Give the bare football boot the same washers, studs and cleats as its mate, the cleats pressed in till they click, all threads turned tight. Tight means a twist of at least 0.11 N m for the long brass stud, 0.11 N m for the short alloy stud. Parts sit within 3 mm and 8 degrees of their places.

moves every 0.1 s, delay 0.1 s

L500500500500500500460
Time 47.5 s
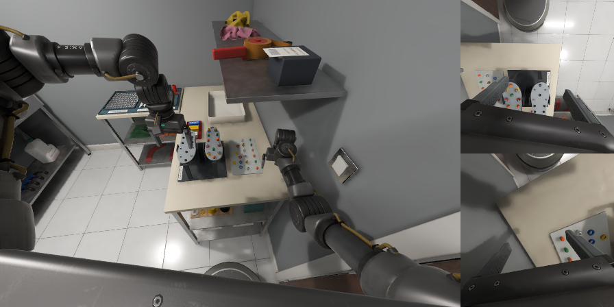C549 R560663373500600500400500510110e565616297 L451600353500600500400500510110e399519325

R500506495 L499492501502503499460e496491495
R499515487 L496481504505507497460e491478487
R498524474 L493469506508511496460e486467478
R498527462501500501500 L491462506509513495460e483464472
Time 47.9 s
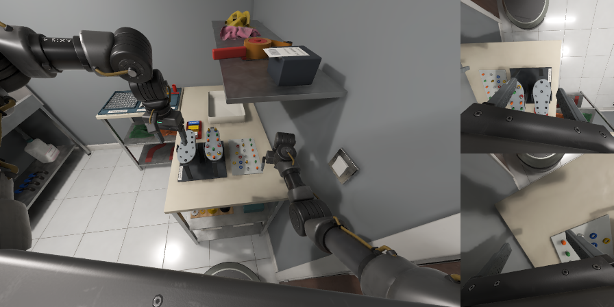C549 R560667370500600500400500510110e565618294 L450596354503600504401502516073e397515322

R497528453 L491457507511514495460e480468470
R497526450 L491457507511515495500e478478472
R496525449 L491458509512515496500e478485474
R497524448500500500500 L490459510512514496500
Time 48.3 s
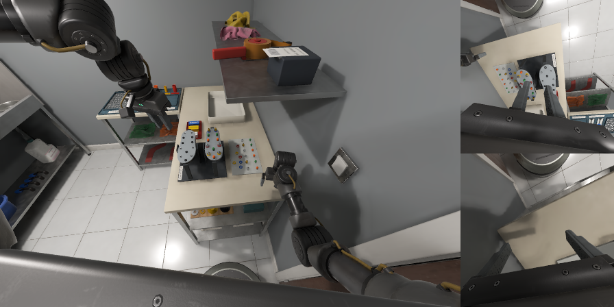C549 R559678352499600501400499510110e566631278 L446579358512598518407505536030e389503312

R497522448501500501500 L491462509511513497500
R497521447 L493467507510511498500
R497520447 L496478504507507499500
R497519447 L499490502
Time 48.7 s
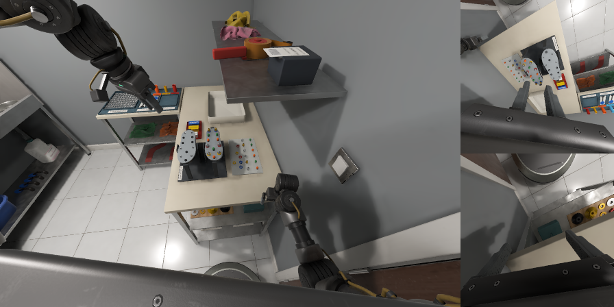C549 R558687328498600502401498510110e570641251 L443563361520593530415501552030e381499302

R497519447500500501500 L500498501
R497519447
R496518447
R496516447501500500500
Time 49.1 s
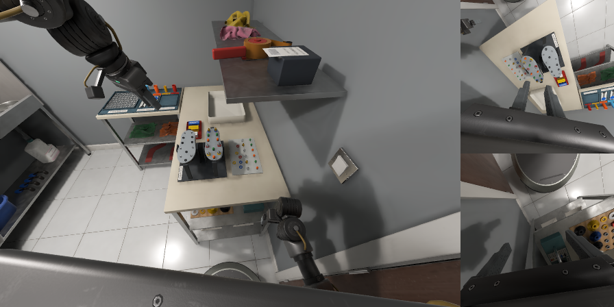C549 R556695306497600502401497510110e571642229 L442563361520593530415501553030e381499301

R497514454
R498511464
R499507478
R499503491
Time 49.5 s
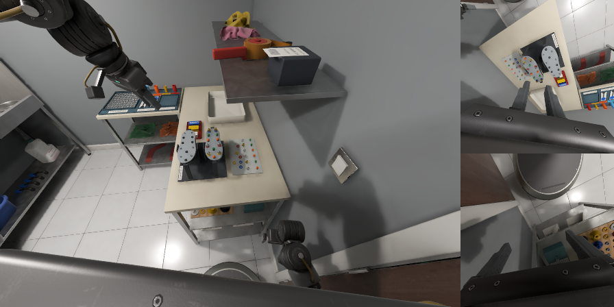C549 R555699291497600504401497510110e573641214 L442563361520593530415501553030e381499302

hold
hold
hold
hold
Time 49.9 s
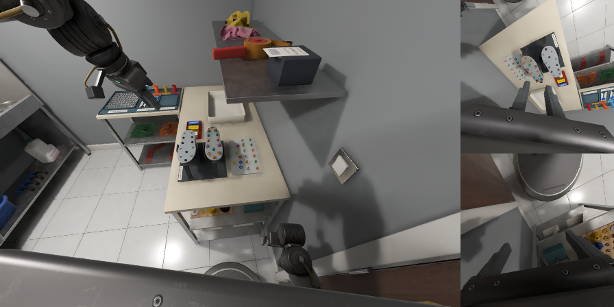C549 R555700290497600503401497510110e573641214 L442563361520593530415501553030e381499301

R500502499 L500502500
R500506500e498506500 L500507500e500505499
R500511500e498512500 L500512500e500511499
R500516500e500518500 L500516500e501516499
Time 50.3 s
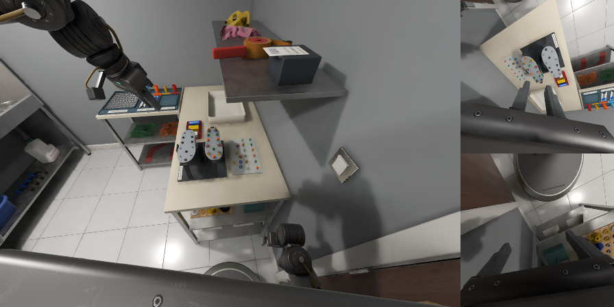C549 R555700290497600503401497510110e573641214 L442564361520593530415501553030e381499301

R500519500e500521500 L500519500e501520500
R500523500e499523501 L500523500e500523500
R500527500e496523501 L500526500e499525501
R500528500e495522500 L500527500e499525501
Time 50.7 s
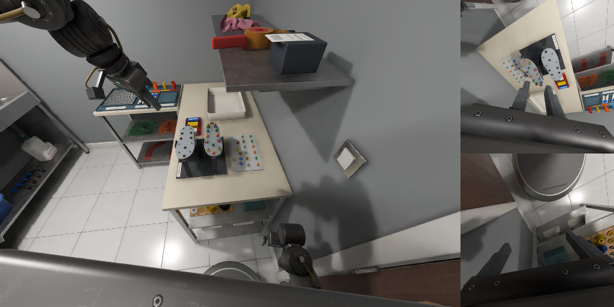C549 R555700290497600503401497510110e573640213 L442564361520593530415501553030e381498301

R500524500e497522500 L500525500e500523501
R500522500500500500500e499522500 L500523500e500522500
R501521500e500522501 L500521500e500522500
R501520500e500522501 L501520499e500521500
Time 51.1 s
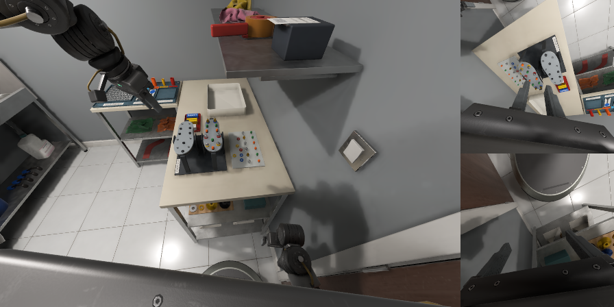C549 R555701290497600503401497510110e572640213 L443565361520593530415501553030e381499302

R500522500e500522500 L500521499e500522500
R500521500e501522500 L500521500e500521500
R500523499e500522500 L500522500e500522500
R500522500e500522500 L500522500e500522500
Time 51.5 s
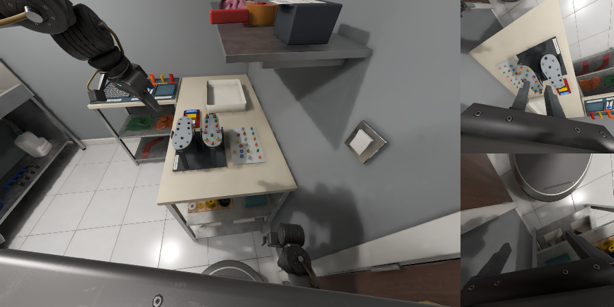C549 R555701290497600503401497510110e572640213 L442565361520593530415501553030e380499302

R500521500e500522500 L500521500e500522500
R500520500e501522500 L500520500e500521500
R500522500e500522500 L500522500e500522500
R500522500e500522500 L500522500e500522500
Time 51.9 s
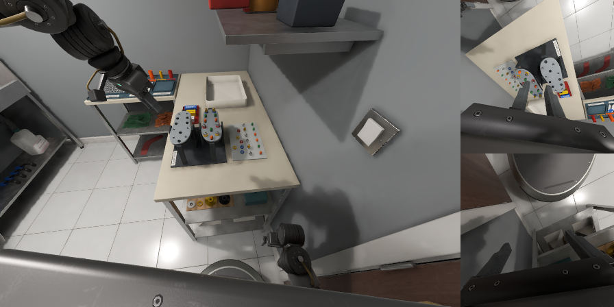C549 R555701290497600503401497510110e572640213 L442565361520593530415501553030e380499302

R500523500e499522500 L500523500e500522500
R500521500e500522500 L500521500e500521500
R500520499e501522500 L500520500e500521500
R501520500e500522500 L500520500e500521500
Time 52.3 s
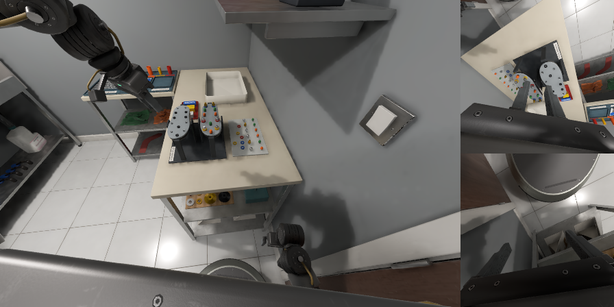C549 R555701290497600503401497510110e571640213 L442565361520593530415501553030e381499302

R500522500e499522500 L501522499e500522500
R500522500e500522501 L501522499e500522500
R500523500e500522501 L500523500e500522500
R500521500e500522500 L500521500e500521500
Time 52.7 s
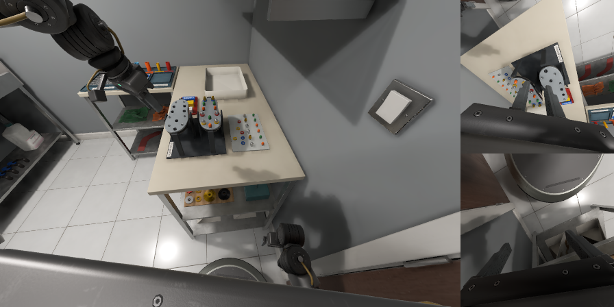C549 R556701290497600503401497510110e572641213 L443565361520593530415501553030e381500302

R500522500e499522500 L500521500e500522500
R500522499e500522500 L500521500e500522500
R500521500e500522500 L500522500e500522500
R500520500e501522500 L500521500e500521500
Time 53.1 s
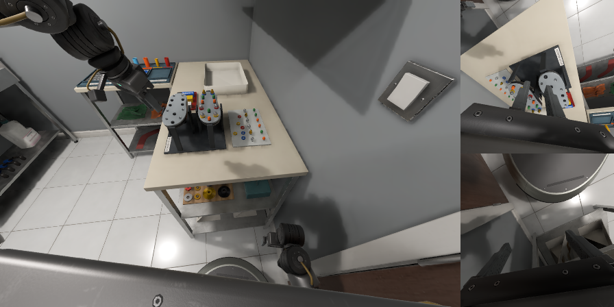C549 R555701290497600503401497510110e572641213 L443565361520593530415501553030e381500302

R501518500e502522501 L500518500e501520499
R500514500e504521501 L500514500e501517498
R500510500e503515501 L500510500e501512499
Re501507501
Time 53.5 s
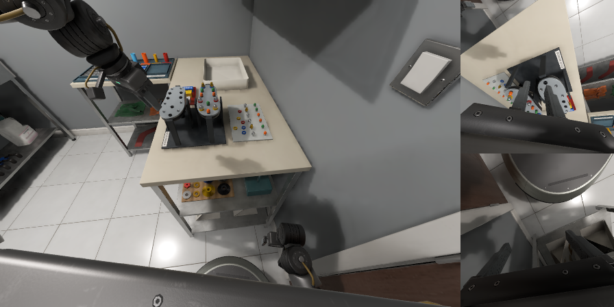C549 R555700290497600503401497510110e573640213 L442563361520593530415501553030e381498301

hold
hold
hold
B500500502
B500500506
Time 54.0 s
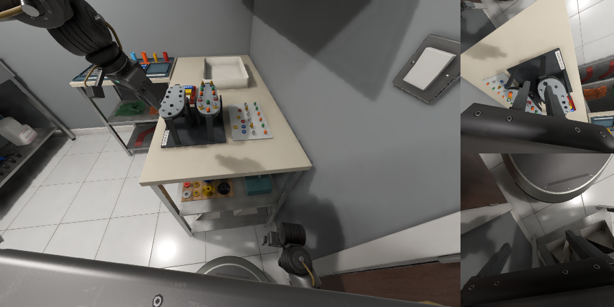C549 R555699290497600503401497510110e573641214 L442563361520593530415501553030e381499301

B500500512
B500500518
B500500524
R499500500 L499500499 B500500529
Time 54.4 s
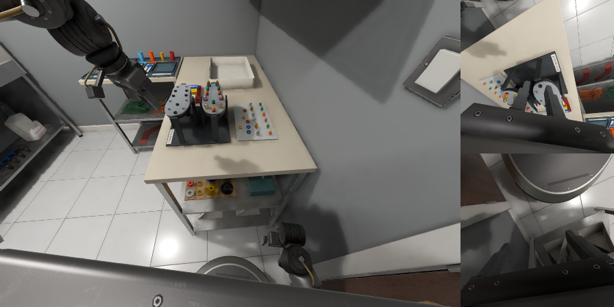C549 R555699290497600503401497510110e573641214 L442563361520593530415501553030e381499301

B500500534
B500500540
B500500545
B500500550
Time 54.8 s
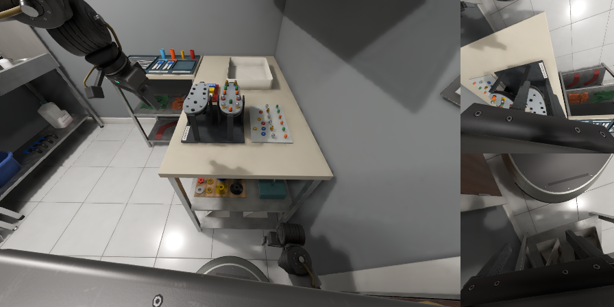C549 R555699290497600503401497510110e573641214 L442563361520593530415501553030e381499301

B500500554
B500500558
L499500499 B500500562
B500500567
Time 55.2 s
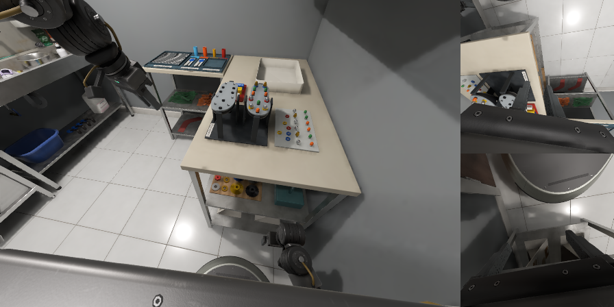C549 R555699290497600503401497510110e573641214 L442563361520593530415501553030e381499301

B500500570
R499500500 B500500572
B500500575
B500500578
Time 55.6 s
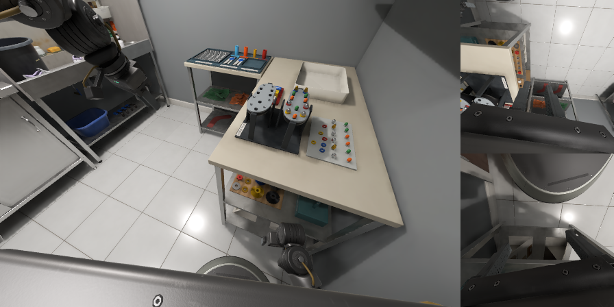C549 R555699290497600503401497510110e573641212 L442563361520593530415501553030e383499304

B500500580
R500500500 B500500582
B500500583
L500500500 B500500585
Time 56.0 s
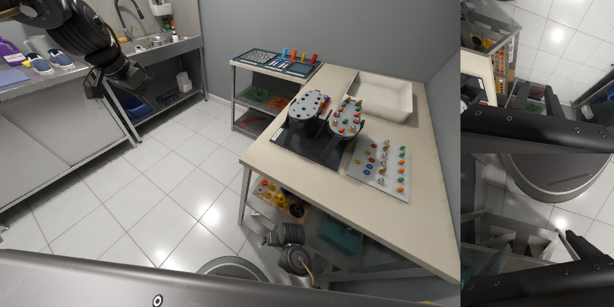C549 R555699290497600503401497510110e573641211 L442563361520593530415501553030e383499305

B500500586
R500500500 B500500586
B500500585
B500500585
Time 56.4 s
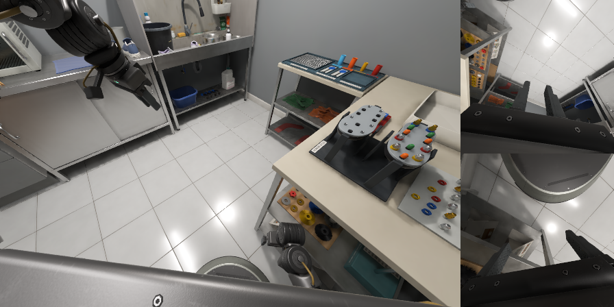C549 R555700290497600503401497510110e573641211 L442563361520593530415501553030e383499305

B500500584
B500500583
B500500582
B500500579
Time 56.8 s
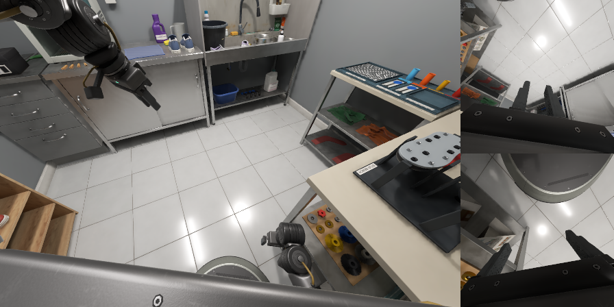C549 R555700290497600503401497510110e573641214 L442563361520593530415501553030e380499301

B500500576
B500500575
B500500572
B500500568
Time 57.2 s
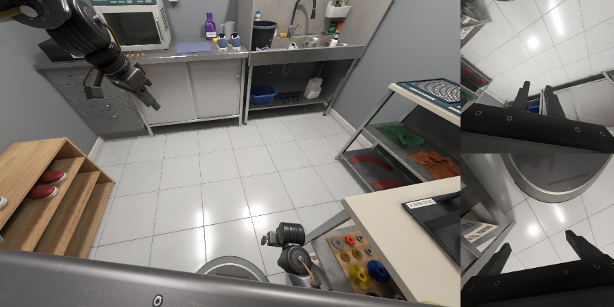C549 R555700291497600503401497510110e573641212 L442563361520593530415501553030e383499304

B500500565
B500500560
L501500500 B500500556
B500500551
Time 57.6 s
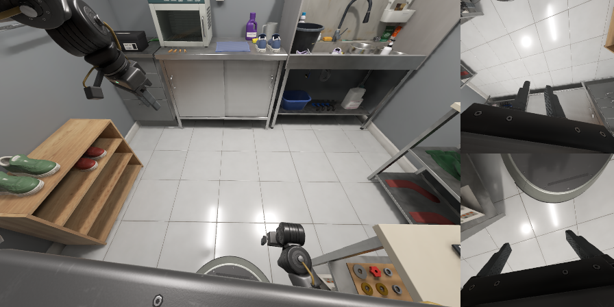C549 R555700291497600503401497510110e573641214 L442563361520593530415501553030e380499301

L501500500 B500500546
R501500500 B500500542
B500500537
B500500531
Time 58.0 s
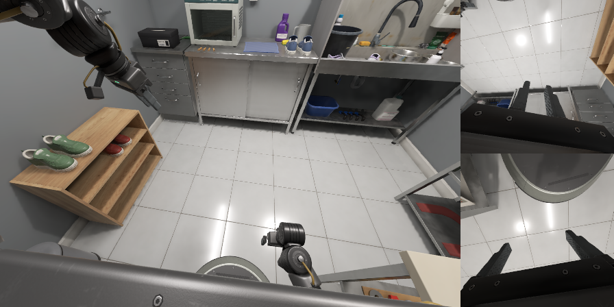C549 R555700291497600503401497510110e573641213 L442563361520593530415501553030e382499303

L501500500 B500500526
R500500499 B500500520
B500500515
L501500500 B500500510
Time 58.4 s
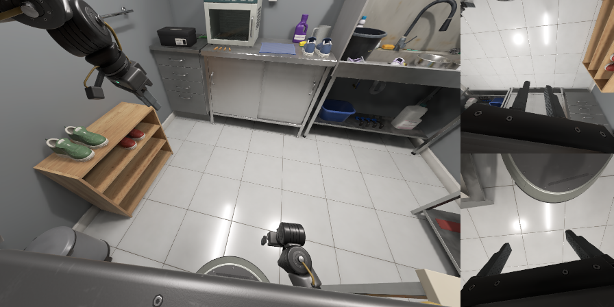C549 R555700290497600503401497510110e573641214 L442563361520593530415501553030e381499301

R501500500
hold
hold
hold
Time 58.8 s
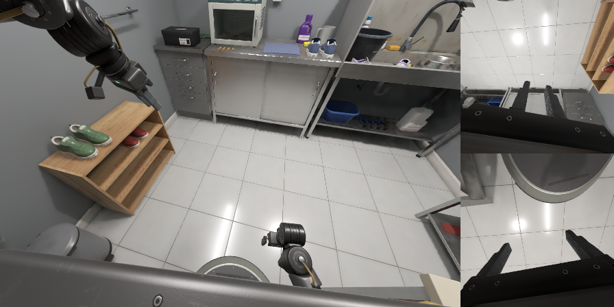C549 R555700290497600503401497510110e573641213 L442563361520593530415501553030e381499301

hold
hold
B502500499
B506500496
B511500492
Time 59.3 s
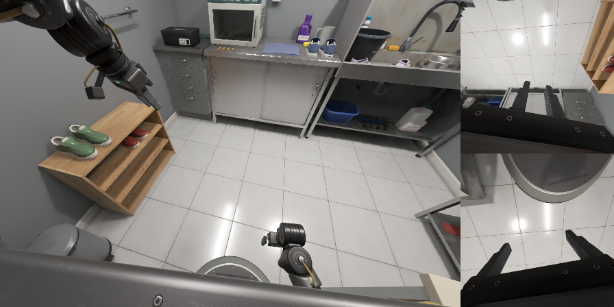C549 R556699291497600503401497510110e573641214 L442563361520593531415501553030e381499301

B515500489
B520500486
B524500483
B528499479
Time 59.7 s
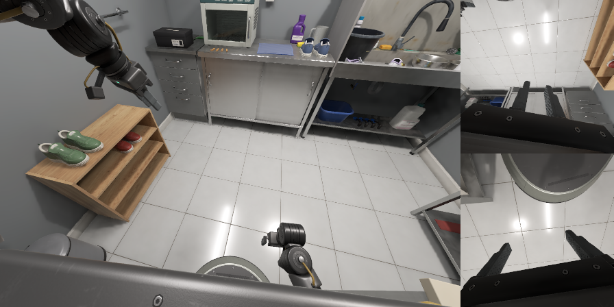C549 R556699291497600503401497510110e573641213 L442563361520593531415501553030e380499299

B532499476
L502500501 B536499474
B540499473
B543499469
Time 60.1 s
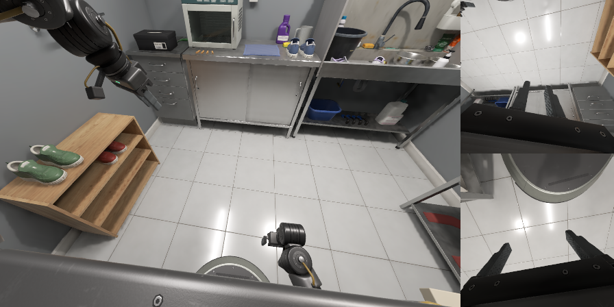C549 R556699290497600503401497510110e573641214 L443563361520593530415501553030e381499301

R501500500 B547499467
B550498464
B554498461
B557498460
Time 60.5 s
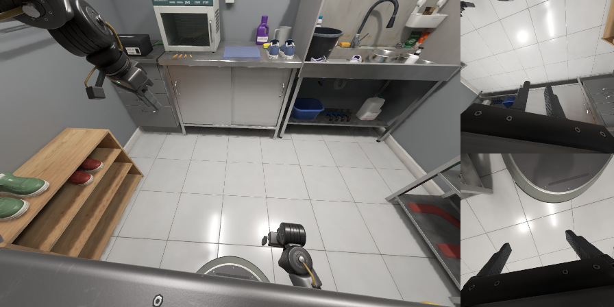C549 R556699290497600503401497510110e573641214 L443563361520593530415501553030e381499301

B560498459
B561497456
B564497454
B567497453
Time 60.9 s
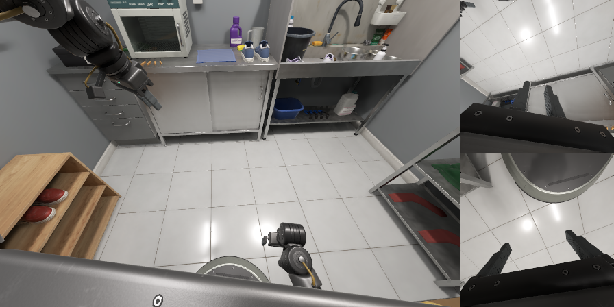C549 R556699290497600503401497510110e573641214 L443563361520593530415501553030e381499301

B570497452
L501501502 B570497451
B571496450
R500500499 B572496448
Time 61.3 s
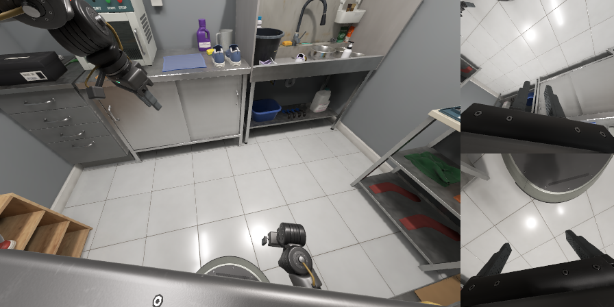C549 R556699290497600503401497510110e573641213 L443563361520593530415501553030e381499301

B573496449
B574496449
B576496447
B575496448
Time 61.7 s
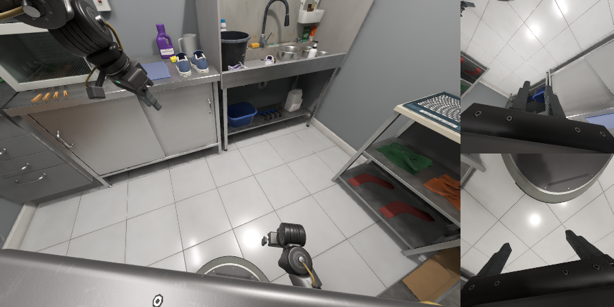C549 R556699290497600503401497510110e573641211 L443563361520593530415501553030e379499295

B574496448
B574496448
B574496449
B574496449
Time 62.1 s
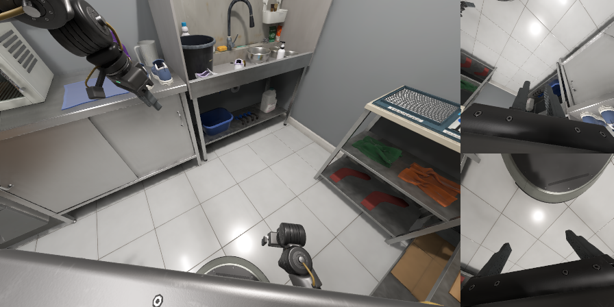C549 R556699290497600503401497510110e573641214 L443563361520593530415501553030e381499302

B572496450
L501500500 B570496451
B568496452
B567497454
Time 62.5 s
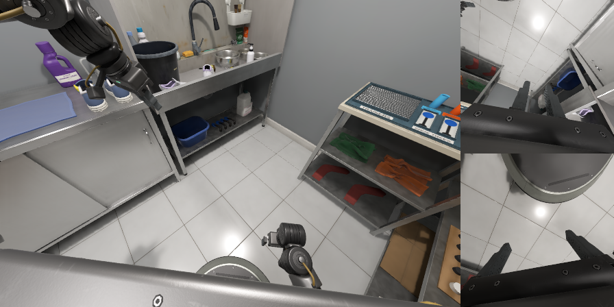C549 R556700290497600503401497510110e573641213 L443563361520593530415501553030e381499301

B566497456
B563497457
B560497458
B558497461
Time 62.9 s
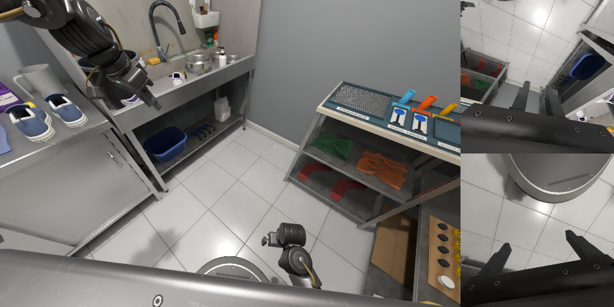C549 R556700290497600503401497510110e573641211 L443563361520593530415501553030e380499295

B554498464
B551498467
B548498469
B544498471
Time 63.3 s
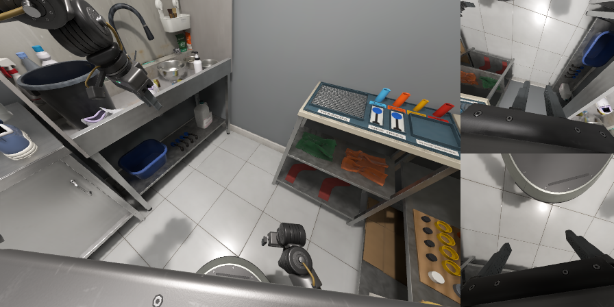C549 R556700290497600503401497510110e573641213 L443563361520593530415501553030e381499301

L500499499 B540499474
B537499477
B533499480
B529499483
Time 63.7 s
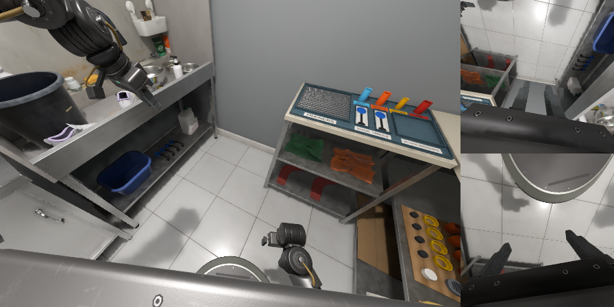C549 R556700290497600503401497510110e573641213 L443563361520593530415501553030e381499301

L499499498 B525499486
B520500489
R499499500 B516500492
B511500493
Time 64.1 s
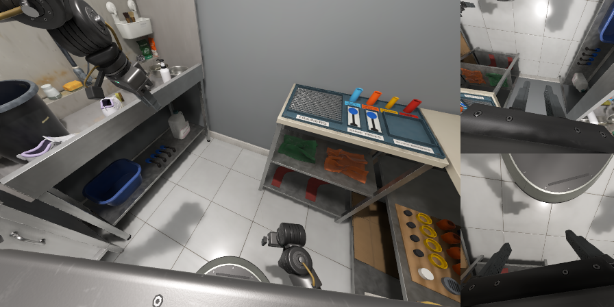C549 R555700290497600503401497510110e573641213 L442563361520593530415501553030e381499301

R500500500 B507500494
hold
B502500496
L500500499 B502500492
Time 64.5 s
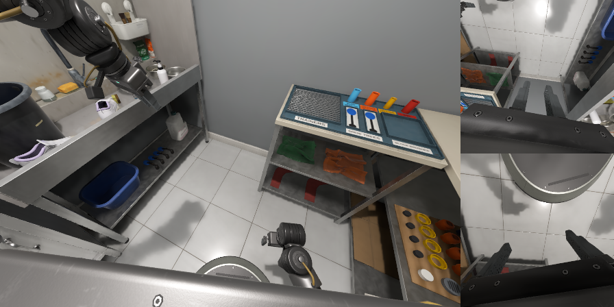C549 R556700290497600503401497510110e573641214 L442563361520593530415501553030e381499301

B504500487
B505500482
L501500501 B507500478
B509500475
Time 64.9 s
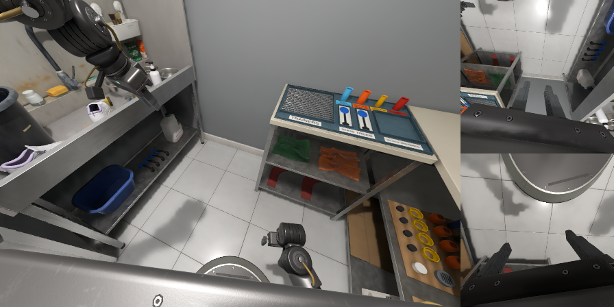C549 R556700290497600503401497510110e573641213 L442563361520593530415501553030e381499301

L501500500 B511500471
L501500501 B513499466
R501500500 B514499462
B515499458
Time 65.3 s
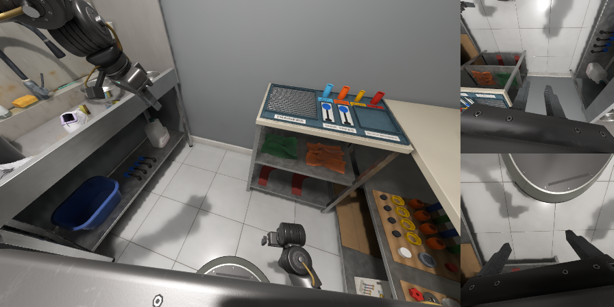C549 R556700290497600503401497510110e573641213 L443563361520593530415501553030e381499301

L501500500 B516499454
B518499449
B520499446
B521499443
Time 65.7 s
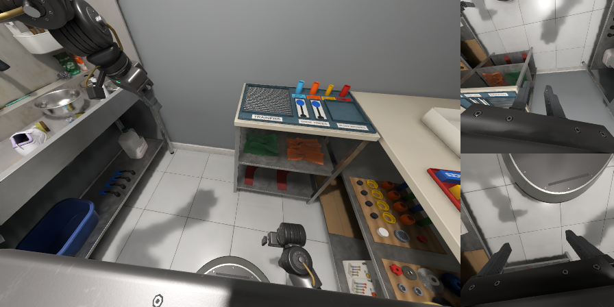C549 R556699290497600503401497510110e573641214 L443563361520593530415501553030e379499298

B521499439
B523498435
B524498432
L502500501 B525498430
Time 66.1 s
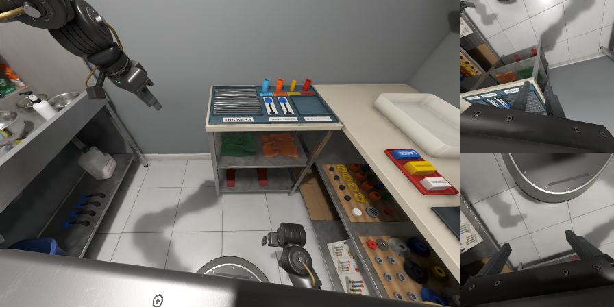C549 R556699290497600503401497510110e573641214 L443563361520593530415501553030e381499302

B526498429
B527498426
B527498423
B527497420
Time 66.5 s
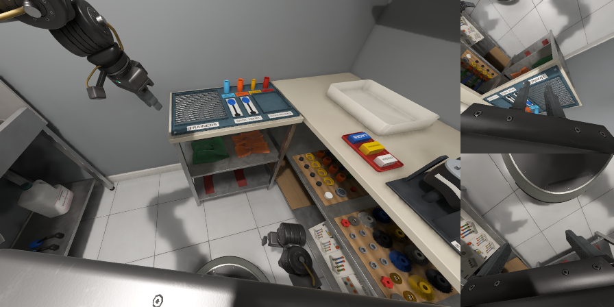C549 R556699290497600503401497510110e573641214 L443563361520593530415501553030e379499296

B528497419
R501500499 B529497419
B530497418
B530497416
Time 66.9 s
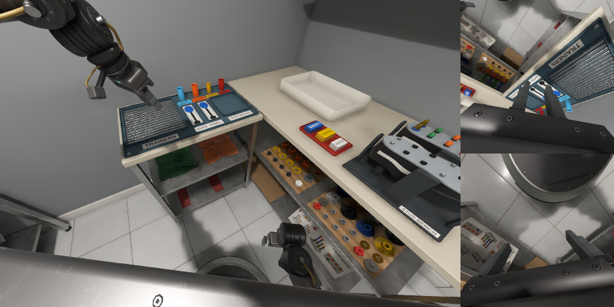C549 R556699290497600503401497510110e573641214 L443563361520593530415501553030e379499296

B530497417
B530497417
B530497417
B530497417
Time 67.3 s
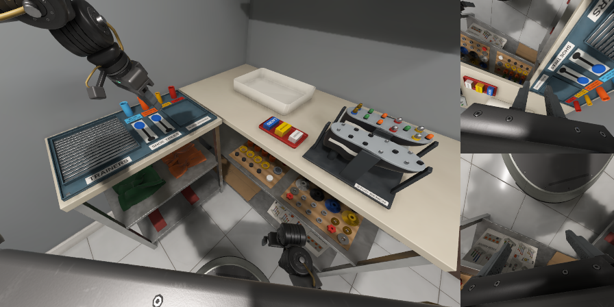C549 R556699290497600503401497510110e573641214 L443563361520593530415501553030e379499296

B529497419
B528497420
B528497421
B529497422
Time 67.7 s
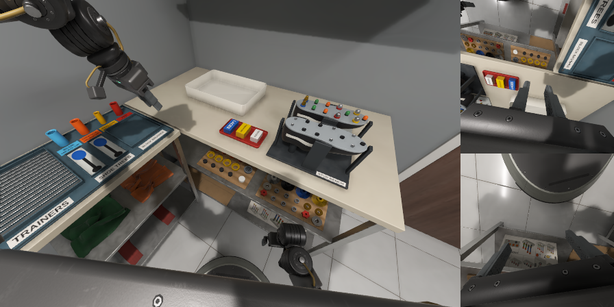C549 R556699290497600503401497510110e573641213 L443563361520593530415501553030e381499302

B528497425
B527497426
R500500500 B527497429
B526498433
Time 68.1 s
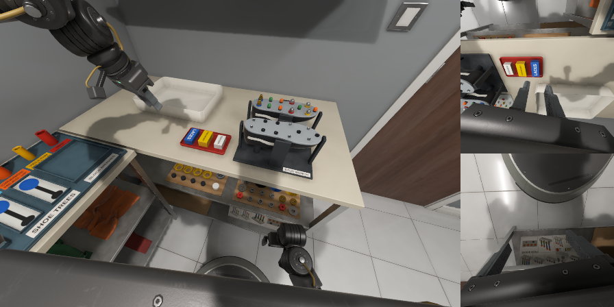C549 R556699290497600503401497510110e573641213 L443563361520593530415501553030e381499302

B524498436
B523498437
L500499499 B522498440
B521498444
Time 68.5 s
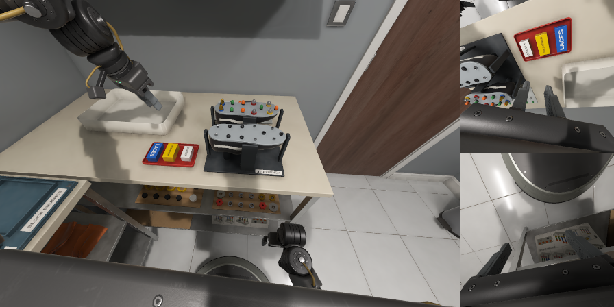C549 R556700290497600503401497510110e573641213 L443563361520593530415501553030e381499301

B520498447
B519498449
B517498454
B516499457
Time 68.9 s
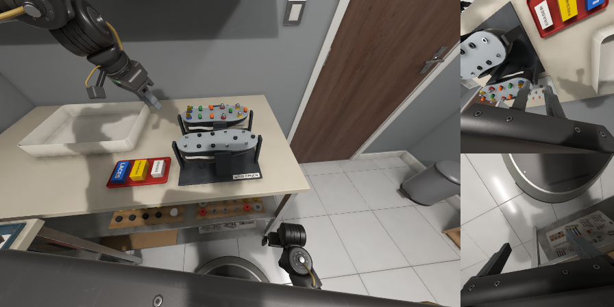C549 R556700290497600503401497510110e573641213 L443563361520593530415501553030e381499301

B515499462
B513499464
L499500500 B511499468
R499500500 B510499471
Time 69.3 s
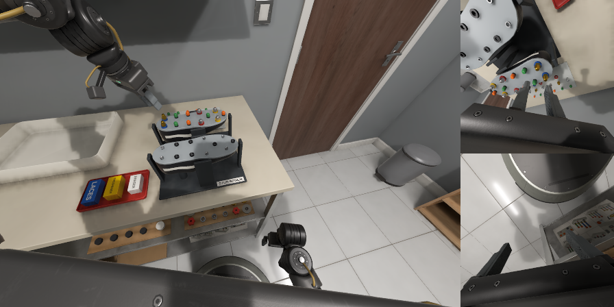C549 R556700290497600503401497510110e573641213 L443563361520593530415501553030e380499299

B509499475
L500500499 B507499480
B505499485
L499499498 B504499488
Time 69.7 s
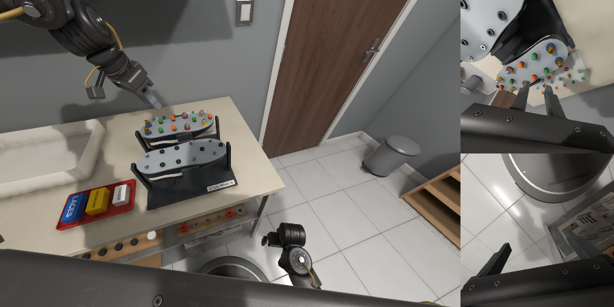C549 R555700290497600503401497510110e573641213 L443563361520593530415501553030e380499300

L499499499 B502499492
hold
hold
hold
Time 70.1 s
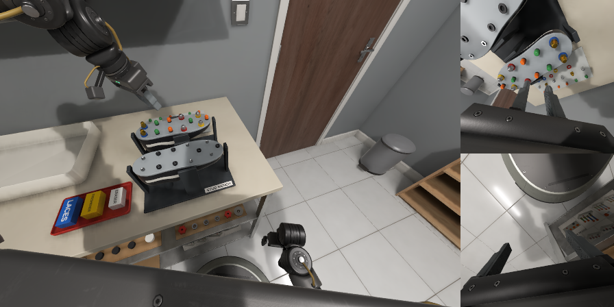C549 R555700290497600503401497510110e573641213 L442563361520593530415501553030e381499301

hold
hold
hold
hold
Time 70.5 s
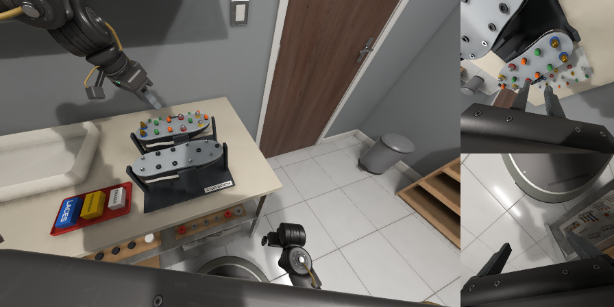C549 R555700290497600503401497510110e573641213 L442563361520593530415501553030e381499301

hold
L503501509500502507500 B500500500
L505504519501504514500
L508511526502506518500
L508517528502507518500
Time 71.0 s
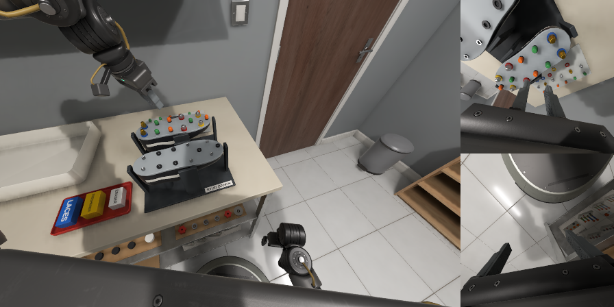C549 R556699290497600503401497510110e574641214 L444564364512594530417493555030e388497305

L509520531501508518500
L510522535500510516500
L514525538497512514500e554508528
L515528538493512511500e554514527
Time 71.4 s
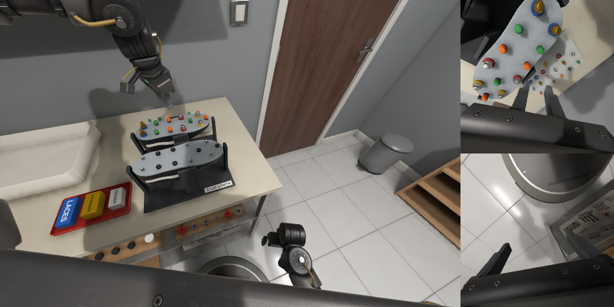C549 R556700290497600503401497510110e573641214 L447571377493595531428474564030e406496316

L515529533489512506500e550520526
L512529526486511501500e544526524
L510529520484510496500e538529520
L509527516485509493500
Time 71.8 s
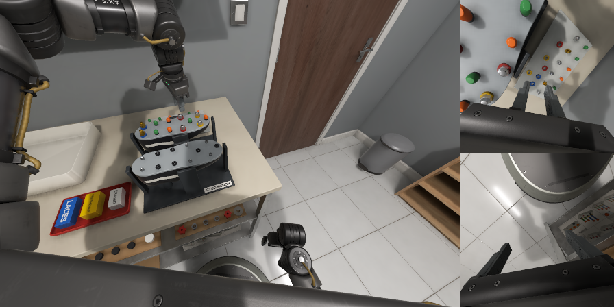C549 R555700290497600503401497510110e573641213 L452583390488598518442478578030e426503327

L508524512488508492500
L506521507492509493500
L503514503495522496500
L501506501498538499500e504504501
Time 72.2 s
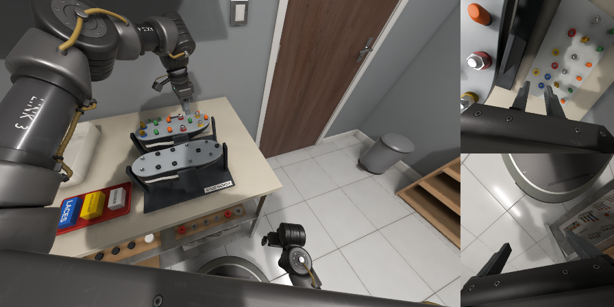C549 R555700290497600503401497510110e573641213 L455593395499600502451498587030e438515333

L500500500500547500500e501500500
L500499500501549500500e498499500
L499499500500550500500e498500499
L499499500500550500500e500500500
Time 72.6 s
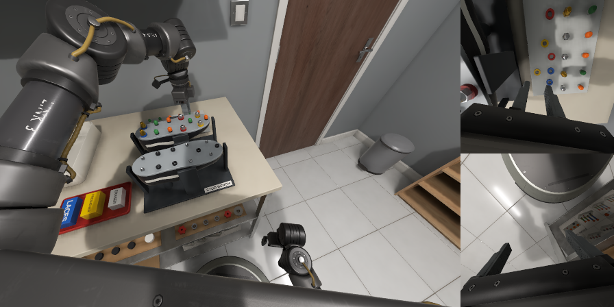C549 R555700290497600503401497510110e573641213 L456595395500600500508500600030e439516333

L500500500500550500500e500500500
L501500500500549500500e498500499
L500500500500550500500e498500499
L499499500500546500500e500501500
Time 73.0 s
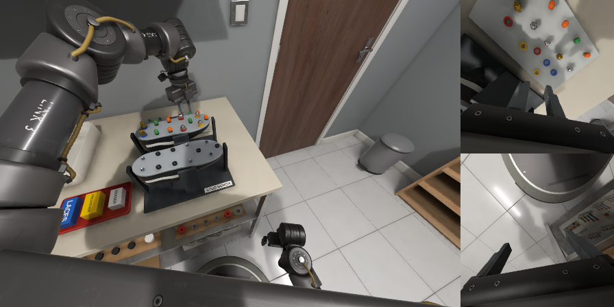C549 R555700290497600503401497510110e573641213 L456595395500600500576500565030e439516333

L500500500500530500500
hold
hold
L500499500500500500500
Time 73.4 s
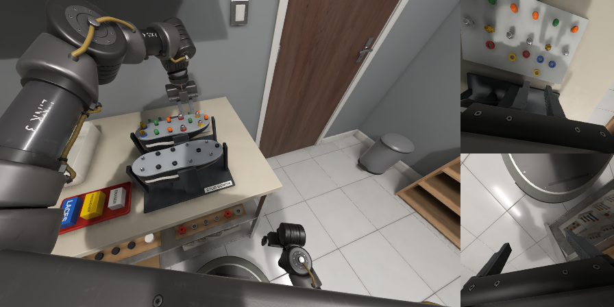C549 R556700290497600503401497510110e573641213 L456595395500600500594500535030e439516333

hold
hold
L499509499
L499519499
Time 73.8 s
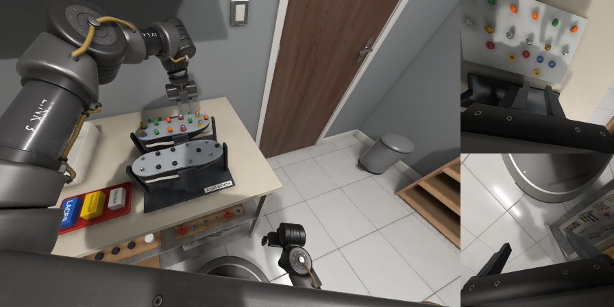C549 R555700290497600503401497510110e573641213 L456595395500600500594500535030e439516334

L499530499
L499534500e492524507
L500531499e493523506
L500522500e495517504
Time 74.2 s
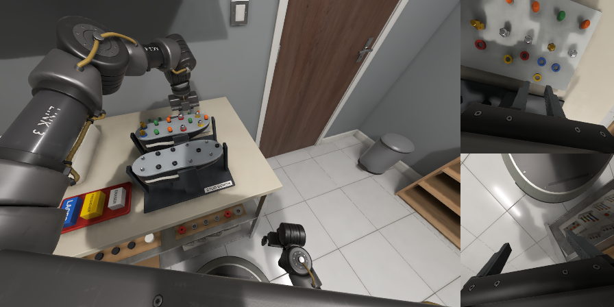C549 R556700290497600503401497510110e573641213 L455606395500600500594500535030e437522335

L500511500
L500504500
hold
hold
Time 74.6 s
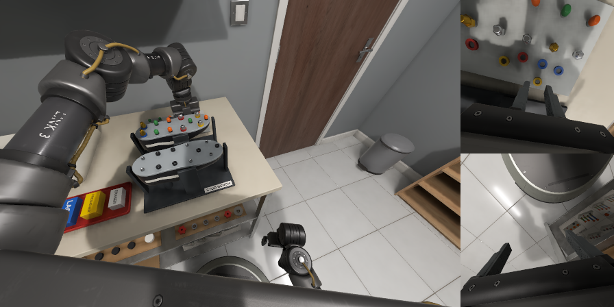C549 R556700290497600503401497510110e573641213 L455611395500600500594500535030e436527337

hold
L500507500
L500515500
L500518500
L500514500501500500500
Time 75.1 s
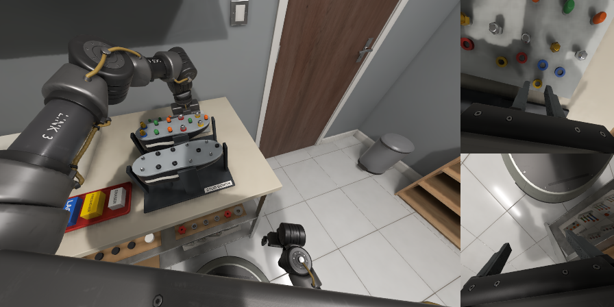C549 R555700290497600503401497510110e573641213 L455615395500600500594500535030e436529337

L500509500
L500505499
hold
L500501500
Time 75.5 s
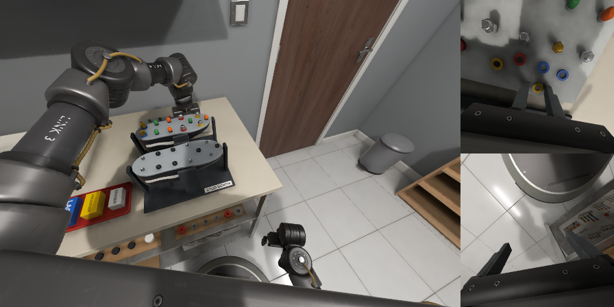C549 R556700290497600503401497510110e573641213 L455618395500600501594500535030e435531337

hold
L500500500500500500493
hold
hold
L500500500500500500493
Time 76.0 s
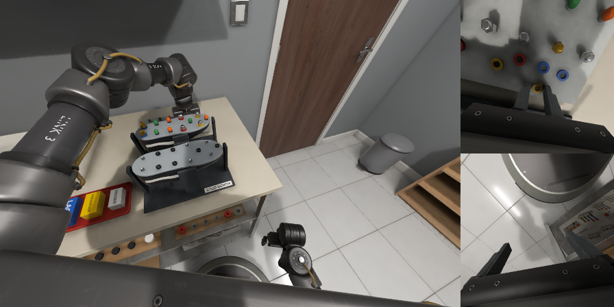C549 R556700290497600503401497510110e573641213 L455618395500600501594500535023e435531337

hold
L500500500500500500493
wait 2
L501487500501502498500
L502473499502504494500
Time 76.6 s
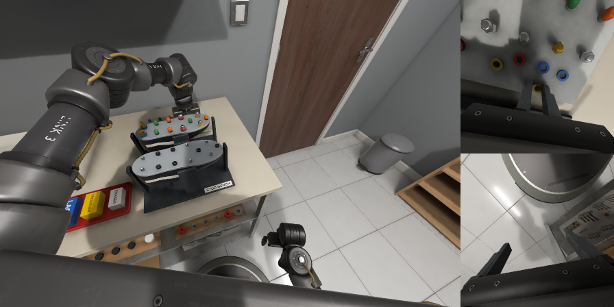C549 R556700290497600503401497510110e573641213 L455618395500600501594499535020e434530337

L503460499505506490500
L504455499508508488500
L504453500512509489500
L504454500515509493500
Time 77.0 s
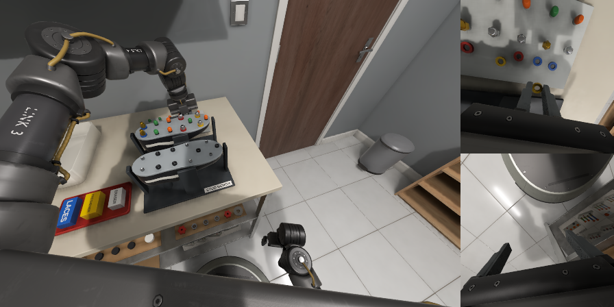C549 R556700290497600503401497510110e573641213 L457602395514599509595485525020e418519332

L503457501517507498500
L502461501518506501500
L501463501518505504500e483476483
L501464500518505507500e490475484
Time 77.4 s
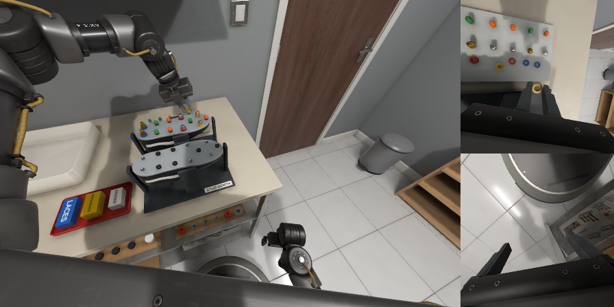C549 R555700290497600503401497510110e573641213 L458585395518594530597478511020e407510325

L504464495517505509500e496473484
L508466486516505510500
L515474471510506511500
L521484458504508511500
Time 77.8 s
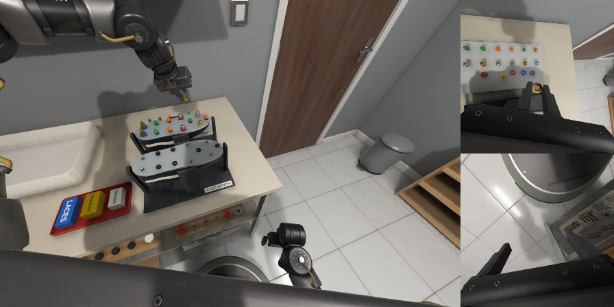C549 R556700290497600503401497510110e573641213 L459573393511587549599487501020e406501320

L524492452495510508500
L523496451488510505500
L522497454483509503500e514485495
L520498457481509502500e515488496
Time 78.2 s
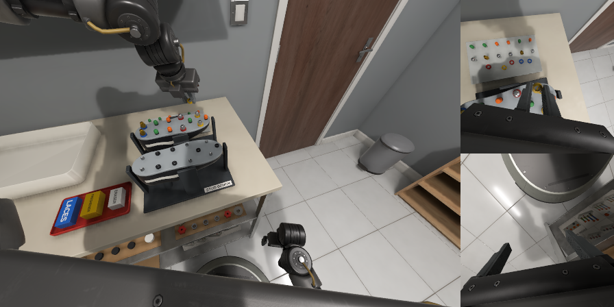C549 R555700290497600503401497510110e573641214 L469568373507590543599499487020e412492316

L520497458480509502500
L519497458481509503500
L520496456482509504500
L520496455483510505500
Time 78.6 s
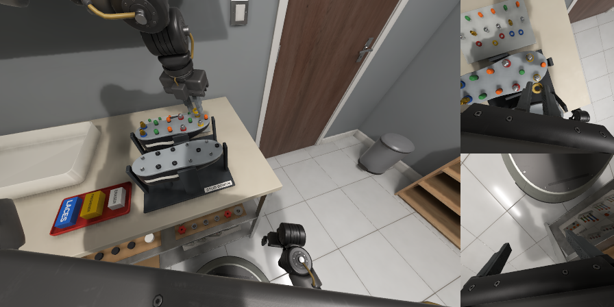C549 R555699290497600503401497510110e573641213 L476567358507597521597498477020e416489315

L519496459486509506500
L515497468490507506500e524488495
L509498482494504504500e516490495
L503499493497501501500e506495497
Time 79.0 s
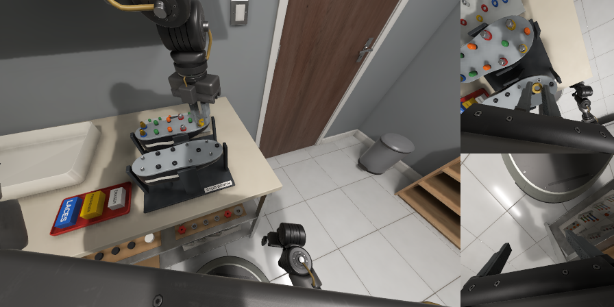C549 R555700290497600503401497510110e573641213 L483565341500600502594501465020e427484314

hold
hold
hold
L500511500
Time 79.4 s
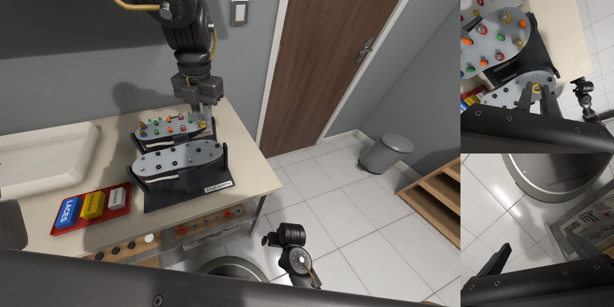C549 R556700290497600503401497510110e573641213 L484565341500600500594500465020e427484313

L500522500
L499531501
L499533501
L500527500
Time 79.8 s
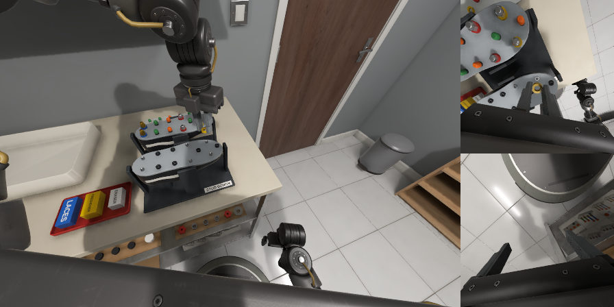C549 R556700290497600503401497510110e573641213 L484574341500600500594500465020e427490318

L500518500
L500510500
L500507500
L500505500
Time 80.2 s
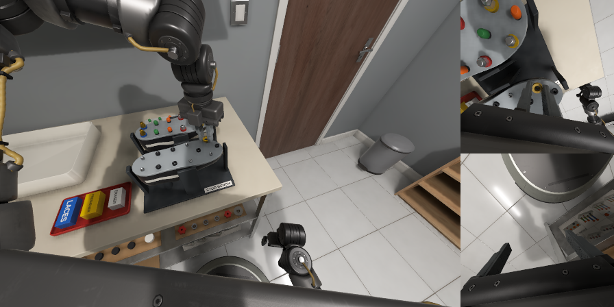C549 R555700290497600503401497510110e573641213 L483581341500600500594500465020e427493321

L500505500
hold
hold
hold
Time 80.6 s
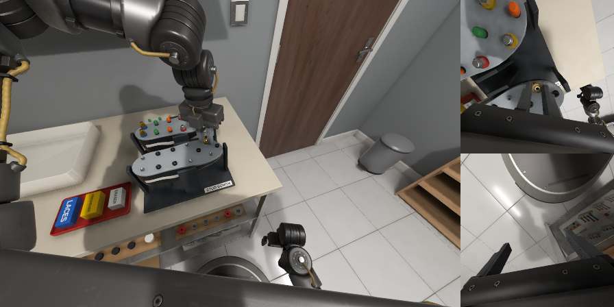C549 R556700290497600503401497510110e573641213 L484583341500600500594500465020e427494322

L500500500500500500510
L500500500500500500508
hold
hold
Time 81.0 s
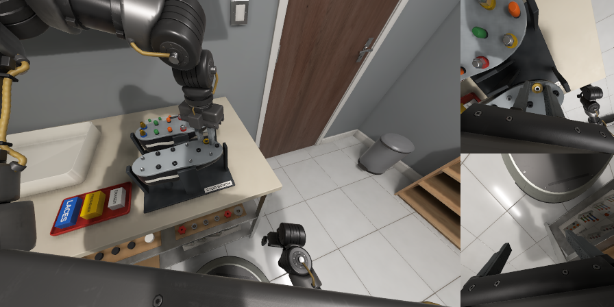C549 R556700290497600503401497510110e573641213 L484583341500600500594500465028e427494322

L500493500
L499480501501499498500
L492471510503497495500e482486486
L480472526507495491500
L469481539511493490500
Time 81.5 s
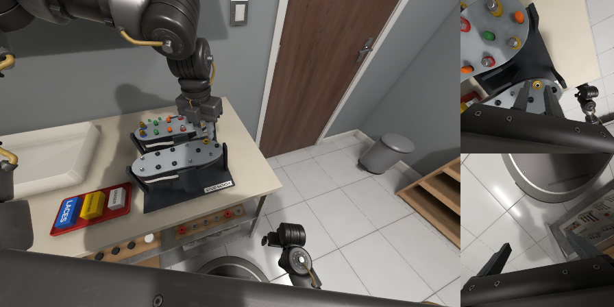C549 R555700290497600503401497510110e573641213 L481575344504600503594497467028e419490317

L464491546515492491500
L463497547517492493500
L464498546518492494500
L464503545514492494503e467516495
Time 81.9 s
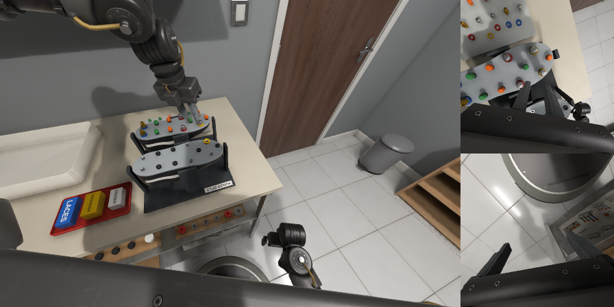C549 R556699290497600503401497510110e573641213 L468571362515596524597491476028e402495314

L463511544508492493500e471520498
L466520540499493492500
L471528534491495492500
L476532527485496492500
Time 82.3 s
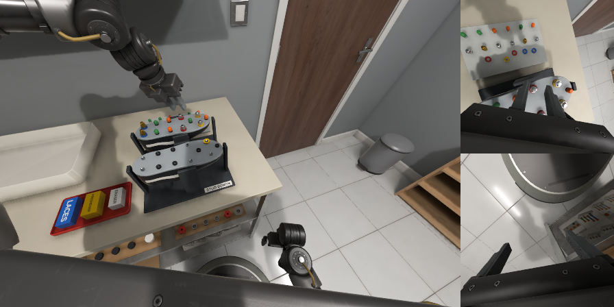C549 R556700290497600503401497510110e573641214 L455575377520592534598484484031e394501314

L479534521482497494500
L480536518481496499500
L479539519482495504500
L478541520486494509500e549526531
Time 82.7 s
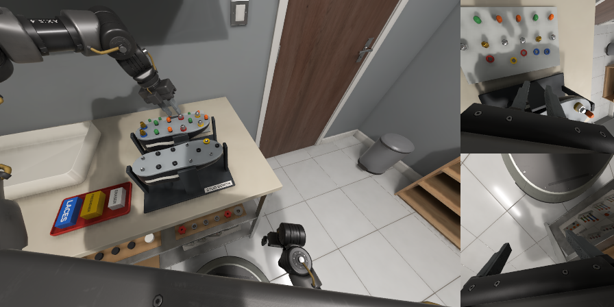C549 R556700290497600503401497510110e573641213 L444591387525596509597475496031e403514325

L478541520491494515500e550527526
L481538516496494517500e544526521
L486532512500495515500e532524515
L491522507501497511500e517519508
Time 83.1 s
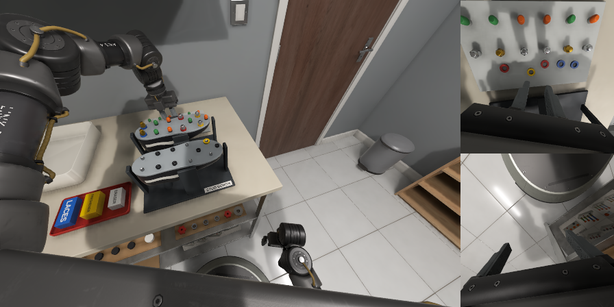C549 R555700290497600503401497510110e573641213 L436607394507600499600493506031e420525334

L495511502
hold
hold
hold
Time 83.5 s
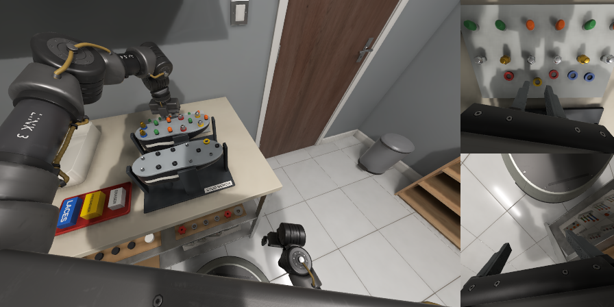C549 R556700290497600503401497510110e573641213 L434611395500600500600500508031e422527335

L501508500
L501515500
L500518499
L500513500
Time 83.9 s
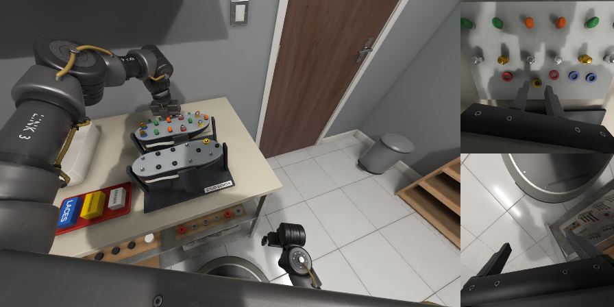C549 R555700290497600503401497510110e573641213 L435614395500600500600500508031e422529336

L500509500
L500505500
L500503500
hold
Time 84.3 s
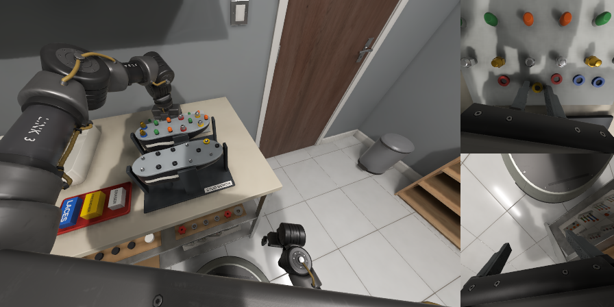C549 R555700290497600503401497510110e573641213 L434618395500600500600500508031e421532336

hold
L500500499500500500493
hold
hold
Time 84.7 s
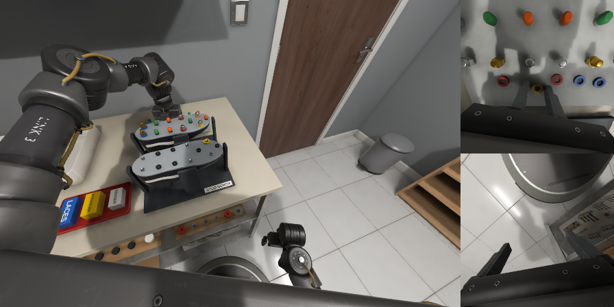C549 R556700290497600503401497510110e573641213 L434618395500600500600500508028e421532336

L500500500500500500493
hold
L501500500500500500493
hold
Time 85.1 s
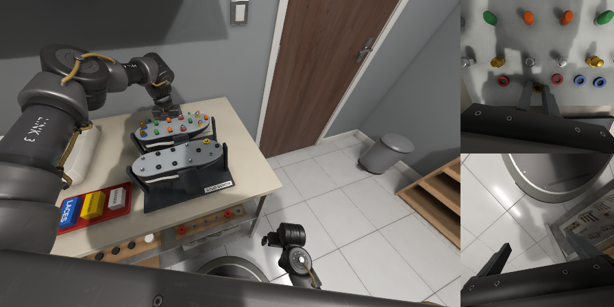C549 R556700290497600503401497510110e573641213 L434618395500600500600500508020e421532336

hold
hold
hold
L501488499500501497500
L503476498500503494500
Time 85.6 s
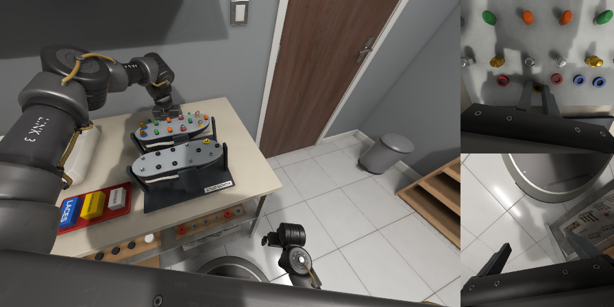C549 R556700290497600503401497510110e573641213 L435618395501600500600499508020e421532336

L507468494500505488500
L511467490499506484500
L513465488501507482500
L514464488504508483500
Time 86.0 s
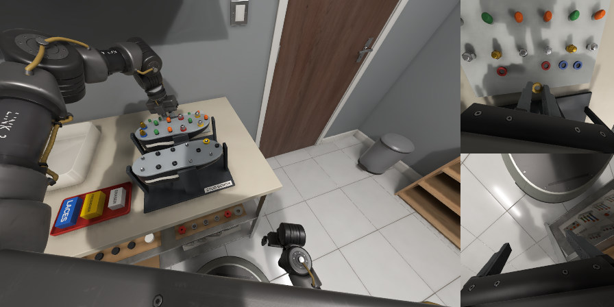C549 R556700290497600503401497510110e573641214 L438606392518598499598482501020e414525333

L515463487507507484500
L515462487510507486500
L515462487514506488500
L515462487517506491500
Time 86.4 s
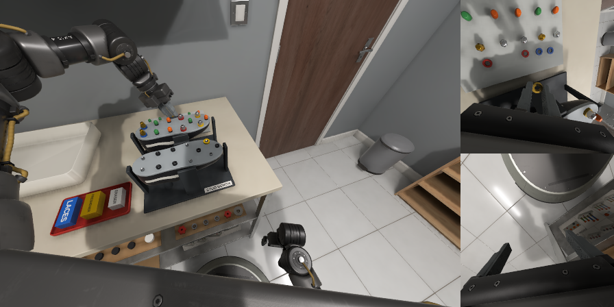C549 R556700290497600503401497510110e573641213 L445589387539591510592462486020e392520322

L516463485518505495500
L518464483518505498500e473489475
L522467477518506502500
L525473470516506505500
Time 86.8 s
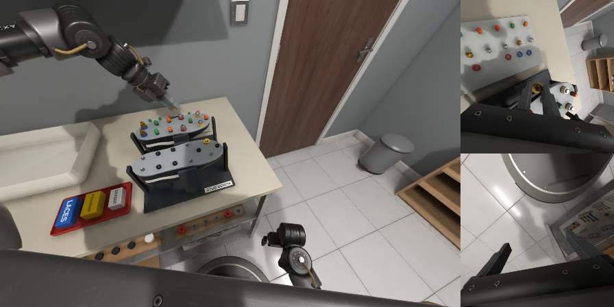C549 R556700290497600503401497510110e573641213 L451576381544586527589464472020e383517314

L530483463512507508500
L532493458506508511500
L533499456499510513500
L532502456493511514500
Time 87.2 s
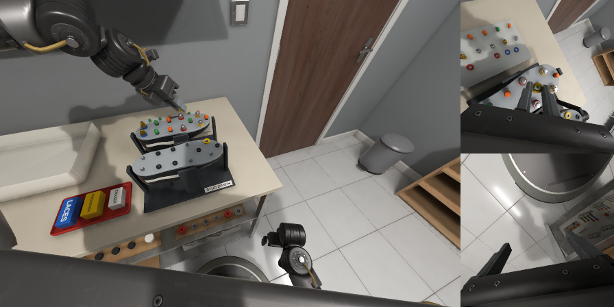C549 R556699290497600503401497510110e573641214 L463570366537586535589479458020e383510310

L529502458489510514500e541472511
L527502459488510513500e544473510
L526501461488510513500
L526501461489510513500
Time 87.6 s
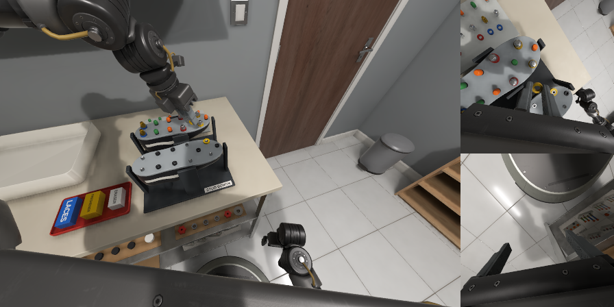C549 R556700290497600503401497510110e573641214 L475571347522596516584490447020e402497316

L528501460490510514500
L528501460491510514500
L523500465493508512500
L516500472495506509500
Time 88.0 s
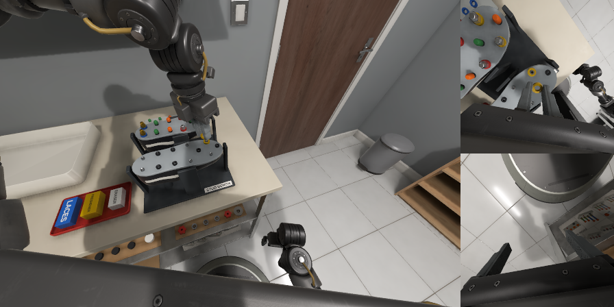C549 R555700290497600503401497510110e573641213 L486571332504600503577498437020e422490318

L507500484497504505500
hold
hold
hold
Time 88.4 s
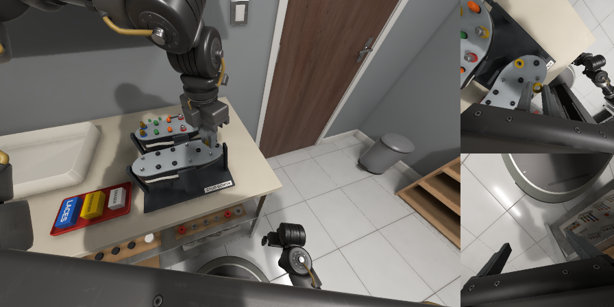C549 R556700290497600503401497510110e573641213 L488571328500600500575500434020e427489318

hold
L501511499
L501522500
L500526501e503512509
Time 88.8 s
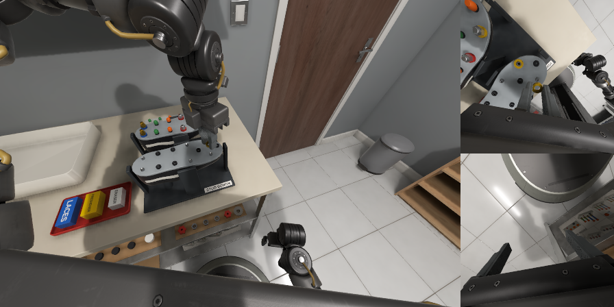C549 R556700290497600503401497510110e573641214 L488575328500600500575500434020e428492320

L499521501
L500513499
L500507499
L500505500
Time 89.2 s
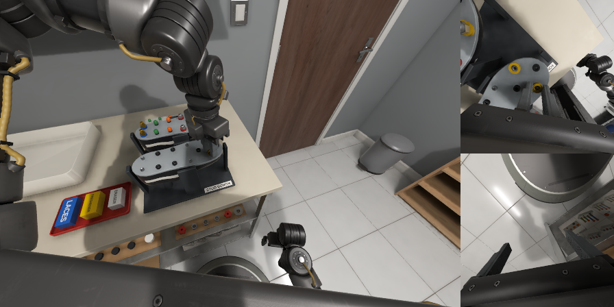C549 R555699290497600503401497510110e573641214 L488582328500600500575500434020e429495322

L500505500
hold
L500501500
hold
hold
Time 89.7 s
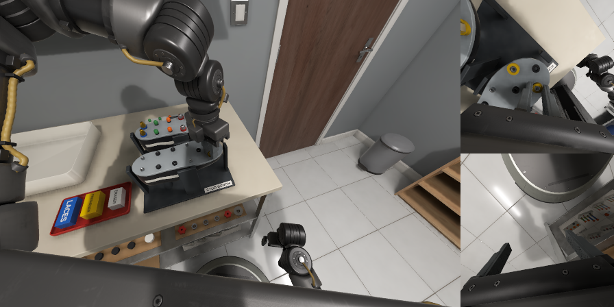C549 R556700290497600503401497510110e573641213 L488583328500600500575500434020e429495323

L500501500500500500510
L500501500500500500509
hold
L500500500
L499493500501499500500
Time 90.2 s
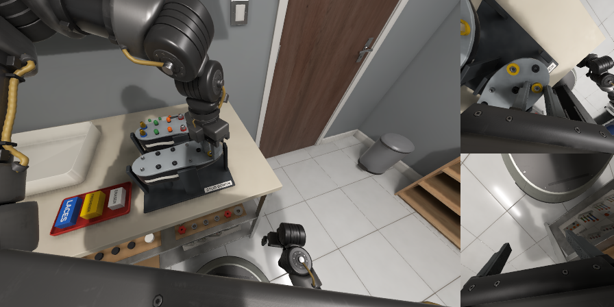C549 R555700290497600503401497510110e573641213 L488583328500600500575500434030e429495323

L499480501
L492472510504496501500
L480472525508493502500e489474478
L468480537512490502500e481477478
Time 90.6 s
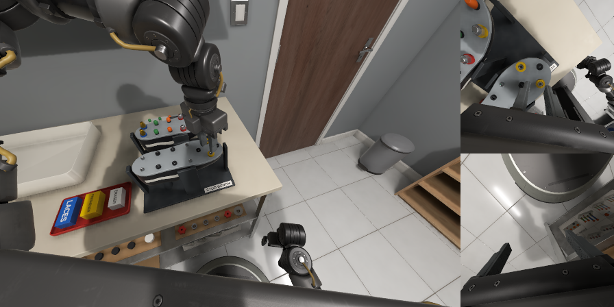C549 R555700290497600503401497510110e573641213 L486575330499600504578503437029e427492320

L460489542515489501500e474488485
L457496542516489499500e468500492
L458499541517490497500
L460499540517490495500
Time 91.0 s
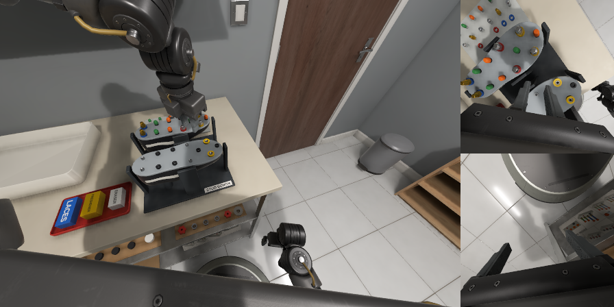C549 R556700290497600503401497510110e573641213 L468571349497597526587515453029e414487313

L461498540516490493500
L461498541514491490500
L460500542510491487500
L460504541505491486500e453528491
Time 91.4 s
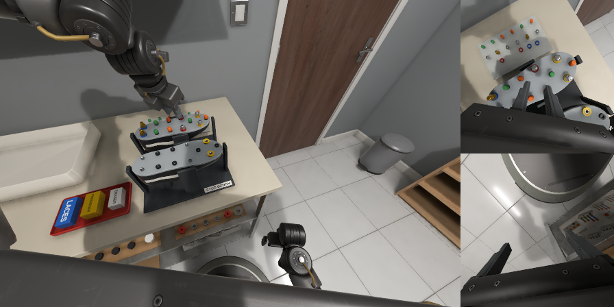C549 R555700290497600503401497510110e573641213 L453570365505590544594510467029e395495310

L460510540499492485500e460530493
L464518536493492486500
L468526531488492488500
L472533526485492492500
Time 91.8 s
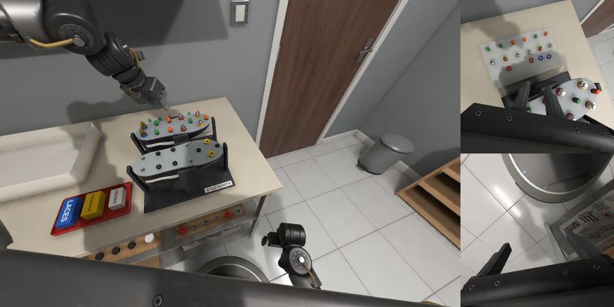C549 R556700290497600503401497510110e573641214 L439576378516590540597492477029e384504309

L474537522484493495500
L476539519483492499500
L476541518483491503500
L476541517485490508500
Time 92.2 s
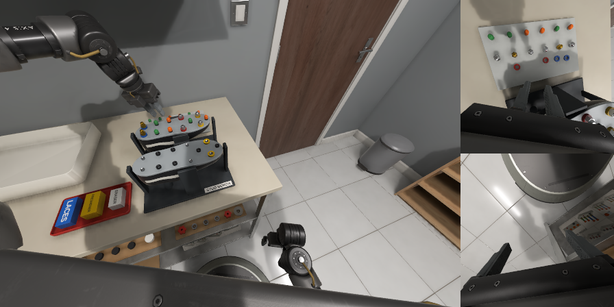C549 R556700290497600503401497510110e573641213 L427593388517597517598484493029e391515319

L477541517486491511500
L481537514489492511500
L487532509492493510500
L492522504496495507500
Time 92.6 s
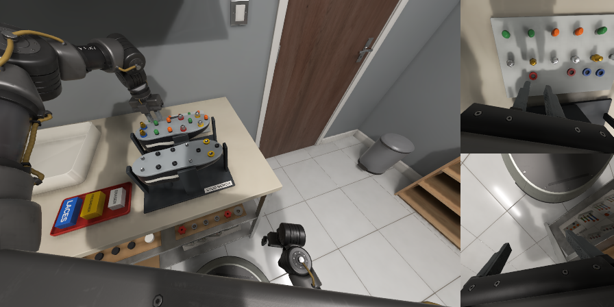C549 R555700290497600503401497510110e573641213 L419608393503600502600497506029e409525331

hold
hold
L500499500
hold
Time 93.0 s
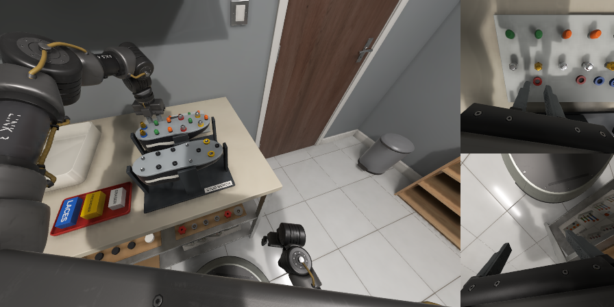C549 R556700290497600503401497510110e573641213 L418611394500600501600500508029e412527332

L500501501
L500508500
L500515500
L500517500
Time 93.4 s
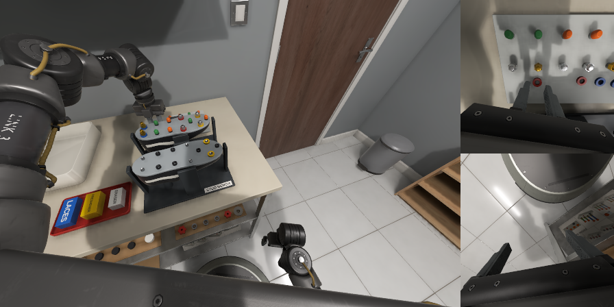C549 R556700290497600503401497510110e573641213 L418614394500600501600500508029e411528333

L500514500
L500509500
L500506499
L500503500
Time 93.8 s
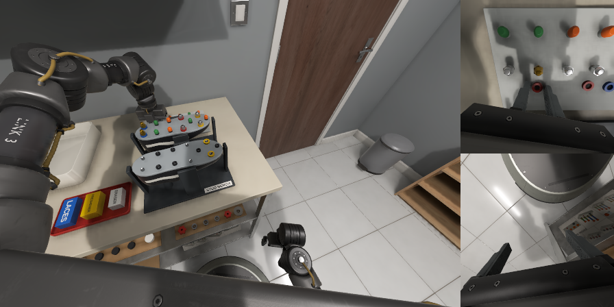C549 R556700290497600503401497510110e573641213 L418618394500600501600500508029e411531333

hold
hold
L500499500499500500493
hold
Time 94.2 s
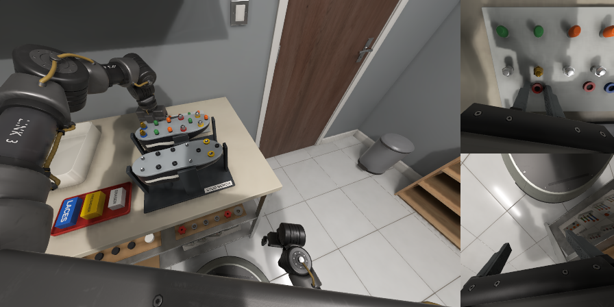C549 R556700290497600503401497510110e573641213 L418619394500600501600500508029e411531333

L500500500
L501501500500500500493
L500500500500500500493
hold
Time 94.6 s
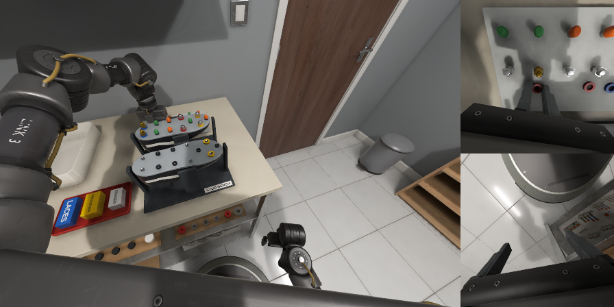C549 R556700290497600503401497510110e573641213 L418619394500600500600500508019e412532334

hold
L501500500501500500493
L501500500501500500504
L500500499
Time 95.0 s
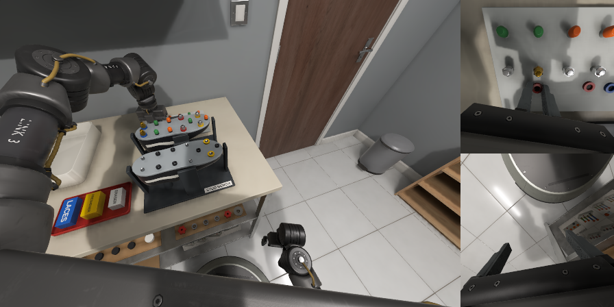C549 R556700290497600503401497510110e573641213 L418619394500600500600500508019e412531333

hold
hold
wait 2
L501488500500502498500
L503476498501503494500
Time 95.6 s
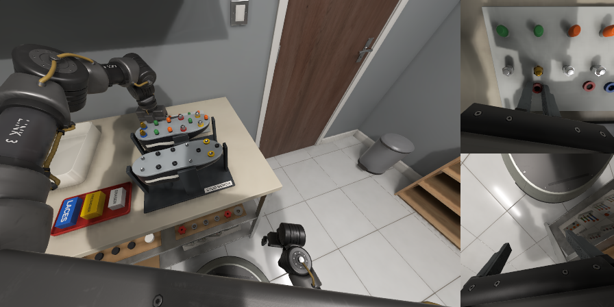C549 R556700290497600503401497510110e573641213 L418618394500600500600500508019e411530333

L508466494504505489500
L512463489506507486500
L514461488508508485500
L515460488510508486500
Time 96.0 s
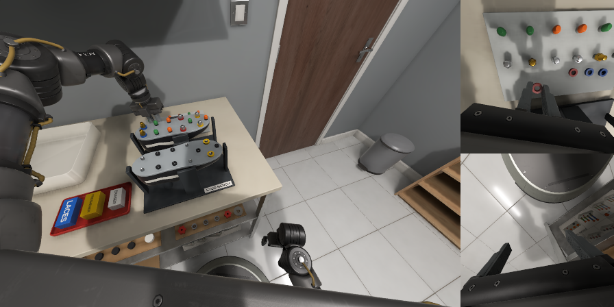C549 R556700290497600503401497510110e573641213 L422605391515599506599485500019e397522325

L515460487513508488500
L515459487515507490500
L515460485516507493500
L516461484516506496500
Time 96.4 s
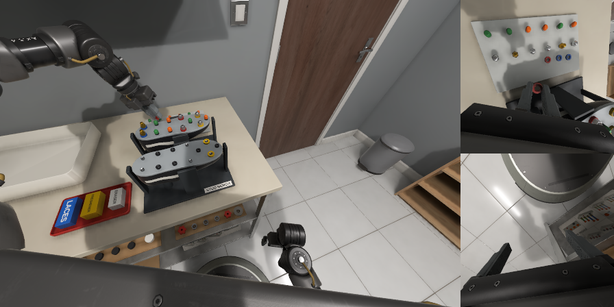C549 R556700290497600503401497510110e573641213 L427591387530593520595472487019e383519315

L519462481517506499500
L521464477517507502500
L525472469514507505500
L529481462511507507500
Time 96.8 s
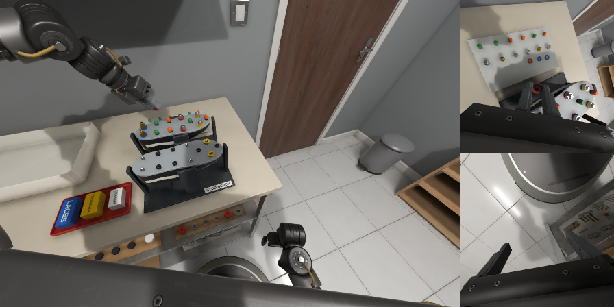C549 R556700290497600503401497510110e573641213 L436574378534585540593477470019e372515302

L532492458505508509500
L534498456499510510500
L533502455493510510500
L531502455489510511500e532471512
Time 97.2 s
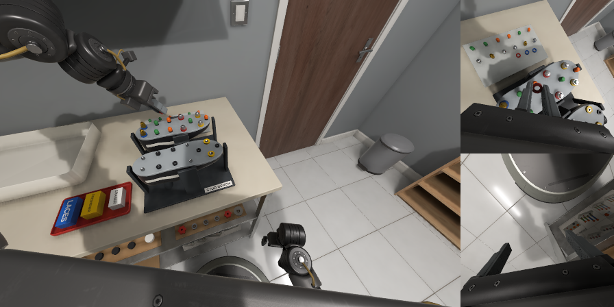C549 R556700290497600503401497510110e573641213 L448570361528587541590490458019e377508303

L529502457486510511500e536470512
L528502458485510511500
L528502458486510511500
L528502458486510511500
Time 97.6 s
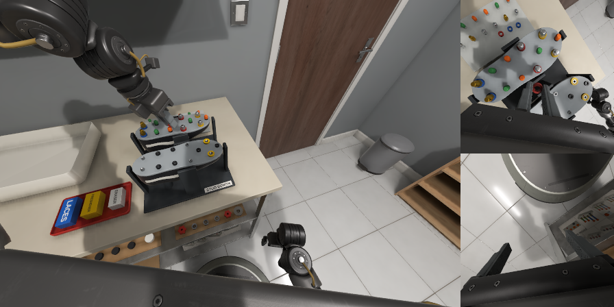C549 R555700290497600503401497510110e573641214 L459571346520595525586495449019e387499307

L528501457487509511500
L527500458489509511500
L522500464491508510500
L516501472493507508500e533486503
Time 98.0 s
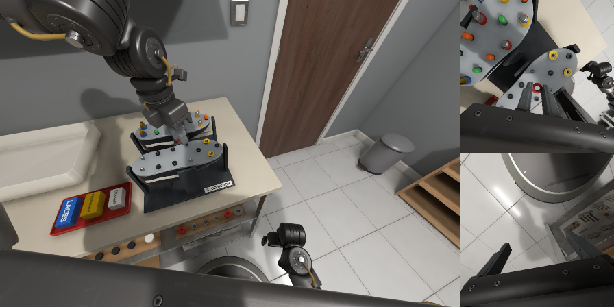C549 R555700290497600503401497510110e573641213 L471571327505600505578499438019e409489313

L509500485e518492500
L503500494
L500500499500500500500
hold
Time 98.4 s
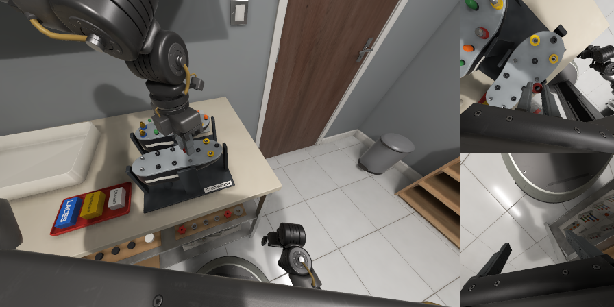C549 R555700290497600503401497510110e573641214 L474571321500600500575500434019e413487313

hold
L500511500
L500522500
L500525501
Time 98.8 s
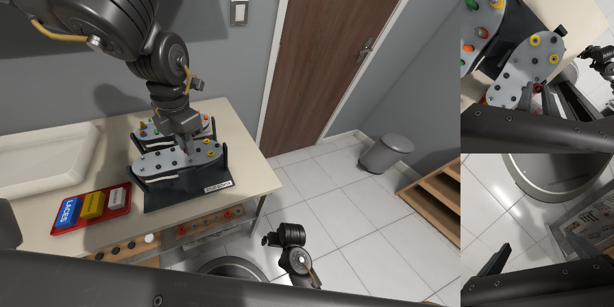C549 R555700290497600503401497510110e573641214 L474573321500600501575500434019e413488313

L500520501
L500513500
L500508499
L500505500
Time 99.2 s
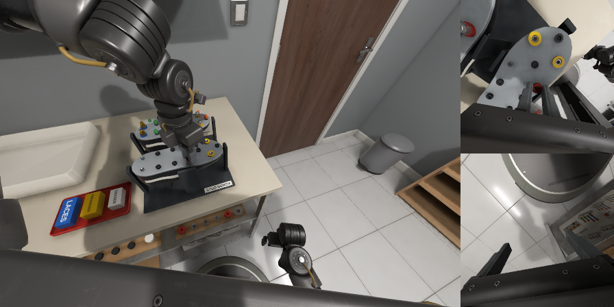C549 R555700290497600503401497510110e573641213 L474581321500600500575500434019e415493318

L500505500
hold
hold
L500501500
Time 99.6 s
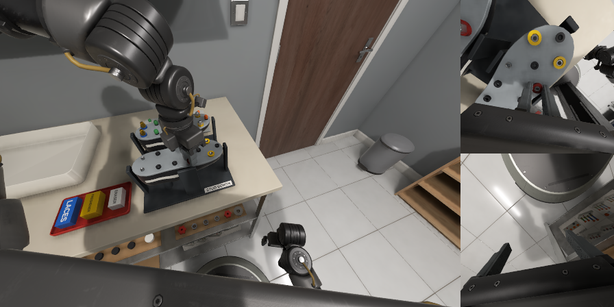C549 R556700290497600503401497510110e573641213 L474583321500600501575500434019e415494319

hold
hold
L500501500500500500510
L500501500500500500509
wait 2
L500493501
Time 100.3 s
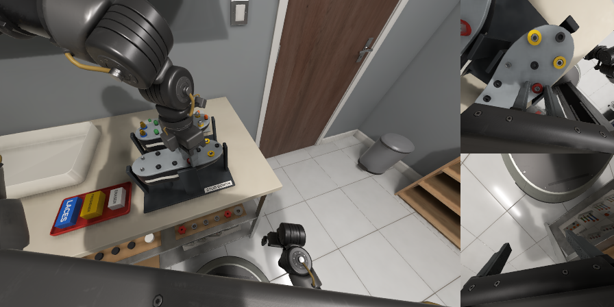C549 R555700290497600503401497510110e573641213 L474583321500600500575500434028e415494319

L499479502501501500500
L497471513505503500500
L492472532511506499500e491483483
L488480549516508499500e490485484
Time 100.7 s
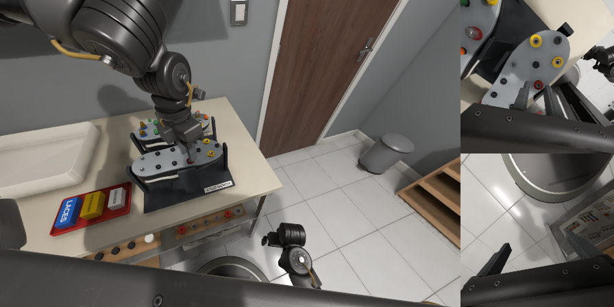C549 R555700290497600503401497510110e573641214 L473575325500600505573503432028e413489314

L486490558518508499500e490490488
L487496560519508498500e488500495
L487498559520508497500e483509500
L488499558520508495503e477517503
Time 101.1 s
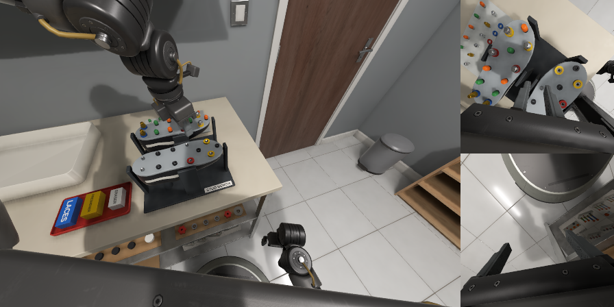C549 R556700290497600503401497510110e573641213 L469571344503597525567517427028e409487311

L487499559519508494500
L488498560516509492500
L489499560511510490500
L489501560506511489500
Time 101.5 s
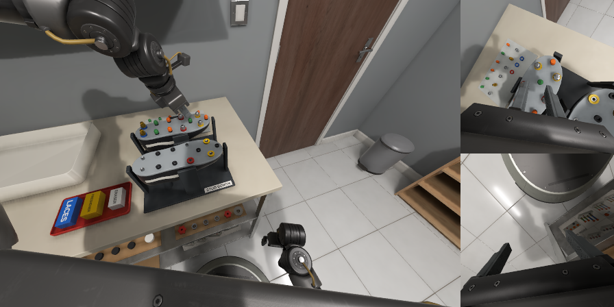C549 R555700290497600503401497510110e573641213 L463570371517586548559530425031e396499313

L488505558501511489500e482531508
L488516552495512490500e494529513
L491531543491512493500
L492546534487512497500
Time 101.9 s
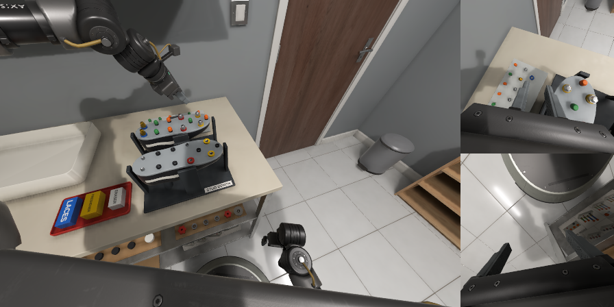C549 R556699290497600503401497510110e573641213 L459572390534583544552523418031e392508316

L494554525486511501500
L494557519486510506500
L494556516487509511500
L494550513490508512500
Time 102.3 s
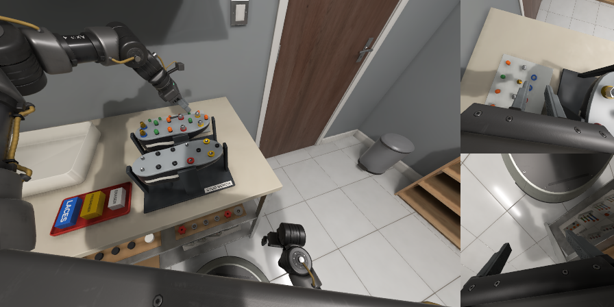C549 R556700290497600503401497510110e573641213 L456593401539590522538506408031e404519327

L496541508493506510500e548528519
L497527504496503507500e529522511
L498513501e515512505
hold
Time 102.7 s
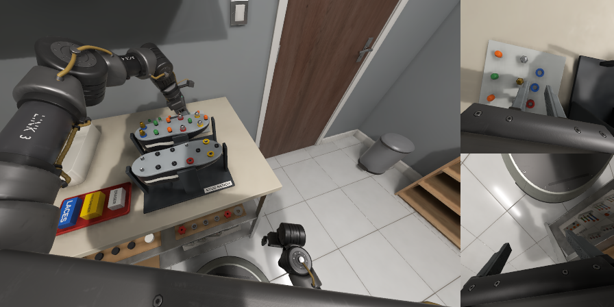C549 R555700290497600503401497510110e573641213 L454610405528596508529500404031e423529336

hold
hold
L500507500
L500515500
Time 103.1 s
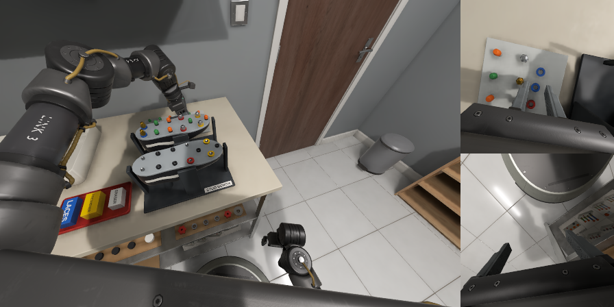C549 R556700290497600503401497510110e573641213 L454611405527596508529500404031e424531336

L500518500
L500514501
L500509501
L500505500
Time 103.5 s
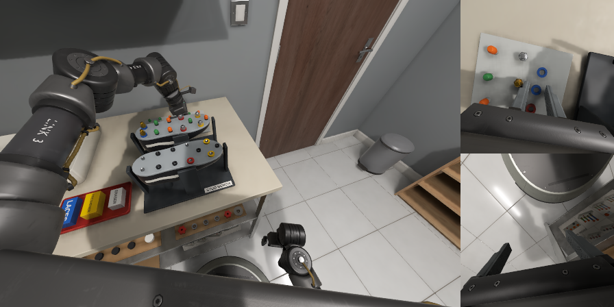C549 R556700290497600503401497510110e573641213 L454616405527596508529500404031e424534337

L500503499
hold
hold
L500500500500500500493
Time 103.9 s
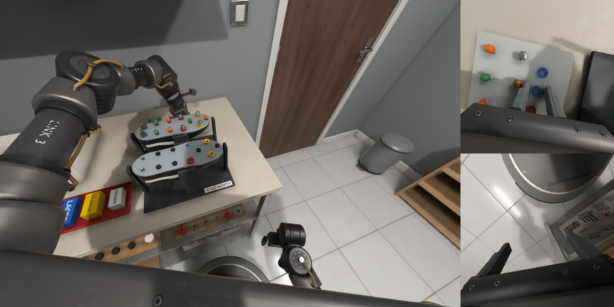C549 R556700290497600503401497510110e573641213 L454618405527596508529500404031e424535337

hold
hold
L500500500500500500493
L500500500500500500493
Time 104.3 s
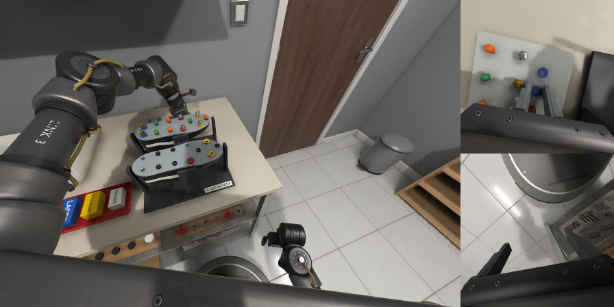C549 R556700290497600503401497510110e573641213 L454618405527596508529500404021e424535337

L500500500500500500493
hold
L500500500500500500493
L500500500500500500504
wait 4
L501487498500502498500
L501474496500505496500
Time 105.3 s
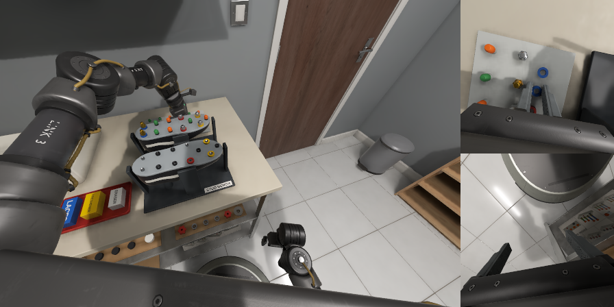C549 R556700290497600503401497510110e573641213 L454618405527596508529500404020e424535337

L500462490500508492500
L499458483501511488500
L498455480503512486500
L498456480506512486500
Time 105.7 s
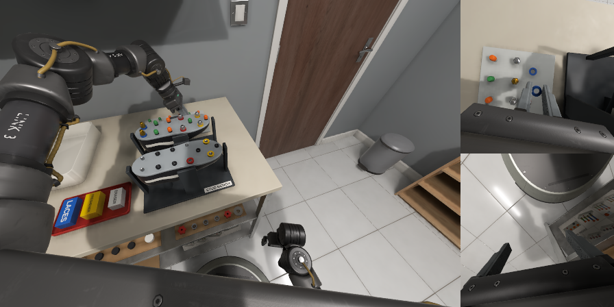C549 R555700290497600503401497510110e573641213 L454603401539592506517499402020e416527334

L498456480509511487500
L498458479511510488500
L497458478513509490500
L496460475515508492500
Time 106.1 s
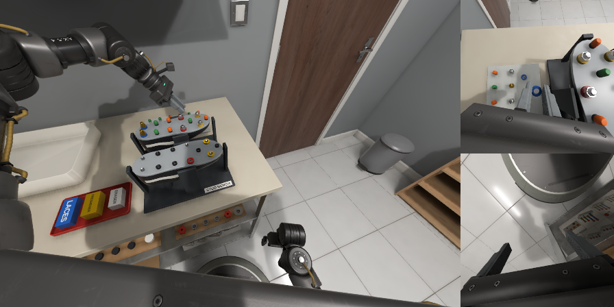C549 R555700290497600503401497510110e573641213 L453586393555583510503510401020e397520324

L494463469515509495500
L492468461514510498500
L489478454511511502500
L487490448507512506500
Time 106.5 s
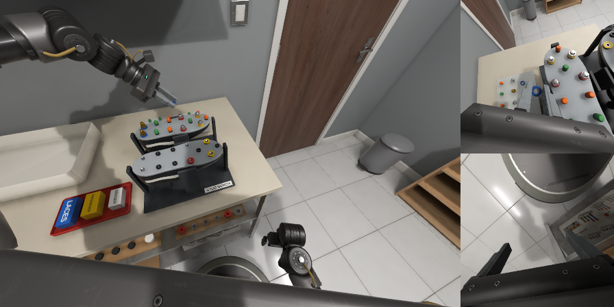C549 R556700290497600503401497510110e573641213 L450571377561577520490532406020e375516307

L487498447502513509500
L487501448498513512500
L487503451495513514500
L487503454493513514500
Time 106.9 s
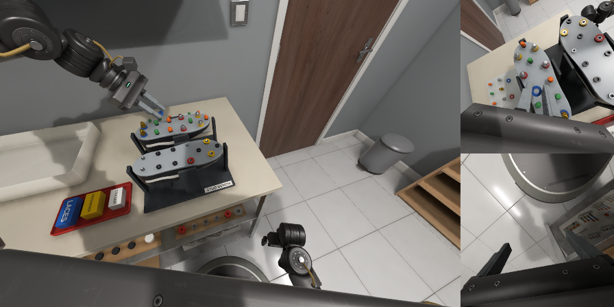C549 R556700290497600503401497510110e573641213 L445570358554583512472532409020e370514299

L487502456492513514500e508479494
L487502457492513514500e510478495
L488501457492512514500
L488501458492512514500
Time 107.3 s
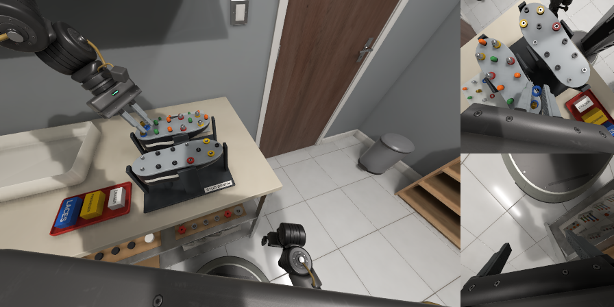C549 R556699290497600503401497510110e573641213 L440570340538592496451516414020e371506295

L489501463493511512500
L490501471494509509500
L494500483496505506500
hold
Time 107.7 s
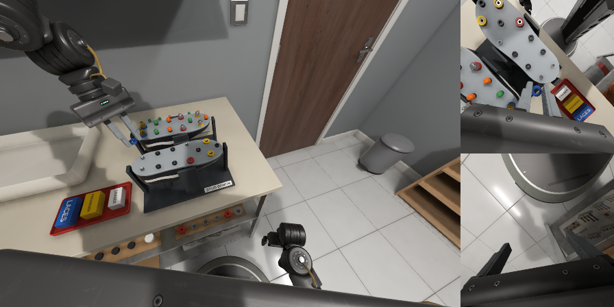C549 R556699290497600503401497510110e573641214 L436571326522596484438501422020e374500294

L500500499
hold
hold
L505507496
L510514492
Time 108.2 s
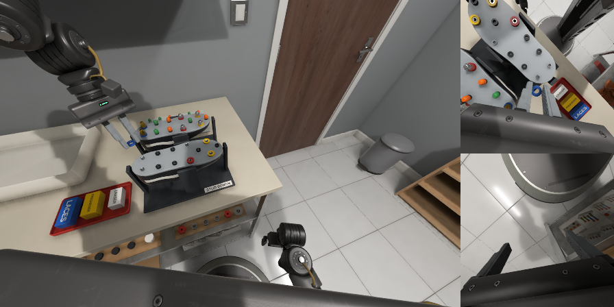C549 R556699290497600503401497510110e573641213 L436571326522596483438500422020e374500294

L512519490
L510520492
L506517495e500505505
L502511498
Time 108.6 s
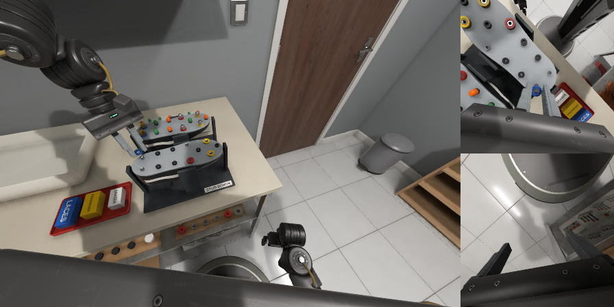C549 R555699290497600503401497510110e573641213 L440578323521596483438500422020e374503297

L500507499
L500505500
L500505500
L500504500
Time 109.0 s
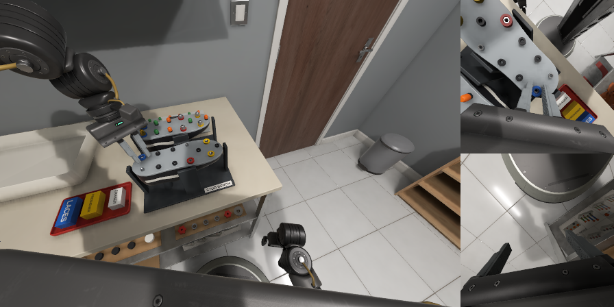C549 R556700290497600503401497510110e573641213 L440582322522596483438500422020e374504298

hold
L500501500
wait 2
L500501500500501500510
L500501500500501500508
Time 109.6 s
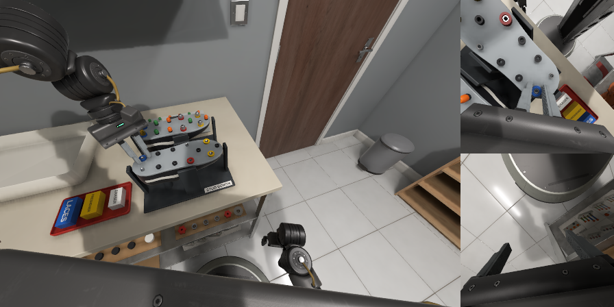C549 R556700290497600503401497510110e573641213 L440582322522596483438500422020e374505298

L500501500500500500500
hold
L500494500500499500500
L501483500500498499500
L502474504500493497500
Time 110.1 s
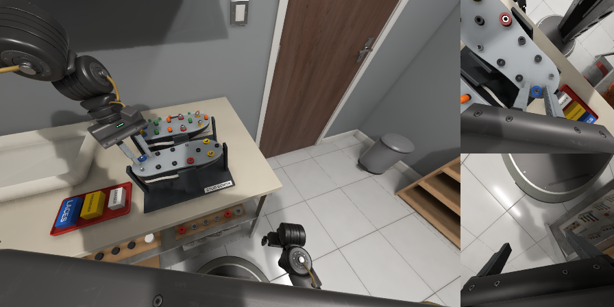C549 R556700290497600503401497510110e573641213 L440581322522596483438500421028e374504297

L503473511500487495500
L503480520499483493500
L503488528499482492500
L503495533499481491500e495509500
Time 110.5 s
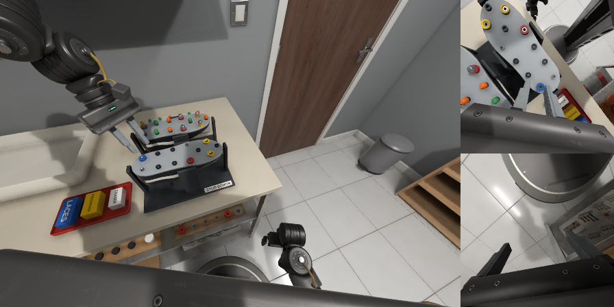C549 R555700290497600503401497510110e573641214 L441572326530594487451503413028e371504295

L504497534499481491500
L504498534499481492500
L504499534500482492500
L504499535501482492500
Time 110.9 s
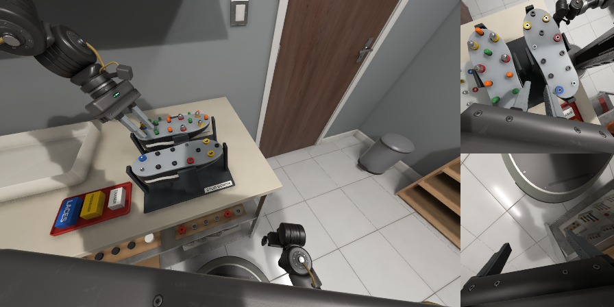C549 R556700290497600503401497510110e573641213 L443570340543590494476506403028e370508295

L503499535501481491500
L503499536500481492500
L503499536501481492500
L503499537501481492500
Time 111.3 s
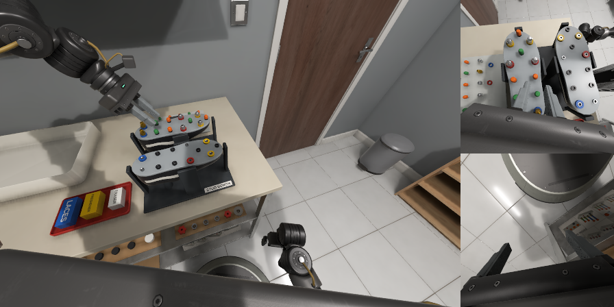C549 R556700290497600503401497510110e573641213 L444570356554584509505507400028e369514298

L503499537501481492500
L502499537500481493503e504505508
L502499538499481494500e506503509
L502499539499481494500e509502512
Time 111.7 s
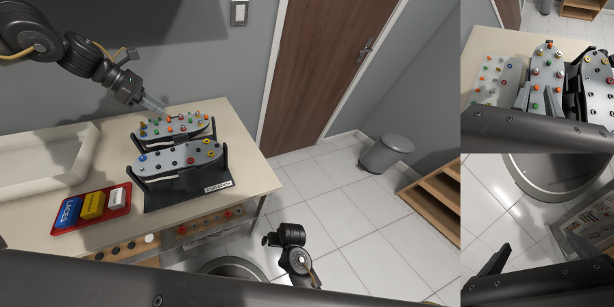C549 R556700290497600503401497510110e573641213 L445570369558578522529506404028e369517300

L502500539498481495500
L500500540496480497500
L500500539495480498500
L501503538494481499500
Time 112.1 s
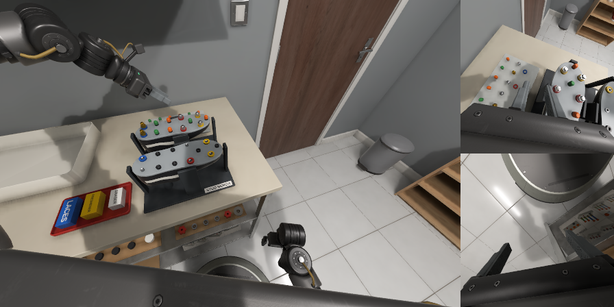C549 R556700290497600503401497510110e573641213 L445570387554576536556499417031e376517308

L501509535493481500500
L499517529492481502500
L498526520492482503500
L498531512491482503500
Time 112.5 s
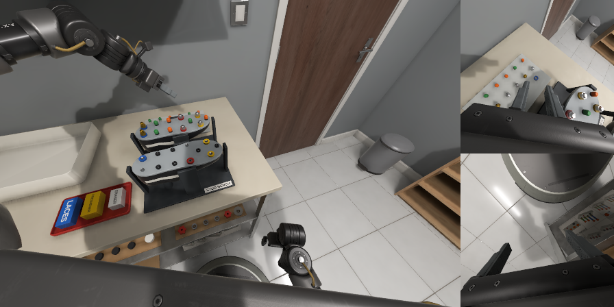C549 R555700290497600503401497510110e573641213 L445573399545579540574492433031e384517315

L497533507491482504500
L497533504491482505500
L498532503491483506500
L498532502491483506500
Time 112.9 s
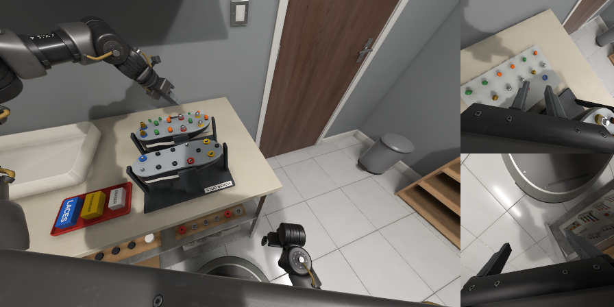C549 R556700290497600503401497510110e573641213 L444588403529587539590489458031e394521323

L497531502491483506500
L497530502492483507500
L497530502493483507500
L498529501494484507500
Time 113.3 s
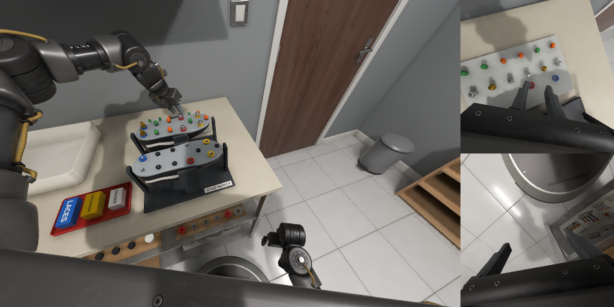C549 R556700290497600503401497510110e573641213 L443601404513594533598493481031e405525330

L498527500495486506500e527510512
L498520500496491505500
L499510500498496502500
hold
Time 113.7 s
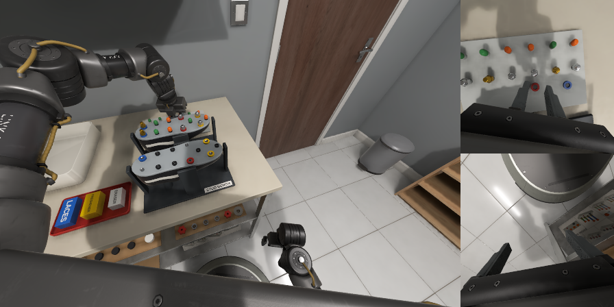C549 R555700290497600503401497510110e573641213 L442610404500596527600500498031e413528333

hold
L500508499
L500515500
L500518500
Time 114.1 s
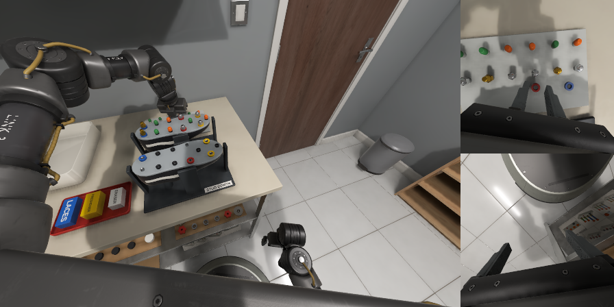C549 R556700290497600503401497510110e573641214 L442611404501596527600500498031e413529333

L499513500
L500509499
L500505499
L500503500
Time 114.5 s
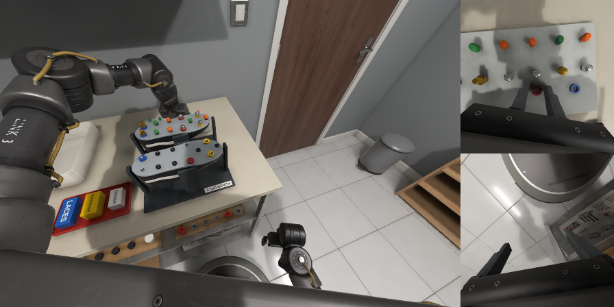C549 R556700290497600503401497510110e573641213 L442617404501596527600500498031e412532334

hold
hold
L500499500500500500493
hold
hold
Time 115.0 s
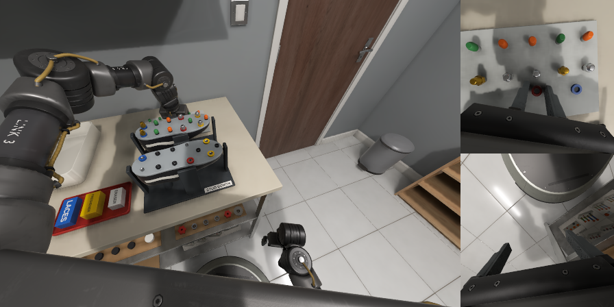C549 R556700290497600503401497510110e573641213 L442618404501596527600500498031e412533334

L501500500500500500493
hold
L500500500500500500493
hold
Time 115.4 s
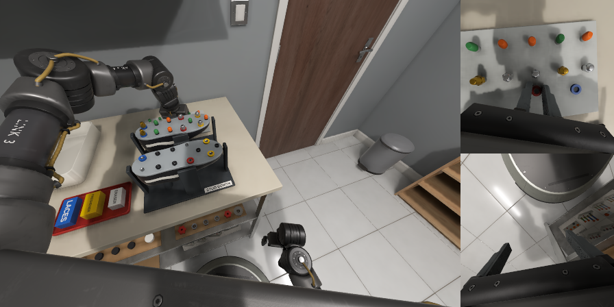C549 R556700290497600503401497510110e573641213 L442618404501596527600500498020e413533334

hold
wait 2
L501488498499499497500
L503475495496498494500
L507463489493498489500
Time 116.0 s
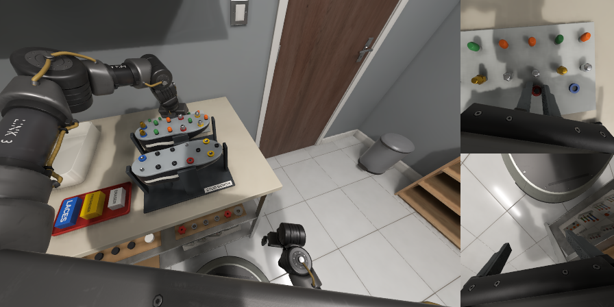C549 R555700290497600503401497510110e573641213 L442615404503596526600497499020e412532333

L510458482492497486500
L512452479496495486500
L512449477501494488500
L511448477508493493500e465476477
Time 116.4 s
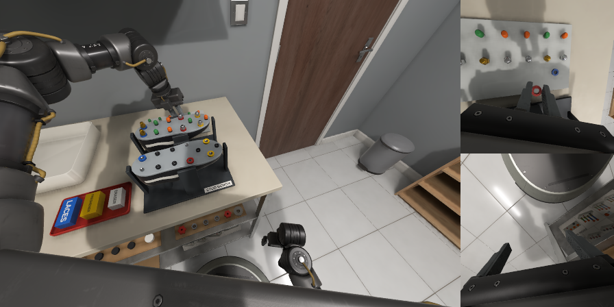C549 R556700290497600503401497510110e573641213 L446597397519596521598480505020e405524330

L510450477514492498500e468476476
L512454474517491501500e476475477
L513459470516491502500e485477481
L516468463511491502500e495477486
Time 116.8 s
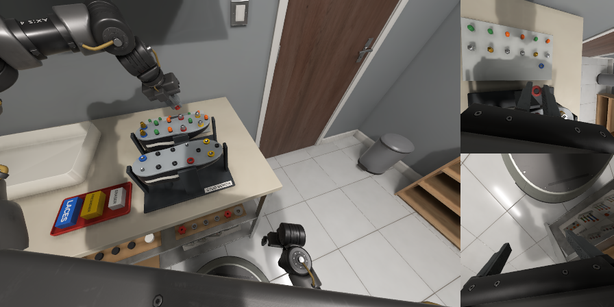C549 R556700290497600503401497510110e573641214 L451578387518590541596476512020e393515320

L519479455506492501500e505470487
L521490448498493501500e514464488
L522498444491493500500e520463489
L522501442486493501500e527461489
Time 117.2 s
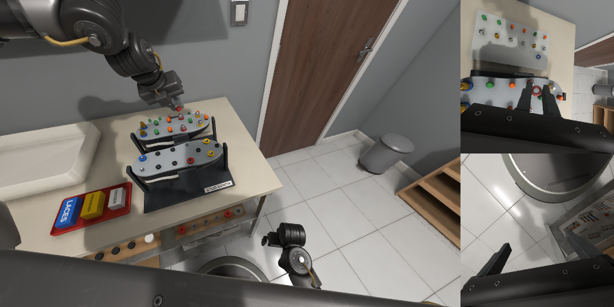C549 R556700290497600503401497510110e573641213 L458570369512587548595476521020e393503314

L521503441484492504500e533465492
L520502442485492508500e543464492
L519502444488491511500e551464491
L516501454491492511500e550470492
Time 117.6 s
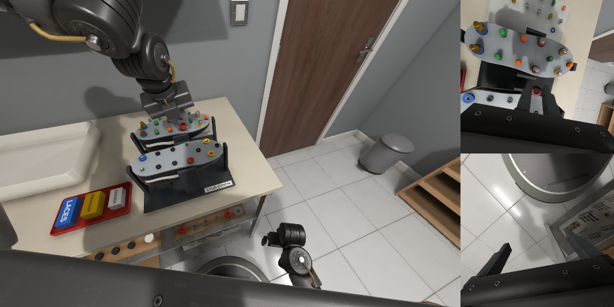C549 R556699290497600503401497510110e573641213 L467571343499595530592489537020e411485310

L511500466494494510500
L505500481497496506500
L501501493
hold
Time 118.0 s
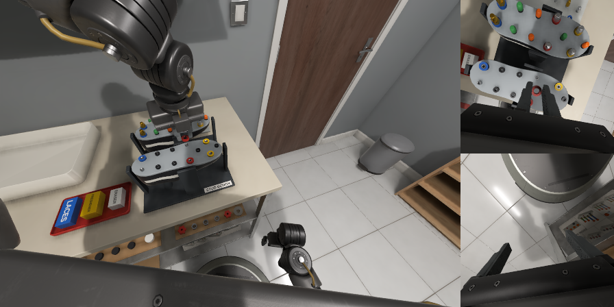C549 R555700290497600503401497510110e573641213 L470571334488596526590500543020e421480308

hold
hold
hold
hold
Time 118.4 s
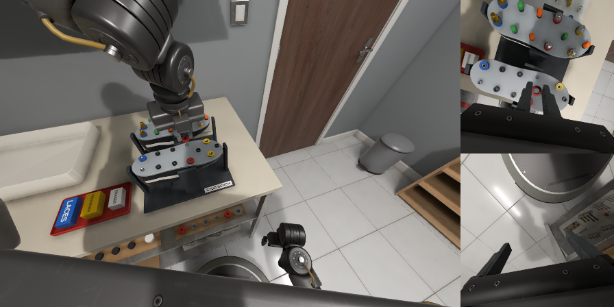C549 R555700290497600503401497510110e573641213 L470571334488596525590500543020e422480308

L501500500
hold
hold
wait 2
L497507506
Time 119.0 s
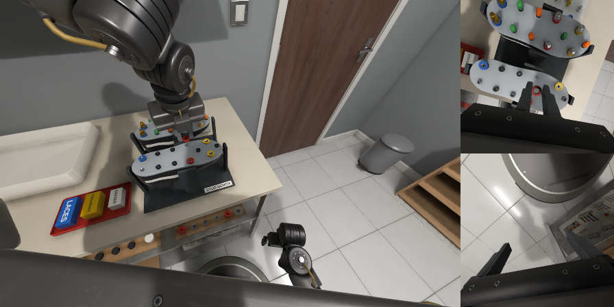C549 R555700290497600503401497510110e573641213 L470571334488596525590500543020e422480308

L494514511
L493520513
L495520511
L497516506
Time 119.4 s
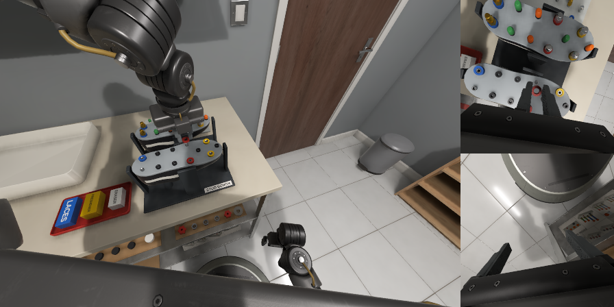C549 R556700290497600503401497510110e573641213 L468577337488596525590500543020e421485313

L499511502
L500507500
L500505500
L500504500
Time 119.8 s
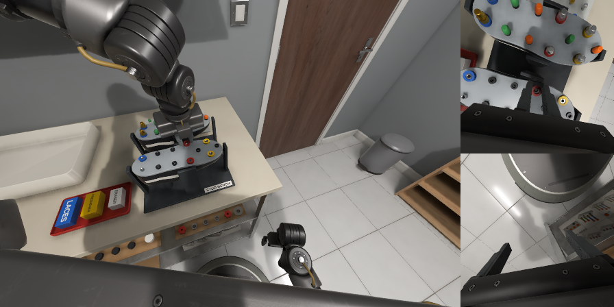C549 R555700290497600503401497510110e573641213 L468581339488596525590500543020e421487315

L500504500
L500503500
hold
hold
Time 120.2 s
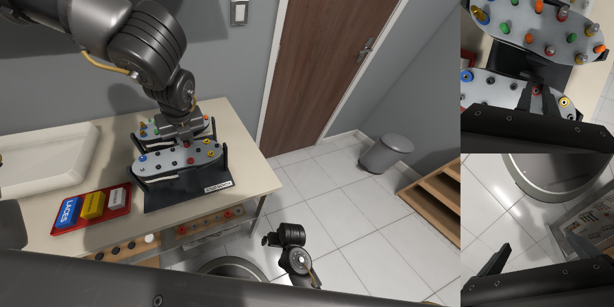C549 R556700290497600503401497510110e573641213 L468582339488596525590500543020e422488316

L500501500499500500510
L500501500499500500508
hold
L500500500
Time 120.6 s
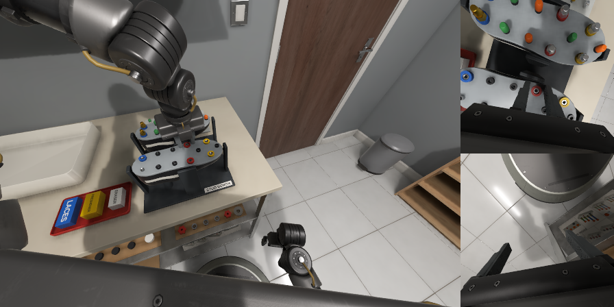C549 R556700290497600503401497510110e573641213 L468582339488596525590500543030e422488316

L500493500501501500500
L500481500501503500500
L500472507502507498500e488486484
L500472518504512496500
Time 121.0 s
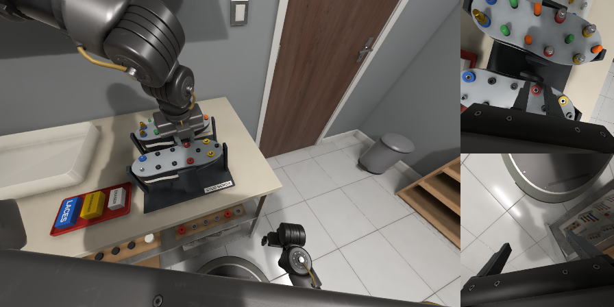C549 R555700290497600503401497510110e573641213 L468579339489596526591500541028e421486314

L499480530506516495500
L498490538508518495500
L498497541509518495500
L499499541510517495500
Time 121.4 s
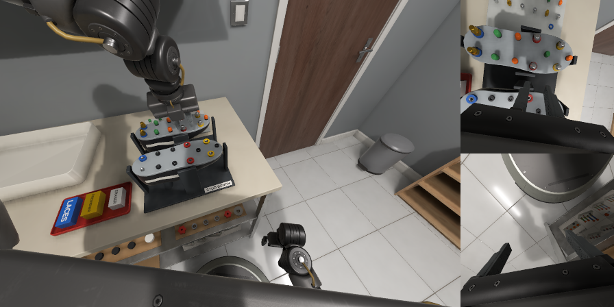C549 R556700290497600503401497510110e573641213 L468571351502594535598491519028e409488311

L500499540510516495500e475518503
L500499539510516494500e475519502
L500499539510517494500
L500499540510517493500
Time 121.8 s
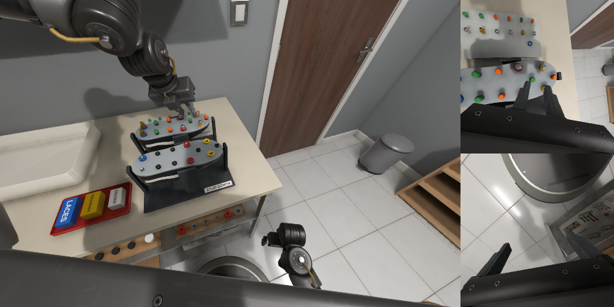C549 R555700290497600503401497510110e573641213 L467570365516589544599484497028e402493312

L499499541509517493503
L499498542508517494500
L499499543506518495500
L499499544504519496500e501517511
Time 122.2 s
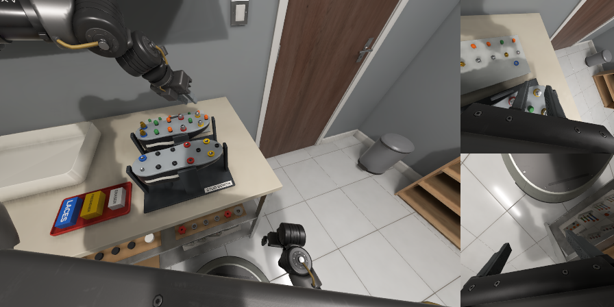C549 R556700290497600503401497510110e573641213 L467570382534581548593477472031e393504314

L499503543502520498500
L498507542499520501500
L498518534498520504500
L499530523497519506500
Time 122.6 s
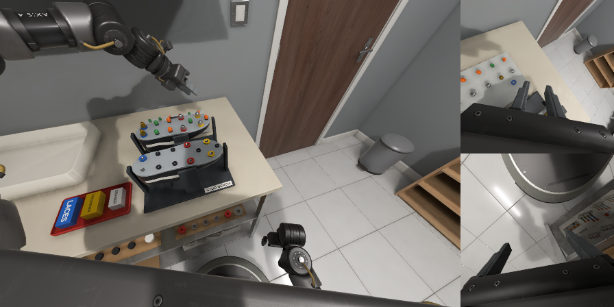C549 R556700290497600503401497510110e573641213 L466572401549579536580476445031e400511323

L499539512497518508500
L498541507498516510500
L498541504499515512500
L498540503500515513500e531519515
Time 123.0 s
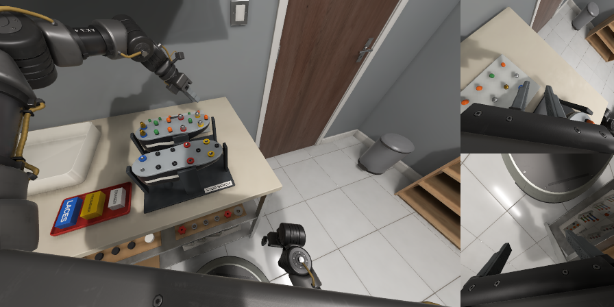C549 R556700290497600503401497510110e573641213 L465587406546586521566482427031e413517330

L498538502501514514500e531522514
L497538502501514514500e532524513
L497535502502512514500e530519510
L497531502502510512500e525519508
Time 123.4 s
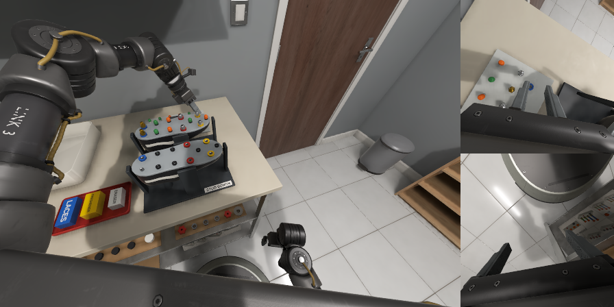C549 R555699290497600503401497510110e573641213 L464601407534593514554493416031e423524334

L498522501501506508500e516515505
L499511500
L499503500500501501500
hold
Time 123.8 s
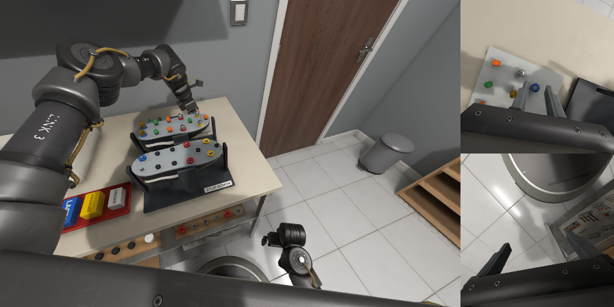C549 R555699290497600503401497510110e573641213 L463610408525596513546500411031e430530337

hold
L500508500
L500515500
L500517500
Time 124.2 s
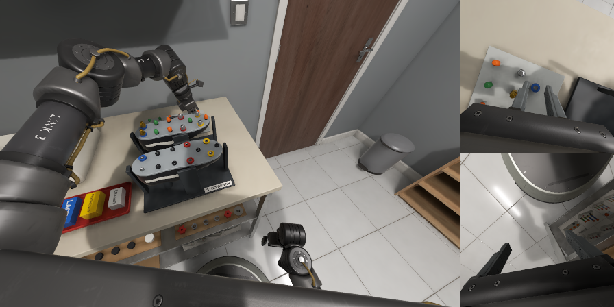C549 R555699290497600503401497510110e573641214 L463612408525596512546500411031e430532337

L500514500
L500509500
L500505500
hold
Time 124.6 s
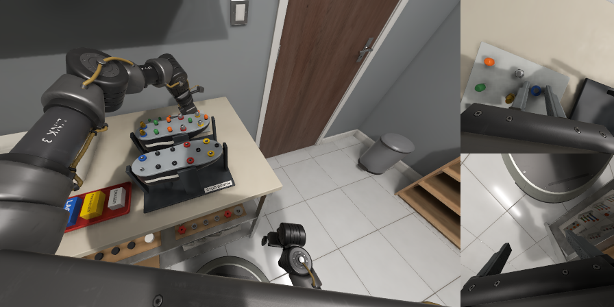C549 R556699290497600503401497510110e573641213 L463617408525596512546500411031e430534337

hold
L500500500500500500493
hold
L500501500500500500493
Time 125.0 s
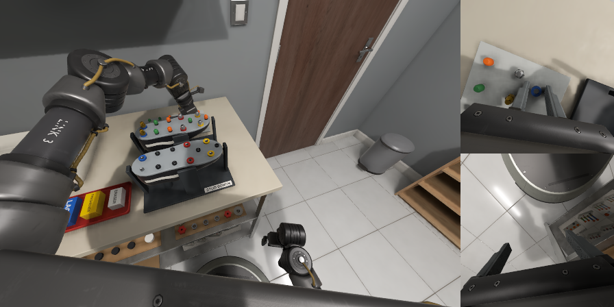C549 R556699290497600503401497510110e573641213 L463617408525596513546500411026e430534338

hold
L500501500500500500493
hold
L500501500500500500493
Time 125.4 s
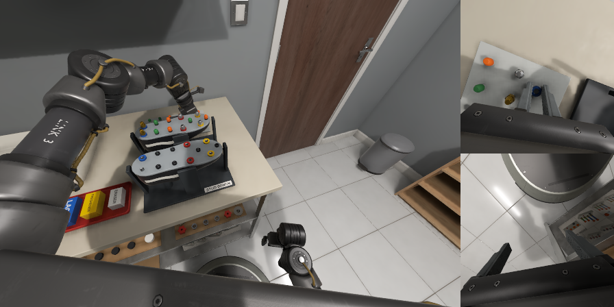C549 R556699290497600503401497510110e573641214 L463617408525596513546500411019e430535338

hold
hold
L500488498500502498500
L500474495499506496500
L500463490499511493500
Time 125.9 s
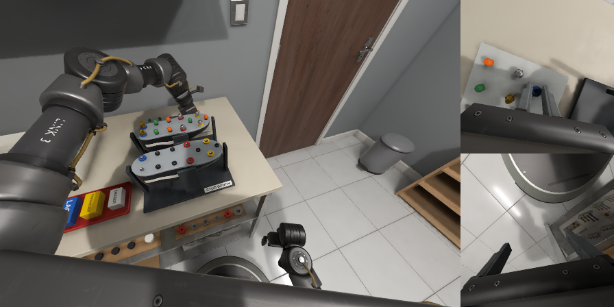C549 R555699290497600503401497510110e573641213 L463613407528595511542499409019e428531337

L500461484499514490500
L501460481500515488500
L501460480502516487500
L500460480504515487500
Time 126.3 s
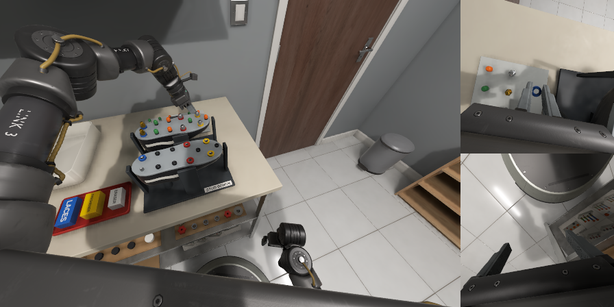C549 R556699290497600503401497510110e573641213 L464597400543590505523495403019e417522333

L500461479506515487500
L500461478508514488500
L499462477509513488500
L498463473510513490500
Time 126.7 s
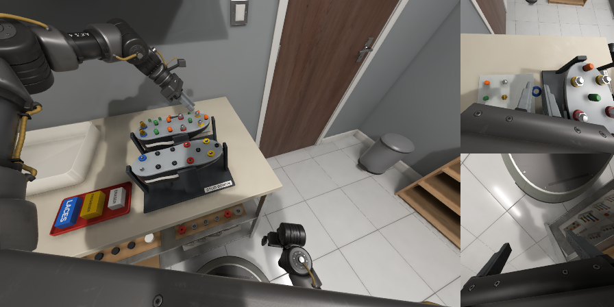C549 R556699290497600503401497510110e573641213 L464581391558581504503503400019e401516325

L497466468511514492500
L496472459512515495500
L494481452511516498500
L492491448509516502500
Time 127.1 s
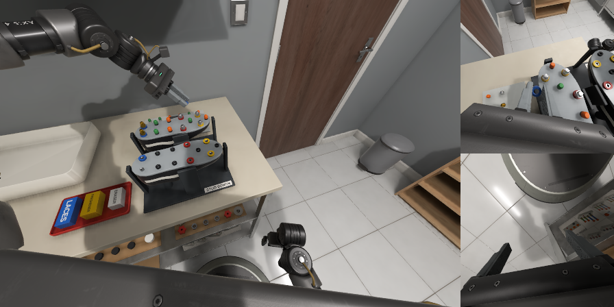C549 R556699290497600503401497510110e573641213 L462571378565576505486518403019e389513317

L491498447507517506500
L491502449505517510500
L491503452503517512500
L491503456501516513500
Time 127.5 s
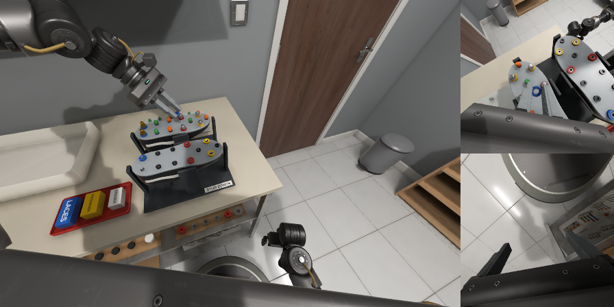C549 R556699290497600503401497510110e573641213 L459570355557582497459525412019e379507305

L490502458500515514500
L490502459499515514500
L490502460499515515500e513475494
L491502460498515515500e515475494
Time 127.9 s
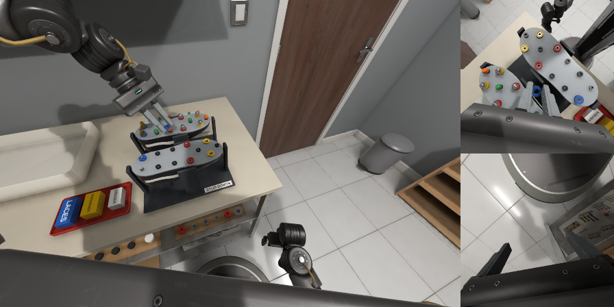C549 R556699290497600503401497510110e573641213 L455570340542590488441517421019e380502302

L491501462498515514500e515477495
L491501465498514512500e514481495
L492500471498512510500
L495500482498507506500
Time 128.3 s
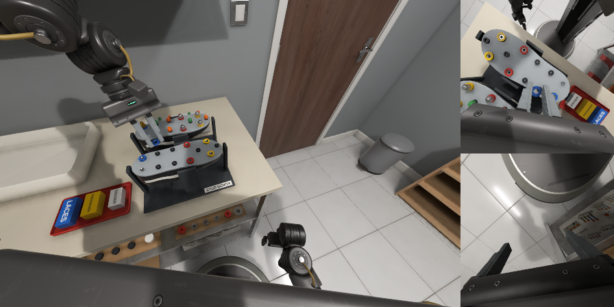C549 R556700290497600503401497510110e573641214 L451571324520596480423502436019e386491299

hold
hold
L500500501500500500500
L500500500
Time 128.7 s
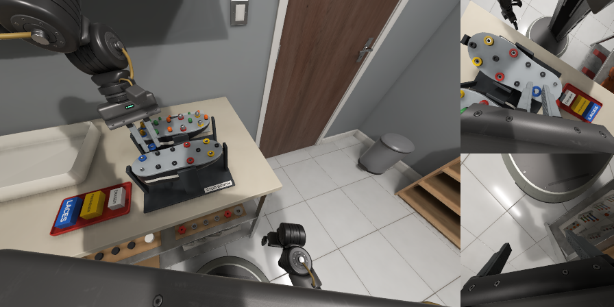C549 R556699290497600503401497510110e573641213 L451571323517596478421500438019e387491299

B500500505
B500500519
L499500500 B500500535
B500500541
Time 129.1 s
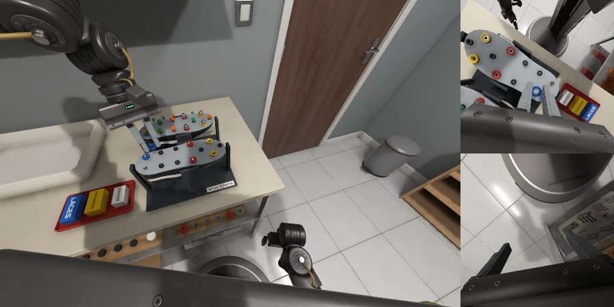C549 R555700290497600503401497510110e573641213 L451571322517596478421500438019e387490299

L498500499 B500500535
B500500518
hold
L503500501
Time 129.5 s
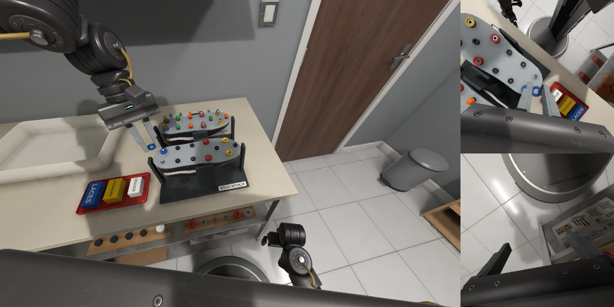C549 R556699290497600503401497510110e574641214 L451571322518596478421500438019e387491299

hold
hold
hold
L504506495
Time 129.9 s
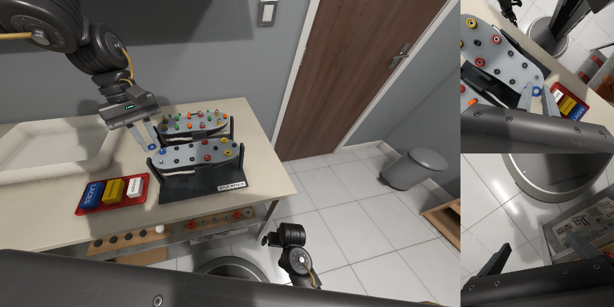C549 R556699290497600503401497510110e573641213 L451571323517596478421500438019e387491299

L509513490
L510519488
L508520490
L505516494
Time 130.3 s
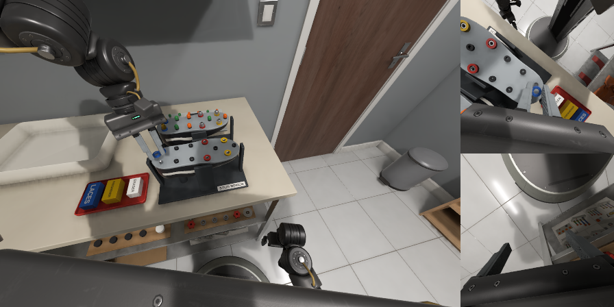C549 R555699290497600503401497510110e573641213 L454577319517596478421500438019e387493303

L502511497
L500507499
L500506500
L500505500
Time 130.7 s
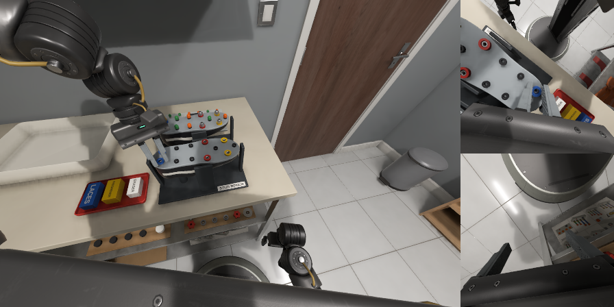C549 R556699290497600503401497510110e573641213 L455581318517596478421500438019e387496304

L500504500
L500502500
hold
hold
L500501500500500500510
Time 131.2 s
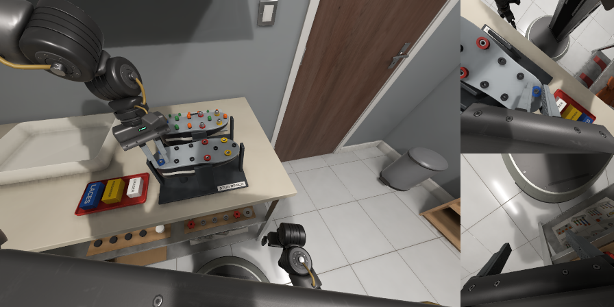C549 R556700290497600503401497510110e573641214 L455582318517596478421500438019e387496305

L500501500500500500509
hold
hold
hold
hold
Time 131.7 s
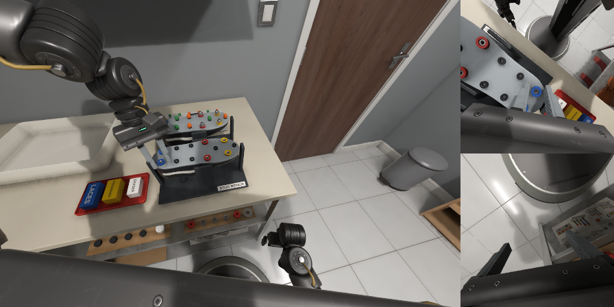C549 R556699290497600503401497510110e573641213 L455582318517596478421500438028e388496305

L500493500
L501481501500498499500
L504473509500494497500e497490488
L509475522499488495500
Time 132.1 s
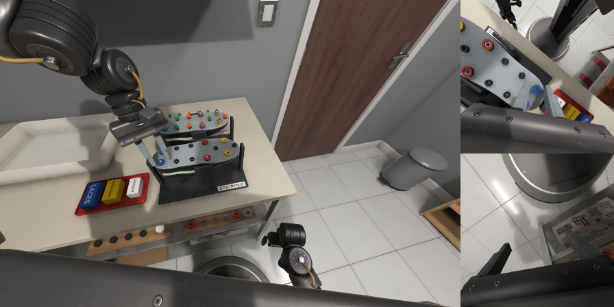C549 R556699290497600503401497510110e573641213 L455576319520596479424502436028e387494302

L514482535499484493500
L516490543499482491500
L516495545499482491500
L516498545499482491500
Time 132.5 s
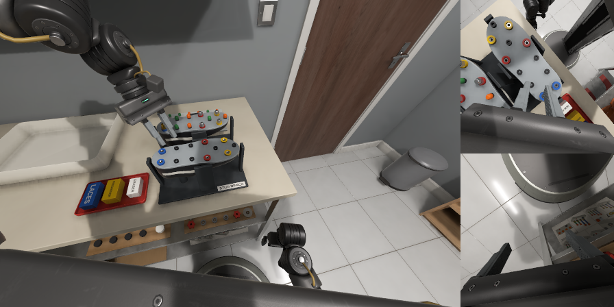C549 R555699290497600503401497510110e573641213 L460571332533593483439507421028e386495303

L517499544499482491500e504513514
L518499545499483490500
L518499546499483490500
L517499547499482490500
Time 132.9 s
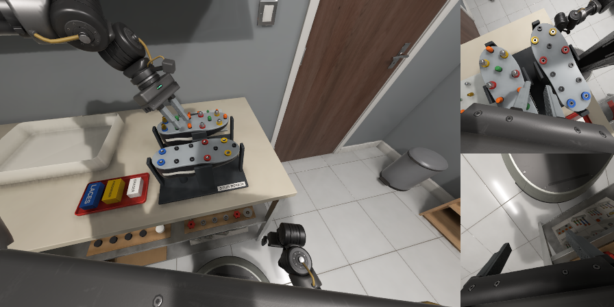C549 R556700290497600503401497510110e573641214 L467570351547588490460512409028e388501309

L517499547499482491497
L517499548499482491500
L518499549498482491500
L517499551497482492500
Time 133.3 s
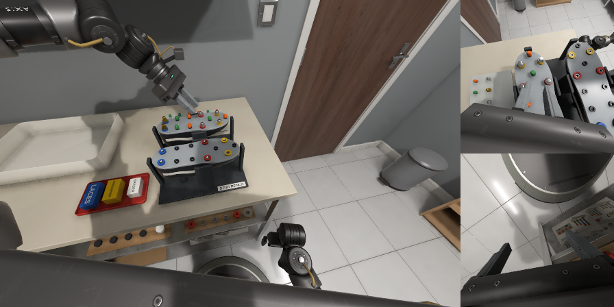C549 R556700290497600503401497510110e573641213 L474570372560580503489512401025e393510318

L517502553496482494500
L518507553495481496500
L518516552495481498500
L515525548494481500500
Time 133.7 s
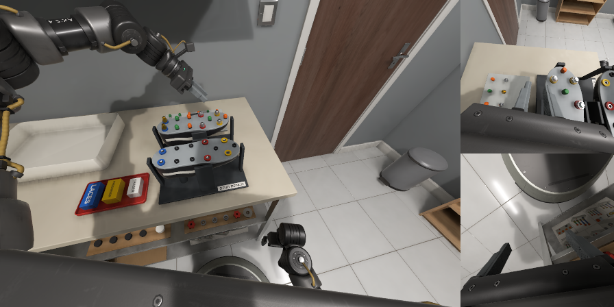C549 R556700290497600503401497510110e573641213 L480572391563577512511506401025e401514324

L512533543494481502500
L510538538494481504500
L509541534495482506500
L508541530495482507500
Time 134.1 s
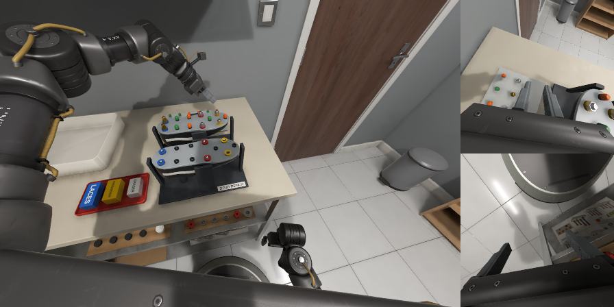C549 R556700290497600503401497510110e573641213 L485585408557580520536498407025e417522333

L507541528496482508500
L506541527497482508500
L505538523498484507500
L504533516499487506500
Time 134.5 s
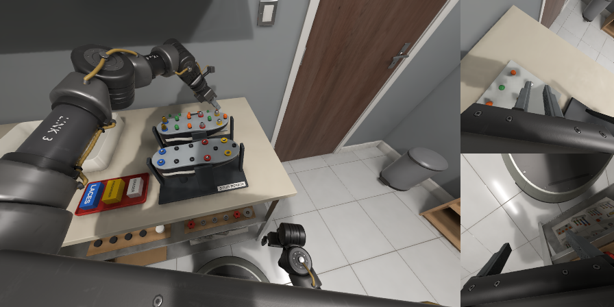C549 R556700290497600503401497510110e573641213 L487601419543586527558497418025e436532338

L502523508500492504500
L500511503501496502500
hold
L500500500
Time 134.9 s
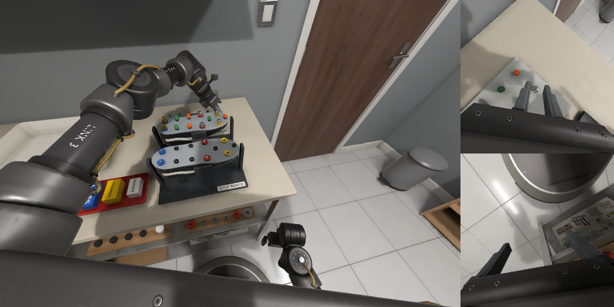C549 R556700290497600503401497510110e573641213 L487609422536588531566500425025e446539338

hold
L501502499
L501510500
L500518500
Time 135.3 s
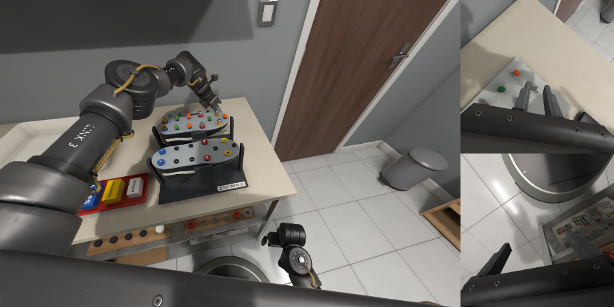C549 R555700290497600503401497510110e573641213 L488609422536588531566500425025e445539338

L501518500
L500511500
L500504500
hold
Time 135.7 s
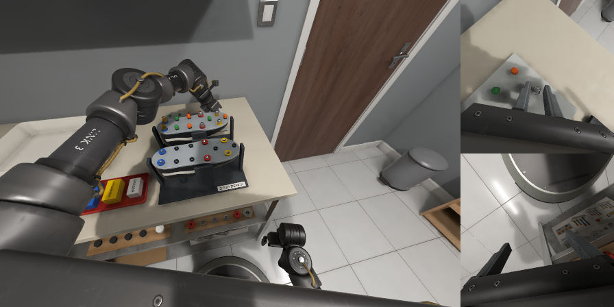C549 R555700290497600503401497510110e573641213 L488615422536588531566500425025e446544338

hold
L500500500500500500475
hold
hold
hold
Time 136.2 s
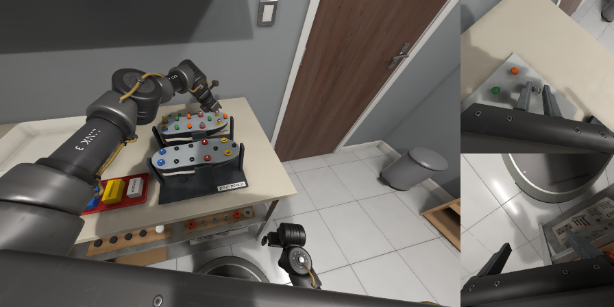C549 R556700290497600503401497510110e573641213 L488615422536588531566500425016e446544338

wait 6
L499500500
hold
hold
hold
L500494500
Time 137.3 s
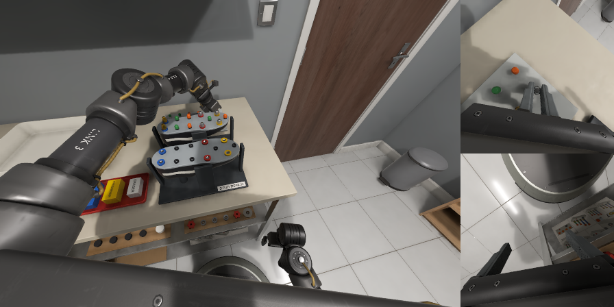C549 R556700290497600503401497510110e573641213 L488615422536588531566500425014e446544339

L500487499499499500500
L501473493496496497500
L503463486492492493500
L504453480491488491500
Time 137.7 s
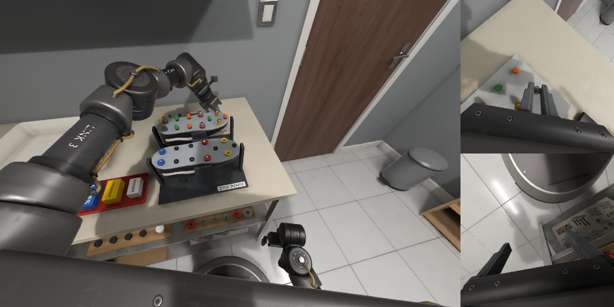C549 R555700290497600503401497510110e573641213 L488606420538588529570493429014e443537338

L505450475492486491500
L505447472496484493500
L505447471501482495500
L505450469505482498500e463470487
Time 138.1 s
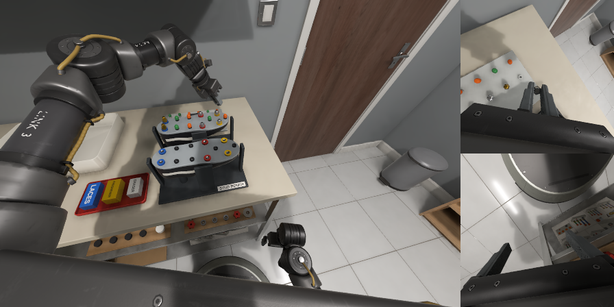C549 R556700290497600503401497510110e573641213 L490588411540586531581482444014e432527336

L505455466507481499500e473469486
L506466459506481500500
L507477452504481501500
L507489446501482502500
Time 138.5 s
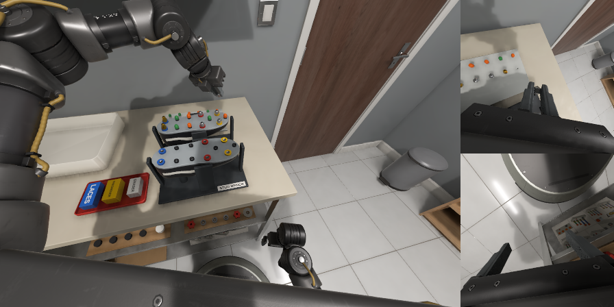C549 R555699290497600503401497510110e573641214 L492571396531582548593485466014e419515331

L508497442498482502500e518473492
L509502440494482502500e528461486
L508502439492481503500e536451479
L507502439491481504500e543450474
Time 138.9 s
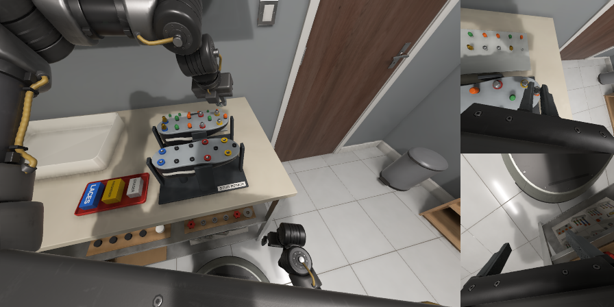C549 R556699290497600503401497510110e573641213 L496570370515585551599487494014e427499325

L506502440491481506500e548451469
L506503441493481507500e552457466
L505502444496481507500e554463463
L505502452498483507500e548473467
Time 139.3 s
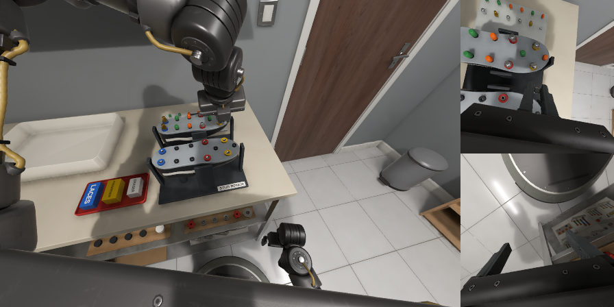C549 R556700290497600503401497510110e573641213 L498570347495589546598495520014e447481312

L503501464499487506500e538482473
L501501480e522491484
L500501493
L499501500500499500500
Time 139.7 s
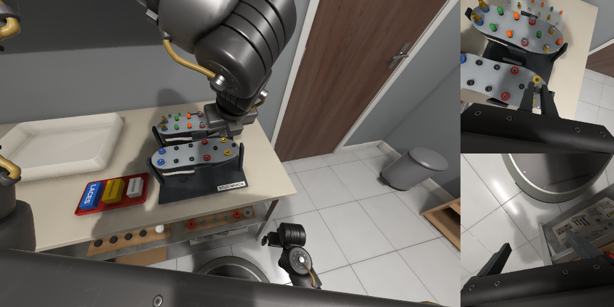C549 R555699290497600503401497510110e573641214 L499570338485588545595500531014e457476304

hold
L501500500500500500500
hold
L500501501
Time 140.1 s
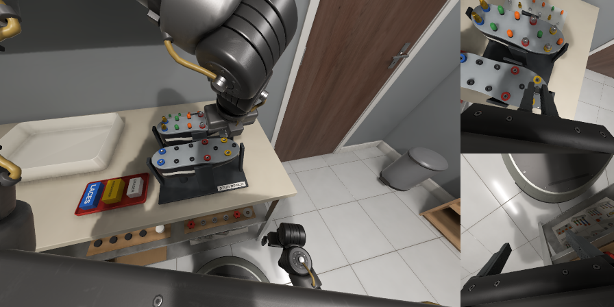C549 R555700290497600503401497510110e573641214 L499570338485588545595500532014e457477304

L497507507
L496513513
L496517515
L497518512
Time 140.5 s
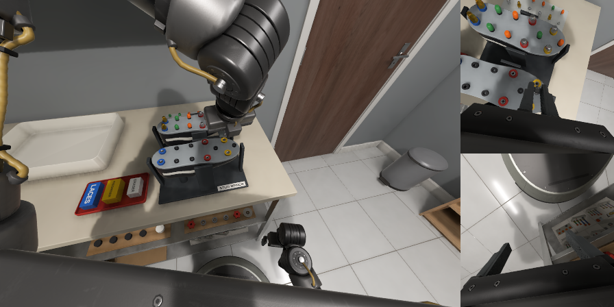C549 R556699290497600503401497510110e573641213 L498574341485588545595500532014e457479307

L498515506
L499510502
L500506500
L500505500
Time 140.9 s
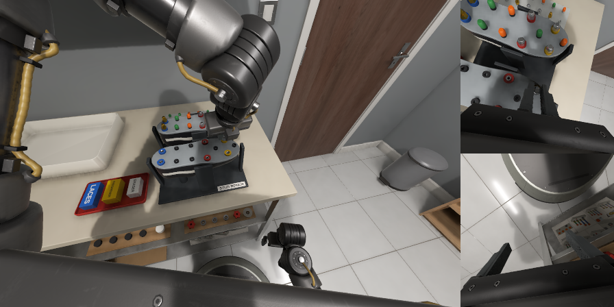C549 R555699290497600503401497510110e573641213 L497579344485588545595500532014e458483311

hold
hold
L500502500500500500510
L500502500500500500509
hold
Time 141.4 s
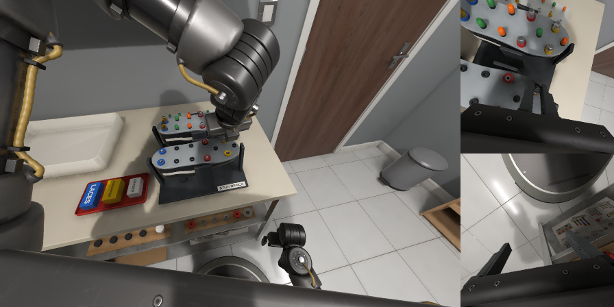C549 R556700290497600503401497510110e573641214 L497580344485588545595500532017e458483311

hold
L500499500499500500500
L500498499493500498500
L500498500487500496500
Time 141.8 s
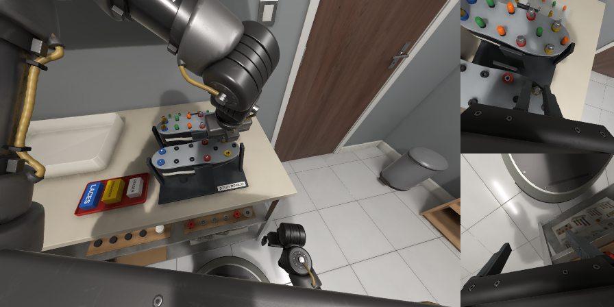C549 R555699290497600503401497510110e573641213 L497580343485588544595500532023e458484311

L499499501484500494500
L499501501483500494500
L500501499483500494500
L501500497484500495500e483508508
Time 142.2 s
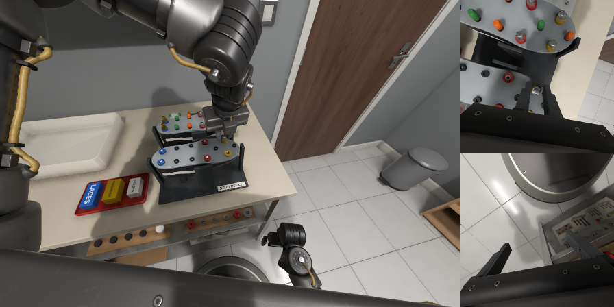C549 R556699290497600503401497510110e573641213 L497580343492597523595500532023e446487317

L502501496484500495500
L501501497484500495500
L500501498490500496500
L500500500496500498500
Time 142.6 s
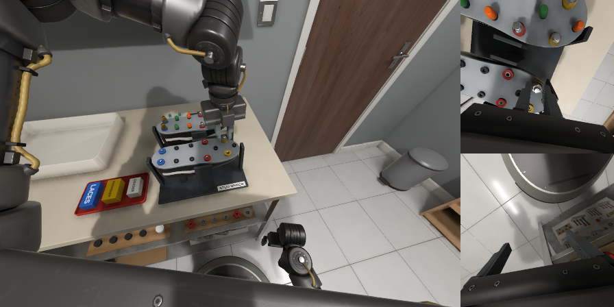C549 R555699290497600503401497510110e573641213 L498580342500600501595500532023e441491320

hold
hold
hold
L499501500500480501500
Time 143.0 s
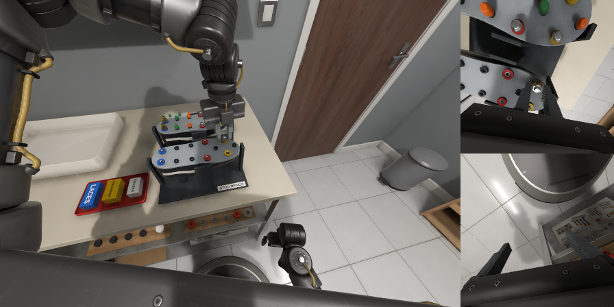C549 R555699290497600503401497510110e573641214 L498580342500600500595500531023e441491320

L499500499500461501500
L500500499500451500500e498506505
L501500500500450500500
L500500500500450500500
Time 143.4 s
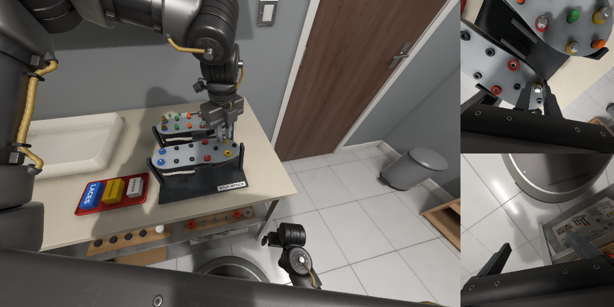C549 R556699290497600503401497510110e573641213 L498580342500600500573500568023e441493321

L500500500500453500500
L500499500500469500500
hold
hold
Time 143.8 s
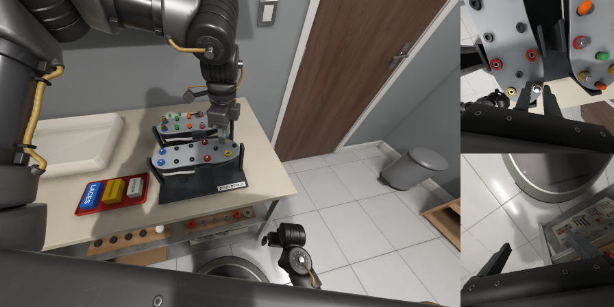C549 R556700290497600503401497510110e573641213 L498580342500600500522500598023e440496324

L500500499500500500477
hold
hold
hold
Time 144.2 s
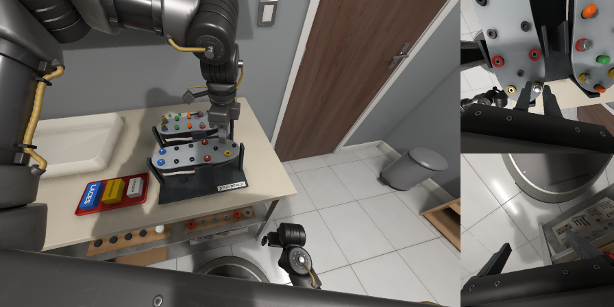C549 R555700290497600503401497510110e573641213 L498580342500600500519500598021e440496324

hold
hold
L500500500500504500500
L500500500500523500500e502494496
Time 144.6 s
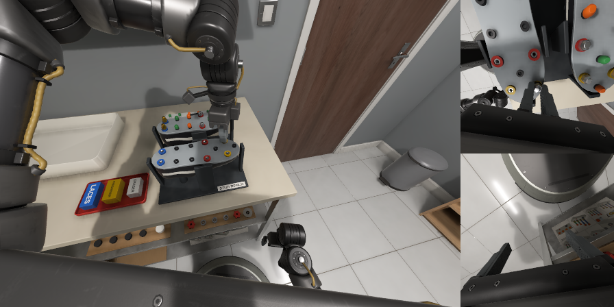C549 R556700290497600503401497510110e573641213 L498580342500600500520500598014e440496324

L500501500500543500500
L500501500500554500500
L500501500500556500500
L500501500500557500500e504490492
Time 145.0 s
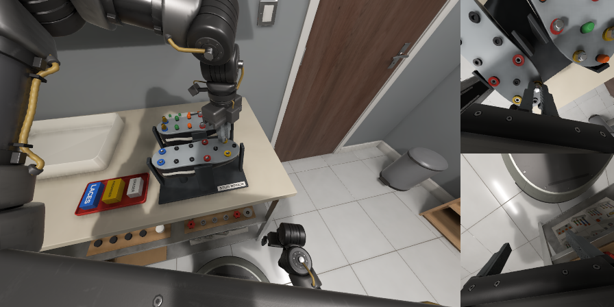C549 R556700290497600503401497510110e573641214 L498580342500600500577500563014e441493322

L500501500500557500500
L500501500500557500500
L500501500500557500500
L500501500500558500500e505490492
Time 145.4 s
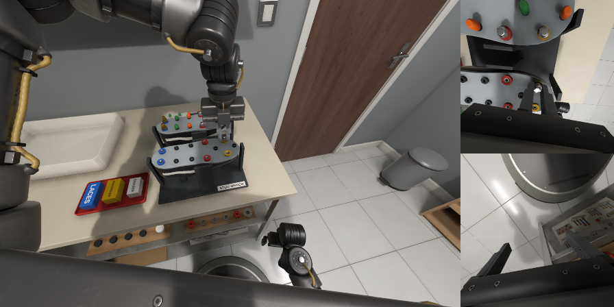C549 R556699290497600503401497510110e573641214 L498580342500600500599500490014e442489319

L500501500500558500500
L500501500500558500500
L500501500500557500500
L500501500500557500500e507490491
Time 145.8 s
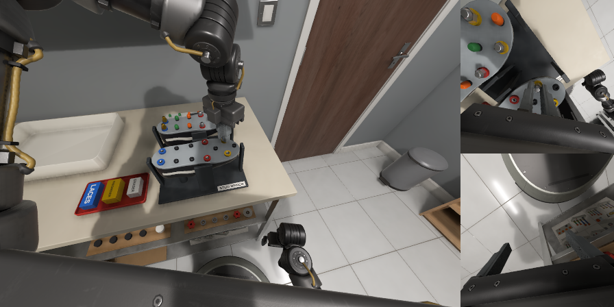C549 R556699290497600503401497510110e573641214 L498580342500600500562500421014e444485316

L500501500500557500500
L500501500500557500500
L500501500500557500500
L500501500500557500500e502498498
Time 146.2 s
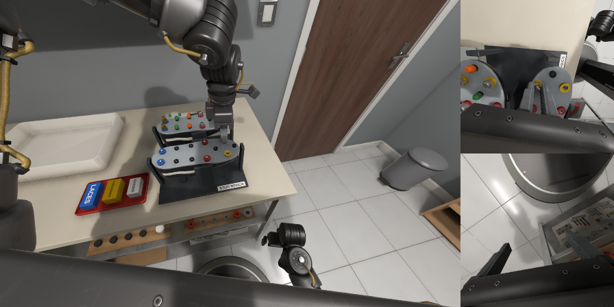C549 R555700290497600503401497510110e573641214 L498580342500600500497500400014e446483313

L500501500500557500500
L500501500500557500500e499502502
L500501500500557500500
L500501500500557500500
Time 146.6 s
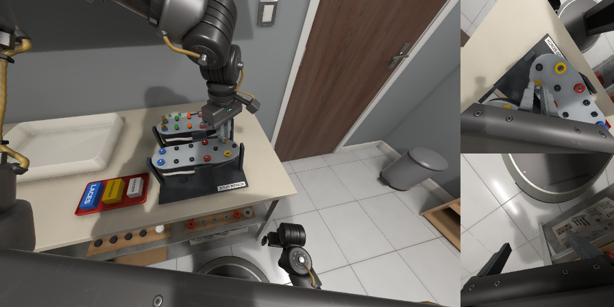C549 R555700290497600503401497510110e573641213 L498580342500600500420500440014e447482312

L500501500500554500500
L500501500500535500500
L500501500500515500500
hold
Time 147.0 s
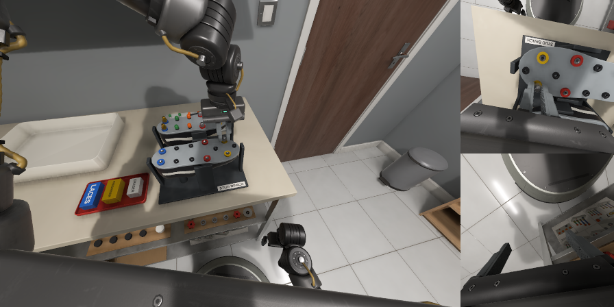C549 R555700290497600503401497510110e573641214 L498581342500600500401500486014e448480310

hold
L500501500500499500510
L500501500500499500509
hold
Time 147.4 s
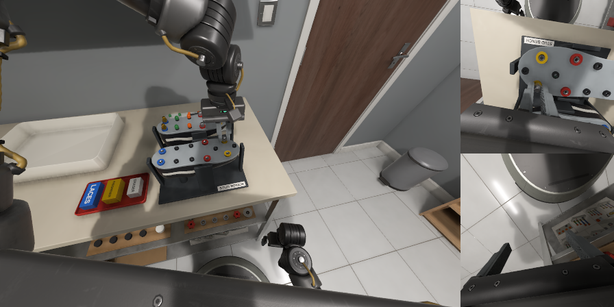C549 R556700290497600503401497510110e573641214 L498581342500600500401500487021e448480310

hold
L500500500500496500500
L500500500500478500500
L500499500500457500500
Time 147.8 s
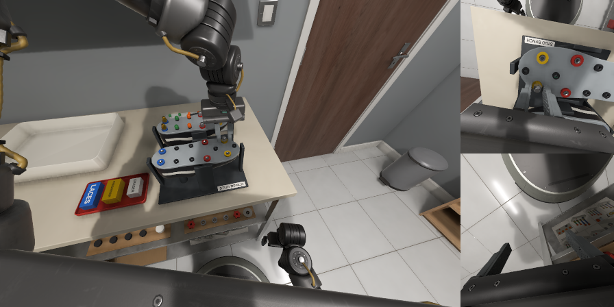C549 R555700290497600503401497510110e573641214 L498581342500600500403500476023e448481311

L500499500500445500500
L500500500500442500500e494507507
L500500500500442500500
L500499499500442500500
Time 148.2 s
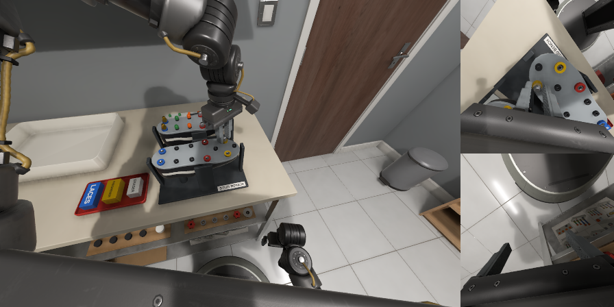C549 R556699290497600503401497510110e573641213 L498581342500600500448500415023e445484314

L500500499500442500500
L500500500500442500500
L500500500500442500500e496508507
L500500500500443500500
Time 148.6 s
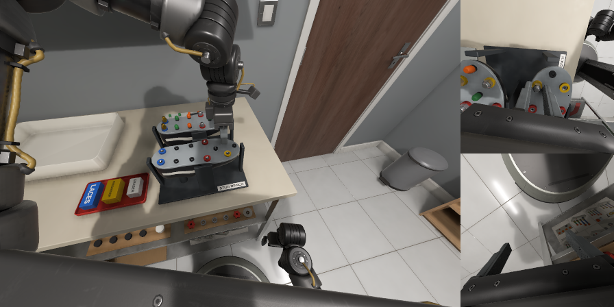C549 R556699290497600503401497510110e573641213 L498580342500600500526500403023e443487317

L500500500500442500500
L500500500500442500500
L500500500500442500500e498508506
L500500500500442500500
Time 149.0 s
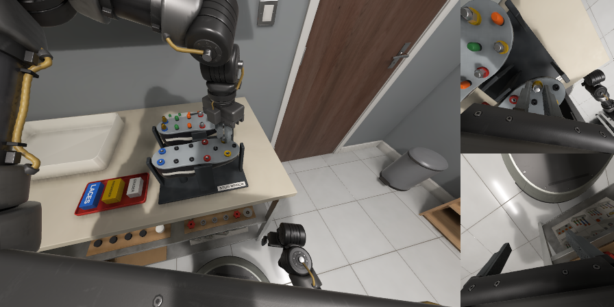C549 R556699290497600503401497510110e573641213 L498580342500600500582500443023e441490320

L500500499500443500500
L500500499500442500500
L500500500500443500500
L500500501500442500500e500507505
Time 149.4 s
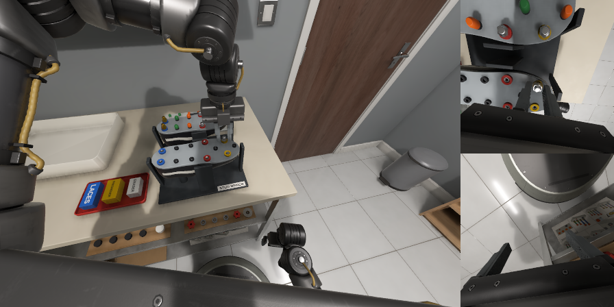C549 R555699290497600503401497510110e573641213 L498580342500600500598500520023e440494322

L500500500500442500500e502499499
L501500499499442500500
L500500499499443500500e501500500
L500500500500443500500e501497499
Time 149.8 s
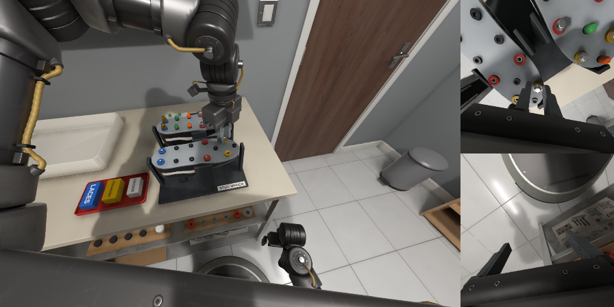C549 R555699290497600503401497510110e573641214 L498580342501600500545500589023e439496324

L500500500500443500500
L500500500500442500500e500502501
L500500500500442500500e501499499
L500500500500446500500
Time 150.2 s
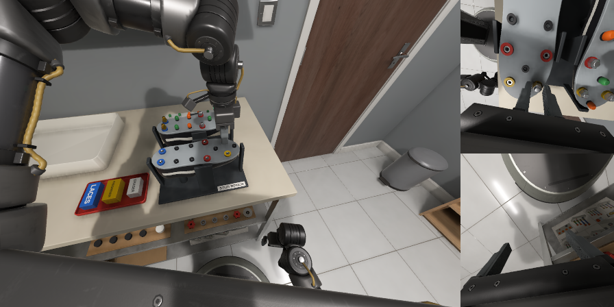C549 R556699290497600503401497510110e573641213 L498581342500600500476500597023e439496324

L500499500500464500500
hold
hold
L500500499500500500477
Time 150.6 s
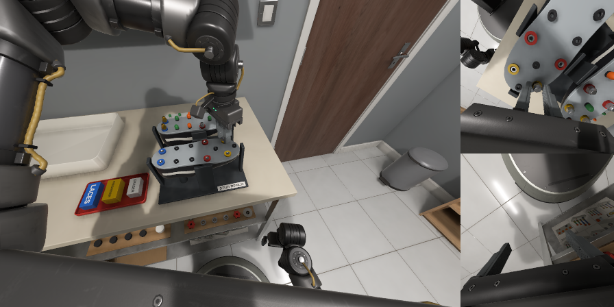C549 R556700290497600503401497510110e573641213 L498581342500600500439500579023e439496324

L500500499
hold
hold
L500500500500504500500e501497498
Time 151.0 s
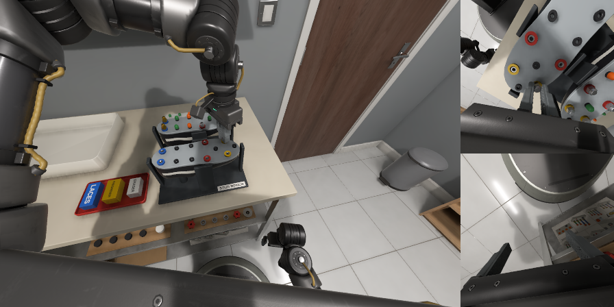C549 R555700290497600503401497510110e573641213 L498581342500600500439500579014e439497324

L500500500500523500500e502494496
L500500500500544500500
L500500500500556500500
L500500500500559500500e504490493
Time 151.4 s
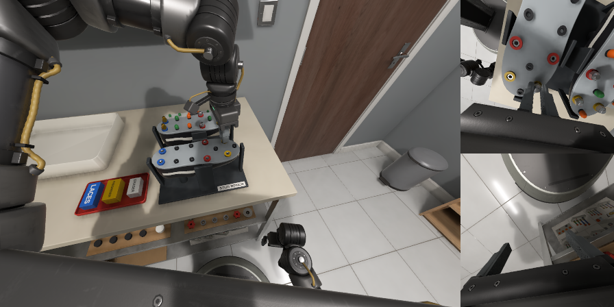C549 R555700290497600503401497510110e573641213 L498581342500600500474500597014e440495323

L500500500500560500500
L500500500500560500500
L500500500500559500500e505490492
L500500500500559500500
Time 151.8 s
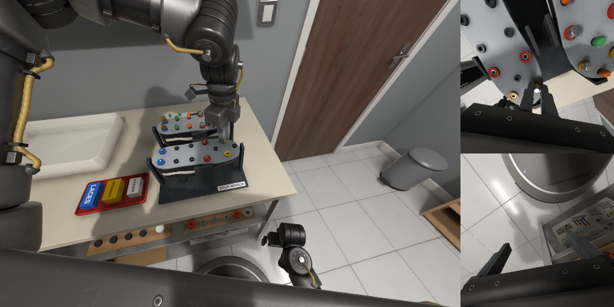C549 R555700290497600503401497510110e573641213 L498581342500600500554500584014e441491320

L500500500500559500500
L500500500500559500500e506490491
L500500500500559500500
L500500500500560500500
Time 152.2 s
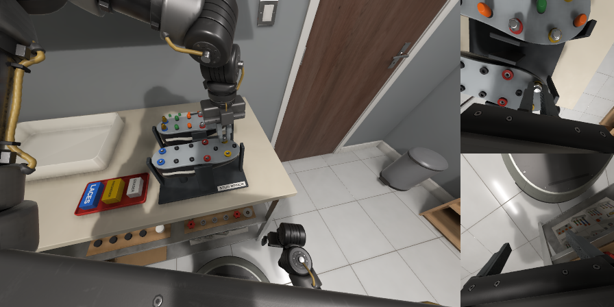C549 R555699290497600503401497510110e573641214 L498580342500600499600500509014e444486316

L500500500501560500500
L499500500501559500500e507489491
L499500500500559500500
L500500500500559500500
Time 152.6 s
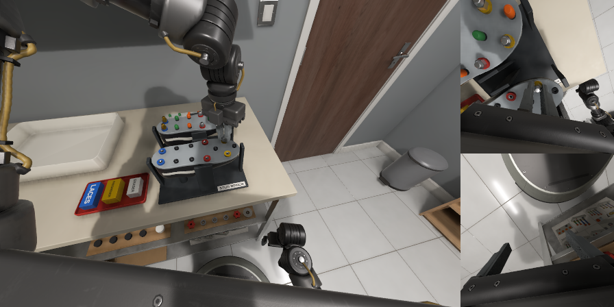C549 R556700290497600503401497510110e573641213 L498581342500600500574500432014e446483313

L500500500500560500500e502498497
L500500500500559500500e499502501
L500500500500559500500
L500500500500559500500e501499499
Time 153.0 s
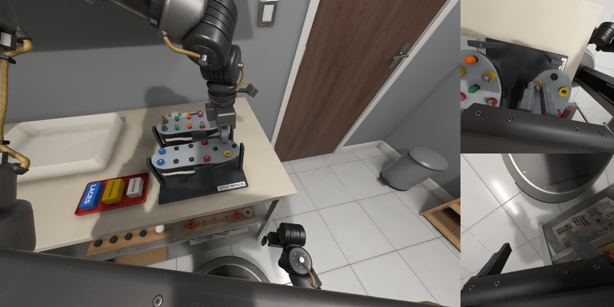C549 R555700290497600503401497510110e573641213 L498581342500600500511500401014e447482312

L500500500500559500500e499501501
L500500500500559500500
L500500500500560500500e498501502
L500500500500560500500
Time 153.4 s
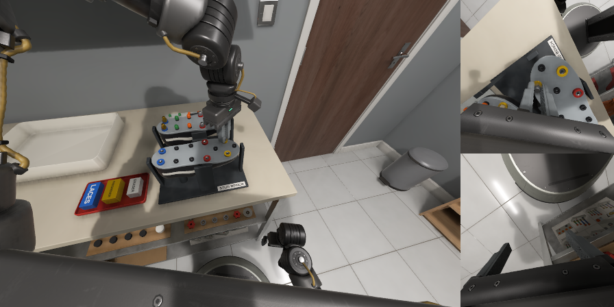C549 R556699290497600503401497510110e573641213 L498581342500600500434500425014e447481312

L500500500500559500500
L500500500500555500500
L500500500500536500500
L500500500500515500500
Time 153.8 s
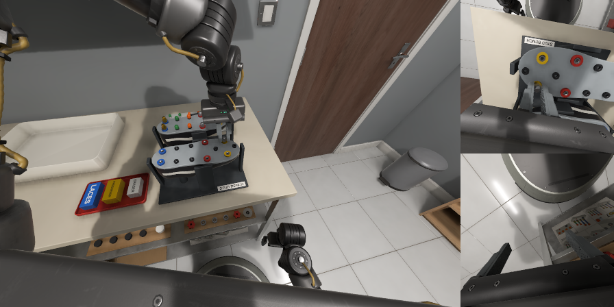C549 R555700290497600503401497510110e573641213 L498581342500600500400500493014e448481311

hold
hold
L500500500500500500510
L500500500500500500509
hold
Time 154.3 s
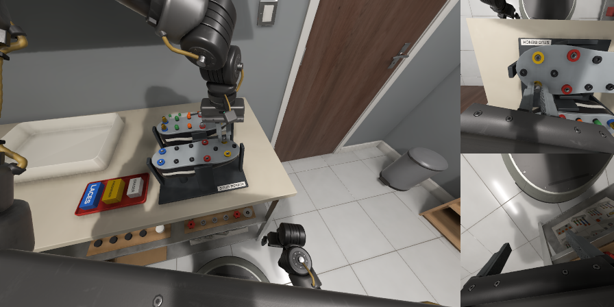C549 R555700290497600503401497510110e573641213 L498581342500600500400500499017e448480310

hold
L500500500500496500500
L500500500500478500500
L500500500500457500500
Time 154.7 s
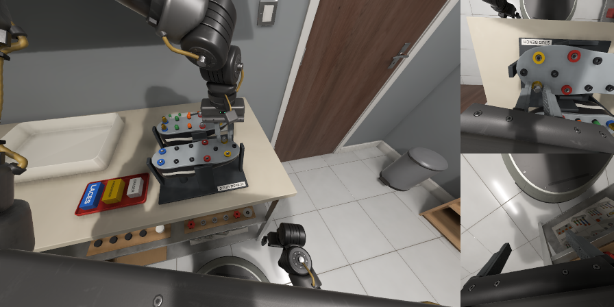C549 R555700290497600503401497510110e573641213 L498581342500600500401500488023e448481311

L500500500500445500500
L500500500500442500500e494507507
L500500500500442500500
L500500499500442500500
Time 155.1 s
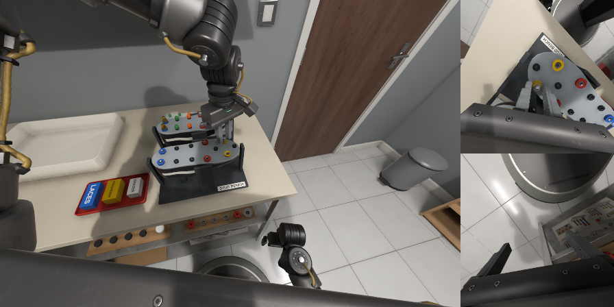C549 R556700290497600503401497510110e573641213 L498581342500600500431500428023e446483313

L500500500500443500500
L500500500500442500500
L500500500500442500500e496508506
L500500500500443500500
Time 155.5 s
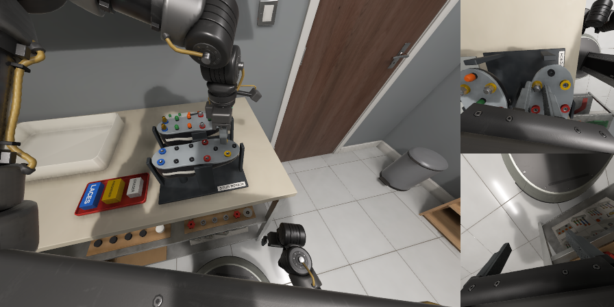C549 R556699290497600503401497510110e573641213 L498581342500600500514500401023e443487317

L500500500500443500500
L500500500500442500500
L500500500500442500500
L500500500500442500500e498507506
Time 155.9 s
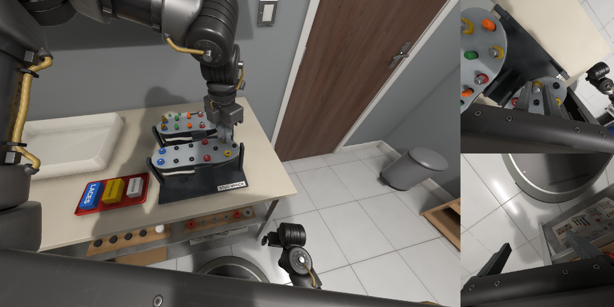C549 R556699290497600503401497510110e573641213 L498581342500600500575500433023e442490320

L500500499500442500500
L500500499500442501500
L500500499500443500500
L500500501500443500500e498508505
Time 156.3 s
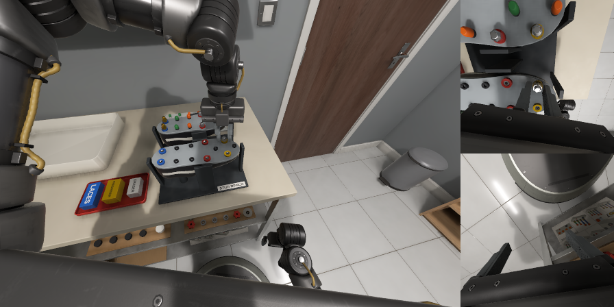C549 R556700290497600503401497510110e573641213 L498581341500600500598500518023e440495323

L500500501500443500500e500500500
L500500500500442500500e501498499
L500499499500442500500
L500500499500442500500e500500500
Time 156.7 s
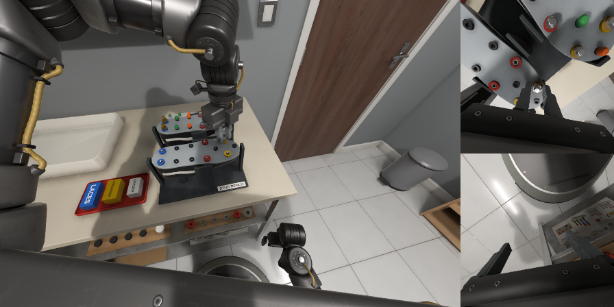C549 R555700290497600503401497510110e573641214 L498581342500600500563500577023e440495323

L500500500500443500500
L500500500500443500500e501500500
L500500500500442500500e500498498
L500500500500446500500
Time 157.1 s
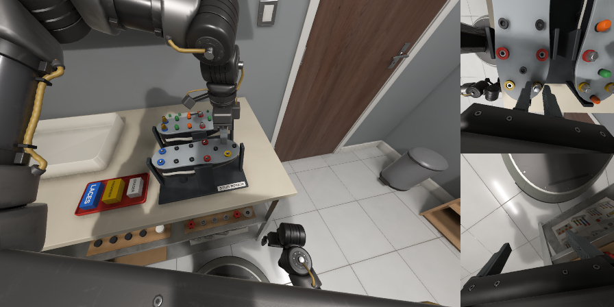C549 R555700290497600503401497510110e573641213 L498581342500600500479500598023e440495323

L500500500500464500500
L500500500
hold
L500500500500500500477
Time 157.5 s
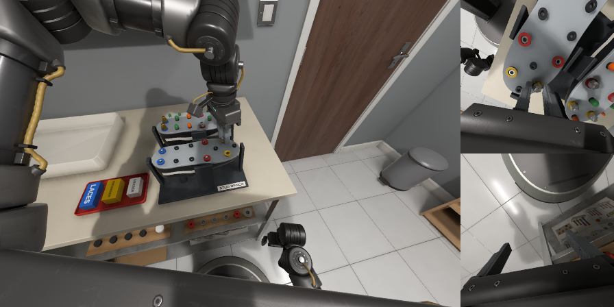C549 R556699290497600503401497510110e573641213 L498581342500600500449500586023e440496324

hold
hold
hold
hold
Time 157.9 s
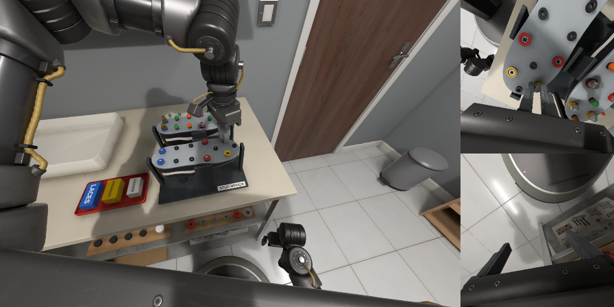C549 R556699290497600503401497510110e573641214 L498581342500600500449500586014e440496324

hold
L500500500500504500500
L500500500500522500500e501494496
L500500499500543500500
L500500499500555500500
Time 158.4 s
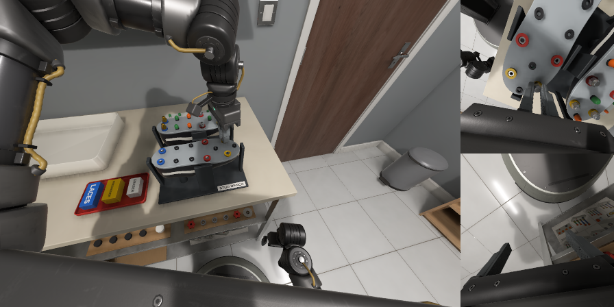C549 R556699290497600503401497510110e573641213 L498581342500600500466500594014e440494323

L500500500500558500500e503490493
L500500500500558500500
L500500500500558500500
L500500500500559500500e505490493
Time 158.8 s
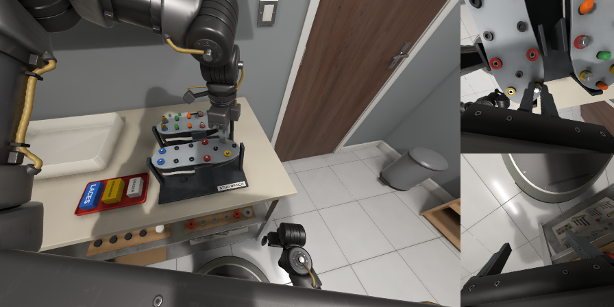C549 R556699290497600503401497510110e573641214 L498581342500600500544500590014e441491320

L500500500500558500500
L500500500500558500500
L500500500500558500500
L500500500500558500500e507489490
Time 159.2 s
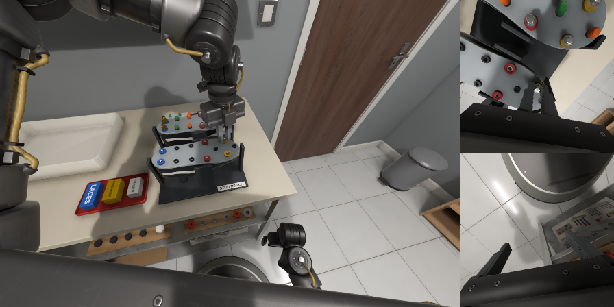C549 R556700290497600503401497510110e573641214 L498581342500600500592500540014e442488318

L500500500500558500500
L500500500500558500500
L500500500500558500500
L500500500500558500500
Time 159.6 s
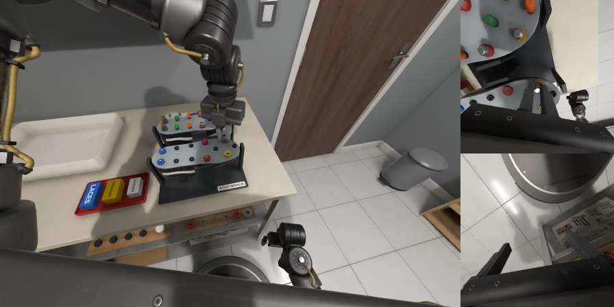C549 R555699290497600503401497510110e573641214 L498581342500600499588500452014e445484314

L500500500500558500500
L500500500501558500500e503496496
L500500500501558500500
L499500501500557500500e499500501
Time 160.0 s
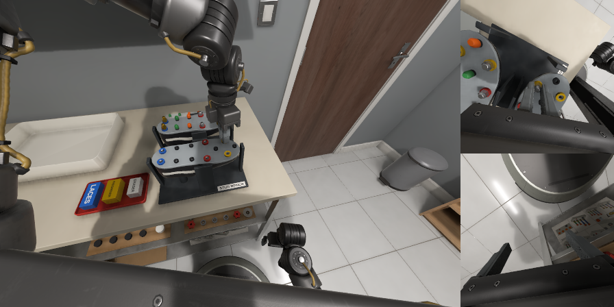C549 R555699290497600503401497510110e573641214 L498581342500600500535500406014e447482312

L499500501500558500500
L500500500500558500500e498502501
L500500500500558500500
L500500500500558500500e498502502
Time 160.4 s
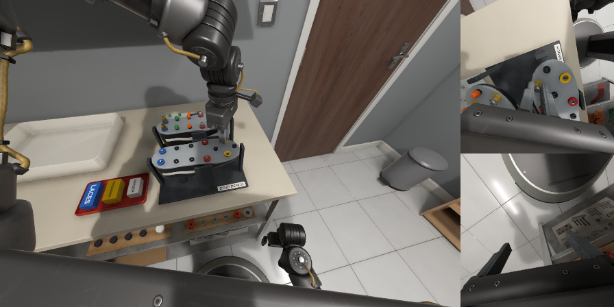C549 R556700290497600503401497510110e573641213 L498581342500600500457500410014e447482312

L500500500500558500500
L500500500500557500500
L500500500500554500500
L500500499500535500500
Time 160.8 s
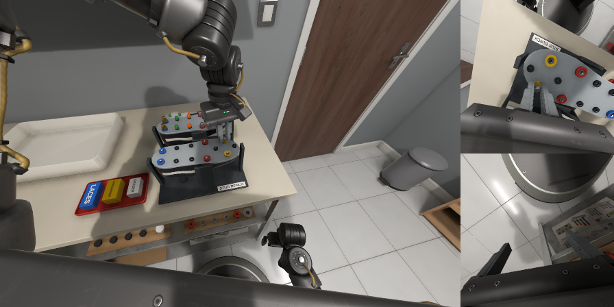C549 R556700290497600503401497510110e573641213 L498581342500600500405500469014e447481311

L500500499500515500500
hold
hold
L500500500500500500510
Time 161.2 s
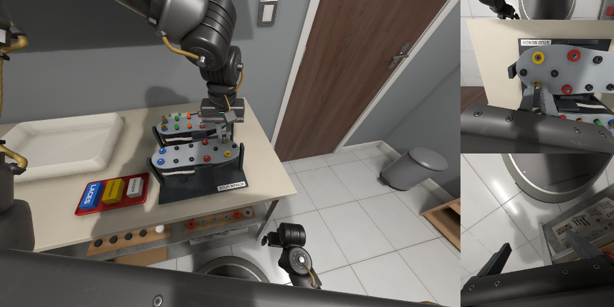C549 R555700290497600503401497510110e573641213 L498581342500600500400500500014e448480310

L500500500500500500509
hold
hold
L500500500500496500500
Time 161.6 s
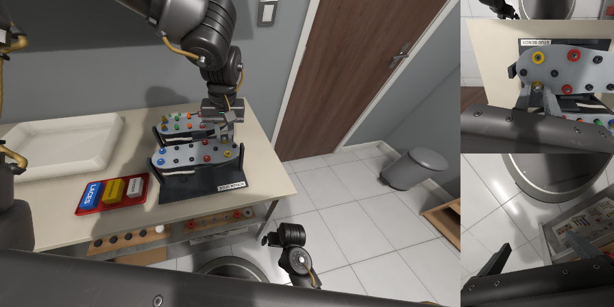C549 R556700290497600503401497510110e573641213 L498581342500600500400500500023e448480310

L500500500500478500500
L500499500500457500500
L500500500500445500500
L500500500500443500500
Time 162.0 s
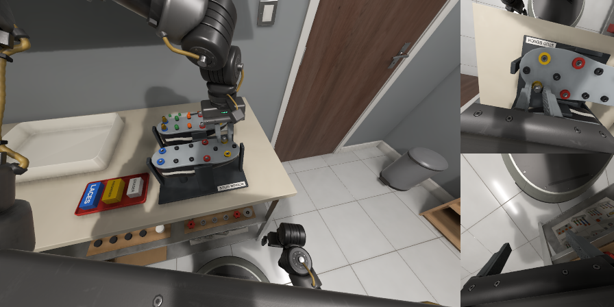C549 R555700290497600503401497510110e573641213 L498581342500600500404500471023e447481312

L500500500500442500500
L500500499500442500500
L500500500500443500500e496507507
L500500500500443500500
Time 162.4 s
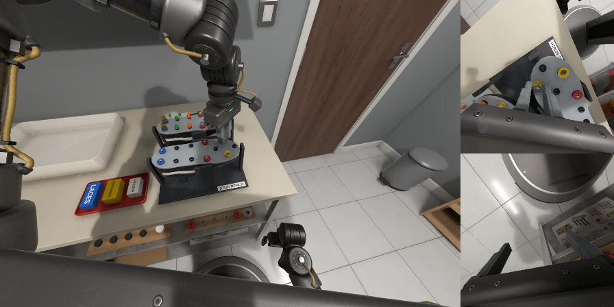C549 R556700290497600503401497510110e573641213 L498581341500600500463500407023e444486316

L500500500500442500500
L500500500500442500500
L500500500500442500500
L500500500500442500500e497508506
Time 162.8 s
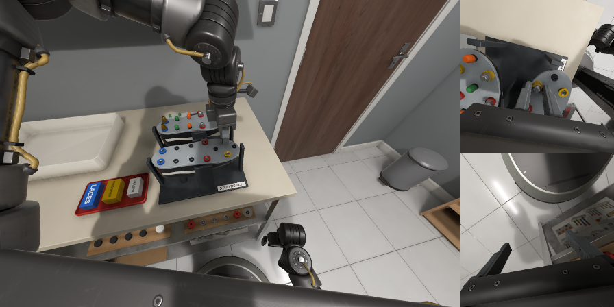C549 R556700290497600503401497510110e573641213 L498581342500600500532500405023e442489319

L500500499500443500500
L500500499500442500500
L500500500500443500500
L499500500500443501500
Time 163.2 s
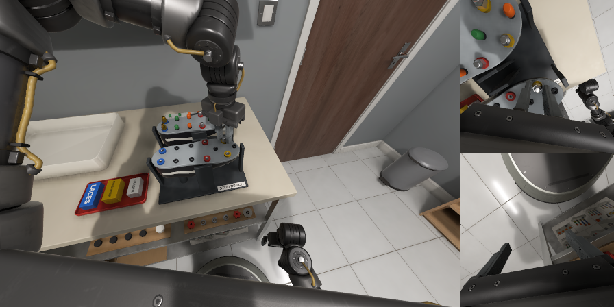C549 R555700290497600503401497510110e573641213 L498581341500600500591500458023e441493321

L500500500500442501500e499507505
L500500500500442500500e499504503
L500500500500442500500e499499499
L500500500500442500500
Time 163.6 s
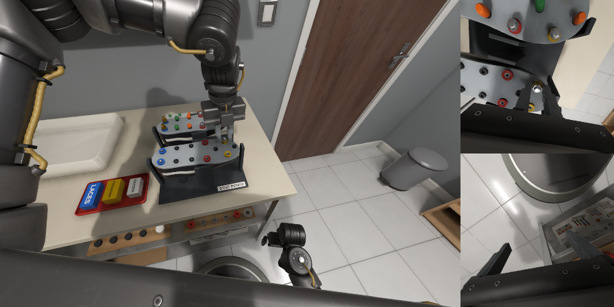C549 R555700290497600503401497510110e573641213 L498581341500600500593500536023e440496324

L500500500500442500500e500499499
L500500500500442500500e500498499
L500500500500442500500
L500499499500443500500e499501500
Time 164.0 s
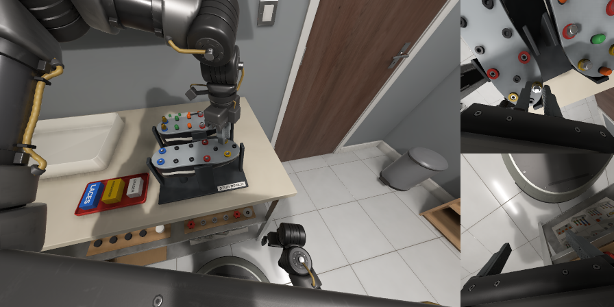C549 R556700290497600503401497510110e573641213 L498581341500600500529500596023e440496324

L500500500500443500500e500498499
L500500500500446500500
L500500500500464500500
L500500500
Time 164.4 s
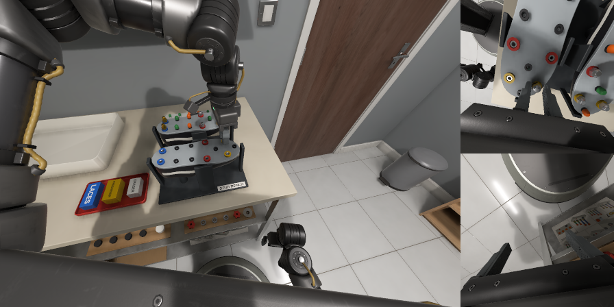C549 R556700290497600503401497510110e573641213 L498581342500600500462500593023e440496324

L500500500500497500500
L500500500500500500477
hold
hold
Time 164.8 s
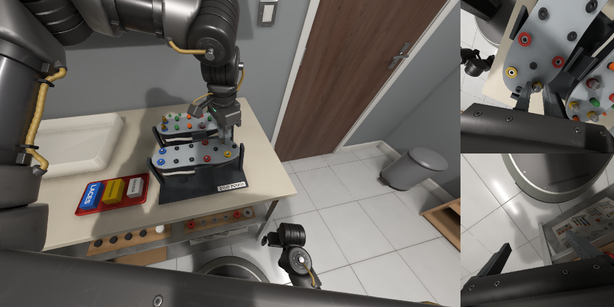C549 R556700290497600503401497510110e573641213 L498581341500600500450500587023e440497324

hold
hold
hold
L500500500500504500500
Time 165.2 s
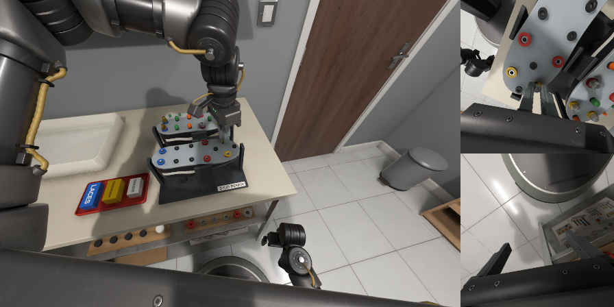C549 R555700290497600503401497510110e573641213 L498581342500600500450500587014e440497324

L500500500500522500500
L500500500500543500500e502491494
L500500499500555500500
L500500499500557500500
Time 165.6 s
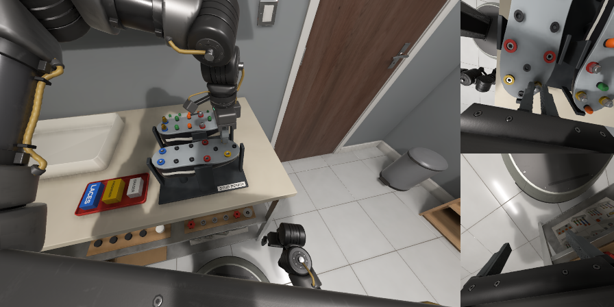C549 R556700290497600503401497510110e573641213 L498581342500600500487500599014e440495323

L500500500500558500500e503491493
L500500500500558500500
L500500500500557500500
L500500500500558500500e504490492
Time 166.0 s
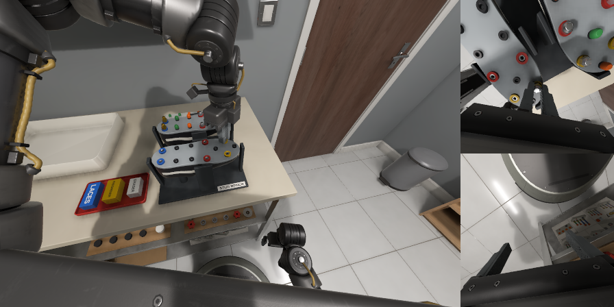C549 R555699290497600503401497510110e573641213 L498581341500600500562500579014e441491321

L500500500500558500500
L500500500500557500500
L500500500500558500500e505490492
L500500500500558500500
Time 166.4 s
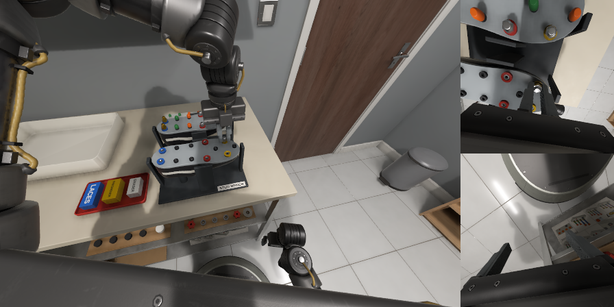C549 R555699290497600503401497510110e573641214 L498581341500600500600500510014e443488318

L500500500500557500500
L500500500500558500500
L500500500500558500500e507490490
L500500500500558500500
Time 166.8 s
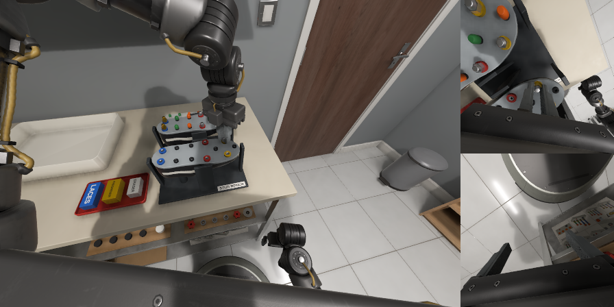C549 R556700290497600503401497510110e573641213 L498581341500600500569500428014e446483314

L500500500500558500500e503496496
L500500500500558500500
L499500501500558500500e500500500
L499500500500558500500
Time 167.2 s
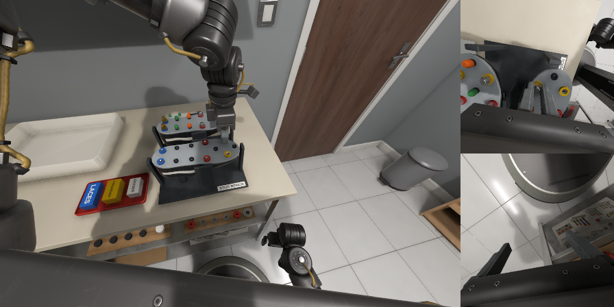C549 R556700290497600503401497510110e573641213 L498581341500600500496500400014e447482312

L500500500500558500500e500499499
L500500500500554500500e498501502
L500500501500536500500
L500500502500517500500
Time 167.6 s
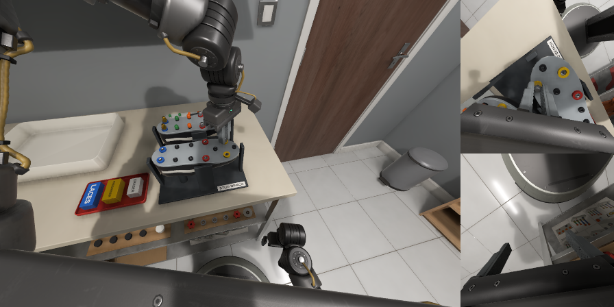C549 R555700290497600503401497510110e573641214 L498581341500600500437500422015e447482312

hold
hold
hold
L500500501501500500510
L500500501501500500509
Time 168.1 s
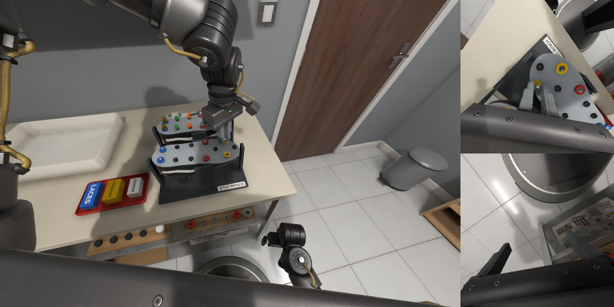C549 R556700290497600503401497510110e573641214 L498581341500600500431500427015e447482312

hold
hold
L500499499500489500500
L500499499500470500500
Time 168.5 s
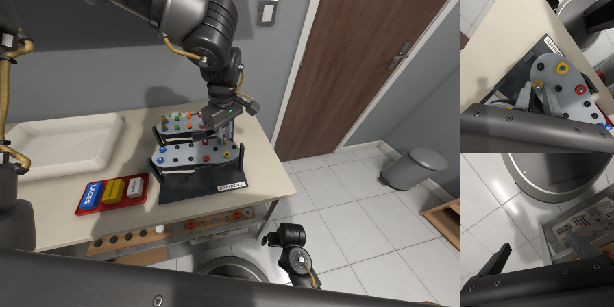C549 R555700290497600503401497510110e573641213 L498581342500600501432500427024e447482312

L500500500500455500500
L500501500500449500500
L500501500500448500500
L500500500500448500500
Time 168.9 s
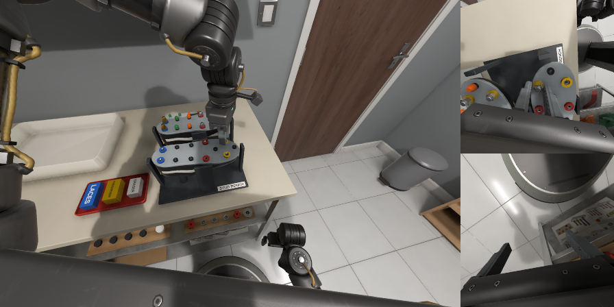C549 R556700290497600503401497510110e573641213 L498581341499600500496500400024e445486316

L500500500500448499500
L500499500500448500500e495507505
L499493501501457500500
L499482503502475500500
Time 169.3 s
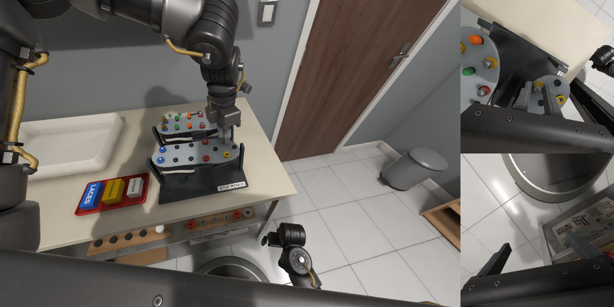C549 R556699290497600503401497510110e573641213 L498580342500600500560500420024e443488318

L494476512505487499500
L485478526509489498500
L476485538511487497500
L472492545512486497500
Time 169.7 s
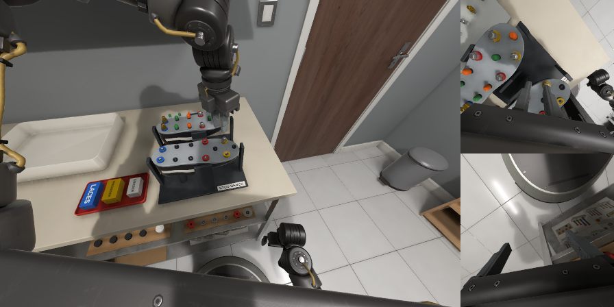C549 R555699290497600503401497510110e573641214 L494572349501600509572506431024e439485316

L471497547512486497500
L471499547512485497500e484504503
L471499547512485497500
L470499548512484497500
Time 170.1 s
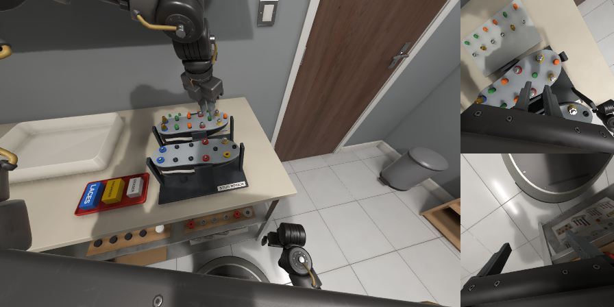C549 R555700290497600503401497510110e573641213 L481571370502596527587512451024e430487316

L469501548510484496500
L469504549510484496500e484521513
L470511547508485496500e486526516
L472520545507485495500e489528517
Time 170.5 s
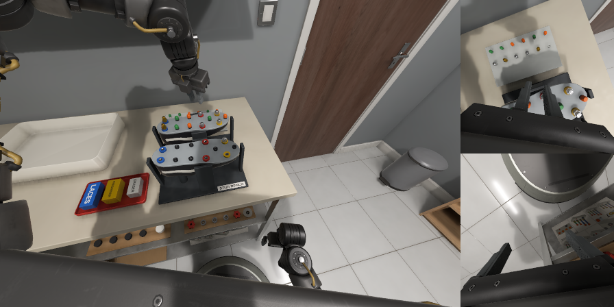C549 R555699290497600503401497510110e573641213 L470572387500592538595513471024e426491319

L474528541505485495500
L476535537503485495500
L479540533499485495500
L481543530496485495500e505545521
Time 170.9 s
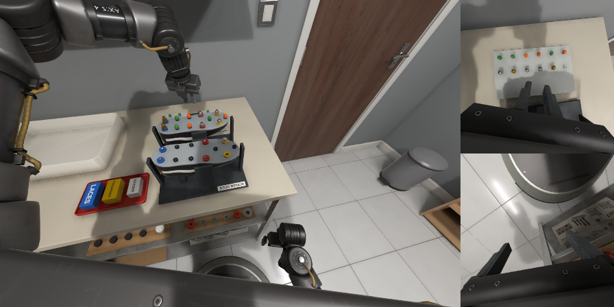C549 R556699290497600503401497510110e573641213 L458586404497591542600506495024e423507328

L482545527493485495500e515546521
L482546525491485496500e525546518
L486540520492487497500e530544515
L492532512494491498500e527538511
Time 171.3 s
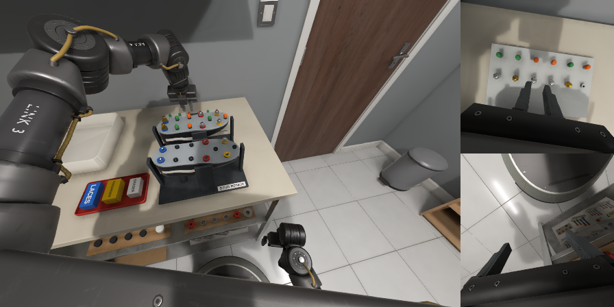C549 R556700290497600503401497510110e573641213 L451603414495595531599500515024e432525336

L496522505496494499500
L498511501
hold
L500499500
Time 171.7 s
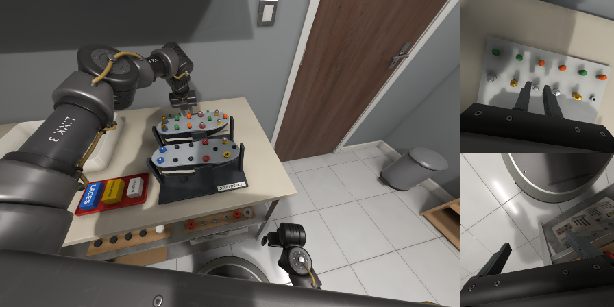C549 R555700290497600503401497510110e573641213 L450609415494596527598500520024e437532338

hold
hold
L500507500
L500513499
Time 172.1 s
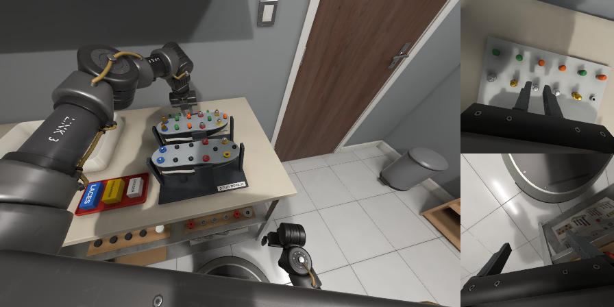C549 R555700290497600503401497510110e573641213 L450610416494596527598500520024e437533338

L500515499
L500512500
L500508500
L500505500
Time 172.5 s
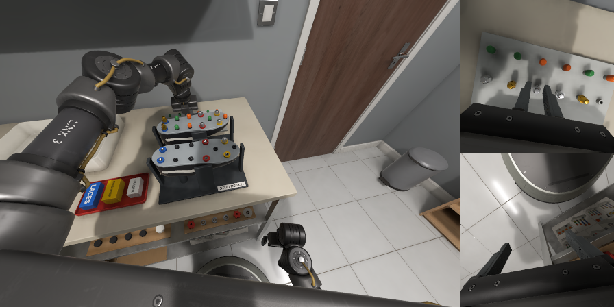C549 R556700290497600503401497510110e573641213 L450615415494596527598500520024e437535338

hold
hold
L500500500500500500476
hold
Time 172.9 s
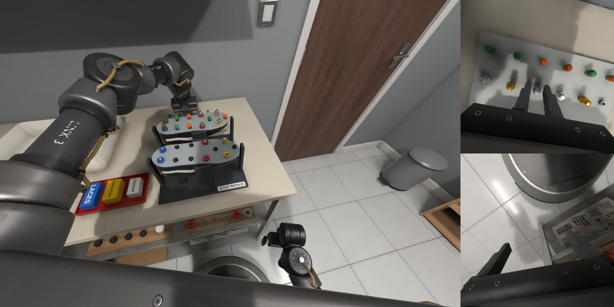C549 R556700290497600503401497510110e573641213 L450616416494596527598500520024e436536338

hold
hold
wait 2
L500495500
L501488499
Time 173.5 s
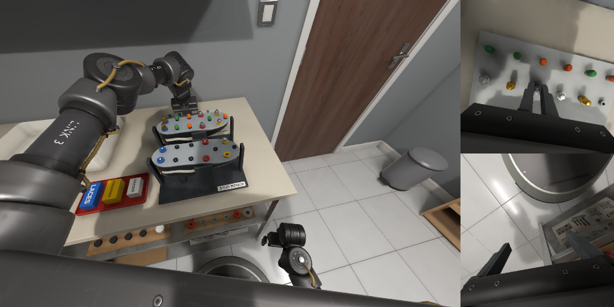C549 R556700290497600503401497510110e573641213 L450616416494596527598500520014e437536338

L502477496503495500500
L503467492507489500500
L505459488509485500500
L506457484510484499500
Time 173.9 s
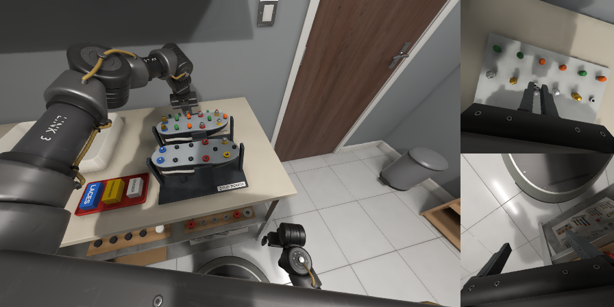C549 R555700290497600503401497510110e573641213 L451606413491594532596499529014e430527336

L508457482510484498500
L509457481510484496500
L510457479509483494500e490468487
L511458476508483493500e496460483
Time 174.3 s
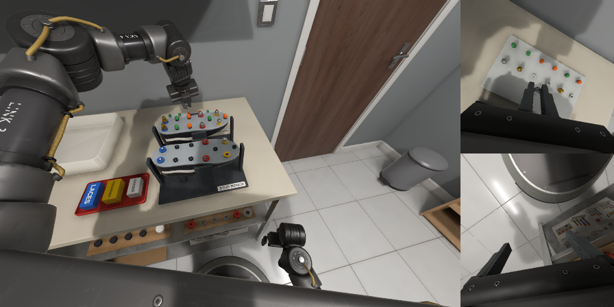C549 R555700290497600503401497510110e573641213 L453590407487590542588491547014e424518333

L513461471506484492500e501455480
L516465466504483491500e502458479
L518475460502483491500e505464480
L520485456500482491500e508469482
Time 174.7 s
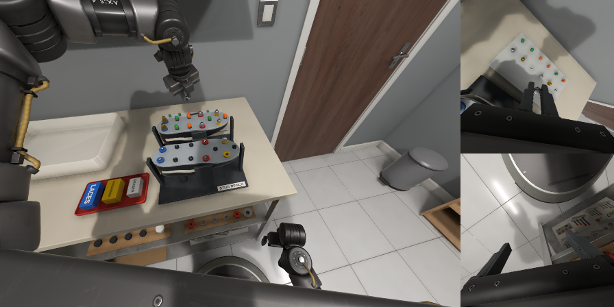C549 R555699290497600503401497510110e573641214 L459574396486587548573477564014e423501325

L521494453497482491500e512474485
L522499452495482492500e516477486
L521502452493482494500e520481488
L520502453492482496500e521485490
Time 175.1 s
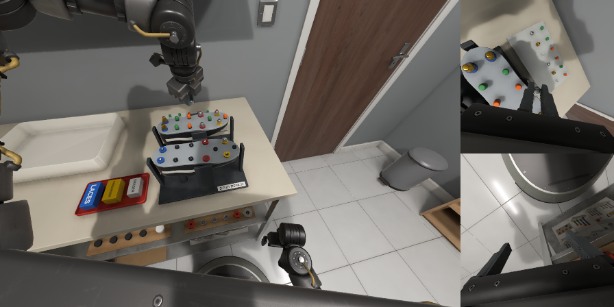C549 R556700290497600503401497510110e573641213 L467570378485589543552470580014e427490319

L520501454491482497500e524485490
L520501454490482498500e525486489
L519501455490482499500e526486487
L519501455490482499500e524489489
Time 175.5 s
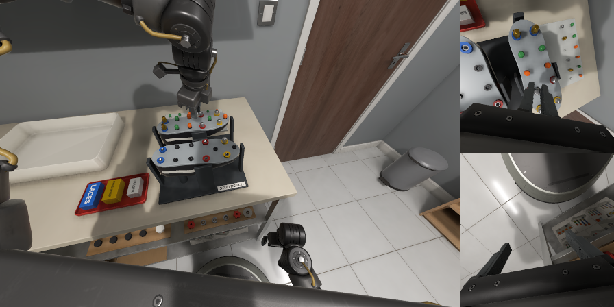C549 R556700290497600503401497510110e573641213 L474571359480594529529478593014e436484314

L519501455490482500500e521494493
L520501455490482500500e521494493
L519501455491482501500e521494491
L520500456491482501500e518496494
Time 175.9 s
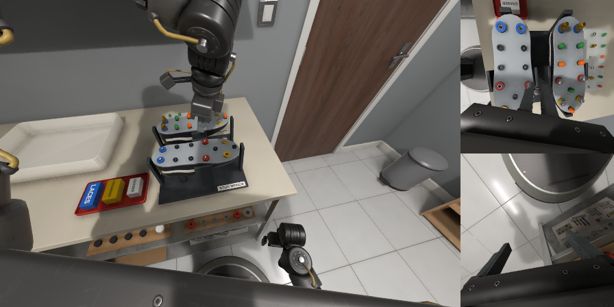C549 R556699290497600503401497510110e573641213 L482571341476596511505490599014e445480310

L518500461493485501500
L514500469494488501500
L508501482496493500500
L503500493498497500500
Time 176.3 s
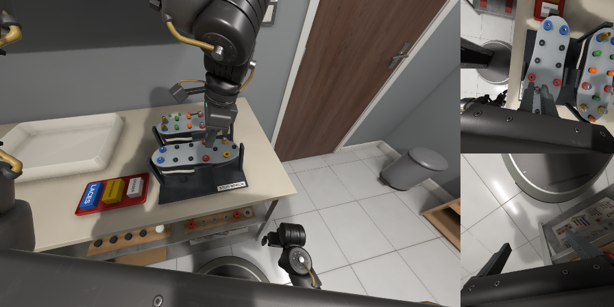C549 R555700290497600503401497510110e573641214 L489571325473596496482499598014e451479309

hold
hold
L494507498
L487514497
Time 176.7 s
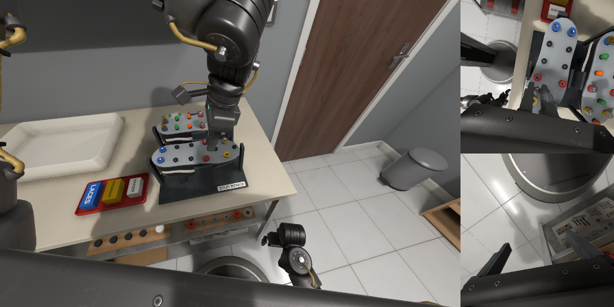C549 R555700290497600503401497510110e573641213 L489571324473596495481500598014e451479309

L485519497
L489519498
L495515499
L499510500
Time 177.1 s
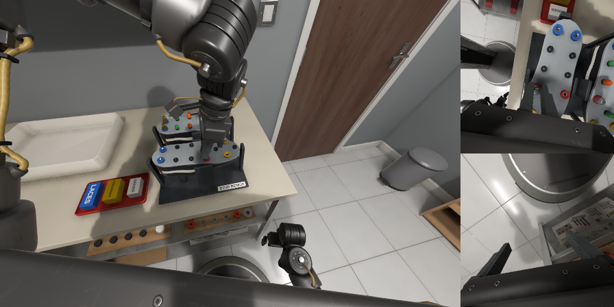C549 R556700290497600503401497510110e573641213 L484579323473596495481500598014e447484314

L501506500
L500504500
hold
hold
L500502500500500500510
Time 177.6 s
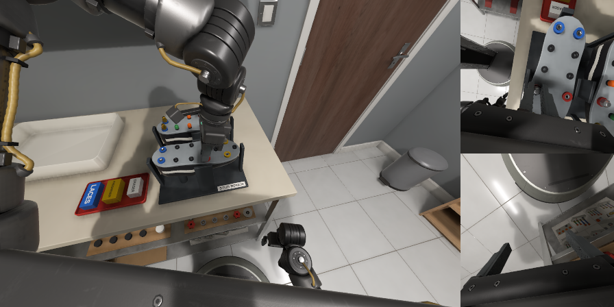C549 R556700290497600503401497510110e573641214 L484580323473596495481500598014e447485315

L500502500500500500509
hold
hold
L500499499501500496500
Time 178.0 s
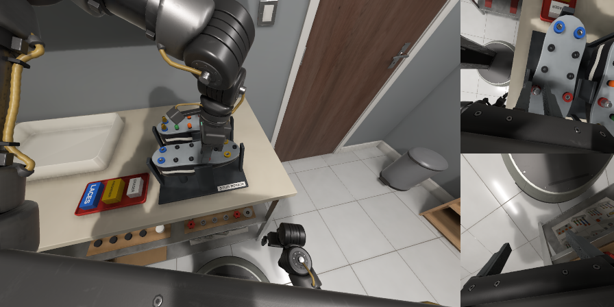C549 R555700290497600503401497510110e573641213 L484581323473596495481500598023e447485315

L501499500502500488500
L502500501503500482500e455502503
L502500501503500480500
L503500500503500485500
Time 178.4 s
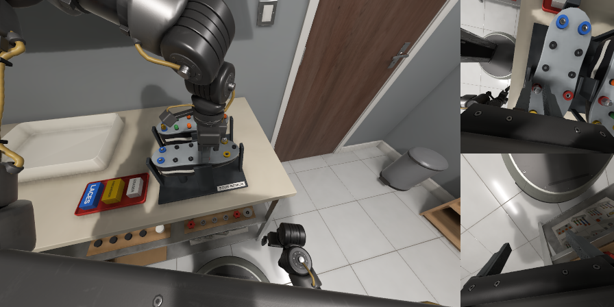C549 R556700290497600503401497510110e573641213 L485581323490599498481500598023e432486316

L503500500502500492500
L502500500
hold
hold
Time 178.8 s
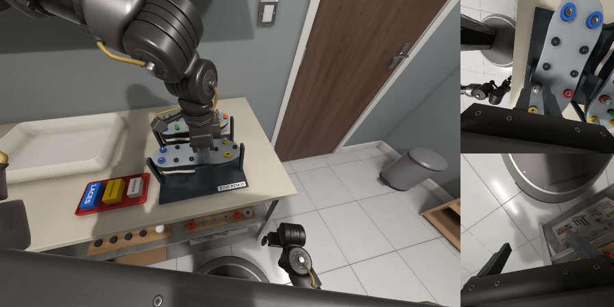C549 R555700290497600503401497510110e573641213 L485581323500600500481500598023e427487316

hold
hold
hold
L500500500499500500477
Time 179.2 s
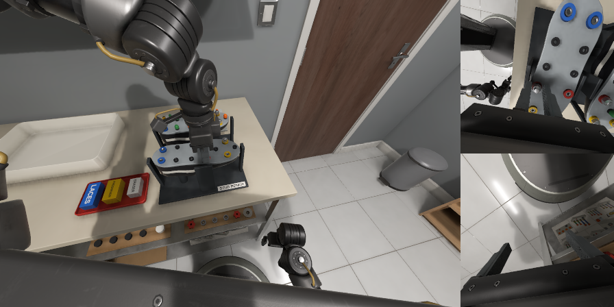C549 R556700290497600503401497510110e573641213 L485581323500600500481500598023e427487316

L500500500
hold
hold
L500500500501503500500
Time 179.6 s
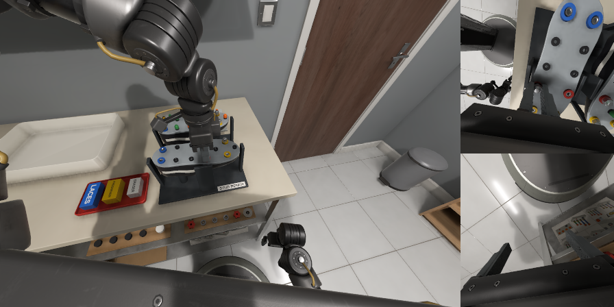C549 R556700290497600503401497510110e573641213 L485581323500600499481501598014e427487316

L500500500501521500500
L500500500500541500500
L500500500500552500500e501497497
L500500500500555500500
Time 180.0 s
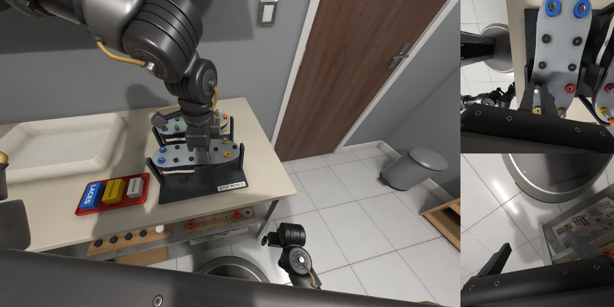C549 R556700290497600503401497510110e573641213 L485581323500600499518501598014e427487316

L500500500500555500500
L500500500500555500500e502496497
L500500500500556500500
L500500500500555500500
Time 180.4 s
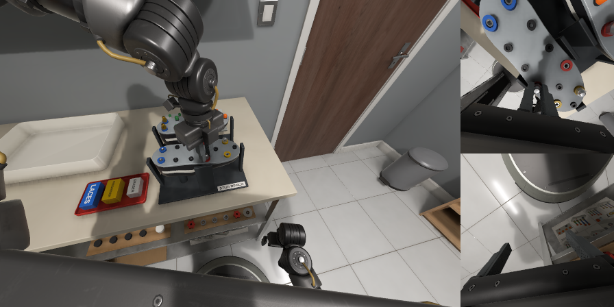C549 R556699290497600503401497510110e573641213 L485581323500600500582501558014e428485315

L500500500500555500500e501496497
L500500500500556500500
L500500500500555500500
L500500500500555500500e501496497
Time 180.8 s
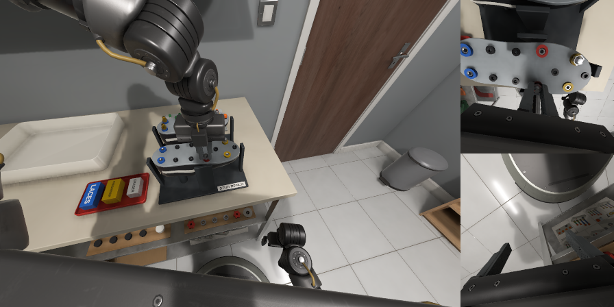C549 R555700290497600503401497510110e573641214 L485581323499600500600501495014e429484314

L500500500500556500500
L500500500500555500500e501496496
L500501500500555500500
L500501500500556500500
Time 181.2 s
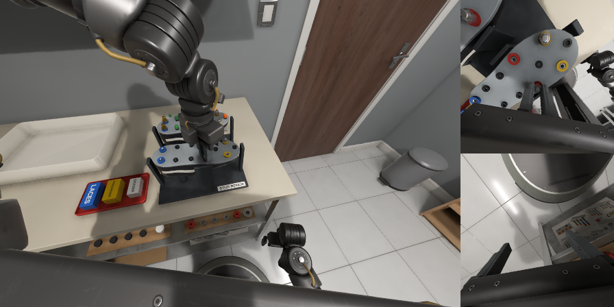C549 R556700290497600503401497510110e573641213 L485581323500600500568500427014e429483313

L500501500500556500500e501496497
L500501500500555500500
L500501500500555500500
L500501500500555500500e501497497
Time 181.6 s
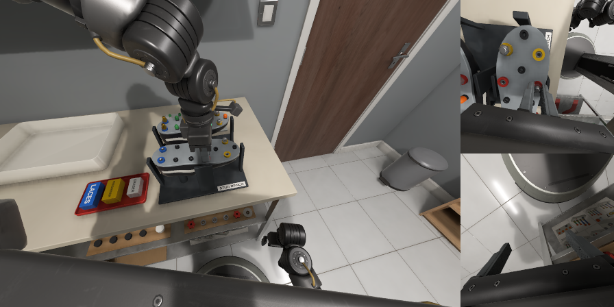C549 R556699290497600503401497510110e573641214 L485581323500600501497501400014e430482312

L500501500500556500500
L500501500500556500500
L500501501500556500500e502497497
L500501501500555500500
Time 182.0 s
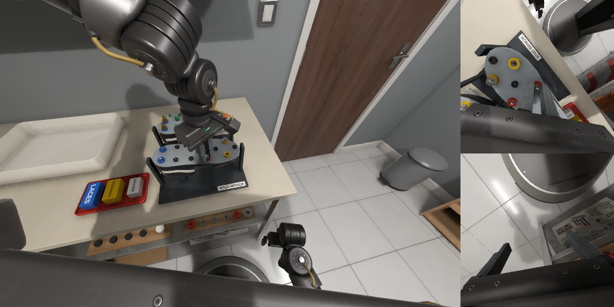C549 R555699290497600503401497510110e573641214 L485581323500600501428501430014e430481311

L500501501500556500500
L500501500500552500500
L500501500500534500500e503497498
L500501500500514500500
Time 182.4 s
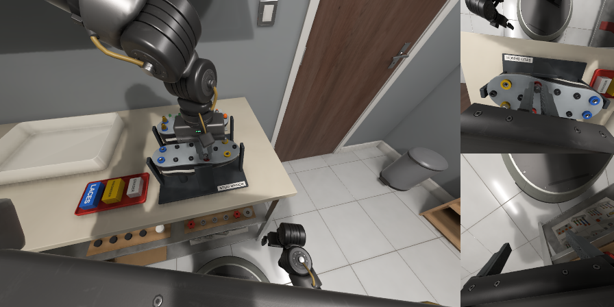C549 R556699290497600503401497510110e573641214 L485581323500600500400500498014e430480310

hold
hold
L500501500500500500510
L500501500500500500509
hold
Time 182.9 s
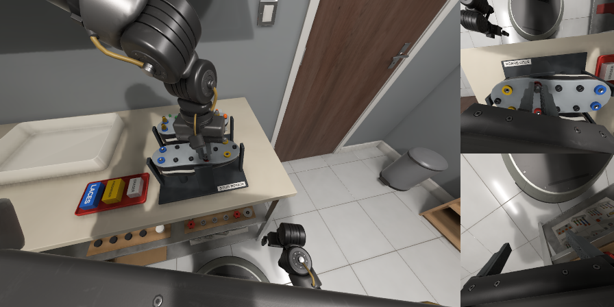C549 R556700290497600503401497510110e573641214 L485581323500600500401500511014e431479309

hold
L500500500500496500500
L500499500500477500500
L500499500500457500500
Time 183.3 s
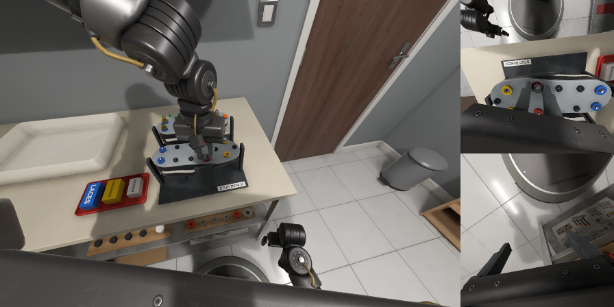C549 R555700290497600503401497510110e573641213 L485581323500600500400500506023e431479310

L500500500500445500500e500503502
L500500500500443500500
L500499500500442500500
L500499500500442500500e499502502
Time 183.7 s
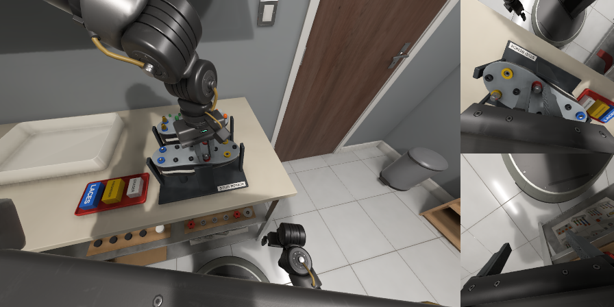C549 R556699290497600503401497510110e573641213 L485581323500600500416500445023e430480310

L500500500500442500500
L500500500500442500500
L500500500500442500500e499503503
L500500500500442500500
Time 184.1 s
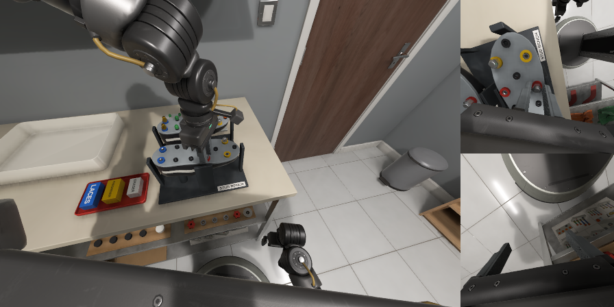C549 R556700290497600503401497510110e573641213 L485581323500600500482500402023e430482312

L500500500500442500500
L500500500500443500500e499503502
L500500500500442500500
L501500500500442500500
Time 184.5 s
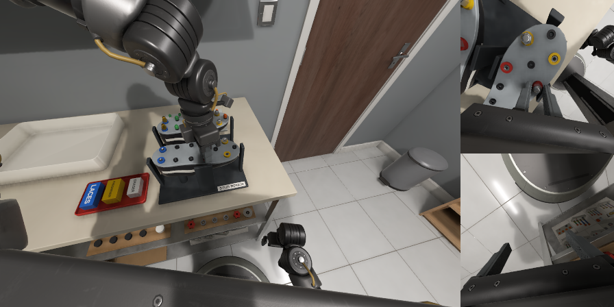C549 R556700290497600503401497510110e573641213 L485581323500600500558500419023e429483313

L501500500500442500500e499503503
L500500500500443500500
L500500500500442500500
L500500500500442500500e499503502
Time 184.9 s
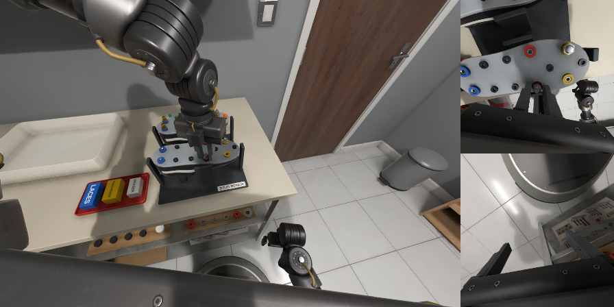C549 R556700290497600503401497510110e573641213 L485581323500600500599500486023e429484314

L500500500500442500500
L500500500500442500500
L500500500500443500500e499503503
L500500500500442500500
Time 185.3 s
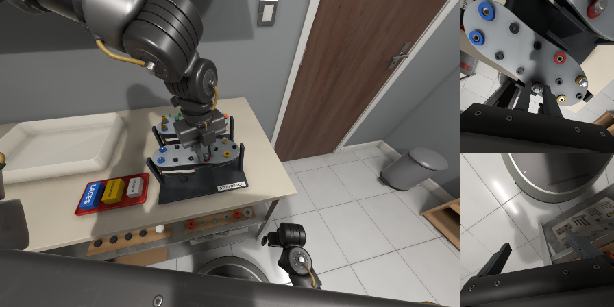C549 R555699290497600503401497510110e573641214 L485581323500600500572500569023e428486315

L499500500500442500500
L500500499499442500500e499503502
L500500500499443500500
L500500500500446500500
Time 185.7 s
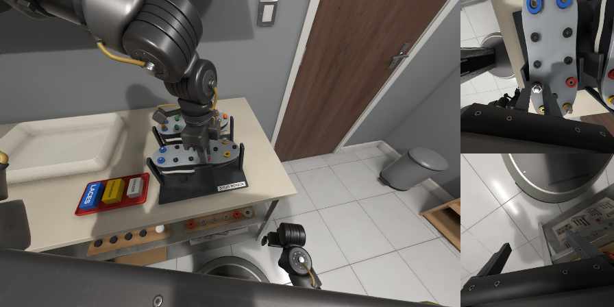C549 R556700290497600503401497510110e573641213 L485581323500600500510500599023e427487316

L500500500500464500500
L500500500500485500500
hold
L500499499500500500477
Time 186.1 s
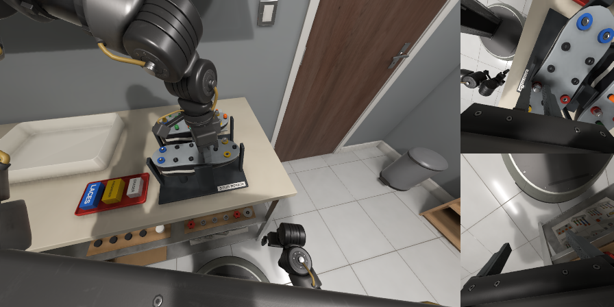C549 R556700290497600503401497510110e573641213 L485581323500600500459500591023e427488317

hold
L500500500
hold
L500500500500504500500
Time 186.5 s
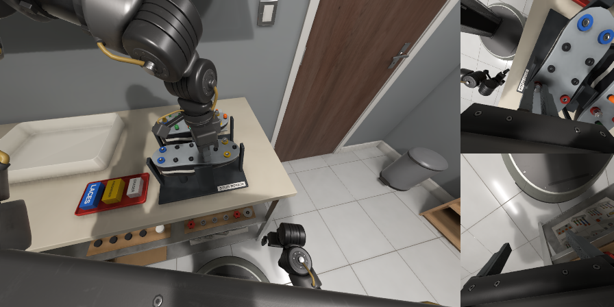C549 R556700290497600503401497510110e573641213 L485581323500600500459500591014e427488317

L500500500500523500500e502497497
L500500500500544500500
L500500500500555500500
L500500500500558500500e502496497
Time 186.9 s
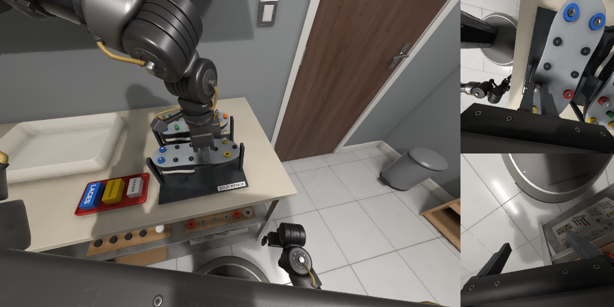C549 R555699290497600503401497510110e573641213 L485581323500600500488500599014e427487316

L500500500500558500500
L500500500500558500500
L500500500500557500500e502496497
L500500500500557500500
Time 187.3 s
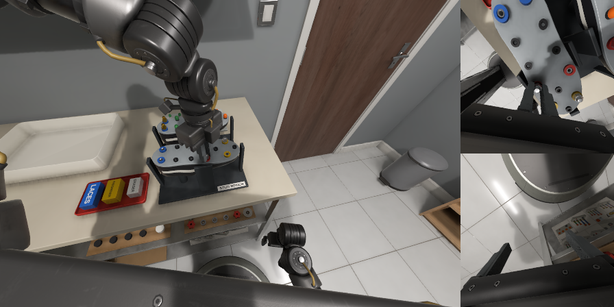C549 R556699290497600503401497510110e573641214 L485581323500600500564500577014e428486316

L500500500500558500500
L500500500500558500500e502496496
L500500500500559500500
L500500500500558500500
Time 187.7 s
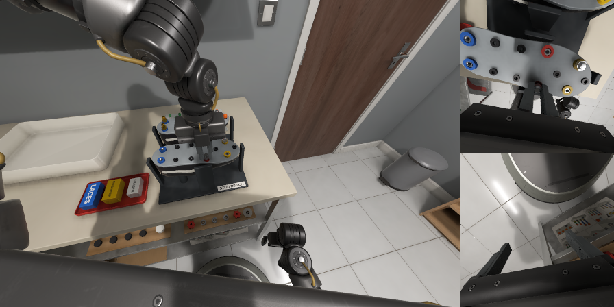C549 R556699290497600503401497510110e573641213 L485581323500600500600500498014e429484314

L500500500500558500500e502496497
L500500501500558500500
L500500500500558500500
L500500500500558500500e502496497
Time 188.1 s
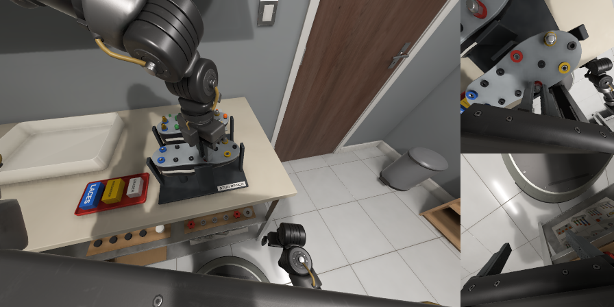C549 R556699290497600503401497510110e573641214 L485581323500600500575500433014e429483313

L500500500500558500500
L500500500500559500500e502495496
L500500500500558500500
L500500500500558500500
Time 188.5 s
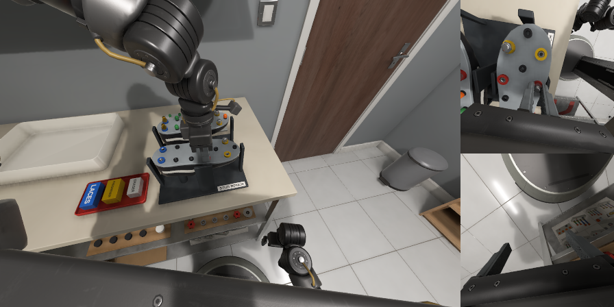C549 R556700290497600503401497510110e573641213 L485581323500600500503500400014e430482312

L500500500500558500500e501497497
L500500500500558500500
L500500500500558500500e502496496
L500500500500558500500
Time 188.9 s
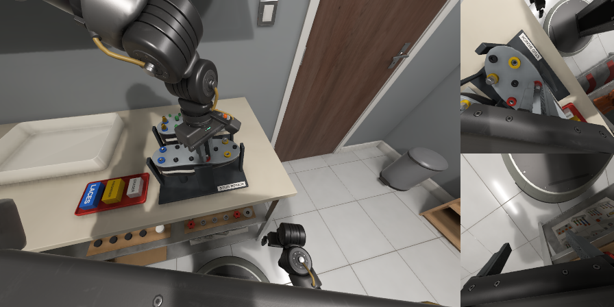C549 R555700290497600503401497510110e573641213 L485581323500600500423500436014e430480311

L500500500500558500500
L500500500500554500500e502497497
L500500500500536500500
L500500500500515500500
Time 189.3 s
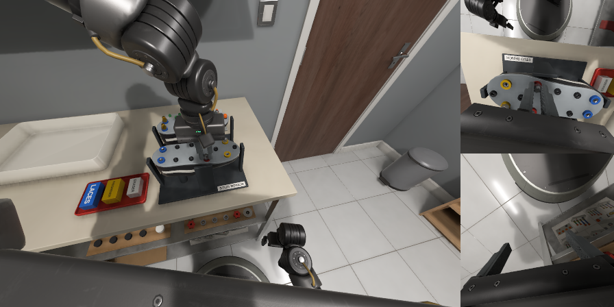C549 R556699290497600503401497510110e573641213 L485581323500600500400500507014e431479309

hold
hold
L500500500500500500510
L500500500500500500509
hold
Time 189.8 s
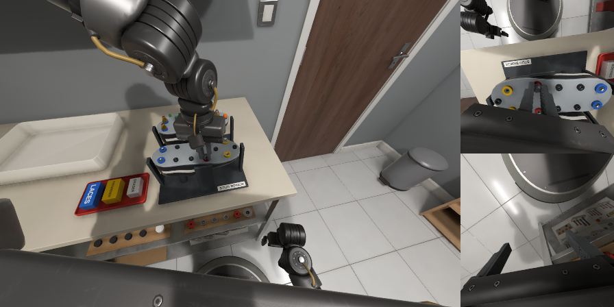C549 R556699290497600503401497510110e573641213 L485581323500600500401500513014e431479309

hold
L500500500500496500500
L500500500500477500500
L500500500500457500500
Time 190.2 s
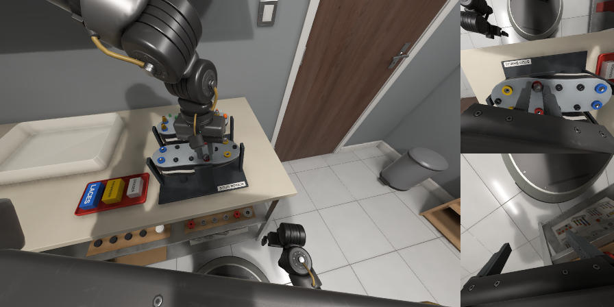C549 R556700290497600503401497510110e573641213 L485581323500600500400500509023e431480310

L500500500500445500500e499502502
L500500500500443500500
L500500499500442500500
L500500499500443500500e499502502
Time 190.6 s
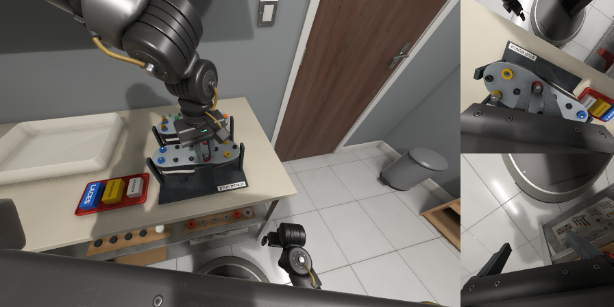C549 R556699290497600503401497510110e573641213 L485581323500600500415500447023e431480310

L500500500500442500500
L500500500500442500500
L500500500500442500500e498503502
L500500500500442500500
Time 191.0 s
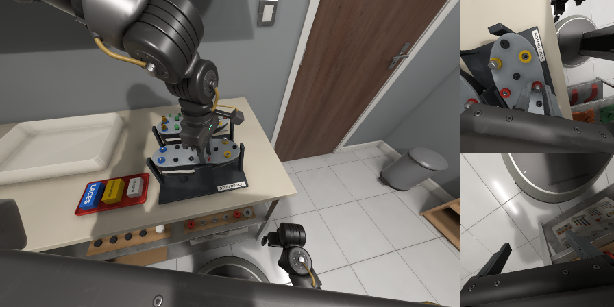C549 R555699290497600503401497510110e573641214 L485581323500600500489500401023e430482312

L500500500500442500500
L500500500500442500500e498502503
L500500500500442500500
L500500500500442500500
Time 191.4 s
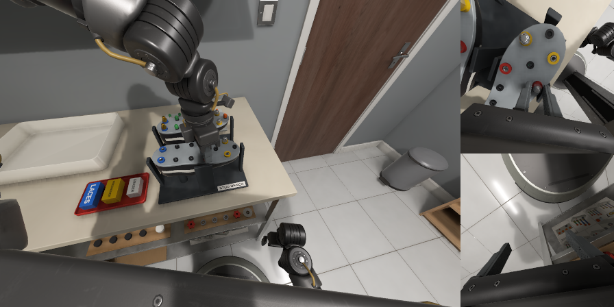C549 R556699290497600503401497510110e573641213 L485581323500600500564500423023e429483313

L500500499500442500500e499503502
L500500500500441500500
L500499500500442500500
L500500500500442500500e499503502
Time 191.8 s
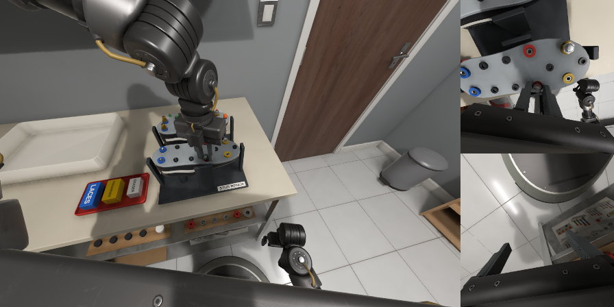C549 R556700290497600503401497510110e573641213 L485581323500600500599500484023e429484314

L500500500500442501500
L500500500500442501500
L500500500500443500500e499503503
L500500500500442500500
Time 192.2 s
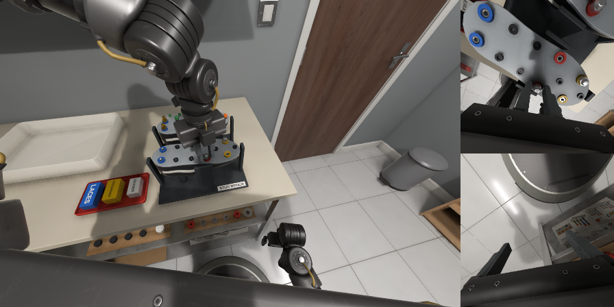C549 R555699290497600503401497510110e573641214 L485581323500600500574500568023e428486315

L500500500500442500500
L500500500500442500500e498503502
L500500500500442500500
L500500499500446500500
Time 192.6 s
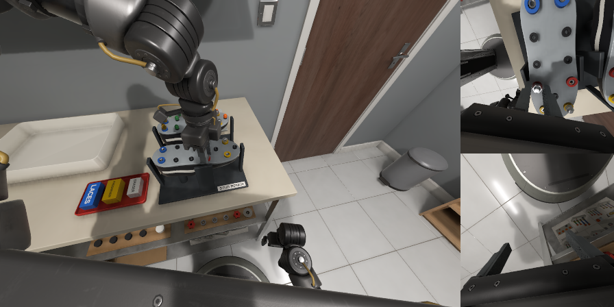C549 R556700290497600503401497510110e573641213 L486581323500600500513500599023e428487316

L500500499500465500500
L500500500500485500500
hold
L500500500500500500477
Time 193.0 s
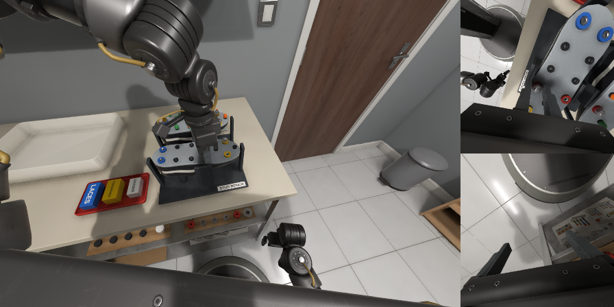C549 R556700290497600503401497510110e573641213 L486581323500600500462500592023e427488317

hold
hold
hold
hold
hold
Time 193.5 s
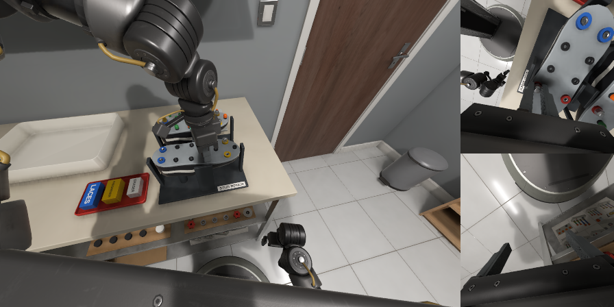C549 R556700290497600503401497510110e573641213 L485581323500600500462500592014e427488317

L500499500500504500500
L500500500500522500500e501496497
L500500500500543500500
L500500499500555500500
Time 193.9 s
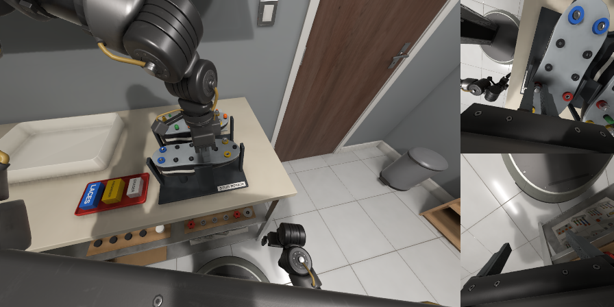C549 R555700290497600503401497510110e573641213 L485581323500600500490500599014e427487316

L500500500500558500500e502496497
L500500500500558500500
L500500500500558500500
L500500500500558500500e502496497
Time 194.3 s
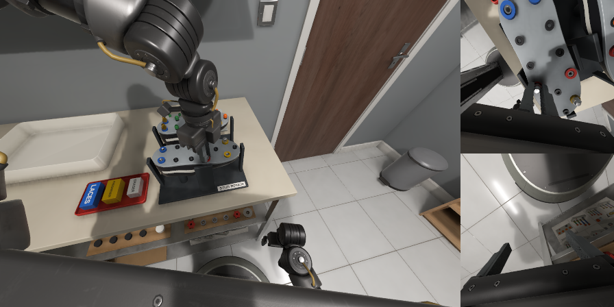C549 R556700290497600503401497510110e573641214 L485581323500600500557500582014e428486316

L500500500500557500500
L500500500500557500500
L500500500500558500500e502496497
L500500500500558500500
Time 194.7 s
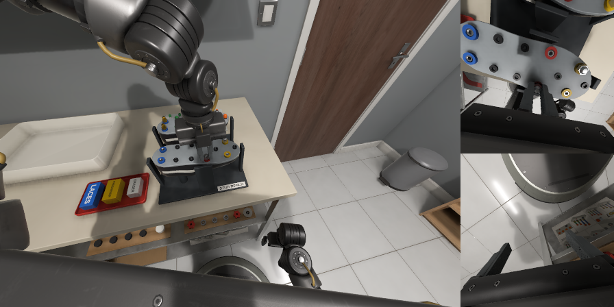C549 R556700290497600503401497510110e573641213 L485581323500600500600500507014e429485314

L500500500500558500500
L500500500500558500500e502496496
L500500500500558500500
L500500500500558500500
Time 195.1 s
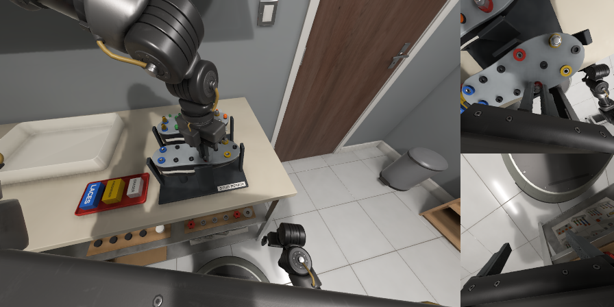C549 R556700290497600503401497510110e573641213 L486581323500600500580500440014e429484314

L500500500500558500500e501497497
L500500500500558500500
L500500500500557500500
L500500500500558500500e501496496
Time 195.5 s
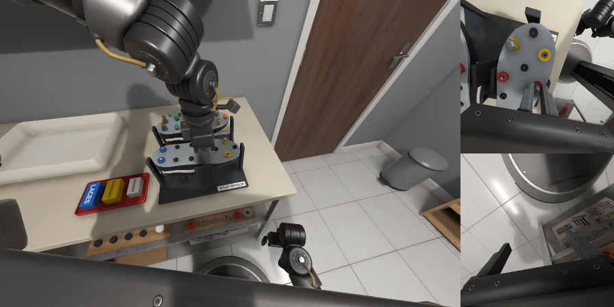C549 R555699290497600503401497510110e573641213 L485581323500600500503500400014e430482312

L500500500500558500500
L500500500500558500500
L500500500500558500500e501496497
L500500500500557500500
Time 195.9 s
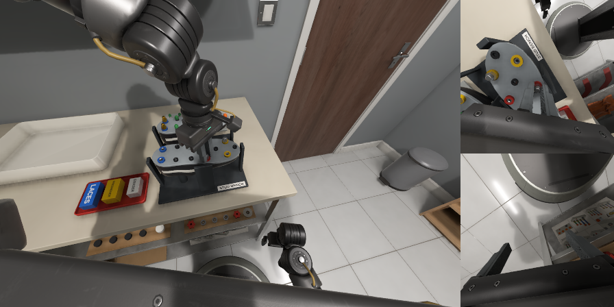C549 R555699290497600503401497510110e573641214 L485581323500600500437500422014e430481311

L500500500500558500500
L500500500500558500500e502496497
L500500500500554500500
L500500500500535500500
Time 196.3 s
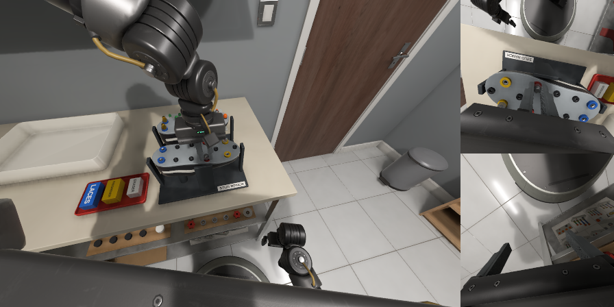C549 R556700290497600503401497510110e573641213 L485581323500600500400500491014e431480310

L500500500500515500500
hold
hold
L500499500500500500510
L500499500500500500509
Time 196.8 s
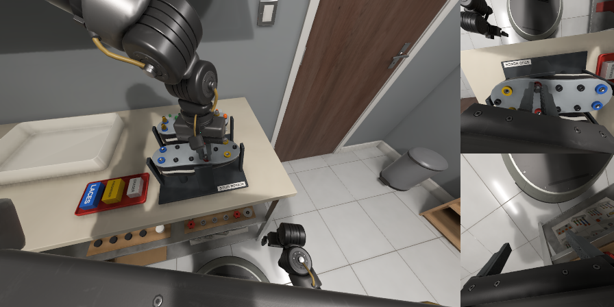C549 R555700290497600503401497510110e573641213 L485581323500600500401500513014e431480310

hold
hold
L500500500500496500500
L500501500500477500500
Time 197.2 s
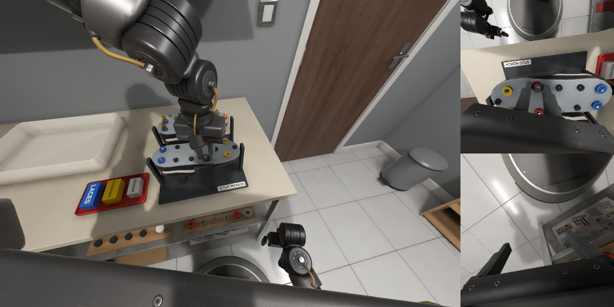C549 R555700290497600503401497510110e573641213 L485581323500600500401500511023e431480310

L500501500500457500500e500502501
L500500500500445500500
L500499500500442500500
L500499500500442500500e499502503
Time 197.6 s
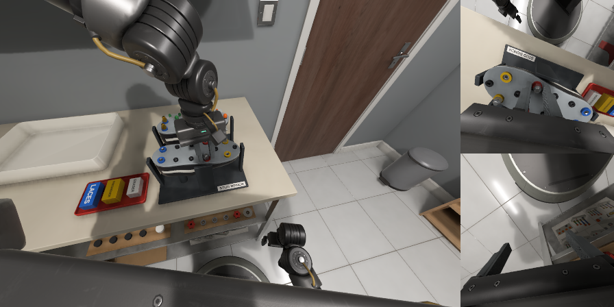C549 R555699290497600503401497510110e573641213 L485581323500600500411500455023e431480310

L500500500500443500500
L500500500500442500500
L500500500500442500500e499503502
L500500500500442500500
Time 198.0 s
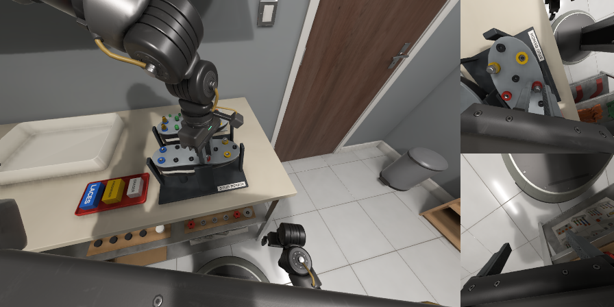C549 R556700290497600503401497510110e573641213 L485581323500600500480500402023e430482312

L500500500500442500500
L500500500500441500500e499503503
L500500500500442500500
L500500500500442500500
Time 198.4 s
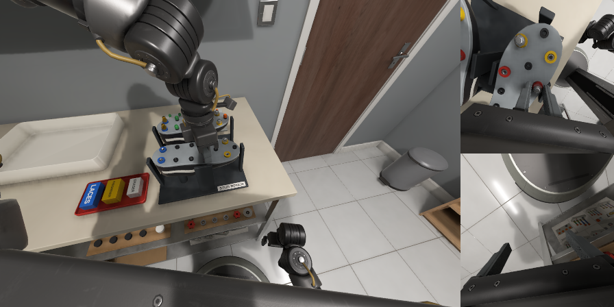C549 R556700290497600503401497510110e573641213 L485581323500600500548500412023e430483313

L500500499500442500500e499503502
L500500500500442500500
L500500500500443500500
L500500500500443500500e499503502
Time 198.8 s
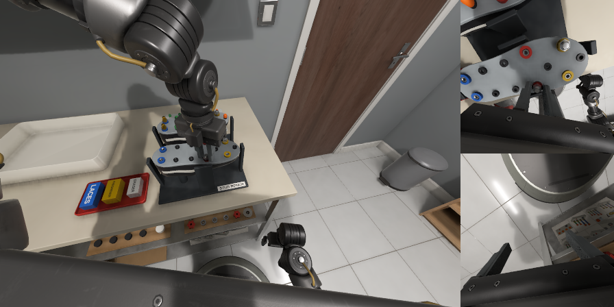C549 R555700290497600503401497510110e573641213 L485581323500600500597500475023e429484314

L500500500500443500500
L500500500500442501500
L500500499500442500500e500503503
L500500500500442500500
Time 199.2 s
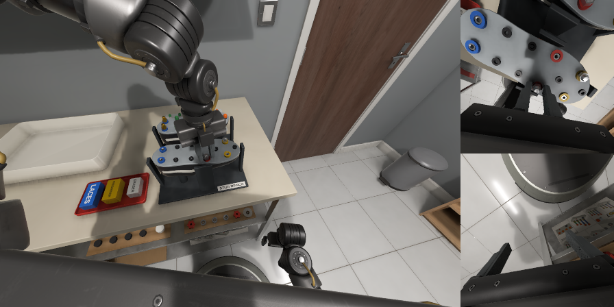C549 R556700290497600503401497510110e573641213 L485581323500600500580500560023e428486315

L500500500500443500500
L500500500500442500500e499503502
L500500500500442500500
L500500500500442500500
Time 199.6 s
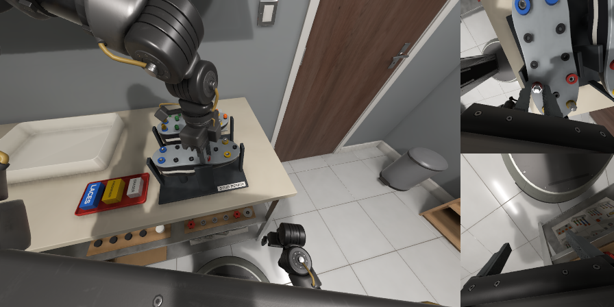C549 R556700290497600503401497510110e573641213 L486582323500600500522500598023e428487316

L500500500500446500500e499503502
L500500500500464500500
hold
hold
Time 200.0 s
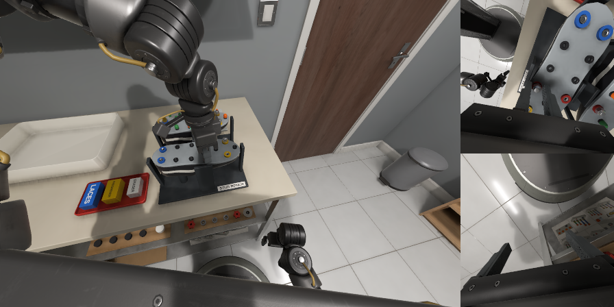C549 R556699290497600503401497510110e573641213 L486581323500600500462500592023e427488317

L500500500500500500477
hold
hold
hold
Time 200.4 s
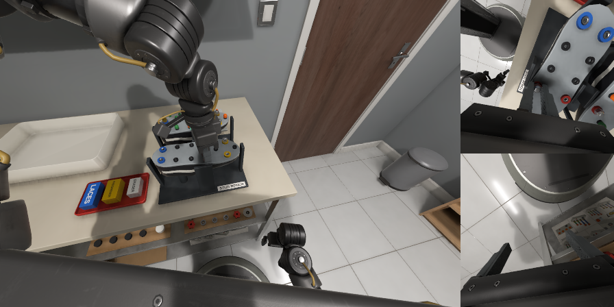C549 R556699290497600503401497510110e573641213 L486581323500600500461500592015e427488317

L500500500500504500500
L500500500500522500500
L500500500500541500500
L500500500500553500500e501496497
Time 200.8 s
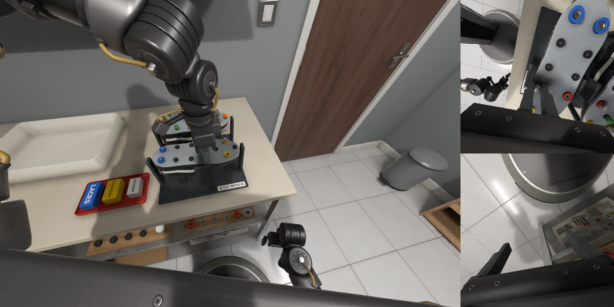C549 R556699290497600503401497510110e573641214 L486581323500600500489500599014e427488317

L500500500500556500500
L500500500500556500500
L500500500500555500500e502496496
L500500500500556500500
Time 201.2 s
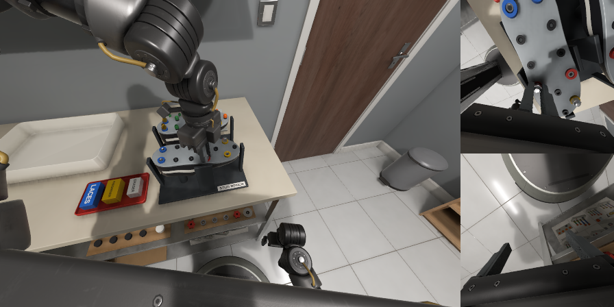C549 R556699290497600503401497510110e573641213 L486581323500600500562500579014e428486316

L500500500500556500500
L500500500500557500500e503496497
L500500500500556500500
L500500500500556500500
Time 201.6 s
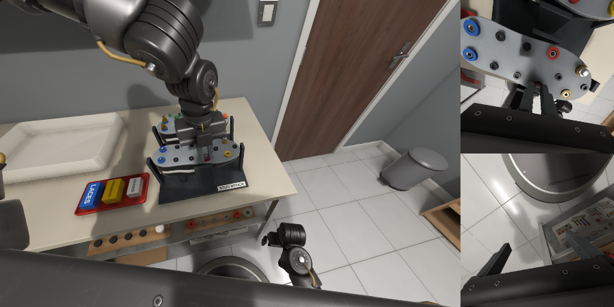C549 R556699290497600503401497510110e573641214 L486581323500600500599500513014e429485314

L500500500500556500500e502496497
L500500500500557500500
L500500500500557500500
L500500500500556500500e502496497
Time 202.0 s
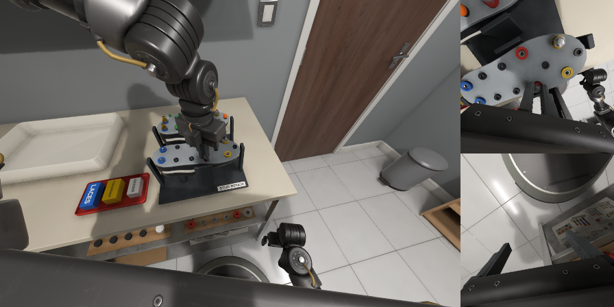C549 R556700290497600503401497510110e573641214 L486582323500600500585500447014e429484314

L500500500500556500500
L500500500500556500500
L500500500500556500500
L500500500500556500500e502496495
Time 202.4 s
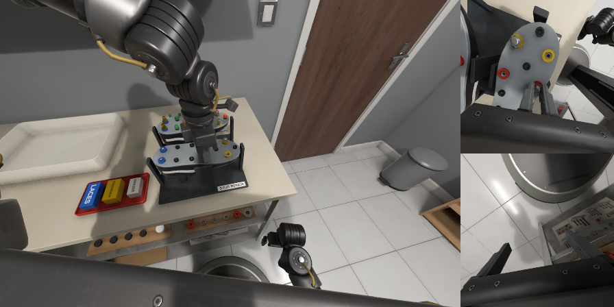C549 R556700290497600503401497510110e573641213 L485582323500600500514500401014e430483313

L500500500500553500500
L500500500500536500500
L500500500500516500500
hold
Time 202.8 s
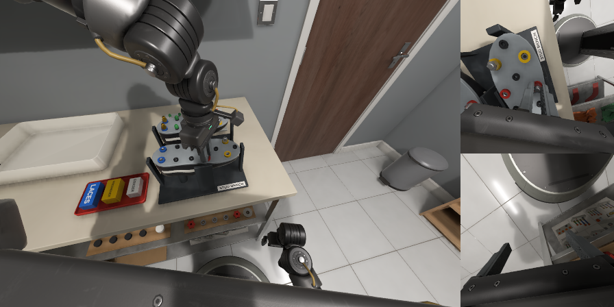C549 R555699290497600503401497510110e573641214 L485581323500600500466500406015e430481312

hold
L500500500500501500510
hold
hold
hold
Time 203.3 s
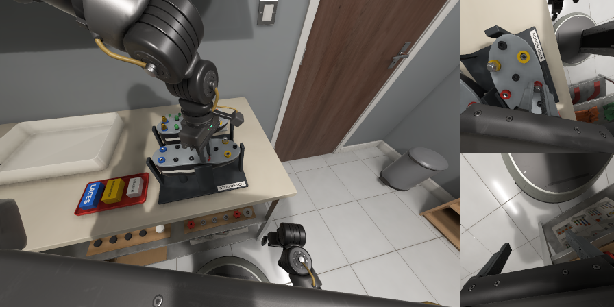C549 R556699290497600503401497510110e573641213 L486581323500600500465500406023e430481312

L500499500500498500500
L500499500500482500500
L500500500500465500500
L500500500500456500500e499501502
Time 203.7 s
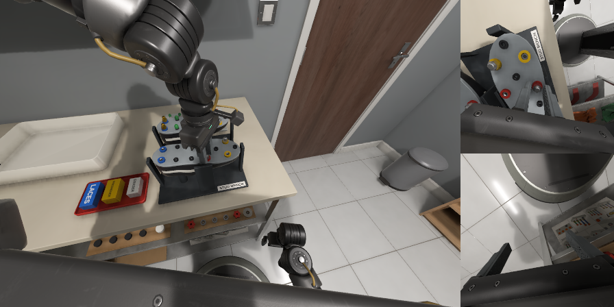C549 R555699290497600503401497510110e573641214 L485581323500600500473500404024e430482312

L500500500500454500500
L500500500501453500500
L500498500501456500500e498501500
L499488502500470498500
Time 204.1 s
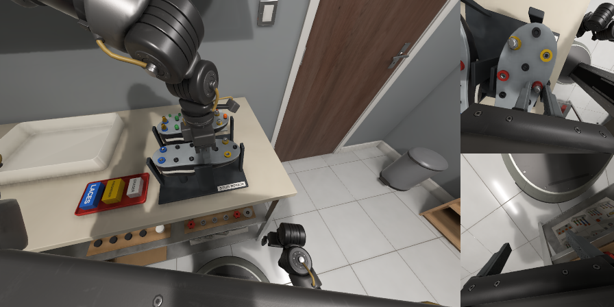C549 R556700290497600503401497510110e573641213 L486581323500600500542501409024e430483313

L498477506501485497500
L491474520503490494500
L484480534504488491500
L479489544505485489500e460508497
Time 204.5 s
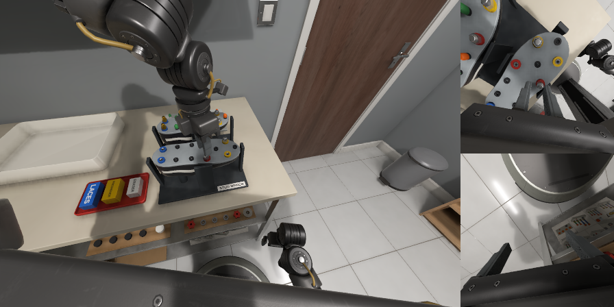C549 R555699290497600503401497510110e573641214 L484574327504600502562500421024e424481310

L478495547506485488500e462512499
L478498547508486489500e466515500
L478499547508486490500e469517501
L478500548508485491500
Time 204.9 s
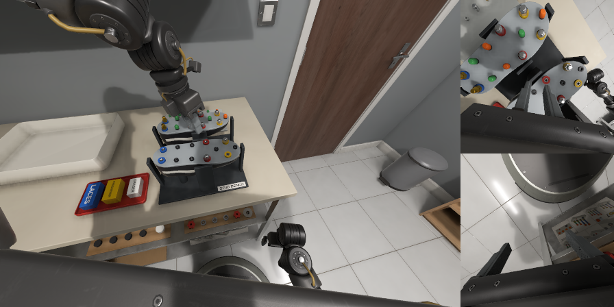C549 R556699290497600503401497510110e573641213 L475571347519597515577494437024e405487309

L477501550508484490500
L476504551507484491500
L474507551505484491500
L475513549503485492500
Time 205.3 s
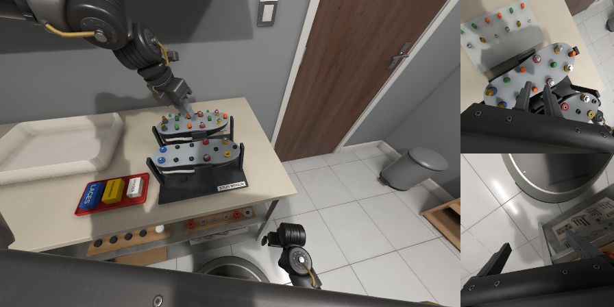C549 R556699290497600503401497510110e573641213 L465572367527592528588488454024e396496311

L476519548500485493500
L476526545497485496500e500529519
L477529543495484498500
L478533540493484501500
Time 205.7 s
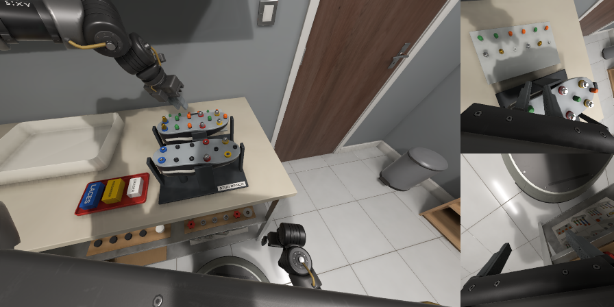C549 R556699290497600503401497510110e573641214 L456579384528590533594481471024e395504316

L478534539492484503500
L478535538493484506500e534526527
L479535535495484509500e539527526
L480535533497484511500e543530525
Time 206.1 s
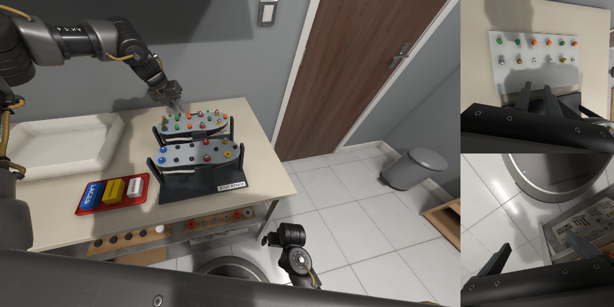C549 R555700290497600503401497510110e573641213 L446592400518594529598482495024e404514326

L482532530498485511500e545531522
L487529522499488510500e539529517
L493524513500492508500e528523511
L498514505500496505500e516515506
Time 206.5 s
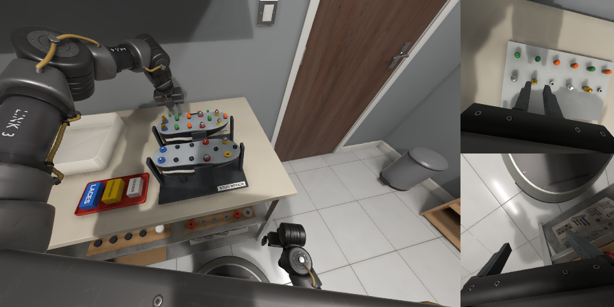C549 R555699290497600503401497510110e573641213 L438605412500596527599496516024e420526334

L500505501
hold
hold
L500507500
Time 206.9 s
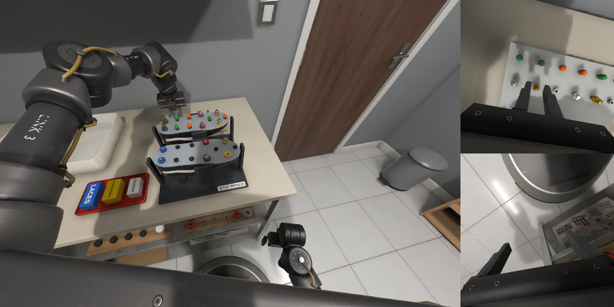C549 R556700290497600503401497510110e573641214 L437609413494596527598500519024e425530336

L500514500
L500515500
L500512500
L500507500
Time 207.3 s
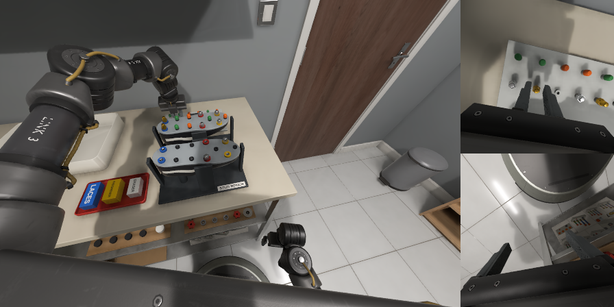C549 R556700290497600503401497510110e573641213 L437614413494596527598500519024e425533337

L500505500
hold
hold
hold
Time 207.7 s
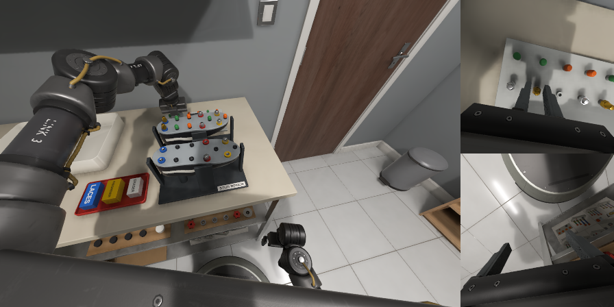C549 R556700290497600503401497510110e573641213 L437616413494596527598500519024e425534337

L501500499500500500492
hold
L500500500
L500500500500500500492
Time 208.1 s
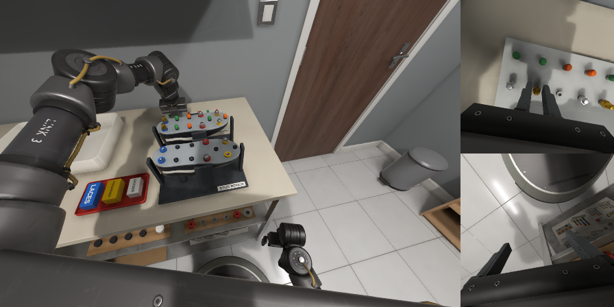C549 R556700290497600503401497510110e573641213 L437616413494596527598500519017e424534337

L500500500500500500493
hold
hold
L500500500500500500494
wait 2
L500494500
L500487499501499500500
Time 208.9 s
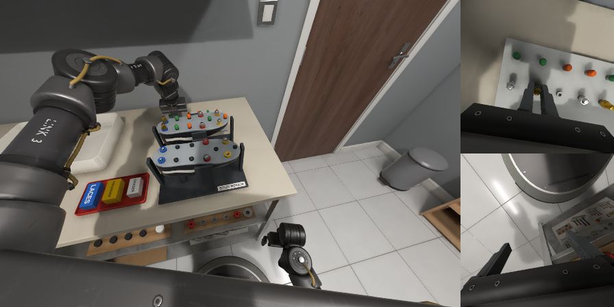C549 R556700290497600503401497510110e573641213 L437616413494596527598500519014e425534337

L501475495504494500500
L502465490508489500500
L502459486510485499500
L503457483510484499500
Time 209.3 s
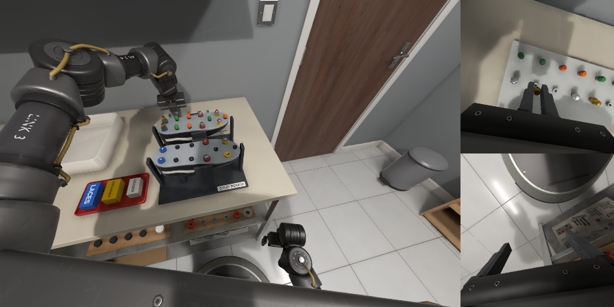C549 R555700290497600503401497510110e573641213 L438607411492595532596499527014e419528334

L504456480510483498500
L505455479510483497500e484471485
L506455476510483495500e488466483
L507456472508483494500e493462481
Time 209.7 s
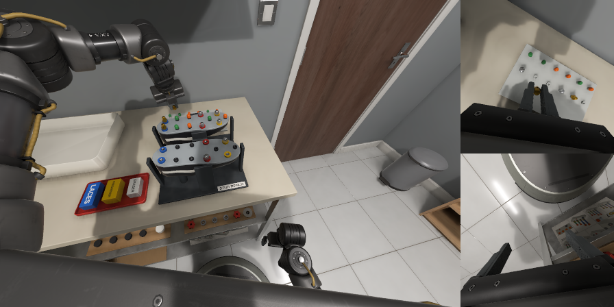C549 R556700290497600503401497510110e573641213 L440587403485589544586489550014e410513327

L508460465506482493500e497458478
L509466458503482492500e501456476
L511479452499482492500e505459476
L512489449496482492500e506468480
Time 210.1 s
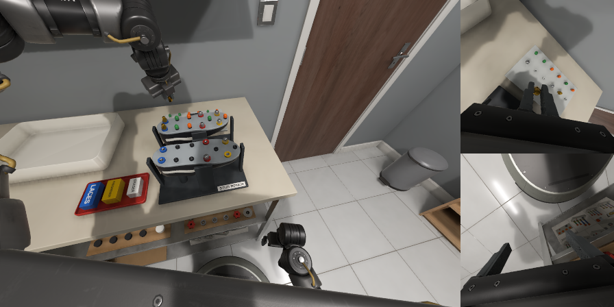C549 R556700290497600503401497510110e573641213 L443573391483586548572478565014e409500320

L512498448493482492500e509474483
L512501449491482493500e509479487
L511502450489482495500e513479487
L511501451488482497500e514482489
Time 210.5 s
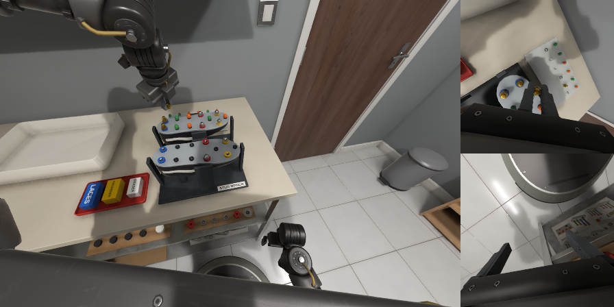C549 R556699290497600503401497510110e573641213 L447570370482591538551476582014e411489313

L511501451488482498500e514487492
L511501451489482499500e515487492
L511501451489482500500e517485491
L511501451490482501500e517487493
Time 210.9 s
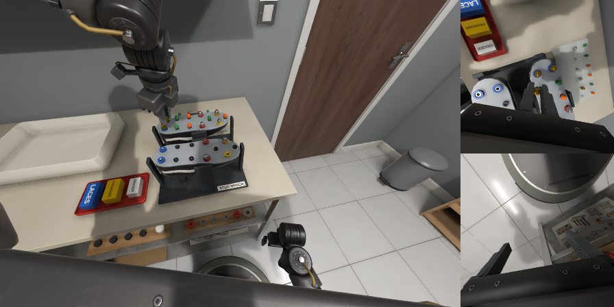C549 R555699290497600503401497510110e573641213 L451570351478596520529487595014e416482309

L510500457491484502500e514493496
L508501466493487502500
L504501480495492502500
hold
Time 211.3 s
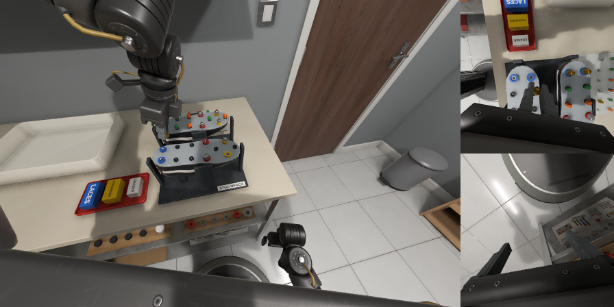C549 R555699290497600503401497510110e573641214 L455571333473596503506498600014e422478307

hold
hold
hold
L494506500
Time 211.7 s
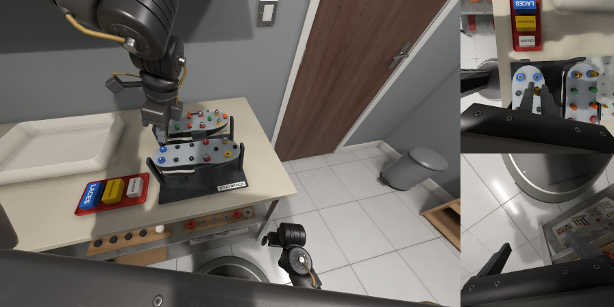C549 R556699290497600503401497510110e573641213 L455571332472596501504500600014e423478307

L487513500
L485518500
L489519500
L494515500
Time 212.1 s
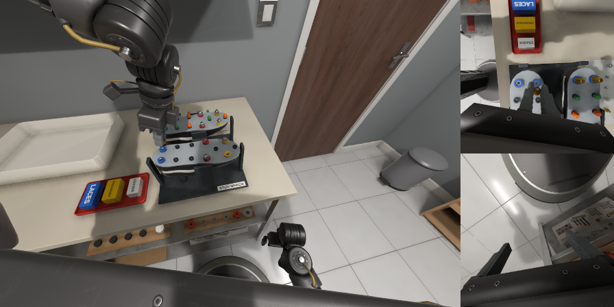C549 R556699290497600503401497510110e573641213 L451576332472596501504500600014e419482309

L499510500
L500506500
L500504499
L500503500
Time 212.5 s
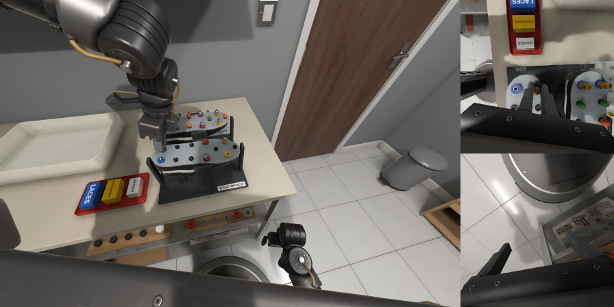C549 R555699290497600503401497510110e573641214 L450580332472596501504500600014e418484311

L500502500
hold
hold
L500502500500500499510
L500502500500500499509
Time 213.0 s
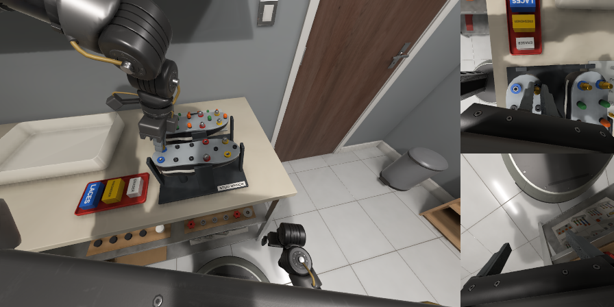C549 R555699290497600503401497510110e573641214 L450580332472596501504500600015e418484311

hold
hold
L501499500500500496500
L502498499499500489500
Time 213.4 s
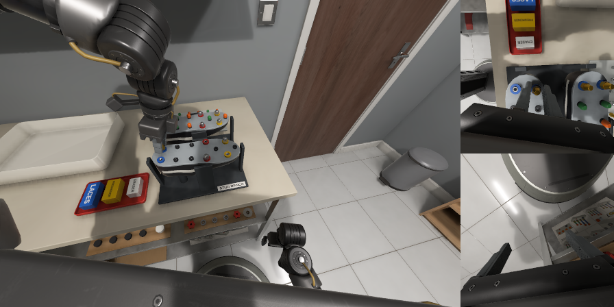C549 R555699290497600503401497510110e573641213 L450581332473596501504500600023e417484311

L502499500499500483500e457508490
L503500500499500480500
L503501500499500484500
hold
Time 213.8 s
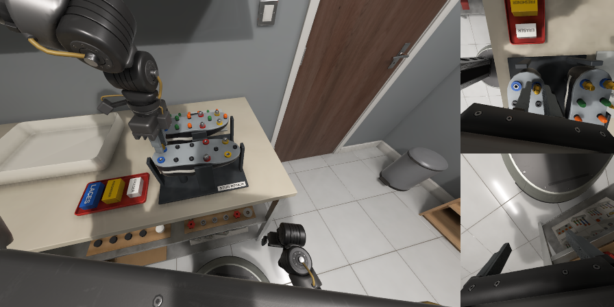C549 R556699290497600503401497510110e574641214 L452581332498600500504500600023e400489307

L502500500500500497500
hold
hold
hold
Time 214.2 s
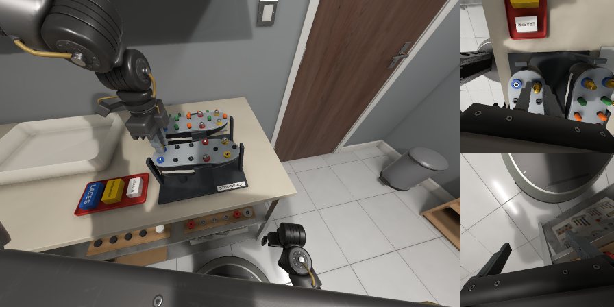C549 R555700290497600503401497510110e573641213 L452581332501600500504500600023e397490307

hold
hold
L499500499500500501492
hold
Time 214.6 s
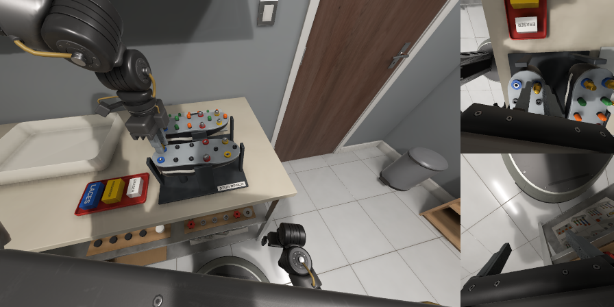C549 R555699290497600503401497510110e573641213 L451581332500600500504500600023e397490307

hold
hold
L500499500500500500493
hold
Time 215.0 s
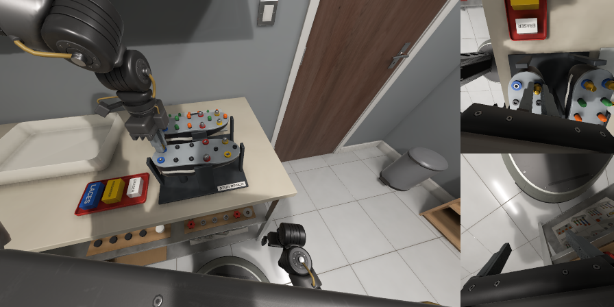C549 R556699290497600503401497510110e573641213 L451581332500600500504500600015e398490307

L500500500500504500500
L500500500500523500500
L501500500500543500500e501498499
L500500500500554500500
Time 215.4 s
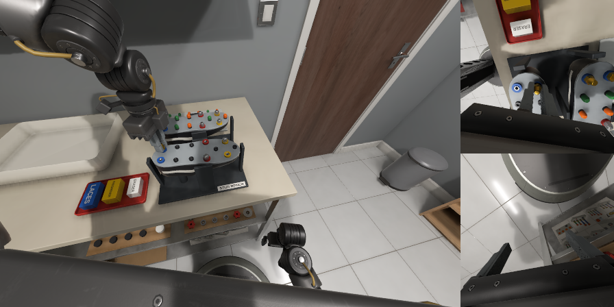C549 R556699290497600503401497510110e573641213 L451581332500600500533500594014e398490307

L500500500500557500500
L500500500500558500500e501498499
L500500500500558500500
L500500500500558500500e502496498
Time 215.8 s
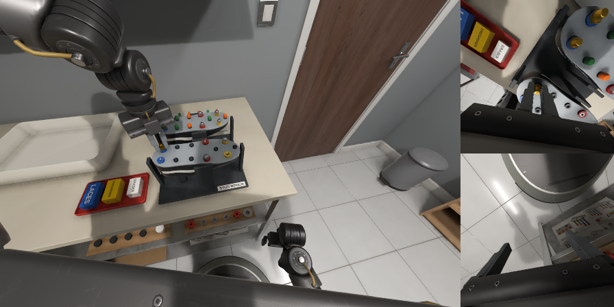C549 R556700290497600503401497510110e573641213 L451581332500600500591500542014e398489307

L500500500500558500500
L500500500500558500500
L500500500500557500500e502498499
L500500500500557500500
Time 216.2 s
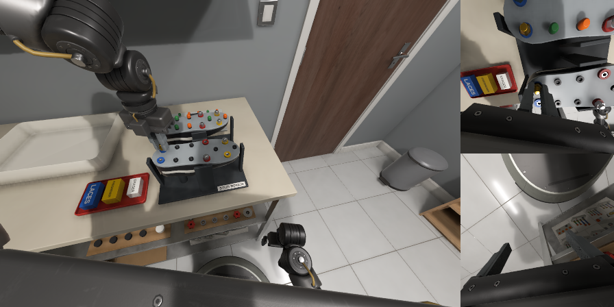C549 R556700290497600503401497510110e573641213 L451581332500600500596500473014e398489306

L500500500500557500500
L500500500500558500500e502498499
L500500500500558500500e498504502
L500500500500558500500
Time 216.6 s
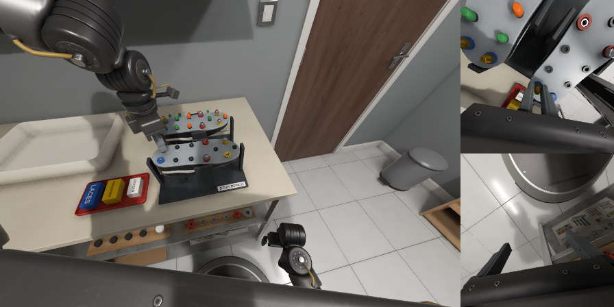C549 R555700290497600503401497510110e573641214 L451581332500600500539500408014e398488306

L500500500500558500500
L500500500500558500500
L500500500500558500500
L500500500500557500500
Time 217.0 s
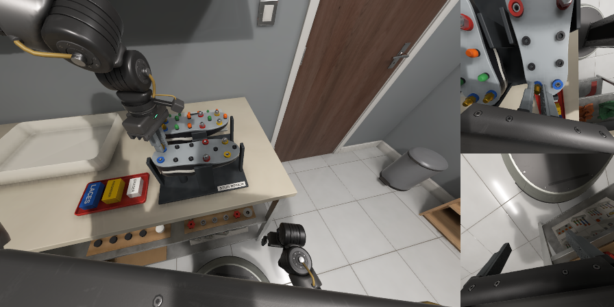C549 R555699290497600503401497510110e573641213 L451581332500600500470500405014e398489307

L500500500500557500500e502497498
L500500500500558500500
L500500500501555500500
L500500500500535500500
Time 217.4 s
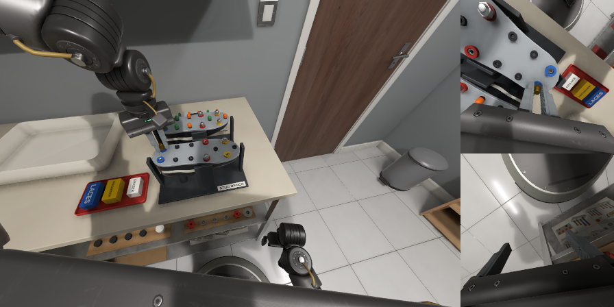C549 R555699290497600503401497510110e573641214 L451581332500600500407500463014e398489306

L500500500500515500500
hold
hold
L500500500500500500510
L500500500500500500509
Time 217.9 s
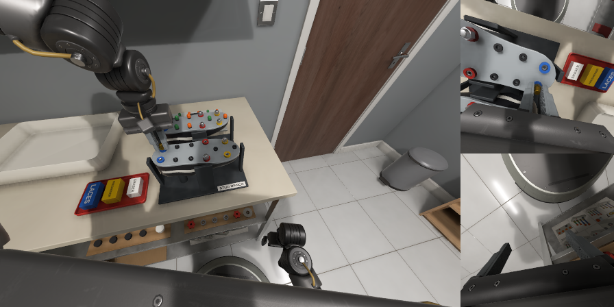C549 R556699290497600503401497510110e573641214 L451581332500600500403500476014e398489306

hold
hold
L500500500500496500500
L500500500500477500500e501498500
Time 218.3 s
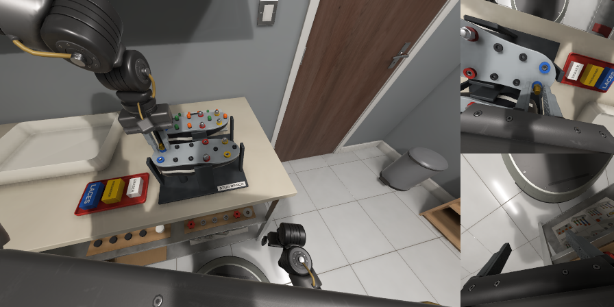C549 R556699290497600503401497510110e573641213 L451581332500600500403500476023e398489306

L500500500500457500500
L500500500500445500500
L500500500500442500500e500502500
L500499501500443500500
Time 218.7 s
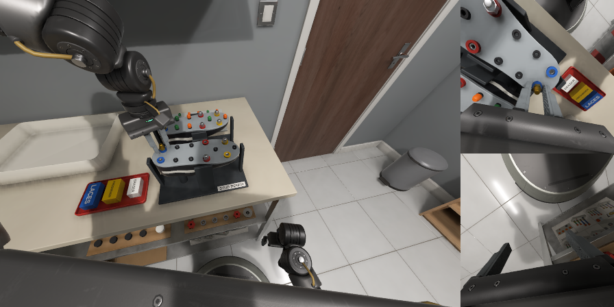C549 R556700290497600503401497510110e573641213 L451581332500600500433500426023e398490307

L500499500500443500500
L501499500500442500500e500501501
L500500500500442500500
L500500500500442500500
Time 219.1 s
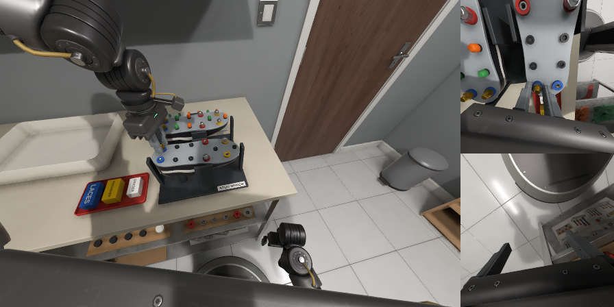C549 R555699290497600503401497510110e573641214 L451581332500600500497500400023e397490307

L500500500500442500500e500501501
L500500500500442500500
L500500500500442500500
L500500499500442500500e500501501
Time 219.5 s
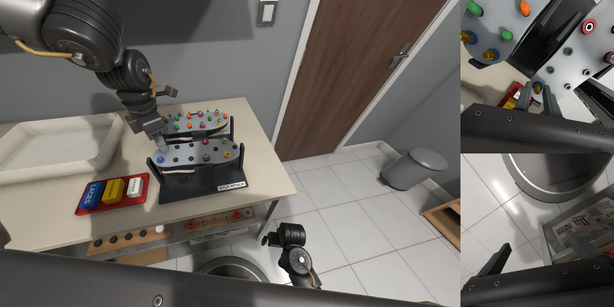C549 R556699290497600503401497510110e573641213 L451581332500600500570500429023e397490307

L500500500500442500500
L500500500500442500500
L500500500500442500500e500502501
L500500500500443500500
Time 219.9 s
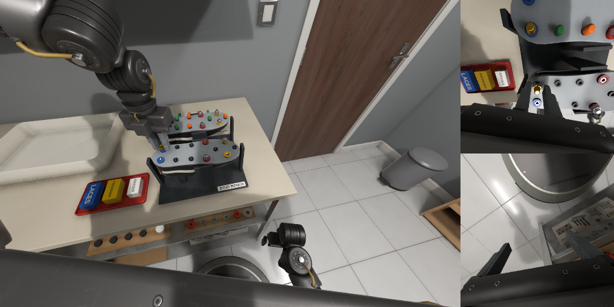C549 R556700290497600503401497510110e573641213 L451581332500600500599500512023e397492308

L500500500500443500500
L500500500500442500500e500501501
L500500500500441500500
L500500500500441500500
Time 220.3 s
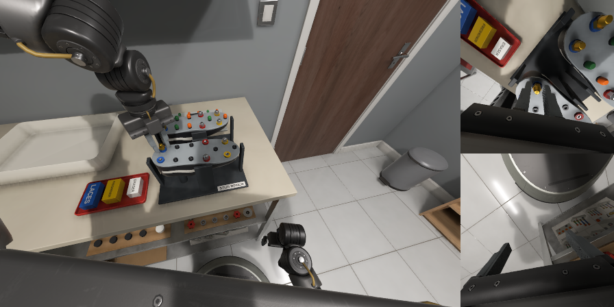C549 R556700290497600503401497510110e573641213 L451581332500600500569500572023e396492308

L500500499499442500500e500502501
L500500500499443500500
L500500500500443500500
L500500500500442500500e499501500
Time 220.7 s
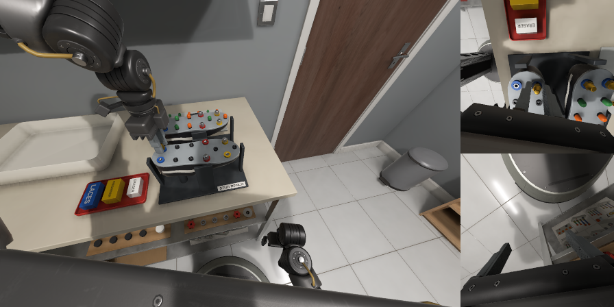C549 R556700290497600503401497510110e573641213 L451581332500600500495500600023e396493309

L500500500500446500500
L501499500500464500500
hold
L500500500500497500500
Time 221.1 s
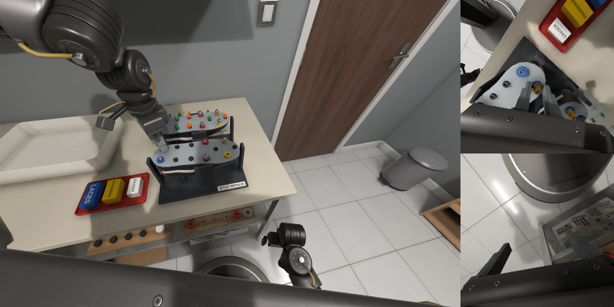C549 R556699290497600503401497510110e573641213 L451581332500600500431500572023e396493309

L500500500500500500492
hold
hold
L500500500500500500493
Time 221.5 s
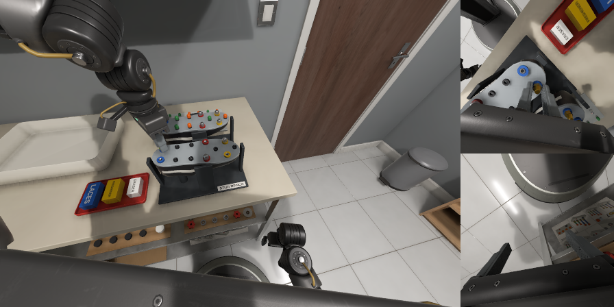C549 R556699290497600503401497510110e573641213 L451581332500600500430500572015e396493309

hold
hold
L500500500500504500500
L500500500500523500500
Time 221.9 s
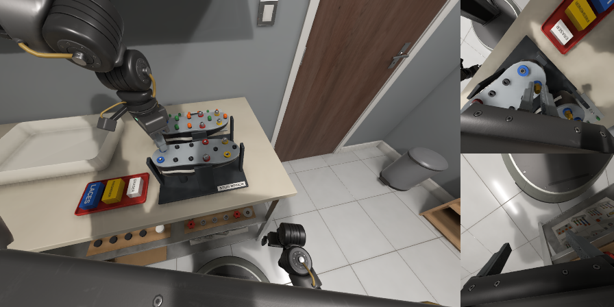C549 R556699290497600503401497510110e573641213 L451581332500600500430500571014e396493309

L500500500500543500500e501498499
L500500500500555500500
L500500500500558500500
L500500500500558500500e501497498
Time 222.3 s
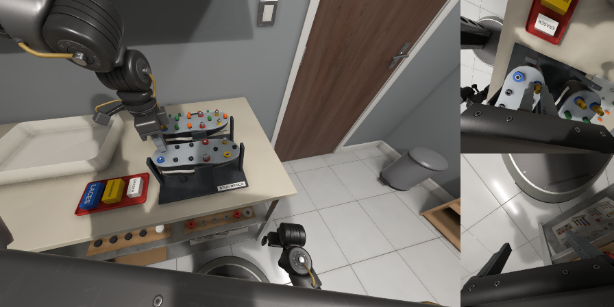C549 R555699290497600503401497510110e573641214 L451581332500600500472500596014e396493309

L500500500500557500500
L500500500500558500500
L500500500500558500500e501497499
L500500500500558500500
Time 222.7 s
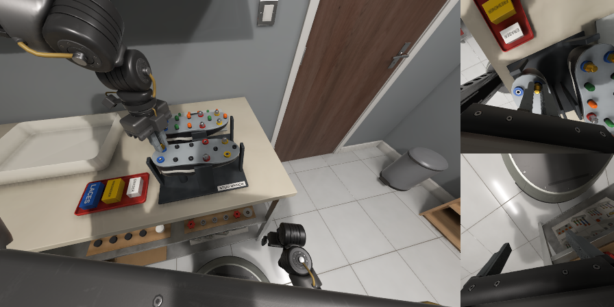C549 R556699290497600503401497510110e573641214 L451581332500600500559500581014e397492308

L500500500500557500500
L500500501500558500500e501497498
L500500501500558500500
L500500501500558500500
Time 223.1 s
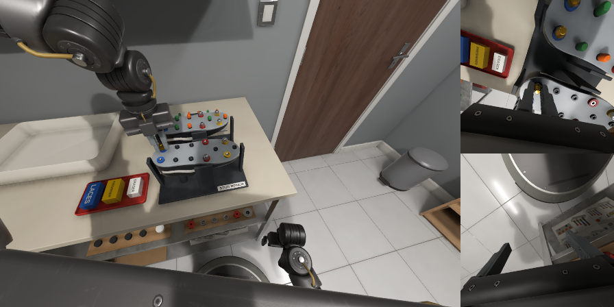C549 R556699290497600503401497510110e573641214 L451581332500600500599500514014e397491308

L500500501500558500500e501498499
L500500501500558500500
L501500501500558500500
L501500501500558500500e501497498
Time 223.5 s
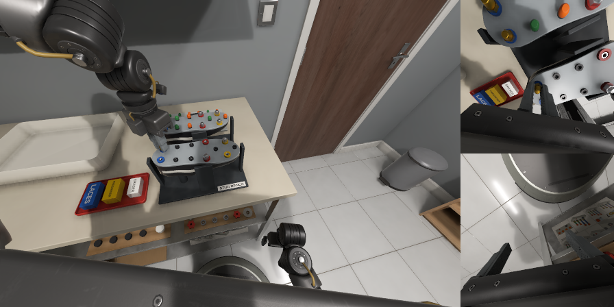C549 R556699290497600503401497510110e573641214 L451581332500600500579500439014e397491308

L501500501500558500500
L501500500500558500500
L501500500500558500500e500498499
L501500500500558500500
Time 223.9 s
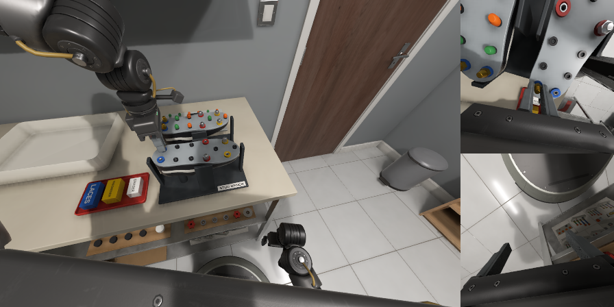C549 R556699290497600503401497510110e573641214 L451581332500600500520500402014e398490307

L501500500500558500500e501497498
L500500500500557500500
L500500500500557500500
L500500500500558500500e501497499
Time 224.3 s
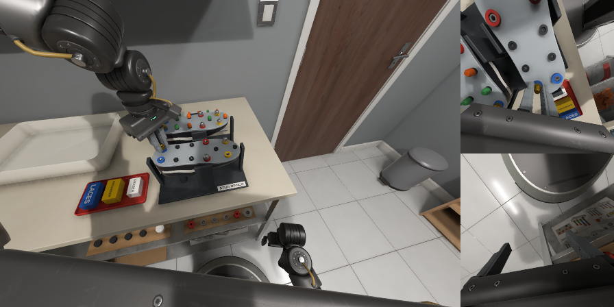C549 R555699290497600503401497510110e573641213 L451581332500600500436500423014e398489307

L500500500500554500500
L500500500500536500500
L500500500500515500500
hold
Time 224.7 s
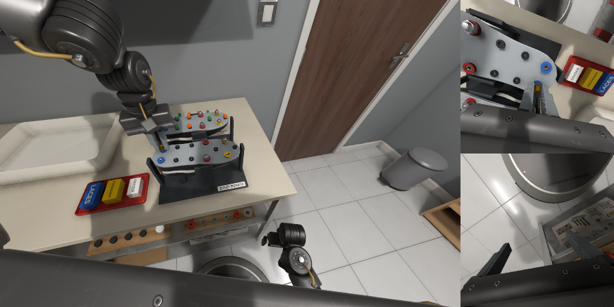C549 R556700290497600503401497510110e573641213 L451581332500600500403500474014e398489306

hold
L500500500500500500510
L500500500500500500509
hold
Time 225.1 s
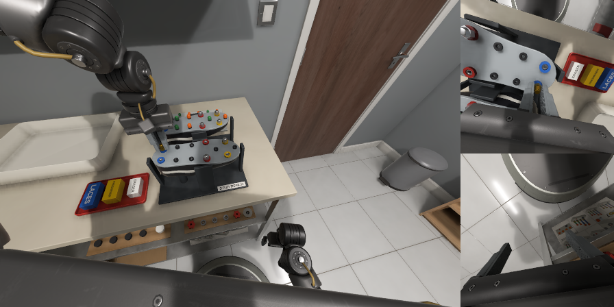C549 R555700290497600503401497510110e573641213 L451581332500600500403500475020e398489306

hold
L500500500500496500500
L500500500500478500500
L500500500500457500500e500500500
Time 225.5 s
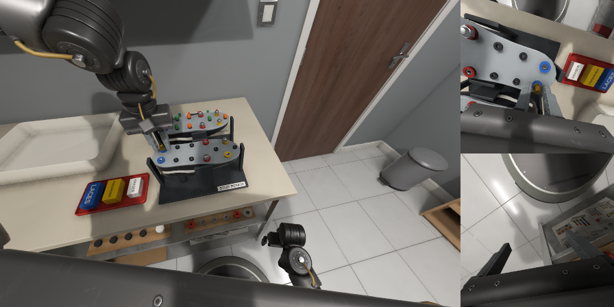C549 R556700290497600503401497510110e573641213 L451581332500600500404500471023e398489307

L500500500500445500500
L500499499500443500500
L501499499500442500500e499501500
L500500499500441500500
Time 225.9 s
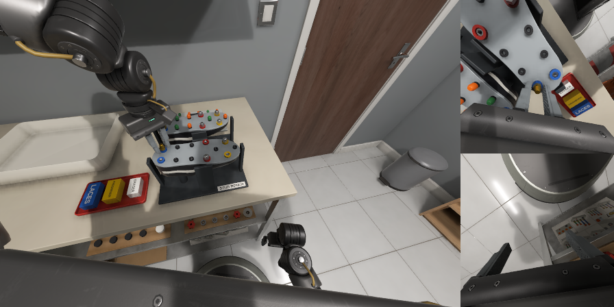C549 R555700290497600503401497510110e573641213 L451581332500600500449500414023e398490307

L500500500500441500500
L500500500500442500500e499501501
L500500500500443500500
L500500500500443500500
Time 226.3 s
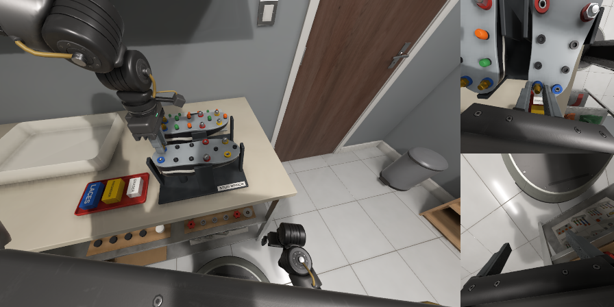C549 R556699290497600503401497510110e573641213 L451581332500600500518500402023e398490307

L500500500500442500500e499501501
L500500500500442500500
L500500500500442500500
L500500499500442500500e500501500
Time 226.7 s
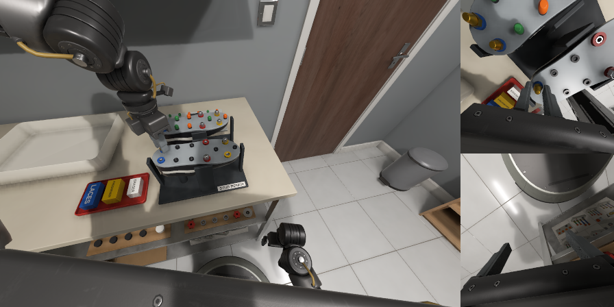C549 R556700290497600503401497510110e573641213 L451581332500600500588500453023e397491308

L500500500500442500500
L500500500500442500500
L501500500500442500500e500501501
L500500500500442500500
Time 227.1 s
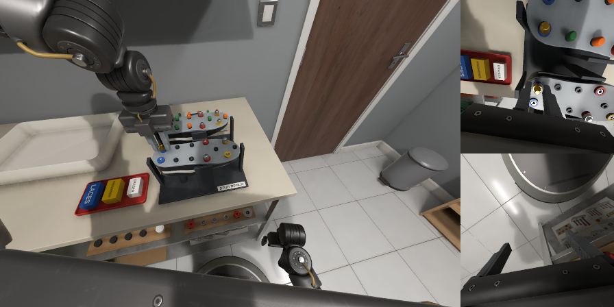C549 R555700290497600503401497510110e573641213 L451581332500600500595500531023e397492308

L500500500500442500500
L500500500500442500500e500502501
L500500500500442500500
L500500500500442500500
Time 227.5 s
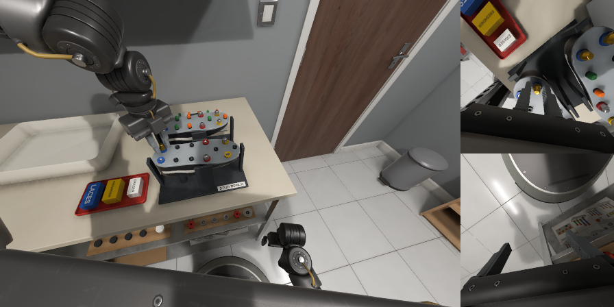C549 R556700290497600503401497510110e573641213 L451581332500600500552500585023e396492308

L500500499500442500500e500501501
L500500500499442500500
L500499500500442500500
L500500500500446500500e500501500
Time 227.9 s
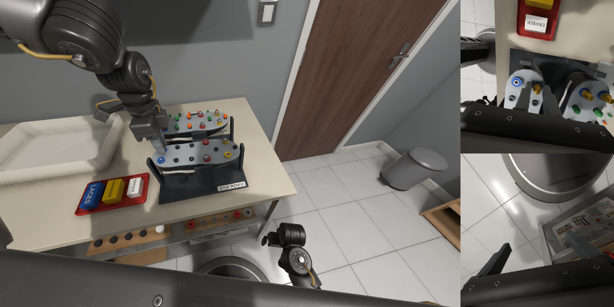C549 R556700290497600503401497510110e573641213 L451581332500600500465500594023e396494309

L500500500500464500500
hold
hold
L500500500500500500492
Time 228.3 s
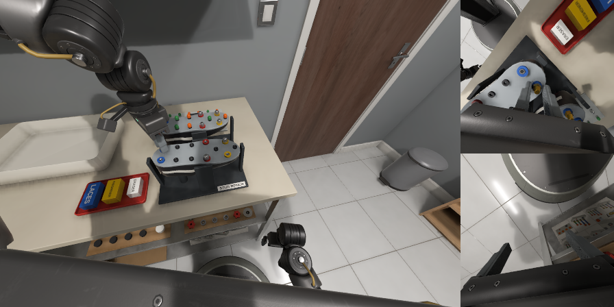C549 R555700290497600503401497510110e573641213 L451581332500600500430500571023e396493309

hold
hold
L500500499500500500492
hold
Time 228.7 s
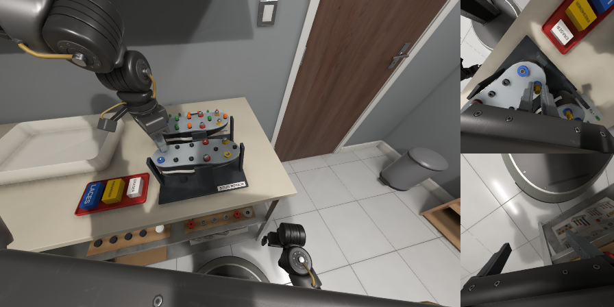C549 R556700290497600503401497510110e573641213 L451581332500600500430500571015e396493309

hold
L500500500500504500494
L500500500500523500500
L500500500500543500500
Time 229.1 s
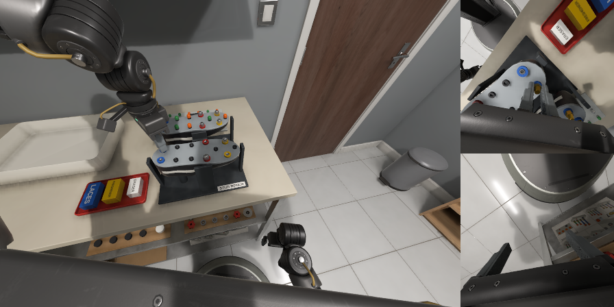C549 R556700290497600503401497510110e573641214 L451581332500600500438500579014e396493309

L500500500500555500500e501498499
L500500500500558500500
L500500500500558500500
L500500500500558500500e502497499
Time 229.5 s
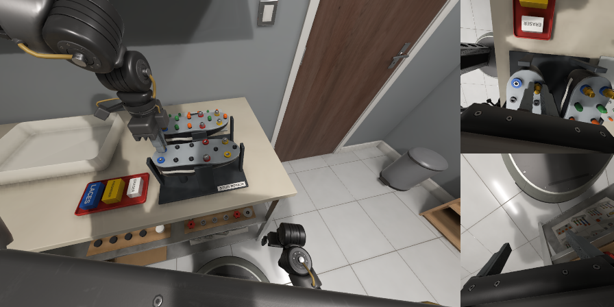C549 R556700290497600503401497510110e573641214 L451581332500600500502500600014e396493309

L500500500500558500500
L500500500500558500500
L500500500500558500500e502498499
L500500500500558500500
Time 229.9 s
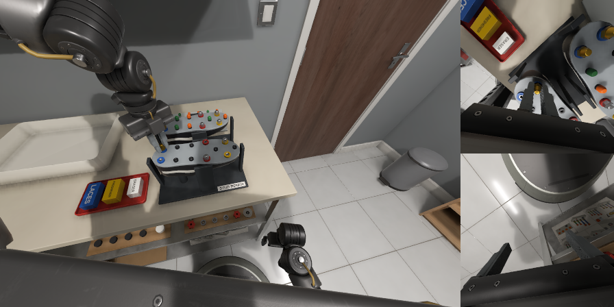C549 R556700290497600503401497510110e573641213 L451581332500600500573500568014e396492309

L500500500500558500500
L500500500500558500500e502497498
L500500500500558500500
L501500500500558500500
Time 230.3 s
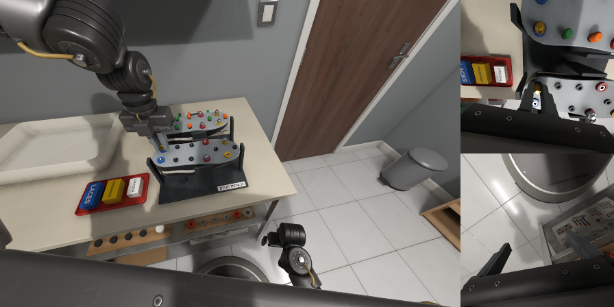C549 R556700290497600503401497510110e573641213 L451581332500600500600500494014e397491308

L501500500500557500500
L500500500500558500500e502497498
L500500500500558500500
L500500500500558500500
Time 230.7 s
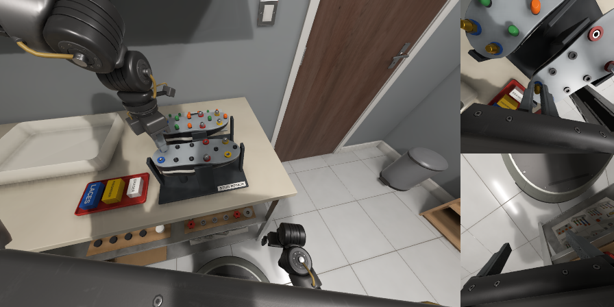C549 R556699290497600503401497510110e573641213 L451581332500600500565500424014e398491308

L500500500500558500500e501498499
L500500500500558500500
L500500500500558500500
L500500500500558500500e501497498
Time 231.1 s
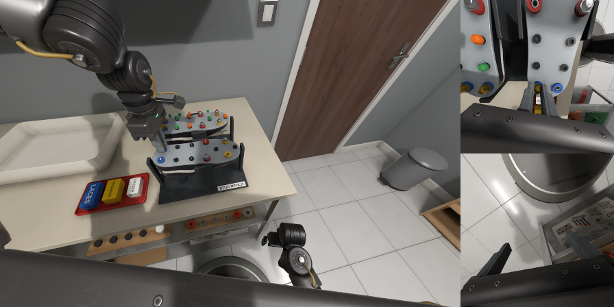C549 R556699290497600503401497510110e573641214 L451581332500600500480500402014e398490307

L500500500500558500500
L500500500500558500500
L500500500500558500500e500498499
L500500500500554500500
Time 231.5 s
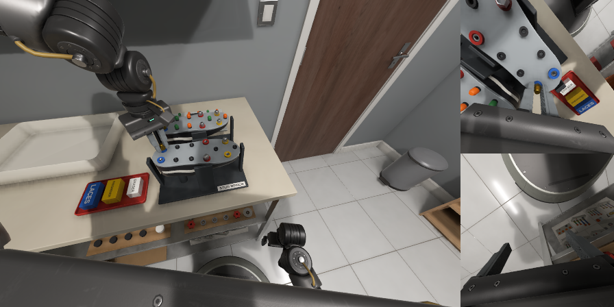C549 R556699290497600503401497510110e573641214 L451581332500600500421500439014e398489307

L500500500500535500500
L500500500500515500500
hold
hold
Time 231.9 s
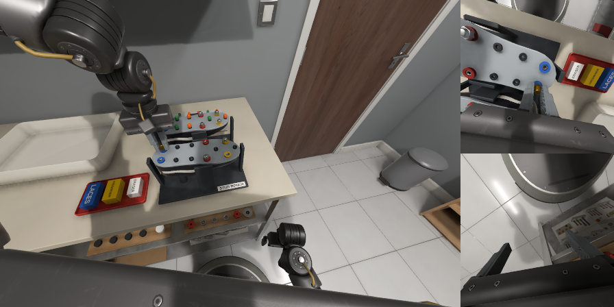C549 R556700290497600503401497510110e573641213 L451581332500600500403500476014e398489307

L500500500500499500510
L500500500500499500509
L500500500500500500500
hold
L500500500500496500500
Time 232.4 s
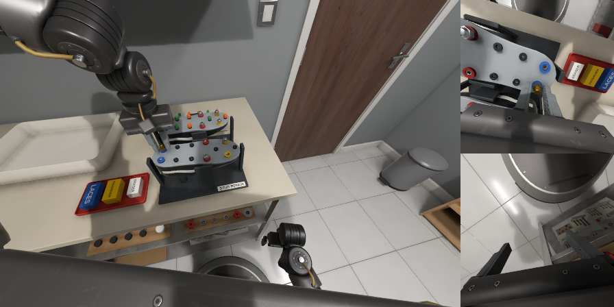C549 R556700290497600503401497510110e573641213 L451581332500600500403500476023e398489307

L500500500500477500500
L500500500500457500500e500500500
L500500500500445500500
L501499499500443500500
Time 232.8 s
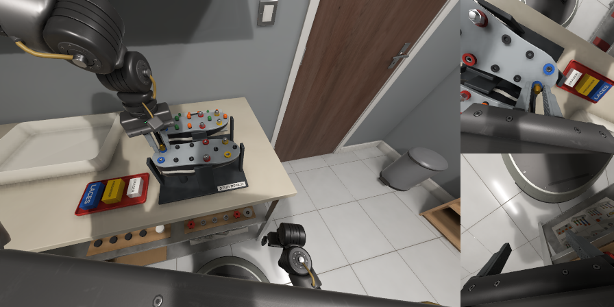C549 R556700290497600503401497510110e573641213 L451581332500600500414500448023e398489307

L501500499500443500500e500501500
L500500500500443500500
L500500500500442500500
L500500500500442500500e499501501
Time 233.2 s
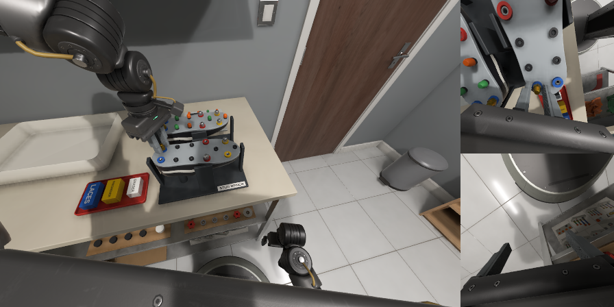C549 R556699290497600503401497510110e573641213 L451581332500600500477500403023e398490307

L500500500500442500500
L500500500500442500500
L500500500500442500500e499501501
L500500500500442500500
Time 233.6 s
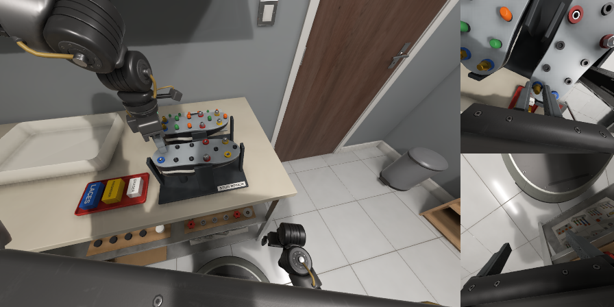C549 R556699290497600503401497510110e573641214 L451581332500600500562500422023e397491308

L500499500500442500500
L500500499500442500500e500501500
L500500500500442500500
L500500500500443501500
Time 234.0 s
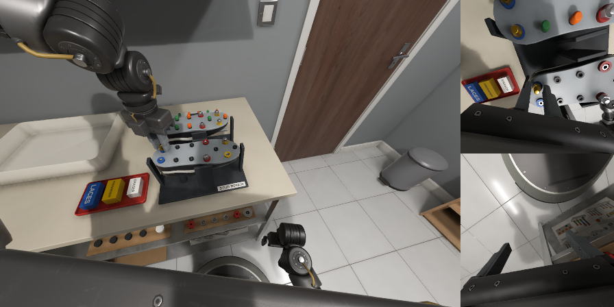C549 R556700290497600503401497510110e573641213 L451581332500600500598500482023e397491308

L500500500500442500500
L500500500500442500500e500501500
L500500500500442500500
L500499500500442500500
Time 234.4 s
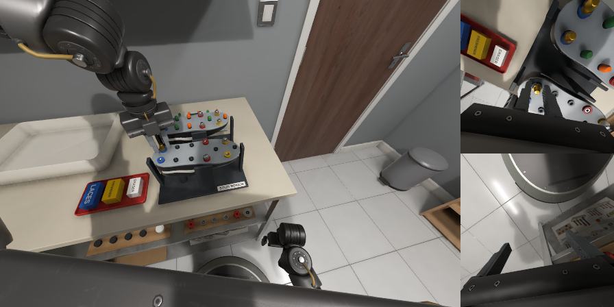C549 R556699290497600503401497510110e573641213 L451581332500600500582500558023e397492308

L500500499500442500500e499501501
L500500500500442500500
L500500500500443500500
L500500500500442500500e500502501
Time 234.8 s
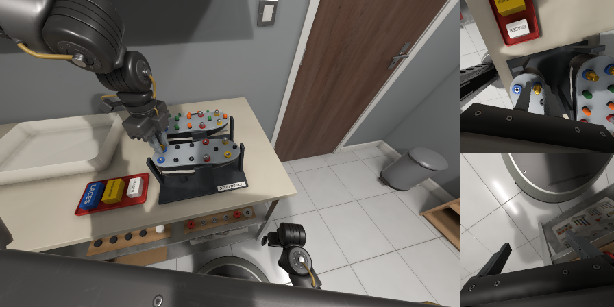C549 R556700290497600503401497510110e573641213 L451581332500600500515500599023e396493309

L500500500500442500500
L500500500500445500500
L500500500500465500500
L500500500500485500500
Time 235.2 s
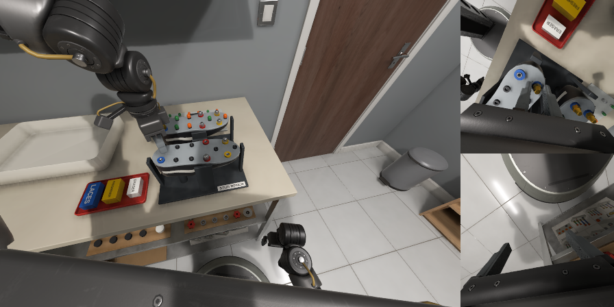C549 R555699290497600503401497510110e573641213 L451581332500600500435500576023e396494309

Le501497498
L500500500500500500492
hold
hold
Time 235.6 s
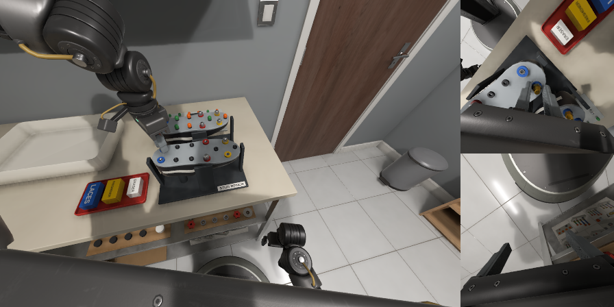C549 R555699290497600503401497510110e573641214 L451581332500600500430500571023e396493309

L500500500500501500493
hold
L500500500500500500500
L500500500500503500494
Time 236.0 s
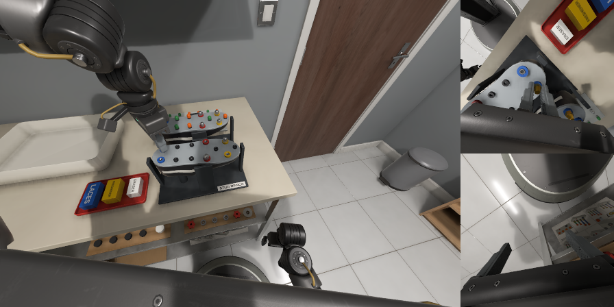C549 R556699290497600503401497510110e573641213 L451581332500600500431500572014e396493309

L500500500500523500500
L500500500500544500500
L500500500500556500500e501498499
L500500500500558500500
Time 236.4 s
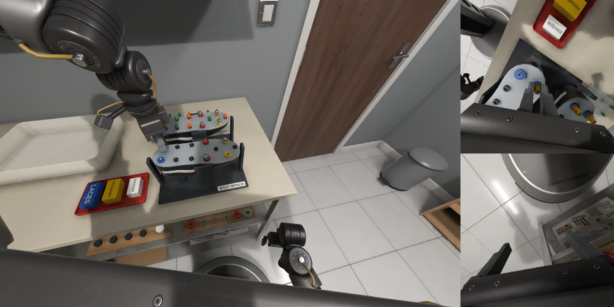C549 R556699290497600503401497510110e573641213 L451581332500600500464500593014e396493309

L500500500500559500500
L500500500500560500500e501498499
L500500500500559500500
L500500500500559500500e502496498
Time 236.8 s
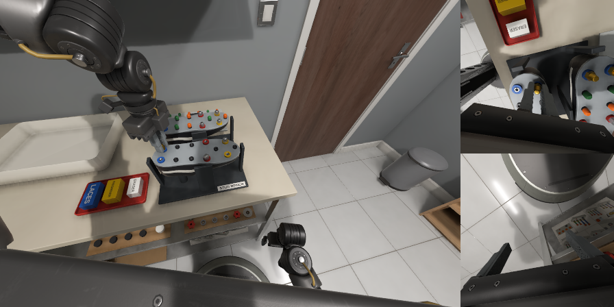C549 R556699290497600503401497510110e573641213 L451581332500600500543500590014e396493309

L500500500500559500500
L500500500500559500500
L500500500500559500500e502497499
L500500500500559500500
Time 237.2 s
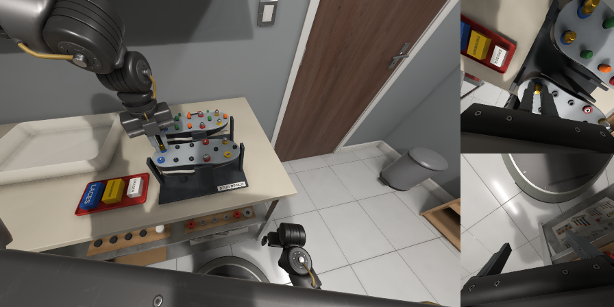C549 R556700290497600503401497510110e573641214 L451581332500600500592500540014e397492308

L500500500500559500500
L500500500500559500500e502498499
L500500500500559500500
L500500500500560500500
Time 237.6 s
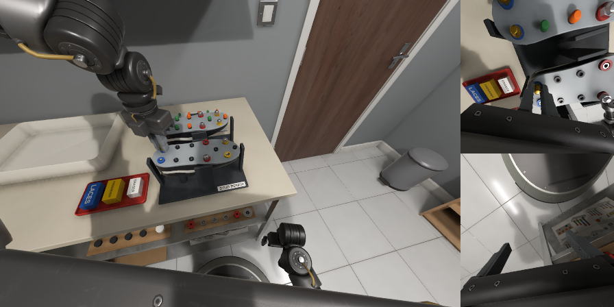C549 R556700290497600503401497510110e573641213 L451581332500600500592500460014e397491308

L500500500500559500500e502498498
L500500500500559500500
L501500500500559500500
L501500500500559500500e501498499
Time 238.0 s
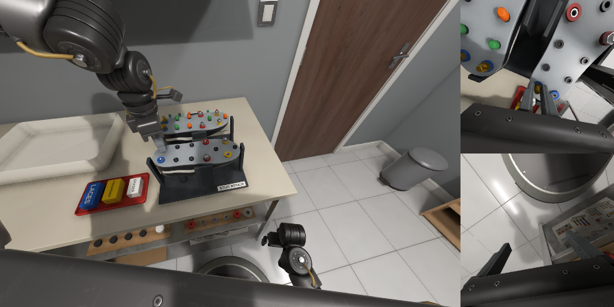C549 R555699290497600503401497510110e573641213 L451581332500600500533500406014e398490307

L501500500500560500500
L500500500500556500500
L500500500500537500500
L500500500500517500500
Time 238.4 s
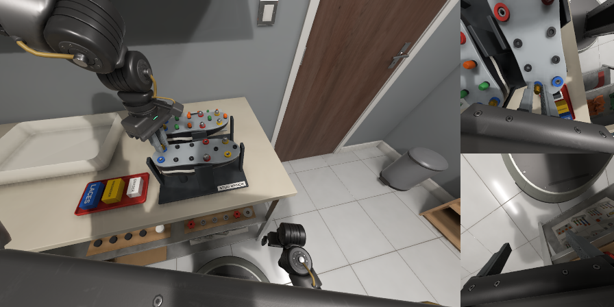C549 R555699290497600503401497510110e573641214 L451581332500600500449500414016e398490307

hold
hold
L500500500500500500510
L500500500500500500508
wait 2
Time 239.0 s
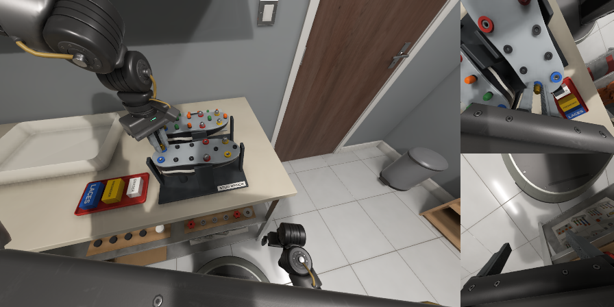C549 R556699290497600503401497510110e573641214 L451581332500600500443500418016e398490307

hold
hold
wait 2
L500500500500497500500
L500500500500481500500e500498499
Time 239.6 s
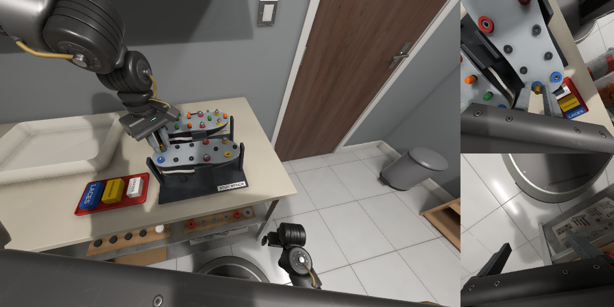C549 R556699290497600503401497510110e573641213 L451581332500600500443500418024e398490307

L500500500500464500500
L500500500500454500500
L500500500500452500500e499500500
L500500500500452500500
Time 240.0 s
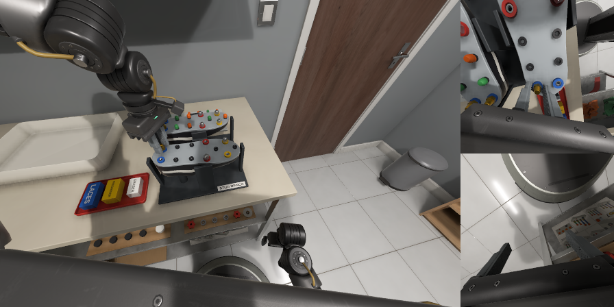C549 R556699290497600503401497510110e573641214 L451581332500600500481500402024e398490307

L500499499500451500500
L500500499500451500500
L500498500501454500500e499499499
L500487503502469499500
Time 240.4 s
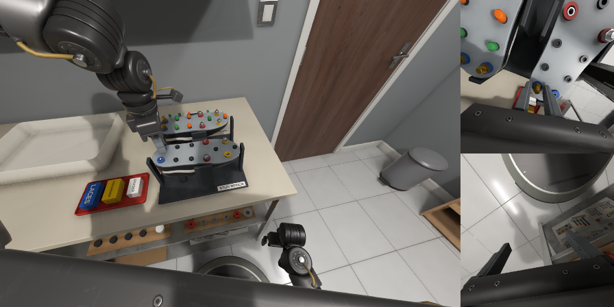C549 R555699290497600503401497510110e573641214 L451581332500600500547500412024e397491308

L498475509504483499500
L493475524508489498500
L488481540512488497500
L485490550513486497500e492503497
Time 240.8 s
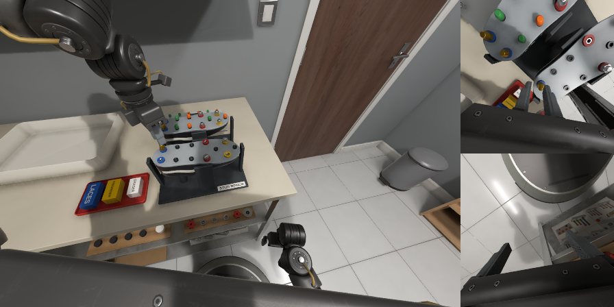C549 R555700290497600503401497510110e573641214 L450574336501600506573503432024e396488304

L484496553514485497500e495505501
L484498554515485498500e497507505
L483499554515485498500e499509508
L482500556513484497500e500511510
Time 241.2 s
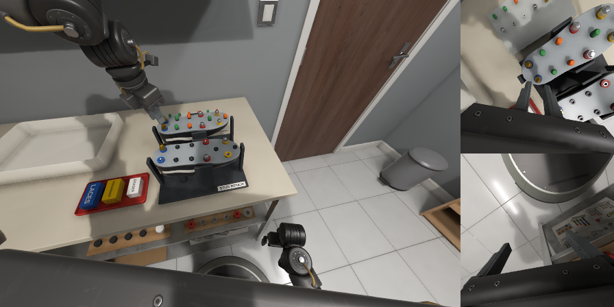C549 R556699290497600503401497510110e573641213 L443571359502596527587512452024e393491305

L481503558512484496500e501515513
L481510558510484495500e499526520
L482519555508484494500e499531523
L484530550504484493500
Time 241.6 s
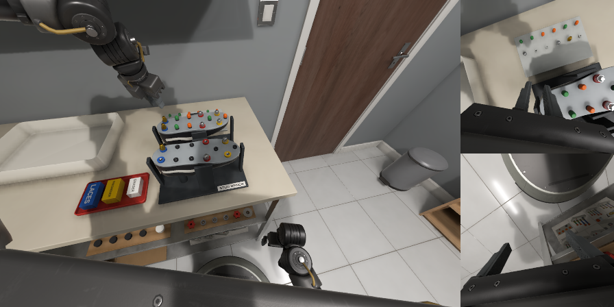C549 R555699290497600503401497510110e573641214 L436572379500592540595513471024e394496310

L486538545500484492500
L487544540496484493500
L488547536494484494500
L489548534493483496500
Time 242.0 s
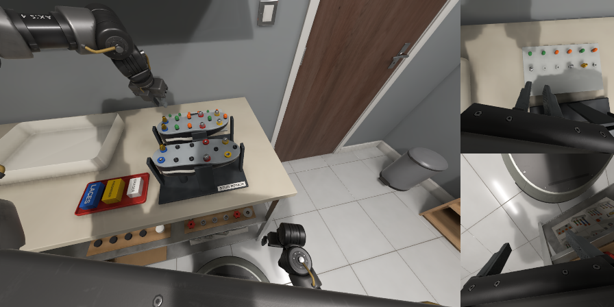C549 R556700290497600503401497510110e573641214 L430586398500592540600503494024e397509320

L489548530492484498500e536542530
L492542521493487499500
L496534512495491500500
L499519505
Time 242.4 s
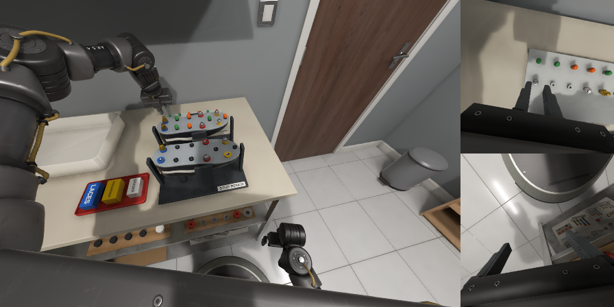C549 R555700290497600503401497510110e573641213 L425604409496595530599499515024e409525331

L500507501
L500500500500500500500
hold
hold
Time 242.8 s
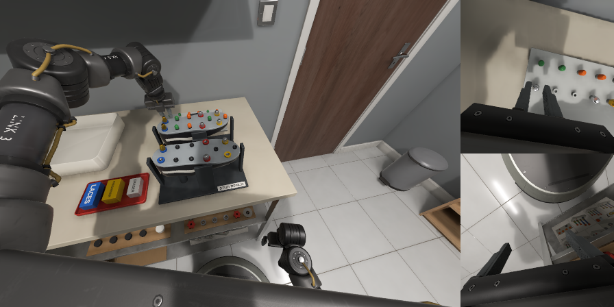C549 R556700290497600503401497510110e573641214 L425609411495596527598500519024e413529333

hold
L500507499
L500514499
L500516500
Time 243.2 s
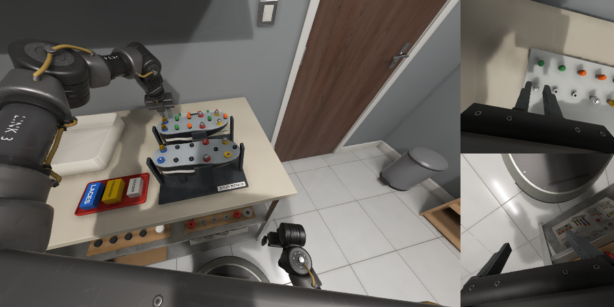C549 R555700290497600503401497510110e573641214 L425610411495596527598500519024e413529334

L500512501
L500507500
L500505499
hold
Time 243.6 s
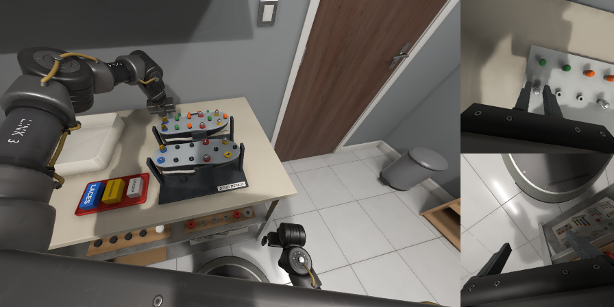C549 R555700290497600503401497510110e573641213 L425615411495596527598500519024e413533334

hold
hold
L501499500500500500476
hold
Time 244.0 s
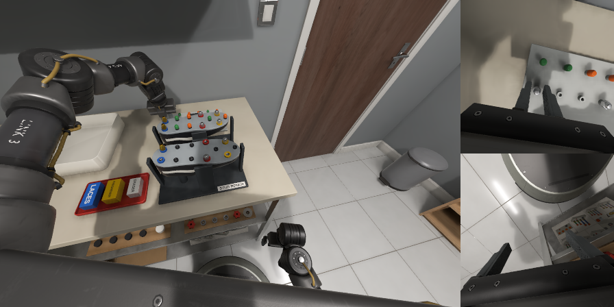C549 R556700290497600503401497510110e573641213 L425616411495596527598500519024e413533334

L500500500
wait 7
L500501500
hold
hold
L500496500
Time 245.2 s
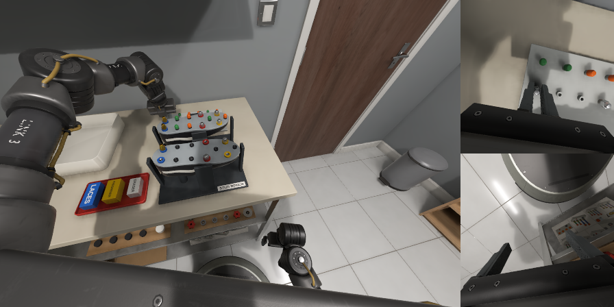C549 R555700290497600503401497510110e573641214 L425616411495596527598500519014e413533334

L500488499500499501500
L503475497504495502500
L507464493508491504500
L510454488511488504500
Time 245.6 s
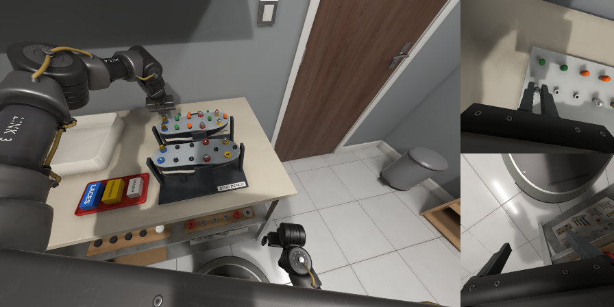C549 R556700290497600503401497510110e573641213 L426607409490594532597502525014e411527332

L513450485513487503500
L516449483513486500500
L518449481513486496500e491469485
L522450478512487492500e490469483
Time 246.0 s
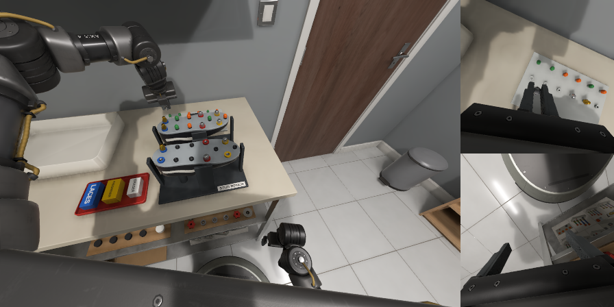C549 R556700290497600503401497510110e573641213 L433587403483587546590495543014e406514326

L526454474510488489500e493466481
L531464468506489486500e496469483
L536475462502489485500e501470484
L539488458498488485500e508472486
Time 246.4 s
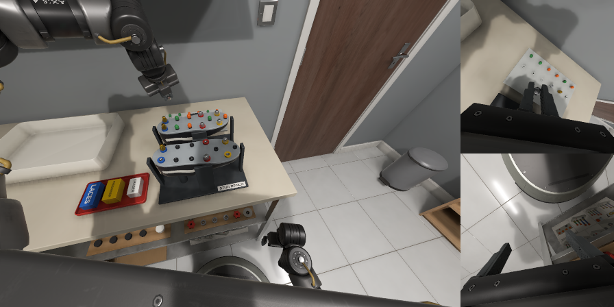C549 R556700290497600503401497510110e573641214 L443572393488584553581477554014e404505321

L540497455494488486500e516476490
L541502454490487489500e524477493
L539502454487486492500e531478496
L538502454485485496500e538480498
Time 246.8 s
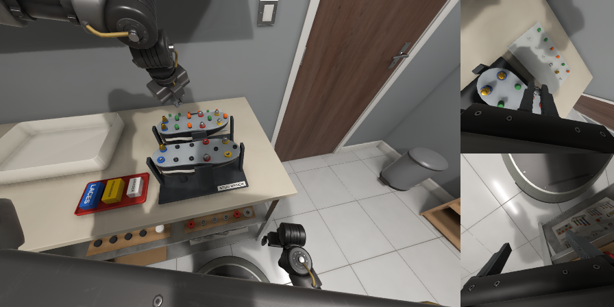C549 R556699290497600503401497510110e573641214 L460570373494590543563470572014e413492316

L536502455485485499500e543479496
L535503456486485502500e548483496
L535501456487485504500e552483494
L535501455488484506500e555486492
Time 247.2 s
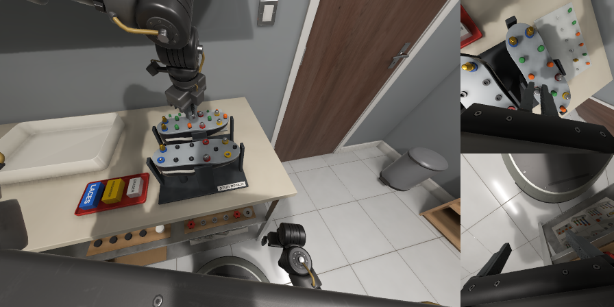C549 R556699290497600503401497510110e573641214 L474571355486596524547485587014e431484314

L534500457490484507500e556486488
L529501463492487506500e549490487
L522500473494490505500e536494489
L512500484
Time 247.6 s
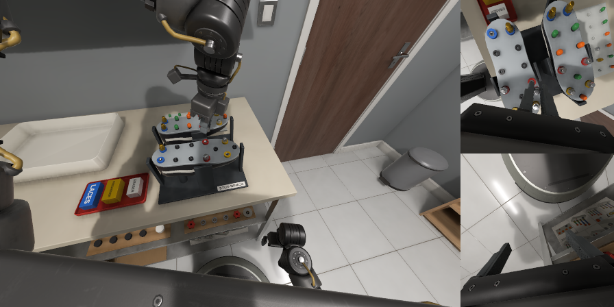C549 R555700290497600503401497510110e573641214 L485571341475596511532498595014e446480311

L504501494499498501500
hold
hold
hold
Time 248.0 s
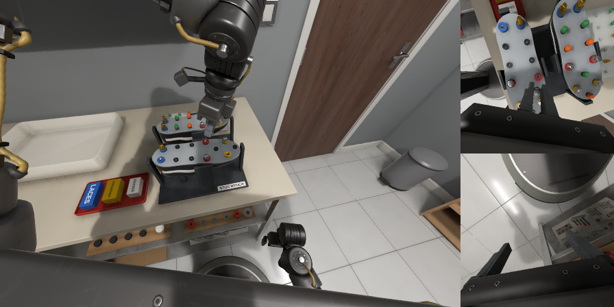C549 R556699290497600503401497510110e573641213 L487571338474596508528500596014e452480309

L500499500
hold
L500498501
hold
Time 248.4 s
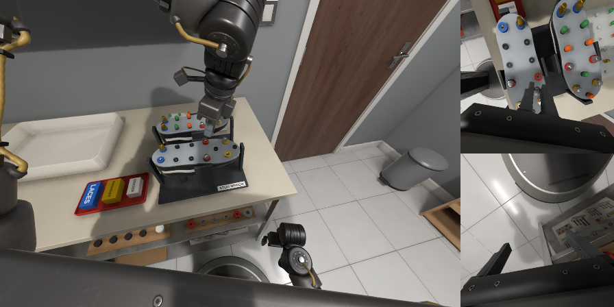C549 R556699290497600503401497510110e573641214 L487571339474596508529500596014e452480309

hold
L500500500
hold
hold
L493506502
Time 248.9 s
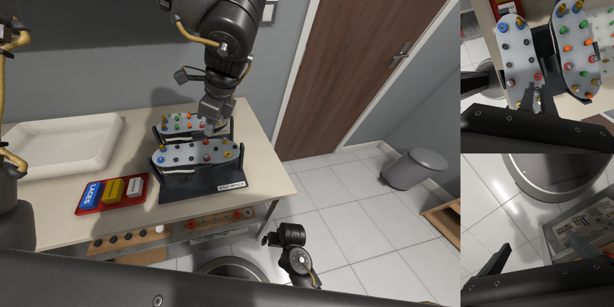C549 R556699290497600503401497510110e573641213 L487571339474596508529500596014e452480309

L487513504
L485518505
L488519504
L494515502
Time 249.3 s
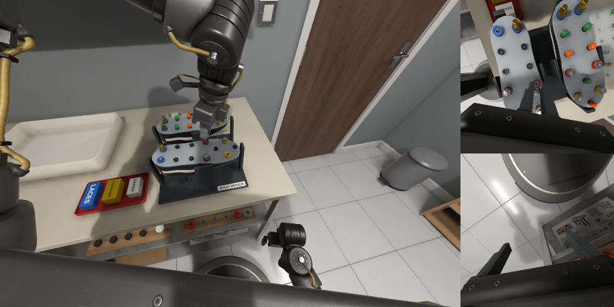C549 R556699290497600503401497510110e573641213 L483576340474596508529500596014e449482312

L498510500
L500506500
L500504500
L500503500
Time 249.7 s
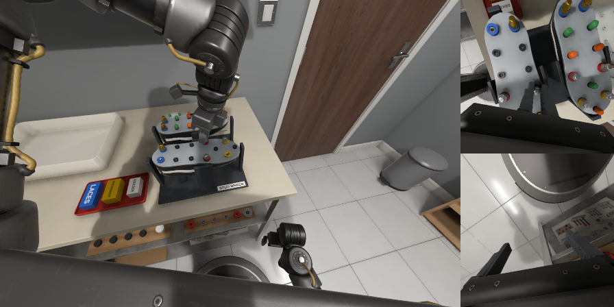C549 R555699290497600503401497510110e573641214 L481580341474596508528500596014e447484314

hold
hold
L500501500500500500510
L500501500500500500509
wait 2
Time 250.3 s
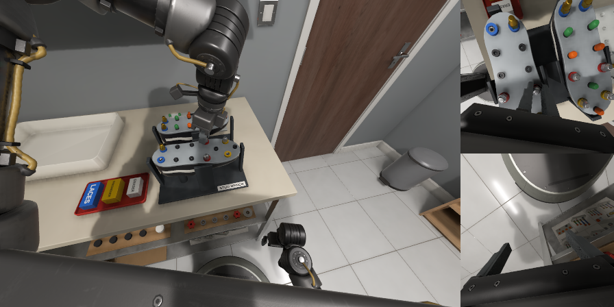C549 R556699290497600503401497510110e573641214 L482580341474596508528500596023e448485315

L501500499498500496500
L502500499496500489500
L502500499495500483500
L501500499494500481500e451508506
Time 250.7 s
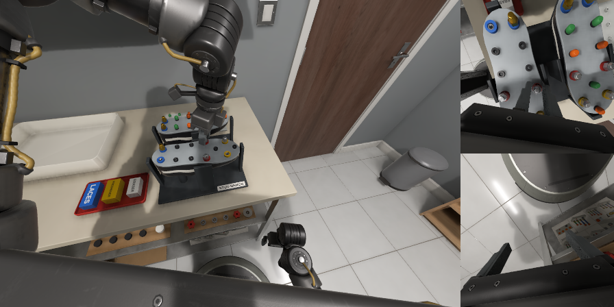C549 R555699290497600503401497510110e573641214 L482580340483598505528500596023e437486317

L502500499495500485500
L502500499498500492500
hold
hold
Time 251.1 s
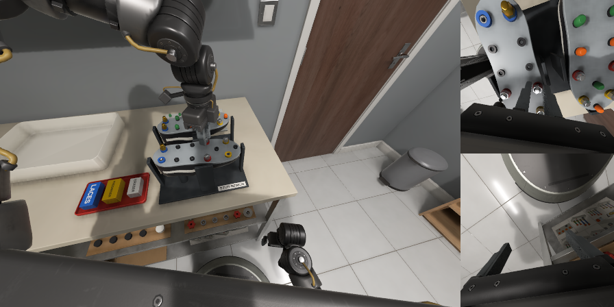C549 R556699290497600503401497510110e573641213 L483581340500600500529500596023e428488317

hold
hold
hold
hold
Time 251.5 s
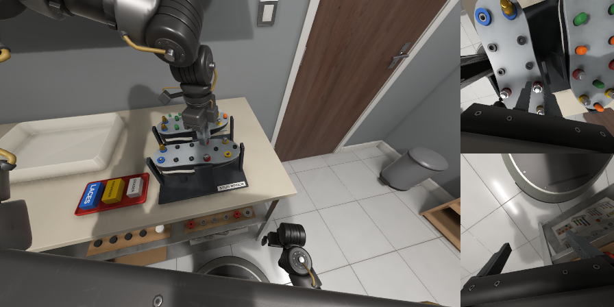C549 R556699290497600503401497510110e573641213 L483581340500600500529500596023e428488317

L500501500
hold
hold
L500500500
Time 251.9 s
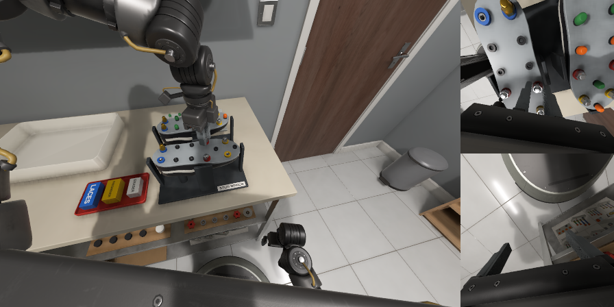C549 R555699290497600503401497510110e573641213 L483581340500600500529500596023e428489318

hold
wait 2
L500501500499500500477
hold
L500500500500500500500
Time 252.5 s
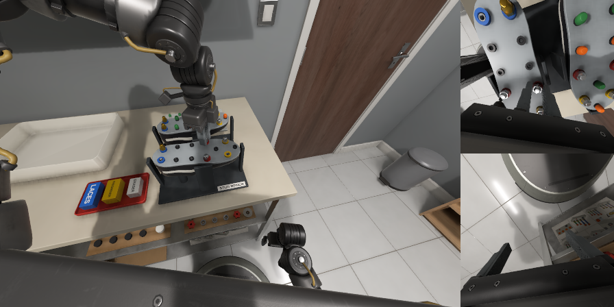C549 R556699290497600503401497510110e573641214 L483581340500600499528501596015e428489318

L500500500
L500500500500503500500
L500500500500521500500
L500500500500542500500
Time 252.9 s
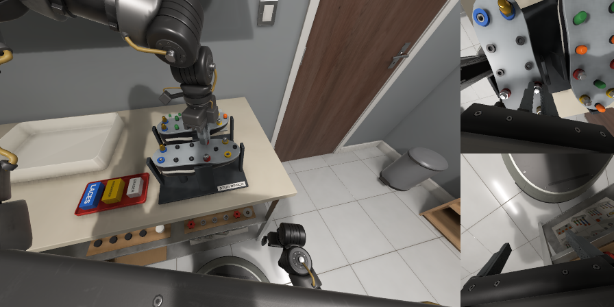C549 R556699290497600503401497510110e573641213 L483581340500600500538501592014e428489318

L500500500500554500500e504493495
L500500500500556500500
L500500500500556500500
L500500500500556500500e505492494
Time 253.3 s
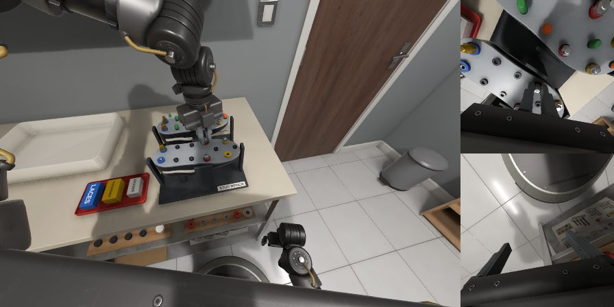C549 R556699290497600503401497510110e573641214 L483581340500600500587501549014e429487316

L500500500500556500500
L500500500500556500500
L500500500500556500500e505493494
L500500500500556500500
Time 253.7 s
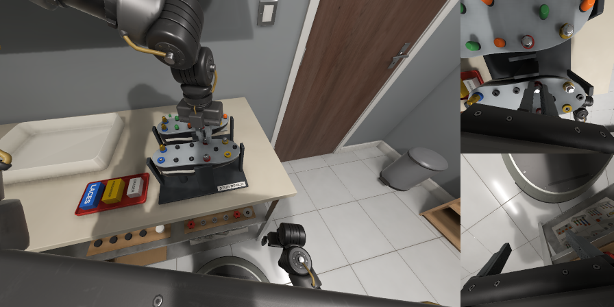C549 R556700290497600503401497510110e573641214 L483581340499600500597501474014e431484314

L500500500500556500500e500500500
L500500500500556500500
L500501500500556500500
L500501500500555500500e499501501
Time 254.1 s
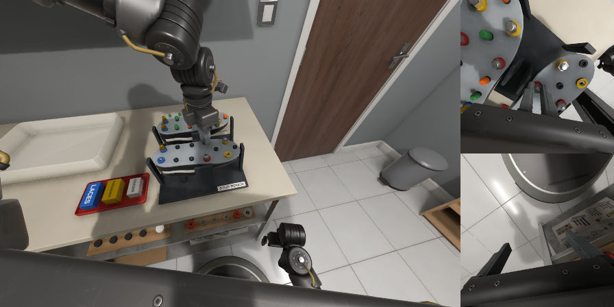C549 R556700290497600503401497510110e573641213 L483581340500600500550501414014e432483313

L500501500500556500500
L500501500500556500500
L500501500500556500500e500501500
L500501500500556500500e498503502
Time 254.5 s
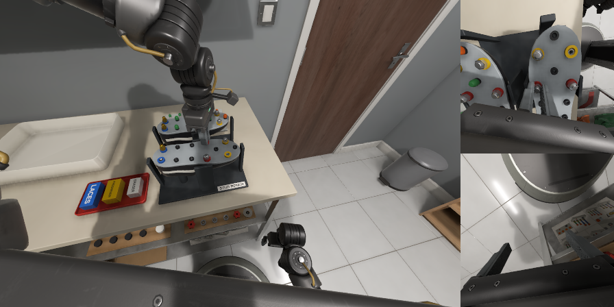C549 R555700290497600503401497510110e573641214 L483581340500600500466501406014e432483313

L500501500500556500500
L500501500500556500500
L500501500500557500500
L500501500500553500500
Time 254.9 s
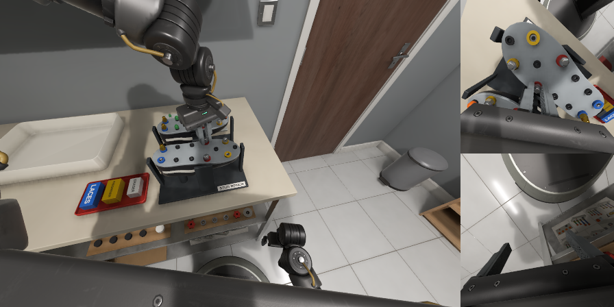C549 R556700290497600503401497510110e573641214 L483581340500600500410501457014e432482312

L500501500500534500500
L500501501500514500500
hold
hold
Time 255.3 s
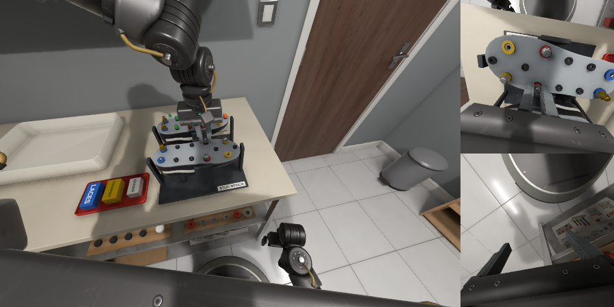C549 R556700290497600503401497510110e573641214 L483581340501600500401501486014e433481312

L500501500500500500510
L500501500500500500509
hold
hold
L500499500500496500500
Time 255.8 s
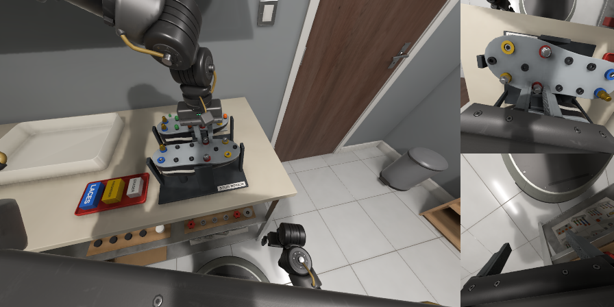C549 R555700290497600503401497510110e573641213 L483582340501600500401500487023e433481312

L500499500500477500500
L500500501500457500500e498503503
L500500501500445500500
L500500500500442500500
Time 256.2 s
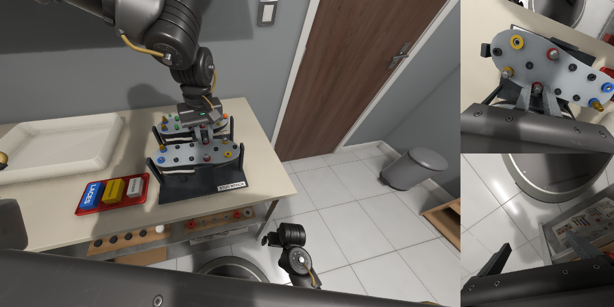C549 R556700290497600503401497510110e573641213 L483582340500600500413500450023e432483313

L500499500500442500500
L500499500500442500500
L500500500500443500500e498505504
L500500500500442500500
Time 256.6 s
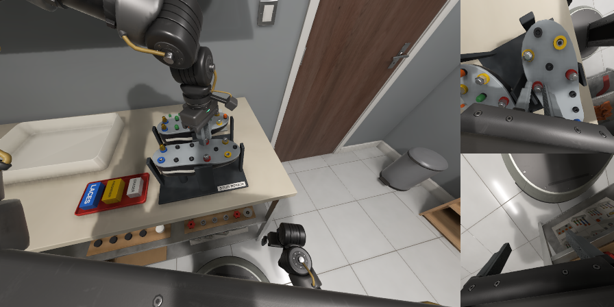C549 R556700290497600503401497510110e573641213 L483581340500600500477500403023e430486315

L500500499500442500500
L500500499500442500500
L500500500500443500500e498506505
L500500501500442500500
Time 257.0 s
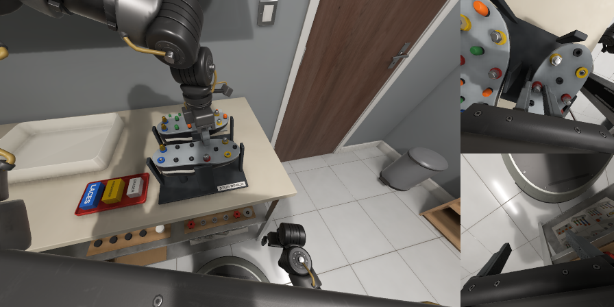C549 R556700290497600503401497510110e573641213 L483581340500600500553500415023e428488317

L500500500500442500500
L500500500500442500500
L500500500500443500500e498506503
L500500500500443500500
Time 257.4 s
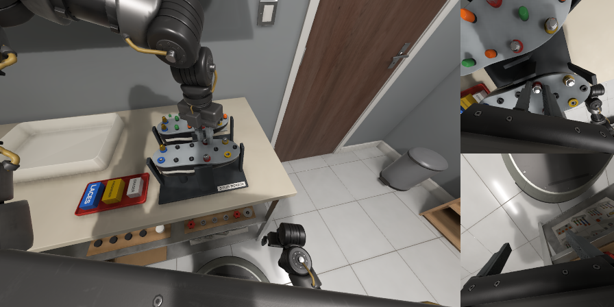C549 R556700290497600503401497510110e573641213 L483581340500600500598500481023e427491319

L500500499500442500500
L500500499500442500500e498506505
L500500500500443500500
L500500500500442500500
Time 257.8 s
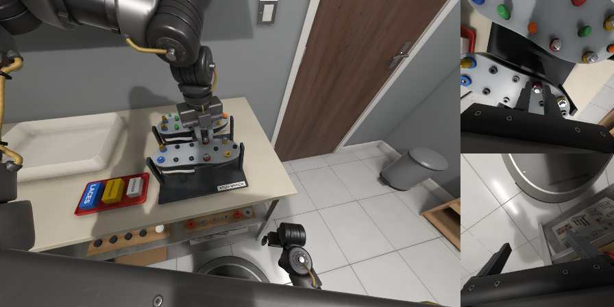C549 R556699290497600503401497510110e573641213 L483581340500600500582500557023e426494321

L500500500500442500500
L500500500499442500500e499503502
L500500500499442500500e501495497
L500500500500442500500
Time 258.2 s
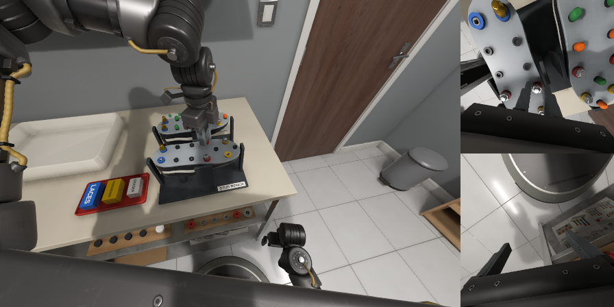C549 R556700290497600503401497510110e573641213 L483581340500600499516501599023e426495322

L500500499500442500500e499502501
L500500500500446500500
L500500500500465500500
L500500500
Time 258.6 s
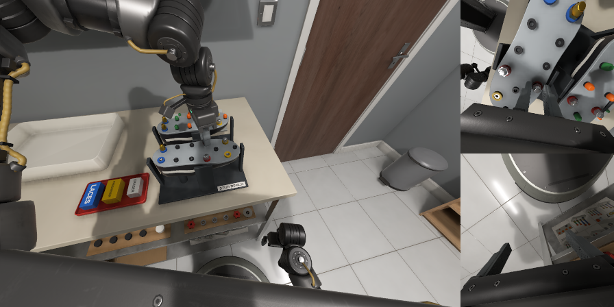C549 R555700290497600503401497510110e573641213 L483581340500600500449500586023e425496323

L500500500500497500500
L500500500500500500477
hold
hold
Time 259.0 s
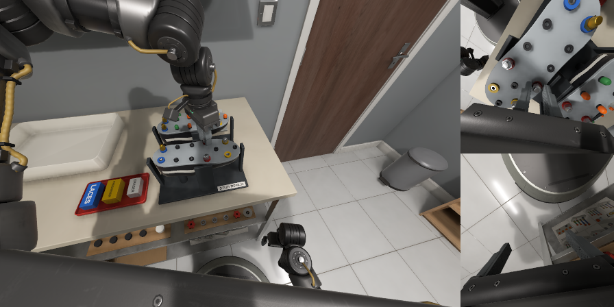C549 R555700290497600503401497510110e573641214 L483581340500600500438500579023e425497323

hold
L500500500500504500500
L500500499500523500500
L500500499500543500500
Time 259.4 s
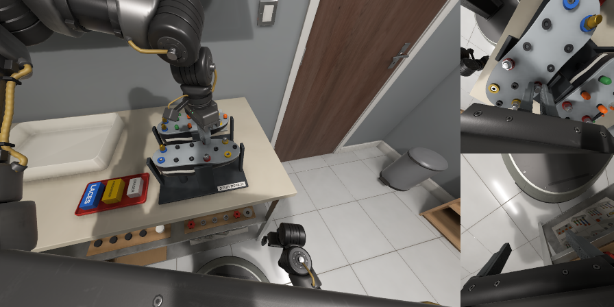C549 R556700290497600503401497510110e573641213 L483581340500600500442500582014e425496323

L500500500500555500500e503492495
L500500500500558500500
L500500500500558500500
L500500500500558500500e503492495
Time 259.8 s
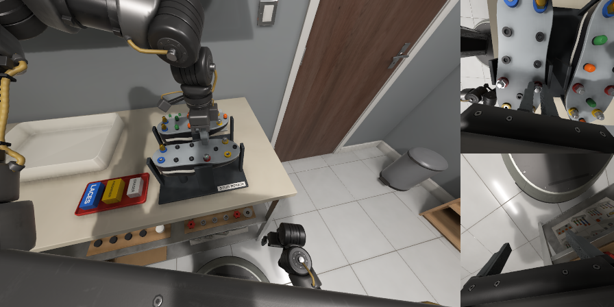C549 R556700290497600503401497510110e573641214 L483581340500600500504500600014e426494321

L500500500500558500500
L500500500500559500500
L500500500500559500500e504492494
L500500500500558500500
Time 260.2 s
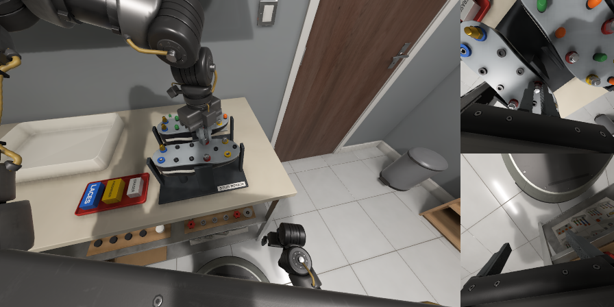C549 R556700290497600503401497510110e573641214 L483581340500600500575500566014e427492320

L500500501500558500500
L500500501500558500500
L500500501500559500500e505491494
L500500500500559500500
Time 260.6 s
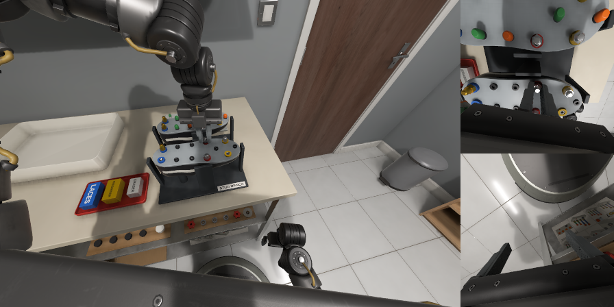C549 R556699290497600503401497510110e573641214 L483581340500600500600500491014e428489318

L501500500500559500500
L501500500500558500500
L500500500500559500500e504492493
L500500500500558500500
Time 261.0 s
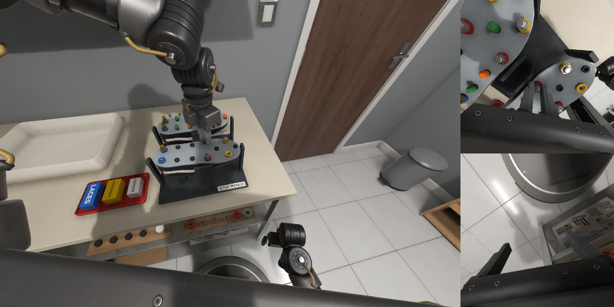C549 R556700290497600503401497510110e573641213 L483582340500600500562500421014e430486316

L500500500500559500500
L500500500500559500500
L500500500500559500500e499499499
L500500500500559500500
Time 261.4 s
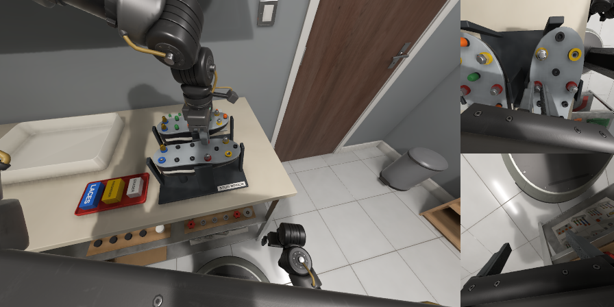C549 R555699290497600503401497510110e573641213 L483581340500600500485500401014e432483313

L500500500500558500500
L500500500500558500500
L500500499500558500500
L500500499500555500500
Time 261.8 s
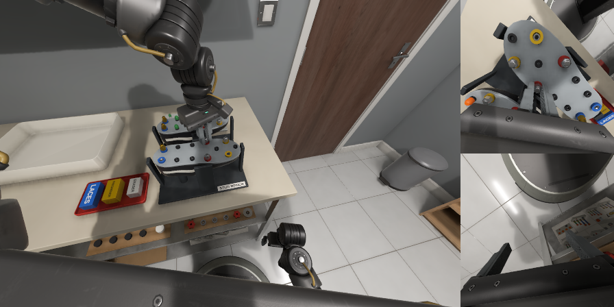C549 R555699290497600503401497510110e573641213 L483581340500600500413500451014e433482312

L499500500500536500500
L499500500500515500500
hold
hold
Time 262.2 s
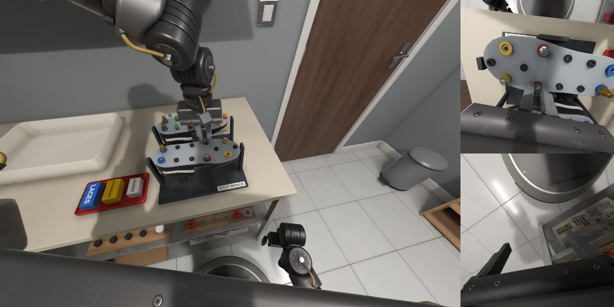C549 R555699290497600503401497510110e573641214 L483581340500600500400500492014e433481311

L500500500500500500510
L500500500500500500509
hold
hold
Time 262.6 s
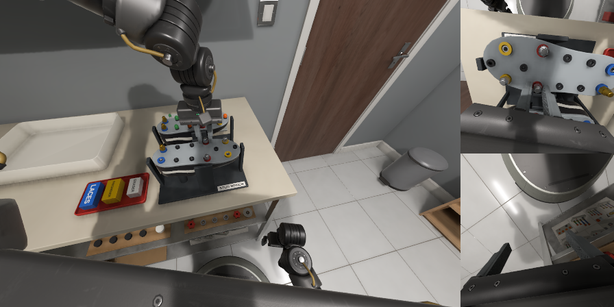C549 R556699290497600503401497510110e573641214 L483581340500600500400500492023e433481311

L500500500500496500500e502498499
L500500500500477500500
L501499499500457500500
L500500500500445500500
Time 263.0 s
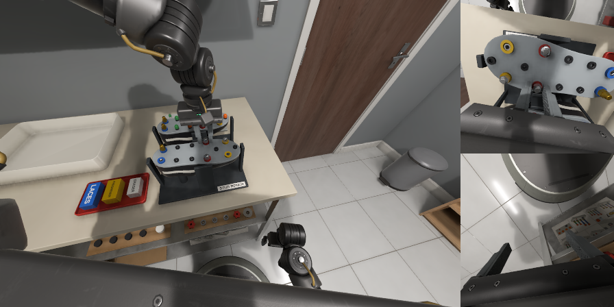C549 R555700290497600503401497510110e573641214 L483582340500600500404500472023e433481312

L500500500500442500500e495506505
L500500500500442500500
L500500500500442500500
L500500500500443500500
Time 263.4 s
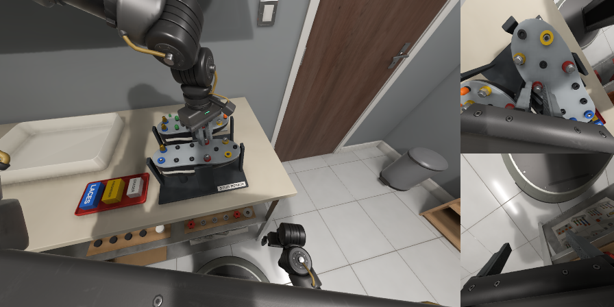C549 R556700290497600503401497510110e573641213 L483581340500600500444500417023e432483313

L500500500500442500500e496505504
L500500500500442500500
L500500499500442500500
L500500499500443500500
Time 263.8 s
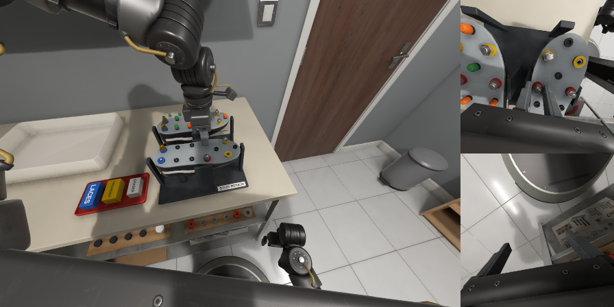C549 R556699290497600503401497510110e573641213 L483581340500600500531500405023e429487316

L500500500500442500500e497506504
L500500501500442500500
L500500500500442500500
L500500500500442500500
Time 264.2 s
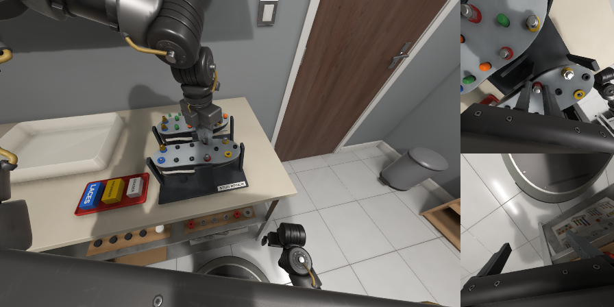C549 R556699290497600503401497510110e573641213 L483581340500600500585500447023e428489318

L500500500500442500500e498505504
L500500500500442500500
L500500499500442501500
L500500499500443500500
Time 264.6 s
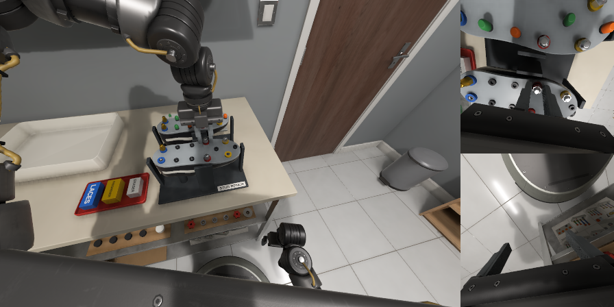C549 R556699290497600503401497510110e573641213 L483581340500600500597500525023e427492320

L500500500500442500500e498506504
L500500500500442500500
L500500500500442500500
L500500500500442500500e499504502
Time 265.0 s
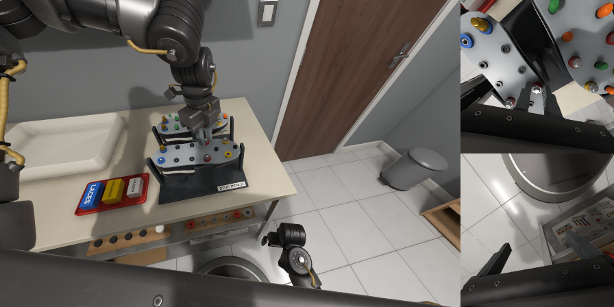C549 R556700290497600503401497510110e573641213 L483581340500600500549500587023e426495322

L500500500500442500500e502496497
L500499500500443500500
L500499499500446500500e499502501
L500500500499464500500
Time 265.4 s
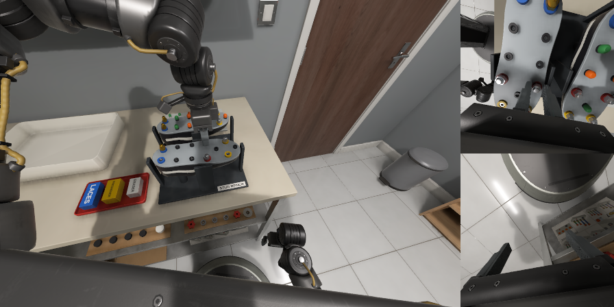C549 R555699290497600503401497510110e573641213 L483581340500600500471500596023e426495322

hold
hold
L500500499500500500477
hold
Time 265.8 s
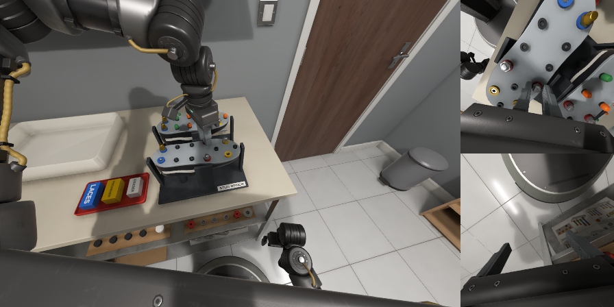C549 R555699290497600503401497510110e573641213 L483581340500600499443501582023e425496322

L500500500
hold
hold
hold
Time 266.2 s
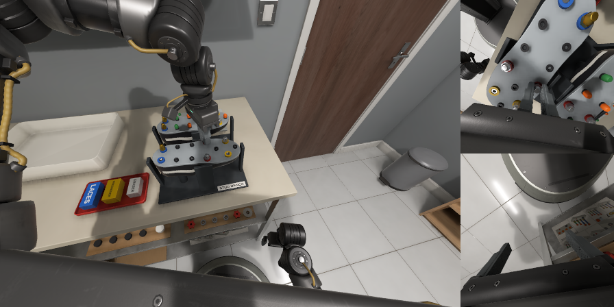C549 R556699290497600503401497510110e573641214 L483581340500600499443501582014e426496322

L500500500500504500500
L500500500501523500500
L500500500500543500500e502493496
L500500500500554500500
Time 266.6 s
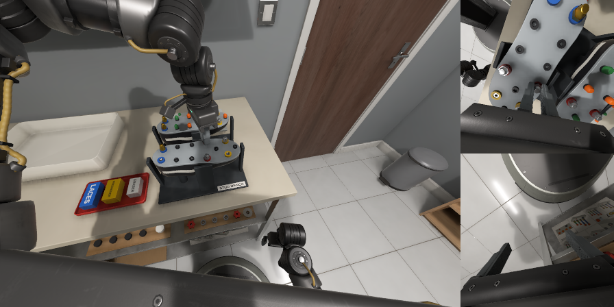C549 R556699290497600503401497510110e573641213 L483581340500600500469500595014e426495322

L500500500500557500500
L500500500500558500500
L500500500500558500500e503492495
L500500500500558500500
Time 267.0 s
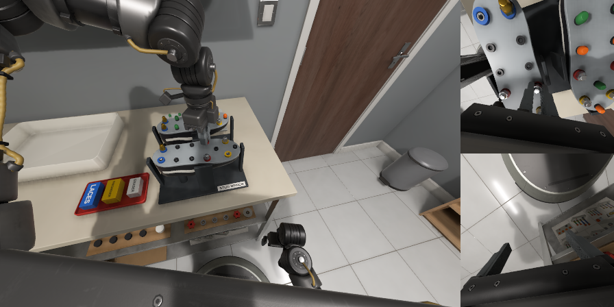C549 R556699290497600503401497510110e573641213 L483581340500600500547500588014e427492320

L500500500500558500500
L500500500500558500500e504492494
L500500500500557500500
L500500500500558500500
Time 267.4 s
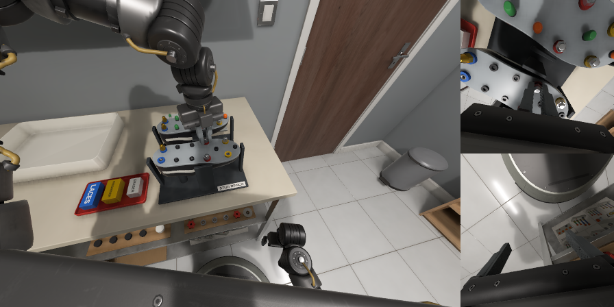C549 R555699290497600503401497510110e573641214 L483581340500600500596500528014e428489318

L500500500500558500500e504492495
L500500500500558500500
L500500500500558500500
L500500500500558500500e504493494
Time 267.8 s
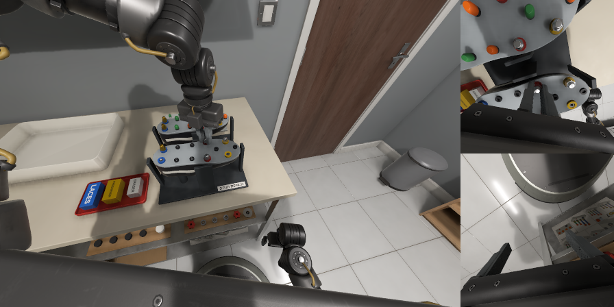C549 R556700290497600503401497510110e573641214 L483582340500600500587500450014e430487316

L500500500500559500500
L500500500500558500500
L500500500500557500500e505492494
L500500500500558500500
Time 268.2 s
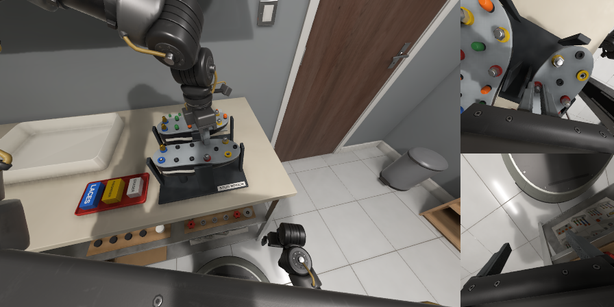C549 R556700290497600503401497510110e573641213 L483582340500600500524500403014e431484314

L500500500500558500500e501499499
L500500500500558500500
L500500501500557500500
L500500500500557500500e499502501
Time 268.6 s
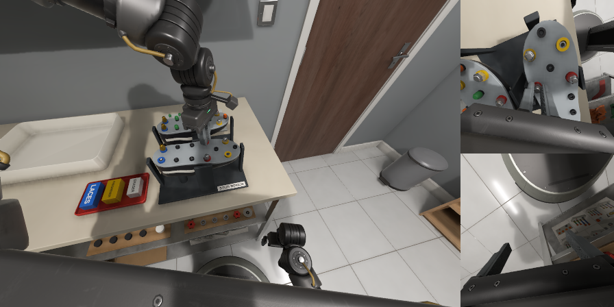C549 R555700290497600503401497510110e573641213 L483582340500600500455500411014e432483313

L500500500500558500500
L500500500500558500500
L500500500500554500500
L500500500500535500500
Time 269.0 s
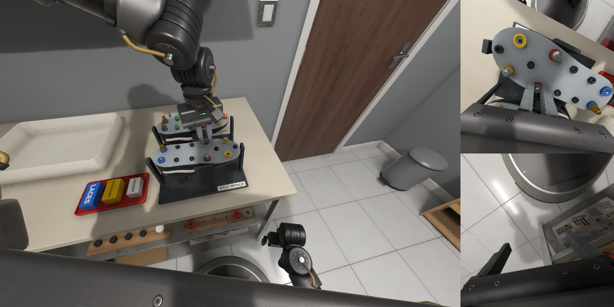C549 R556699290497600503401497510110e573641213 L483581340500600500402500479014e433482312

L500500500500515500500
hold
hold
L500500500500500500510
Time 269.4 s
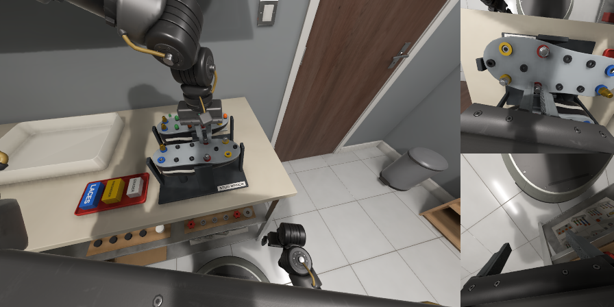C549 R556699290497600503401497510110e573641214 L483581340500600500400500492014e433482312

L500500500500500500509
hold
hold
L500500500500496500500
L500500500500477500500
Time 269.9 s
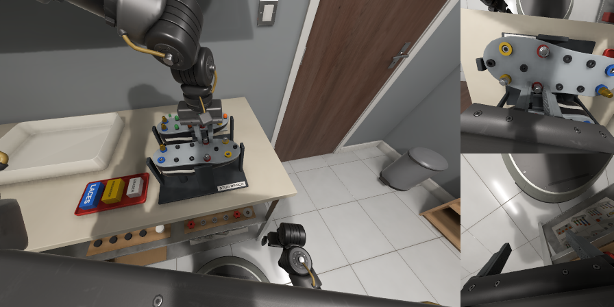C549 R556699290497600503401497510110e573641213 L483581340500600500400500492023e433482312

L500500500500457500500
L500500501500445500500
L500500501500443500500
L500500500500442500500e496505505
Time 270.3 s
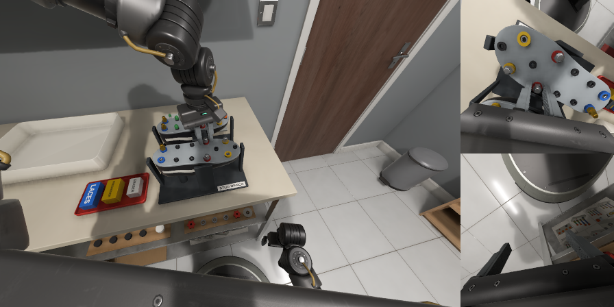C549 R556699290497600503401497510110e573641213 L483581340500600500416500446023e431484314

L500500499500442500500
L500500499500442500500
L500500500500442500500
L500500501500442500500e497506504
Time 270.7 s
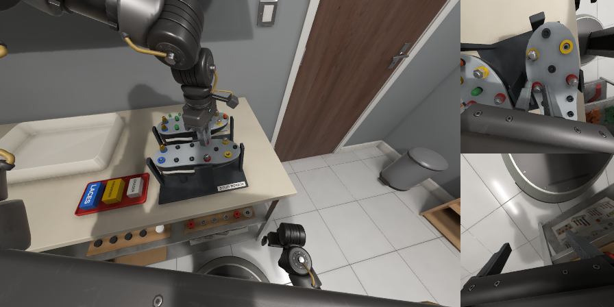C549 R555700290497600503401497510110e573641214 L483582340500600500480500402023e429487316

L500500500500442500500
L500500499500442500500
L500500500500442500500
L500500500500442500500e499505504
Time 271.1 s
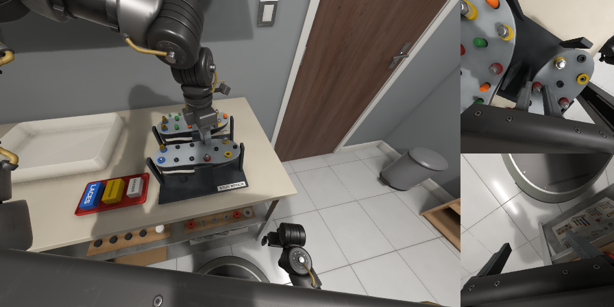C549 R555699290497600503401497510110e573641214 L483582340500600500557500418023e428490318

L500500500500442501500
L500499499500442501500
L500500500500442500500
L500500500500442500500
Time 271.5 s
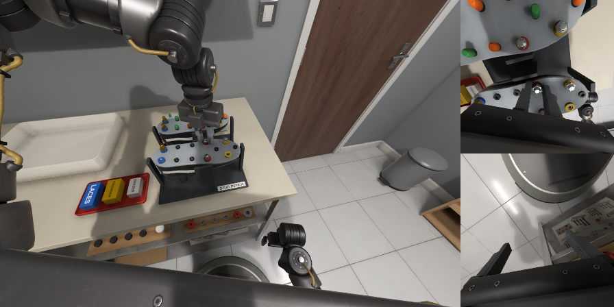C549 R555700290497600503401497510110e573641214 L483582340499600500599501485023e427492320

L500500500500442500500e499506503
L500500500500442500500
L500500500500442500500
L500500500500442500500e500500501
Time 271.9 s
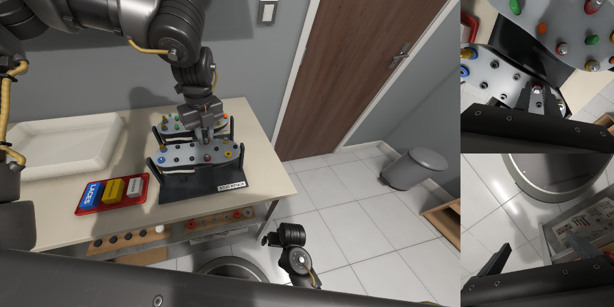C549 R555699290497600503401497510110e573641214 L483581340500600500573500569023e425496323

L500500500500443500500e502494497
L500500499500443500500
L500500499500442500500
L500500500500441500500e500500500
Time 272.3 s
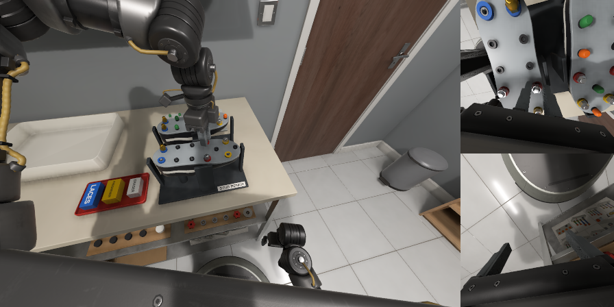C549 R556700290497600503401497510110e573641214 L483582340500600500512500599023e426495322

L500500501500445500500e502494497
L500499500500465500500
hold
hold
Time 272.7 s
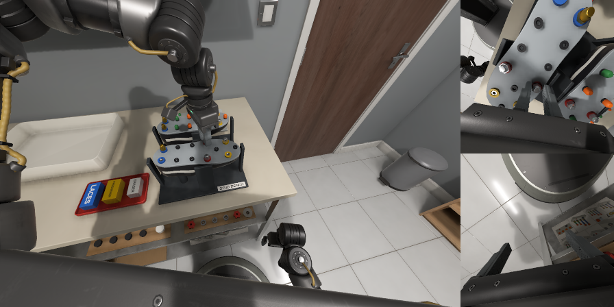C549 R556700290497600503401497510110e573641213 L483582340500600500445500583023e426495322

L500501500499500500477
hold
L500500499500500500500
hold
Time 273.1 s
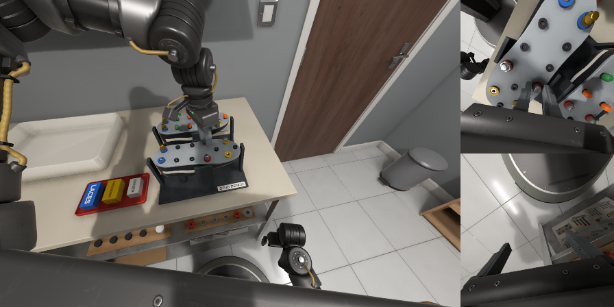C549 R556700290497600503401497510110e573641213 L483582340500600499443501582023e426495322

hold
hold
L500500500500503500500
L500500500500521500500
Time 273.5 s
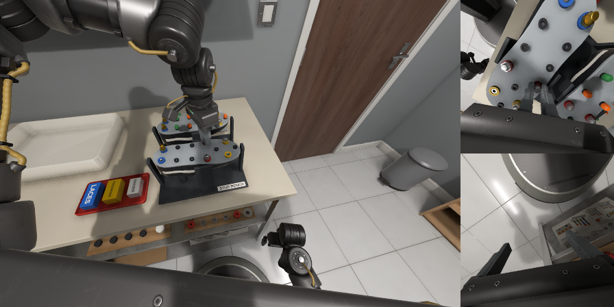C549 R556700290497600503401497510110e573641213 L483582340500600500443500582014e426495322

L500500500500541500500e502494496
L500500500500553500500
L500500500500555500500
L500500501500555500500e504493495
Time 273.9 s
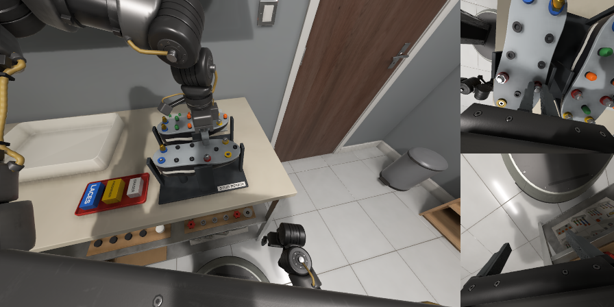C549 R555700290497600503401497510110e573641214 L483582340500600500486500599014e426493321

L500500501500555500500
L500500500500554500500
L500500500500554500500e504493495
L500500500500555500500
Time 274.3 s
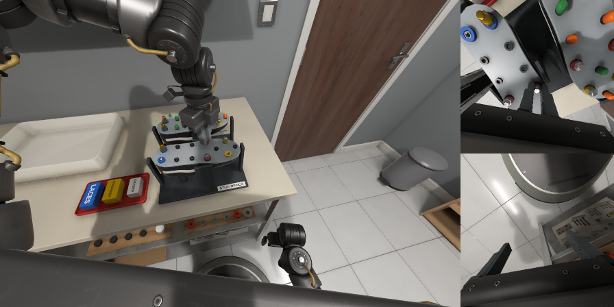C549 R555699290497600503401497510110e573641214 L483582340500600500559500581014e427491319

L500500500500555500500
L500500500500555500500e504492495
L500500500500555500500
L500500500500555500500
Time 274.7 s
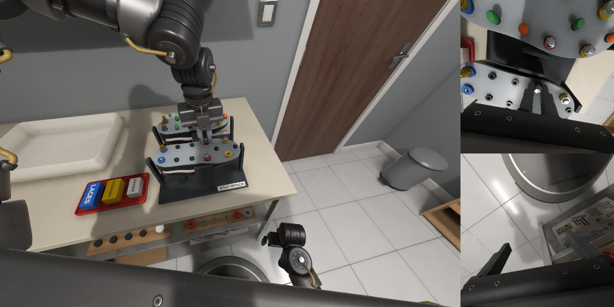C549 R556700290497600503401497510110e573641214 L483582340500600500598500518014e429488317

L500500500500555500500
L500500500500555500500e506492493
L500500500500555500500
L500500500500555500500
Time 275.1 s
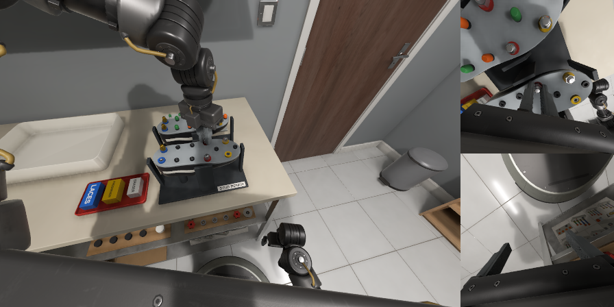C549 R556700290497600503401497510110e573641213 L483582340500600500584500445014e430485315

L500500500500555500500
L500501500500555500500
L500501500500556500500e500500500
L500501500500555500500
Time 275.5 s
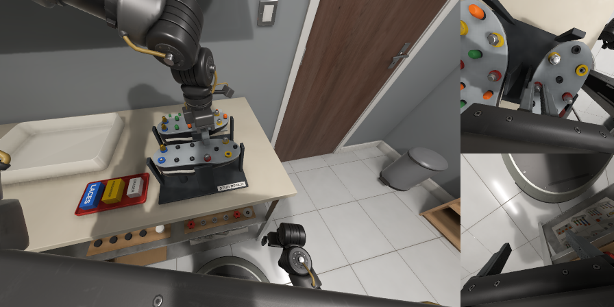C549 R556700290497600503401497510110e573641214 L483582340500600500522500403014e432483313

L500501501500555500500
L500501500500555500500e498502502
L500501500500552500500
L500501501500534500500
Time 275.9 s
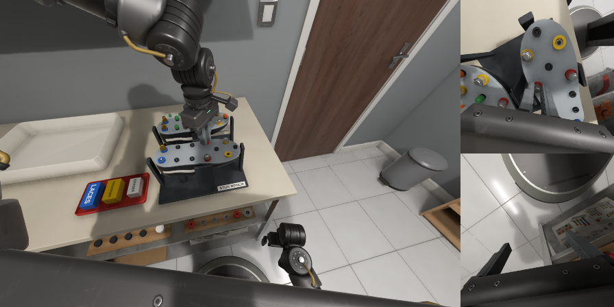C549 R555700290497600503401497510110e573641214 L483582340500600500448500414014e432483313

L500501501500515500500
hold
hold
L500501500500523500500
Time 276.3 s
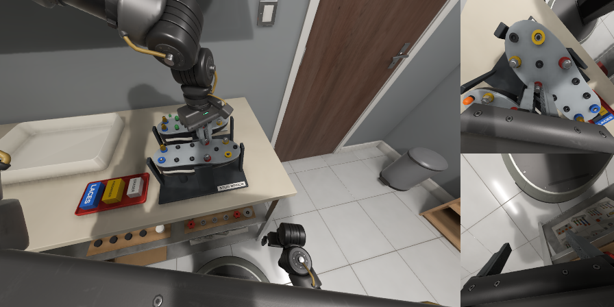C549 R555700290497600503401497510110e573641214 L483582340500600500425500433014e432483314

L500501500500541500500
L500501500500535500500
L500501500500516500500
hold
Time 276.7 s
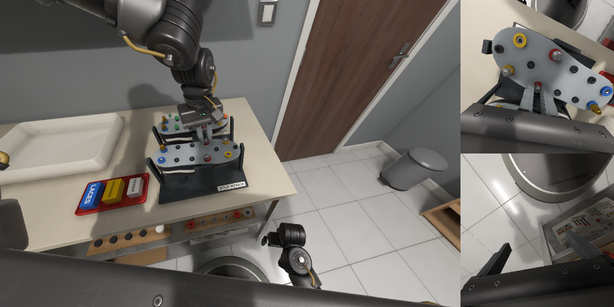C549 R555700290497600503401497510110e573641214 L483582340500600500406500465014e432482313

hold
L500501500500501500510
L500501500500501500509
hold
hold
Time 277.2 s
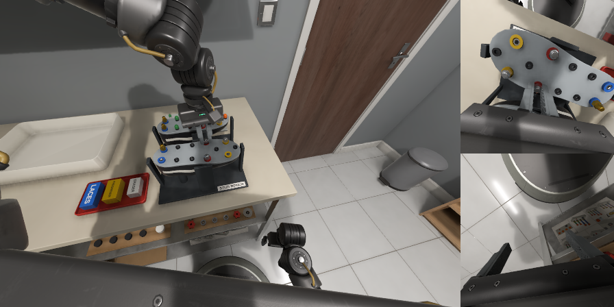C549 R555700290497600503401497510110e573641214 L483582340500600500405500468021e433482312

L499501500500496500500
L500501500500478500500
L500501500500458500500
L500501500500446500500e496505504
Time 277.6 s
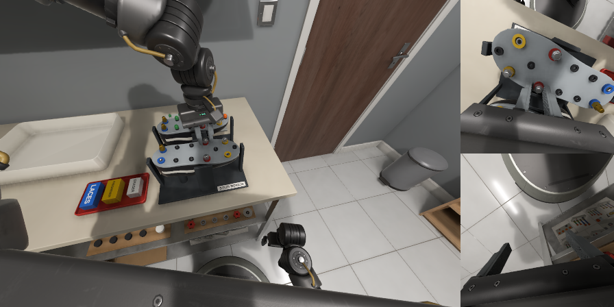C549 R555700290497600503401497510110e573641214 L483582340500600500409500459023e432483313

L501501499500443500500
L501501499500442500500
L501501499500443499500
L500501500500443499500
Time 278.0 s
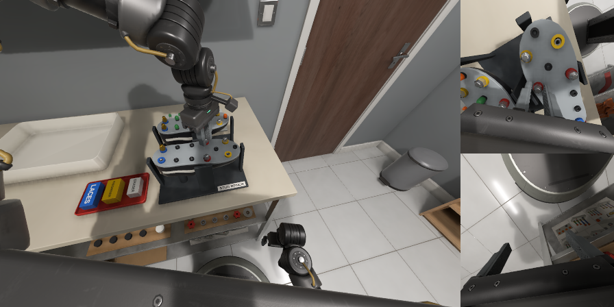C549 R555699290497600503401497510110e573641214 L483582340500600500472500404023e430486316

L500500500500444500500e497505504
L500499500500443500500
L501499500500443500500
L500500500500444500500
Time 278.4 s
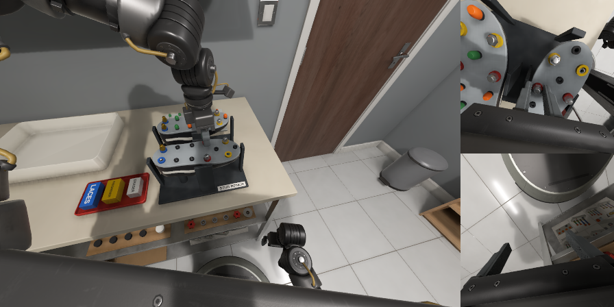C549 R556699290497600503401497510110e573641213 L483582340500600500540500408023e429488317

L499501500500444500500e498506504
L499500500500444500500
L500499500500444500500
L500500500500444500500
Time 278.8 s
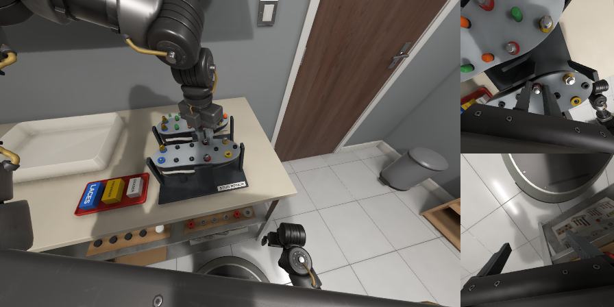C549 R556699290497600503401497510110e573641213 L483582340500600500596500472023e427491319

L500500500500447500500e499505504
L500500500500465500500
hold
hold
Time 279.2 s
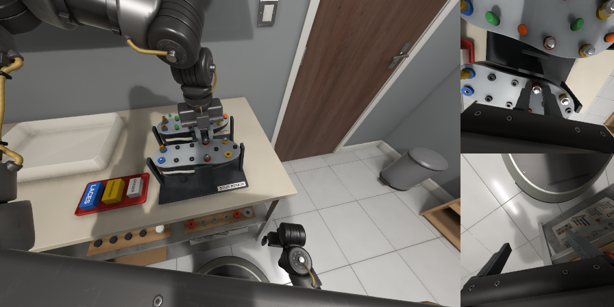C549 R556700290497600503401497510110e573641213 L483582340500600500595500531023e427493320

L500500500500500500477
hold
hold
hold
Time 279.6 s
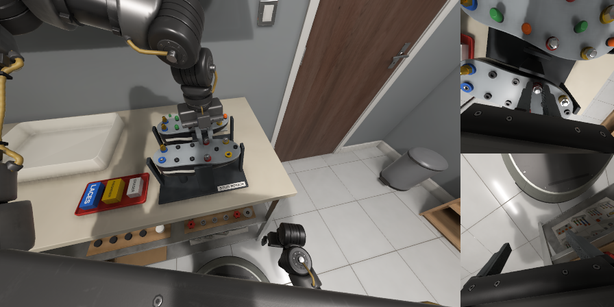C549 R556700290497600503401497510110e573641213 L483582340500600500595500532016e427493321

L500501500500503501500
L500501500500519501500
L500501500500537500500
L500501500500548500500
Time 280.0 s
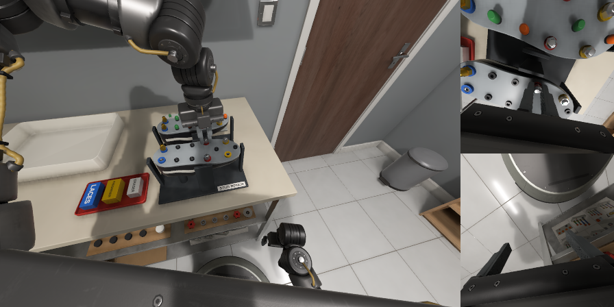C549 R556700290497600503401497510110e573641214 L483582340500600500597500524015e427493320

L500501500500550500500e503493495
L500501499500550500500
L500501499500550500500
L500501500500550500500
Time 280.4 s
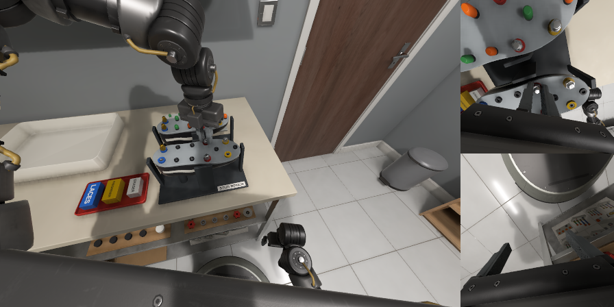C549 R555700290497600503401497510110e573641214 L483582340500600500591500459016e428490319

L500501500500549500500e504493495
L500501500500549500500
L499501500500547501500
L499501500500531500500
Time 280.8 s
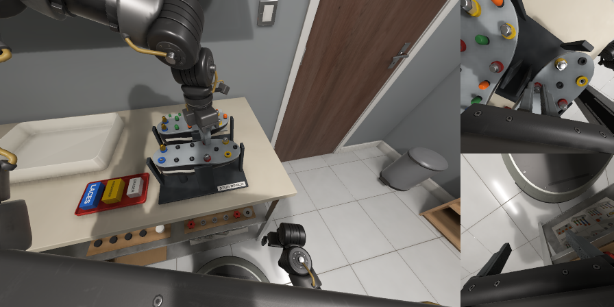C549 R555700290497600503401497510110e573641214 L483582340500600500545500411014e429488317

L499501500500514500500
hold
hold
L499501500500500500510
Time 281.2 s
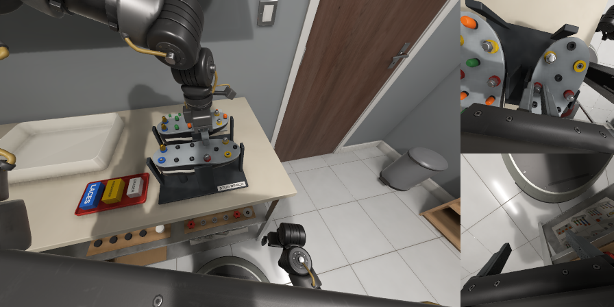C549 R555700290497600503401497510110e573641214 L483582340500600500519500402015e429487317

L499501500500500500509
hold
L500500500
L501499500500497500500
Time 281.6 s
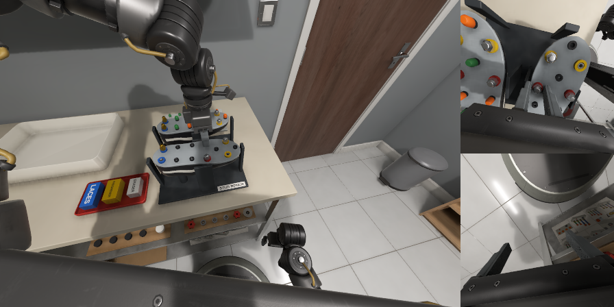C549 R556700290497600503401497510110e573641213 L483582340500600500519500402024e429487317

L501499500500484500500
L500500500500468500500
L499500501500459500500
L499498501500460500500e500502501
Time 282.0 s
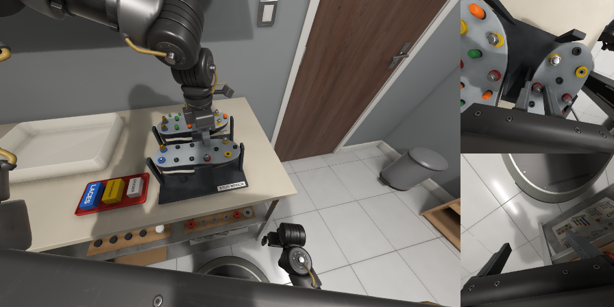C549 R555700290497600503401497510110e573641213 L483582340500600500546500411024e428489318

L500488502501472501500
L499477506503485501500
L494474522507490501500
L489479539509488502500
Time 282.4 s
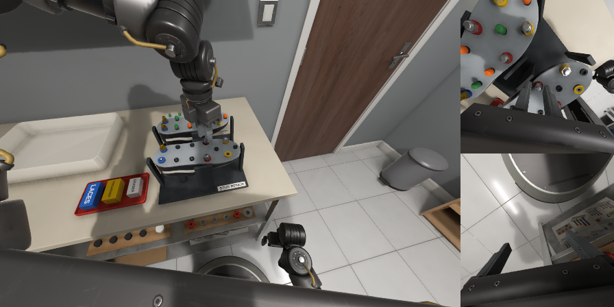C549 R555699290497600503401497510110e573641214 L483576342499600503574502433024e428485315

L485488552511485503500
L485495556511485503500
L485499557512484502500
L484500557512484501500e512509509
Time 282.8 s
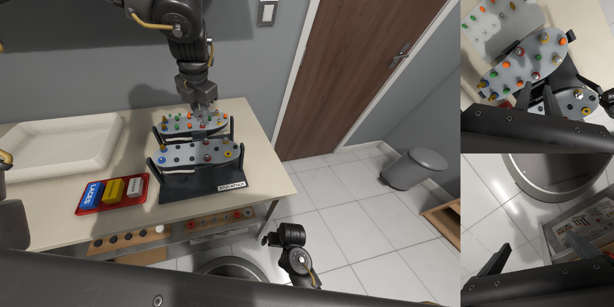C549 R555699290497600503401497510110e573641213 L477571363494598516586514450024e432486316

L484502556512485499500
L485506557512485496500e501522517
L486515554511485494500e494531521
L487525552509485492500e492534522
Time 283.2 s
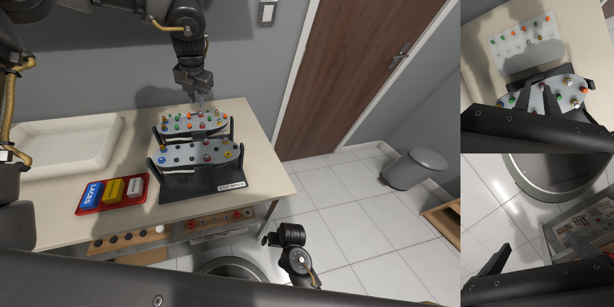C549 R555700290497600503401497510110e573641214 L472572382491596528594517470024e434491320

L489533547508486490500e491536521
L490538543506486490500e490543522
L490542538504485491500
L491545536502485492500
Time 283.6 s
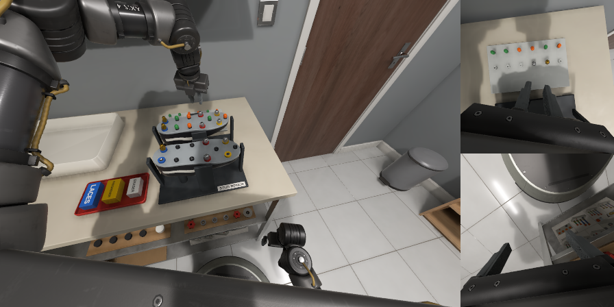C549 R556699290497600503401497510110e573641214 L467583401496593537599508491024e432506329

L491546533500485495500
L492544529498486497500
L495538521498489499500e530544511
L497531512498492500500
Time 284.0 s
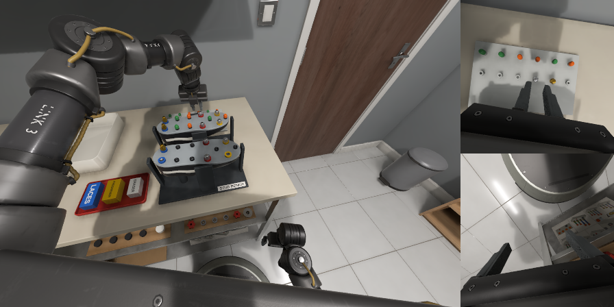C549 R556700290497600503401497510110e573641213 L463601415496593535599500512024e438524336

L498518505
hold
hold
hold
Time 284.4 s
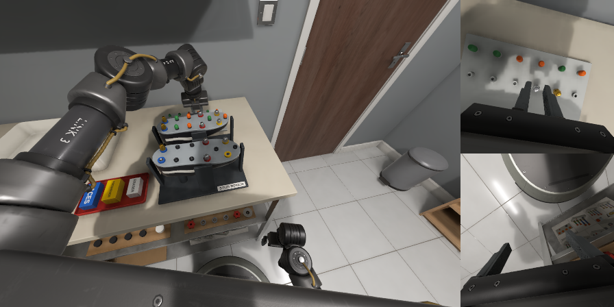C549 R556699290497600503401497510110e573641213 L462609418493594533598500519024e445533338

hold
L500508501
L500514501500499500500
L500516500
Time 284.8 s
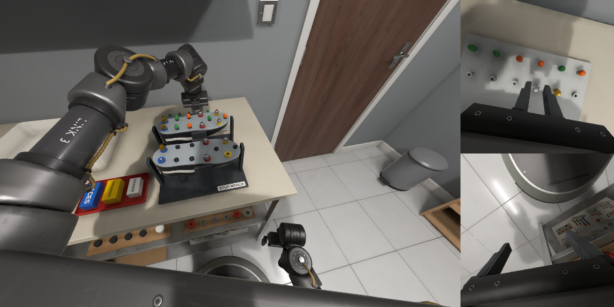C549 R556699290497600503401497510110e573641214 L462611418493594533598500519024e445535338

L501511500
L501507500
L500505500
hold
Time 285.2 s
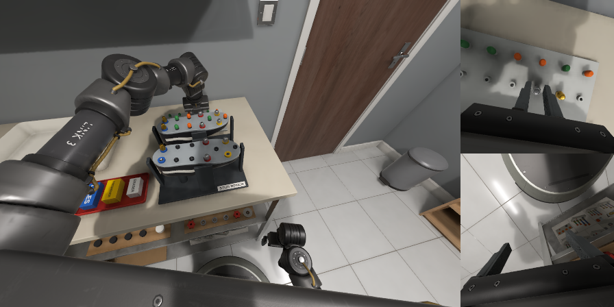C549 R556699290497600503401497510110e573641213 L462615418493594533598500520024e445537338

hold
hold
L500499499500500500476
hold
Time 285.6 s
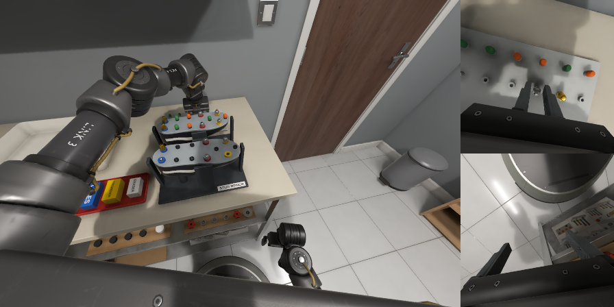C549 R556699290497600503401497510110e573641213 L462615418493594533598500520024e445537338

L500500500
hold
hold
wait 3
L501495500
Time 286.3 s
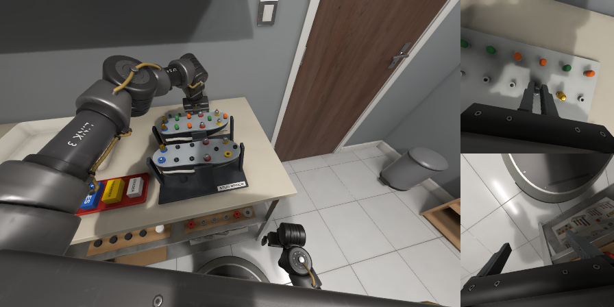C549 R556699290497600503401497510110e573641214 L462615418493594533598500520014e445537338

L501488499
L503474494502499499500
L506463487504498498500
L509453480505497496500
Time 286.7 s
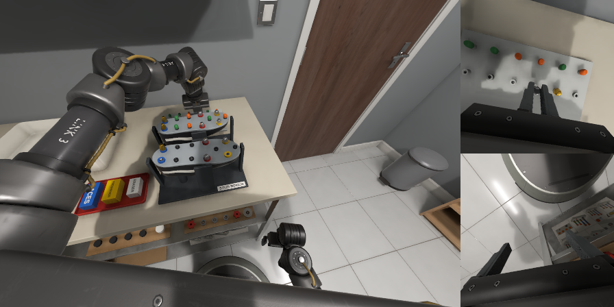C549 R555699290497600503401497510110e573641213 L463607416493593536598499521014e440530337

L511450474505496495500
L513449471505496495500
L515450469505496494500
L517453467504496493500
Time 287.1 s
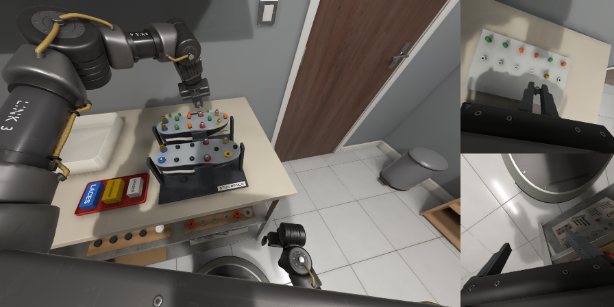C549 R556699290497600503401497510110e573641213 L468589406497591542596491525014e430518334

L518457463504497492500e480466483
L520466458502497491500e483467482
L523475451500497491500e485474484
L525486447498497491500e492479486
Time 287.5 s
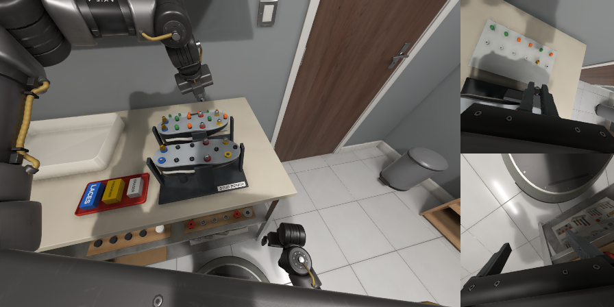C549 R556700290497600503401497510110e573641214 L475573391506588547593479529014e422505327

L525495446497497493500e498479487
L526500444495496495500e506482490
L525501443493496497500e514484493
L525502442492495500500e524477489
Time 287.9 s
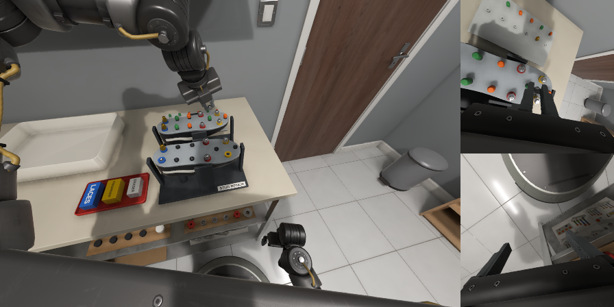C549 R556699290497600503401497510110e573641214 L486570369511589544590472534014e420497322

L524502443492495503500e533474487
L524502442492494506500e543475486
L523502442492493509500e551472480
L522502443493492512500e559473475
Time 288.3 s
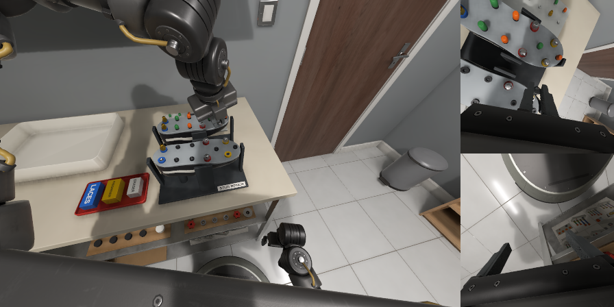C549 R556700290497600503401497510110e573641214 L495571346504593536588479543014e432488317

L520501446495492514500e562476470
L516501454496494512500e555480469
L512501466497495510500
L506501481498497506500
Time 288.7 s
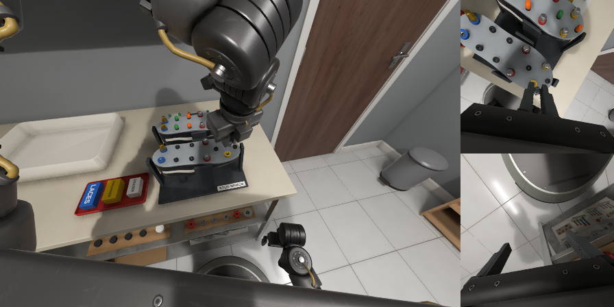C549 R555700290497600503401497510110e573641214 L502571325484594530585498553014e458477304

hold
hold
hold
hold
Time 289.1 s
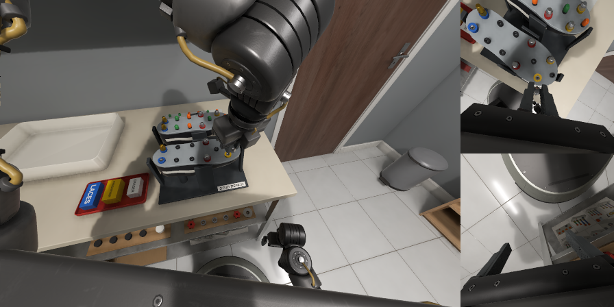C549 R556700290497600503401497510110e573641213 L503571323481594529584500554014e461476303

hold
hold
L501499500
hold
hold
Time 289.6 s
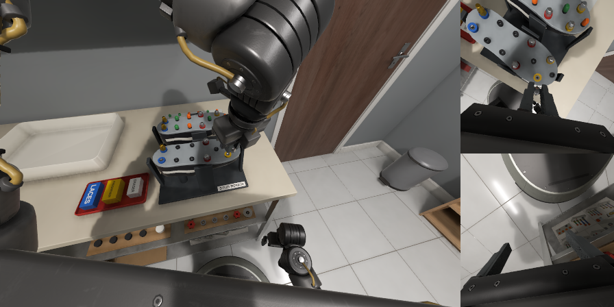C549 R556700290497600503401497510110e573641213 L504571323482594529584500554014e461476303

hold
hold
L495506506
L492513512
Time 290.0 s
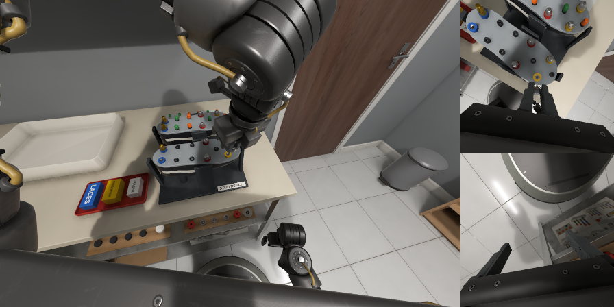C549 R556700290497600503401497510110e573641213 L504571323482594529585500553014e461476303

L491518514
L494519511
L497515506
L499510501
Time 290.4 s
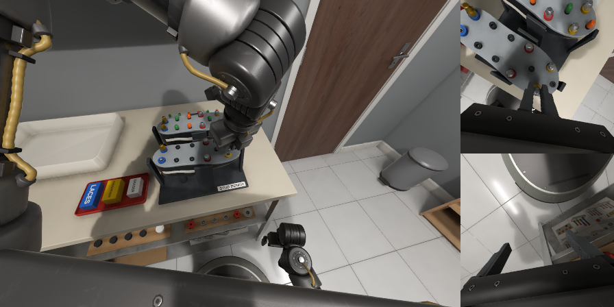C549 R556700290497600503401497510110e573641213 L500579328481594529584500554014e460481308

L500506499
L500504499
L500503500
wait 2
L500502500500500500510
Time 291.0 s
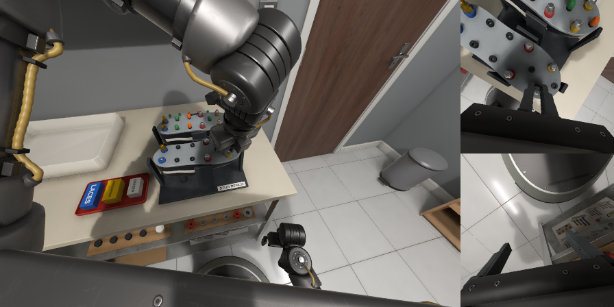C549 R556700290497600503401497510110e573641214 L500580329481594529584500554014e461482310

L500502500500500500509
hold
hold
L500500500497500498500
L500499499492500494500
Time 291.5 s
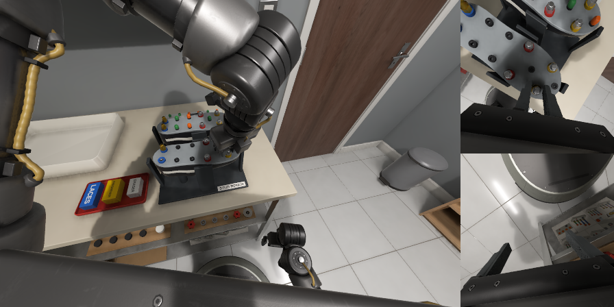C549 R555700290497600503401497510110e573641213 L500581328481594529584500554023e461483309

L500499499488500492500
L500500499486500491500
L501501498485500491500
L502500497485500491500e472511512
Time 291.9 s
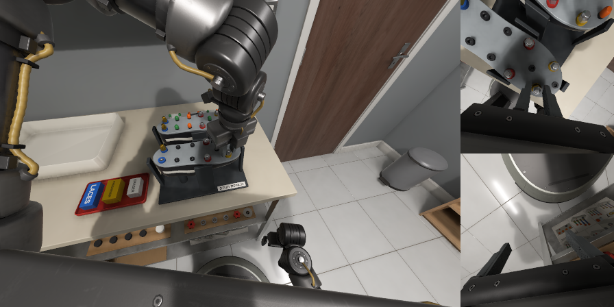C549 R556700290497600503401497510110e573641213 L501581328490598515584500554023e451485314

L502500497489500493500
L501500499494500496500
hold
hold
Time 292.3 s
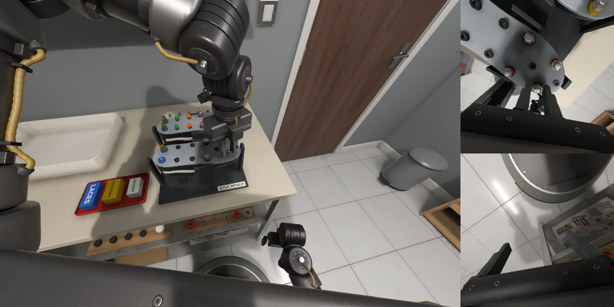C549 R556699290497600503401497510110e573641213 L501581327500600500585500553023e443489318

hold
L500500500500481500500
L500500500500461500500
L500500500500451500500
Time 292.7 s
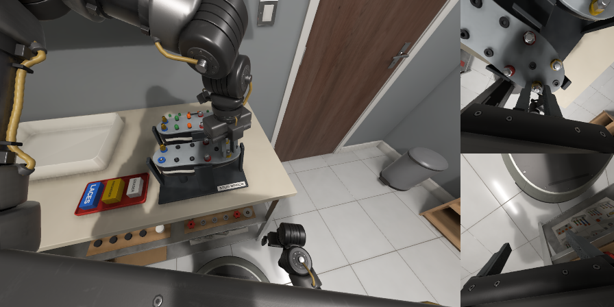C549 R555699290497600503401497510110e573641214 L501581327500600500580500560023e442489319

L500500500500450501500e500505504
L500500499500450500500
L500500499500453500500
L500500500500469500500
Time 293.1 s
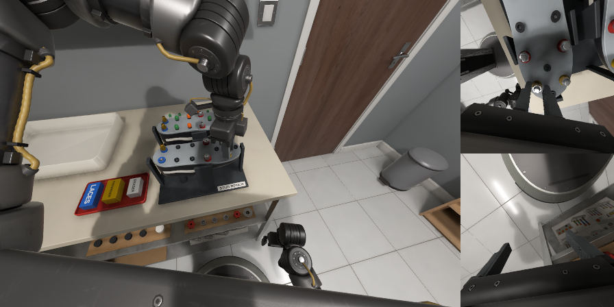C549 R555699290497600503401497510110e573641213 L501581327500600500523500597023e442492321

hold
hold
L500500499500500500477
hold
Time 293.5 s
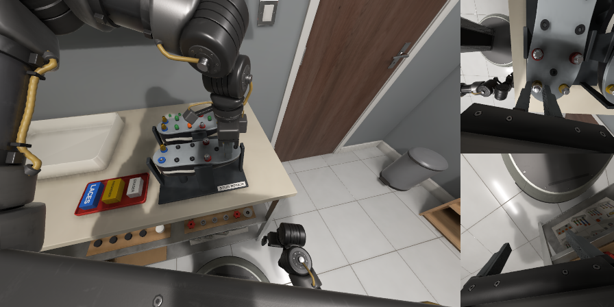C549 R556699290497600503401497510110e573641213 L501581327500600500496500600023e441493322

hold
hold
L500500500500504500500
L500500500500523500500e502495496
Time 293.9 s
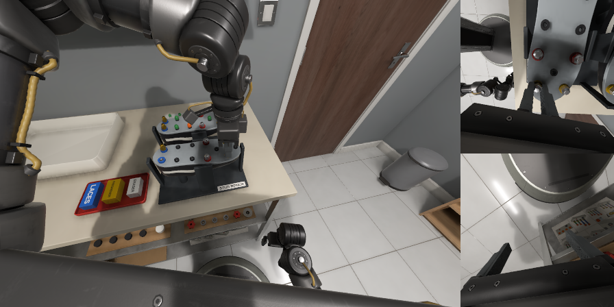C549 R555699290497600503401497510110e573641213 L501581327500600500496500600014e441493322

L500500500500543500500
L500500500500554500500
L500500500500557500500e503492494
L500500500500558500500
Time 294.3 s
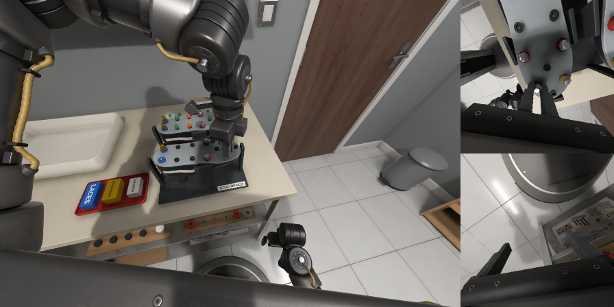C549 R555699290497600503401497510110e573641214 L501581327500600500543500590014e442491320

L500500500500558500500
L500500500500558500500
L500500500500558500500e503492493
L500500500500558500500
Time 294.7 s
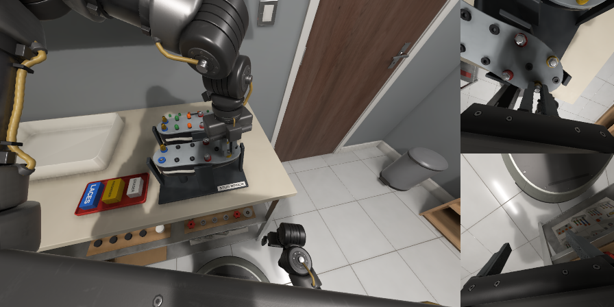C549 R556699290497600503401497510110e573641214 L501581327500600500595500531014e443488318

L500501500500558500500
L500501500500558500500e503492493
L500501500500558500500
L500501500500558500500
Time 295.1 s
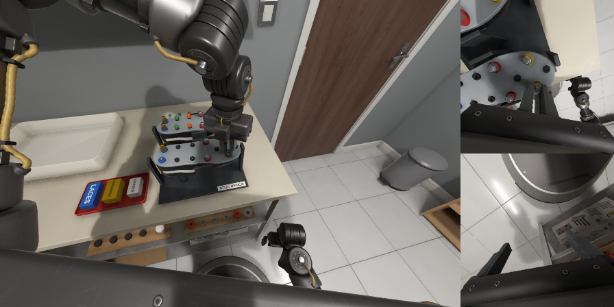C549 R556699290497600503401497510110e573641214 L501581327500600500588500453014e444485315

L501501500500558500500
L500501500500558500500e504492493
L501501500500558500500
L500501500500558500500
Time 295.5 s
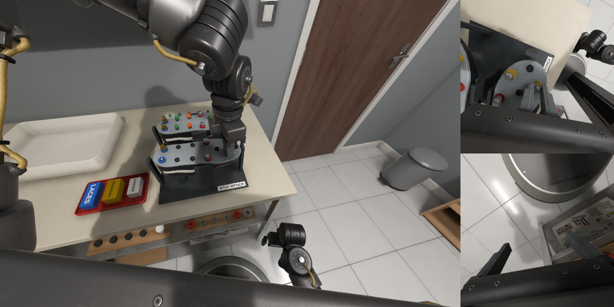C549 R556700290497600503401497510110e573641214 L501581327500600500517500401014e446482312

L500501500500558500500
L500501500500558500500e504493492
L500501499500558500500
L500501499500558500500
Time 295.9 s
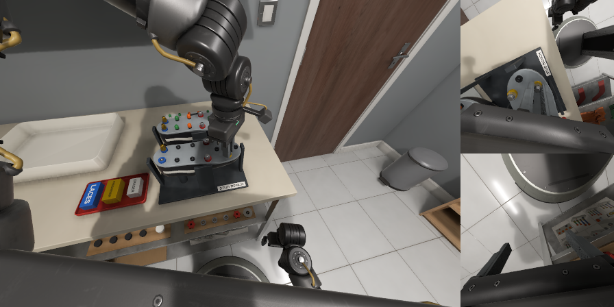C549 R556700290497600503401497510110e573641213 L501581327500600500449500414014e447480310

L500501499500558500500e505494493
L500501499500558500500
L500501499500554500500
L500501499500536500500
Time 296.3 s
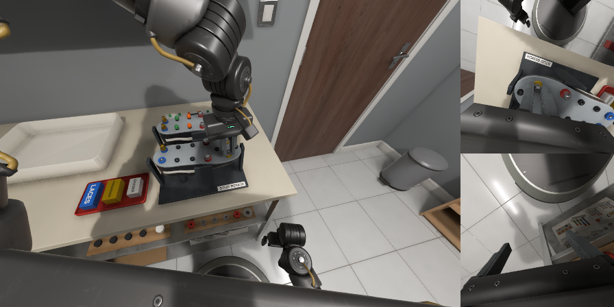C549 R556700290497600503401497510110e573641213 L501581327500600500403500478014e449477307

hold
hold
hold
L500501499500500500510
L500501499500500500509
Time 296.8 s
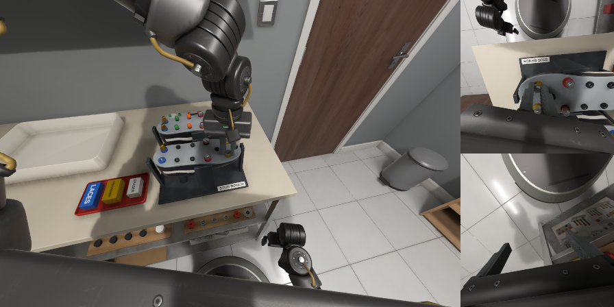C549 R555700290497600503401497510110e573641213 L501581327500600500400500509014e449476306

hold
hold
L500500500500496500500
L500500500500477500500e499501501
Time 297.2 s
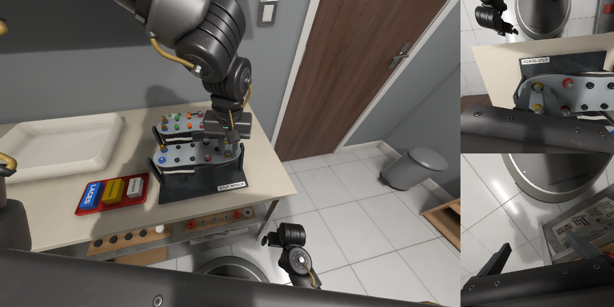C549 R555700290497600503401497510110e573641213 L501581327500600500400500509023e449477306

L500499500500456500500
L500499500500444500500
L500500500500443500500
L500500500500443500500e496505506
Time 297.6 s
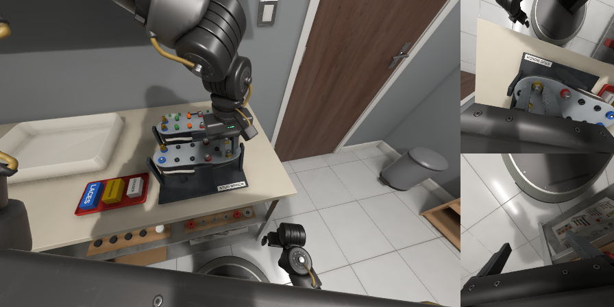C549 R555699290497600503401497510110e573641214 L501581327500600500412500452023e448479309

L500500500500442500500
L500499500500442500500
L500500500500443500500e496506507
L500500500500443500500
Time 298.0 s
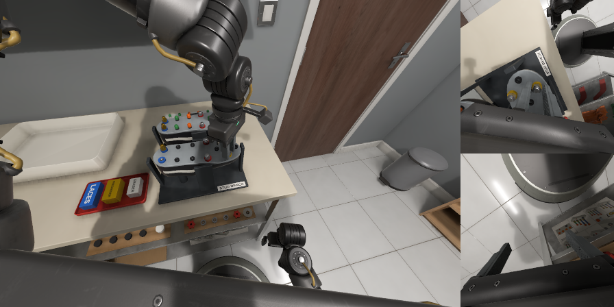C549 R555699290497600503401497510110e573641214 L501581327500600500474500403023e446481311

L500500500500442500500
L500500500500442500500e497506506
L500500500500442500500
L500500500500442500500
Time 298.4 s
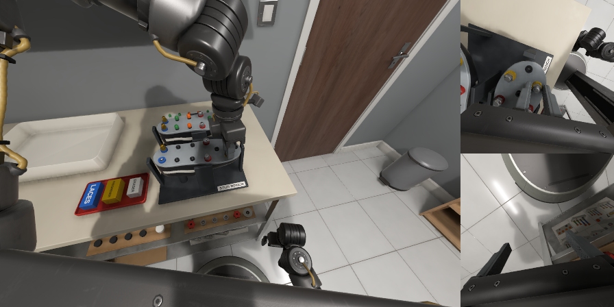C549 R556700290497600503401497510110e573641213 L501581327500600500551500414023e445484314

L500500500500442500500
L500500500500442500500e498506505
L500500500500442500500
L500500499500442500500
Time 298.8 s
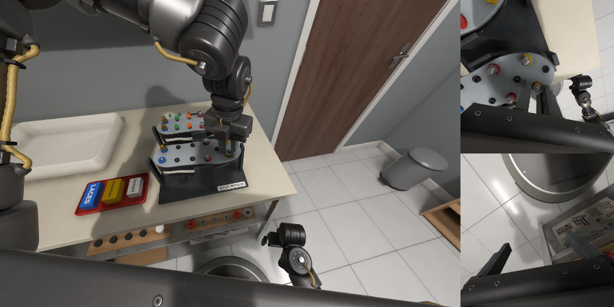C549 R556700290497600503401497510110e573641213 L501581327500600500595500468023e444486316

L500500499500442500500
L500500500500442501500e500505504
L500500500500442501500
L500500500500443500500
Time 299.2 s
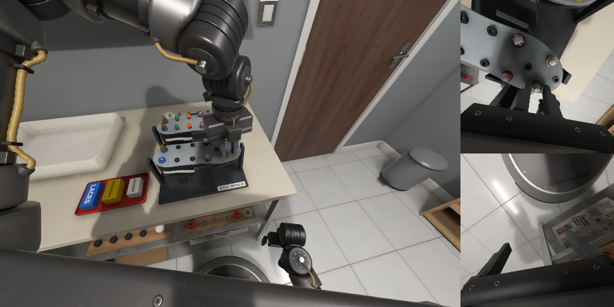C549 R556699290497600503401497510110e573641213 L501581327500600500589500546023e443489318

L500500500500442500500
L500500500500442500500e498506505
L500500500500442500500
L500500500500442500500
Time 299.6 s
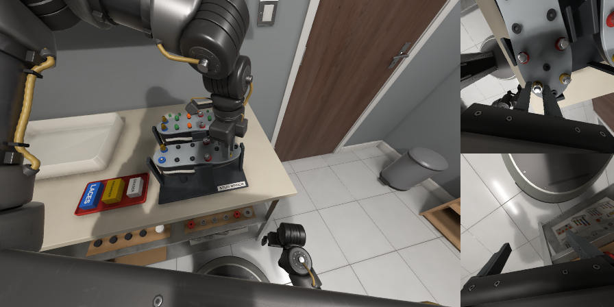C549 R556699290497600503401497510110e573641213 L502581327500600500519500598023e442492321

L500500500500446500500e499506504
L500500500500465500500
L500500500500486500500
hold
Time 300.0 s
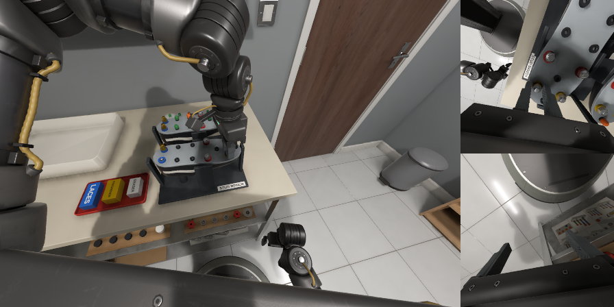C549 R556699290497600503401497510110e573641213 L501581327500600500460500592023e441494322

L500500500500500500477
hold
hold
hold
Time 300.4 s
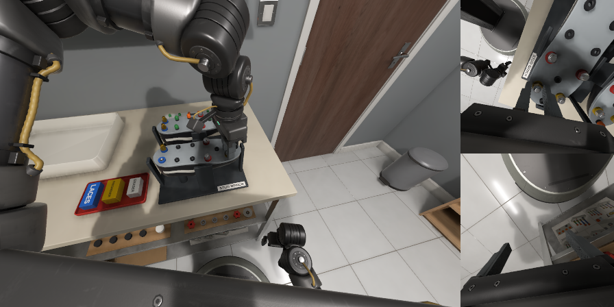C549 R555699290497600503401497510110e573641213 L501581327500600500458500591018e441494322

L500500499500504500500
L500500499500523500500
L500500499500544500500
L500500499500556500500e502492494
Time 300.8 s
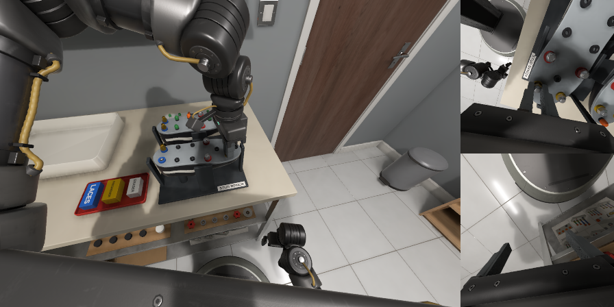C549 R556699290497600503401497510110e573641213 L501581327500600500469500595014e441494322

L500500499500558500500
L500500499500558500500
L500500500500559500500e502492494
L500500500500560500500
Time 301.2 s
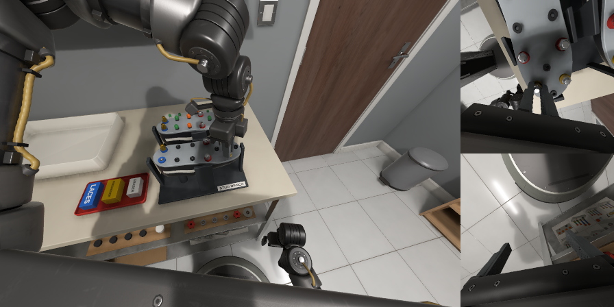C549 R555699290497600503401497510110e573641213 L501581327500600500545500589014e442491320

L500500500500559500500
L500500500500559500500
L500500500500559500500e503491493
L500500500500558500500
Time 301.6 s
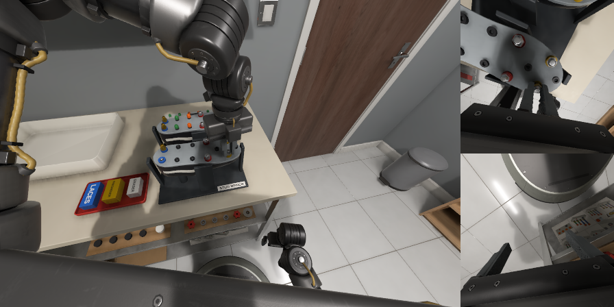C549 R556699290497600503401497510110e573641213 L501581327500600500596500527014e443488318

L500500500500558500500
L500500500500559500500
L500500500500559500500e504491492
L500500500500559500500
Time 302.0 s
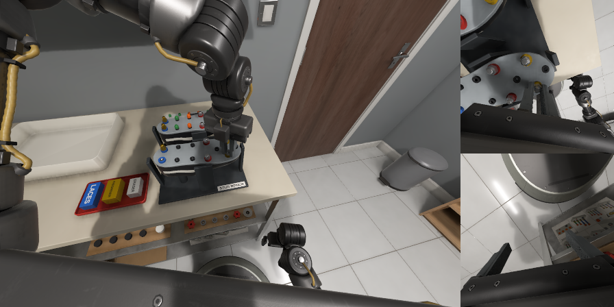C549 R556700290497600503401497510110e573641213 L501581327500600500586500449014e444486316

L500500500500559500500
L500500500500559500500
L501500500500558500500e504492492
L501500500500559500500
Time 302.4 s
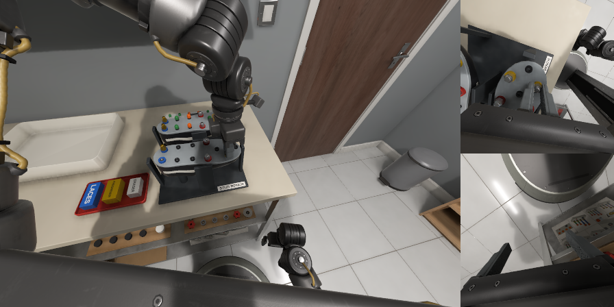C549 R556700290497600503401497510110e573641213 L501581327500600500511500401014e446482312

L500500499500559500500
L500500499500560500500
L500500499500559500500e505492491
L500500499500559500500
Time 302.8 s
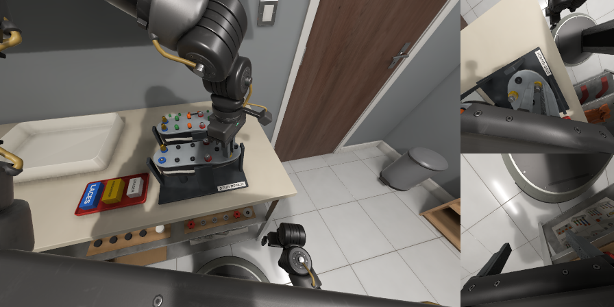C549 R556700290497600503401497510110e573641213 L501581327500600500435500424014e448479309

L500500499500559500500
L500500499500559500500
L500500499500555500500e505494492
L500500499500536500500
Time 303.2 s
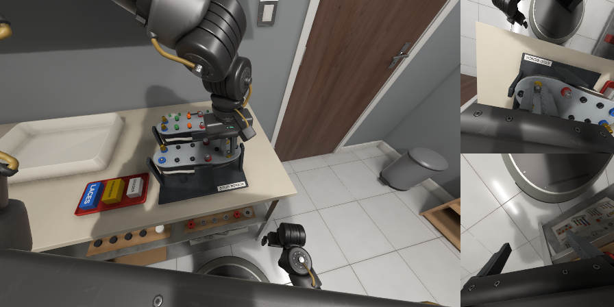C549 R556700290497600503401497510110e573641213 L501581327500600500400500495014e450477306

L500500499500515500500
hold
hold
L500500499500500500510
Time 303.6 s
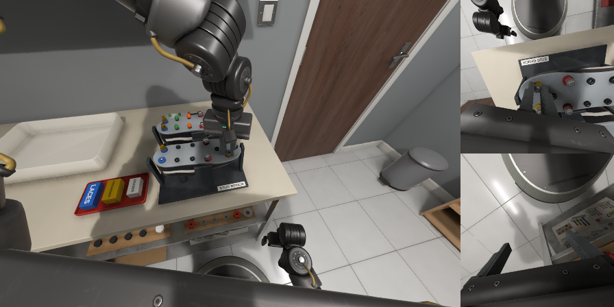C549 R556699290497600503401497510110e573641213 L501581327500600500402500518014e450476305

L500500499500500500509
hold
hold
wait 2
L500499500500495500500
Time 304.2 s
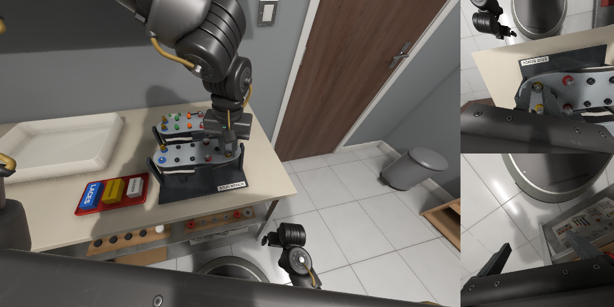C549 R556699290497600503401497510110e573641213 L501581327500600500402500518023e450476305

L500499501500477500500
L500500501500457500500
L500500500500445500500e496505507
L500500500500443500500
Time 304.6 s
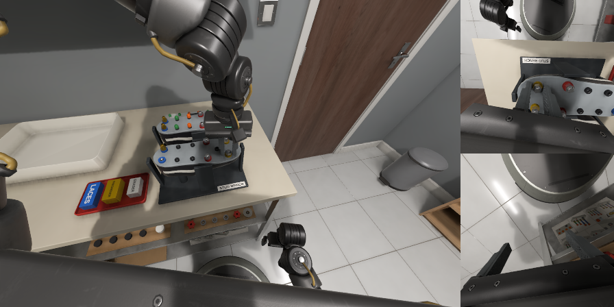C549 R555699290497600503401497510110e573641214 L501581327500600500401500488023e449477307

L500500500500442500500
L500500500500442500500e495506507
L500500500500442500500
L500500500500443500500
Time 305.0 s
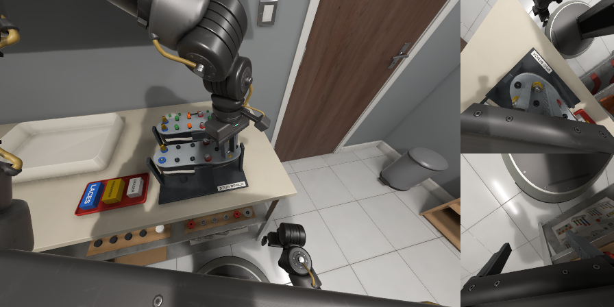C549 R556700290497600503401497510110e573641213 L501581327500600500448500415023e447480310

L500500500500442500500e496506506
L500500500500442500500
L500500500501442500500
L500500500501442500500
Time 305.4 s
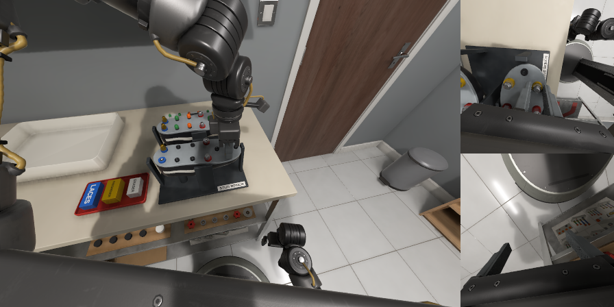C549 R555699290497600503401497510110e573641213 L501581327500600500525500403023e445483313

L500500500500443500500e498506506
L500500500500443500500
L500500500500442500500
L500500499500442500500e497507506
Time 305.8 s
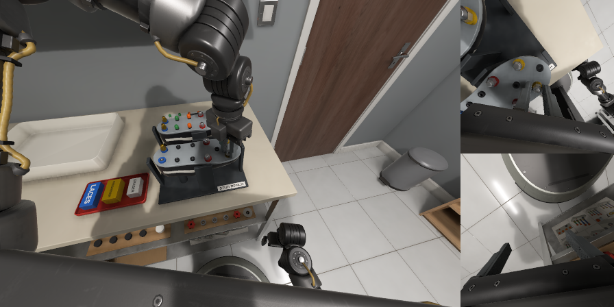C549 R556699290497600503401497510110e573641213 L501581327500600500582500442023e444485315

L500500500500442500500
L500500500500442500500
L500500500500442500500e498507506
L500500500500442500500
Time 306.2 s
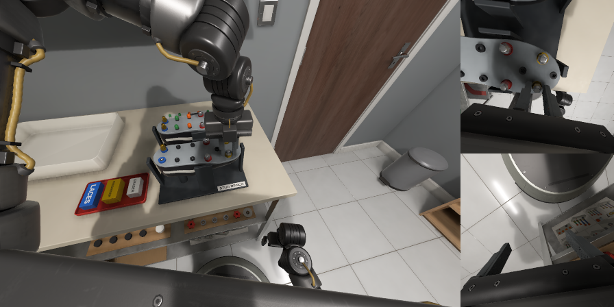C549 R555699290497600503401497510110e573641214 L502581327500600500596500529023e443489318

L500500500500442500500
L500500500500442500500e498506505
L500500500500442500500
L500500499500442500500
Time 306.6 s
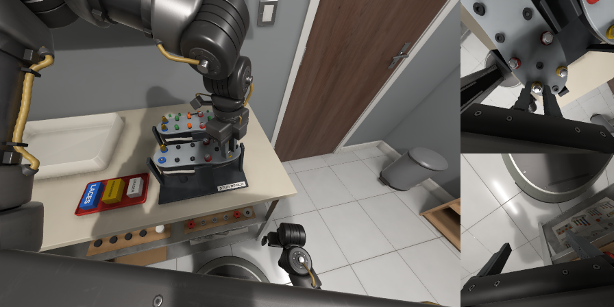C549 R556700290497600503401497510110e573641213 L501581327500600500554500584023e442491320

L500500499500443500500e499507505
L500500500500446500500
L500500500500464500500
hold
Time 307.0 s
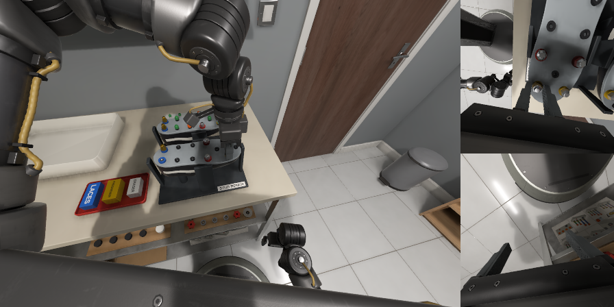C549 R556700290497600503401497510110e573641213 L501581327500600500479500598023e442494322

L500500500
L500500500500500500477
hold
hold
hold
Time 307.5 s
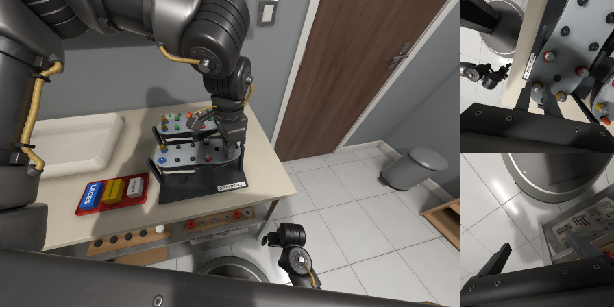C549 R555700290497600503401497510110e573641213 L502581327500600500466500594016e442494323

hold
hold
L500500500500504500500
L500500500500523500500
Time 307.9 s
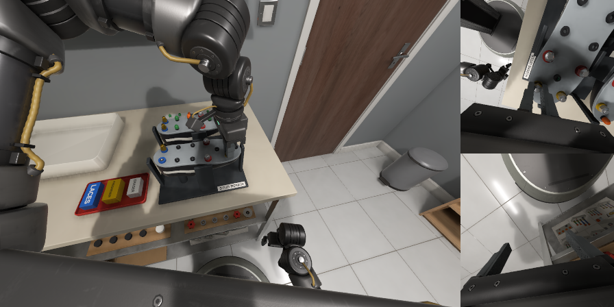C549 R556700290497600503401497510110e573641213 L502581327500600500467500594014e442494323

L500500500500543500500e501493495
L500500500500555500500
L500500500500557500500
L500500500500558500500e502492494
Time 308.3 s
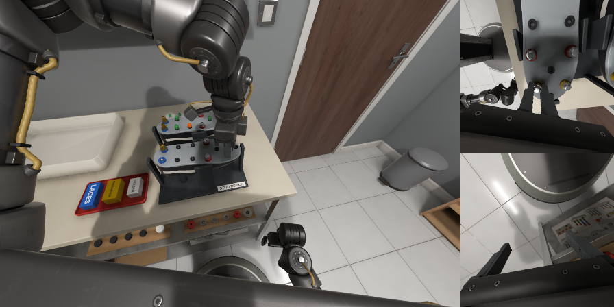C549 R555700290497600503401497510110e573641214 L502581327500600500524500597014e442492321

L500500500500558500500
L500500500500558500500
L500500500500557500500e503492494
L500500500500557500500
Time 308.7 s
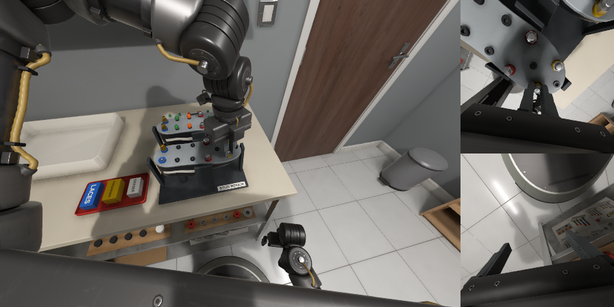C549 R556700290497600503401497510110e573641214 L502581327500600500587500550014e443490319

L500500500500558500500
L500500500500559500500
L500500500500558500500e504492492
L500500500500558500500
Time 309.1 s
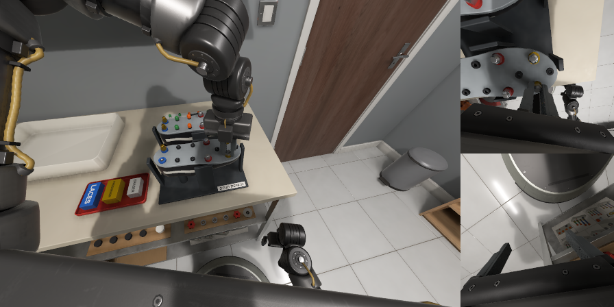C549 R556700290497600503401497510110e573641213 L501581327500600500596500472014e444487317

L500500500500557500500
L501500500500557500500
L501500500500558500500e504492492
L500500500500558500500
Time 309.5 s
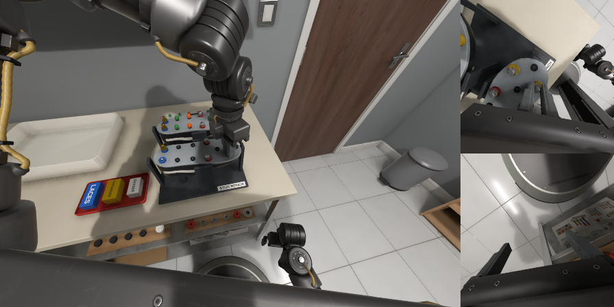C549 R556699290497600503401497510110e573641213 L502581327500600500547500412014e445484314

L500500500500558500500
L500500500500558500500e503492493
L500500500500558500500
L500500500500558500500
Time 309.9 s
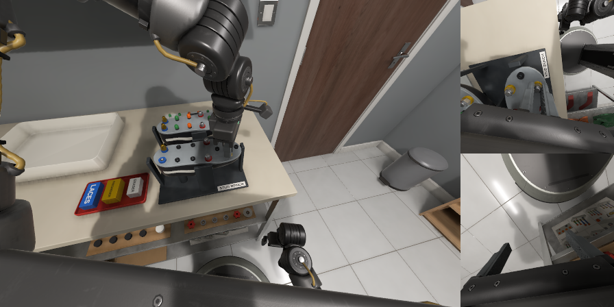C549 R556699290497600503401497510110e573641213 L502581327500600500468500405014e447481311

L500500499500558500500e504493492
L500500499500558500500
L500500499500558500500
L500500499500557500500e505494493
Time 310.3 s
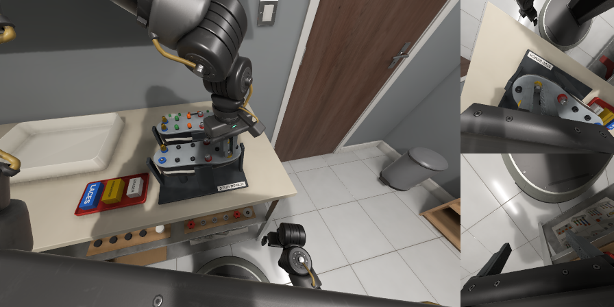C549 R555700290497600503401497510110e573641213 L502581327500600500409500458014e448478308

L500500499500554500500
L500500499500536500500
hold
hold
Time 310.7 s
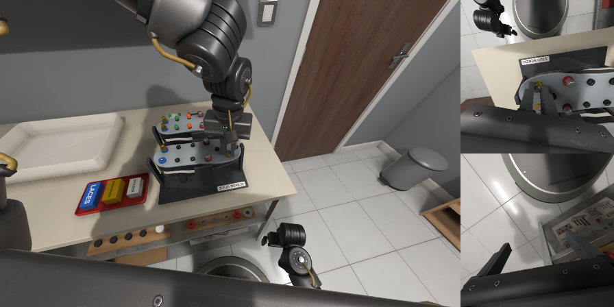C549 R555700290497600503401497510110e573641213 L502581327500600500401500517014e450476306

hold
L500500499500500500510
L500500499500500500509
hold
hold
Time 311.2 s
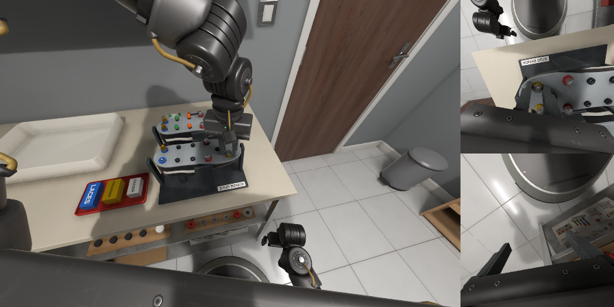C549 R555700290497600503401497510110e573641214 L502581327500600500402500518023e450476306

L500500500500488500500
L500500500500466500500
L500500501500450500500e496505505
L500500501500443500500
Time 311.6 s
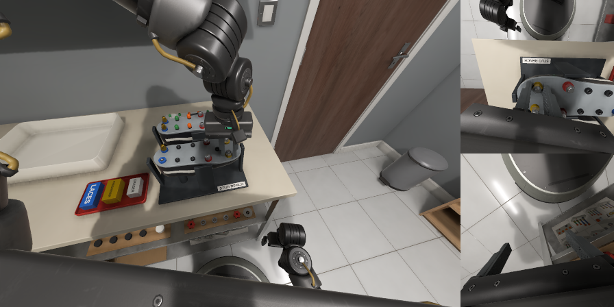C549 R555700290497600503401497510110e573641214 L502581327500600500401500489023e449477307

L500500500500442500500
L500500499500442500500e495505507
L500500500500443500500
L500500500500443500500
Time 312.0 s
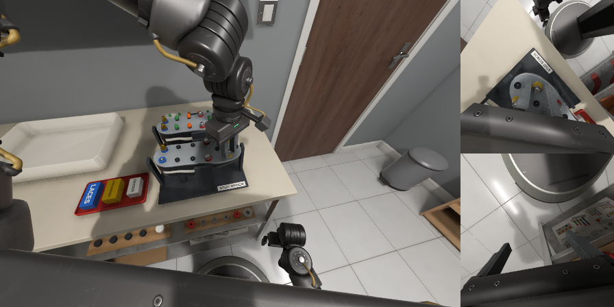C549 R556699290497600503401497510110e573641213 L502581327500600500447500415023e447480310

L500500500500442499500e495506507
L500500500500442500500
L500500500500442500500
L500500499500442500500
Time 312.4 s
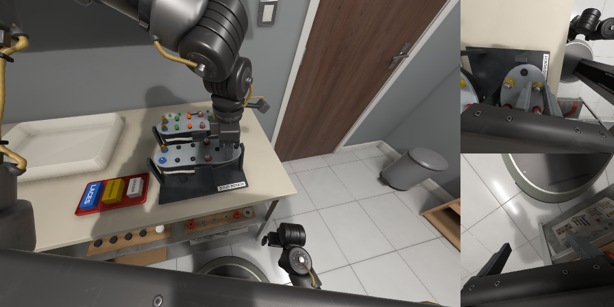C549 R556700290497600503401497510110e573641213 L502581327500600500524500403023e446483313

L500500500500442500500e497506505
L500500500500442500500
L500500500500442500500
L500500500500442500500
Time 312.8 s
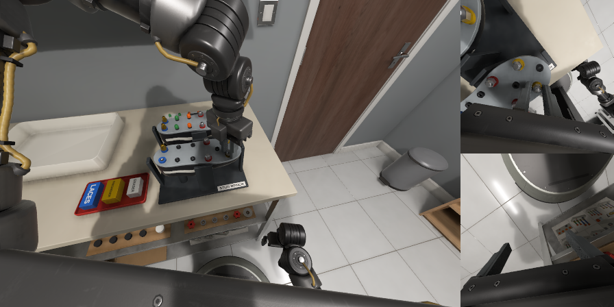C549 R555699290497600503401497510110e573641214 L502581327500600500587500450023e444486316

L500500500500442500500e499506505
L500500500500442500500
L500500500500442500500
L500500500500442500500
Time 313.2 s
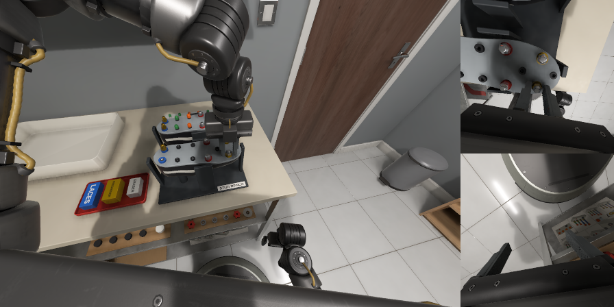C549 R555699290497600503401497510110e573641214 L502581327500600500596500529023e443489318

L500500500500442500500e499506505
L500500500500442500500
L500500500500443500500
L500500499499443500500e499506505
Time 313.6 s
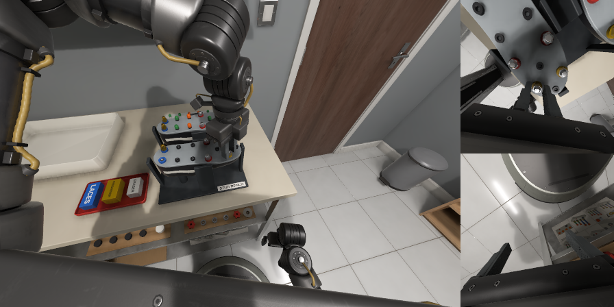C549 R556699290497600503401497510110e573641214 L502581327500600500554500584023e442491320

L500500500499442500500
L500500500500442500500
L500500500500454500500
L500500500500476500500
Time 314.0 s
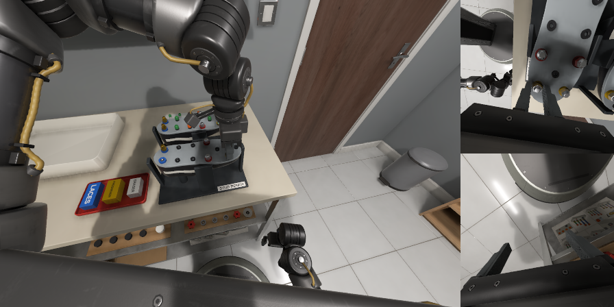C549 R556700290497600503401497510110e573641213 L502582327500600500472500596023e442495323

hold
hold
L499500499500500500477
hold
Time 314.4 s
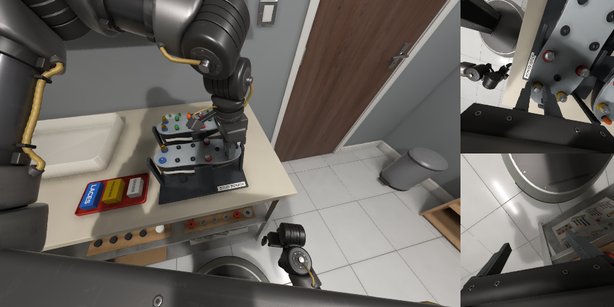C549 R555700290497600503401497510110e573641213 L502582327500600500466500594023e442495323

hold
hold
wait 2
L500500500500512500500
L500500500500534500500e503494495
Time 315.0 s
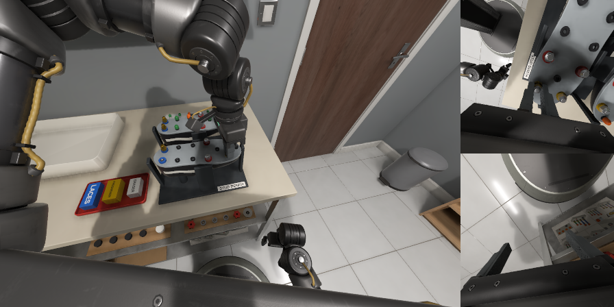C549 R556700290497600503401497510110e573641213 L502582327500600500466500594014e441495323

L500500500500550500500
L500500499500557501500
L500500499500557501500e504492494
L500500499500557500500
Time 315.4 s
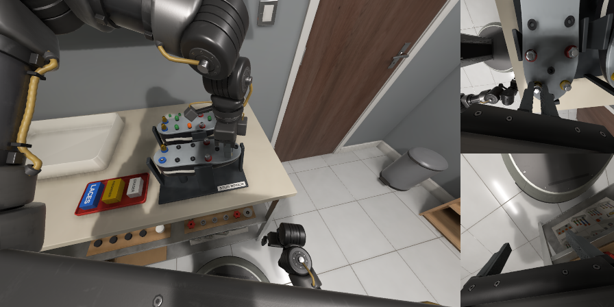C549 R556700290497600503401497510110e573641213 L502581327500600500534500594014e442492321

L500500499500557500500
L500500499500558500500e503492494
L500500499500558500500
L500500499500558500500
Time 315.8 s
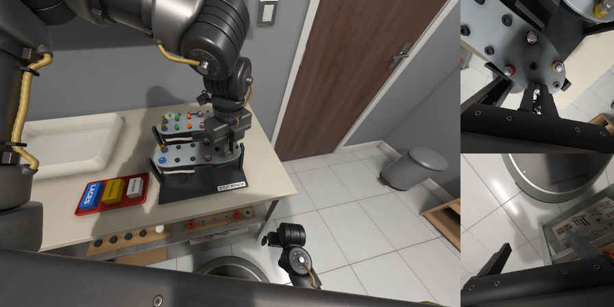C549 R556700290497600503401497510110e573641213 L502582327500600500586500550014e443490319

L500500499500557500500e503492493
L500500499500557500500
L500500499500557500500
L500500499500557500500
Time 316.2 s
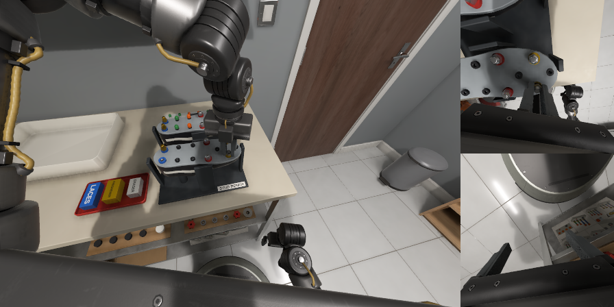C549 R555700290497600503401497510110e573641213 L502582327500600500596500473014e444486316

L500500499500558500500e504492492
L500500499500557500500
L500500499500558500500
L500500499500558500500
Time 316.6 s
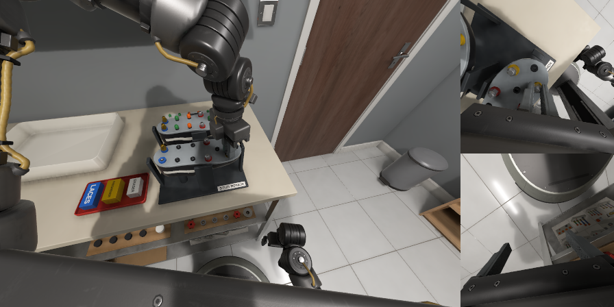C549 R555699290497600503401497510110e573641213 L502581327500600500539500408014e445483313

L500500500500558500500e504492492
L500500500500557500500
L500500500500546500500
L500500500500525500500
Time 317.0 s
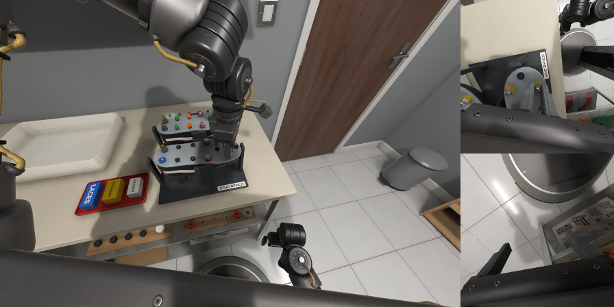C549 R555699290497600503401497510110e573641214 L502581327500600500462500407014e447481311

hold
hold
hold
L500500500500523500500
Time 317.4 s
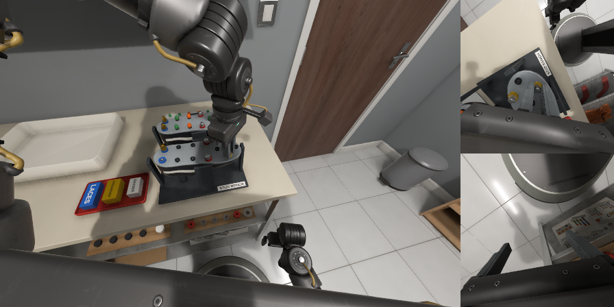C549 R556699290497600503401497510110e573641214 L502581327500600500451500413014e447480311

L500500500500542500500
L500500499500535500500
L500500499500516500500
hold
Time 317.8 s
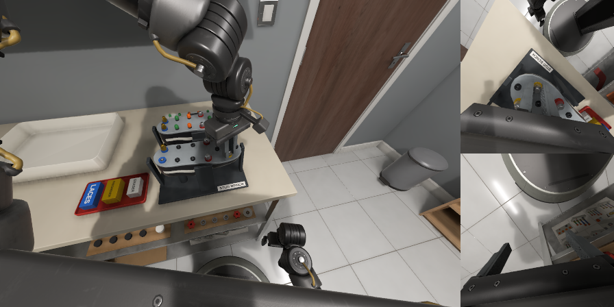C549 R555699290497600503401497510110e573641213 L502581327500600500422500438016e448479310

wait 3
L499500500
hold
hold
L499500500500500500510
L499500500500500500508
hold
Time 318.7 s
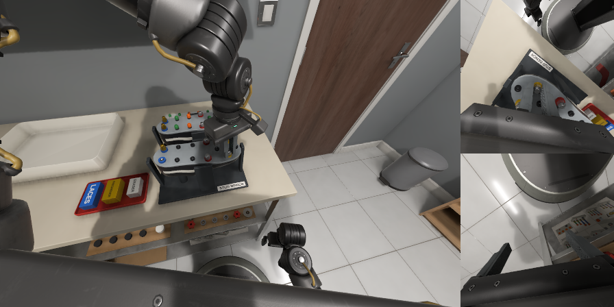C549 R555699290497600503401497510110e573641214 L501581327500600500421500439020e447479310

hold
L500500500500489500500e501499499
L500500500500468500500
L500500500500451500500
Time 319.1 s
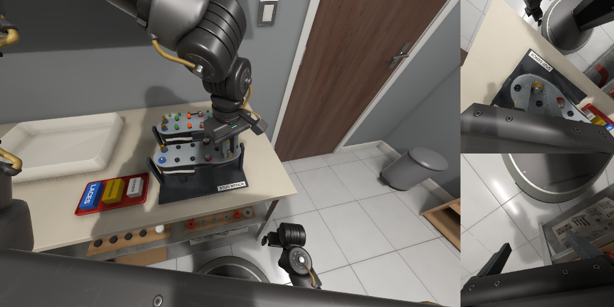C549 R556699290497600503401497510110e573641213 L501582327500600500424500435024e447479309

L500500500500445500500
L500500500500444500500e497505505
L500500499500444500500
L500499499500443500500
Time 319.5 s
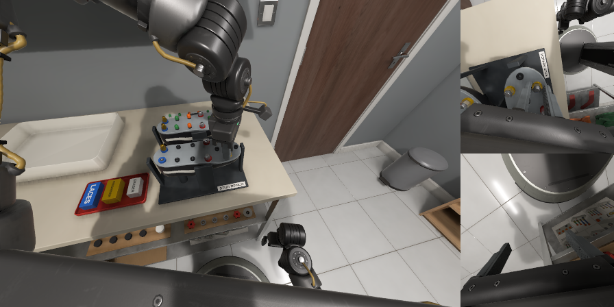C549 R556699290497600503401497510110e573641213 L501582327500600500485500401024e446482312

L500500500500444500500
L500494502500454500500
L499481504501474501500e498491492
L495474515502486501500e497486488
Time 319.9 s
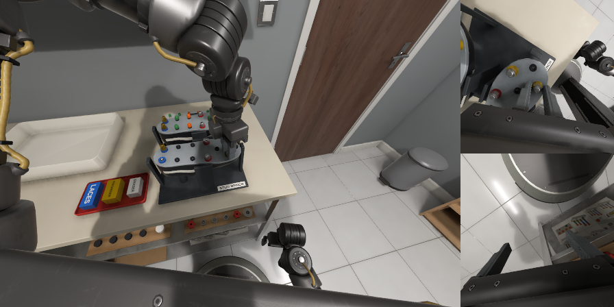C549 R556699290497600503401497510110e573641213 L501581327500600500556500417024e444484314

L491476532503488501500e498490491
L486485548504485501500
L483493557506484501500
L483498559508484500500
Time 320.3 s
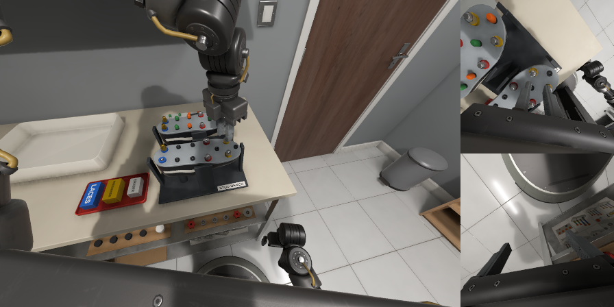C549 R555700290497600503401497510110e573641214 L498572339499600504572504430024e443481312

L484500559510484499500
L484500558512484498500
L483500559512484497500
L484500559512484497500e498518515
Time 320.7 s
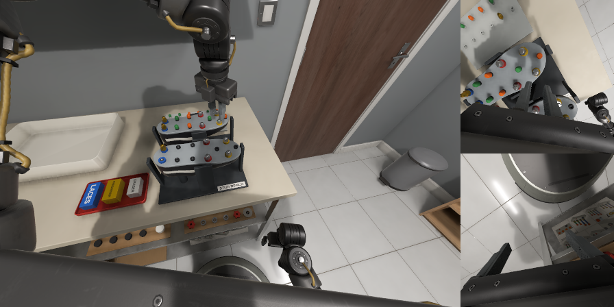C549 R555700290497600503401497510110e573641214 L491571362498599515586510449024e443485315

L484503559511484497500e500523518
L484509557509484497500e502530521
L485517554507484497500e506533522
L486527550505484497500e508539523
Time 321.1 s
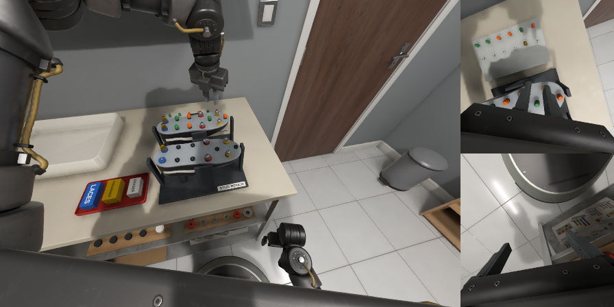C549 R556699290497600503401497510110e573641214 L484572386497596528595511471024e443493322

L487535546505484497500e511544523
L488542542504485497500e512547521
L489544539505485497500e513550519
L490545537505485496500
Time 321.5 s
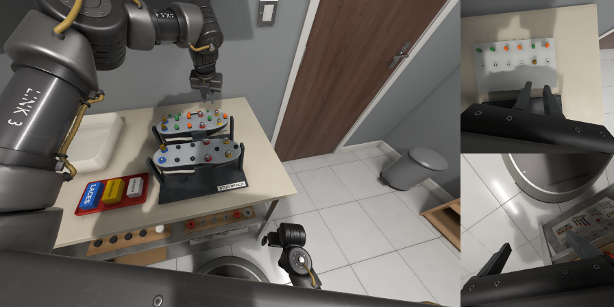C549 R556699290497600503401497510110e573641213 L479585404494594533599508494024e448510331

L490547535506485495500
L492543529506487496500
L495536519505490497500e509538506
L499524509503494498500
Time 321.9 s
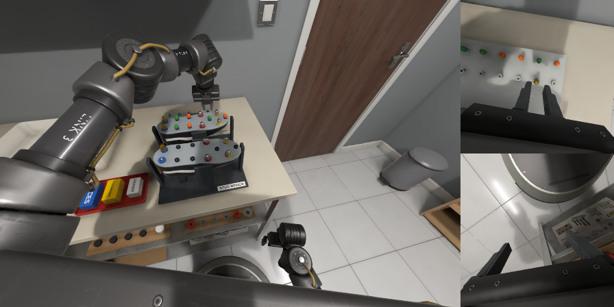C549 R556699290497600503401497510110e573641213 L474604419492592538599502516024e455533336

L500512503
hold
hold
hold
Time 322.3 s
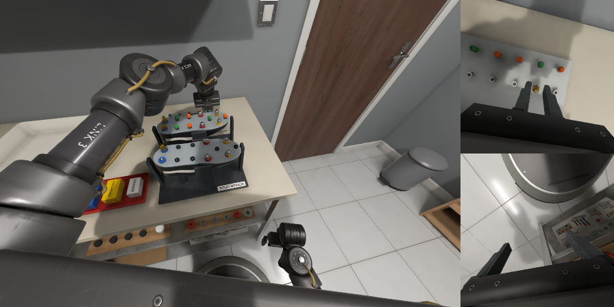C549 R556699290497600503401497510110e573641214 L474609420492592539598500520024e455536337

L499510500
L499518500
L500519500
L501511501
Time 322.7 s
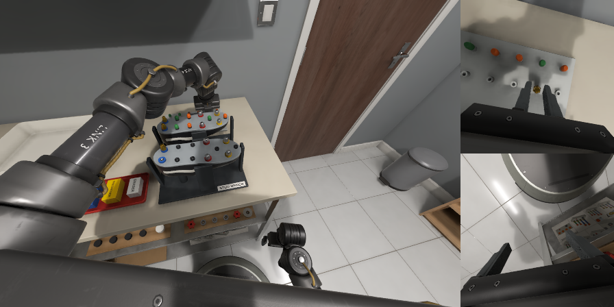C549 R556699290497600503401497510110e573641213 L474614420492592539598500520024e455539337

hold
hold
hold
L499500500501500500492
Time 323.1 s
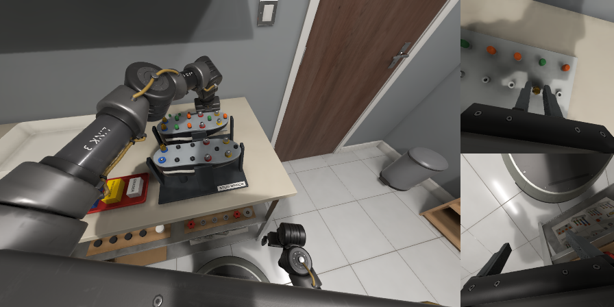C549 R555699290497600503401497510110e573641214 L474615420492592540598500520024e455540337

hold
L500500500500500500492
L501500500500500500493
hold
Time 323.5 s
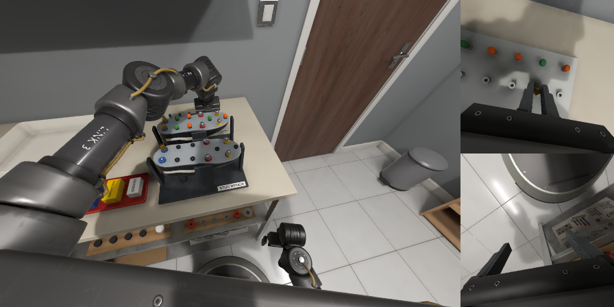C549 R556699290497600503401497510110e573641214 L474615421492591540598500520015e455540337

L500500500500500500494
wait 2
L500494499
L500487498500499500500
L499474494501494498500
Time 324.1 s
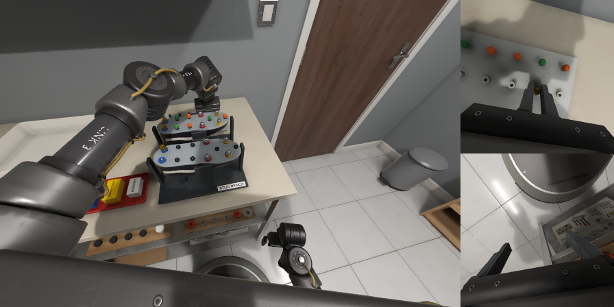C549 R555699290497600503401497510110e573641213 L474615420492591540598500520014e455539337

L498464488502488495500
L496455482504484493500
L496452478504482492500
L496451476505482492500
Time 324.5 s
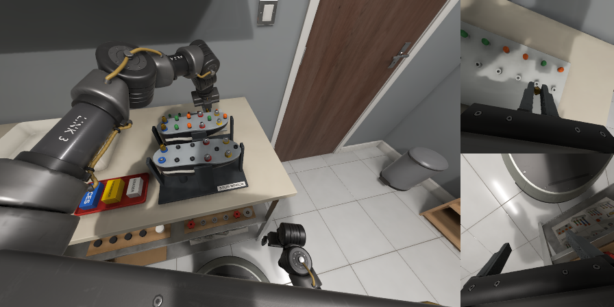C549 R555699290497600503401497510110e573641213 L473602416491590542594494533014e446529337

L496452474505482492500e477459489
L495454471505481493500e482453484
L494456467504481493500e487450479
L494464460503481493500e489452477
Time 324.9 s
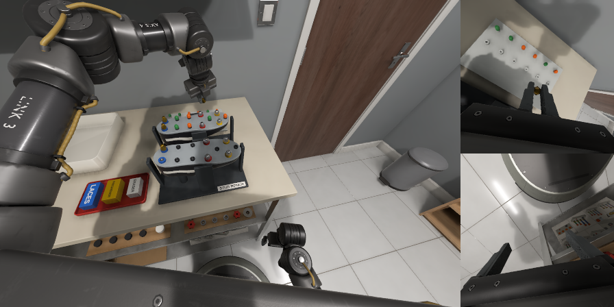C549 R556700290497600503401497510110e573641213 L472582406490588547581480555014e436513332

L492473454502480494500e491456475
L491484448500479495500e494462476
L490494445498479496500e498468478
L490499445496479498500e503471479
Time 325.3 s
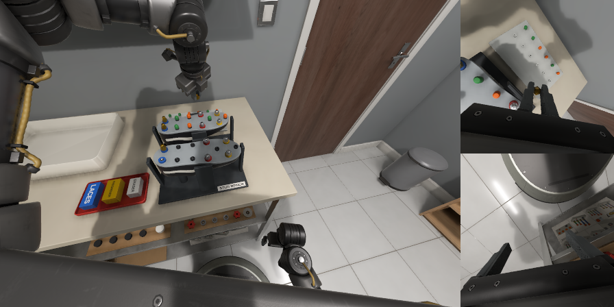C549 R556699290497600503401497510110e573641214 L469571389485587547562471573014e432495323

L490501446494480499500e508473480
L490502447492480500500e510477482
L491502448491480500500e508483485
L491501449491480501500e509484485
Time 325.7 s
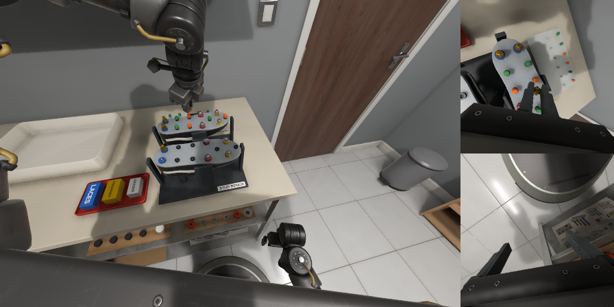C549 R555700290497600503401497510110e573641214 L465571364474590534535476590014e434483313

L491501450490480502500e509486486
L492501450490480502500e506490490
L492501450490481502500e504490490
L492500450491481503500e505489488
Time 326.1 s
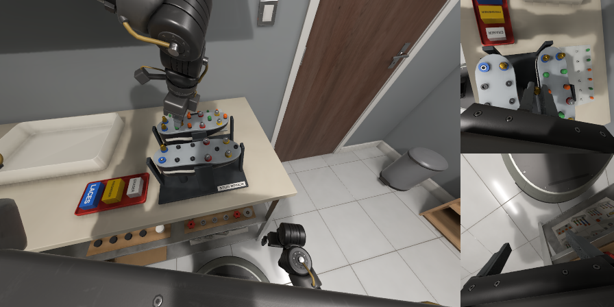C549 R555699290497600503401497510110e573641214 L462571344466593515510488599014e436478308

L492500451491481503500e503492490
L494500456492482503500
L495500464494486503500
L497500479496492502500
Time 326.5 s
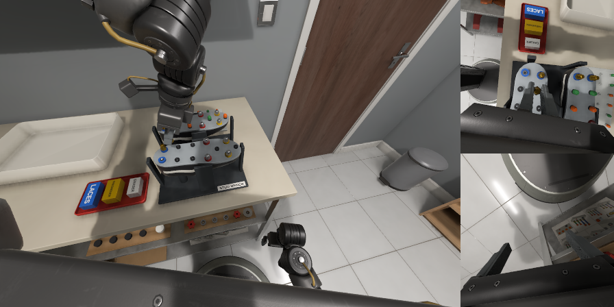C549 R555699290497600503401497510110e573641214 L459570326461592497486498599014e435475305

hold
hold
hold
hold
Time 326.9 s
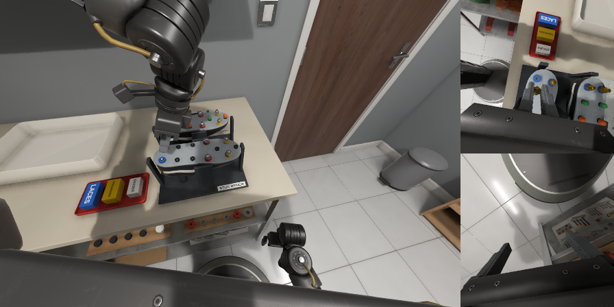C549 R556699290497600503401497510110e573641214 L458570323460591493481500598014e435475305

hold
L493507498
L486513496
L483518496
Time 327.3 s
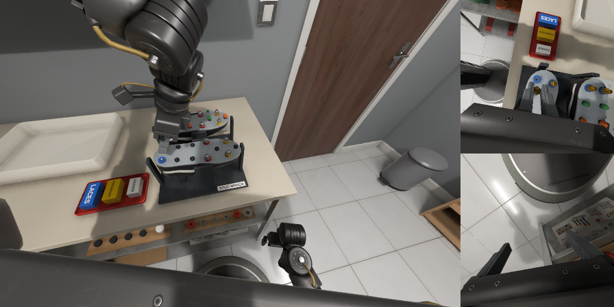C549 R555699290497600503401497510110e573641214 L457572322460591493481500598014e434476306

L486519497
L493516498
L498510499
L501506500
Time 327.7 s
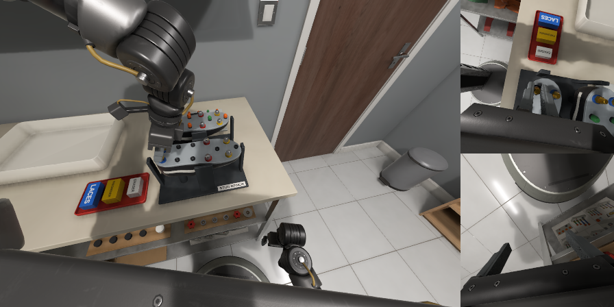C549 R556699290497600503401497510110e573641213 L452579321460591492481500598014e430479309

L500505500
hold
hold
L500503500500499500510
L500503500500500500509
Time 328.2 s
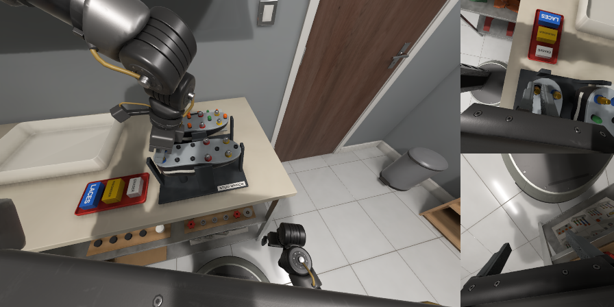C549 R555699290497600503401497510110e573641214 L452580321460591493481500598014e430480311

hold
hold
L500500500500500499500
L500498499501500492500
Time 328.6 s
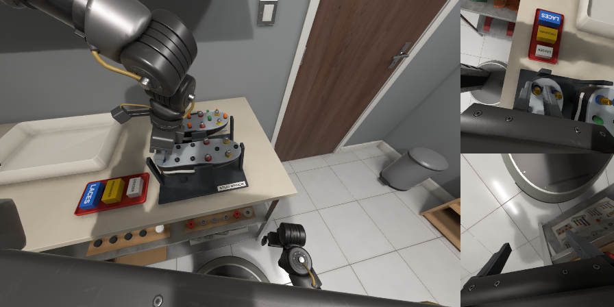C549 R555699290497600503401497510110e573641213 L452581321460591492481500598023e430481311

L500498499503500485500e458499491
L499499500504499481500
L501501500504500480500
L504501501503500480500
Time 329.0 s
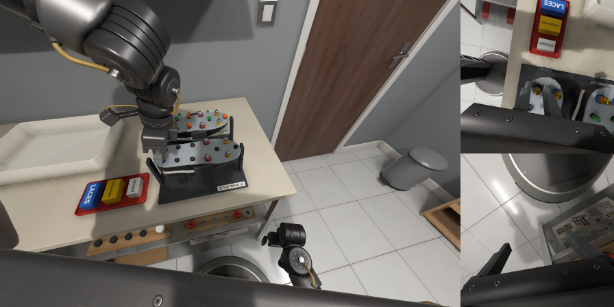C549 R556700290497600503401497510110e573641214 L453581321479598496481500598023e412482307

L505501501503500482500
L503500501502500488500
hold
hold
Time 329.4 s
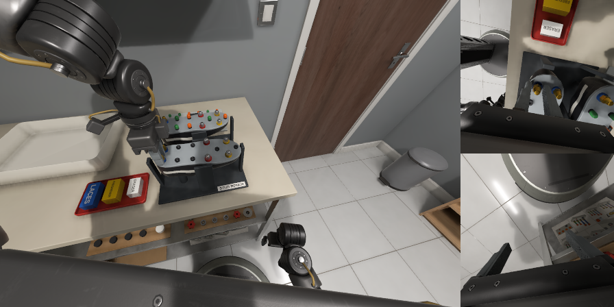C549 R556699290497600503401497510110e573641214 L454581321500600500481500598023e398487304

hold
hold
hold
L500501499500500500492
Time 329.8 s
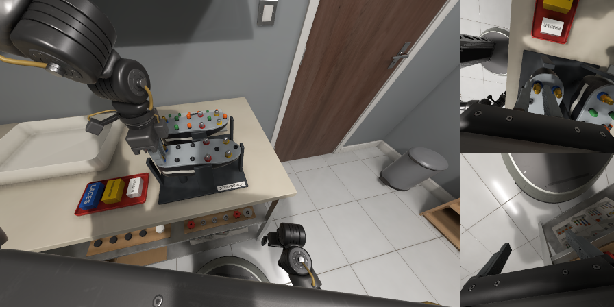C549 R555700290497600503401497510110e573641213 L454581321500600500481500598023e398487304

hold
L501500500
L500499500500500500492
L500500500500500500493
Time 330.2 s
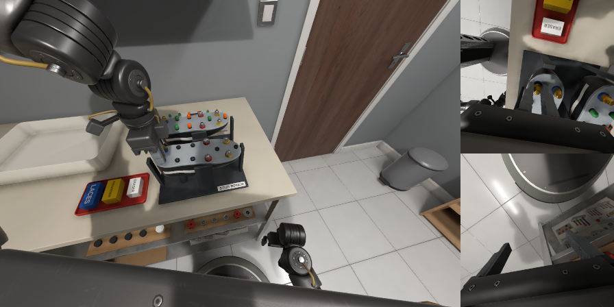C549 R555700290497600503401497510110e573641213 L454581321500600500481500598015e398487305

hold
L500500500500503500494
L500500500500522500500e501498498
L500500500500543500500
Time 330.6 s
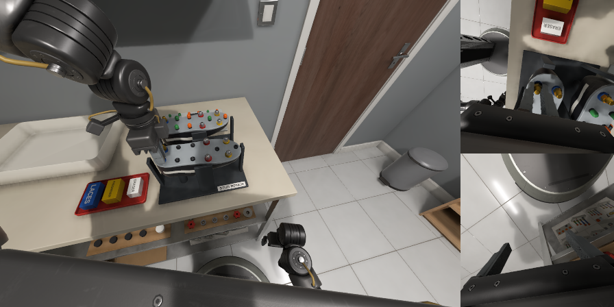C549 R556700290497600503401497510110e573641214 L454581321500600500482500598014e398487305

L500500500500555500500
L500500500500557500500e500500501
L500500500500557500500
L500500500500557500500
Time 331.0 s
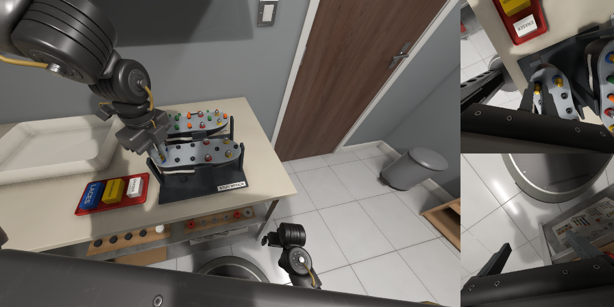C549 R556699290497600503401497510110e573641213 L454581321500600500548500588014e398487305

L500500500500558500500e500501500
L500500500500558500500
L500500500500557500500
L500500500500557500500e500501500
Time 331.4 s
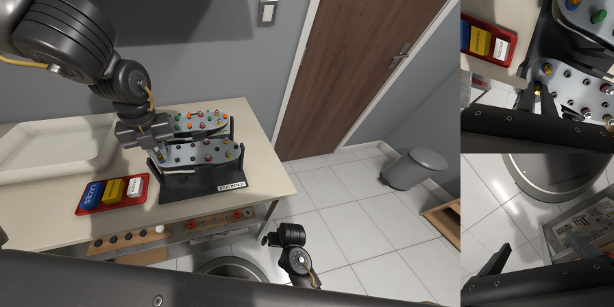C549 R556700290497600503401497510110e573641214 L454581321500600500599500517014e398488305

L500500500500558500500
L501500500500559500500
L501500500500558500500e500500501
L500500500500557500500
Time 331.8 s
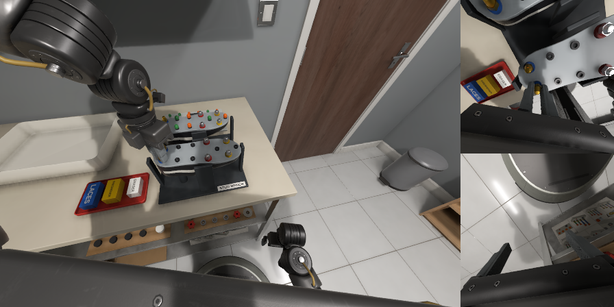C549 R556699290497600503401497510110e573641214 L454581321500600500580500440014e398488305

L500500500500557500500
L500500500500558500500e499501500
L500500500500558500500
L500500500500558500500
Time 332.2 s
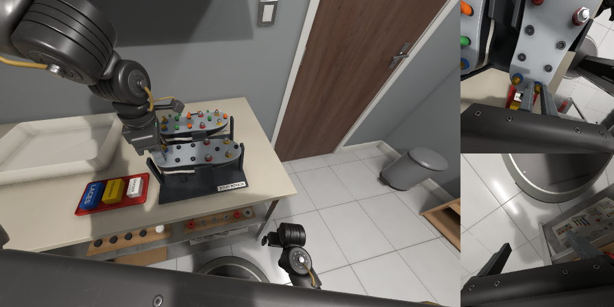C549 R556700290497600503401497510110e573641213 L454581321500600500523500403014e397489306

L500500500500557500500e499501500
L500500500500557500500
L500500500500557500500
L500500500500558500500e500500501
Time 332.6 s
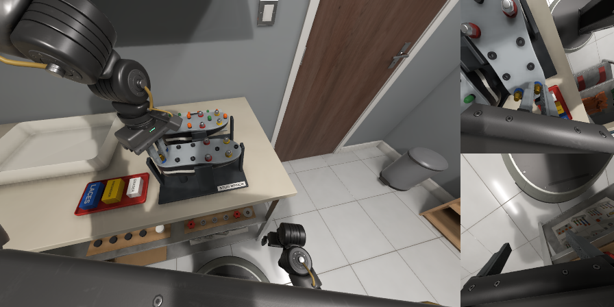C549 R555699290497600503401497510110e573641214 L454581321500600500446500416014e397489306

L500500500500558500500
L500500499500554500500
L500500499500535500500
L500500500500515500500
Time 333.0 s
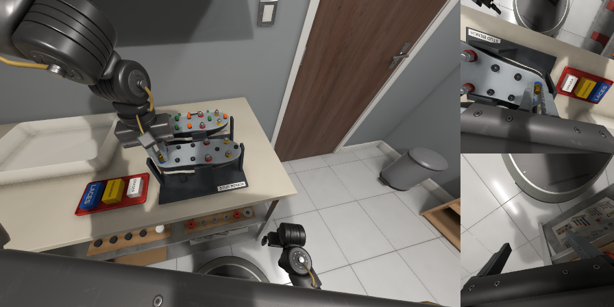C549 R556700290497600503401497510110e573641213 L454581321500600500401500485014e397490306

hold
hold
L500500500500500500510
L500500500500500500509
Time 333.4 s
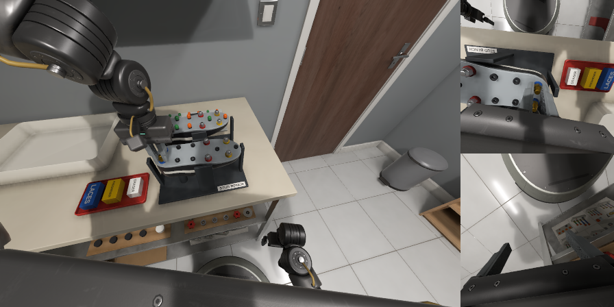C549 R556700290497600503401497510110e573641214 L454581321500600500400500492014e397490307

hold
hold
L500500500500496500500e501497498
L500500500500478500500e501497498
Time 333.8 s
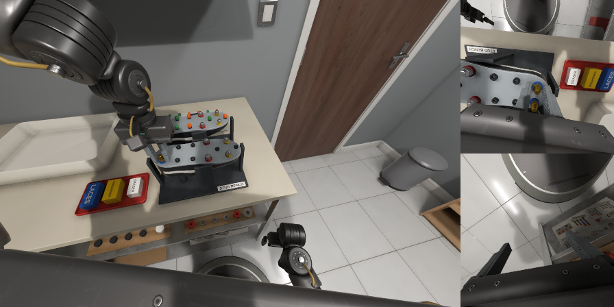C549 R556700290497600503401497510110e573641213 L454581321500600500400500491023e397490306

L500500500500457500500
L501500500500445500500e500499499
L500500500500442500500
L500499500500442500500
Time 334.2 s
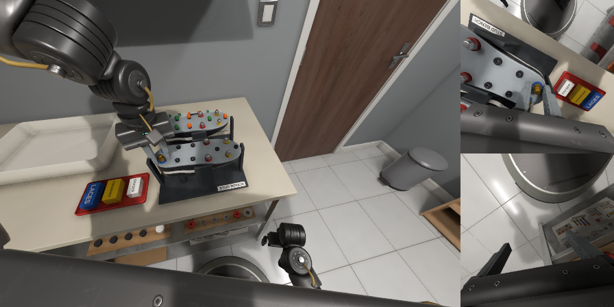C549 R556700290497600503401497510110e573641213 L454581321500600500416500446023e397489306

L500499499500442500500e500497498
L500499500500443500500
L500500500500442500500
L500500500500442500500e501498499
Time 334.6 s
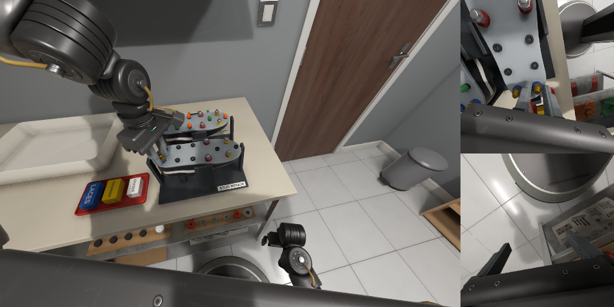C549 R556699290497600503401497510110e573641214 L454581321500600500490500400023e397489306

L500500500500442500500
L500500500500443500500
L500500499500442500500e501498498
L500500500500442500500
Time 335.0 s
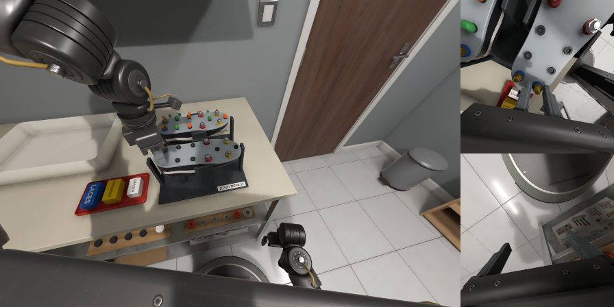C549 R556700290497600503401497510110e573641214 L454581321500600500557500418023e397489306

L500500500500442500500
L501500500500442500500e502499500
L500500500500443500500
L500499500500443500500
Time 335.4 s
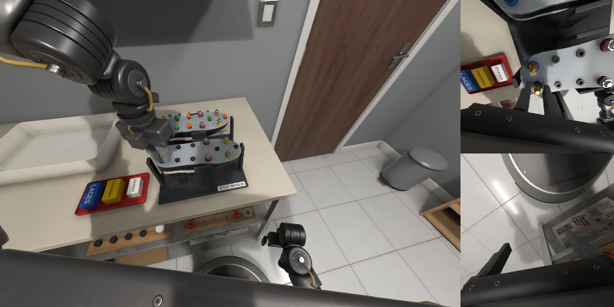C549 R556699290497600503401497510110e573641213 L454581321500600500600500495023e398488305

L500500499500442500500e502498499
L500500500500442500500
L500500500500442500500
L500500500500441500500e501498499
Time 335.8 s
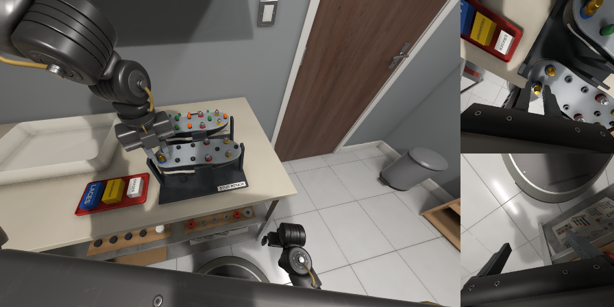C549 R556700290497600503401497510110e573641214 L454581321500600500580500560023e398487305

L500500500500442500500
L500500500500443500500
L500499500499443500500e501499499
L500500500499442500500
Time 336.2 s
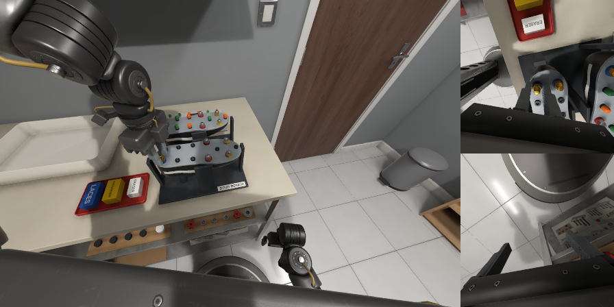C549 R556700290497600503401497510110e573641214 L454581321500600500512500599023e398487305

L500500500500445500500
L500500499500464500500
hold
L500500500500497500500
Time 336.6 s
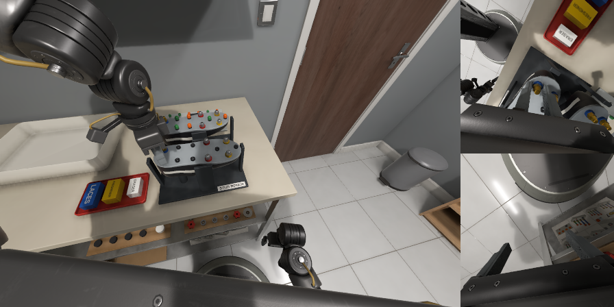C549 R555700290497600503401497510110e573641213 L454581321500600500444500583023e398487305

L500500500500500500492
hold
L500500500500500500492
L500500500500500500493
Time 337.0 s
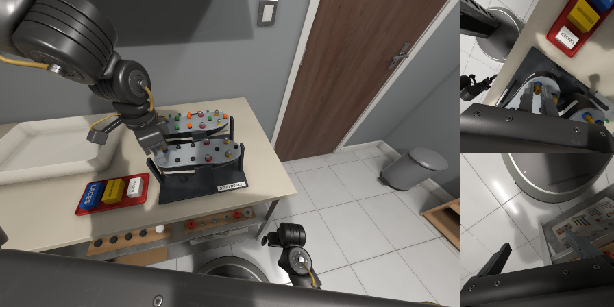C549 R556700290497600503401497510110e573641213 L454581321500600500443500582015e398487305

hold
L500500500500500500494
L500500500500504500500
L500500500500523500500e502497498
L500500500500543500500
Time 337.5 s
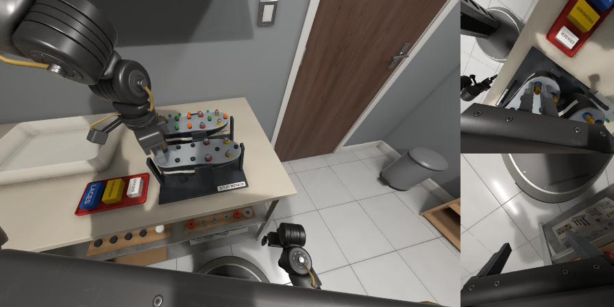C549 R556700290497600503401497510110e573641213 L454581321500600499444500583014e398487305

L500500500500555500500
L500500500500557500500e500501501
L500500500500558500500
L500500500500558500500
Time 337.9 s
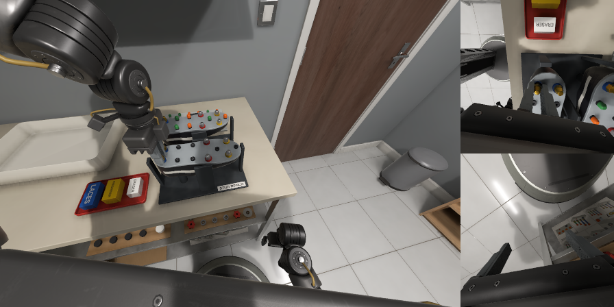C549 R556700290497600503401497510110e573641213 L454581321500600500509500600014e398487305

L500500500500559500500e500500500
L500500500500559500500
L500500500500558500500
L500500500500558500500e499501500
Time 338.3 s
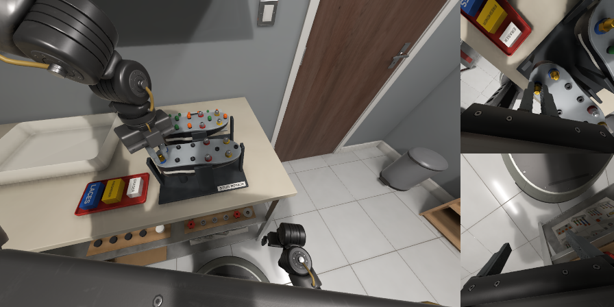C549 R556699290497600503401497510110e573641213 L454581321499600500578500563014e398487305

L500500500500558500500
L500500500500558500500
L500500500500558500500e499500500
L500500500500558500500
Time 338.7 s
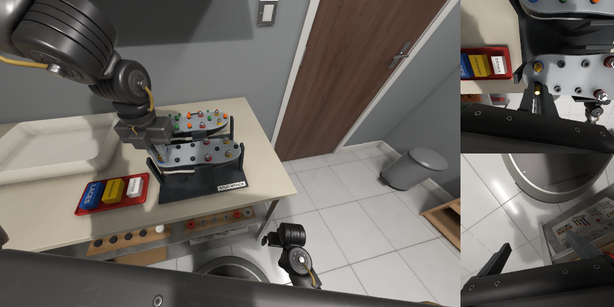C549 R555699290497600503401497510110e573641214 L454581321500600500599500487014e398488305

L501500500500558500500
L501500500500558500500e499501501
L500500500500558500500
L500500500500558500500e499500499
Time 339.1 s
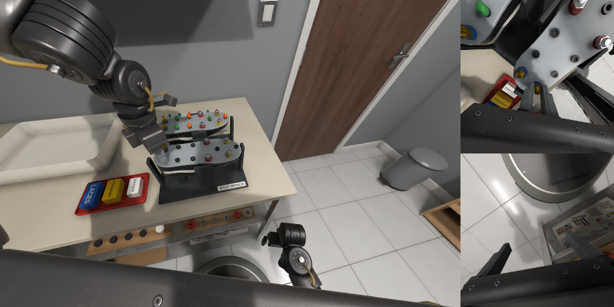C549 R556699290497600503401497510110e573641214 L454581321500600500559500420014e398488306

L500500500500558500500
L500500500500558500500
L500500500500558500500e500500501
L500500500500558500500
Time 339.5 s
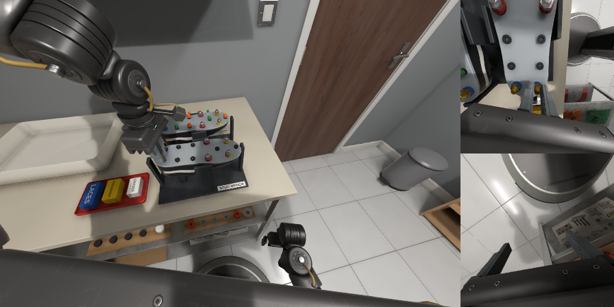C549 R556699290497600503401497510110e573641214 L454581321500600500473500404014e397489306

L500500499500558500500
L500500499500558500500e500501500
L500500500500558500500
L500500500500555500500
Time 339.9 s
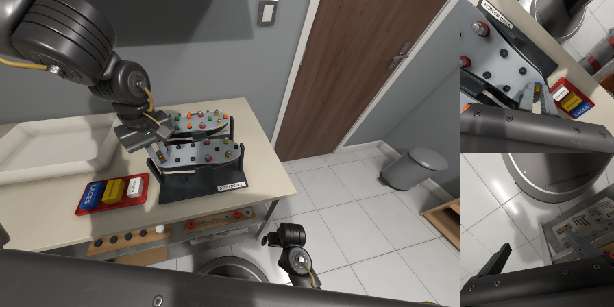C549 R556700290497600503401497510110e573641213 L454581321500600500412500453014e397489306

L500500500500536500500
L500500500500515500500
hold
hold
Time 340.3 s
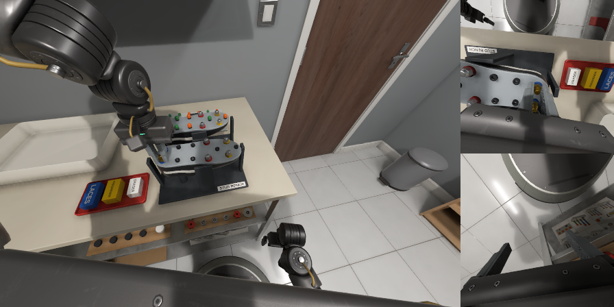C549 R556700290497600503401497510110e573641213 L454581321500600500400500493014e397490306

L500500500500500500510
L500500500500500500509
hold
hold
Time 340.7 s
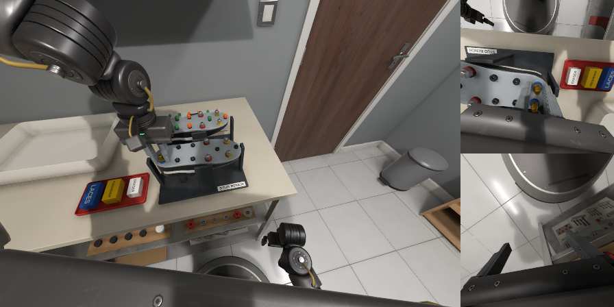C549 R556700290497600503401497510110e573641213 L454581321500600500400500493024e397490307

L500500500500496500500
L500500500500477500500e502497498
L500499500500457500500
L501499500500445500500
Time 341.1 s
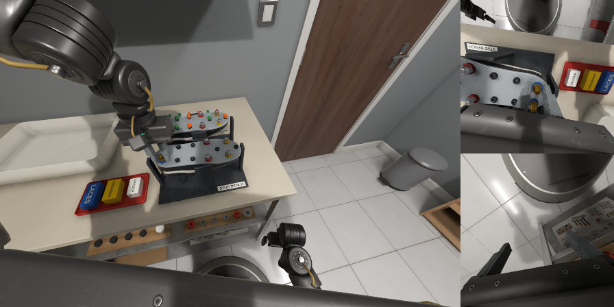C549 R556700290497600503401497510110e573641213 L454581321500600500402500481023e397490306

L501500500500443500500e501498499
L500500500500442500500
L500500500500442500500
L500500500500442500500e501498499
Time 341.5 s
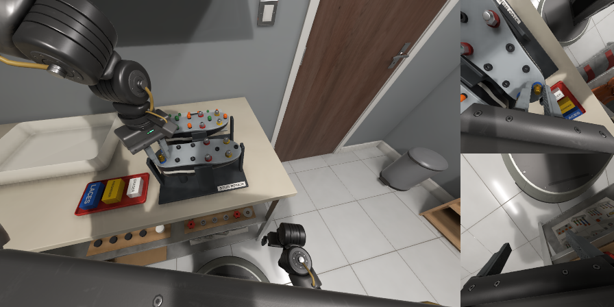C549 R556700290497600503401497510110e573641213 L454581321500600500443500418023e397489306

L500500500500443500500
L500499500500442500500
L500500500500442500500e501498499
L500500500500442500500
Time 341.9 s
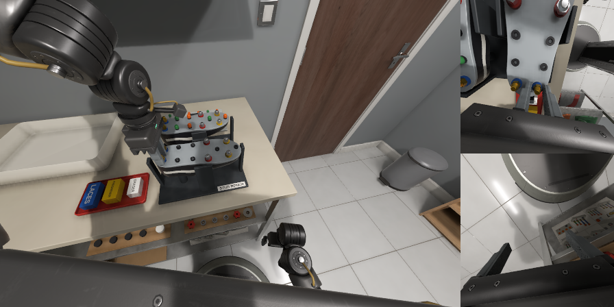C549 R556700290497600503401497510110e573641214 L454581321500600500520500402023e397489306

L500500500500443500500
L500500499500442500500e501499499
L500500500500442500500
L500499500500442500500
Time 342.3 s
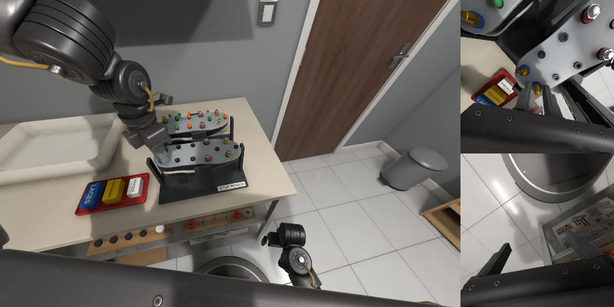C549 R556700290497600503401497510110e573641213 L454581321500600500584500446023e398488306

L500500500500442500500e502498499
L500500500500442500500
L500500500500442500500
L500500499500442500500e501498499
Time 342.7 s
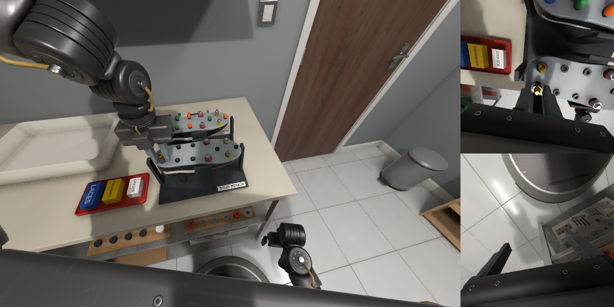C549 R556700290497600503401497510110e573641213 L454581321500600500597500523023e398488305

L500500500500442500500
L500500500500443500500
L500500500500442500500e501499499
L500500500500442500500
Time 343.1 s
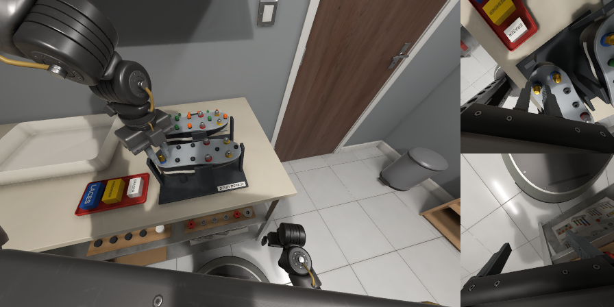C549 R556700290497600503401497510110e573641214 L454581321500600500550500587023e398487305

L500499500500442500500
L500499500500442500500e500498499
L500500500500446500500
L500500500500464500500
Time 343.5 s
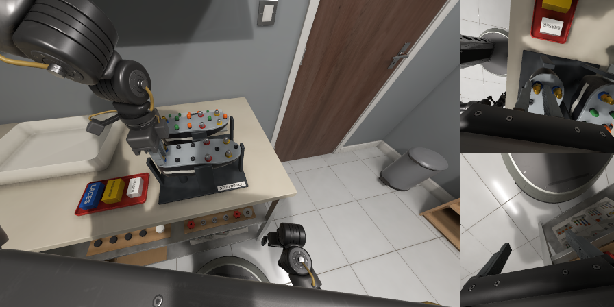C549 R556700290497600503401497510110e573641213 L454581321500600500472500596023e398487305

hold
hold
L500500500500500500492
hold
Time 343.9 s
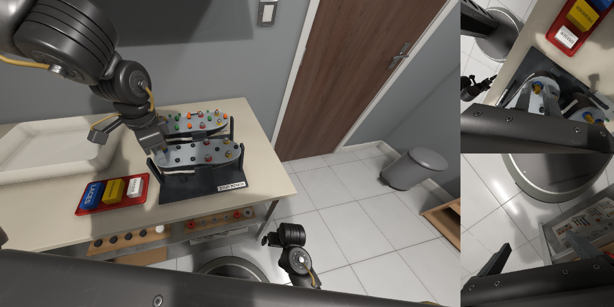C549 R556700290497600503401497510110e573641213 L454581321500600500444500583023e399487305

L500500500500500500492
hold
L500500500500504500500
L500500500500523500494e500499499
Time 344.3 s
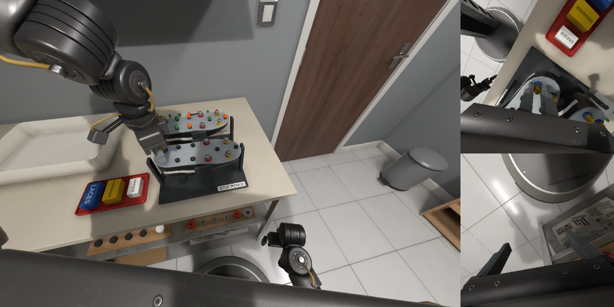C549 R555700290497600503401497510110e573641213 L454581321500600500444500583014e399487305

L500500500500543500500
L500500500500555500500e500500500
L500500500500558500500
L500500500500558500500e500500500
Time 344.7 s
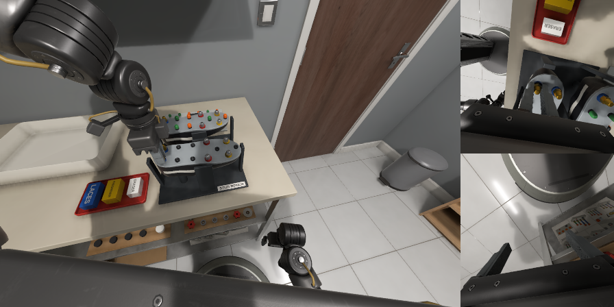C549 R556700290497600503401497510110e573641213 L454581321500600500499500600014e398487305

L500500500500558500500
L500500500500557500500
L500500500500557500500e500501500
L500500500500558500500
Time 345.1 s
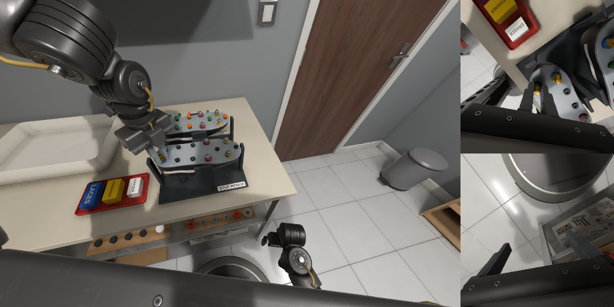C549 R555700290497600503401497510110e573641214 L454581321500600500564500577014e398488305

L500500500500558500500
L500500500500559500500e501500500
L500500500500558500500
L500500500500557500500
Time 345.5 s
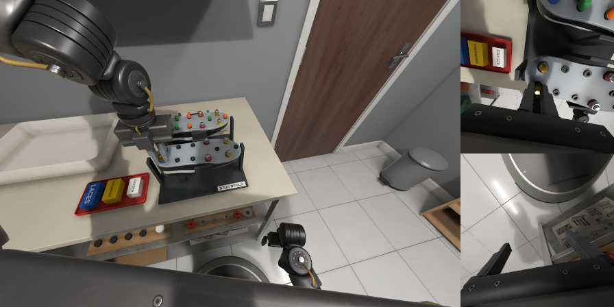C549 R556699290497600503401497510110e573641213 L454581321500600500600500507014e398488305

L500500500500558500500e500501501
L501500500500558500500
L501500500500559500500
L500500500500558500500e500501500
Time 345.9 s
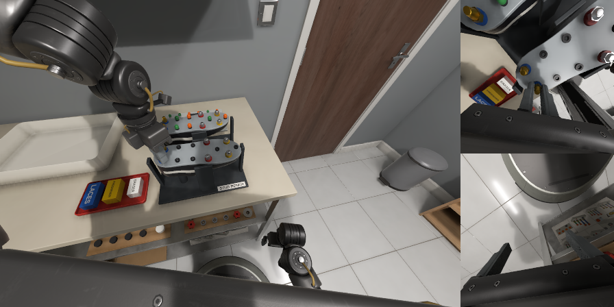C549 R556700290497600503401497510110e573641214 L454581321500600500574500433014e398488305

L500500500500558500500
L500500500500558500500
L500500500500558500500e500501500
L500500500500558500500
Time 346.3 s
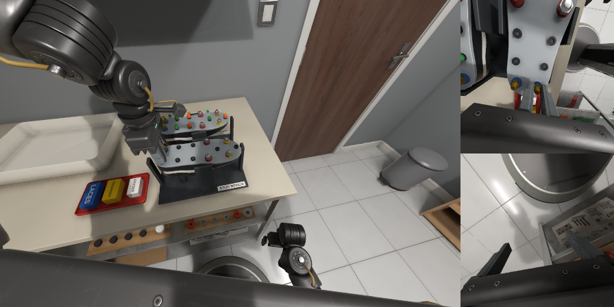C549 R556700290497600503401497510110e573641214 L454581321500600500493500400014e397489306

L500500500500558500500
L500500500500558500500e499500501
L500500500500557500500
L500500500500558500500
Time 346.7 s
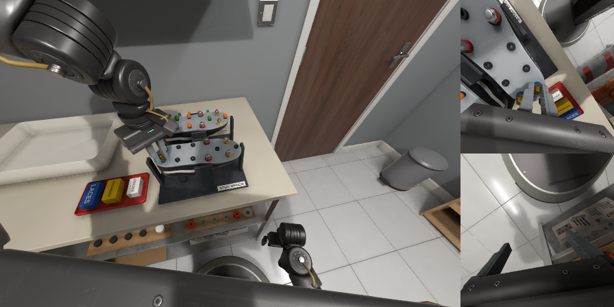C549 R556699290497600503401497510110e573641213 L454581321500600500430500428014e397489306

L500500500500554500500e499501500
L500500500500536500500
L500500500500515500500
hold
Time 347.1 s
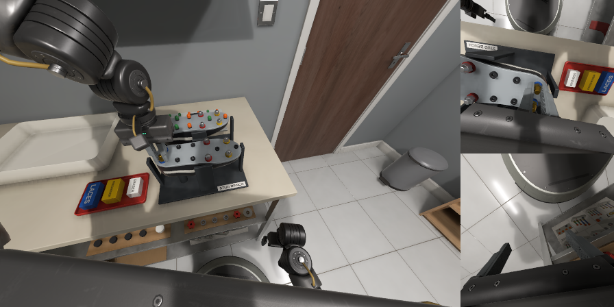C549 R555699290497600503401497510110e573641213 L454581321500600500401500490014e397489306

hold
L500500500500500500510
L500500500500500500509
hold
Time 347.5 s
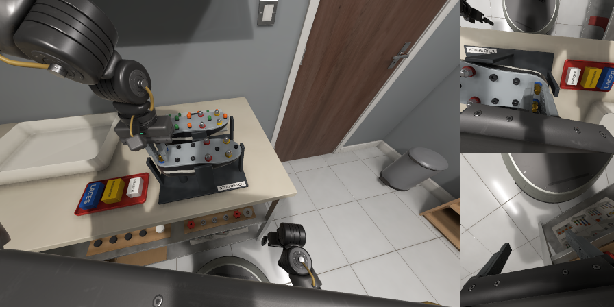C549 R556699290497600503401497510110e573641214 L454581321500600500400500493018e397489306

hold
L500500500500496500500
L500500499500477500500
L500500499500457500500e500498499
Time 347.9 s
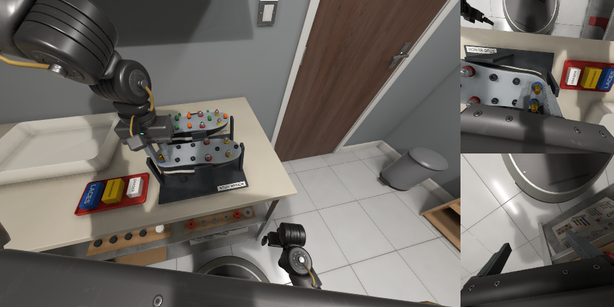C549 R556699290497600503401497510110e573641214 L454581321500600500401500488023e397490306

L500500500500445500500
L500500500500443500500
L501500500500443500500e500498498
L500500500500442500500
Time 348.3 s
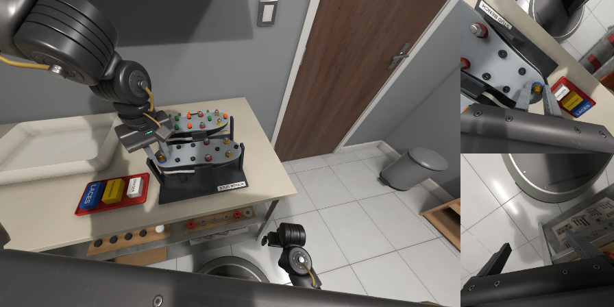C549 R556700290497600503401497510110e573641214 L454581321500600500435500424023e397489306

L500499500501442500500
L500499500501442500500e501498499
L500500500500442500500
L500500500500442500500e502497499
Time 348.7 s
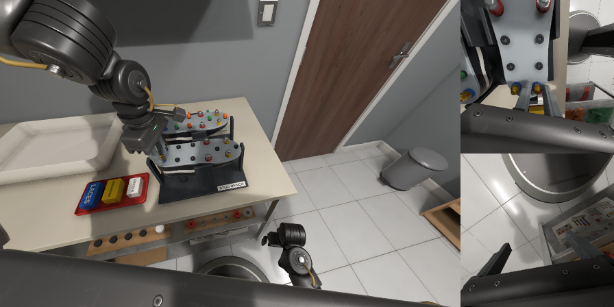C549 R556699290497600503401497510110e573641214 L454581321500600501510501401023e398489306

L500500500500442500500
L500500500500442500500e501497498
L500500500500442500500
L500500500500442500500
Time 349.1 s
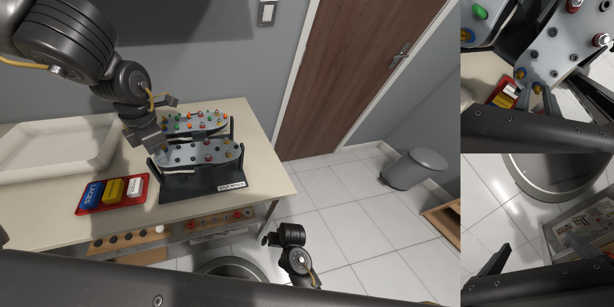C549 R556699290497600503401497510110e573641214 L454581321500600500579500439023e398488305

L500500500500442500500e501499499
L500500500500442500500
L500500499500443500500
L500500499500442500500e501498499
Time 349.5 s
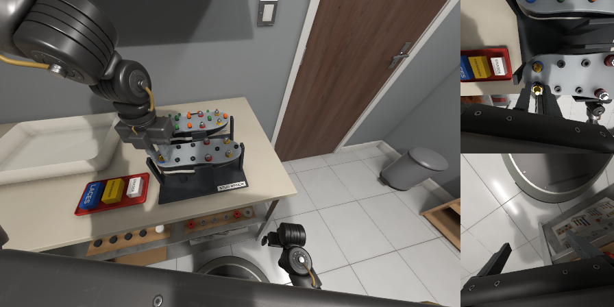C549 R556699290497600503401497510110e573641213 L454581321500600500600500504023e398487305

L500500500500442500500
L500499500500442500500
L500500500500442500500e501498499
L500500500500443500500
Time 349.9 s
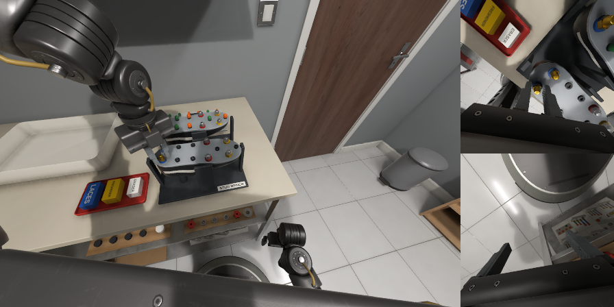C549 R556699290497600503401497510110e573641214 L454581321500600500566500575023e398487305

L500500500500443500500
L500500500500442500500e500499499
L500500500500441500500
L500499500500445500500
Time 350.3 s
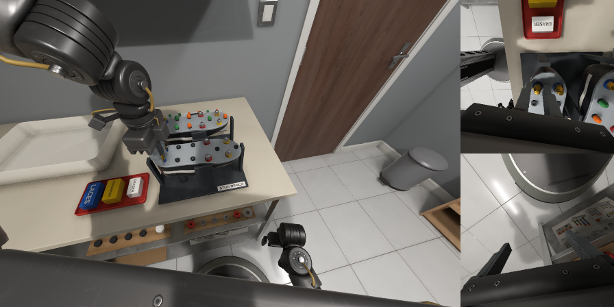C549 R556699290497600503401497510110e573641213 L454581321500600500482500598023e399487305

L500499500500465500500
L500500500
hold
L500500500500500500492
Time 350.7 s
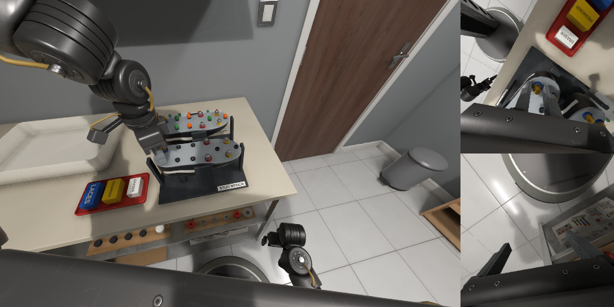C549 R556699290497600503401497510110e573641214 L454581321500600500444500583023e398487305

hold
hold
L500500500500500500493
hold
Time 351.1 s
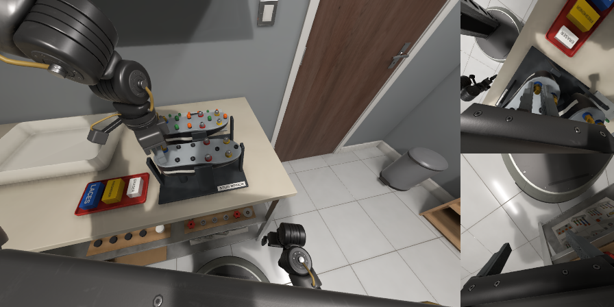C549 R556699290497600503401497510110e573641214 L454581321500600500443500582015e398487305

L500500500500500500494
L500500500500504500500
L500500500500523500500e502498499
L500500500500544500500
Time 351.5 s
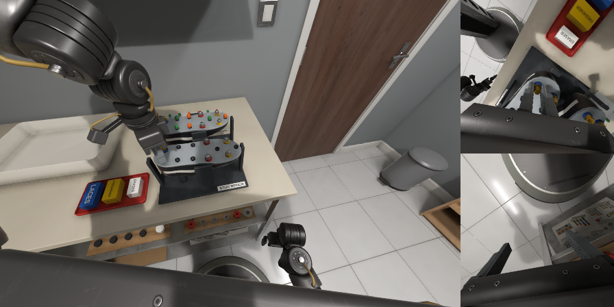C549 R556699290497600503401497510110e573641214 L454581321500600500445500583014e398487305

L500500500500556500500
L500500500500558500500e500500500
L500500500500559500500
L500500500500559500500
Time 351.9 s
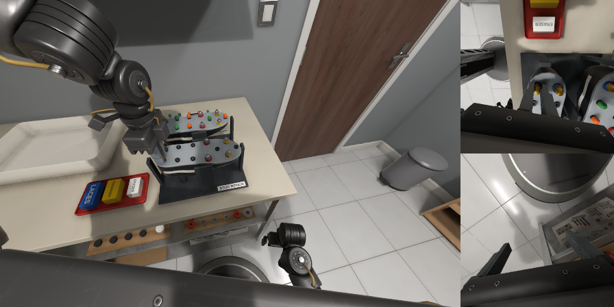C549 R556699290497600503401497510110e573641213 L454581321500600500510500600014e398487305

L500500500500559500500e500500500
L500500500500560500500
L500500500500559500500
L500500500500559500500e500501501
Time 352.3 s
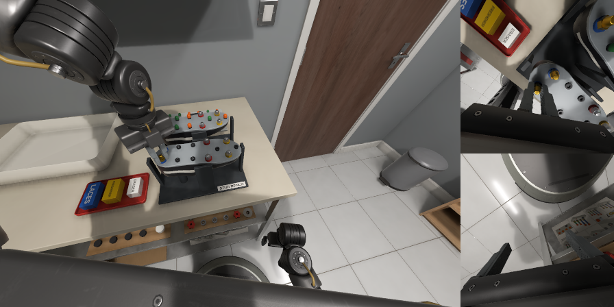C549 R556699290497600503401497510110e573641214 L454581321500600500580500560014e398487305

L500500500500559500500
L500500500500559500500
L500500500500559500500e500501500
L500500500500559500500
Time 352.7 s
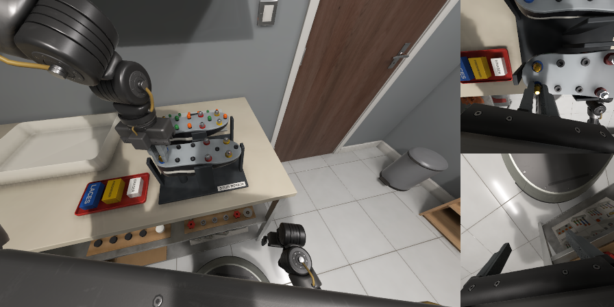C549 R556700290497600503401497510110e573641213 L454581321500600500596500473014e398488306

L500500500500560500500
L500500500500560500500e500501500
L500500500500559500500
L500500500500559500500
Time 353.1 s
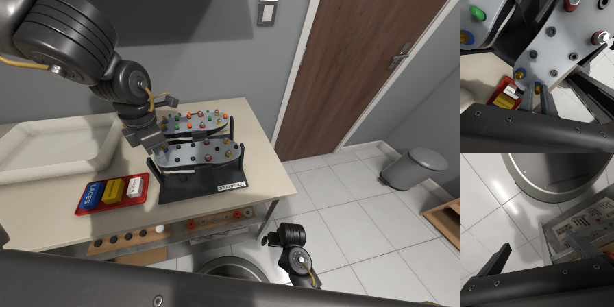C549 R556699290497600503401497510110e573641213 L454581321500600500545500411014e398488306

L500500500500559500500e499501501
L500500500500556500500
L500500500500537500500
L500500500500516500500
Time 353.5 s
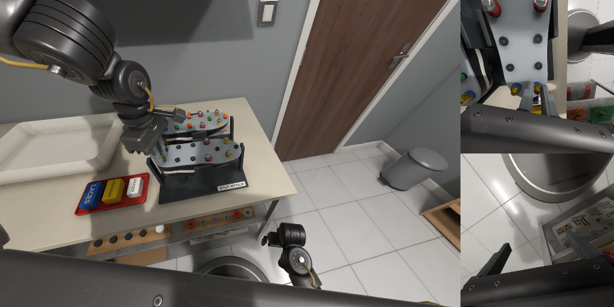C549 R556699290497600503401497510110e573641214 L454581321500600500478500403016e397489306

hold
hold
L501500500500501500510
L501500500500501500508
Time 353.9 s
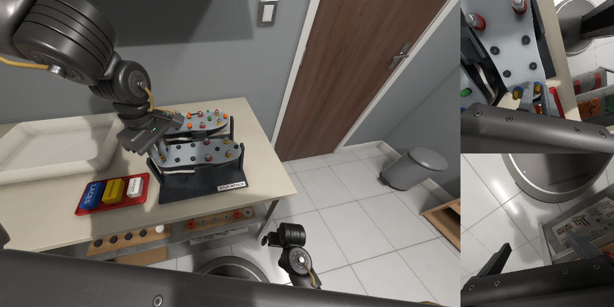C549 R556699290497600503401497510110e573641214 L454581321500600500465500406016e397489306

hold
hold
L500500499500497500500
L499500499500482500500e500498498
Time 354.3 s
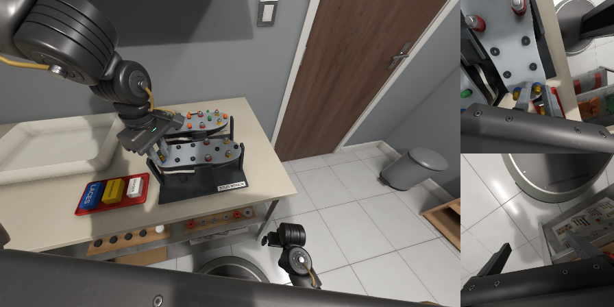C549 R555699290497600503401497510110e573641213 L454581321500600500464500407024e397489306

L500500500500465500500
L500500500500456500500
L500500500500454500500e501498499
L500500500500453500500
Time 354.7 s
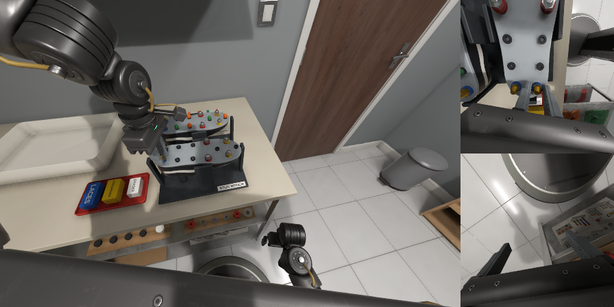C549 R555699290497600503401497510110e573641214 L454581321500600500503500400024e397489306

L500498500500456500500
L499487502501470501500
L497477507502484502500
L492475523503489504500e506485489
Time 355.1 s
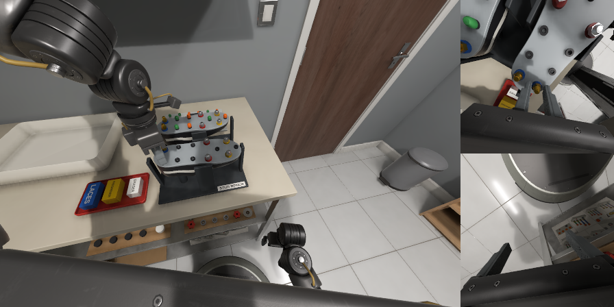C549 R556700290497600503401497510110e573641213 L454578322499600501558501418024e398486303

L487480540505487505500e511489496
L484488553507485504500e512496503
L483495557509484503500
L482499558511484502500
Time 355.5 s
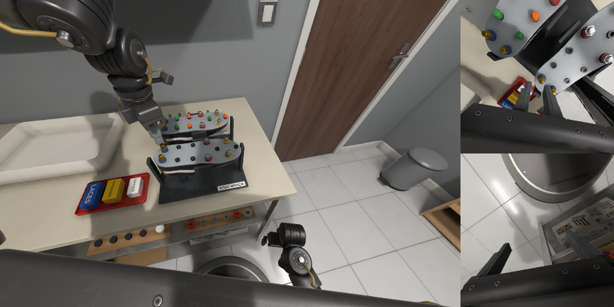C549 R555699290497600503401497510110e573641214 L450572335494600506570508429024e401484303

L482500557513485501500
L483501555514486499500
L484501555514486498500e500510509
L484504555514486497500e500511511
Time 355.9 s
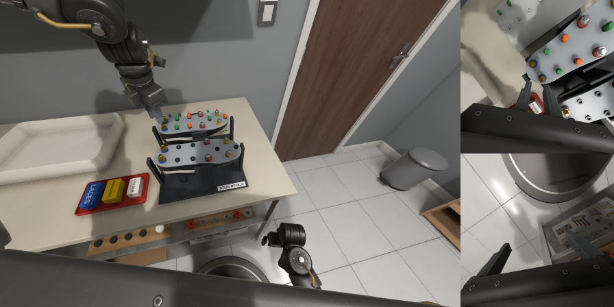C549 R555699290497600503401497510110e573641214 L442571360490597522584520450024e402488308

L485507555514486497500e501514513
L484513554514486497500e499523519
L484518553514486498500e499530522
L484523552512485498500
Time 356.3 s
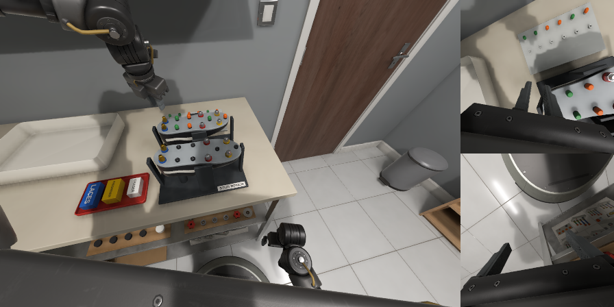C549 R555700290497600503401497510110e573641214 L435575382488592537593523472024e402496315

L484527550510485498500e507534525
L486530549508485497500e508540526
L487534547506486495500e507546525
L486537544503486493500e511545523
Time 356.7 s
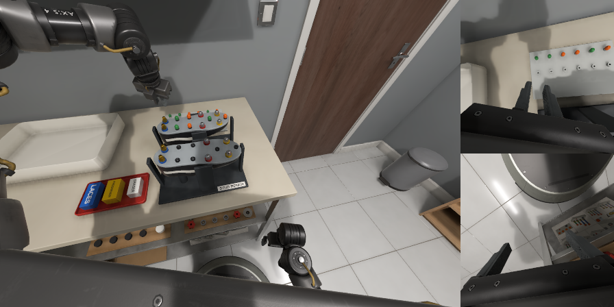C549 R555700290497600503401497510110e573641214 L429585402483588545597522495024e406512325

L486538543501486491500
L489537541500487489500
L491536538499488488500
L494532528499491490500
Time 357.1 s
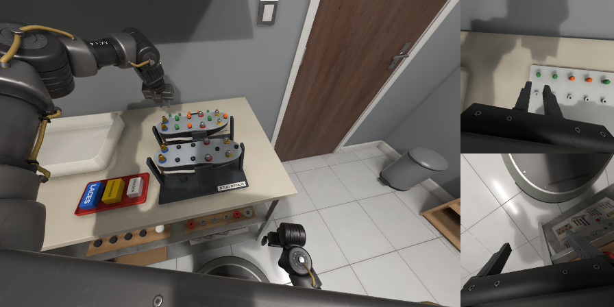C549 R556699290497600503401497510110e573641214 L424598417485589542599511512024e412524332

L496527517499494493500
L498517507500497496500
hold
hold
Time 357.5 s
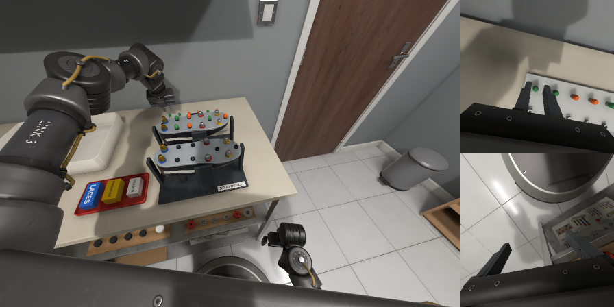C549 R556699290497600503401497510110e573641213 L422609425491591539598500521024e421535336

hold
hold
hold
L500507500
L500514499
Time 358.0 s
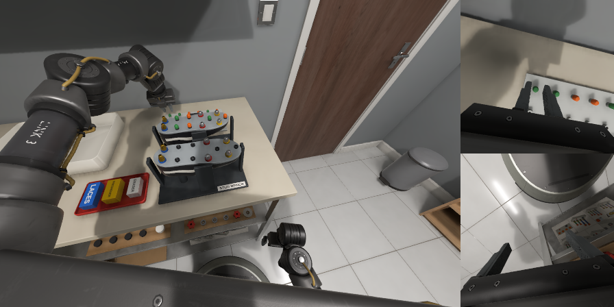C549 R556699290497600503401497510110e573641213 L422609425492591540598500521024e420536336

L500516499
L500512500
L501508500
L501505500
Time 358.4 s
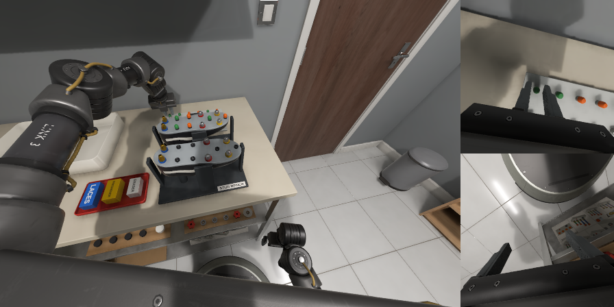C549 R556699290497600503401497510110e573641213 L422614425492591540598500521024e420539336

hold
hold
hold
L500500500500500500493
hold
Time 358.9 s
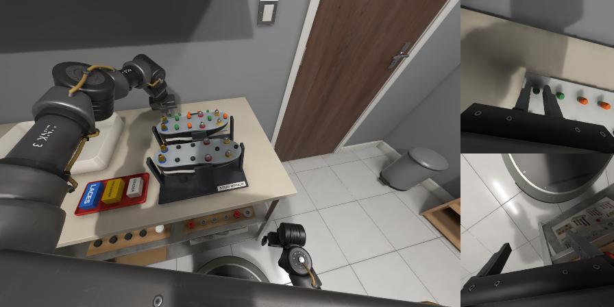C549 R556699290497600503401497510110e573641213 L422615425492591540598500521024e420540337

hold
L500500499500500500493
hold
L500500500500500500495
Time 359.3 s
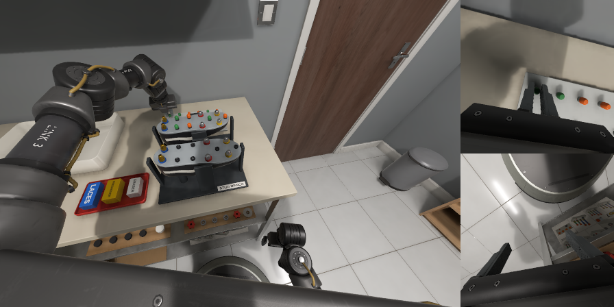C549 R556699290497600503401497510110e573641213 L422615425492591540598500521013e420540337

hold
L500500500500500500495
L500500500500500500504
hold
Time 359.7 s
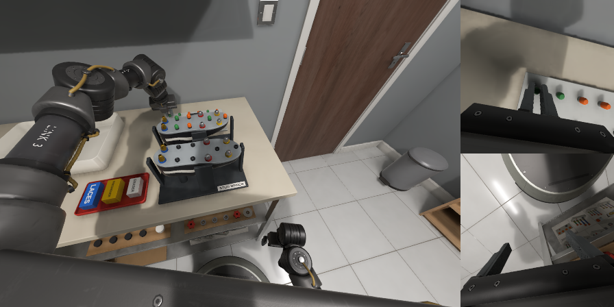C549 R556699290497600503401497510110e573641214 L422615425492591540598500521013e420540337

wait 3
L500494500
L500488498500499500500
L503478492503495500500
L507470483506490500500
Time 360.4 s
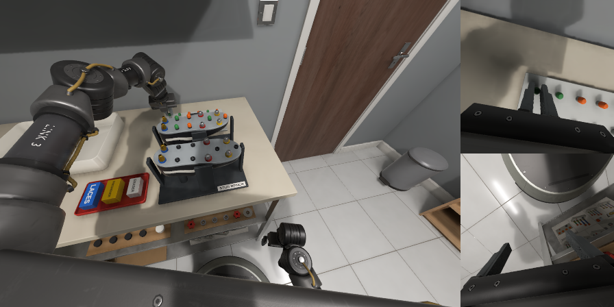C549 R556699290497600503401497510110e573641213 L422613424491591540598500521013e420538336

L512463473508487499500
L516459466509485497500
L518460463509485495500e474471484
L520461462509485494500e480472484
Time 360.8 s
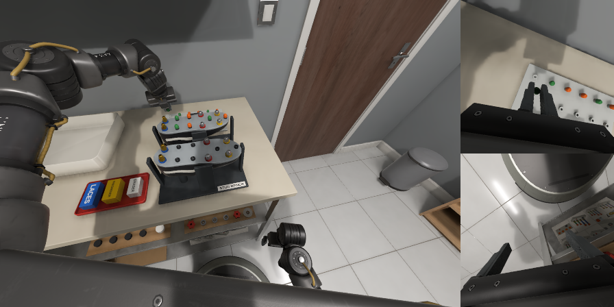C549 R556699290497600503401497510110e573641214 L427600415485587548593495537013e407527331

L520463461508486492500e486471485
L520465459506486490500e492464483
L521467457503486488500e498460482
L522470455501486488500e504457481
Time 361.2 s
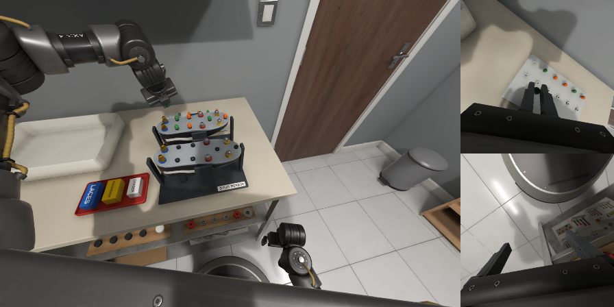C549 R556700290497600503401497510110e573641213 L436583397485582555581478555013e400511322

L523474452498486489500e511456481
L524478450495485490500e517456481
L524484448492484492500e524459483
L524490447491483495500e530462484
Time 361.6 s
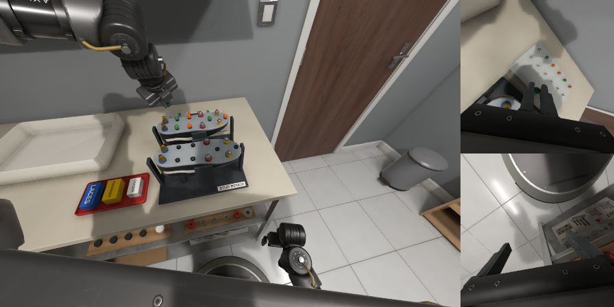C549 R556700290497600503401497510110e573641214 L445573378487585551564468570013e405494315

L523495447489483497500e533469488
L522499448488482499500e536473489
L521500449488482501500e539476490
L521501449488482503500e541479491
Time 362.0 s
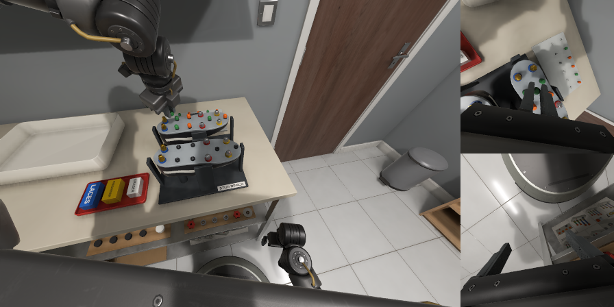C549 R555700290497600503401497510110e573641214 L453571360481591538547474584013e415485311

L521500449489483504500e543479488
L521501450490483505500e542484489
L521500450490483506500e540490492
L520500451491483506500e536495496
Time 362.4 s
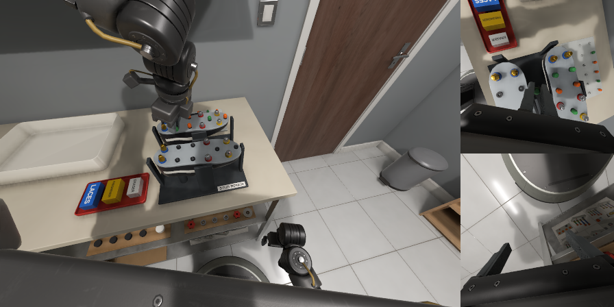C549 R555700290497600503401497510110e573641214 L461571340470593520526488596013e431476306

L517500458493485506500
L513500468495488505500
L508500481497493503500
hold
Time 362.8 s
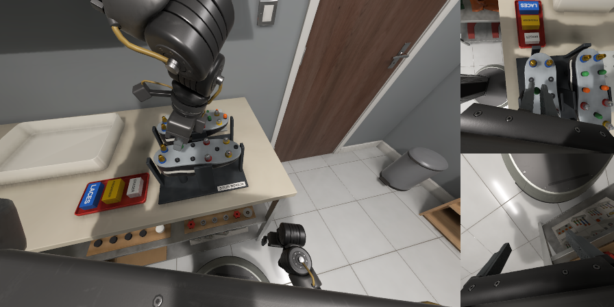C549 R555700290497600503401497510110e573641214 L468571322460591503506499600013e444475305

L501501499
L501501500499500500500
L501500500
hold
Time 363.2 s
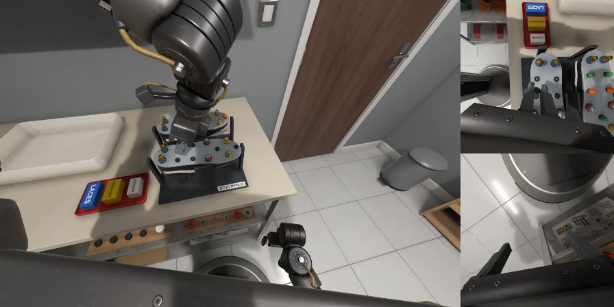C549 R556700290497600503401497510110e573641213 L469571321459591502505500600013e445475305

hold
hold
L491507500
L484514501
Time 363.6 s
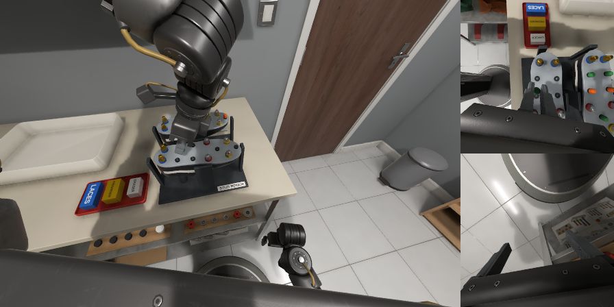C549 R556700290497600503401497510110e573641214 L469571322459591502505500600013e445475305

L483520501
L488520501
L494516500
L498510500
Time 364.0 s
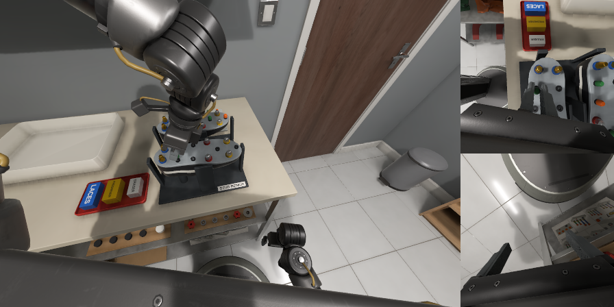C549 R556700290497600503401497510110e573641213 L463578322459591502505500600013e441479309

L500506500
L500505500
hold
hold
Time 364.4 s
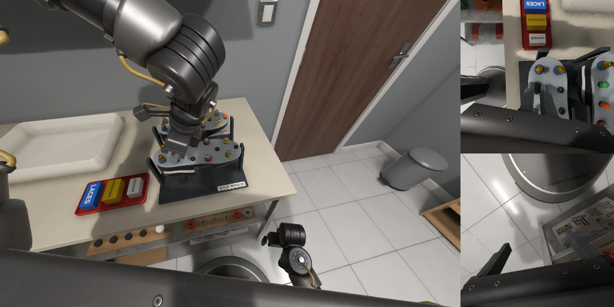C549 R556700290497600503401497510110e573641214 L463581322459591502505500600013e441481312

hold
hold
L500502500500500500510
L500502500500500500507
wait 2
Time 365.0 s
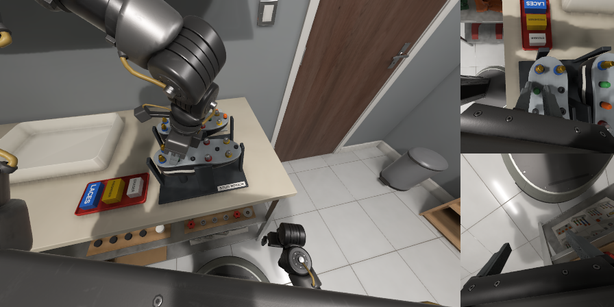C549 R555700290497600503401497510110e573641213 L463581322459591502505500600020e441481312

L500498500500500498500
L500494499500500492500
L500490500499500485500
L500490500499500481500e444498491
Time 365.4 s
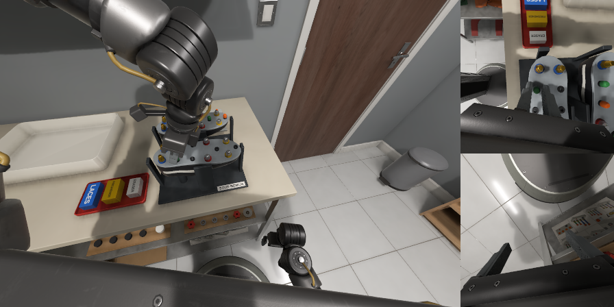C549 R555700290497600503401497510110e573641213 L463579322468595501505500600020e432481311

L501493500499500480493e443503491
L503497499499500480500e445510494
L505500500499500481500
L503501500499500488495
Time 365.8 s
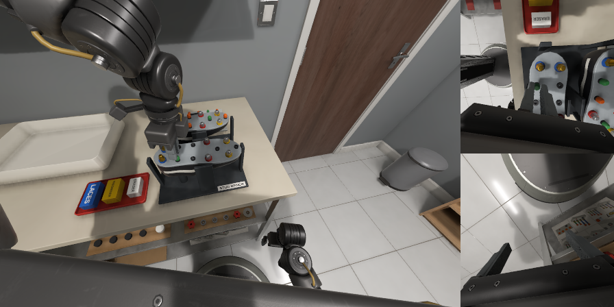C549 R555699290497600503401497510110e573641214 L464577322495600500505500600013e410484308

hold
L501502499500500499497
L502504499
L500505500
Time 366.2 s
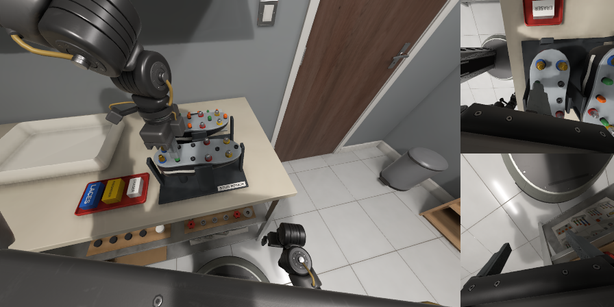C549 R555700290497600503401497510110e573641214 L465578322500600500505500600000e407486308

L499506501
L499507501
L499509501
L499511501
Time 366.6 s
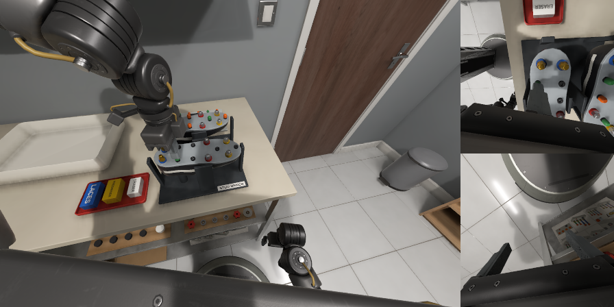C549 R555700290497600503401497510110e573641214 L465579322500600501505499600000e407486309

L499512501
L499513501
L499515501
hold
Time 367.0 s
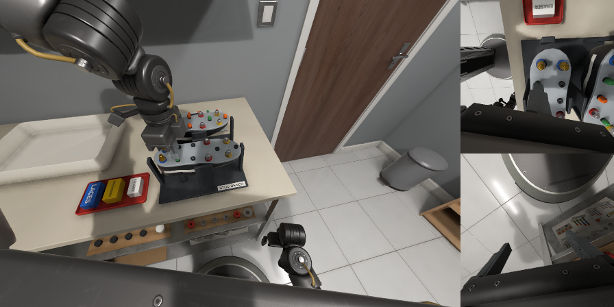C549 R555700291497600504401497510110e573641214 L465579322500600501505499600000e407486310

hold
L499502502499502501500
L498489506500505501500
L498481521503510502500e505488491
L497478535505515503500e511487493
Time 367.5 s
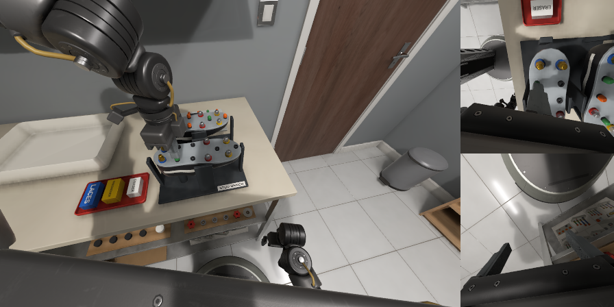C549 R555699290497600503401497510110e573641213 L464576323499600501509499600000e408484307

L497485545506518505500e516492500
L498493551507519505500e518498506
L497499553507519506500e519501509
L496500552506519506500e520502510
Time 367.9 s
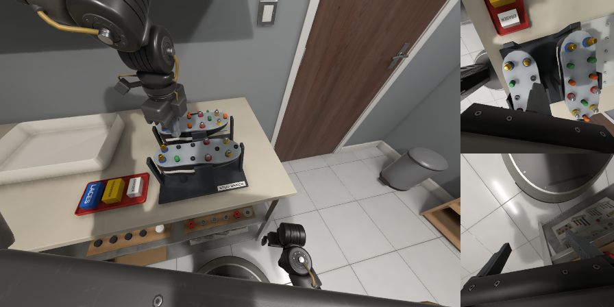C549 R555699290497600503401497510110e573641214 L463571339495599509530493595000e412482308

L497499551506519506500e520504510
L498499552506519506524e520505510
L498501553506519506500e517511514
L497503554506520506500e514516518
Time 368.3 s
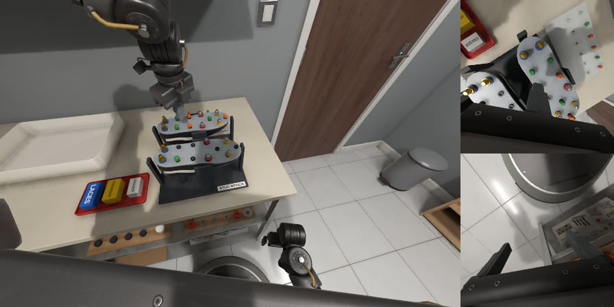C549 R555699290497600503401497510110e573641214 L462571362490598519558490581000e422485313

L497507553506520506500e512519519
L497511552506519505500e510523520
L499516551506519505500e507529522
L499519551506520505500e505533523
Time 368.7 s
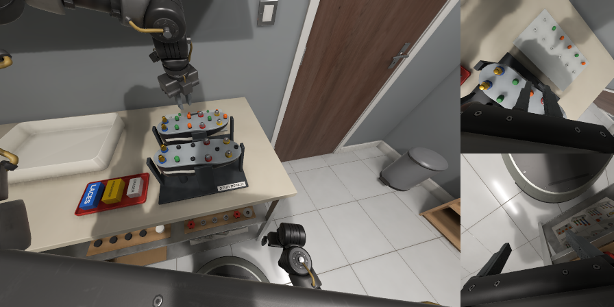C549 R556699290497600503401497510110e573641213 L461574381489596528576490564024e426491319

L499523549506520504500e503535522
L499526548505520504500e503538521
L499529546505520504500e504538519
L499531545505520504500e507536517
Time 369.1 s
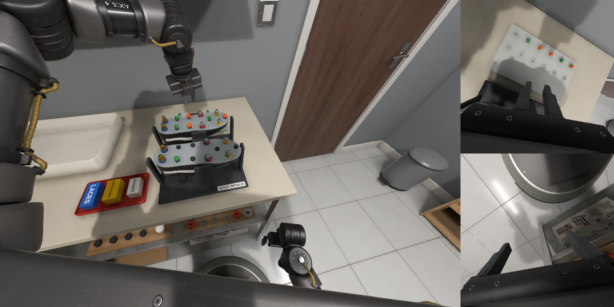C549 R556699290497600503401497510110e573641213 L460582400492593537591492541024e428505328

L500532544505520504500e509539516
L500533544505520504500e512543515
L500535544504520503500e519546514
L500535541504519503500e525547512
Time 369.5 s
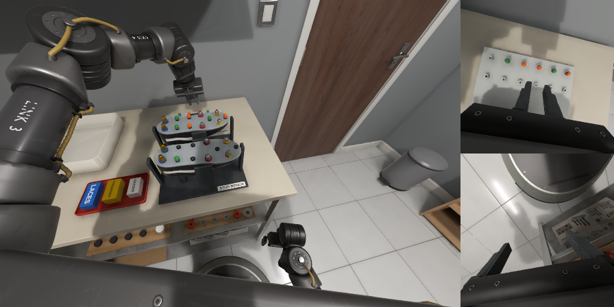C549 R555699290497600503401497510110e573641214 L460595418498590543599496513024e432520335

L501532531504516503500e524541508
L501526519503511502500e515533505
L501515509502506501500e507517502
L500506503e501506501
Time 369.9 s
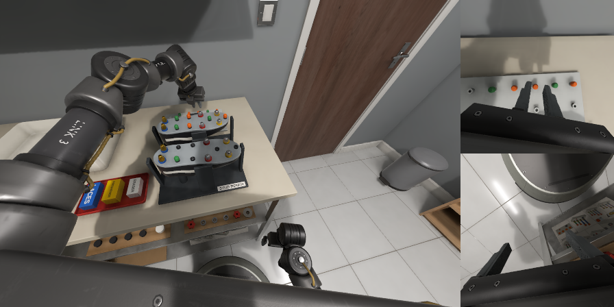C549 R555700290497600503401497510110e573641213 L460607431504589546600500491024e441537338

hold
hold
hold
L500510500
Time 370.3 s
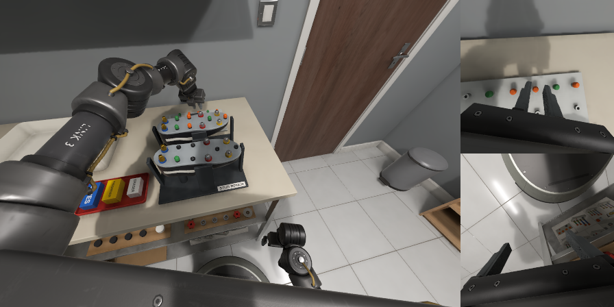C549 R556700290497600503401497510110e573641214 L460609432505588547599500489024e442538338

L499518501
L500518501
L500511500
L500505500
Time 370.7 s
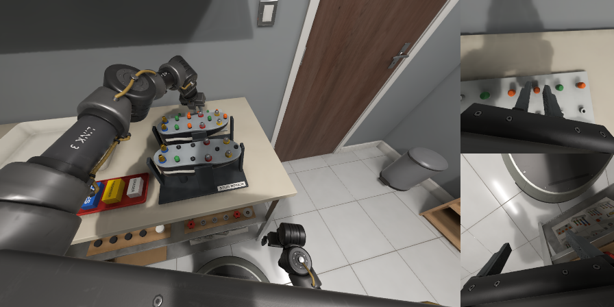C549 R556700290497600503401497510110e573641213 L460614432505588547599500490024e443542339

hold
hold
L500500500500500500493
hold
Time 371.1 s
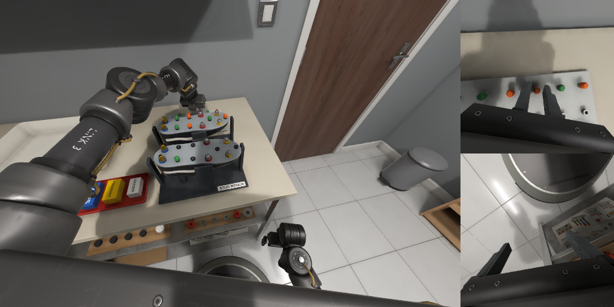C549 R556700290497600503401497510110e573641214 L460615432505588547599500490024e443543339

hold
L500499500500500500493
hold
L500500500500500500495
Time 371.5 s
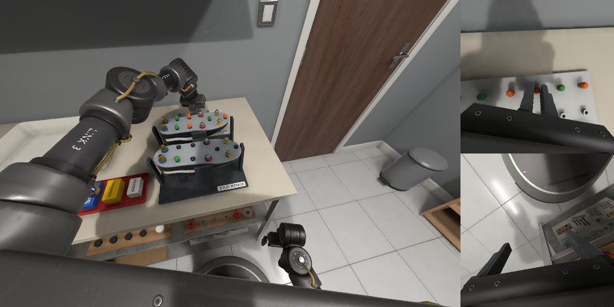C549 R556700290497600503401497510110e573641214 L459615432505588547599500490013e443543339

hold
L500500499500500500495
L500500499500500500504
hold
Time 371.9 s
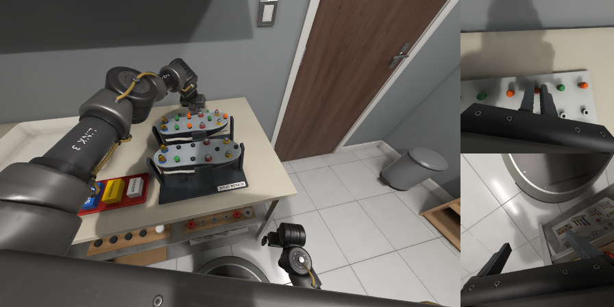C549 R556700290497600503401497510110e573641213 L460615432505588547599500490012e442543339

L500500500
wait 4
L500495500
L501489499
L504479492
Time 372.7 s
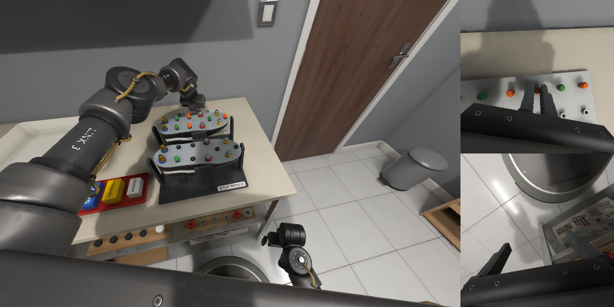C549 R556700290497600503401497510110e573641213 L460614432505588547599500490012e442542339

L507472484
L511464474
L515463465499501500500
L517462461
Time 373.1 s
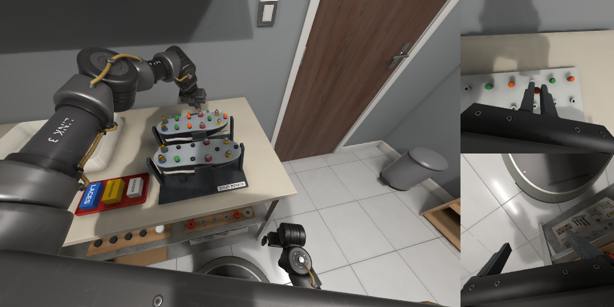C549 R556700290497600503401497510110e573641213 L462605426505588547599500490012e435532337

L518463461
L519464460
L519466459498501500500
L519468457
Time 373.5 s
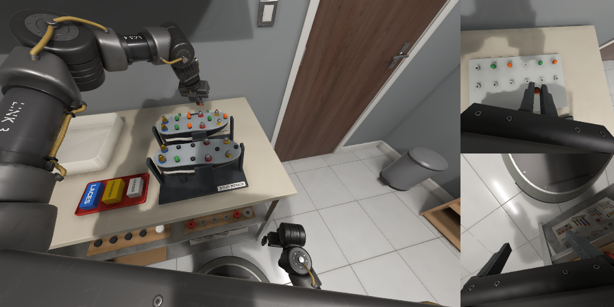C549 R556700290497600503401497510110e573641213 L470588409505588547599500489012e425515332

L520470456498501500500
L521473455499501499500e496474487
L522477454499501498500
L523481452499501497500
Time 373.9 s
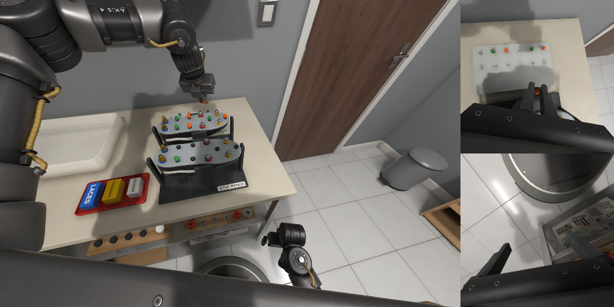C549 R555700290497600503401497510110e573641213 L477577394506589546599500487012e423507328

L524485450499501497500e500478488
L524491450499501497500e505475486
L524496449500501498500e509478488
L524499448500501498500e513484492
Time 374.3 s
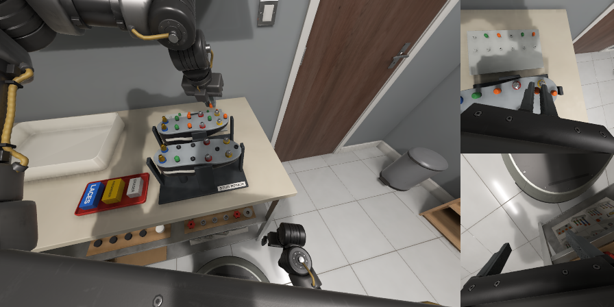C549 R556699290497600503401497510110e573641213 L487571374511588546599496486012e423498323

L524500448500501499500e518486493
L524501449499501500500e527479488
L524501449499501502500e535473482
L524500449500500503500e540473480
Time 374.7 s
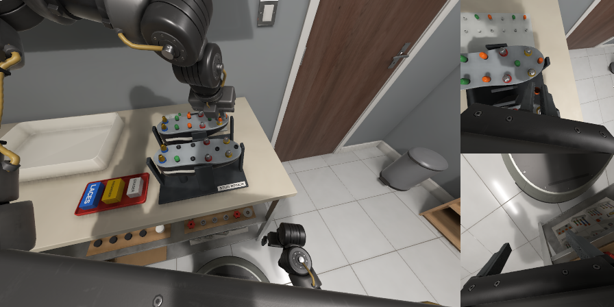C549 R556699290497600503401497510110e573641213 L496570353513588547599494484012e430490319

L522500451500500504500e540480482
L517501460e534486485
L511501472499500503500
L506501485
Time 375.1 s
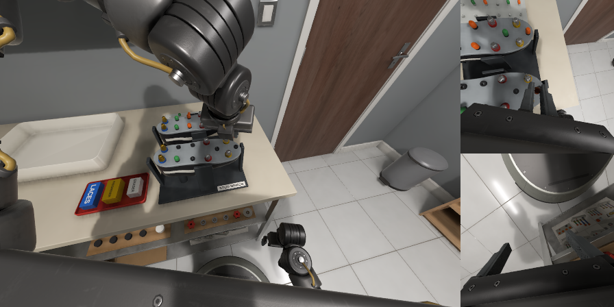C549 R555700290497600503401497510110e573641214 L505571333509588547599499484012e448481311

hold
hold
hold
hold
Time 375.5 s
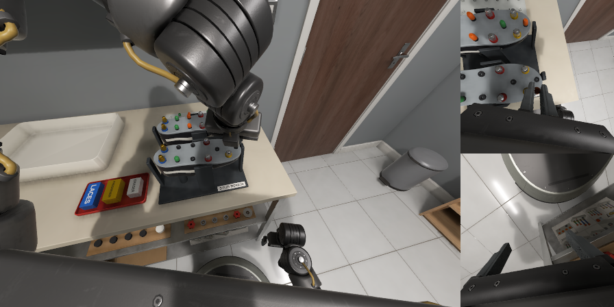C549 R555700290497600503401497510110e573641214 L506571330507588546599500484012e449480310

L501507508
L502514516
L503520517
L502520513
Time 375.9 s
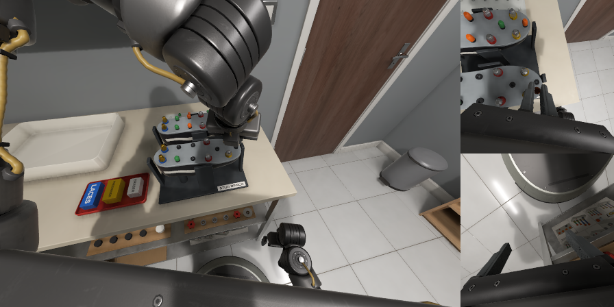C549 R555700290497600503401497510110e573641214 L507573334507588546599500484012e450483313

L501515506
L500509501
L500506499
L500505500
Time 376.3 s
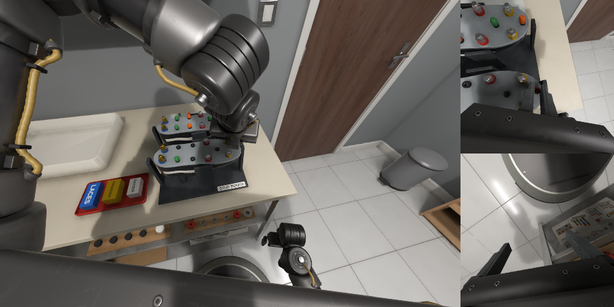C549 R556700290497600503401497510110e573641214 L507580337507588546599500484012e452488317

L500503500
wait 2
L500502500500500500510
L500502500500500500508
hold
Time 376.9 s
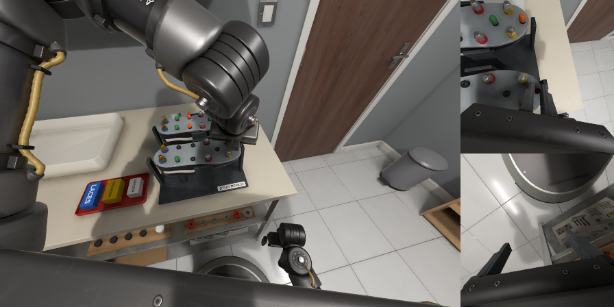C549 R556700290497600503401497510110e573641214 L507581337508588547599500484012e452488317

hold
hold
hold
L500497500496499501500
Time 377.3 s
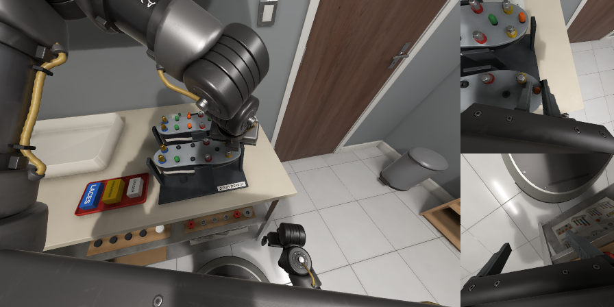C549 R555700290497600503401497510110e573641213 L507581337507588547599500484020e452488317

L500492500490499502500
L500489500485500502500
L500491500483501502500
L499495499482500502493
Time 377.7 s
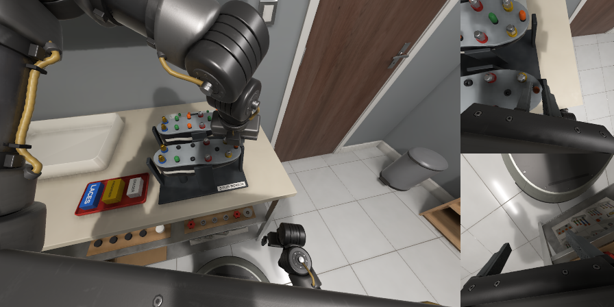C549 R555700290497600503401497510110e573641214 L507579337505593536599500485020e449488318

L500499498482500503500
L500500497482500503500
L500501497483500503493
L499501497487500502500
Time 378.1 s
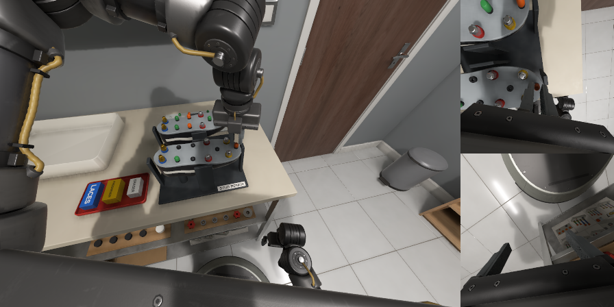C549 R555700290497600503401497510110e573641213 L507578336502600509599500484009e447492321

L500501498493500501497
L500501499
L500503500500500500497
L499505500e502500499
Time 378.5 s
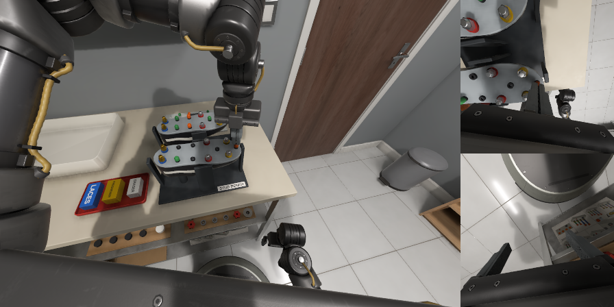C549 R556700290497600503401497510110e573641213 L507578335500600500599500484000e448494322

L499506500
L499507500
L500509500
L500511500
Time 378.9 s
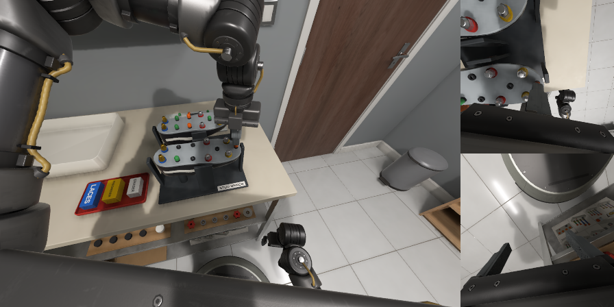C549 R555699290497600503401497510110e573641214 L507579336501600500599500484000e447493322

L500513500
L499514500
L499516500499500501500
L499517500
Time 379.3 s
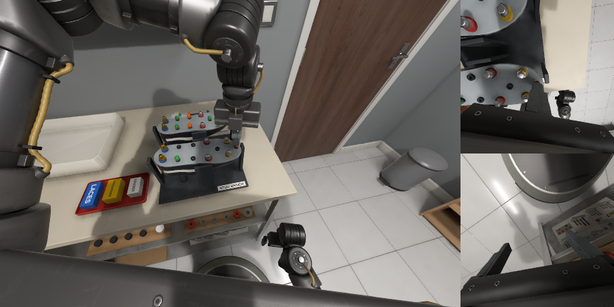C549 R556699291497600503401497510110e573641214 L507579336501600501599499485000e448493322

hold
hold
L499505501500501501500
L497493503502501500500
L488483517508501499500
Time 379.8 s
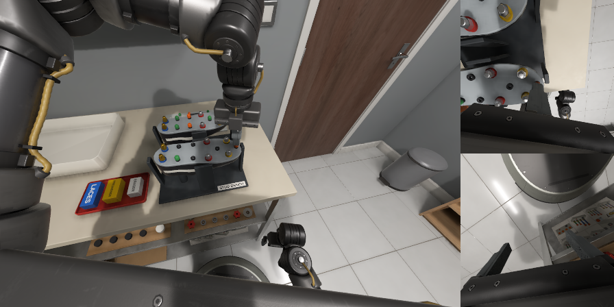C549 R555699290497600503401497510110e573641214 L507578336500600502599500484000e447493321

L478476531514501497500
L469482541516502497500
L466491546515502497500
L466497548513502497500
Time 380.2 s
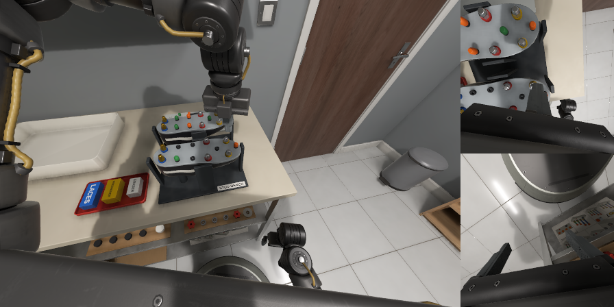C549 R556699291497600503401497510110e573641214 L498571348504598519598500482000e436489319

L466499547511502498500e468504500
L465499546510502499500e470505500
L465499544508502499524e472507501
L465501544507502499500
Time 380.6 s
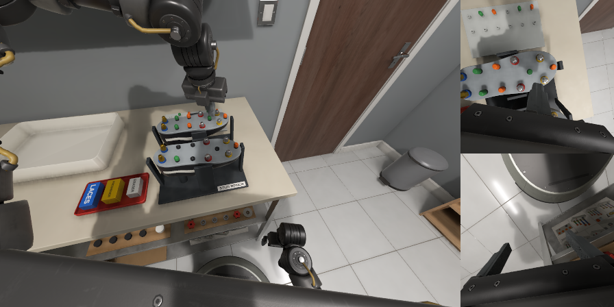C549 R556699290497600503401497510110e573641214 L484571367507594533598500479000e423491319

L465504545506502499500
L465507545506502500500
L466511544506502500500
L467516542506502500500
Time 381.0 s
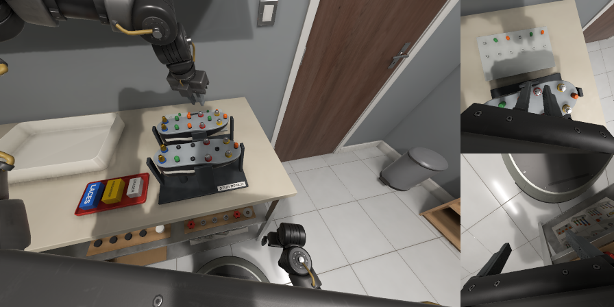C549 R556699290497600503401497510110e573641213 L470573385509591540597501476024e415498321

L468520541506502500500
L469523540506502500500
L470526539505502500500
L471529537503502499500
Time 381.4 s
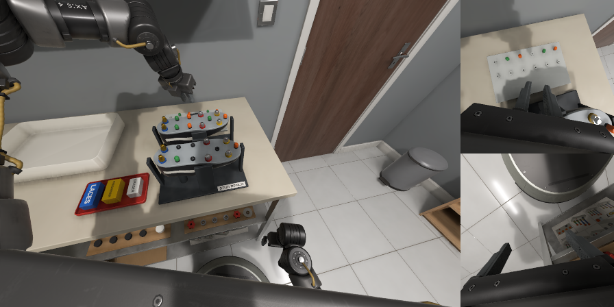C549 R556699290497600503401497510110e573641213 L457581401510588547596503473024e409507325

L472531537
L472532535500502500500
L473533534498502500500e508538516
L474534533495503500500e518542518
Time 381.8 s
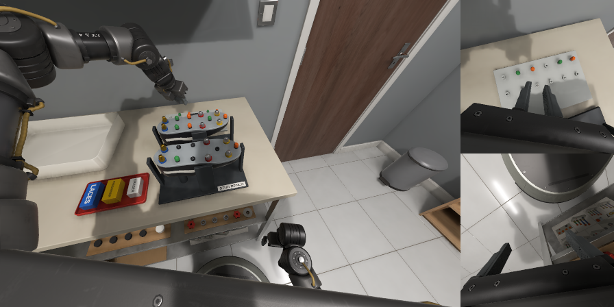C549 R556699290497600503401497510110e573641213 L444594416511587547596503471024e410520330

L476535530493502500500
L483530522494502500500
L492524512496501500500
L498513504e514520506
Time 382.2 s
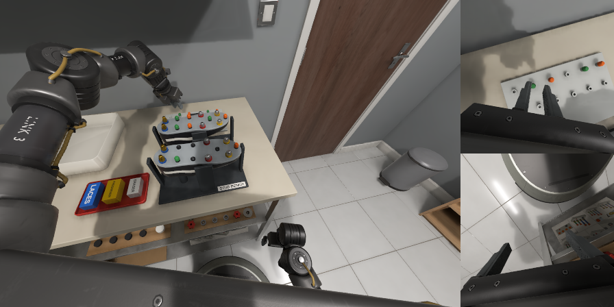C549 R556700290497600503401497510110e573641213 L436607426513591539595500468024e422535336

L499505501500500500500e505509502
Le501502500
hold
hold
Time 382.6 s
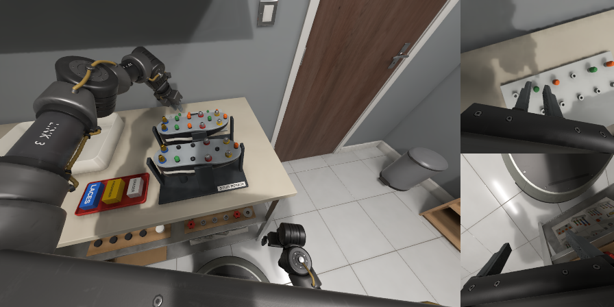C549 R556700290497600503401497510110e573641214 L435609427513591538595500468024e423537337

L501499500
hold
L501499500
hold
hold
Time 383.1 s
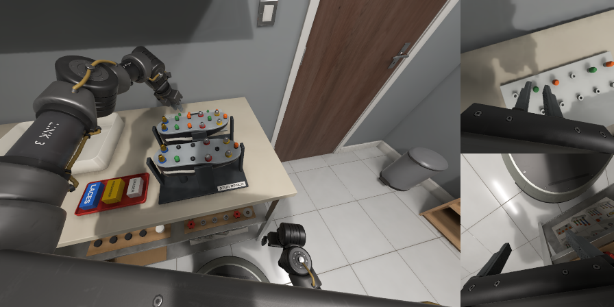C549 R556699290497600503401497510110e573641214 L436609427513591539595500468024e423537337

hold
L500507499
L500514499
L500516499
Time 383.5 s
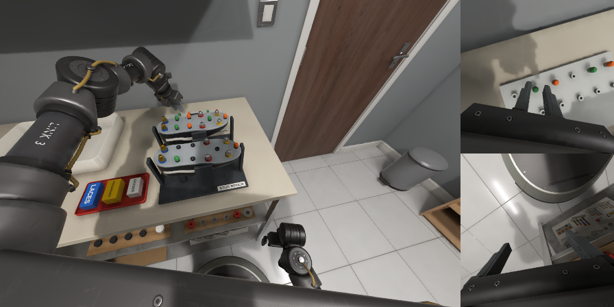C549 R555699290497600503401497510110e573641214 L436610427513591539595500468024e423537337

L500511500
L500507500
L500505500
hold
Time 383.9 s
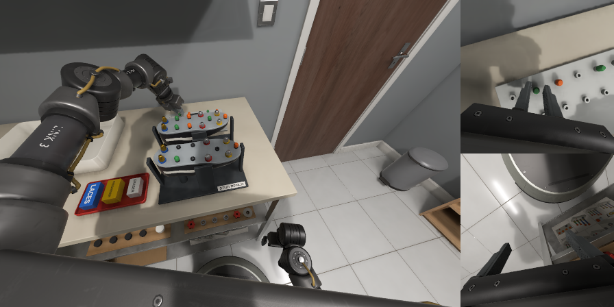C549 R556699290497600503401497510110e573641214 L436615427513591539595500468024e423541337

hold
hold
L500500499500500500493
hold
L500500500500500500493
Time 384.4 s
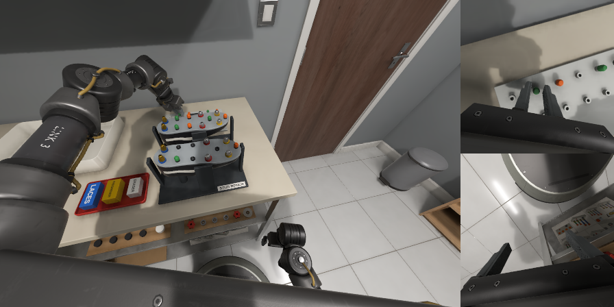C549 R555699290497600503401497510110e573641214 L436615427513591539595500468017e423541337

hold
L501500500500500500495
hold
L500499500500500500495
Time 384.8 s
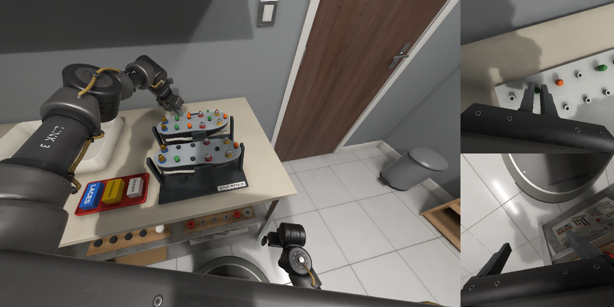C549 R556699290497600503401497510110e573641213 L436615427513591538595500468013e423541337

L500499500500500500504
hold
L500500500
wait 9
L499501500
hold
hold
L500500500
hold
L500497500
L500492500
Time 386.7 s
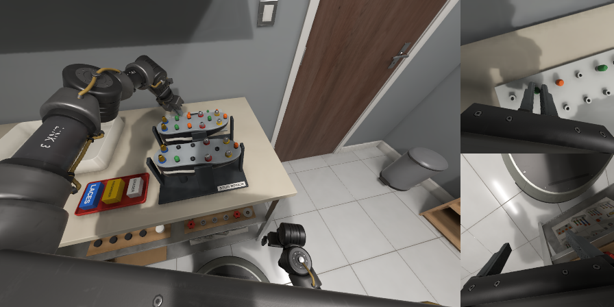C549 R556699290497600503401497510110e573641214 L435615427513591539595500468013e423541337

L502484496501499500500
L507476488502497500500
L513468479503496499500
L518463470503495499500
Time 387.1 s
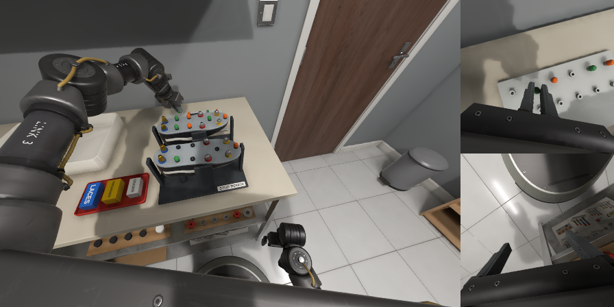C549 R556700290497600503401497510110e573641213 L438607423512590541596501471013e414532334

L521461465504494499500
L523461463504493499500
L523463462503493498500
L523464461503493498500
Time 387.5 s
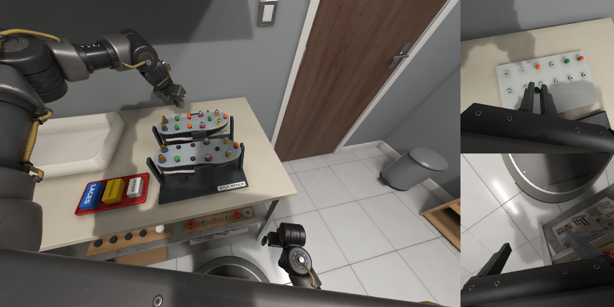C549 R556700290497600503401497510110e573641214 L447591409509587548598501480013e403521328

L523467461502494498500
L526469459502494497500e497475489
L527472458500494495500
L528475456499494494500
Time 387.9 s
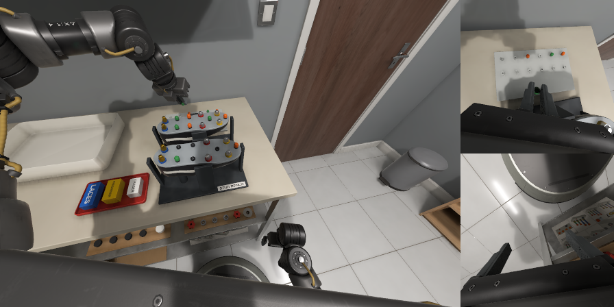C549 R556700290497600503401497510110e573641214 L457578393509585552599497488013e401512323

L528479454498495493500
L529484453498496493500e504482492
L530490451497496493500e510475490
L531495450495495494500e515474492
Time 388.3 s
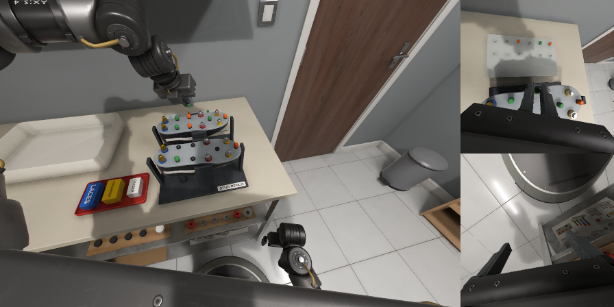C549 R556699290497600503401497510110e573641213 L468571374514585552599487495013e402503319

L531498449494494495500e522476495
L531501450494494497500e530472494
L530502450494494500500e540468492
L530502449494493504500e550467491
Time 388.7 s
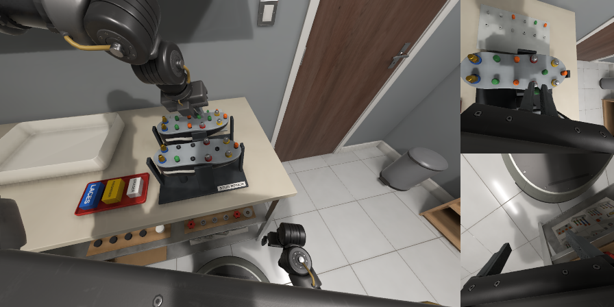C549 R556700290497600503401497510110e573641213 L479570356514587548598482503013e409496317

L528501449494492507500e560464484
L527501450495491509500e566465480
L523501456496491510500e563474481
L517501465497493509500e550485485
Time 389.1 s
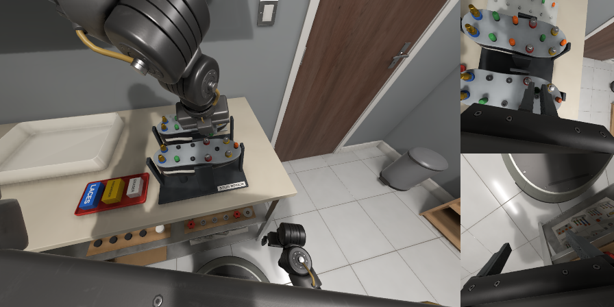C549 R555699290497600503401497510110e573641214 L490571336501590543599492515013e432481312

L510501478497495506500
L504500490498498503500
hold
hold
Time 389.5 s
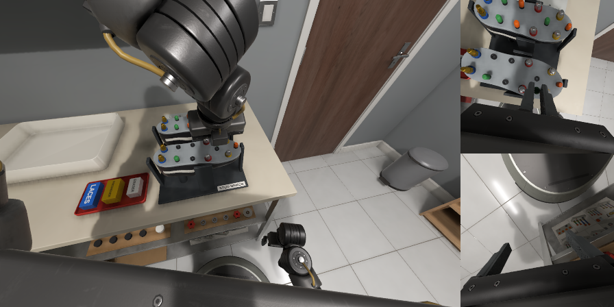C549 R555699290497600503401497510110e573641214 L493571328491591540598500521013e446477307

hold
L499507508
L497514515
L496519516
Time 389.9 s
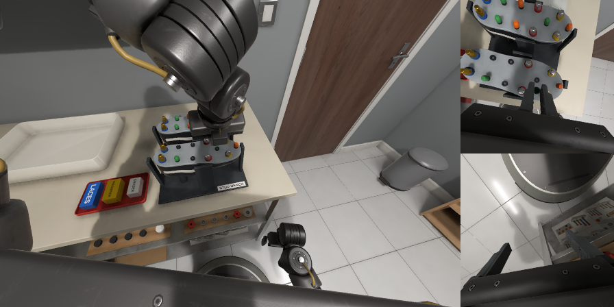C549 R555699290497600503401497510110e573641214 L493572331491591540598500520013e446478308

L497520512
L499515505
L500510501
L500505500
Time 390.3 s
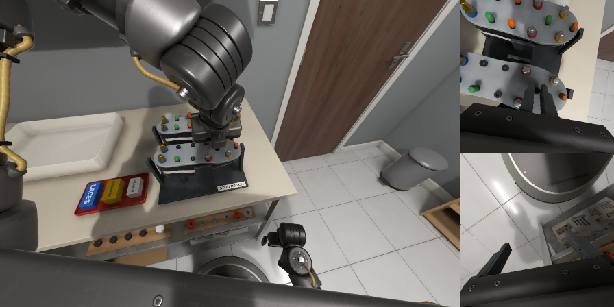C549 R556699290497600503401497510110e573641213 L492579334492591540598500520013e447483313

L500505500
hold
hold
L500502500500500500510
L500502500500500500507
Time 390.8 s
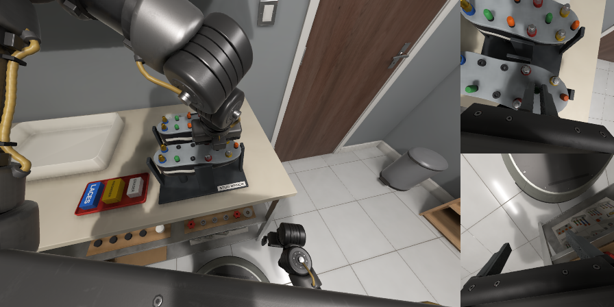C549 R556699290497600503401497510110e573641214 L492580335491591540598500520013e448484314

hold
hold
L500499500498500499500
L500494500492500498500
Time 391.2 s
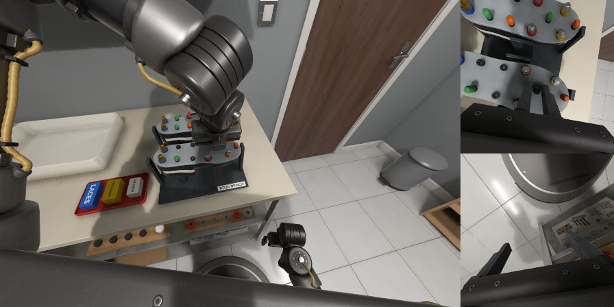C549 R555699290497600503401497510110e573641213 L492581334491591540598500520020e448485314

L500490500485500497500
L500490499481500496500
L500494498480500496493
L501497497481500496500e482509508
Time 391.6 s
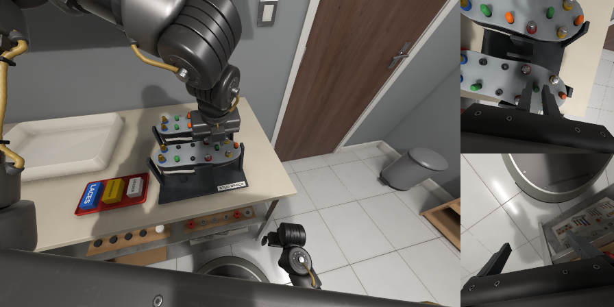C549 R556699290497600503401497510110e573641214 L492578334495597524598500520020e439486316

L501499496482500496500
L501500497488500497500
L500502499495500499495
L500502500
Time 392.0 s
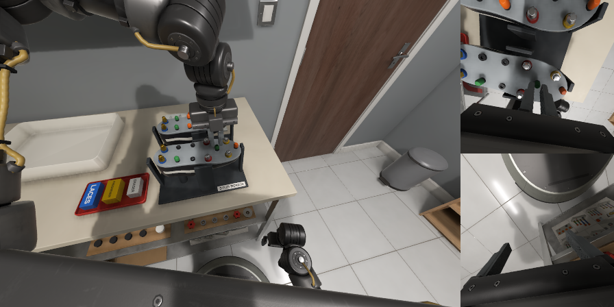C549 R556700290497600503401497510110e573641213 L493578333500600501598500520013e433490319

L500504499500500500497
L500505499500500500500
L500506500
L500507500
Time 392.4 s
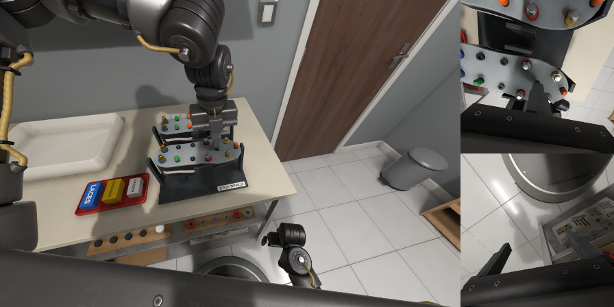C549 R555700290497600503401497510110e573641214 L493579333500600500598500520000e433491320

L500509500
L499510501
L499511501
L499513501
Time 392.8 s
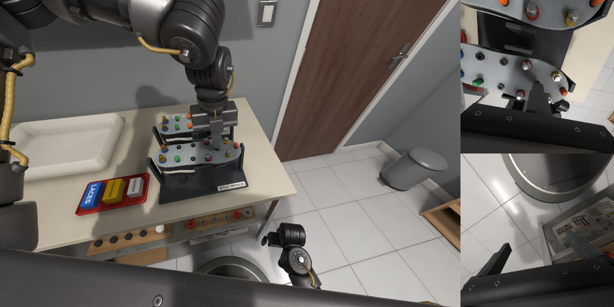C549 R556700291497600503401497510110e573641214 L493579333500600500598500520000e434491321

L499515501
hold
hold
L499503501500501501500
L498491505502502501500
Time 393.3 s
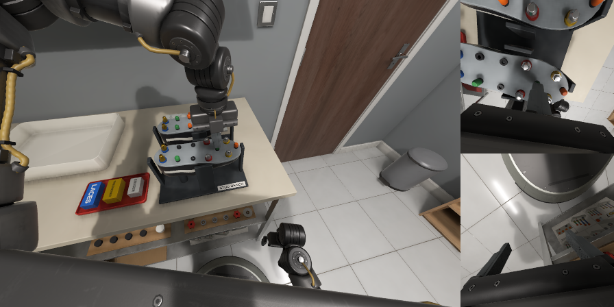C549 R556700291497600504401497510110e573641214 L493579334501600501598499520000e434491321

L495481522506503502500
L491476539510505503500e504483487
L489483551512506503500e507488491
L488493556512507503500
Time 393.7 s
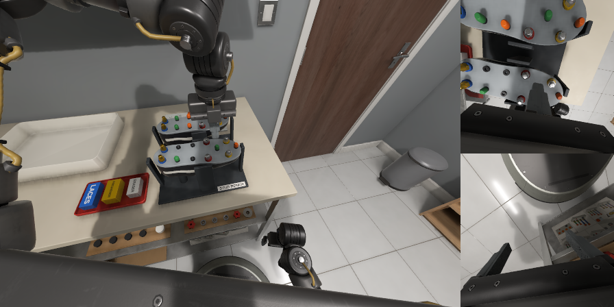C549 R556699290497600503401497510110e573641214 L490572344498599510599501515000e435486317

L487498560512507503500
L487499559511506504500
L487499558511506503500
L488499558510507503524
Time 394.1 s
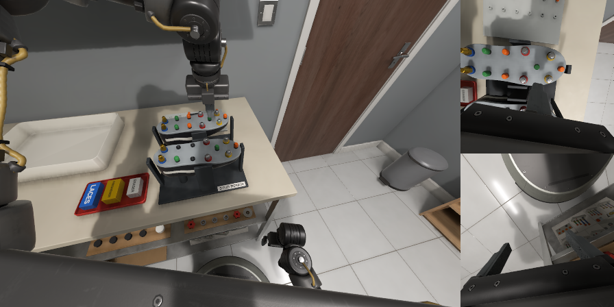C549 R556699290497600503401497510110e573641213 L485571366495597525600504507000e438489318

L488499559511507503500
L488500560511507503500
L488502558512506502500
L489506557513507501500e499522515
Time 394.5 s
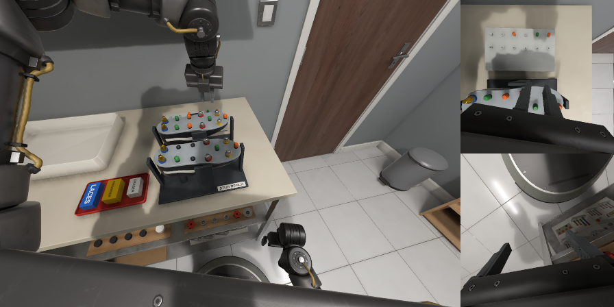C549 R556700290497600503401497510110e573641213 L480571390494592538600507498024e440494322

L490515554513507501500e493532519
L490524552512507500500e492537521
L491533548510507499500
L492537544509507498500
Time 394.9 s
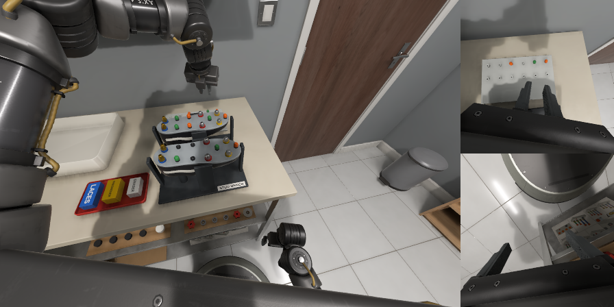C549 R556699290497600503401497510110e573641213 L476577411498585553599509490024e438507330

L494541539507508497500e489543517
L494543536504508496500e491547516
L494545533502508495500e496547514
L496544530500508494500e503544510
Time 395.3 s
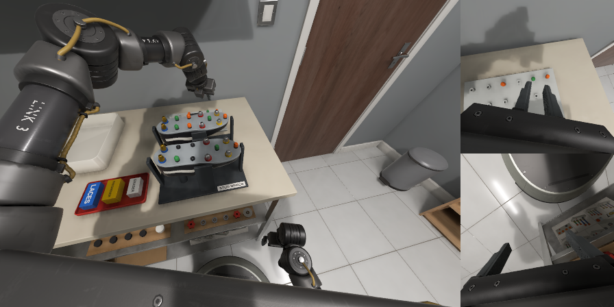C549 R556699290497600503401497510110e573641214 L473592425505581558598507481024e435520335

L498538521500506495500
L501528512500505496500
L501516505
L500507501500501499500
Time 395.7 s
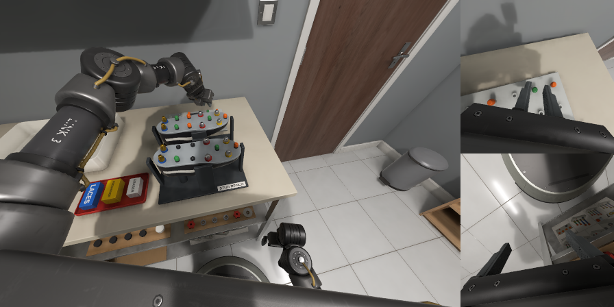C549 R555699290497600503401497510110e573641213 L472607434516581557596501473024e437535338

hold
L500500499
hold
L500503500
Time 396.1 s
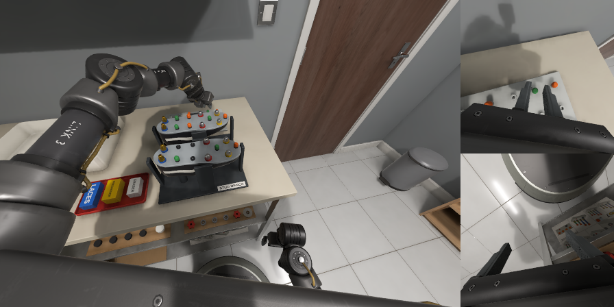C549 R555699290497600503401497510110e573641214 L472608434517581557596500472024e437536338

L500510501
L500515500
L500514500
L500509500
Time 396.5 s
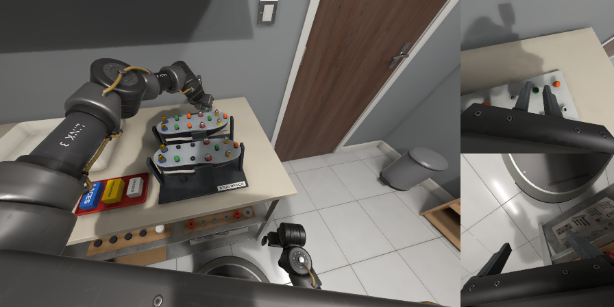C549 R555699290497600503401497510110e573641213 L472612434517581557596500472024e438539338

L500506500
L500504500
hold
hold
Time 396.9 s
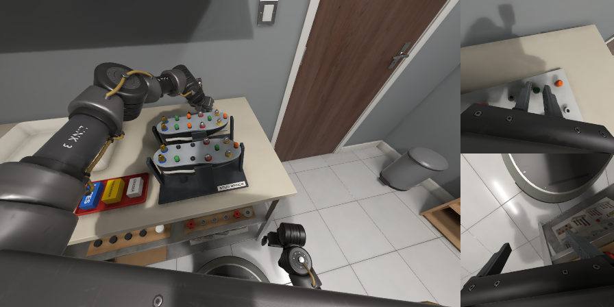C549 R555699290497600503401497510110e573641214 L472615434517581557596500472024e438541339

L500499500500500500493
hold
hold
L500500500500500500493
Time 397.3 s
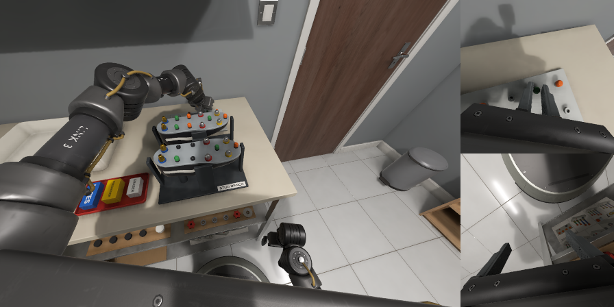C549 R556699290497600503401497510110e573641214 L472615434517581557596500472017e438541339

hold
L500500500500500500495
hold
L500500499500500500495
L500500499500500500504
hold
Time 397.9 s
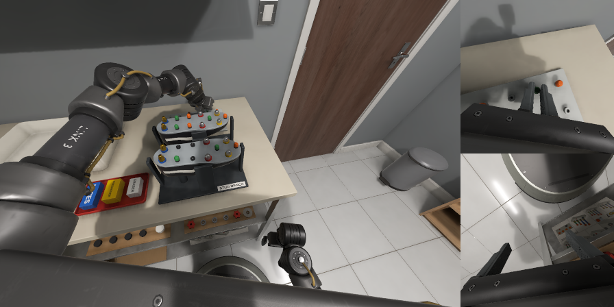C549 R555699290497600503401497510110e573641214 L472615434517581557596500472013e438541339

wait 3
L500495500
L500488499499501500500
L500475494498506498500
L500465488497511497500
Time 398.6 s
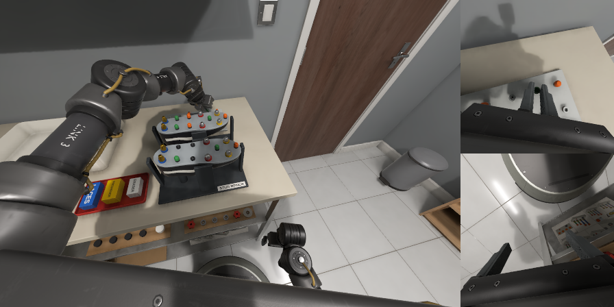C549 R555699290497600503401497510110e573641213 L472610433519581555595499469013e436537338

L500456481497516496500
L499452476497518495500
L499449472498520494500
L498449469499520495500
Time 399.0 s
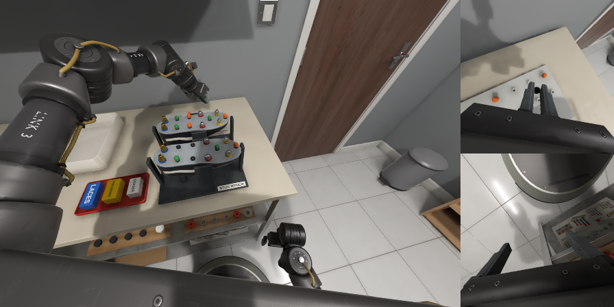C549 R556699290497600503401497510110e573641214 L472594426533581547587493451013e426527336

L497450466501520496500
L496453462502519496500
L495462456503519497500
L493472449503518498500
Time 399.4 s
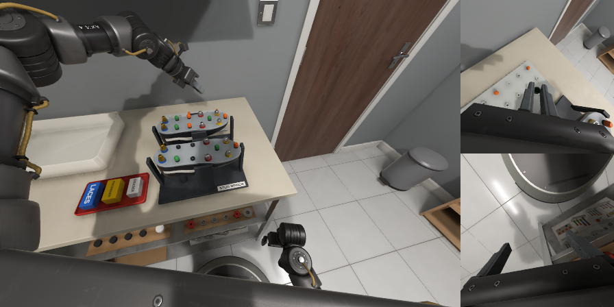C549 R555699290497600503401497510110e573641213 L471575412549578538570490430013e411514328

L491484444503518500500
L490493441503518500500
L490499439503518501500
L490501439502518502500
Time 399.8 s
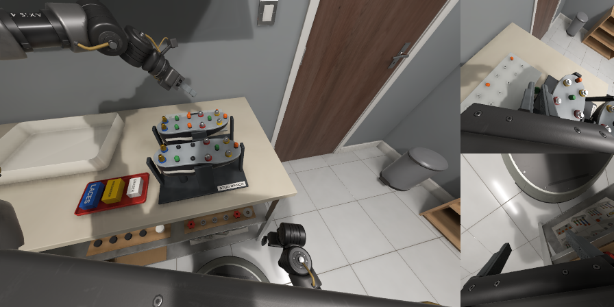C549 R556699290497600503401497510110e573641214 L467569390558576529551494414013e393509318

L489501439501518503500
L489502439501519503500e473495474
L489502438500519503500
L489501439500518504500
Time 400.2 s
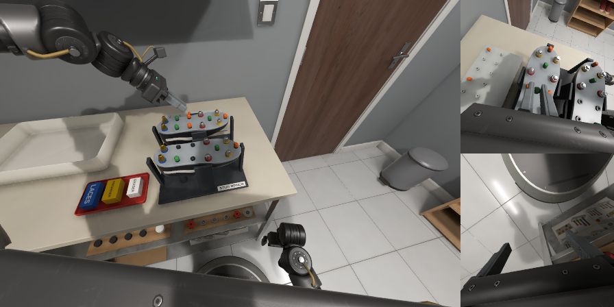C549 R556699290497600503401497510110e573641214 L463570365561578517529498404013e380508306

L489501440500518504500e477507479
L490501442500518503500e478509480
L491502452500515502500
L493502465500511502500
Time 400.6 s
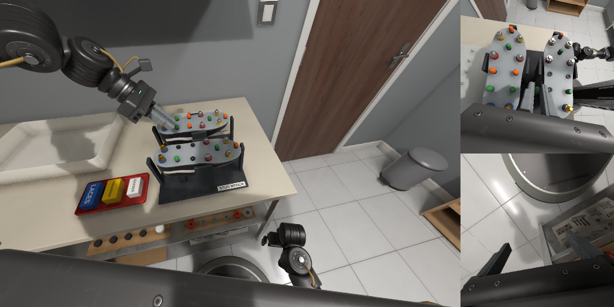C549 R556699290497600503401497510110e573641214 L459570342560580503505500400013e370509297

L496502480500506501500
hold
hold
hold
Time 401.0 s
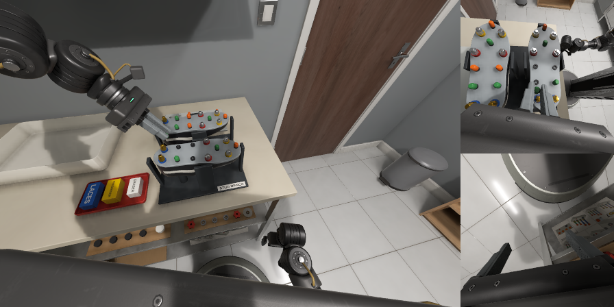C549 R556699290497600503401497510110e573641214 L458570335559581499498500400013e367510293

hold
L509506499
L516514499
L517519499
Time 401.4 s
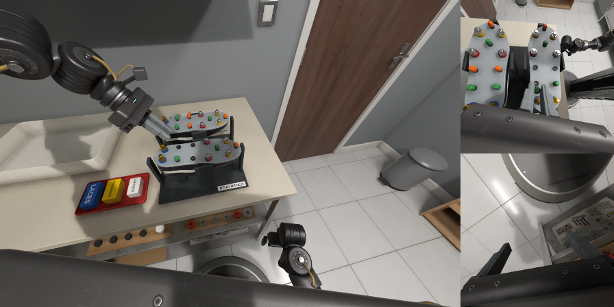C549 R556699290497600503401497510110e573641214 L460572335559581499498500400013e368510294

L512520500
L506515500
L501510500
L500506499
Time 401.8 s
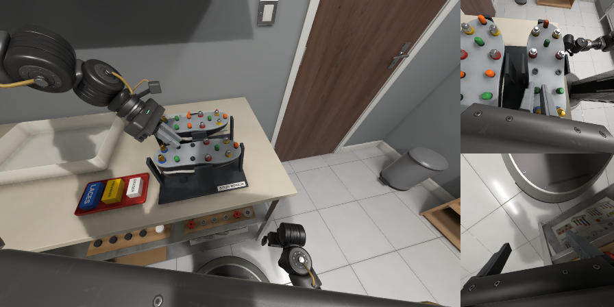C549 R556699290497600503401497510110e573641214 L464579335559581498498500400013e370513300

L500504500
L500503500
hold
L500502500
hold
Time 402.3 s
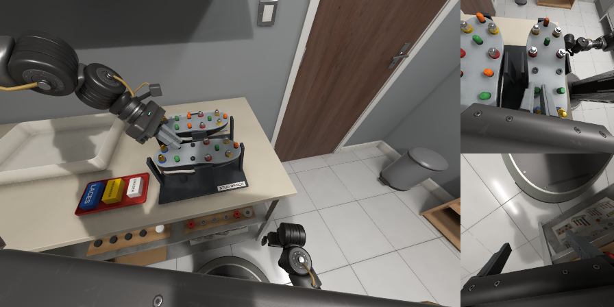C549 R556699290497600503401497510110e573641214 L464580335559580499498500400013e370514300

hold
L500502500500500501510
L500502500500500501507
hold
hold
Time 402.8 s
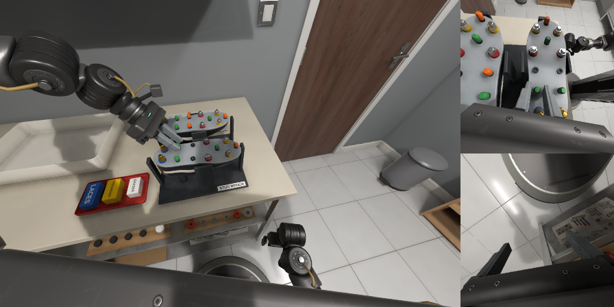C549 R556699290497600503401497510110e573641213 L464580335559581499498500400021e370513300

L500497500500500503500e507489501
L500492500500500510500
L501489500501500516500
L502491500501500518500
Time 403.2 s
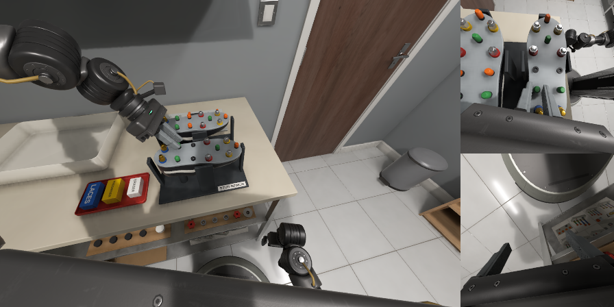C549 R556699290497600503401497510110e574641214 L464578335549587499498500400020e377505302

L502495500500500518493
L500499500500500518500
L499500500501500518494
L498501500501500519495
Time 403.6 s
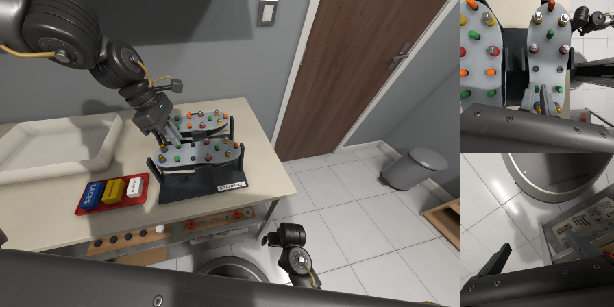C549 R556699290497600503401497510110e573641214 L464577335529596499498500400010e388496305

L497501500501500519497
L497501500501500518497
L497501500500500514500e535483503
L498500500500500508500
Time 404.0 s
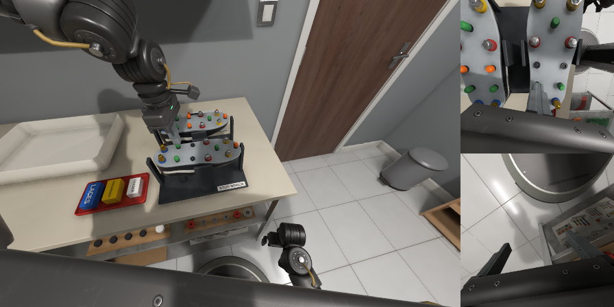C549 R555699290497600503401497510110e573641214 L463577335502600500498500400000e407486309

L499501500
L499503500
L499505500
L500506500
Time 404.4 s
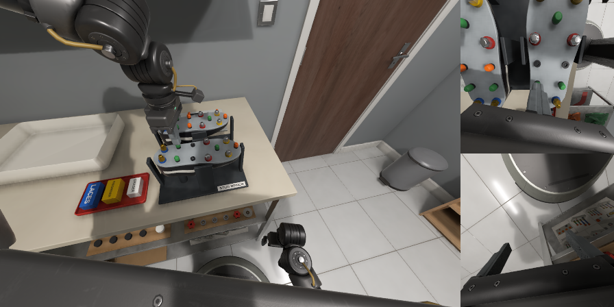C549 R556699290497600503401497510110e573641214 L463578335500600500498500400000e410485309

L501506500
L501508500
L500510500
L500511500
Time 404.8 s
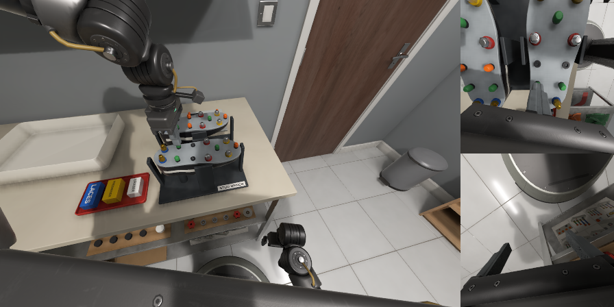C549 R556700290497600503401497510110e573641214 L463579335500600501498501400000e410486310

L500512500
L500514500
L500515500
hold
hold
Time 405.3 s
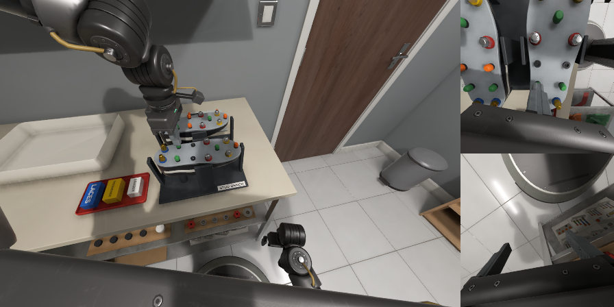C549 R555700291497600504401497510110e573641214 L462579335500600502498502400000e409486310

L500502501499499499500
L500490504501497498500
L499482517504492495500
L497478529508487493500
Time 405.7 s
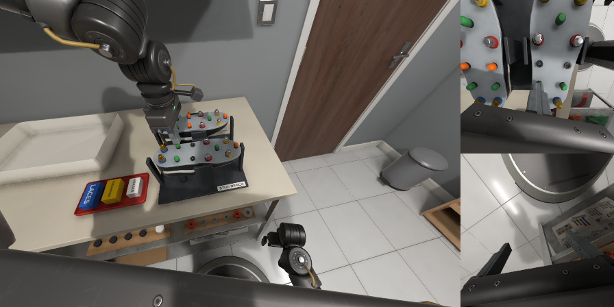C549 R555699290497600503401497510110e573641213 L462575337502600504503504400000e407485307

L495485538510485492500e486502496
L495492544510485492500e489505500
L494497547510484493500
L494499547511484494500
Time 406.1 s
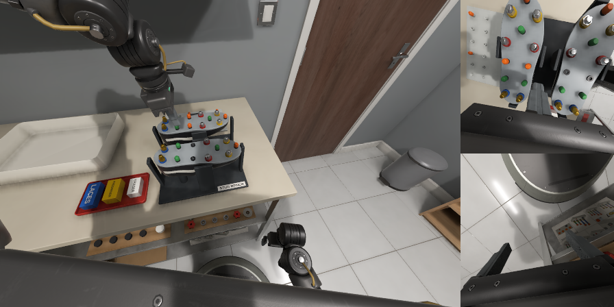C549 R556699290497600503401497510110e573641214 L461571352510598516522514403000e403486307

L493499546511483495500
L493499547511483495524
L493499548512484495500e500515513
L493499548512484496500e501517514
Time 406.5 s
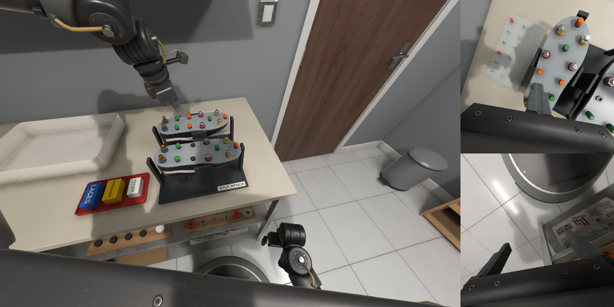C549 R556700290497600503401497510110e573641214 L458571371511594533545525414000e402490310

L492499548511483496500e505515514
L492500549511483495500e508513513
L492504550511483494500
L492510549509484493500
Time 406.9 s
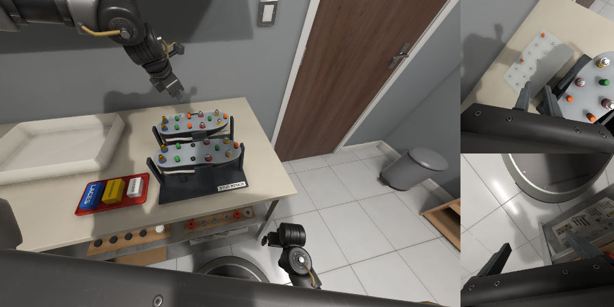C549 R556699290497600503401497510110e573641214 L454571390508587549565533431024e404496316

L492518548507484491500
L493526546505484490500
L494534541503483489500
L495538537500484488500
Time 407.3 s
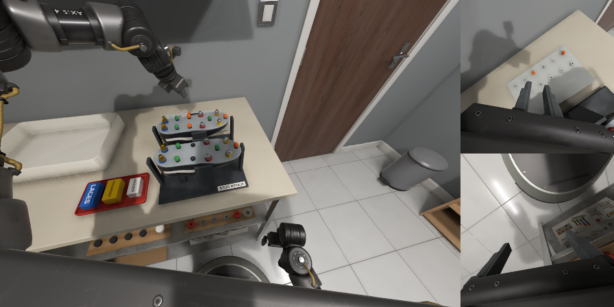C549 R556699290497600503401497510110e573641214 L451579409506582557582528451024e407506323

L496540533497484488500
L496541531495485488500
L497541528493485489500
L497540525491486490500
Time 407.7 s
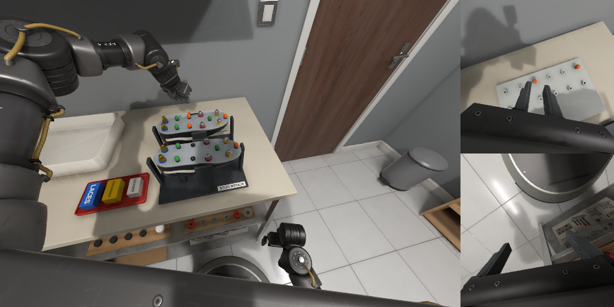C549 R556699290497600503401497510110e573641213 L448597424507584553596510472024e416524333

L499536518492489493500
L500529511494492495500
L500517504
L500506501
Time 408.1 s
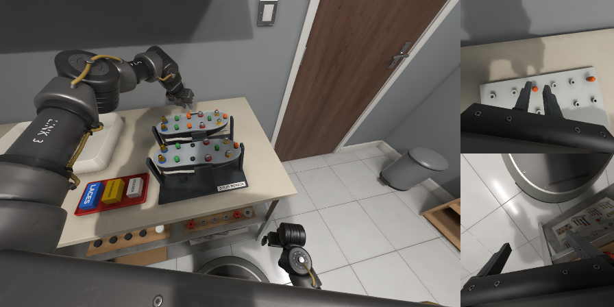C549 R555699290497600503401497510110e573641213 L448608429508588546599500483024e426534337

hold
hold
hold
hold
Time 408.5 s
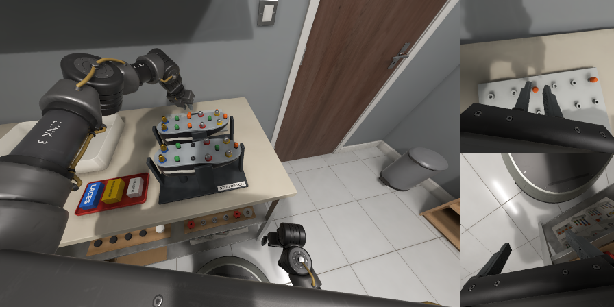C549 R555699290497600503401497510110e573641213 L448609429508588546599500484024e427536337

L500510500
L499518500
L500519500
L500511500
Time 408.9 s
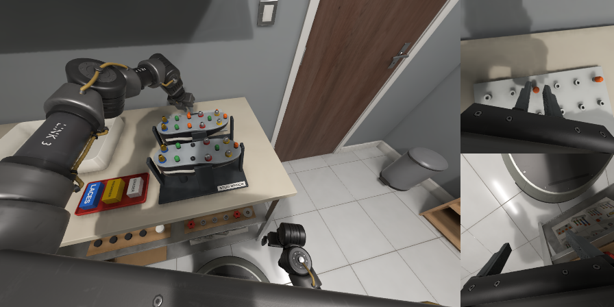C549 R556699290497600503401497510110e573641213 L447614430508588546599500484024e427539338

L501505499
hold
L500500500
L500500501500499500493
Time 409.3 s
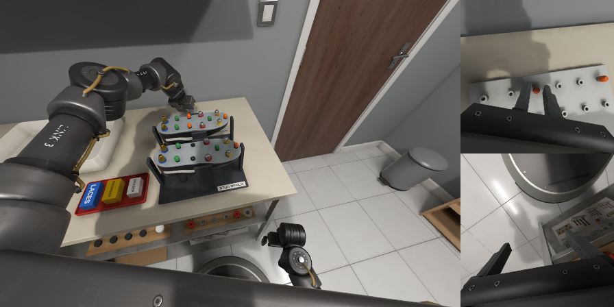C549 R556699290497600503401497510110e573641214 L448615429508588546599500484024e427540338

hold
hold
hold
hold
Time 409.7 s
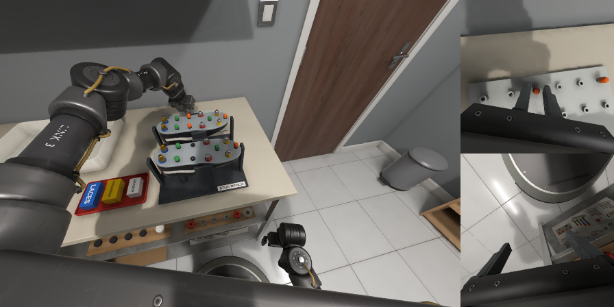C549 R555699290497600503401497510110e573641214 L448615430507588546599500484024e428540338

hold
L500500500500500500493
hold
L500500499500500500495
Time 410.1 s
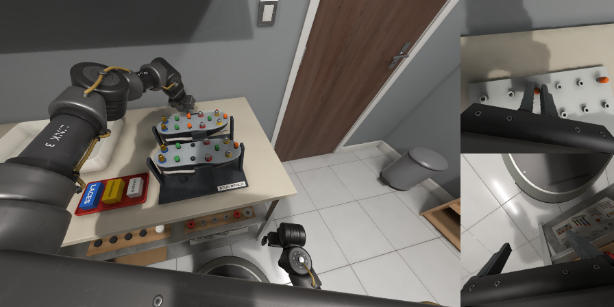C549 R556699290497600503401497510110e573641214 L448615430507588546599500484013e428540338

hold
L500500500500500500495
L500500500500500500504
hold
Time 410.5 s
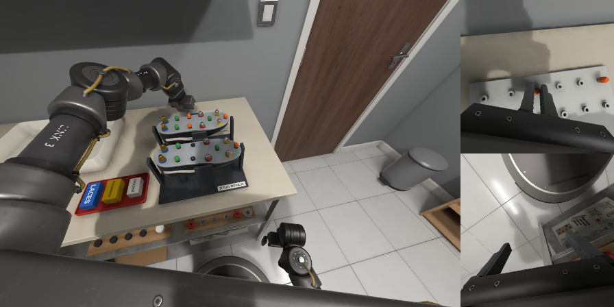C549 R556699290497600503401497510110e573641214 L448615430507588546599500484012e427540338

hold
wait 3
L500495500
L500488499
L502478492502495501500
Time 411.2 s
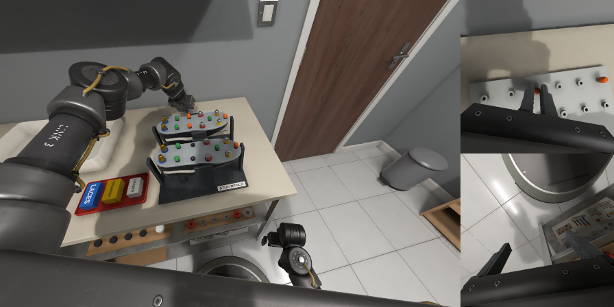C549 R556699290497600503401497510110e573641213 L448614429507588547599500484012e427540338

L504470483504490502500
L507463473507486502500e474463489
L509461465508484500500
L512461460508484498500
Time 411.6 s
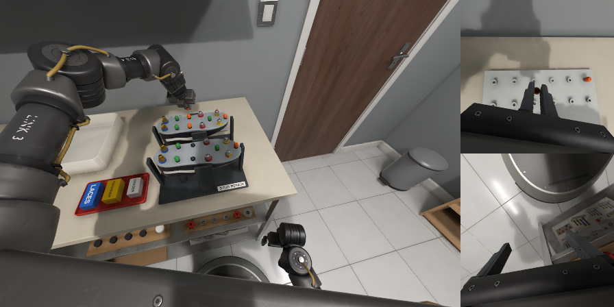C549 R556700290497600503401497510110e573641214 L450600420497584555600502502012e418526334

L513462460507484496500
L514463459506485493500
L514465458504486491500
L515467455502486489500e496469486
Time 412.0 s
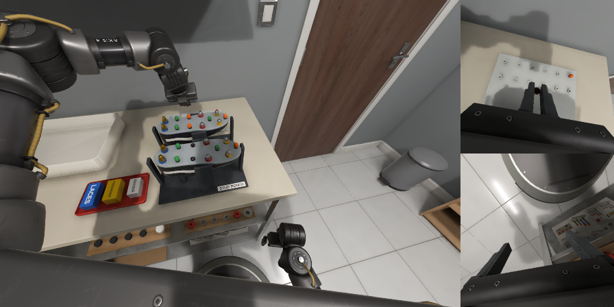C549 R555700290497600503401497510110e573641213 L455587405492579561598494520012e413518330

L516470454500486488500e504458482
L517474451497486489500e509455480
L517477448495486490500e514456480
L517483446493485492500e521458479
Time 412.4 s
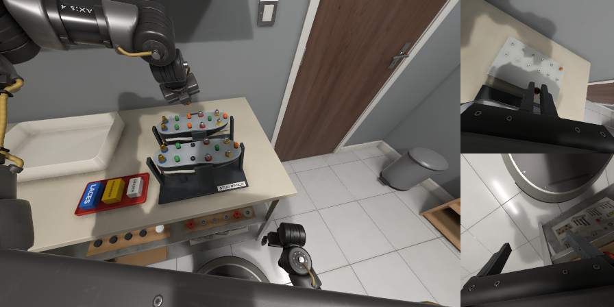C549 R555699290497600503401497510110e573641214 L461575387493580560590479538012e413503324

L517488445491484494500e527460479
L517495444490483497500e534463479
L517498443490482499500e538467481
L516501444490482501500e543471480
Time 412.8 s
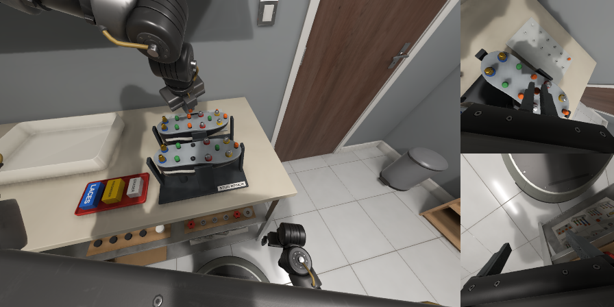C549 R556699290497600503401497510110e573641214 L468570365487586549578478559012e422487315

L515501445490482503500e543477482
L514501446491481505500e546479480
L514501447492481506500e546482478
L515501446493482506500e545487480
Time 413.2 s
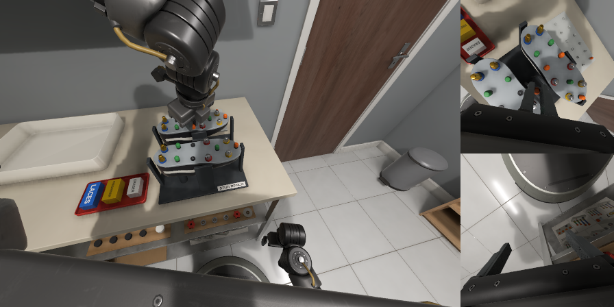C549 R556700290497600503401497510110e573641213 L474570343473590535561488578012e439477308

L515500447494483507500
L512500456495485506500
L509501467496488505500
L506501481
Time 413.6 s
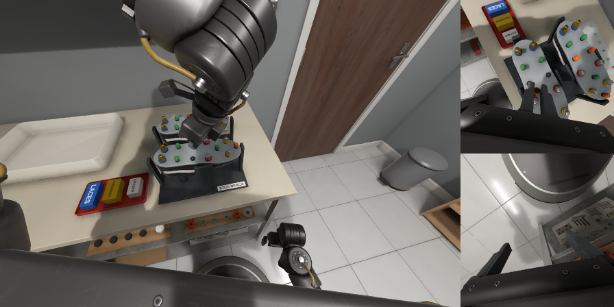C549 R555700290497600503401497510110e573641214 L479570325459589522543497590012e454473301

L503501492499497501500
hold
hold
hold
L492507503
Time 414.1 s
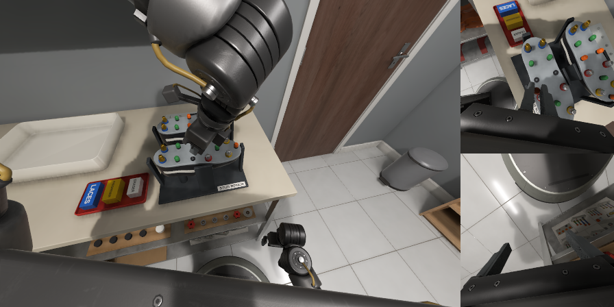C549 R556700290497600503401497510110e573641214 L480571321457588519539499592012e458474300

L485514506
L484519507
L489520505
L495515502
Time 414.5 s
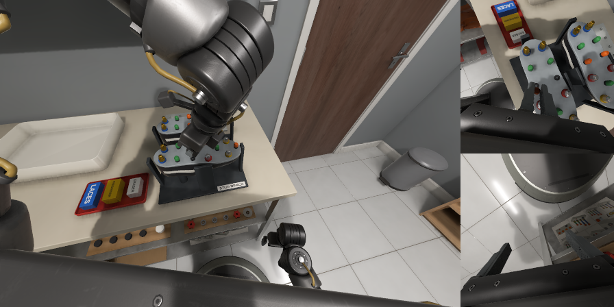C549 R556700290497600503401497510110e573641214 L475575323457588519540499592012e455476304

L499510500
L500506500e503502501
L500505500
hold
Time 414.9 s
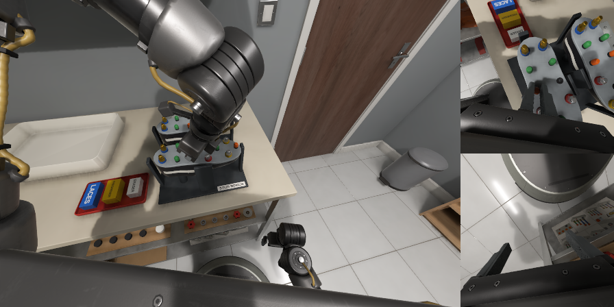C549 R555700290497600503401497510110e573641214 L474580324457588519540499592012e456479307

L500502500
L500502500499500500500
hold
hold
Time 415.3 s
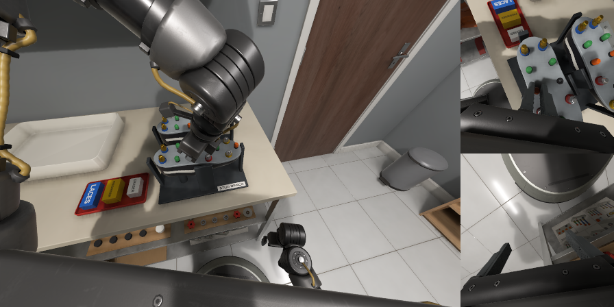C549 R555699290497600503401497510110e573641214 L474580324457588519539500592012e456479307

L500502500500500500510
L500502500500500500508
hold
hold
hold
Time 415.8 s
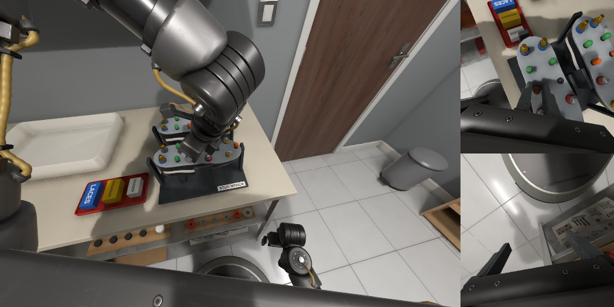C549 R555699290497600503401497510110e573641213 L474581324457588519540500592020e457479307

hold
L500496500498500496500
L500491500496500490500
L499489500494500486500
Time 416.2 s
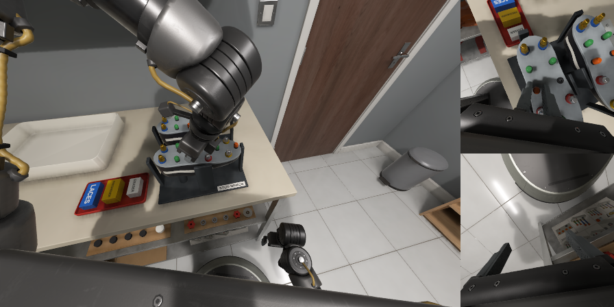C549 R555699290497600503401497510110e573641214 L474580324460590517539500592020e455479307

L499492500493500484500
L500496499493500484493
L503499499493500484500
L503500499493500484500
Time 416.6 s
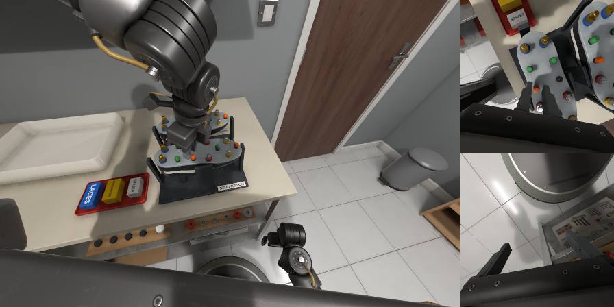C549 R556699290497600503401497510110e573641214 L474577323480598509539500592020e436478309

L503501499493500484494
L502501499494500487500
L502500499497500493497
L501501500499500498500e496500499
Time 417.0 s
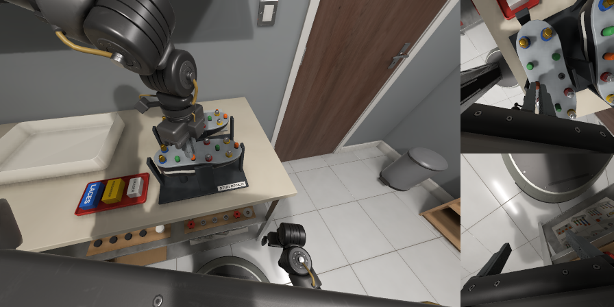C549 R556699290497600503401497510110e574641213 L476577323500600500539500592000e418484311

L502503499
L501505499
L499505500
L499506501
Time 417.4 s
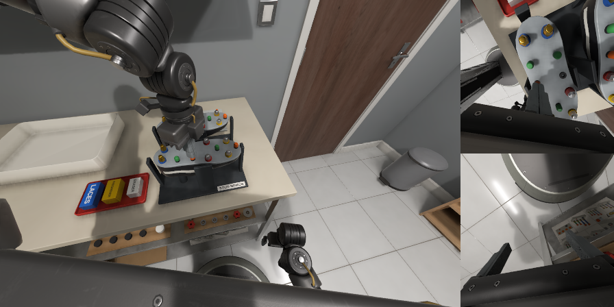C549 R555700290497600503401497510110e573641214 L476579323500600500540500592000e418484312

L499508501
L499509501
L498510501
L498512501
L498514501
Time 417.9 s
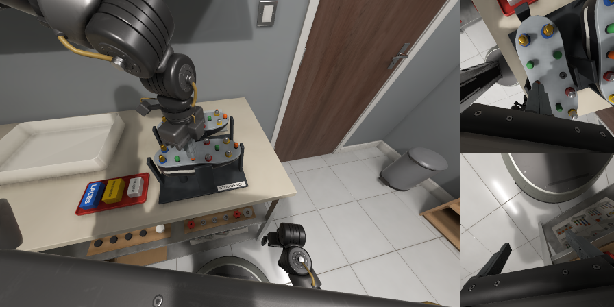C549 R555700291497600503401497510110e573641214 L476579323500600501540499592000e418485313

L498515501
hold
hold
L498501502499502501500
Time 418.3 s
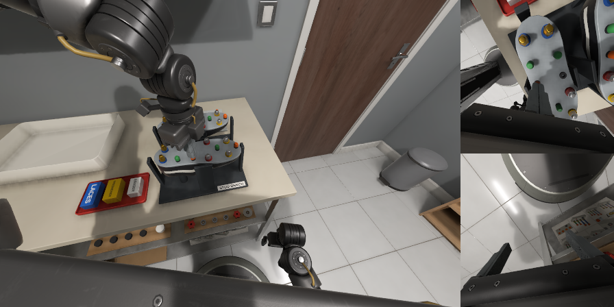C549 R555700291497600504401497510110e573641214 L476579324500600501539499592000e418485313

L499489507500504500500
L501480525504509499500
L503477541507515499500e504491493
L505485554509518500500e510496500
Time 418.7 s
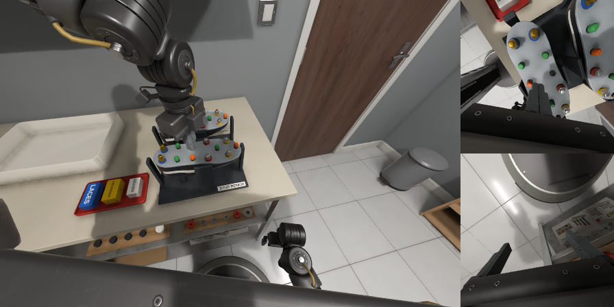C549 R556699290497600503401497510110e573641213 L476574329501600504547496588000e418483310

L506494560509519500500e513502506
L505499562509519500500e514506510
L504500561509519501500e515507510
L504500560510518501500e517508511
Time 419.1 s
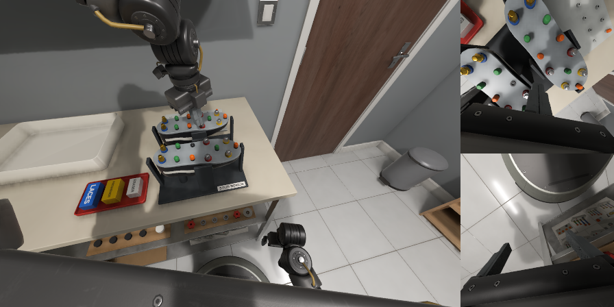C549 R555699290497600503401497510110e573641213 L478571353504599514569487572000e422484312

L505501559510518502524
L506504560511518502500e516516517
L506508561511518503500e514524521
L505514559511518503500e513531524
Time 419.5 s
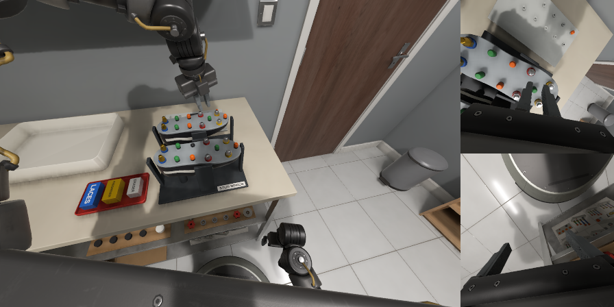C549 R555700290497600503401497510110e573641214 L480572377506596526585481550024e429488317

L504519557510518504500e514532522
L505523556511518504500e514535522
L505526554511518505500e514539522
L505530552511517505500e514541521
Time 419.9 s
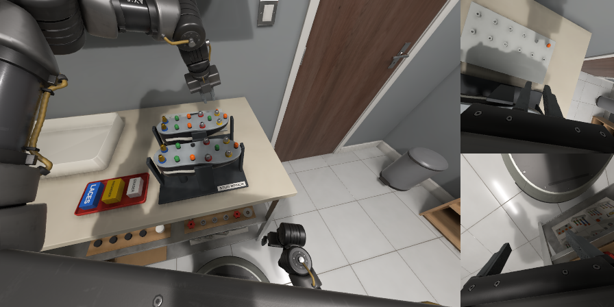C549 R555699290497600503401497510110e573641214 L481579399509593537595481525024e435500326

L505532551511517506500e516543519
L504534550511517506500e518545517
L505535548512517507500e521548515
L505535547512516507500e524550511
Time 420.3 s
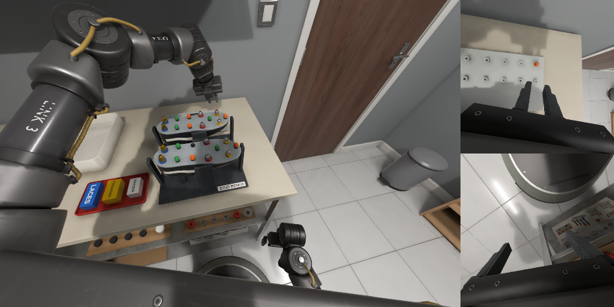C549 R556700290497600503401497510110e573641213 L483593420511588547599488499024e442518334

L505535544511515507500e530555508
L503532533509512506500e527550504
L502527520507508504500
L501516510
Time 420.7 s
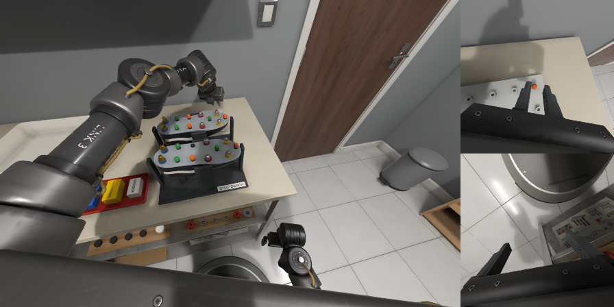C549 R555700290497600503401497510110e573641213 L484606435513582555598498480024e453538337

L501506503502501501500
hold
hold
hold
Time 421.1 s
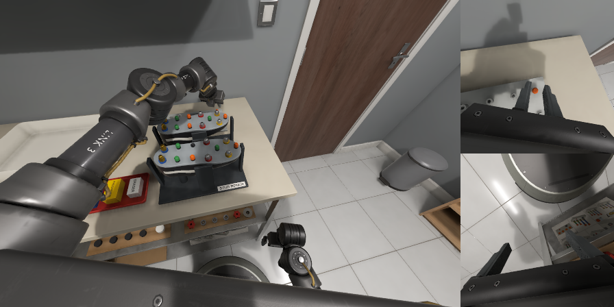C549 R555700290497600503401497510110e573641214 L484609436513581557597500478024e455543337

L500507501
L500514501
L500516500
L500511500
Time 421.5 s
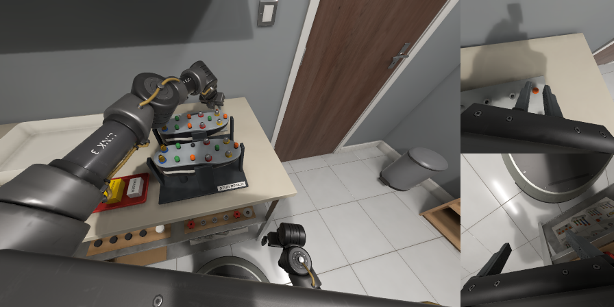C549 R555700290497600503401497510110e573641214 L484612437513581557597500478024e456545337

L500508500
L500505500
hold
hold
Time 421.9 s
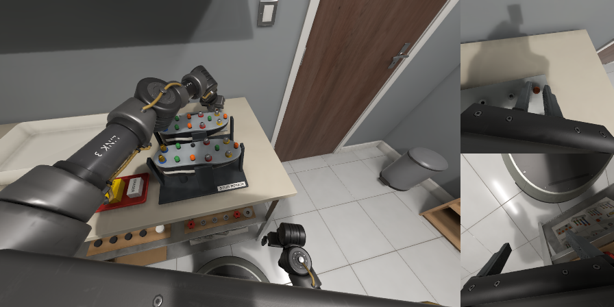C549 R556700290497600503401497510110e573641214 L484615437513581557597500478024e457548337

L500500500500500500493
hold
hold
L500500500500500500493
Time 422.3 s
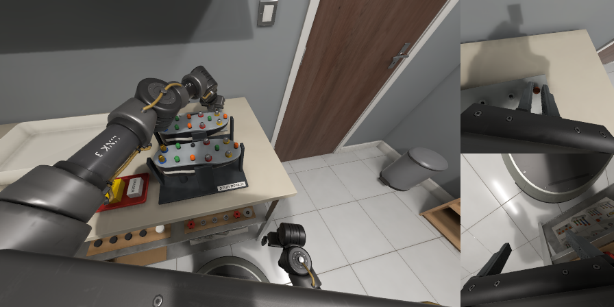C549 R556700290497600503401497510110e573641214 L484615437513581557598500478017e457548337

hold
L500500499500500500495
hold
L500500500500500500495
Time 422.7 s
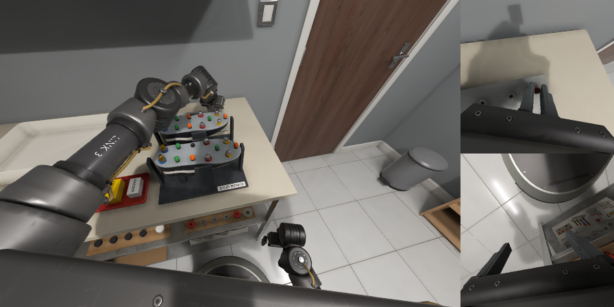C549 R556700290497600503401497510110e573641214 L484615437513581558597500478013e456548337

L500500500500500500504
hold
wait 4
L500495500
L499489499
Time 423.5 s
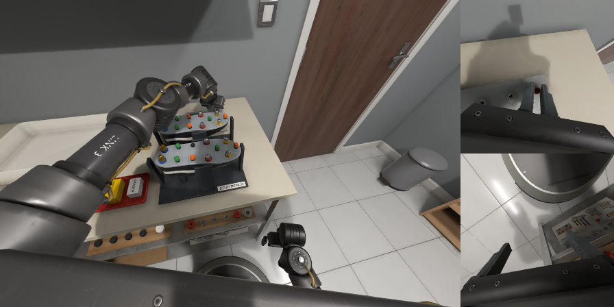C549 R555700290497600503401497510110e573641214 L484615437513581557597500478013e456548337

L499478492499496500500
L498470482499492499500
L497462471500489499500
L496459463501487498500
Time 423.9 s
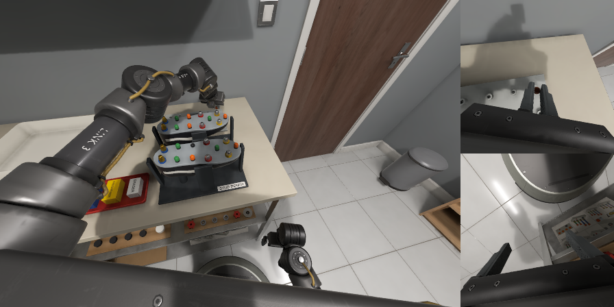C549 R555700290497600503401497510110e573641213 L484608433510581558599500483013e451540338

L497458459502487496500
L498460458503487494500
L498461457504488492500e469466490
L498463456504488491500
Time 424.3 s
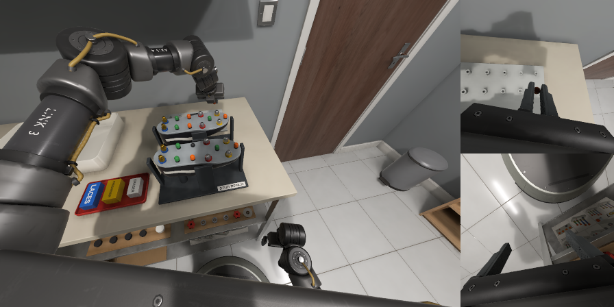C549 R555700290497600503401497510110e573641214 L483589416504578563600493503013e432520335

L498465454503489491500
L498469452502489491500
L498473450500488492500e491470485
L497478447498487493500e502458480
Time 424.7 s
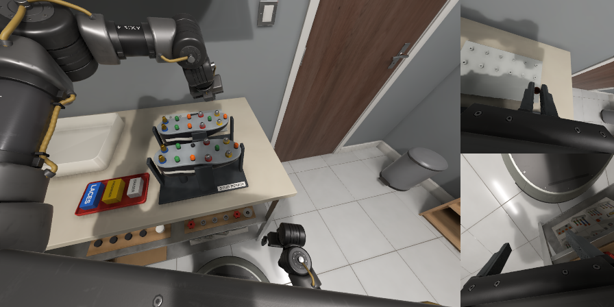C549 R556700290497600503401497510110e573641214 L482576397504574567596480517013e424509329

L497485443495487496500e514450474
L496491441493486499500e524448471
L495498440491484502500e534450468
L494501440490483504500e539456468
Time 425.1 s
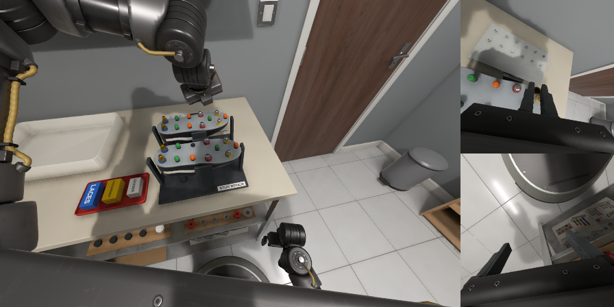C549 R556699290497600503401497510110e573641214 L481569375496578563591476535013e432489318

L493502441491482506500e543463467
L493501442492482508500e543471469
L493501443493482509500e547474466
L494501445494483509500e544481469
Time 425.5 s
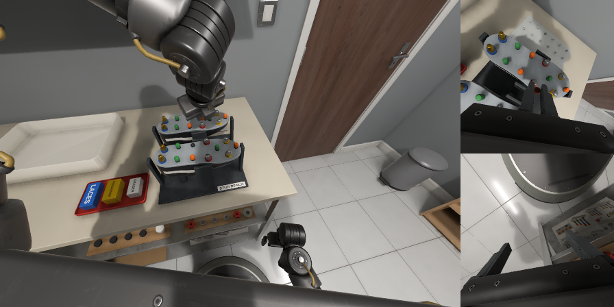C549 R556699290497600503401497510110e573641214 L479570354479582553583486555013e445478309

L494501454496485509500
L496502465498489507500
L497502481498493504500
L498501492499497502500
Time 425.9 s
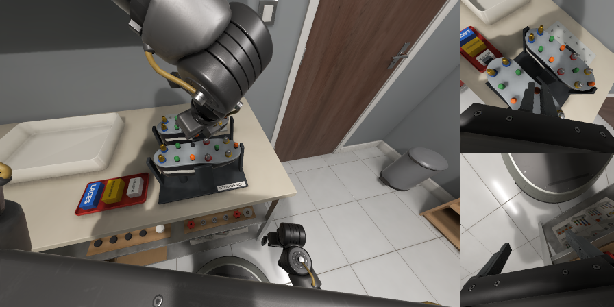C549 R555699290497600503401497510110e573641214 L477570335459581542570499571013e460473299

hold
hold
L501500500
hold
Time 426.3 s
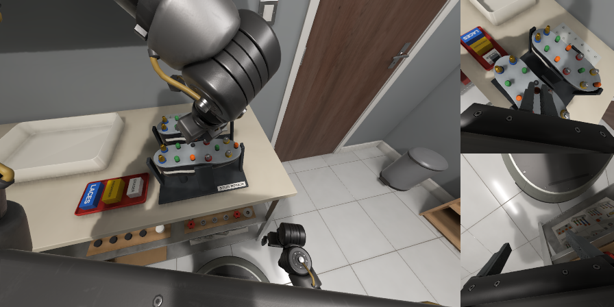C549 R556699290497600503401497510110e573641214 L476570334458581541569500572013e460473299

hold
L501501500
hold
hold
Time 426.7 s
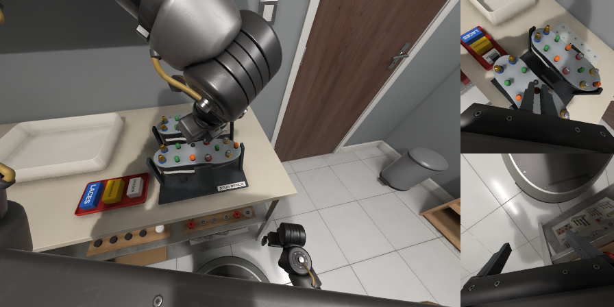C549 R556699290497600503401497510110e573641214 L477570334458581541569500572013e461473299

hold
hold
L494507506
L488514511
L487519512
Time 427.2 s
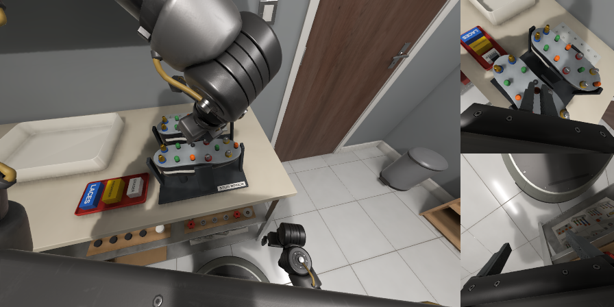C549 R555699290497600503401497510110e573641214 L475572335458581541569500572013e459475302

L491520509
L496515504
L499510500
L500506499
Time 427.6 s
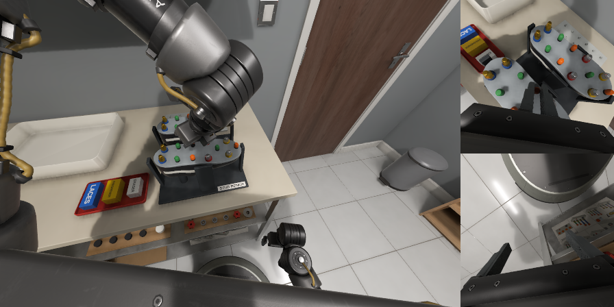C549 R556699290497600503401497510110e573641213 L472579338458581541569500572013e460478306

L500505500
hold
hold
L500502500499500500510
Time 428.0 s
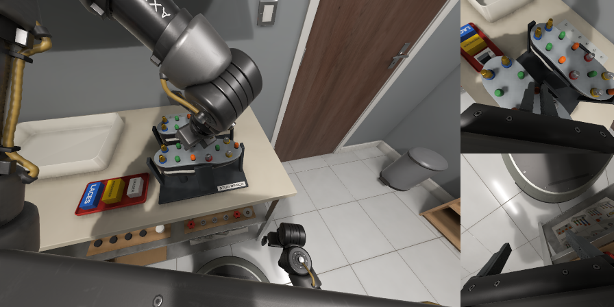C549 R556700290497600503401497510110e573641214 L472580338457580541569499572013e460480307

L500502500499500500507
hold
hold
L500499500499500499500
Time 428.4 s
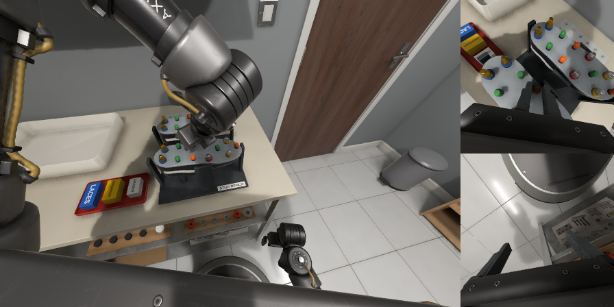C549 R555699290497600503401497510110e573641213 L472581338457581541569500572020e460480307

L500495500495500495500
L500490500491500490500
L499490501488500487500e452492501
L499494500487500487493
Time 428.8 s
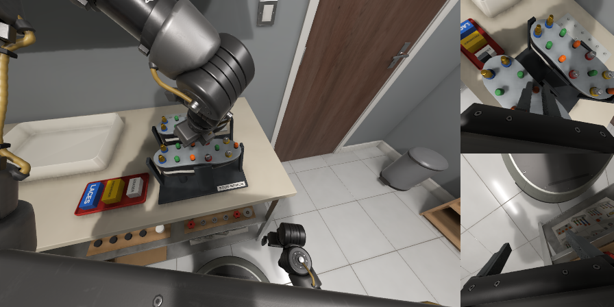C549 R555700290497600503401497510110e573641214 L472579338463586536569500572020e452478307

L500497500487500487500
L501499500487500487500
L501501500488500487494
L501501498488500487500
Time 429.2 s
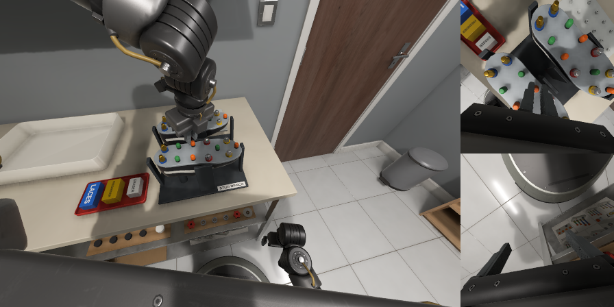C549 R555699290497600503401497510110e573641214 L472577338479596519569500572013e435479309

L502501497488500487497
L503501497488500488500
L502501499492500492500
hold
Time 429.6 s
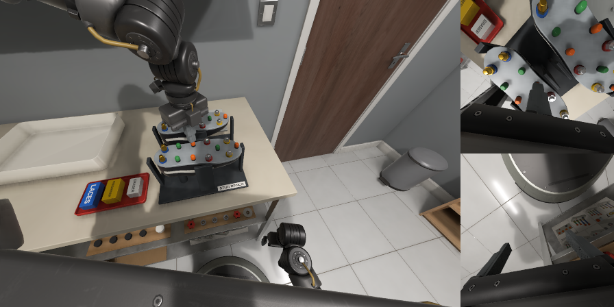C549 R556699290497600503401497510110e573641214 L474578337499600501569500572000e419485313

L500502499
L501504499
L500506499
L500506500
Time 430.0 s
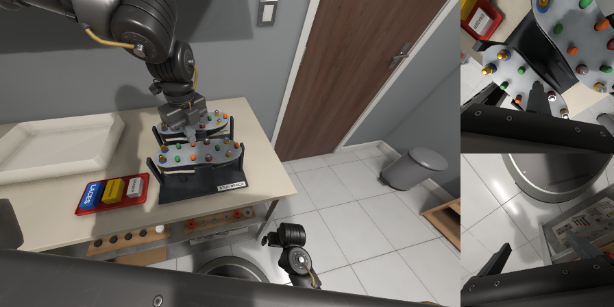C549 R555699290497600503401497510110e573641214 L473578337500600500569500572000e419486313

L499507500
L499509500
L499511500
L499512500
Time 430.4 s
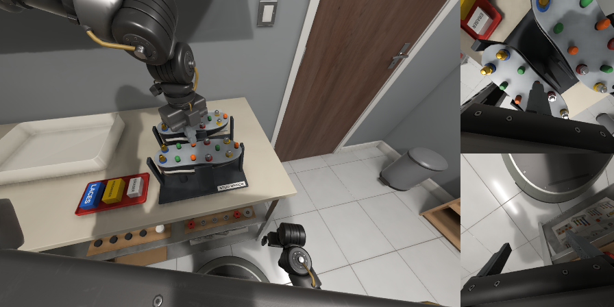C549 R555700291497600503401497510110e573641214 L474579337500600501569499572000e419486314

L499513500
L499515500
hold
hold
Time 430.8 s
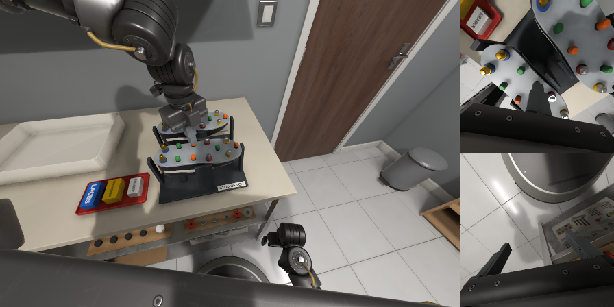C549 R555700291497600504401497510110e573641214 L474579338500600501569499572000e419486315

L499502501
L496490502499499500500e497492492
L483477509502496498500
L467470514504494496500
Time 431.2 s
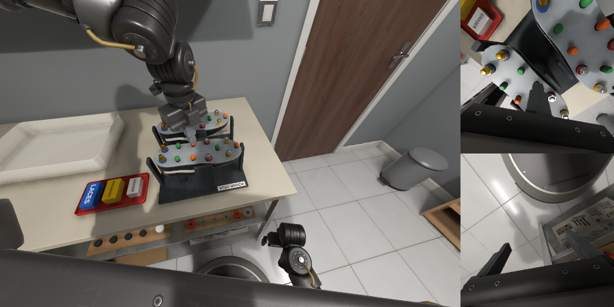C549 R555699290497600503401497510110e573641213 L472576337500600500569499573000e416484310

L455477517505493496500
L448488520505493496540
L447496523505493496540e451516487
L447499522504493496540e453520488
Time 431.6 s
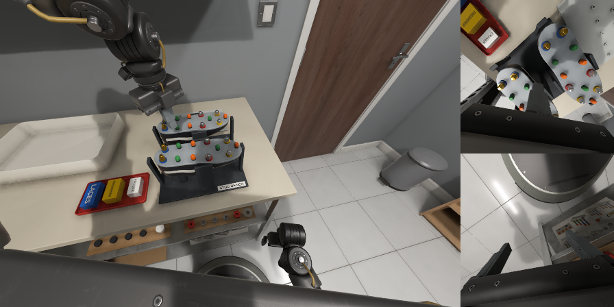C549 R556699290497600503401497510110e573641214 L457569344505600507562491578000e403484305

L447499521504493496540e459519486
L447499521504493496529e464517484
L448500521505493496500e468516484
L451500521505494496500
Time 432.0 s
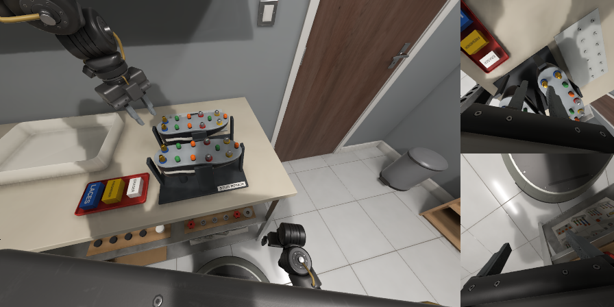C549 R556699290497600503401497510110e573641214 L436568353511599513553483583045e385492299

L459500518504495497500
L470500513504496498500
L484500507
L495499502501499500500
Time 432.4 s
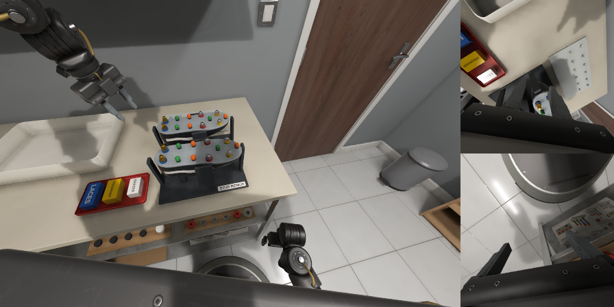C549 R556700290497600503401497510110e573641213 L418569360515597520546475585045e374499293

hold
hold
hold
hold
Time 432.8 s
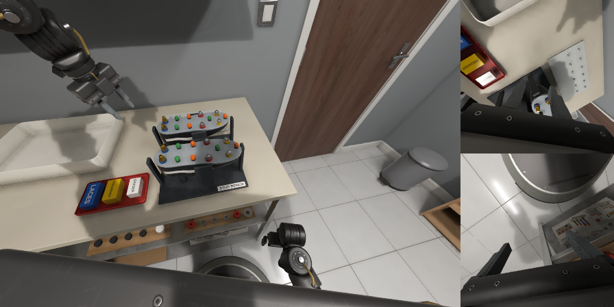C549 R555700290497600503401497510110e573641214 L417568360515597520545475586045e374499293

hold
hold
hold
hold
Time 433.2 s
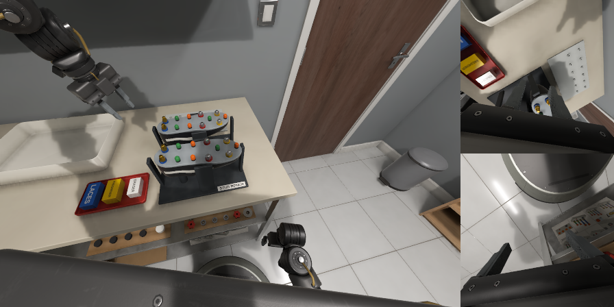C549 R556700290497600503401497510110e573641214 L417568360514597520545475586045e374499293

hold
hold
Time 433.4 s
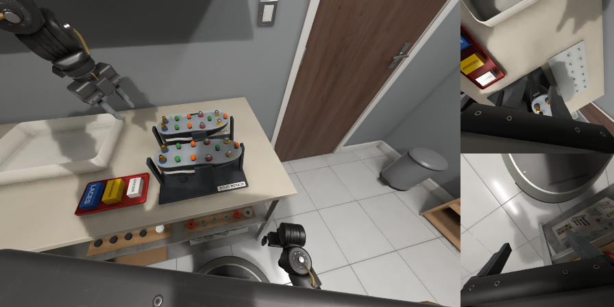C549 R556700290497600503401497510110e573641214 L417568360515597520545475586045e374499293

hold
hold
hold
hold
hold
L500500500
done
